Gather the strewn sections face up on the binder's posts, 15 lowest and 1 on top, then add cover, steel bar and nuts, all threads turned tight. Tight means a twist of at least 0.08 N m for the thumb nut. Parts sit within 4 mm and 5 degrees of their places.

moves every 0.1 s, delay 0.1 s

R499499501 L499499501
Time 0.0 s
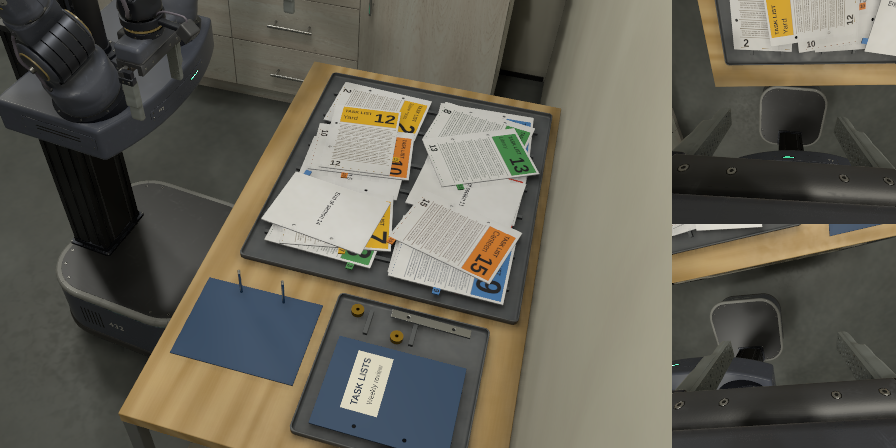C547 R429696503500600500462500408110e355622527 L487694582500600500462500408110e439622643

B502496501
B508487504
B517476508
B524465512
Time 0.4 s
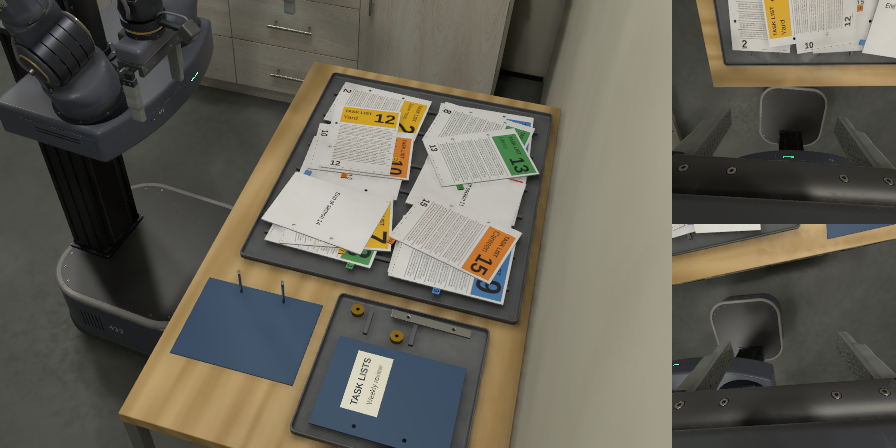C547 R431695498500600500463500407110e358622520 L488694578500600500463500407110e439622637

B530457515
B532452516
B533451517
B531455516
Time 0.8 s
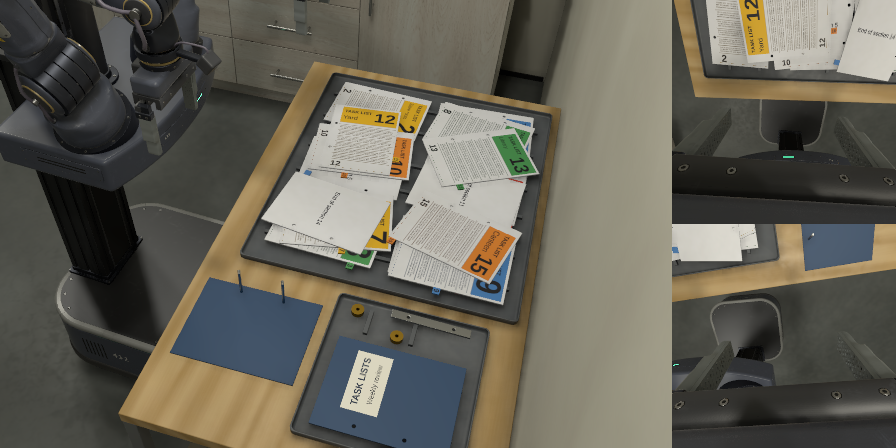C547 R441696476500600500467500406110e366622496 L494694558500600500467500406110e443622616

B528459514
B522468511
B514479507
B507490503
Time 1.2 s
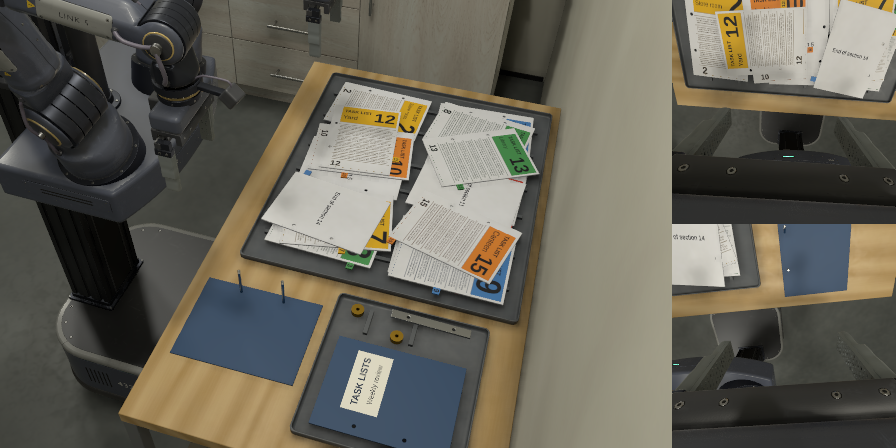C547 R449696461500600501471500404110e374622478 L499694545500600500471500404110e446622602

hold
hold
hold
hold
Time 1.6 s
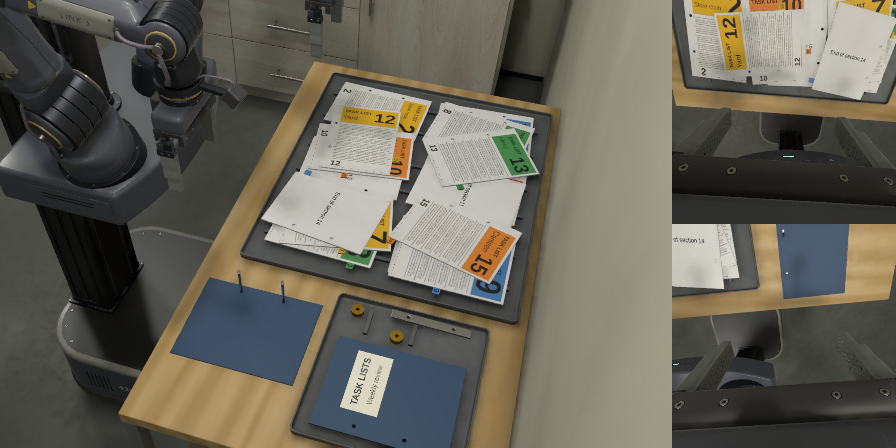C547 R449696462500600500471500404110e374622478 L499694546500600500471500404110e446622601

hold
hold
hold
R499501501 L499501501
R499506501e500506500 L499506501e500506500
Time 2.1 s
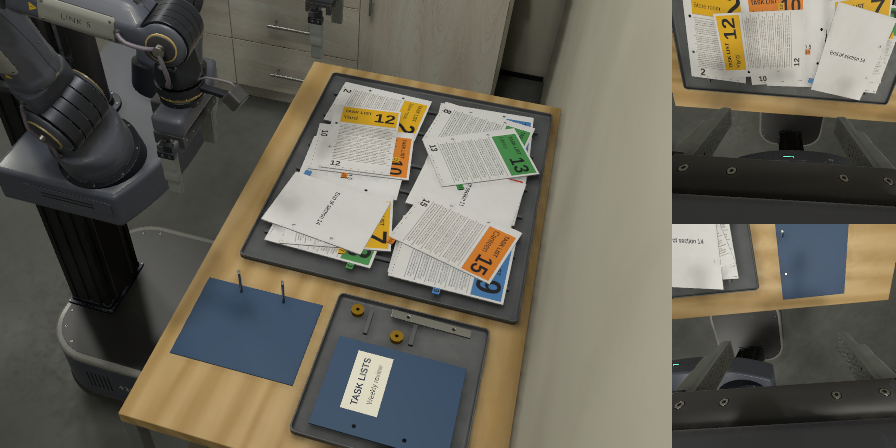C547 R449696461500600500471500404110e374622478 L499695545500600500471500404110e446622601

R499513501e500514500 L499513501e500514500
R499519501e501520500 L499519501e500520500
R499523500e501521499 L499523500e501521499
R499525500e501521499 L499525500e501521499
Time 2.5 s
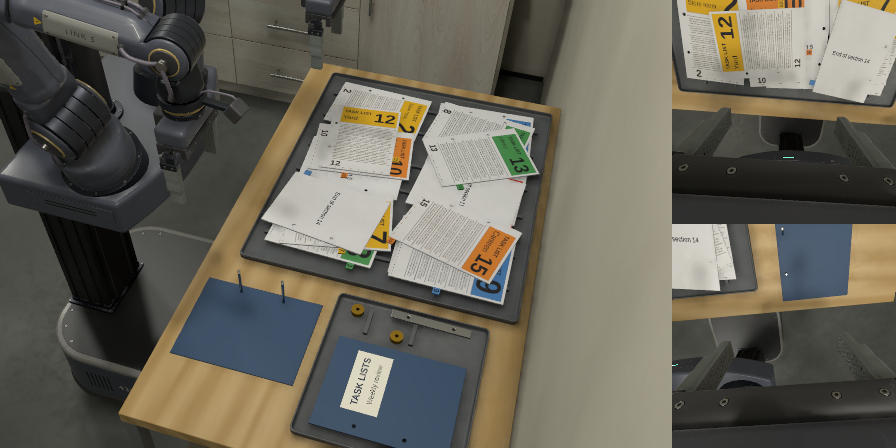C547 R449704461500600500471500404110e374629478 L499703545500600500471500404110e446629601

R500522501e501521499 L499523501e501521499
R499519501e500521500 L499520501e500521500
R499519501e500521500 L499519501e500521500
R499519500e500521500 L499519501e500521500
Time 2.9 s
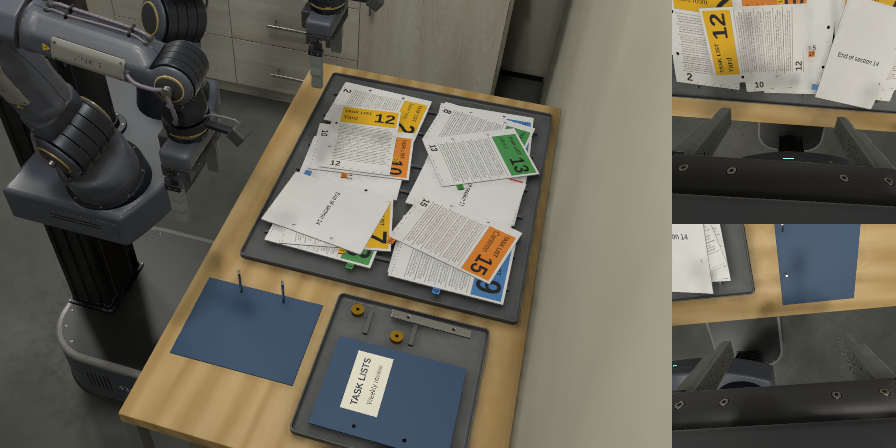C547 R449714461500600500471500404110e374638477 L499712545500600500471500404110e446639601

R500521501e501521500 L500520501e500521500
R499520501e501520500 L500519501e500520500
R499519501e500520500 L499520501e500520500
R499516500e499521500 L499517501e500521500
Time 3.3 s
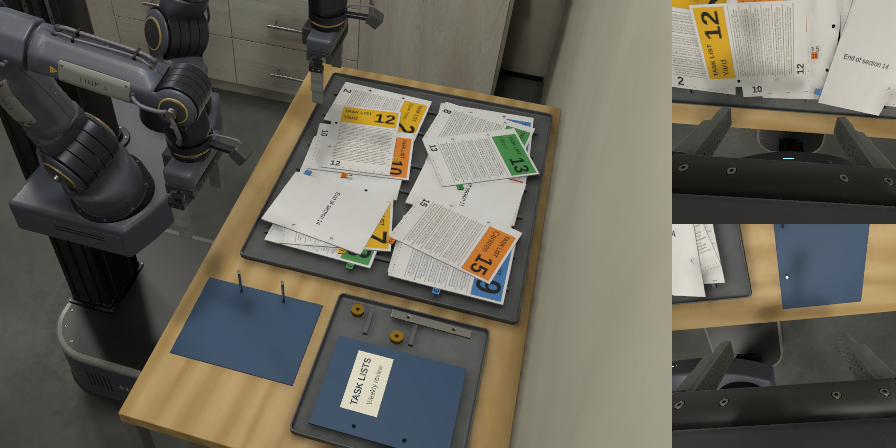C547 R449723461500600500471500404110e374647477 L499722546500600500471500404110e446648601

R499509501e499517500 L499509500e499517501
L499502500
hold
hold
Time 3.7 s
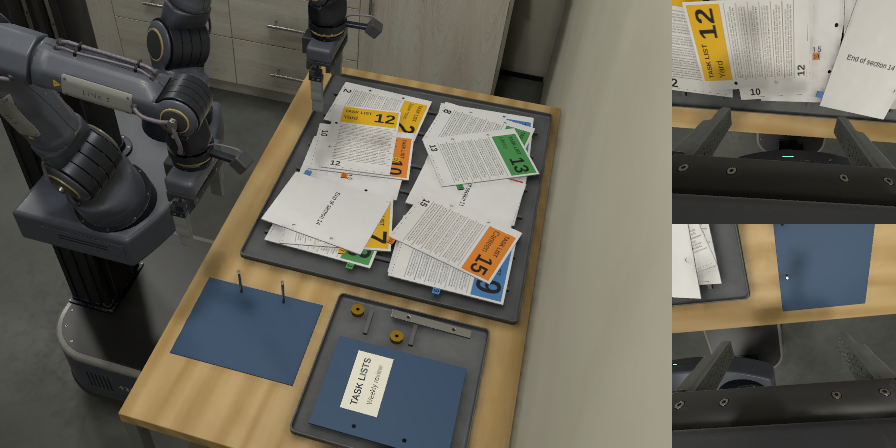C547 R449725461500600500471500404110e374652478 L499724545500600500471500404110e446652601

hold
hold
R508500501500501499460 L505500497499501499460
R520500503499502497460 L514500492498501498460
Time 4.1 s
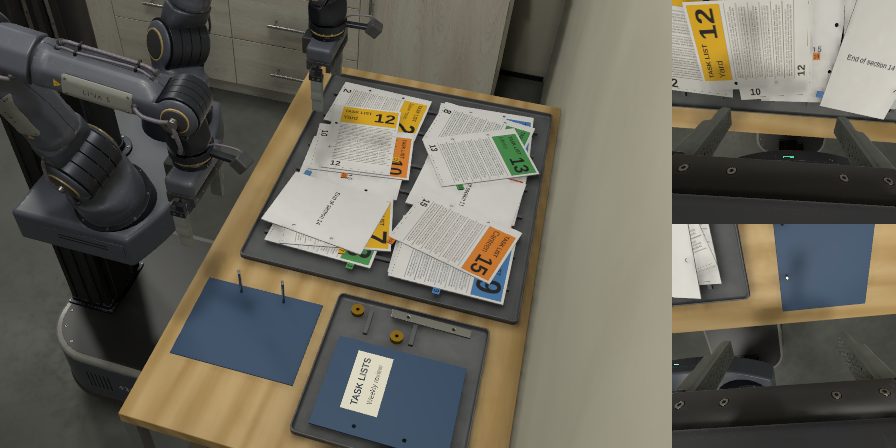C547 R450726461500600500470500405110e375652477 L500724545500600500470500405110e446652601

R539501504499503495460 L527502484497502496460
R554502506499505493500 L537503477495503493500
R564506507498506491460 L544508472494504492500
R568511509498506490460 L547513471494504491460
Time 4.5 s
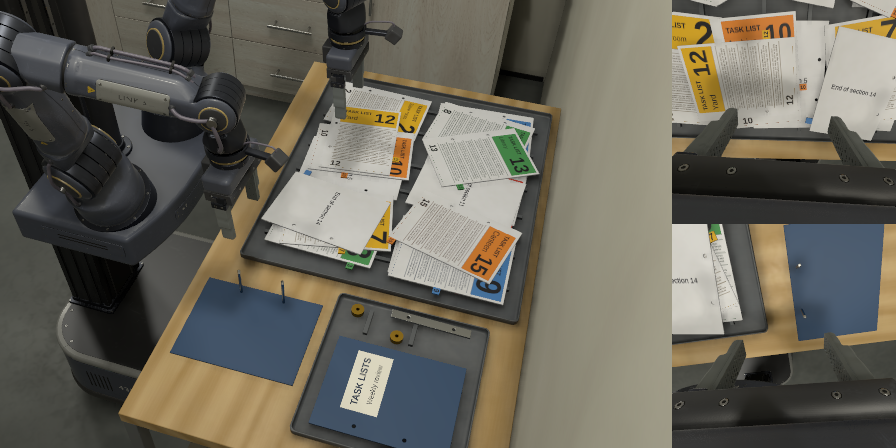C547 R472727464509600498464501407070e390653470 L516726536508599493466496406082e454655593

R570517508498506490460 L548519470493504491460
R569522507498506490460 L548523470493504491460
R571527508498507490460 L548528470493504491471
R572530508498507490465e559524496 L548531469493504491500
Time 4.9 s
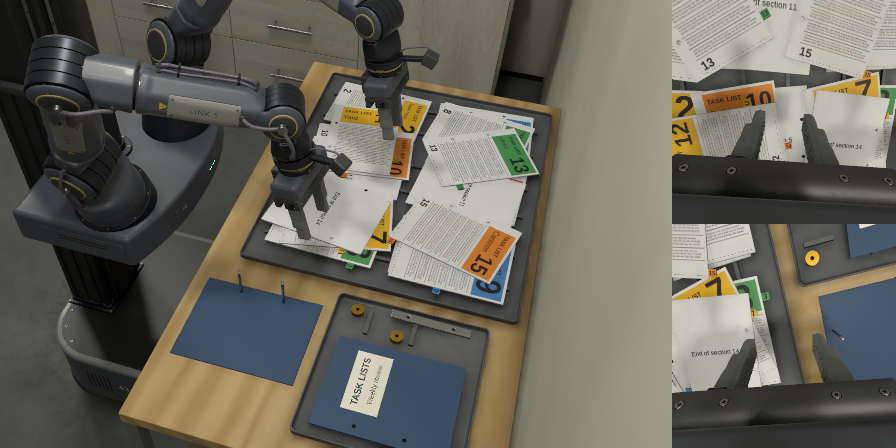C547 R503737467522597494455505411045e414660465 L537736522520596483460492409025e467665582

R569530507497506490500e556527501 L547531470493504492500
R570530507497506489500 L548531470493504491500
R569528507498506489500 L547530471493504491500
R567526507498506490500 L545528471493504491500
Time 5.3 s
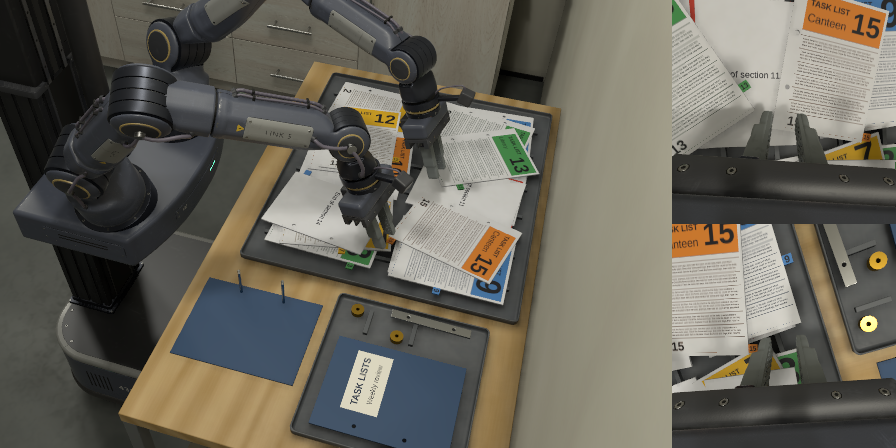C547 R534750470535593488448509415024e439673468 L558750509530591473453489413024e480681573

R557522505498505492500 L538523476494503493500
R545517504498504493500 L530518481495502494500
R526511502498503495500 L517511489
R511506501499501497500 L507506495498501498500
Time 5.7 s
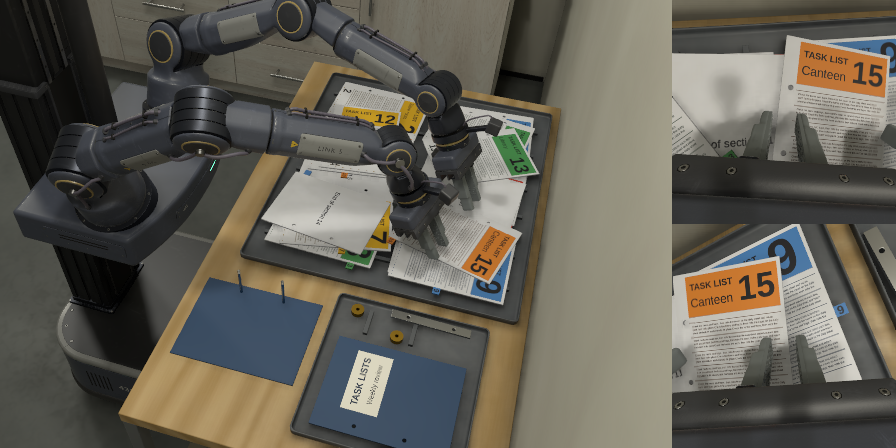C547 R554759472542589484443512419024e453685475 L572759501536587466449488415024e487696566

R503501500 L501501498
L499501500
hold
hold
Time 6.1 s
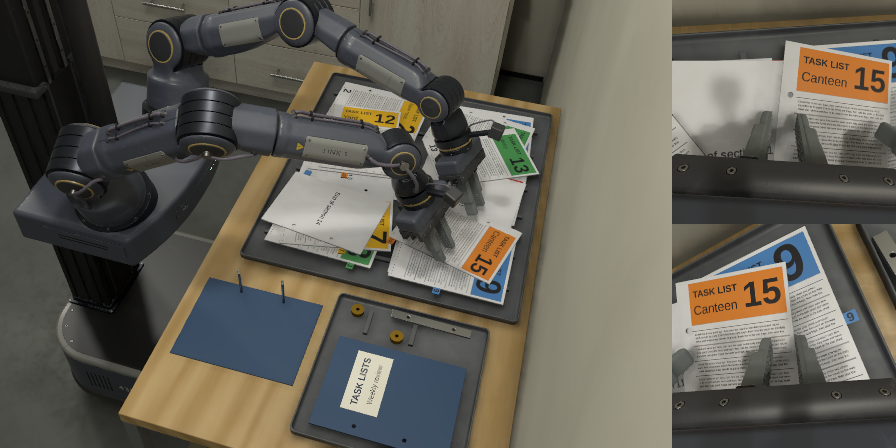C547 R555760472543589484444513418024e454686475 L573759500536586465448487415024e488697567

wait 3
R498498501 L498498501
hold
hold
R499500500
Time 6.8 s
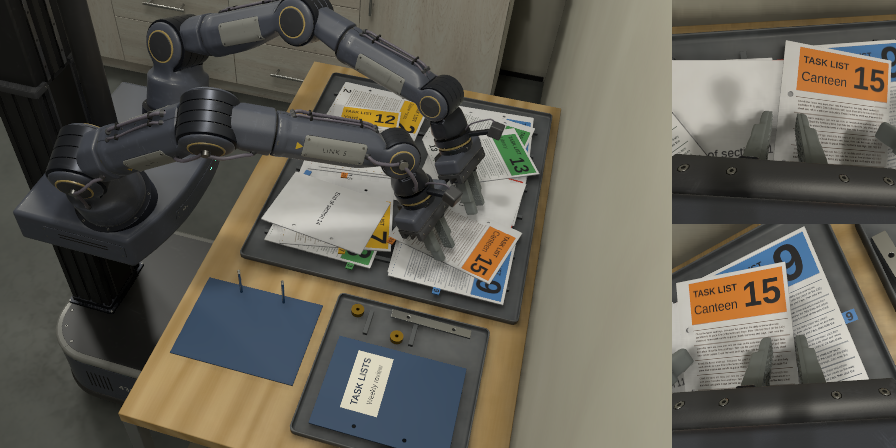C547 R554759472543589484444513418024e453685475 L572759500536586465448487415024e488696567

hold
R499500500 L499500500
R499501499 L499501499500499500500
R499503499 L499503498
R499506499 L499506498
R500506500 L499506500
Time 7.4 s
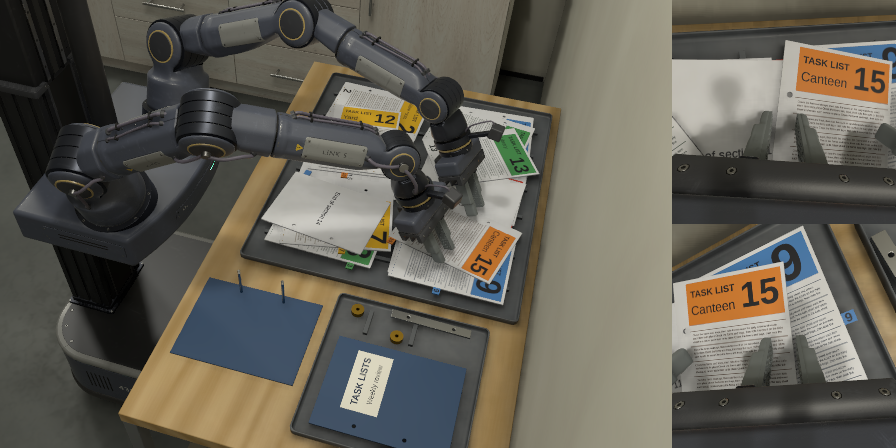C547 R554761472543589484444513418024e454686475 L572760499537586465449487415024e488698566

R500504500 L499503501
R500501502 L498501500
R501501504 L496501498
R502501505 L495500496
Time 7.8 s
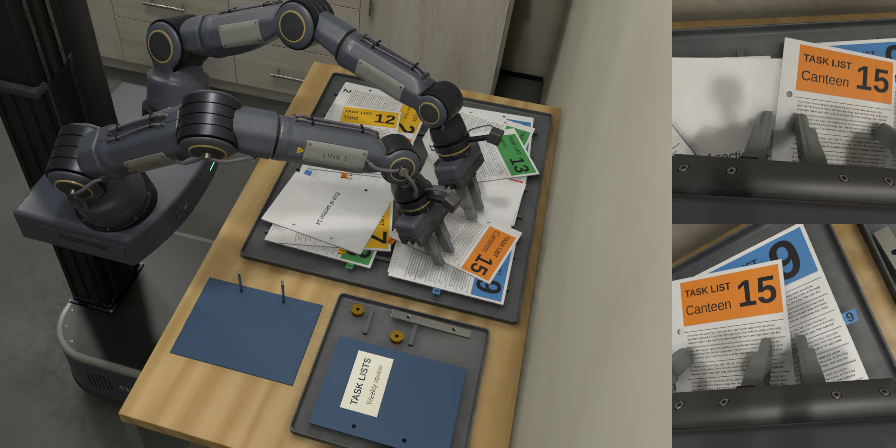C547 R555762472543589483444512418025e454687475 L572762499537586465449487415025e488697565

R502500505 L496500496500500500500
R501492504 L497492497
R501479504 L497478497
R496465501 L492465495
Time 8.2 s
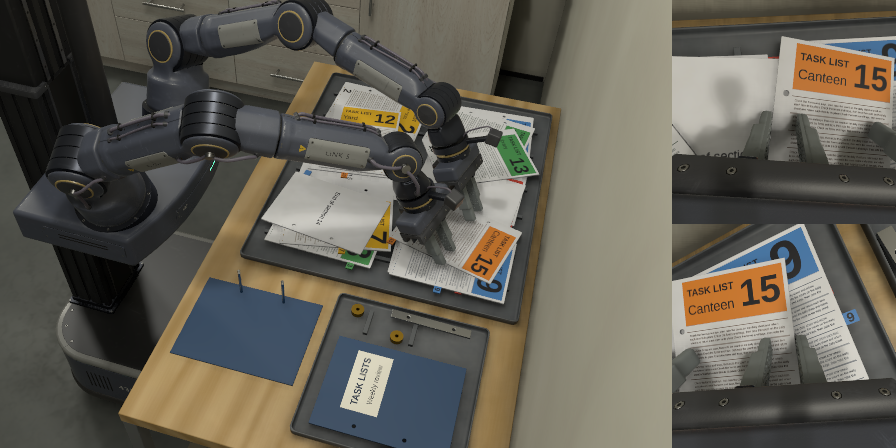C547 R555760472543589483443512419026e454686476 L572760498537586466449488415026e487696565

R488458497501499499500 L484459491
R475463489502497499500e473478482 L470464484498499501500
R461478480503495499500 L454478475498497501500
R451490473503494498500 L443490469497497501500
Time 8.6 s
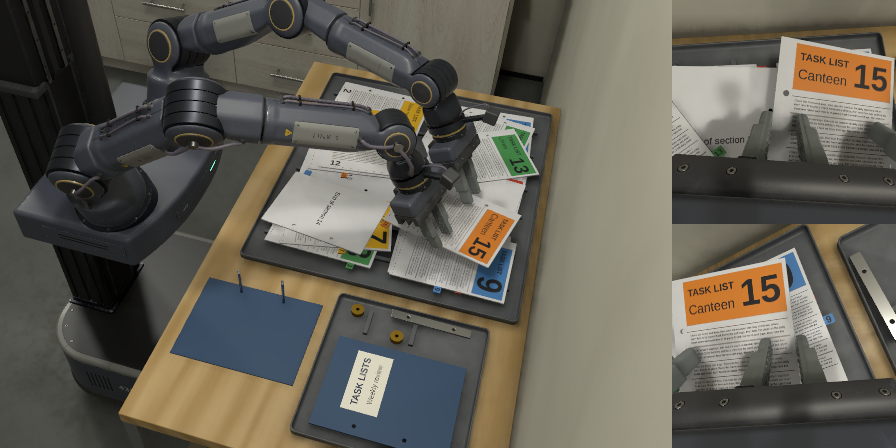C547 R548745468544589485445513417025e442676469 L564745494538586466451487414025e479685564

R445495470503493498500 L437495466497497502500
R444498470503493498500 L436497466497497502500
R443499469503493498500 L435499465497497502500
R442498469503493499500 L434499465497497502500
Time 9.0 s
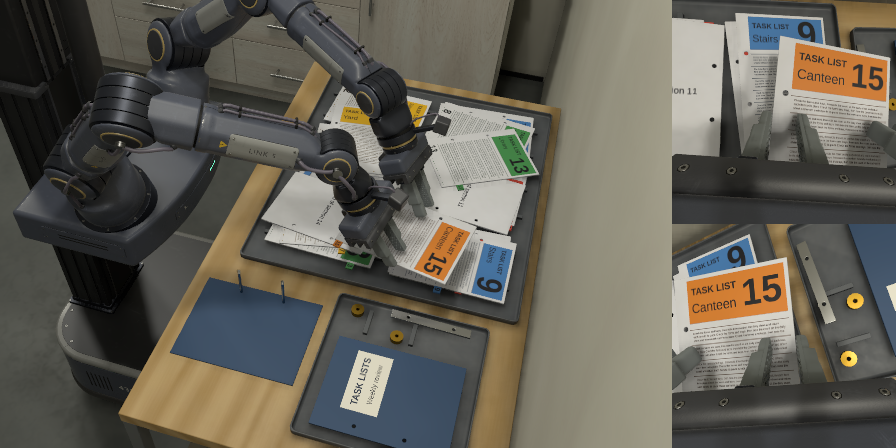C547 R524744453547588492454517413026e419667458 L538744481538586465456484412026e465674559

R443498471503493499500 L435498466497497502500
R444498471503493499500 L436498466496497501500
R443498470503493499500 L435498465496497501500
R443498470504493499500 L434498465496497502500
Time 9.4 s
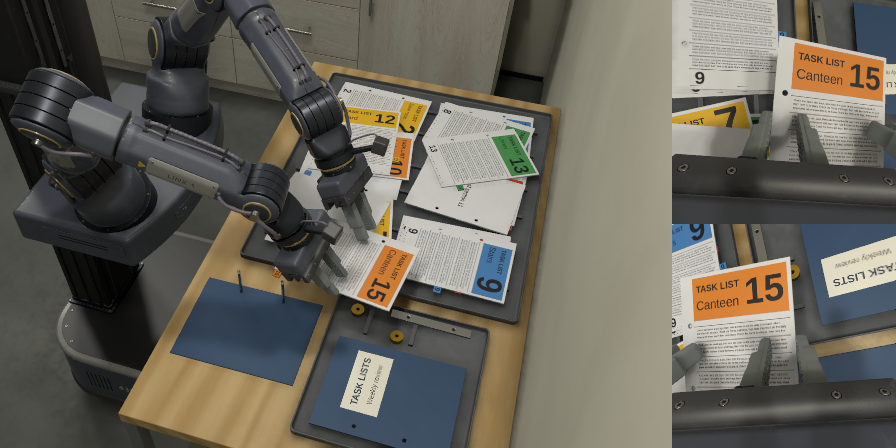C547 R499744438549587500463520410026e397662455 L511744466539585464461480410026e449669551

R443498470504493499500 L434498465497497502500
R446498472503493499500 L437498467497497501500
R449499474503493499500 L440498468496497501500
R458499479503494499500e483499501 L450498473496497501500
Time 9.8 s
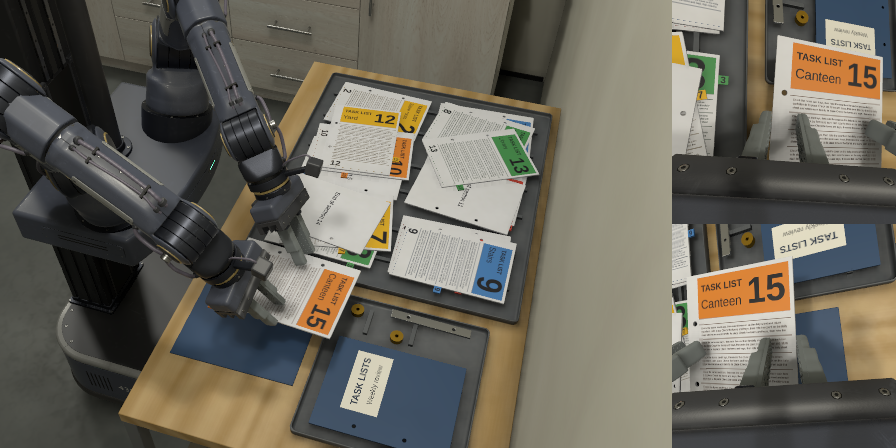C547 R475744423549587508471524407026e385660458 L485744453540584464466477409026e433670543

R471498487e489501499 L464498481
R484498495501498500500 L478497488
R494499501501498500500 L490498494498500501500
hold
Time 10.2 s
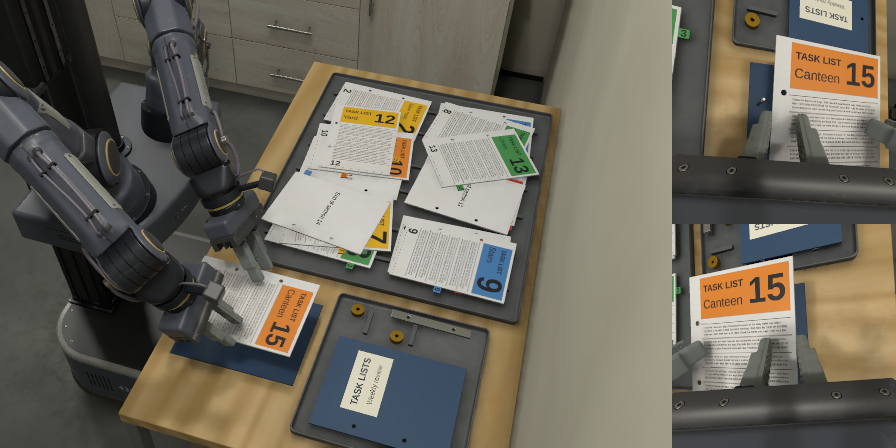C547 R464744417549586511476525406026e381660458 L473744446540584463468475408026e428672539

R501499505
hold
R502499507 L497497500
R503500511502499500500 L498498504499500500500
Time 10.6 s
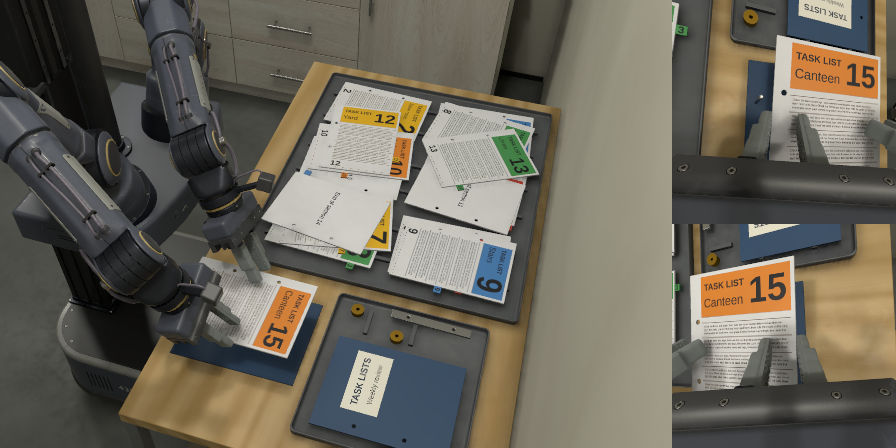C547 R464744417549586511476526406026e381660458 L473744446540584463469475408026e428671540

R504503514 L500500507
R505507516502498499500 L500504509499499500500
R505509515502498499500 L500507508
R503509510 L498508503499500500500
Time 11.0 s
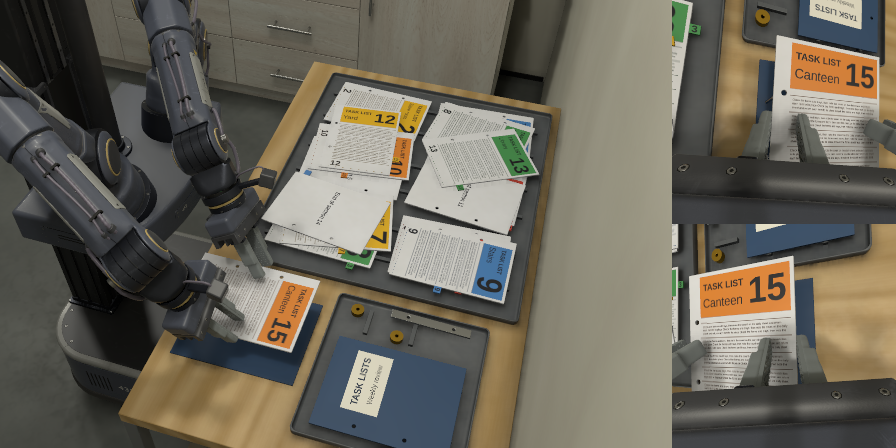C547 R465747421549586513477527406026e382660457 L474747451541584465470476408026e427670541

R501508507502499500500 L497506500
R501506505 L497505498
R501505505 L498505497
R501506505 L498505498
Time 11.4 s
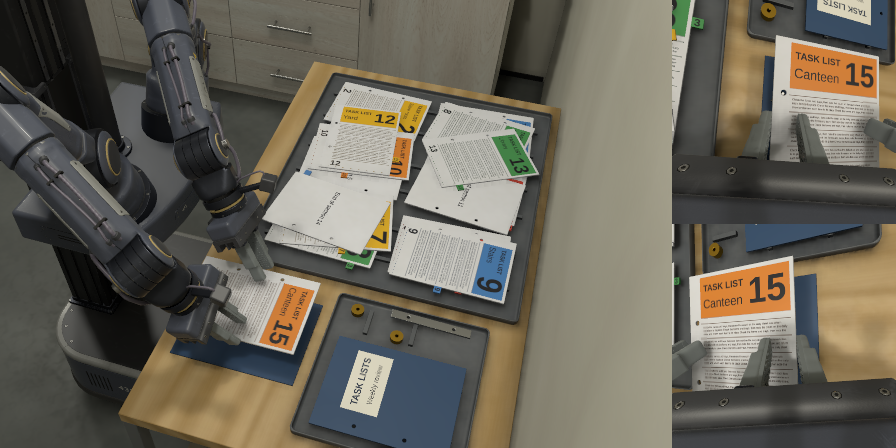C547 R465750421549586513477527407026e382661456 L474750451541584465470476408026e427671540

R501507506 L497506498
R501508506 L497507498
R501507505 L497505497
L497501497
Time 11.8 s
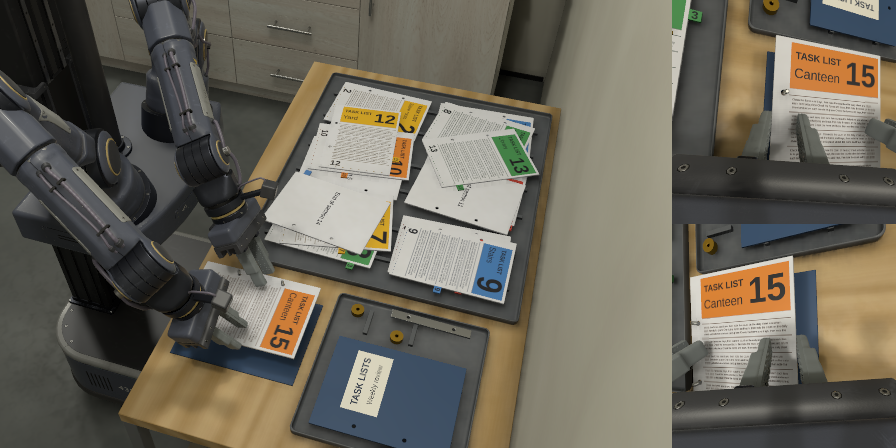C547 R465754421549586513477527406026e383662454 L474753451541584465470477407026e426672539

hold
hold
R501504505 L498502497
R501511505 L498509497
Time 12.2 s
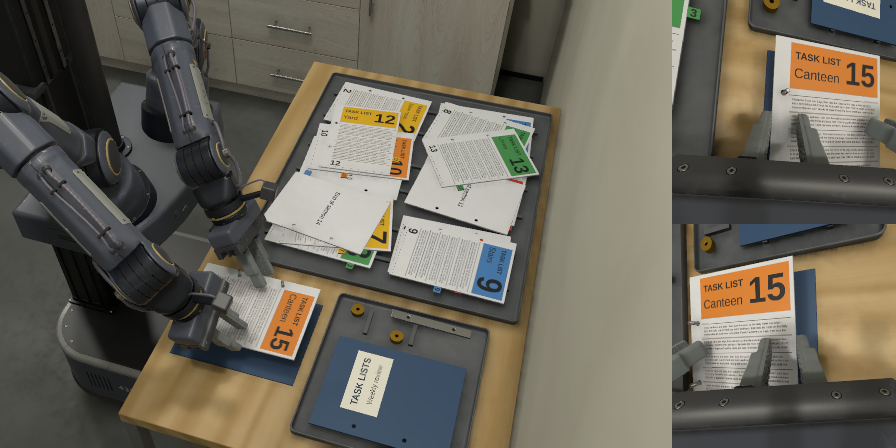C547 R465754421549586513477527406026e383663453 L474754451541584465470476407026e426672539

R501519505 L498518498
R501523505 L497522498
R501519505 L497518498
R500513505 L498512498
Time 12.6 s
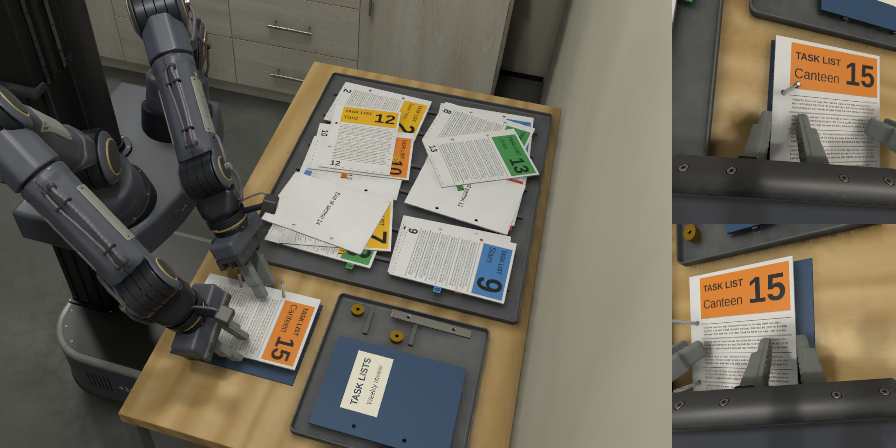C547 R466763421549586514478528407026e384666448 L474763451541584465470477407026e426675536

R500505503 L498503499
R499501501 L498499501
R499498499 L499496503
R498492498 L500490504
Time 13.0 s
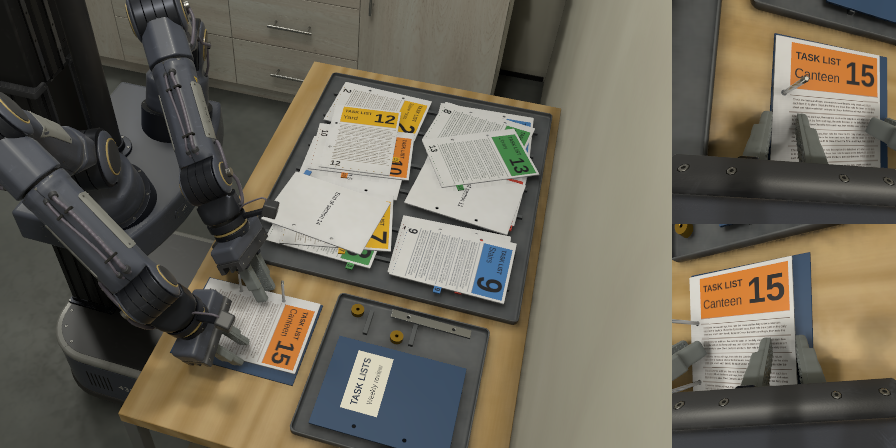C547 R465764421549586515478528407024e384667448 L474764452541584464470475408024e426675536

R499478498 L500477503
R500464501 L500465503
R502459506 L502460506
R504463512499501500500 L505463511501501501500
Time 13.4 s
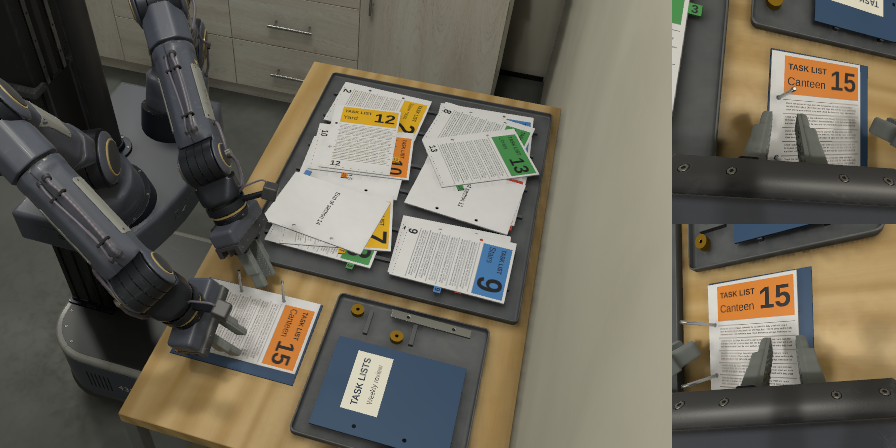C547 R465752421549586515478528407024e383662454 L474751453541584464470475408024e427669542

R511475524498503500500 L513475523502501501500
R517489537497505501500 L521489536503502500500
R522496548496506501500 L527497546503503500500
R525499554496507501500 L529500552504503500500
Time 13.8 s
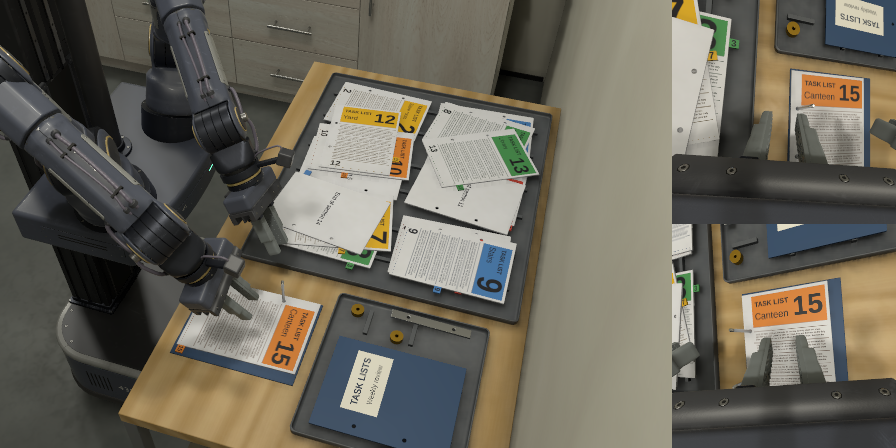C547 R472745436549587507471524407024e383656464 L483745467539586466467478408024e432662553

R525500556496507501500 L530501554504502500500
R524501554496507501500 L530502552504502500500
R524506553496507501500 L529507551504503500500
R524512551496507502500 L528513548504503500500
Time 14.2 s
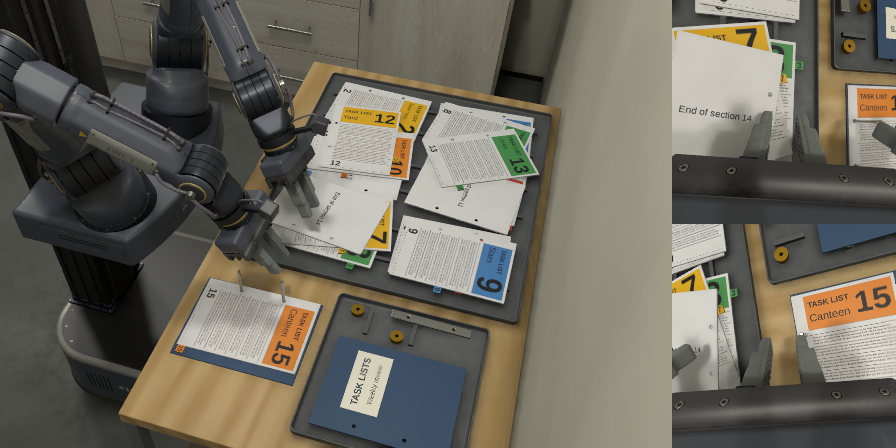C547 R483747459547588497462517409024e388656465 L496746490537588469463484408024e440656567

R521516546497507502500 L524517543503502500500
R517517537497506501500e535507493 L519519535502502499500
R511516525e528507495 L513516524502501499500
R505512512e517504497 L506511511
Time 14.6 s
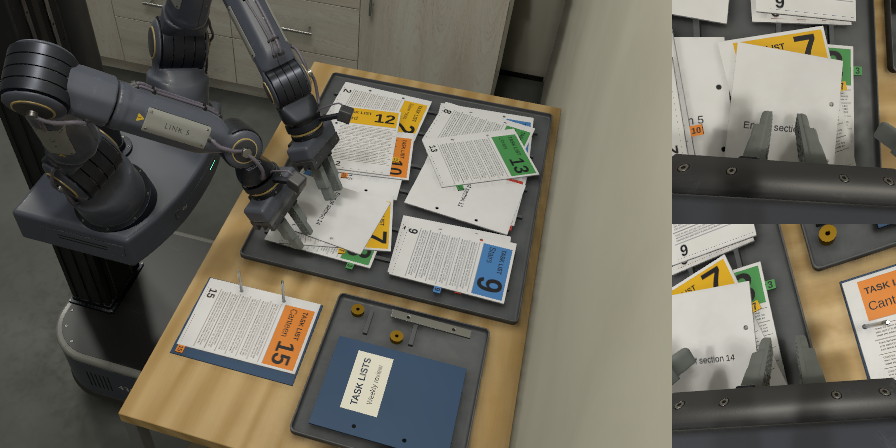C547 R491754475544589489455512412024e402658462 L505754505537588471460487409024e446656573

R500506504500501499500e507502498 L501506504
R499501502
R499499501500500500500
hold
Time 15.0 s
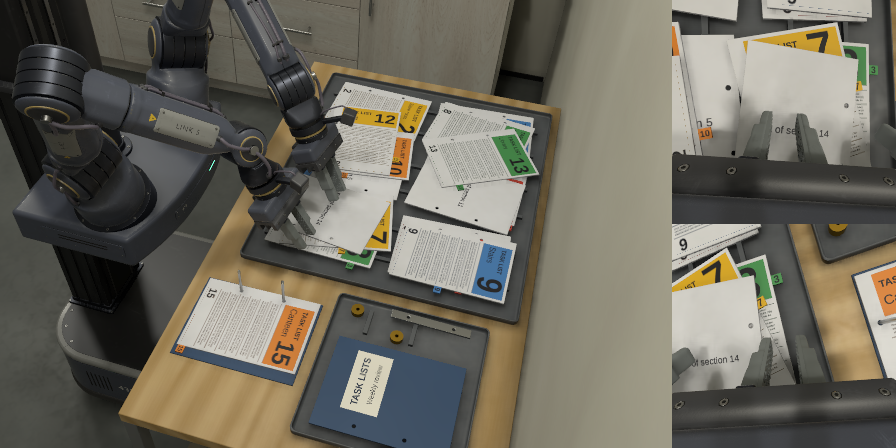C547 R491756477545589489454512412024e404659462 L505756506537589472461488409024e447656573

hold
hold
B500502500
B500510502
B501521504
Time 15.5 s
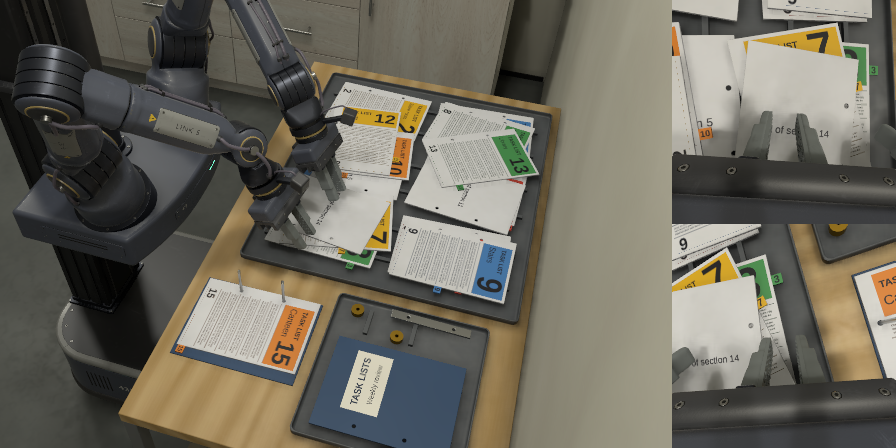C547 R491756477545589489454513412024e405659463 L505756506537589472461488409024e447656574

B501525505
R501499503 B501517503
hold
hold
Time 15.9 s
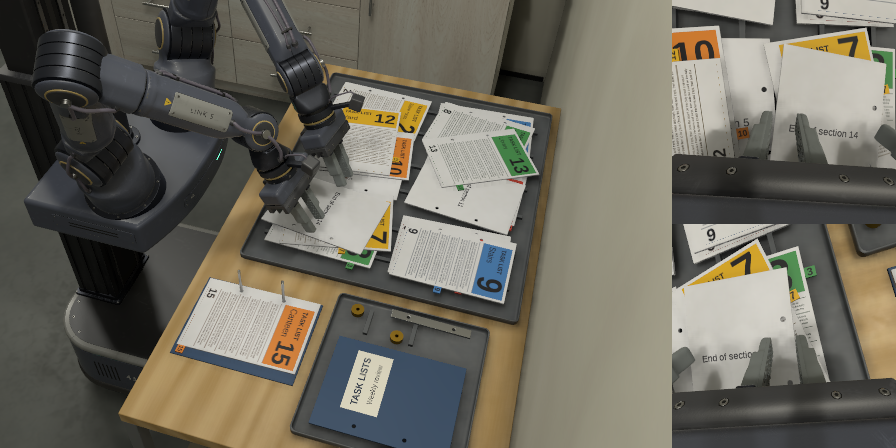C547 R495756487545589489455512411024e408659471 L509756517537589472462487408024e449656582

hold
hold
hold
hold
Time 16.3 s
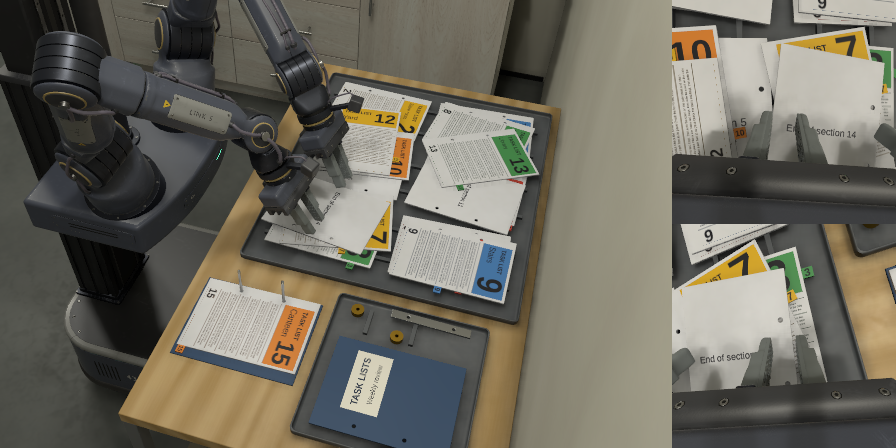C547 R495756486545589490455512412024e408659470 L509756515537589472462488408024e449656581

hold
R499502501 L499502501
R499505501 L500505501
R500508501 L500508501
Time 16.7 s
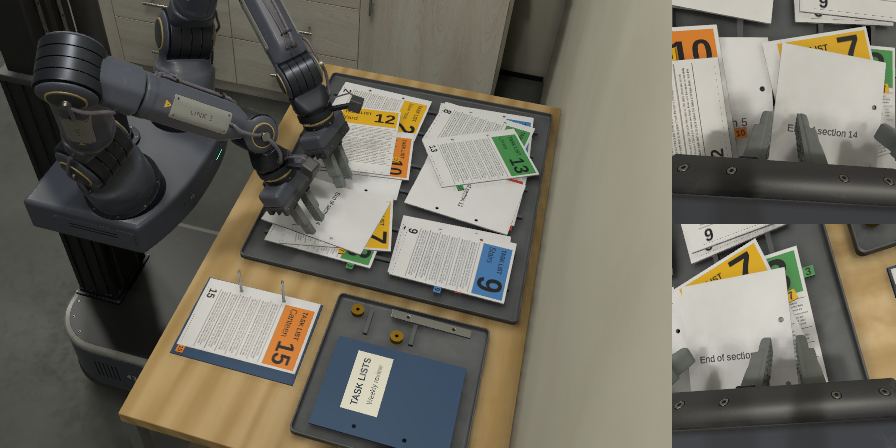C547 R495757486545589490455512412024e409659470 L509757515537589472462488408024e450657581

R500510501 L500510501
R499510501 L500510501
R499509501 L500509501
R499505501 L499505501
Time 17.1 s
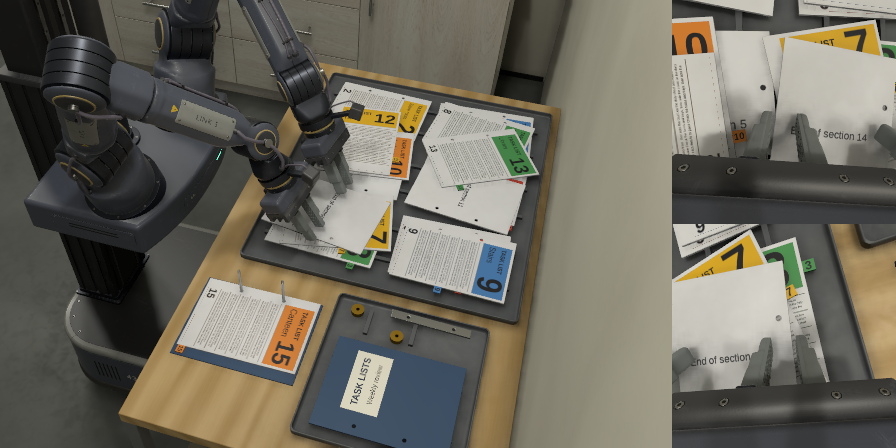C547 R495762486545589490455512412024e412660470 L509761515537589472462488408024e451658578

R500501502
R501500504 L498500498
R502500506 L497500496
R502499506 L497498496
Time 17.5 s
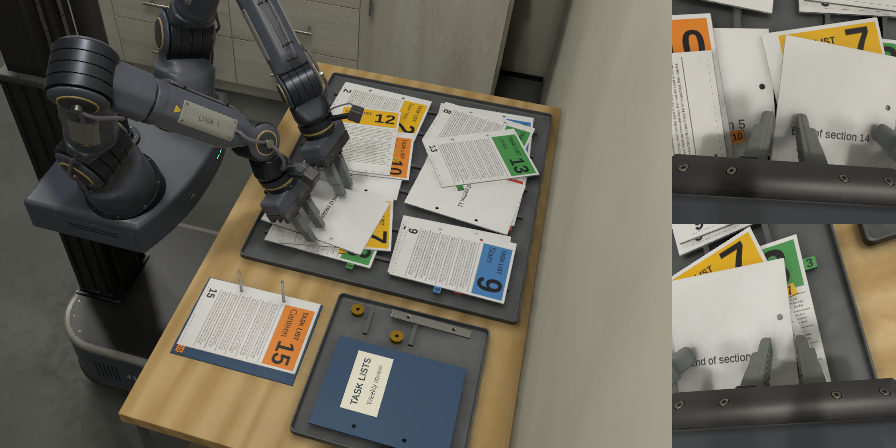C547 R495762487545589489455512412026e413660470 L509762515537589473462488408025e450658577

R501495505 L498494497
R501481504 L498480497
R499467502 L495467496
R492462494501499499500 L488462488
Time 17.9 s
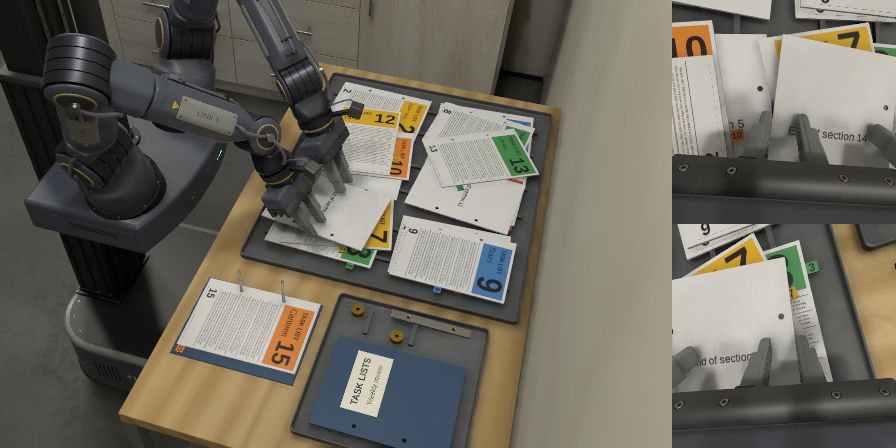C547 R495755487544589489455511412026e408659471 L508755514538589473462489408026e448656581

R484466483502498498500 L480466478497500501500
R474479469503496498500 L469479464
R465491460503495499500 L460491455496499501500
R462496455503495498500 L455497450496499501500
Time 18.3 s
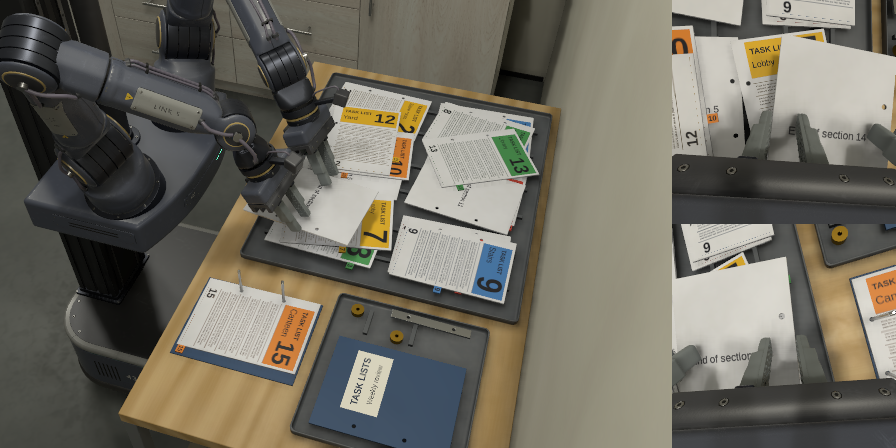C547 R482746471546589494459515410026e390654476 L495746499537588471464485408026e441655577

R463498457503495498500 L457497452496499501500
R462498456503495498500 L456497452496499502500
R462498455504495499500 L455498451496499502500
R459498451504495499500 L452498447495499502500
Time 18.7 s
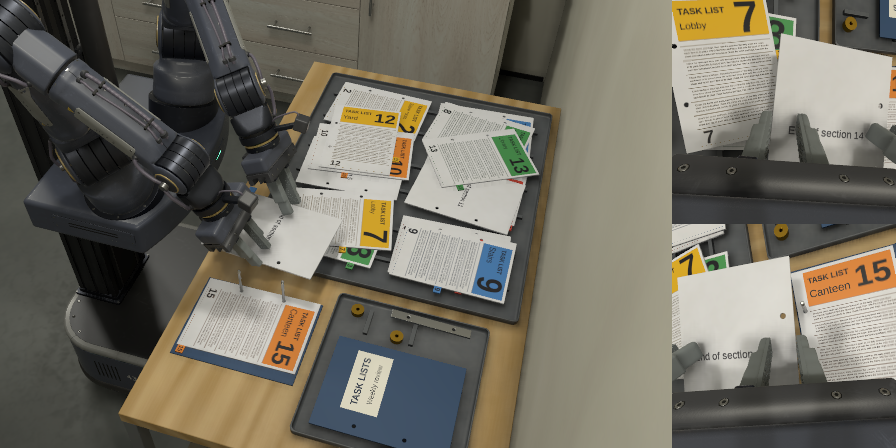C547 R468746453548588500465519408026e382652484 L479746481536588469466482408026e433659565

R458498451503494498500 L452498447495499501500
R458498452503494498500 L451497447495499501500
R458498453504495499500 L451497448495499501500
R463500458504495499500 L456499453496499501500
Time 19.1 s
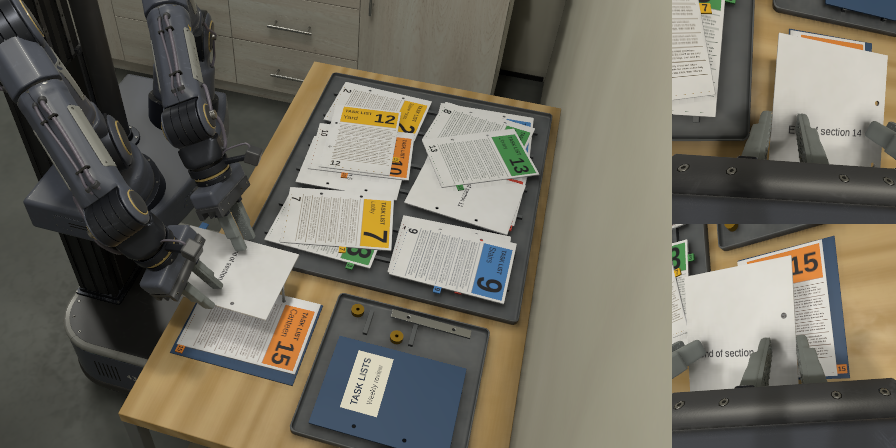C547 R450745430549587508472524407026e384653481 L460746459536587466468477408026e423668551

R472504469503496499500 L466502464496499501500
R482511482 L478510476
R493521494 L489520489
R499528501501499499500 L495527495
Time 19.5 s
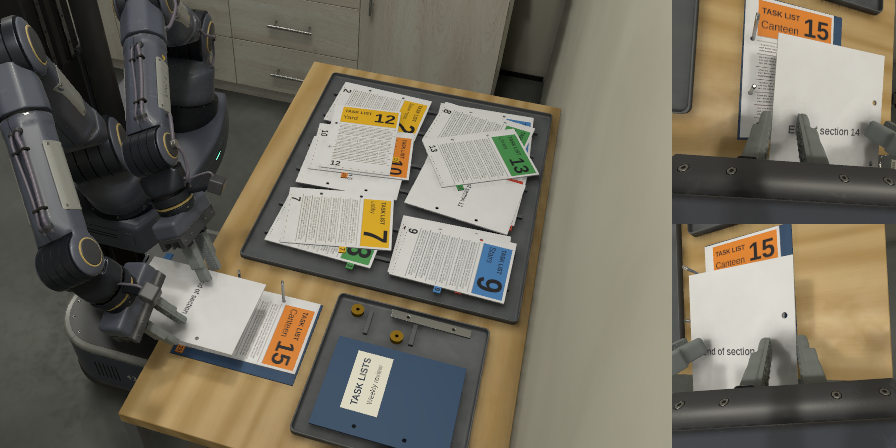C547 R441751420549586511475526407026e386656473 L451751449536586465470475408026e418676543

R501532503 L497531497
R501529504e500510482 L497527498
R500521504 L497519499
R500512504 L497510498
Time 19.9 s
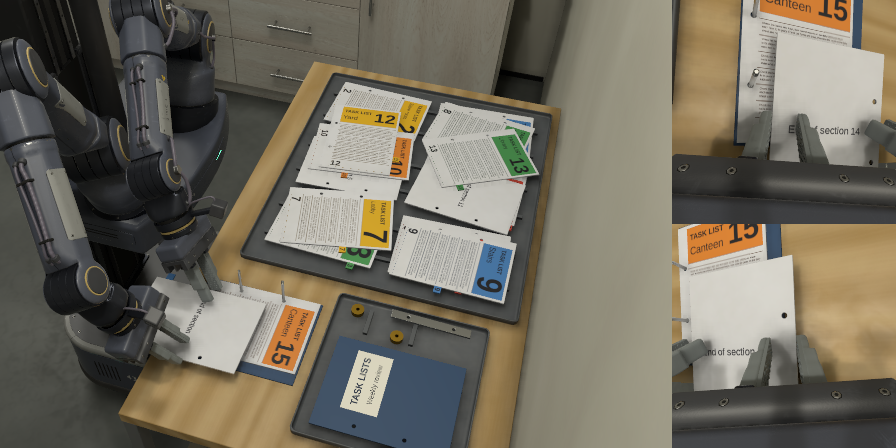C547 R441763419549586512476526407026e387660466 L450763449536586464470475408026e417680540

hold
L498500498
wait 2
R500499502 L499500501
R500498499 L500499503
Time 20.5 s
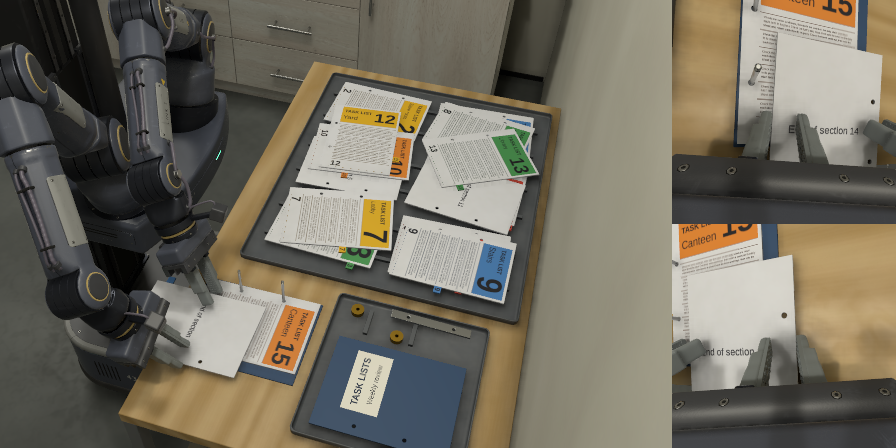C547 R441764419549586512476526407025e387660465 L450764449536586464469475408025e417680540

R499493498 L500495504
R498487498 L500488505
R497479501 L500477503
R494474506 L500467502
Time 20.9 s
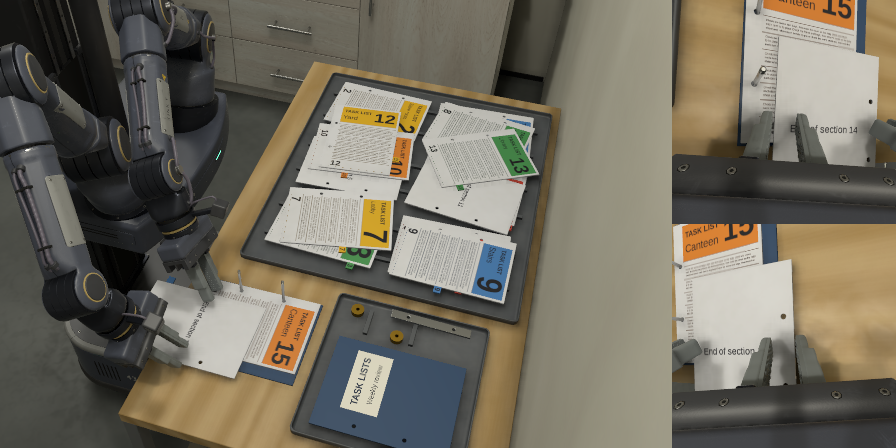C547 R441761418550586513476527407024e386659467 L451761450535586463469474409024e417677543

R488478513502502498500 L505458506
R481487521505506494500 L511455512
R475493528510511489500 L521464519
R471495533515515484500 L528478525500500500540
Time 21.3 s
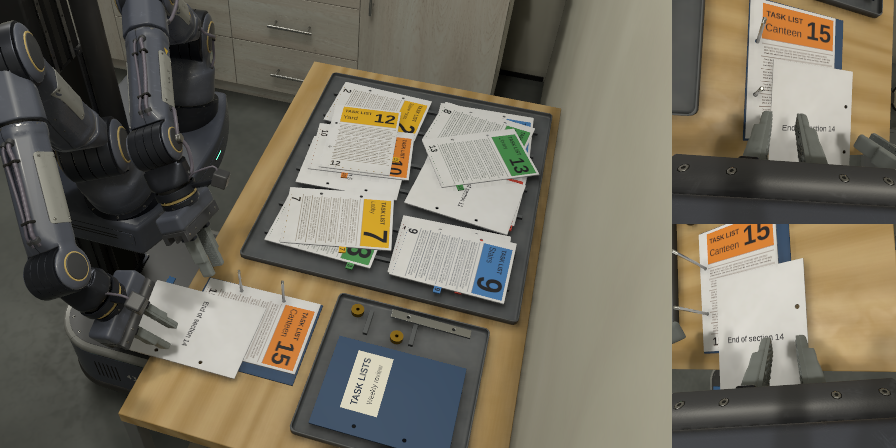C547 R434753425556582514472534410024e384654476 L454743453535586463469473409024e421669550

R470495534518518480500 L531490528500500500540
R470495534520521478500 L532496529500500500540
R472494531521522478500 L532499529500500500540
R476495525521521478500 L529500526500500500540
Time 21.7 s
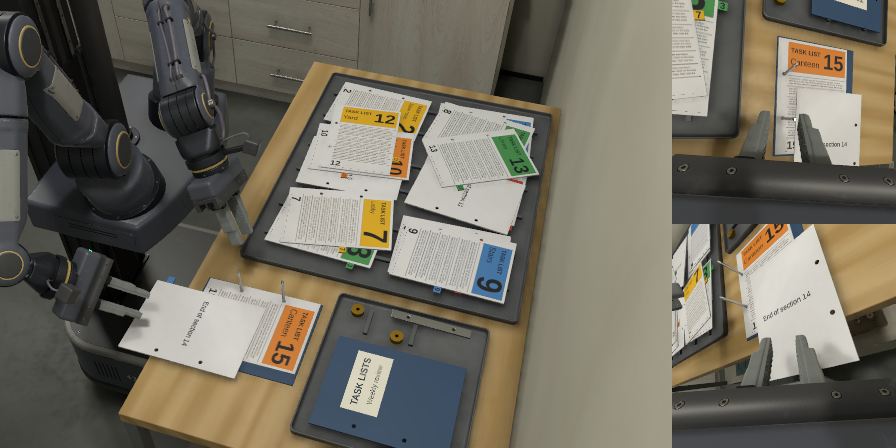C547 R421751439581557513464566434024e382655476 L468739465535586463469473409044e428662559

R484501517520520478500 L521500519500500500540
R490509510521521477500 L513499512500500500540
R495517502520521478500 L505499506500500500540
R498523498520521478500 L501499502500499500540
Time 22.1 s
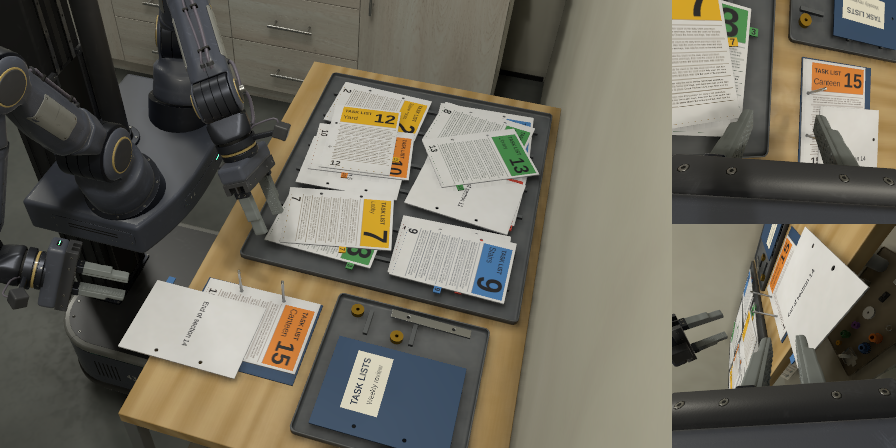C547 R415753445597525497476592469024e375666459 L476740472535586463469473409074e431660563

R500525498518518481500e470553456 L500500501500499500529
R500523498514515485500
R500518499510510490500 L500499502
R500512500505505495500
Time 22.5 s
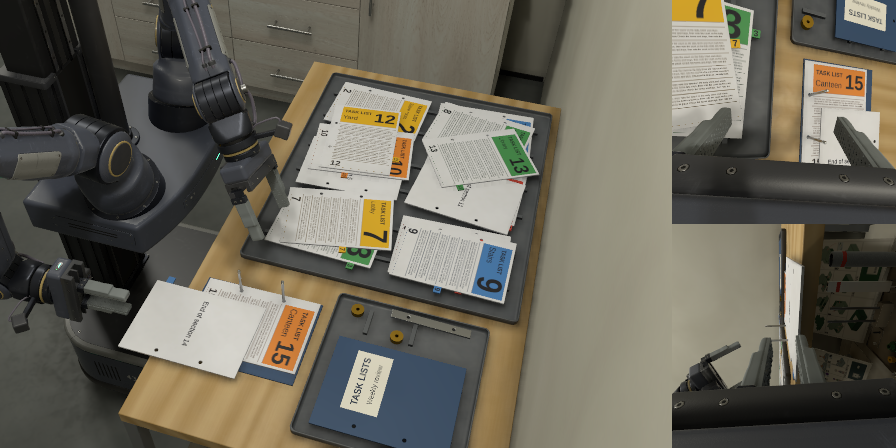C547 R415764443596501473498600498024e364687444 L476740472535586463470473409110e431660563

hold
R499501501
R499500501500500500500
hold
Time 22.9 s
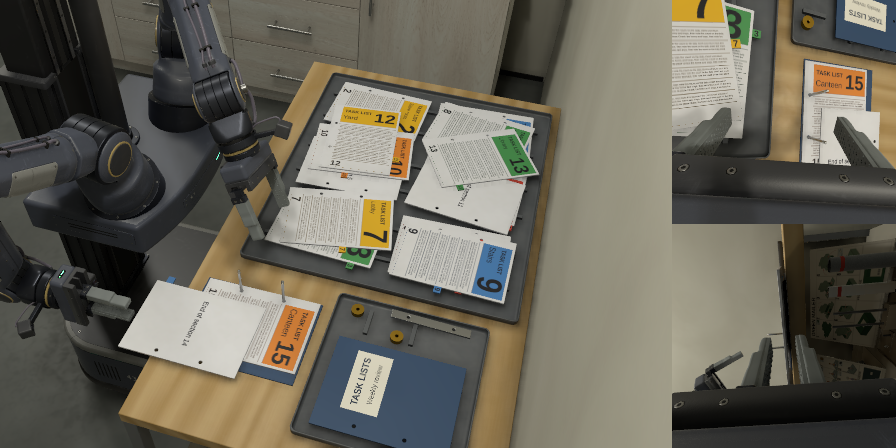C547 R415766443596500472500600500024e363690442 L476740473535586463470473409110e431660563

R500499501
hold
R501499502
hold
L501499501
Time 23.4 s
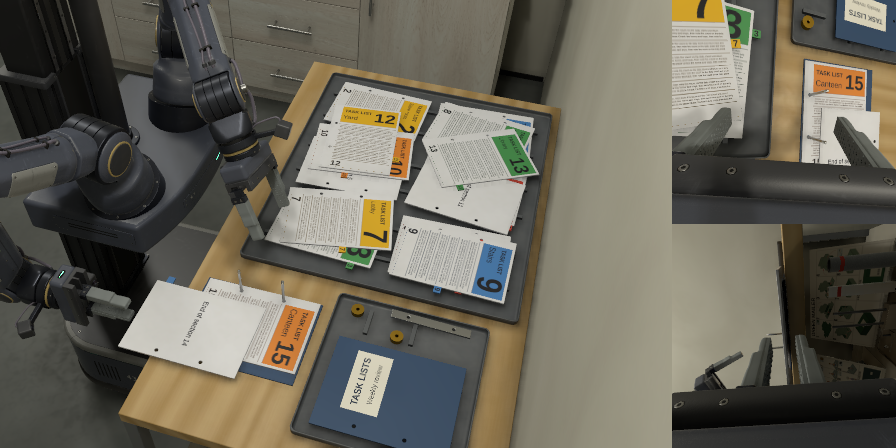C547 R415766443596500472500600500024e363690442 L476740473535586463470473409110e431660563

hold
hold
hold
R505499499
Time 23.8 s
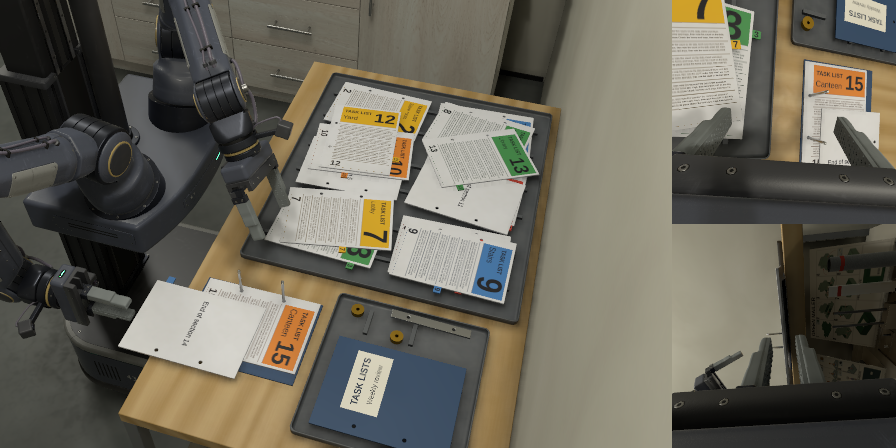C547 R415766443596500472500600500024e363690442 L477740473535586463470473409110e431660563

R510499498
R518499496
R523499494
R520499495
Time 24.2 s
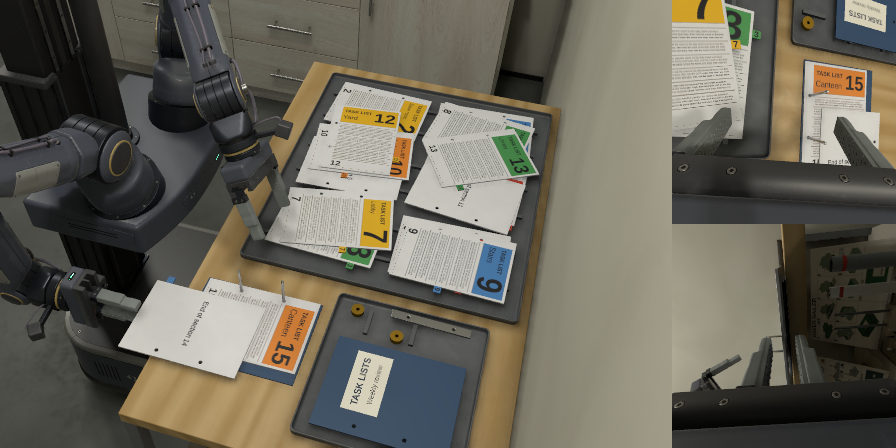C547 R422766441596500472500600500024e367689441 L477740473535586463470473409110e431660563

R513499497500500500476
R506499499
hold
hold
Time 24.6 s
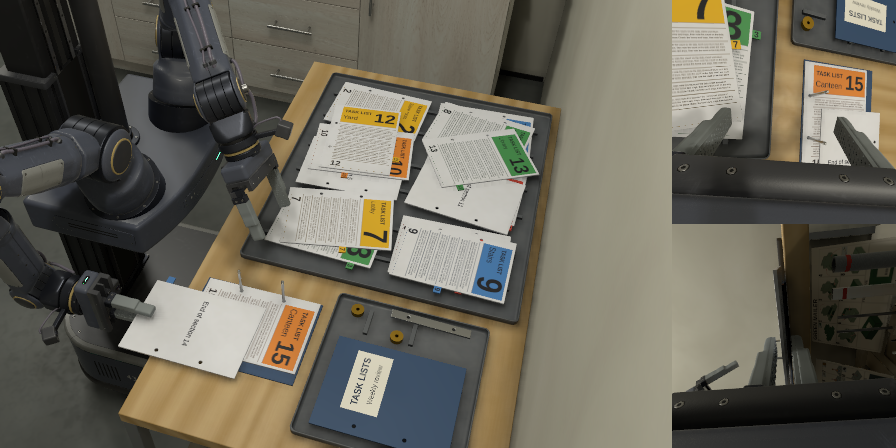C547 R426766440596500472500600500003e369689441 L477740473535586463470473409110e431660563

hold
hold
R499498501
R500491501
R500482501502500499500
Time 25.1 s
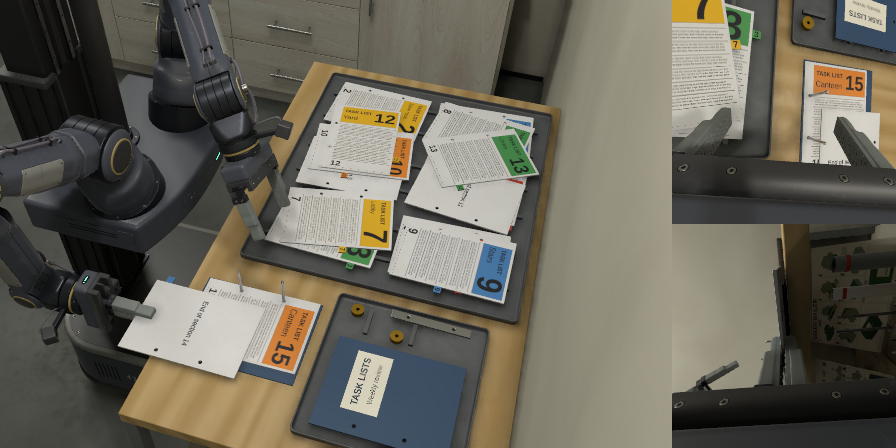C547 R426763440596500472500600501003e369687442 L477740472535586463470473409110e431660563

R500468501509500497500 L499499502
R499458501518500494500
R500458501531500490500
R500466501541500486500
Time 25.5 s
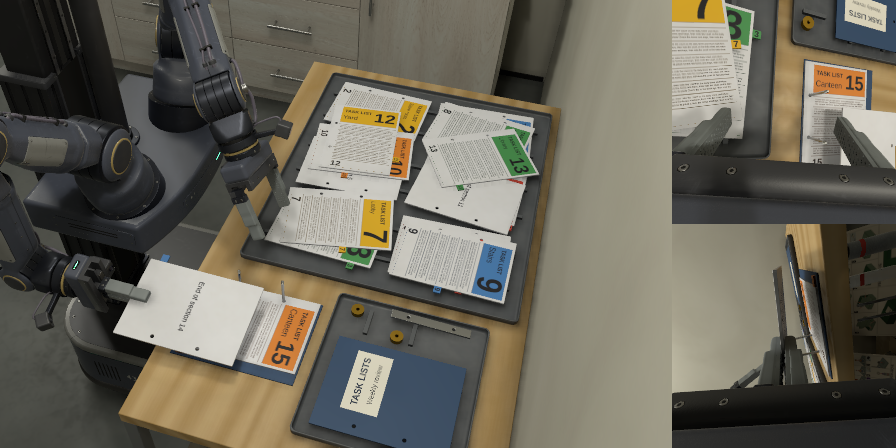C547 R426749440596501472507596528003e374671454 L476739473535586463470473409110e431660563

R499479501547500485500
R499491501549500484500
R500497500549500484500
R500499501551500484500
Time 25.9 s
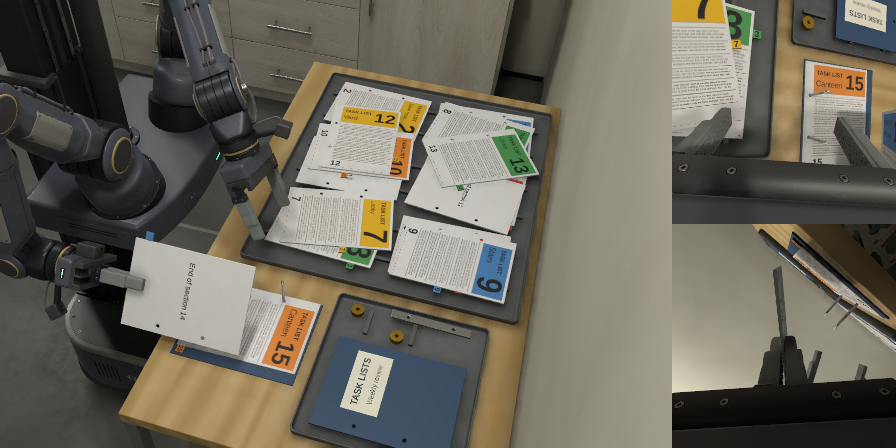C547 R426744440596500472524549584003e376666459 L476740473535586463470473409110e431660563

R500499501549500485500
R499499501549500485500
R499499501549500485500e498500501
R500499501550500485500
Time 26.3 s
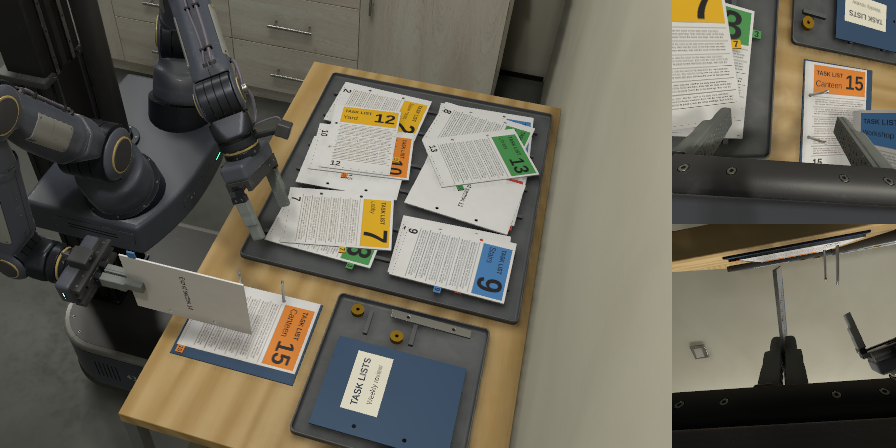C547 R426744440596500472526464590003e376666459 L476740473535586463470473409110e431660563

R500499501550500485500
R500499501550500485500
R504499501549501485500 L500500500
R511499500549501486500 L499500497
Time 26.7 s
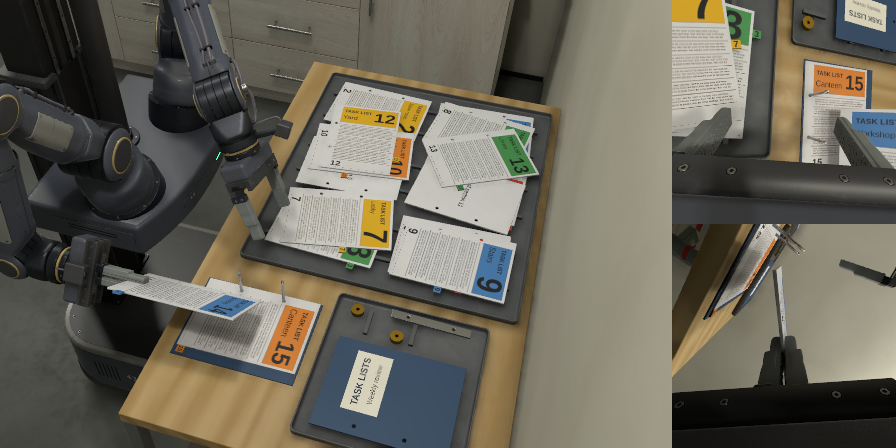C547 R427744440596500471514413547003e377666459 L476740472535586463470473409110e431660563

R522499499540500490500 L495499487
R532499498532500493500 L492499476
R538499497520501497500 L489500468
R538499497509501501500 L489500465
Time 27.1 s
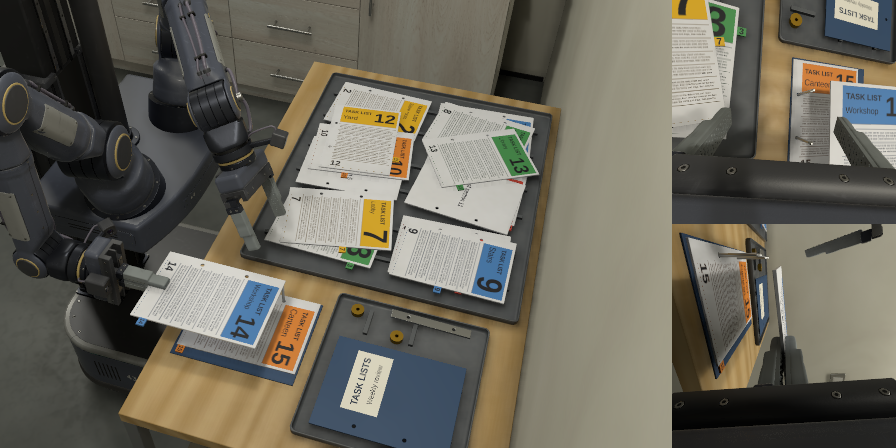C547 R439744439596504472504400501003e381663461 L474740463535586463470473408110e431665556

R529499498503500502500 L490499471
R517499499 L493499482
R508499500 L496499491
hold
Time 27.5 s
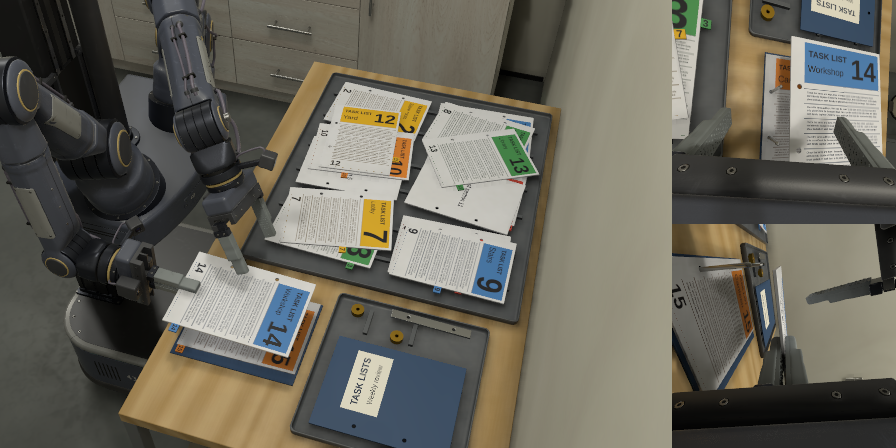C547 R449744438596507472506400498003e384662462 L471740453535586463470473409110e430671549

hold
hold
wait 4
R500499504500500500500
R501500507
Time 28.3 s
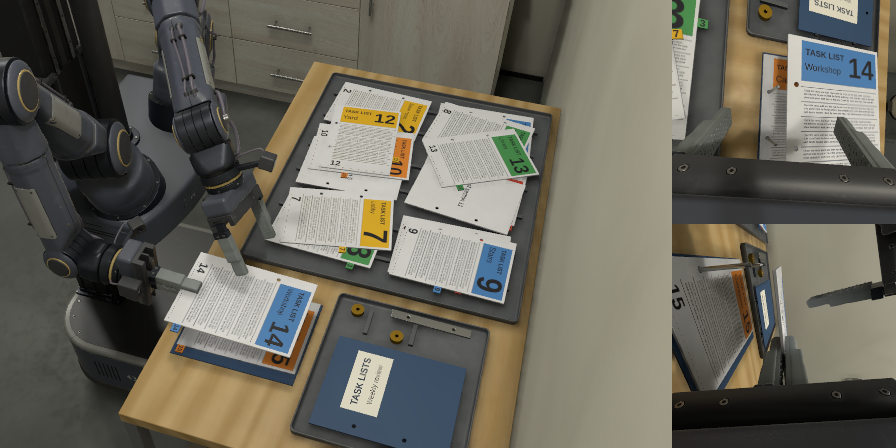C547 R449744438596507472506400498003e384662462 L471740453535586463470473409110e430671549

R502502510
R502505511
R501507508
R500508504
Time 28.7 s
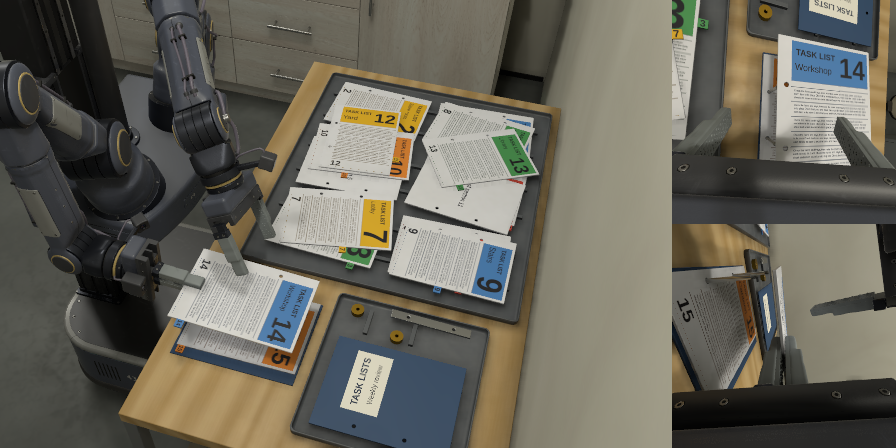C547 R450746442596507472507400498003e384665459 L471740453535586463470473409110e430671549

R500506502
R499505501500501500500e497506492
R499505501e496507492
R499506501500500500500
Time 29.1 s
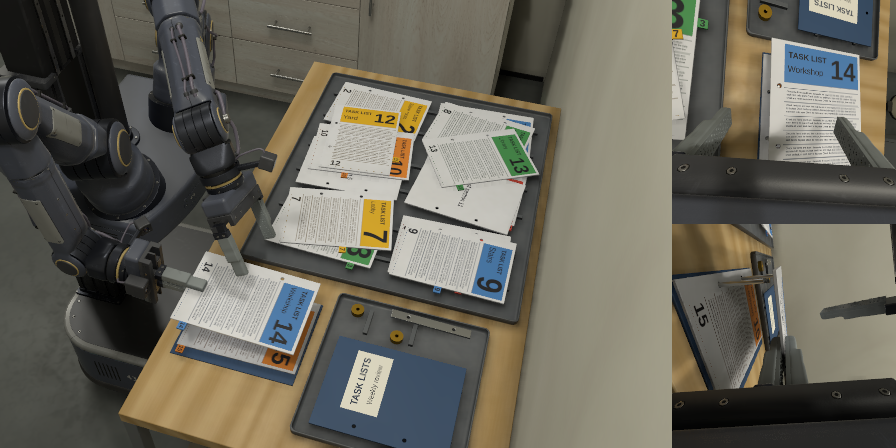C547 R450749442595507471507400498003e384668455 L471740453535586463470473409110e430671549

R500506501
R500506501
R499506501
R499505501
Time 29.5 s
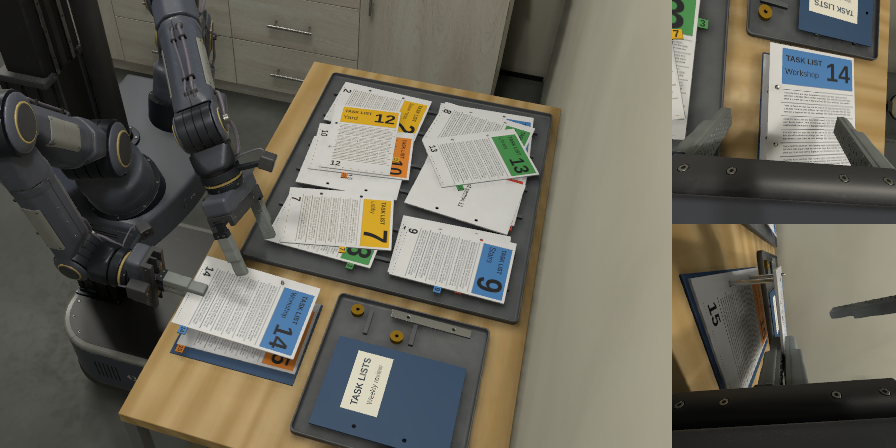C547 R450752442596507471507400498003e384671452 L471740453535586463470473409110e430671549

R499503501
hold
hold
hold
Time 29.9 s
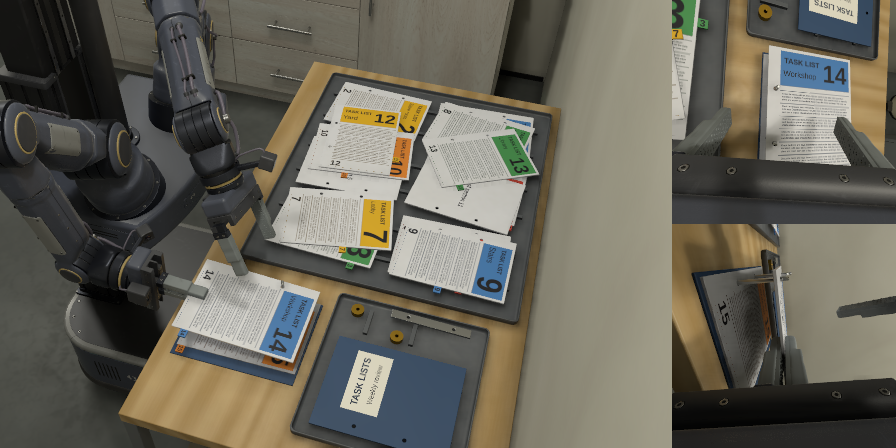C547 R449754442595507471507400498003e384672451 L471740453535586463470473409110e430671549

R500503501
R500508501
R500514501
R499516502
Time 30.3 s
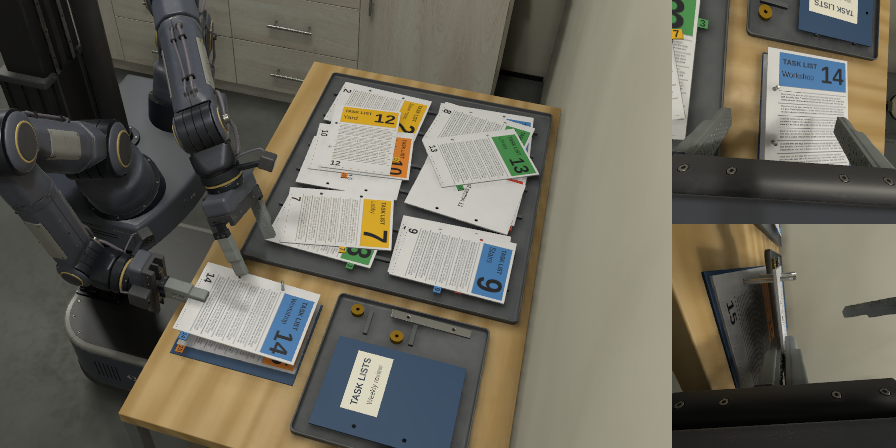C547 R450757442596507471507400498003e384676447 L471740453535586463470473409110e430671549

R499513502
R499507501500500500510
hold
hold
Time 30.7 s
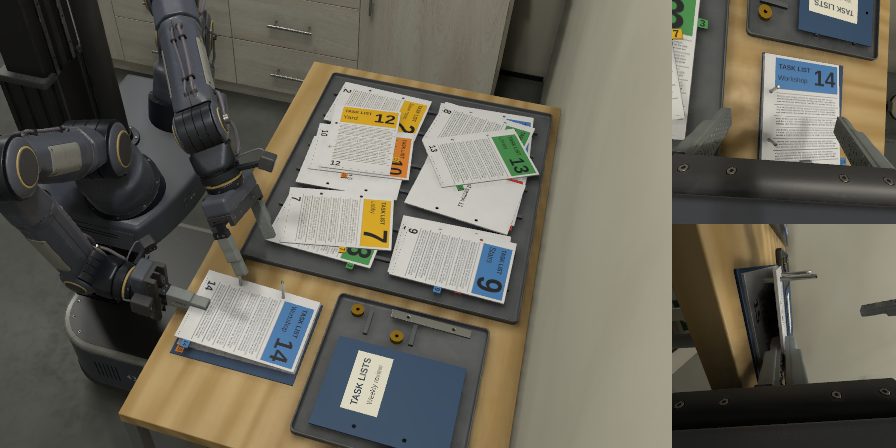C547 R449761442595508471507400498013e384681443 L471740453535586463470473409110e430671549

R500499501
R499499501
R494498503
R488498505
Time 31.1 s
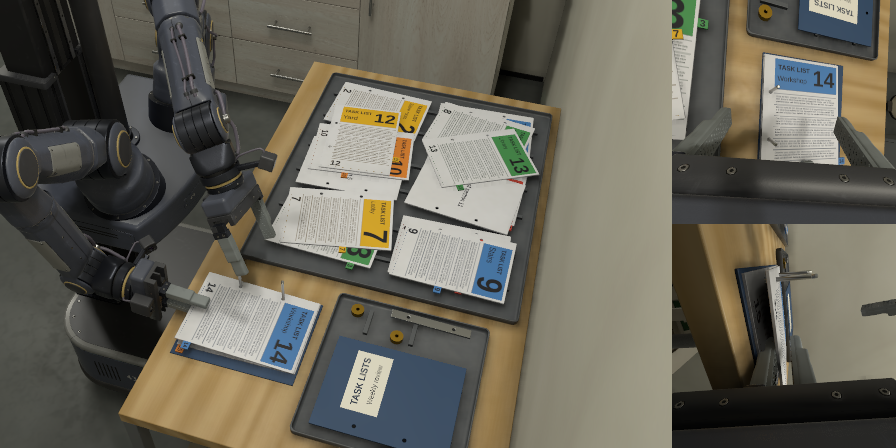C547 R449761442595507471507400498013e383681443 L471740453535586463470473409110e430671549

R481498507
R477496508
R482490507499500500500
R491482504497500501511 L499499501500500500460
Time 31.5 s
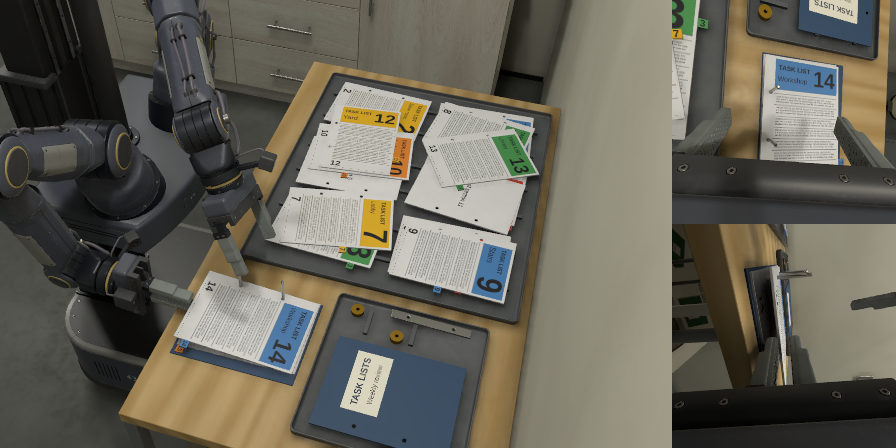C547 R440759445595507471507400498013e380679445 L471740453535586463470473409110e430671549

R499467498489499503500 L500499501500500500460
R505455493479498506500 L500499500500500500460
R512454487466497510500 L501498499500500500460
R518462480457497513500 L501498497500500500460
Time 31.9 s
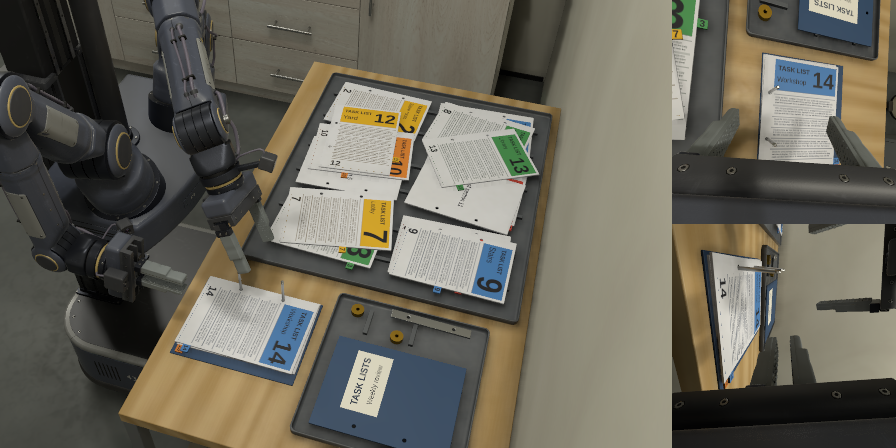C547 R443743442596508471516406529023e382661465 L471740453535586463470473408079e430672548

R523475473452497514500 L502499496500500500460
R527485469450496515500 L502499495500500499460
R528492467451496515500 L502499495500500499460
R528494467450496515500 L502499495
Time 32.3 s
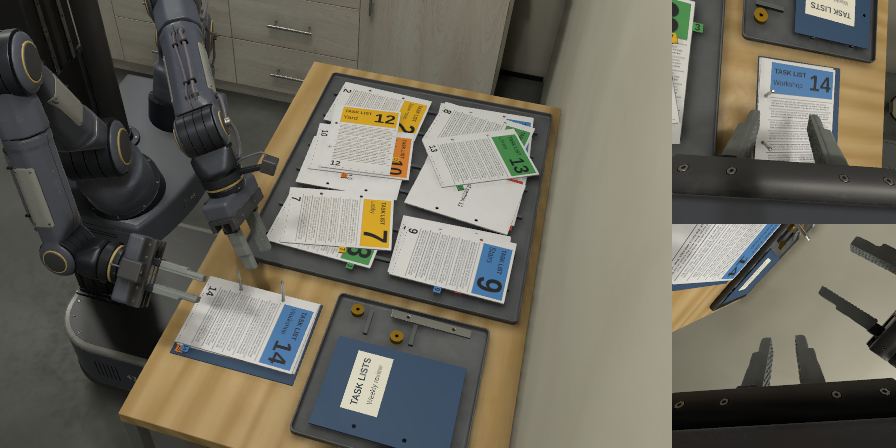C547 R456735426596507472529464589024e385658470 L472739450536586464470474408029e431674546

R526496470450494516500 L502499496
R522497476452491517500 L502499497
R517498483453487518500 L501499498
R513499488453483519500 L500498498
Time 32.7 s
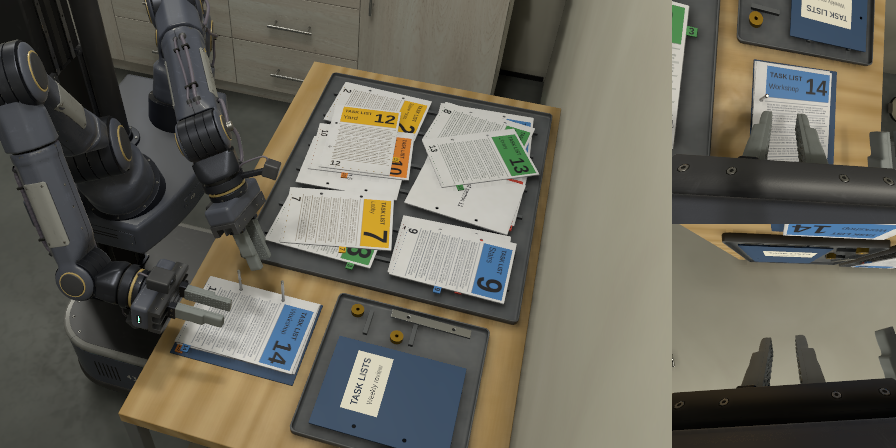C547 R464734417597512479516531594024e387660466 L473739448535586464470474408025e432676545

R508501494455480519500 L500498499
R505502498456477519500
R502502501457476517500 L500499502
R502502504456474516500 L501499503
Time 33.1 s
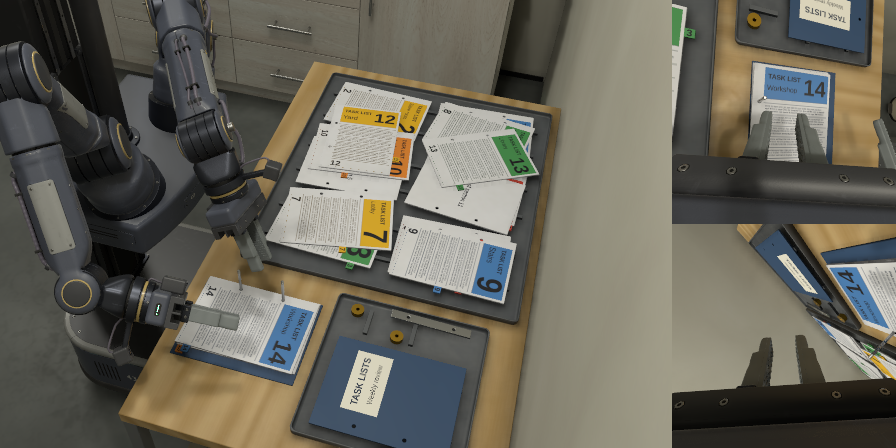C547 R467735415594533499470585544024e389660466 L474739448535586463470474408025e432676544

R505503509458473515500 L505499507
R509503513458471514500 L510499511500498500500
R513503517460469512500 L514499516500497499500
R517503521460467512500 L518500520500497498500
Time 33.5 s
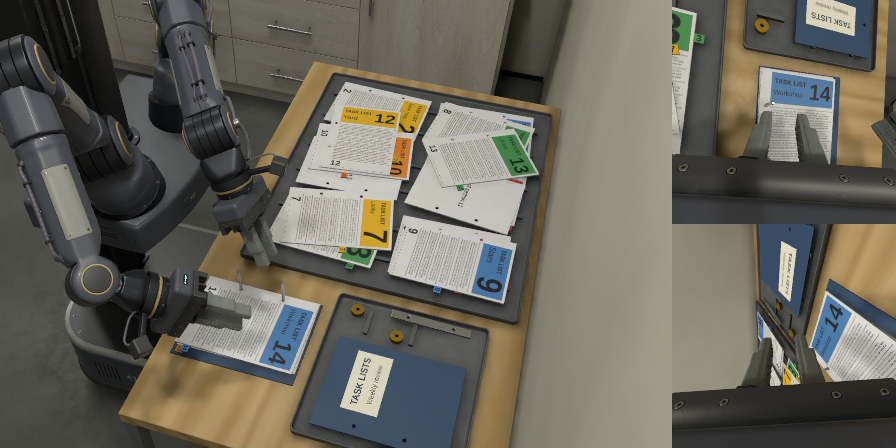C547 R471737420584552511451584477024e390658468 L478739452537586464472474408025e433674547

R521503526462466511500 L523499525500497498500
R526502531463464512500 L528499531501496498500
R533503536466465513500 L534498537501495498500
R539503540470467513500e516502496 L538499541501494498500
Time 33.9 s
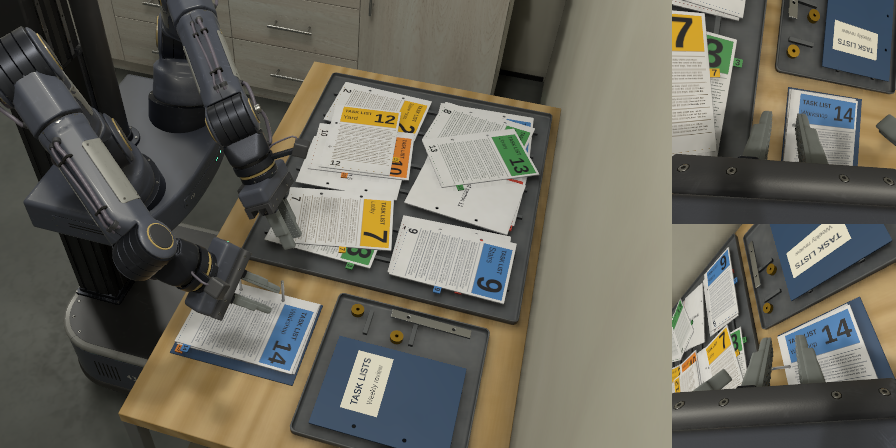C547 R483738433566574516469545416024e393657470 L490739465541585467476475406025e436668554

R543502543479476510500 L542499544501493497500
R545501543487485505500 L543499546501493497500
R548500546493491501500 L544499548502493497500
R548499546497494498500 L544499548502493497500
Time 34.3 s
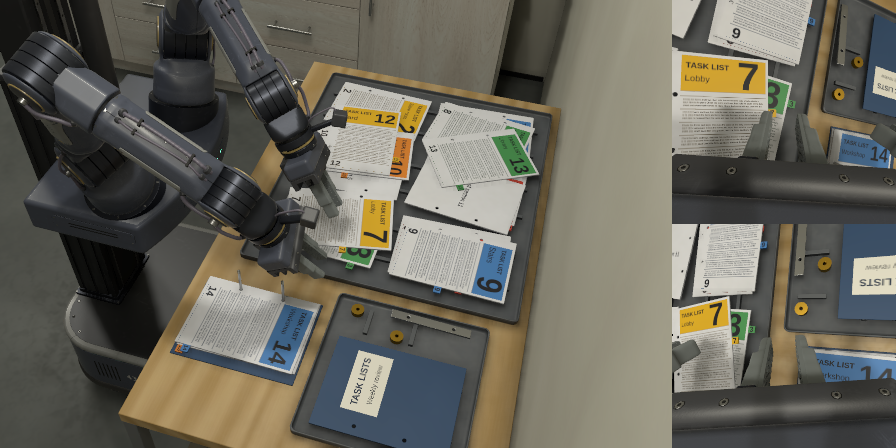C547 R504739452554583514491522403024e404659468 L509739485548584474485478404025e441663562

R548499546498495497500 L544499547501493497500
R550499547498496497500 L545499548501493497500
R550501547498496497500 L545500548502493497500
R550503548499495496500 L545502548502493497500
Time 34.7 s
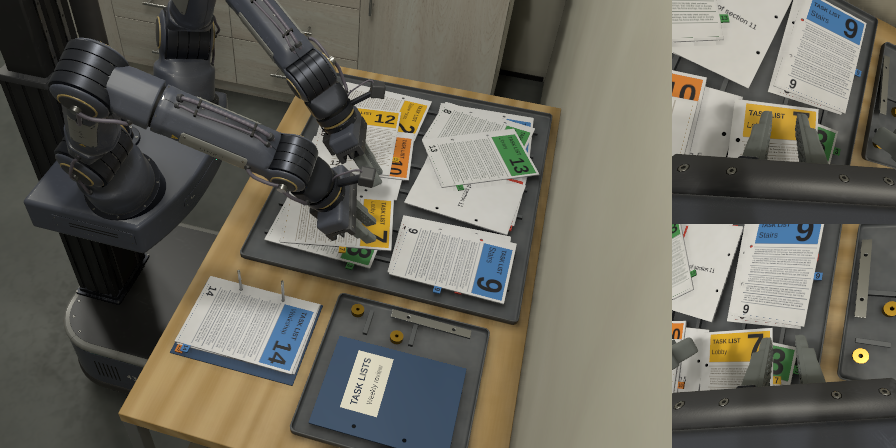C547 R525739472556581516499520402024e420662470 L529739505554582481494480402025e447661569

R549506547499496496500 L544506547502493497500
R549509547498496497500 L545510547502493497500
R549513546498495497500 L544514547502493497500
R549517545499495496500 L543516547501493497500
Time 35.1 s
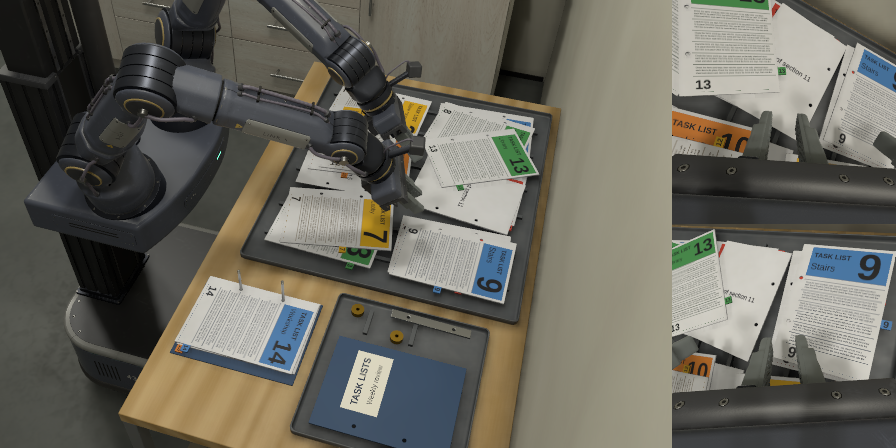C547 R550745495559579518508517402024e439669478 L551745528559580490505484401025e456663573

R550519547499495496500 L545518548502493497500
R549519546498496496500 L544519547502493497500
R549519546498496496500 L544519547502493497500
R547518545499496496500 L542518545502493497500
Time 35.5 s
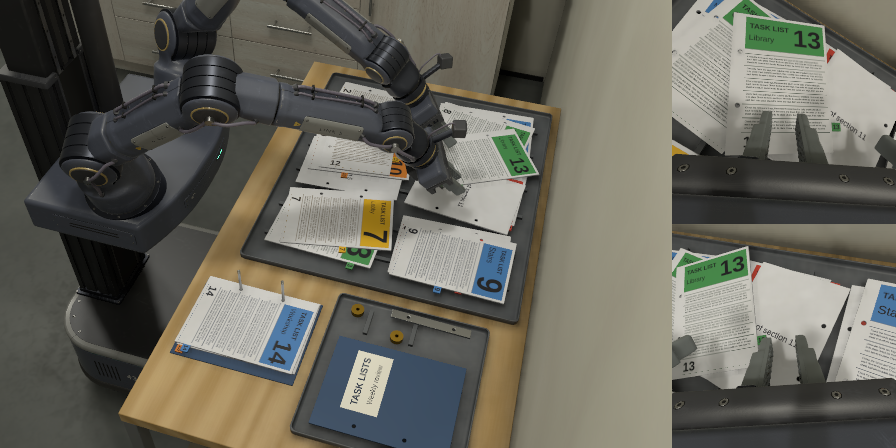C547 R572753516562576521515514402024e459684491 L571753549563578499515486402025e468669575

R539515537499496497500 L535515538501494497500
R530512528499497497500 L527511529501496498500
R517507515 L515506516501498499500
R507505507 L506504507
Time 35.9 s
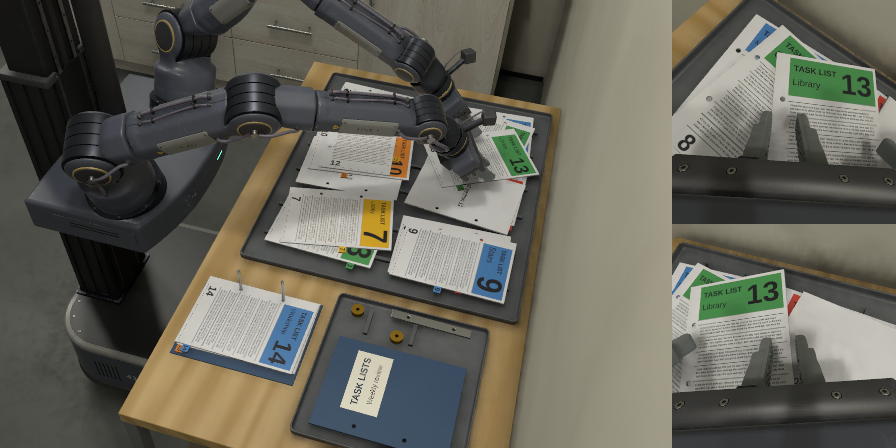C547 R583758526563575522519513403024e469699502 L581758559564577503520487403025e476676577

L500501502
hold
R499499499 L499499500
hold
hold
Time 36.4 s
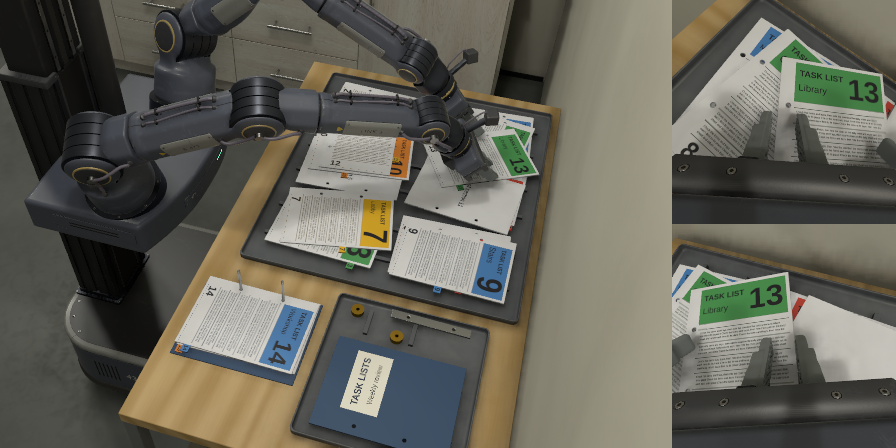C547 R583759527563574522519513403024e470700502 L581759560564576503520487403025e477676577

hold
hold
R498499499 L498499499
hold
R499499499
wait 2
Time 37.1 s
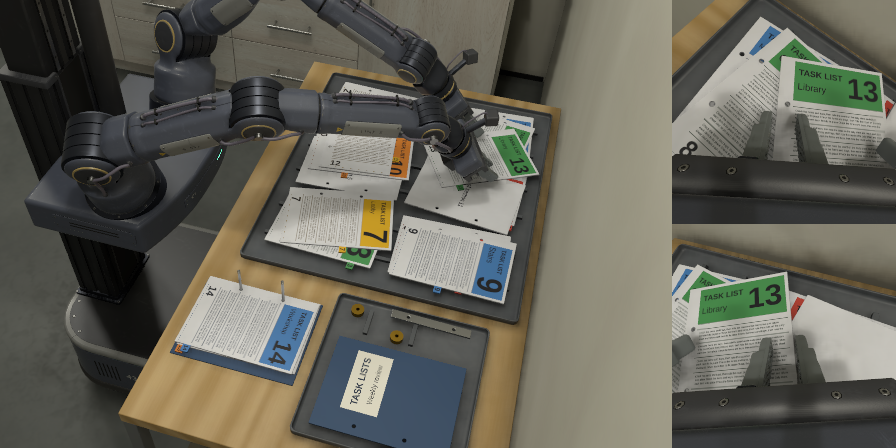C547 R583759526563574522519513403024e470700502 L581759560564576503520487403025e477676577

R498501500 L499501500
R498504500 L499504500500499499500
R498505499500499499500 L499505500
R498505499 L498504498
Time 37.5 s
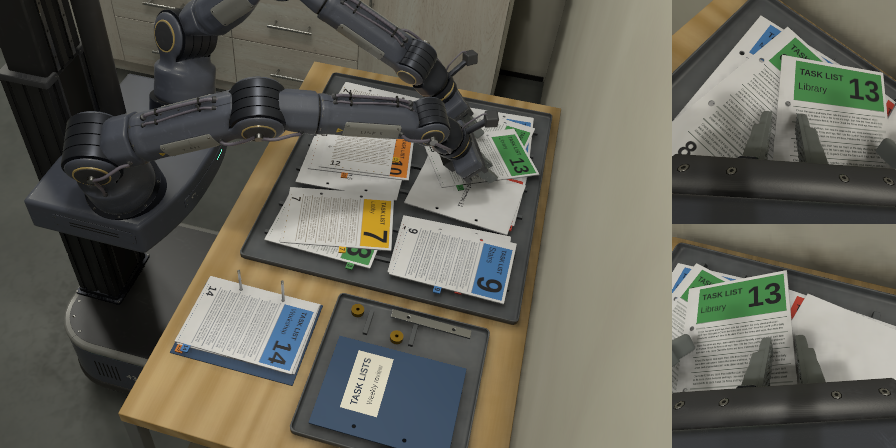C547 R583760526563574522519513403024e470701501 L581760560565576504521487403025e477677576

R499502501 L499502498
R498501503 L499501497
R498500505 L500500496
R498499505 L500499495
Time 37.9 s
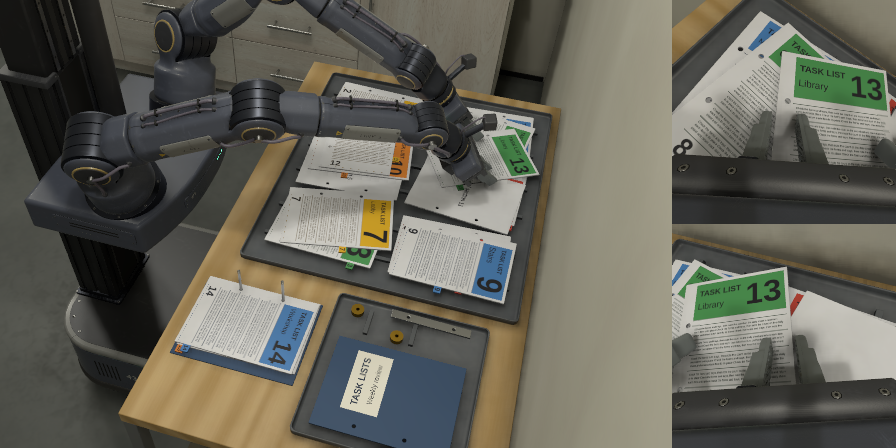C547 R583761527564574523520513403024e470700501 L581761558565576504521487403025e477678575

R498495504 L500495496
R498488503 L499487496
R497472502 L498471495
R493460499501500500500 L495459493498501499500
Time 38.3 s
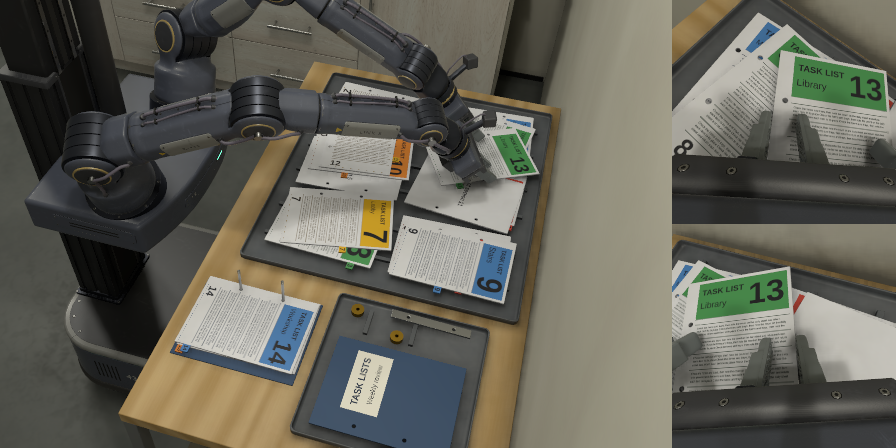C547 R583758527564574522520512403025e469698502 L581758558565576505521488403026e475676576

R483459490501501500500 L485460483498503499500
R471470478502502500500 L474470472498505500500e482483504
R459483466503503500500 L464482460498506500500
R451493460503503501500 L458493454498507500500
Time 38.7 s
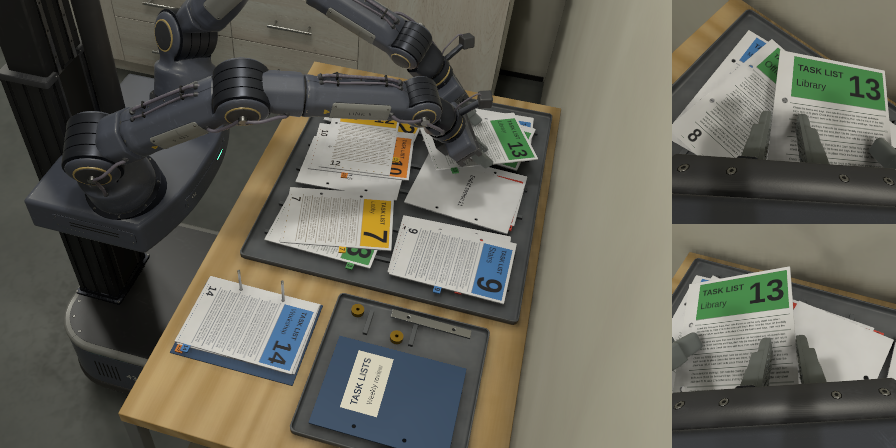C547 R574744519565573521517513402025e458682493 L574744550565576500517486402026e467668577

R447497456502504501500 L453497449497508499500
R447498457502504500500 L453498450497508499500
R446499456503503500500 L452498450497508500500
R447499457503503501500 L453498450497508500500
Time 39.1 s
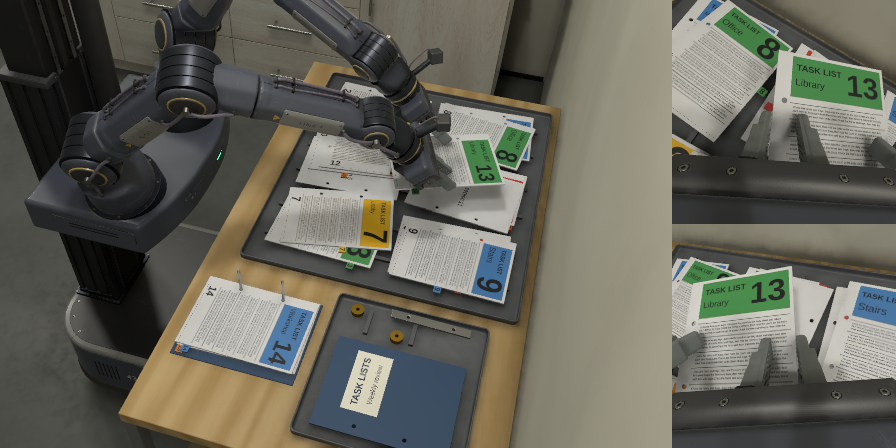C547 R552743499566573519510516402025e439669478 L554743530565575492506484402026e454663570

R448499457502504501500 L453499450497508500500
R447499457502504500500 L452499449497509500500
R448499458503503500500 L453498451497508500500
R448499458503503500500 L453498451497508500500
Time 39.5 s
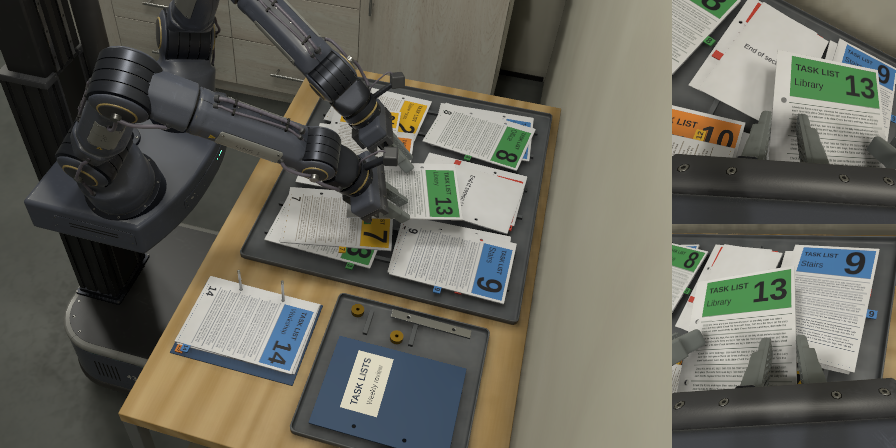C547 R530743479567573517504519402025e418664467 L535743509564575482495481402026e443663564

R447498457502504500500 L451498450497508500500
R448498458502504500500 L452498450497508500500
R448499458502504500500 L452498450497509501500
R448499458503503500500 L452499450497509501500
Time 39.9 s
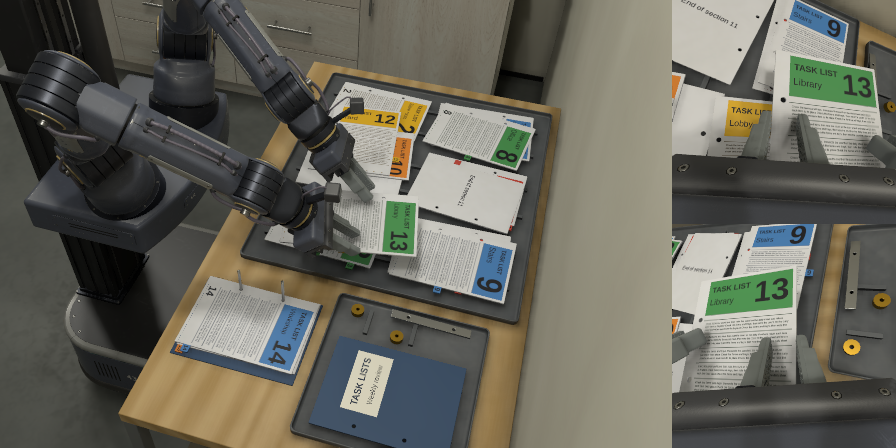C547 R507743458568572514498521402025e399662463 L515743489561575474484479404026e433664557

R448499458503503500500 L452498450497508500500
R448499458502503500500 L451498450497508500500
R448499458502504500500 L451498450497508501500
R448498457502504500500 L450498449497509501500
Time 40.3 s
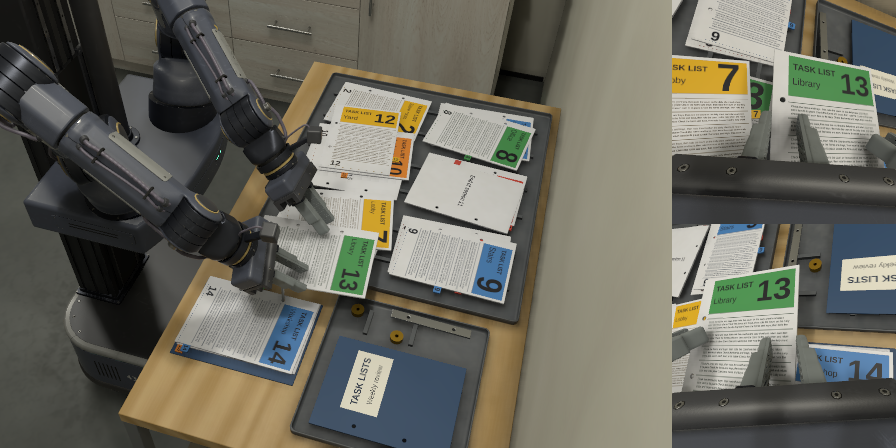C547 R485743438568572512492524403025e387659466 L496743468557574465473476407026e426669550

R453498461502503499500 L455497454497508501500
R457499465502503499500 L459497458496507501500
R467499474502502500500 L467498467497506501500
R479499486502501500500 L478498479
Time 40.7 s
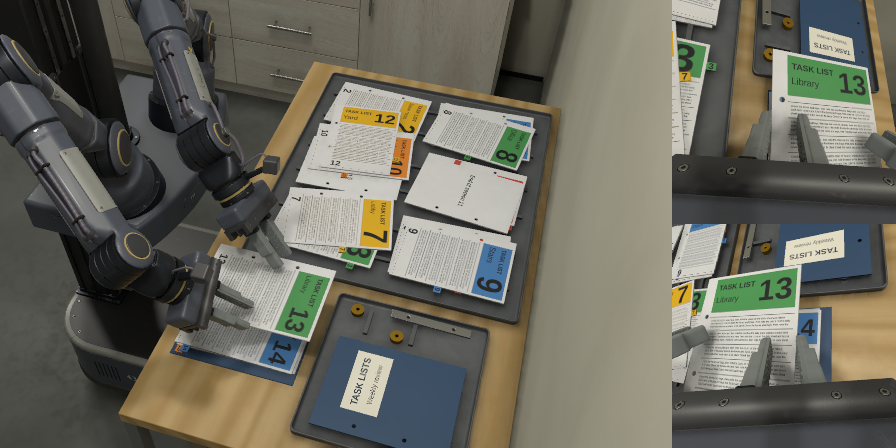C547 R465743421569571510486526405025e383659467 L478743449553573457464473410026e421675544

R491498495 L488498489498502500500
R498498501
hold
hold
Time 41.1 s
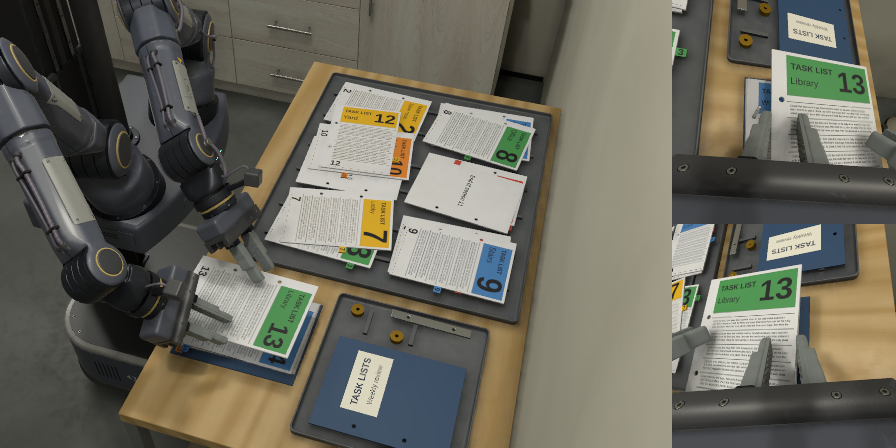C547 R461743417569571509485527405025e383660467 L475743446552573456463473411026e420677543

R502500508 L498497502
R503501512501498499500 L499498507499500500500
R504504515502497499500 L499502510500499500500
R504509515 L499506510500499500500
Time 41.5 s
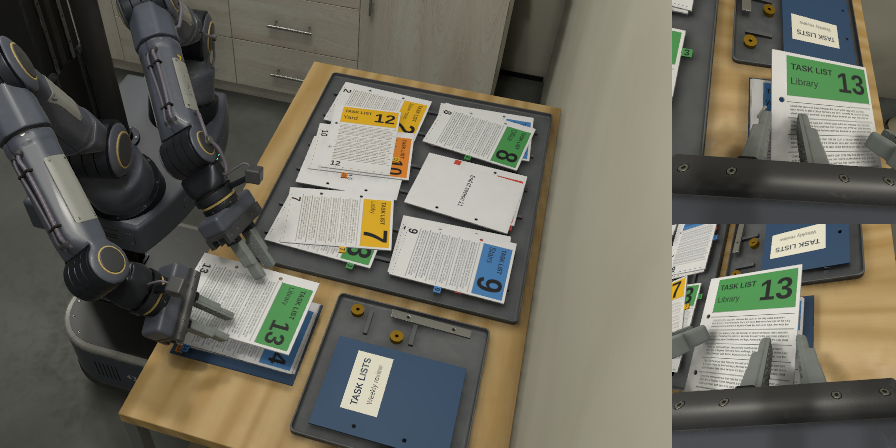C547 R462744420570571511487528405025e383659467 L475744449553573457464474410026e420675544

R503510511501498499500 L498508506
R502509507 L498507502499500500500
R501507505 L498506499
R501506504 L498505499
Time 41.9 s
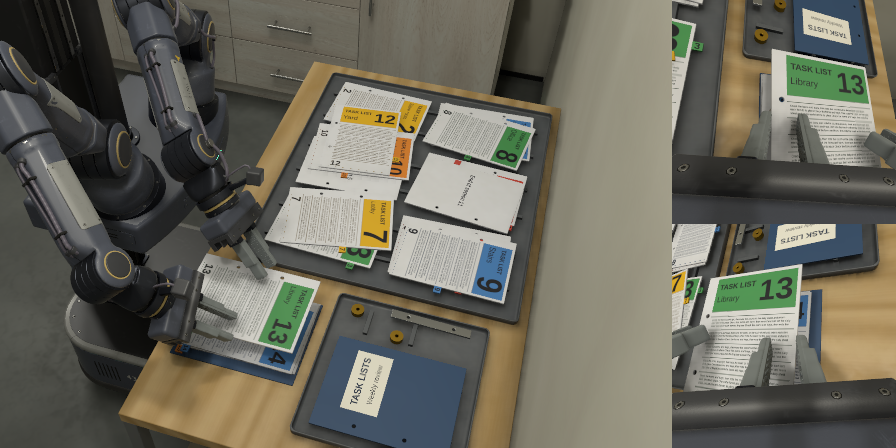C547 R463749422570571512488528405025e383661465 L475748451553574458465475410026e418676544

R501506504 L497505499
R501506504 L497505498
R501507504 L498507498
R501508504 L498507499
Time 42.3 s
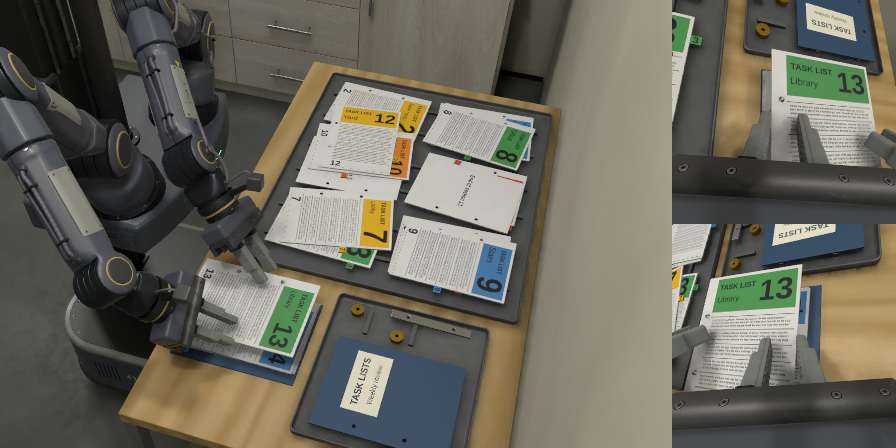C547 R463752422570571512488528405025e383662463 L475751451553574458465475410026e418677542

L498504499
hold
hold
R500505504 L497503498
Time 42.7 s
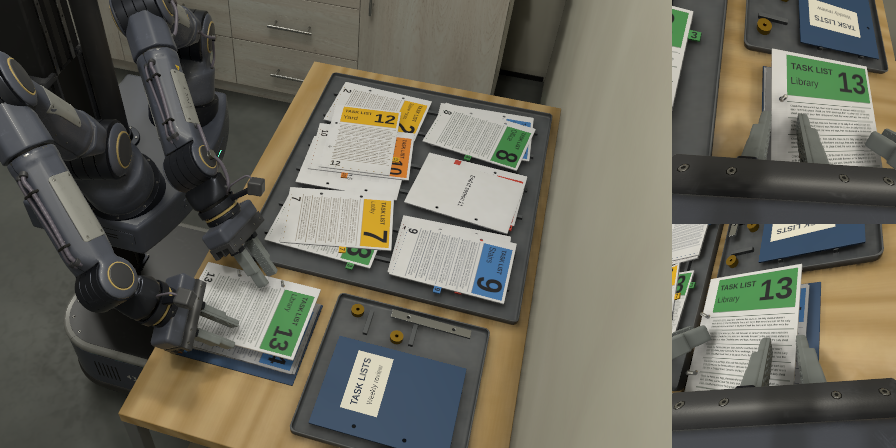C547 R463753422570571512488528405025e383662463 L475753451553574458465475410026e418677542

R500512504 L497510498
R501519504 L498517498
R501521504e496514482 L498520499
R501516504 L498515499
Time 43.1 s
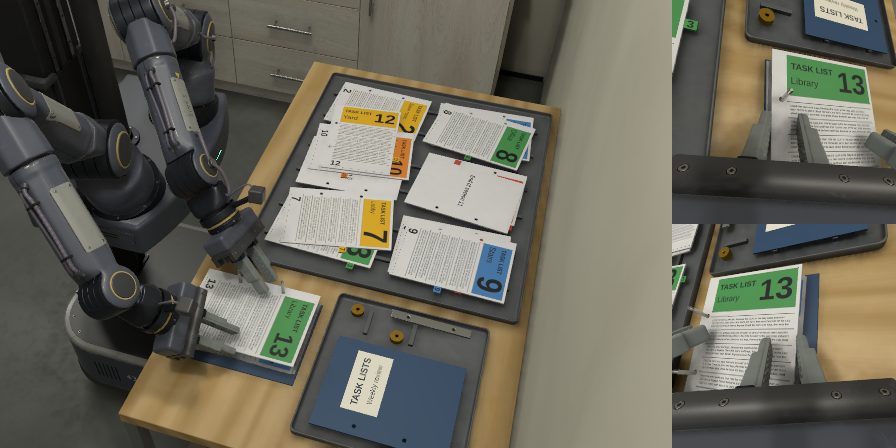C547 R463762422570571512488528405025e382666457 L475761451553574459465475410026e417681539

R500507503 L498506499
R499502501 L499501502
R498498497 L500497505
R498488497 L501487505
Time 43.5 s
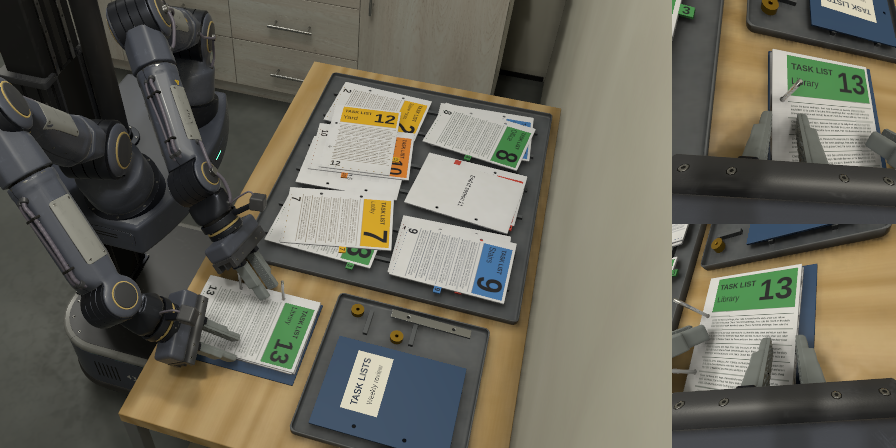C547 R462763422570570513489529405024e381668456 L475762452553573458464474410025e416681539

R499476499 L500477504e507488510
R501464502 L500464503
R503458505500499500500 L501458506500498500500
R509468514500495501500 L503468517501494501500
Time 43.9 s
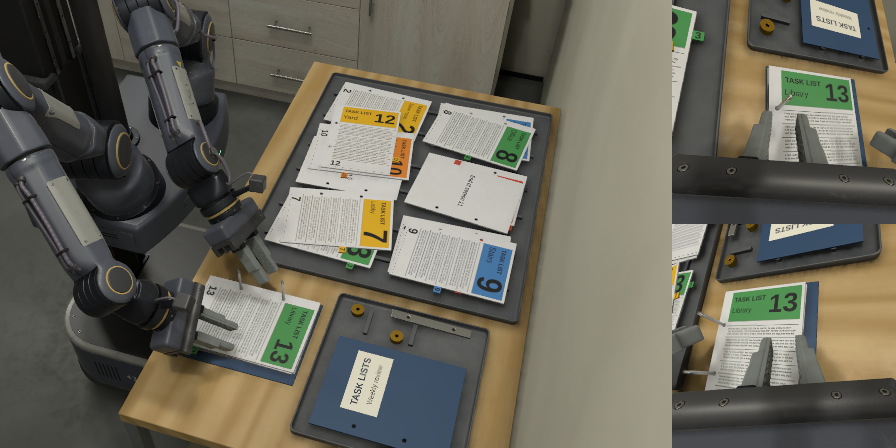C547 R463749422570570513489529405024e382661464 L476748453553573458465474410025e419674545

R517483526500490502500 L505482530501489501500
R527492539499485502500 L507493543502483501500
R533497549498482503500 L508498553502479502500
R536500554498481504500 L510500557502478503500
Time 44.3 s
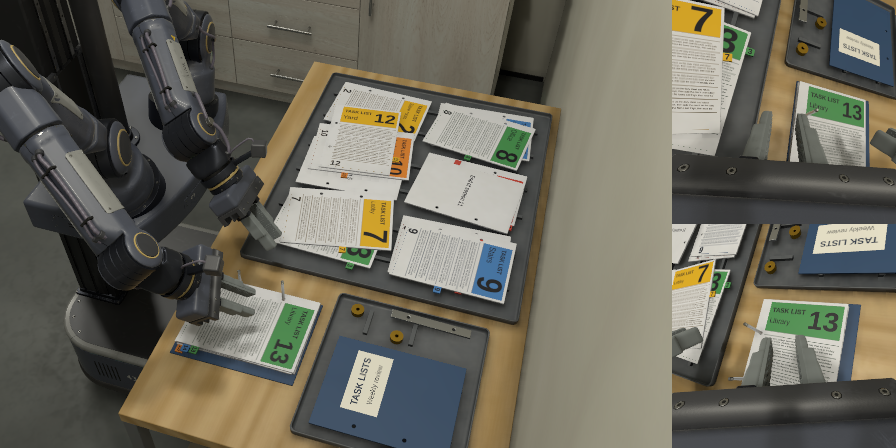C547 R474744437563573526508527404024e386660465 L479744471560576473488475404025e413668552

R536500555498481503500 L510500557502478503500
R536499556497480503500 L509500555502477503500
R535499557497480503500 L509500554502477503500
R535499559497480502500 L509501554501476503500
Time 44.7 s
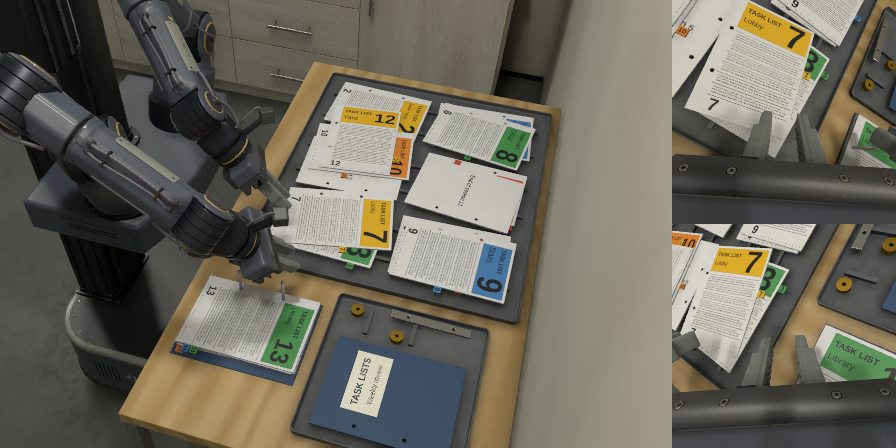C547 R490745462548578540535525410024e395664460 L483744494561579495522478405025e410664557

R534499559497481502500 L510501552501477503500
R533500560496481502500 L510500550501477504500
R533501562496480501500 L510501550500477504500
R532503561496481501500 L510504547500478503500
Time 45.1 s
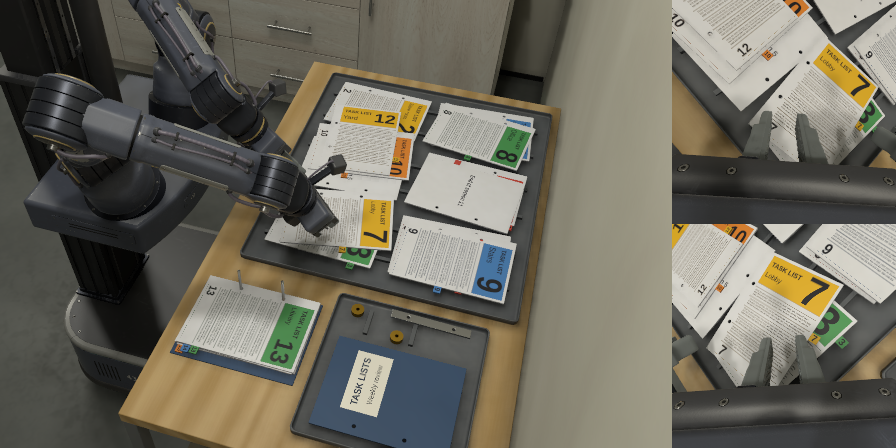C547 R505745488533581548560521423024e412669458 L487745516554582516554480418025e410661561

R532505563496480501500 L511506547500477503500
R531509564496480500500 L512510546500476504500
R530511564496480500500 L512512544499477504500
R528513564496481500500 L513514542499478503500
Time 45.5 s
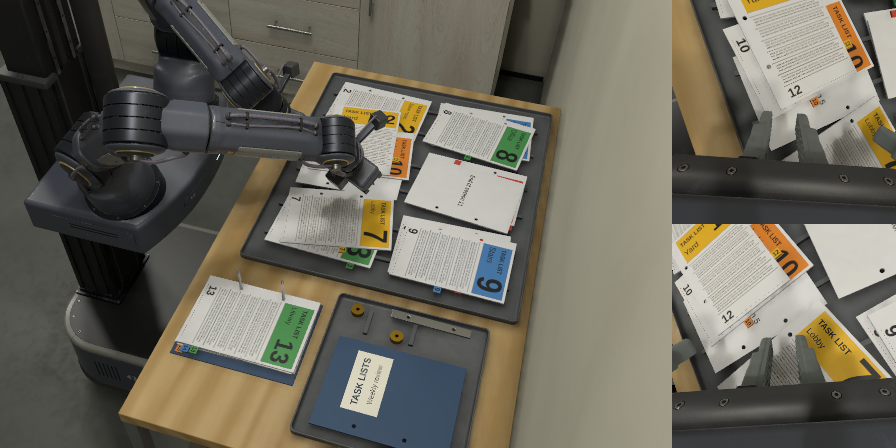C547 R518749515517585550580518443024e437677464 L492749536541585532580483442025e416661561

R528514565496481499500 L514515543499477503500
R526514565496481498500 L514515542498477503500
R525514563496481498500 L515514540498479502500
R520512553497484498500 L514512533498482502500
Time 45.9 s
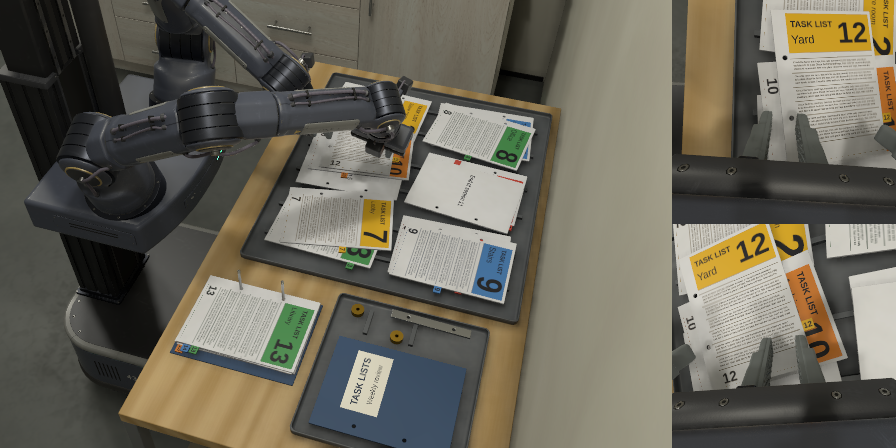C547 R530756543503588548594514468024e459689482 L499756554525588541595486472025e425662559

R515510542498487499500 L511510526498485501500
R509506525499493499500 L506506515499491501500
R503503510499497499500 L502503506
R500500502
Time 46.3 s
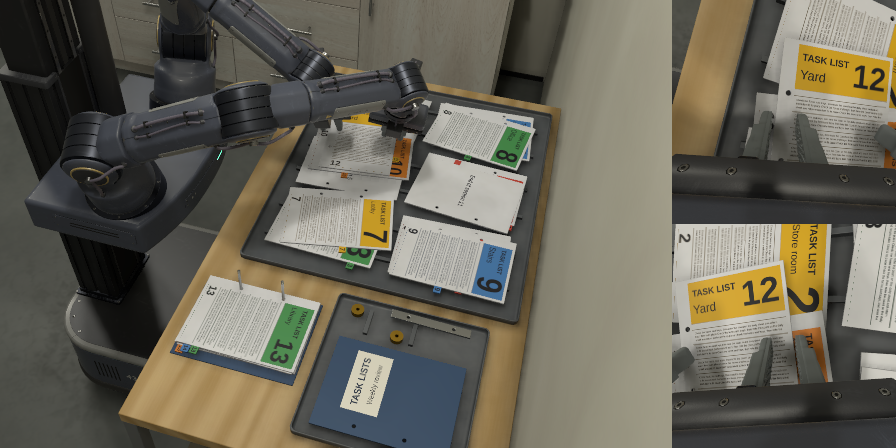C547 R535759556498589546597513480024e466696494 L502759561517589543598488487025e431663559

R499500501 L499500501500500499500
hold
L499499500500500500500
hold
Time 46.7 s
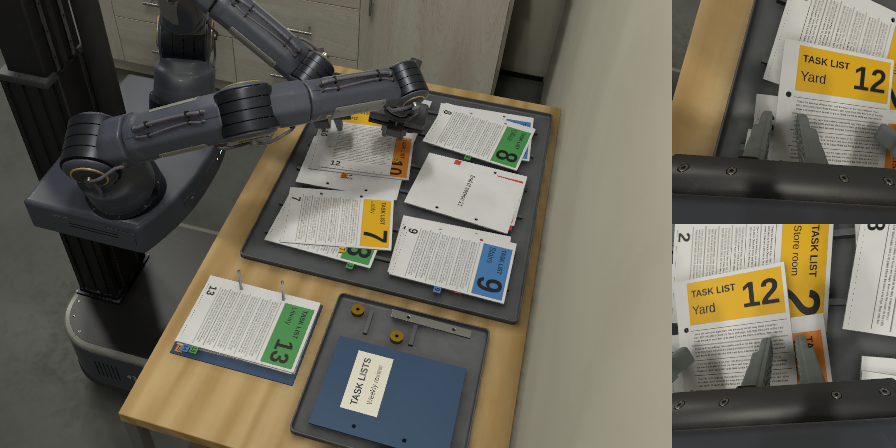C547 R535759556498589546597512480024e466696494 L502759561517589543598487487025e431663558

L499500500
R500501500 L499502500
R500504500501501500500 L499504501
R499506501 L500506501
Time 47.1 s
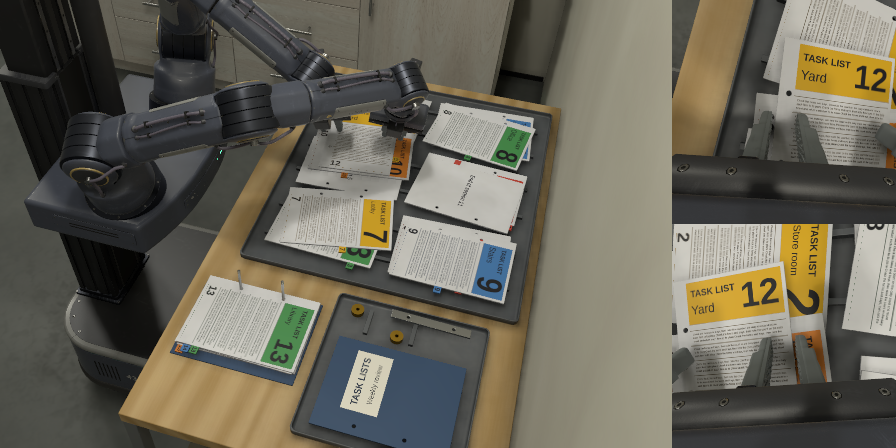C547 R535760556498589546597513480024e467696494 L502760561517589543598487487025e431664558

R499505501 L500506500
R499503501 L500503500
R498501501 L501501500
R495500501 L503500500
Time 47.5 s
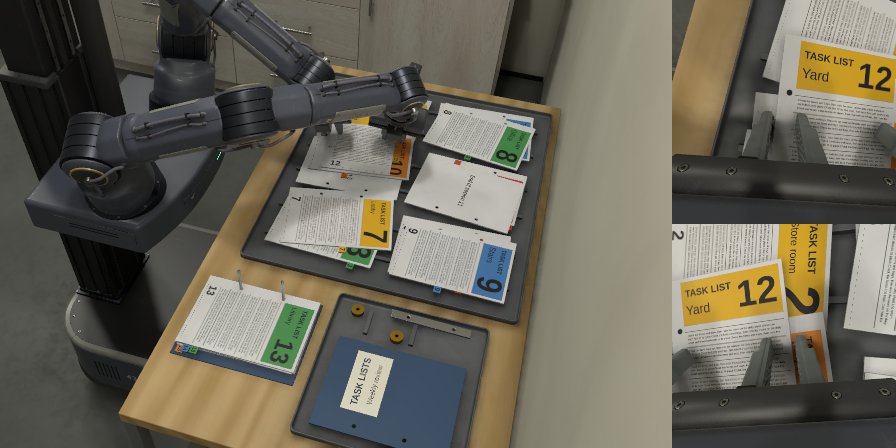C547 R535762556499588547597512479024e467697494 L503762561517589543598488487026e432664557

R493500501 L505500500500500500500
R495497501 L504498500
R496492501 L503492500
R496477502 L502477499
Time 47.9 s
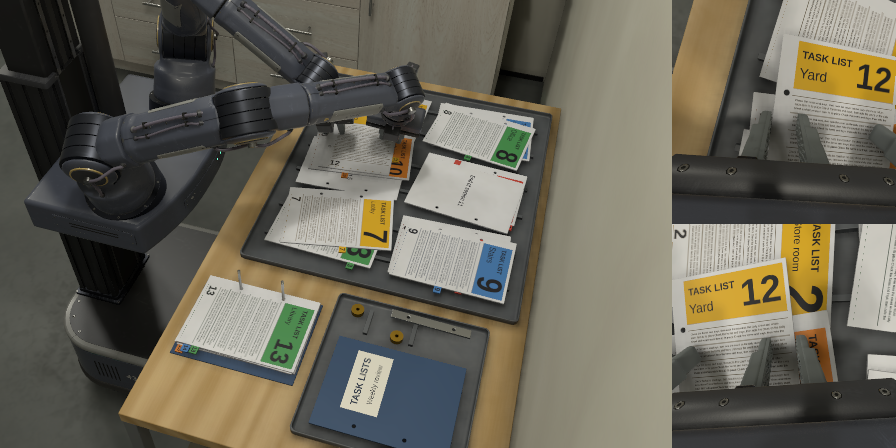C547 R534761556499589546597512479025e466695493 L504761561516589543599489487026e433664558

R495464499500501500500 L501464497500502499500
R491461488500504501500e488483489 L498461490500505498500
R486467474501508502500 L494466481499509498500
R480479458501513502500 L490478470499515497500
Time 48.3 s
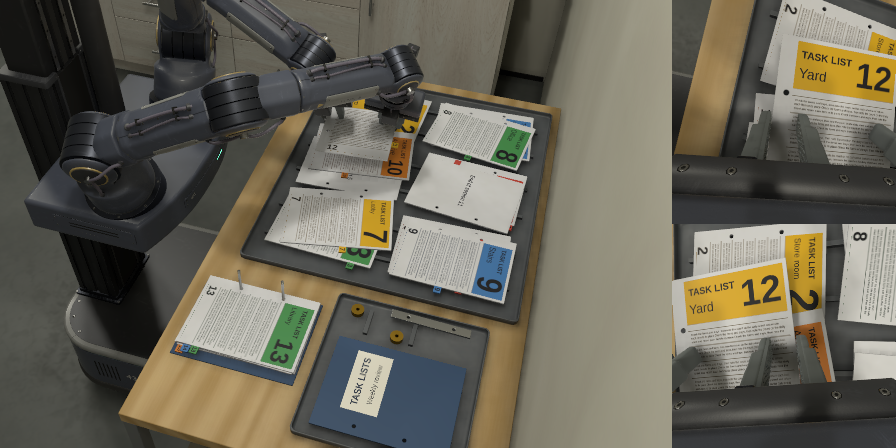C547 R531746549503589546595512472025e460687488 L502746557519589542597488480026e427659564

R475491447501517503500 L487490461499520497500
R472497440501519503500 L486496456499522497500
R471499439501519503500 L486498455499522497500
R469499439502519503500 L486498453498522497500
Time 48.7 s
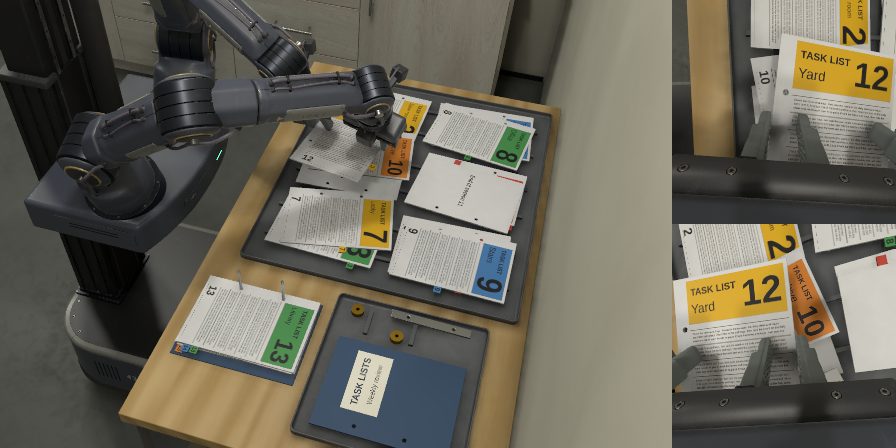C547 R520744521515588545582514445026e442676471 L494744537534588532585486449027e420659564

R469499439502519503500 L486498452498523497500
R468499439502520503500 L487498451498523498500
R468500440502520503500 L487498451497523498500
R468500442502519502500 L488498451497522498500
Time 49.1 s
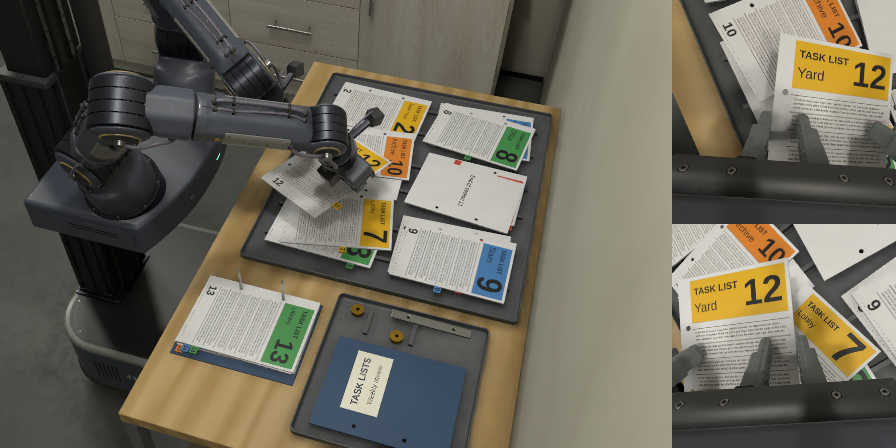C547 R508744493526588541561518423025e421668462 L489744517544588517563483424026e416660562

R466499442502520502500 L488498449497523498500
R466499443502520502500 L488498448497523498500
R466499443502520502500 L488498447496523498500
R466499445502519502500 L488497447496522499500
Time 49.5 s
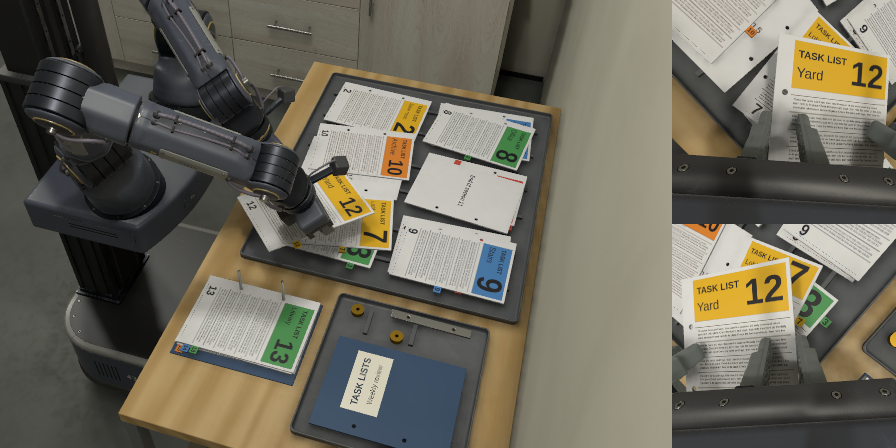C547 R496744470535587535539520410026e404663462 L484744498548588502539481410027e417662558

R464499444503520502500 L488497445497523499500
R465499445503520501500 L487498444497523499500
R465499447502520501500 L487498443496523499500
R466499448502519500500 L487497443496523500500
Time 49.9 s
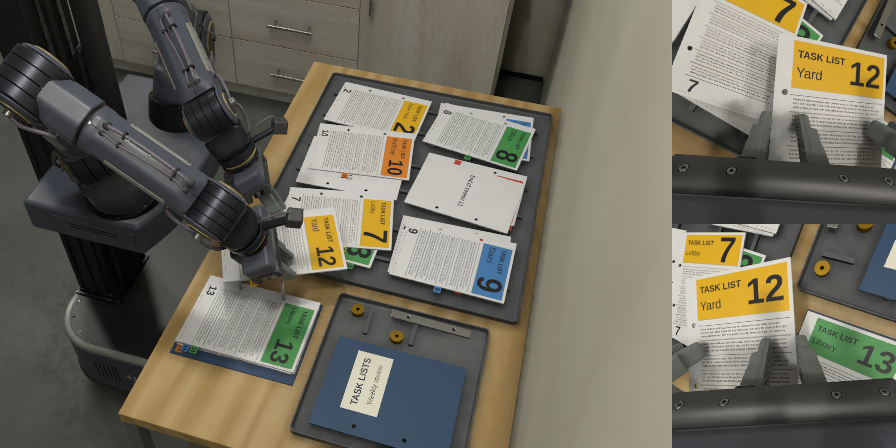C547 R481744444543587525510523403026e394660465 L479744475546587484507478403027e421667552

R466498449503519500500 L487497443496523500500
R468498453503518500500 L487498445496521500500
R470499458502517500500 L488497449496520500500
R479499471502512500500 L490497463497515500500
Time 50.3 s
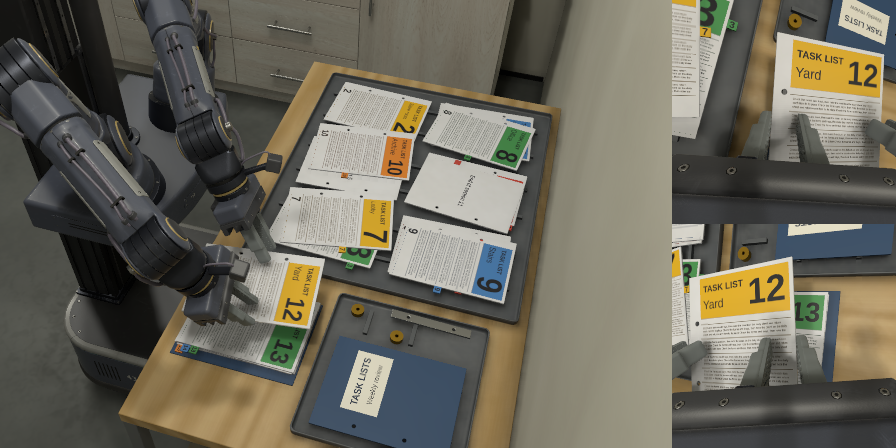C547 R468744422549586515483526405025e390660466 L474744452538587468477476406026e428676544

R487499483501508500500 L493497476497510500500
R494499494 L496497488
L497497495
hold
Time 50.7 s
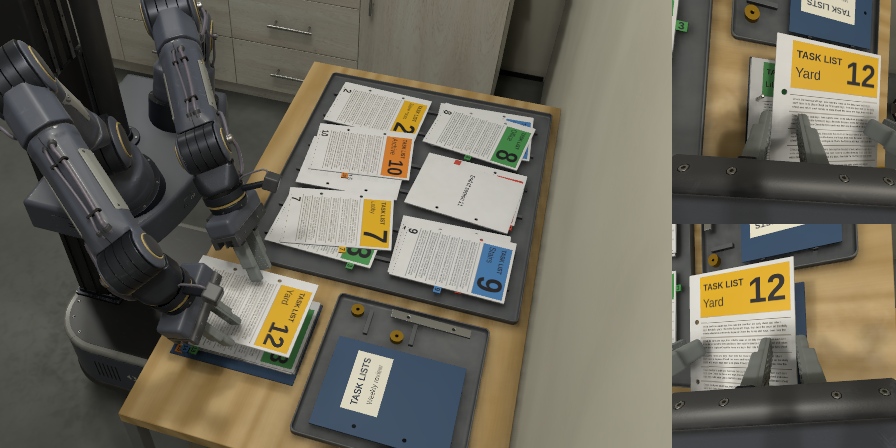C547 R464744417549586511476526406025e390660465 L473744446536586464470474408026e430679541

hold
R502499508 L498499503
R503501512501499499500 L499500507499500500500
R504504515 L500502509
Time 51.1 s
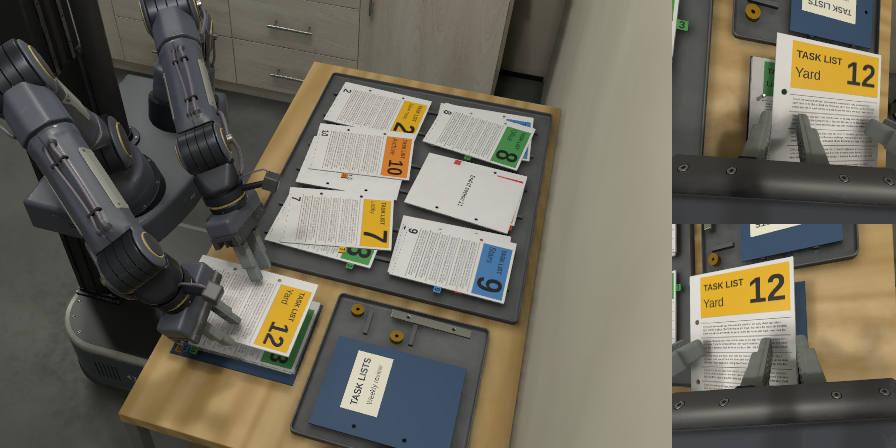C547 R464744418549586511477526406025e390659466 L473744448536586464470475408026e430677543

R504508515501499499500 L499506510499499500500
R503509512 L499508507
R502508507 L498508502
R501507504501499500500 L498506499
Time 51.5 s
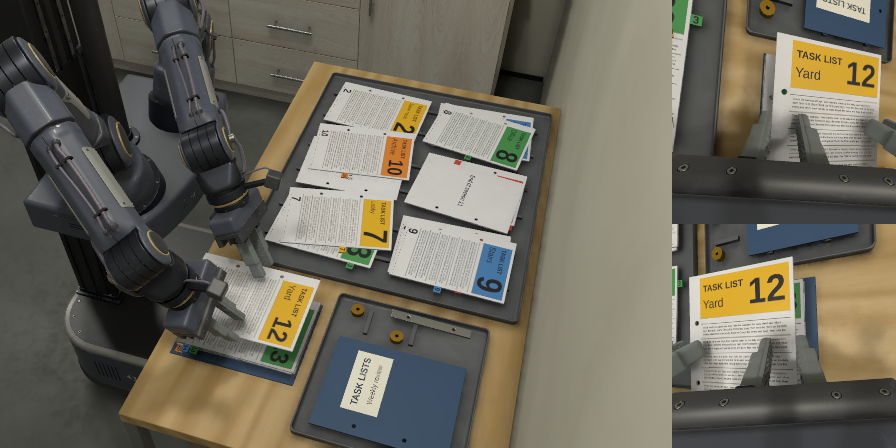C547 R465748421550586512477526406025e390660466 L474748451536586465471475408026e429676544

R501506504 L498505498
R501506504e498504493 L498505499
R501507504 L498505499
R500507504 L497506498
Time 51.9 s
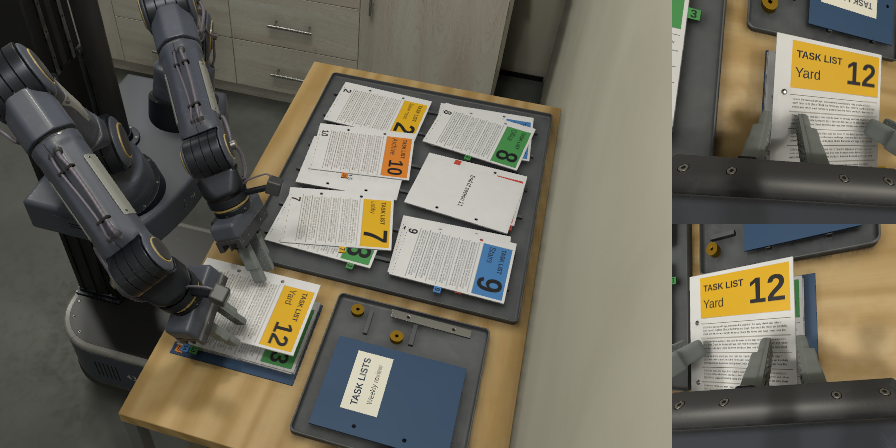C547 R465751421550586512477526406025e389661464 L474751451536586465471475408026e429677543

R501507504 L498507498
R501505504 L498503499
hold
hold
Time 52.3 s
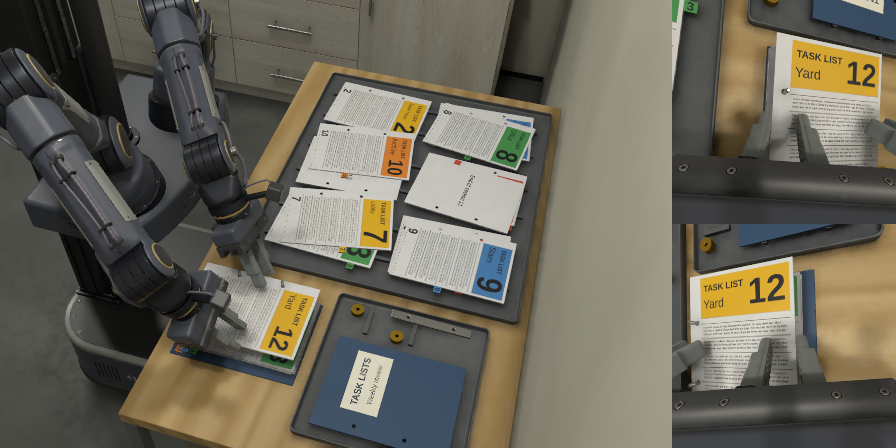C547 R465754421550586512477526406025e390661463 L474754451536586465471475408026e429677542

hold
R501505504 L498503498
R501511504 L498510498
R501518504 L498517498
R501519504 L498519498
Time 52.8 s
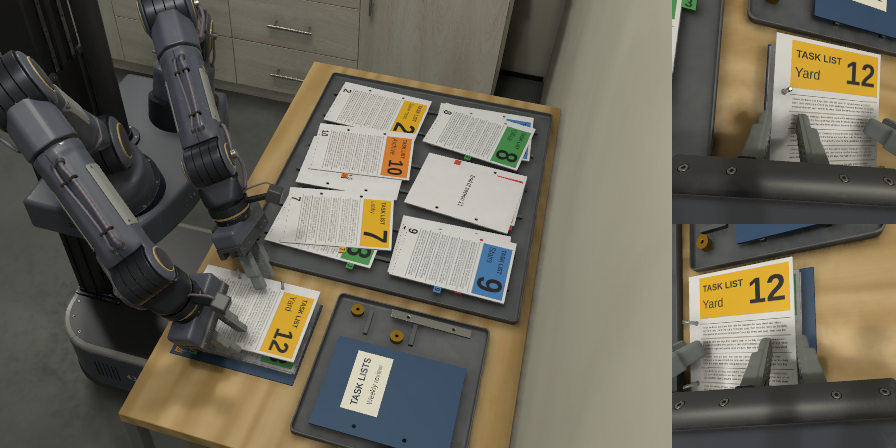C547 R465757421550586512477526406025e390663461 L474757451536586465471475408026e429679541

R500514504 L498513499
R500505502 L498503500
R499500500 L499498503
R499496497 L500495505
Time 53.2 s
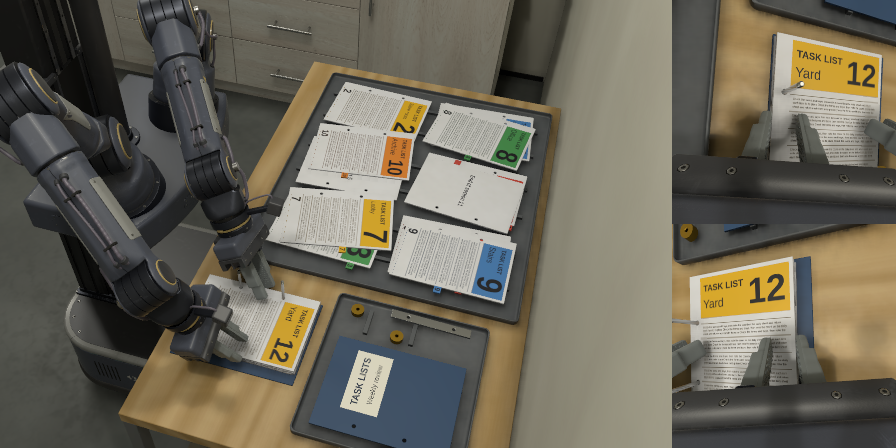C547 R465762421550586512477526406024e391665458 L474762451536586465471474408025e429680540

R499484497 L501484505
R500472499 L501471503
R503463503 L502463504
R507463507 L507463507
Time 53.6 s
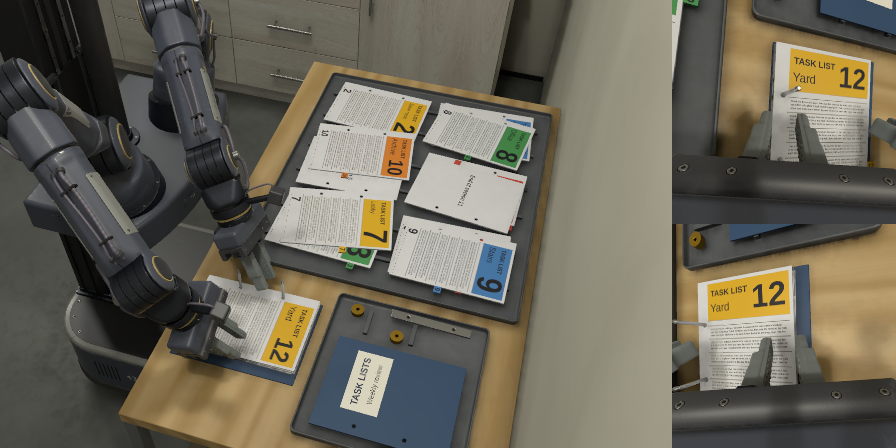C547 R465754420550586513478527406024e390662463 L474754453536586464471474408025e429675544

R519473517499501500500 L521474516501500500500
R533488527499502500500 L534488526
R544497535498502500500 L546497535502501499500
R550499540498503501500 L553499540
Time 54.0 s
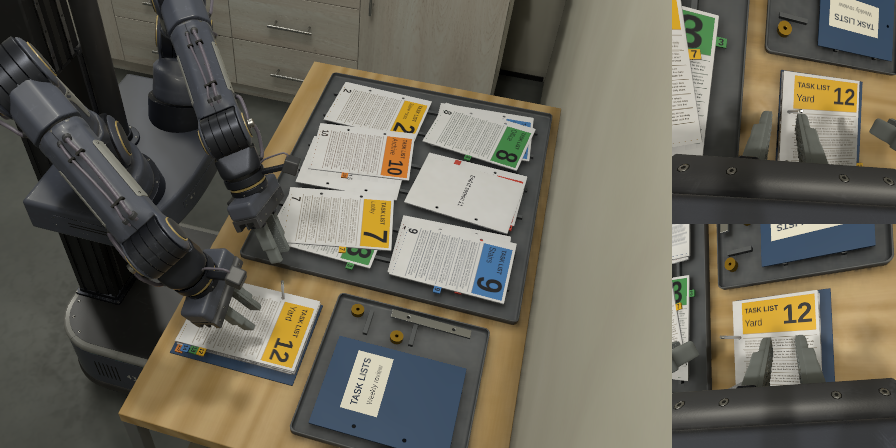C547 R476745429550586511476526406024e393659466 L485745461536586465470475408025e437669552

R552499543498503501500 L554500542502501499500
R553499543498503500500 L555499542502501499500
R554499543498504500500 L555499542502501499500
R554499543498504500500 L555499542502501499500
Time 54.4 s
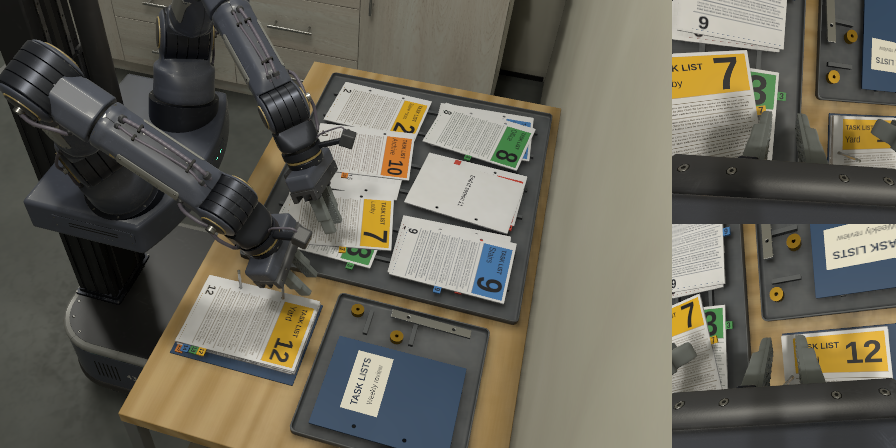C547 R499745447549587506471522407024e405661466 L510745479537587467468478408025e451666562

R554499544498503500500 L556500543503501500500
R553500544498503501500 L556501542
R553504544498504501500 L556505542502500499500
R553508543497504500500 L554508542502501498500
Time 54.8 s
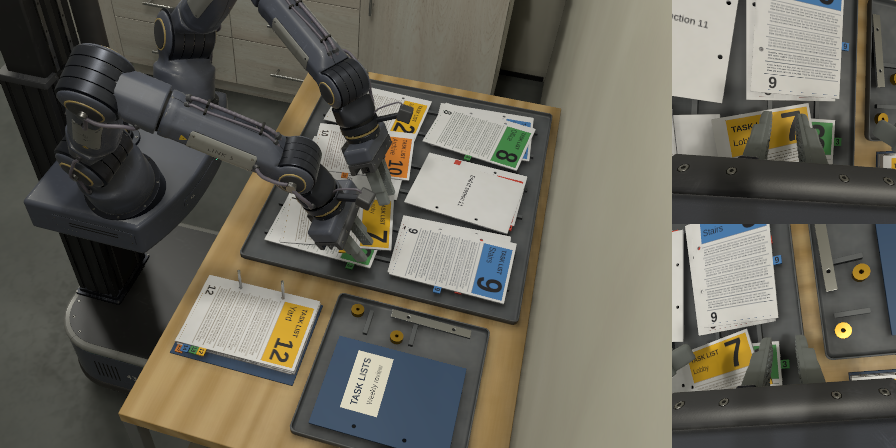C547 R523746466547588501466519408024e426664471 L535746497536588469467481407025e465669571

R552512542497503500500 L553512541502501499500
R553515543498503500500 L555516542502501499500
R553517543498503500500 L555518541502501499500
R552517542498503501500 L555517541
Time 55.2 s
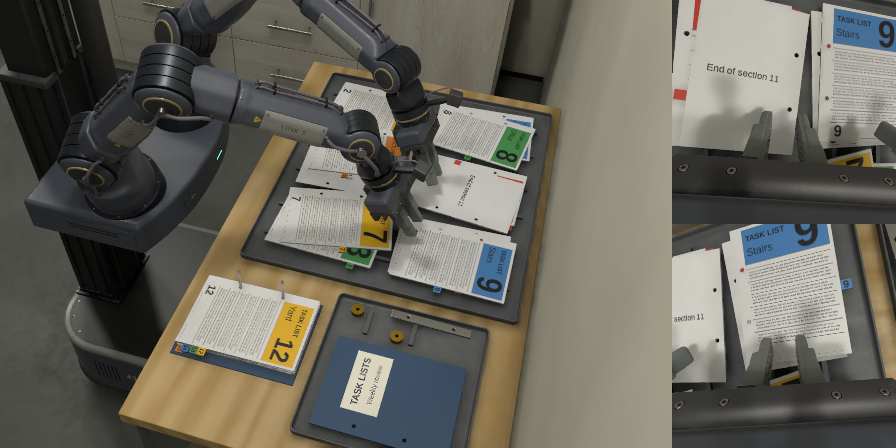C547 R546752484547588495462515409024e448674485 L559752515537588472465485407025e479678579

R544516536498503501500 L546516535501500499500
R533514527 L534514527502500499500
R519509517500501499500 L520509516
R508505507500501499500 L509505507
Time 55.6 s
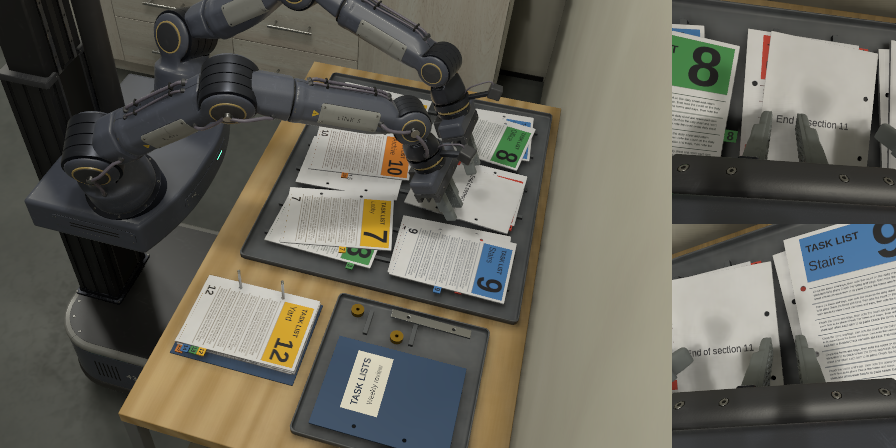C547 R565760499545589491458512410024e462687496 L578759530537589474465487407025e489688583

R501501501 L501501501500500499500
R500500500
hold
hold
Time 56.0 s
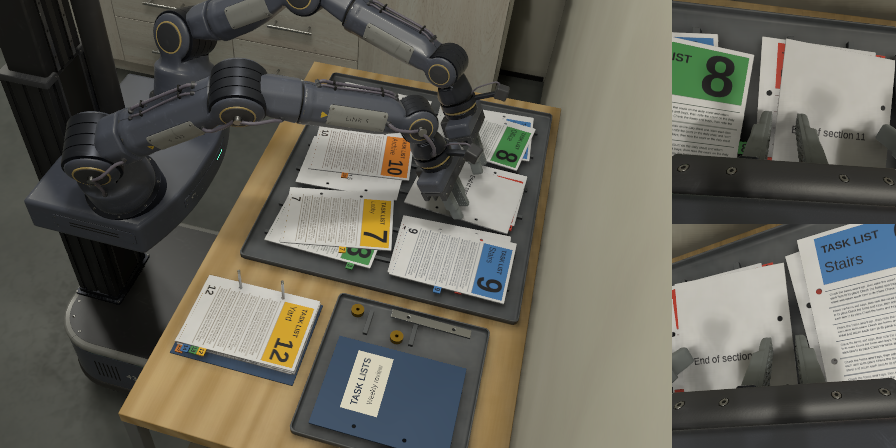C547 R566760500545589491458513410024e463688497 L578760530538589474465488407025e489689583

R498501499 L499501500
R498504499 L498504500
R499506499 L498506499
R499506500e503507497 L499505499
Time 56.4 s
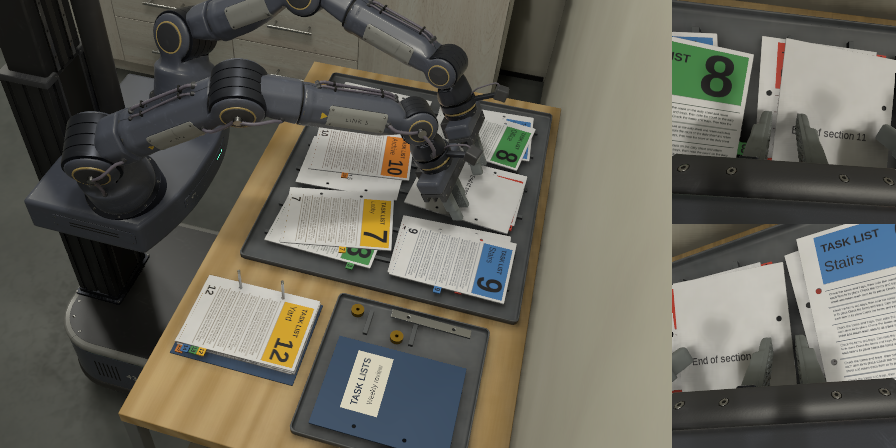C547 R565761500546589491458513410024e463689497 L578761530538589474465488407025e489689583

R499504501e503506497 L499503499
R499501503 L498500499
R500500505 L497500497
R501499505 L496500495
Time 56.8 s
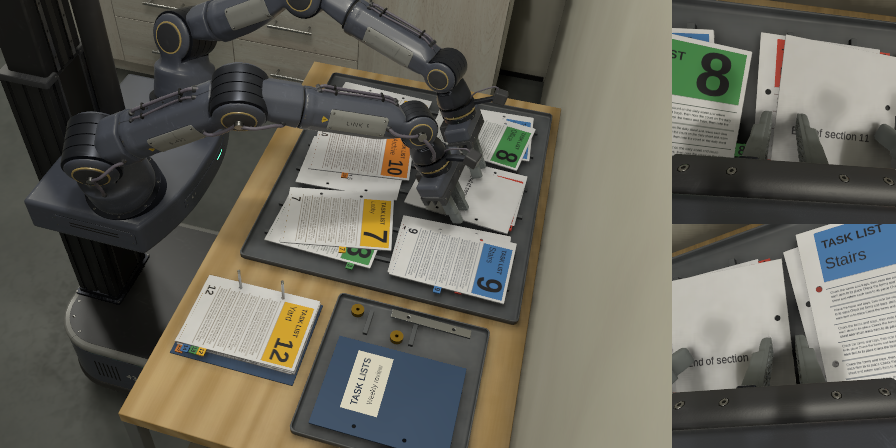C547 R566763500546589491458513410024e464689496 L578762530538589474465488407025e489690582

R501496503 L497497495
R500490503 L497490496
R499475503 L496475496499501500500
R496462501 L493462495
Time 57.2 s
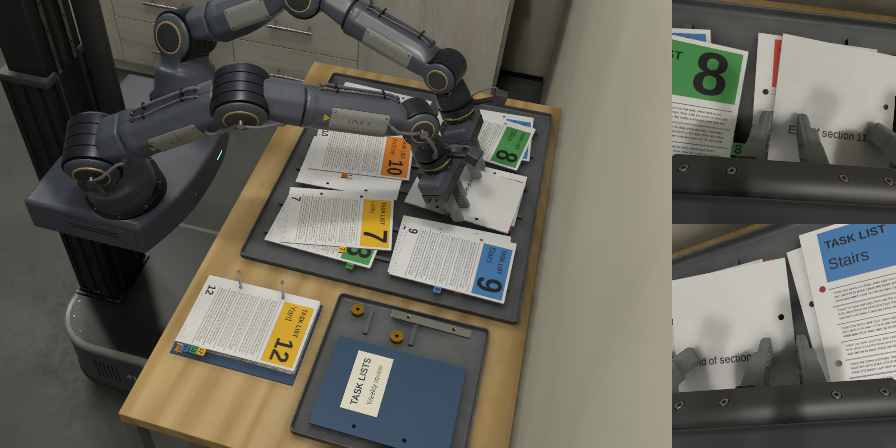C547 R566760500545589490458512410025e463688497 L578760529538589475465489407026e488688582

R486460494501499499500 L483460488
R473468486502498499500 L471469480498500501500
R459481477 L457482471
R450492471503498499500 L446492465497500501500
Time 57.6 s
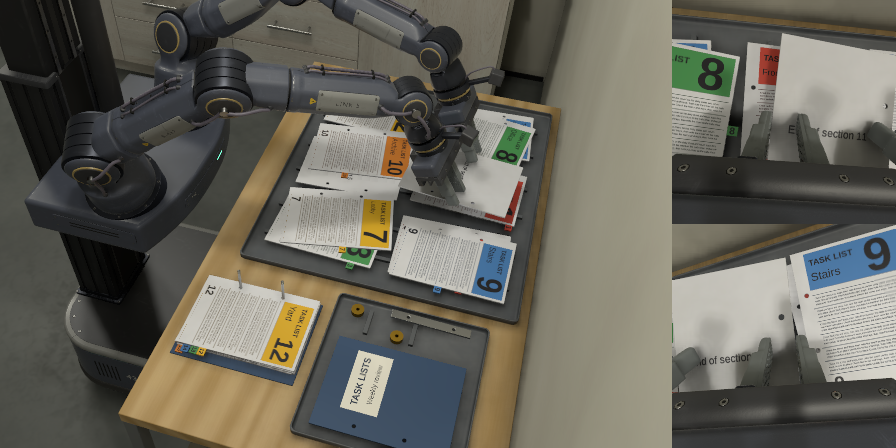C547 R555746494546589492459513410025e452676490 L567746522538589473465487407026e481678581

R444497467503497499500 L440497462497500501500
R444498467503497499500 L439498462497500501500
R443498466503497499500 L439498461
R444498467502497499500 L440498462498500501500
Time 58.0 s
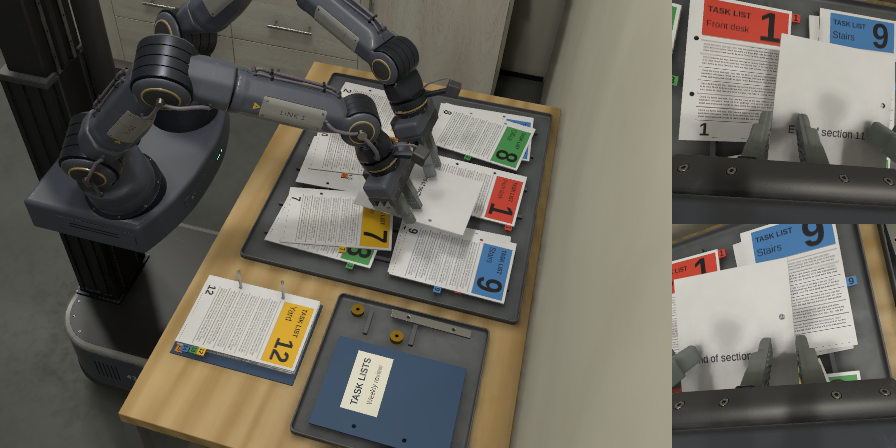C547 R534746480547588496462516409025e430664477 L545745508537588471465484407026e467668575

R444499467502497499500 L440498462497499501500
R442499467503497499500 L438498461497499501500
R443498468503497499500 L440498462497500501500
R443498467502497500500 L438498461497500501500
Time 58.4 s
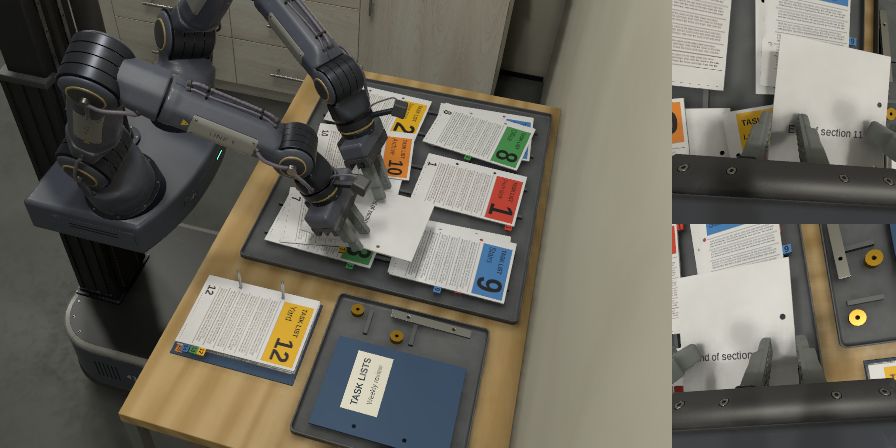C547 R506746462548588501466519408025e408659471 L517745491537588469467482407026e453664568

R444498467502497500500 L439498462497500501500
R444498467503497499500 L440498462497500501500
R443499467503497499500 L438499462497500501500
R443499467502497499500 L438498462497500501500
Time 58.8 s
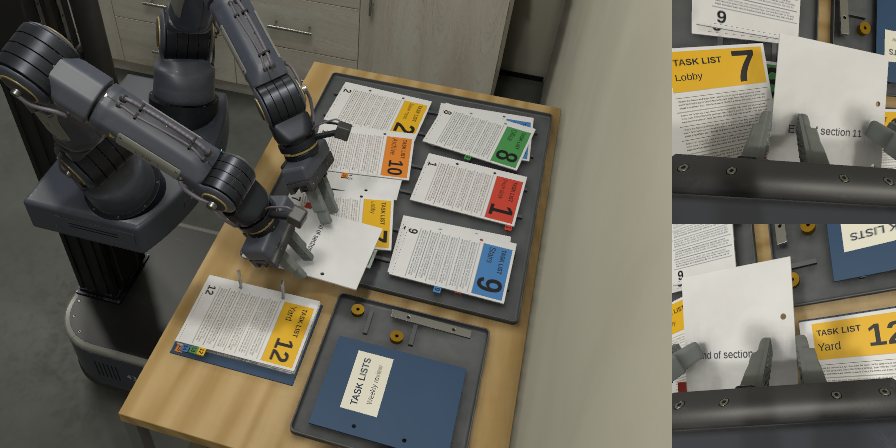C547 R485745448549587505470522407025e392656473 L495745477536587468468479408026e439664559

R443499468502497500500 L439498462497500501500
R444498468502497500500 L440498462497500501500
R444498467503497499500 L440498462496500501500
R445499468503497499500 L440498463496500501500
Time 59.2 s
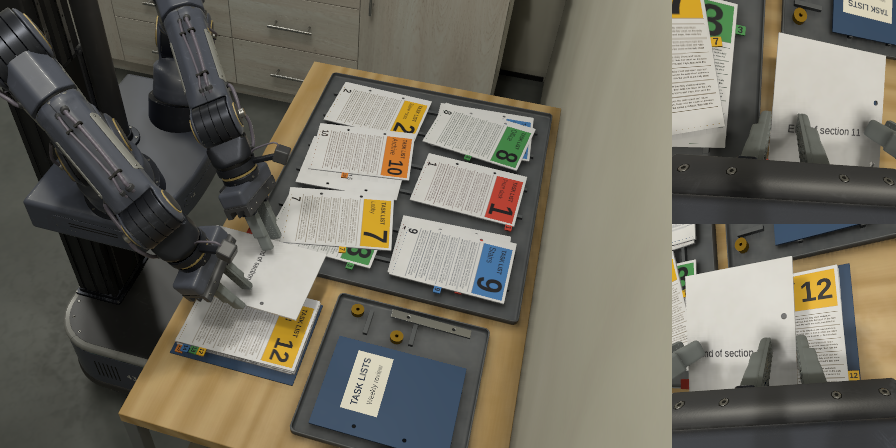C547 R461745432549587508473524407025e386654477 L470745461536587466469477408026e425669550

R454501475 L450499469497500501500
R464503481502498500500 L460502475
R478512489 L474511484
R491521497 L487520492
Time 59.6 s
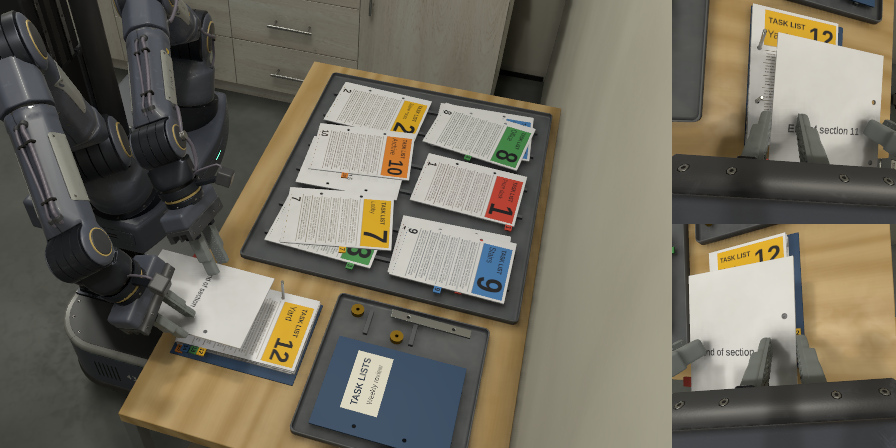C547 R442747420549586511476526407025e386655474 L451747449536586465469475408026e417675544

R498529502 L495527496
R500529504 L498528497
R500524504 L498523498
R500516504 L498513498
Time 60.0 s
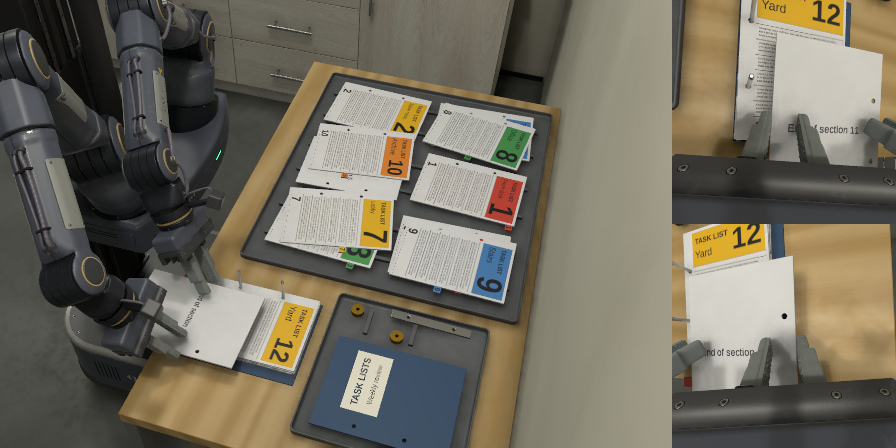C547 R441759419549586512476526407026e388659468 L450759448536587465469475408027e415679541

L497505498
R501502504 L498501498
hold
L498499498498500501500
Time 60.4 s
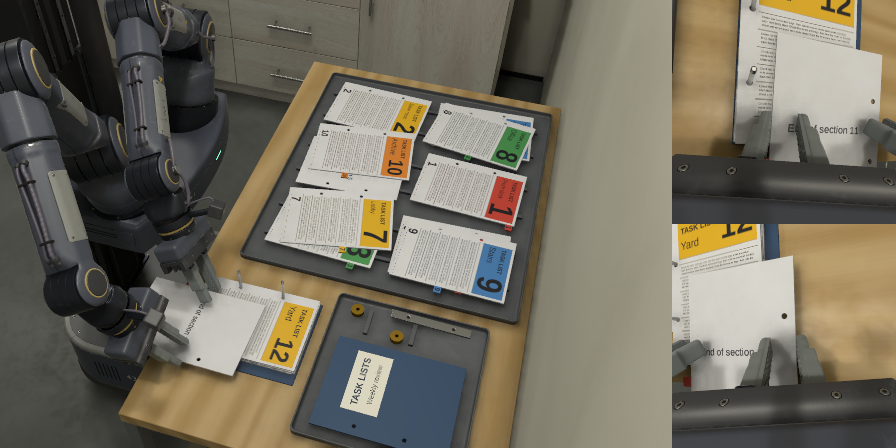C547 R441762419549586511476526406025e388659466 L450761448536586464469475408026e415680540

L498499499
R500499502 L499499501
R499498499 L499498503
R499493498 L500494504
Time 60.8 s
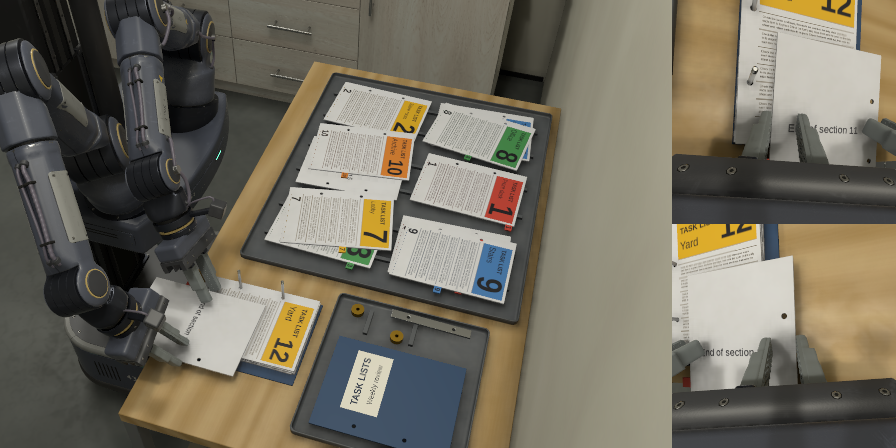C547 R441762419549586512476527407024e388660466 L450761449535586463470474408025e415679541

R498486498 L500487504
R496478501 L500476503
R494474506500500499500 L501468503
R488479513502502497500 L505461506
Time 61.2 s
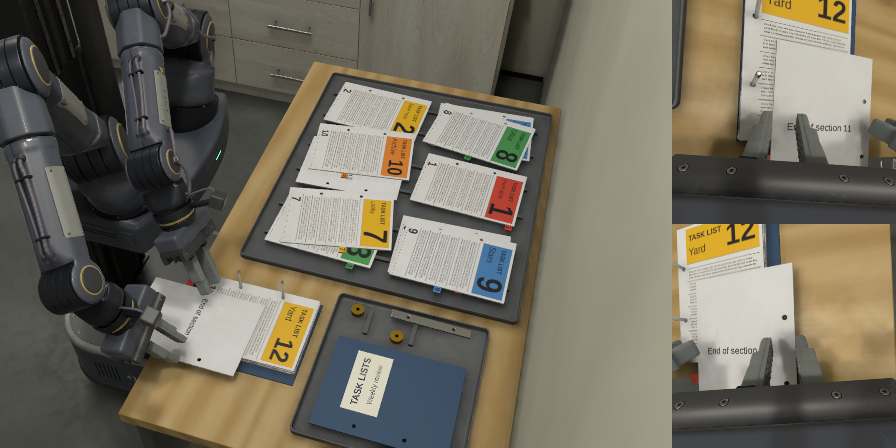C547 R440755418549586513476527407024e387657471 L450754450535586463469473409025e416675544

R481487521505505494500 L512459512
R475493528511511489500 L521470519
R471495533515516484500 L528484526500500500540
R470496534518519481500 L531493528500500500540
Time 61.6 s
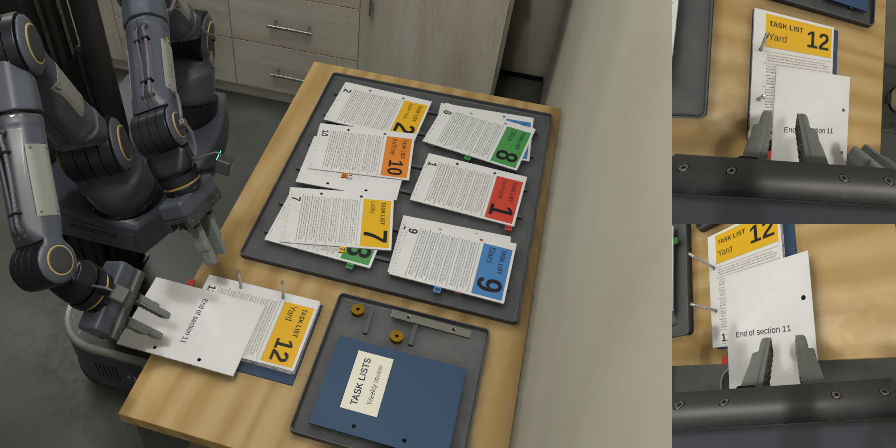C547 R431750428561578515470541414024e384653479 L457740456535586463470473409025e421667552

R470495534520520478500 L532497529500500500540
R473494530520521478500 L531500528500500500540
R476495525521522477500 L530500527500500499540
R484501517520520478500 L521499519500500499540
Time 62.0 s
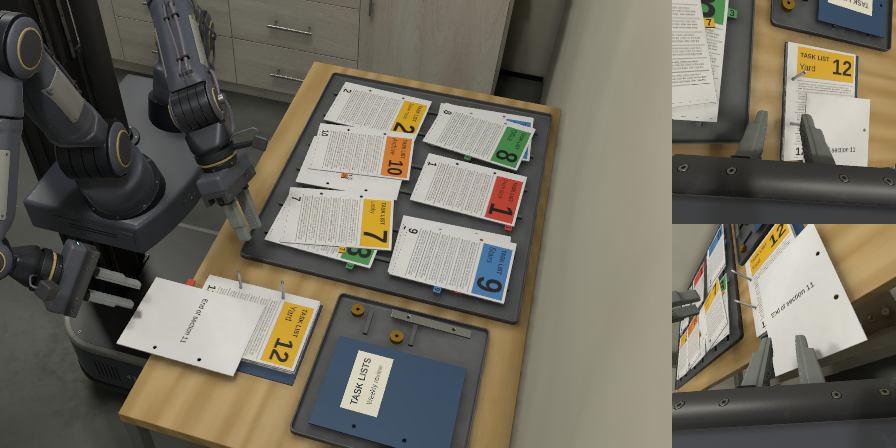C547 R419748441586549510465574442024e383655475 L471739468535586463470473409049e428661560

R489509510521521478500e483526457 L513499512500500500540
R495517503521521478500 L505499506500500500540
R499522499520520478500 L501499503500500500530
R500525497518518481500
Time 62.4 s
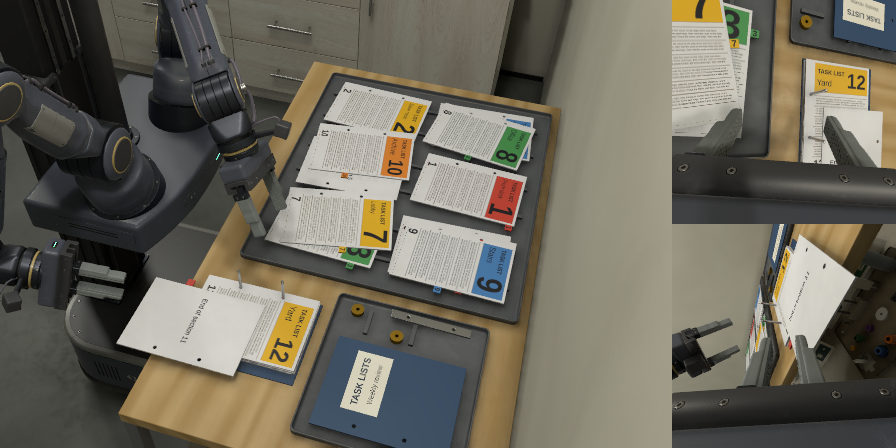C547 R415753444598517490481596479024e374671454 L476739472535586463469473409102e430660563

R499524497514515485500
R500518499509510490500
R500512500505505495500
R500505501502502498500
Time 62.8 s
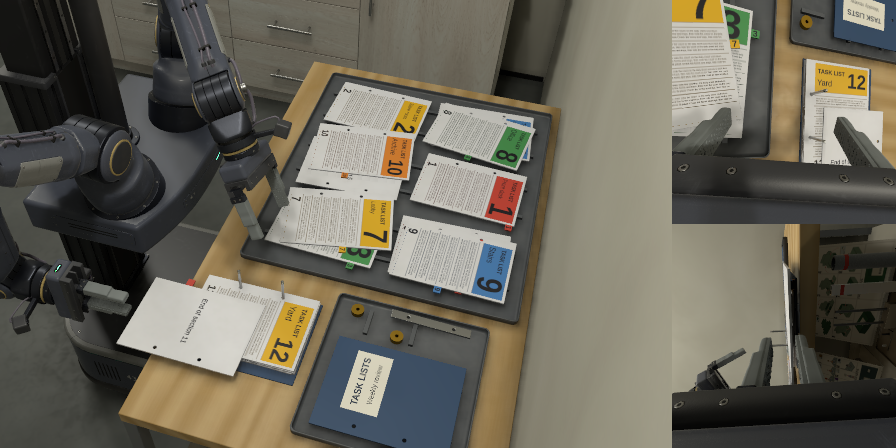C547 R415763443596500472500600500024e367687443 L476739472535586463469473409110e430660563

hold
hold
hold
hold
R501500502 L500500501
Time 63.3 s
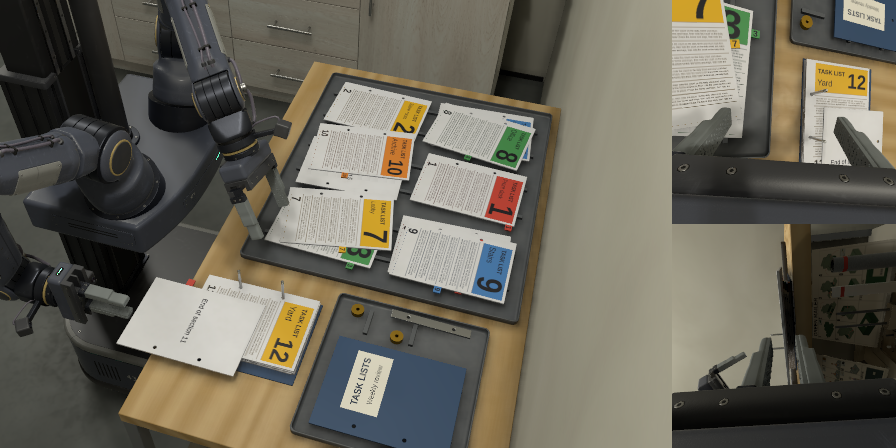C547 R415763443596500472500600500024e367687442 L476739472535586463469473409110e430660563

hold
hold
L500499502
hold
R500499501 L500499501
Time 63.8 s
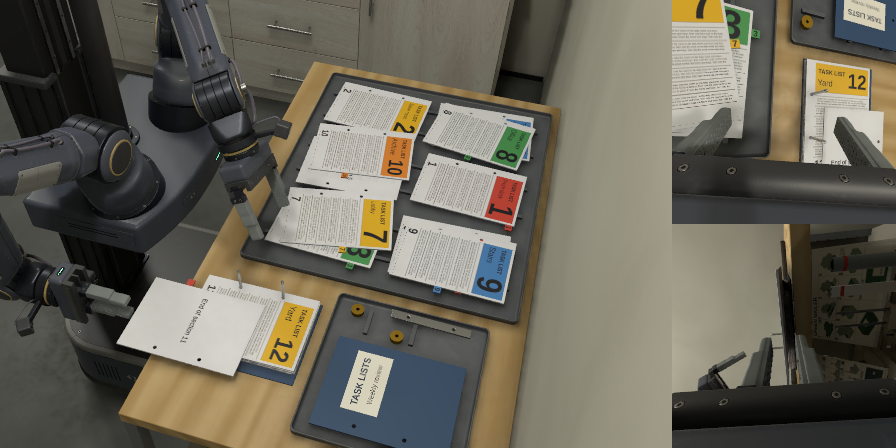C547 R415764443596500472500600500024e367688442 L476739473535586463469473409110e430660563

R504499500
R510499498
R518499496
R523499494
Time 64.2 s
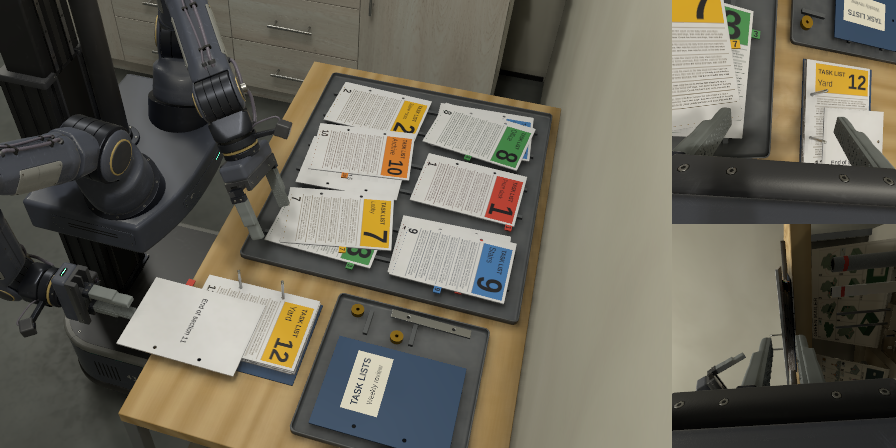C547 R418764442596500472500600500024e369687442 L476739473535586463469473409110e430660563

R519499495
R513499497500500500476
hold
R501499501
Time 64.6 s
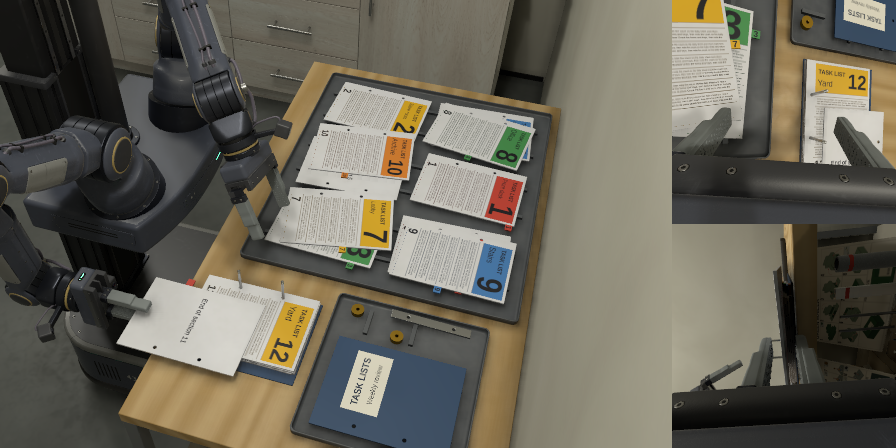C547 R426764440596500472500600500024e372687441 L476739473535586463469473409110e430660563

hold
hold
hold
R500498501
R500491501
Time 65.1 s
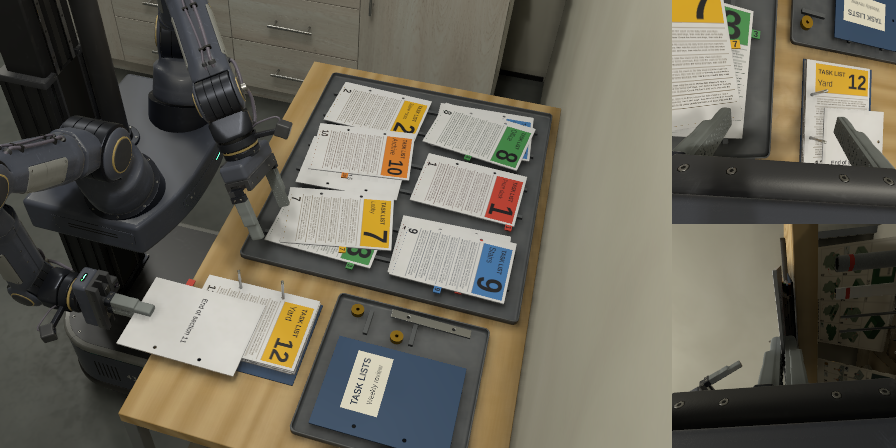C547 R426763440596500472500600500003e372687441 L476739473535586463469473409110e430660563

R500482501502500499500
R499468501509500497500
R499458501518500494500
R500459501530500490500
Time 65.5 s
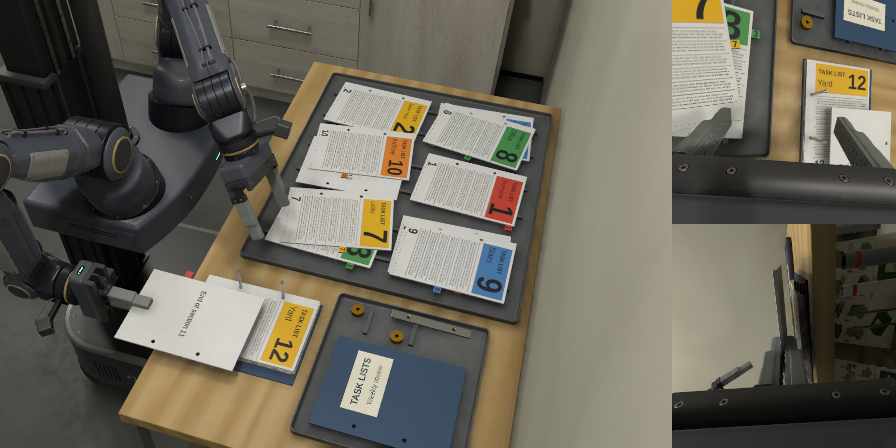C547 R425753440596501472502599510003e375673452 L476739473535586463469473409110e430660563

R500466501541500486500
R499479501547500485500
R499491501549500485500
R500497500550500484500
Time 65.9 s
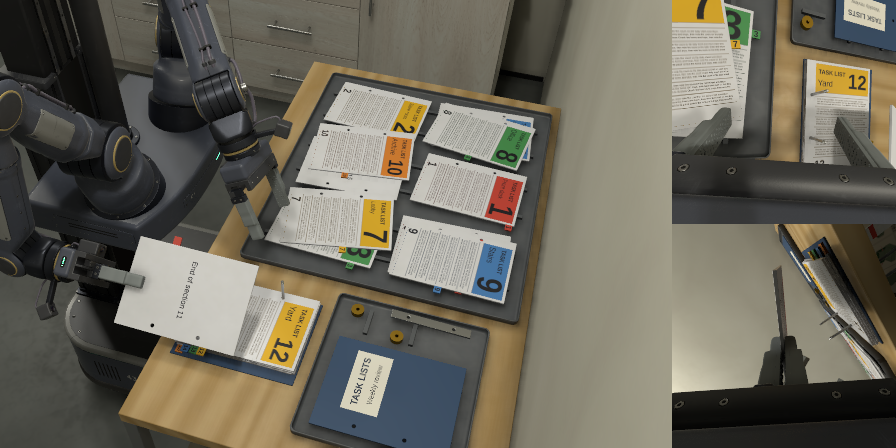C547 R426742440596501472519573566003e379664461 L476739473535586463469473409110e430660563

R500499500550500484500
R500500501550500485500
R499499502550500485500
R499499501550501485500
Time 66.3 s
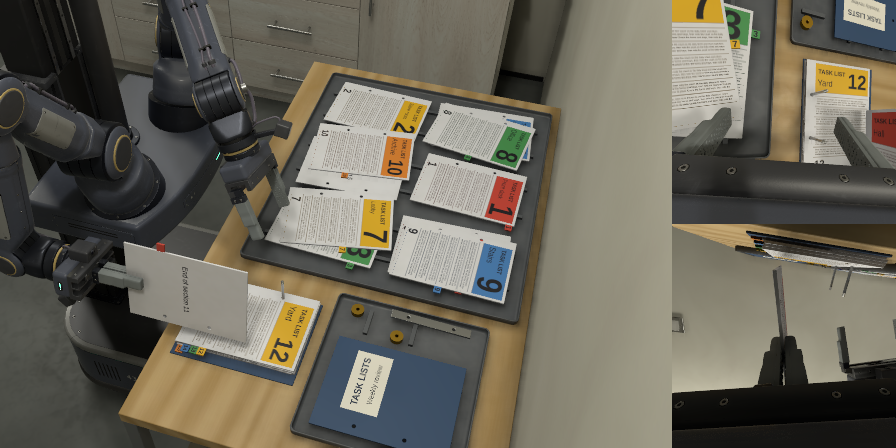C547 R426742440596500472528502596003e379664461 L476739473535586463469473409110e430660563

R500499501549500485500
R500499501550500484500
R500499501550500485500e498500501
R504499501549500486500 L499499500
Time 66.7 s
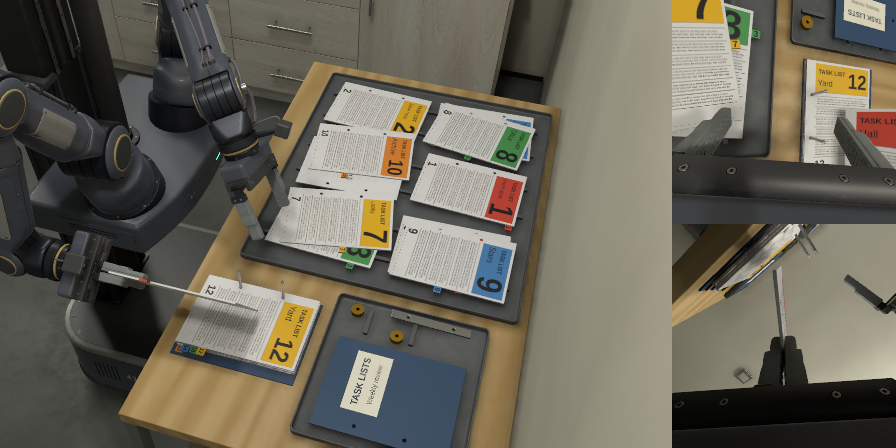C547 R426742440596500472520430569003e379664461 L476739473535586463469473409110e430660563

R511500500547501487500 L498499497
R523502499541501489500 L496500487
R533503497532501493500 L493500476
R537503497519500498500 L490500469
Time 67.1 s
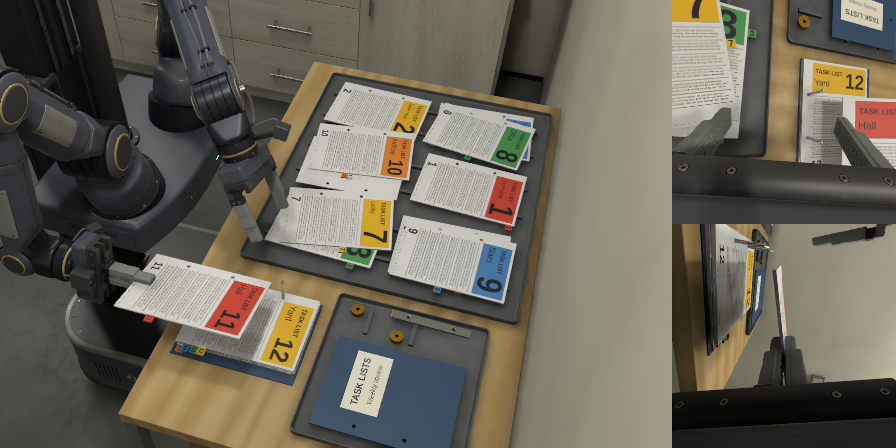C547 R433742439596502472506401512003e382663462 L475739468535586463469473409110e429663558

R536502498508500501500 L489499467
R529501499503500501500 L490499472
R519501499501500501500 L493499480
R508500500 L496499491
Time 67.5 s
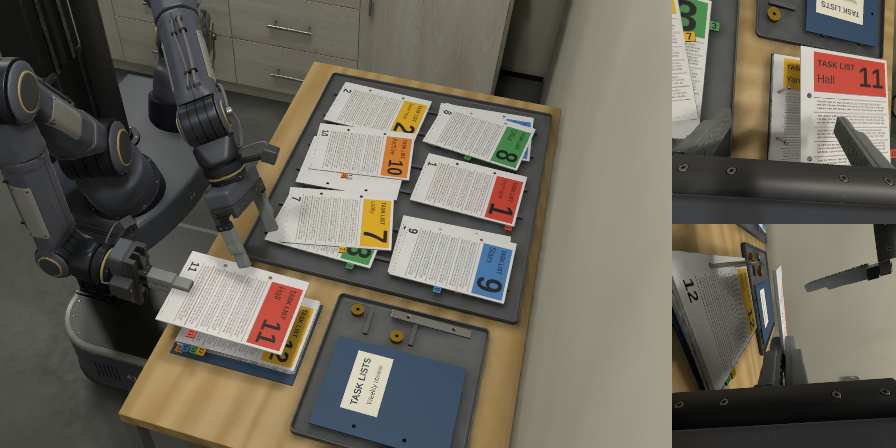C547 R447744438596507472506400498003e385662462 L471740455535586463469473409110e428670549

hold
hold
hold
R500499504
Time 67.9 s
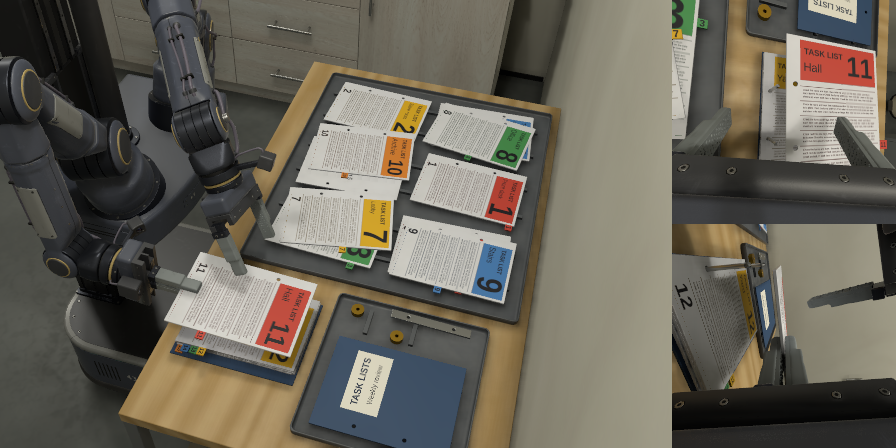C547 R448744438596507472507400498003e385662462 L471739453535586463469473409110e428671549

R501500507
R502503510500501500500
R502506510
R501507508
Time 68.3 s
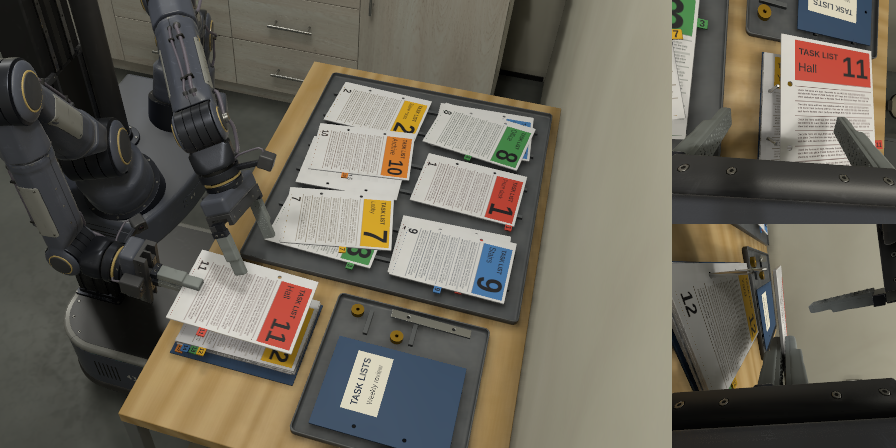C547 R449745441595507471507400498003e386663460 L471739453535586463469473409110e428671549

R500507505
R500506502
R500505501
R499505501
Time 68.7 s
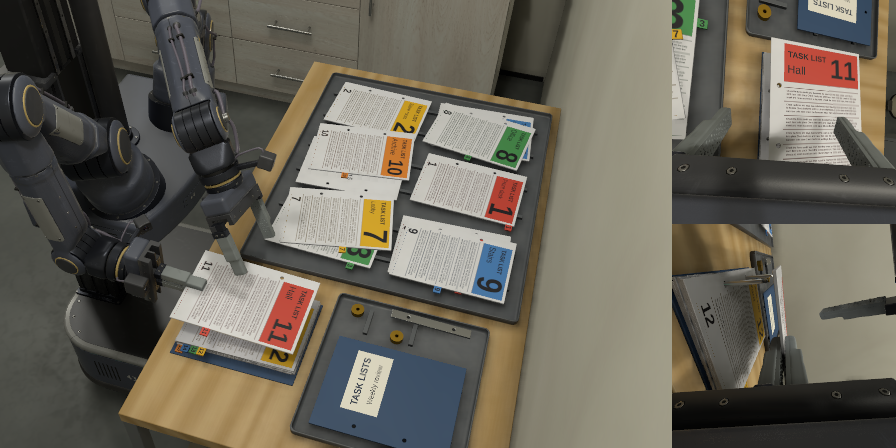C547 R450749442595507471507400498003e386667456 L471739453535586463469473409110e428671549

R499506501
R499506501
R500506501
R500506501
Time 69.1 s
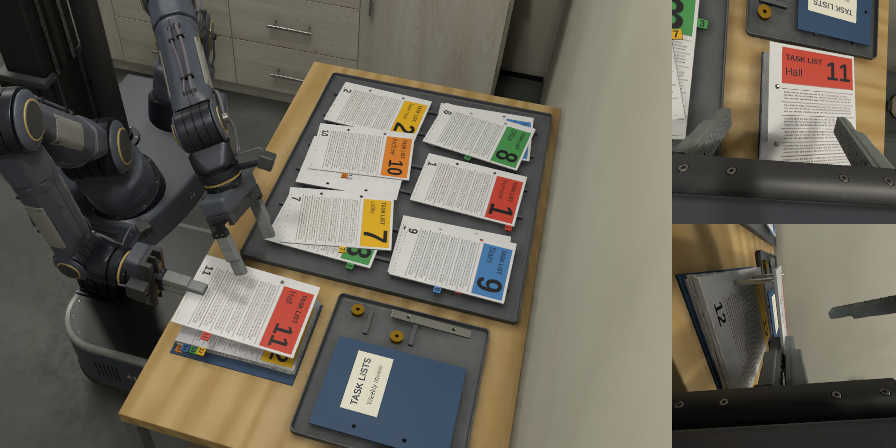C547 R450752442595507471507400498003e387670452 L471739453535586463469473409110e428671549

R500505501
R499503501
hold
hold
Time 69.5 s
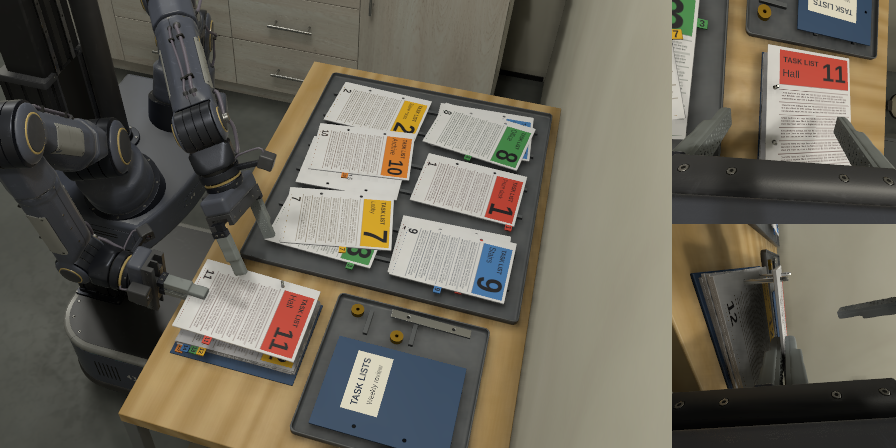C547 R450754442595507471507400498003e387672450 L471739453535586463469473409110e428671549

hold
R500505501
R500511501
R499512501
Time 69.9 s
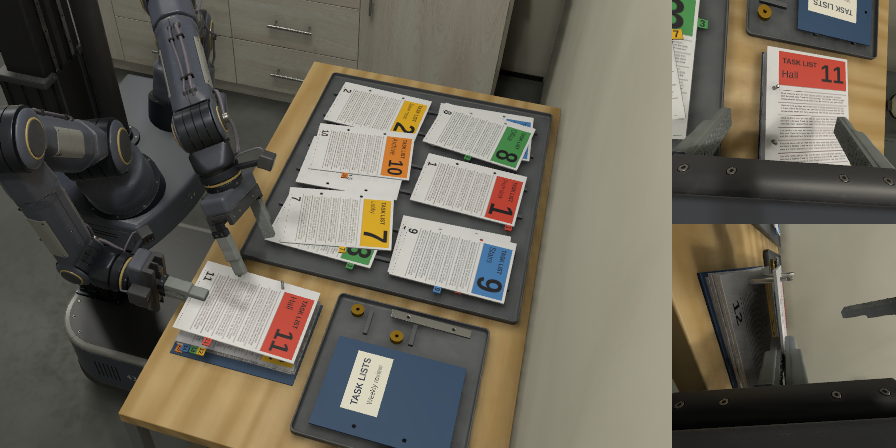C547 R450757442595507471507400498003e387675447 L471739453535586463469473409110e428671549

R499509501500501500510
hold
R500500501
hold
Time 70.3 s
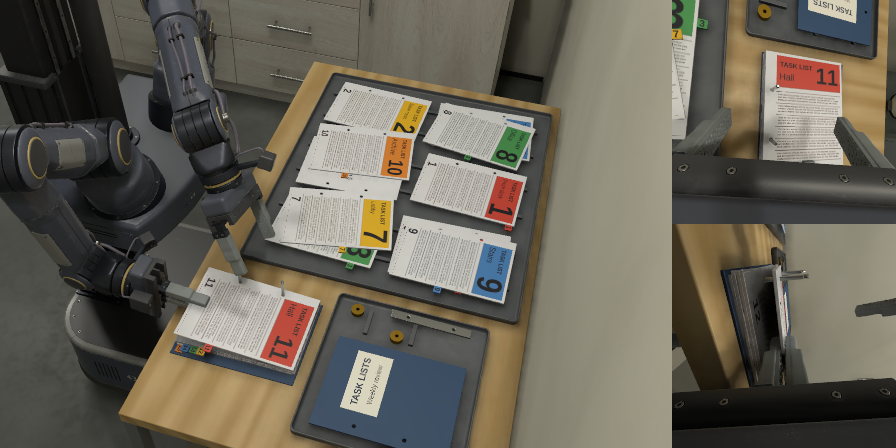C547 R450759442595507470507400498013e387678445 L471739453535586463469473409110e428671549

R499499502
R494499503
R488499505
R481498507
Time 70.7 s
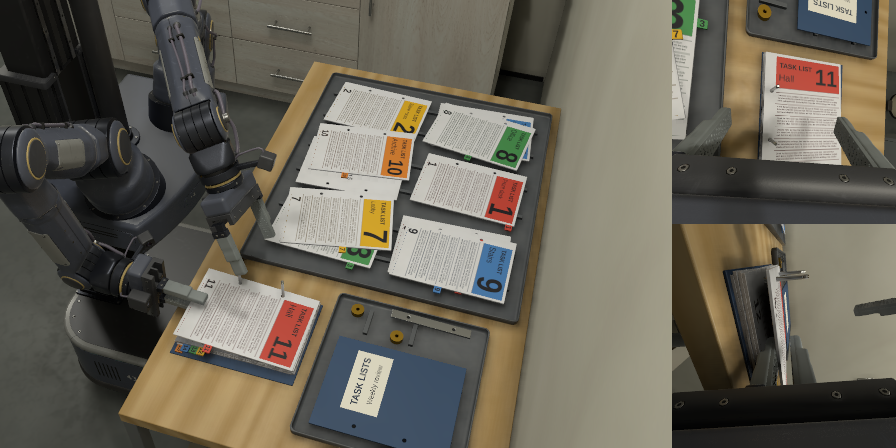C547 R446759443595508470507400498013e386678445 L471740453535586463469473409110e428671549

R477496508
R482491506
R490484503497499500511 L500499501500500500460
R499469499489499503500 L500499500500500500460
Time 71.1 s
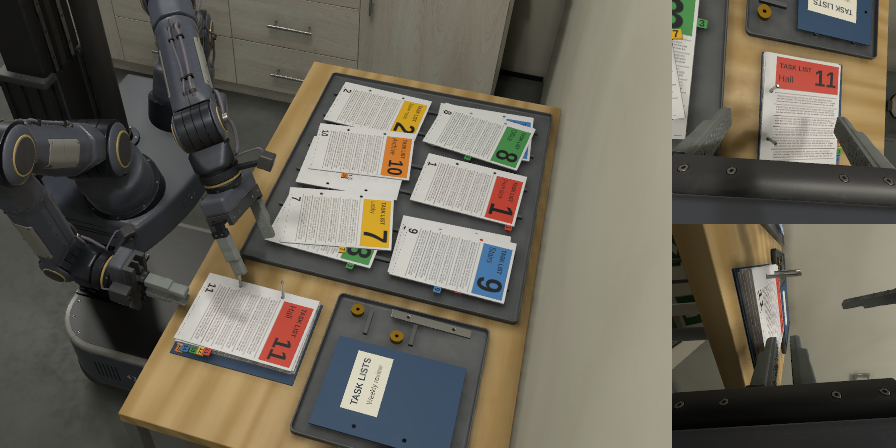C547 R440755445595507471507400499013e383674449 L471739453535586463469473409110e428671549

R504457494480499506500 L500499500500500500460
R511457488468497510500 L501498500
R517465481459497513500 L501498498500500500460
R522479474454497514500 L501499495500500500460
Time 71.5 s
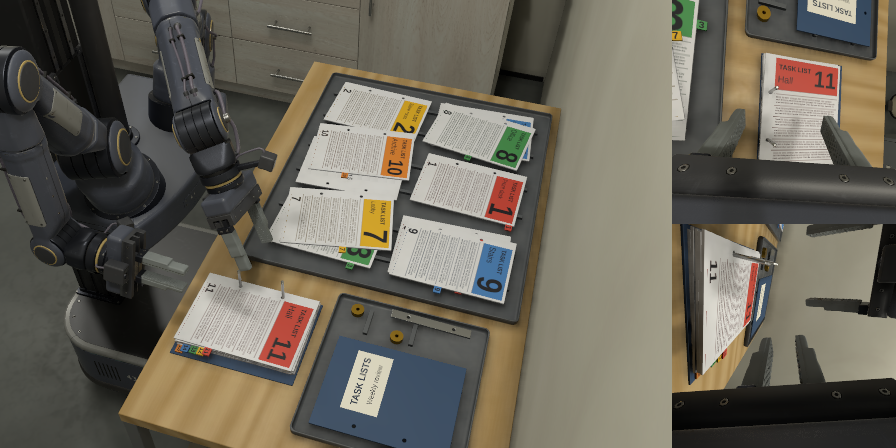C547 R446738438595507471522416550024e384658470 L471739452535586463469473409070e429672548

R526488470451496515500 L502500495500500500460
R528493467451496515500 L503500495500500500460
R528494468451496515500 L502499496500500500471
R526495470451495516500 L501498496
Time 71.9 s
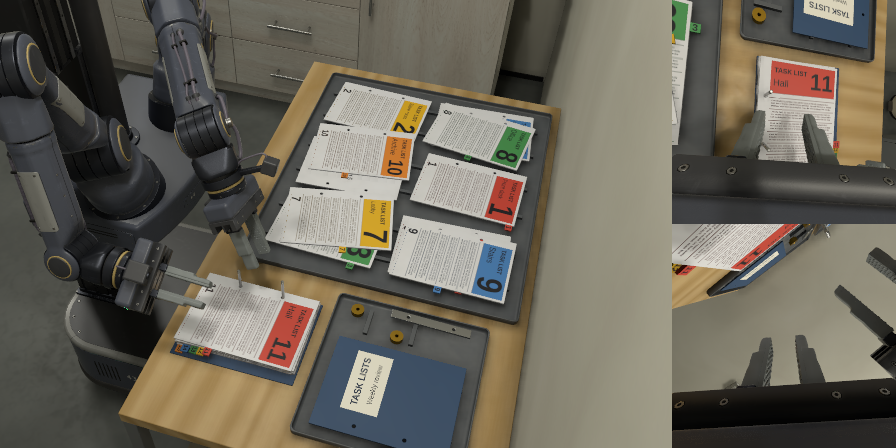C547 R457735425596507471529470591024e387658468 L472739450535586463469473409025e430674546

R523496475453492516500e503506490 L501498496
R518498481454488517500 L501498497
R513499487454484519500 L501499498
R509500493454481519500
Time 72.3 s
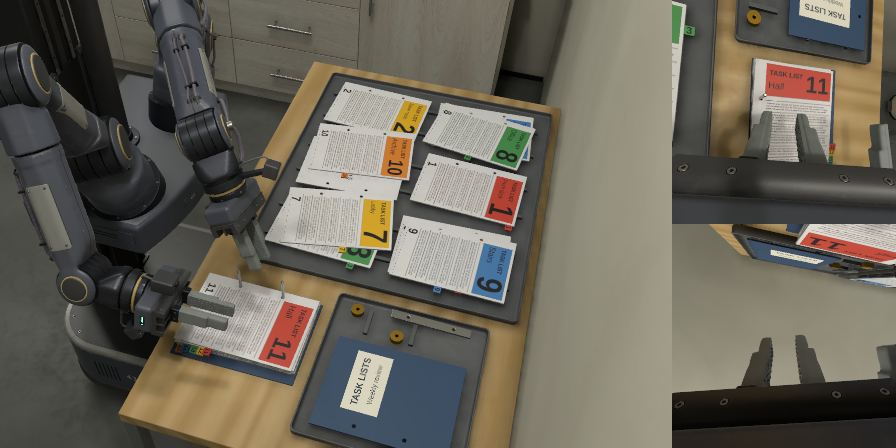C547 R466734416597515482510543590024e388660466 L473739448535586463469473409024e431676544

R505501497456479519500 L501499501
R503502500457477518500
R502502504458475516500 L501499503
R502503509458473515500 L502499507
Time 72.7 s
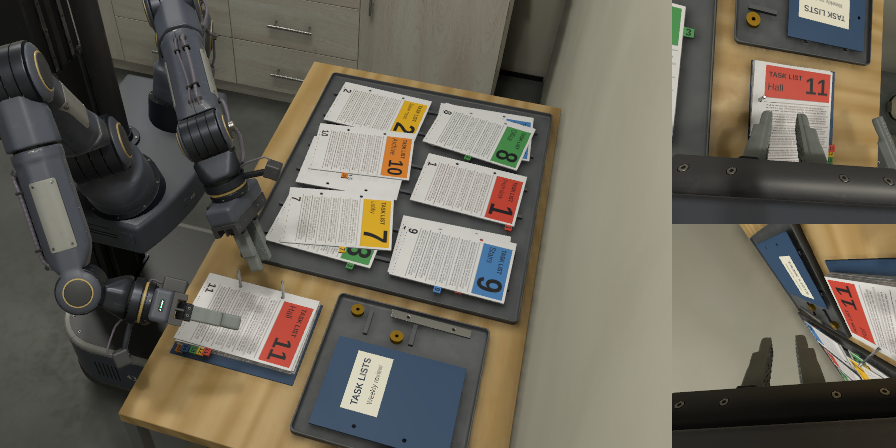C547 R468735415594534500469586540024e389659466 L473739448535586463469473409024e431676544

R503503514459472514500 L504499512500499500500
R505502520460470514500 L507499518
R507503526460468514500 L509499524501499499500
R510503532463467513500 L512499531501498499500
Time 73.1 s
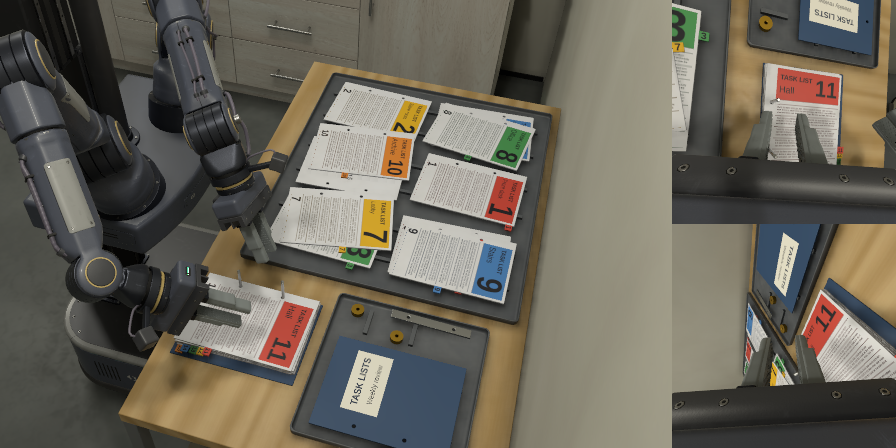C547 R471737425579559513450576457024e389657471 L477739457536586464470474408024e431671549

R513503539464465514500 L515499537501498500500
R517503546466465516500 L520499545501498500500
R519504551470468517500 L522499551502497499500
R522502555478477515500 L523499557502497499500
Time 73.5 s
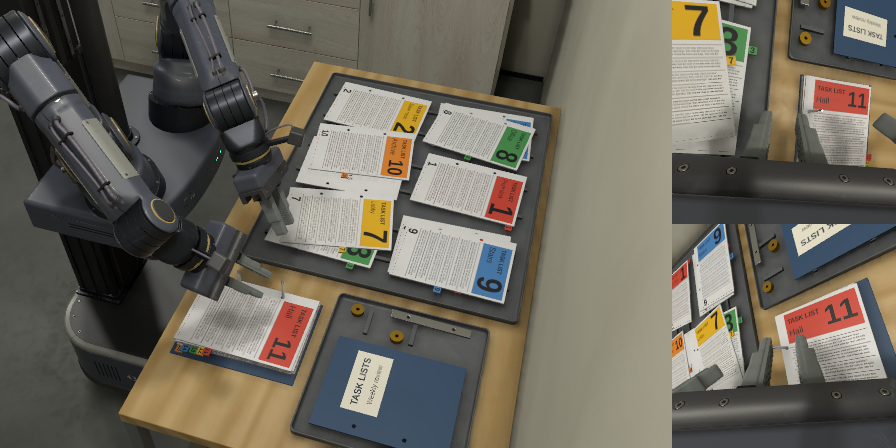C547 R477739442558580514470537412024e388654477 L485739474537587467473476407024e433662561

R524501557486486511500 L524499559502497499500
R526500560491493507500 L526499561503497500500
R526501559496497503500 L526500560503497500500
R528501561498499501500 L527501561503496499500
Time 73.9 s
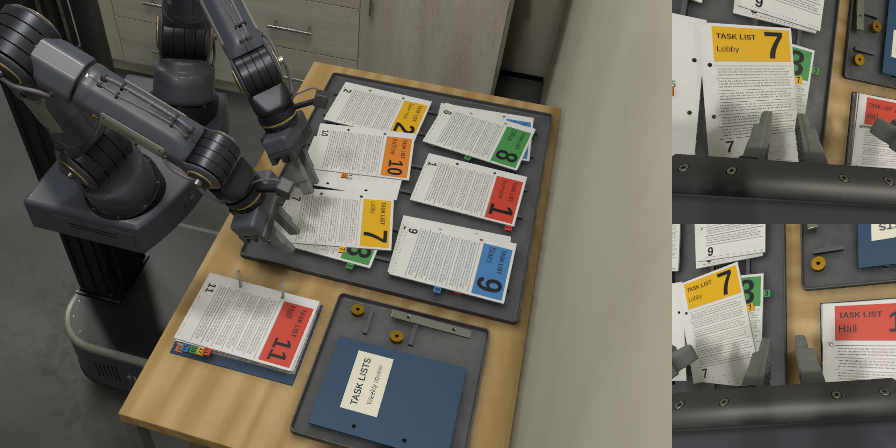C547 R489739468548588508479520404024e392654477 L496739500539588472477479405024e436654577

R528503559498500500500 L526503560502496499500
R528508560498500500500 L526509561502497500500
R528514561498499500500 L527514562503497500500
R528519560498499500500 L526519560503497499500
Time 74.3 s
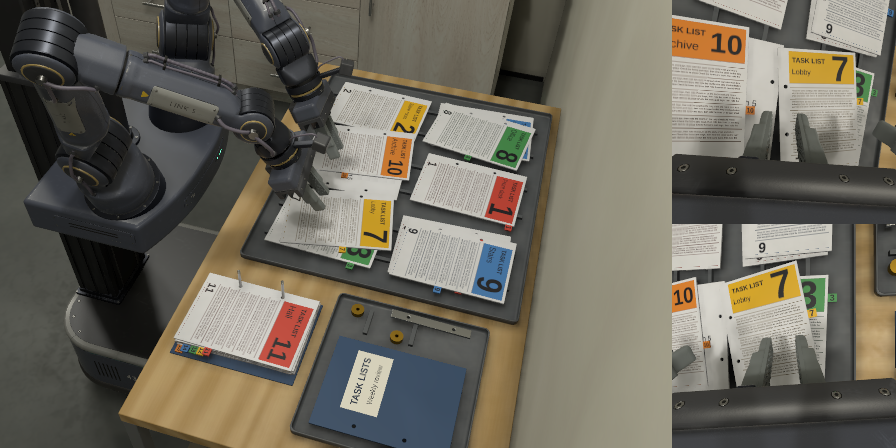C547 R501743494547588506480517403024e406655478 L508743526541588477482483403024e440651591

R528522560498500500500 L526522560502497499500
R528523559498500500500 L525524559502497499500
R527524557e550511529 L524524557503497500500
R523522550499499500500 L521522550502497500500
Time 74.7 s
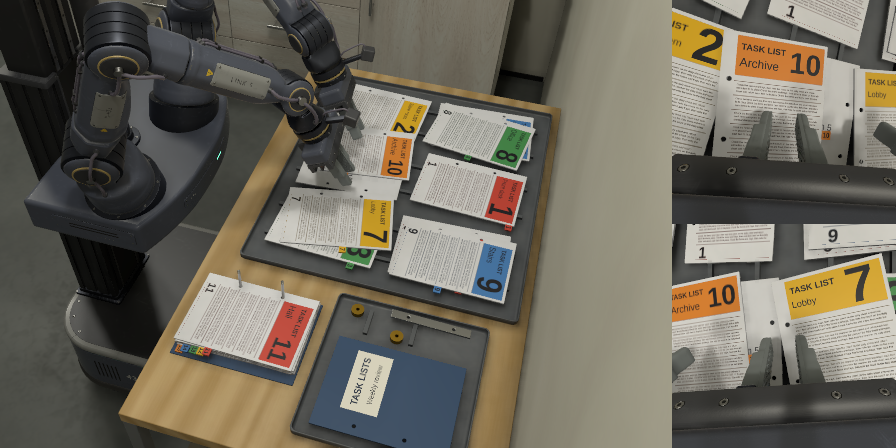C547 R514754520546589503481514403024e428658489 L519754552542589481486486402024e446651599

R516518536 L515517537501498499500
R509512521499500500500 L508512522
R503506508 L503507508501499500500
R500503502 L501503502
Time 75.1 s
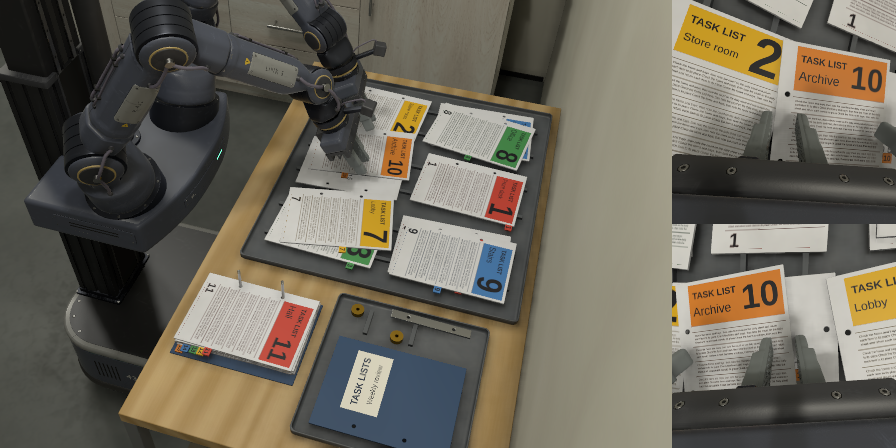C547 R519760531546589502481512403024e437661497 L524760563543589483488487402024e450653601

hold
L499499500
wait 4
L499499499
R499499499
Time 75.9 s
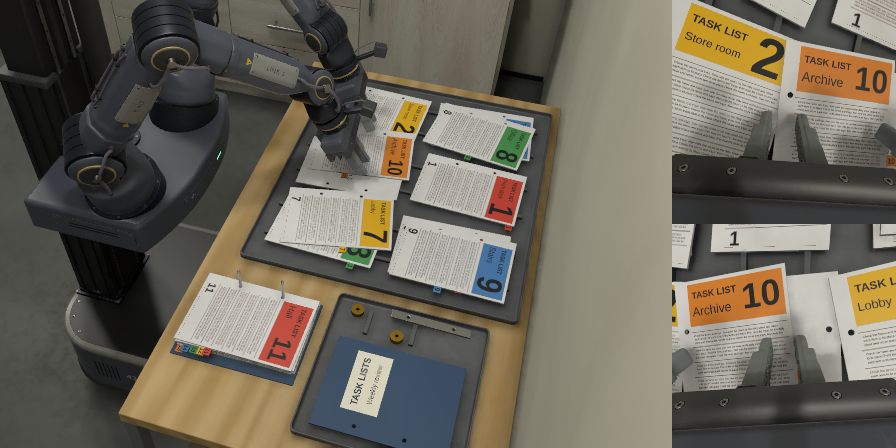C547 R519760531546589502481512403024e437662497 L524760563543589484488487401024e450653601

hold
hold
hold
R498502501 L499502500
R498504501 L498505500
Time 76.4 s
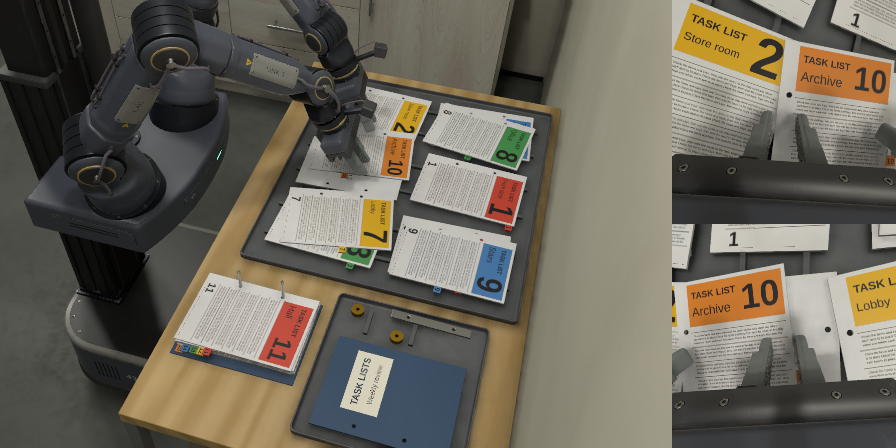C547 R519760530546589502481512403024e437662497 L524760563543589484488487401024e451653601

R499505500 L498506500
R499505500 L499505499
R499503501 L499503499
R499501502 L499501498
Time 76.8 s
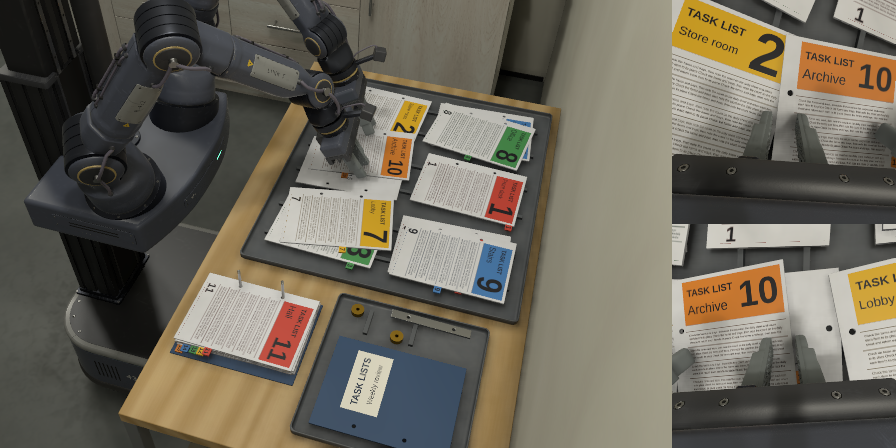C547 R519763531546589502481512403024e438662498 L524763563543589484488488401025e452653599

R499500504 L498500496
R500500506 L498500495
R500497505 L499497496
R500491504501500499500 L499491496
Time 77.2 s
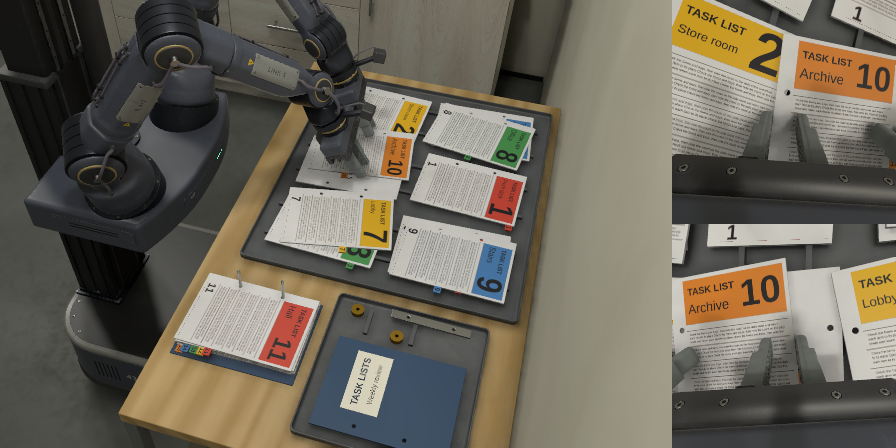C547 R519762531546589501481511403025e438662499 L523762562543589484489488401026e451653598

R499476503 L498476495
R497462500 L496462493
R492458489 L491458482498502500500
R486464476503500500500 L486464468
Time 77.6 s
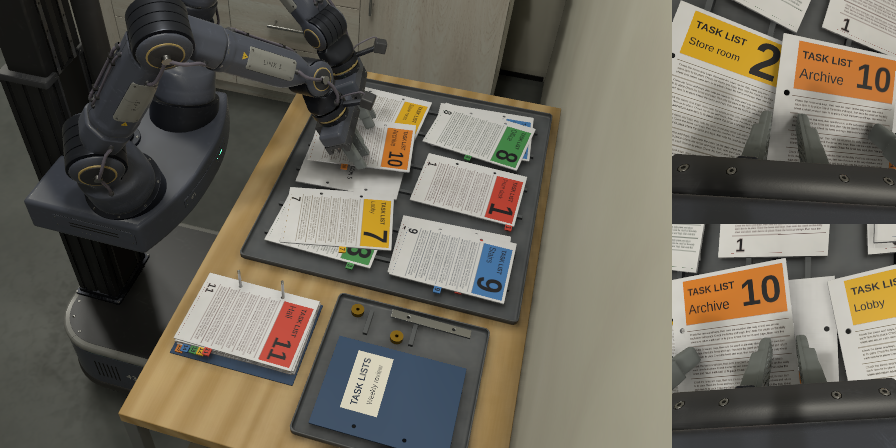C547 R518752530546589501481512403025e431658494 L523752561543589484489488401026e445651604

R480478460 L480478453498503500500
R474490449503500499500 L474489442497503500500
R470496443504500499500 L471495436496503500500
R470497443 L470498436496504500500
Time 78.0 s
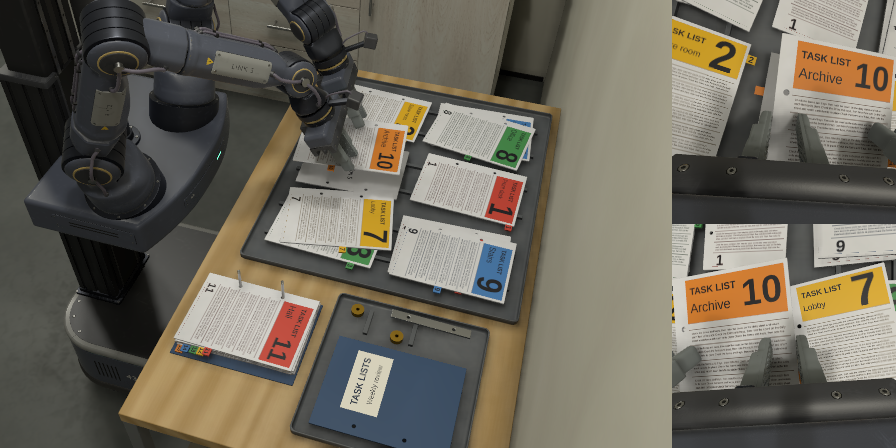C547 R508744511547588504480515403025e414655482 L514744541542589481485486402026e441650596

R471498443503501499500 L470499435497504500500
R470499442503501499500 L470498434497504501500
R470499442503500499500 L470498435496504501500
R470499442503500500500 L470498435495504501500
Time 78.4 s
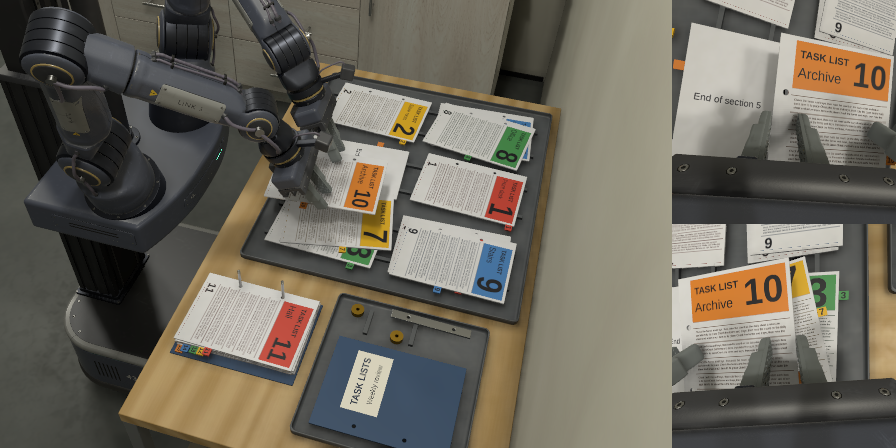C547 R496744484547588507479518404025e398654476 L503744514541588477481483403026e438653580

R470499442502501500500 L470498435496504500500
R470499443502501499500 L470498436496504500500
R470499442503501499500 L469498435496504501500
R470498442503500499500 L469497435496504501500
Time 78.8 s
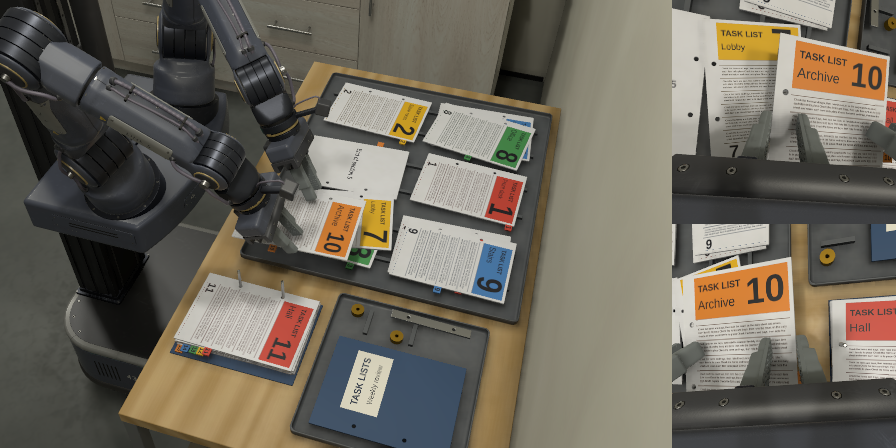C547 R483744458548587509478522405025e391654476 L491744488539588472476480405026e435660565

R470498443503500500500 L469497436496504501500
R471499443503500500500 L469498437496503501500
R473499447502501499500 L471498440496503501500
R475499453502501499500 L474498446496504501500
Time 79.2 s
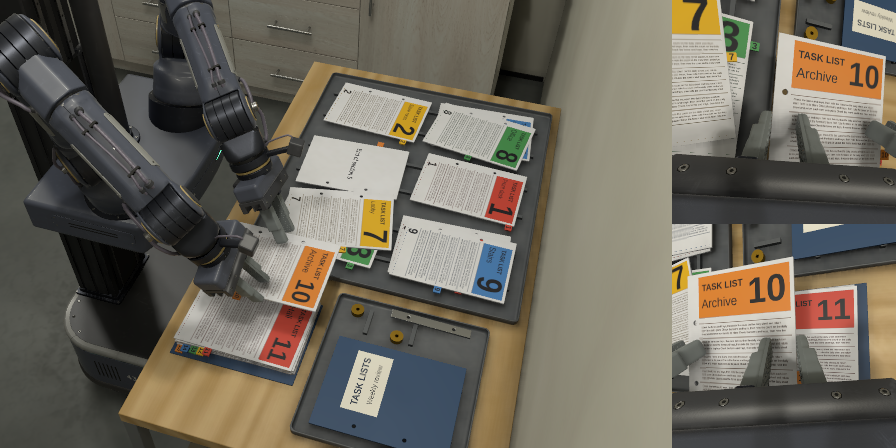C547 R471744431549587511477525406025e391656471 L480744461537587468472477407026e432671549

R482498467 L480497461
R489499480 L486498474497502500500
R495499493 L492498487
L495497494
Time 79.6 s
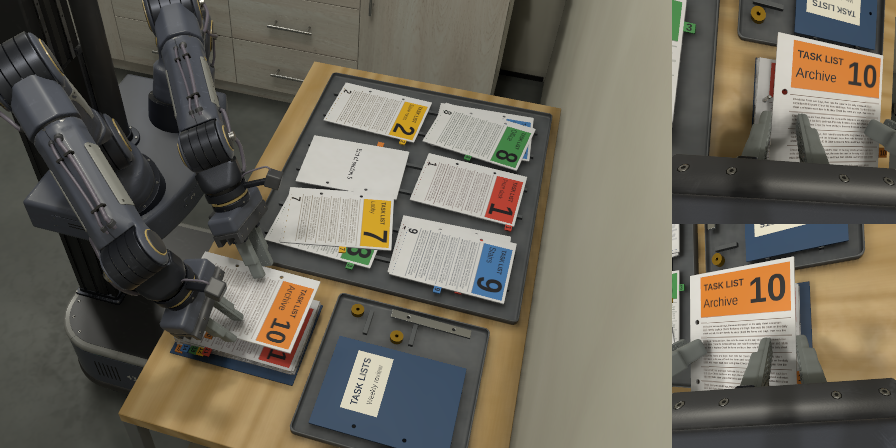C547 R464744417549586511476526406025e393659467 L473744447536586465469475408026e431678542

hold
hold
R502500508502499499500 L498499502498500501500
R503501512502498499500 L498500506
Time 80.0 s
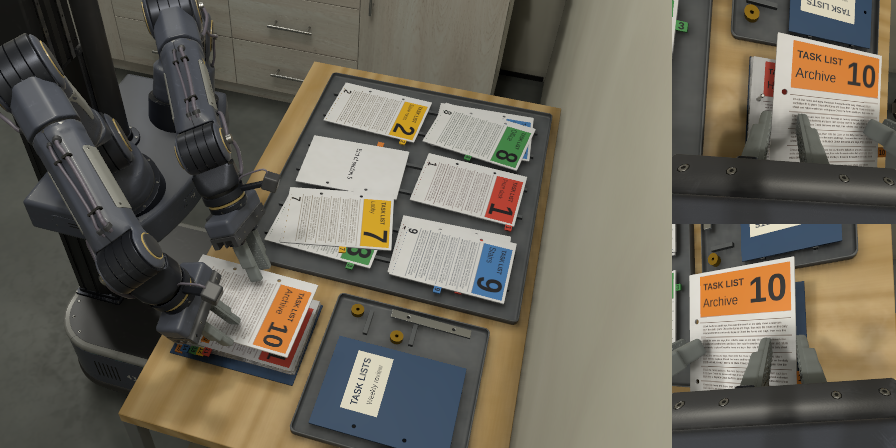C547 R464744417549586511476526406025e393659467 L473744446536586464469475408026e431678542

R504504514 L499503509498499500500
R504507515501498499500 L499506509
R503509511 L499508505499499500500
R502509507 L498508501
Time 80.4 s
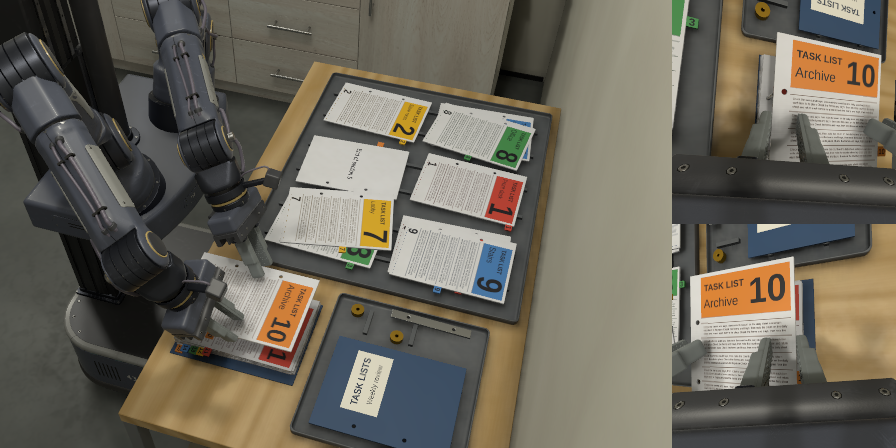C547 R465746421550586513478527406025e393659468 L474747451536586465471474408026e430676544

R501508505 L497506499
R501506505 L497504499
R500506505 L497505499
R500507505 L497506498
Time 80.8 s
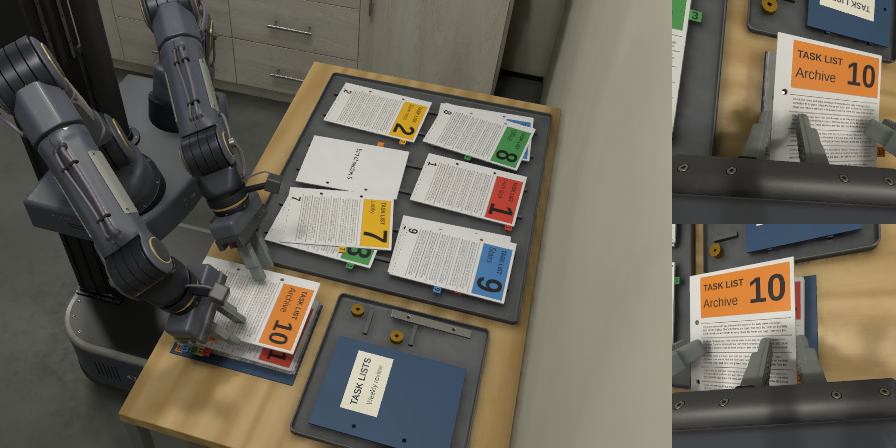C547 R465750421550586513478527406025e393659466 L474750451537586465472475407026e430676543

R501508504 L497506498
R501508504 L497506498
L498504498
Re498502496
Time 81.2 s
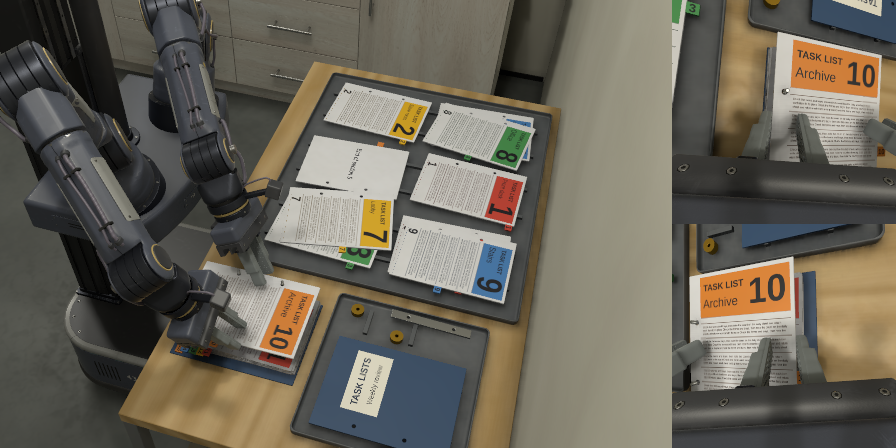C547 R465754421550586513478527406025e394660465 L474754451536586465472475407026e430677542

hold
hold
hold
R501505505 L497503498
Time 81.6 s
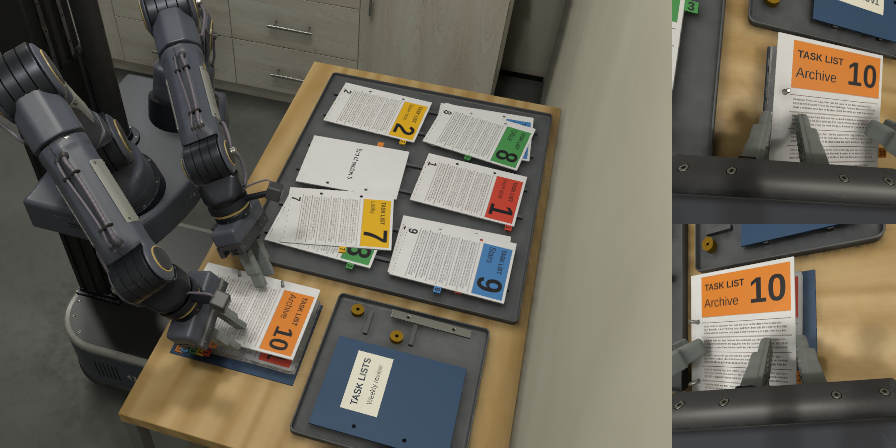C547 R465754421550586513479527406025e393660464 L474754451537586465472475407026e430677542

R501511505 L497509498
R500516504 L497514498
R500516504 L497515498
R501510503 L497509499
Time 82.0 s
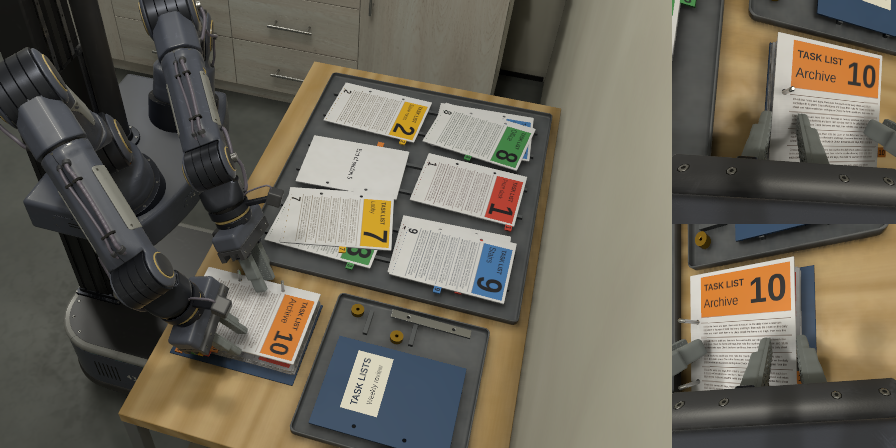C547 R465759421550586513478527406025e395662462 L474759451536586465472475407026e430679541

R501503502 L498501501
R499498500 L499497503
R498493497 L500493505
R499480497 L500480504
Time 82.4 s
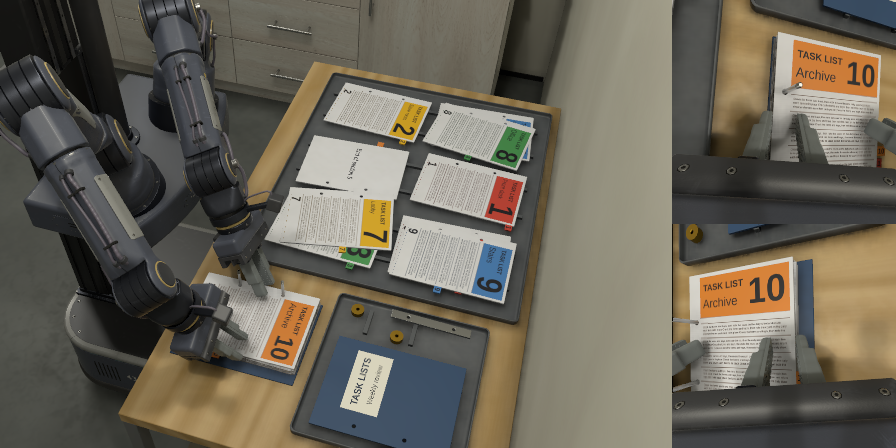C547 R465760421550586514479528406024e395663461 L474760452536586464471474408024e430678542

R500468500 L500468503
R505465504 L504464504
R512469506499500500500 L513469506500500499500
R528482512499501501500 L529482511501500497500
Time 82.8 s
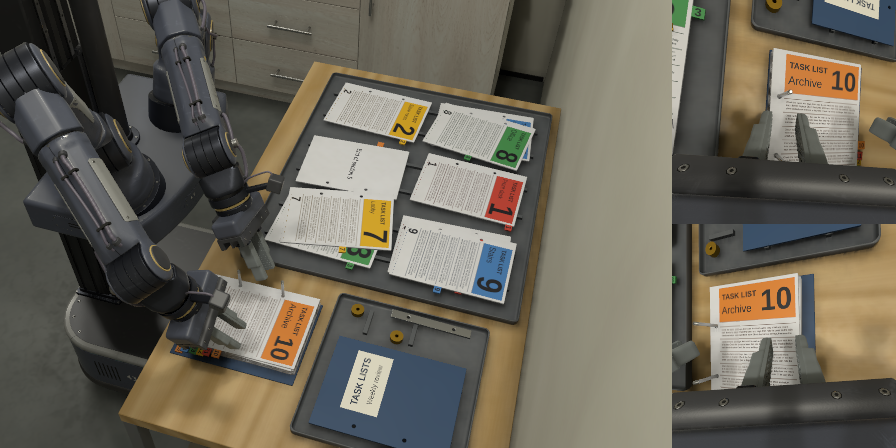C547 R467748421550586514479527406024e393659466 L475748453536586464471473408024e431673546

R543492517498502501500 L544493517501499496500
R556499522497502501500 L556498522501499496500
R561499524497502500500 L562499525501499495500
R563499526497503500500 L564499525501499495500
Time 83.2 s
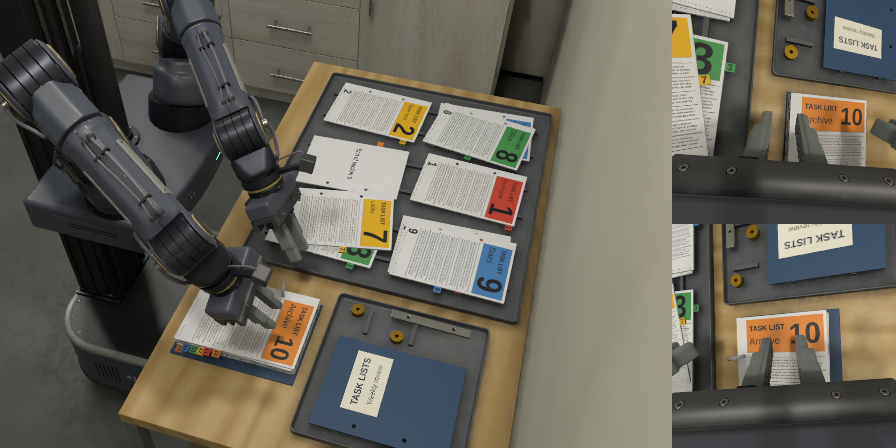C547 R487745429549587510476524406024e402661464 L496745461541584466471477407024e441673549

R563499525497503501500 L564499525501499495500
R562500525497503501500 L563500525501499495500
R562502525497503500500 L562502525501499494500
R563506526497503500500 L563507525501500494500
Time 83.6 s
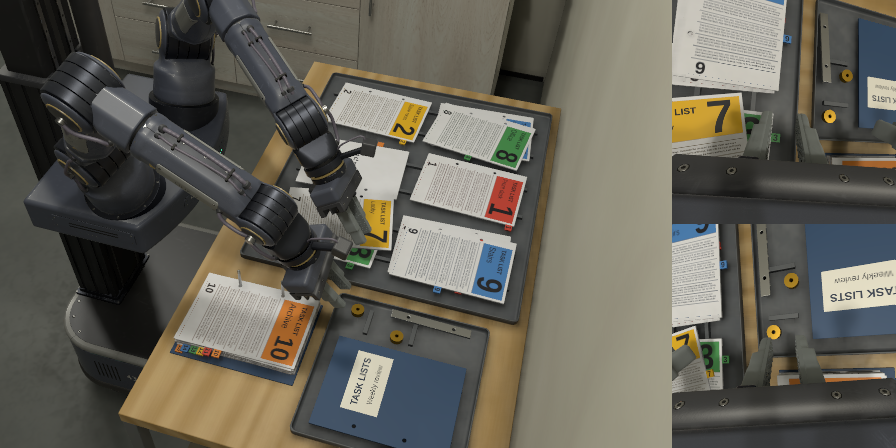C547 R514746439548588504472520406024e421666465 L524745471548582468470481406024e454676553

R562512525497503500500 L563512525501500495500
R562517525497503501500 L562517525501499495500
R560520524497502501500 L561520524501499494500
R551521521497502500500 L552521521501499495500
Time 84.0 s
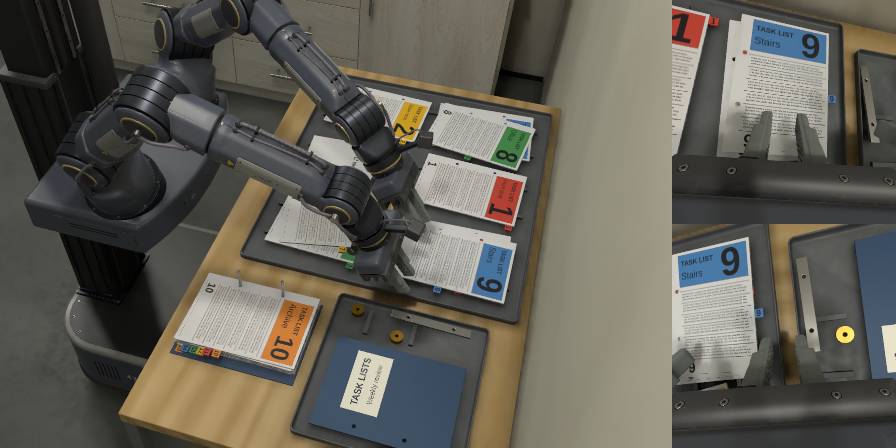C547 R542752450546589499468515407024e445678472 L551751482554578470470485406024e469686555

R538519516 L539518516501499496500
R522513510499501499500 L522512509
R509508503 L509507504
R502503501 L501503502
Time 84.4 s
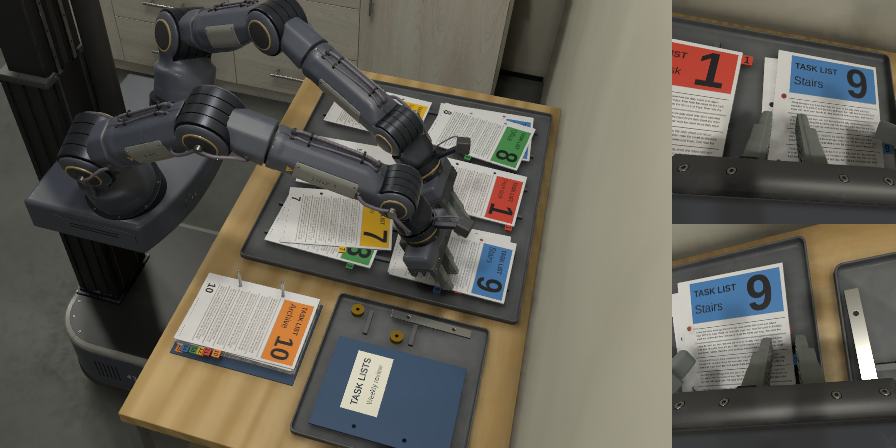C547 R556759456546589496466513407024e455687476 L566759487558576471470488405024e476694555

hold
hold
hold
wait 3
L499498502
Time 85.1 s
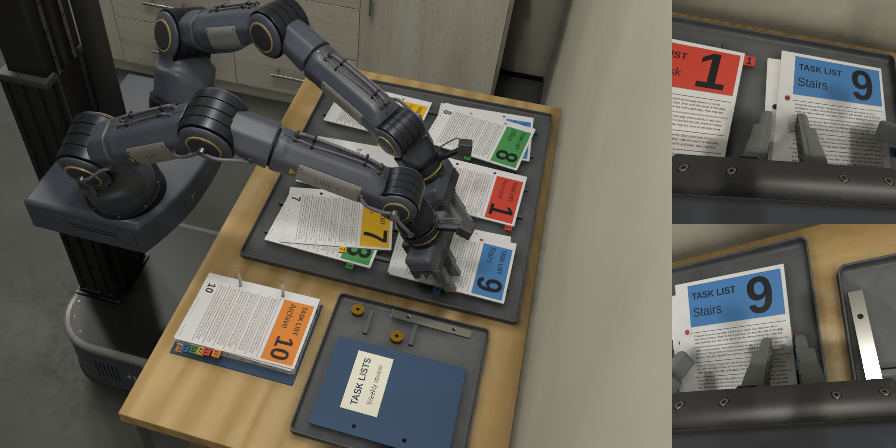C547 R557760456546588496466513407024e455687476 L566760488558576471470488405024e476694555

R499498502
hold
R499499501
hold
R499501501 L499501501
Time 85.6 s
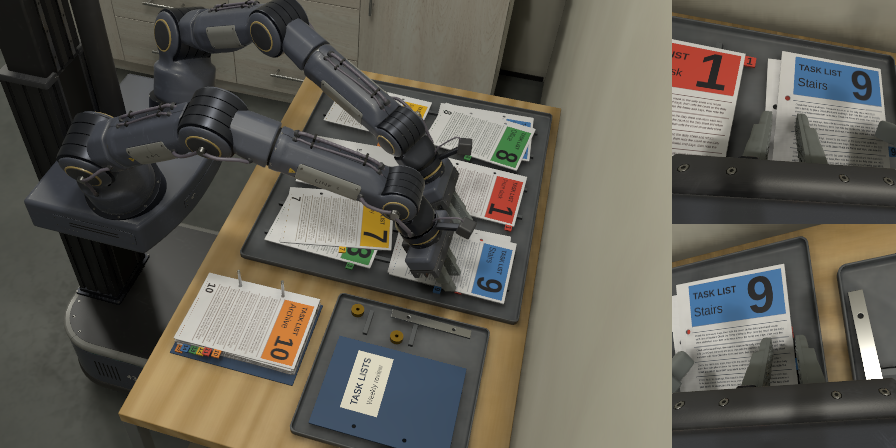C547 R557760456546588496466513407024e455687476 L566759488558576471470488405024e476694556

R499503501499500501500 L499503501
R499505501 L499505501
R499506501 L500506500499500500500
R499504501 L499505500
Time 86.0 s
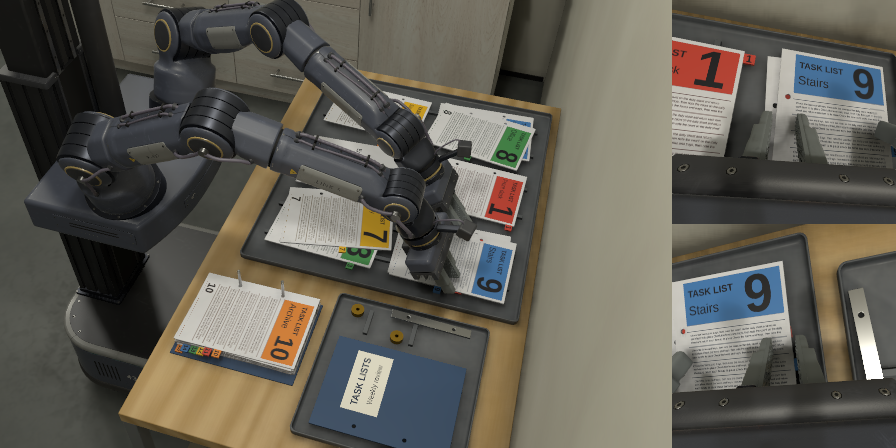C547 R557762456546589495466512407024e456688476 L566761488558576471470487406024e476695555

R499501502 L498502500
R500500504 L498501498
R501500506 L497501496
R501498506 L497498496
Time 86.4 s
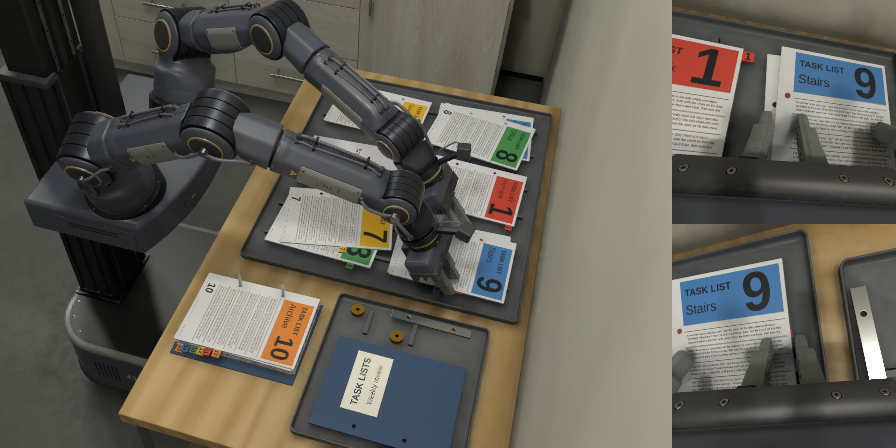C547 R557763457546589495466512407024e456688477 L566762487558576471470487406025e476695555

R500494504 L497494497
R499481504 L497482497
R498465503 L495465497
R489458499 L486458493
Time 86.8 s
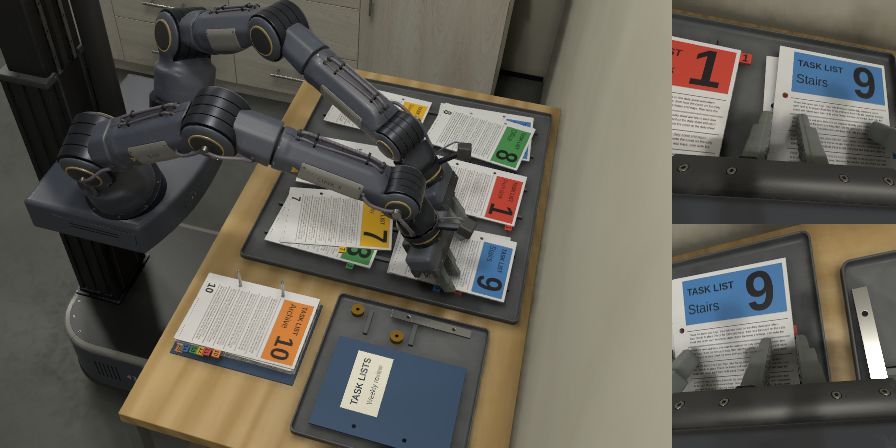C547 R556758457545589494466512407025e455685478 L566757486558576472470488405026e475693555

R476461493502499499500 L473460487498501500500
R461473487 L457472481497502501500
R447485481503498499500 L444485475496503501500
R440494478504497499500 L436494473496503501500
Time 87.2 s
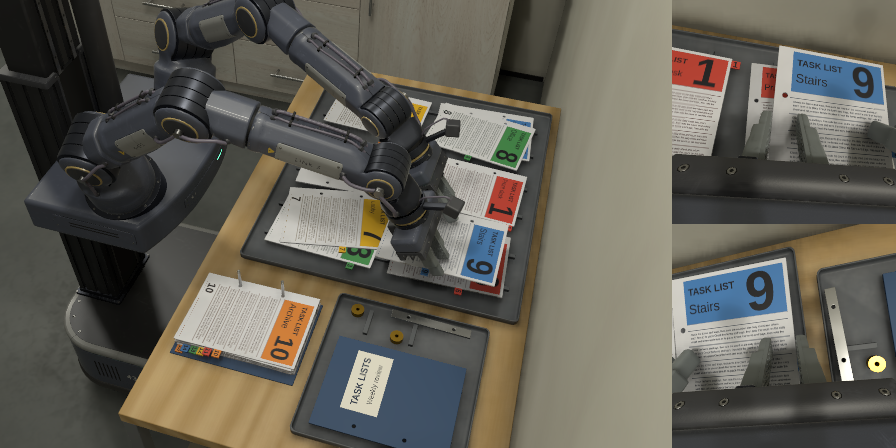C547 R544745452546589496466513407025e440673473 L553744481557576469469485406026e465682555

R436498476504497499500 L432497471497502501500
R436498477504498499500 L432497471497502501500
R435498477503498499500 L432498471496503501500
R436498477503497499500 L433498471496503501500
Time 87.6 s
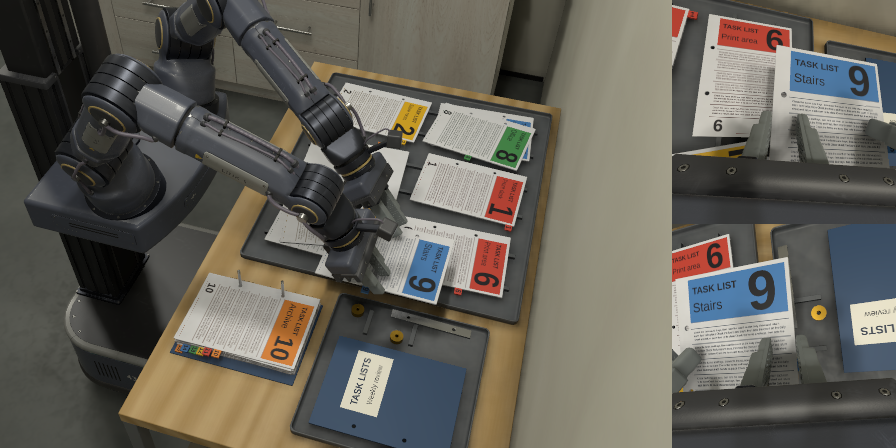C547 R517744440547588501470518406025e418664466 L526743469556575465467482408026e447674550

R436498477504497499500 L432498471496502502500
R437498477504497499500 L433498471496502502500
R437499478503497499500 L433498472496503501500
R438499478503498499500 L433498472496503501500
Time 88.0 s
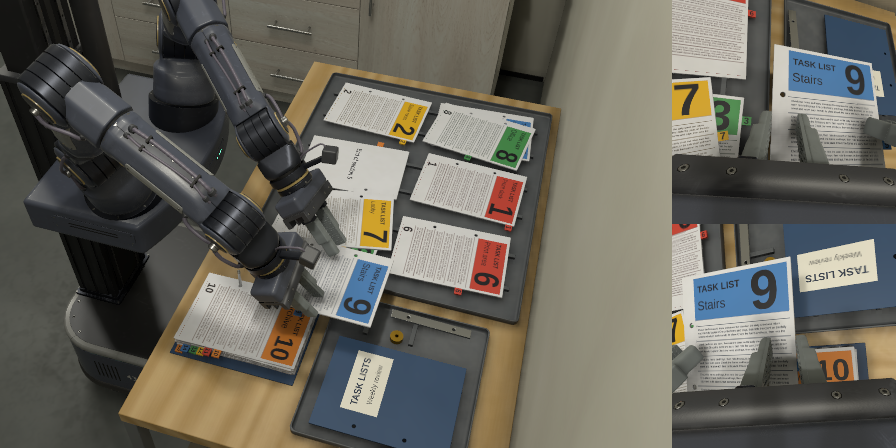C547 R489744428549587507473522406025e400660466 L498743458553575460465477409026e431673546

R441498479504498500500 L437497473496502501500
R453498484503498500500 L450498478497502501500
R469499491502498499500 L465498485497502501500
R483499497 L479498491
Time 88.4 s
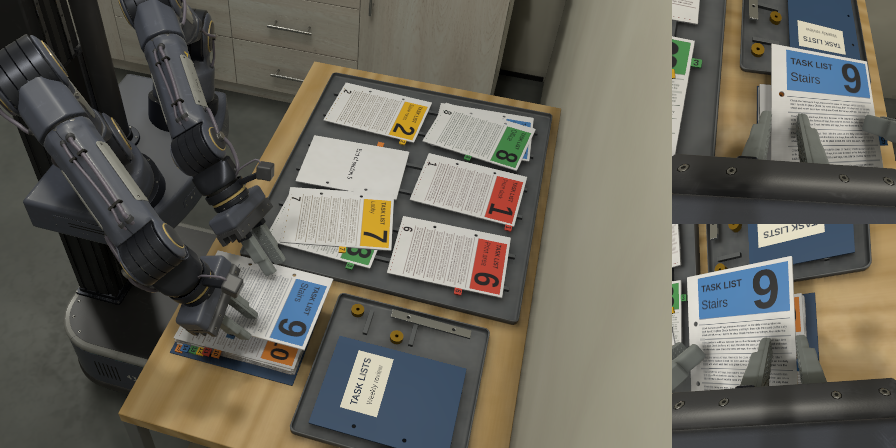C547 R467744418549586510475525406025e393658467 L476743448552574456463474411026e419675544

L489498495
R499499503
hold
hold
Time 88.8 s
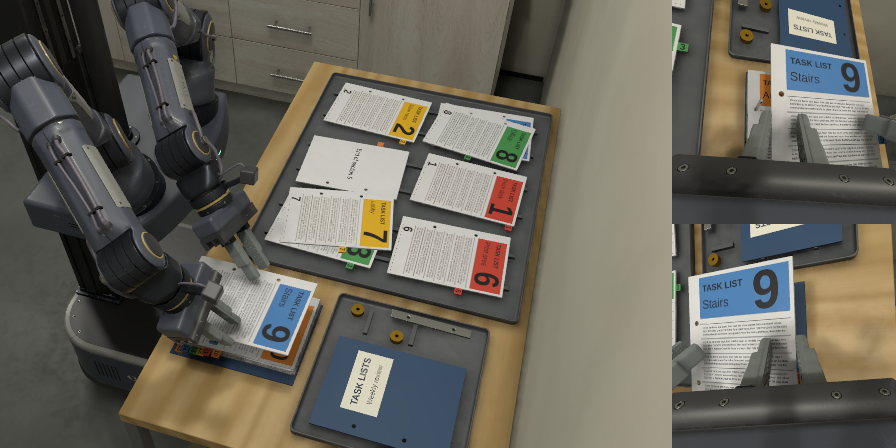C547 R464744417549586511476525406025e392658467 L472743447551574456463473411026e418676543

R501500508502499500500 L498498501
R503501511 L499499505499501501500
R504505513502499501500 L500502508500501501500
R504508514502499501500 L500506508500500501500
R503509511502499500500 L499508505
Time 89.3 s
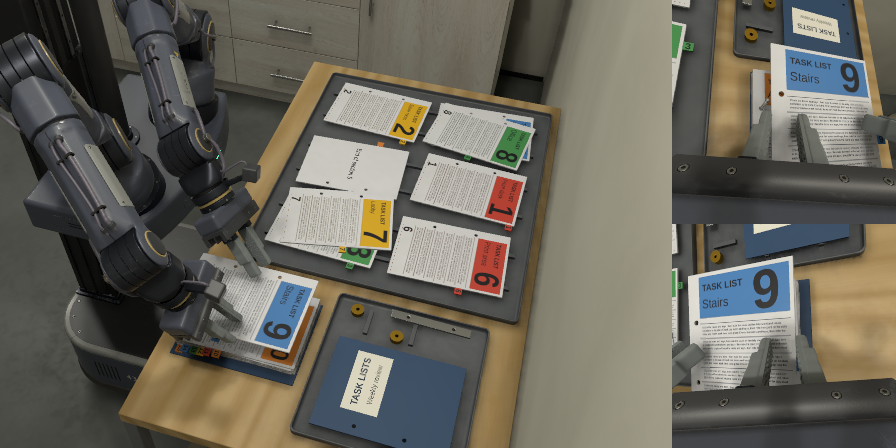C547 R465746420548587513476527407025e393659467 L473745450551574457463474411026e418674545

R502509507 L498507501
R501508505 L497506499
R501506504 L497505498499501500500
R501505504 L497504498
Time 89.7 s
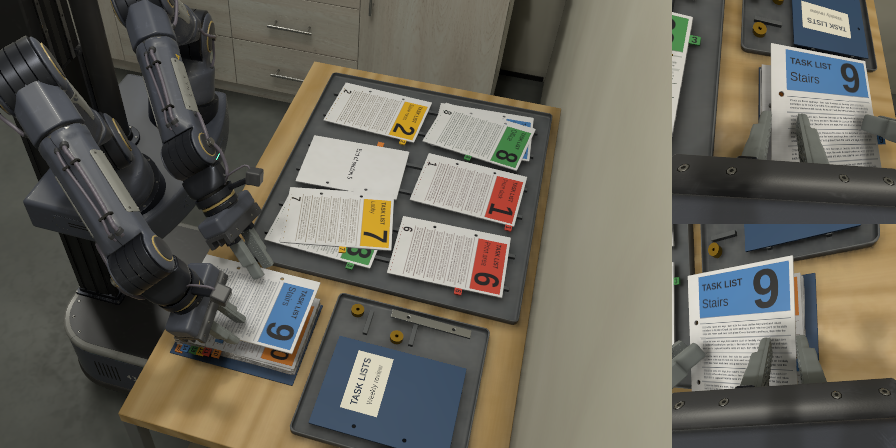C547 R465750421548587513477527407025e394659466 L474749451551575457463474411026e418675544

R501506504 L497505498
R501508504 L497507498
R500508504 L497507498
R500505504
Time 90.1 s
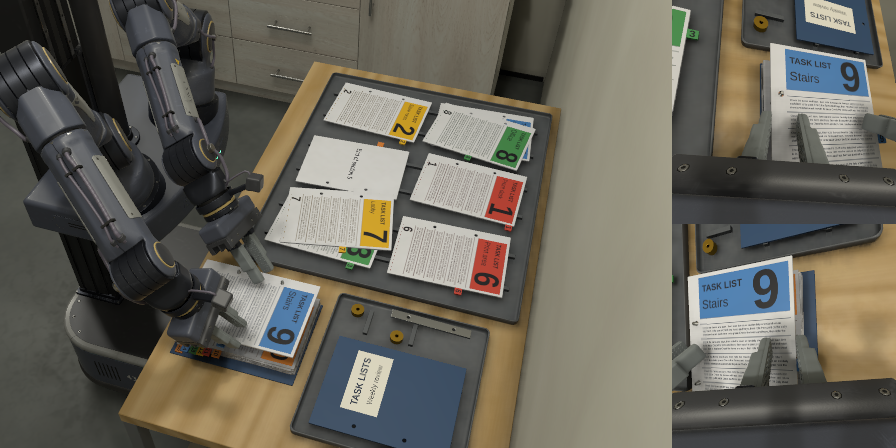C547 R465753421548587513477527407025e394660465 L474752451551575458463474411026e417676543

L497499498
hold
hold
R501504504 L498503498
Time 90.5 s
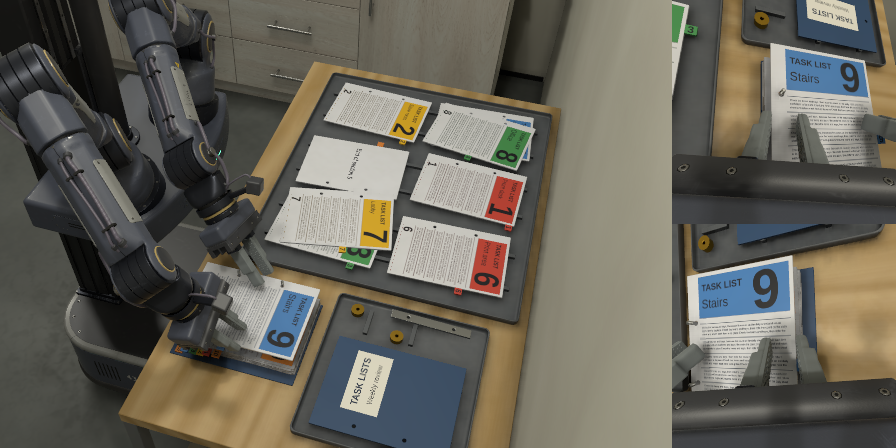C547 R465754421548587513477527407025e394660464 L474753451551575457463474411026e417676543

R501510504 L498509498
R501514504 L497513498
R501513504 L497513498
R500508503 L498506499
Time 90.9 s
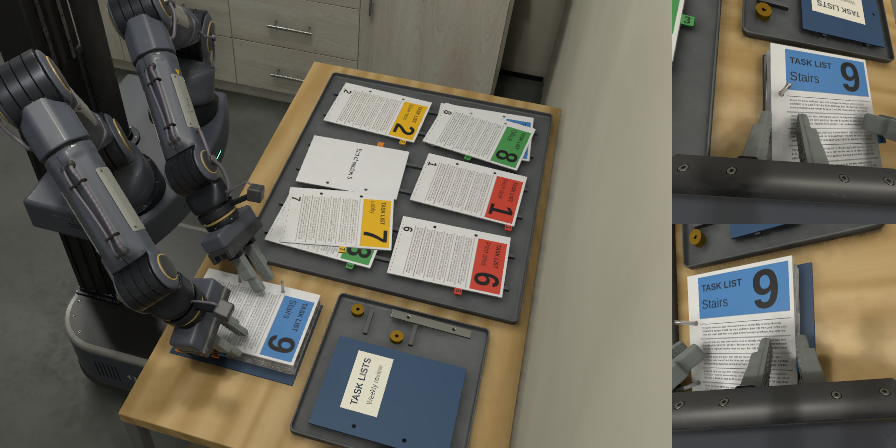C547 R465759421548587513477527407025e396662462 L474759451551575457463474411026e417679541

R499502501 L498500501
R499497499 L499496503
R499492497 L500492505
R498480498 L500480505
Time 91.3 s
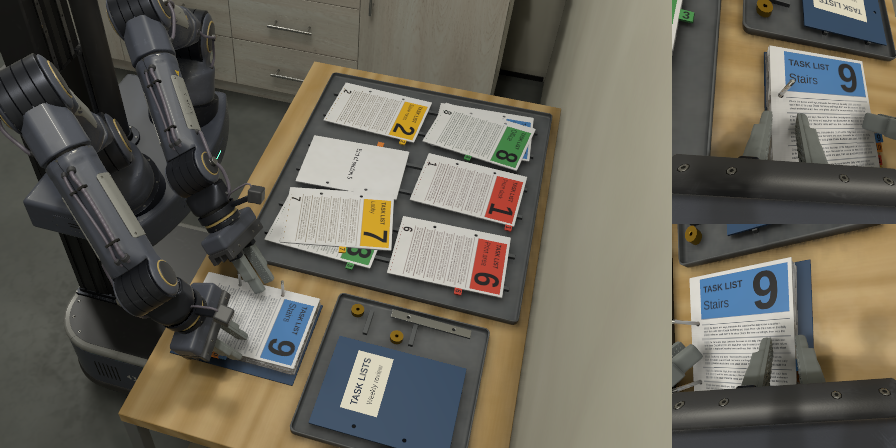C547 R465759420548587514477528407024e396662461 L474758452551574456463473411024e417678542

R499468500 L500468503
R504466506 L504466506
R510471512500501499500 L511472512501500501500
R521483523499502499500 L522484524
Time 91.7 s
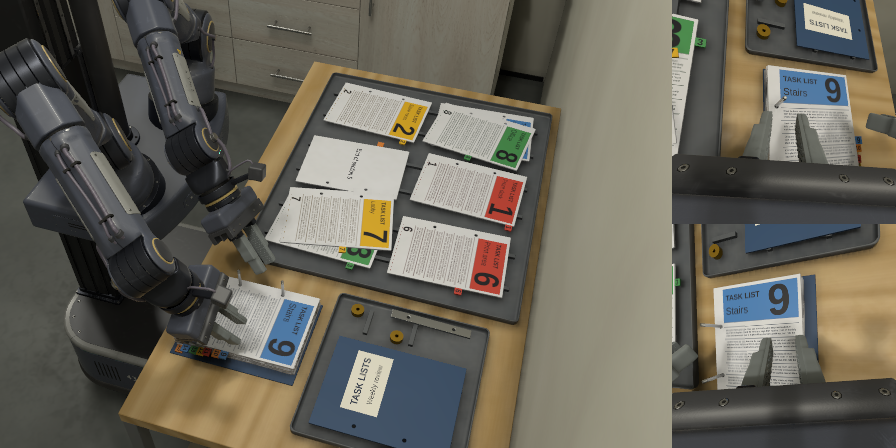C547 R467746422549586514477528407024e393659467 L476745455550575457463474411024e419671548

R531494534498502498500 L532494534502500501500
R538499542498502497500 L540499542502501501500
R541499547498503497500 L545500548502501502500
R542499548497503498500 L545500548502500502500
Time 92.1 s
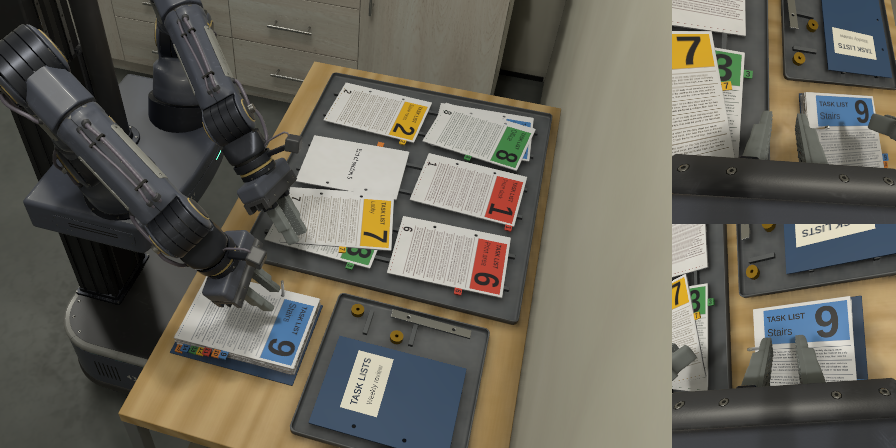C547 R485745442552585509474526407024e395657471 L495744475548578459463475411024e431663558

R542499548497503497500 L545500548502500502500
R544499549498503497500 L546500549503501502500
R543498549498503497500 L546499549503501501500
R543498548497503497500 L546500549502500501500
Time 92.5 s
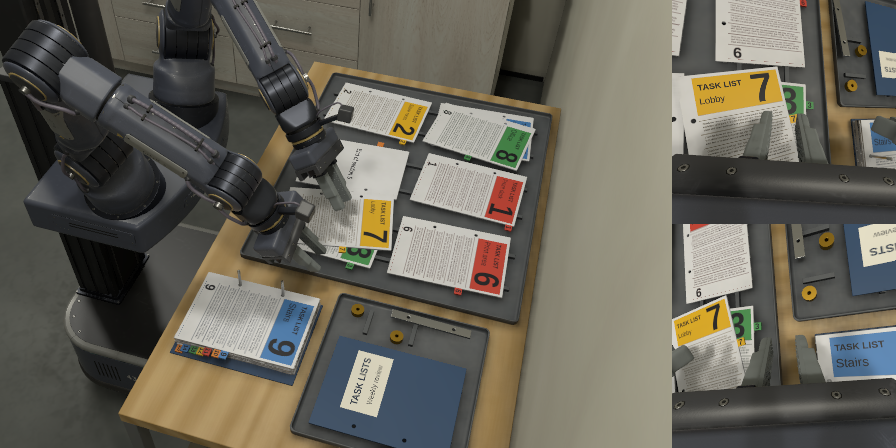C547 R502745460555583504471524407024e403656473 L513744493545580461462478410024e446659571

R543499548497503497500 L546500549502500502500
R544499549498503497500 L547500549503501502500
R543499549498504497500 L546500548503501501500
R542500548497504497500 L545501548502500501500
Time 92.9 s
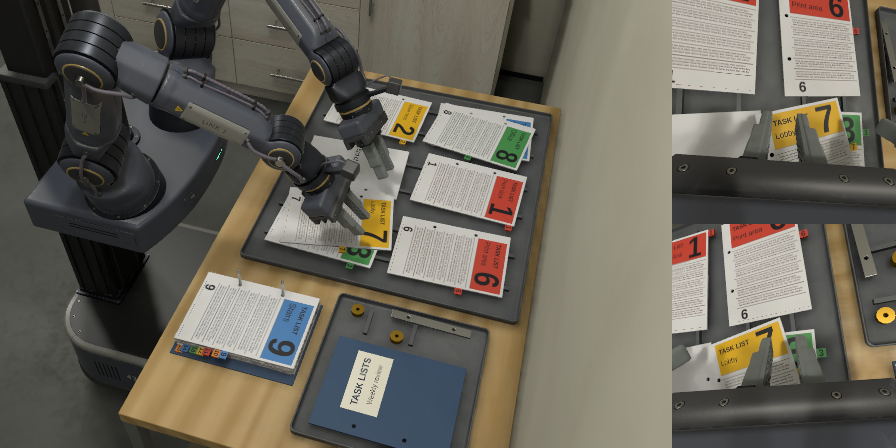C547 R521745481558581498467521408024e419657482 L533745514543583463462480410024e460660586

R542502549497503498500 L545503548502500501500
R542505548498503498500 L545507547502501502500
R543508548498503497500 L546510548503501502500
R543511548497503497500 L546512548503500501500
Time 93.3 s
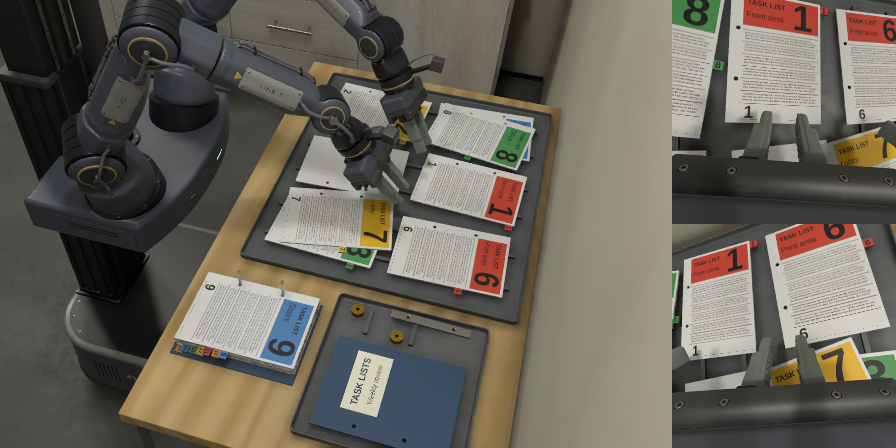C547 R543748505561579491463518409024e437661501 L556748538540585467461483409024e472665598

R541512548497503497500e537526544 L544513547502500501500
R542513549497503497500 L545513548502500501500
R542513546497503498500 L545513547503501501500
R543513548497502498500 L546513547503501501500
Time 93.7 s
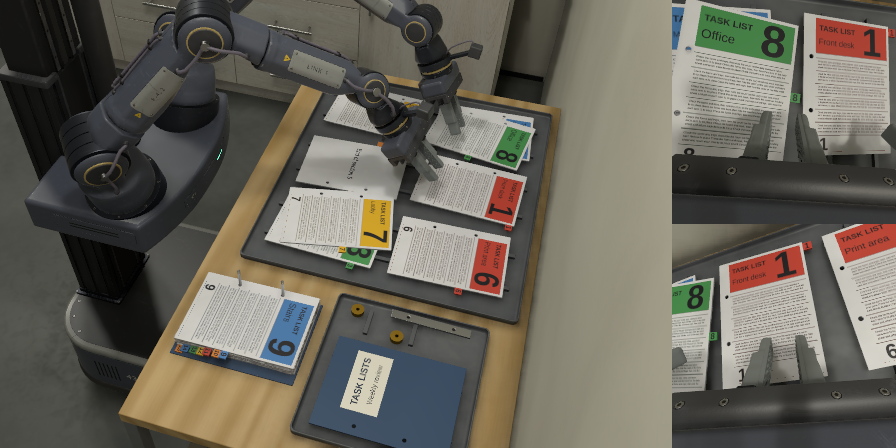C547 R559754524563577485460515410024e453674521 L574754556538587469461485409024e484676606

R540512545497502497500 L543513545503500501500
R533509537498502497500 L536511538502500500500
R525507527499502498500 L527508528501500500500
R515505516 L515504516501500500500
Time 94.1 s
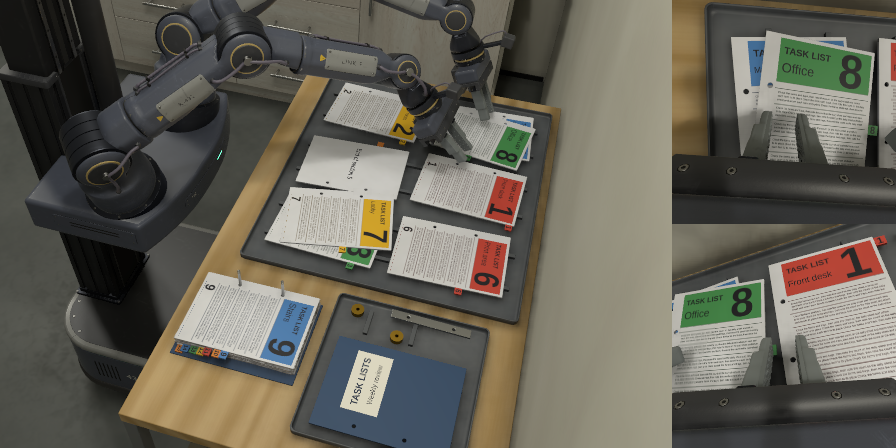C547 R574759541564574480457513410024e463693533 L590759574537588471461487409024e494691610

R505502506 L506502506
R500499501500500499500
hold
hold
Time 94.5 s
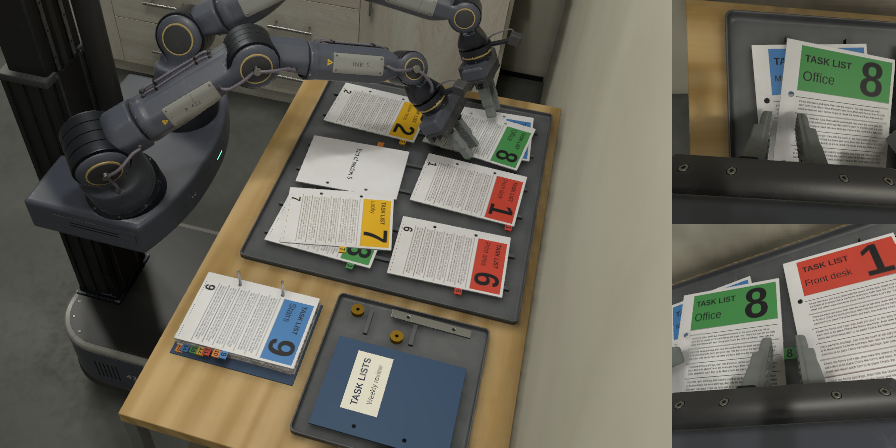C547 R576759543564574480457513411024e464696534 L592760575537589472461487409024e495693610

hold
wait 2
R499499497 L498499498
hold
hold
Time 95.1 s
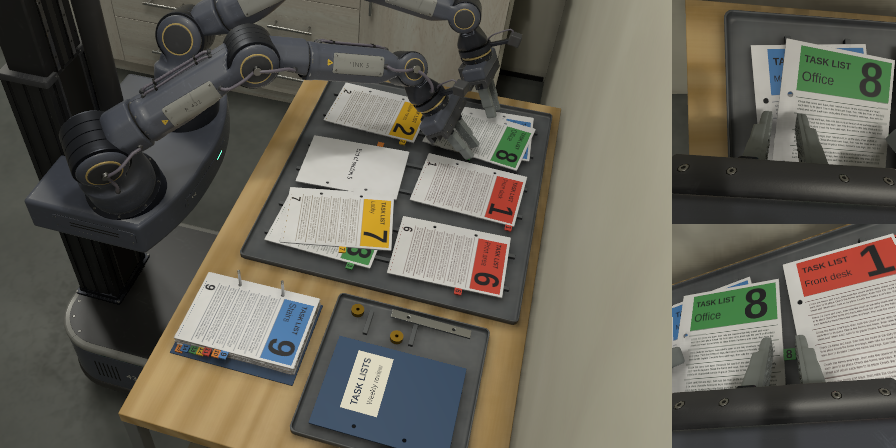C547 R576759542565574480457513411024e464696534 L592760575537589472461487409024e495693609

hold
R498502500 L499501499
R498505499 L499504499
R498506499 L499506499
R498505499 L499505498
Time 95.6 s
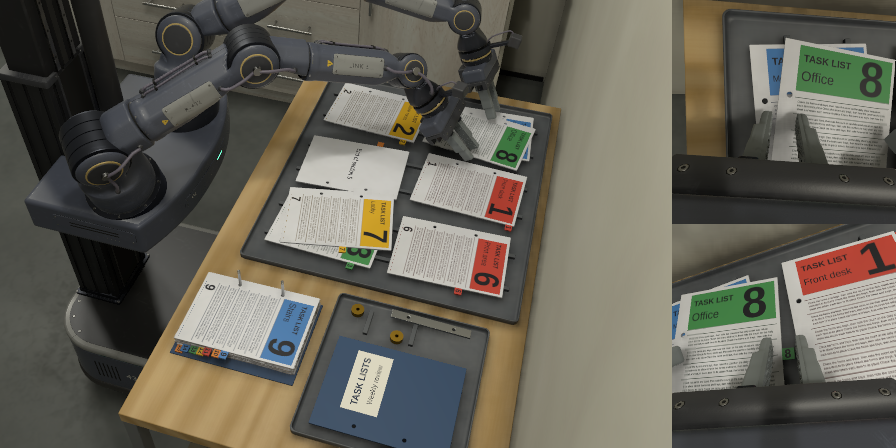C547 R576761542565574480457513411024e465696534 L592761575537589472461487409024e495693609

R498503500 L498503497
R499500501 L497500497
R501500503 L496500496
R501499504 L496499495
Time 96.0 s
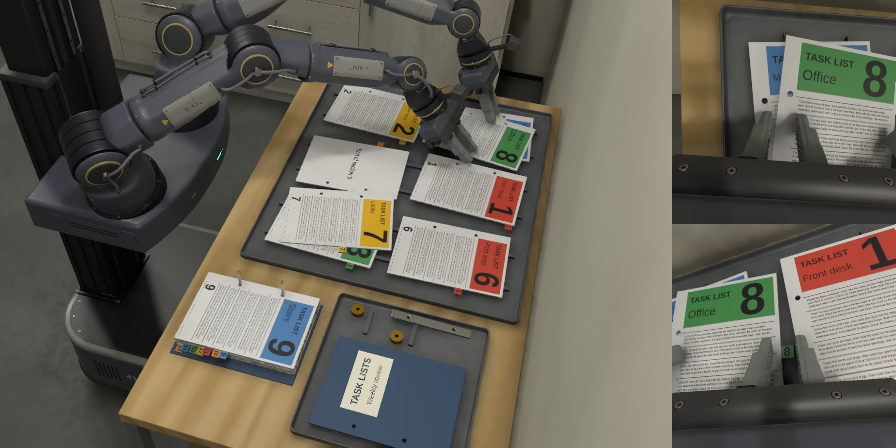C547 R576762542565574480457513411024e465697535 L592762574537588472461488409025e495693609

R500496503 L497496496
R500489503500500500500 L497490496
R499474502 L497474495
R496461499 L494461492
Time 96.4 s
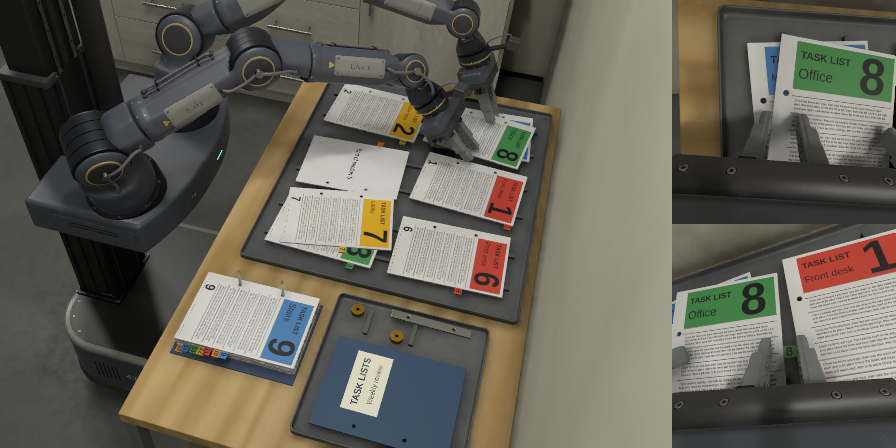C547 R576760543564574479456512411025e465697535 L591760574537589473461488409026e494691608

R487458489501498499500 L485458483
R477464478502497499500 L475464472
R467477466502497499500 L464477460498500501500
R459490458502496499500 L456490452498499501500
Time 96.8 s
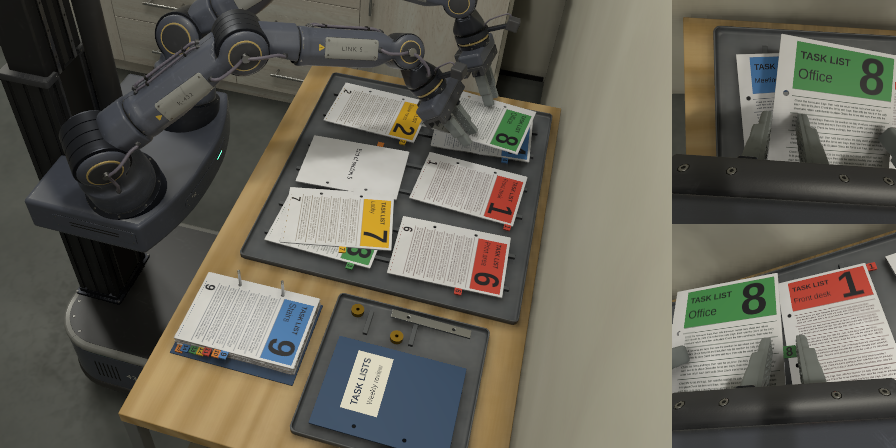C547 R570744535565574481458513410025e455679527 L585744566537589472461488409026e487680606

R455496453503496499500 L451496447498499501500
R454497452503496499500 L450497447497499501500
R453498451502496499500 L449498446
R454499452502496499500 L450498447498500501500
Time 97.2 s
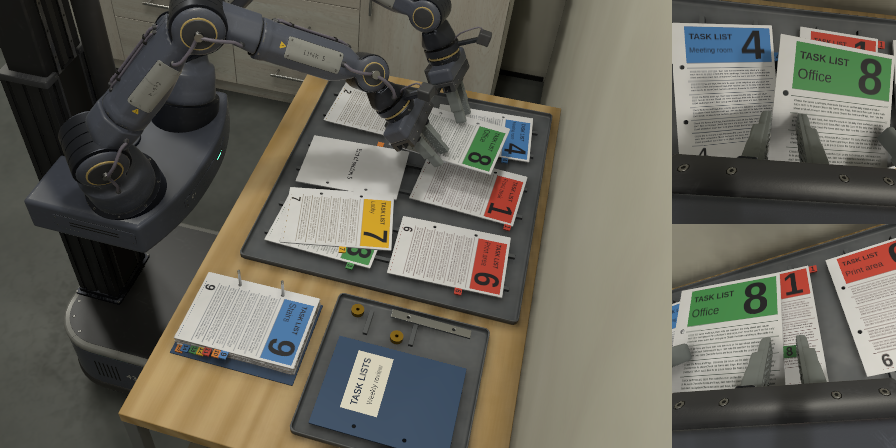C547 R551743514566574486463516408025e440663513 L565743545537588471463485408026e477669599

R454499451502496499500 L450498446497500501500
R454498452502496499500 L450499446497499501500
R453498452502496499500 L449499446
R454498454503496499500 L451498448498499501500
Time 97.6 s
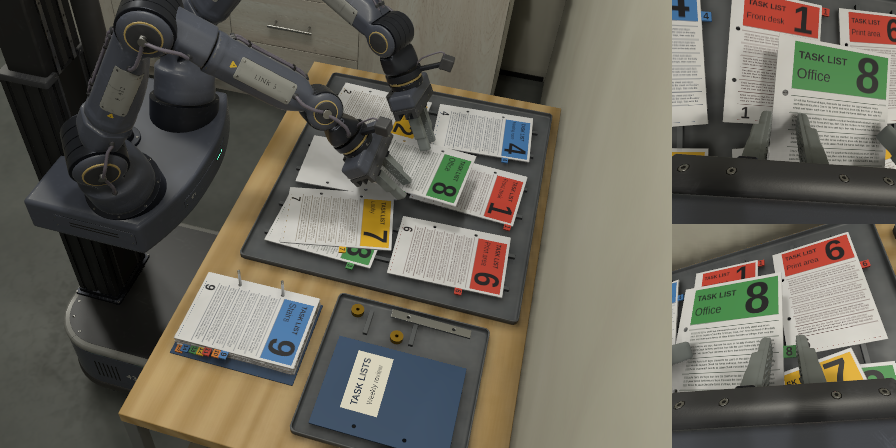C547 R529743489568573491469518407025e424655494 L542744520536588469464483408026e467664589

R457498457 L454498451497499501500
R460498458502497500500 L455498452497500501500
R462499461502496499500e461504466 L457498455498500501500
R463499462501496499500e464503477 L459499457498500501500
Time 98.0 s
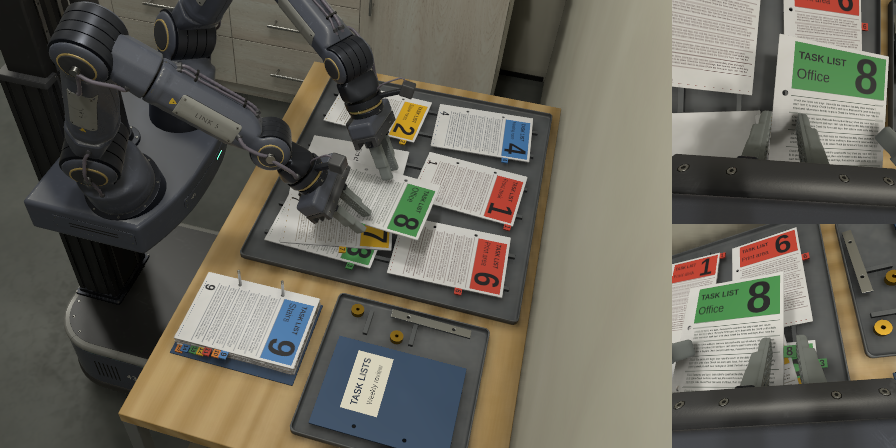C547 R513743471568573496472521406025e406656476 L526743503536588468465481408026e458662577

R464498464501496499500e467502485 L460498458497500501500
R462498462502497500500e470502491 L459498457497499501500
R461498460502497499500e474501496 L457498455
R458498457502496499500 L453498451497500501500
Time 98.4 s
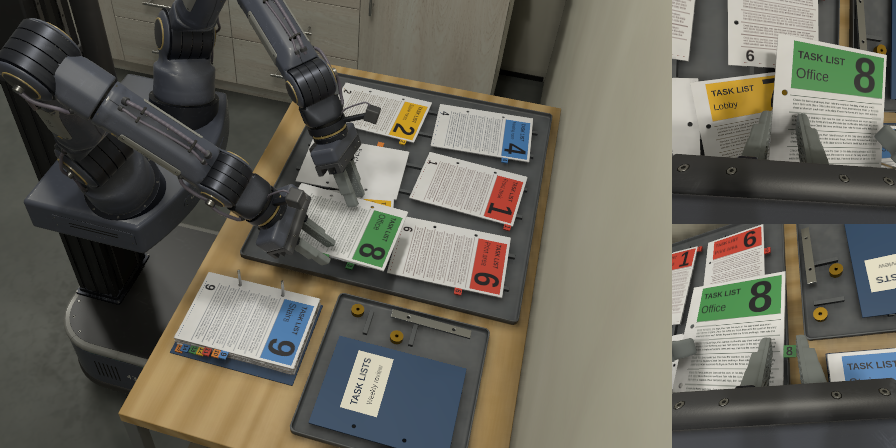C547 R497743453569573500476523406025e393656472 L509744485536587467467479408026e450664566

R456498455502496499500 L451497449497500501500
R456499454502496499500 L451497449497499501500
R457499455502496499500 L452498449497499500500
R457499456502496499500 L452498450497499500500
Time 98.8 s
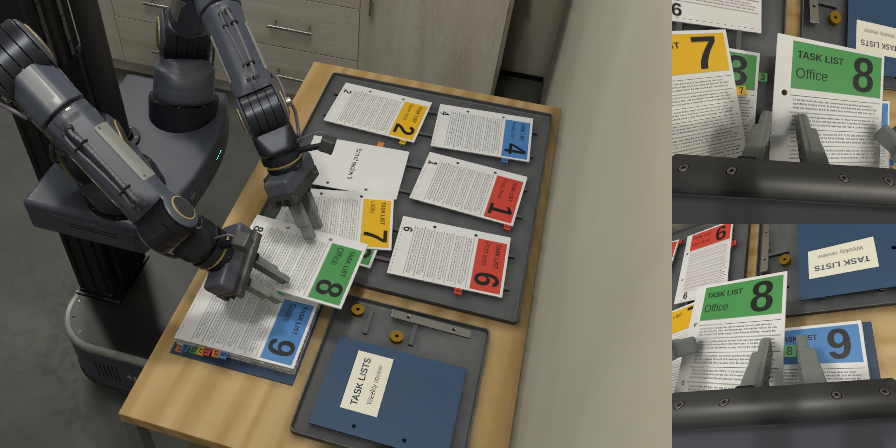C547 R476743429569572505481525405025e388657471 L487743461536587466468477408026e440670552

R462498461502496499500 L457498456497500501500
R471498471 L466498466497500501500
R482499484501498500500 L479498478
R491499494 L488497488
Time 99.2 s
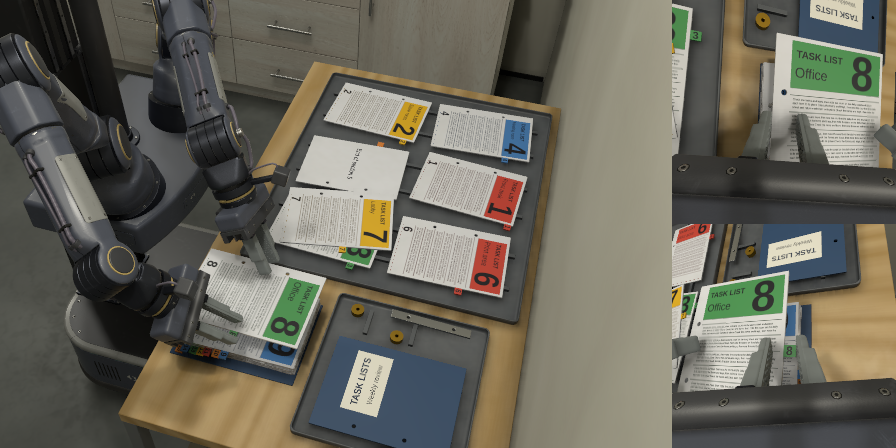C547 R464743415570571508484527405025e387659467 L474744448535587465469475408026e433678543

hold
hold
hold
R502500508 L499498502498500500500
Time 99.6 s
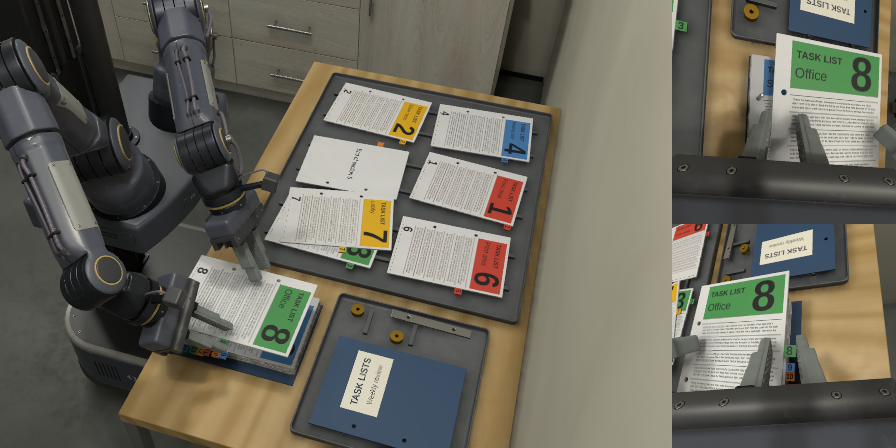C547 R462743414569571509485527405025e387659466 L473744446535587465469475408026e433679542

R503501512501498499500 L500499506
R504504515 L500503509499500500500
R504509516502498499500 L500506510499499500500
R504510512 L500508506
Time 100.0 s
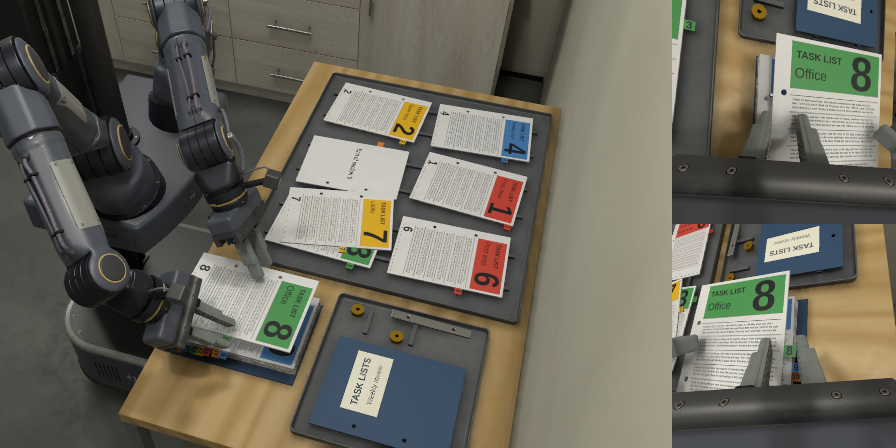C547 R463745417570571510486527405025e387659467 L474746450536587465470475408026e432676544

R502509508 L499507502
R501507505 L498506499
R501506505 L497505498
R501506505 L498505498
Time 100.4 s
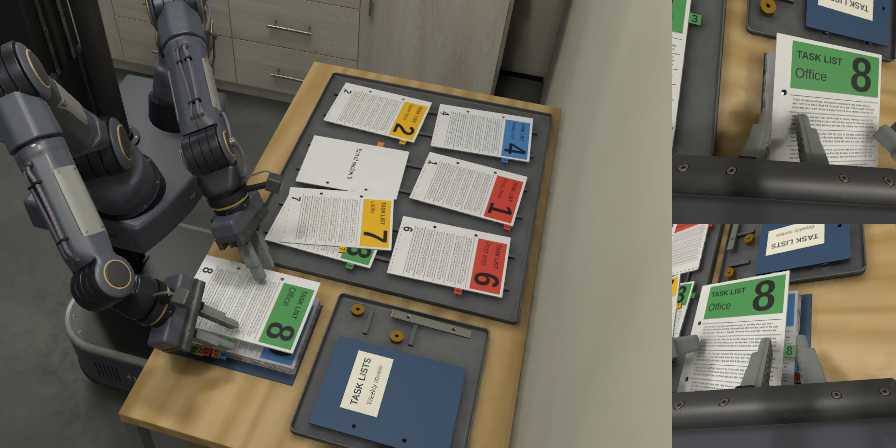C547 R463749418570571510486527405025e388660465 L474750451536587465471475408026e432676544

R501507505 L498505499
R501508505 L498506499
R500508504 L498507498
R500505504
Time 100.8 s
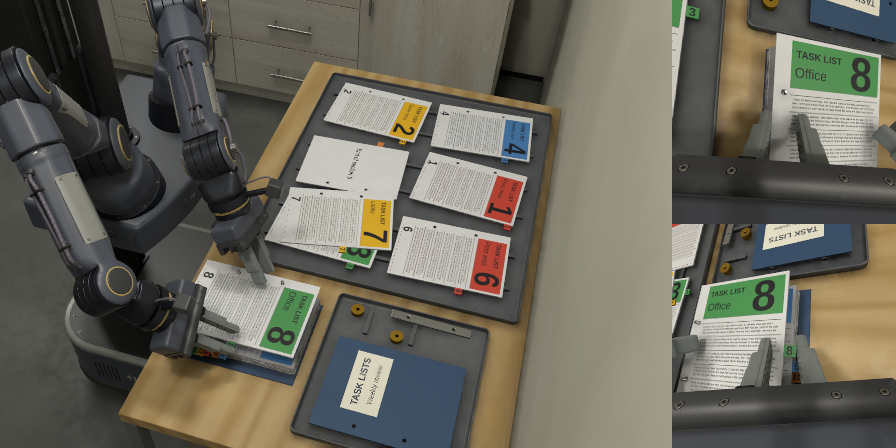C547 R463753418570571511486528405025e388662463 L474753451536586465471475408026e432677543

hold
R501499505
hold
R501500504 L497499498
R501505504 L497504498
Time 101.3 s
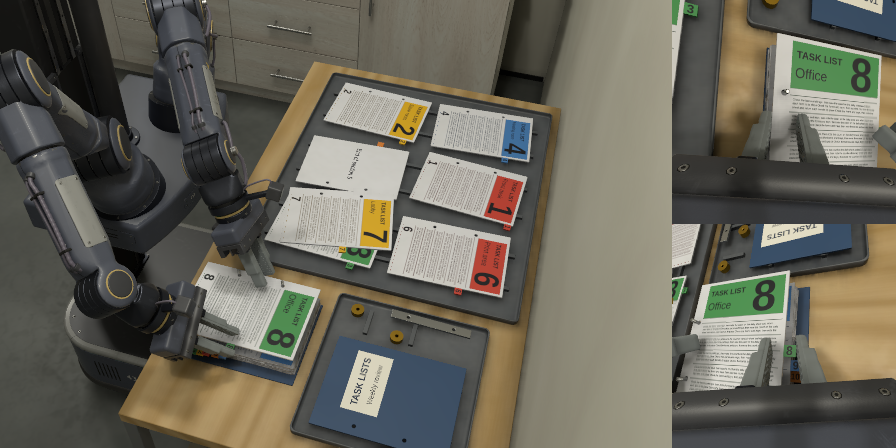C547 R463754418570571510486528405025e388662463 L474754451536587465471475408026e432677543

R501510505 L498509498
R501512505 L499510498
R501510504 L498509499
R500506502 L498505501e503501500
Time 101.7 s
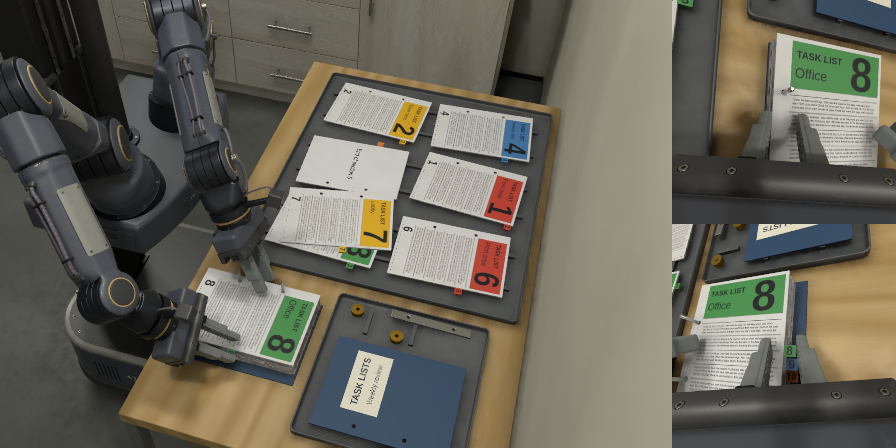C547 R463758418570571511486528405025e389664460 L474759451536587465471475408026e432679542

R500500500 L499499503
R499493499 L501492504
R498486498 L501486505
R499474499 L501474504
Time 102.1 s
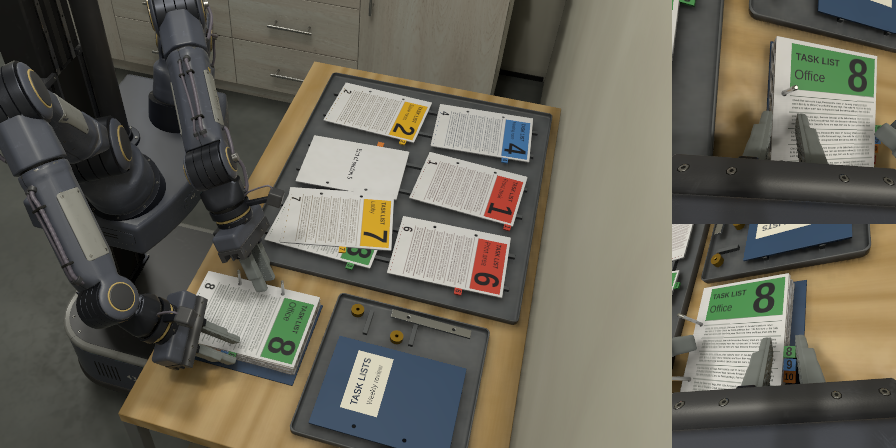C547 R463756417570570512487528405024e389664460 L474756452536586464470474408024e433677544

R501464503 L501465505
R508471513499500501500 L506471513501499499500
R516483524499499503500 L513483523502497499500
R526492539498498505500 L522492537502495499500
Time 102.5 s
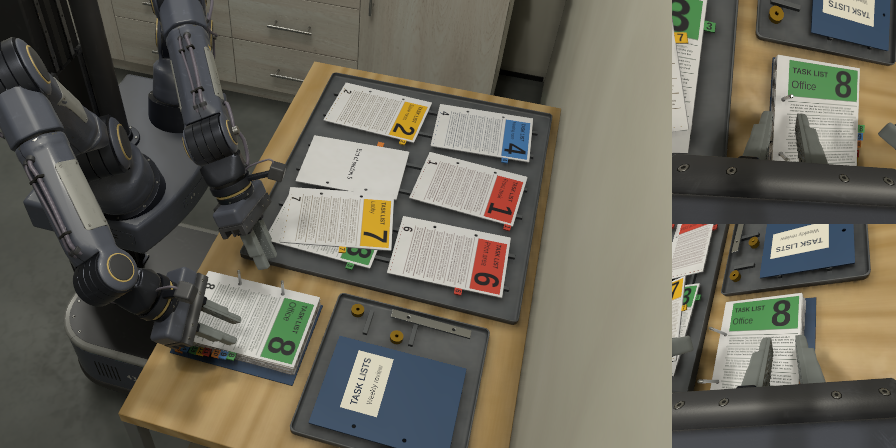C547 R467745422569572511487527405024e388658468 L477745457537586466472476407024e433671549

R533498551498498507500 L528497549503494499500
R537500557497498508500 L531499555503494500500
R538500557497499508500 L531501555503493500500
R538502558497499507500 L532503556504493499500
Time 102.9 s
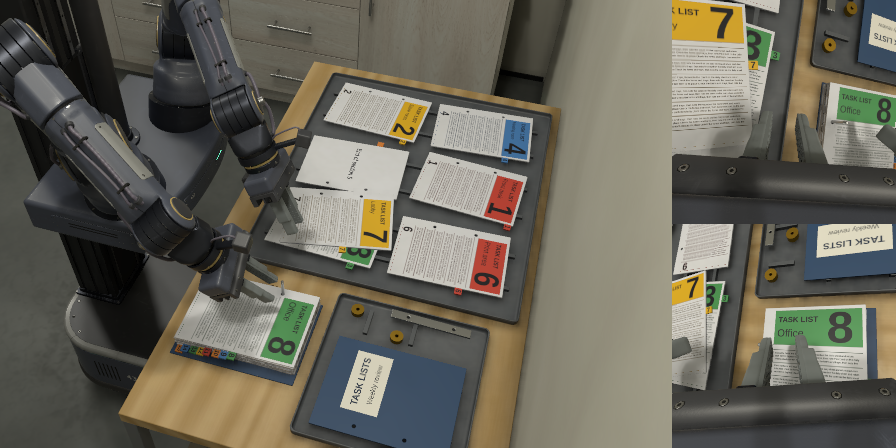C547 R482745445559580510487522403024e390656473 L490745480541587473481480404024e436662561

R537506558497498507500 L531506555504493499500
R538513558497498507500 L532514555504493500500
R537520557497498507500 L532521554504493500500
R531524548497499506500 L526525545503494500500
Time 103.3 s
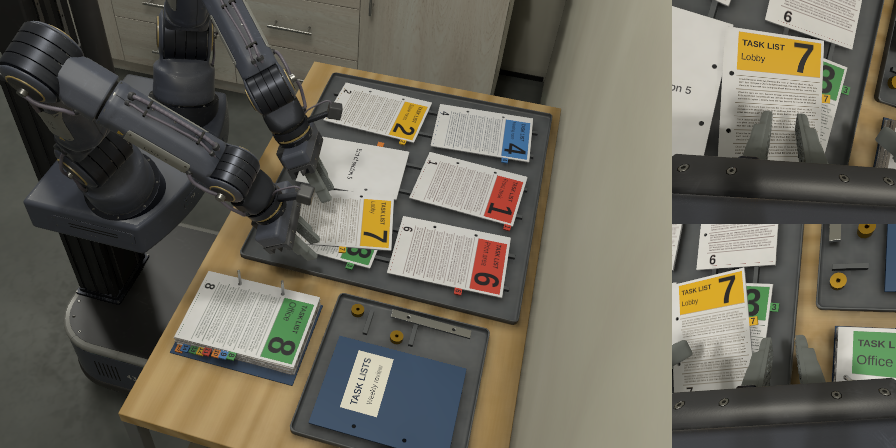C547 R498751470550586508488516402024e403657472 L504751503543589483490485402024e440659569

R524525539497499505500 L520525537502496499500
R513519523 L511519522501498499500
R505512511 L504512510501499500500
R501505503500500500500 L500505503
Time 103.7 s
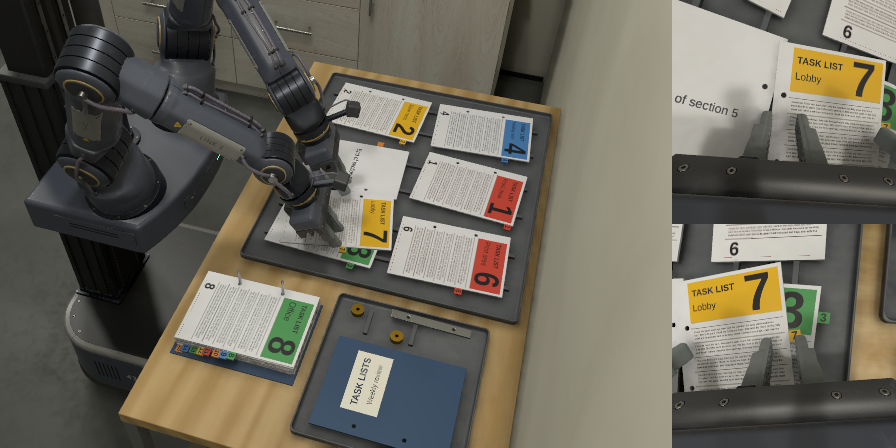C547 R506760481546589506488513402024e417659474 L510759514544589486494488401024e443660569

hold
hold
L500499501
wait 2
R500499502 L500500501
L500500502
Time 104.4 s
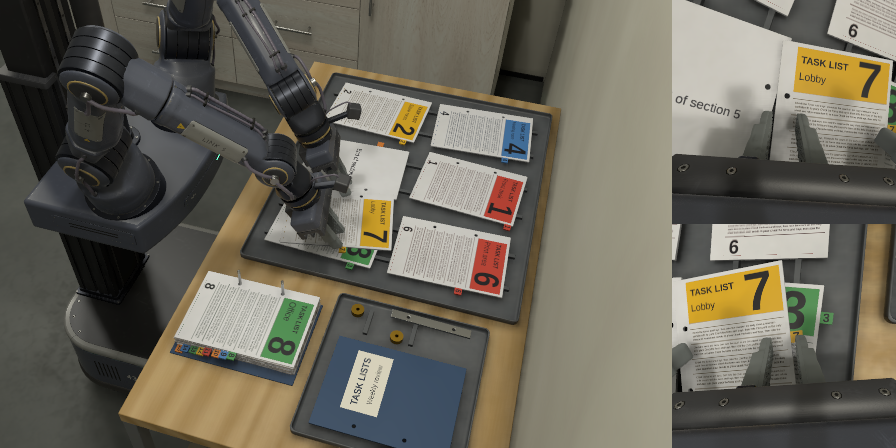C547 R506760481546589506488513401024e417660474 L510760514544589487495488401024e444660569

R500500502 L500500502
hold
R499499501
hold
R499500501 L499500501
R499502501 L499502501
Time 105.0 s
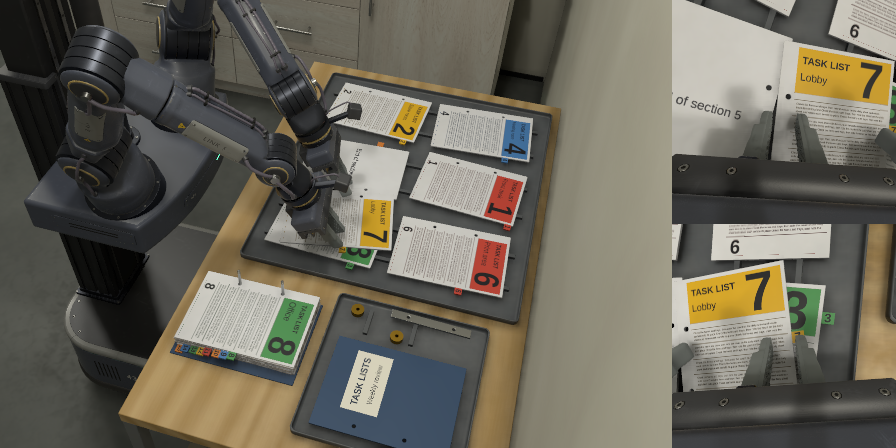C547 R506760482546589506488513401024e417660474 L510760514544589487495488401024e444660569

R499505501 L499504501500499500500
R500506501 L499506501
R500504501 L499504501
R499501502 L499501500
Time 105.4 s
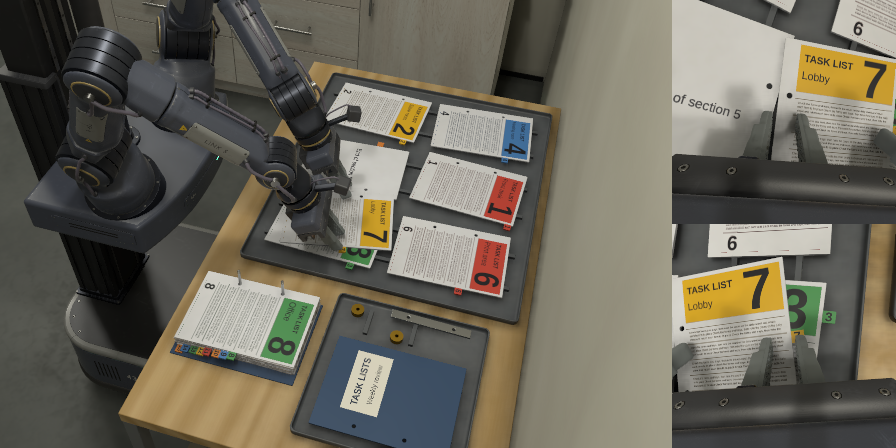C547 R506763482546589506488513401024e419660474 L510762514544589487495488401024e444661567

R499500503 L499500498
R500500506 L499500496499500500500
R500499507 L499499496
R500497505 L499497498
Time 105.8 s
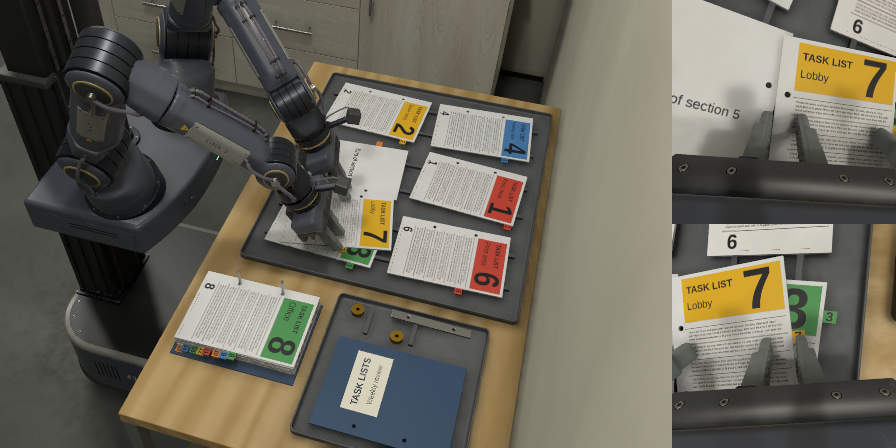C547 R506763482546589505488512401025e419660475 L510763513544589487496488401025e444661566

R500488504 L499488498
R500473504 L499473497
R496463499501500500500 L496463493
R491460490502501500500 L490459484498502500500
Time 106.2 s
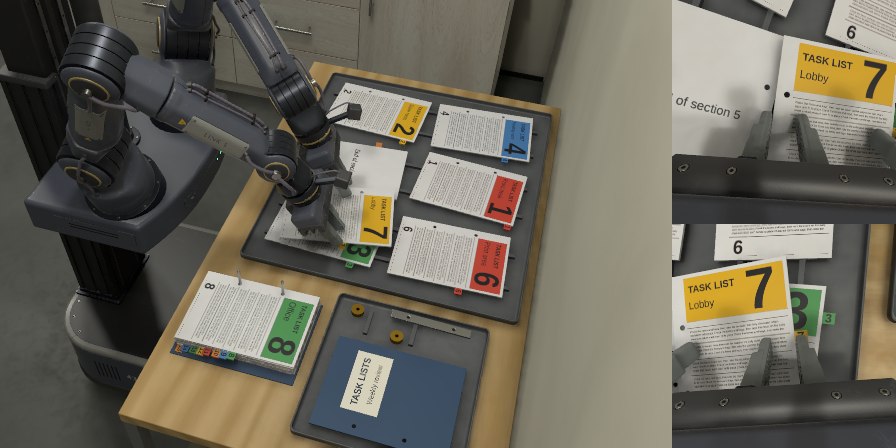C547 R505753482546589505488512401025e413658476 L510753512544589487496488401026e442658571

R483466478 L483466471497504500500
R474479465503502499500 L476479458496506500500
R468490455504503499500 L471490448496507500500
R465496450505502499500 L468495443496507500500
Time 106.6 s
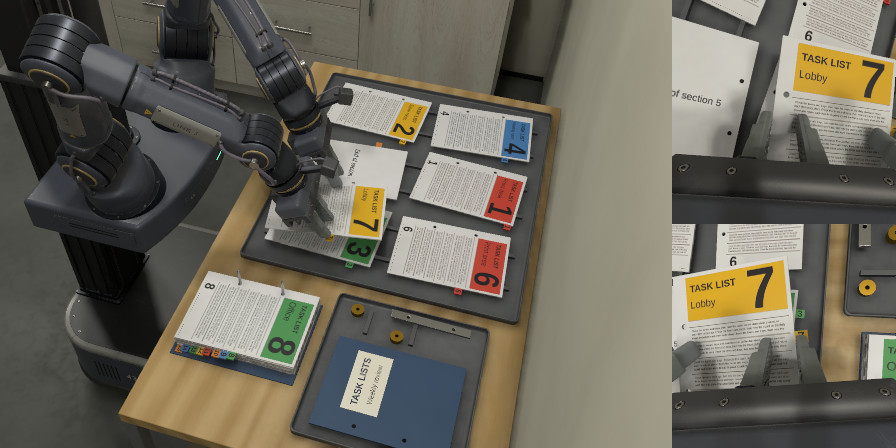C547 R497744469546588506485514402025e400655475 L503744500543588482490485402026e439659568

R463498448505502499500 L466497441495507501500
R463498449504503499500 L466498442495507501500
R463498449504503499500 L466498442495507501500
R464498450504502499500 L466498443495507501500
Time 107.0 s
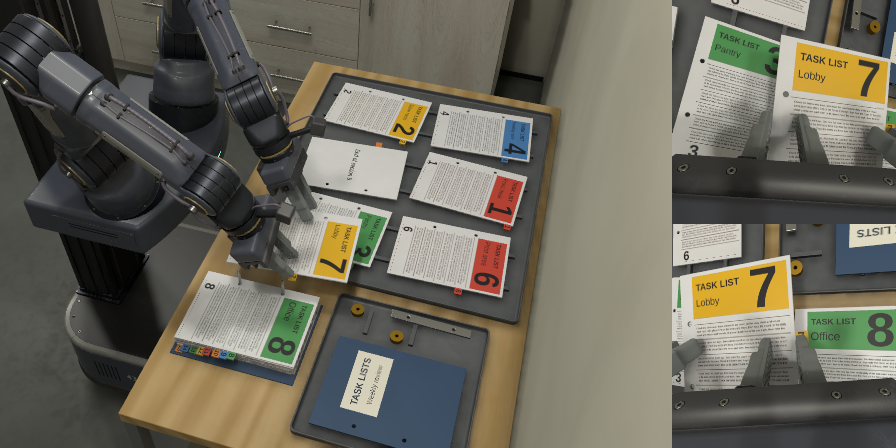C547 R480744443548587509480521404025e393655474 L488744473540588474480480404026e436666556

R465498450504502499500 L467498443494507501500
R467498454504503499500 L469498447495507501500
R473499463 L473498456496506501500
R482499476502501500500 L481497470496504500500
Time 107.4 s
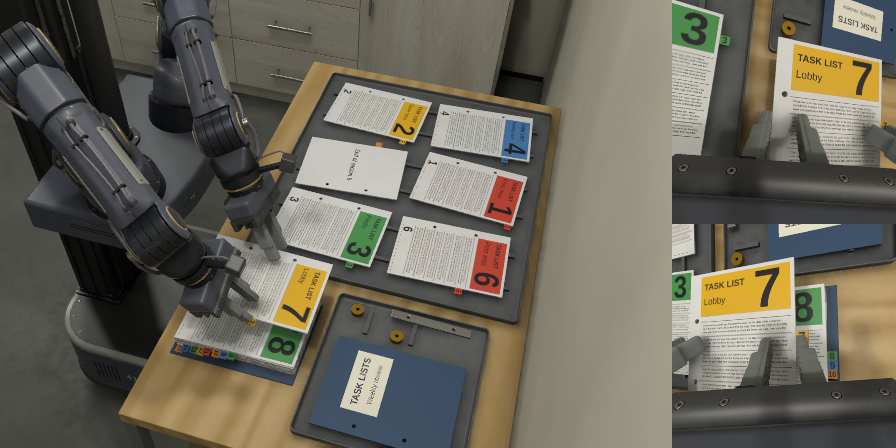C547 R467743423549586511477525406025e392657470 L477744453536587467472476407026e434676545

R489498488 L488497482497503500500
R496498498 L494498492
R500499502501500499500
hold
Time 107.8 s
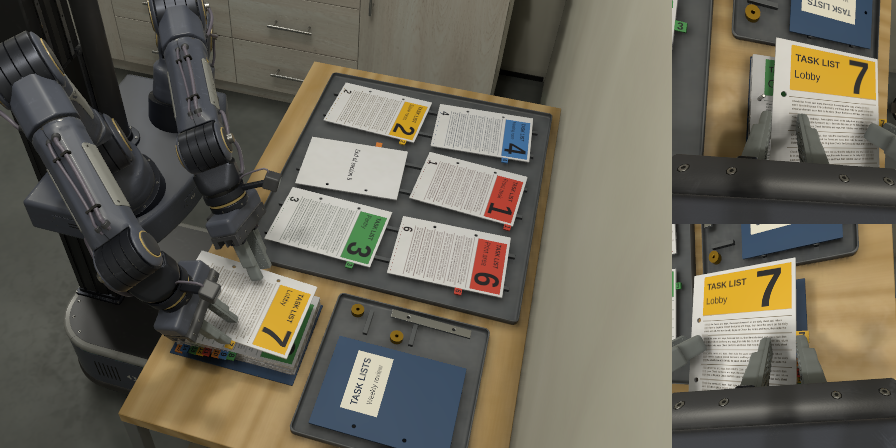C547 R463743417549587511476526406025e393658468 L473744447535586464470474408026e433678542

R501499504
hold
R502499506501499499500 L498498500498500499500
R503499509500499497500 L499498504498500498500
R504501512500498496500 L500500507497499497500
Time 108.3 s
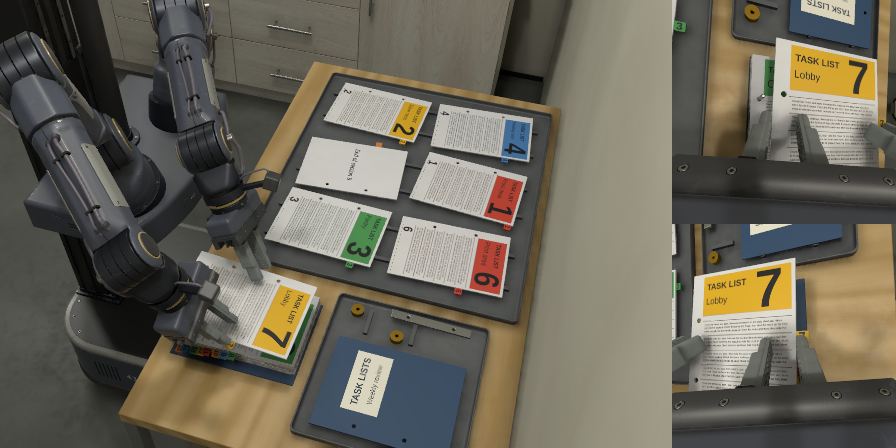C547 R463744418550586511476526406025e392658469 L473744447536586464470474408026e432677543

R505505514500498495500 L501504509497499495500
R505509513499498495500 L500508508498499495500
R502510509500499496500 L499508504
R501508506 L498507500
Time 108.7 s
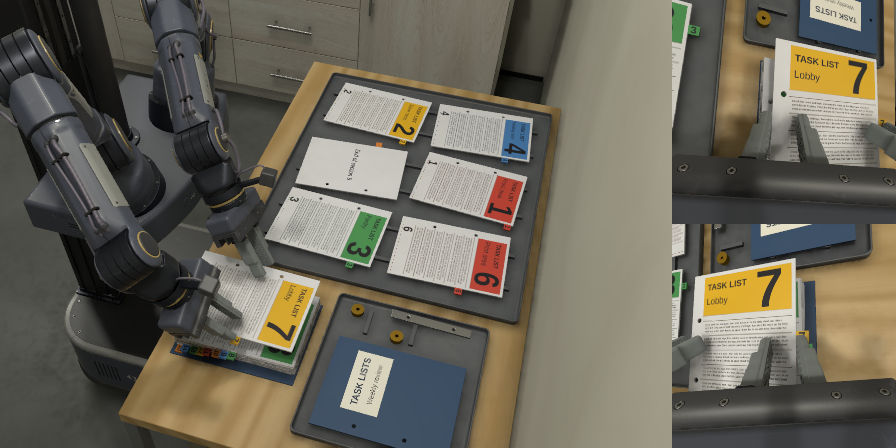C547 R464747422555583511480525405025e391658469 L474747451542583463470475408026e429675545

R501506505 L498506499
R501506504 L498505499
R501506504 L498505499
R501507504 L498506498
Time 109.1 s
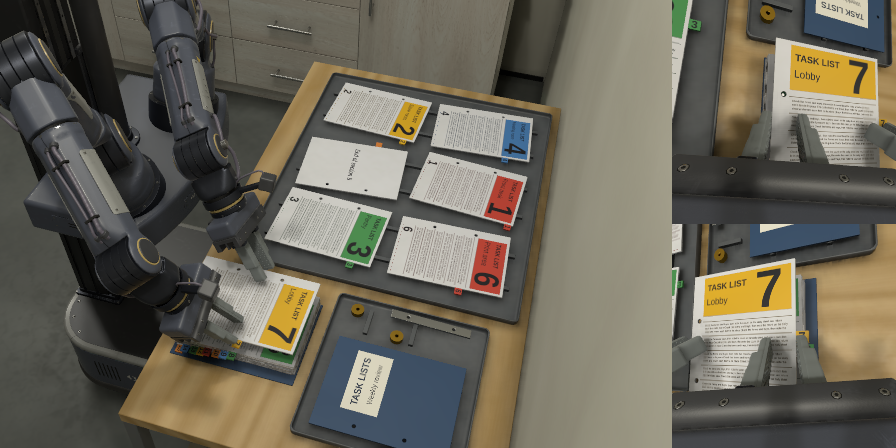C547 R464750422555583511480526406025e392659468 L474750451542583463470475408026e428676544

R501508504 L498507498
R501506504 L498505499
R501503505 L498502499
hold
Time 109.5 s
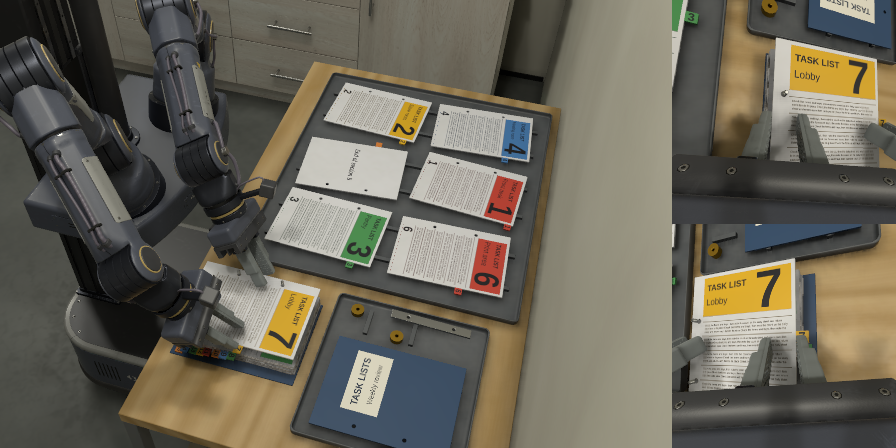C547 R464753422556582511480526406025e393659467 L474753451542583464470475408026e428677543

hold
R501499504501499500500 L498498498498501500500
hold
hold
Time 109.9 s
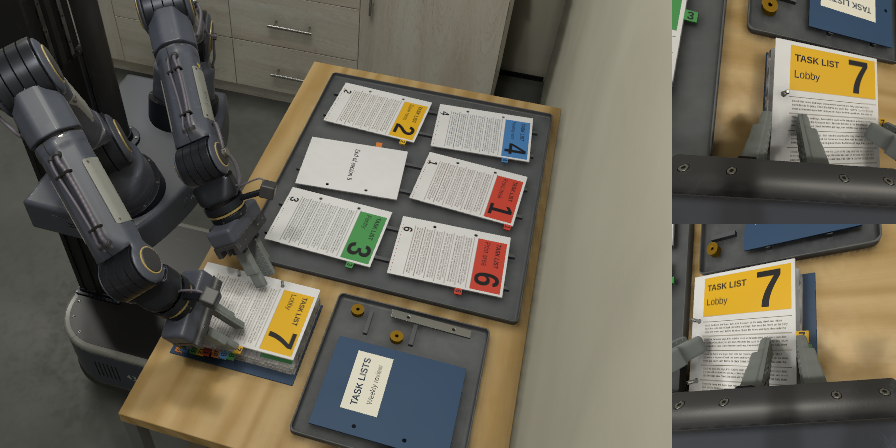C547 R464753422555583511480526406025e393659466 L474754451542583463470475408026e428677543

R501504504 L498502498
R501509504 L498508498
R501511504 L498510498
R501508504 L498507499
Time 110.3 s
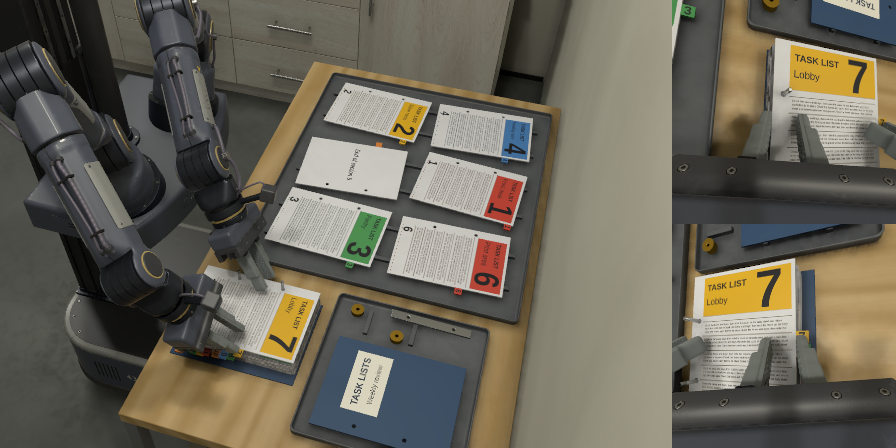C547 R465757421555583511480526406025e394660465 L474757451542583463469475408026e428678542

R500504502 L499503501
R499500500 L500500503
R499495499 L500494504499500500500
R499489498 L501488505
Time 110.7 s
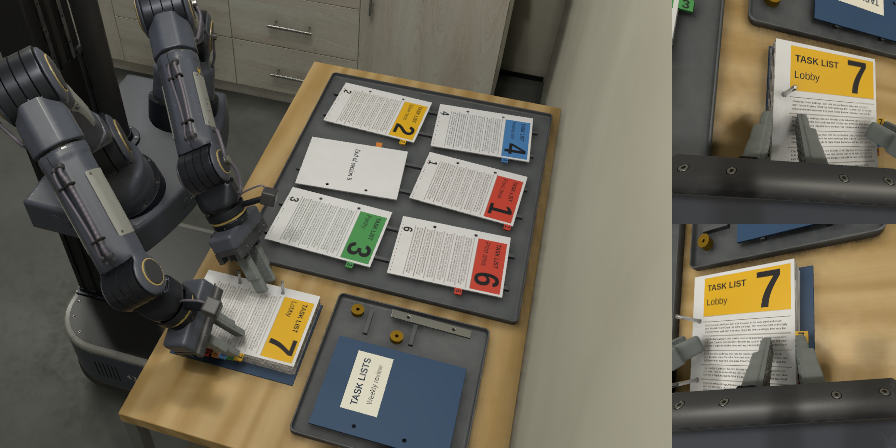C547 R464758421555582512480527406024e394661464 L474758452542582462469474409024e428677543

R499476498 L501476504
R501466501 L502467503
R510470506 L509471506
R521482510499500501500 L521482510501499499500
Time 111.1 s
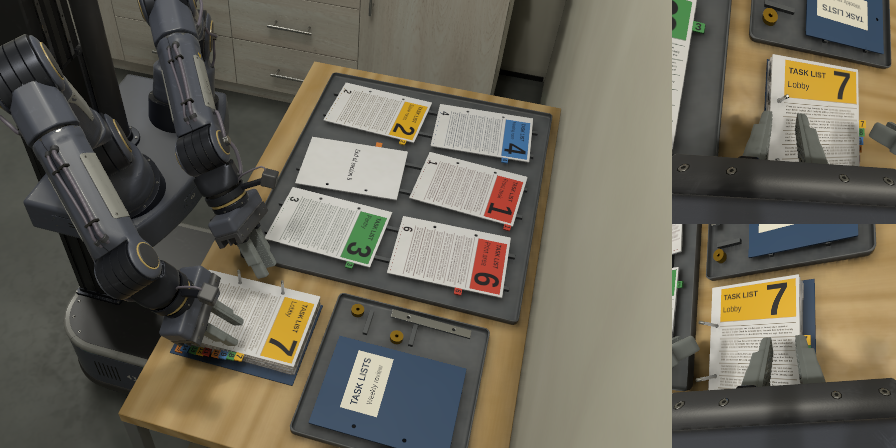C547 R466746421555582512480527406024e392658468 L476746453542582462469473409024e429673547

R537492516498501501500 L537492516
R550497521498501501500 L548497521502499498500
R557499524498501502500 L555499525502498498500
R558500525498502502500 L557499526502498498500
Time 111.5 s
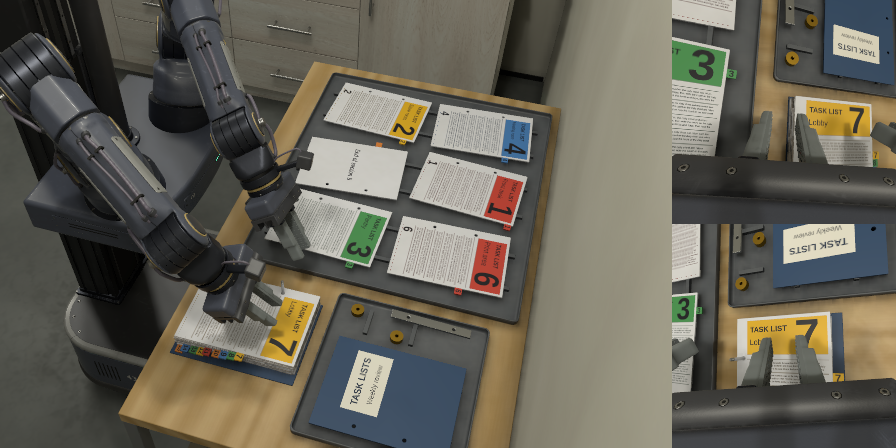C547 R486745429553584509478524405024e399659467 L496745461545582465471477407024e439672550

R560499526497502502500 L560499527502498498500
R560499526497502502500 L558500526502498498500
R560500526498502502500 L559501525502498498500
R559503526498501502500 L558503525502498498500
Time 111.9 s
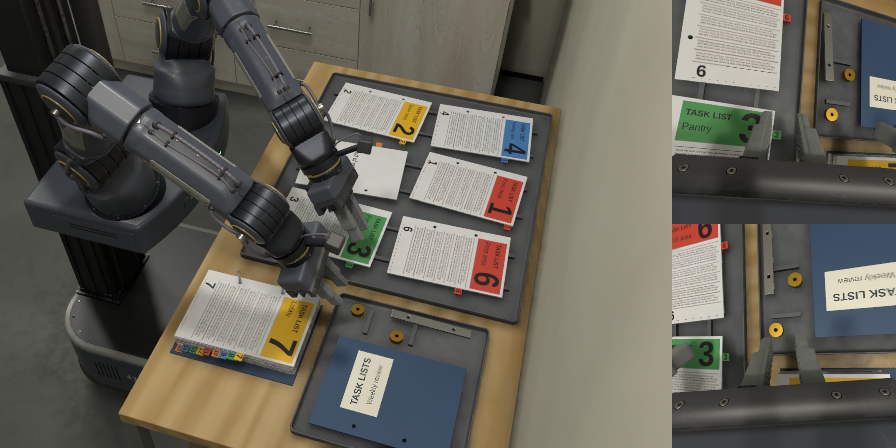C547 R513745440550586504475519405024e417664467 L522745472548582469473480406024e453674554

R559509526498501501500 L558509526502498498500
R559514526498502501500 L557515526502499498500
R559519525497502502500 L558518526502499497500
R558521525497501502500 L557521525502498498500
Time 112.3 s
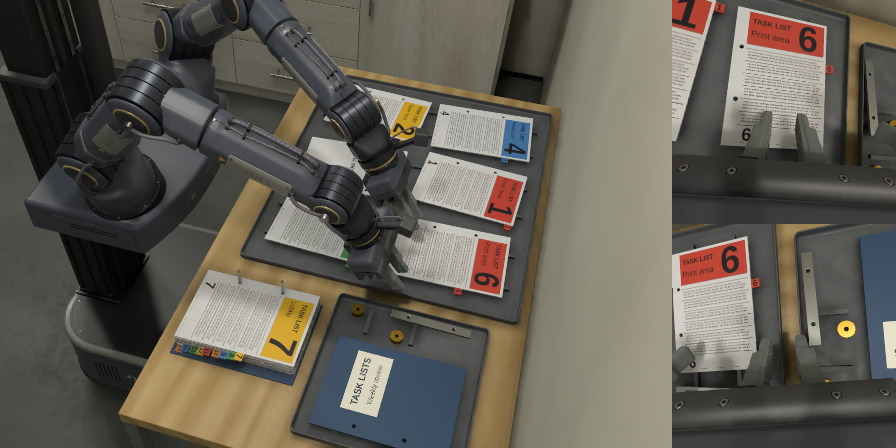C547 R539751452547588501473515405024e440674472 L548751484551582473474485405024e467683556

R547520521498501501500 L546520521502498498500
R534518516499501500500 L534518516
R519512509499501500500 L519512509
R509508504 L509508505
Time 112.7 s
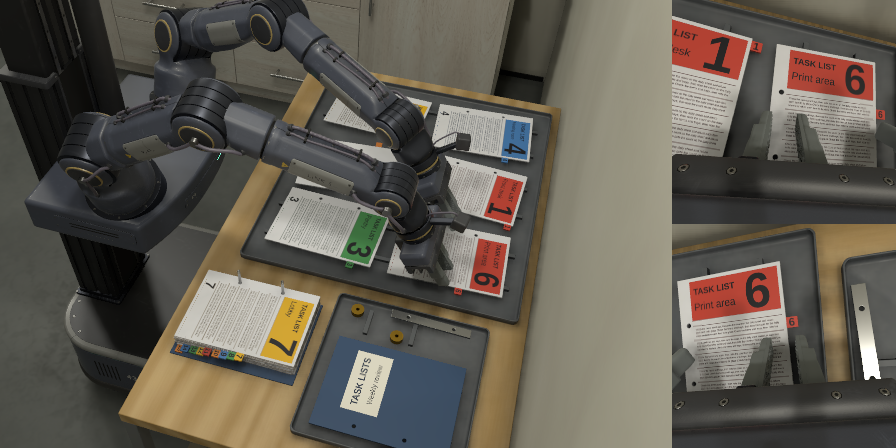C547 R556760459546589498471513405024e455685478 L564760491552582476476487404024e477693557

R502503501 L501502501500499499500
L499500501
hold
hold
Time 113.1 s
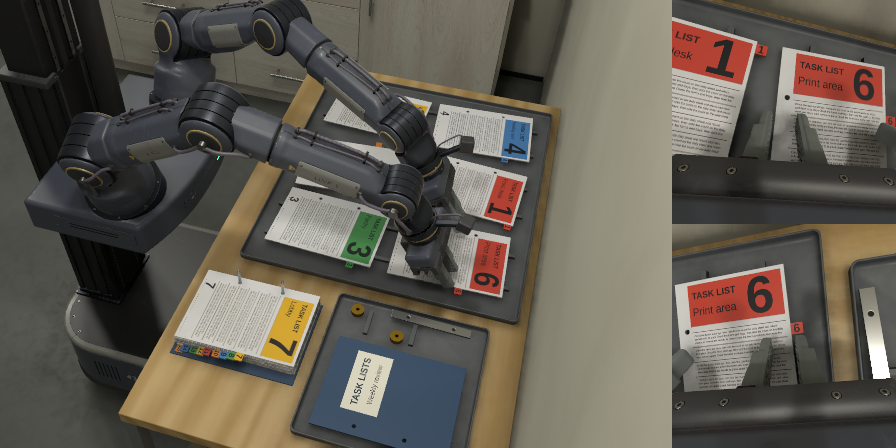C547 R556761459546589498471513405024e455686478 L565760491553581476476487404024e477694557

R499502501 L499502501
R499505501 L499504501500501500500
R499507501 L499506501
R499506501499500499500 L498506501
R499503502
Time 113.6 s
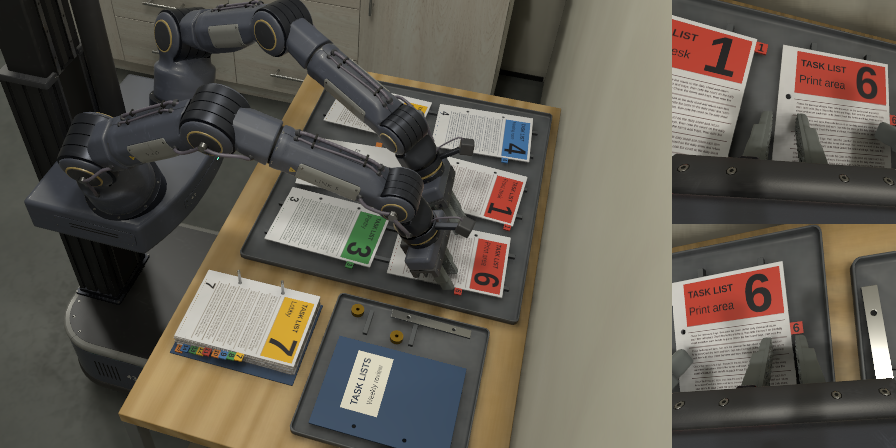C547 R556763459546589498471513405024e456687478 L564762491553581476476487404024e478695557

R499500503 L498500499500500500500
R500500505 L498500497
R501499506 L498499496
R501496505 L498496497
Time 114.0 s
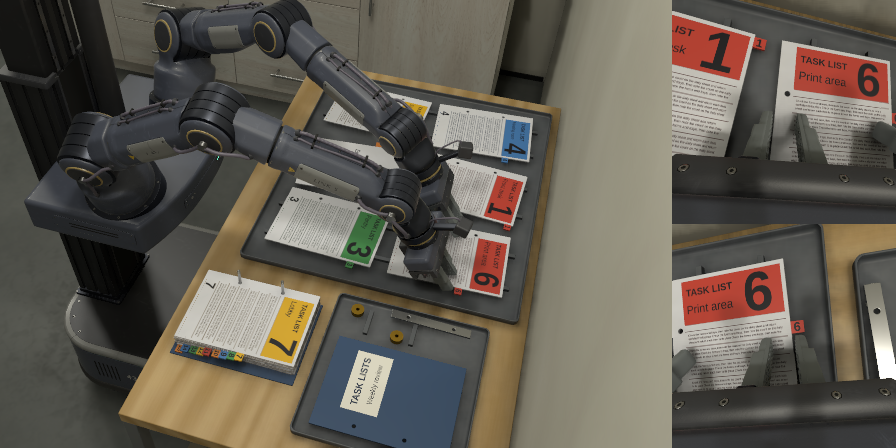C547 R556763460547588497471512405024e456687479 L564763490553581476476488404025e477696556

R500489505 L498489497
R498473504 L497473497
R495460502 L493460496
R483458496502499499500 L480457491498501500500
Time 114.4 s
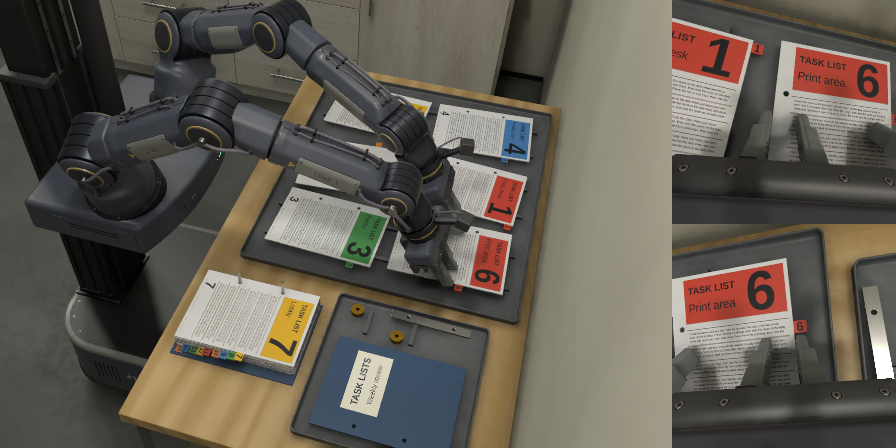C547 R556756460546588496471511405025e453683480 L564756489553582477476488404026e476693557

R469464490503499499500 L466463484497502501500
R454477482503499499500 L452477476497503501500
R444489478503499500500 L442490472497503501500
R438496475504499499500 L435496469496503501500
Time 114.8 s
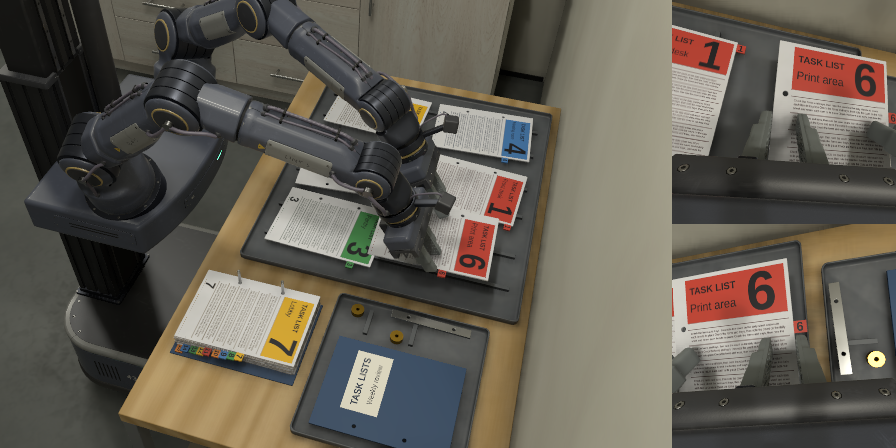C547 R540744452547588499472514405025e437670473 L548744482551581473473485405026e465681556

R437497475504498499500 L435497470496503501500e469482494
R436498475504498499500 L434497469496503501500
R438498476504499499500 L435498470496503501500
R437498476503499500500 L434498469495503502500
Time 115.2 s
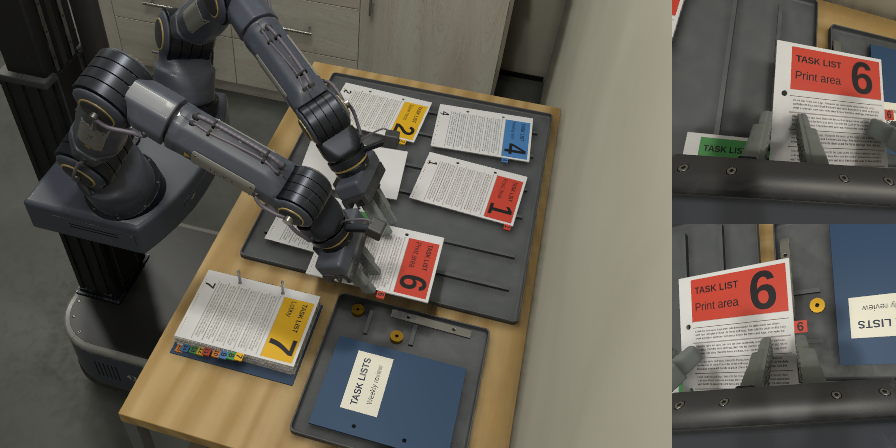C547 R513744440548587504474519405025e415663467 L522743470550581468470481406026e451674552

R436498475503498500500 L434498469495503502500
R437498476504498499500 L435498470496503501500
R437499475504499499500 L434498469496504501500
R440499477504499499500 L437497471496504501500
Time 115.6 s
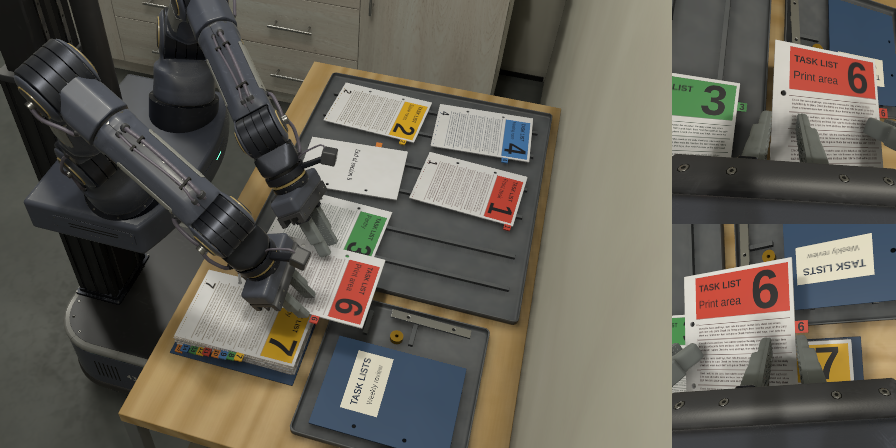C547 R486744427549587508475523406025e399659467 L495743457547580462467476409026e436673548

R446498480503498499500 L443498474496503502500
R460498486 L457498480
R476499493502499500500 L473497487497501501500
R489499499 L486498493
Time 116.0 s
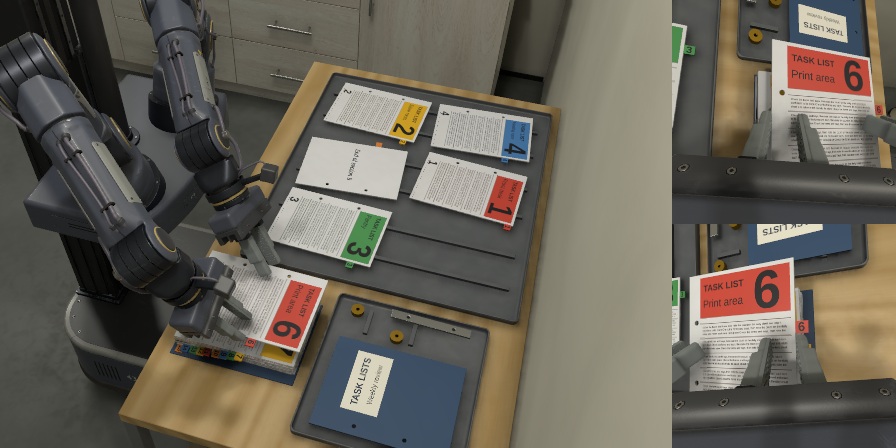C547 R465744418550586511477526406025e394658468 L473743447545579458465473410026e427675545

hold
hold
hold
R502499507 L498498502
R503501511501499499500 L499499505499501499500
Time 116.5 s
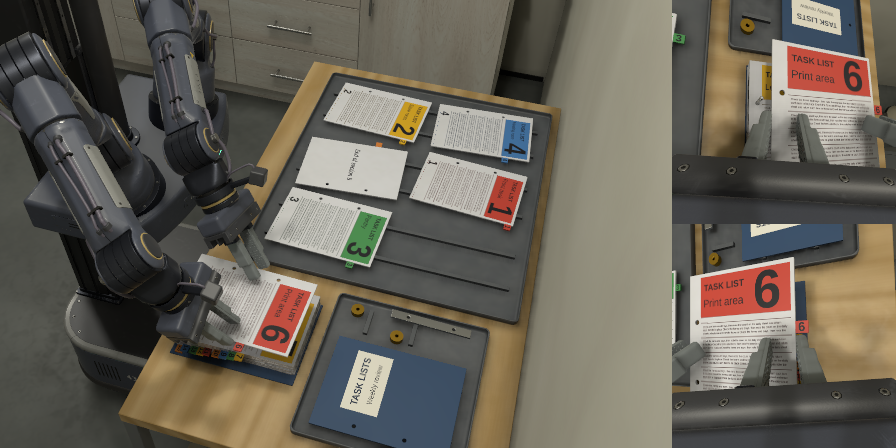C547 R464744417549586511476526406025e393658468 L472743447545579458465472411026e427674545

R504504514501499498500 L500502508499500499500
R505507514501499498500 L500506509
R503509511 L500508505
R502509507 L499508501498500499500
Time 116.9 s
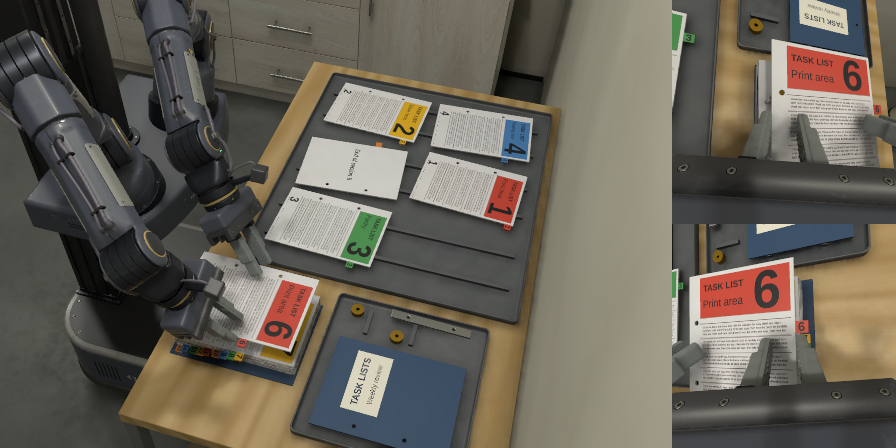C547 R465747421551585512477526406025e393658468 L473746451546579458465473410026e426673546

R501507505 L498506499
R501505504 L497505499
R501505504 L497505499
R501507504 L497506498
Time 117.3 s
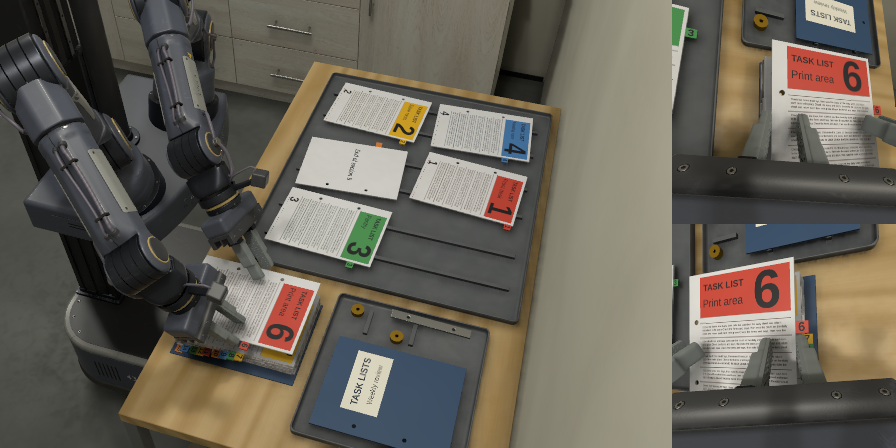C547 R465750421551585512478526406025e394659467 L474749451547578458465473410026e425674545

R501508504 L498507498
R500508505 L498507498
R500504505
hold
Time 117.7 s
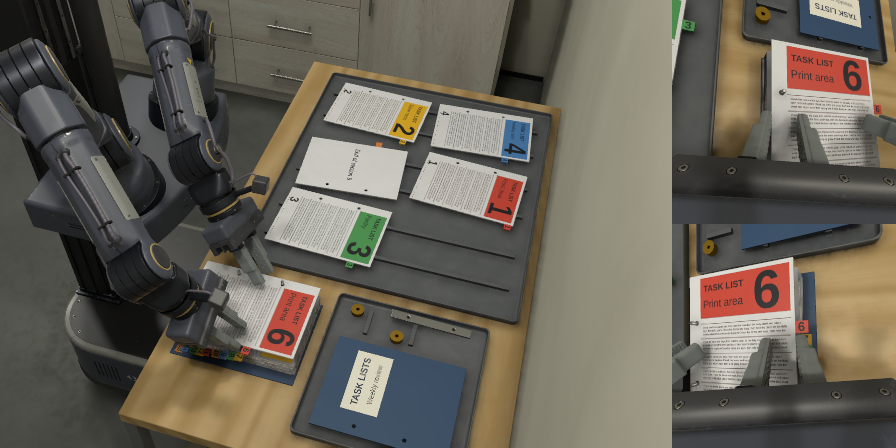C547 R465754421551585512477526406025e395660466 L474753451547578458465473410026e424675544

R501499504 L497498498
hold
L497499498499501501500
R501504504 L498503498
R501509504 L498508498
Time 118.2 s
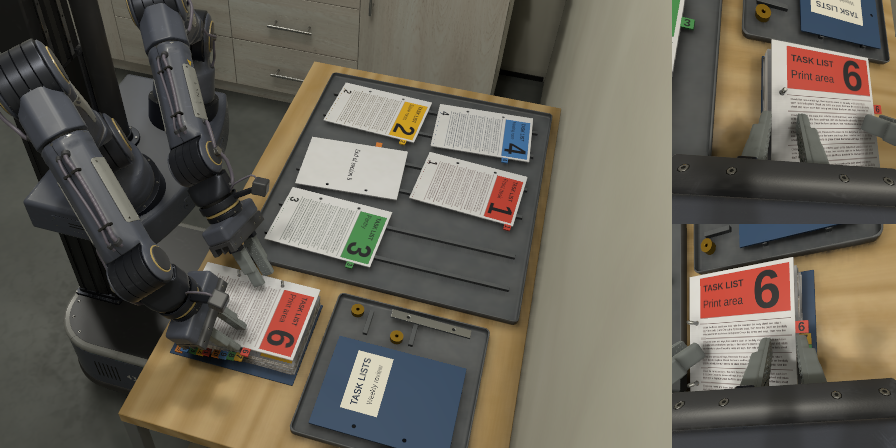C547 R465754421551585512477526406025e395660466 L474754451546578458465473410026e425675544

R501509504 L497509498
R501506504 L497506499
R500503501 L498501502
R499499498 L500497504
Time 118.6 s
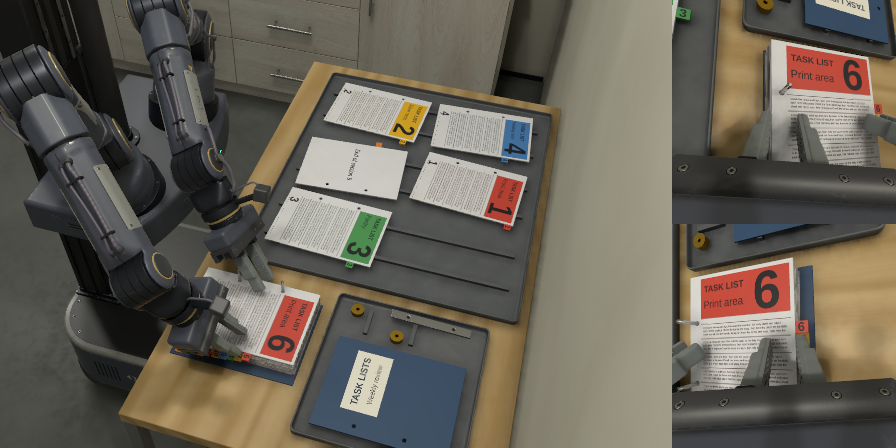C547 R465758421551585512478526406025e396661464 L473758451546578458465473410025e424676543

R498491497 L500490504
R498482499 L501483504
R500472502 L500473505
R503468506 L502468508
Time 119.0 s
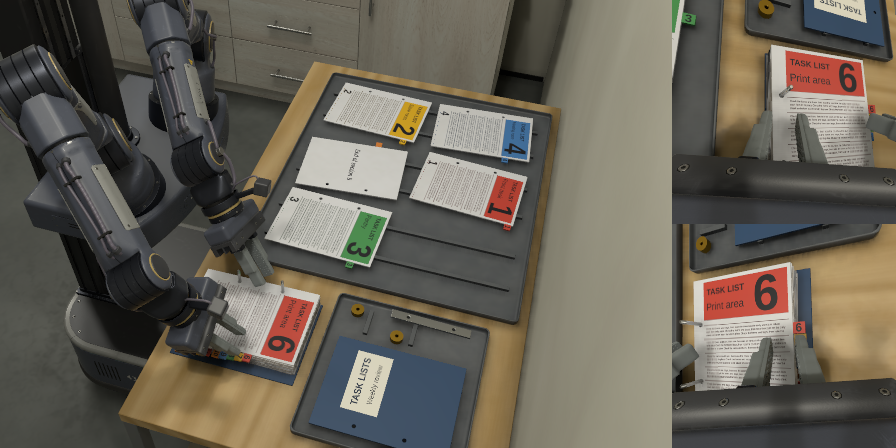C547 R465751421551585513478527406024e394659466 L474751453546578457464472411024e425673546

R509476519 L508476519501499500500
R515489533499500501500 L515490533502498501500
R522496547498500501500 L522496547503497502500
R527498557497500500500 L526499556503497502500
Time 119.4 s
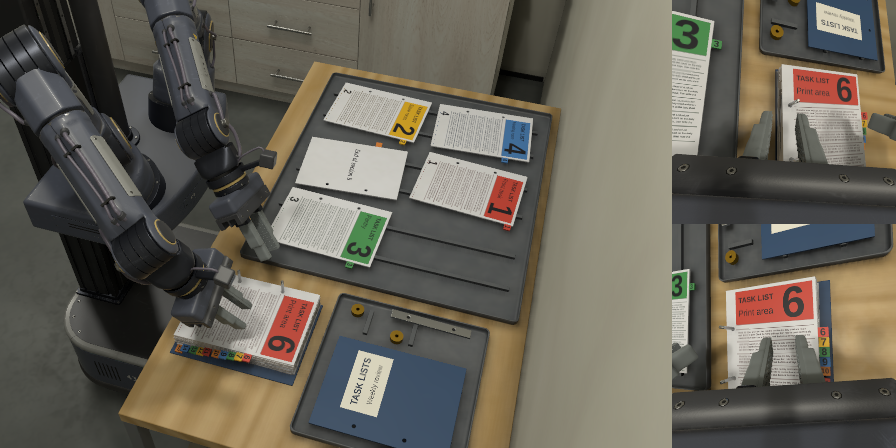C547 R470745430550586512478526406024e392656473 L478744463546579460466473410024e428665556

R529499562497500501500 L529500562503497501500
R528499561498500501500 L528500561504497501500
R529499563498500501500 L529500563504497502500
R529500562497501501500 L528501562504497502500
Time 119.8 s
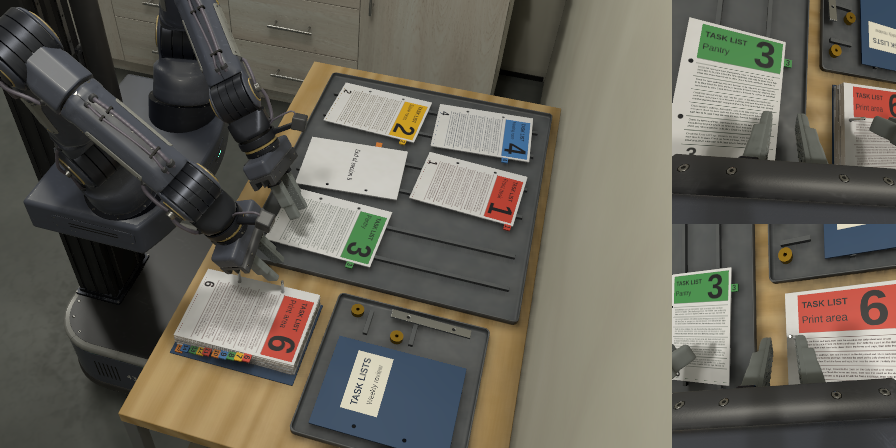C547 R482745457549587508477522405024e391654477 L491744489545582466471477407024e433656571

R530502562 L528503562504497502500
R529505561498501500500 L527505560504497502500
R529510561498501501500 L528510561504497502500
R529515563498500501500 L529516562504497502500
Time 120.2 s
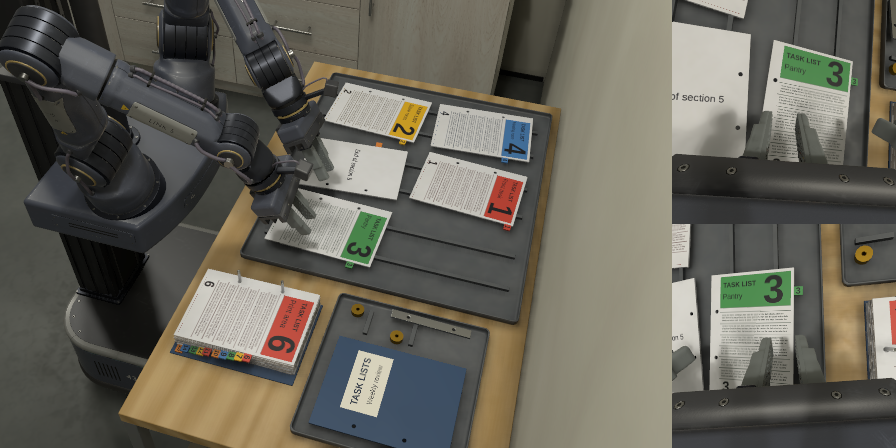C547 R497748487547588504476517404024e403654478 L505747519544586473476482405024e440652586

R529518561498500501500 L528519560504497502500
R528520560498501501500e551506526 L527521559503496502500
R524519551498501500500e544507528 L523520551503497501500
R518517538 L517518539503498501500
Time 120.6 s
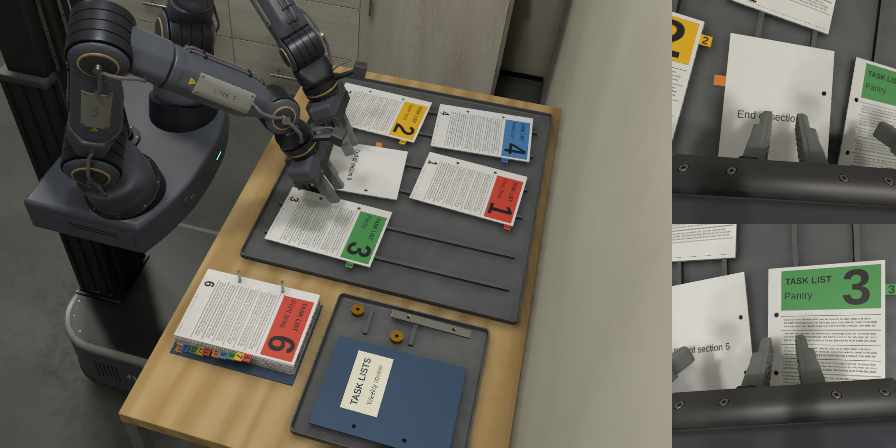C547 R508756510546589501476514404024e424656489 L515755542542588478481485403024e448652595

R510512523499500500500 L509513523
R504507510 L503507510
R500503502 L500502503
L500500500
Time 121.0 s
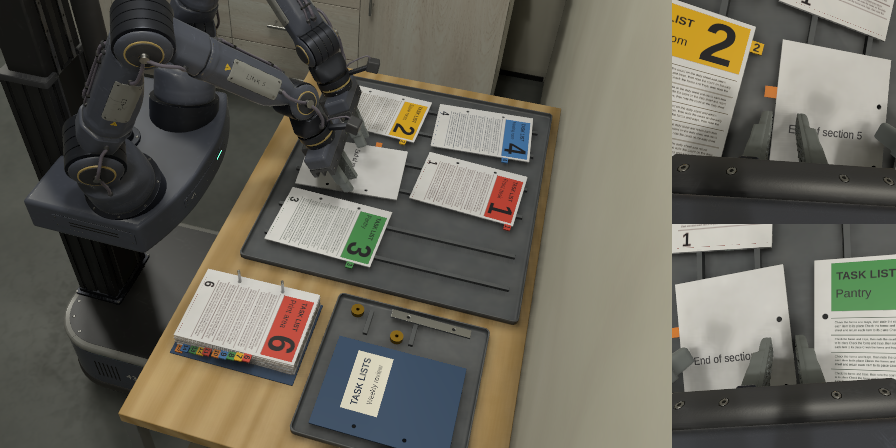C547 R512760518546589499476512404024e430658494 L519760551542589481482487402024e451653597

hold
hold
hold
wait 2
L498499499
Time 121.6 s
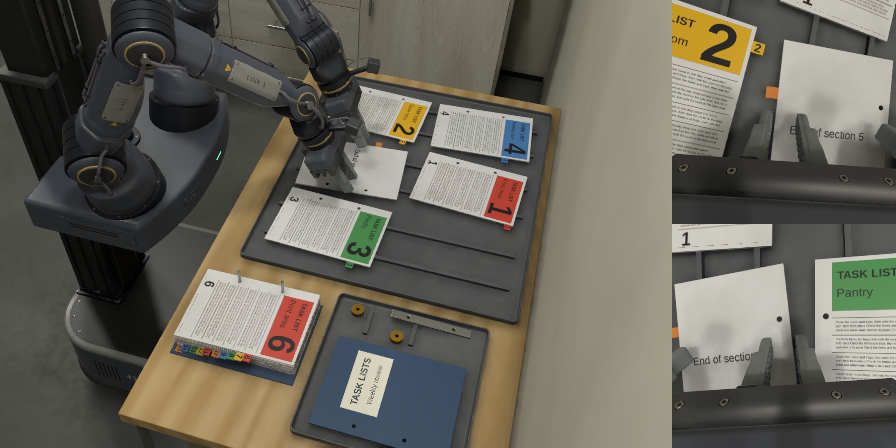C547 R512761518546589500476512404024e430658494 L519760551542589481482488402024e451653596

hold
hold
hold
R499502501 L500502501
R499504501 L500505501
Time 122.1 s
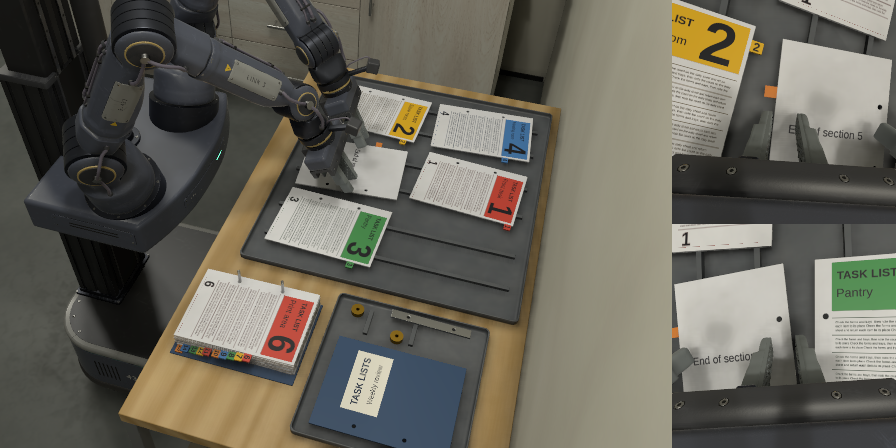C547 R512761518546589500476512404024e430658495 L519761550542589481482488402024e451653596

R499506501500501499500 L499507501
R499506500 L499506501
R499504501 L499504501
R500501502 L499501499500499500500
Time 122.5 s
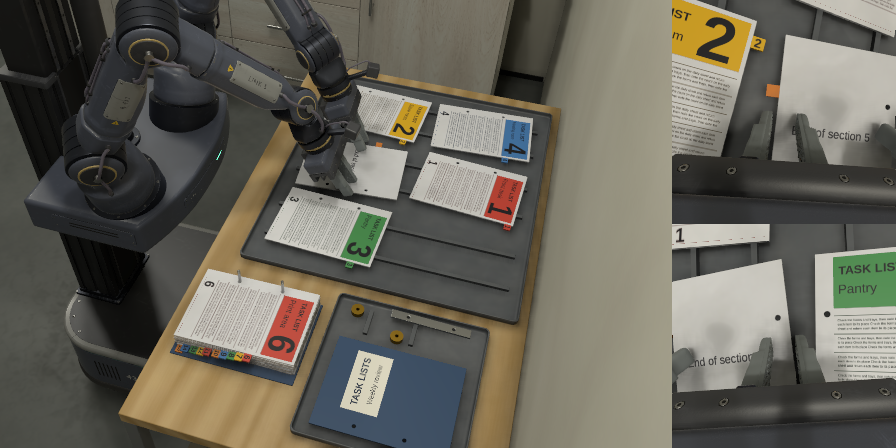C547 R512763518547588499475513404024e431658496 L519763551542589481482487402024e452654594

R500500504 L498500497
R501500505 L498500495
R500498505 L498498496
R500494504 L499494496
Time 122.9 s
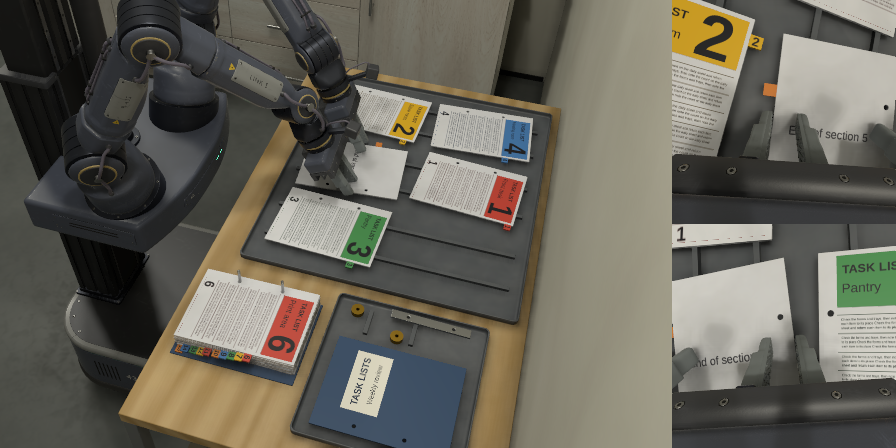C547 R512763519546589499475512404025e432658497 L519763550542589482483488402026e451654593

R500480503 L499480497
R499467502 L497467495
R493461494 L491461487499501499500
R486463484502499499500 L485463477498502500500e487494514
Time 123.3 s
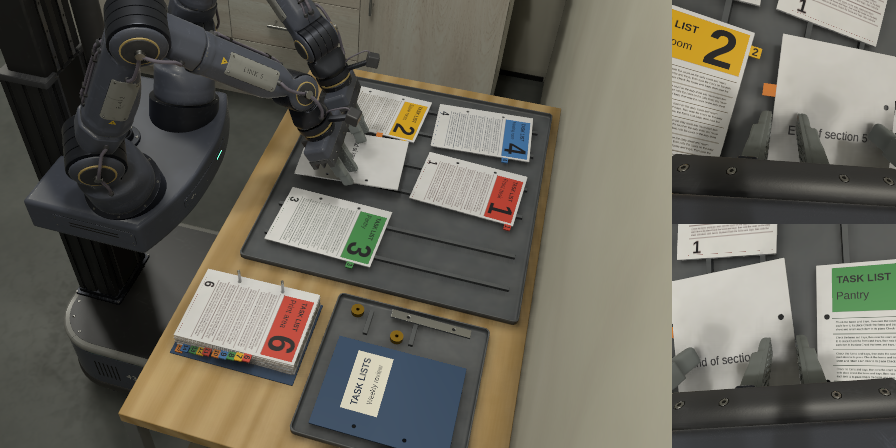C547 R511752518546589498474511404025e425656493 L518752548542589482483488402026e446652599

R476474470503499499500 L475474463497502500500
R468488459 L468487452497502500500
R463495451503500499500 L463495444497503500500
R461498449504500499500 L461498443497503501500
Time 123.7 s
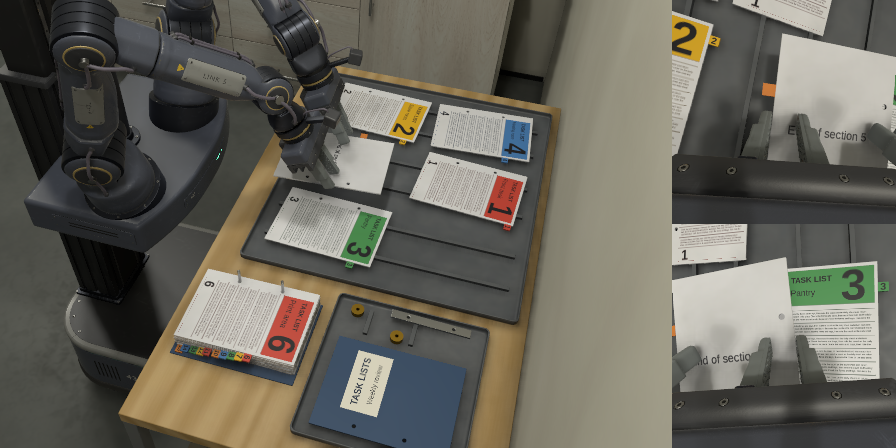C547 R499746500547588501475514404025e406653483 L506746530542588479480486403026e441651594

R460499448 L459498442496503501500
R460499449503499500500 L459498443496503501500
R460498449503499499500 L460498443496503501500
R461498449503500499500 L461498443496503500500
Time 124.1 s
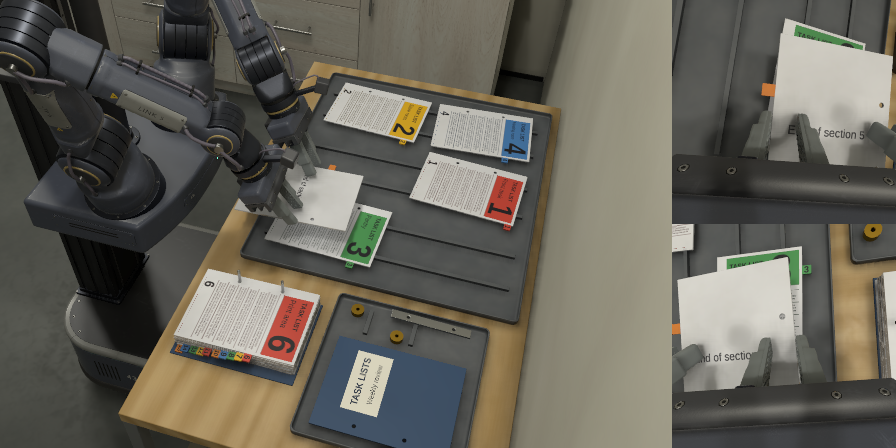C547 R482745477548588505475519405025e387652481 L490746507540588475477483404026e436653581

R462499450 L460498444496502501500
R461499449502499500500 L459498443496503501500
R461499450503499499500 L460498444496503501500
R461499449503500499500 L460498443496503501500
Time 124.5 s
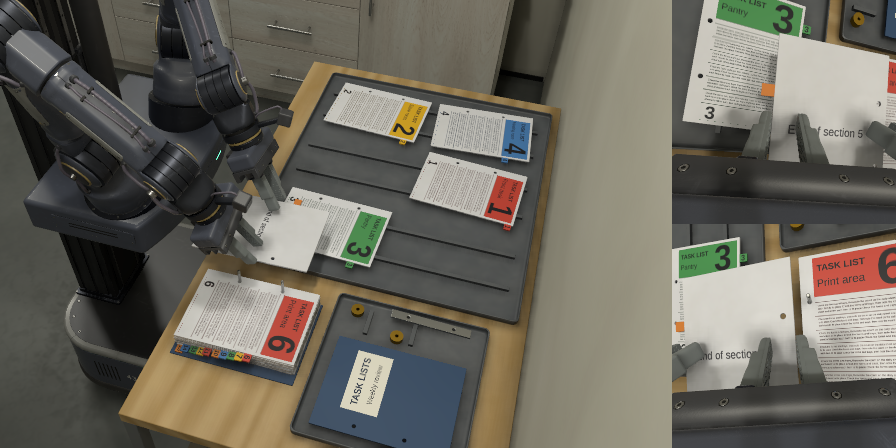C547 R465745453549587508476522405025e381652484 L474746483538588470474479406026e429658566

R461499450503500499500 L460497444496503501500
R462499451 L460497445496503501500
R463499453502499500500 L461498447496503501500
R466500457503499500500 L464499451496502501500
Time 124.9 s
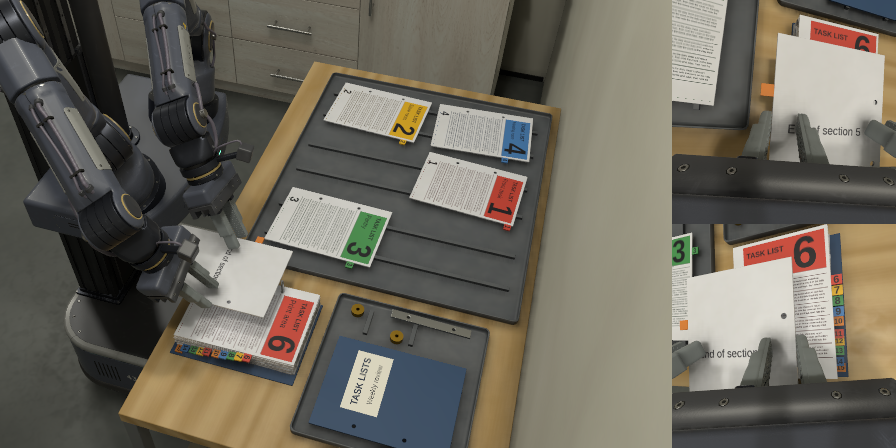C547 R449745431549587510476525406025e385652481 L458745460536587467471476407026e423667552

R474504468 L472503462
R483510480 L481508474497501500500
R492518492501500499500 L490517487
R498524500 L495523494
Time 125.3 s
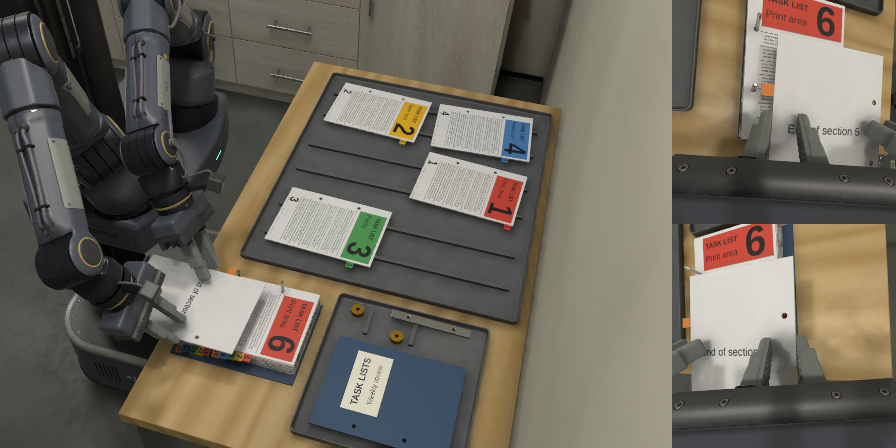C547 R441751419550586511476526407025e391655474 L450752449536586465470475408026e420675544

R500522504 L497521498498501501500
R500515504 L497513498
R501507504 L498505499
R501502504
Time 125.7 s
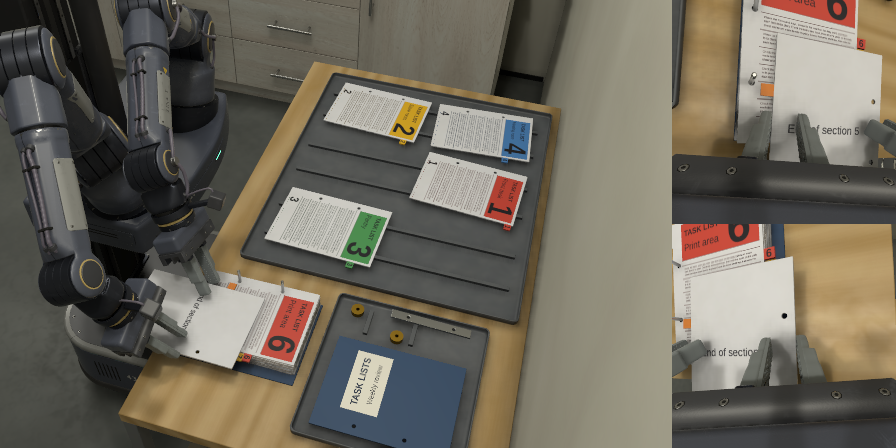C547 R441757419550586511476526407025e394657471 L450757449535586464470474408026e419677542

hold
hold
R500499502 L499500501
R499498499 L499499503
R498493498 L500494504
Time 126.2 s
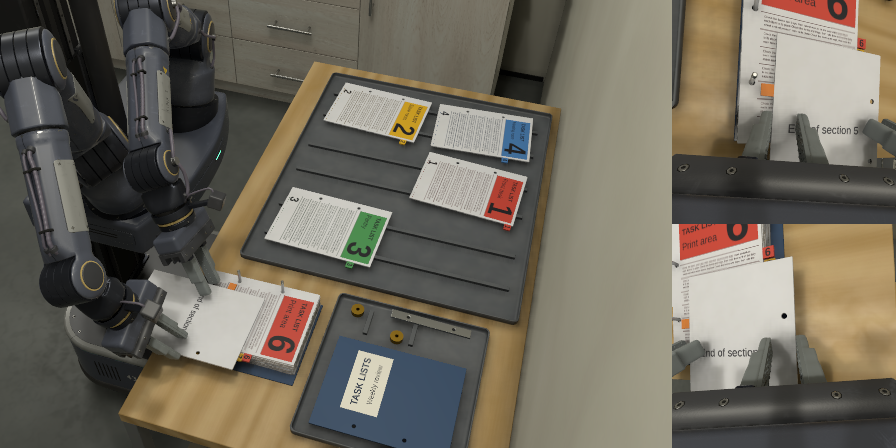C547 R441757419550586512476526407024e394657470 L450757449535586463470473408024e419676543

R497487498 L500487505
R496479501 L500477503
R494474506 L500469503
R488479513502502498500 L505466506
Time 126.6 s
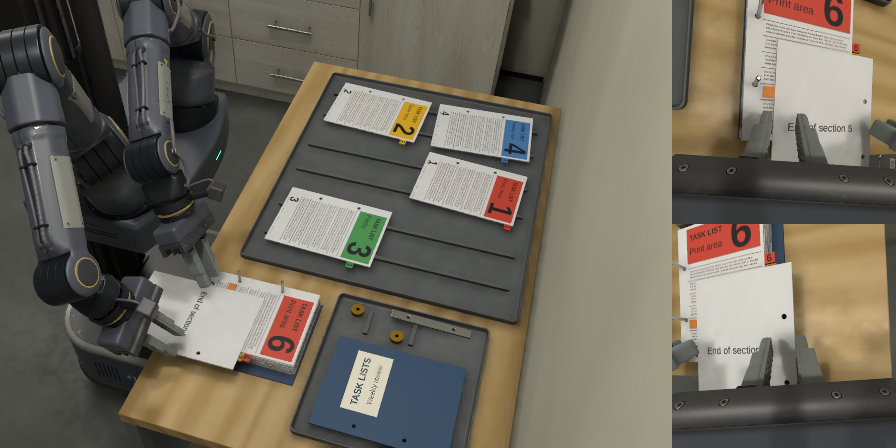C547 R440751418550586512476527407024e391655474 L450750450535586463470473409024e420673546

R482487521506505494500 L512468511
R475493528511511489500 L521479518
R471495533515516484500 L528492525500500500540
R470495535518518480500 L531498528500500500540
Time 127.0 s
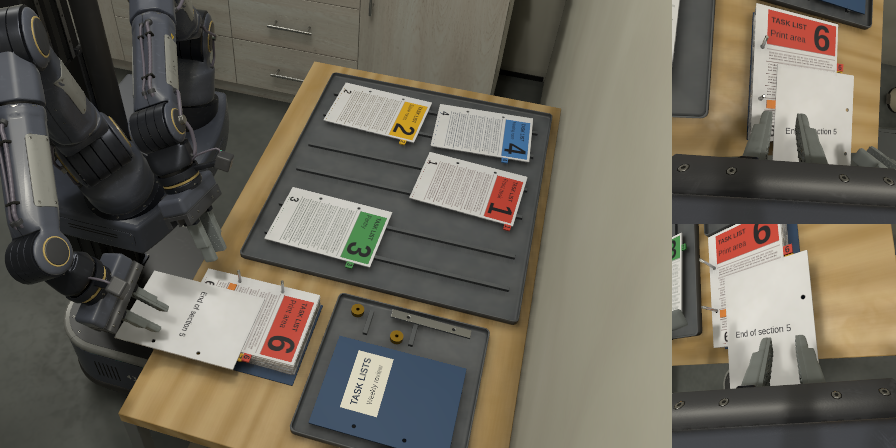C547 R431746428561578515469541414024e384652482 L457740456535586463470473409024e425666553

R470494534520520478500 L532499529500500500540
R473494530520521478500 L532499529500500499540
R476496525521522478500 L530499527500500499540
R483501517521521478500 L521499519500500500540
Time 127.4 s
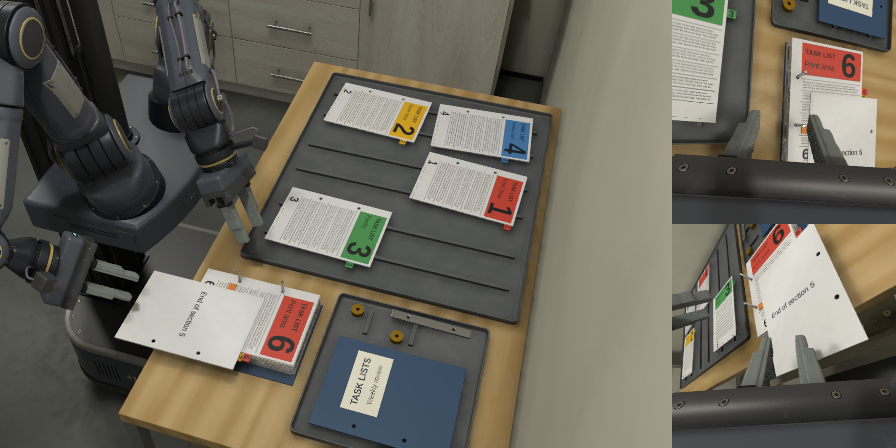C547 R419743442587549511465574442024e385653479 L471739468535586463469473409063e431661562

R490508509520520478500 L512500511500500500540
R496517503520521478500 L505500505500500500529
R498523499520521478500e493551435 L501499503
R499525497517518481500e478550450
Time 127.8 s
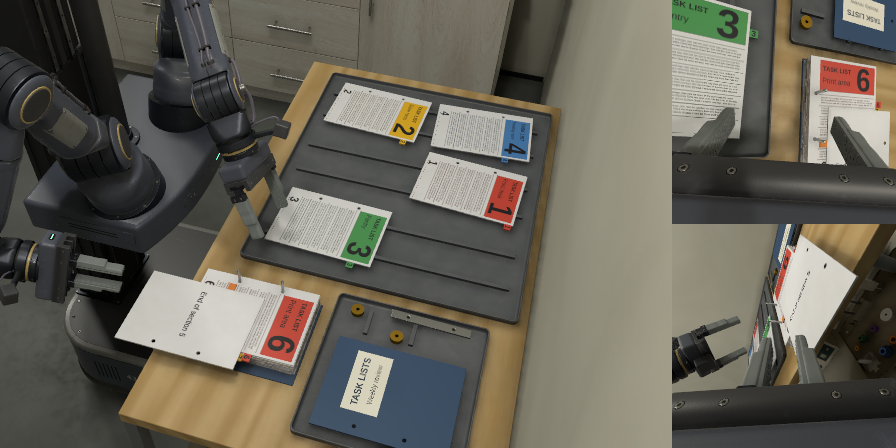C547 R415749445598517490481596478024e387670452 L476739472535586463469473409110e433660564

R499524498515515484500e472546462
R500517500510509490500e478532478
R500510500505505495500e486519489
R500505501e494509496
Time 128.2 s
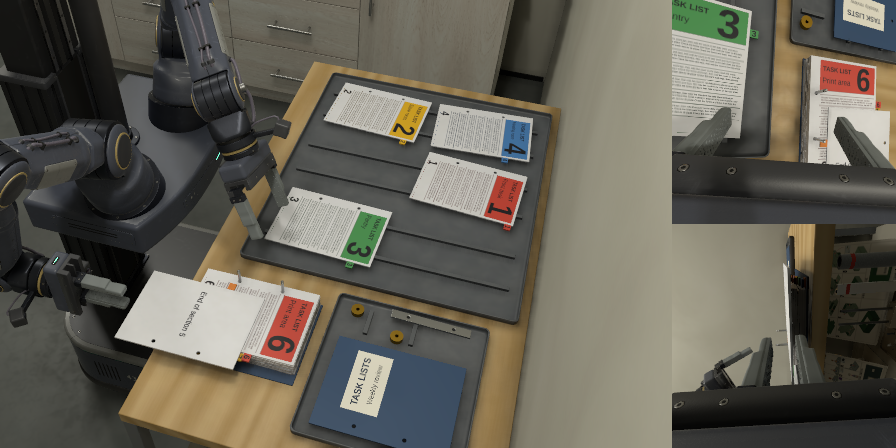C547 R414758443596501473499600499024e378685441 L476739473535586463469473409110e433660564

hold
hold
hold
hold
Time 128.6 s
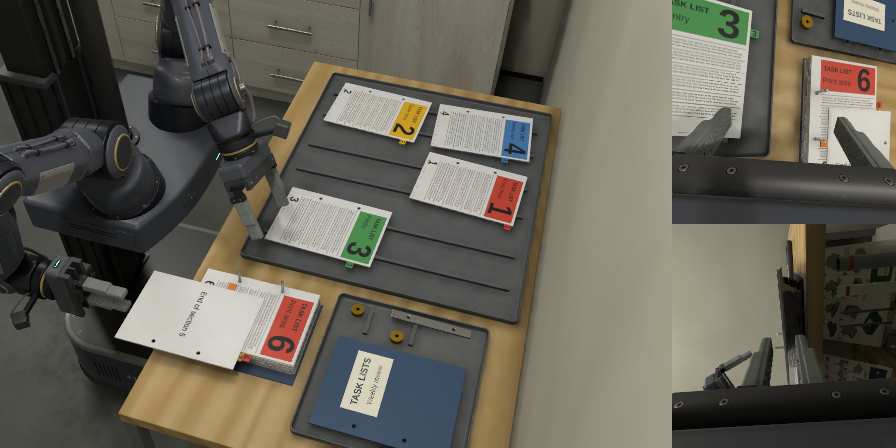C547 R415759443596500472500600500024e377685441 L476739473535586463469473409110e433660564

L500499501
hold
R499499501500500499500 L500500502
hold
L500499501
hold
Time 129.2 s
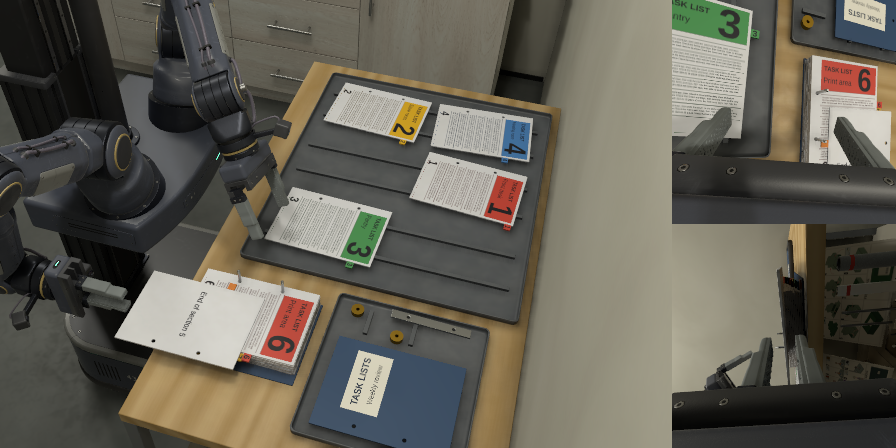C547 R414759443596500472500600500024e377686441 L476739473535586463469473409110e433660564

R501499501
R505499500
R510499498e500496503
R517499495e499493505
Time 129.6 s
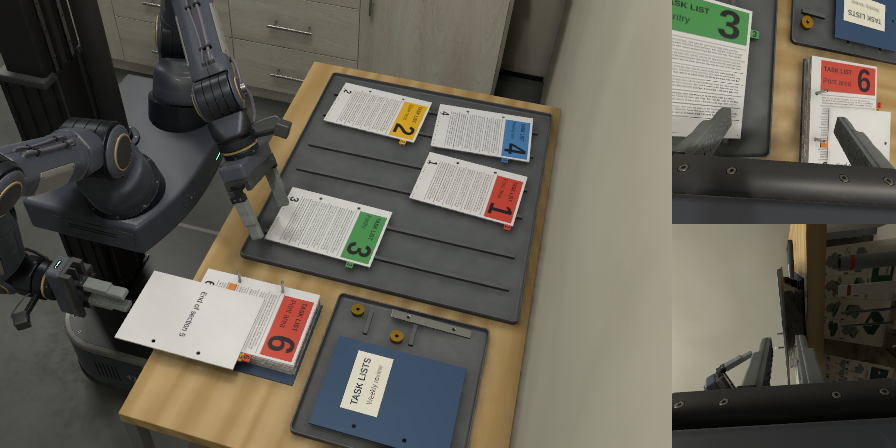C547 R416759443596500472500600500024e378685441 L476739473535586463469473409110e433660564

R522500494e500493505
R520499495e500494504
R513499497500500500476e499496503
R506499500e499498501
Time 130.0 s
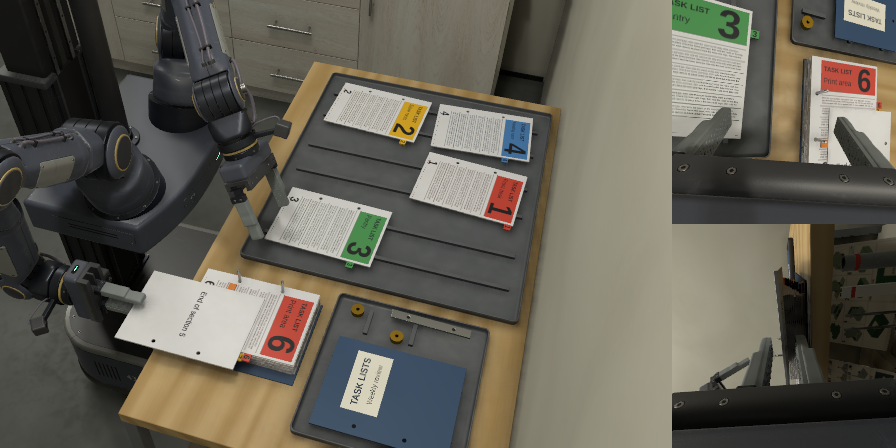C547 R424759440596500472500600500024e377683443 L476739473535586463469473409110e433660564

hold
hold
hold
hold
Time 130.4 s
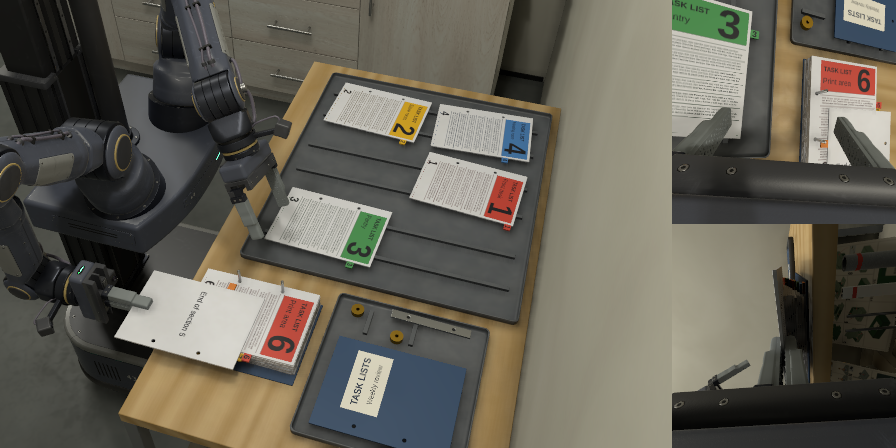C547 R425759440596500472500600500003e377682443 L476739473535586463469473409110e433660564

R499498500
R499491500500500500500
R500481501502500499500
R500468502509500497500
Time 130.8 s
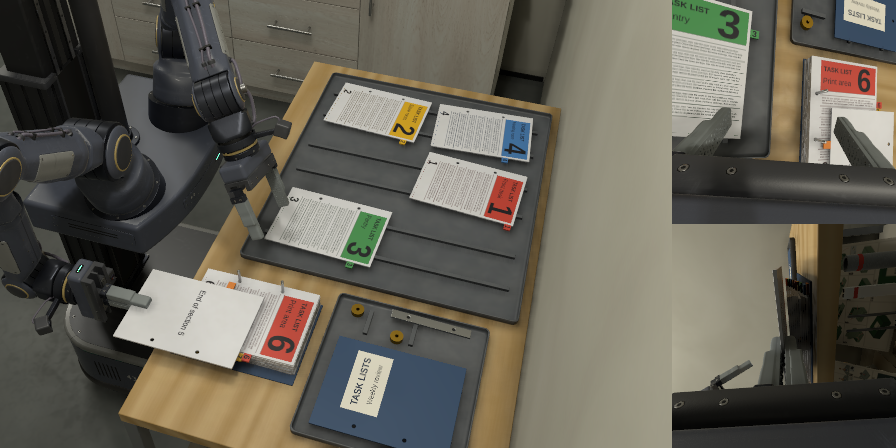C547 R425755440596500472500600502003e378678446 L476739473535586463469473409110e433660564

R499459501518500494500
R499458501531500490500
R500466502542500487500
R500480501547500485500
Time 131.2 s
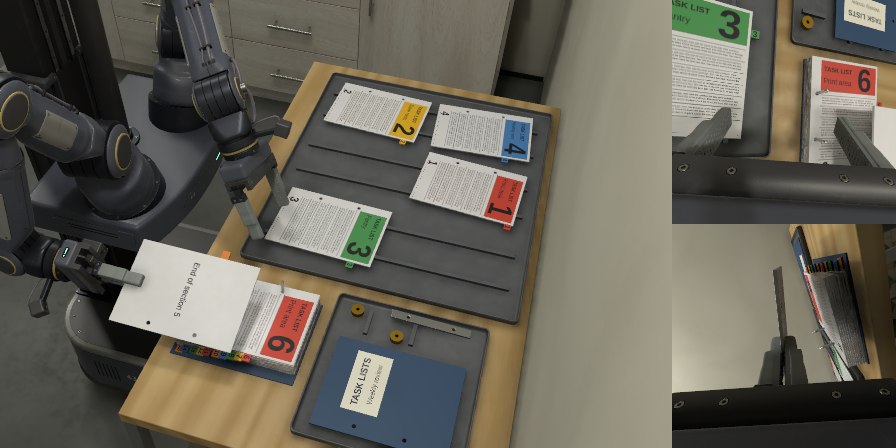C547 R425738440596501472515584552003e381661464 L476739473535586463469473409110e433660564

R500492501549500484500
R499497500550500484500
R499498501551500484500
R499499501550500484500
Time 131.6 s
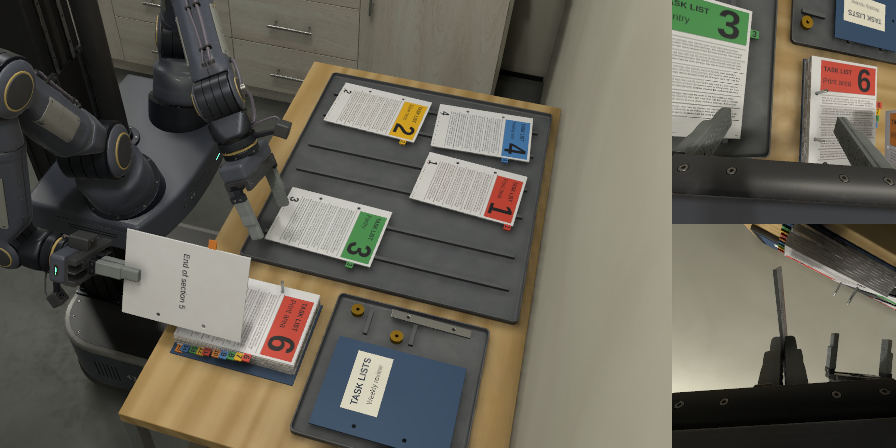C547 R425737440596500472526531591003e382660466 L476739473535586463469473409110e433660564

R500499501551500485500
R500499501551500485500
R500499501550500485500
R499499501550500484500
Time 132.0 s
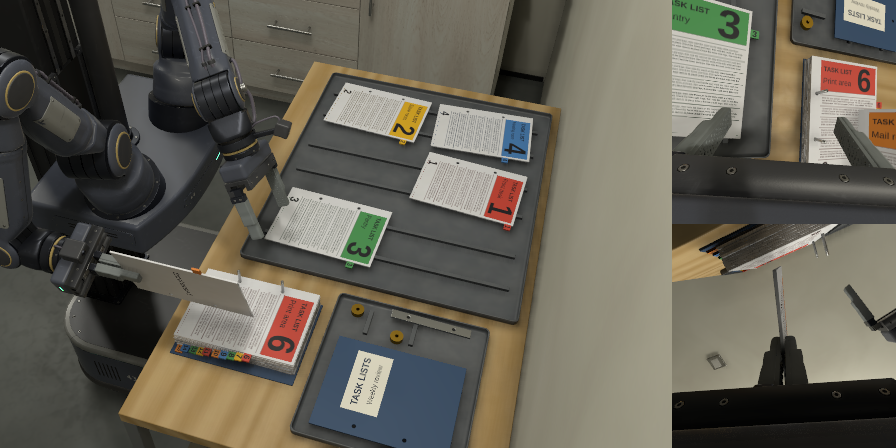C547 R425737440596500472525453585003e382660466 L476739473535586463469473409110e433660564

R500499501550500485500
R505501501549500486500
R512503500547501487500 L499499498
R523506499541501489500 L496499487
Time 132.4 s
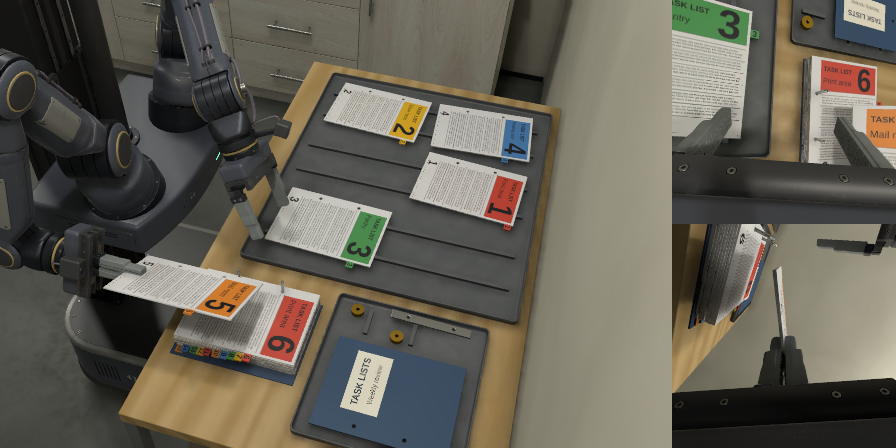C547 R428738440596501472509405529003e383660466 L476739472535586463469473409110e433660564

R532509498530501494500 L492499476
R537511497517500498500 L489500468
R537510497507500501500 L489499466500500500500
R528508498503500502500 L491499471
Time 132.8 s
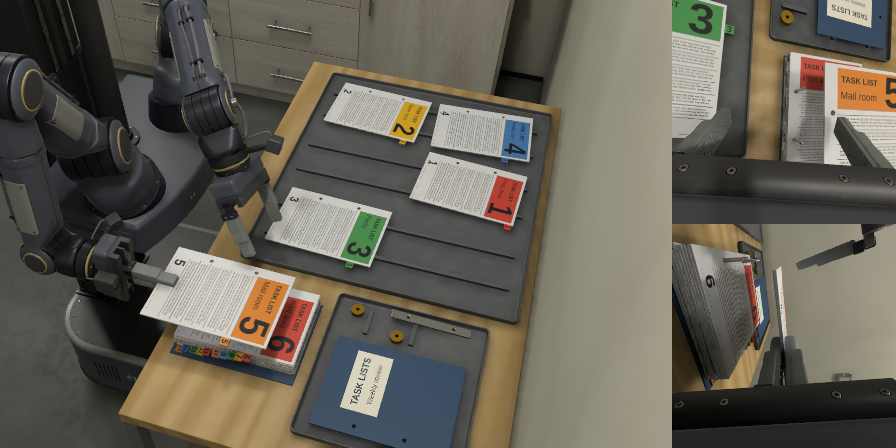C547 R443742438596505472505400499003e387662463 L472739459535586463469473409110e432667554

R518504500 L493499481
R508501501 L496499492
hold
L500499501
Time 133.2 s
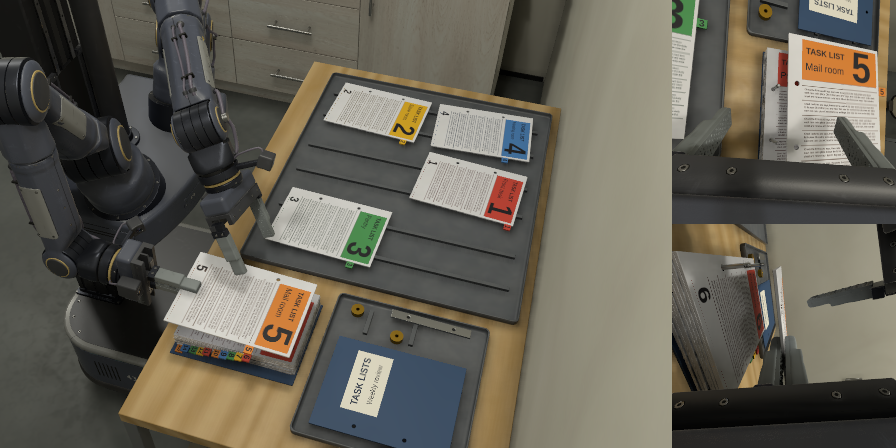C547 R448744438596507472506400498003e388662462 L471739454535586463469473409110e432670549

hold
hold
R500499504 L499499501
R501500507
R502503510500501500500e497503496
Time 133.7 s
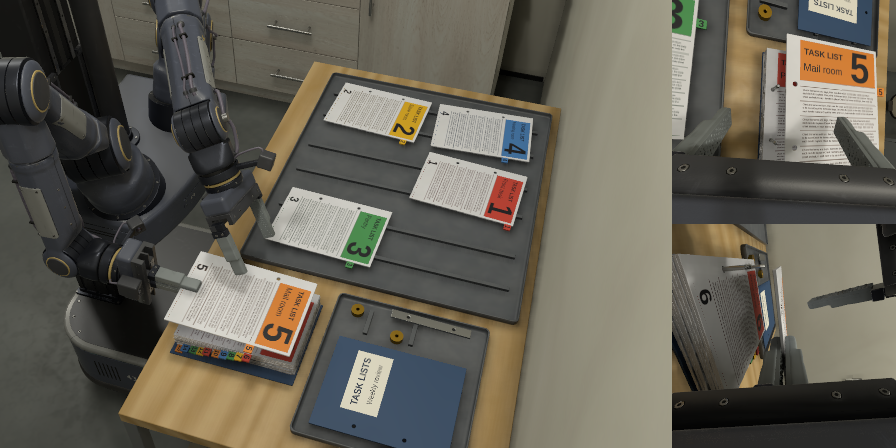C547 R449744440596507472506400498003e388662462 L471739454535586463469473409110e432671549

R502506511e498505492
R501508508e501506488
R500508504
R500506501499500500500
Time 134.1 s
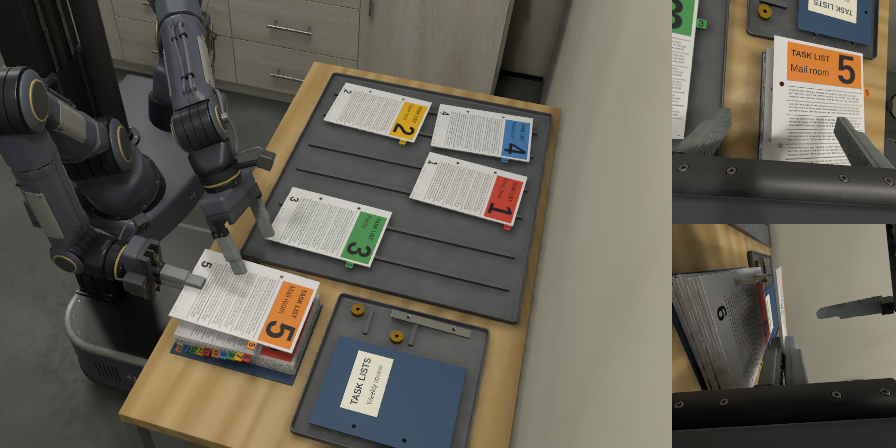C547 R449748442596507471507400498003e388665458 L471739453535586463469473409110e432670549

R499505501
R499505502
R499507501
R500507500
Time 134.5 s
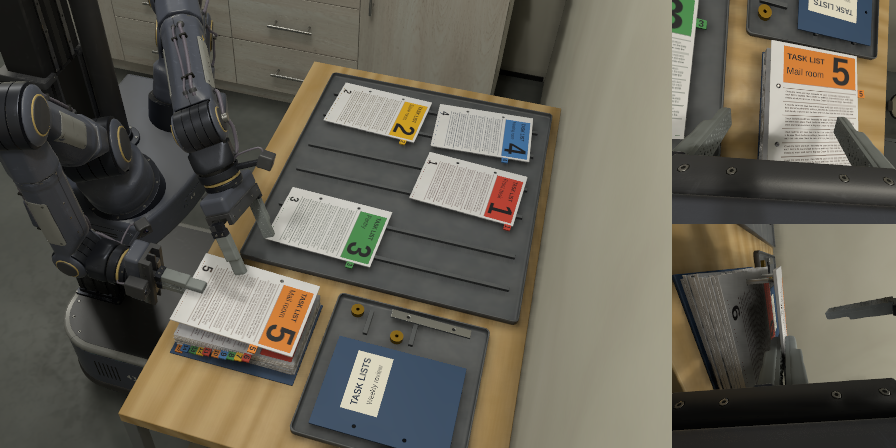C547 R449751442595507471507400498003e389668454 L471739454535586463469473409110e432670549

R500507501
R499507501
R499507501
R499504501
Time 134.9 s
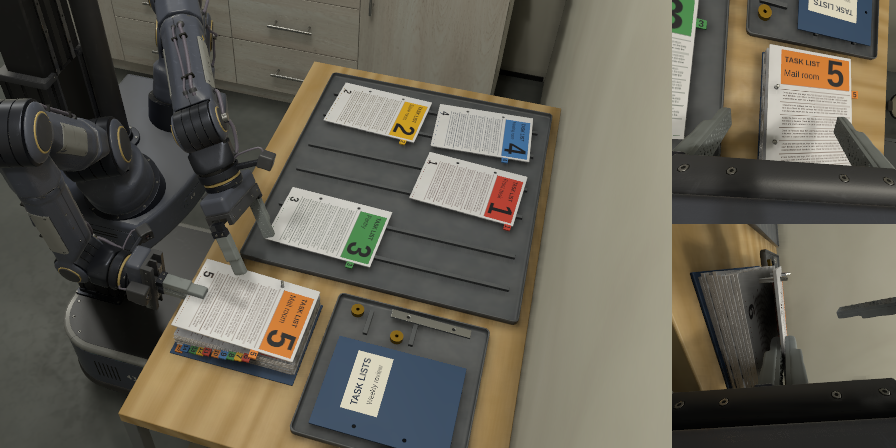C547 R449754442596507471507400498003e390672450 L471739454535586463469473409110e432670549

hold
R500499501500500500500
hold
R499498501500500500510
hold
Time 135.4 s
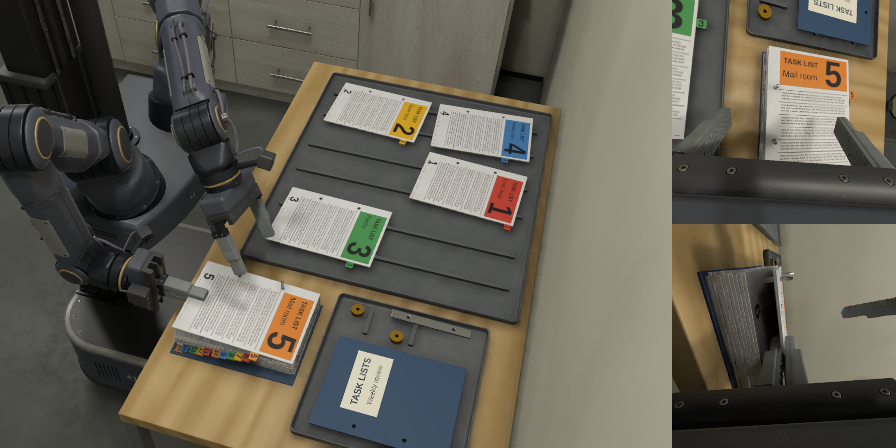C547 R449755442595508471507400498003e390672450 L471739454535586463469473409110e432670549

R499499501
hold
R500499501
hold
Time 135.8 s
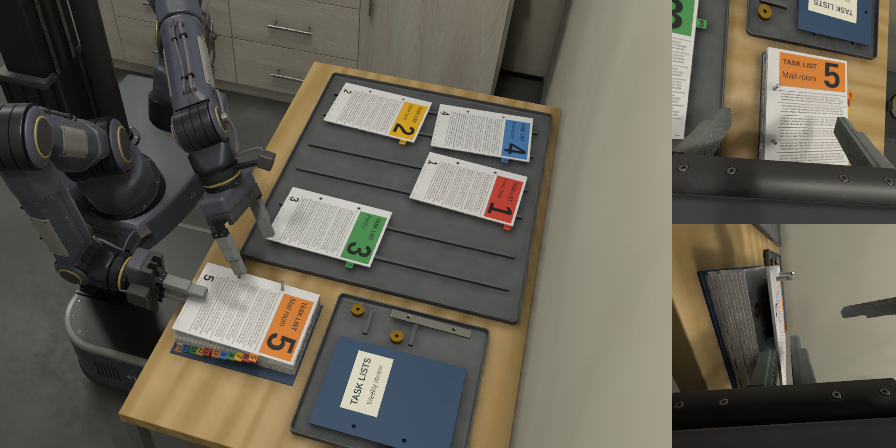C547 R449755442595508471507400498013e390672450 L471739454535586463469473409110e432670549

R499499502
R494499503
R488498504
R481497507
R477496508
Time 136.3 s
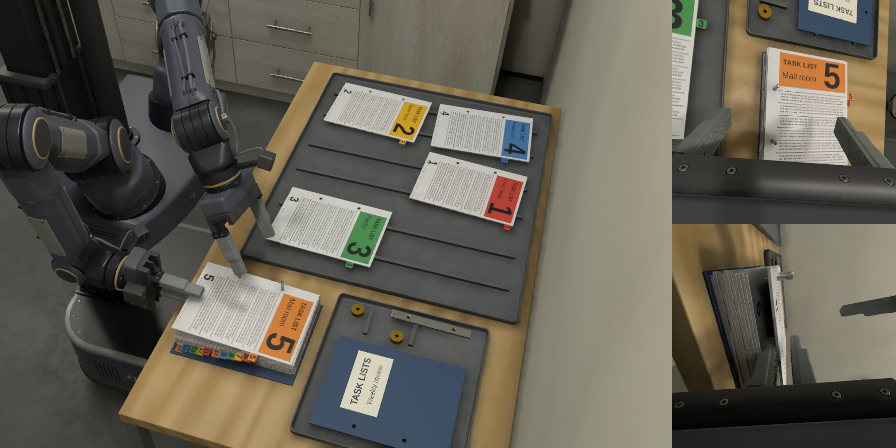C547 R446754443595508471507400498013e388672450 L471739453535586463469473409110e432670549

R481491507
R490483504497499500511 L500499501500500500460
R499470499489499503500 L500499501500500500460
R505462494479498507500 L500499500500500500460
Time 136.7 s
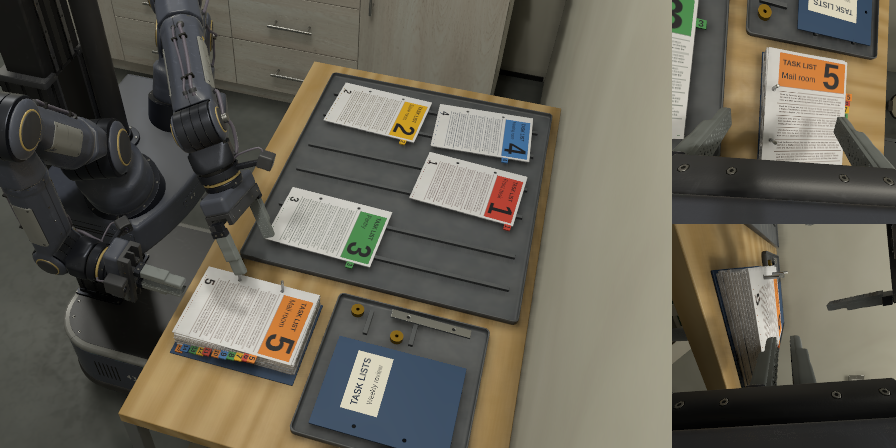C547 R440747444596507471509401505016e385664459 L471739453535586463469473409110e432671549

R511468487467498510500 L500499499
R517480480458497512500 L501499497500500500460
R523488473452496514500 L502499495500500500460
R527491469450496515500 L502499495499500500460
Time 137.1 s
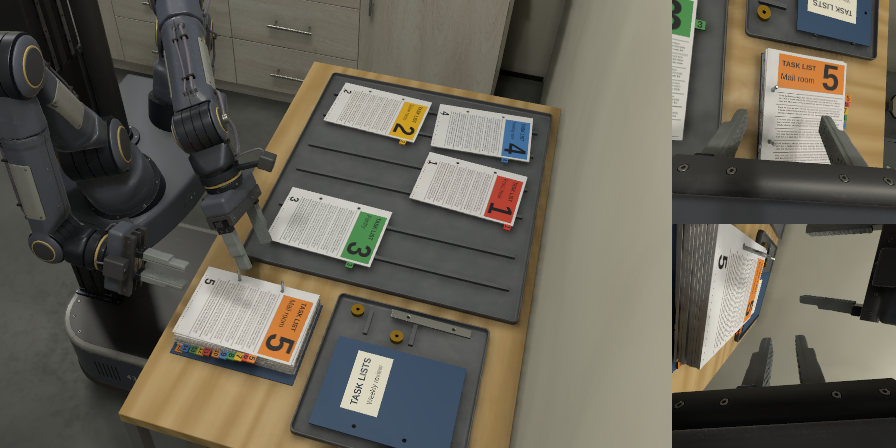C547 R446737437596507472522418553024e386657471 L471739452535586463469474409069e432672548

R528493468451497515500 L502499496499500500462
R528494467450496515500 L502499496
R526495471452494516500 L502499496
R523496475451491517500 L502499496
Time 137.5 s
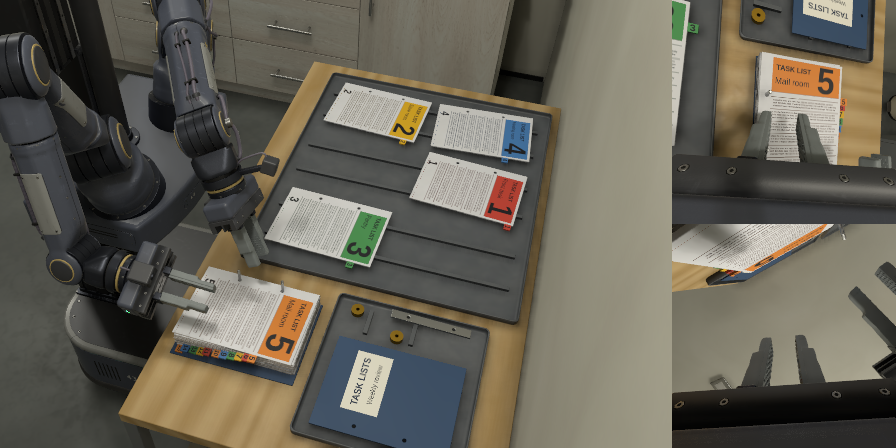C547 R458735423596508473528482594024e389659467 L472739450535586463470473409024e433674546

R517497483453487518500 L501498497
R512499488453483519500 L500499499
R508500494455480518500 L500499500
R505501497455478518500
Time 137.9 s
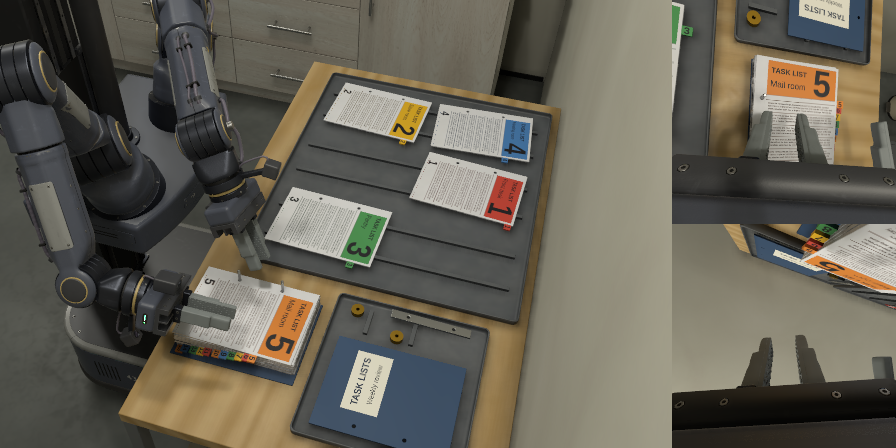C547 R466734416597518486502554584024e391659466 L473739448535586463469473409024e434675545

R503502501457476517500 L501499501
R502503505458475516500 L502499503
R504503510457473515500 L505499508
R507502514457471514500 L509499513501500500500
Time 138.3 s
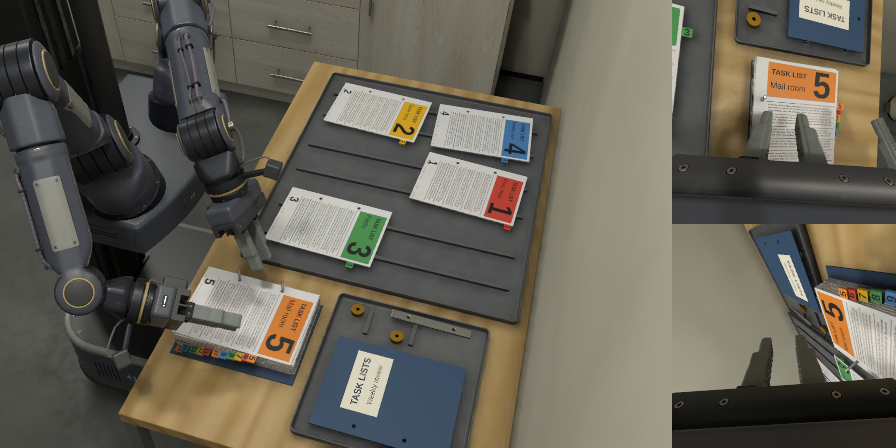C547 R468736416592538503462589527024e391658468 L474739449535586463469473409024e434674546

R512502519459470513500 L514499517
R516503523460469512500 L518499521500499499500
R521503530461466512500 L524499528501499499500
R525503535463465513500 L530498535501499500500
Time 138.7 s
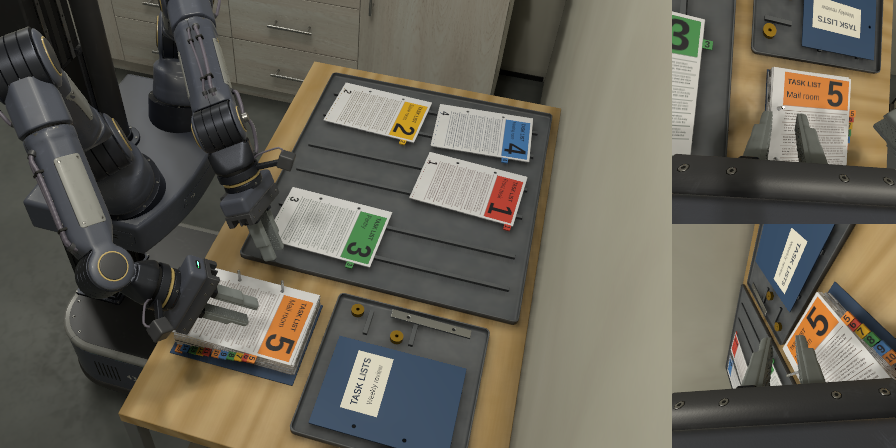C547 R475737427577563513454568443024e392656472 L483739458536586464470474408024e438670552

R531503541468468514500 L535499541501499500500
R536502546473471514500 L540499546501499499500
R539501548482480510500 L542499548502499499500
R541501549490490506500 L543499549502498500500
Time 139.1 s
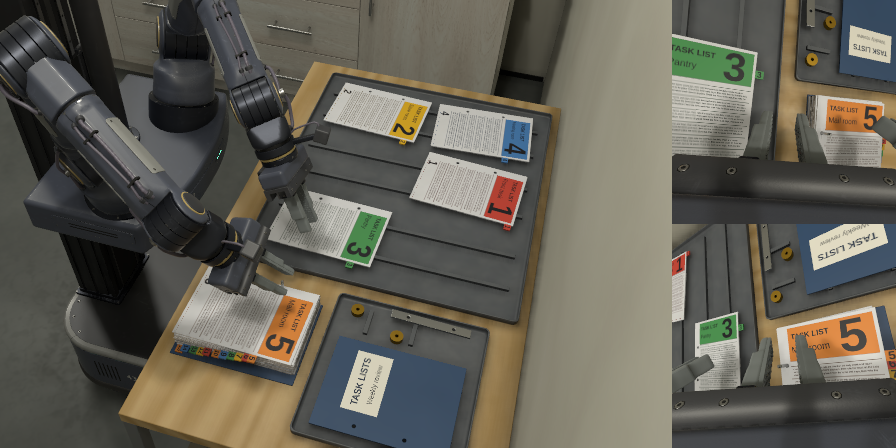C547 R489739443559580513476533409024e396656473 L497739475537587466471476407024e445663564

R543500550496496502500 L544499551502498500500
R543499550499499498500 L544499551
R543499550499499497500 L544499550502498499500
R545499551499499497500 L545499551
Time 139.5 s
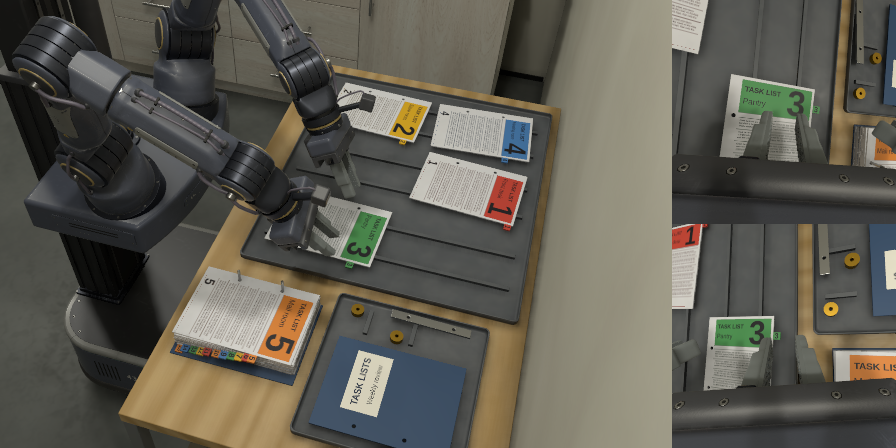C547 R510739468557581512482526405024e408656475 L519739500538587470474479406024e454660577

R544499549500500497500 L544500550502499499500
R544500551500500497500 L544501551502498500500
R545503551499500497500 L544503550
R545506550499499496500 L544506550501499499500
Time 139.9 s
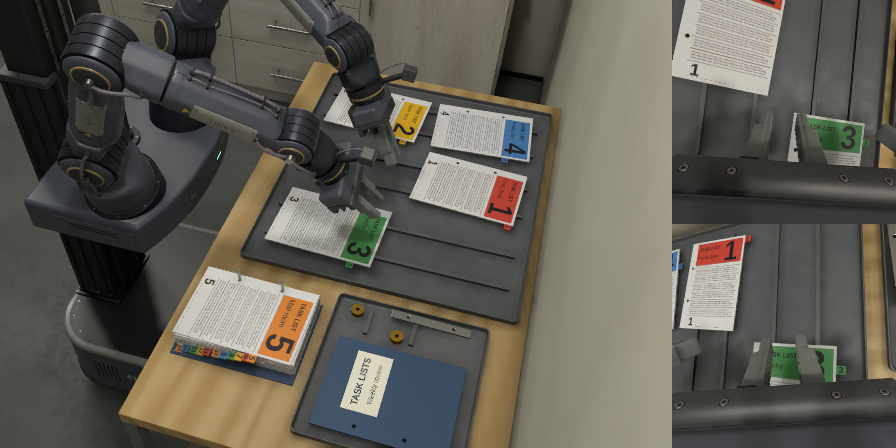C547 R528739487560579511483526405024e424659483 L536740519539588472475481405024e463661588

R545509551499499496500 L545510551502498499500
R544512550499500497500 L544513550502498499500
R544516550499500497500 L544517551502499499500
R544518549500500497500 L543518550502499499500
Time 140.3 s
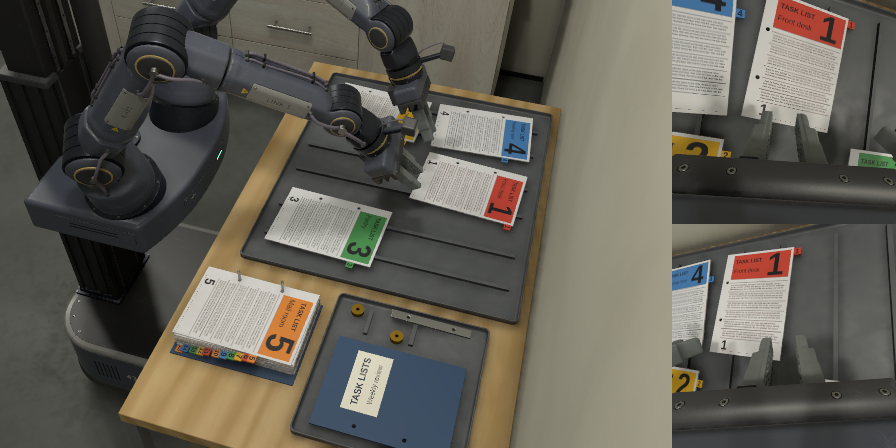C547 R550745512564577510485525404024e442665497 L559746543540588475477484404024e473666597

R545519550500499496500 L545519551501498499500
R545519549499499496500 L545519550501498499500
R544518548499500497500 L544518550502498499500
R542516546500500497500 L541516547
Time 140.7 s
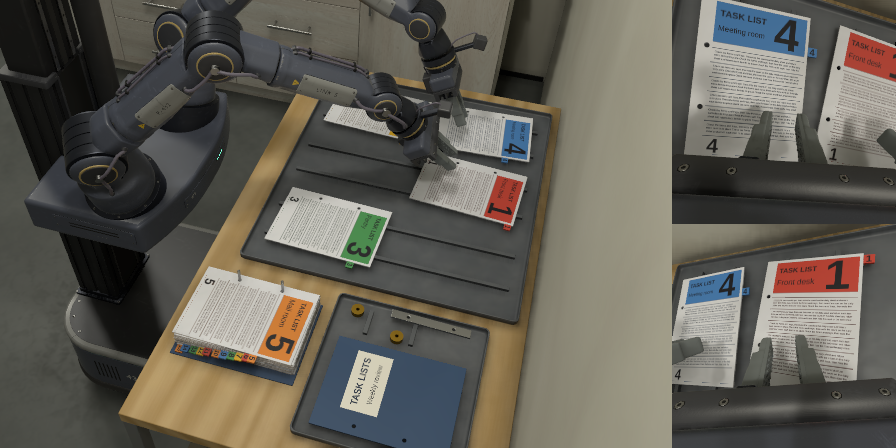C547 R568753531566574510487525404024e459681515 L576754563541588478479486403024e485677604

R535514539500500497500 L535514540501499500500
R527511529 L527511531501499500500
R516507515500500498500 L515507517501499499500
R506503505 L505503506
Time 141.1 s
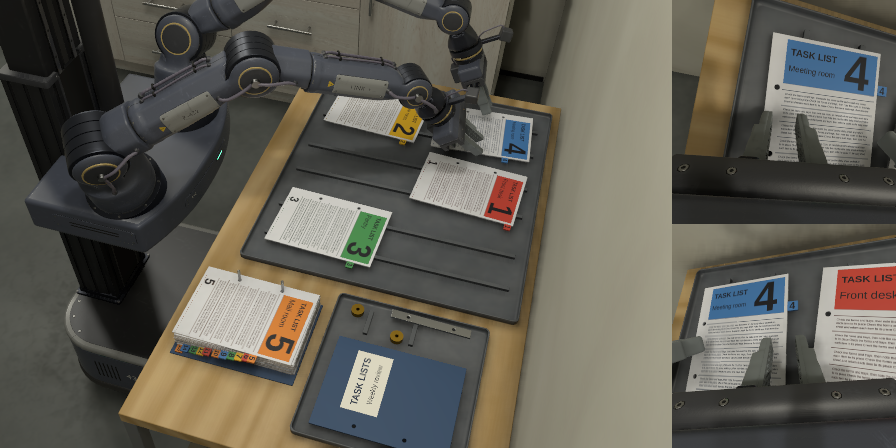C547 R582759548568572510488525404024e467697525 L591760580541589480480487403024e492687609

R501500500 L500500501
hold
hold
hold
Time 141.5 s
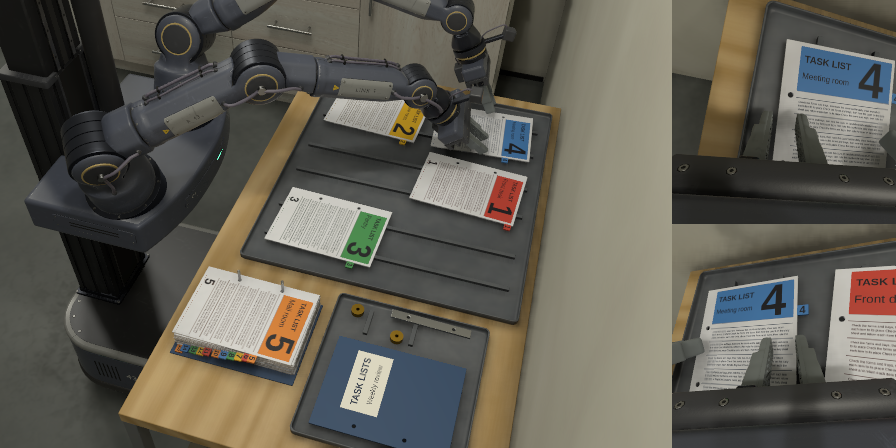C547 R583760548569571510488525404024e468698526 L591761580542589480481487403024e492688609

L499498499
hold
R498499498
hold
hold
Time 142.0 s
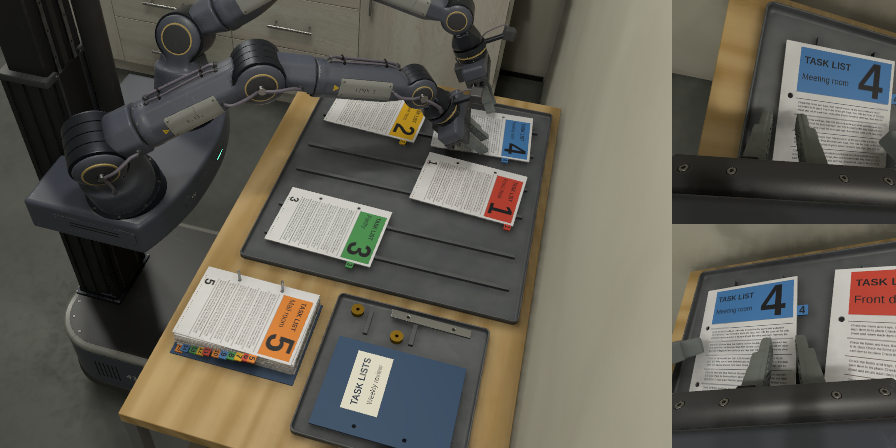C547 R583760548569571510488525404024e468698525 L591761580542589480481487403024e493688609

hold
R498500499500499500500 L499500499
R498501499 L498501498
R499504499 L498504498
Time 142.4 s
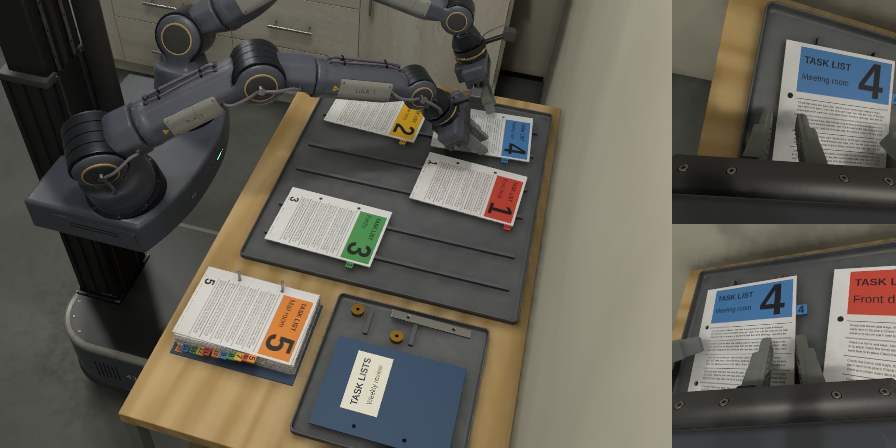C547 R583760548569571511489525404024e468698525 L591761580542589480481487403024e493688608

R499507499500500501500 L498506499
R499505499 L499506499
R499501500
R499500502 L498500497
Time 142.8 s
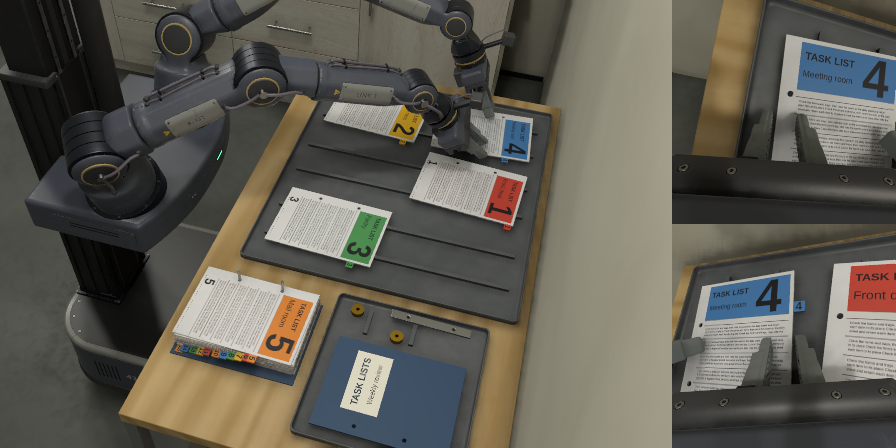C547 R583762548568572511489525404024e468699525 L591763580542589480481487403024e493689608

R499500504 L497500496
R499499504 L497500495
R499497504 L498498495
R499488503 L498489496
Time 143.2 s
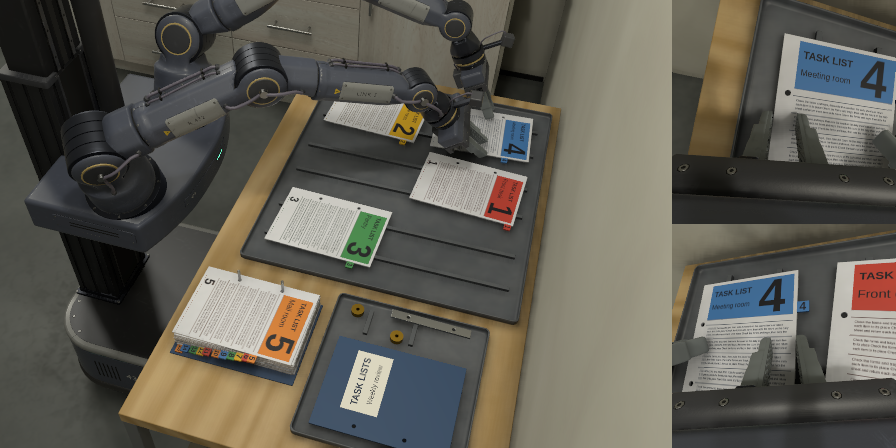C547 R583762549568572510488525404025e468700526 L591763579542589481481488403025e493688608

R499477502 L497477495500501500500
R495463498 L494463492
R489456492 L489457486
R478462481 L478462474499501500500
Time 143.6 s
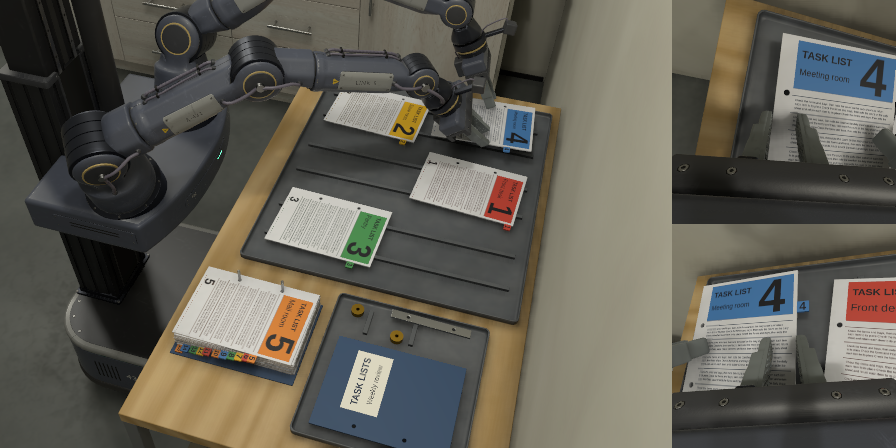C547 R581749547568572510488524404025e465693524 L589750577542589481481488403025e489683607

R467475469 L467474462498501500500
R459486459 L459486452498502501500
R455494454 L455494448498502501500
R454499454501500500500 L454498447498502500500
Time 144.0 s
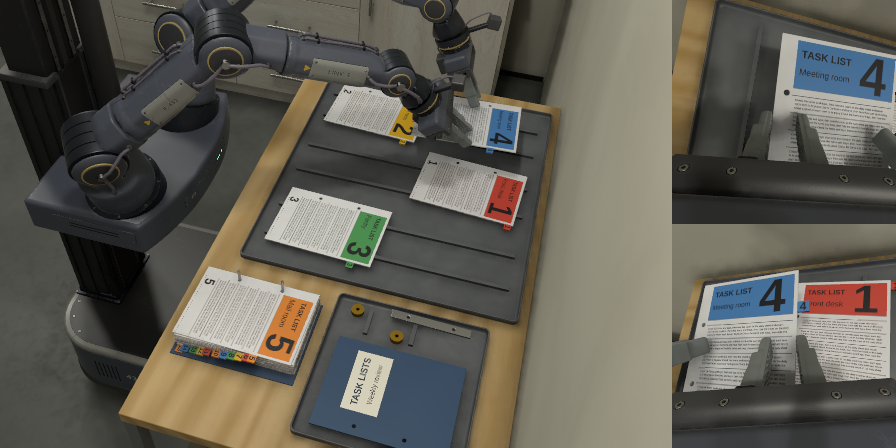C547 R566743529569572510488524404025e452673511 L574744559541589479479487403025e480672602

R452499452 L452498446497502500500e480483486
R452499452501500500500 L451498446497502501500
R453499453 L452498446
R453499452 L452498446498502500500
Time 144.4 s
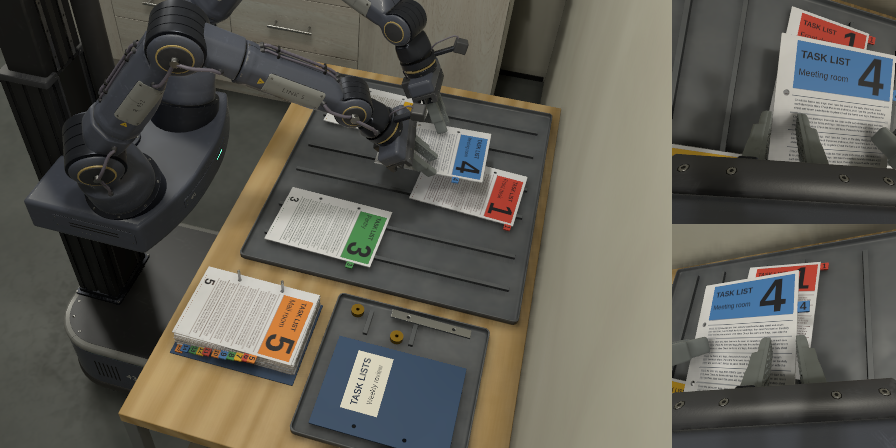C547 R546743507569572510487525404025e437662495 L554744537540588476477484404025e471665594

R453499453501500500500 L452498447497502500500
R453499454 L452498448497502501500
R452499453 L452498446497502501500
R453499453 L453498447
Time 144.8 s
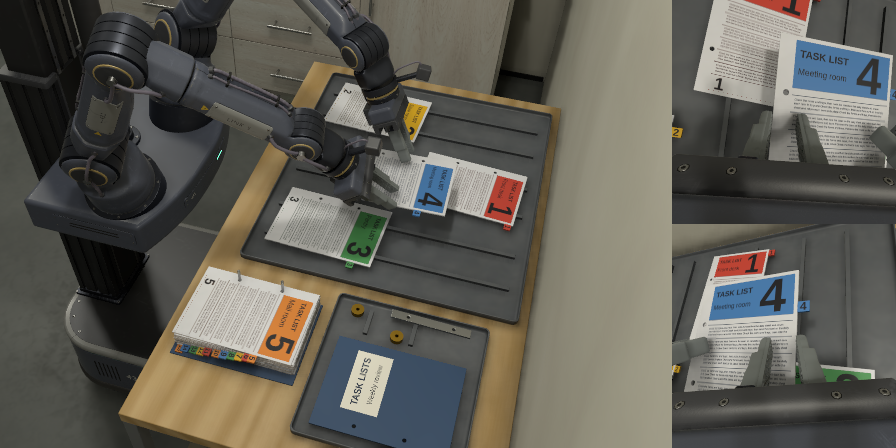C547 R526743486569572510487525404025e419658478 L535744516539588473475482405025e462662584

R453499453501500500500 L452498447497502501500
R454499454 L452498448
R456499456 L454498450497502500500
R455499456501499500500 L454498450497502500500
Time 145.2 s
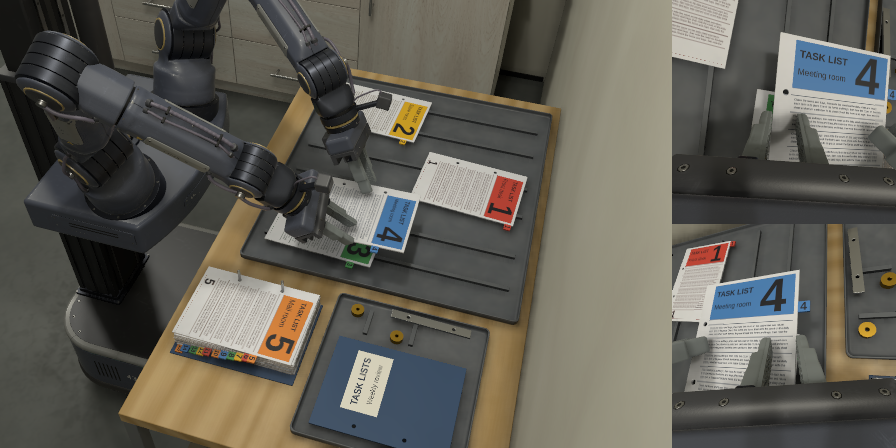C547 R507743464569572510486526404025e400659468 L515744494538588470473480406025e453662572

R453499454 L453498448497502501500
R454499454 L452498448497502501500
R455499455 L452498448
R453499454501500500500 L451498447497502500500
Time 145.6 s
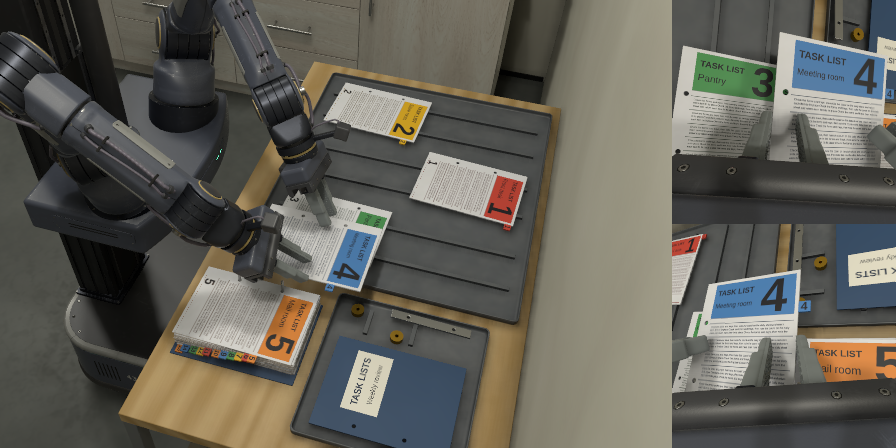C547 R484743440569572510486526405025e388658468 L494744470537587468472477407026e444666559

R454499454 L453497448497502500500
R457499457e489504494 L455497451497502501500
R461499461 L458498455497502501500
R470499472 L468498466
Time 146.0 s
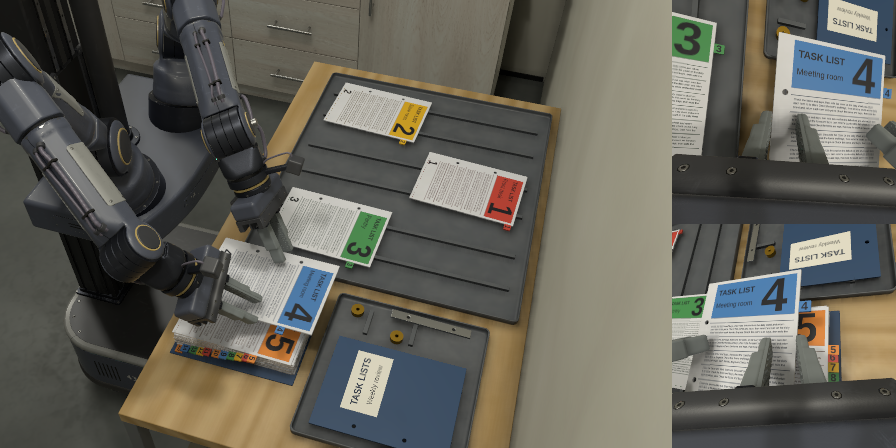C547 R467743420569572510486527405025e384659467 L476744450535587465470475408025e436675546

R482499484 L479498478
R492499495 L489497489
R497499501
hold
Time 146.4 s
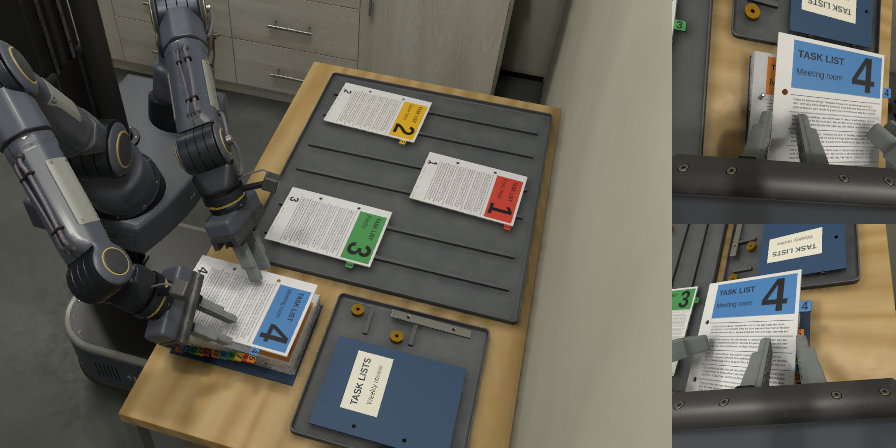C547 R463743417569572510486527405025e383660466 L473744446535587465470475408025e434678542

hold
R502500507501499499500 L499498502
R504501511 L500500506499500500500
R505505514502498499500 L501503509499499500500
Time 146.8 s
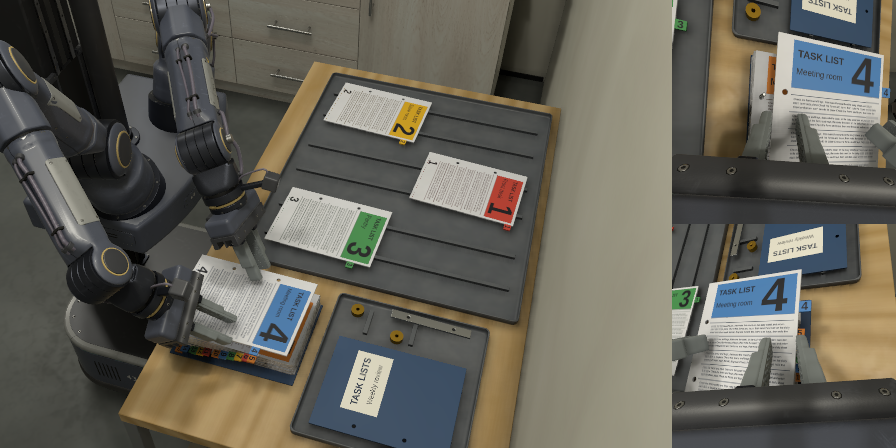C547 R464743418569571510486527405025e383660466 L473744448535587465470475408025e434677543

R505509515 L501506510500499500500
R504510512502498500500 L500508506
R502509508 L499508502
R501508505 L498506499
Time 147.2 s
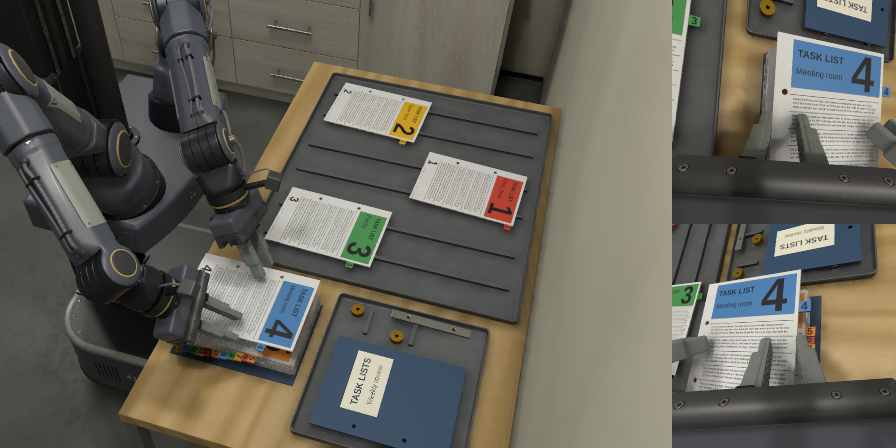C547 R465747421569571512488528405025e383661464 L474748451536587466471476407026e433676544

R500506505 L498505499
R500506505 L498505499
R501506505 L498505499
R501508504 L498506498498500500500
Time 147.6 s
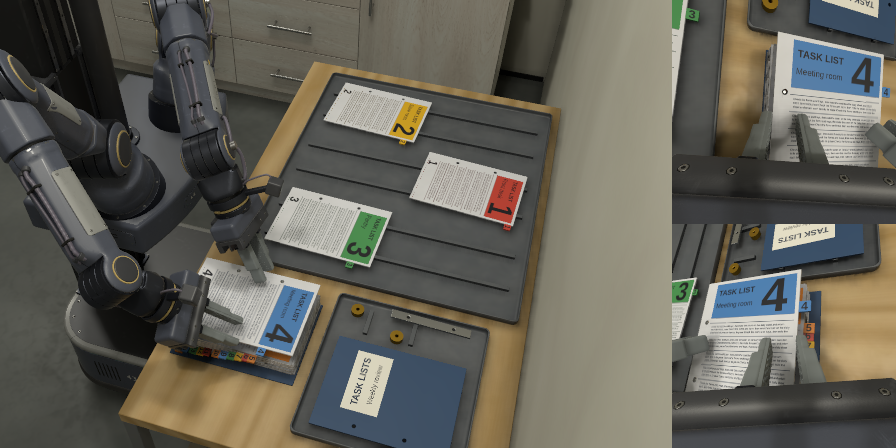C547 R465751421569571512488528405025e383662462 L474752451536587466471476407025e433677544

R501508504 L498507498
R500505505 L498504499
hold
hold
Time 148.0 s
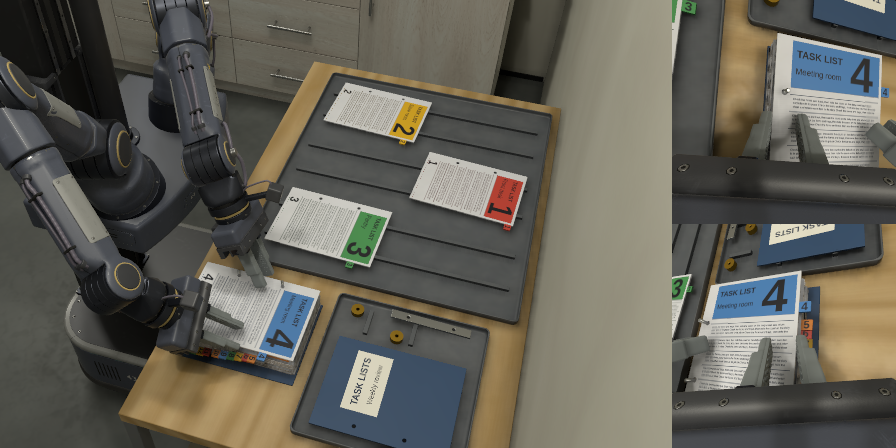C547 R465753421569571512488528405025e383663461 L474754451536587466471476407025e433677543

R501499504
L498498498
R501503504 L499502498
R501507504 L499505498
R501506504 L499505499
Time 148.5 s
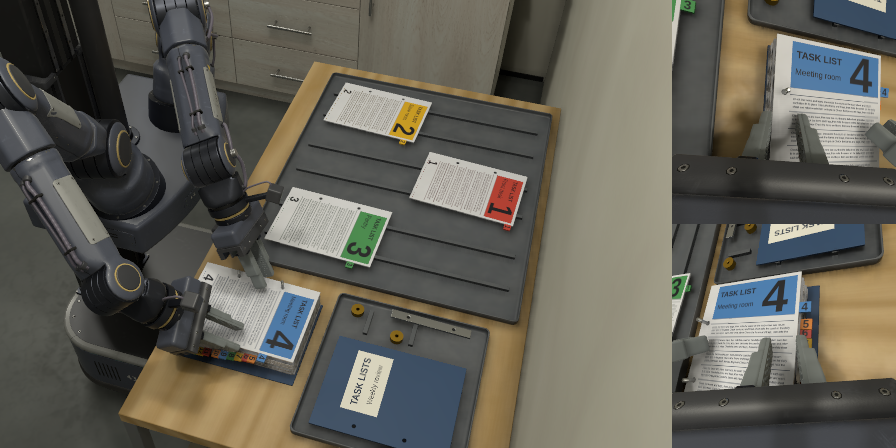C547 R465755421569571512488528405025e383664460 L474756451536587466471476407025e433678542

R500502503 L498501500
R499499500 L499498503
R499496497 L500495505
R499486498 L501485505
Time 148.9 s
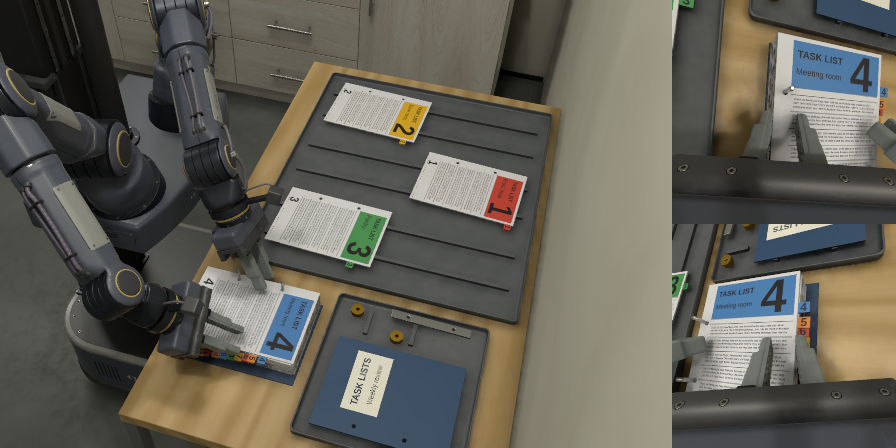C547 R465755420569571513488529405024e383665459 L474756452536587465471475408024e433677543

R499476501 L501475504500500500500
R502473506499500500500 L503473507
R506476512499501502500 L507476512501500500500
R515486526499502504500 L515487525502500499500
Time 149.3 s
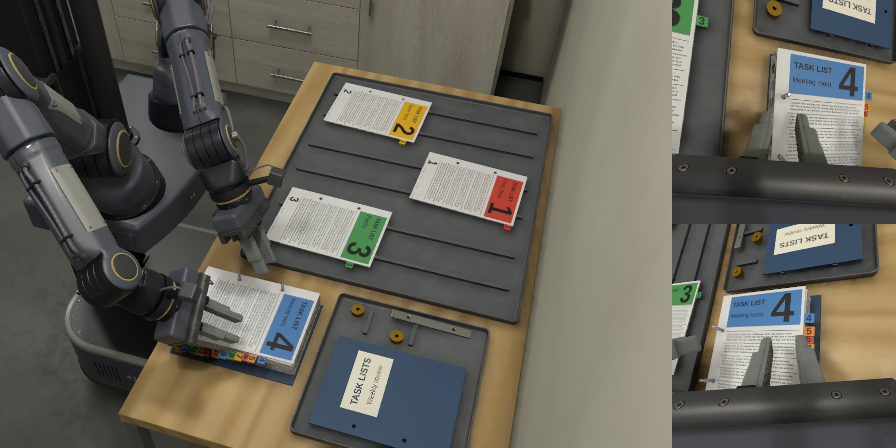C547 R466745422568572512488528405024e384660466 L476746455536587466471475407024e434673548

R523495539498504505500 L523495538502500499500
R529500550497505507500 L530499549503500499500
R530500553497505508500 L533500553503499499500
R530501552498505508500 L532501552503499499500
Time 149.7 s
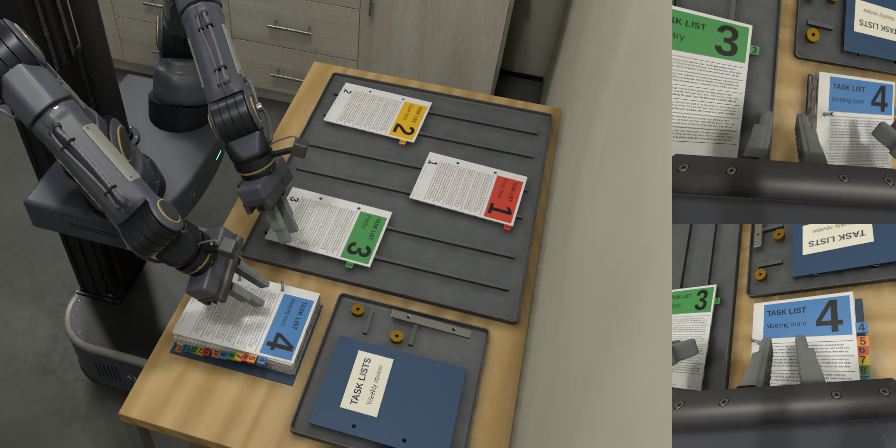C547 R478745442561579505479523405024e386655474 L488745474537588469471479406024e439664560

R528502549498505507500 L529502548504500499500
R527507548498505507500 L528507547504500499500
R526514545498505507500 L527514546503500499500
R526520545498504506500 L527520544503500499500
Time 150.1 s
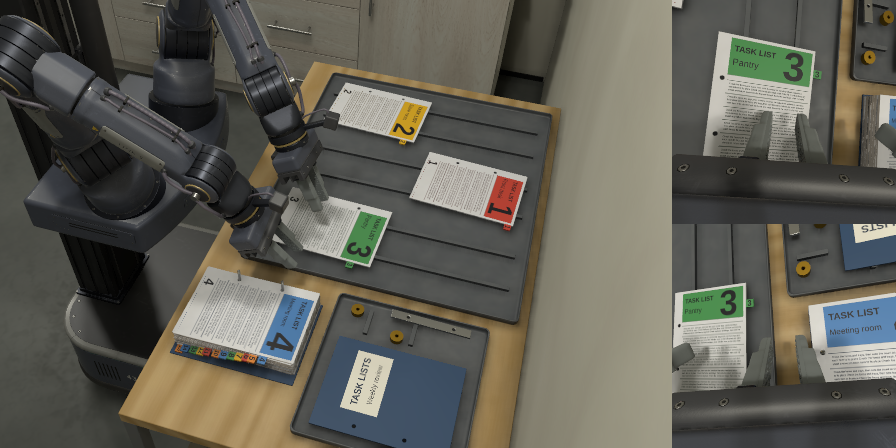C547 R491750465551586498469516406024e394656472 L502749497539588474471485406024e444659570

R523524540498504505500 L524525539503500499500
R518526532499504504500 L519527532
R510520519499502503500 L510520518501500499500
R504512509 L504512508
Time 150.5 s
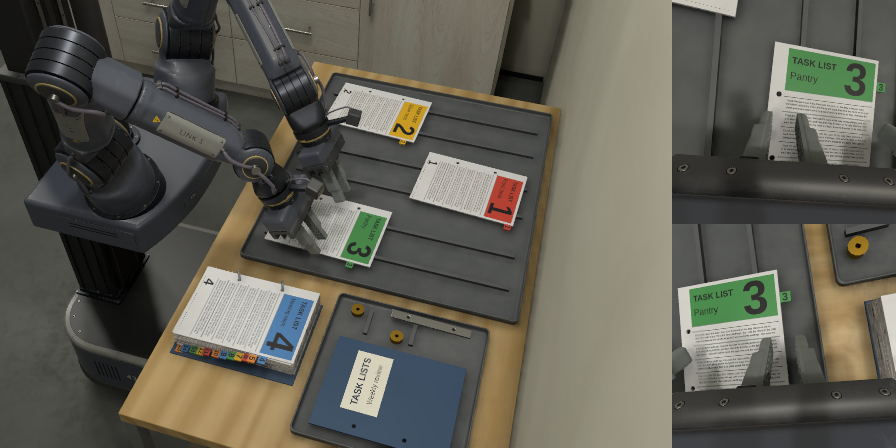C547 R498759476546589495465513407024e409658472 L509759508539589476471488405024e449660573

R500505503 L500505502
hold
hold
hold
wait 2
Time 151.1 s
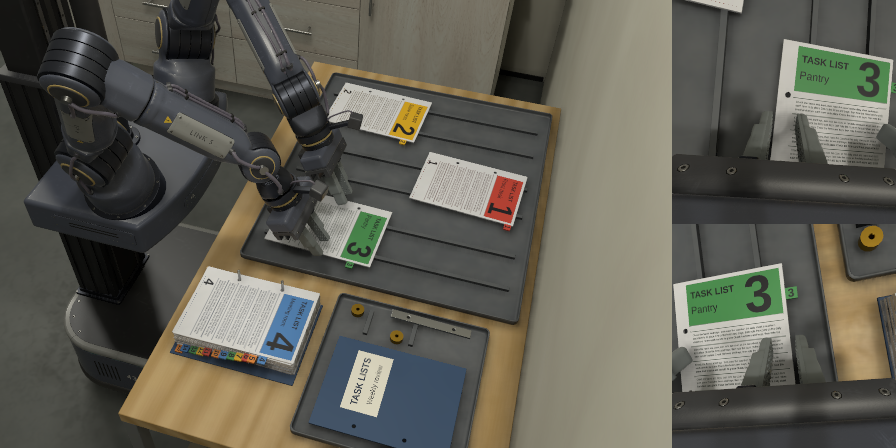C547 R498761477546589494465512407024e411659472 L509761508540589476471488405024e449660572

R500499502
hold
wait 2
R500502501 L499502501
R500505501 L499505502499499500500
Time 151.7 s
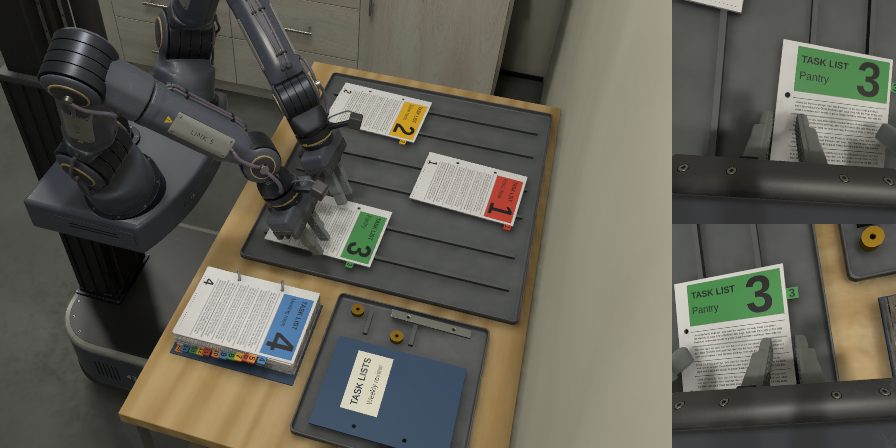C547 R498761477546589494465512407024e411659472 L509761508540589476471488405024e449660572

R500507501e505504496 L500506502
R500506502 L500505501
R500503502 L499503500
R500500504 L499501499
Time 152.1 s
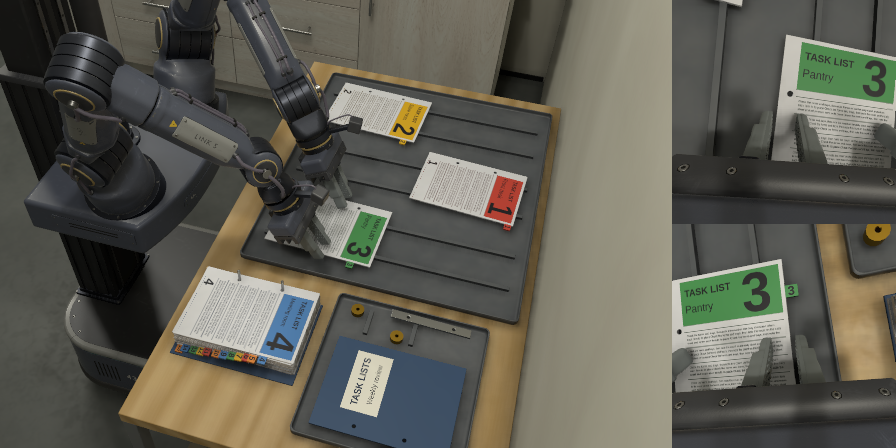C547 R498763477546589494465512407024e413660471 L509763508540589476471487405024e449661570

R500500505 L498500497
R501499506 L498499496
R501496505 L498496497
R501489504 L498489497
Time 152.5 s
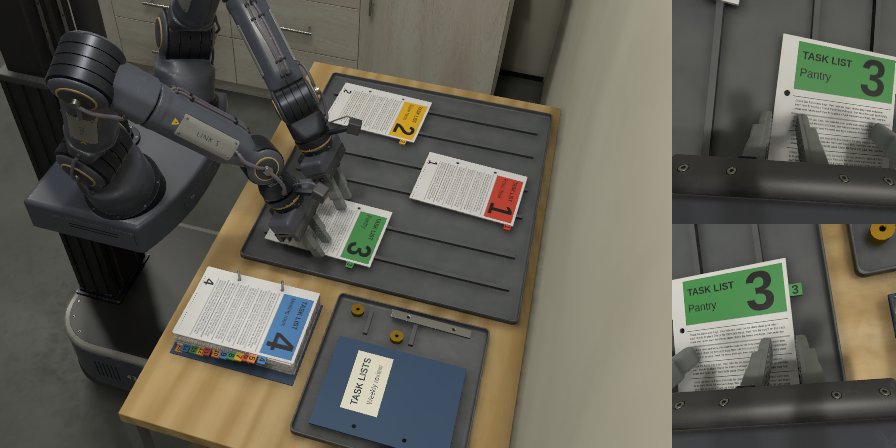C547 R499763478545589494464512407025e413660472 L509763507540589477472488405026e449661570

R500474502501500499500 L497473496e500493514
R498461499 L495461493
R491458488502499499500 L488458482498500501500
R483464475503498499500 L480464469497501501500
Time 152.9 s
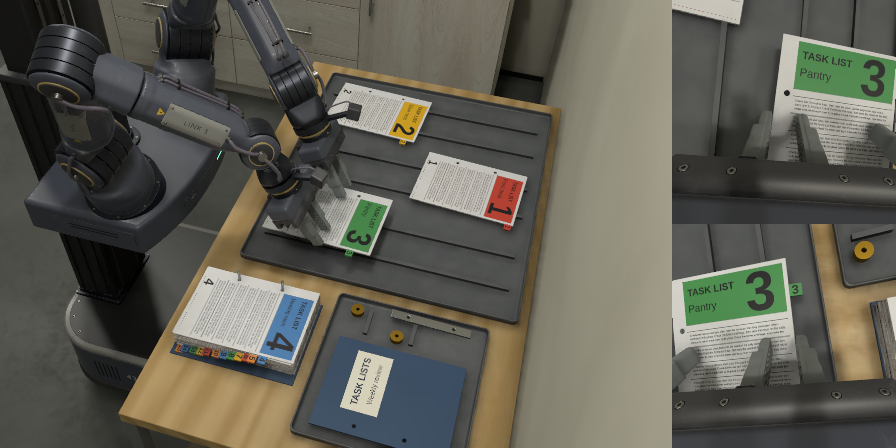C547 R497750475546589494464513407025e403657472 L507750504540589477472488405026e447658575

R476477460504497499500 L472477455496501501500
R471490451504496498500 L467489445495501501500
R468496445504496498500 L463496440495501502500
R466497444504497498500 L462497439495502502500
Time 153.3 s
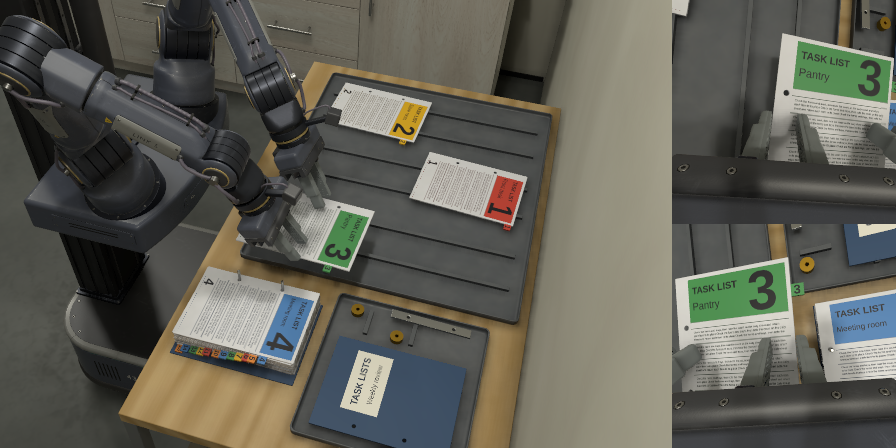C547 R483744450548588502469519407025e391655474 L493744480538588472471482406026e442661565

R466498445504497498500 L462498439494502501500
R466498446504496498500 L462498440494501501500
R468498447505496499500 L463498442495501502500
R471498453504497499500 L467497448495501501500
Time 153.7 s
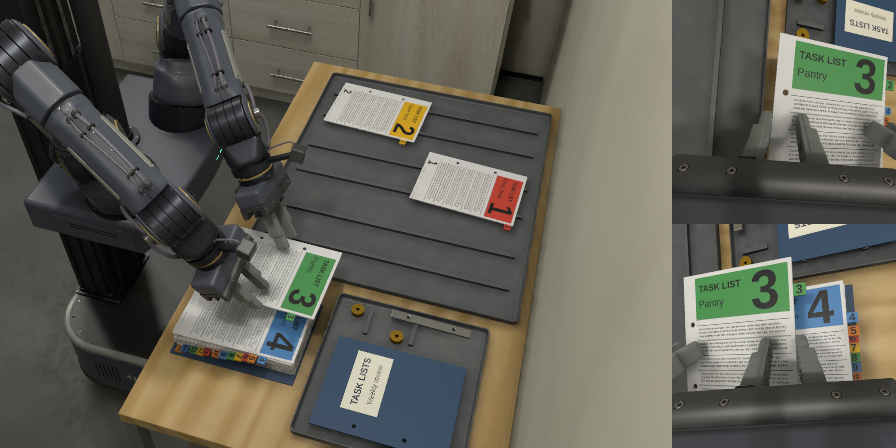C547 R470744429549587508474524407025e389657470 L480744458536587467471477407026e437671550

R479499467503498499500 L475498462495501501500
R487498481502498499500 L483498476
R495498493 L491497488
hold
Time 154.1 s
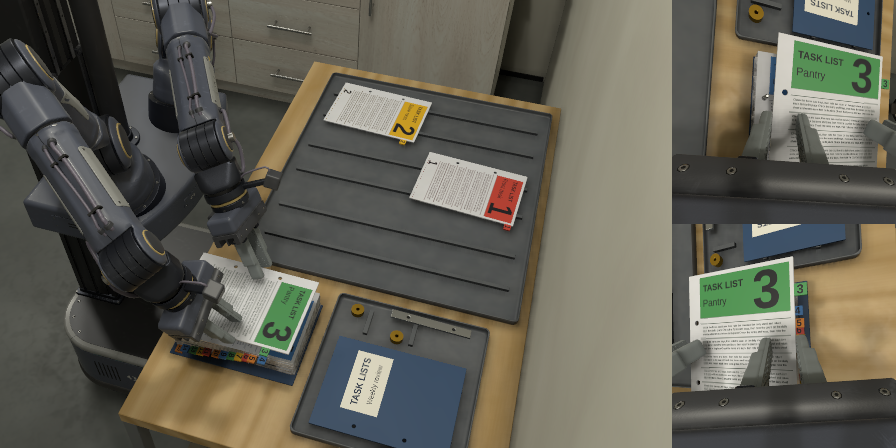C547 R464744417549586511476526407025e389660466 L473744447535587464470474408026e434678543

hold
L498498498
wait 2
R502499508 L498498502
R503501511 L499499506
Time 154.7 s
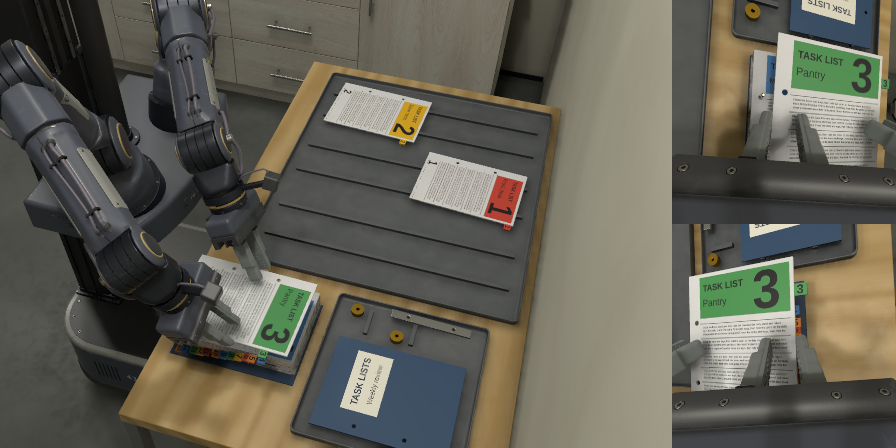C547 R464744417549586511476526407025e389660466 L473744447535586464470474408026e434678543

R505504514502498499500 L500503509499500500500
R505508514 L501507509499499500500
R504510511 L500509506
R502509507 L499507501
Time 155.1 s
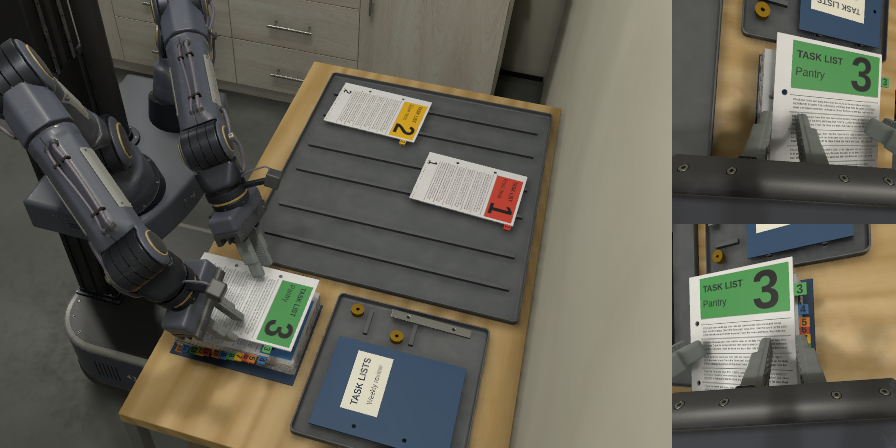C547 R465747421549586513477527407025e389660465 L474747451536587465471474408026e434676545

R501507505 L498506499
R501506505 L498505499
R501505505 L498505499
R501506505 L498506499
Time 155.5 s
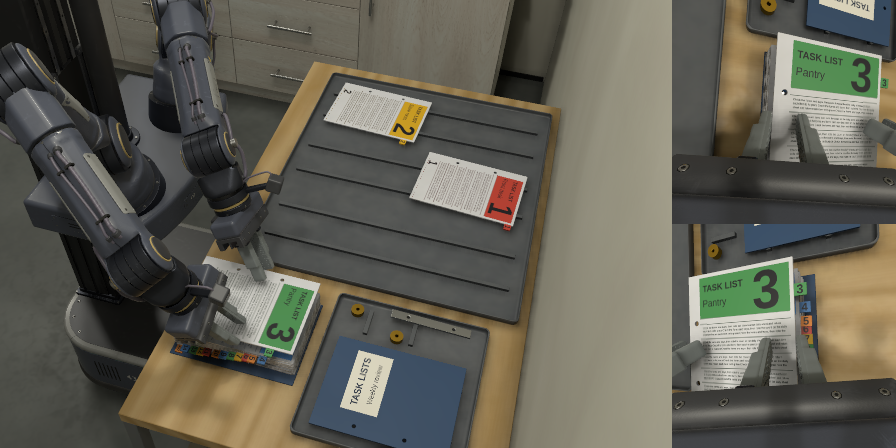C547 R465750421549586513477527406025e390661464 L474750451536587465471475408026e434676544

R501507504 L498506498
R501507504 L498506498
R501505504 L498504499
hold
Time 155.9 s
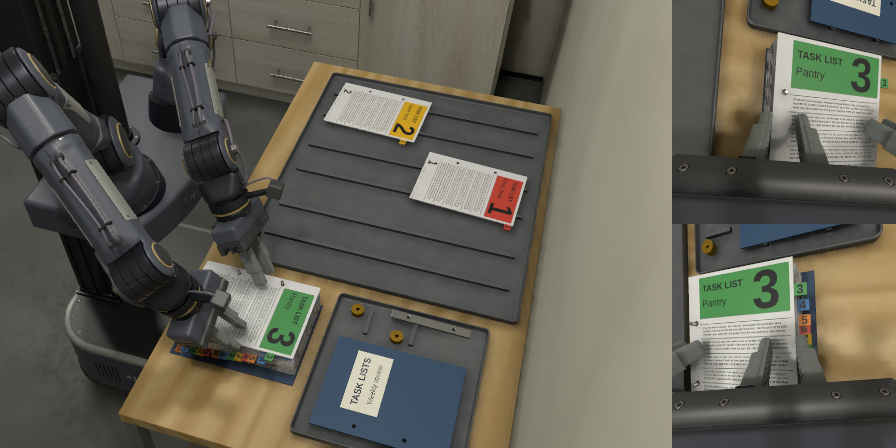C547 R465754421549586513477527406025e390662463 L474753451536587465471475408026e434677544

hold
hold
R501502504 L498501498
R501505504 L498504498
R500504503 L498504500
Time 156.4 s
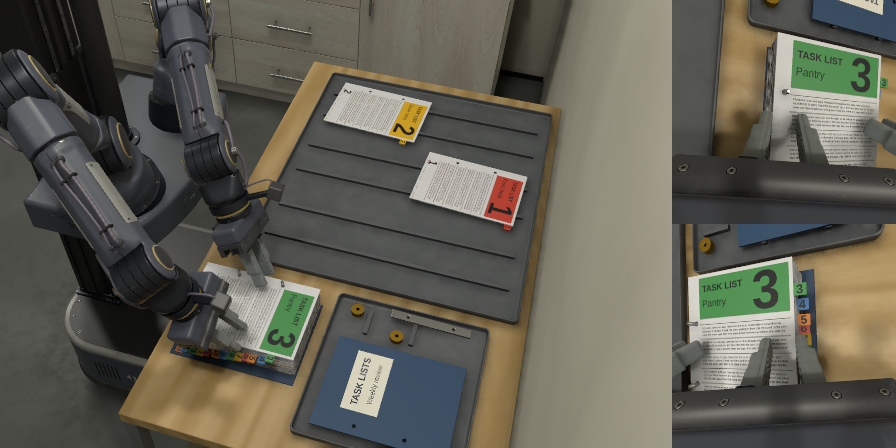C547 R465755421549586513477527406025e390662462 L474754451536587465471475408026e434678543

R500500502 L498500501
R499497499 L499496504
R499493497 L501492505
R499482498 L501482504
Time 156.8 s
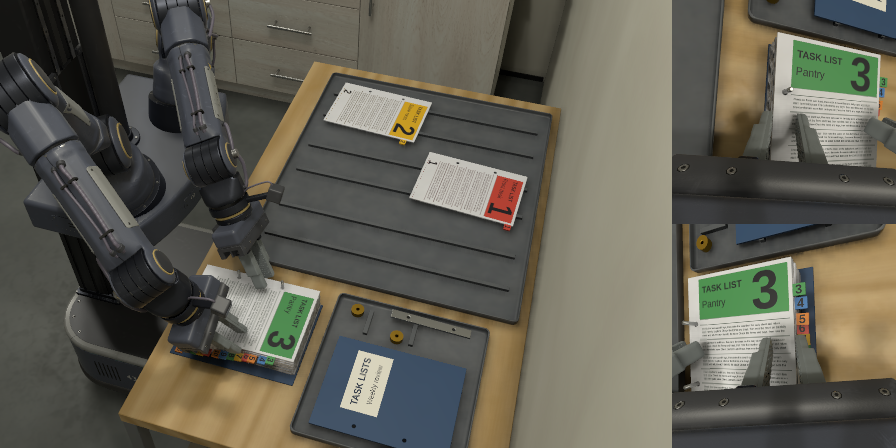C547 R465755421550586513477528407024e390663461 L474755452536586464471474408024e434676544

R500472501 L501473504
R503474510 L503475511
R507484520499500500500 L507484521501500500500
R514492536499501500500 L515492535
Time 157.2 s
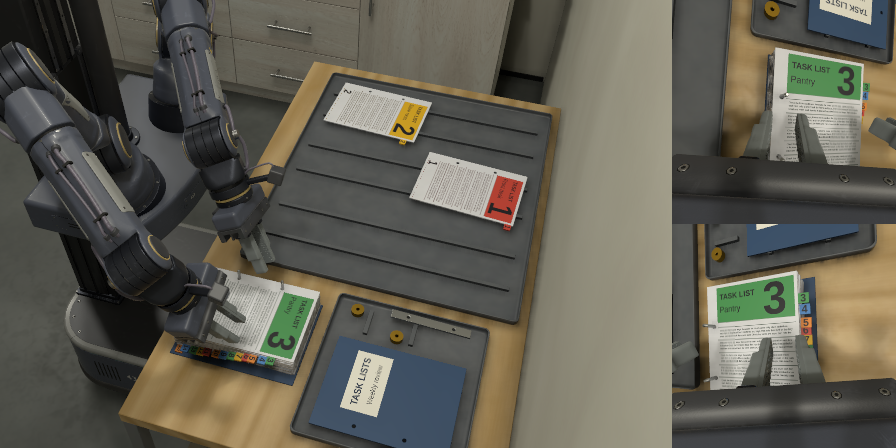C547 R466746423550586513477528407024e389659467 L475746455535586464471474408024e434671550

R520496550499501500500 L521497548501500499500
R523499557498502501500 L524499556501500499500
R524500559498502501500 L525499559502500499500
R525499561498502500500 L525500560502500500500
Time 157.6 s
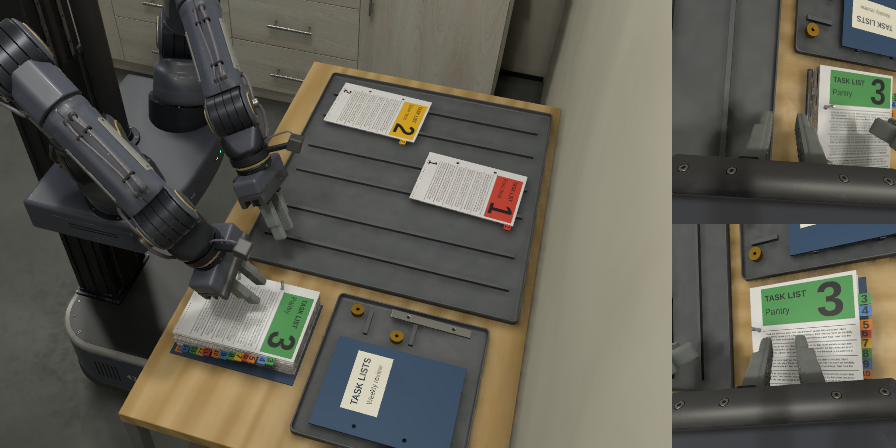C547 R475745444549587510475525407024e388655475 L485744476536586465471475408024e438660566

R525499561498502500500 L526500561502500500500
R524499561 L526500561502500499500
R525499562499502501500 L526500562502500499500
R525499561498503501500 L525499560502500500500
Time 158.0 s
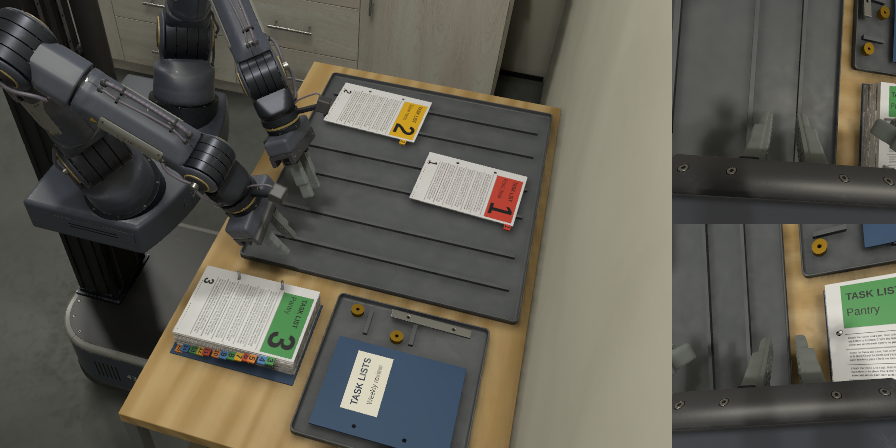C547 R486745471549587507473522406024e391654476 L496745503537587467470478407024e442653584

R525500561e528504494 L526499560502500500500
R525500561499502500500e535505496 L526501560502500499500
R525501560499502500500 L526503560502500499500
R525504561498502500500 L526505560502500499500
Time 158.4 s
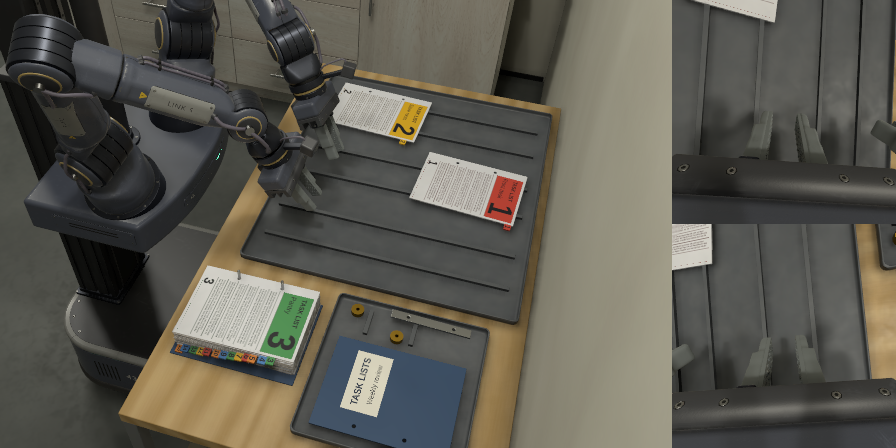C547 R497745498548588503470519407024e406656475 L507745529537588470469481407024e446651602

R525508560498503500500 L525508560502500499500
R525511561 L525511560502500500500
R524513561499502500500 L526513560502500500500
R524514561498502501500 L526515560502500499500
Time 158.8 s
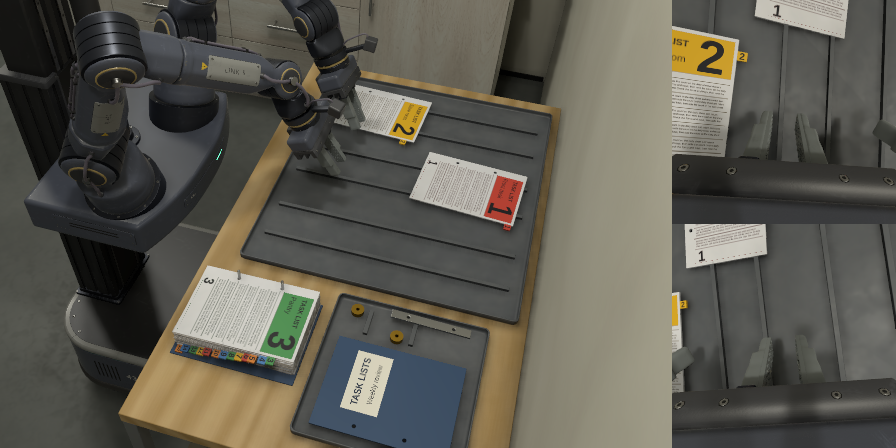C547 R508750524547588499467517407024e429659486 L519749556538588472469483406024e448652615

R525515562498502500500e548518540 L526515561502500499500
R524515560499502500500 L525515560502500499500
R523514557499502500500 L525514557502500499500
R519512548 L520512549502500499500
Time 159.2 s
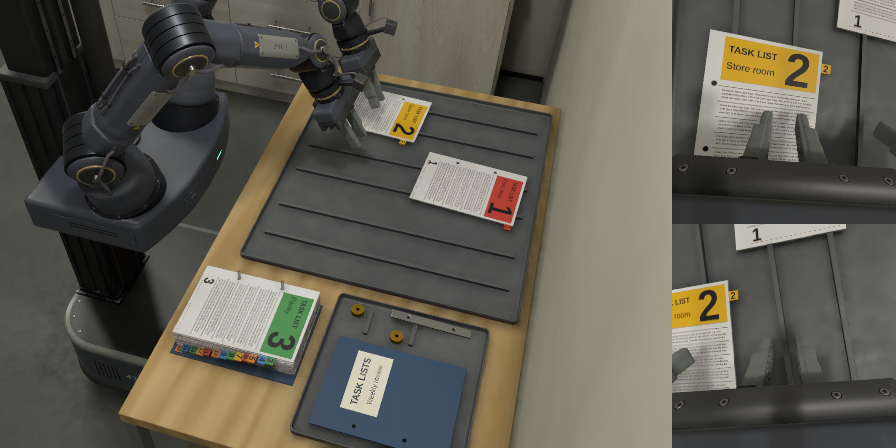C547 R519756551546589495464514408024e448668506 L530756582539588474469486406024e453656625

R514509536499501500500 L515509537
R508505522 L509506522
R503503509 L504504509501500500500
hold
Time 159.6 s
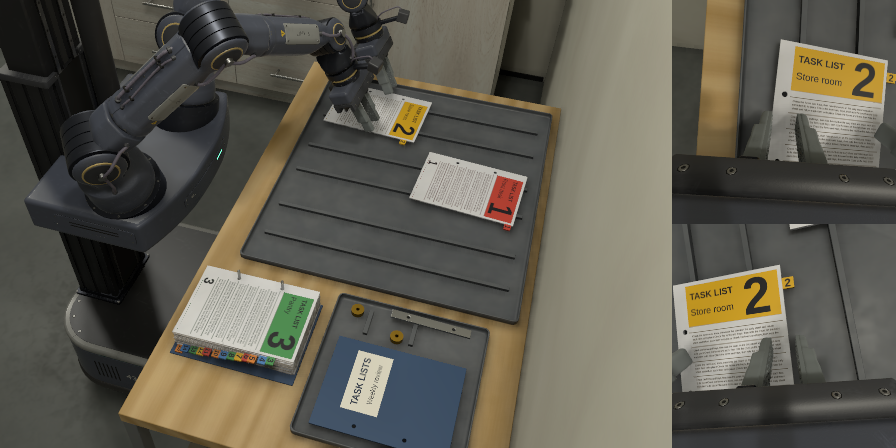C547 R525760565545589493462512408024e453673515 L536760596539589475469487406024e456658629

hold
hold
L499499500
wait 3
R499499498
hold
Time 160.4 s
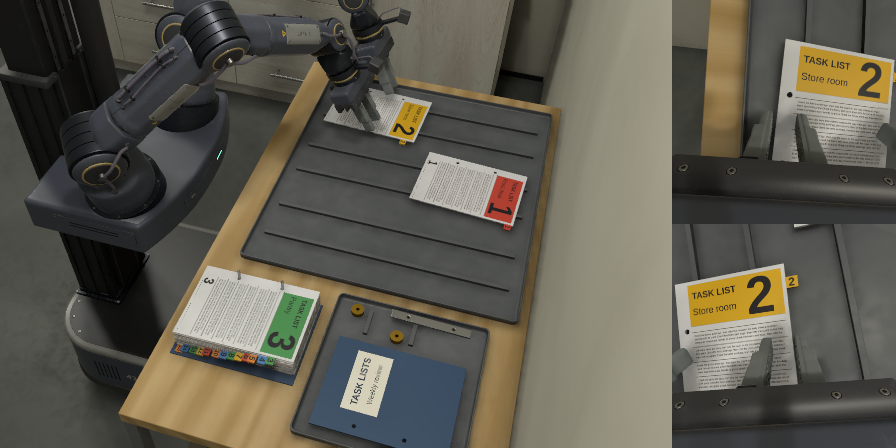C547 R525761565546589493462512408024e453673515 L536761596539589475469487406024e456658628

hold
hold
R499502500 L499501499
R499505500 L498504499
R498507500 L498506499500499500500
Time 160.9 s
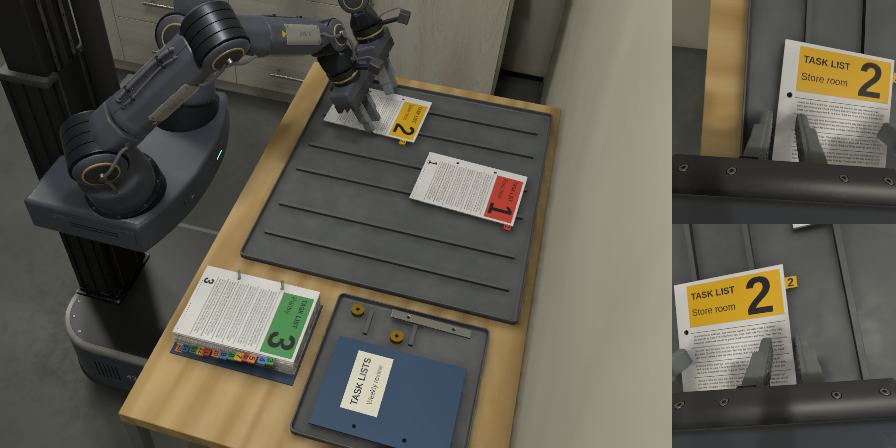C547 R525761565546589493462512408024e453674515 L536761596539589475469487406024e457658628

R498506500 L499505498
R499503501 L499503498
R500500502 L498501497
R501500504 L497500496
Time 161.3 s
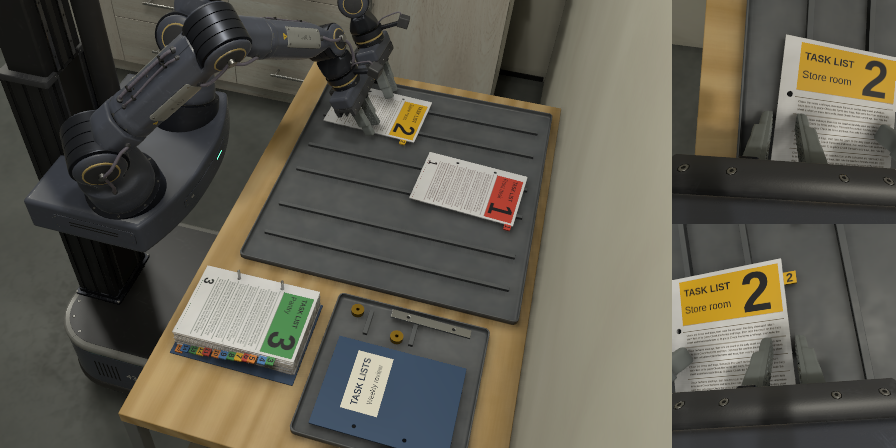C547 R525763565546589493462512408023e454674516 L536763596539589476470487406024e458659628

R501500505 L497499495
R500496504 L497495496
R500489503 L497488495
R499473502 L497474494
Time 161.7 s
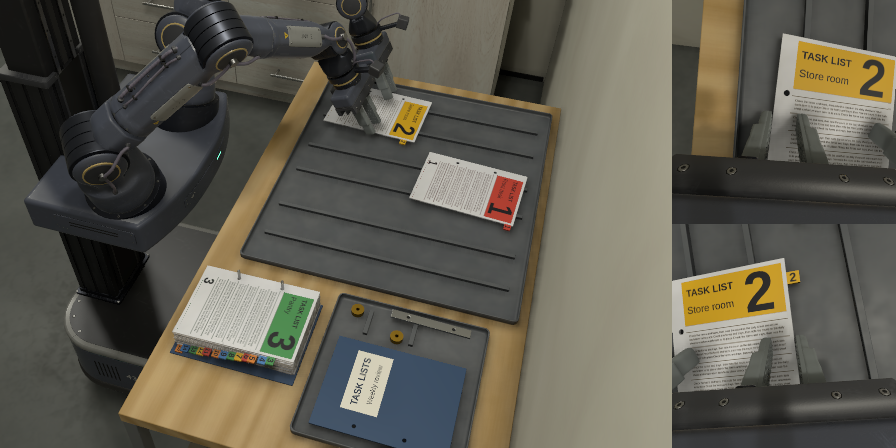C547 R525762566545589492462511408025e454674517 L536762595539589476470488405026e456658627

R497460498502499499500e489488487 L496461491
R491457486e484483476 L490458479
R486464471502499499500 L484464464
R480476455503498499500 L478477448498501501500
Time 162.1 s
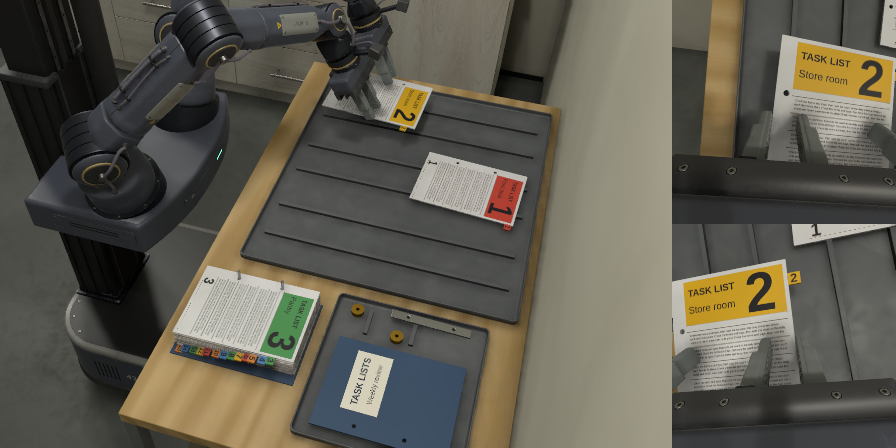C547 R523748561546589493463512408026e446667507 L534748590540589476470488405026e447654627

R475490445503498499500 L473490439497501501500
R474496440503498499500 L471496434497500501500
R473497440503498499500 L470498434497500501500
R472498438502498499500 L470499432497501500500
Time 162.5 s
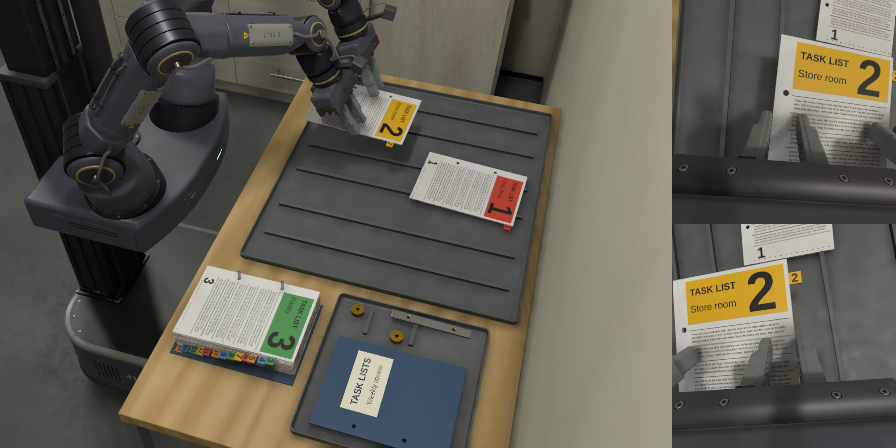C547 R513744536547588497465515408025e429659488 L523744565539589474470486406026e446652619

R472498439502498499500 L470499433497501500500
R472498438503498499500 L469499432497501501500
R472498439503498499500 L469498432497501501500
R472499439502498499500 L470498432497500501500
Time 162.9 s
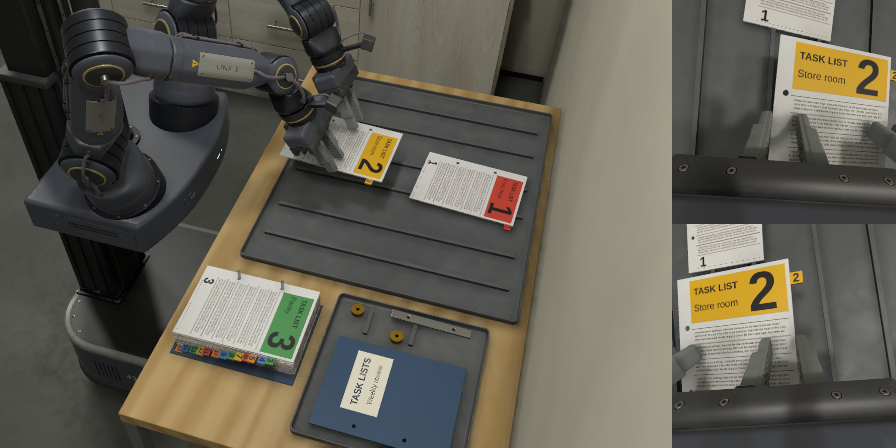C547 R501744508548588500467518407025e408655477 L511744537538588472470483406026e448652604

R473499440502498499500 L470498434496500501500
R474498439502498499500 L470498434
R474498440502498499500 L470498434497501501500
R473498439502498499500 L470498433496501501500
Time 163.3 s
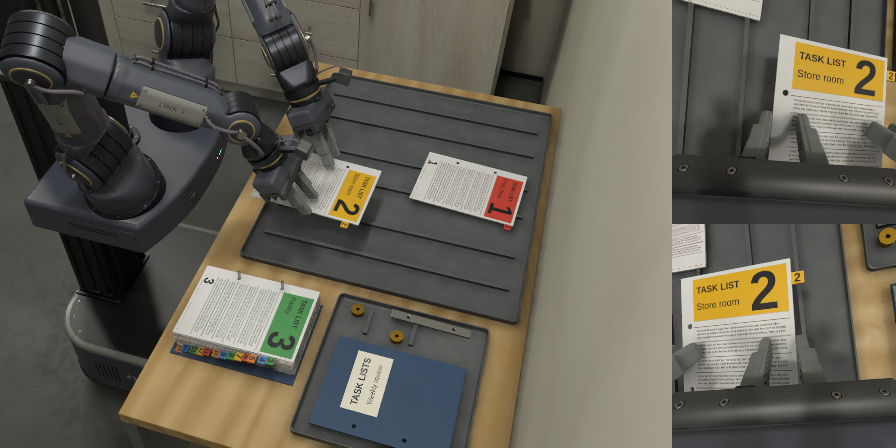C547 R490744481548587504470521407025e392654476 L500744510537588470470481406026e446654586

R473498440502498499500 L470498433
R473499439502497500500 L469498433496501500500
R474499440502497500500 L470498435496501501500
R473499440503498499500 L470498434496501501500
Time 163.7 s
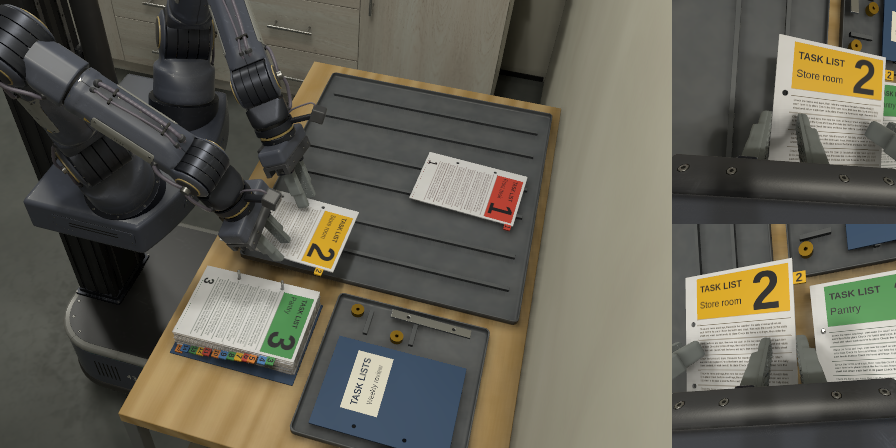C547 R479744453548587507473523406025e388654476 L488744482537587468470478407026e443661566

R473498441e500508483 L470498435
R475498444502498499500e501511479 L471498438496500501500
R477499450502498499500 L473498444
R483499464 L480498458
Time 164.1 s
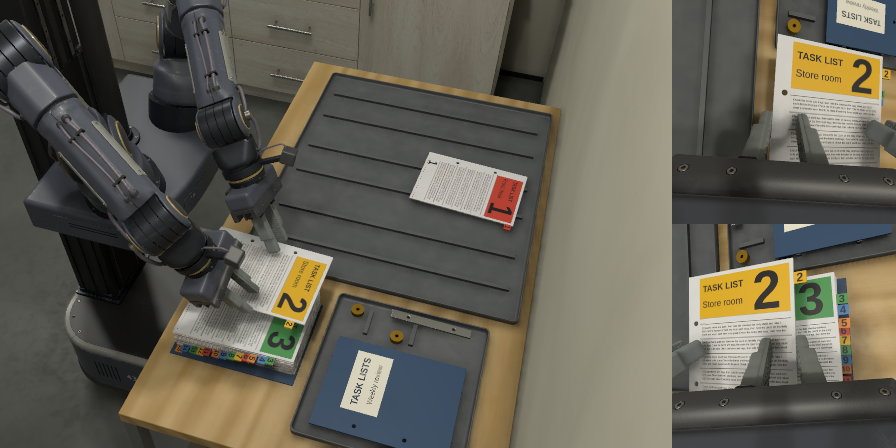C547 R467744426549586511475526407025e388658468 L477744456536587466470476408026e438674548

R489499478501499500500 L486497472497501500500
R496499493 L493497487
hold
R500498504 L497497498
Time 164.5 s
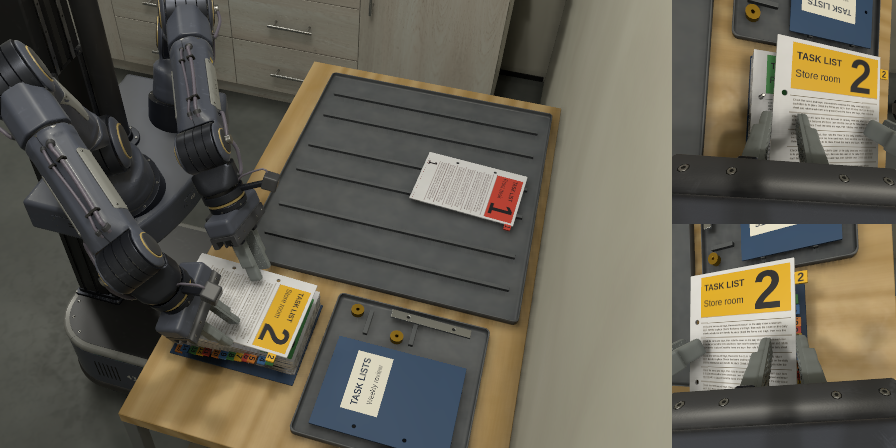C547 R463744417549586511476526406025e389660465 L473744446536586465470475408026e437678543

hold
hold
hold
R503500508501499499500 L499498502498500500500
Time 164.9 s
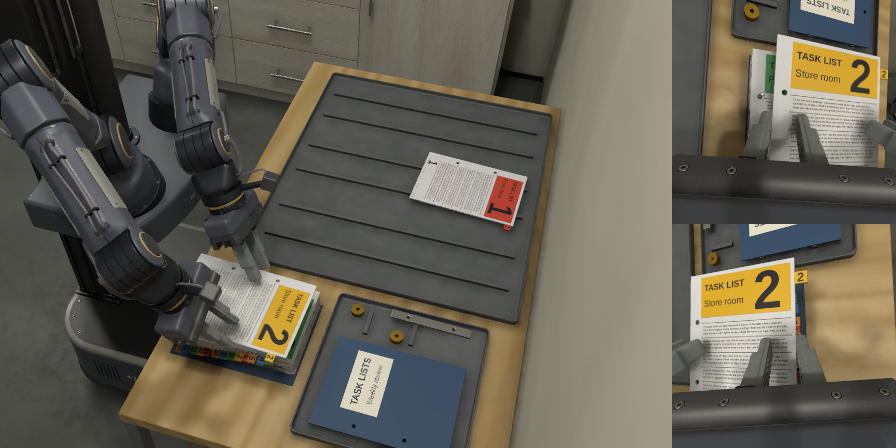C547 R463744417549586511476526406025e389660466 L473744446536586464470475408026e437678543

R505502512501498498500 L501500507498499499500
R505505515501498497500 L501503509
R505508515501498497500 L501507509498499498500
R504509512 L500508506
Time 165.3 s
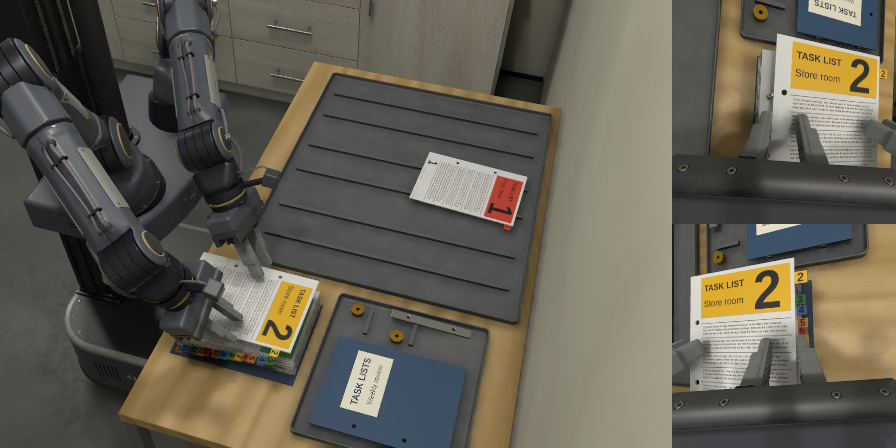C547 R465746421551585512478526406025e389660466 L474746450538585464471475408026e436675546

R502508508 L498507501
R501508505 L498507499
R501507505 L498506498
R501507505 L498506498e505504498
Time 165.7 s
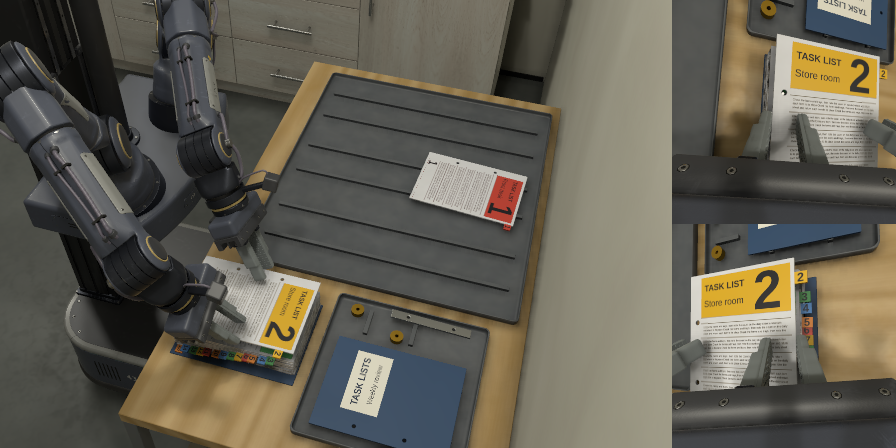C547 R465750421552585512479526406026e389660465 L474750451539585464471475408026e435676545

R501508505 L498507498e505504498
R501510505 L498508498e502504497
R500510505 L498508498e500504496
R500506505 L498505498e500503497
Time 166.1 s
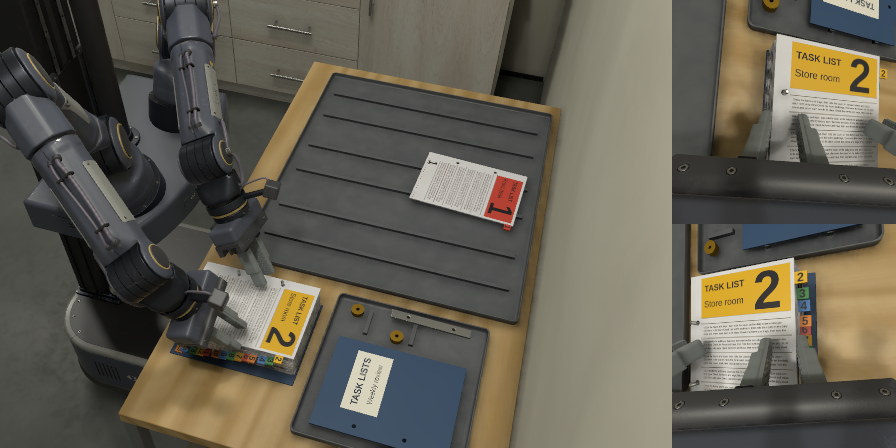C547 R465754421552585512479526406025e390662463 L474754451539585464471475408026e436677544

Le500502498
hold
hold
R500499502 L499497501
R499498499 L500496504
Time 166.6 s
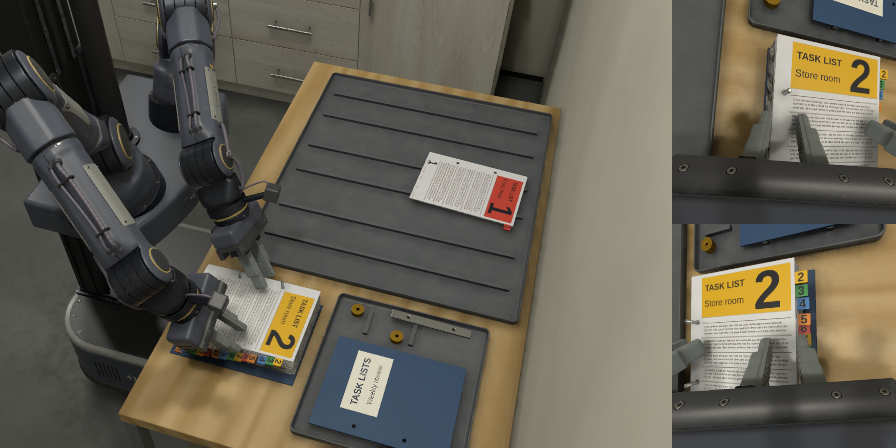C547 R465755421552585513479527406025e390662462 L474755451539585464471474408025e436677544

R499493498 L500492504
R499486498 L501486504
R501478501 L502478504
R504474504 L505474506
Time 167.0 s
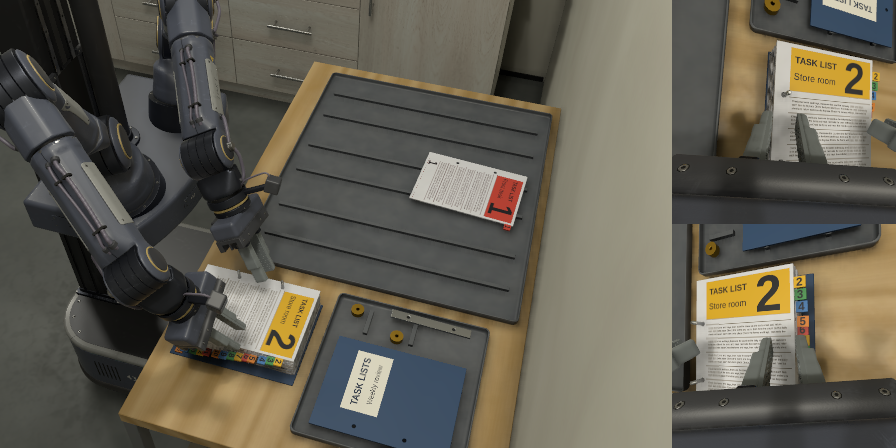C547 R465750420552585513479528406024e389661464 L475749453538585463471473408024e437674547

R514481513499501500500 L515481513501500500500
R526492522 L526493522
R539498532498502501500 L540498532502500500500
R546499538498502501500 L548499538502501500500
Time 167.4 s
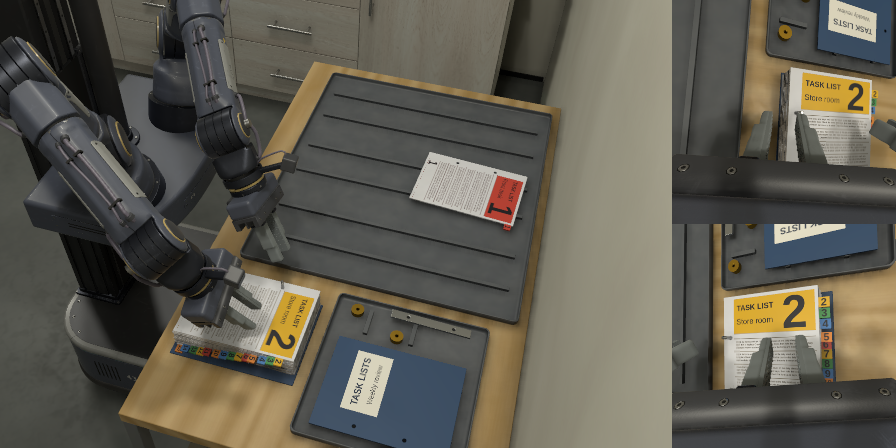C547 R476745429551585511477526406024e391659467 L486745461538585465471475408024e443670554

R550499542498502501500 L551499541502501500500
R550499542498503501500 L551500541502500499500
R550498542498503501500 L551500541502500499500
R550498541498503500500 L551500541502500500500
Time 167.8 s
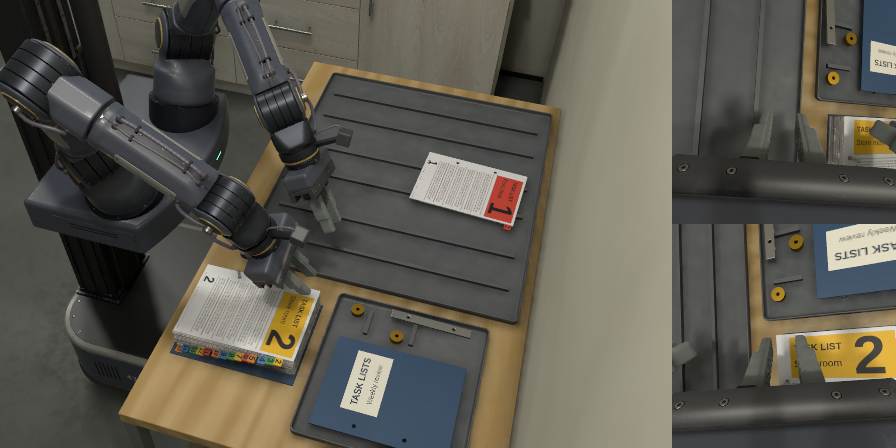C547 R498745447550586507473522406024e402660466 L508745479539586467470478407024e454667565

R551499541498503500500 L552499541502500500500
R550500542498502501500 L552499541502500500500
R550501542498502501500 L551501541502500500500
R550503542498503500500 L552503542502500499500
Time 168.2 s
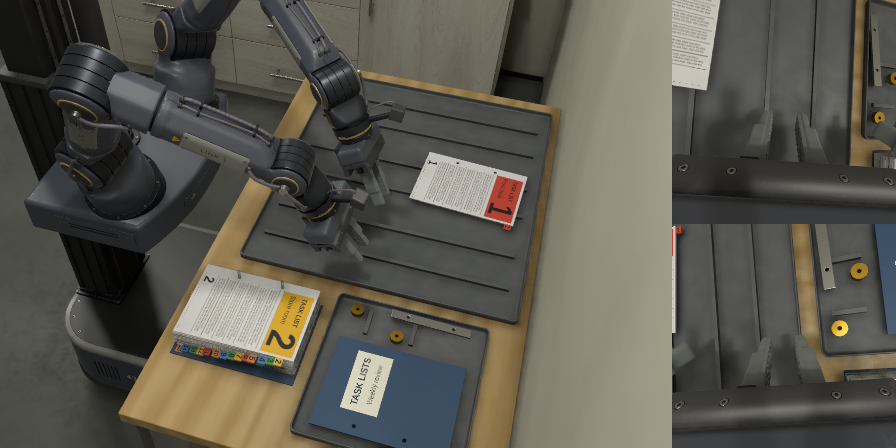C547 R521746465549587502470519407024e420663470 L531745497538587470469481407024e466668575

R550507542498503500500 L552507542502500499500
R551511543498503501500 L552511542502500499500
R550514541 L550515540502501500500
R549515541499502500500e549528526 L551516540502501500500
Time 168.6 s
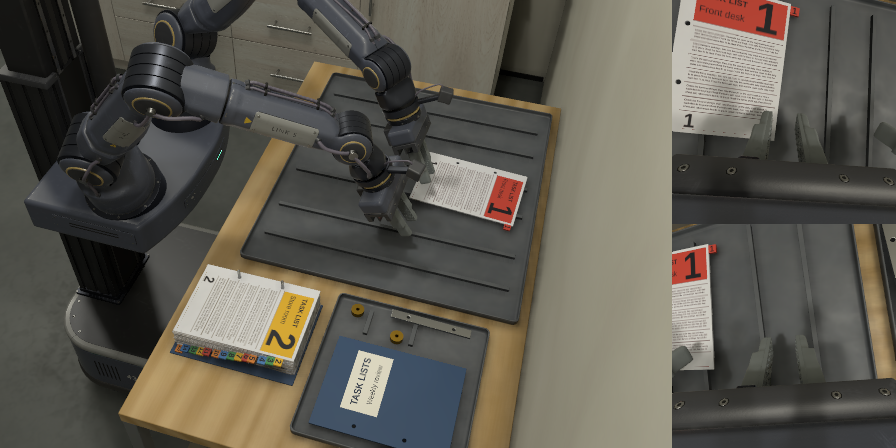C547 R543750483547588498466516407024e442671480 L554750515538588472468484406024e478674583

R550517541498503500500e549534530 L552518541502500499500
R549517541498503501500 L550518540502500499500
R540515533498502501500 L541515533
R529512524 L530512525501500499500
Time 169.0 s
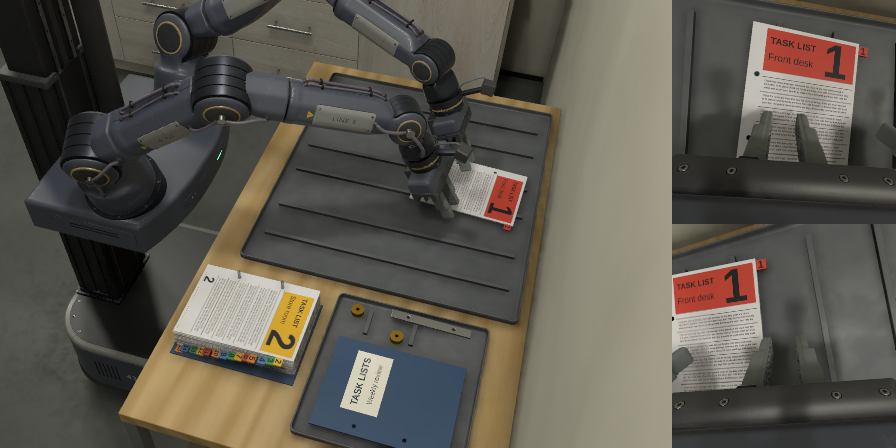C547 R564758500545589494462513408024e461686494 L576758531538589474468487406024e489686589

R517507514499501499500 L517507515
R507504506 L507504506
R501501501 L501501501
hold
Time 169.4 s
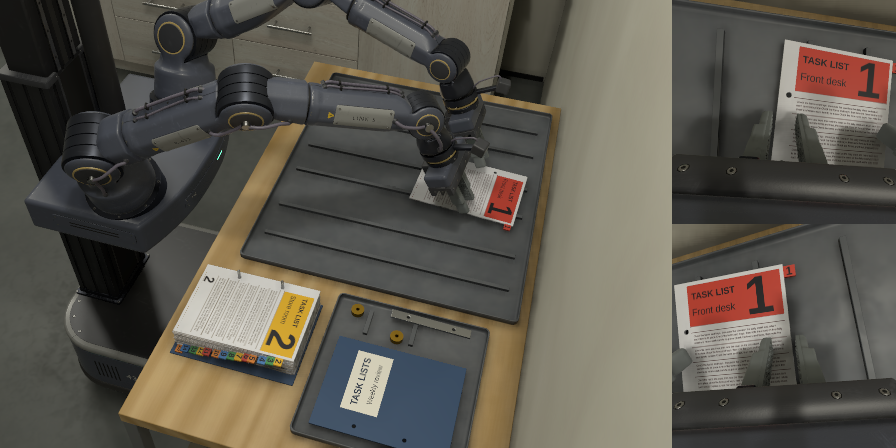C547 R569761504546589493461512409024e465692499 L581761535539588475468487406024e492690590

hold
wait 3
L498498499
hold
hold
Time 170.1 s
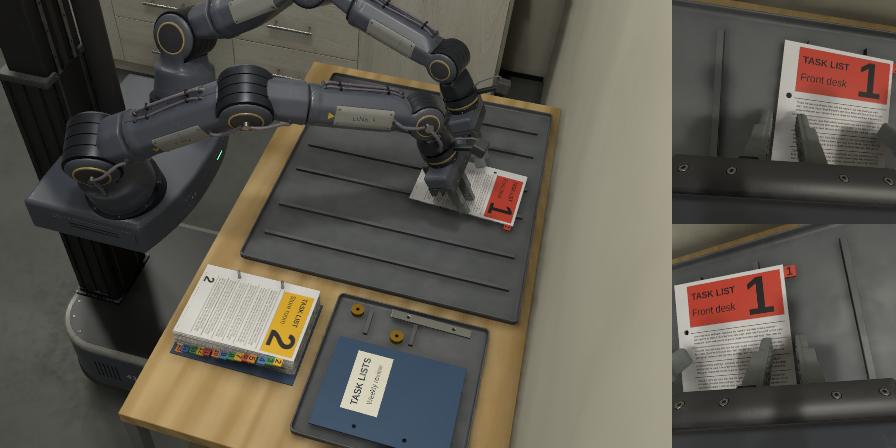C547 R569761504546589493462512409024e465692499 L580760535539588475468487406024e492690590

hold
R499502500 L499502500
R498504501 L498505500501500501500
R498506501 L498507500
R499506501 L499506500
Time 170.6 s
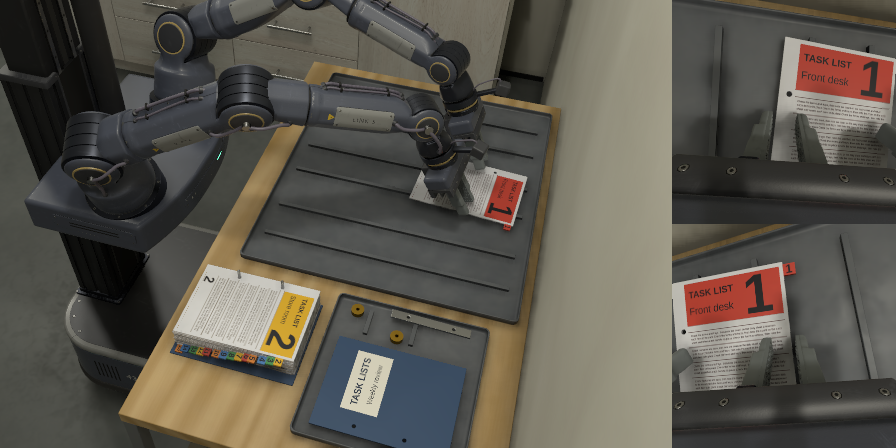C547 R569763504546589493462512409024e466692499 L580763535538589476468488406024e492691589

R499504501 L499504500
R499501502 L498501499
R500500504 L497500496
R501499505 L497500495
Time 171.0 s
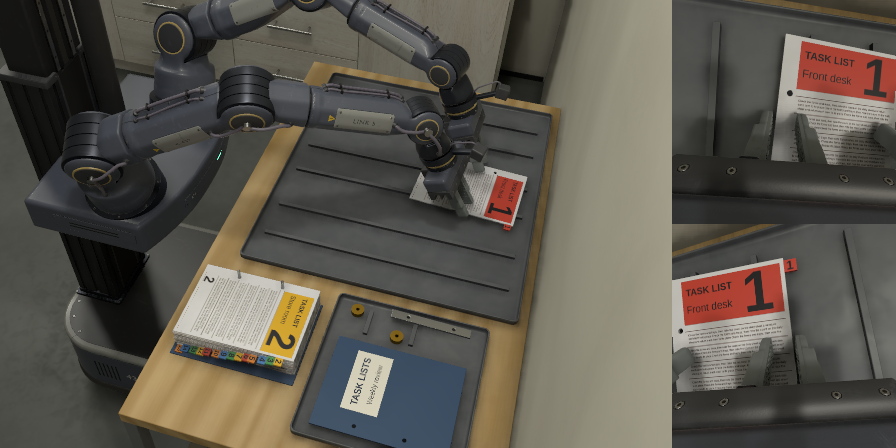C547 R569764505546589493461512409024e466693499 L580763535539589476468488406024e492691589

R500497504 L497498496
R500493504501500500500 L497493496
R500478503 L497479496
R497465502 L495465495499500500500
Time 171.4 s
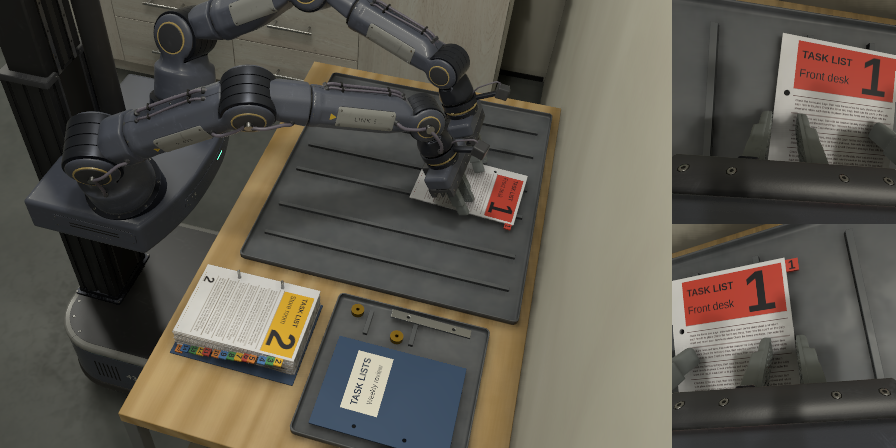C547 R569758505545589492461512409025e466692500 L580758534539589476468489406025e492690588

R489458496501499499500 L487458489
R480460487502498499500 L478460480
R467471475 L464471468498501501500
R456485467503498499500 L453484460497501501500
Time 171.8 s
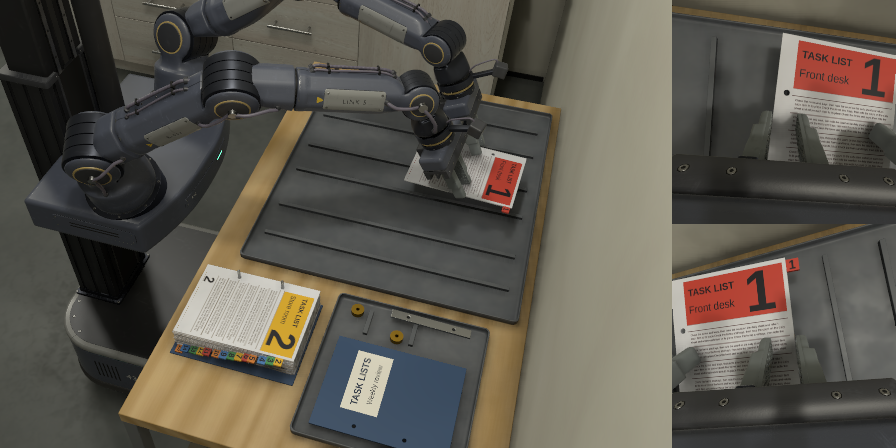C547 R561745498546589493462513408025e457680493 L572745527538589476469488406025e485682587

R450494462503497499500 L447493456497500501500
R449497462503497499500 L446496455497500501500e479483487
R448498461503498499500 L444498454
R448498461503498499500 L445498455497501501500
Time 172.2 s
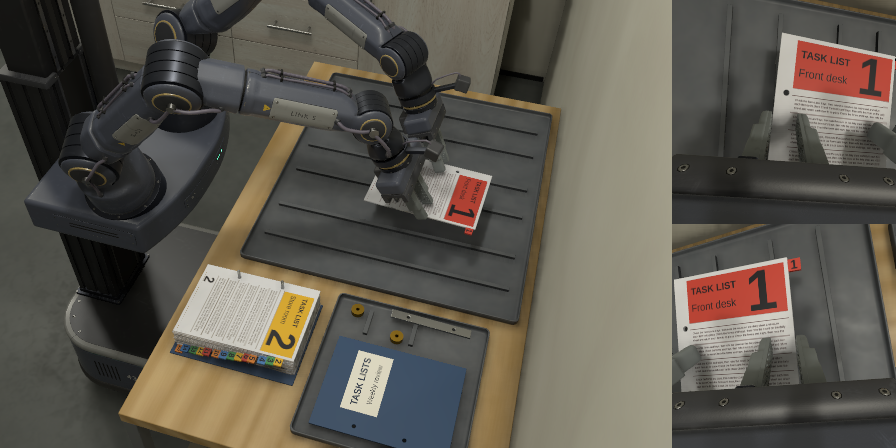C547 R539744480547588498465516408025e437667479 L550744509538589474469485406026e475673581

R449498462503497499500 L445498455496501501500
R449499462503497500500 L445498455
R449499461502498500500 L445498455497500501500
R449498461502498499500 L445498455497500501500
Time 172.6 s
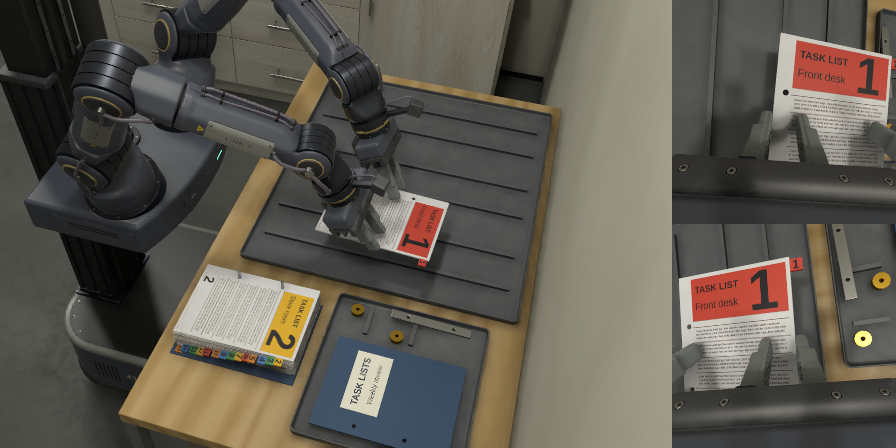C547 R517744462548588502468519407025e417662469 L527744491537588471469482407026e465669571

R449498462503497499500 L445497456497501501500
R448499461503497499500 L444498455496501501500
R449499462503497499500 L445498456496500501500
R449498463503497500500 L446498456497500501500
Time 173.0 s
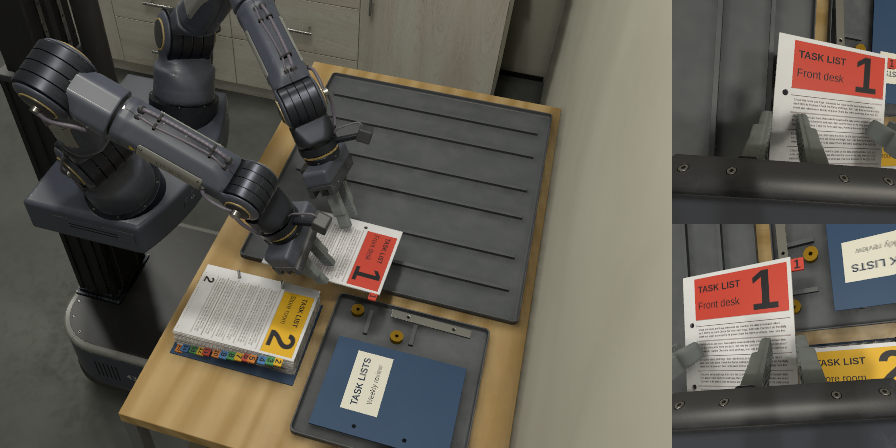C547 R495744443549587506472523407025e400660467 L505744473536588468470479407026e454669561

R449498462 L445497455497501501500
R449499462502498499500 L445497455496501501500
R452499464503497499500 L447498458
R457498468503497499500 L452498462497500501500
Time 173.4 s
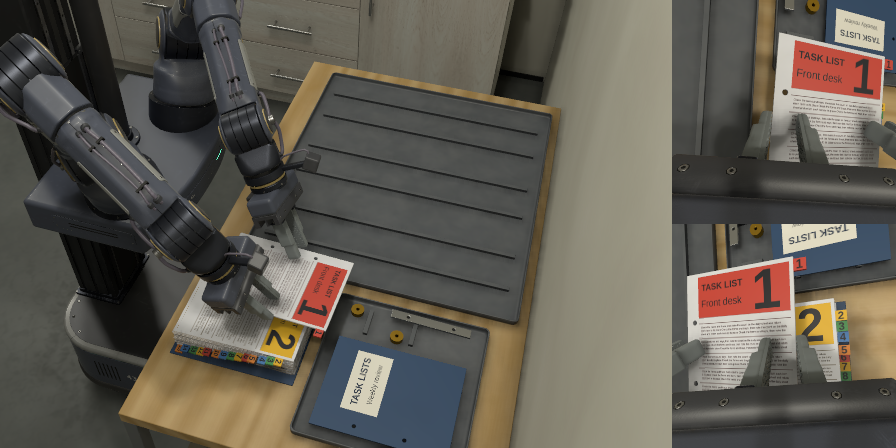C547 R473744425549587510475525407025e392659467 L483744455535587466470476408026e443675549

R469499478 L464498472497500501500
R482499489 L478497483
R492498497501499500500 L488497491497501500500
hold
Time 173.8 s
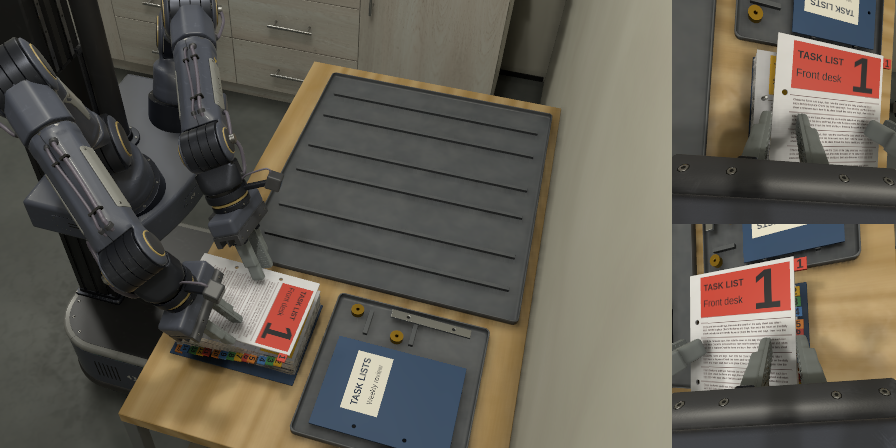C547 R464743417549586511476526406025e390659466 L473744447535587465470475408026e438679543

hold
hold
R502500508 L499498501499500500500
R503502512502499499500 L500499506
R504505515502498499500 L500502509499500499500
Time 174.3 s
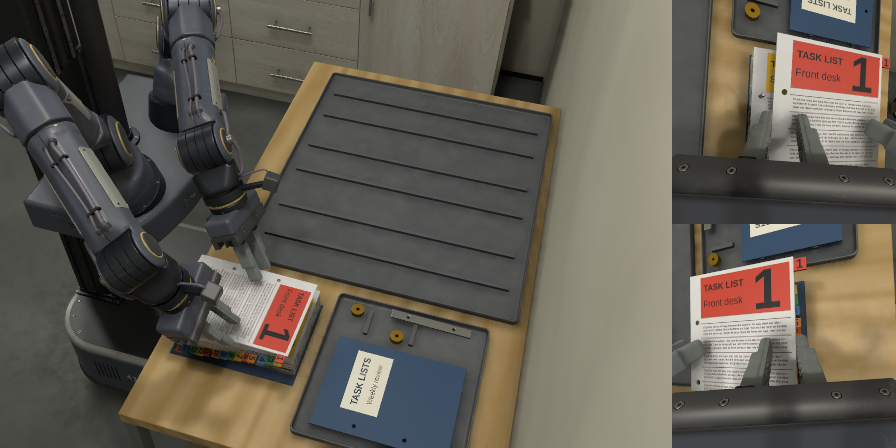C547 R464744418549586511476526406025e390659466 L473744447535587465470475408026e438677544

R504509515502498499500 L500506509
R504510512 L499509505499500500500
R502509508 L499508501
R501507505 L498506499
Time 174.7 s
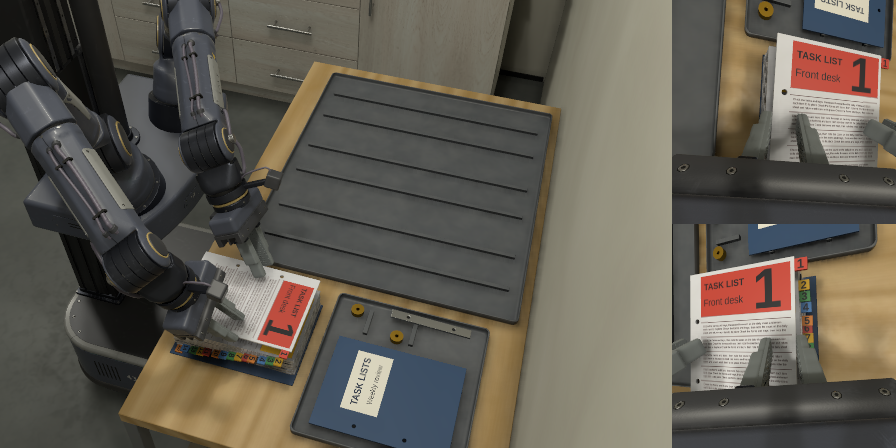C547 R465748421550586513478527406025e390660466 L474748451536587466470476408026e438676545

R501507505 L497504498
R501507505 L497505498
R501507505e498505493 L498506498
R501508504e498505493 L498507498
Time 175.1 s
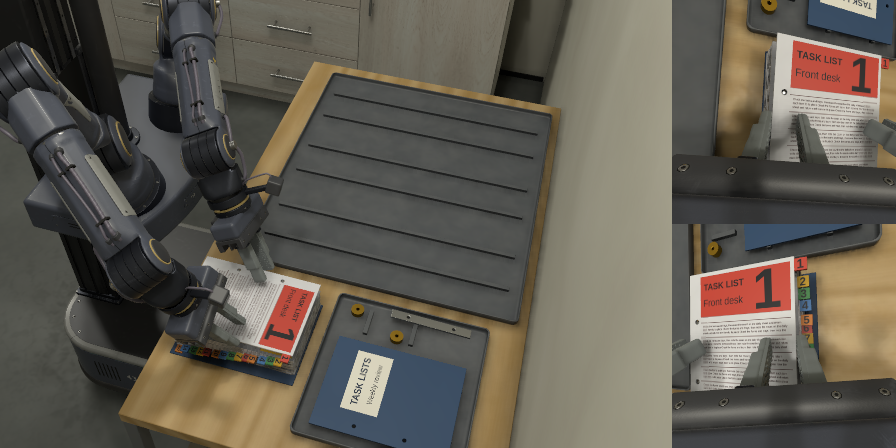C547 R465751422550586513478527406025e390661464 L474751451536587466471476408026e437677545

R501508504 L498507498
R501505505 L498504498
R501502505
hold
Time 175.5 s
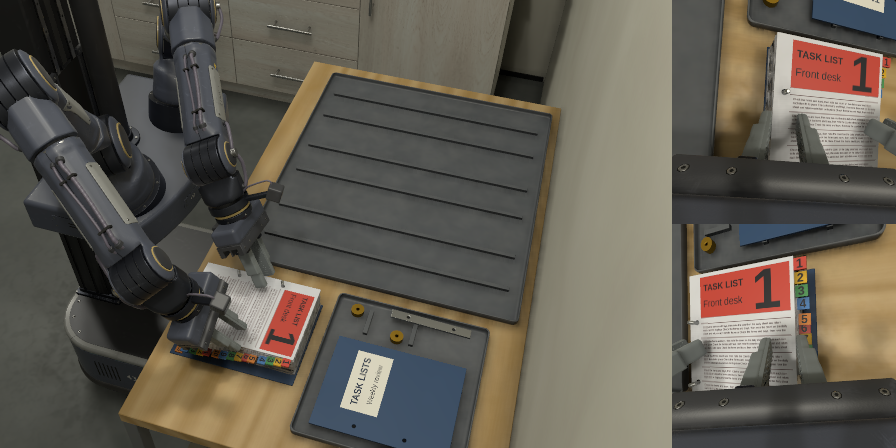C547 R465754421550586513478527406025e390662462 L474754451536587466471476408026e438678544

hold
R500499502 L498498500
R499498499 L499497503
R498494498 L500492504e504496505
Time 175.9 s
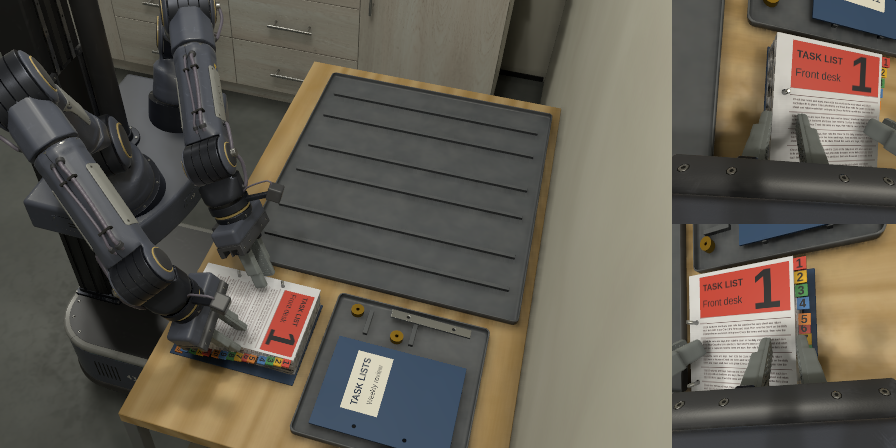C547 R465754421550586514478528407024e391662462 L474754451536587465470475408025e437677545

R498487498 L501487504e504495505
R500479500 L502480504e503494505
R505475502 L504475504e503494505
R515482507499500500500 L515482508501499499500e508497506
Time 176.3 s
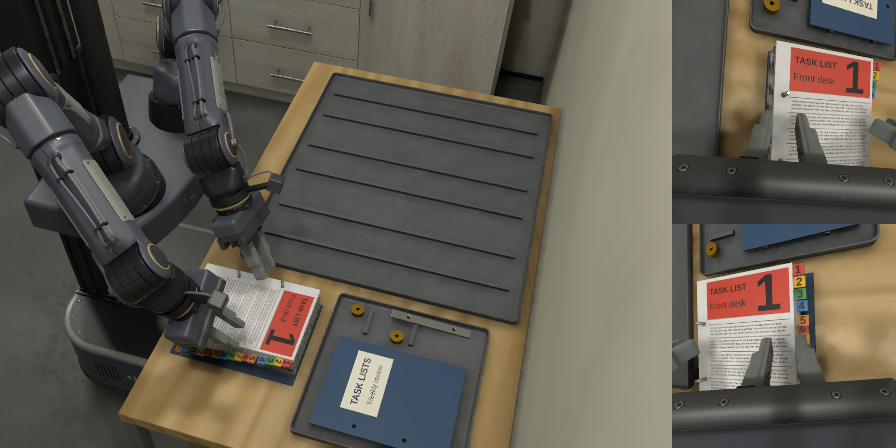C547 R465748421550586514478528407024e390660464 L475748453536586465470475408024e439674548

R528492511498501500500 L528491512e514499506
R542498516498502500500 L543498518502499499500
R553498520497502501500 L554499523502499498500
R557499522496502501500 L558500526502499498500
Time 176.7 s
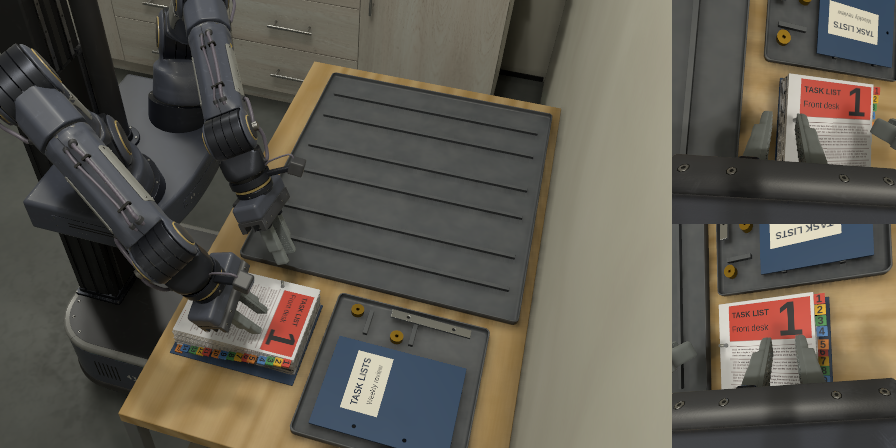C547 R480745426550586511476526406024e396662463 L489744459538587467471477407024e447674552

R557499522496502501500 L558500526502498498500
R557499521497502501500 L558500525502498498500
R558500522497502500500 L559501525502499498500
R557504522496502500500 L559505526502499498500
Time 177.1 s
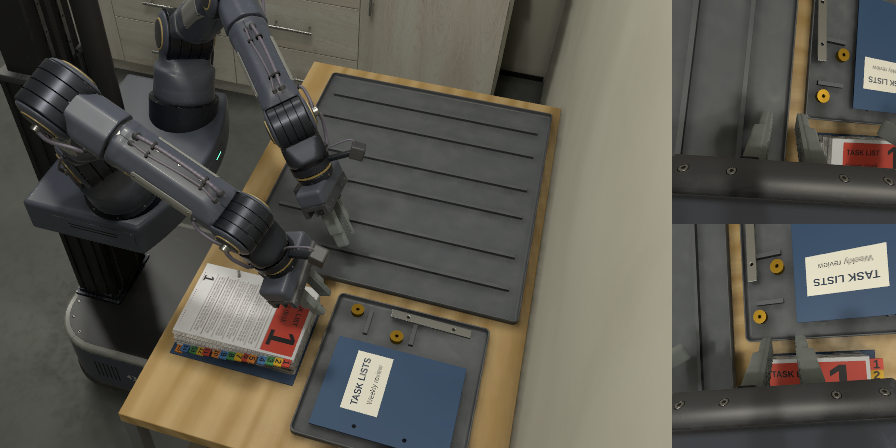C547 R506745435548588506473521406024e412666461 L516745470541587471473481406024e460677556

R556508522496502501500 L557509526502498498500
R557513522497502501500 L557513525503498498500
R555517521497502501500 L556517524503498498500
R544518517497501500500 L546518520
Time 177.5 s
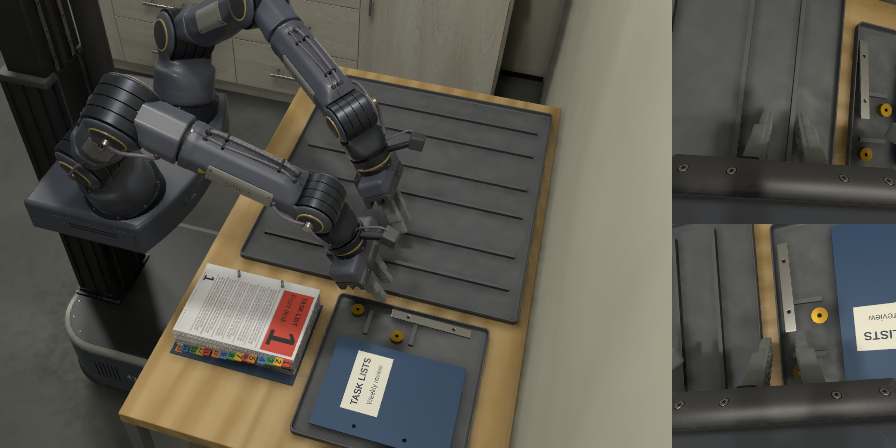C547 R534751446546589499470515406024e434675464 L545751482544587476475486404024e472686558

R532516513498501500500 L533516516501499498500
R518511507 L519511510
R508506504 L508507504
R501502501499500499500
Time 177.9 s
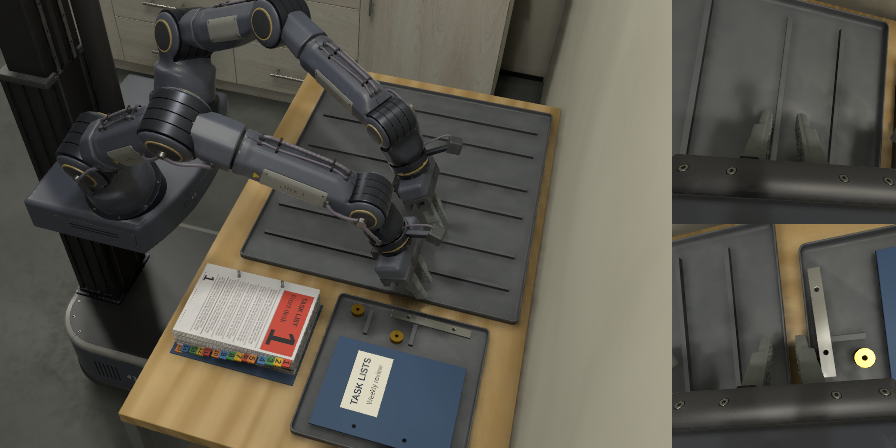C547 R544757449546589497469513406024e444681467 L555756486545586477475488404024e477693558

R499501501
R499499501 L499499502
hold
hold
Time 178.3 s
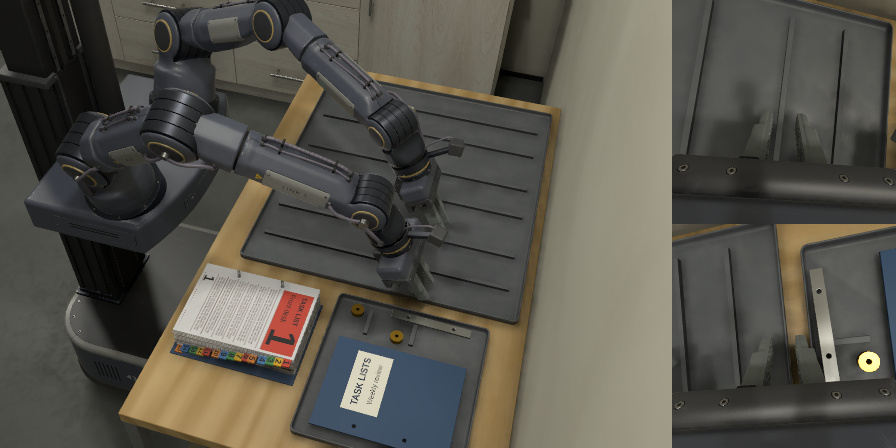C547 R544757449546589497469512406024e444681467 L555757486545586477475488404024e477693558

hold
hold
R499499502
L499499502
R500498502
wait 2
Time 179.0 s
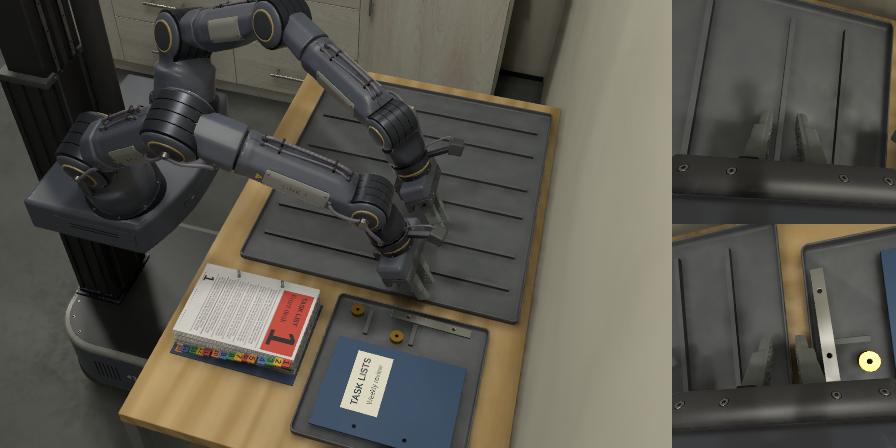C547 R544757450546589497469512406024e444681467 L555757486545586477475488404024e477692558

hold
B500497500
B500489500
L499499501 B500476500
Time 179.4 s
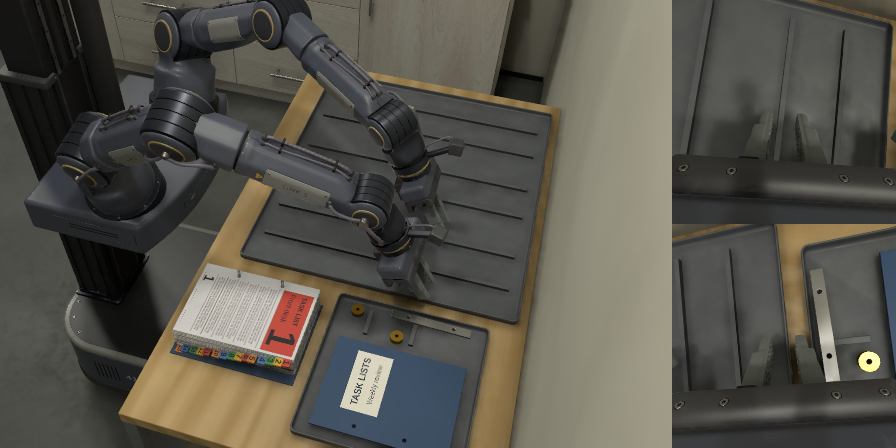C547 R544757448546589496469512406024e443681466 L554757485545586477475487404024e477692556

R498500499 B500464500
B499454500
B499446499
B500441499
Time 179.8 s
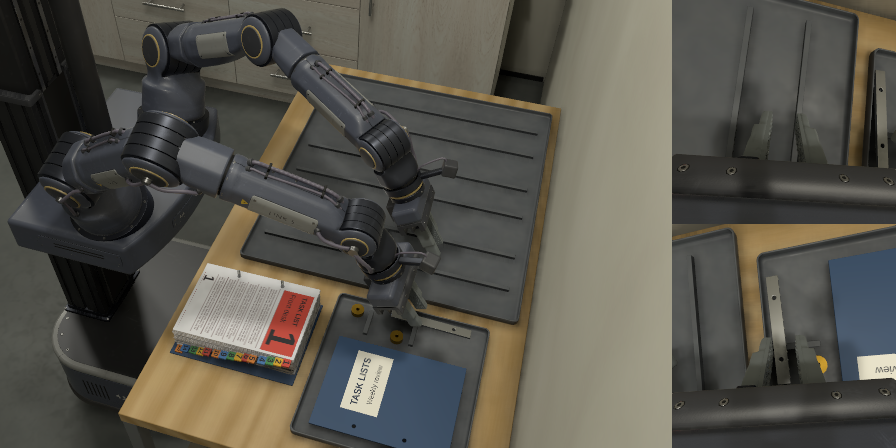C547 R538757429546589496469512406024e437681447 L548757466545586477475487404024e471692538

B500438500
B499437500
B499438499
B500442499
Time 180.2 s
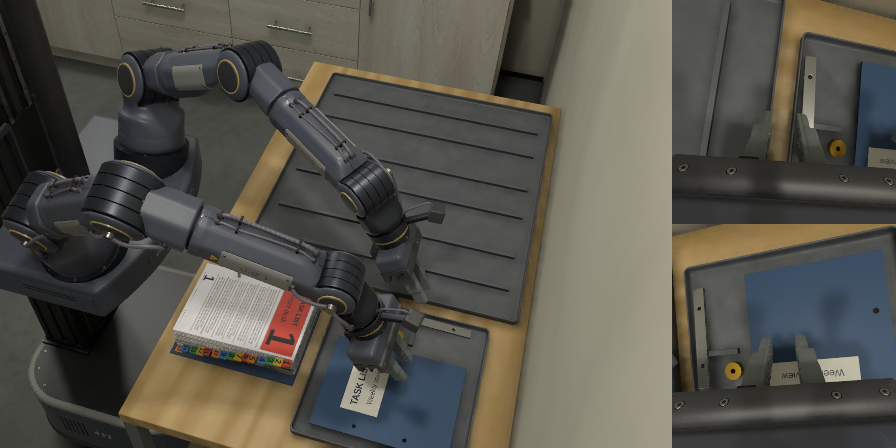C547 R528757400546589497469513406024e429681421 L539757436545586477475488404024e463692512

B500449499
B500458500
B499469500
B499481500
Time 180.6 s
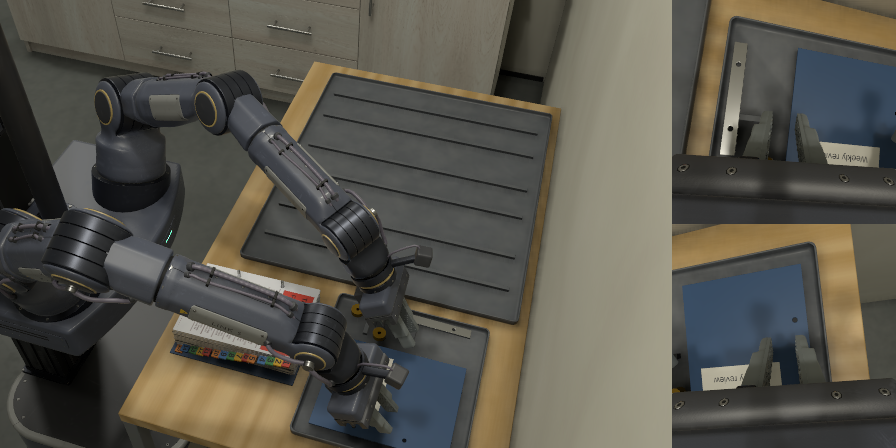C547 R523757384546589497469513406024e424680403 L534757420545586477475488404024e457692494

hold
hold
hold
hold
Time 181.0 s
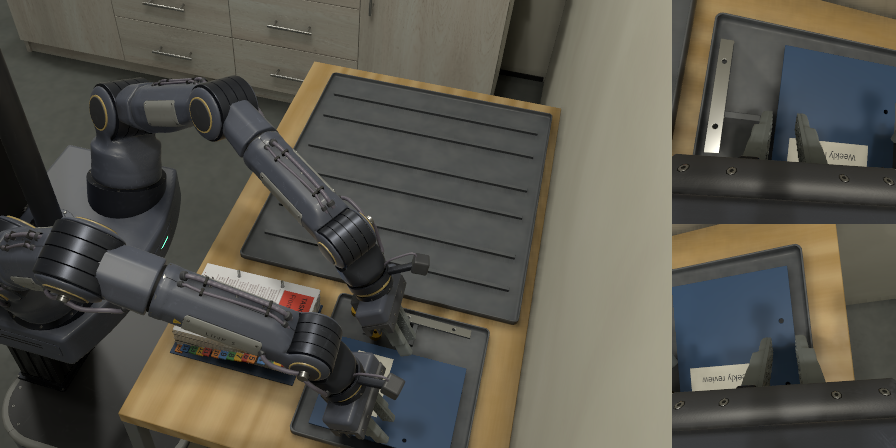C547 R523757384546589496469512406024e423680401 L534757420545586477475488404024e457692492

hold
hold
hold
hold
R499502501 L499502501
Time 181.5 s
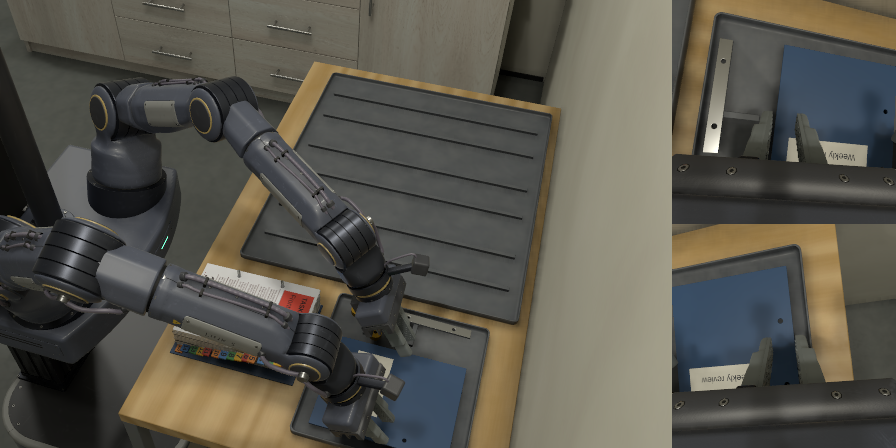C547 R523757383546589496469512406024e423681401 L534757420545586477475488404024e457692492

R499505501 L499505501
R499508501 L499508501
R499509501 L500508500
R499510500500501500500 L500509500
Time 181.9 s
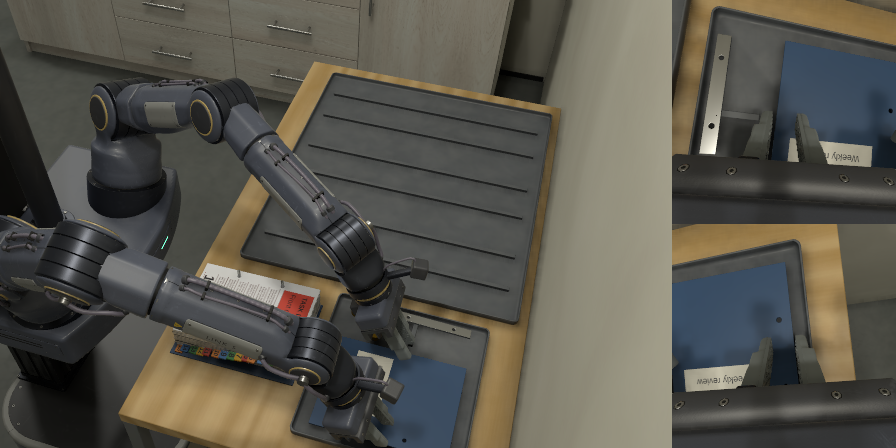C547 R523761383546589496469513406024e423682401 L534760420545586477475488404024e457694491

R499508500 L499508501500501500500
R500505501 L499506501
R500501502 L499502500
R500500504 L498500498499500500500
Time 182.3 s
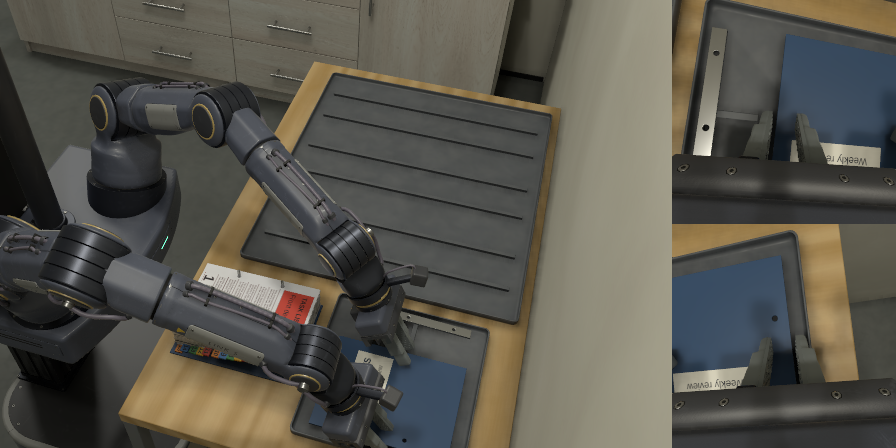C547 R523763383546589496468513406024e424683400 L534763419545586477474488404024e458695491

R501500506 L498500497
R501499506 L498499497
R501497505 L498497497
R500486505 L498486497
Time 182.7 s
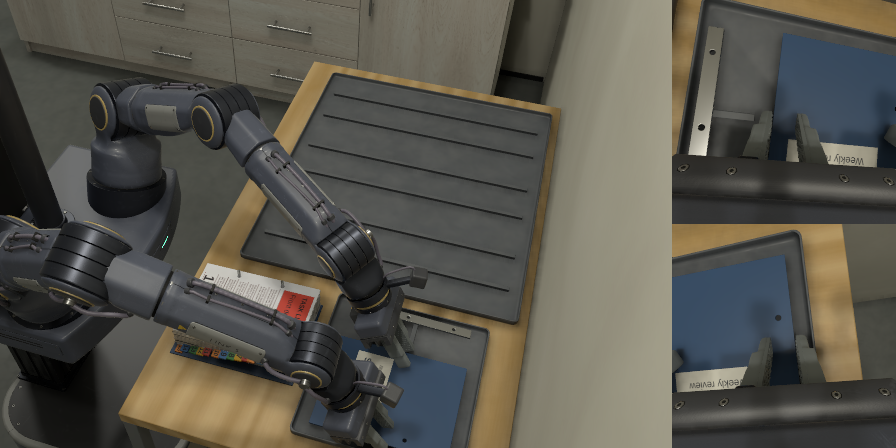C547 R523763384546589496468512406025e425682401 L534763418545586477474488404025e457695490

R500473506 L497473499
R500462512501496499500 L493461506499497500500
R500458520501492499500 L488458515499493500500
R499468534502485499500 L479468529498488500500
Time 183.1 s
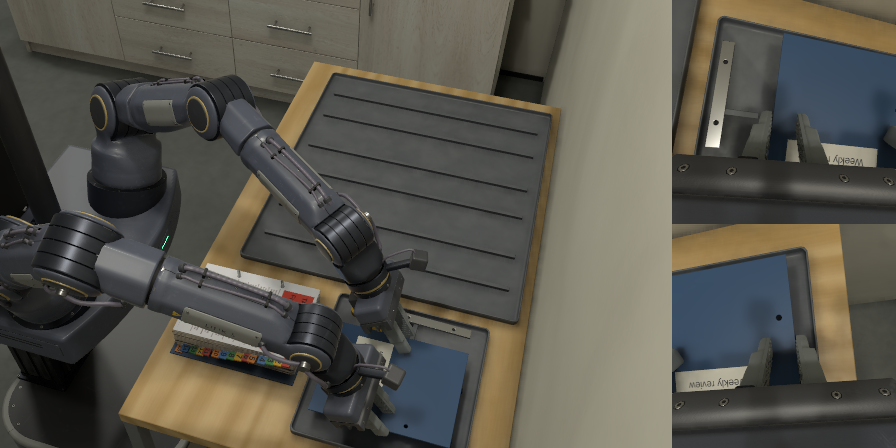C547 R523750387546589498473512405025e421677403 L532750422546586480479488403026e454687493

R498482547503479500500 L472482543497483500500
R498492558503475500500 L466491552496478500500
R497496565504471500500 L462495557496475500500
R495498571504469500500 L459497558496473500500
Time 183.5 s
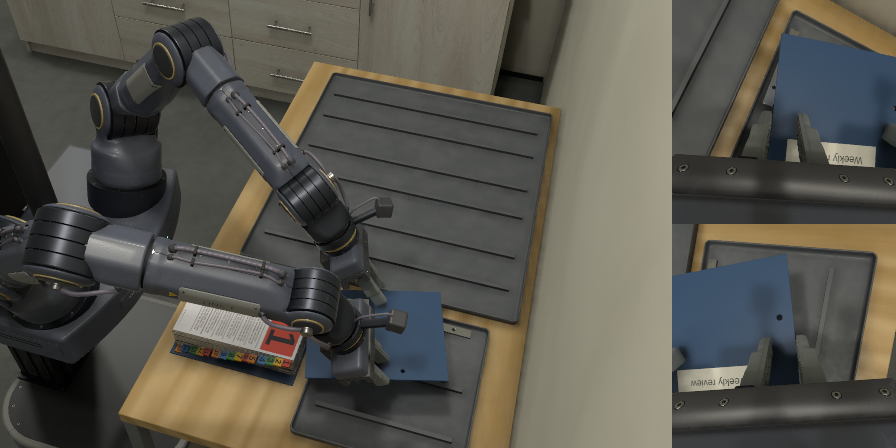C547 R522745408543589516507515401026e420676403 L519745444551586492510485402026e439667503

R494499574504469501500 L459498558496473500500
R493499577504469501500 L460498557496472499500
R492498577504469501500 L462498555497472499500
R489498578504469502500 L462498552497473498500
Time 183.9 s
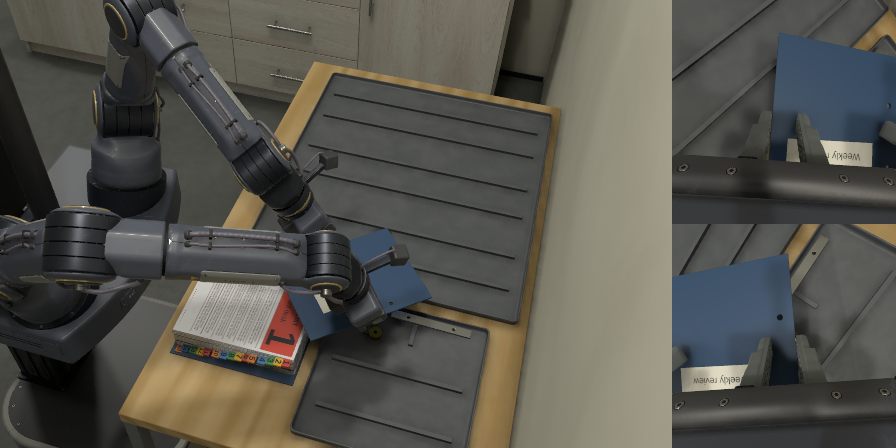C547 R520746438530588536549518415025e425679406 L501745469551585510549481415026e422656511

R488498580504469503500 L463498551497473498500
R486498580504469503500 L465498549497473498500
R484499582503468503500 L465498549497472497500e479491518
R483499578503470503500 L469498544498474497500
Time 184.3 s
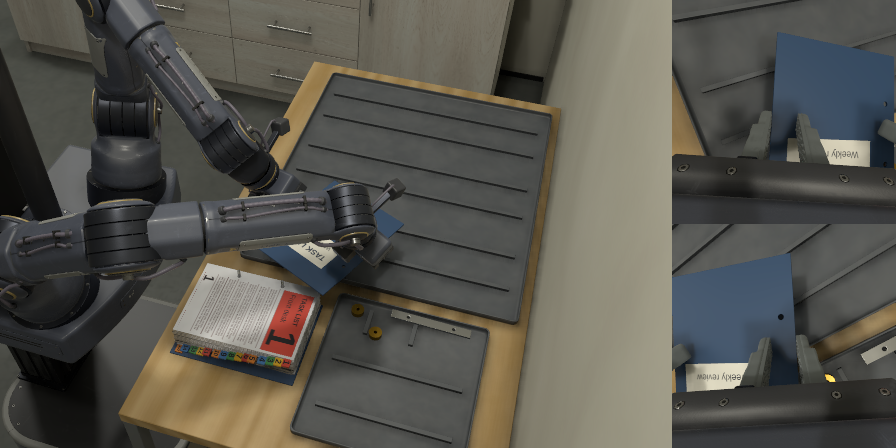C547 R514745474505587548584523450026e436685417 L483745493545584529580476446026e410651518

R482499572502473503500 L473498539499477497500
R484499556502479503500 L480498530499482497500
R488499537502486502500 L488498519499488498500
R492499520502492502500 L495498508499494498500
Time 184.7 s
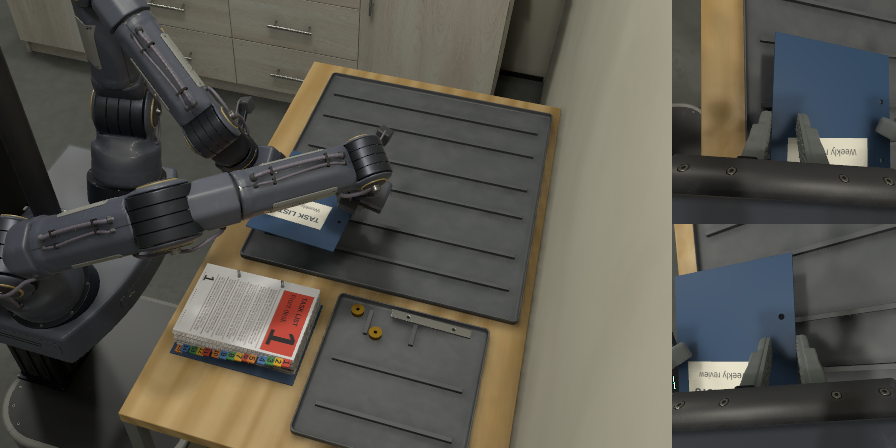C547 R510745493491587549593525473026e444691432 L476745504539584538590474465026e406649523

hold
R495499503
L502499499500500499500
hold
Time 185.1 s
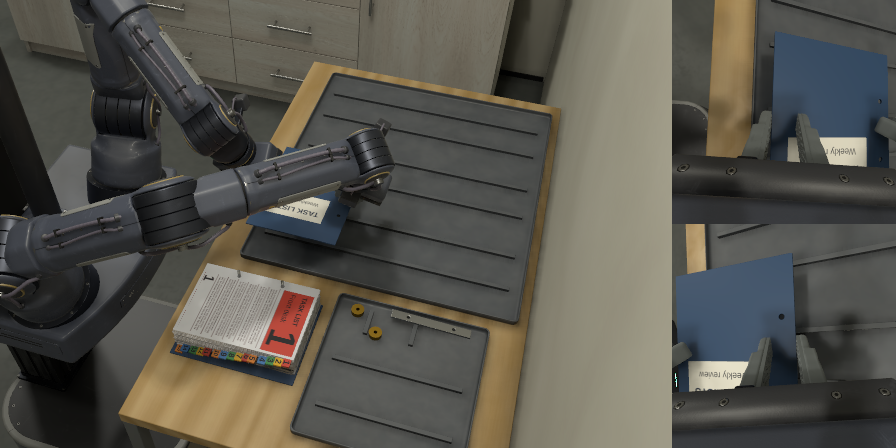C547 R510745495489586549593526475026e445692433 L475745505538584539591474467026e405649524

hold
B500498500
B500496500
B500496500
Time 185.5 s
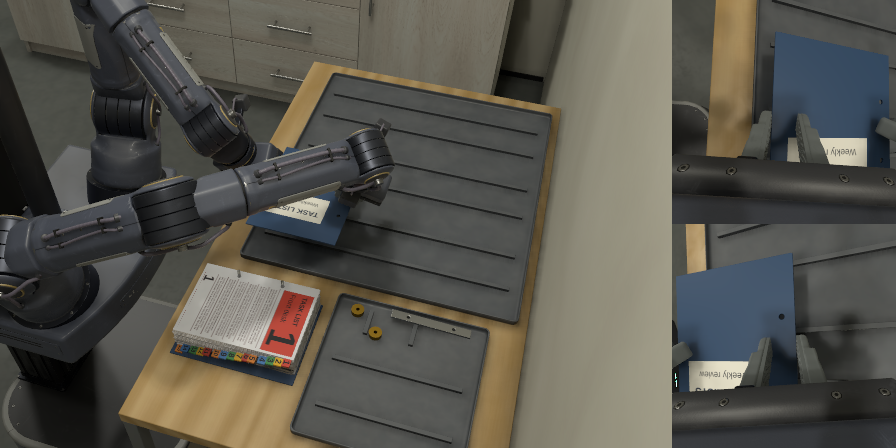C547 R509745494489586549593526475026e445692432 L475745505538584539591474467026e405649523

L502498498
hold
hold
hold
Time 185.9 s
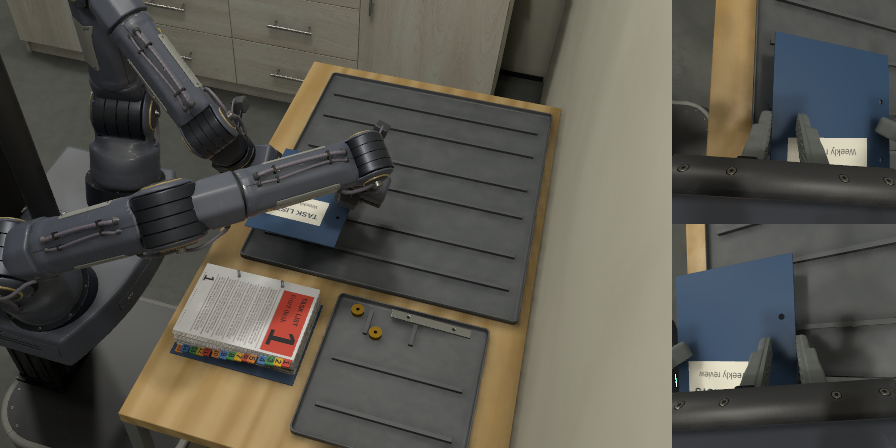C547 R509745494489586549593526475026e445692432 L475745504538584539591474467026e405649522

L502499499
R495504502 L502503499
R496510503 L502510499
R496521503500500501500 L503520499
R496530502 L503529500
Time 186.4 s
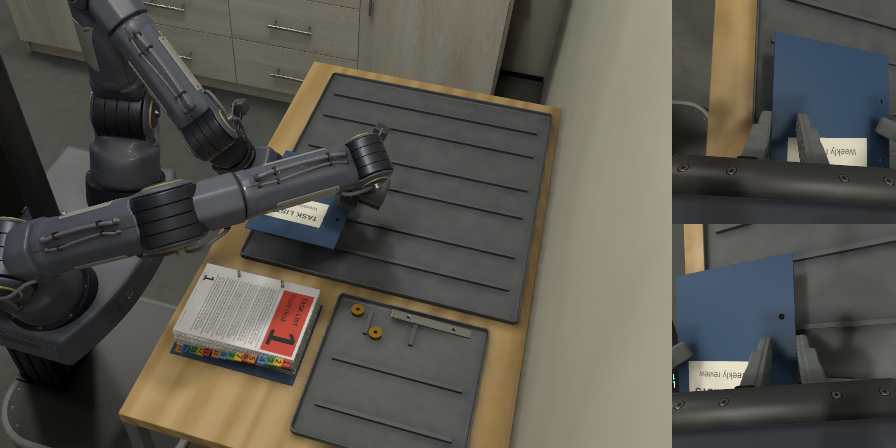C547 R509749494489586549593526475026e445693431 L475749504538584539591474467026e406650518

R496531502 L503530500
R496528503 L502527500499501499500
R495519503 L502519499
R495510502 L502509499
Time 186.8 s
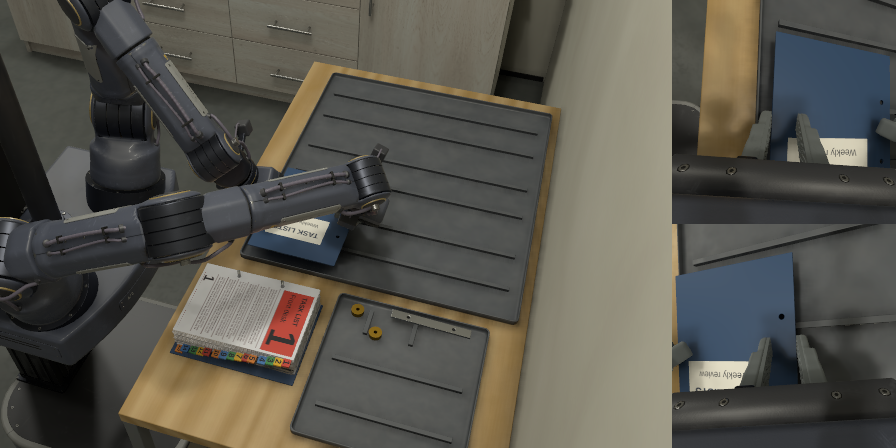C547 R509761494489587549593526475026e447697430 L475761505538584539591475467026e409653509

R496503502 L502503499499501498500
hold
hold
R498500501 L499499500
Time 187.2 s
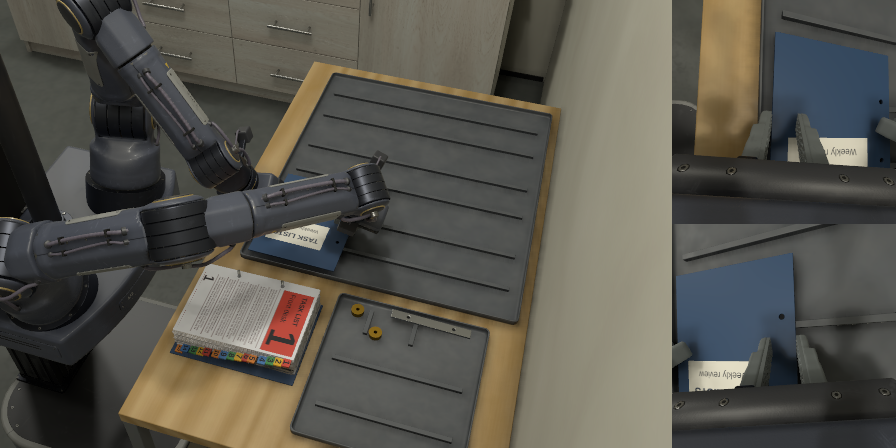C547 R510763494490587549593525475026e447698430 L475763505538584539591474467026e409654508

R501499501 L497498500
R502493500 L496492501
R502486499 L496486501
R500482498500503500500 L498483502500503500500
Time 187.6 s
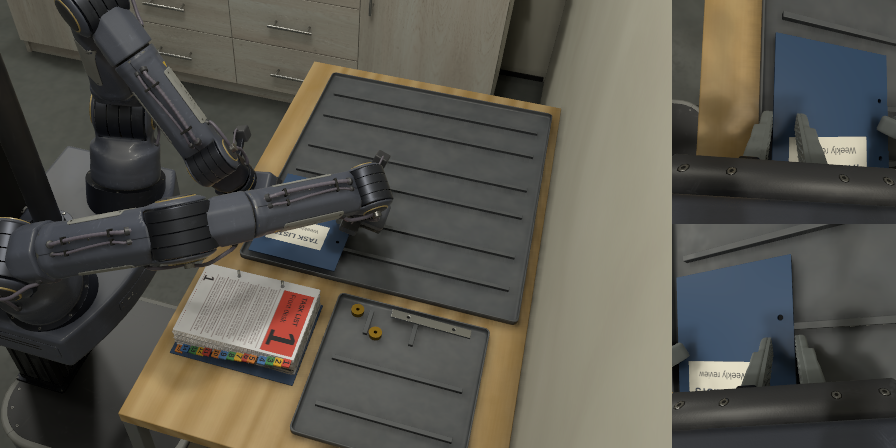C547 R510761494488586549593526475024e447698431 L474761505539584538590473467024e407652511

R499482496500507500500 L501482504500506500500
R497488491500514499500 L504489509500513501500
R495496486500522499500 L508496513500521501500
R492499483499528499500 L512499514501527501500
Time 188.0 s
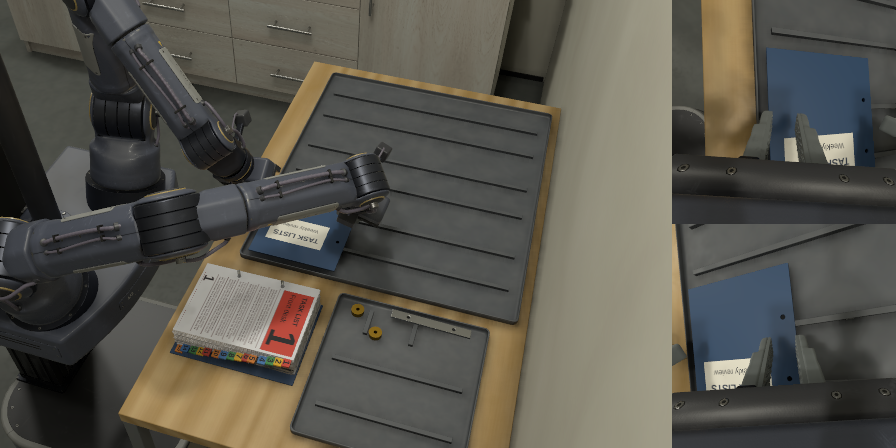C547 R510755491497586550588526461024e442690425 L475755508544584532585474454024e406649523

R490499481499532499500 L515499515501531501500
R487499482499534499500 L517499514501532501500
R485499484499534499500 L519500512501532501500
R482499486499534499500 L520500509501532501500
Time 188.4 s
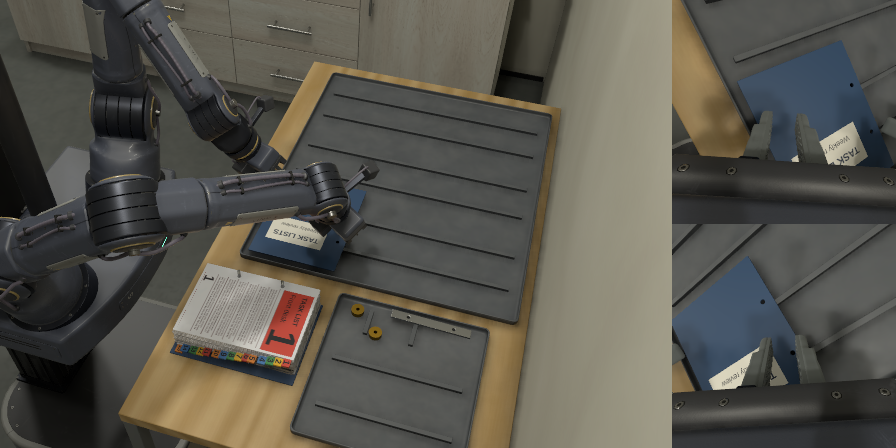C547 R505756483525587543555524420024e428673421 L484755514552585507550476417024e410648541

R482500488498532499500 L519500506501531501500
R483500492498529499500 L518499504501528500500
R484499495499525500500 L516499502501523500500
R485499495499523500500 L515499499501522500500
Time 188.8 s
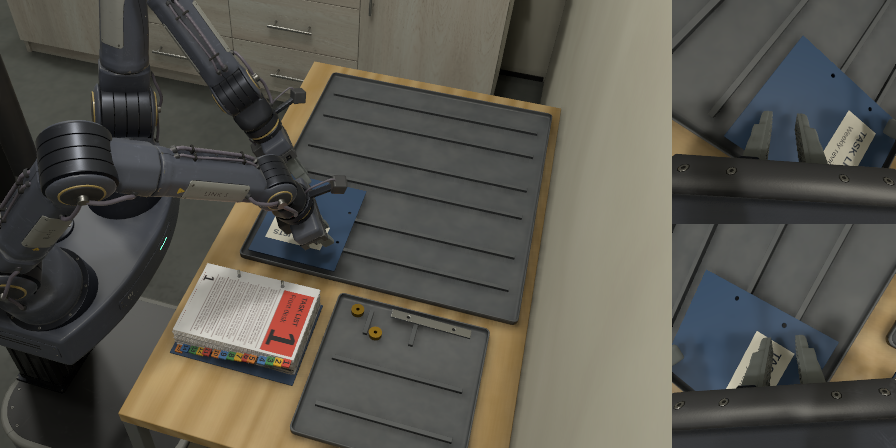C547 R498756479540587528520521404024e416661432 L491756516551585489516477404024e416650553

R485499497499523500500 L514499498502522500500
R484500499499523500500 L514499498502523500500
R484500500499524500500 L514500496501523500500
R483500501499526500500 L514500494501524500500
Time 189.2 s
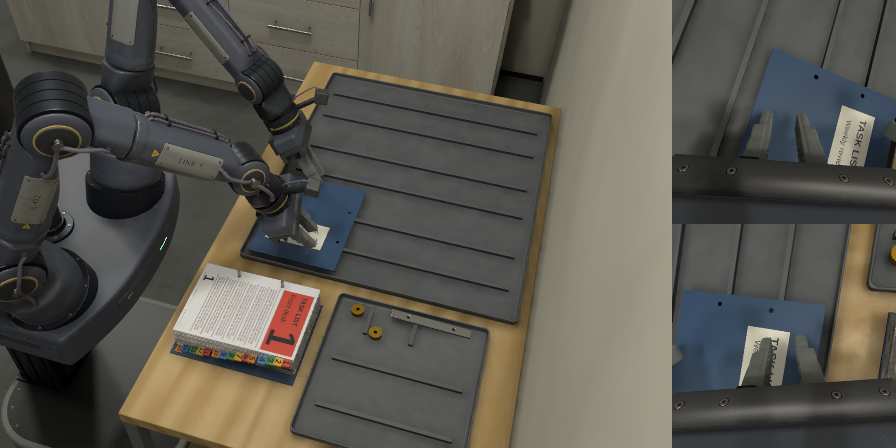C547 R492756478547587512486520403024e407655449 L498755515544586474484479403024e422652559

R481500503499528501500 L515500492501527500500
R480500505499530501500 L515500489502529500500
R480501508498532500500 L514501486502531499500
R480502511498534500500 L513502483501533499500
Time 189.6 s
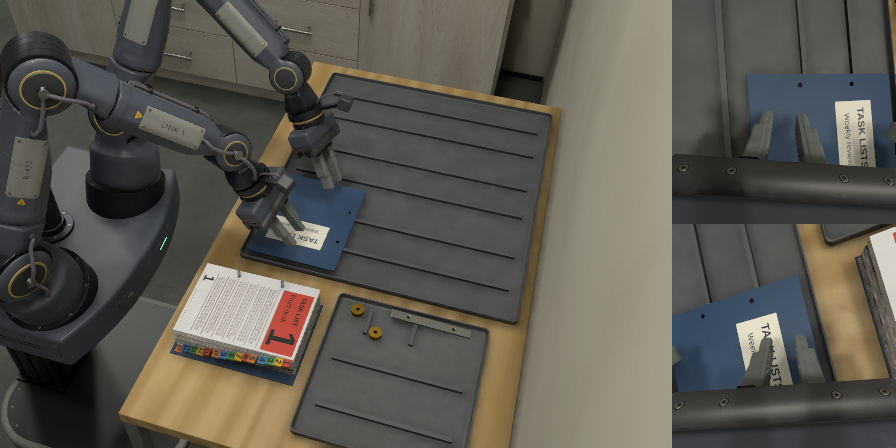C547 R484756479546588490447518418024e397656471 L505756511531587461447481417024e433657563

R481503513499534501500 L512503483501533499500
R483503515499534501500e496518537 L510504481502533498500
R485504517499533501500e502520533 L506504479502531498500
R487504518500533502500e506524531 L503504478501531498500
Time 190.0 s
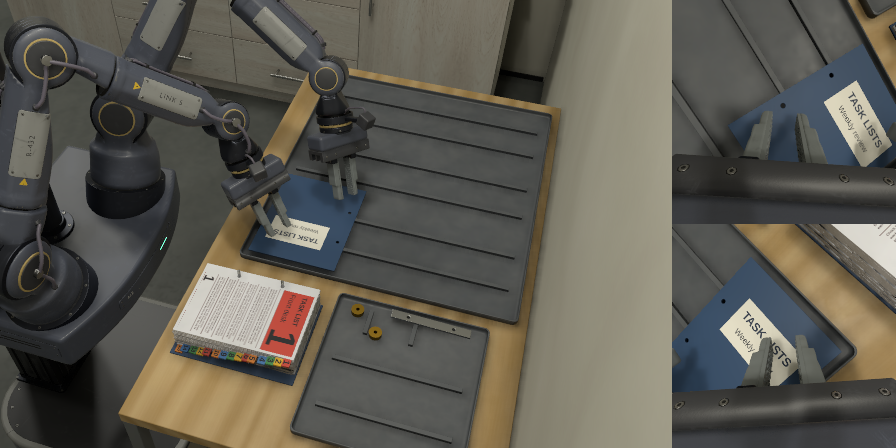C547 R476758487531588464410516460024e394664488 L510758502507588452411484457024e447666563

R489504519500533502500e511526528 L502504479501532498500
R492504521500533501500 L499503479501532498500
R494504521500534501500 L496503478501531498500
R496503518500529501500 L495503482501526498500
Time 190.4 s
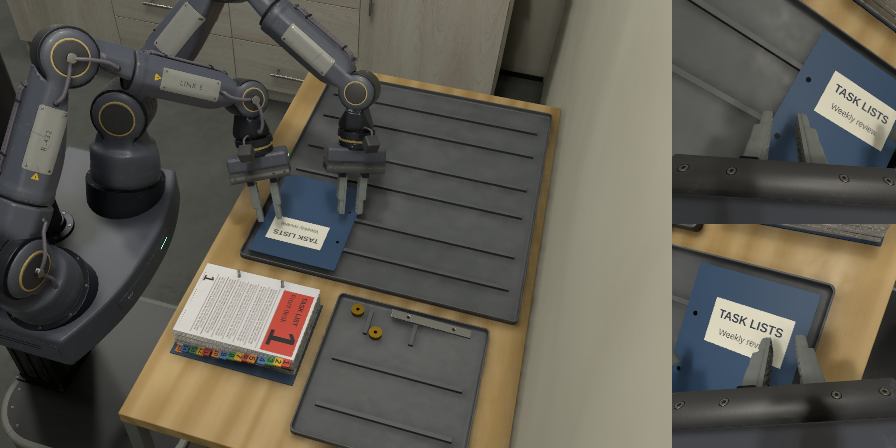C547 R473760495512588454401514502024e400675499 L511759494489588454401486498024e459674559

R499503514500522501500 L494502486500521499500
R499502508501513501500 L495501491500513499500
R499501503501507500500 L497500495500507499500
hold
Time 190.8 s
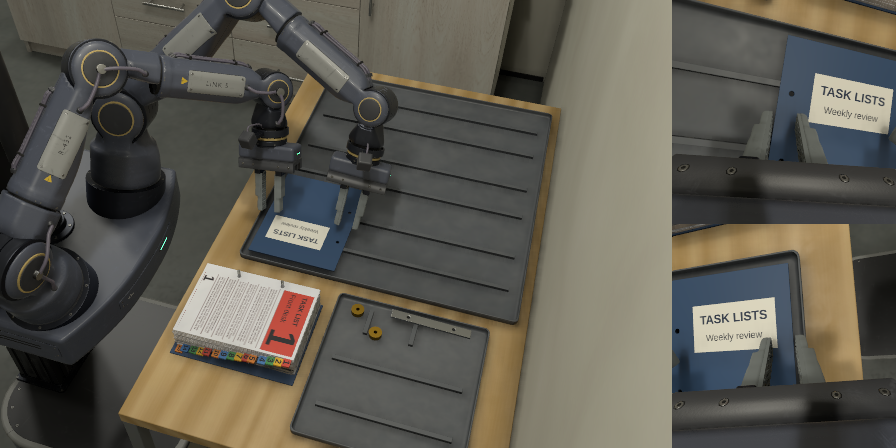C547 R472761500497589454406513531024e405681501 L509761489478589459404488525024e463678555

hold
hold
hold
L499500499
R499499498 L499500498
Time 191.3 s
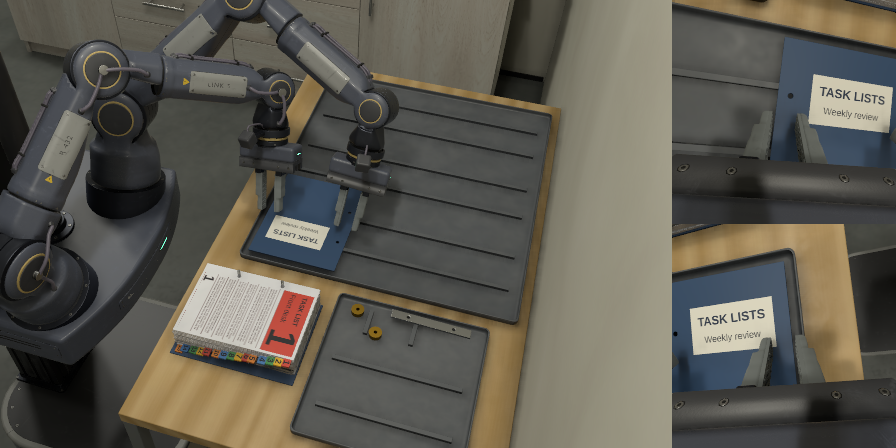C547 R472761500497589454406513532024e405681501 L509761489478589459404488526024e463678555

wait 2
R499500500
hold
L499499500
R499500501500501501500 L499500501
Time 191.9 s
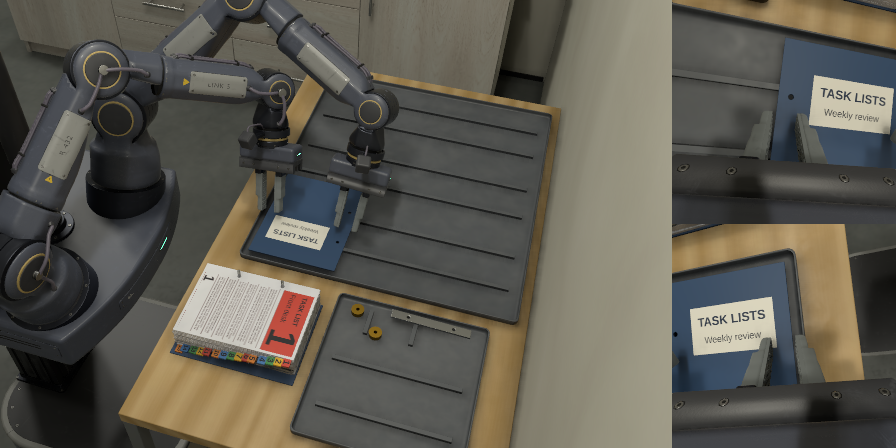C547 R472761500497589454406513532024e405681501 L509761489478589459404488526024e463678555

R499502501 L499502501501500501500
R500506501 L500505501
R500507500 L499506500
R499505500 L499504500
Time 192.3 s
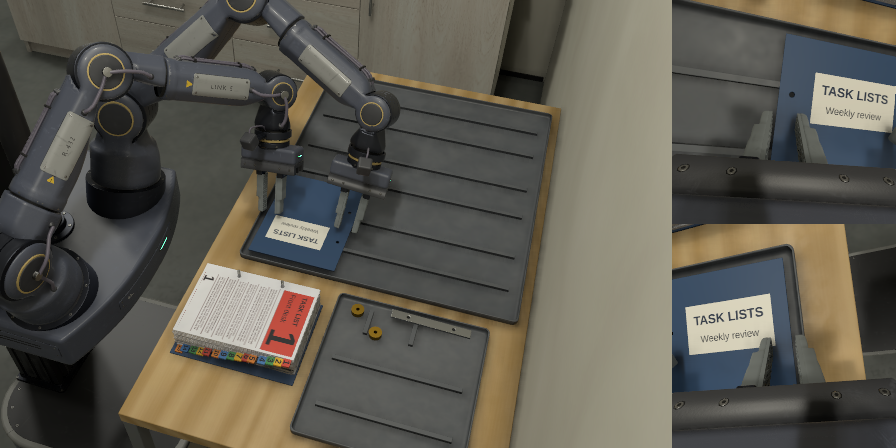C547 R473763501495588454406512533024e407683502 L509763489477589460404487525024e464679555

R500503500 L498502500
R502503499 L496500500
R503501498 L495499501
R503500498 L495498501
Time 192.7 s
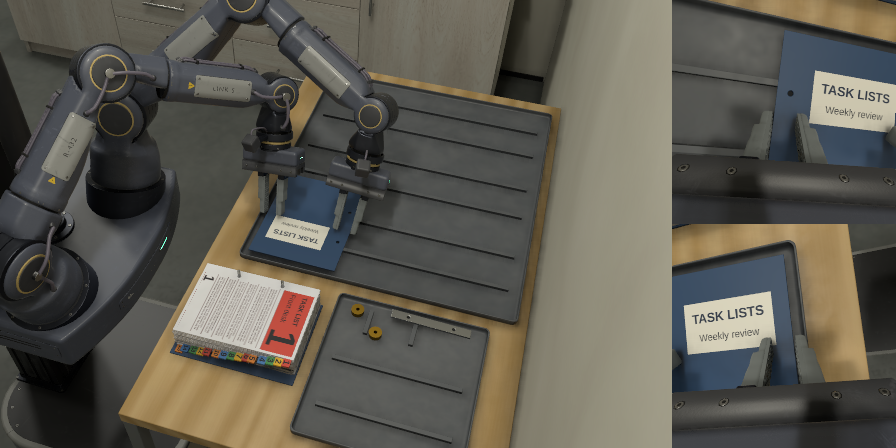C547 R473763501495589454406511533024e408683502 L508763490478589459404488525026e464679555

R503494498 L495493501
R502482497 L495481500
R501468494500499499500 L495468498500499501500
R498458486500494498500 L493459494501495501500
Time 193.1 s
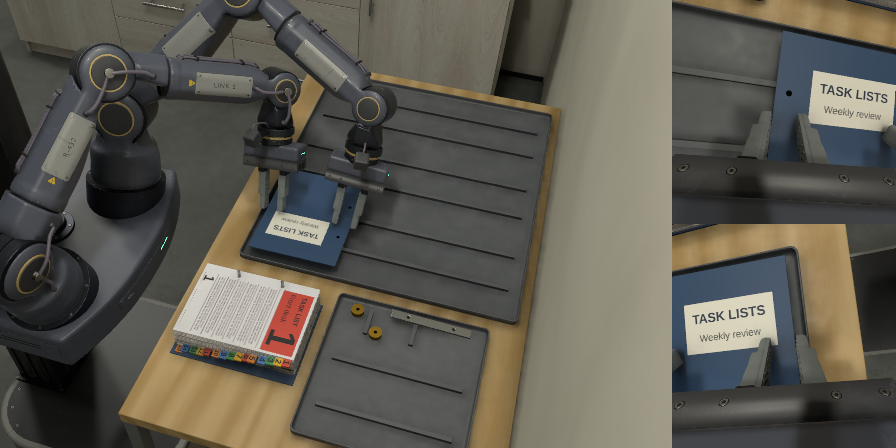C547 R473757500494589454406511532025e407680500 L508756490479589459404488524026e461675556

R494459472500487497500 L491460488501489502500
R490470454499479497500 L487471481500481503500
R487482440499472496500 L483484475500475504500
R487492434500467496500 L479494472500472505500
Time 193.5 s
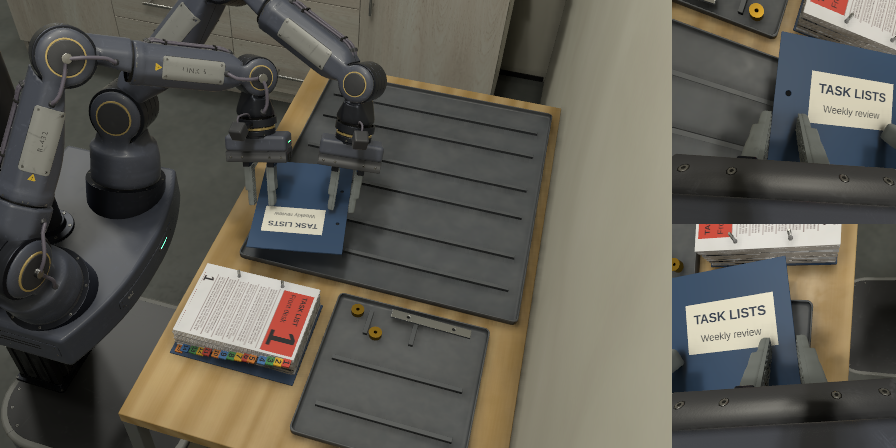C547 R469744482510588455401514504026e392663488 L505744482489589455401486498026e453667554

R489496432500465496500 L476498470500470505500
R491497434501466495500 L474499469499469505500
R492497434502465495500 L471499468498469504500
R493498436502464496500 L467499467498469504500
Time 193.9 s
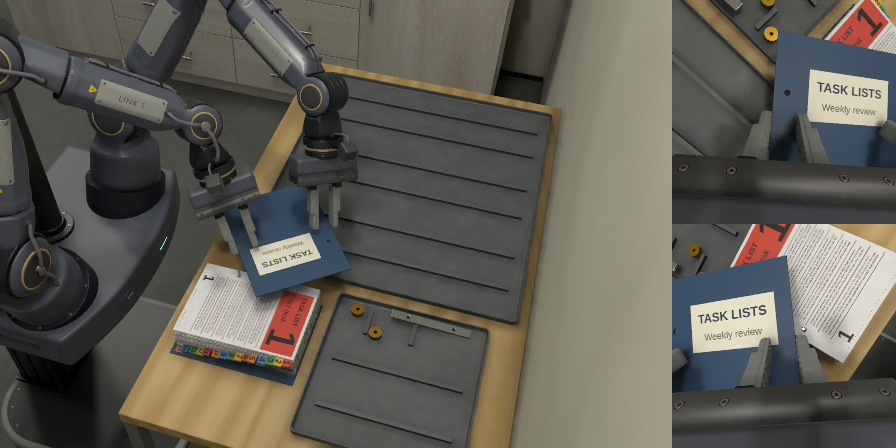C547 R464744453535588468413518455026e379649460 L496743470506588453413481454026e443660550

R495499442502466497500 L467498468498470504500
R497499451502470497500 L470498471497473503500
R499499456502472497500 L471498472497476502500
R500498463502476497500 L473498475497479502500
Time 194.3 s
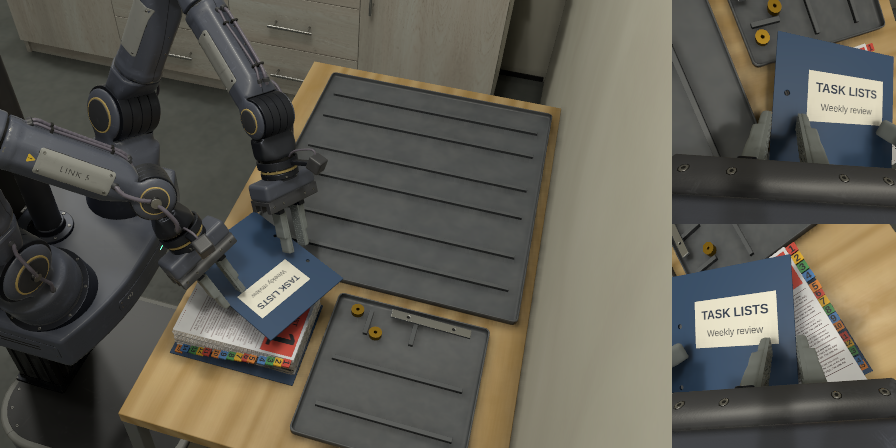C547 R462744430547588490442522421026e371649427 L484743458523587456440477424026e433654540

R500497468502479497500 L474499476497481502500
R500497473502481498500 L477499478497483501500
R501497476502483498500 L479498479497485501500
R501497481502486498500 L482498482498488501500
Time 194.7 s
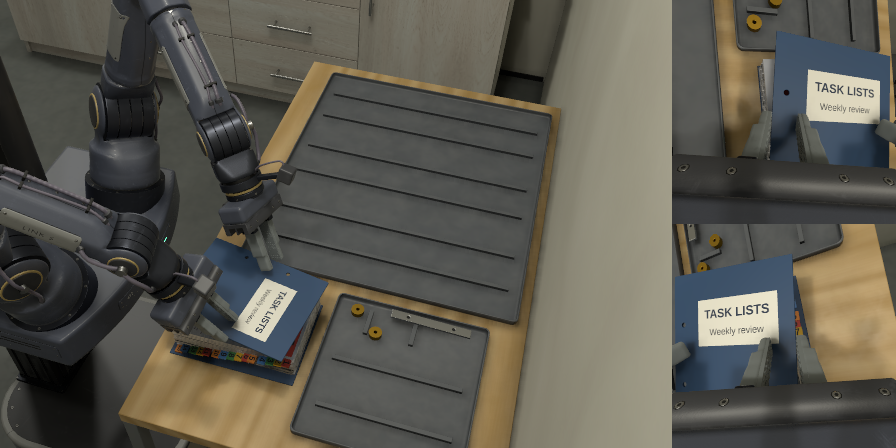C547 R462744415549587507469525408025e367651418 L475743449533586462464474410026e423651529

R501498489501489498500 L487498486498491501500
R500499497501494499500
hold
hold
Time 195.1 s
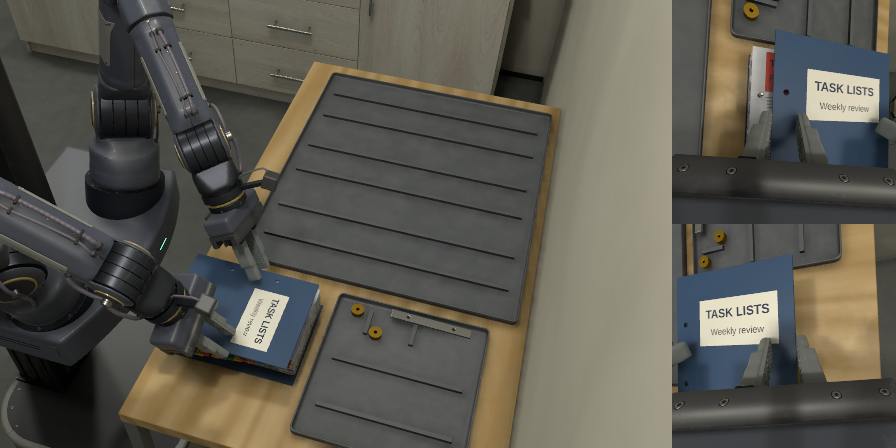C547 R462744412549586511476526406025e369651418 L473743447535587464470474408026e420651525

hold
R501499508 L499499501
R502500512501500499500 L500500505498501499500
R503504516500500498500 L501503509498501498500
R503507517 L501507510
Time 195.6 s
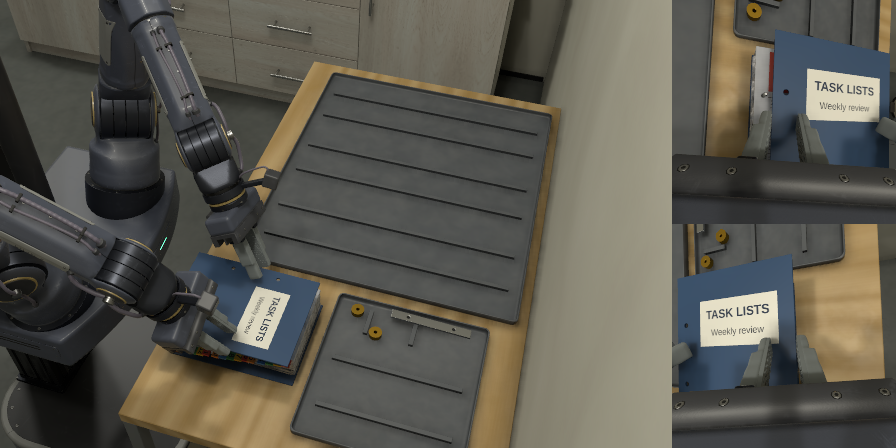C547 R463744414550586511476526406026e369651419 L473744449536586463469474409026e419650527

R502509513500500498500 L501509506498500499500
R500509508 L500508501
R499508505 L498507498
R500506504 L498506498
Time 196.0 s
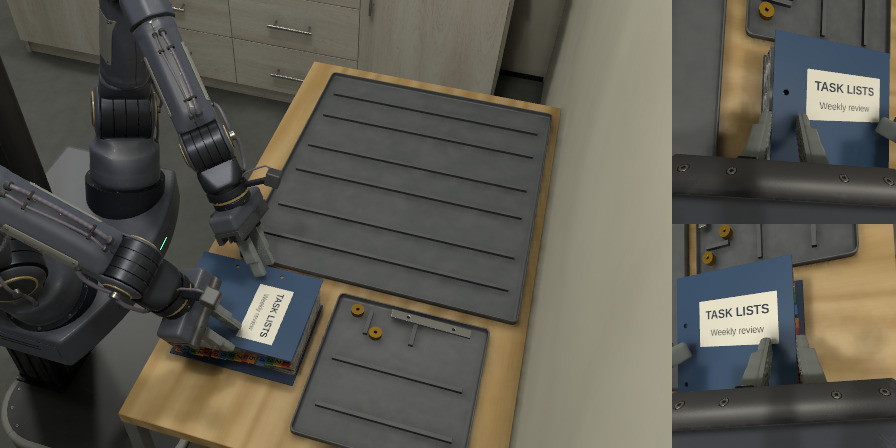C547 R464749417551585510476525406026e373650420 L474749452537585463469474409026e420650526

R500505504 L498505497
R499506504501499500500 L499506497
R499508504 L499507497
R500508504 L499507498
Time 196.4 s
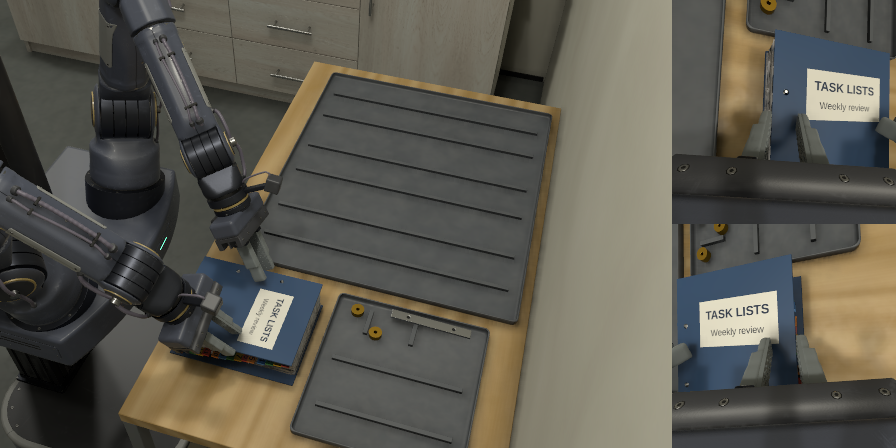C547 R464751417551585510476525406026e376650421 L474752452537585463469474409026e420651524

hold
R499500504 L498500498
hold
hold
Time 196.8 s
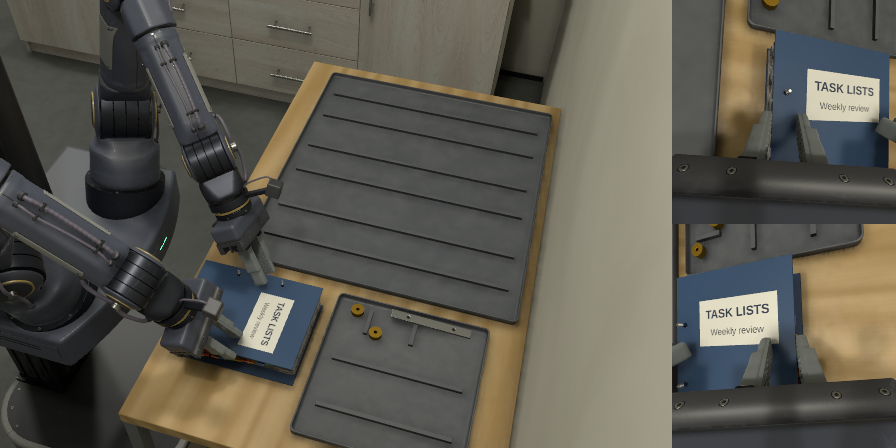C547 R464753417551585510476525406025e377650421 L474753452537585463469474409026e420651523

R499499501 L499498500
R498498499 L500498502
R498493498 L500494504
R499487498501500500503 L500488505
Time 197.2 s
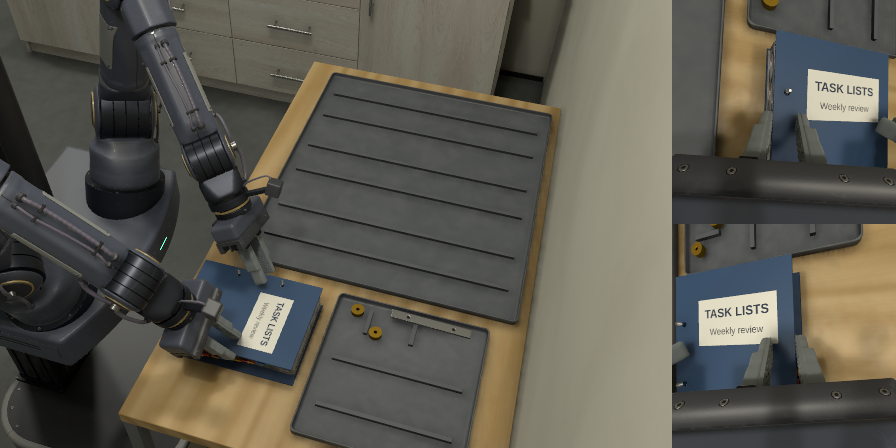C547 R463752416551585511477526406024e375650420 L474752453537585462469473409024e420651524

R501481500500500500500 L500480505
R506478501 L501477507
R517484504498500500500 L501482520501500500500
R532493508497500500500 L502490535503500500500
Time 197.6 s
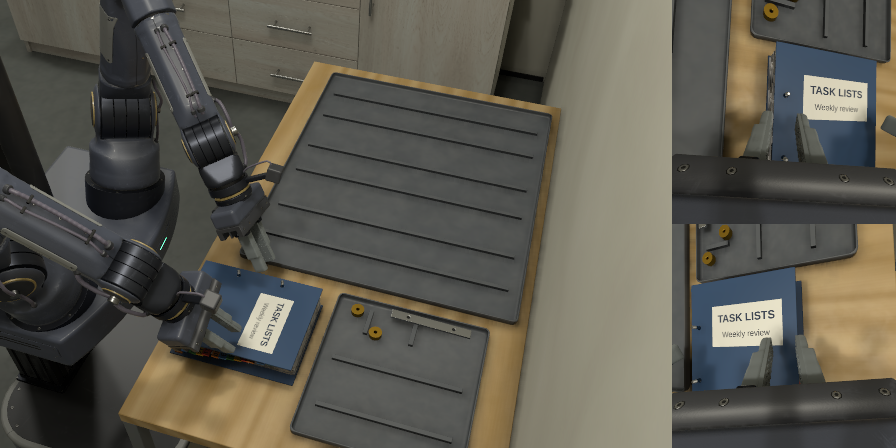C547 R467745416551585510477525406027e373650420 L474744457537585463469473409024e419649534

R547499512496500501500e547500519 L504494550505500501500
R557499513495501501500 L505494560506499501500
R562499515494501500500 L505493566506499501500
R561499515494500500500 L505493567506500501500
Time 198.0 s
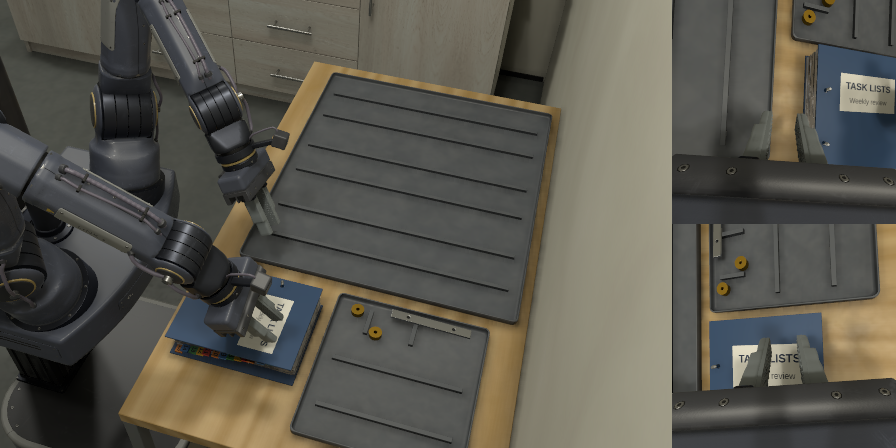C547 R487745421550587504476519405027e396652431 L476742478536588469469479407024e415649553

R561499514494500500500 L504493566506500501500
R563500514494500500500 L504493567507499501500
R564503515494500500500 L505493568507499501500
R561508514495501500500 L505493565507499501500
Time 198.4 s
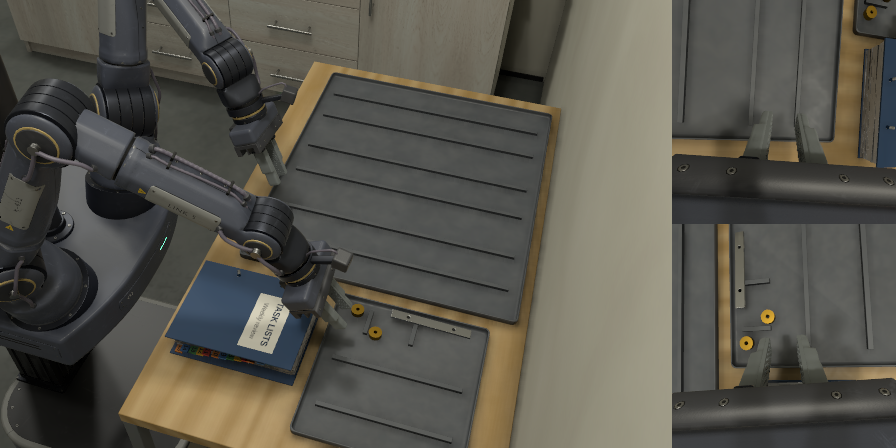C547 R515745428549587497476510404027e419662443 L478739507534591477470487406024e405654572

R560515513495501499500 L505493565507499501500
R558521512495500499500 L505492565507499500500e479513526
R550524510495500500500 L504493563506499500500
R537523507496500500500 L504494555506500501500
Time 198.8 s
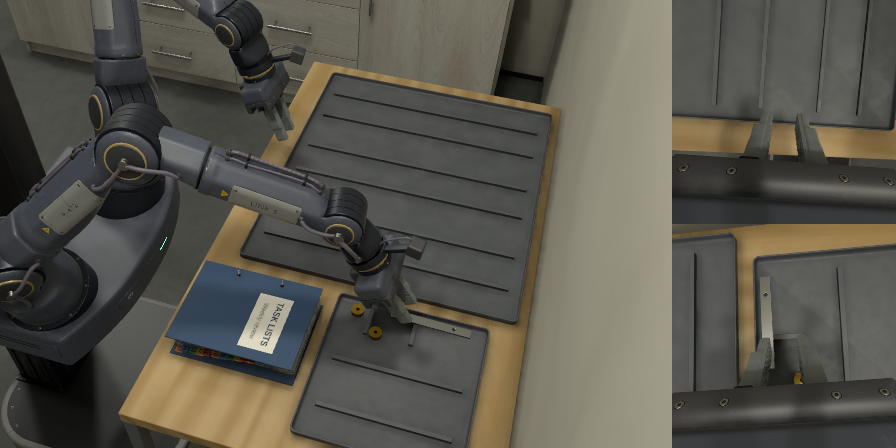C547 R541753434548587490475502403027e440683450 L480736535534593485471495404024e395659583

R520516503 L503495539
R508510500 L501496523503499500500
L500497511
hold
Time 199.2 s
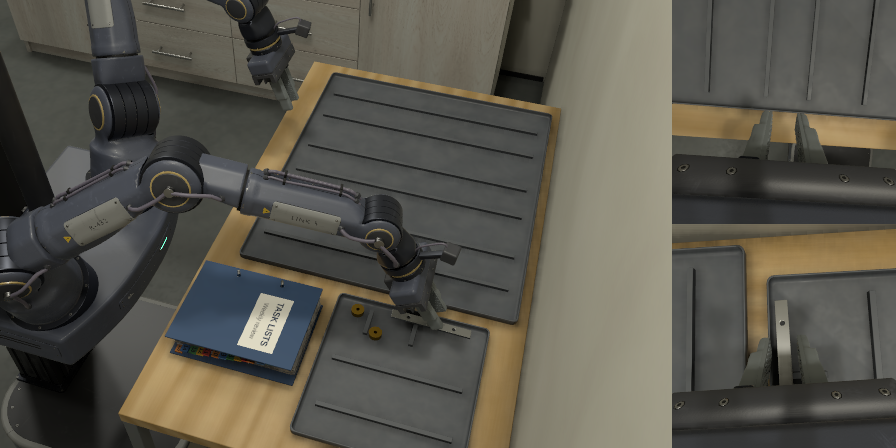C547 R549760436548587487475500403027e445691450 L481735550533594490471499404024e391661585

R499499499 L499499500
hold
R499499500500500499480
R498500500
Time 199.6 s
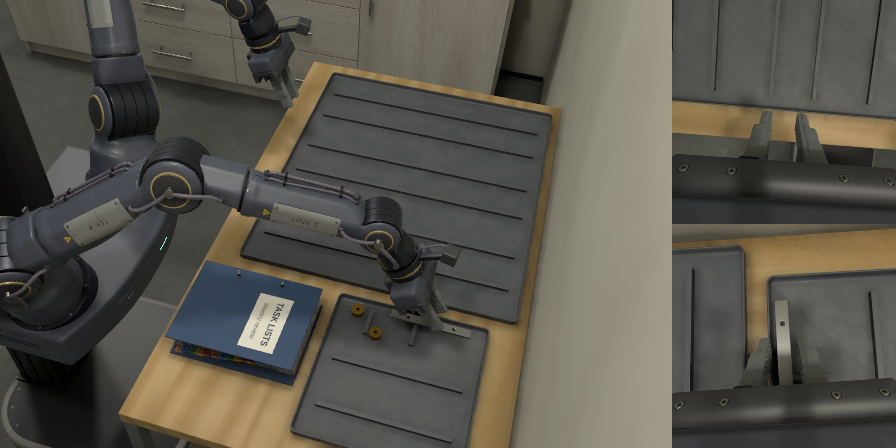C547 R549760436549587487475500403027e444691451 L481735551533594490472500404024e391661585

R496501500
R495502501500501500500
R495503501
R496504500
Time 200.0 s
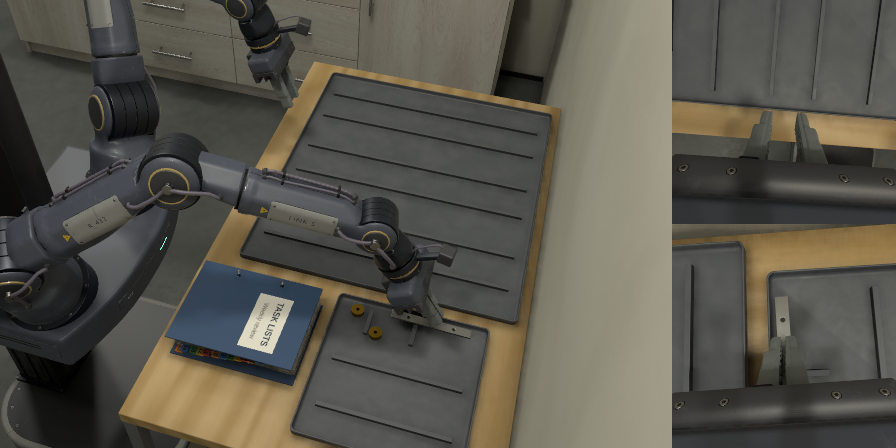C547 R547761436548587487474500403003e444690452 L481735551533594490472500404024e391661585

R498504500
R499504500
R499503499
R498501496
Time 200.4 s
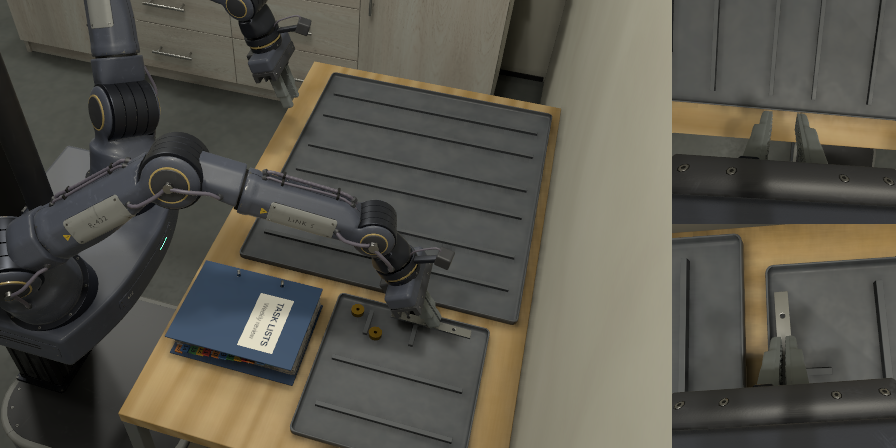C547 R547763436548586487474500403004e444690452 L481735551533594490472500404024e391661585

R496500494
R495500492
R495500491
R496498493
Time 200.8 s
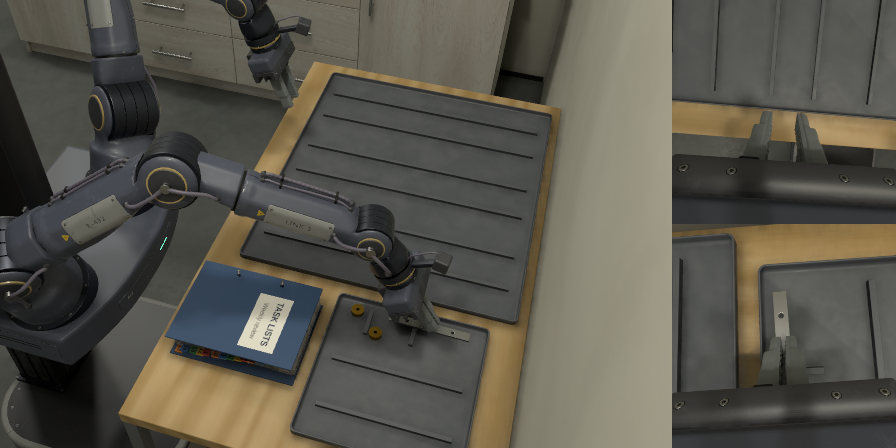C547 R546763433549586487474500403004e443688450 L481735551533594490472500404024e391661585

R498496496500500500522
R499493499
R499491500
R499493500
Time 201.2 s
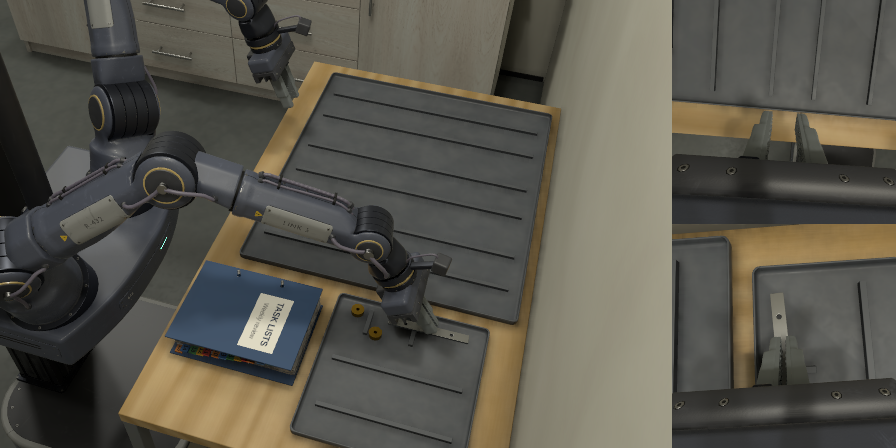C547 R545761433548587487474500403019e442687450 L482735551533594490472500404024e391661585

hold
R499499499
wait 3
R499499500500499500500
R500500501500498500500
R500504501500498500500
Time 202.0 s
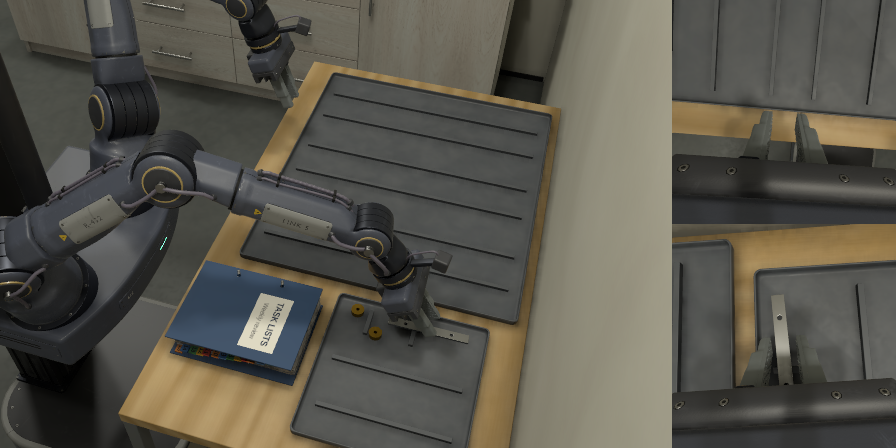C547 R546760433548587487475500403026e442687449 L481735551533594490472500404024e391661585

R500508501
R499509500500499500500
R499506500500499500483
R499503499
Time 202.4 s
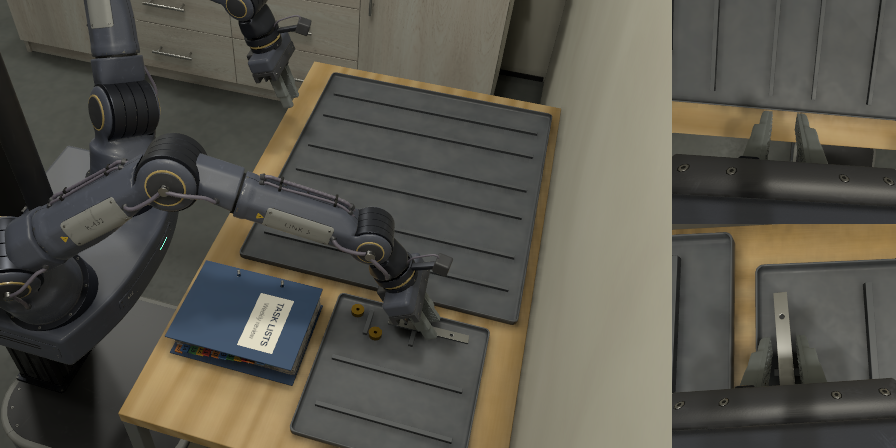C547 R546764433548587488477500403026e443689449 L482735551533594490472500404024e391661585

R499500499
hold
hold
R499499500
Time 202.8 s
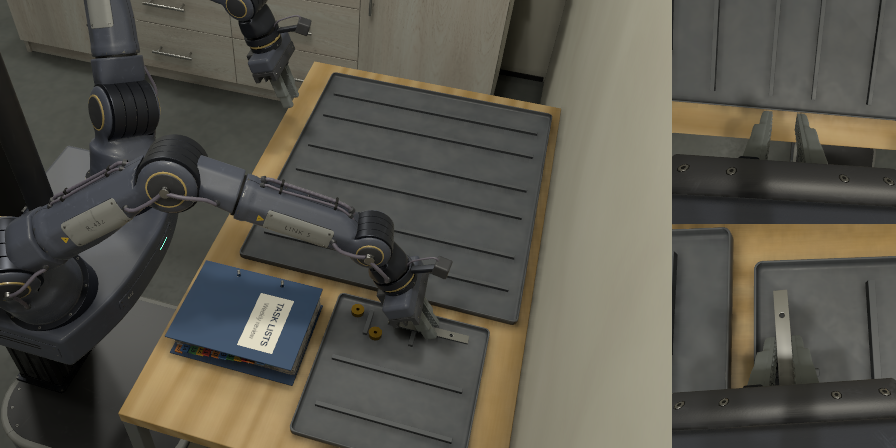C547 R546765433548587488477500403015e443689449 L481735551533594490472500404024e391661585

R499498500
R499490500
R498480500
R494466500
R487458502500501499500e484477505
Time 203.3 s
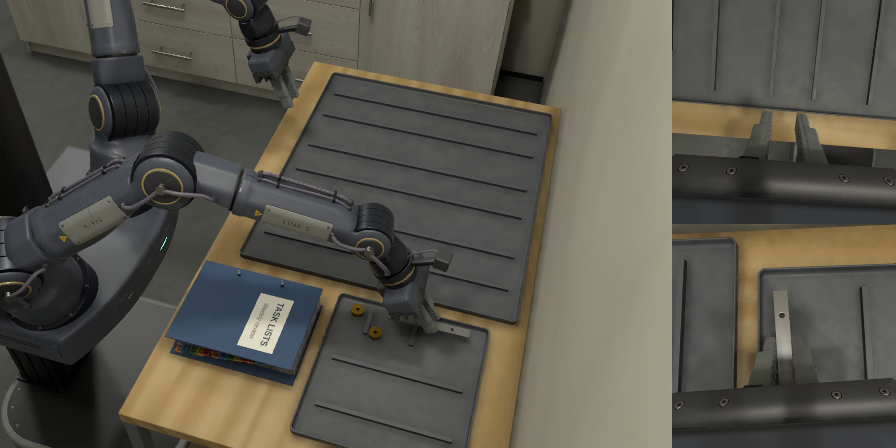C547 R544754433549586488477500403015e441685449 L482735551533594490472500404024e391661585

R472460505e472465510
R456473508500501499500
R443485511500501498500
R436496512499501498500
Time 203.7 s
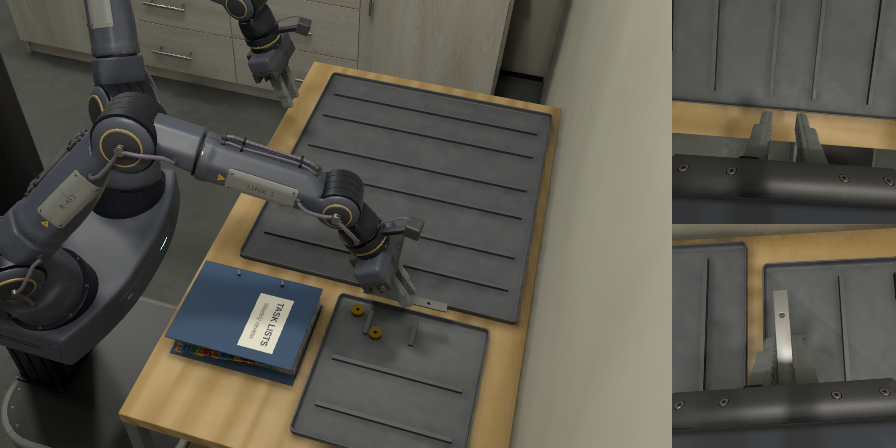C547 R528744437551585488476500403015e425667453 L481735551533594490472500404024e391661585

R433500513499502499500
R432500513499502499500
R432500513499501498500
R432500513499501498500
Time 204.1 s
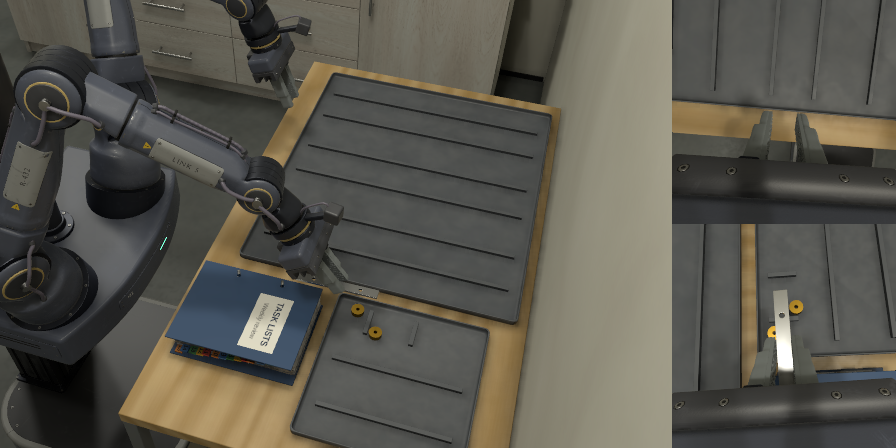C547 R499744442554583486474500403015e401654458 L481735551533594490472500404024e392661585

R436500512500502499500
R443500510500502499500
R458500507
R474500504499501499500
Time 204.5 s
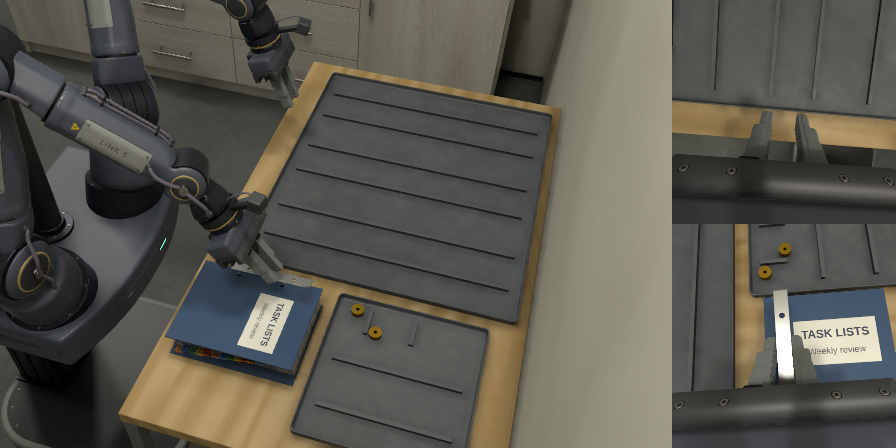C547 R475744447555582485472500404015e380649461 L481735551533594490472500404024e392661585

R488500502
hold
hold
hold
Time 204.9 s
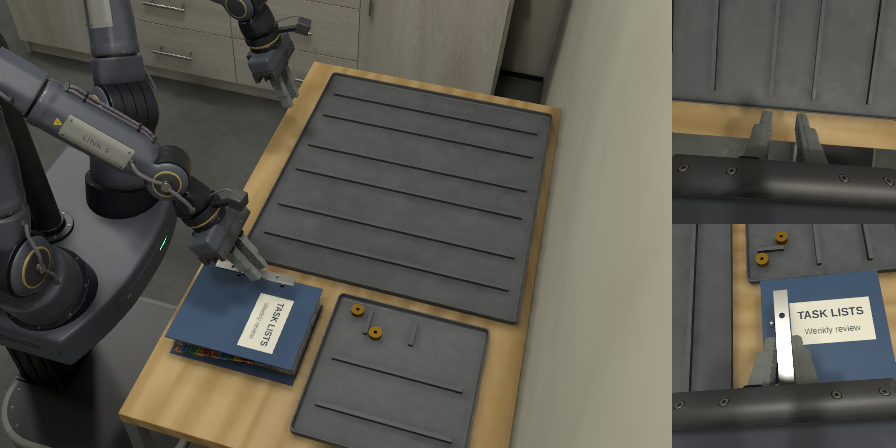C547 R472744448555582483472500404015e377649462 L481735551533594490472500404024e392661585

R499499499
hold
R499499500
R500500503
R501502505500500501500
R502506507
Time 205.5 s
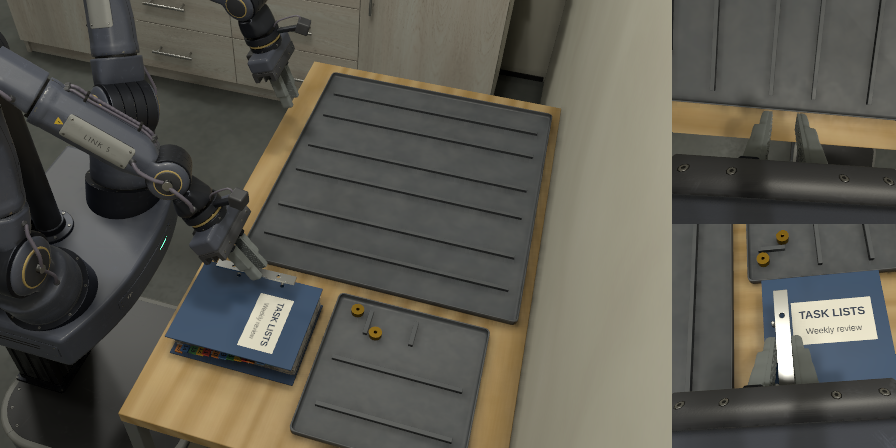C547 R473745449555582483472499404015e378650463 L481735551533594490472500404024e392661585

R503510508
R501511505501499500500
R500510502
R499508500
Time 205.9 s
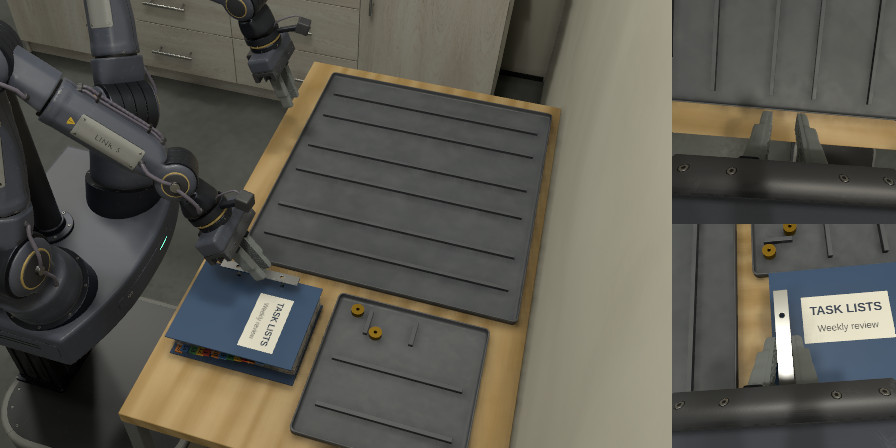C547 R474750451554583484472500404015e382651466 L481735551533594490472500404024e392661585

R499506499
R499505500
R499505500
R499505499
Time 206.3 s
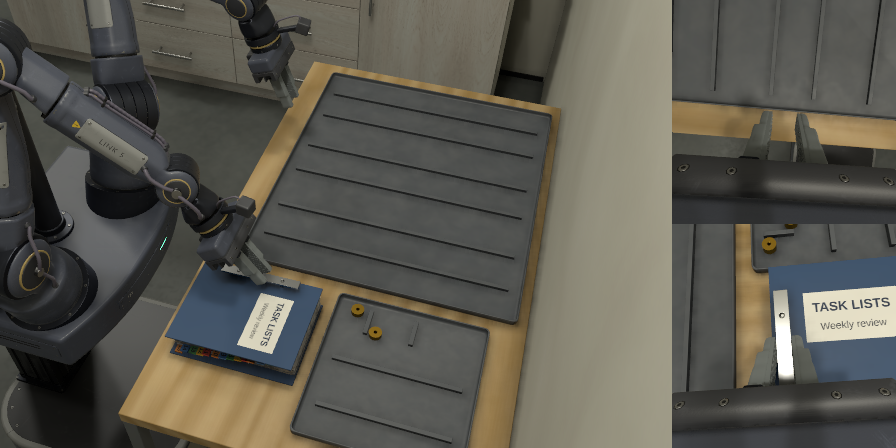C547 R474752451554583484472500404015e384651467 L481735551533594490472500404024e392661585

R499504499
hold
hold
R499499499
R499496499
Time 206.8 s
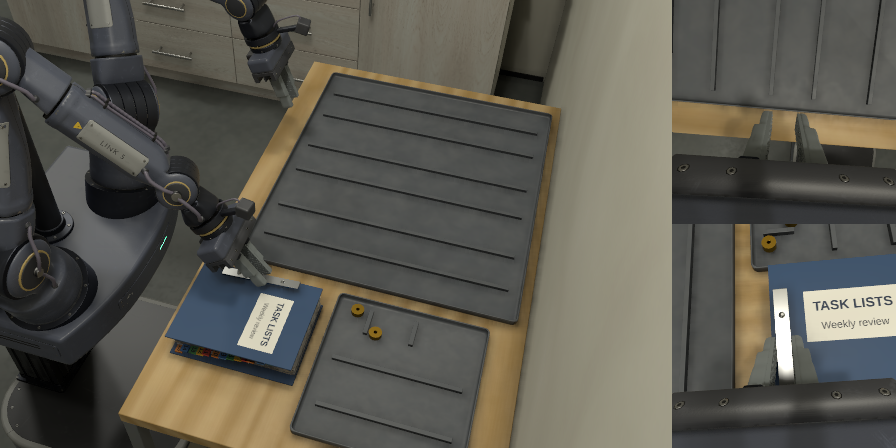C547 R473753451554582484472500404015e384651467 L481735551533594490472500404024e392661585

R499495499
R499496499500501500500
hold
R499500499
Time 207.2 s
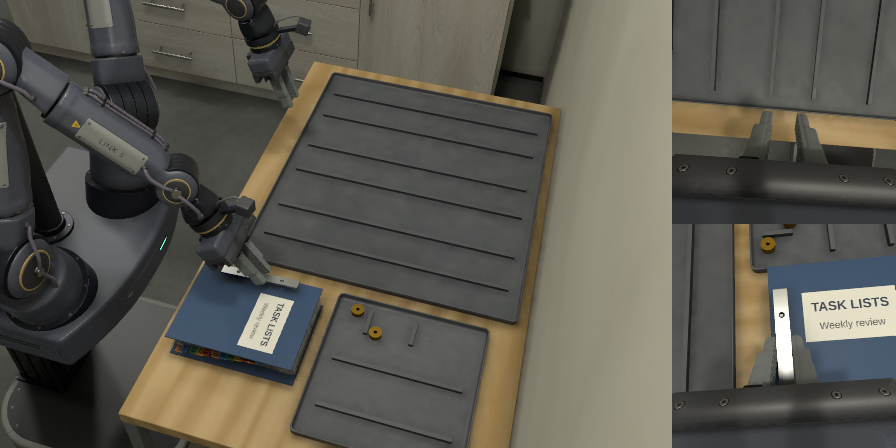C547 R474752451554583484472500404015e383651467 L481735551533594490472500404024e392661585

R499503499
R499504499
R499503500
R499502500
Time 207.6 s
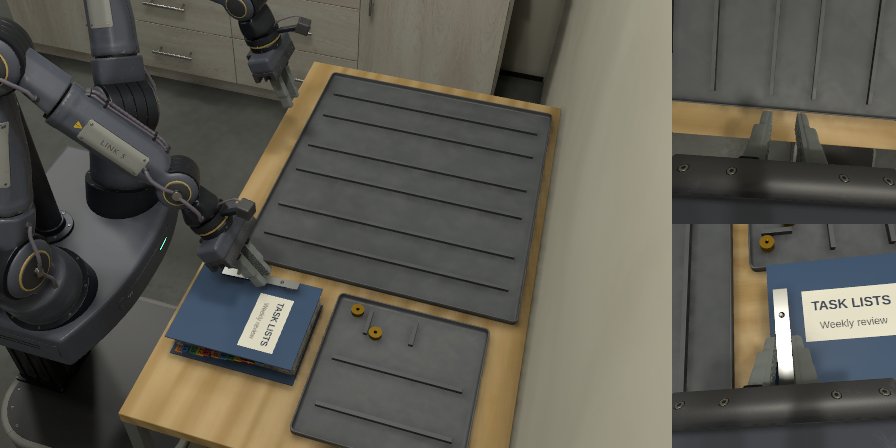C547 R473753451554582484471500404015e384652467 L481735551533594490472500404024e392661585

hold
hold
hold
R499500499500500500513
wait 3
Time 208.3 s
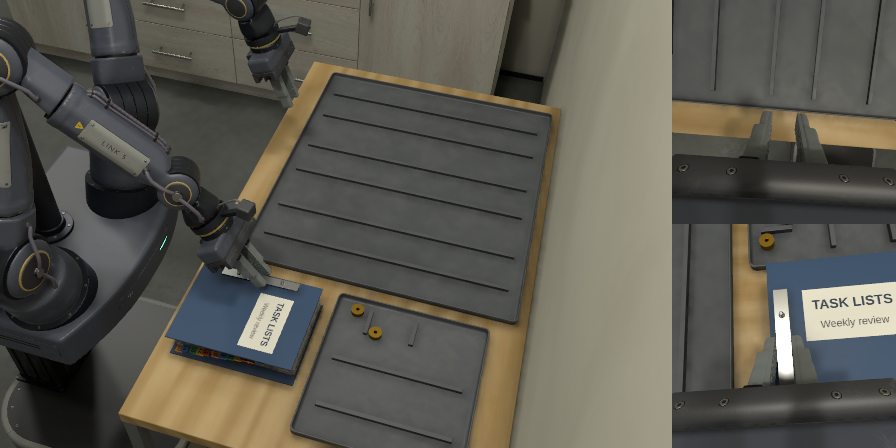C547 R473754451554583484471500404015e385652467 L481735551533594490472500404024e392661585

hold
hold
R500499500499499500500
R500492500497495501500
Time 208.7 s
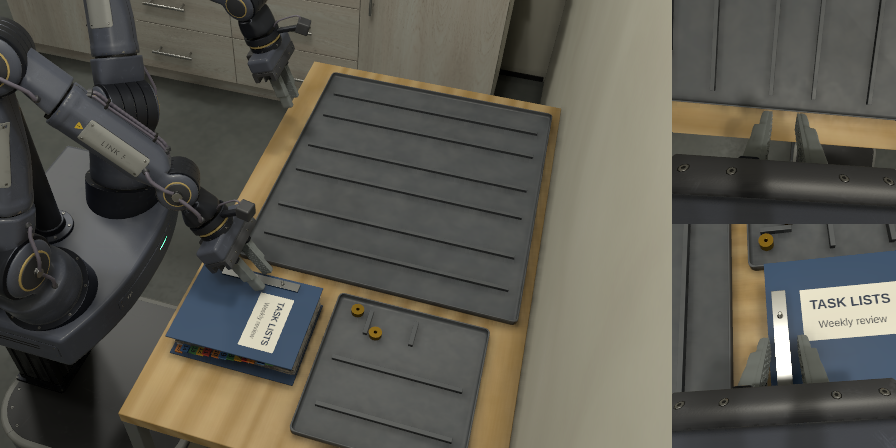C547 R473754451554583484472499404028e385652467 L481735551533594490472500404024e392661585

R500485499493489502500
R502480498487479505500
R507480496481469508500e498494475
R518488491480463513500e518497467
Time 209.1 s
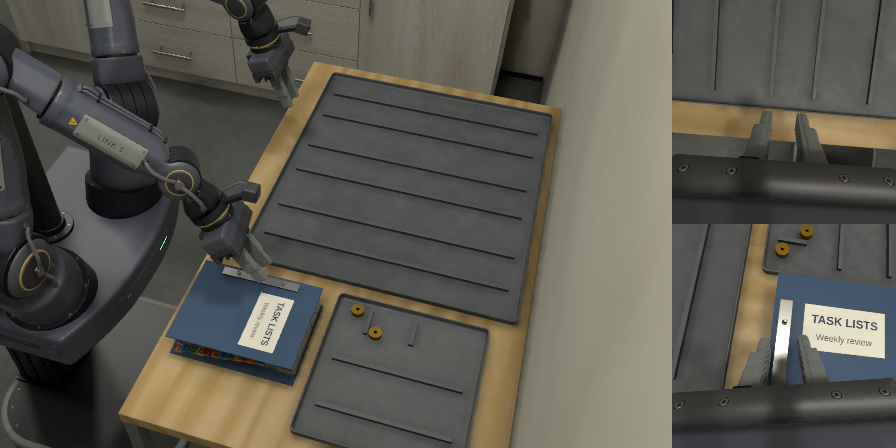C547 R475746451553584484503480402028e382649460 L481735551533594490472500404024e392661585

R530496487480460517500e537502463
R537500483484461518500e547508464
R539501482488463518500e549514471
R541501481491463519500
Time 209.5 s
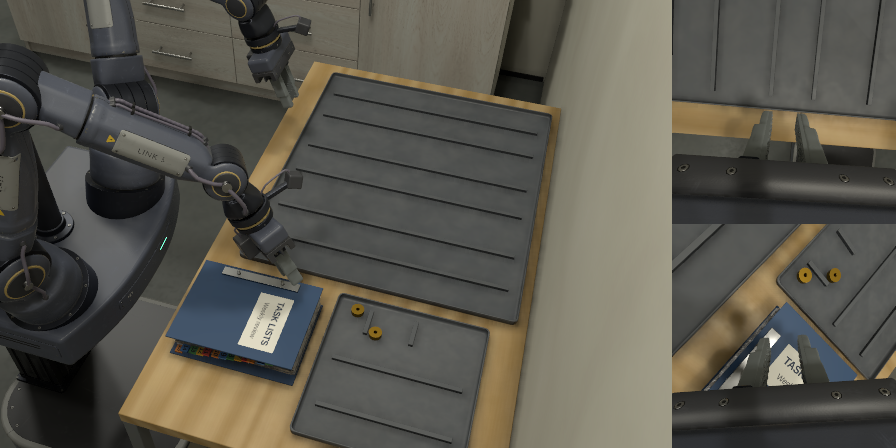C547 R490745444537592489562467429028e401652445 L481735551533594490472500404024e392661585

R545502480492460519500
R545501480494459518500
R539500483497462515500
R533499485499466512500
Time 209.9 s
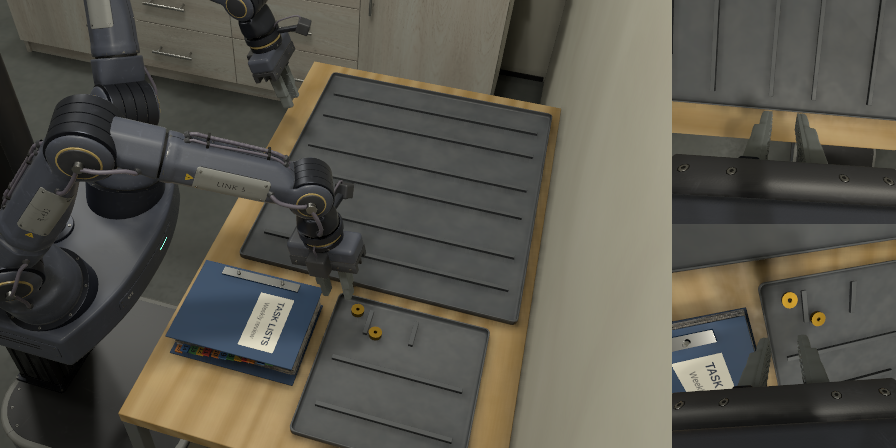C547 R509746437514599496597485479028e425667436 L482735551533594490472500404024e391661585

R530501486499463511500
R527506487500456510500
R519515491500455507500
R510528495500457503500
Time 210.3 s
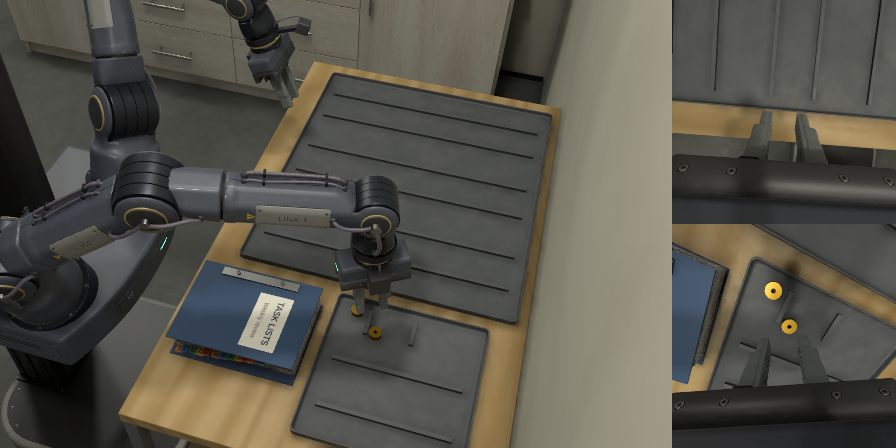C547 R521750432500600500592500539028e442688432 L482735551533594490472500404024e391661585

R503531498500465500500
R500524499500478499500
R499515500500489499500
R499506500500496499500
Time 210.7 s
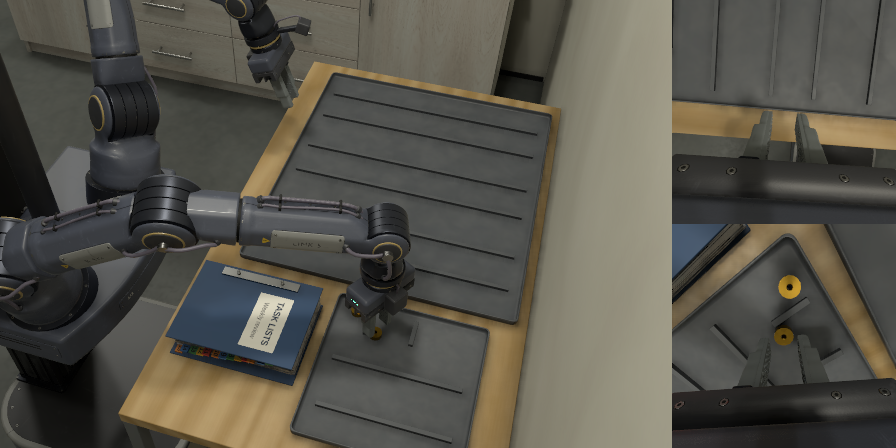C547 R521761431500600500571500570028e444691431 L481735551533594490472500404024e391661585

hold
hold
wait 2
R499503500
R498507500
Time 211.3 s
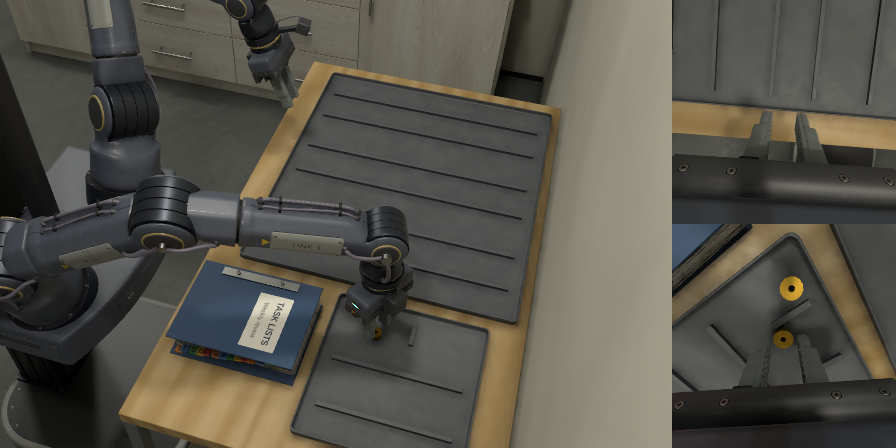C547 R522761431500600500571500570028e444691430 L481735551533594490472500404024e391661585

R498509499500501500500
R498507499500501500472
R499504500
R499501500
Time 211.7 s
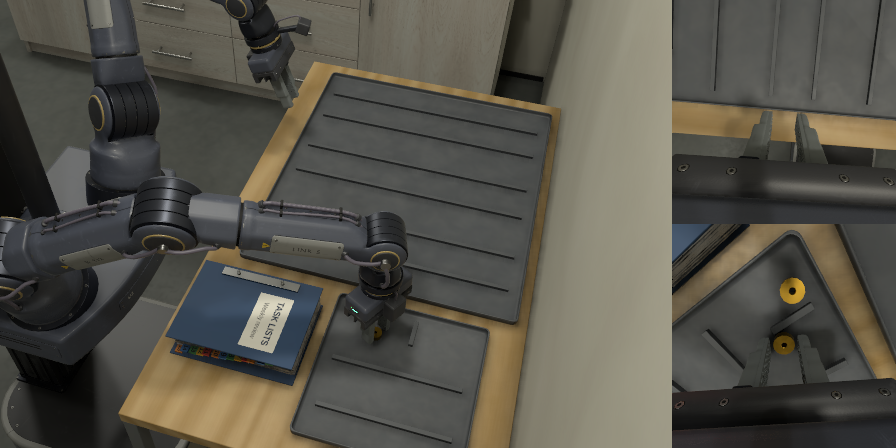C547 R521765431500600500572500570028e444692430 L481735551533594490472500404024e391661585

hold
R499498500
R499491500
R498481500500499500500
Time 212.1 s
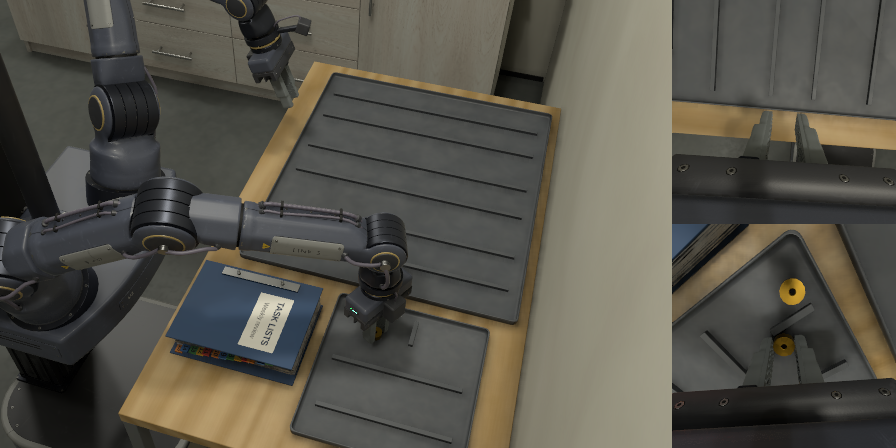C547 R521765432500600500572500570022e444692430 L482735551533594490472500404024e391661585

R495467501500495500500 L499499500
R488458504500490500500
R473463510500480500500e476464500
R458476516500471500500e465455497
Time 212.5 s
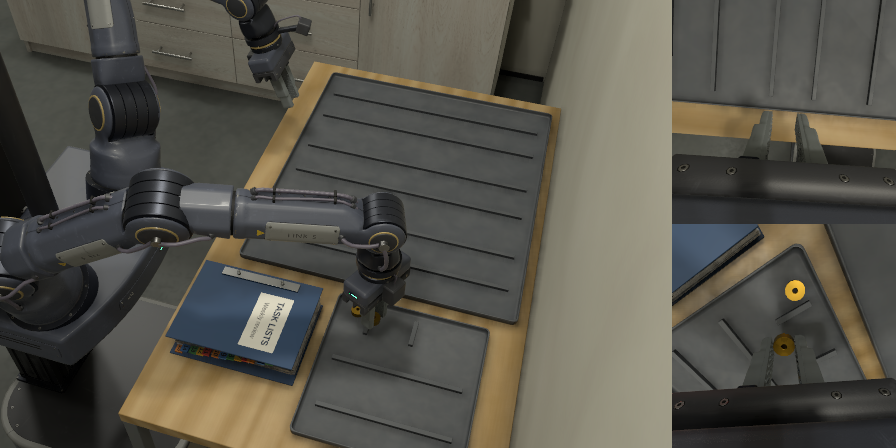C547 R516749434500600500559500581022e437681430 L482735551533594490472500404024e391661585

R446488521500465500500
R439495525500463500500
R439499525500465501500
R445500522500471501500
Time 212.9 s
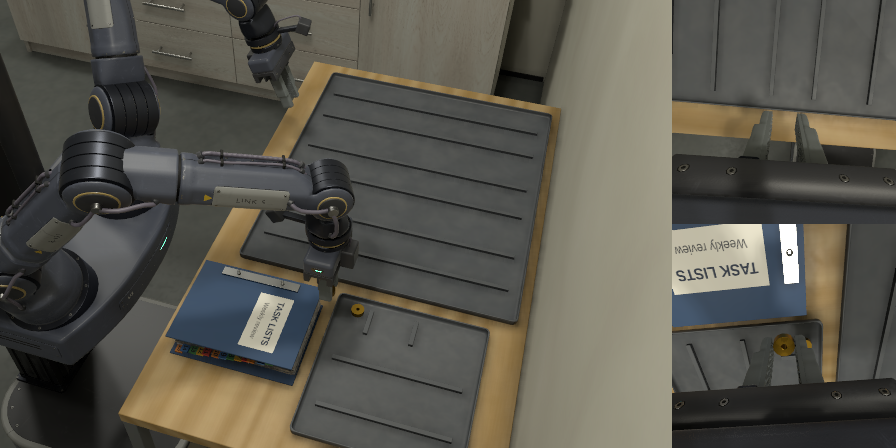C547 R494746443501600499516500599022e418664426 L481735551533594490472500404024e392661585

R459501516500481501500
R475500509500490501500
R488500504501496501500
hold
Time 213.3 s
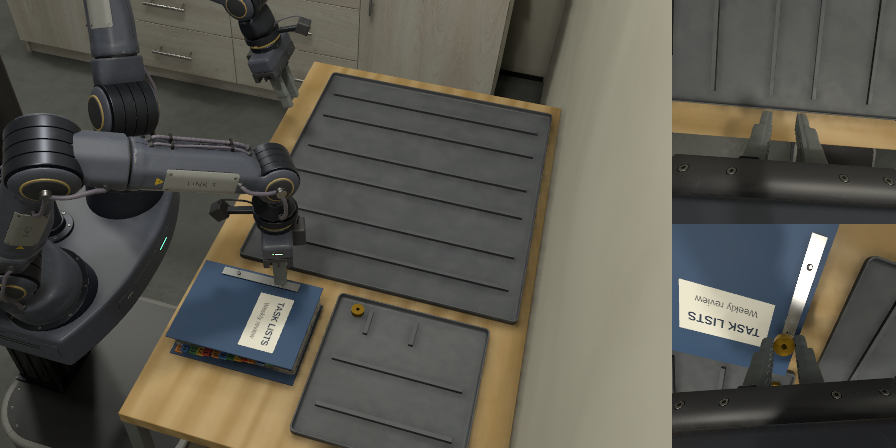C547 R479746448500600499490501600022e410659424 L482735551533594490472500404024e392661585

hold
hold
hold
R501500500
R502501501
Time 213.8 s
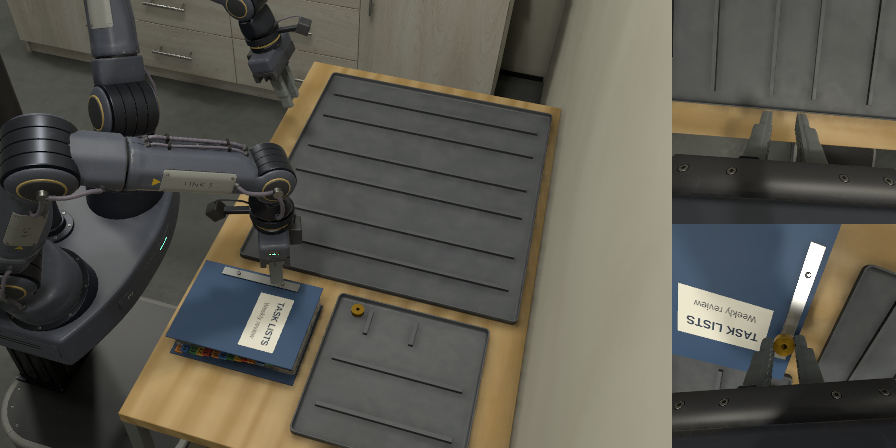C547 R479746449500600500490500600022e410659424 L482735551533594490472500404024e392661585

R503503501
R504505501
R503506500
R500506499
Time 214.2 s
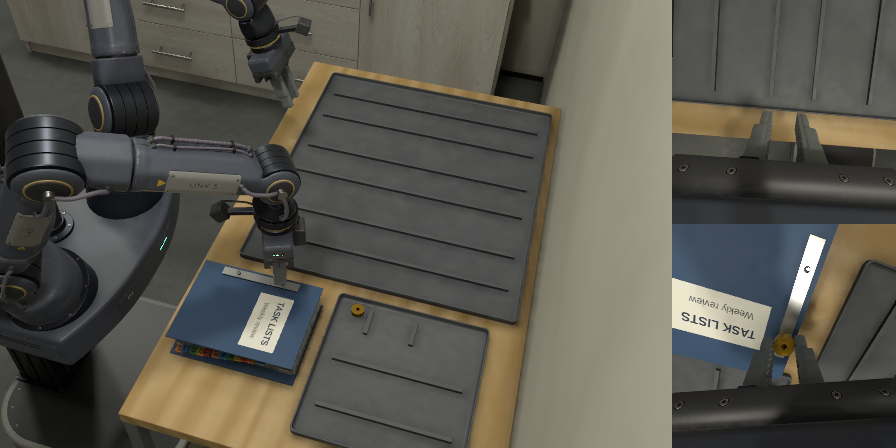C547 R481749449500600500490500600022e413661425 L482735551533594490472500404024e392661585

R499506499
R499505500
R499504500
R499503500500504500500
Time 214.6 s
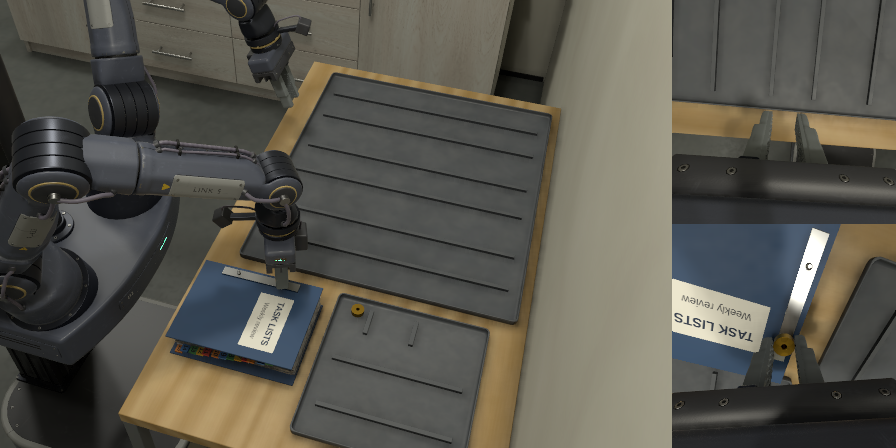C547 R481751449500600500490500600022e413661425 L482735551533594490472500404024e392661585

R499502500500525500500
R499502500500547500500e499496515
R499502500500558500500
R499502500500560500500
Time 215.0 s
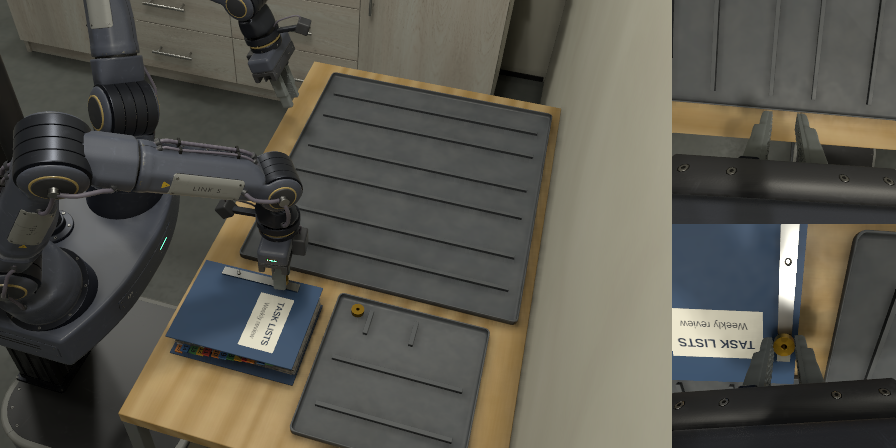C547 R481751449500600500536500593022e413660429 L482735551533594490472500404024e392661585

R499502500500560500500
R499502500500560500500
R499502500500561500500e499497519
R499502500500560500500
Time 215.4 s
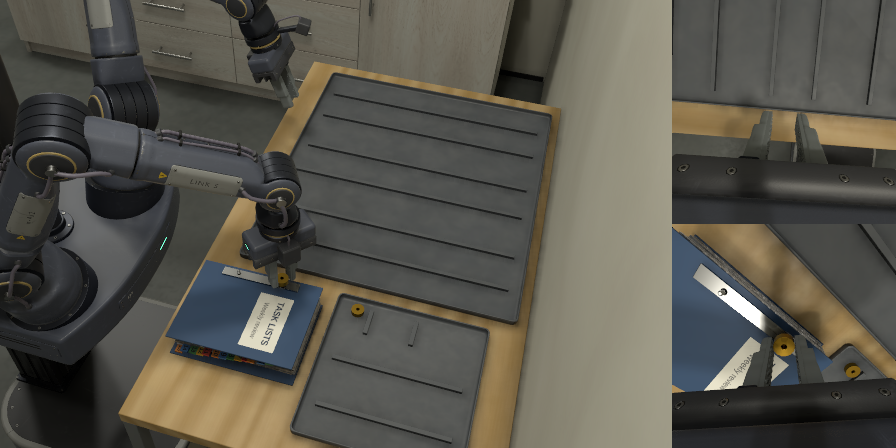C547 R481751449500600500598500520022e412658436 L482735551533594490472500404024e392661585

R499502500500561500500
R499502500500559500500
R499502500500559500500e499499521
R499502500500560500500
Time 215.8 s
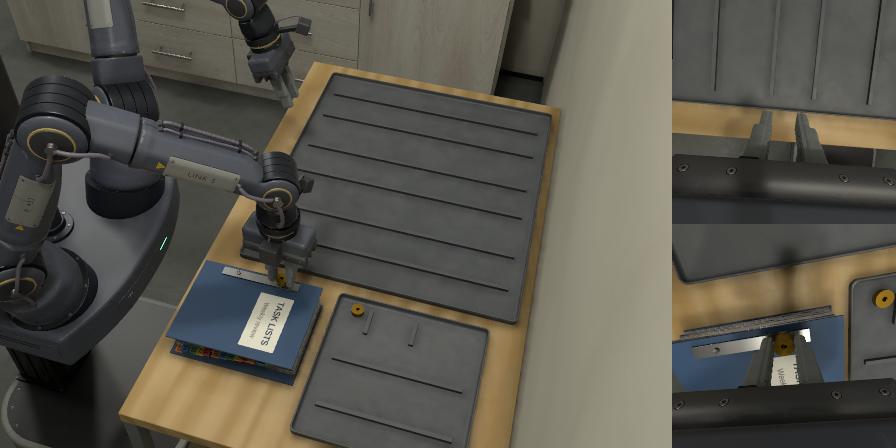C547 R481751449500600500583500444022e411657444 L482735551533594490472500404024e392661585

R499502500500560500500
R499502500500561500500
R499502500500561500500e500503525
R499502500500560500500
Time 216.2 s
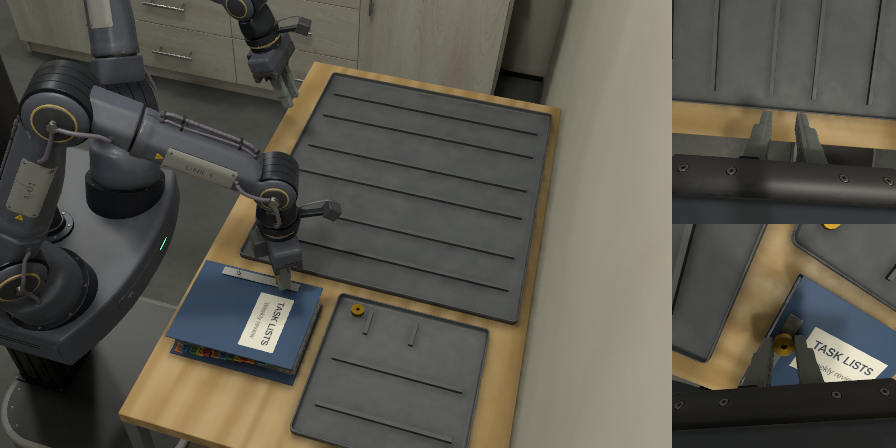C547 R481751449500600500508500400022e411658453 L482735551533594490472500404024e392661585

R499502500500560500500
R499502500500560500500
R499502500500561500500e502508527
R499502500500559500500
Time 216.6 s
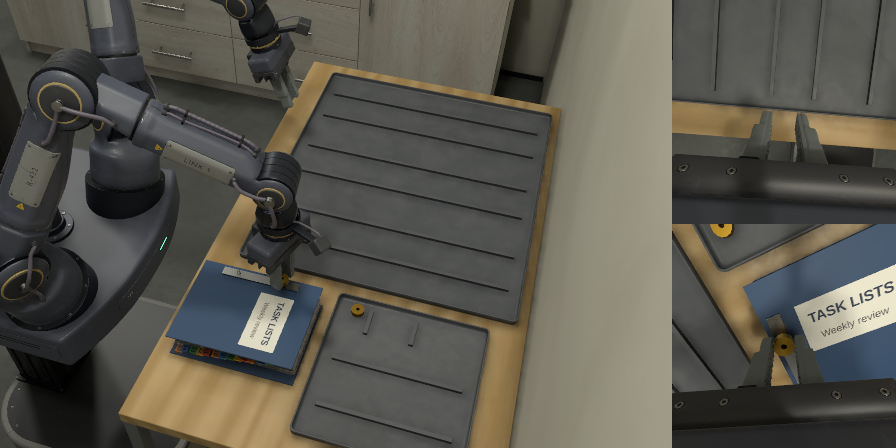C547 R481751449500600500427500432022e411660463 L482735551533594490472500404024e392661585

R499502500500560500500
R499502500500560500500
R499502500500560500500e504513528
R499502500500561500500
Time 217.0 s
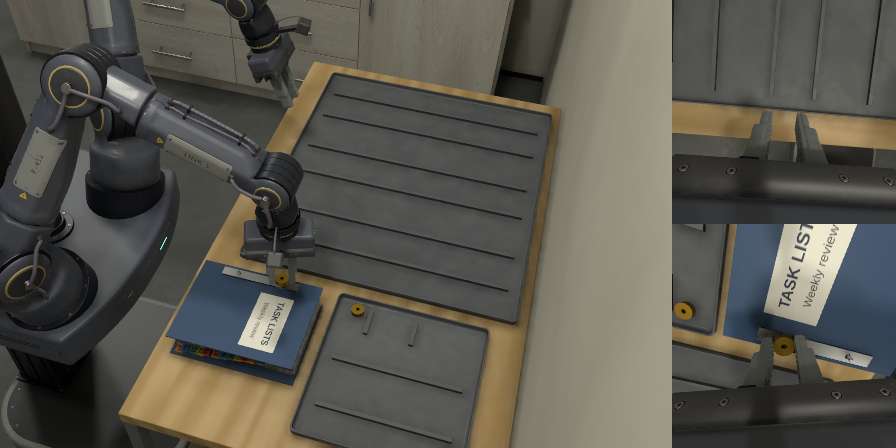C547 R481751449500600500401500515022e412665474 L482735551533594490472500404024e392661585

R499502500500560500500
R499502500500560500500
R499502500500559500500e505519524
R499502500500556500500
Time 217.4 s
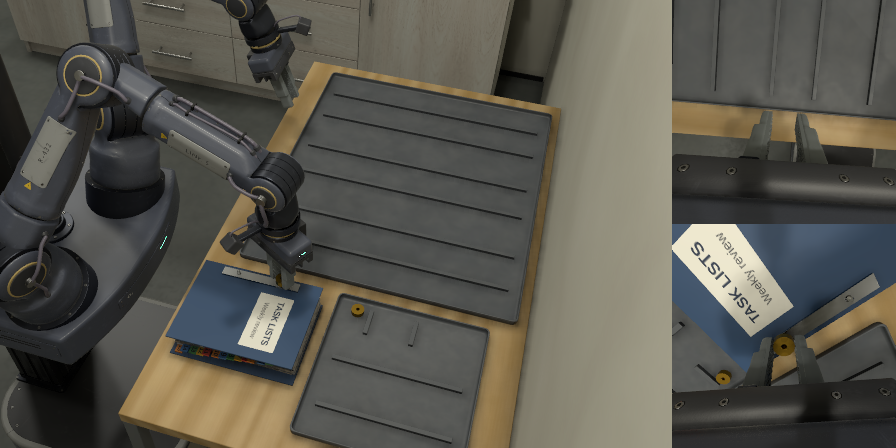C547 R481751449500600500450500587022e414671484 L482735551533594490472500404024e392660585

R499502500500535500500
hold
R499502500500502500500
hold
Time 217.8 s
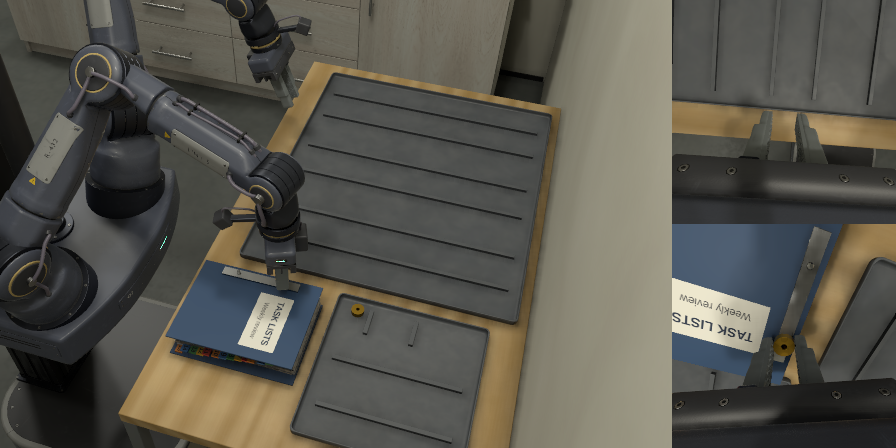C547 R481751449500600500490500599022e415674487 L482735551533594490472500404024e392661585

R499502500500500500510
R499502500500500500507
hold
hold
R499500499500496500500
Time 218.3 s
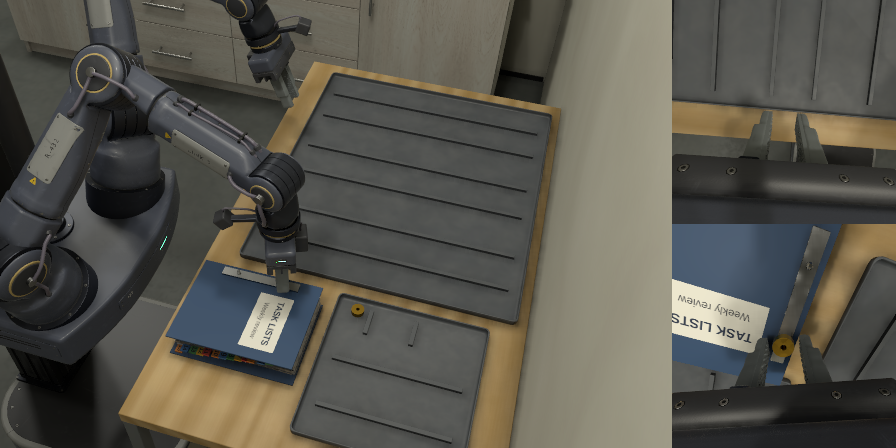C547 R481752449500600500490500599032e415674487 L482735551533594490472500404024e392661585

R498500499500475500500
R498500499500453500500
R499500500500443500500e495485482
R499500500500442500500
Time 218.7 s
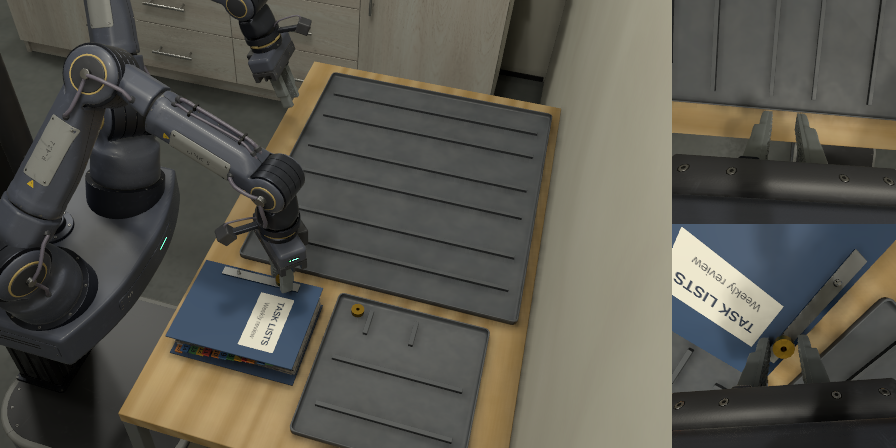C547 R481752449500600500436500577029e414669481 L482735551533594490472500404024e392661585

R499499499500441500500
R499499499501441500500
R499499499500440500500e497488477
R499499499500441500500
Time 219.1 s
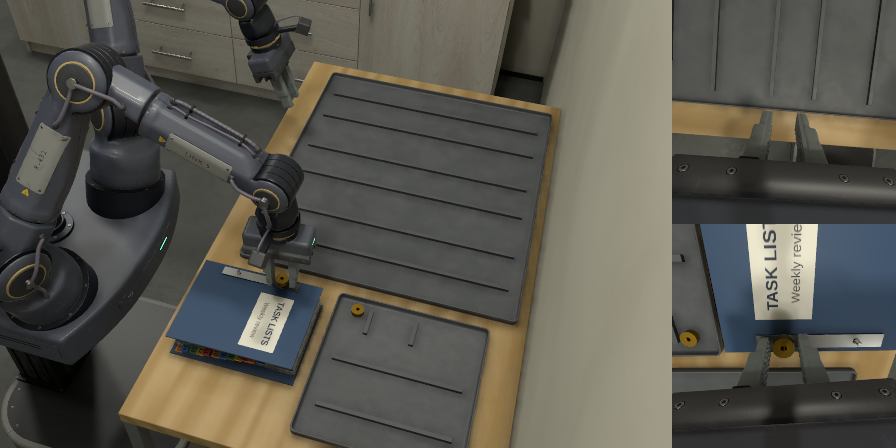C547 R481752449500600500400500499029e412663471 L482735551533594490472500404024e392661585

R499499500500440500500
R499499500500441500500e498492477
R499500499500442500500
R499500499500441500500
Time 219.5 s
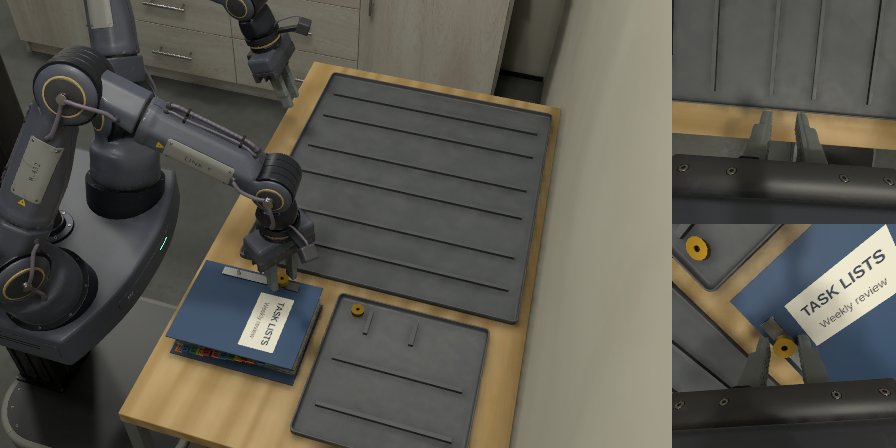C547 R481752449500600499439500421029e411660460 L482735551533594490472500404024e392661585

R499499499500441500500e500495478
R498499500500440500500
R498500500500440500500
R499500499500440500500
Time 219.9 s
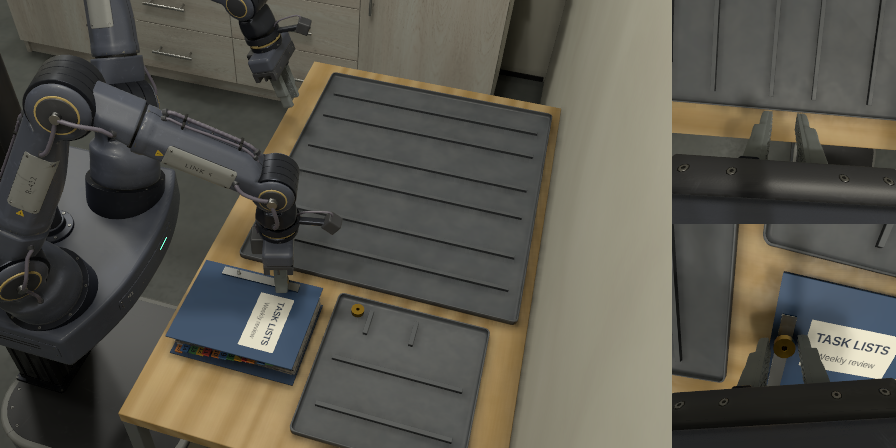C547 R481752449500600500535500406029e411658450 L482735551533594490472500404024e392661585

R499499499500441500500e502500481
R499499500500442500500
R499500500500442500500
R499499499500441500500
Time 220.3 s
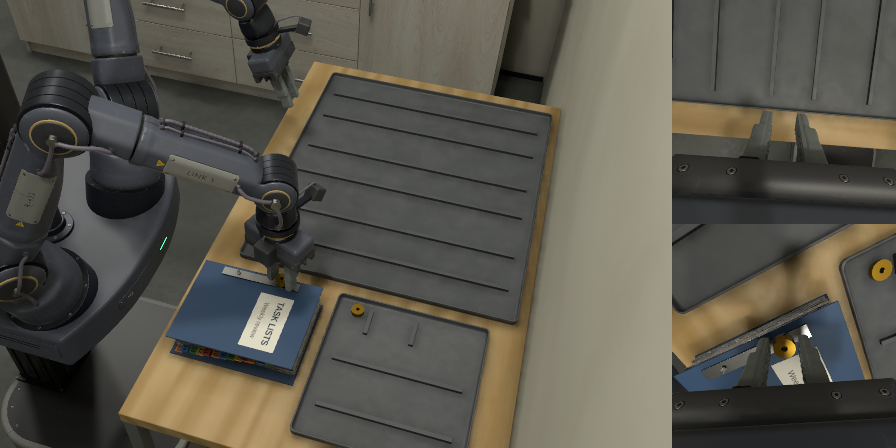C547 R481752449500600500590500457029e412658441 L482735551533594490472500404024e392661585

R499499499500440500500
R499499500500440500500e502502486
R499500500500440500500
R499500500500441500500
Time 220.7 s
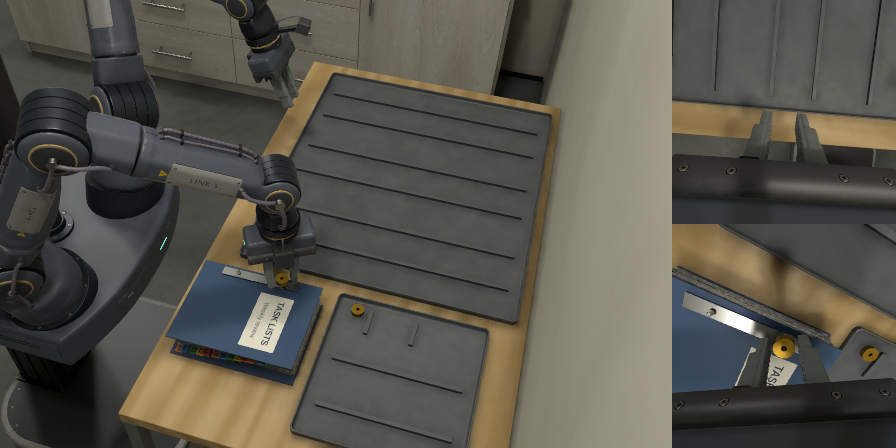C547 R481752449500600500589500546029e413659434 L482735551533594490472500404024e392661585

R499499499500442500500
R499499499500441500500
R499500500500441500500
R499500500500445500485e502504489
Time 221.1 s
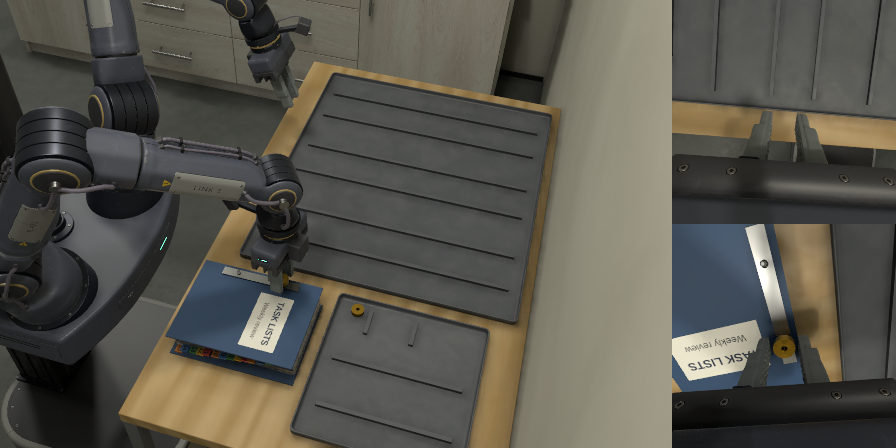C547 R481752449500600500520500598029e414661426 L482735551533594490472500404024e392661585

R499499500500466500500
hold
hold
R499500499500500500500
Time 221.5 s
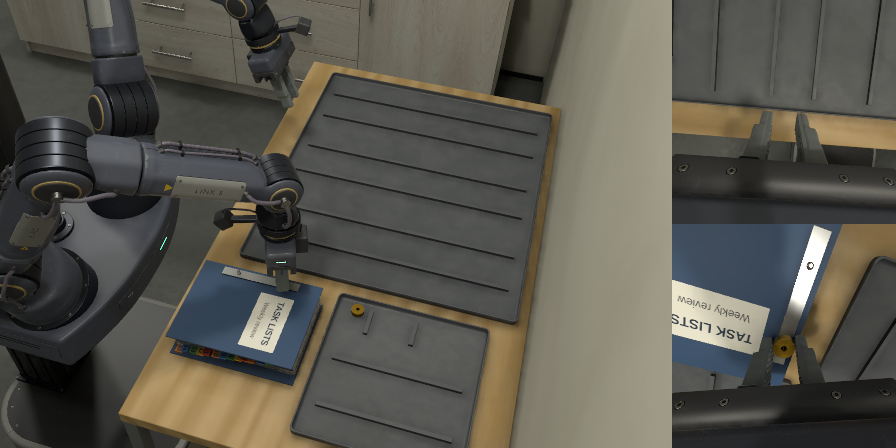C547 R481752449500600500490500600022e414661425 L482735551533594490472500404024e392661585

hold
R499500500500504500500
R499500500500524500500
R499500500500546499500
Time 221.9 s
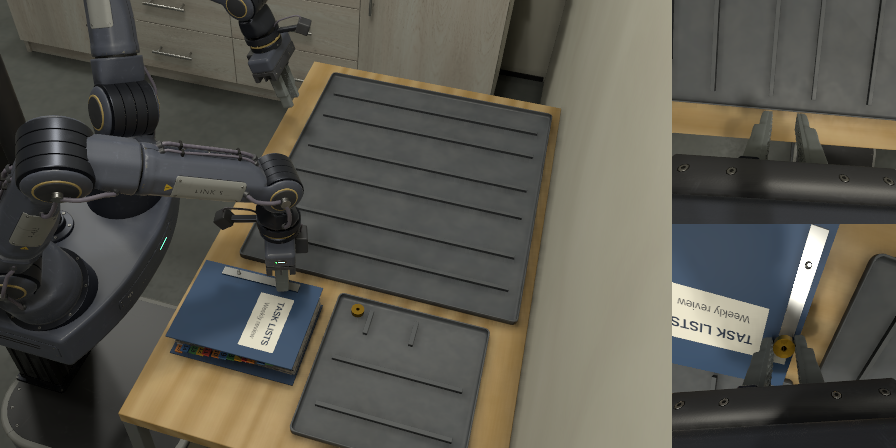C547 R481752449500600500515500599022e414661426 L482735551533594490472500404024e392661585

R499500500500555499500
R499500500500557500500
R499500500500557500500e498496517
R499500500500557500500
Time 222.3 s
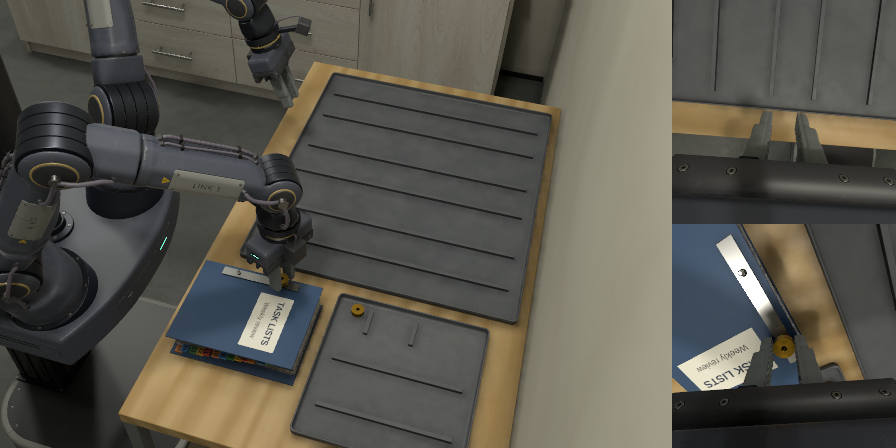C547 R481752449500600500585500553022e413659432 L482735551533594490472500404024e392661585

R499500500500557500500
R499500500500557499500
R499500500500557499500e498497519
R499500500500558500500
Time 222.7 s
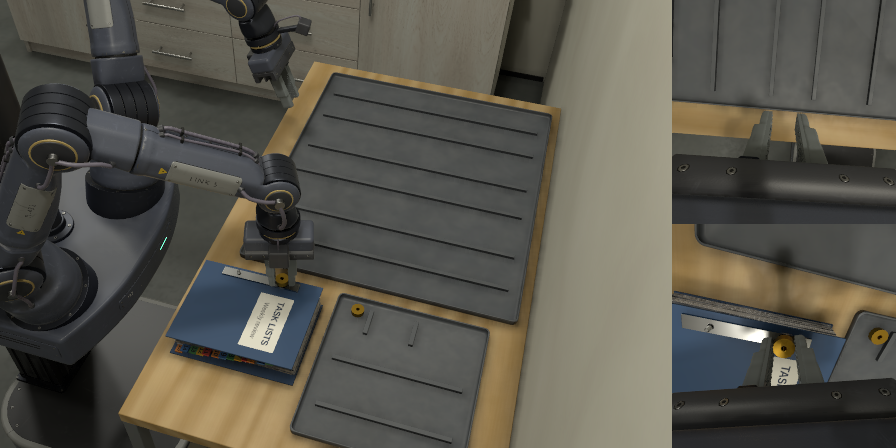C547 R481752449500600500598500480022e412658439 L482735551533594490472500404024e392661585

R499500500500558500500
R499500500500558500500
R499500500500558500500e499501521
R499500500500558499500
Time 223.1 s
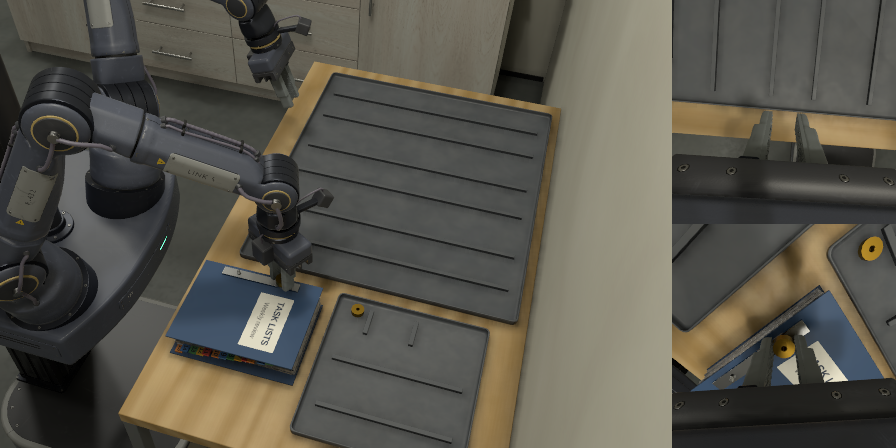C547 R481752449500600500548500412022e412658448 L482735551533594490472500404024e392661585

R499500500500558499500
R499500500500557500500
R499500500500557500500e501504524
R499500500500557500500
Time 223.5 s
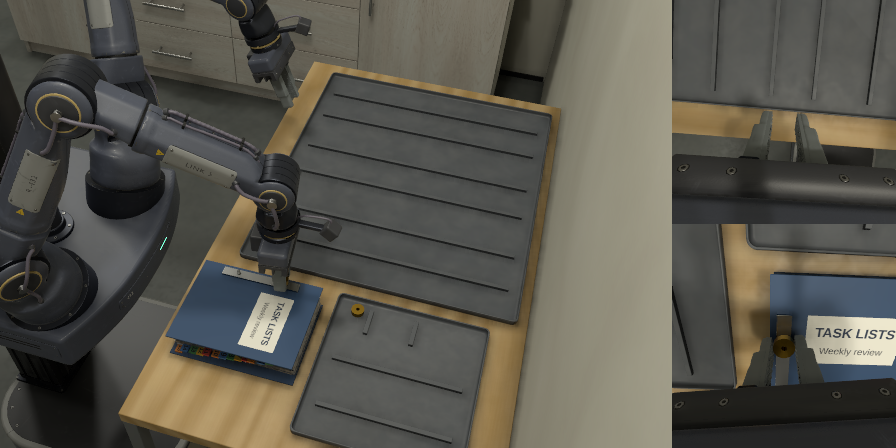C547 R481752449500600500463500407022e411659457 L482735551533594490472500404024e392661585

R499500500500557500500
R499500500500557499500
R499500500500558499500e501509526
R499500500500557500500
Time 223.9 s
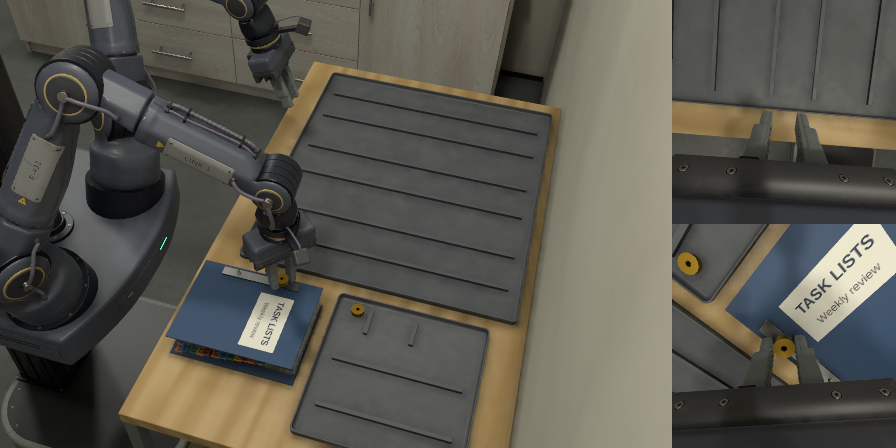C547 R481752449500600500406500467022e412662467 L482735551533594490472500404024e392661585

R499500500500558500500
R499500500500557499500
R499500500500557499500e504514524
R499500500500557500500
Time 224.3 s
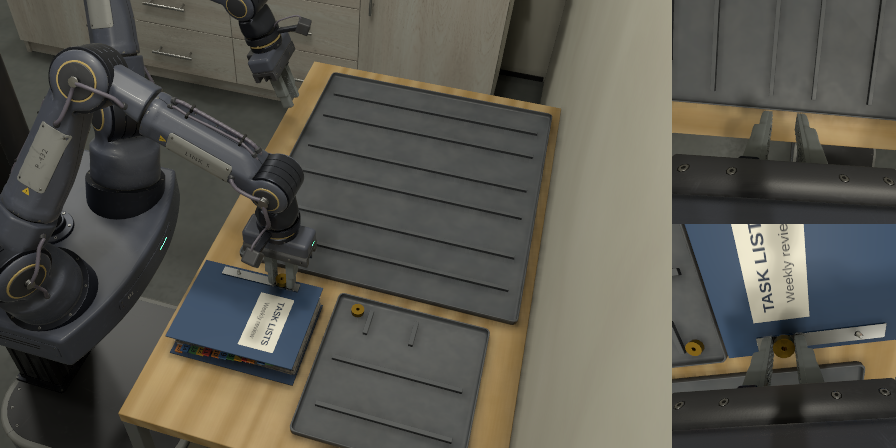C547 R481752449500600500414500552022e413667477 L482735551533594490472500404024e392661585

R499500500500557500500
R499500500500557499500
R499500500500558499500e505518521
R499500500500554500500
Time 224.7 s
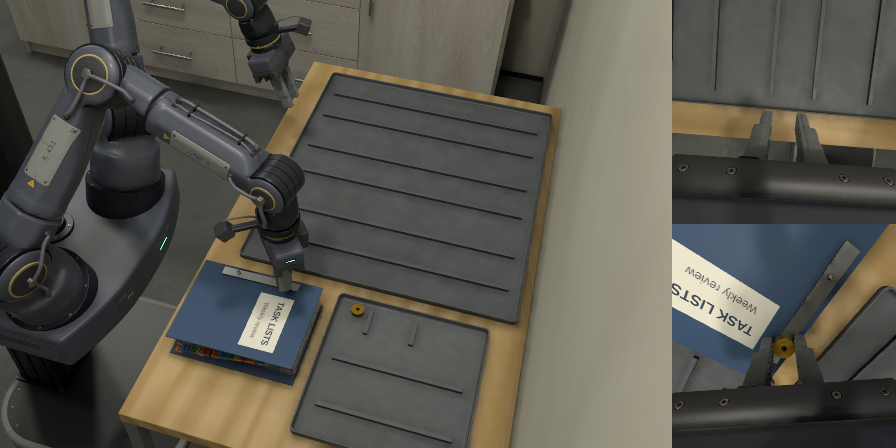C547 R481752449500600500493500600022e415674486 L482735551533594490472500404024e392661585

R499500500500542500500
R499500500500529500500
R499500500500521500500
R498500499500520500500e504512509
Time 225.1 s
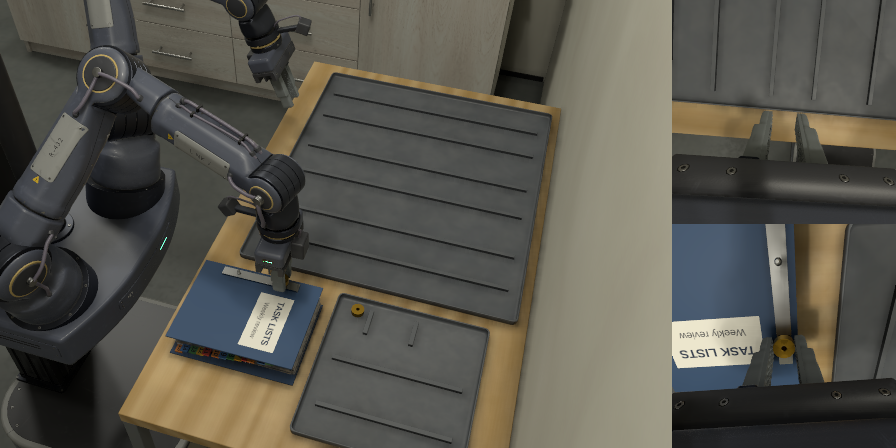C547 R481752449500600500534500594022e416678490 L482735551533594490472500404024e392661585

R498500499500521500500e512536524
R498500499500516500500e516551529
R499500500500508500500
Re503511505
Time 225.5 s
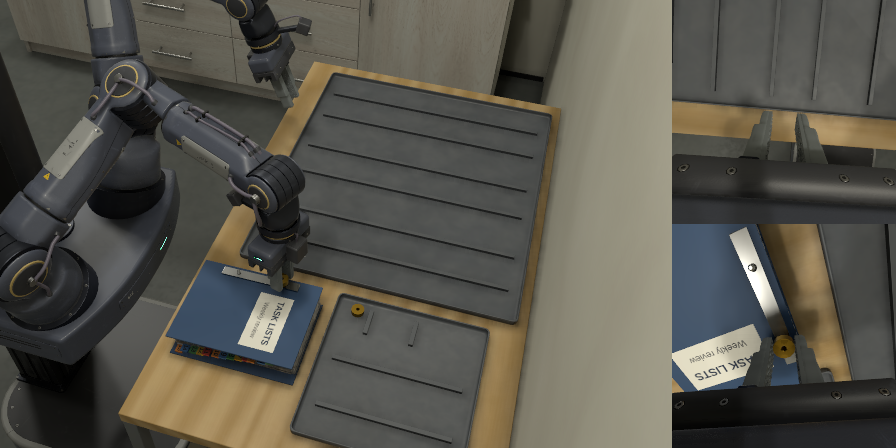C547 R481752449500600500554500584022e421693499 L482735551533594490472500404024e392661585

hold
R499500500500499500500
R499500499500499500510
R499500499500499500507
hold
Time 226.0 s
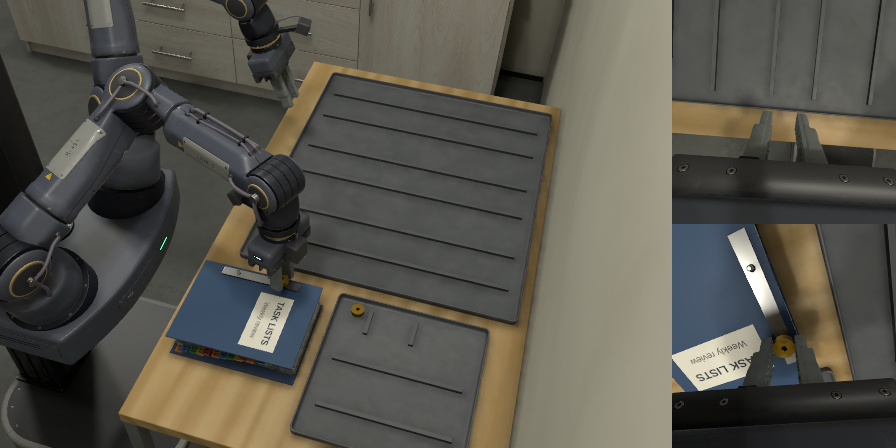C547 R481753449500600500554500584022e421694499 L482735551533594490472500404024e392661585

hold
hold
hold
R498499499500489500500
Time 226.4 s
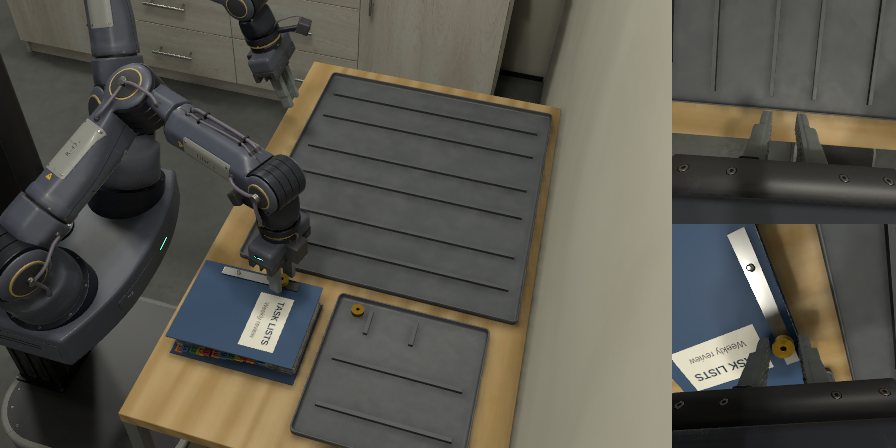C547 R481753449500600500554500584029e421694499 L482735551533594490472500404024e392661585

R498499499500466500500
R499499500500447500500e495485493
R499499500500441500500
R499499499500440500500e495483491
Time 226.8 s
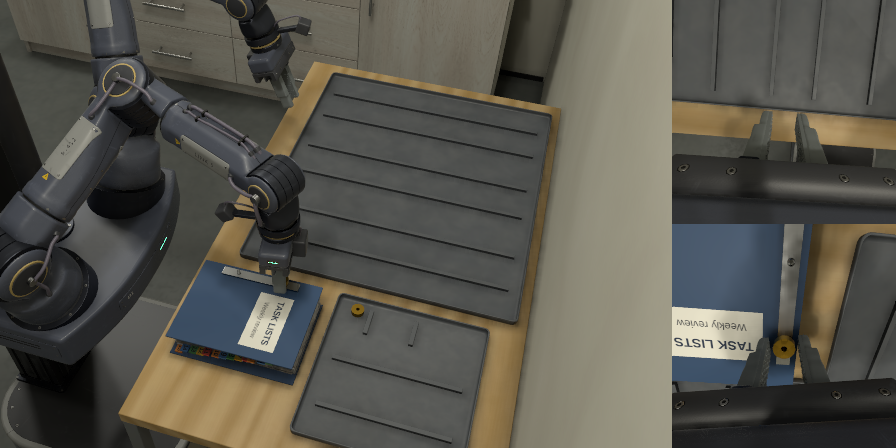C547 R481753449500600500489500599029e419688496 L482735551533594490472500404024e392661585

R499499499500441500500
R499500499500440500500
R499499500500441500500e494482487
R499499500500441500500
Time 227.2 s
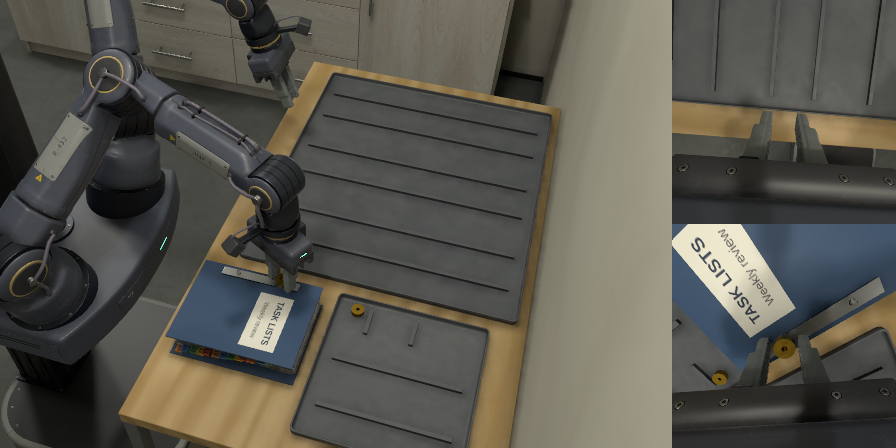C547 R481753449500600500416500554029e417679491 L482735551533594490472500404024e392661585

R499499499500440500500e495483484
R499499499500440500500
R499500499500442500500
R499499499500441500500e496484481
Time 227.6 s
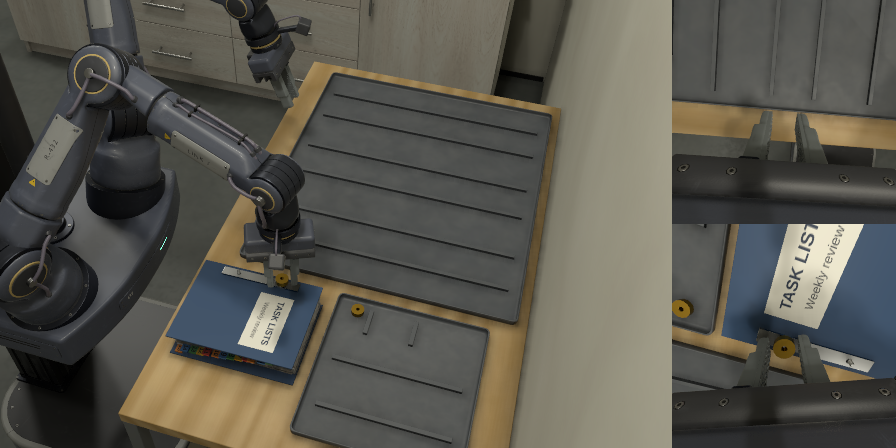C547 R481753449500600500405500467029e414671483 L482735551533594490472500404024e392661585

R498499500500440500500
R499499500500441500500
R499499499500441500500e497487478
R499499499500441500500
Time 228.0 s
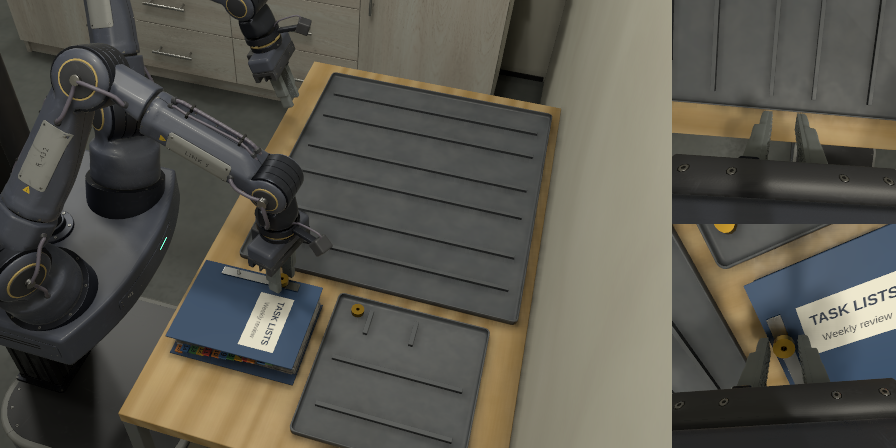C547 R481753449500600500466500406029e413665474 L482735551533594490472500404024e392661585

R498500500500440500500
R499499499500441500500e498490477
R499499499500440500500
R499499499500440500500
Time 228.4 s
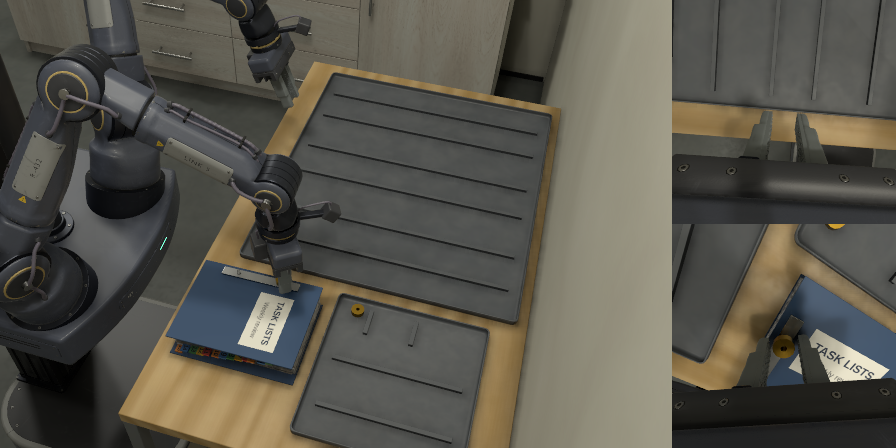C547 R481753449500600500563500422029e412660463 L482735551533594490472500404024e392661585

R499500500500441500500e499495478
R499499500500441500500
R499499500500442500500
R499499499500441500500e500497479
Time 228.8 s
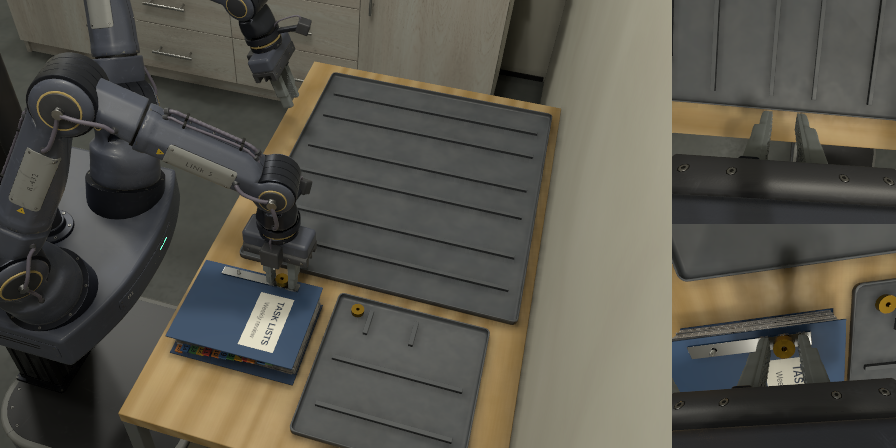C547 R481753449500600500600500500029e411658452 L482735551533594490472500404024e392661585

R499500499500441500500
R499500500500441500500
R499499499500442500500e500499481
R499499499500452500485
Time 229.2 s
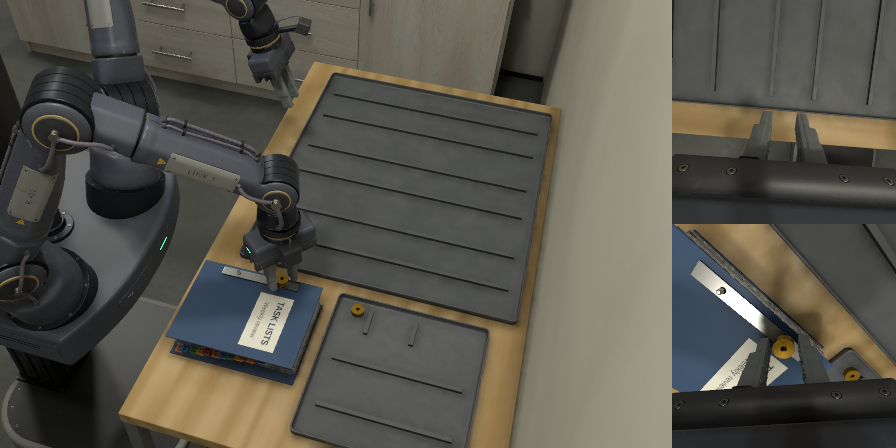C547 R481753449500600499571501570029e412658444 L482735551533594490472500404024e392661585

R498499500500475500500
hold
hold
hold
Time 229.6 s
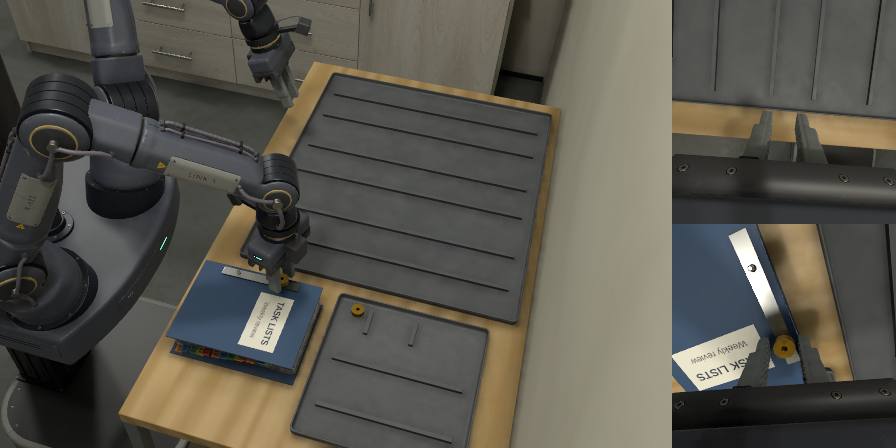C547 R481752449500600499554500584023e412658442 L482735551533594490472500404024e392661585

R499500499
R499500499501511500500
R499500499501534500500
R499500499500553500500e499500520
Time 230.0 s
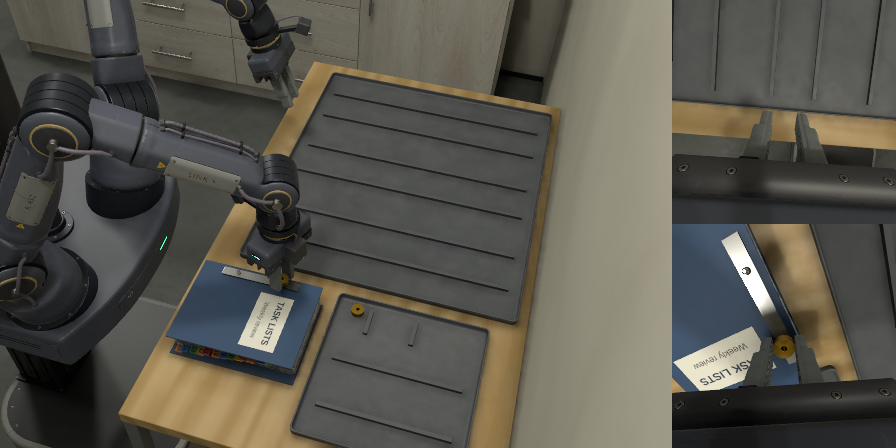C547 R481752449500600500572500570022e412658443 L482735551533594490472500404024e392661585

R499500499499560500500
R499500499499559500500
R499500499500558500500e500502523
R499500499500560500500
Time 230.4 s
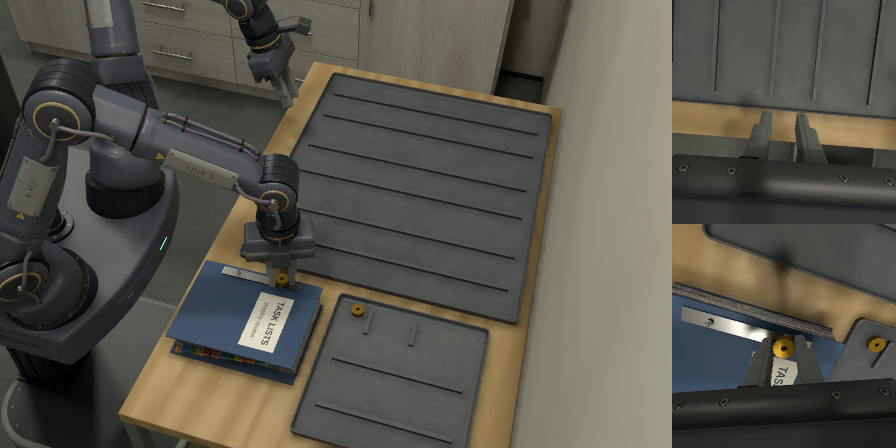C547 R481752449500600500599500487022e412658453 L482735551533594490472500404024e392661585

R499500499500559500500
R499500499500559500500e500506524
R499500499499559500500
R499500499499559500500
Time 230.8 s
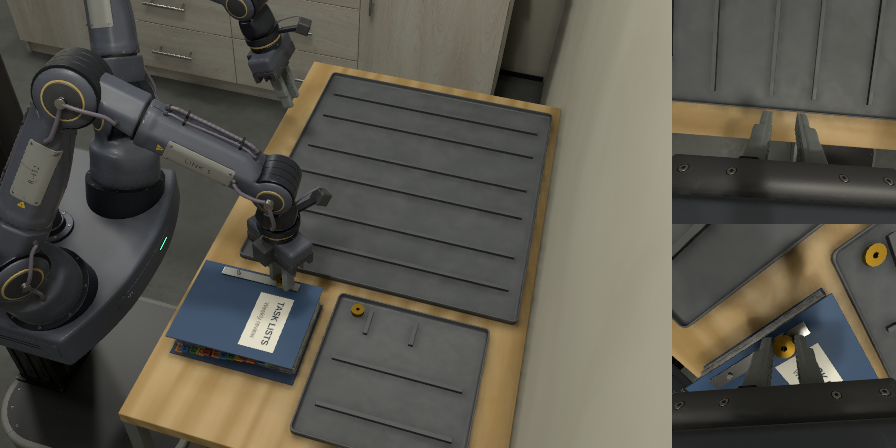C547 R481753449500600500552500414022e412660463 L482735551533594490472500404024e392661585

R499500499500559500500e502509526
R499500499500560499500
R499500499500558500500
R499500499500560500500e504515525
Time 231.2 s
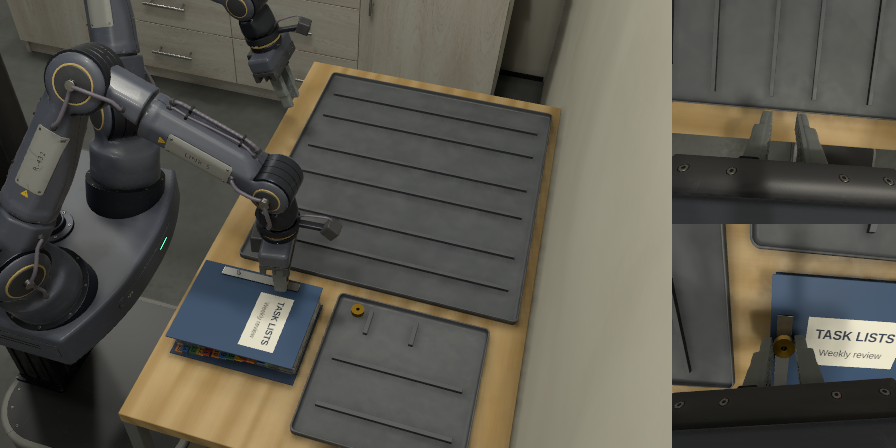C547 R481753449500600500465500406022e413665473 L482735551533594490472500404024e392661585

R499500499500559500500
R499500499500559500500
R499500499500560500500e504517523
R499500499499560500500
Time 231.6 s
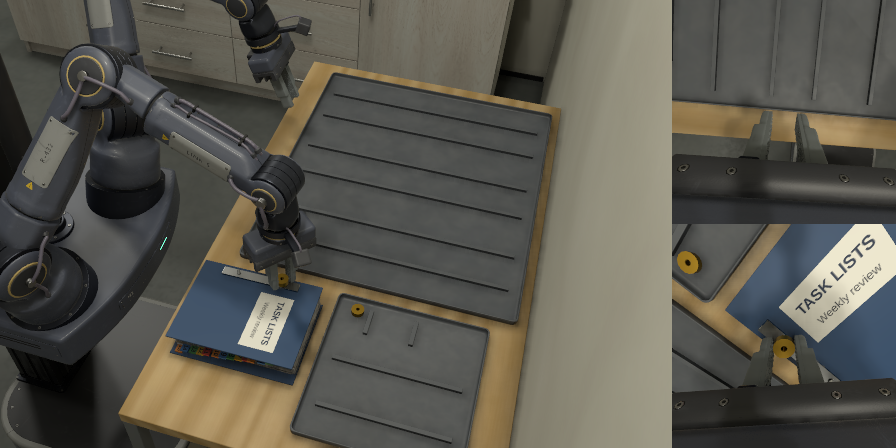C547 R481753449500600501405500468022e415672483 L482735551533594490472500404024e392661585

R499500499499560500500
R499500500500559499500e505519519
R499500500500558499500
R499500500500559500500e506520515
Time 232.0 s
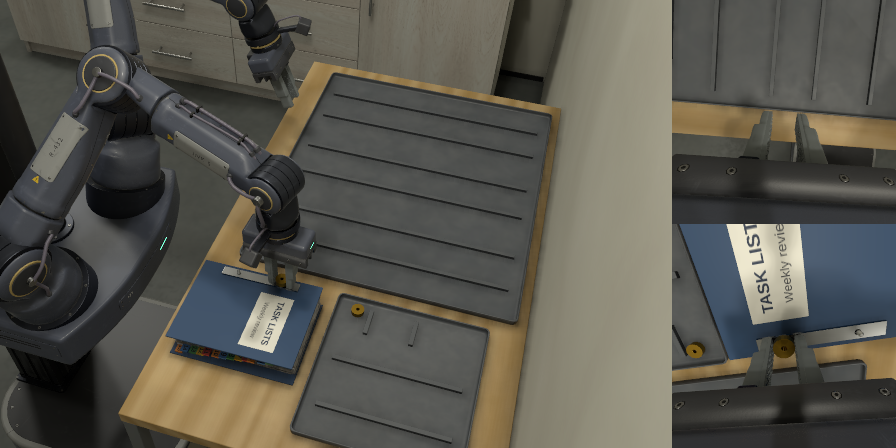C547 R481753449500600500423500563022e417680491 L482735551533594490472500404024e392661585

R499500499500560500500
R499500499500559500500e506520513
R499500499500559500500
R499500499500560500500e506519510
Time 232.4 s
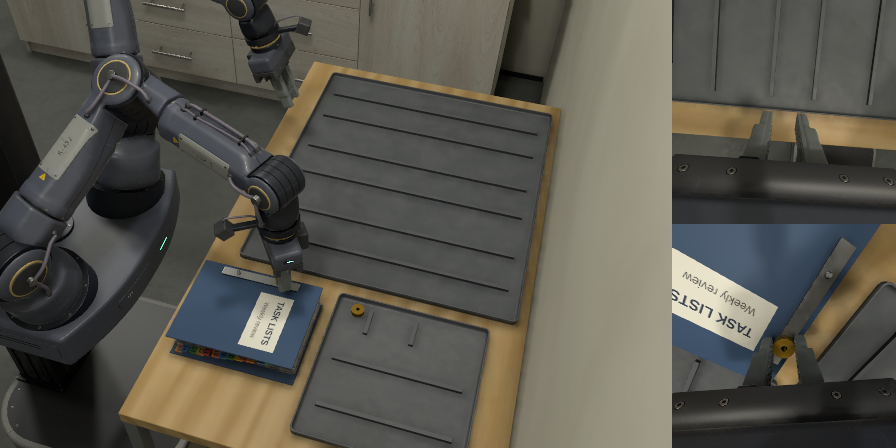C547 R481753449500600500489500599022e419688497 L482735551533594490472500404024e392661585

R499500499500560500500
R499500499500548500500
R499500499500524500500e502509504
R499500499500507500500
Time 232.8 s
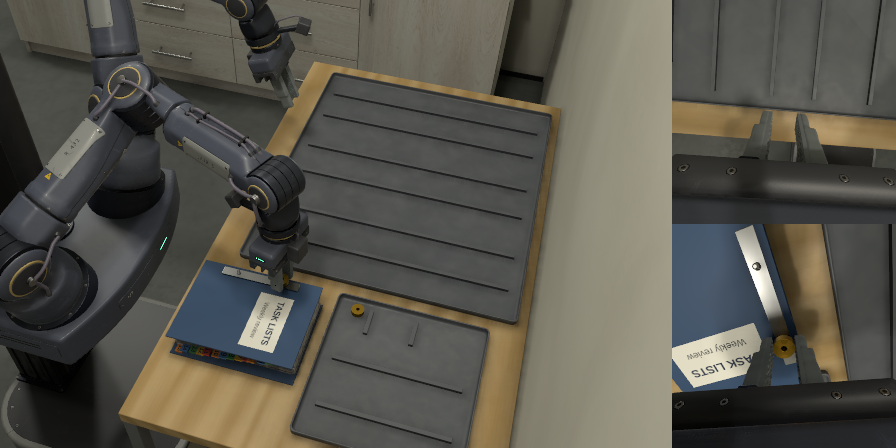C547 R481753449500600500553500585022e421693499 L482735551533594490472500404024e392661585

hold
hold
R499500499500500500510
R499500499500500500507
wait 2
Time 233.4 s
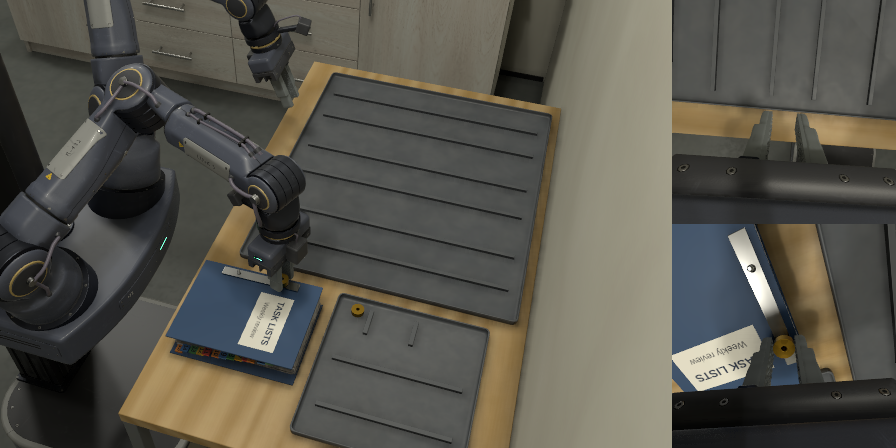C547 R481753449500600500554500584031e421694499 L482735551533594490472500404024e392661585

R499499500500489500500
R499499500500465500500
R499499500500447499500e494485494
R499499499500442499500
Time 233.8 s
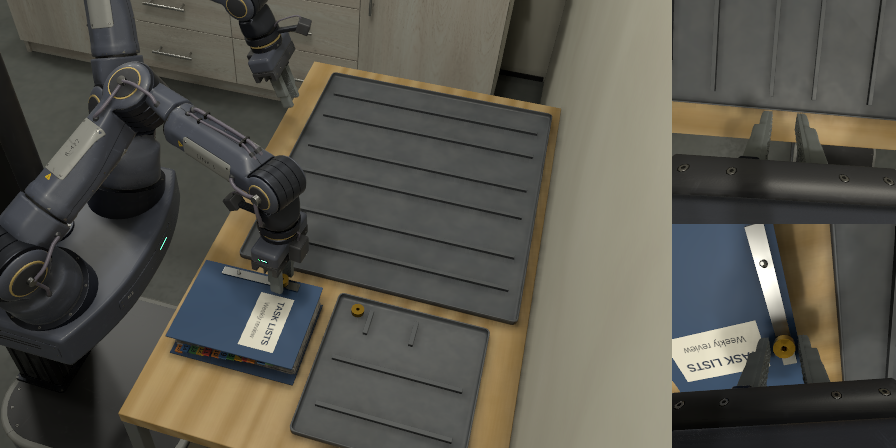C547 R481753449500600500522500598029e420690498 L482735551533594490472500404024e392661585

R499499500500440500500e495483491
R499499500500441500500
R499500499500441500500
R498499499500440500500e494482487
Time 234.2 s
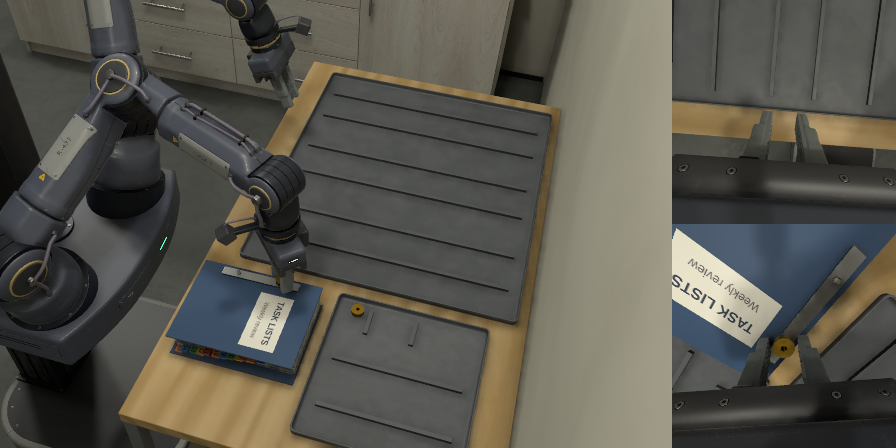C547 R481753449500600500429500571029e417681493 L482735551533594490472500404024e392661585

R499499500500441500500
R499499500500441500500
R499499499500440500500e495482483
R499499499500441500500
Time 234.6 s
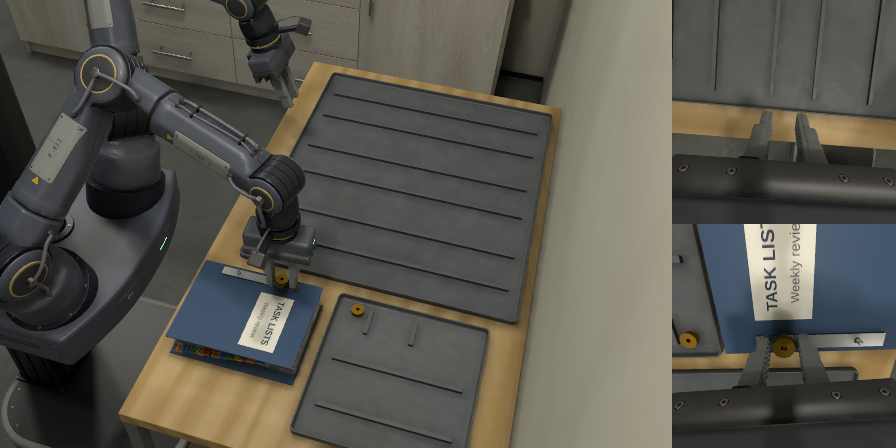C547 R481753449500600500400500499029e415673486 L482735551533594490472500404024e392661585

R499500500500442500500e496484482
R499499499500441500500
R499499499500441500500e496486479
R499499499500441500500
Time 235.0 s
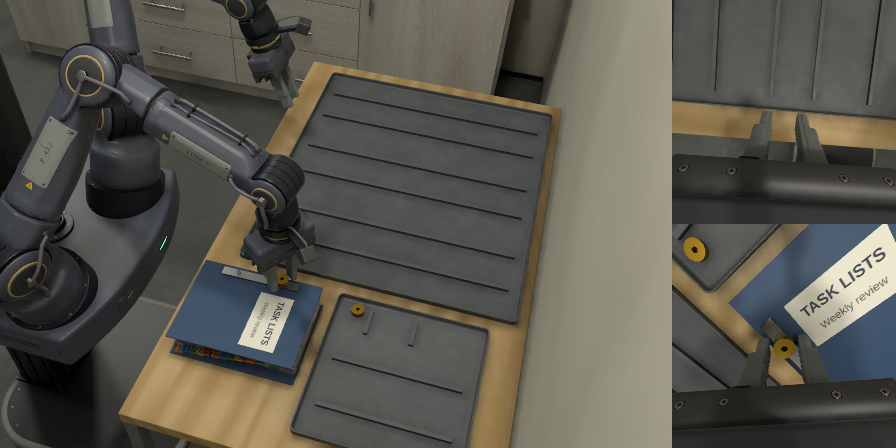C547 R481753449500600500438500422029e413667477 L482735551533594490472500404024e392661585

R498499500500441500500
R498499499500441500500e497488477
R499500499500442500500
R499500500500442500500
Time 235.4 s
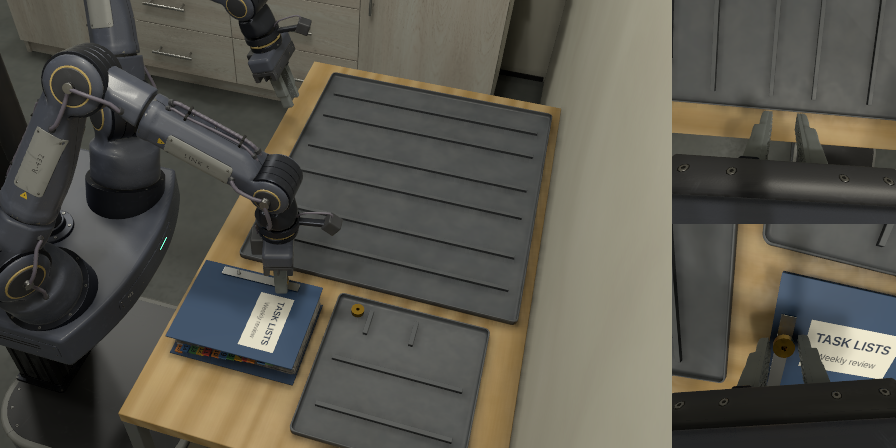C547 R481753449500600500522500402029e412661466 L482735551533594490472500404024e392661585

R499499499500440500500e498493477
R499499499500440500500
R499499500500440500500
R499499500500440500500e500496478
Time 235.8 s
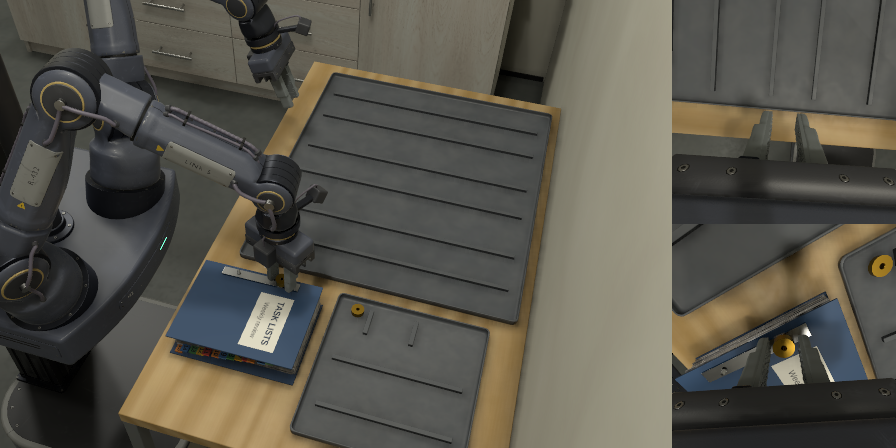C547 R481753449500600500590500456029e412658455 L482735551533594490472500404024e392661585

R499500499500441500500
R499500500500441500500
R499499499500442500500e500499481
R499499499500441500500
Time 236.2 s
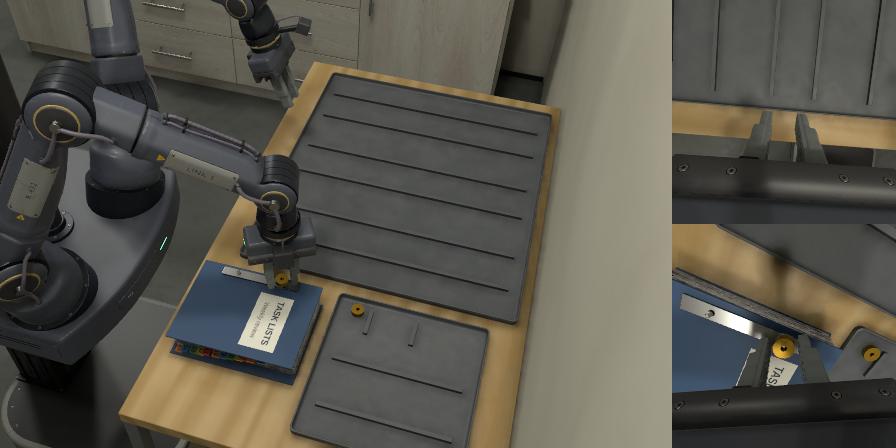C547 R481753449500600500590500544029e412658446 L482735551533594490472500404024e392661585

R499499500500452500485
R499499500500476500500
hold
hold
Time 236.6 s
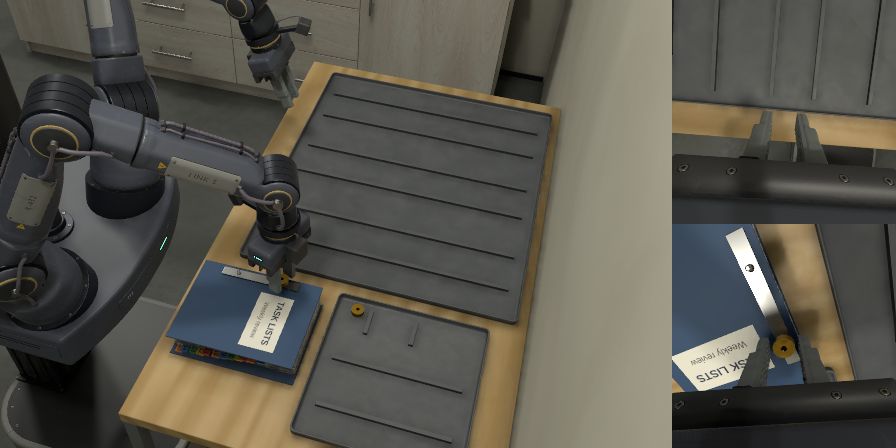C547 R481753449500600499554501584029e412658442 L482735551533594490472500404024e392661585

hold
hold
R499500499501511500500
R499500499501534500500e499500513
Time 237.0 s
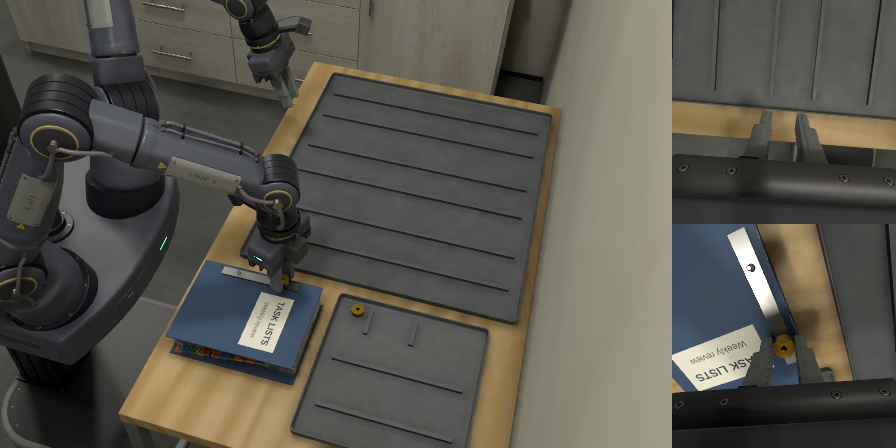C547 R481753449500600500556500583022e412658442 L482735551533594490472500404024e392661585

R499500499500551500500
R499500500499557500500
R499500500500557500500e499501522
R499500500500558500500
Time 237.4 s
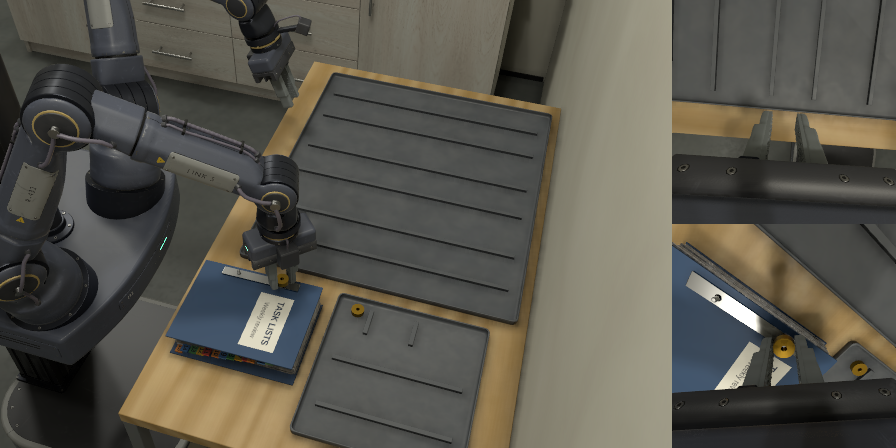C547 R481753449500600500599500511022e412658451 L482735551533594490472500404024e392661585

R499500500500558500500
R499500500500558500500e500504523
R499500499500559500500
R499500499500559500500
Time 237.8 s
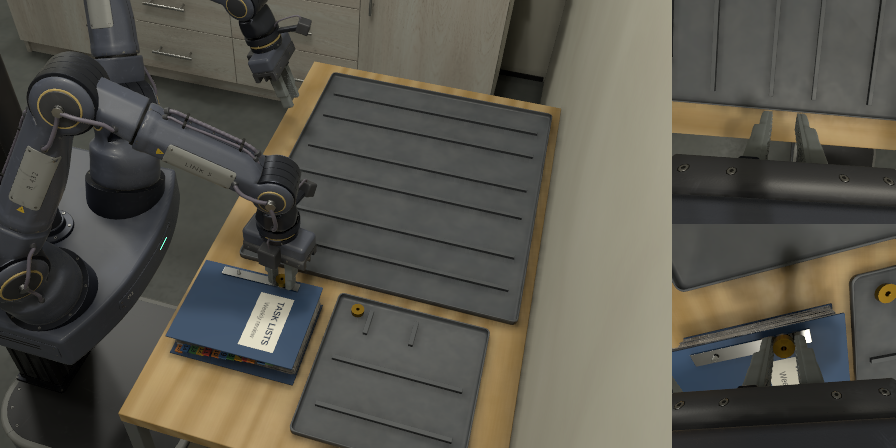C547 R481753449500600500579500439022e412660460 L482735551533594490472500404024e392661585

R499500499500558500490e502508526
R499500499500558500500
R499500499500557500500
R499500499500559500500e503513525
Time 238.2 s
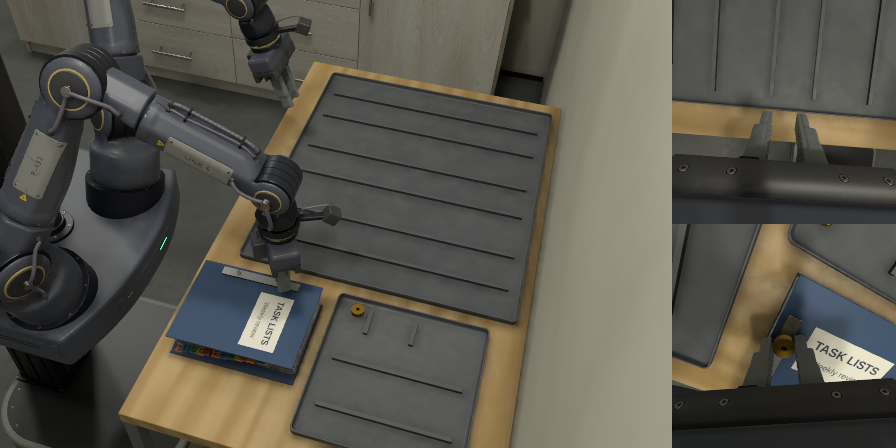C547 R481753449500600500492500400022e412663471 L482735551533594490472500404024e392661585

R499500499500558500500
R499500499500557500500
R499500499500559500500e504516523
R499500499500558500500
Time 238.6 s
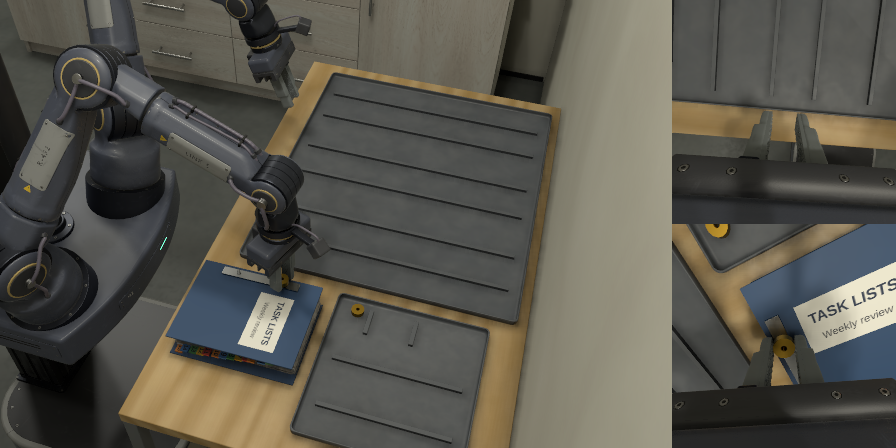C547 R481753449500600500425500434022e414670481 L482735551533594490472500404024e392661585

R499500499500558500500
R499500499500559500500e506519520
R499500499500558500500
R499500499499559500500
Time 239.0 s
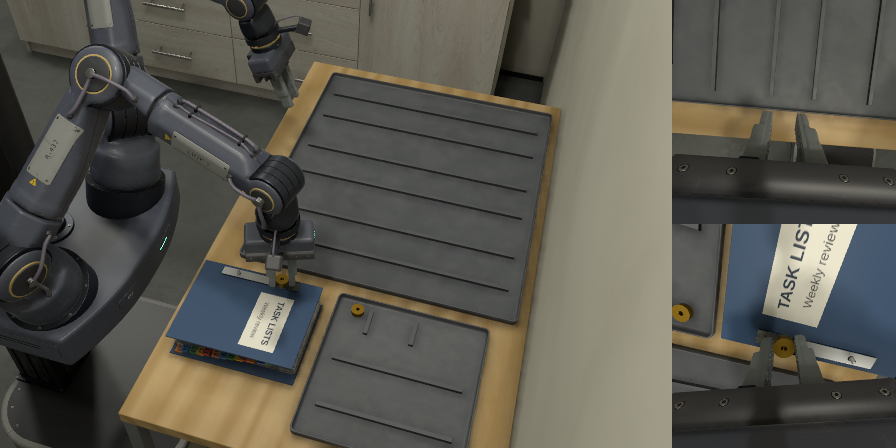C547 R481753449500600500401500516022e416677489 L482735551533594490472500404024e392661585

R499500499500558500500e506520516
R499500499500558500500
R498500499500558500500
R498500499500559500500e506519512
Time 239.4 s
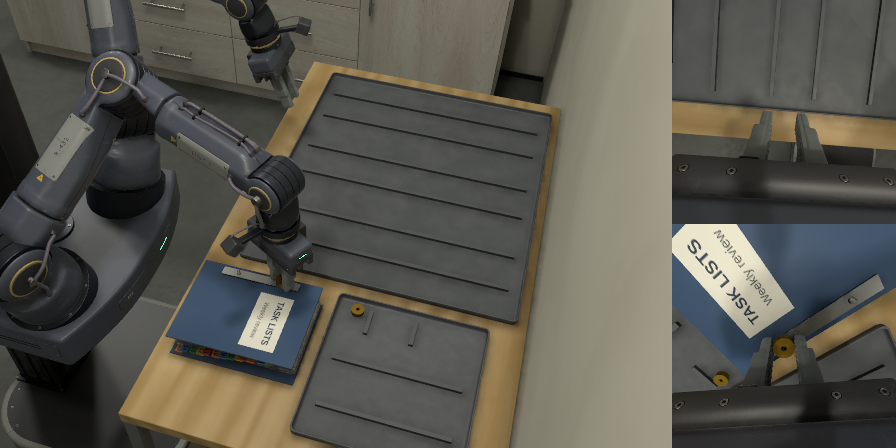C547 R481753449500600500459500591022e418685495 L482735551533594490472500404024e392661585

R498500499500558500500
R498500499500558500500e506519509
R499500500500548500500
R500500499500524500490
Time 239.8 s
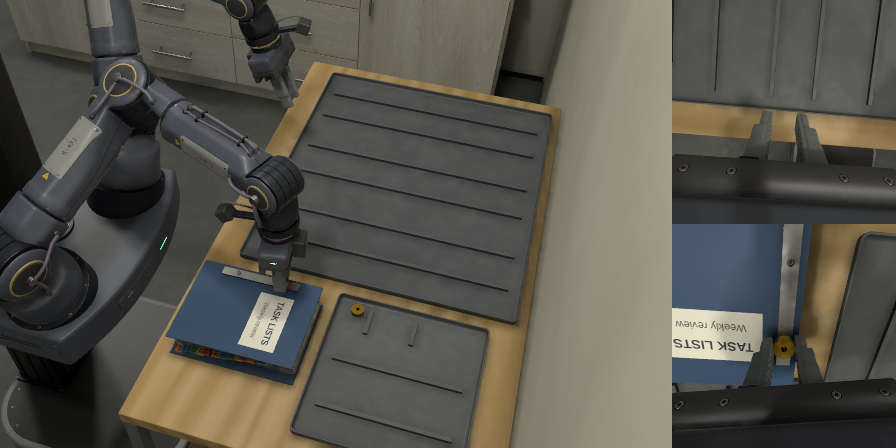C547 R481753449500600500538500593022e421693499 L482735551533594490472500404024e392661585

R499500499500507500490
R499500499500501500490
hold
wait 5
R499500500500500500510
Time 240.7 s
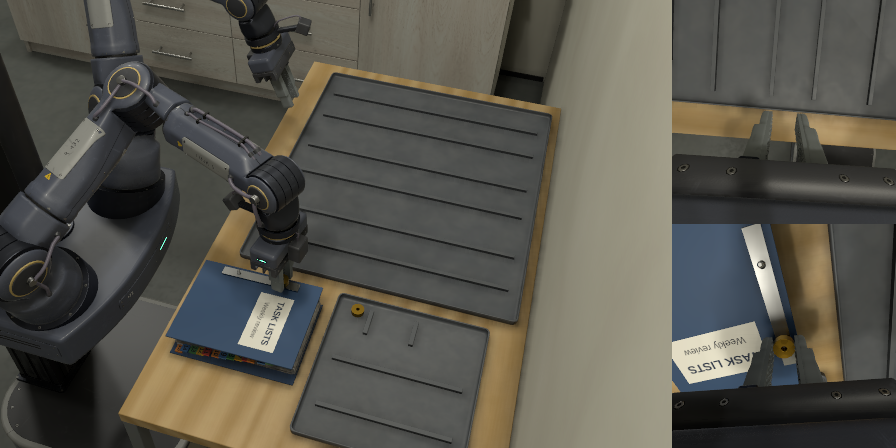C547 R481753449500600500543500590021e421693499 L482735551533594490472500404024e392661585

R499500500500500500508
hold
hold
R499495499500497500500
R499488499500491500500
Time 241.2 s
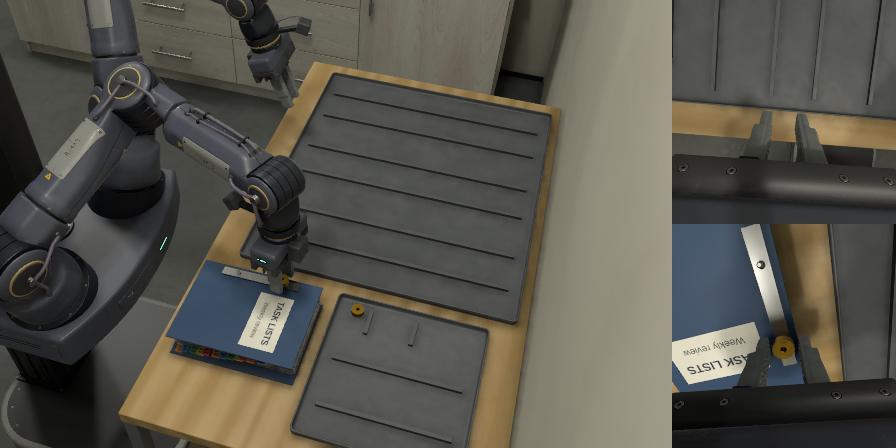C547 R481753449500600500543500590029e421692499 L482735551533594490472500404024e392661585

R502483498500481500500
R510484497500468500500e503489488
R523489495500457500500e513491480
R540495492500450500500e524496470
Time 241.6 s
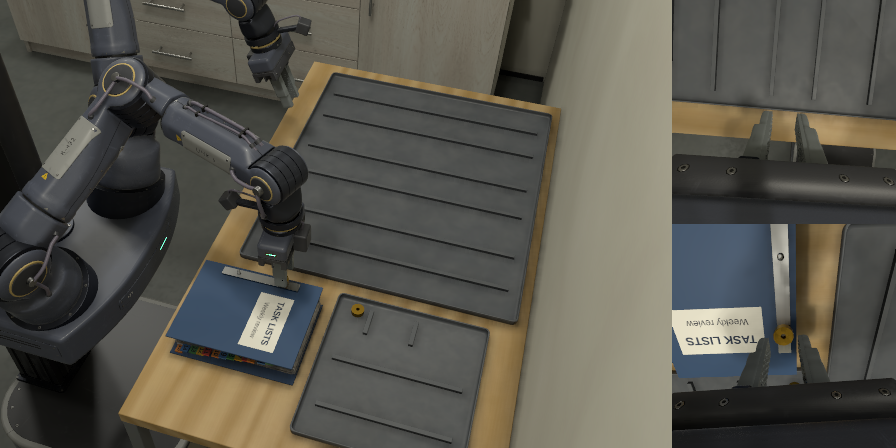C547 R485747449500600500507500600029e423688493 L481735551533594490472500404024e392661585

R551498490500448500500e533502461
R555500489500448500500e536509455
R548503490500448499500e532512458
R535511493501447499500e524513468
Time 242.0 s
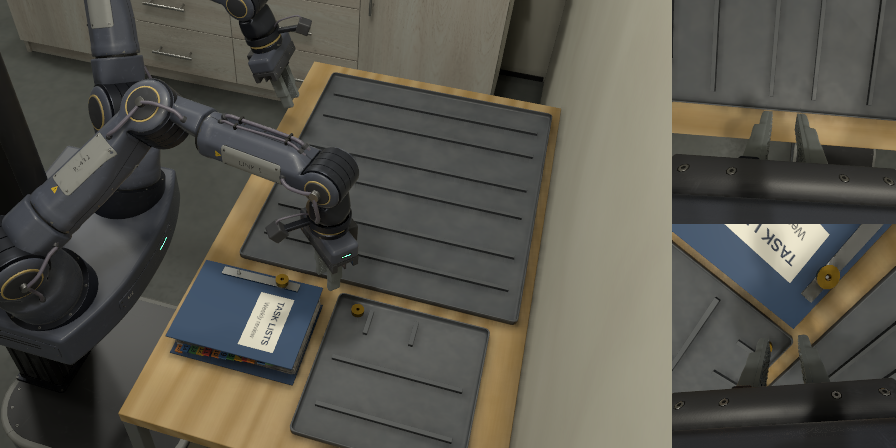C547 R509747444499600499428500569029e437691475 L482735551533594490472500404024e392661585

R519521496501448499500e514511483
R507532499500452499500
R501532500500460500500
R499520499500472500500
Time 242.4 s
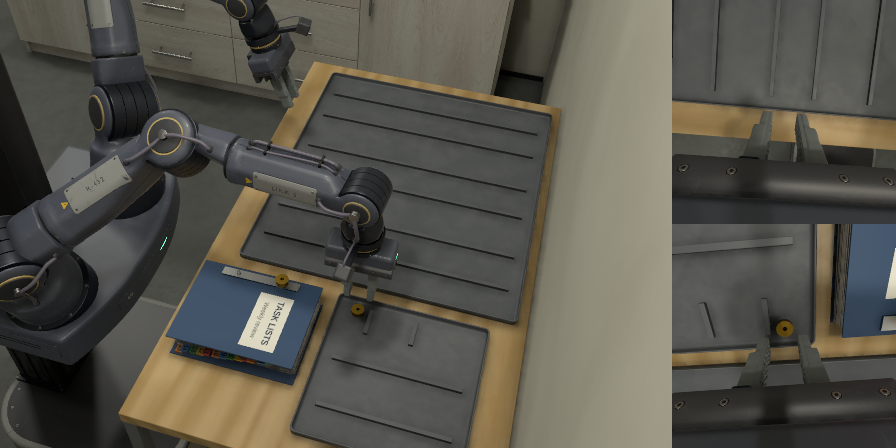C547 R514757444500600500401500512029e441695471 L482735551533594490472500404024e391661585

R499509499500484499500
hold
R499499500500499500500
R499499499
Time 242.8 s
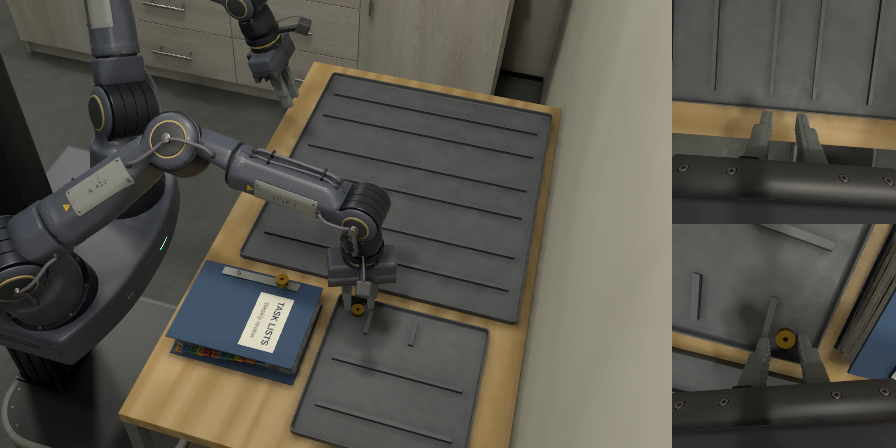C547 R514761444500600500400500491029e441695471 L482735551533594490472500404024e391661585

hold
R498501499
R498504499
R498507499
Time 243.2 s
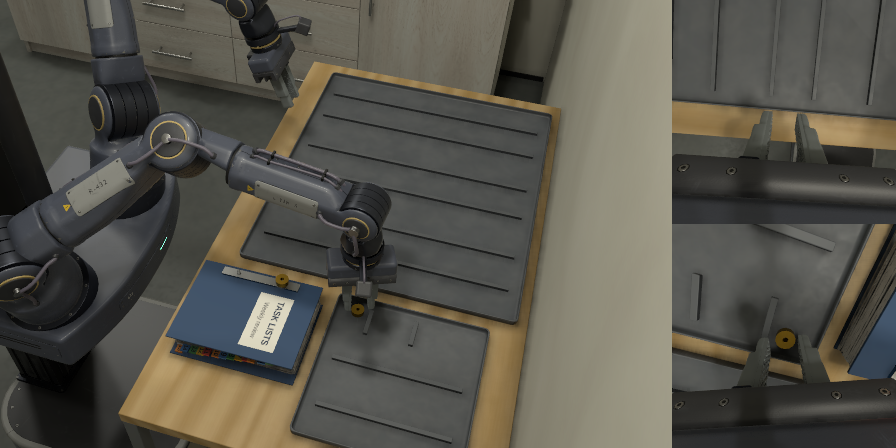C547 R514762443500600500400500491029e441695472 L482735551533594490472500404024e392661585

R498508499
R498506499501500500471
hold
R499500499500500500500
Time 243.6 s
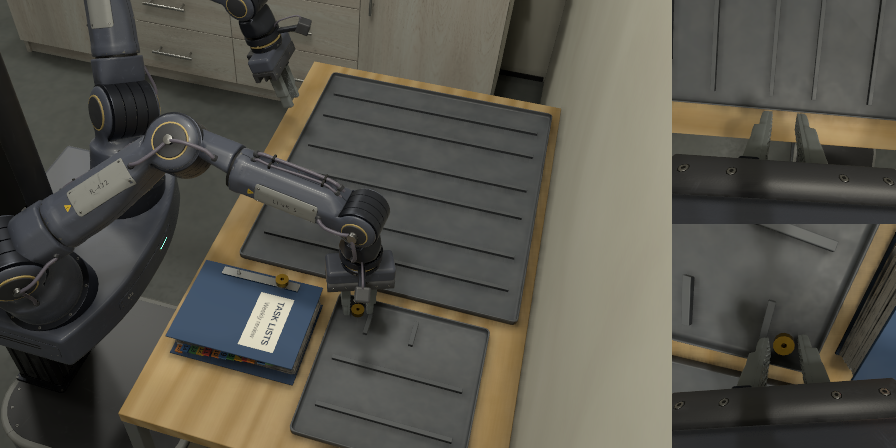C547 R514765443500600500400500491028e442696472 L482735551533594490472500404024e392661585

hold
hold
hold
R499496500
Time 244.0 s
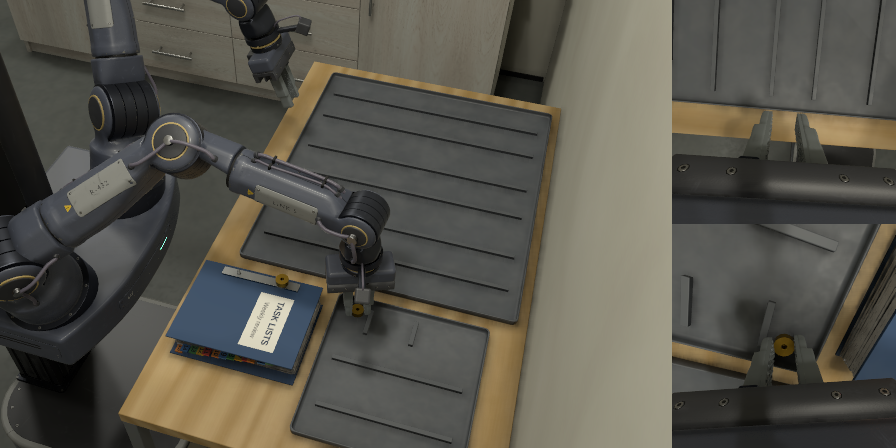C547 R514765443500600500400500491021e442696472 L482735551533594490472500404024e392661585

R499488500
R497475500500497500500e496492499
R492462500500491500500e492485500
R482460503500481500500
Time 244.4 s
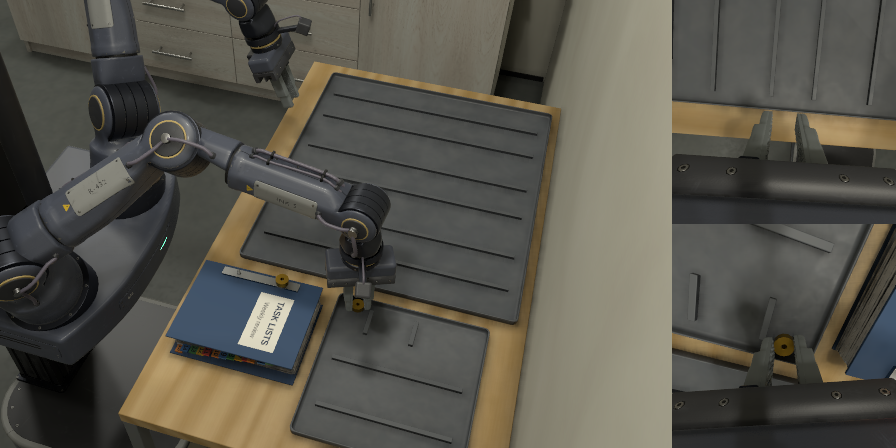C547 R513757443500600500401500487021e440692472 L482735551533594490472500404024e392661585

R466469507500467500500
R451481510500456500500
R440491512500451500500e451461521
R433497514500447501500
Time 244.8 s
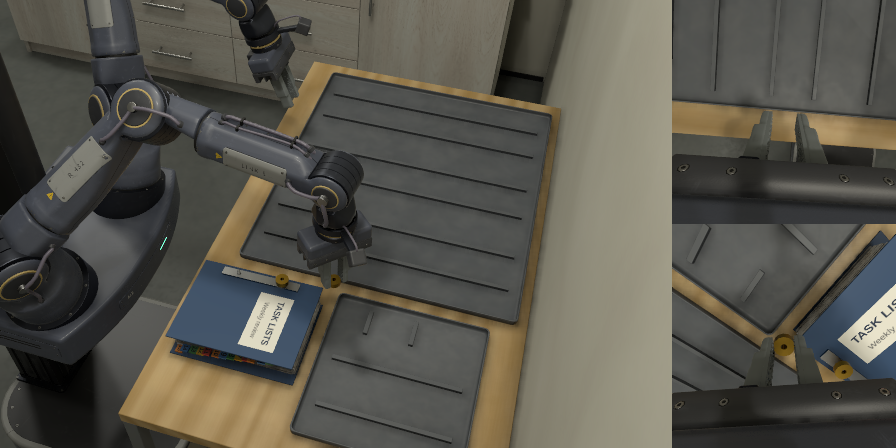C547 R497746447501600500421501439021e422675479 L482735551533594490472500404024e392661585

R432500514499446501500
R435500513500445500500e441462495
R442500512500446500500e447468486
R457500508499447501500e459475479
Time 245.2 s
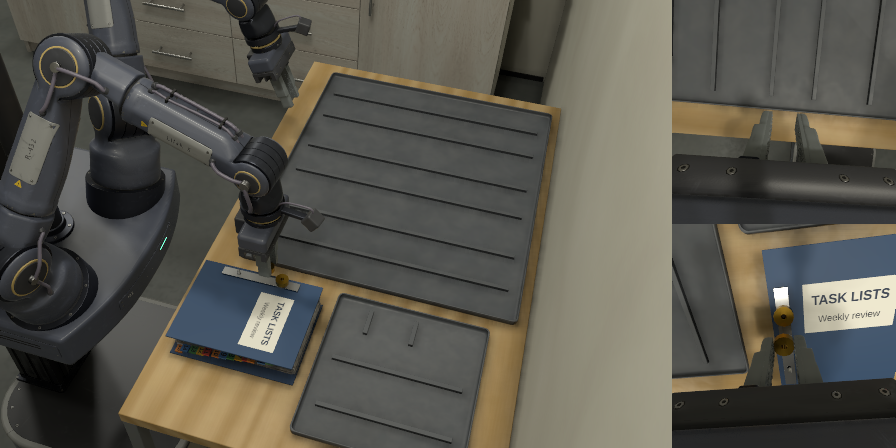C547 R469746453501600501491501400021e397659477 L482735551533594490472500404024e392661585

R475500504499447501500e476482474
R487500502500446500500e488486471
R495499500500447500500e495489471
R499499499500447500500e499492473
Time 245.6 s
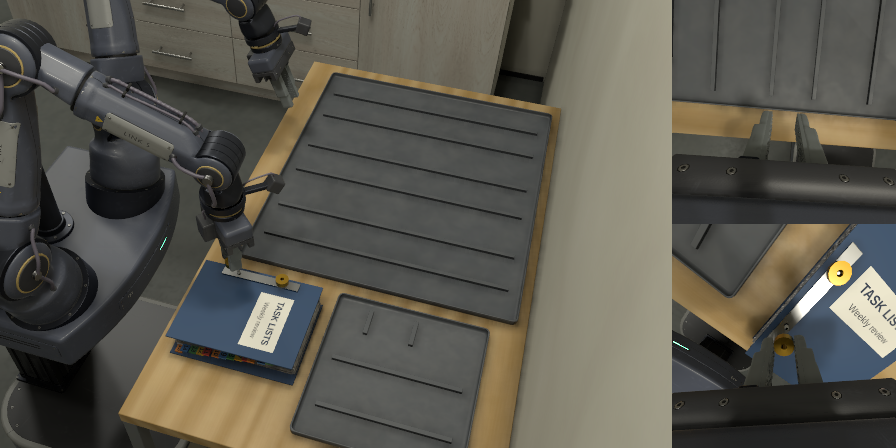C547 R459746455500600500565500424021e390652465 L482735551533594490472500404024e392661585

R500499499500446500500
R499499500500446500500
R499499500501446499500e500497477
R499500499501446499500
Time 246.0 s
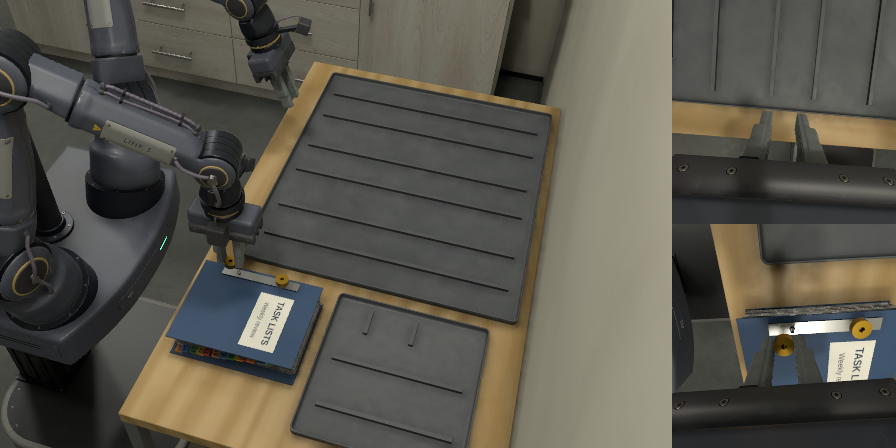C547 R459746455500600500600500496021e390650454 L482735551533594490472500404024e392661585

R499500499500448500500
R499499499500446500500
R499499500500446499500e502499484
R499499500500448499500
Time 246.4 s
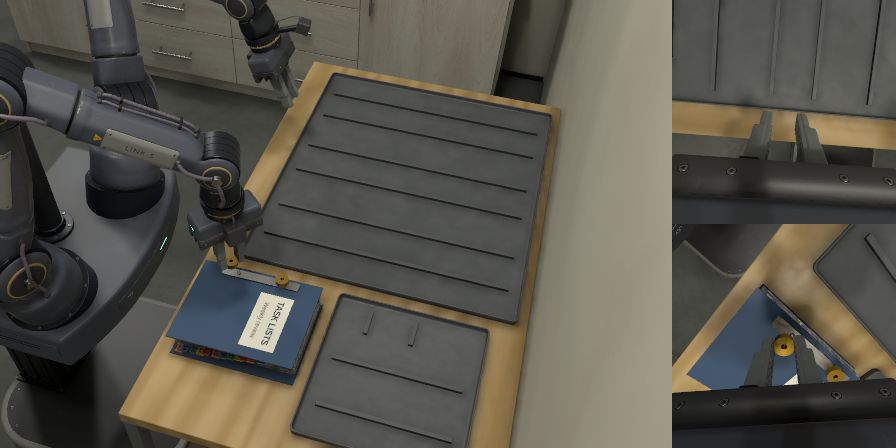C547 R459746455500600500572500569021e391649445 L482735551533594490472500404024e392661585

R499499500500451500500
R499500499500459500500
R499500500500471500500
R499499500500483500500
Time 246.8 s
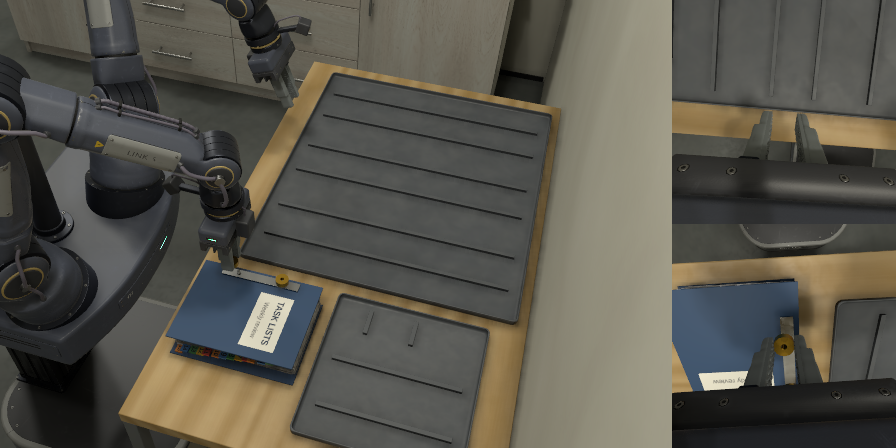C547 R459746455500600500514500599021e392650440 L482735551533594490472500404024e392660585

hold
hold
R500500499500500500500
R502501500
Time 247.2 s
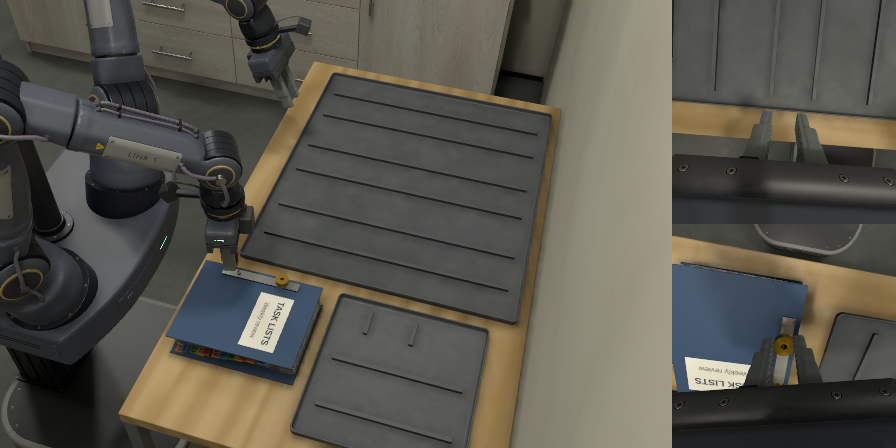C547 R459746455500600500504500600021e393650439 L482735551533594490472500404024e392660585

R504504500
R505506500
R503506500
R500505500500500499500e503502497
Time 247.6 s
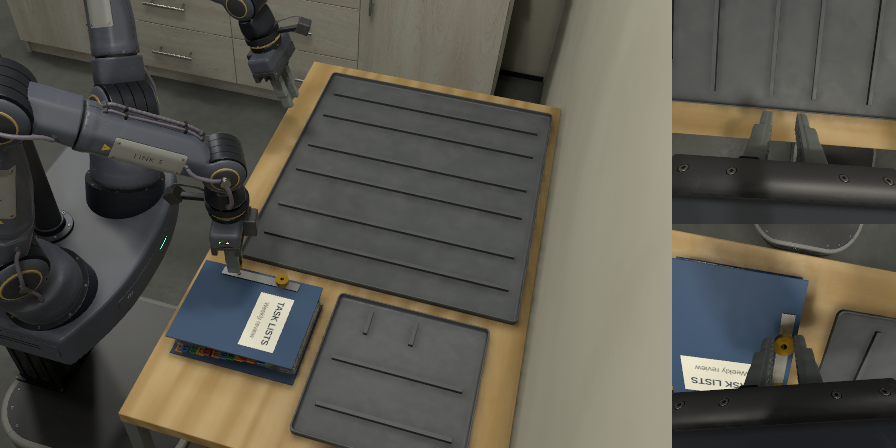C547 R462748455499600500504500600021e395651441 L482735551533594490472500404024e392660585

R499505499
R499504499
R499504500
R499503500500504500500
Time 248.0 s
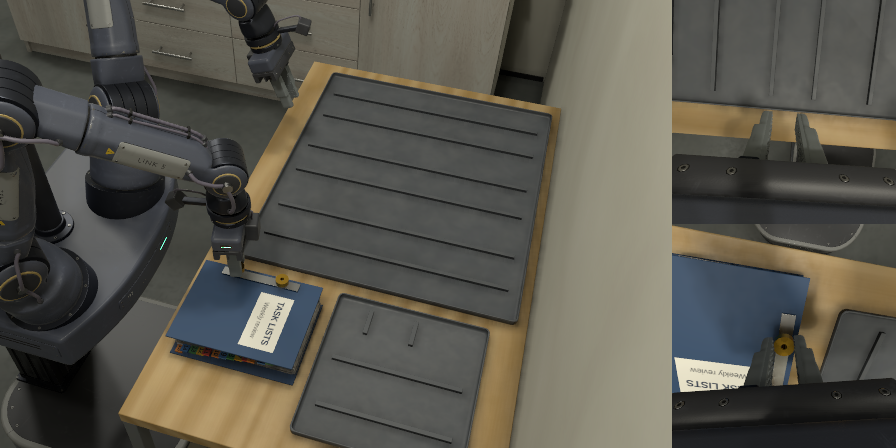C547 R462750455500600500504500600021e396651440 L482735551533594490472500404024e392661585

R499501499500525500500
R499501500500547500500
R499501500500557500500e499499519
R499501500500559500500
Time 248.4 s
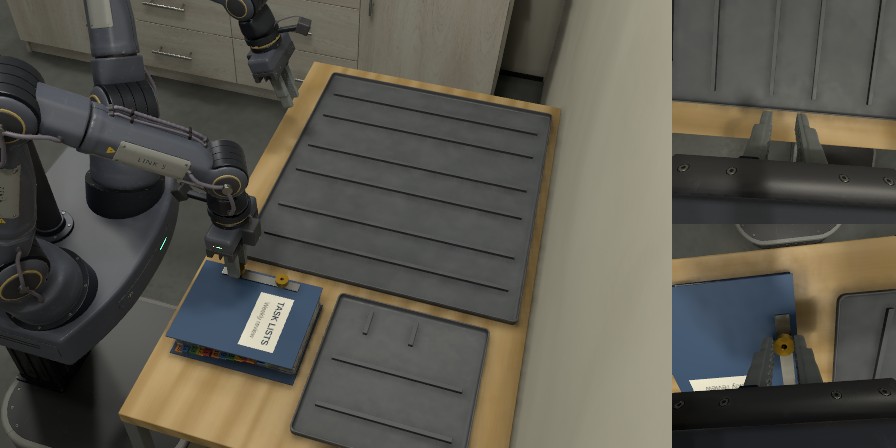C547 R462751455500600500548500588021e396651444 L482735551533594490472500404024e392661585

R499501500500561500500e498501523
R499501500500561500500
R499501500500561500500e498503526
R499501500500560500500
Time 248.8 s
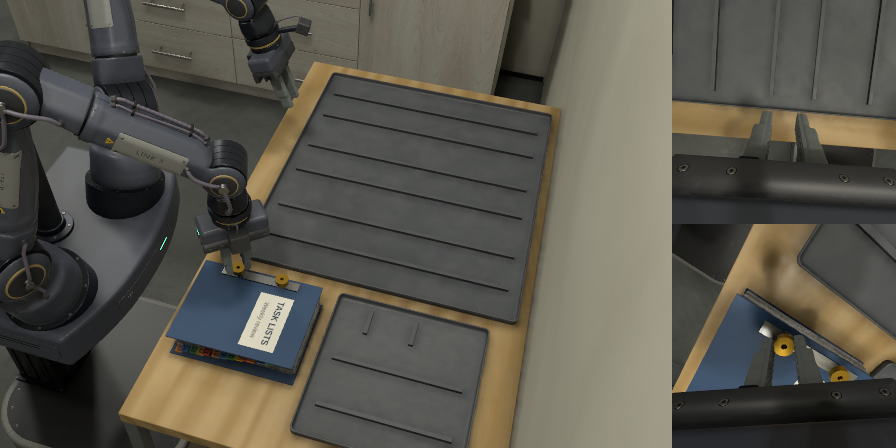C547 R462751455500600500599500516021e395651454 L482735551533594490472500404024e392661585

R499501499500559500500e500504528
R499501499500560500500
R498501499500561500500e500508531
R498501499500561500500
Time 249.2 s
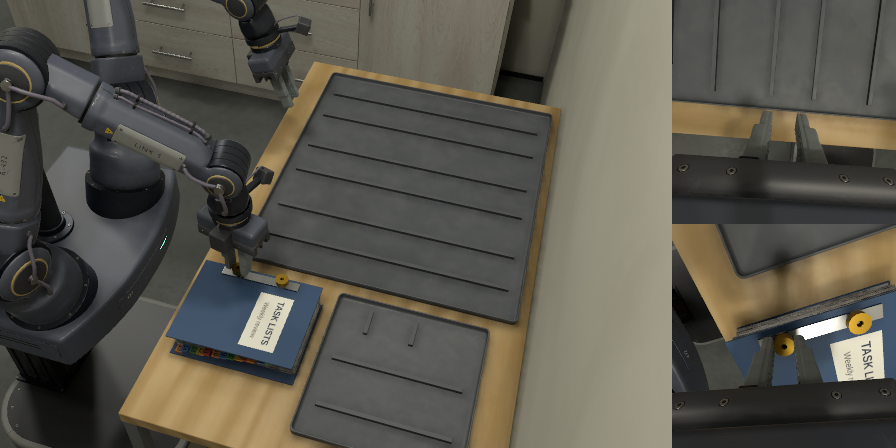C547 R462751455500600500575500433021e395654466 L482735551533594490472500404024e392661585

R498501499500561500500e502512533
R498501499500559500500
R498501499500561500500e504517533
R498501500500560500500
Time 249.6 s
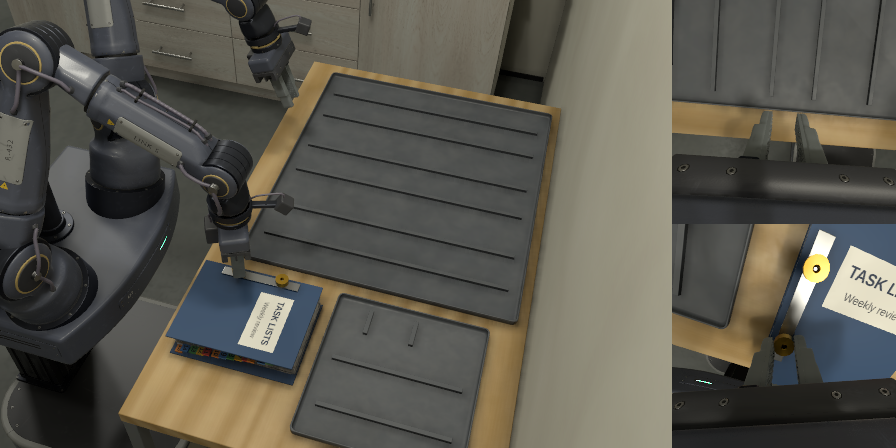C547 R462751455500600500494500400021e395659479 L482735551533594490472500404024e392661585

R498501500500561500500e505521532
R498501500500560500500
R498501500500559500500e507523528
R498501500501559500500
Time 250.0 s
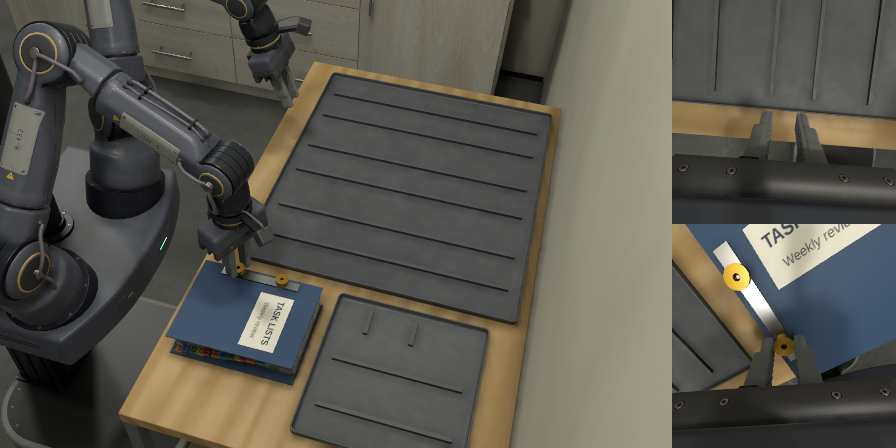C547 R462751455500600500418500443021e398668492 L482735551533594490472500404024e392661585

R498501500501559500500e508525524
R498501500500561500500
R498501500500561500500
R498501500500559500500e509526519
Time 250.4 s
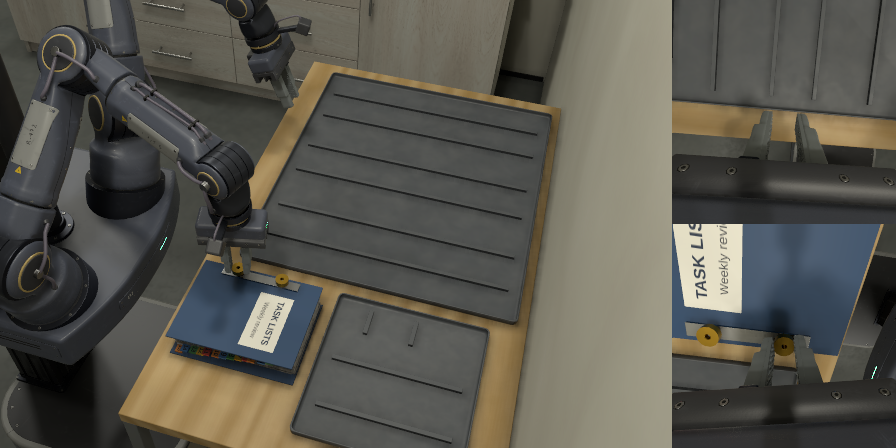C547 R462751455500600500404500528021e401678501 L482735551533594490472500404024e392661585

R498501500500561500500
R498501500500561500500e510527516
R498501500500560500500
R499501500500556500500e509524511
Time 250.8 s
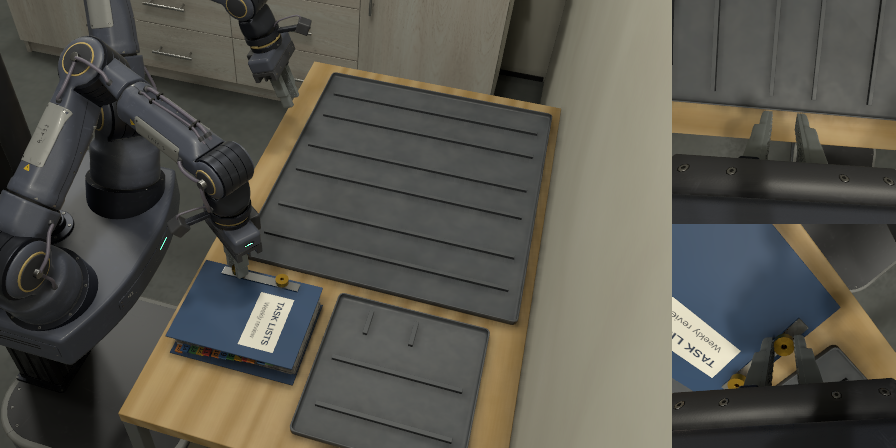C547 R462751455500600500463500593021e405689508 L482735551533594490472500404024e392660585

R499501500500534500500
R499501500500514500500
hold
hold
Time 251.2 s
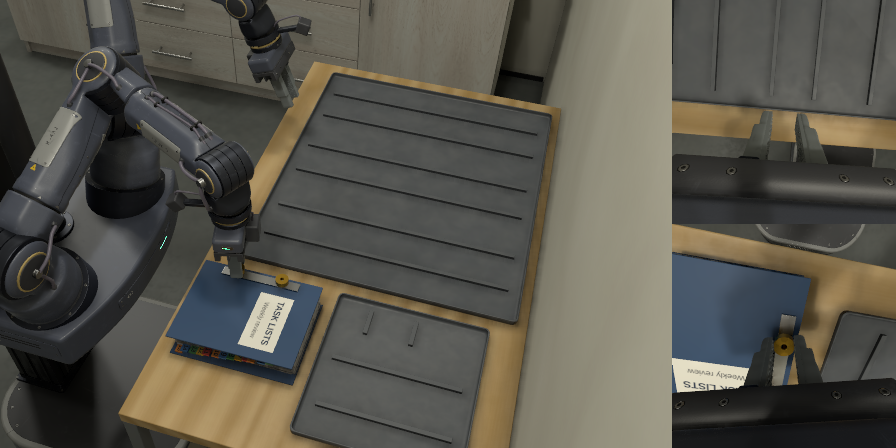C547 R462751455500600500504500600021e406693509 L482735551533594490472500404024e392660585

R499501500500500500510
R499501500501500500508
hold
R499500499500500500500
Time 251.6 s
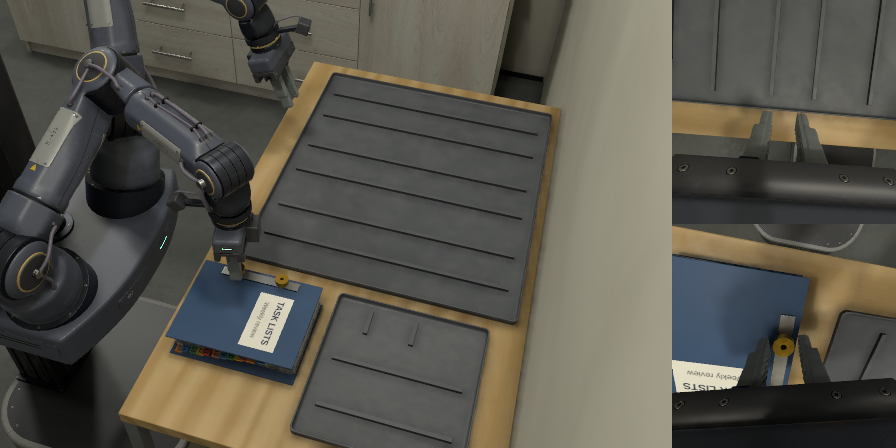C547 R462751455500600501504499600031e406693509 L482735551533594490472500404024e392660585

R498500499500496500500
R499501500500475500500
R500503500500453500500e494485493
R500502499500442499500
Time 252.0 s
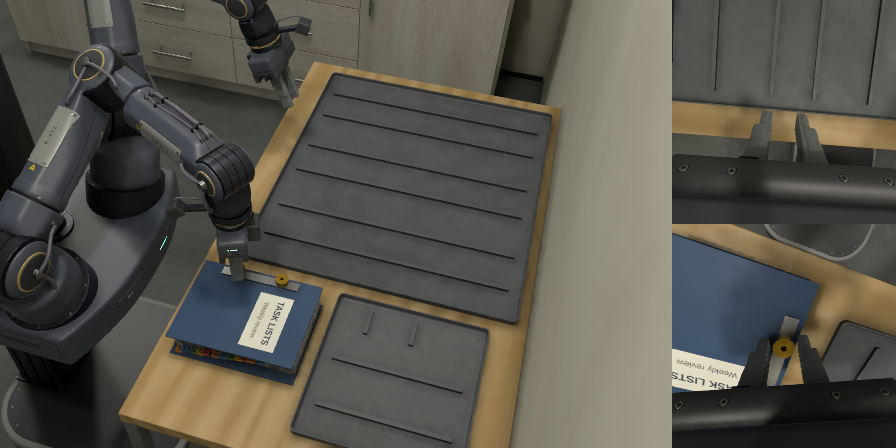C547 R462752455499600500469500595029e405689508 L482735551533594490472500404024e392661585

R499500499500440499500e491478489
R498499500500440500500
R499500500500440500500
R499499499500441500500e492477483
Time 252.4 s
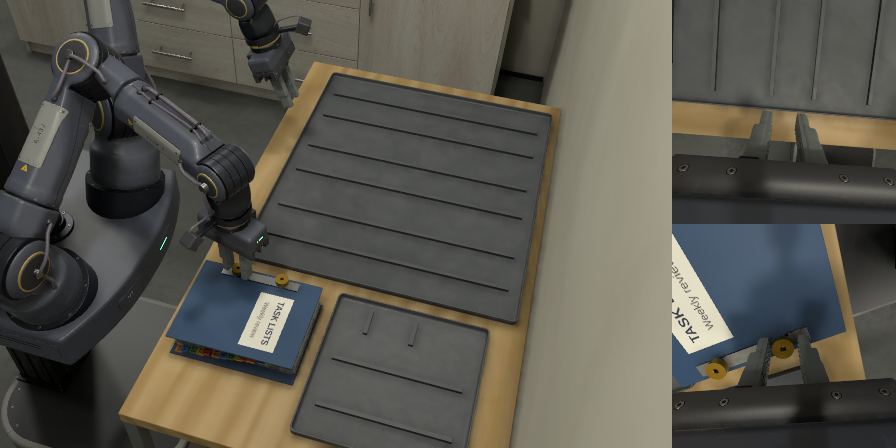C547 R462753455500600500406500534029e401678501 L482735551533594490472500404024e392661585

R499499499500440500500
R499499500500440500500e493477479
R499499499500442499500
R499500499500441500500e494479475
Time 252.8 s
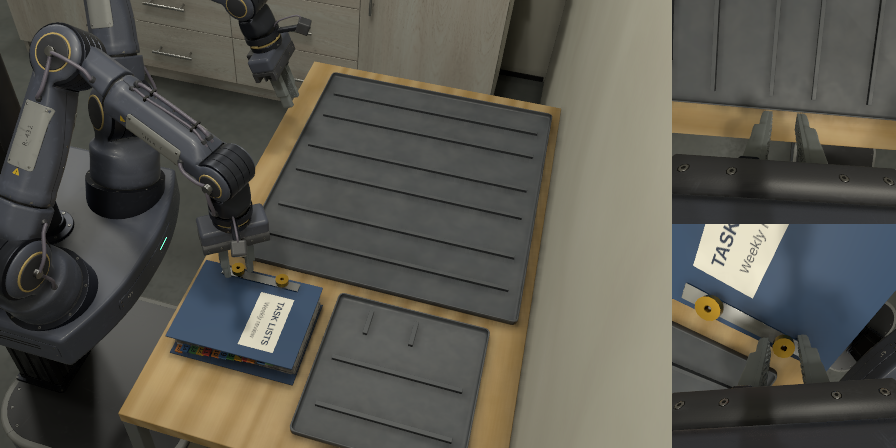C547 R462752455500600500415500448029e398668492 L482735551533594490472500404024e392661585

R499500499500441500500
R499499500500440500500e495481472
R499499499500441500500
R499499499500441500500e498484471
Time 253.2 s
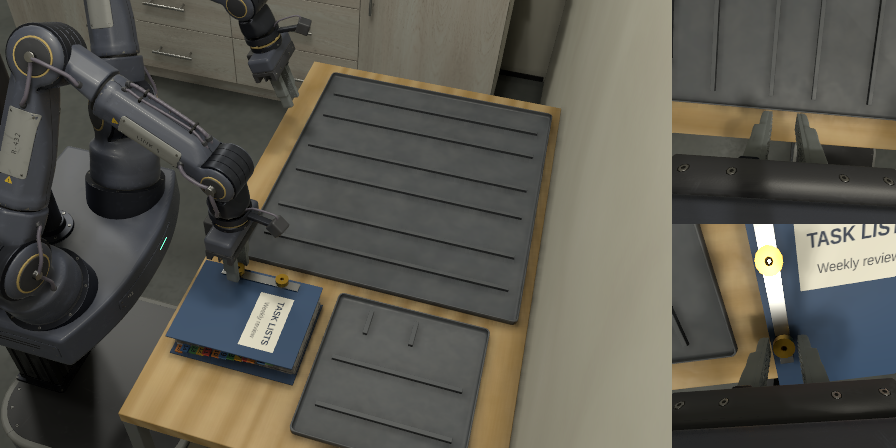C547 R462752455500600500487500401029e396660479 L482735551533594490472500404024e392661585

R499499499501440500500
R498500500500441500500e498488471
R499500499500442500500
R499499500500441500500e500492472
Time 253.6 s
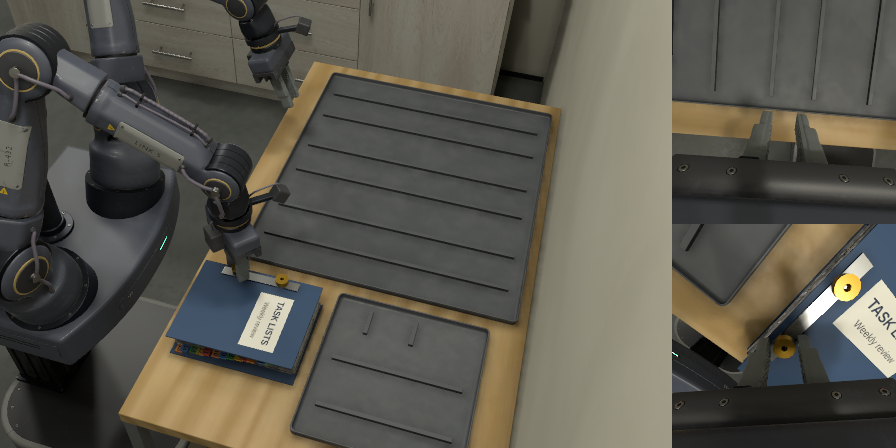C547 R462753455499600500570500429029e396654466 L482735551533594490472500404024e392661585

R499499499501442499500
R499500499500440500500e500495474
R499500499500441500500
R499499500500442500500e501497477
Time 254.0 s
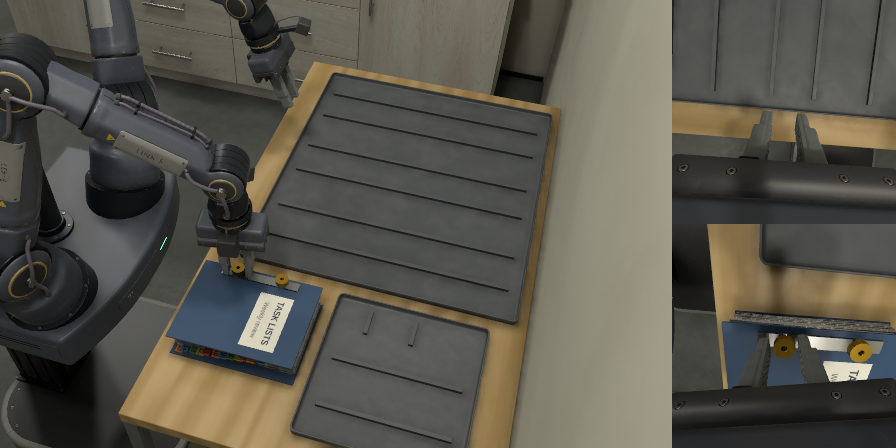C547 R462753455499600500599501510029e396652454 L482735551533594490472500404024e392661585

R499499499500441499500
R499499500500442500500e502499480
R499500500500442500500
R499500500501441500500e502500482
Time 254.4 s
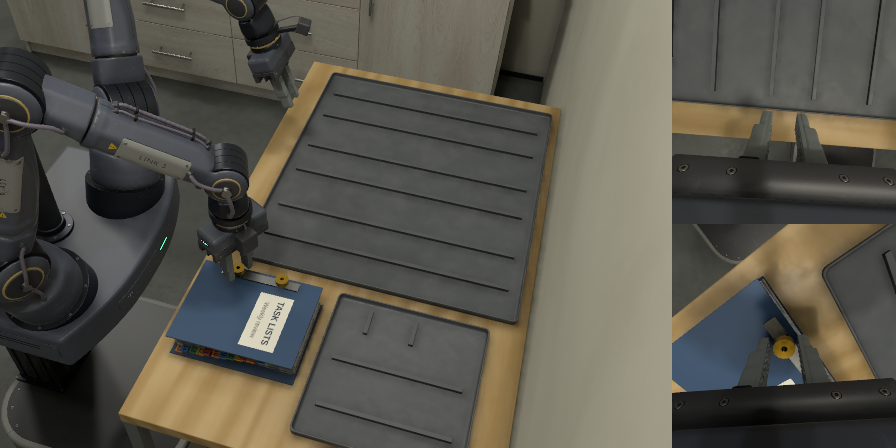C547 R462752455500600500555500584029e397651444 L482735551533594490472500404024e392661585

R498499499501444500485
R499499499500466500500
hold
hold
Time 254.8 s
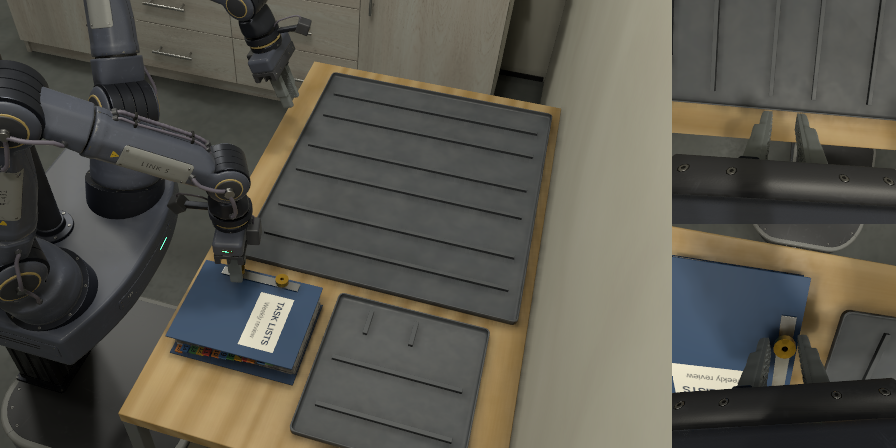C547 R462752455500600500504500600024e398651440 L482735551533594490472500404024e392661585

hold
hold
R498499500500504500500
R498499500500524500500
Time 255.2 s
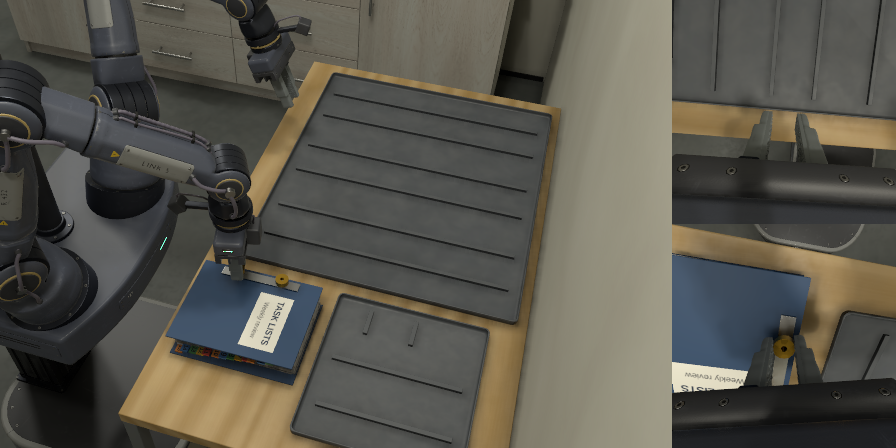C547 R462752455500600500506500600021e398651440 L482735551533594490472500404024e392661585

R498500500500546500490e497499515
R498500500500556500500
R498499500500556500500
R498500500500557500500e498500521
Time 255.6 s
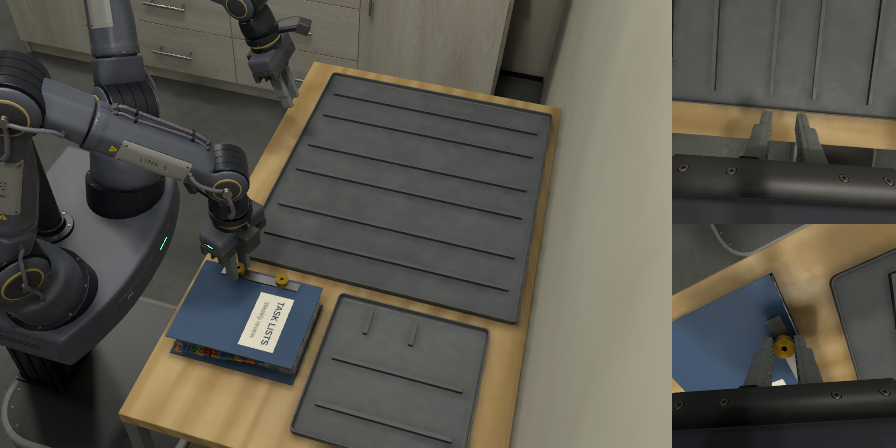C547 R462752455500600500573500568021e397651446 L482735551533594490472500404024e392661585

R498500500500559500500
R499500500500557500500e498502525
R498499500500557500500
R498499500500557500500e499504526
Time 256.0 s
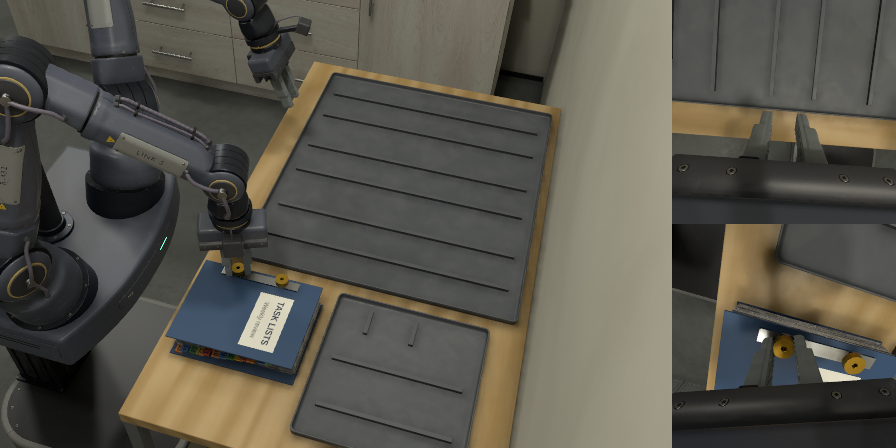C547 R462752455500600500599500488021e396652457 L482735551533594490472500404024e392661585

R498500500500558500500
R498500500500557500500e500508529
R499500500500557501500
R499500500500557501500e502511530
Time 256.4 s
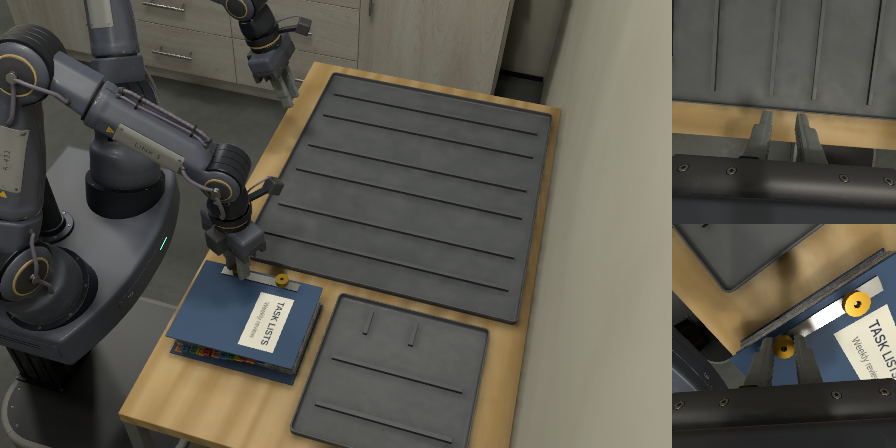C547 R462752455500600500555500416021e395655469 L482735551533594490472500404024e392661585

R498499500500558500500
R498499500500557500500e502514531
R498499500500558500500
R498499500500558500500e504519530
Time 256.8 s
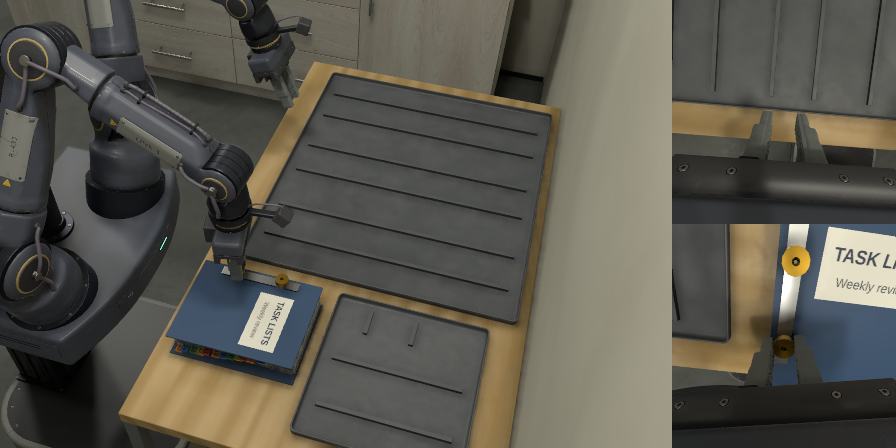C547 R462753455500600500471500404021e396661482 L482735551533594490472500404024e392661585

R498499500500557500500
R499499500500557500500e506521527
R499499500501557500500
R499499500500556500500e508523523
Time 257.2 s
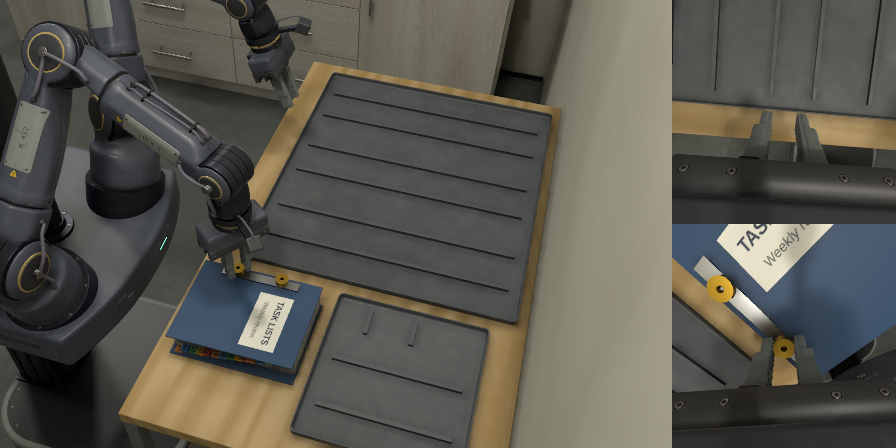C547 R462753455500600500408500460021e398670494 L482735551533594490472500404024e392661585

R499499500500557500500
R499499500500558500500e508525520
R499499500500557500500
R499499500500558500500e509524516
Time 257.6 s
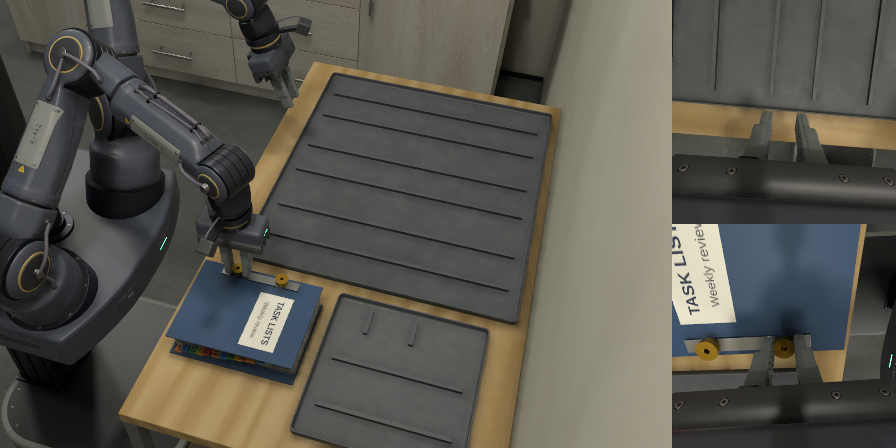C547 R462753455500600500411500545021e401680503 L482735551533594490472500404024e392661585

R498499500500557500500
R498499499500557500500e508524513
R498499499501557500500
R499499500500557500500e508523510
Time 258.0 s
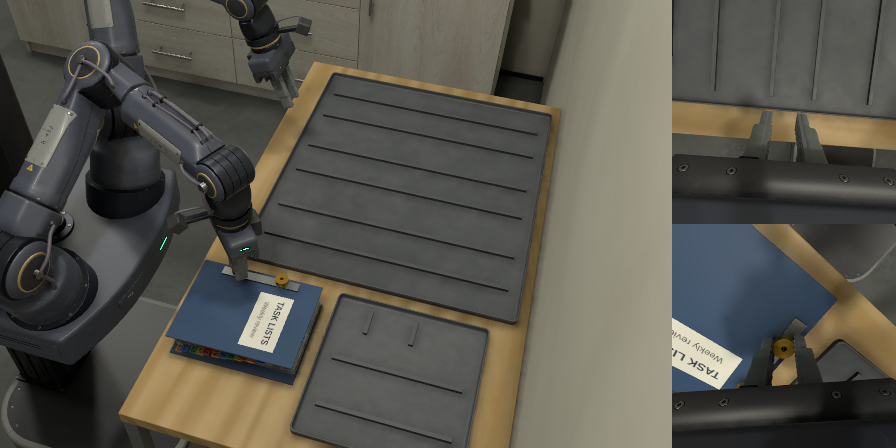C547 R462753455500600500477500597021e405690508 L482735551533594490472500404024e392661585

R499499500500556500500
R499499500500557500500e508521507
R499499500500553500500e510526507
R499499500500533500500
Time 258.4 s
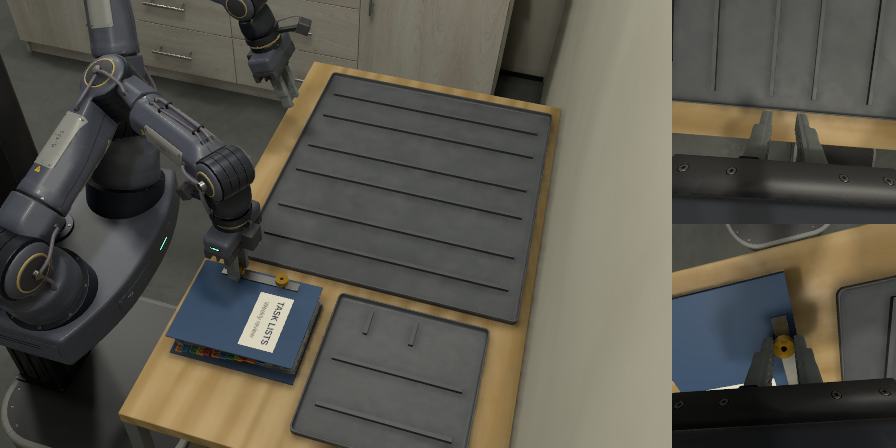C547 R462753455500600500561500579021e409701512 L482735551533594490472500404024e392661585

Re504510502
hold
hold
R498499500500500500510
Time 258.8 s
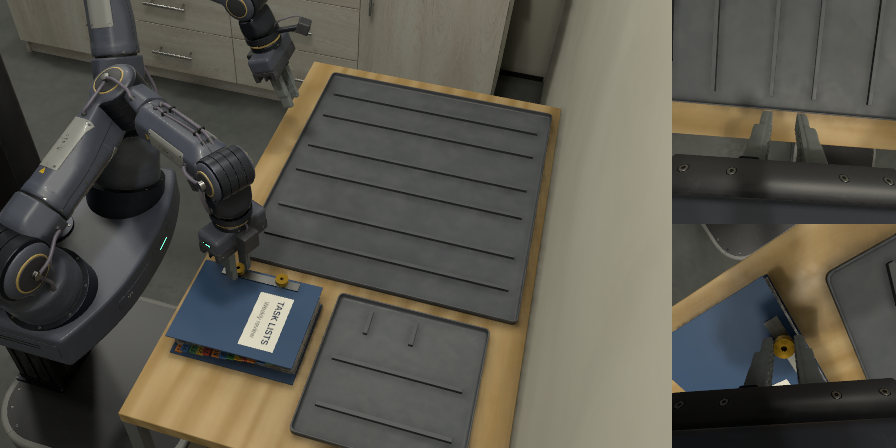C547 R462753455500600500565500576021e410703512 L482735551533594490472500404024e392661585

R498499500500500500508
hold
hold
hold
hold
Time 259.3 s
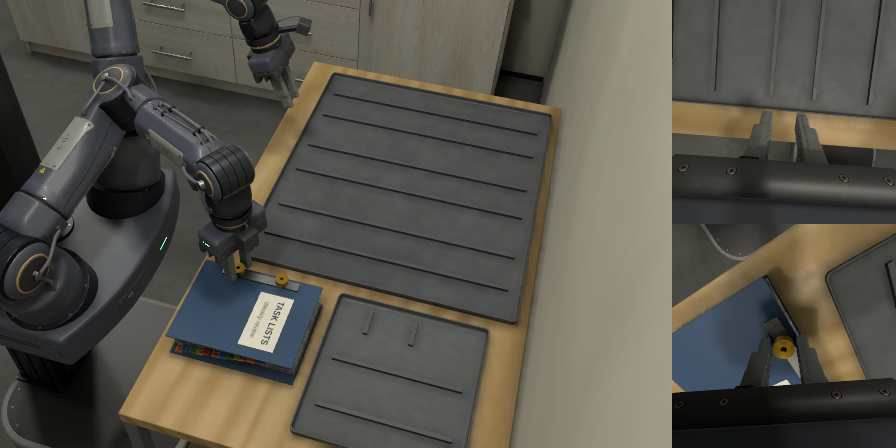C547 R462752455500600500566500576029e410703513 L482735551533594490472500404024e392661585

R499500498500495500500
R499500498500475500500
R499500499501453500500e494483496
R499499499500443500500
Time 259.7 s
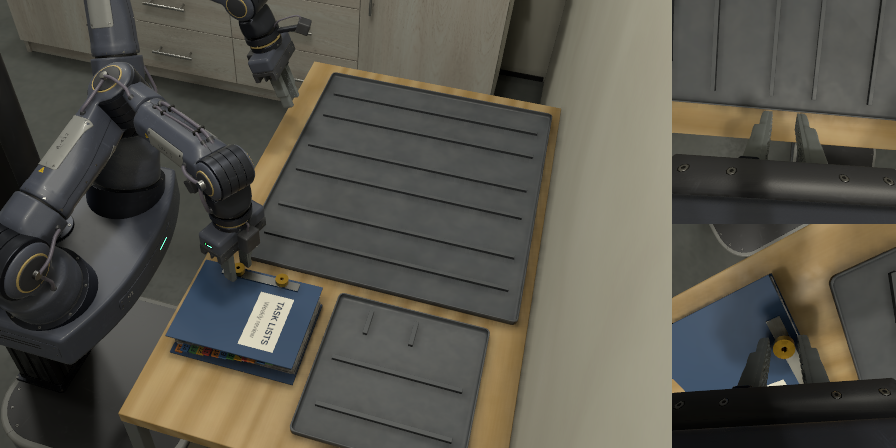C547 R462753455500600500544500590029e409699511 L482735551533594490472500404024e392661585

R499499499500441500500e492479494
R499499500500441500500
R499499500500439499500e491477491
R499499499500441499500
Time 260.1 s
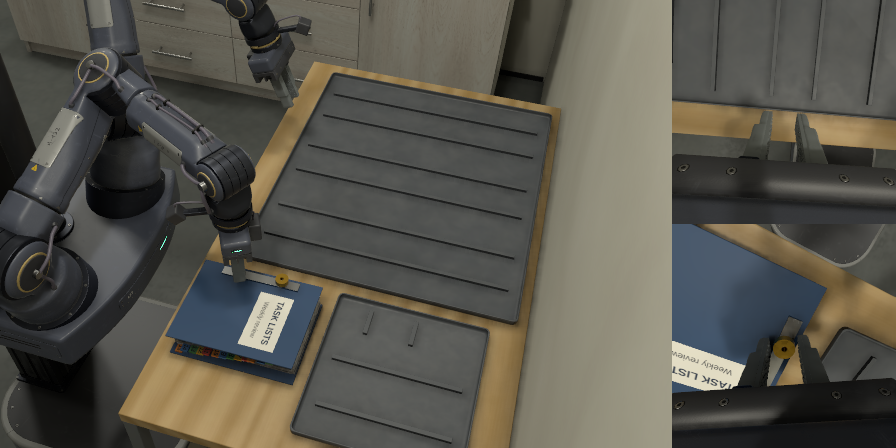C547 R462753455500600500457500590029e405689508 L482735551533594490472500404024e392660585

R499500499500441500500e492477488
R499500499500441500500
R499499499500441500500e492477485
R499499500500442500500
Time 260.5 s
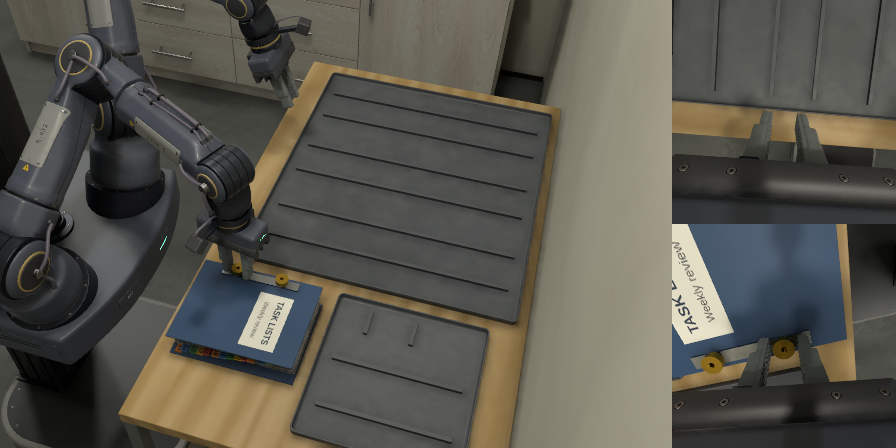C547 R462753455500600500403500523029e401679502 L482735551533594490472500404024e392661585

R499499500500441500500e492477481
R499499499500441500500
R499499499500441500500e494478477
R499499499500441500500
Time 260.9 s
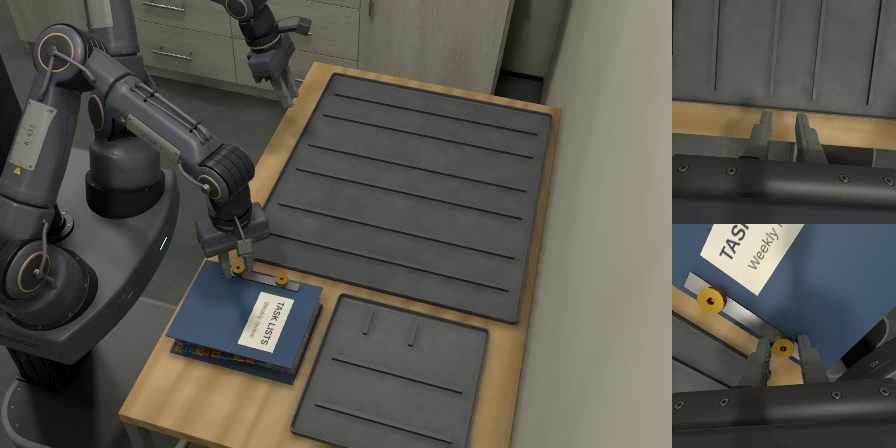C547 R462753455500600500429500429029e398668492 L482735551533594490472500404024e392661585

R499500499500441500500e495480474
R499500499501440500500
R499499500500441500500e496482472
R499499500500441500500
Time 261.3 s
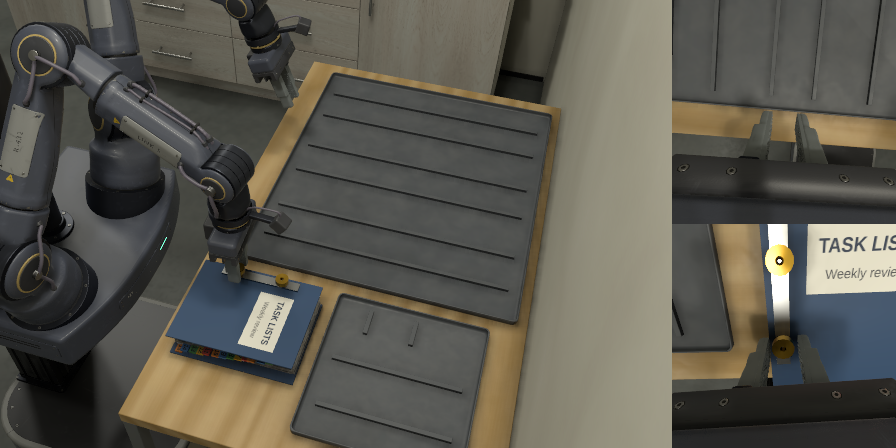C547 R462753455500600500500500400029e396660480 L482735551533594490472500404024e392661585

R499499500500442500500e498486471
R499499499500441500500
R499499499500440500500e498490471
R499500499501441500500
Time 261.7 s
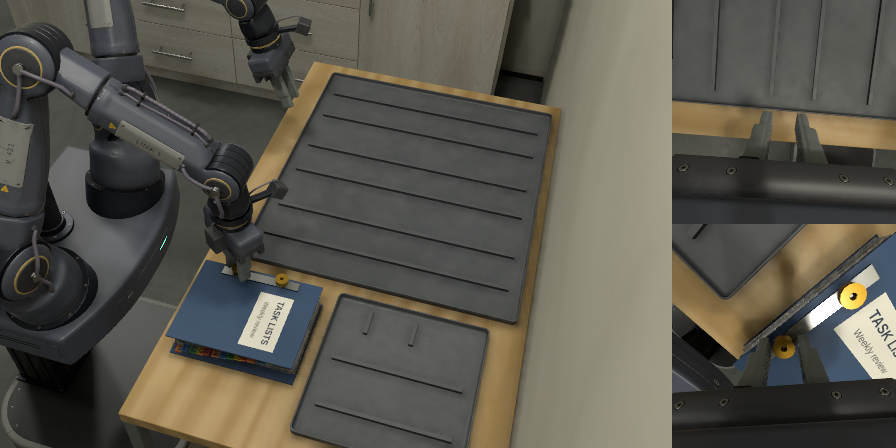C547 R462753455499600500578500437029e396654467 L482735551533594490472500404024e392661585

R499500499501441500500e500493472
R498499499500440499500
R498499500500441499500e500495476
R499499500500442500500
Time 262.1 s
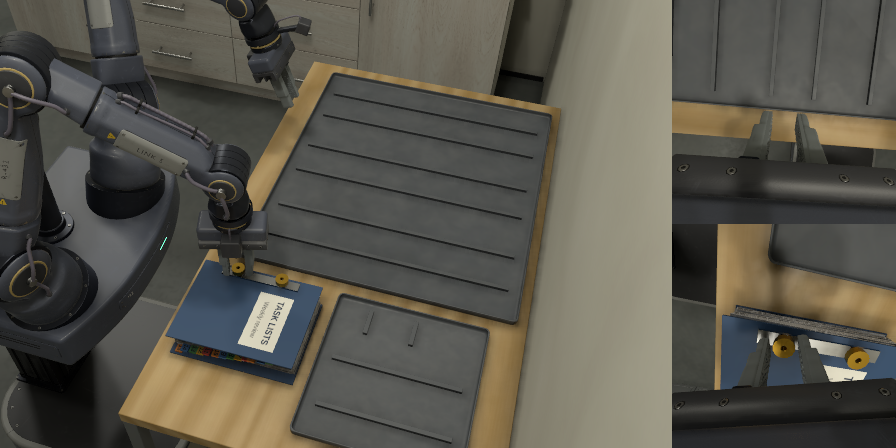C547 R462753455500600500598500522029e396652455 L482735551533594490472500404024e392661585

R499500499500445500485
R499500499500466500500
R499499500500488500500
hold
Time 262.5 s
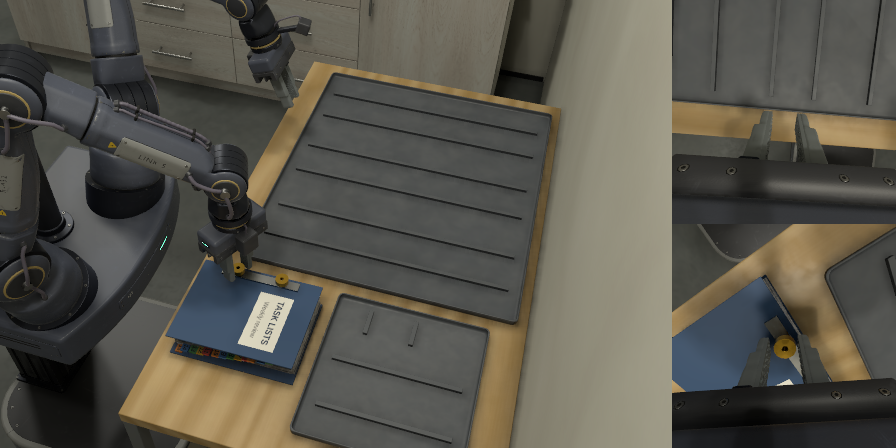C547 R462753455500600500565500576029e397651448 L482735551533594490472500404024e392661585

hold
hold
R499500499501504500500
R499500499501525500500e498501512
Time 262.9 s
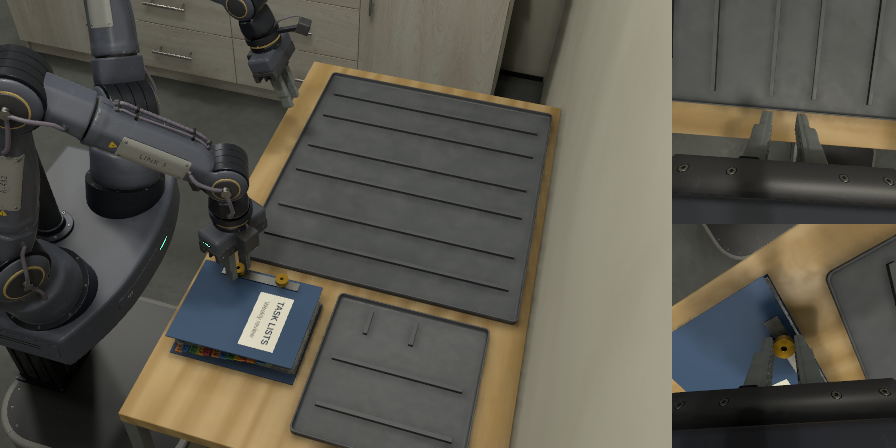C547 R462753455500600500565500576021e397651448 L482735551533594490472500404024e392661585

R499500499500548500490
R499500499499558500500
R499500499499559500500e498503526
R499500499500560500500e499505531
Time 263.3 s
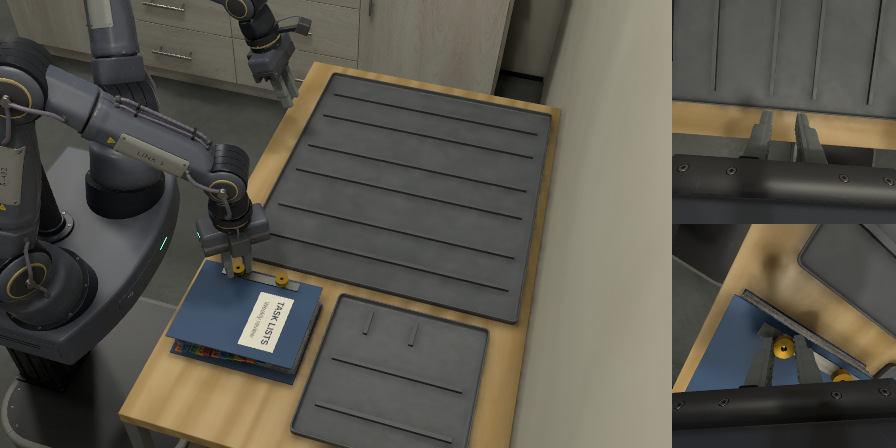C547 R462753455500600501599500516021e396652458 L482735551533594490472500404024e392661585

R499500499500559500500
R499500499499559501500
R498500499500560501500e501511532
R499500499500558500500
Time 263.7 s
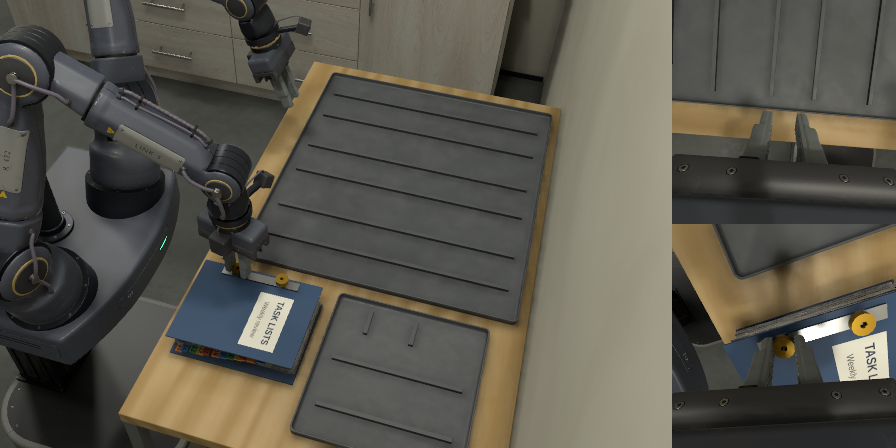C547 R462753455500600500573501432021e395656471 L482735551533594490472500404024e392661585

R499500499499558500500
R499500499500560500500e503517532
R499500499500559500500
R498500499500558501500e505520531
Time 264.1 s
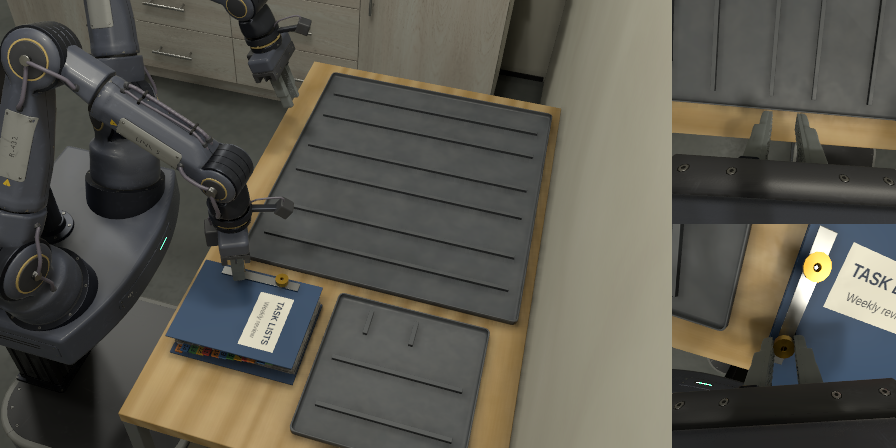C547 R462753455500600500482500402021e396662484 L482735551533594490472500404024e392661585

R498500499500559500500
R499500499500560501500
R499500499500559501500e508524525
R499500499500560500500
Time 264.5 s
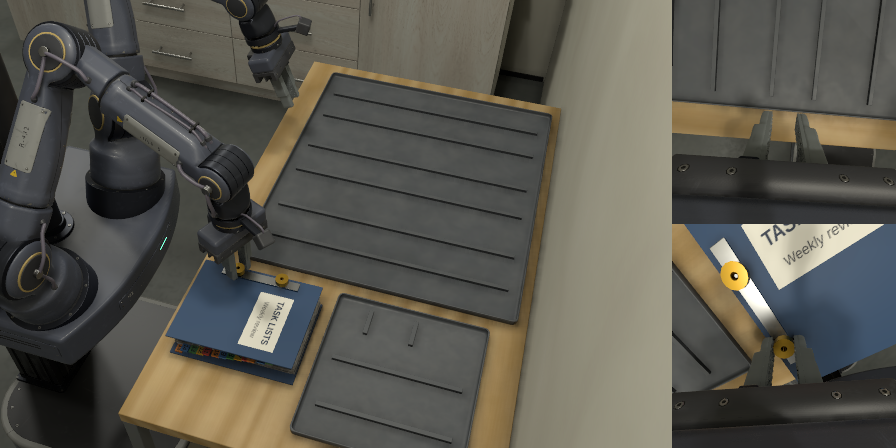C547 R462753455500600501418500443021e399672496 L482735551533594490472500404024e392661585

R499500499499558500500e507525522
R499500499499559501500
R499500499500558500500e508526518
R499500499500559500500
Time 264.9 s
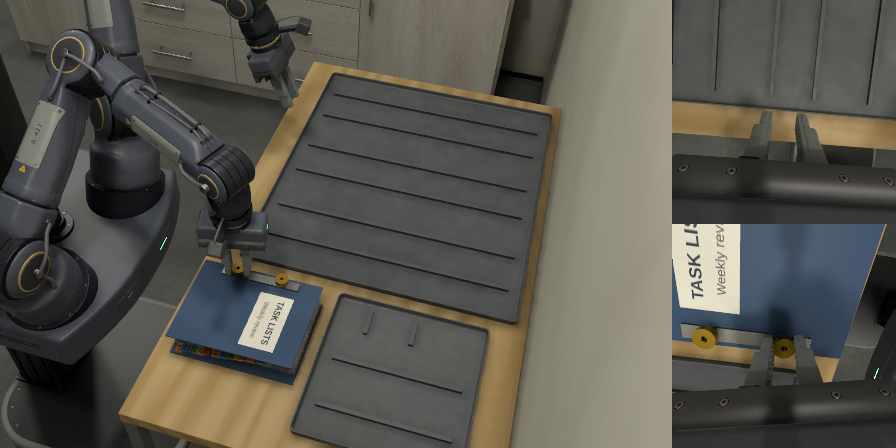C547 R462753455500600500404500529021e403683504 L482735551533594490472500404024e392661585

R499500499500559500500e509525514
R499500499500560500500
R499500499500559500500e508524510
R499500499500559500500
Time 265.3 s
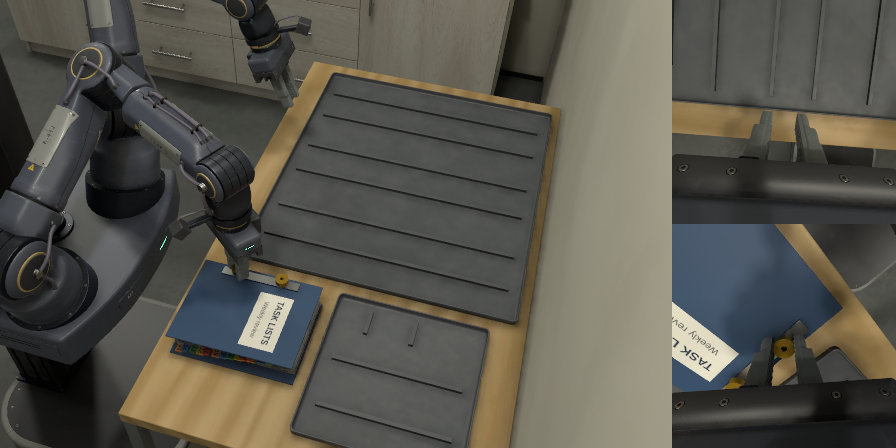C547 R462753455500600500472500596021e406693509 L482735551533594490472500404024e392661585

R499500499500561501500e509523508
R499500499500560500500
R499500499500556500500e507520505
R499500499500534500500
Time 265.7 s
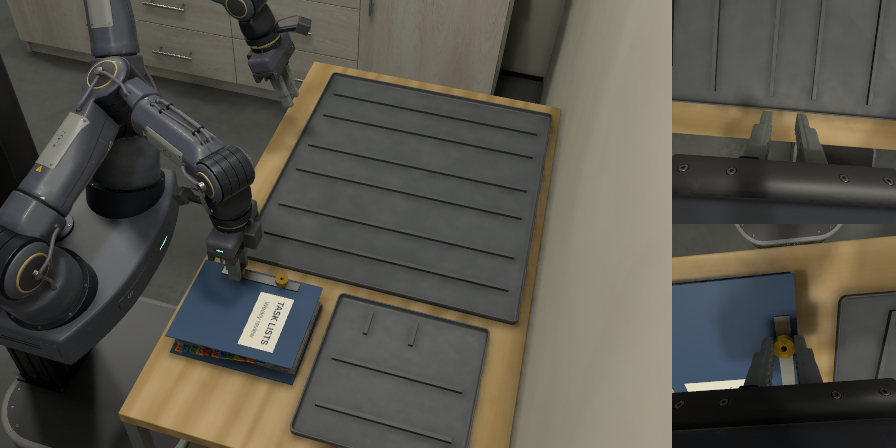C547 R462753455500600500549500587021e410702512 L482735551533594490472500404024e392661585

R499499499500511500500
hold
hold
R499499499500500500510
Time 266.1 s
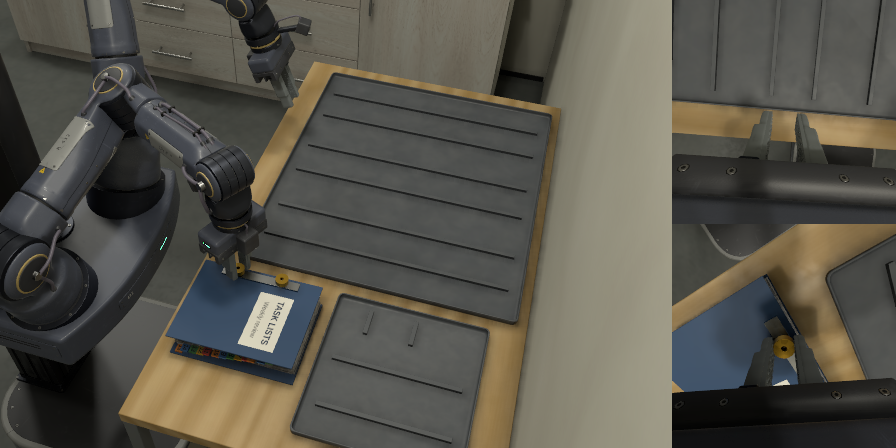C547 R462753455500600500565500576021e410703512 L482735551533594490472500404024e392661585

R499499499500500500508
hold
hold
hold
R498500500
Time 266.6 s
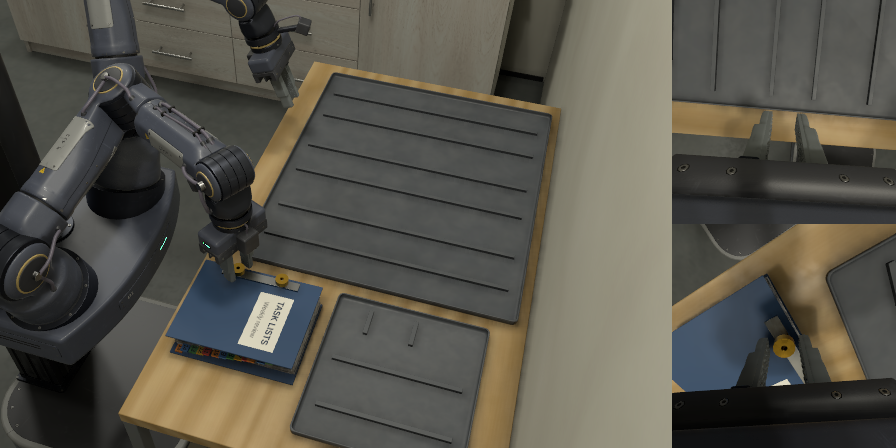C547 R462753455500600500565500576029e410703512 L482735551533594490472500404024e392661585

R498500500500496500500
R499500500500475500500e497493499
R499499499500453500500
R499499499500442500500e493481495
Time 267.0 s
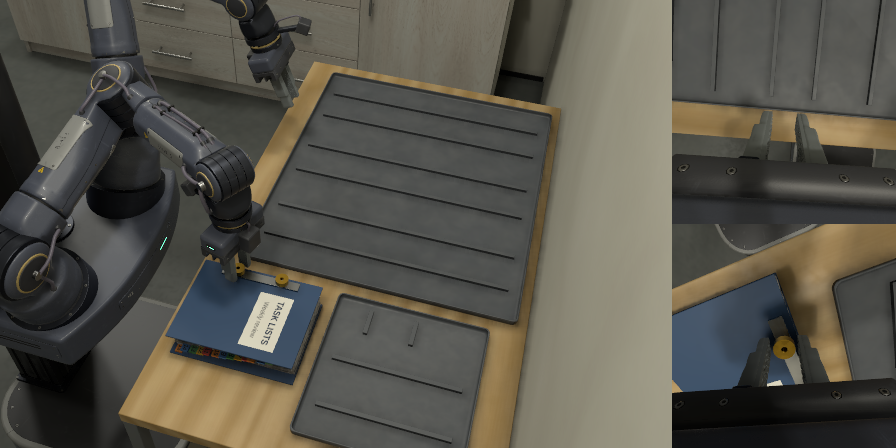C547 R462753455500600500534500594029e409699511 L482735551533594490472500404024e392661585

R499499500500440500500
R499500500500440500500e492479493
R499499499500441499500
R499499499501441499500e492478490
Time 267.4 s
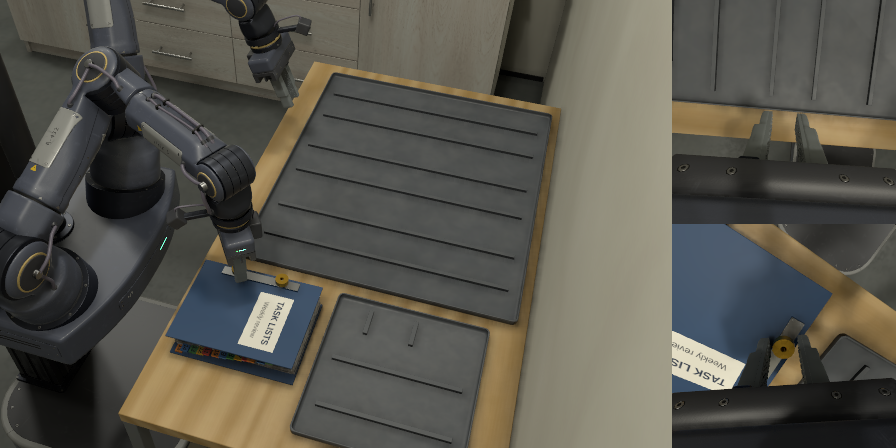C547 R462753455500600500447500585029e405690508 L482735551533594490472500404024e392661585

R499499500500442500500
R499500500500441500500
R499499500500441500500e492476485
R499499499500440500500
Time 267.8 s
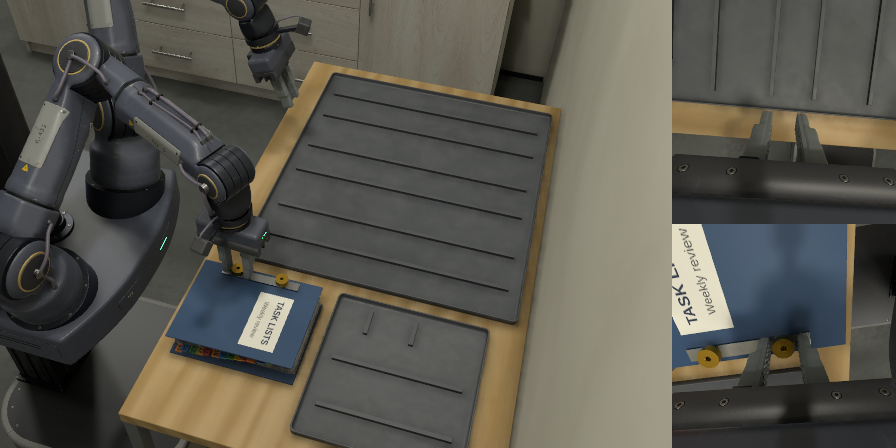C547 R462753455500600500401500512029e401679502 L482735551533594490472500404024e392661585

R499499499500441500500e493477482
R499499499500441500500
R499500499500440500500e493478477
R499500499501442500500
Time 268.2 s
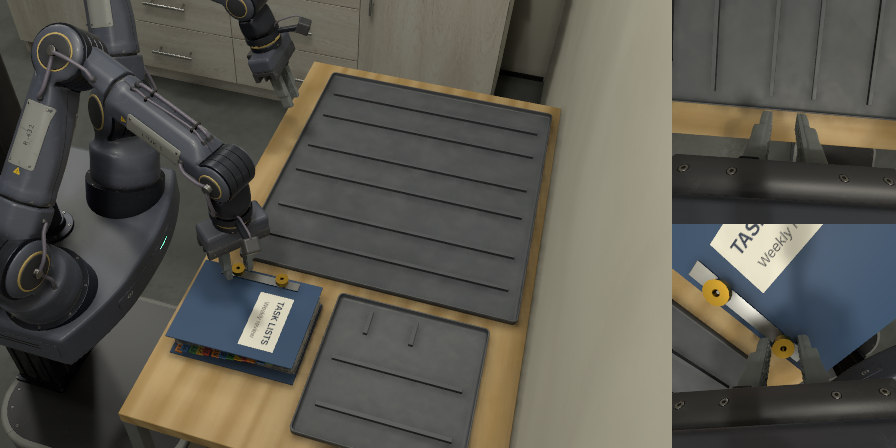C547 R462753455499600500429500430029e398669493 L482735551533594490472500404024e392661585

R499499499501441500500e494479475
R499499499500441499500
R499500500500440499500
R499499500500441500500e497484471
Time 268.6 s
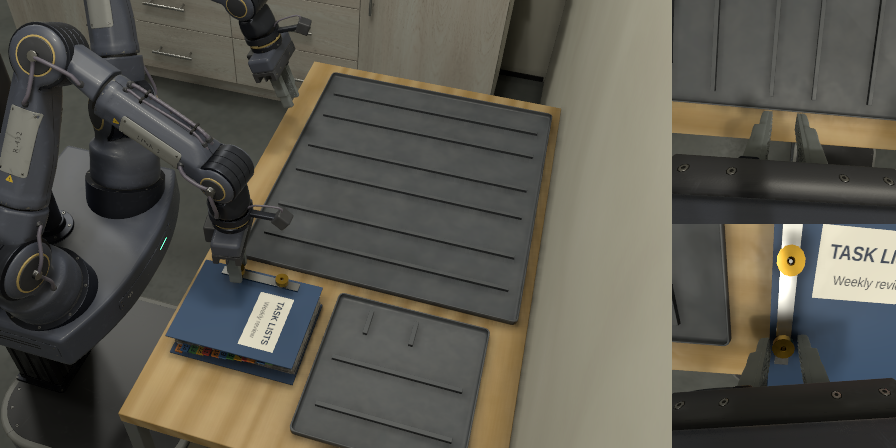C547 R462753455500600500510500400029e396660480 L482735551533594490472500404024e392661585

R499499499500440500500
R499499499500441500500e498488471
R499499499500440500500
R499500499500441500500e499491472
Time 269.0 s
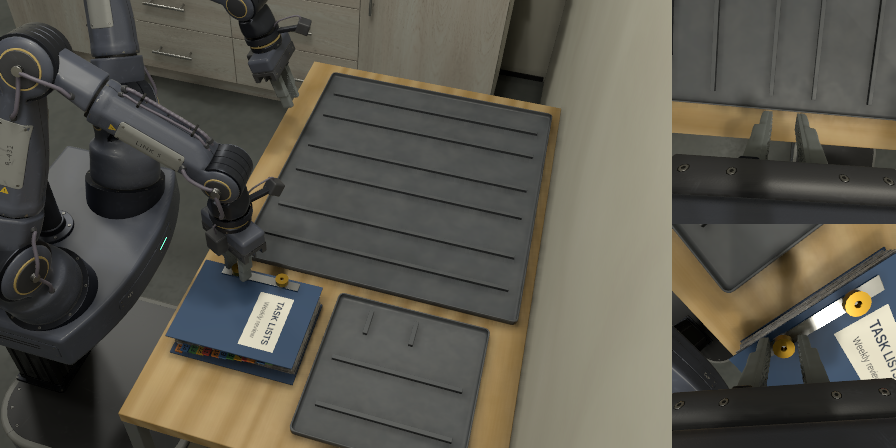C547 R462753455499600500585501447029e396654467 L482735551533594490472500404024e392661585

R499500499500442499500
R498499500500441500500e500494473
R499499500500442500500
R499500500501441500500e502497476
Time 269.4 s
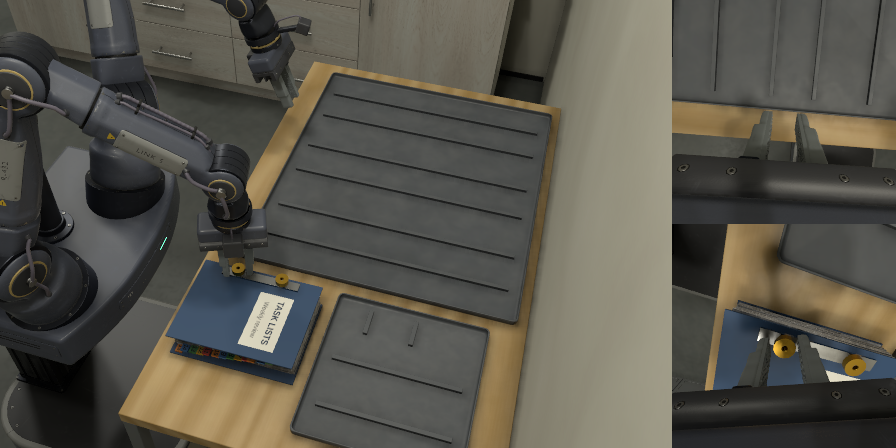C547 R462753455500600500595500533029e396652455 L482735551533594490472500404024e392661585

R499500499501445500485
R499499499500465500500
hold
hold
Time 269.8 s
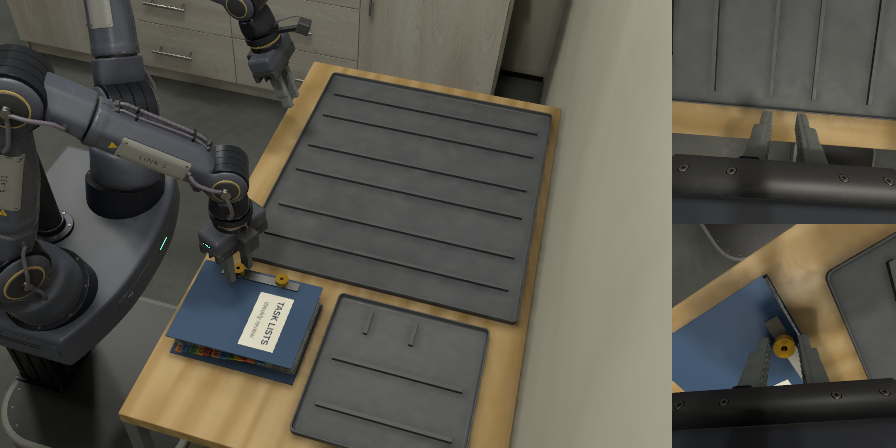C547 R462753455499600500565500576028e397651449 L482735551533594490472500404024e392661585

hold
hold
R498500499500504500500
R498500499500524500500e498500511
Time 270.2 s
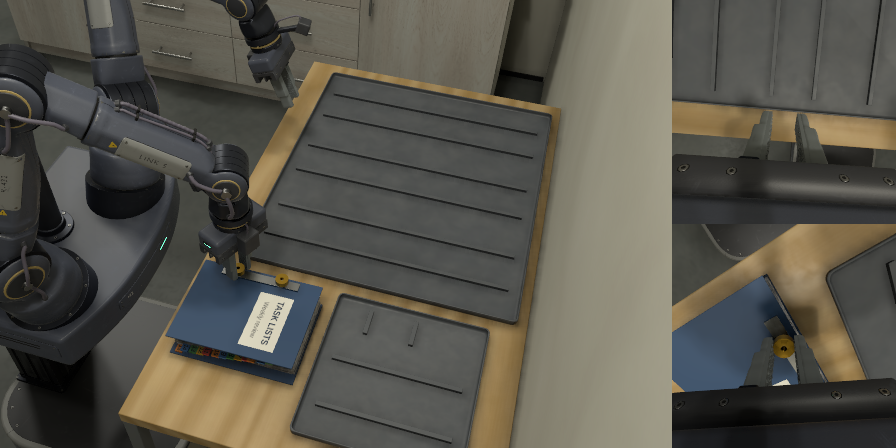C547 R462753455500600500567500574021e397651449 L482735551533594490472500404024e392661585

R498500499500546500490
R498500500500557500500e498502524
R498500500500558500500
R499500500500559500500e499505528
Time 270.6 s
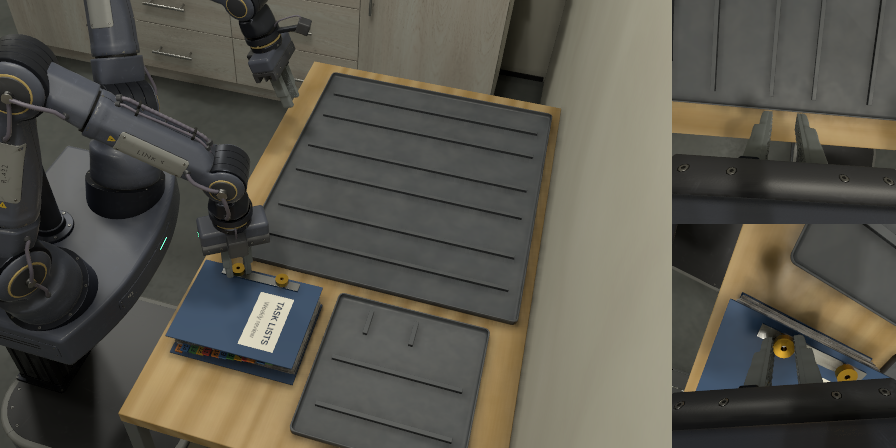C547 R462753455500600500600500495021e396652458 L482735551533594490472500404024e392661585

R499500500500558500500
R499500500500557500500e500509530
R499500500500558500500
R499500499500559500500e502513532
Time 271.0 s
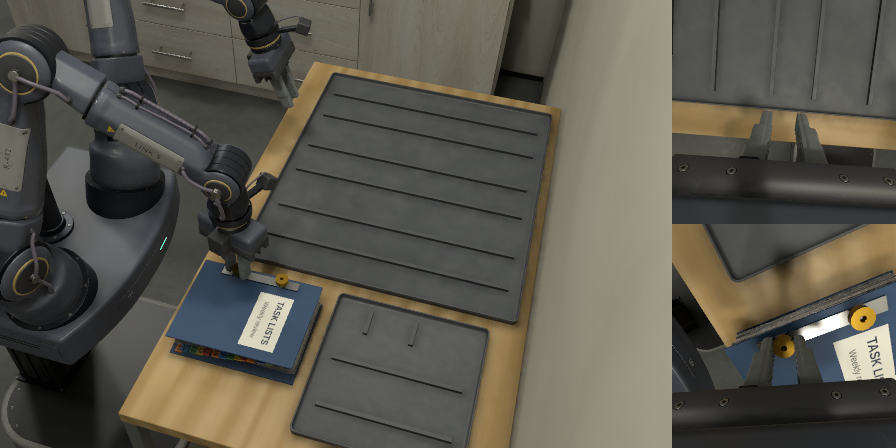C547 R462753455500600500569500427021e395656471 L482735551533594490472500404024e392661585

R499500499500559500500
R499500499500558500500
R499500499500559501500e505518531
R499500499500559501500
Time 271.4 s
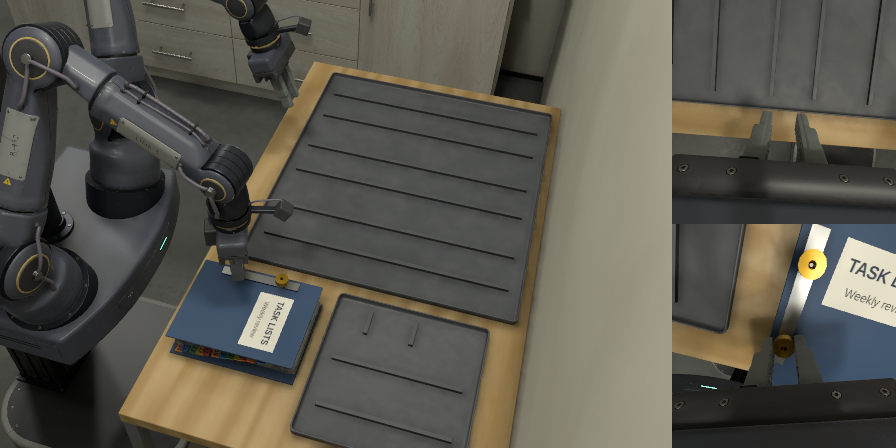C547 R462753455500600500488500401021e397662484 L482735551533594490472500404024e392661585

R499500499500559500500e506522530
R499500499500558500500
R499500499500559500500
R499500499500559500500e507525524
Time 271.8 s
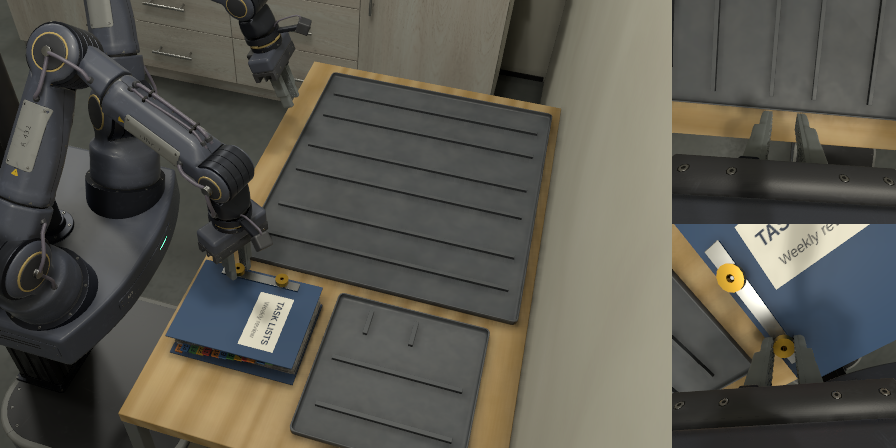C547 R462753455500600501415500447021e399671495 L482735551533594490472500404024e392661585

R499500499500558501500
R499500499500558501500e508525519
R499500499500557500500
R499500499499557500500e508525516
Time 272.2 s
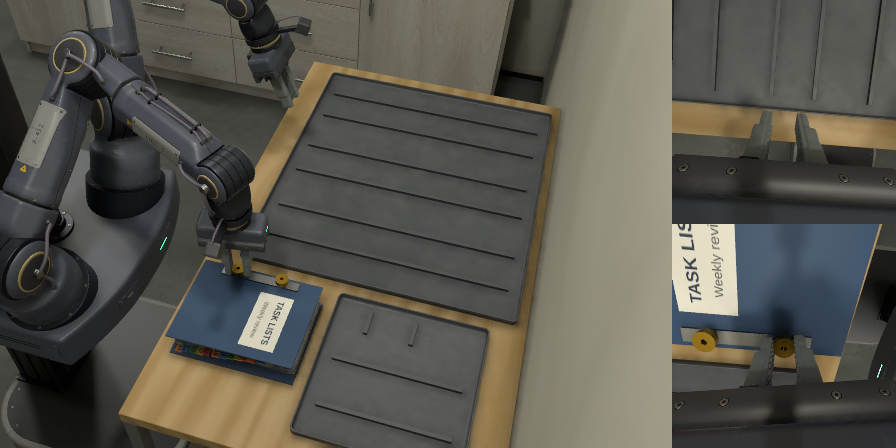C547 R462753455500600501405500531021e402682504 L482735551533594490472500404024e392661585

R498500499500558501500
R498500499500558501500e510525512
R498500499500558501500
R498500499500558500500e508524509
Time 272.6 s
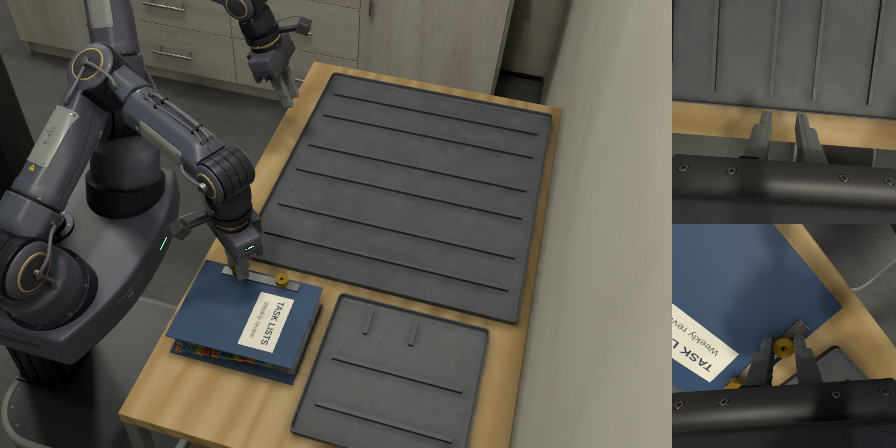C547 R462753455500600500474500597021e406692509 L482735551533594490472500404024e392661585

R498500499500559500500
R498500499500558501500e509521506
R498500500500555501500
R499500499500534500490
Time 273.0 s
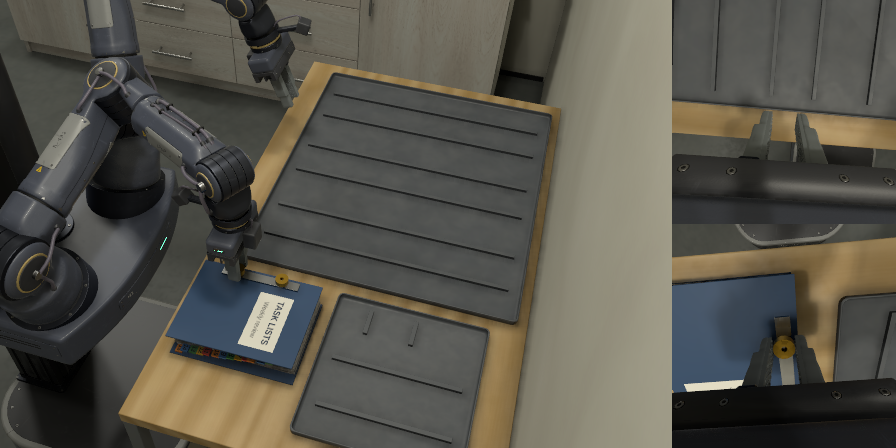C547 R462753455500600500552500586023e409701512 L482735551533594490472500404024e392661585

R499500499500513500500
hold
hold
hold
hold
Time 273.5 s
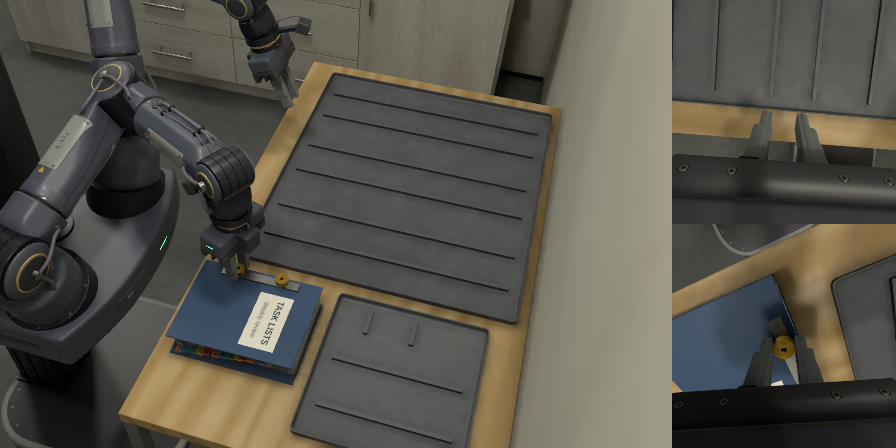C547 R462753455500600500556500583022e410702512 L482735551533594490472500404024e392661585

R499500499500500500510
R499500499500500500507
hold
hold
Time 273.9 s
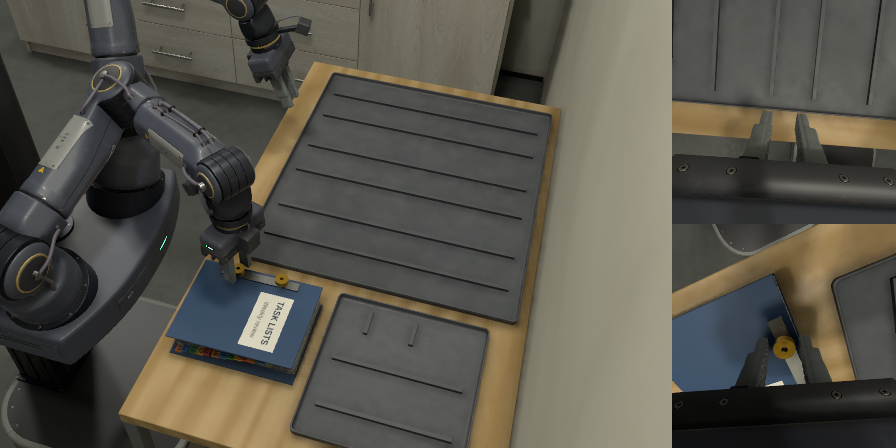C547 R462753455499600500556500583029e410702512 L482735551533594490472500404024e392661585

R499495500
R499488499e500498499
R498481499500497499540 L499499499500500500540
R494476499500493500540 L499499499500500500540
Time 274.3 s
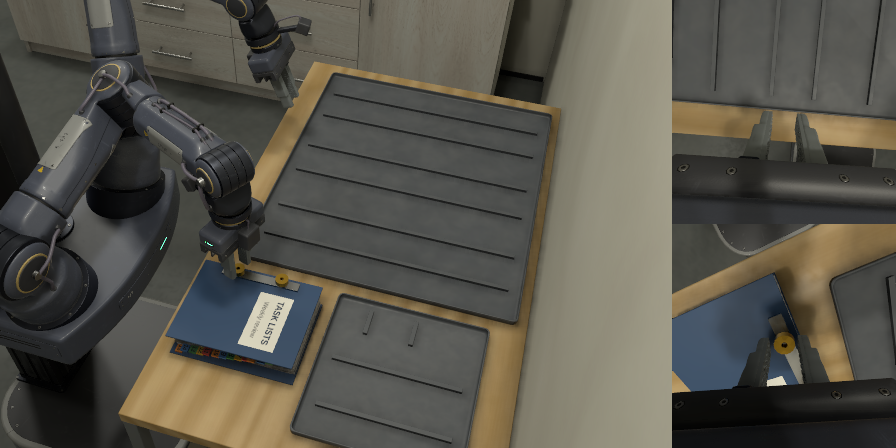C547 R461747455500600500553500585029e409700511 L482735551533594490472500404024e392661585

R489469498500483500540 L499499499500500500540
R482463498500471500540 L499499499500500500540
R480464498500462500540e477469493 L498499500500500500540
R483471497500456500540e477469490 L498499500500500500540
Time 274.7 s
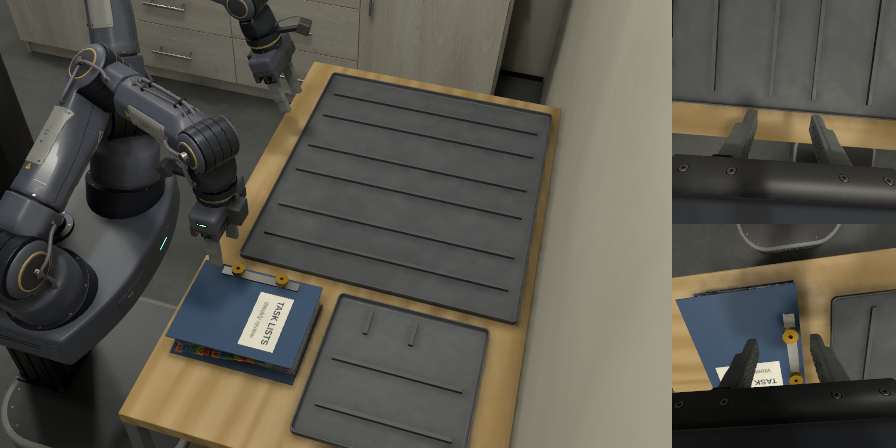C547 R455734454500600500517500599068e401688509 L481735551533594490472500404069e392661585

R488480498500455500540e478471488 L499499499500500500540
R494490499500456500527e482476488
R498497499500466500500
R499499499500477500500
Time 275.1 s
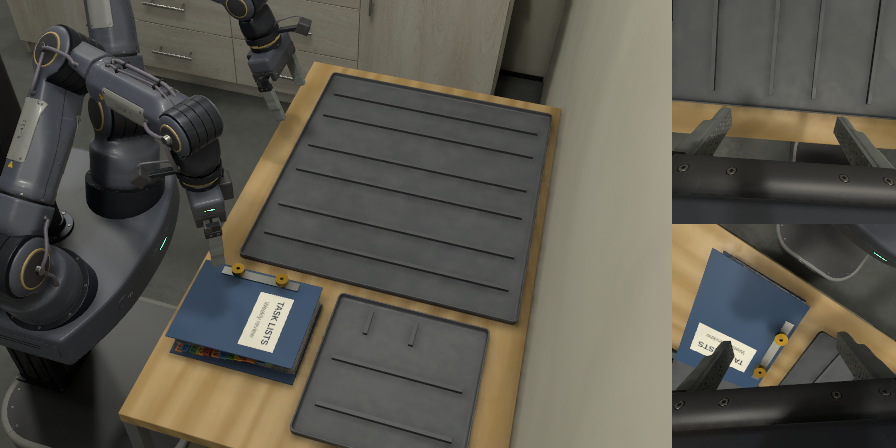C547 R452729454500600500457500590110e393678504 L481735551532594490472499404109e392661585

R499500499500487500500
R499500500500495500500
hold
hold
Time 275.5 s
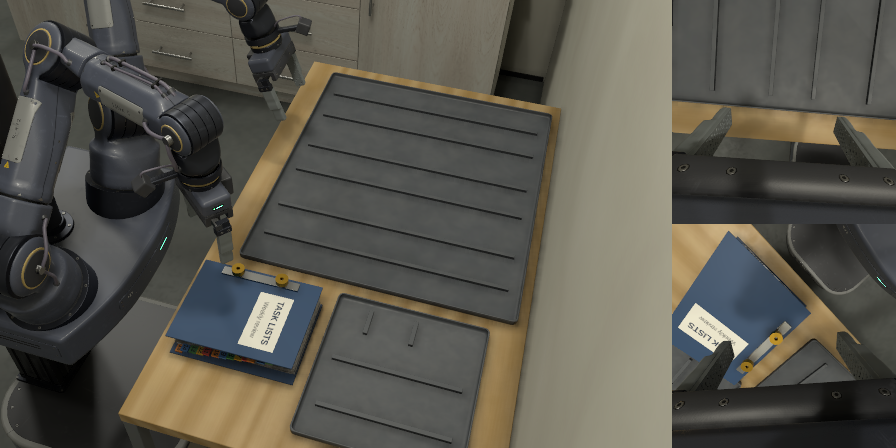C547 R452729454500600500446500584110e392676503 L481735551533594490472499404109e392661585

hold
hold
hold
hold
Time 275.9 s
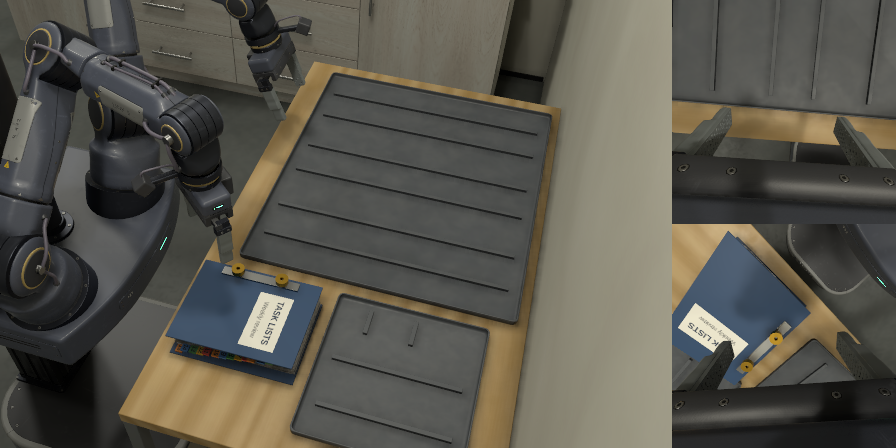C547 R452729454500600500446500584110e392676503 L481735551533594490472499404109e392661585

hold
hold
hold
hold
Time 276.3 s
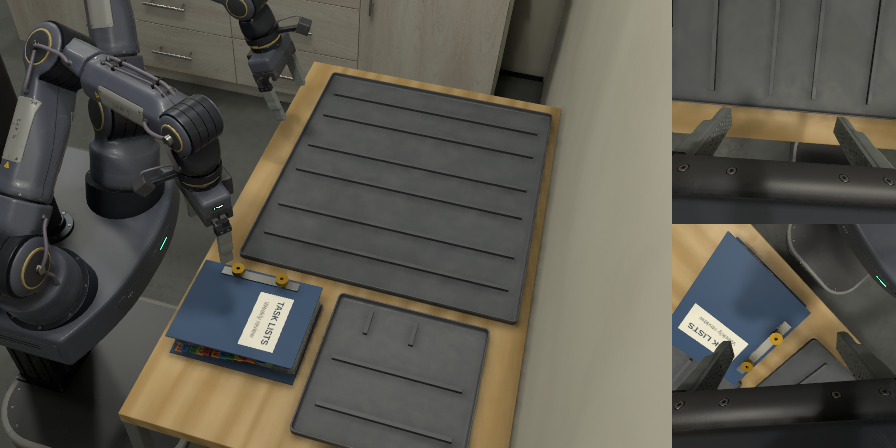C547 R452729454500600500446500584110e392676503 L481735551533594490472499404109e392661585

done
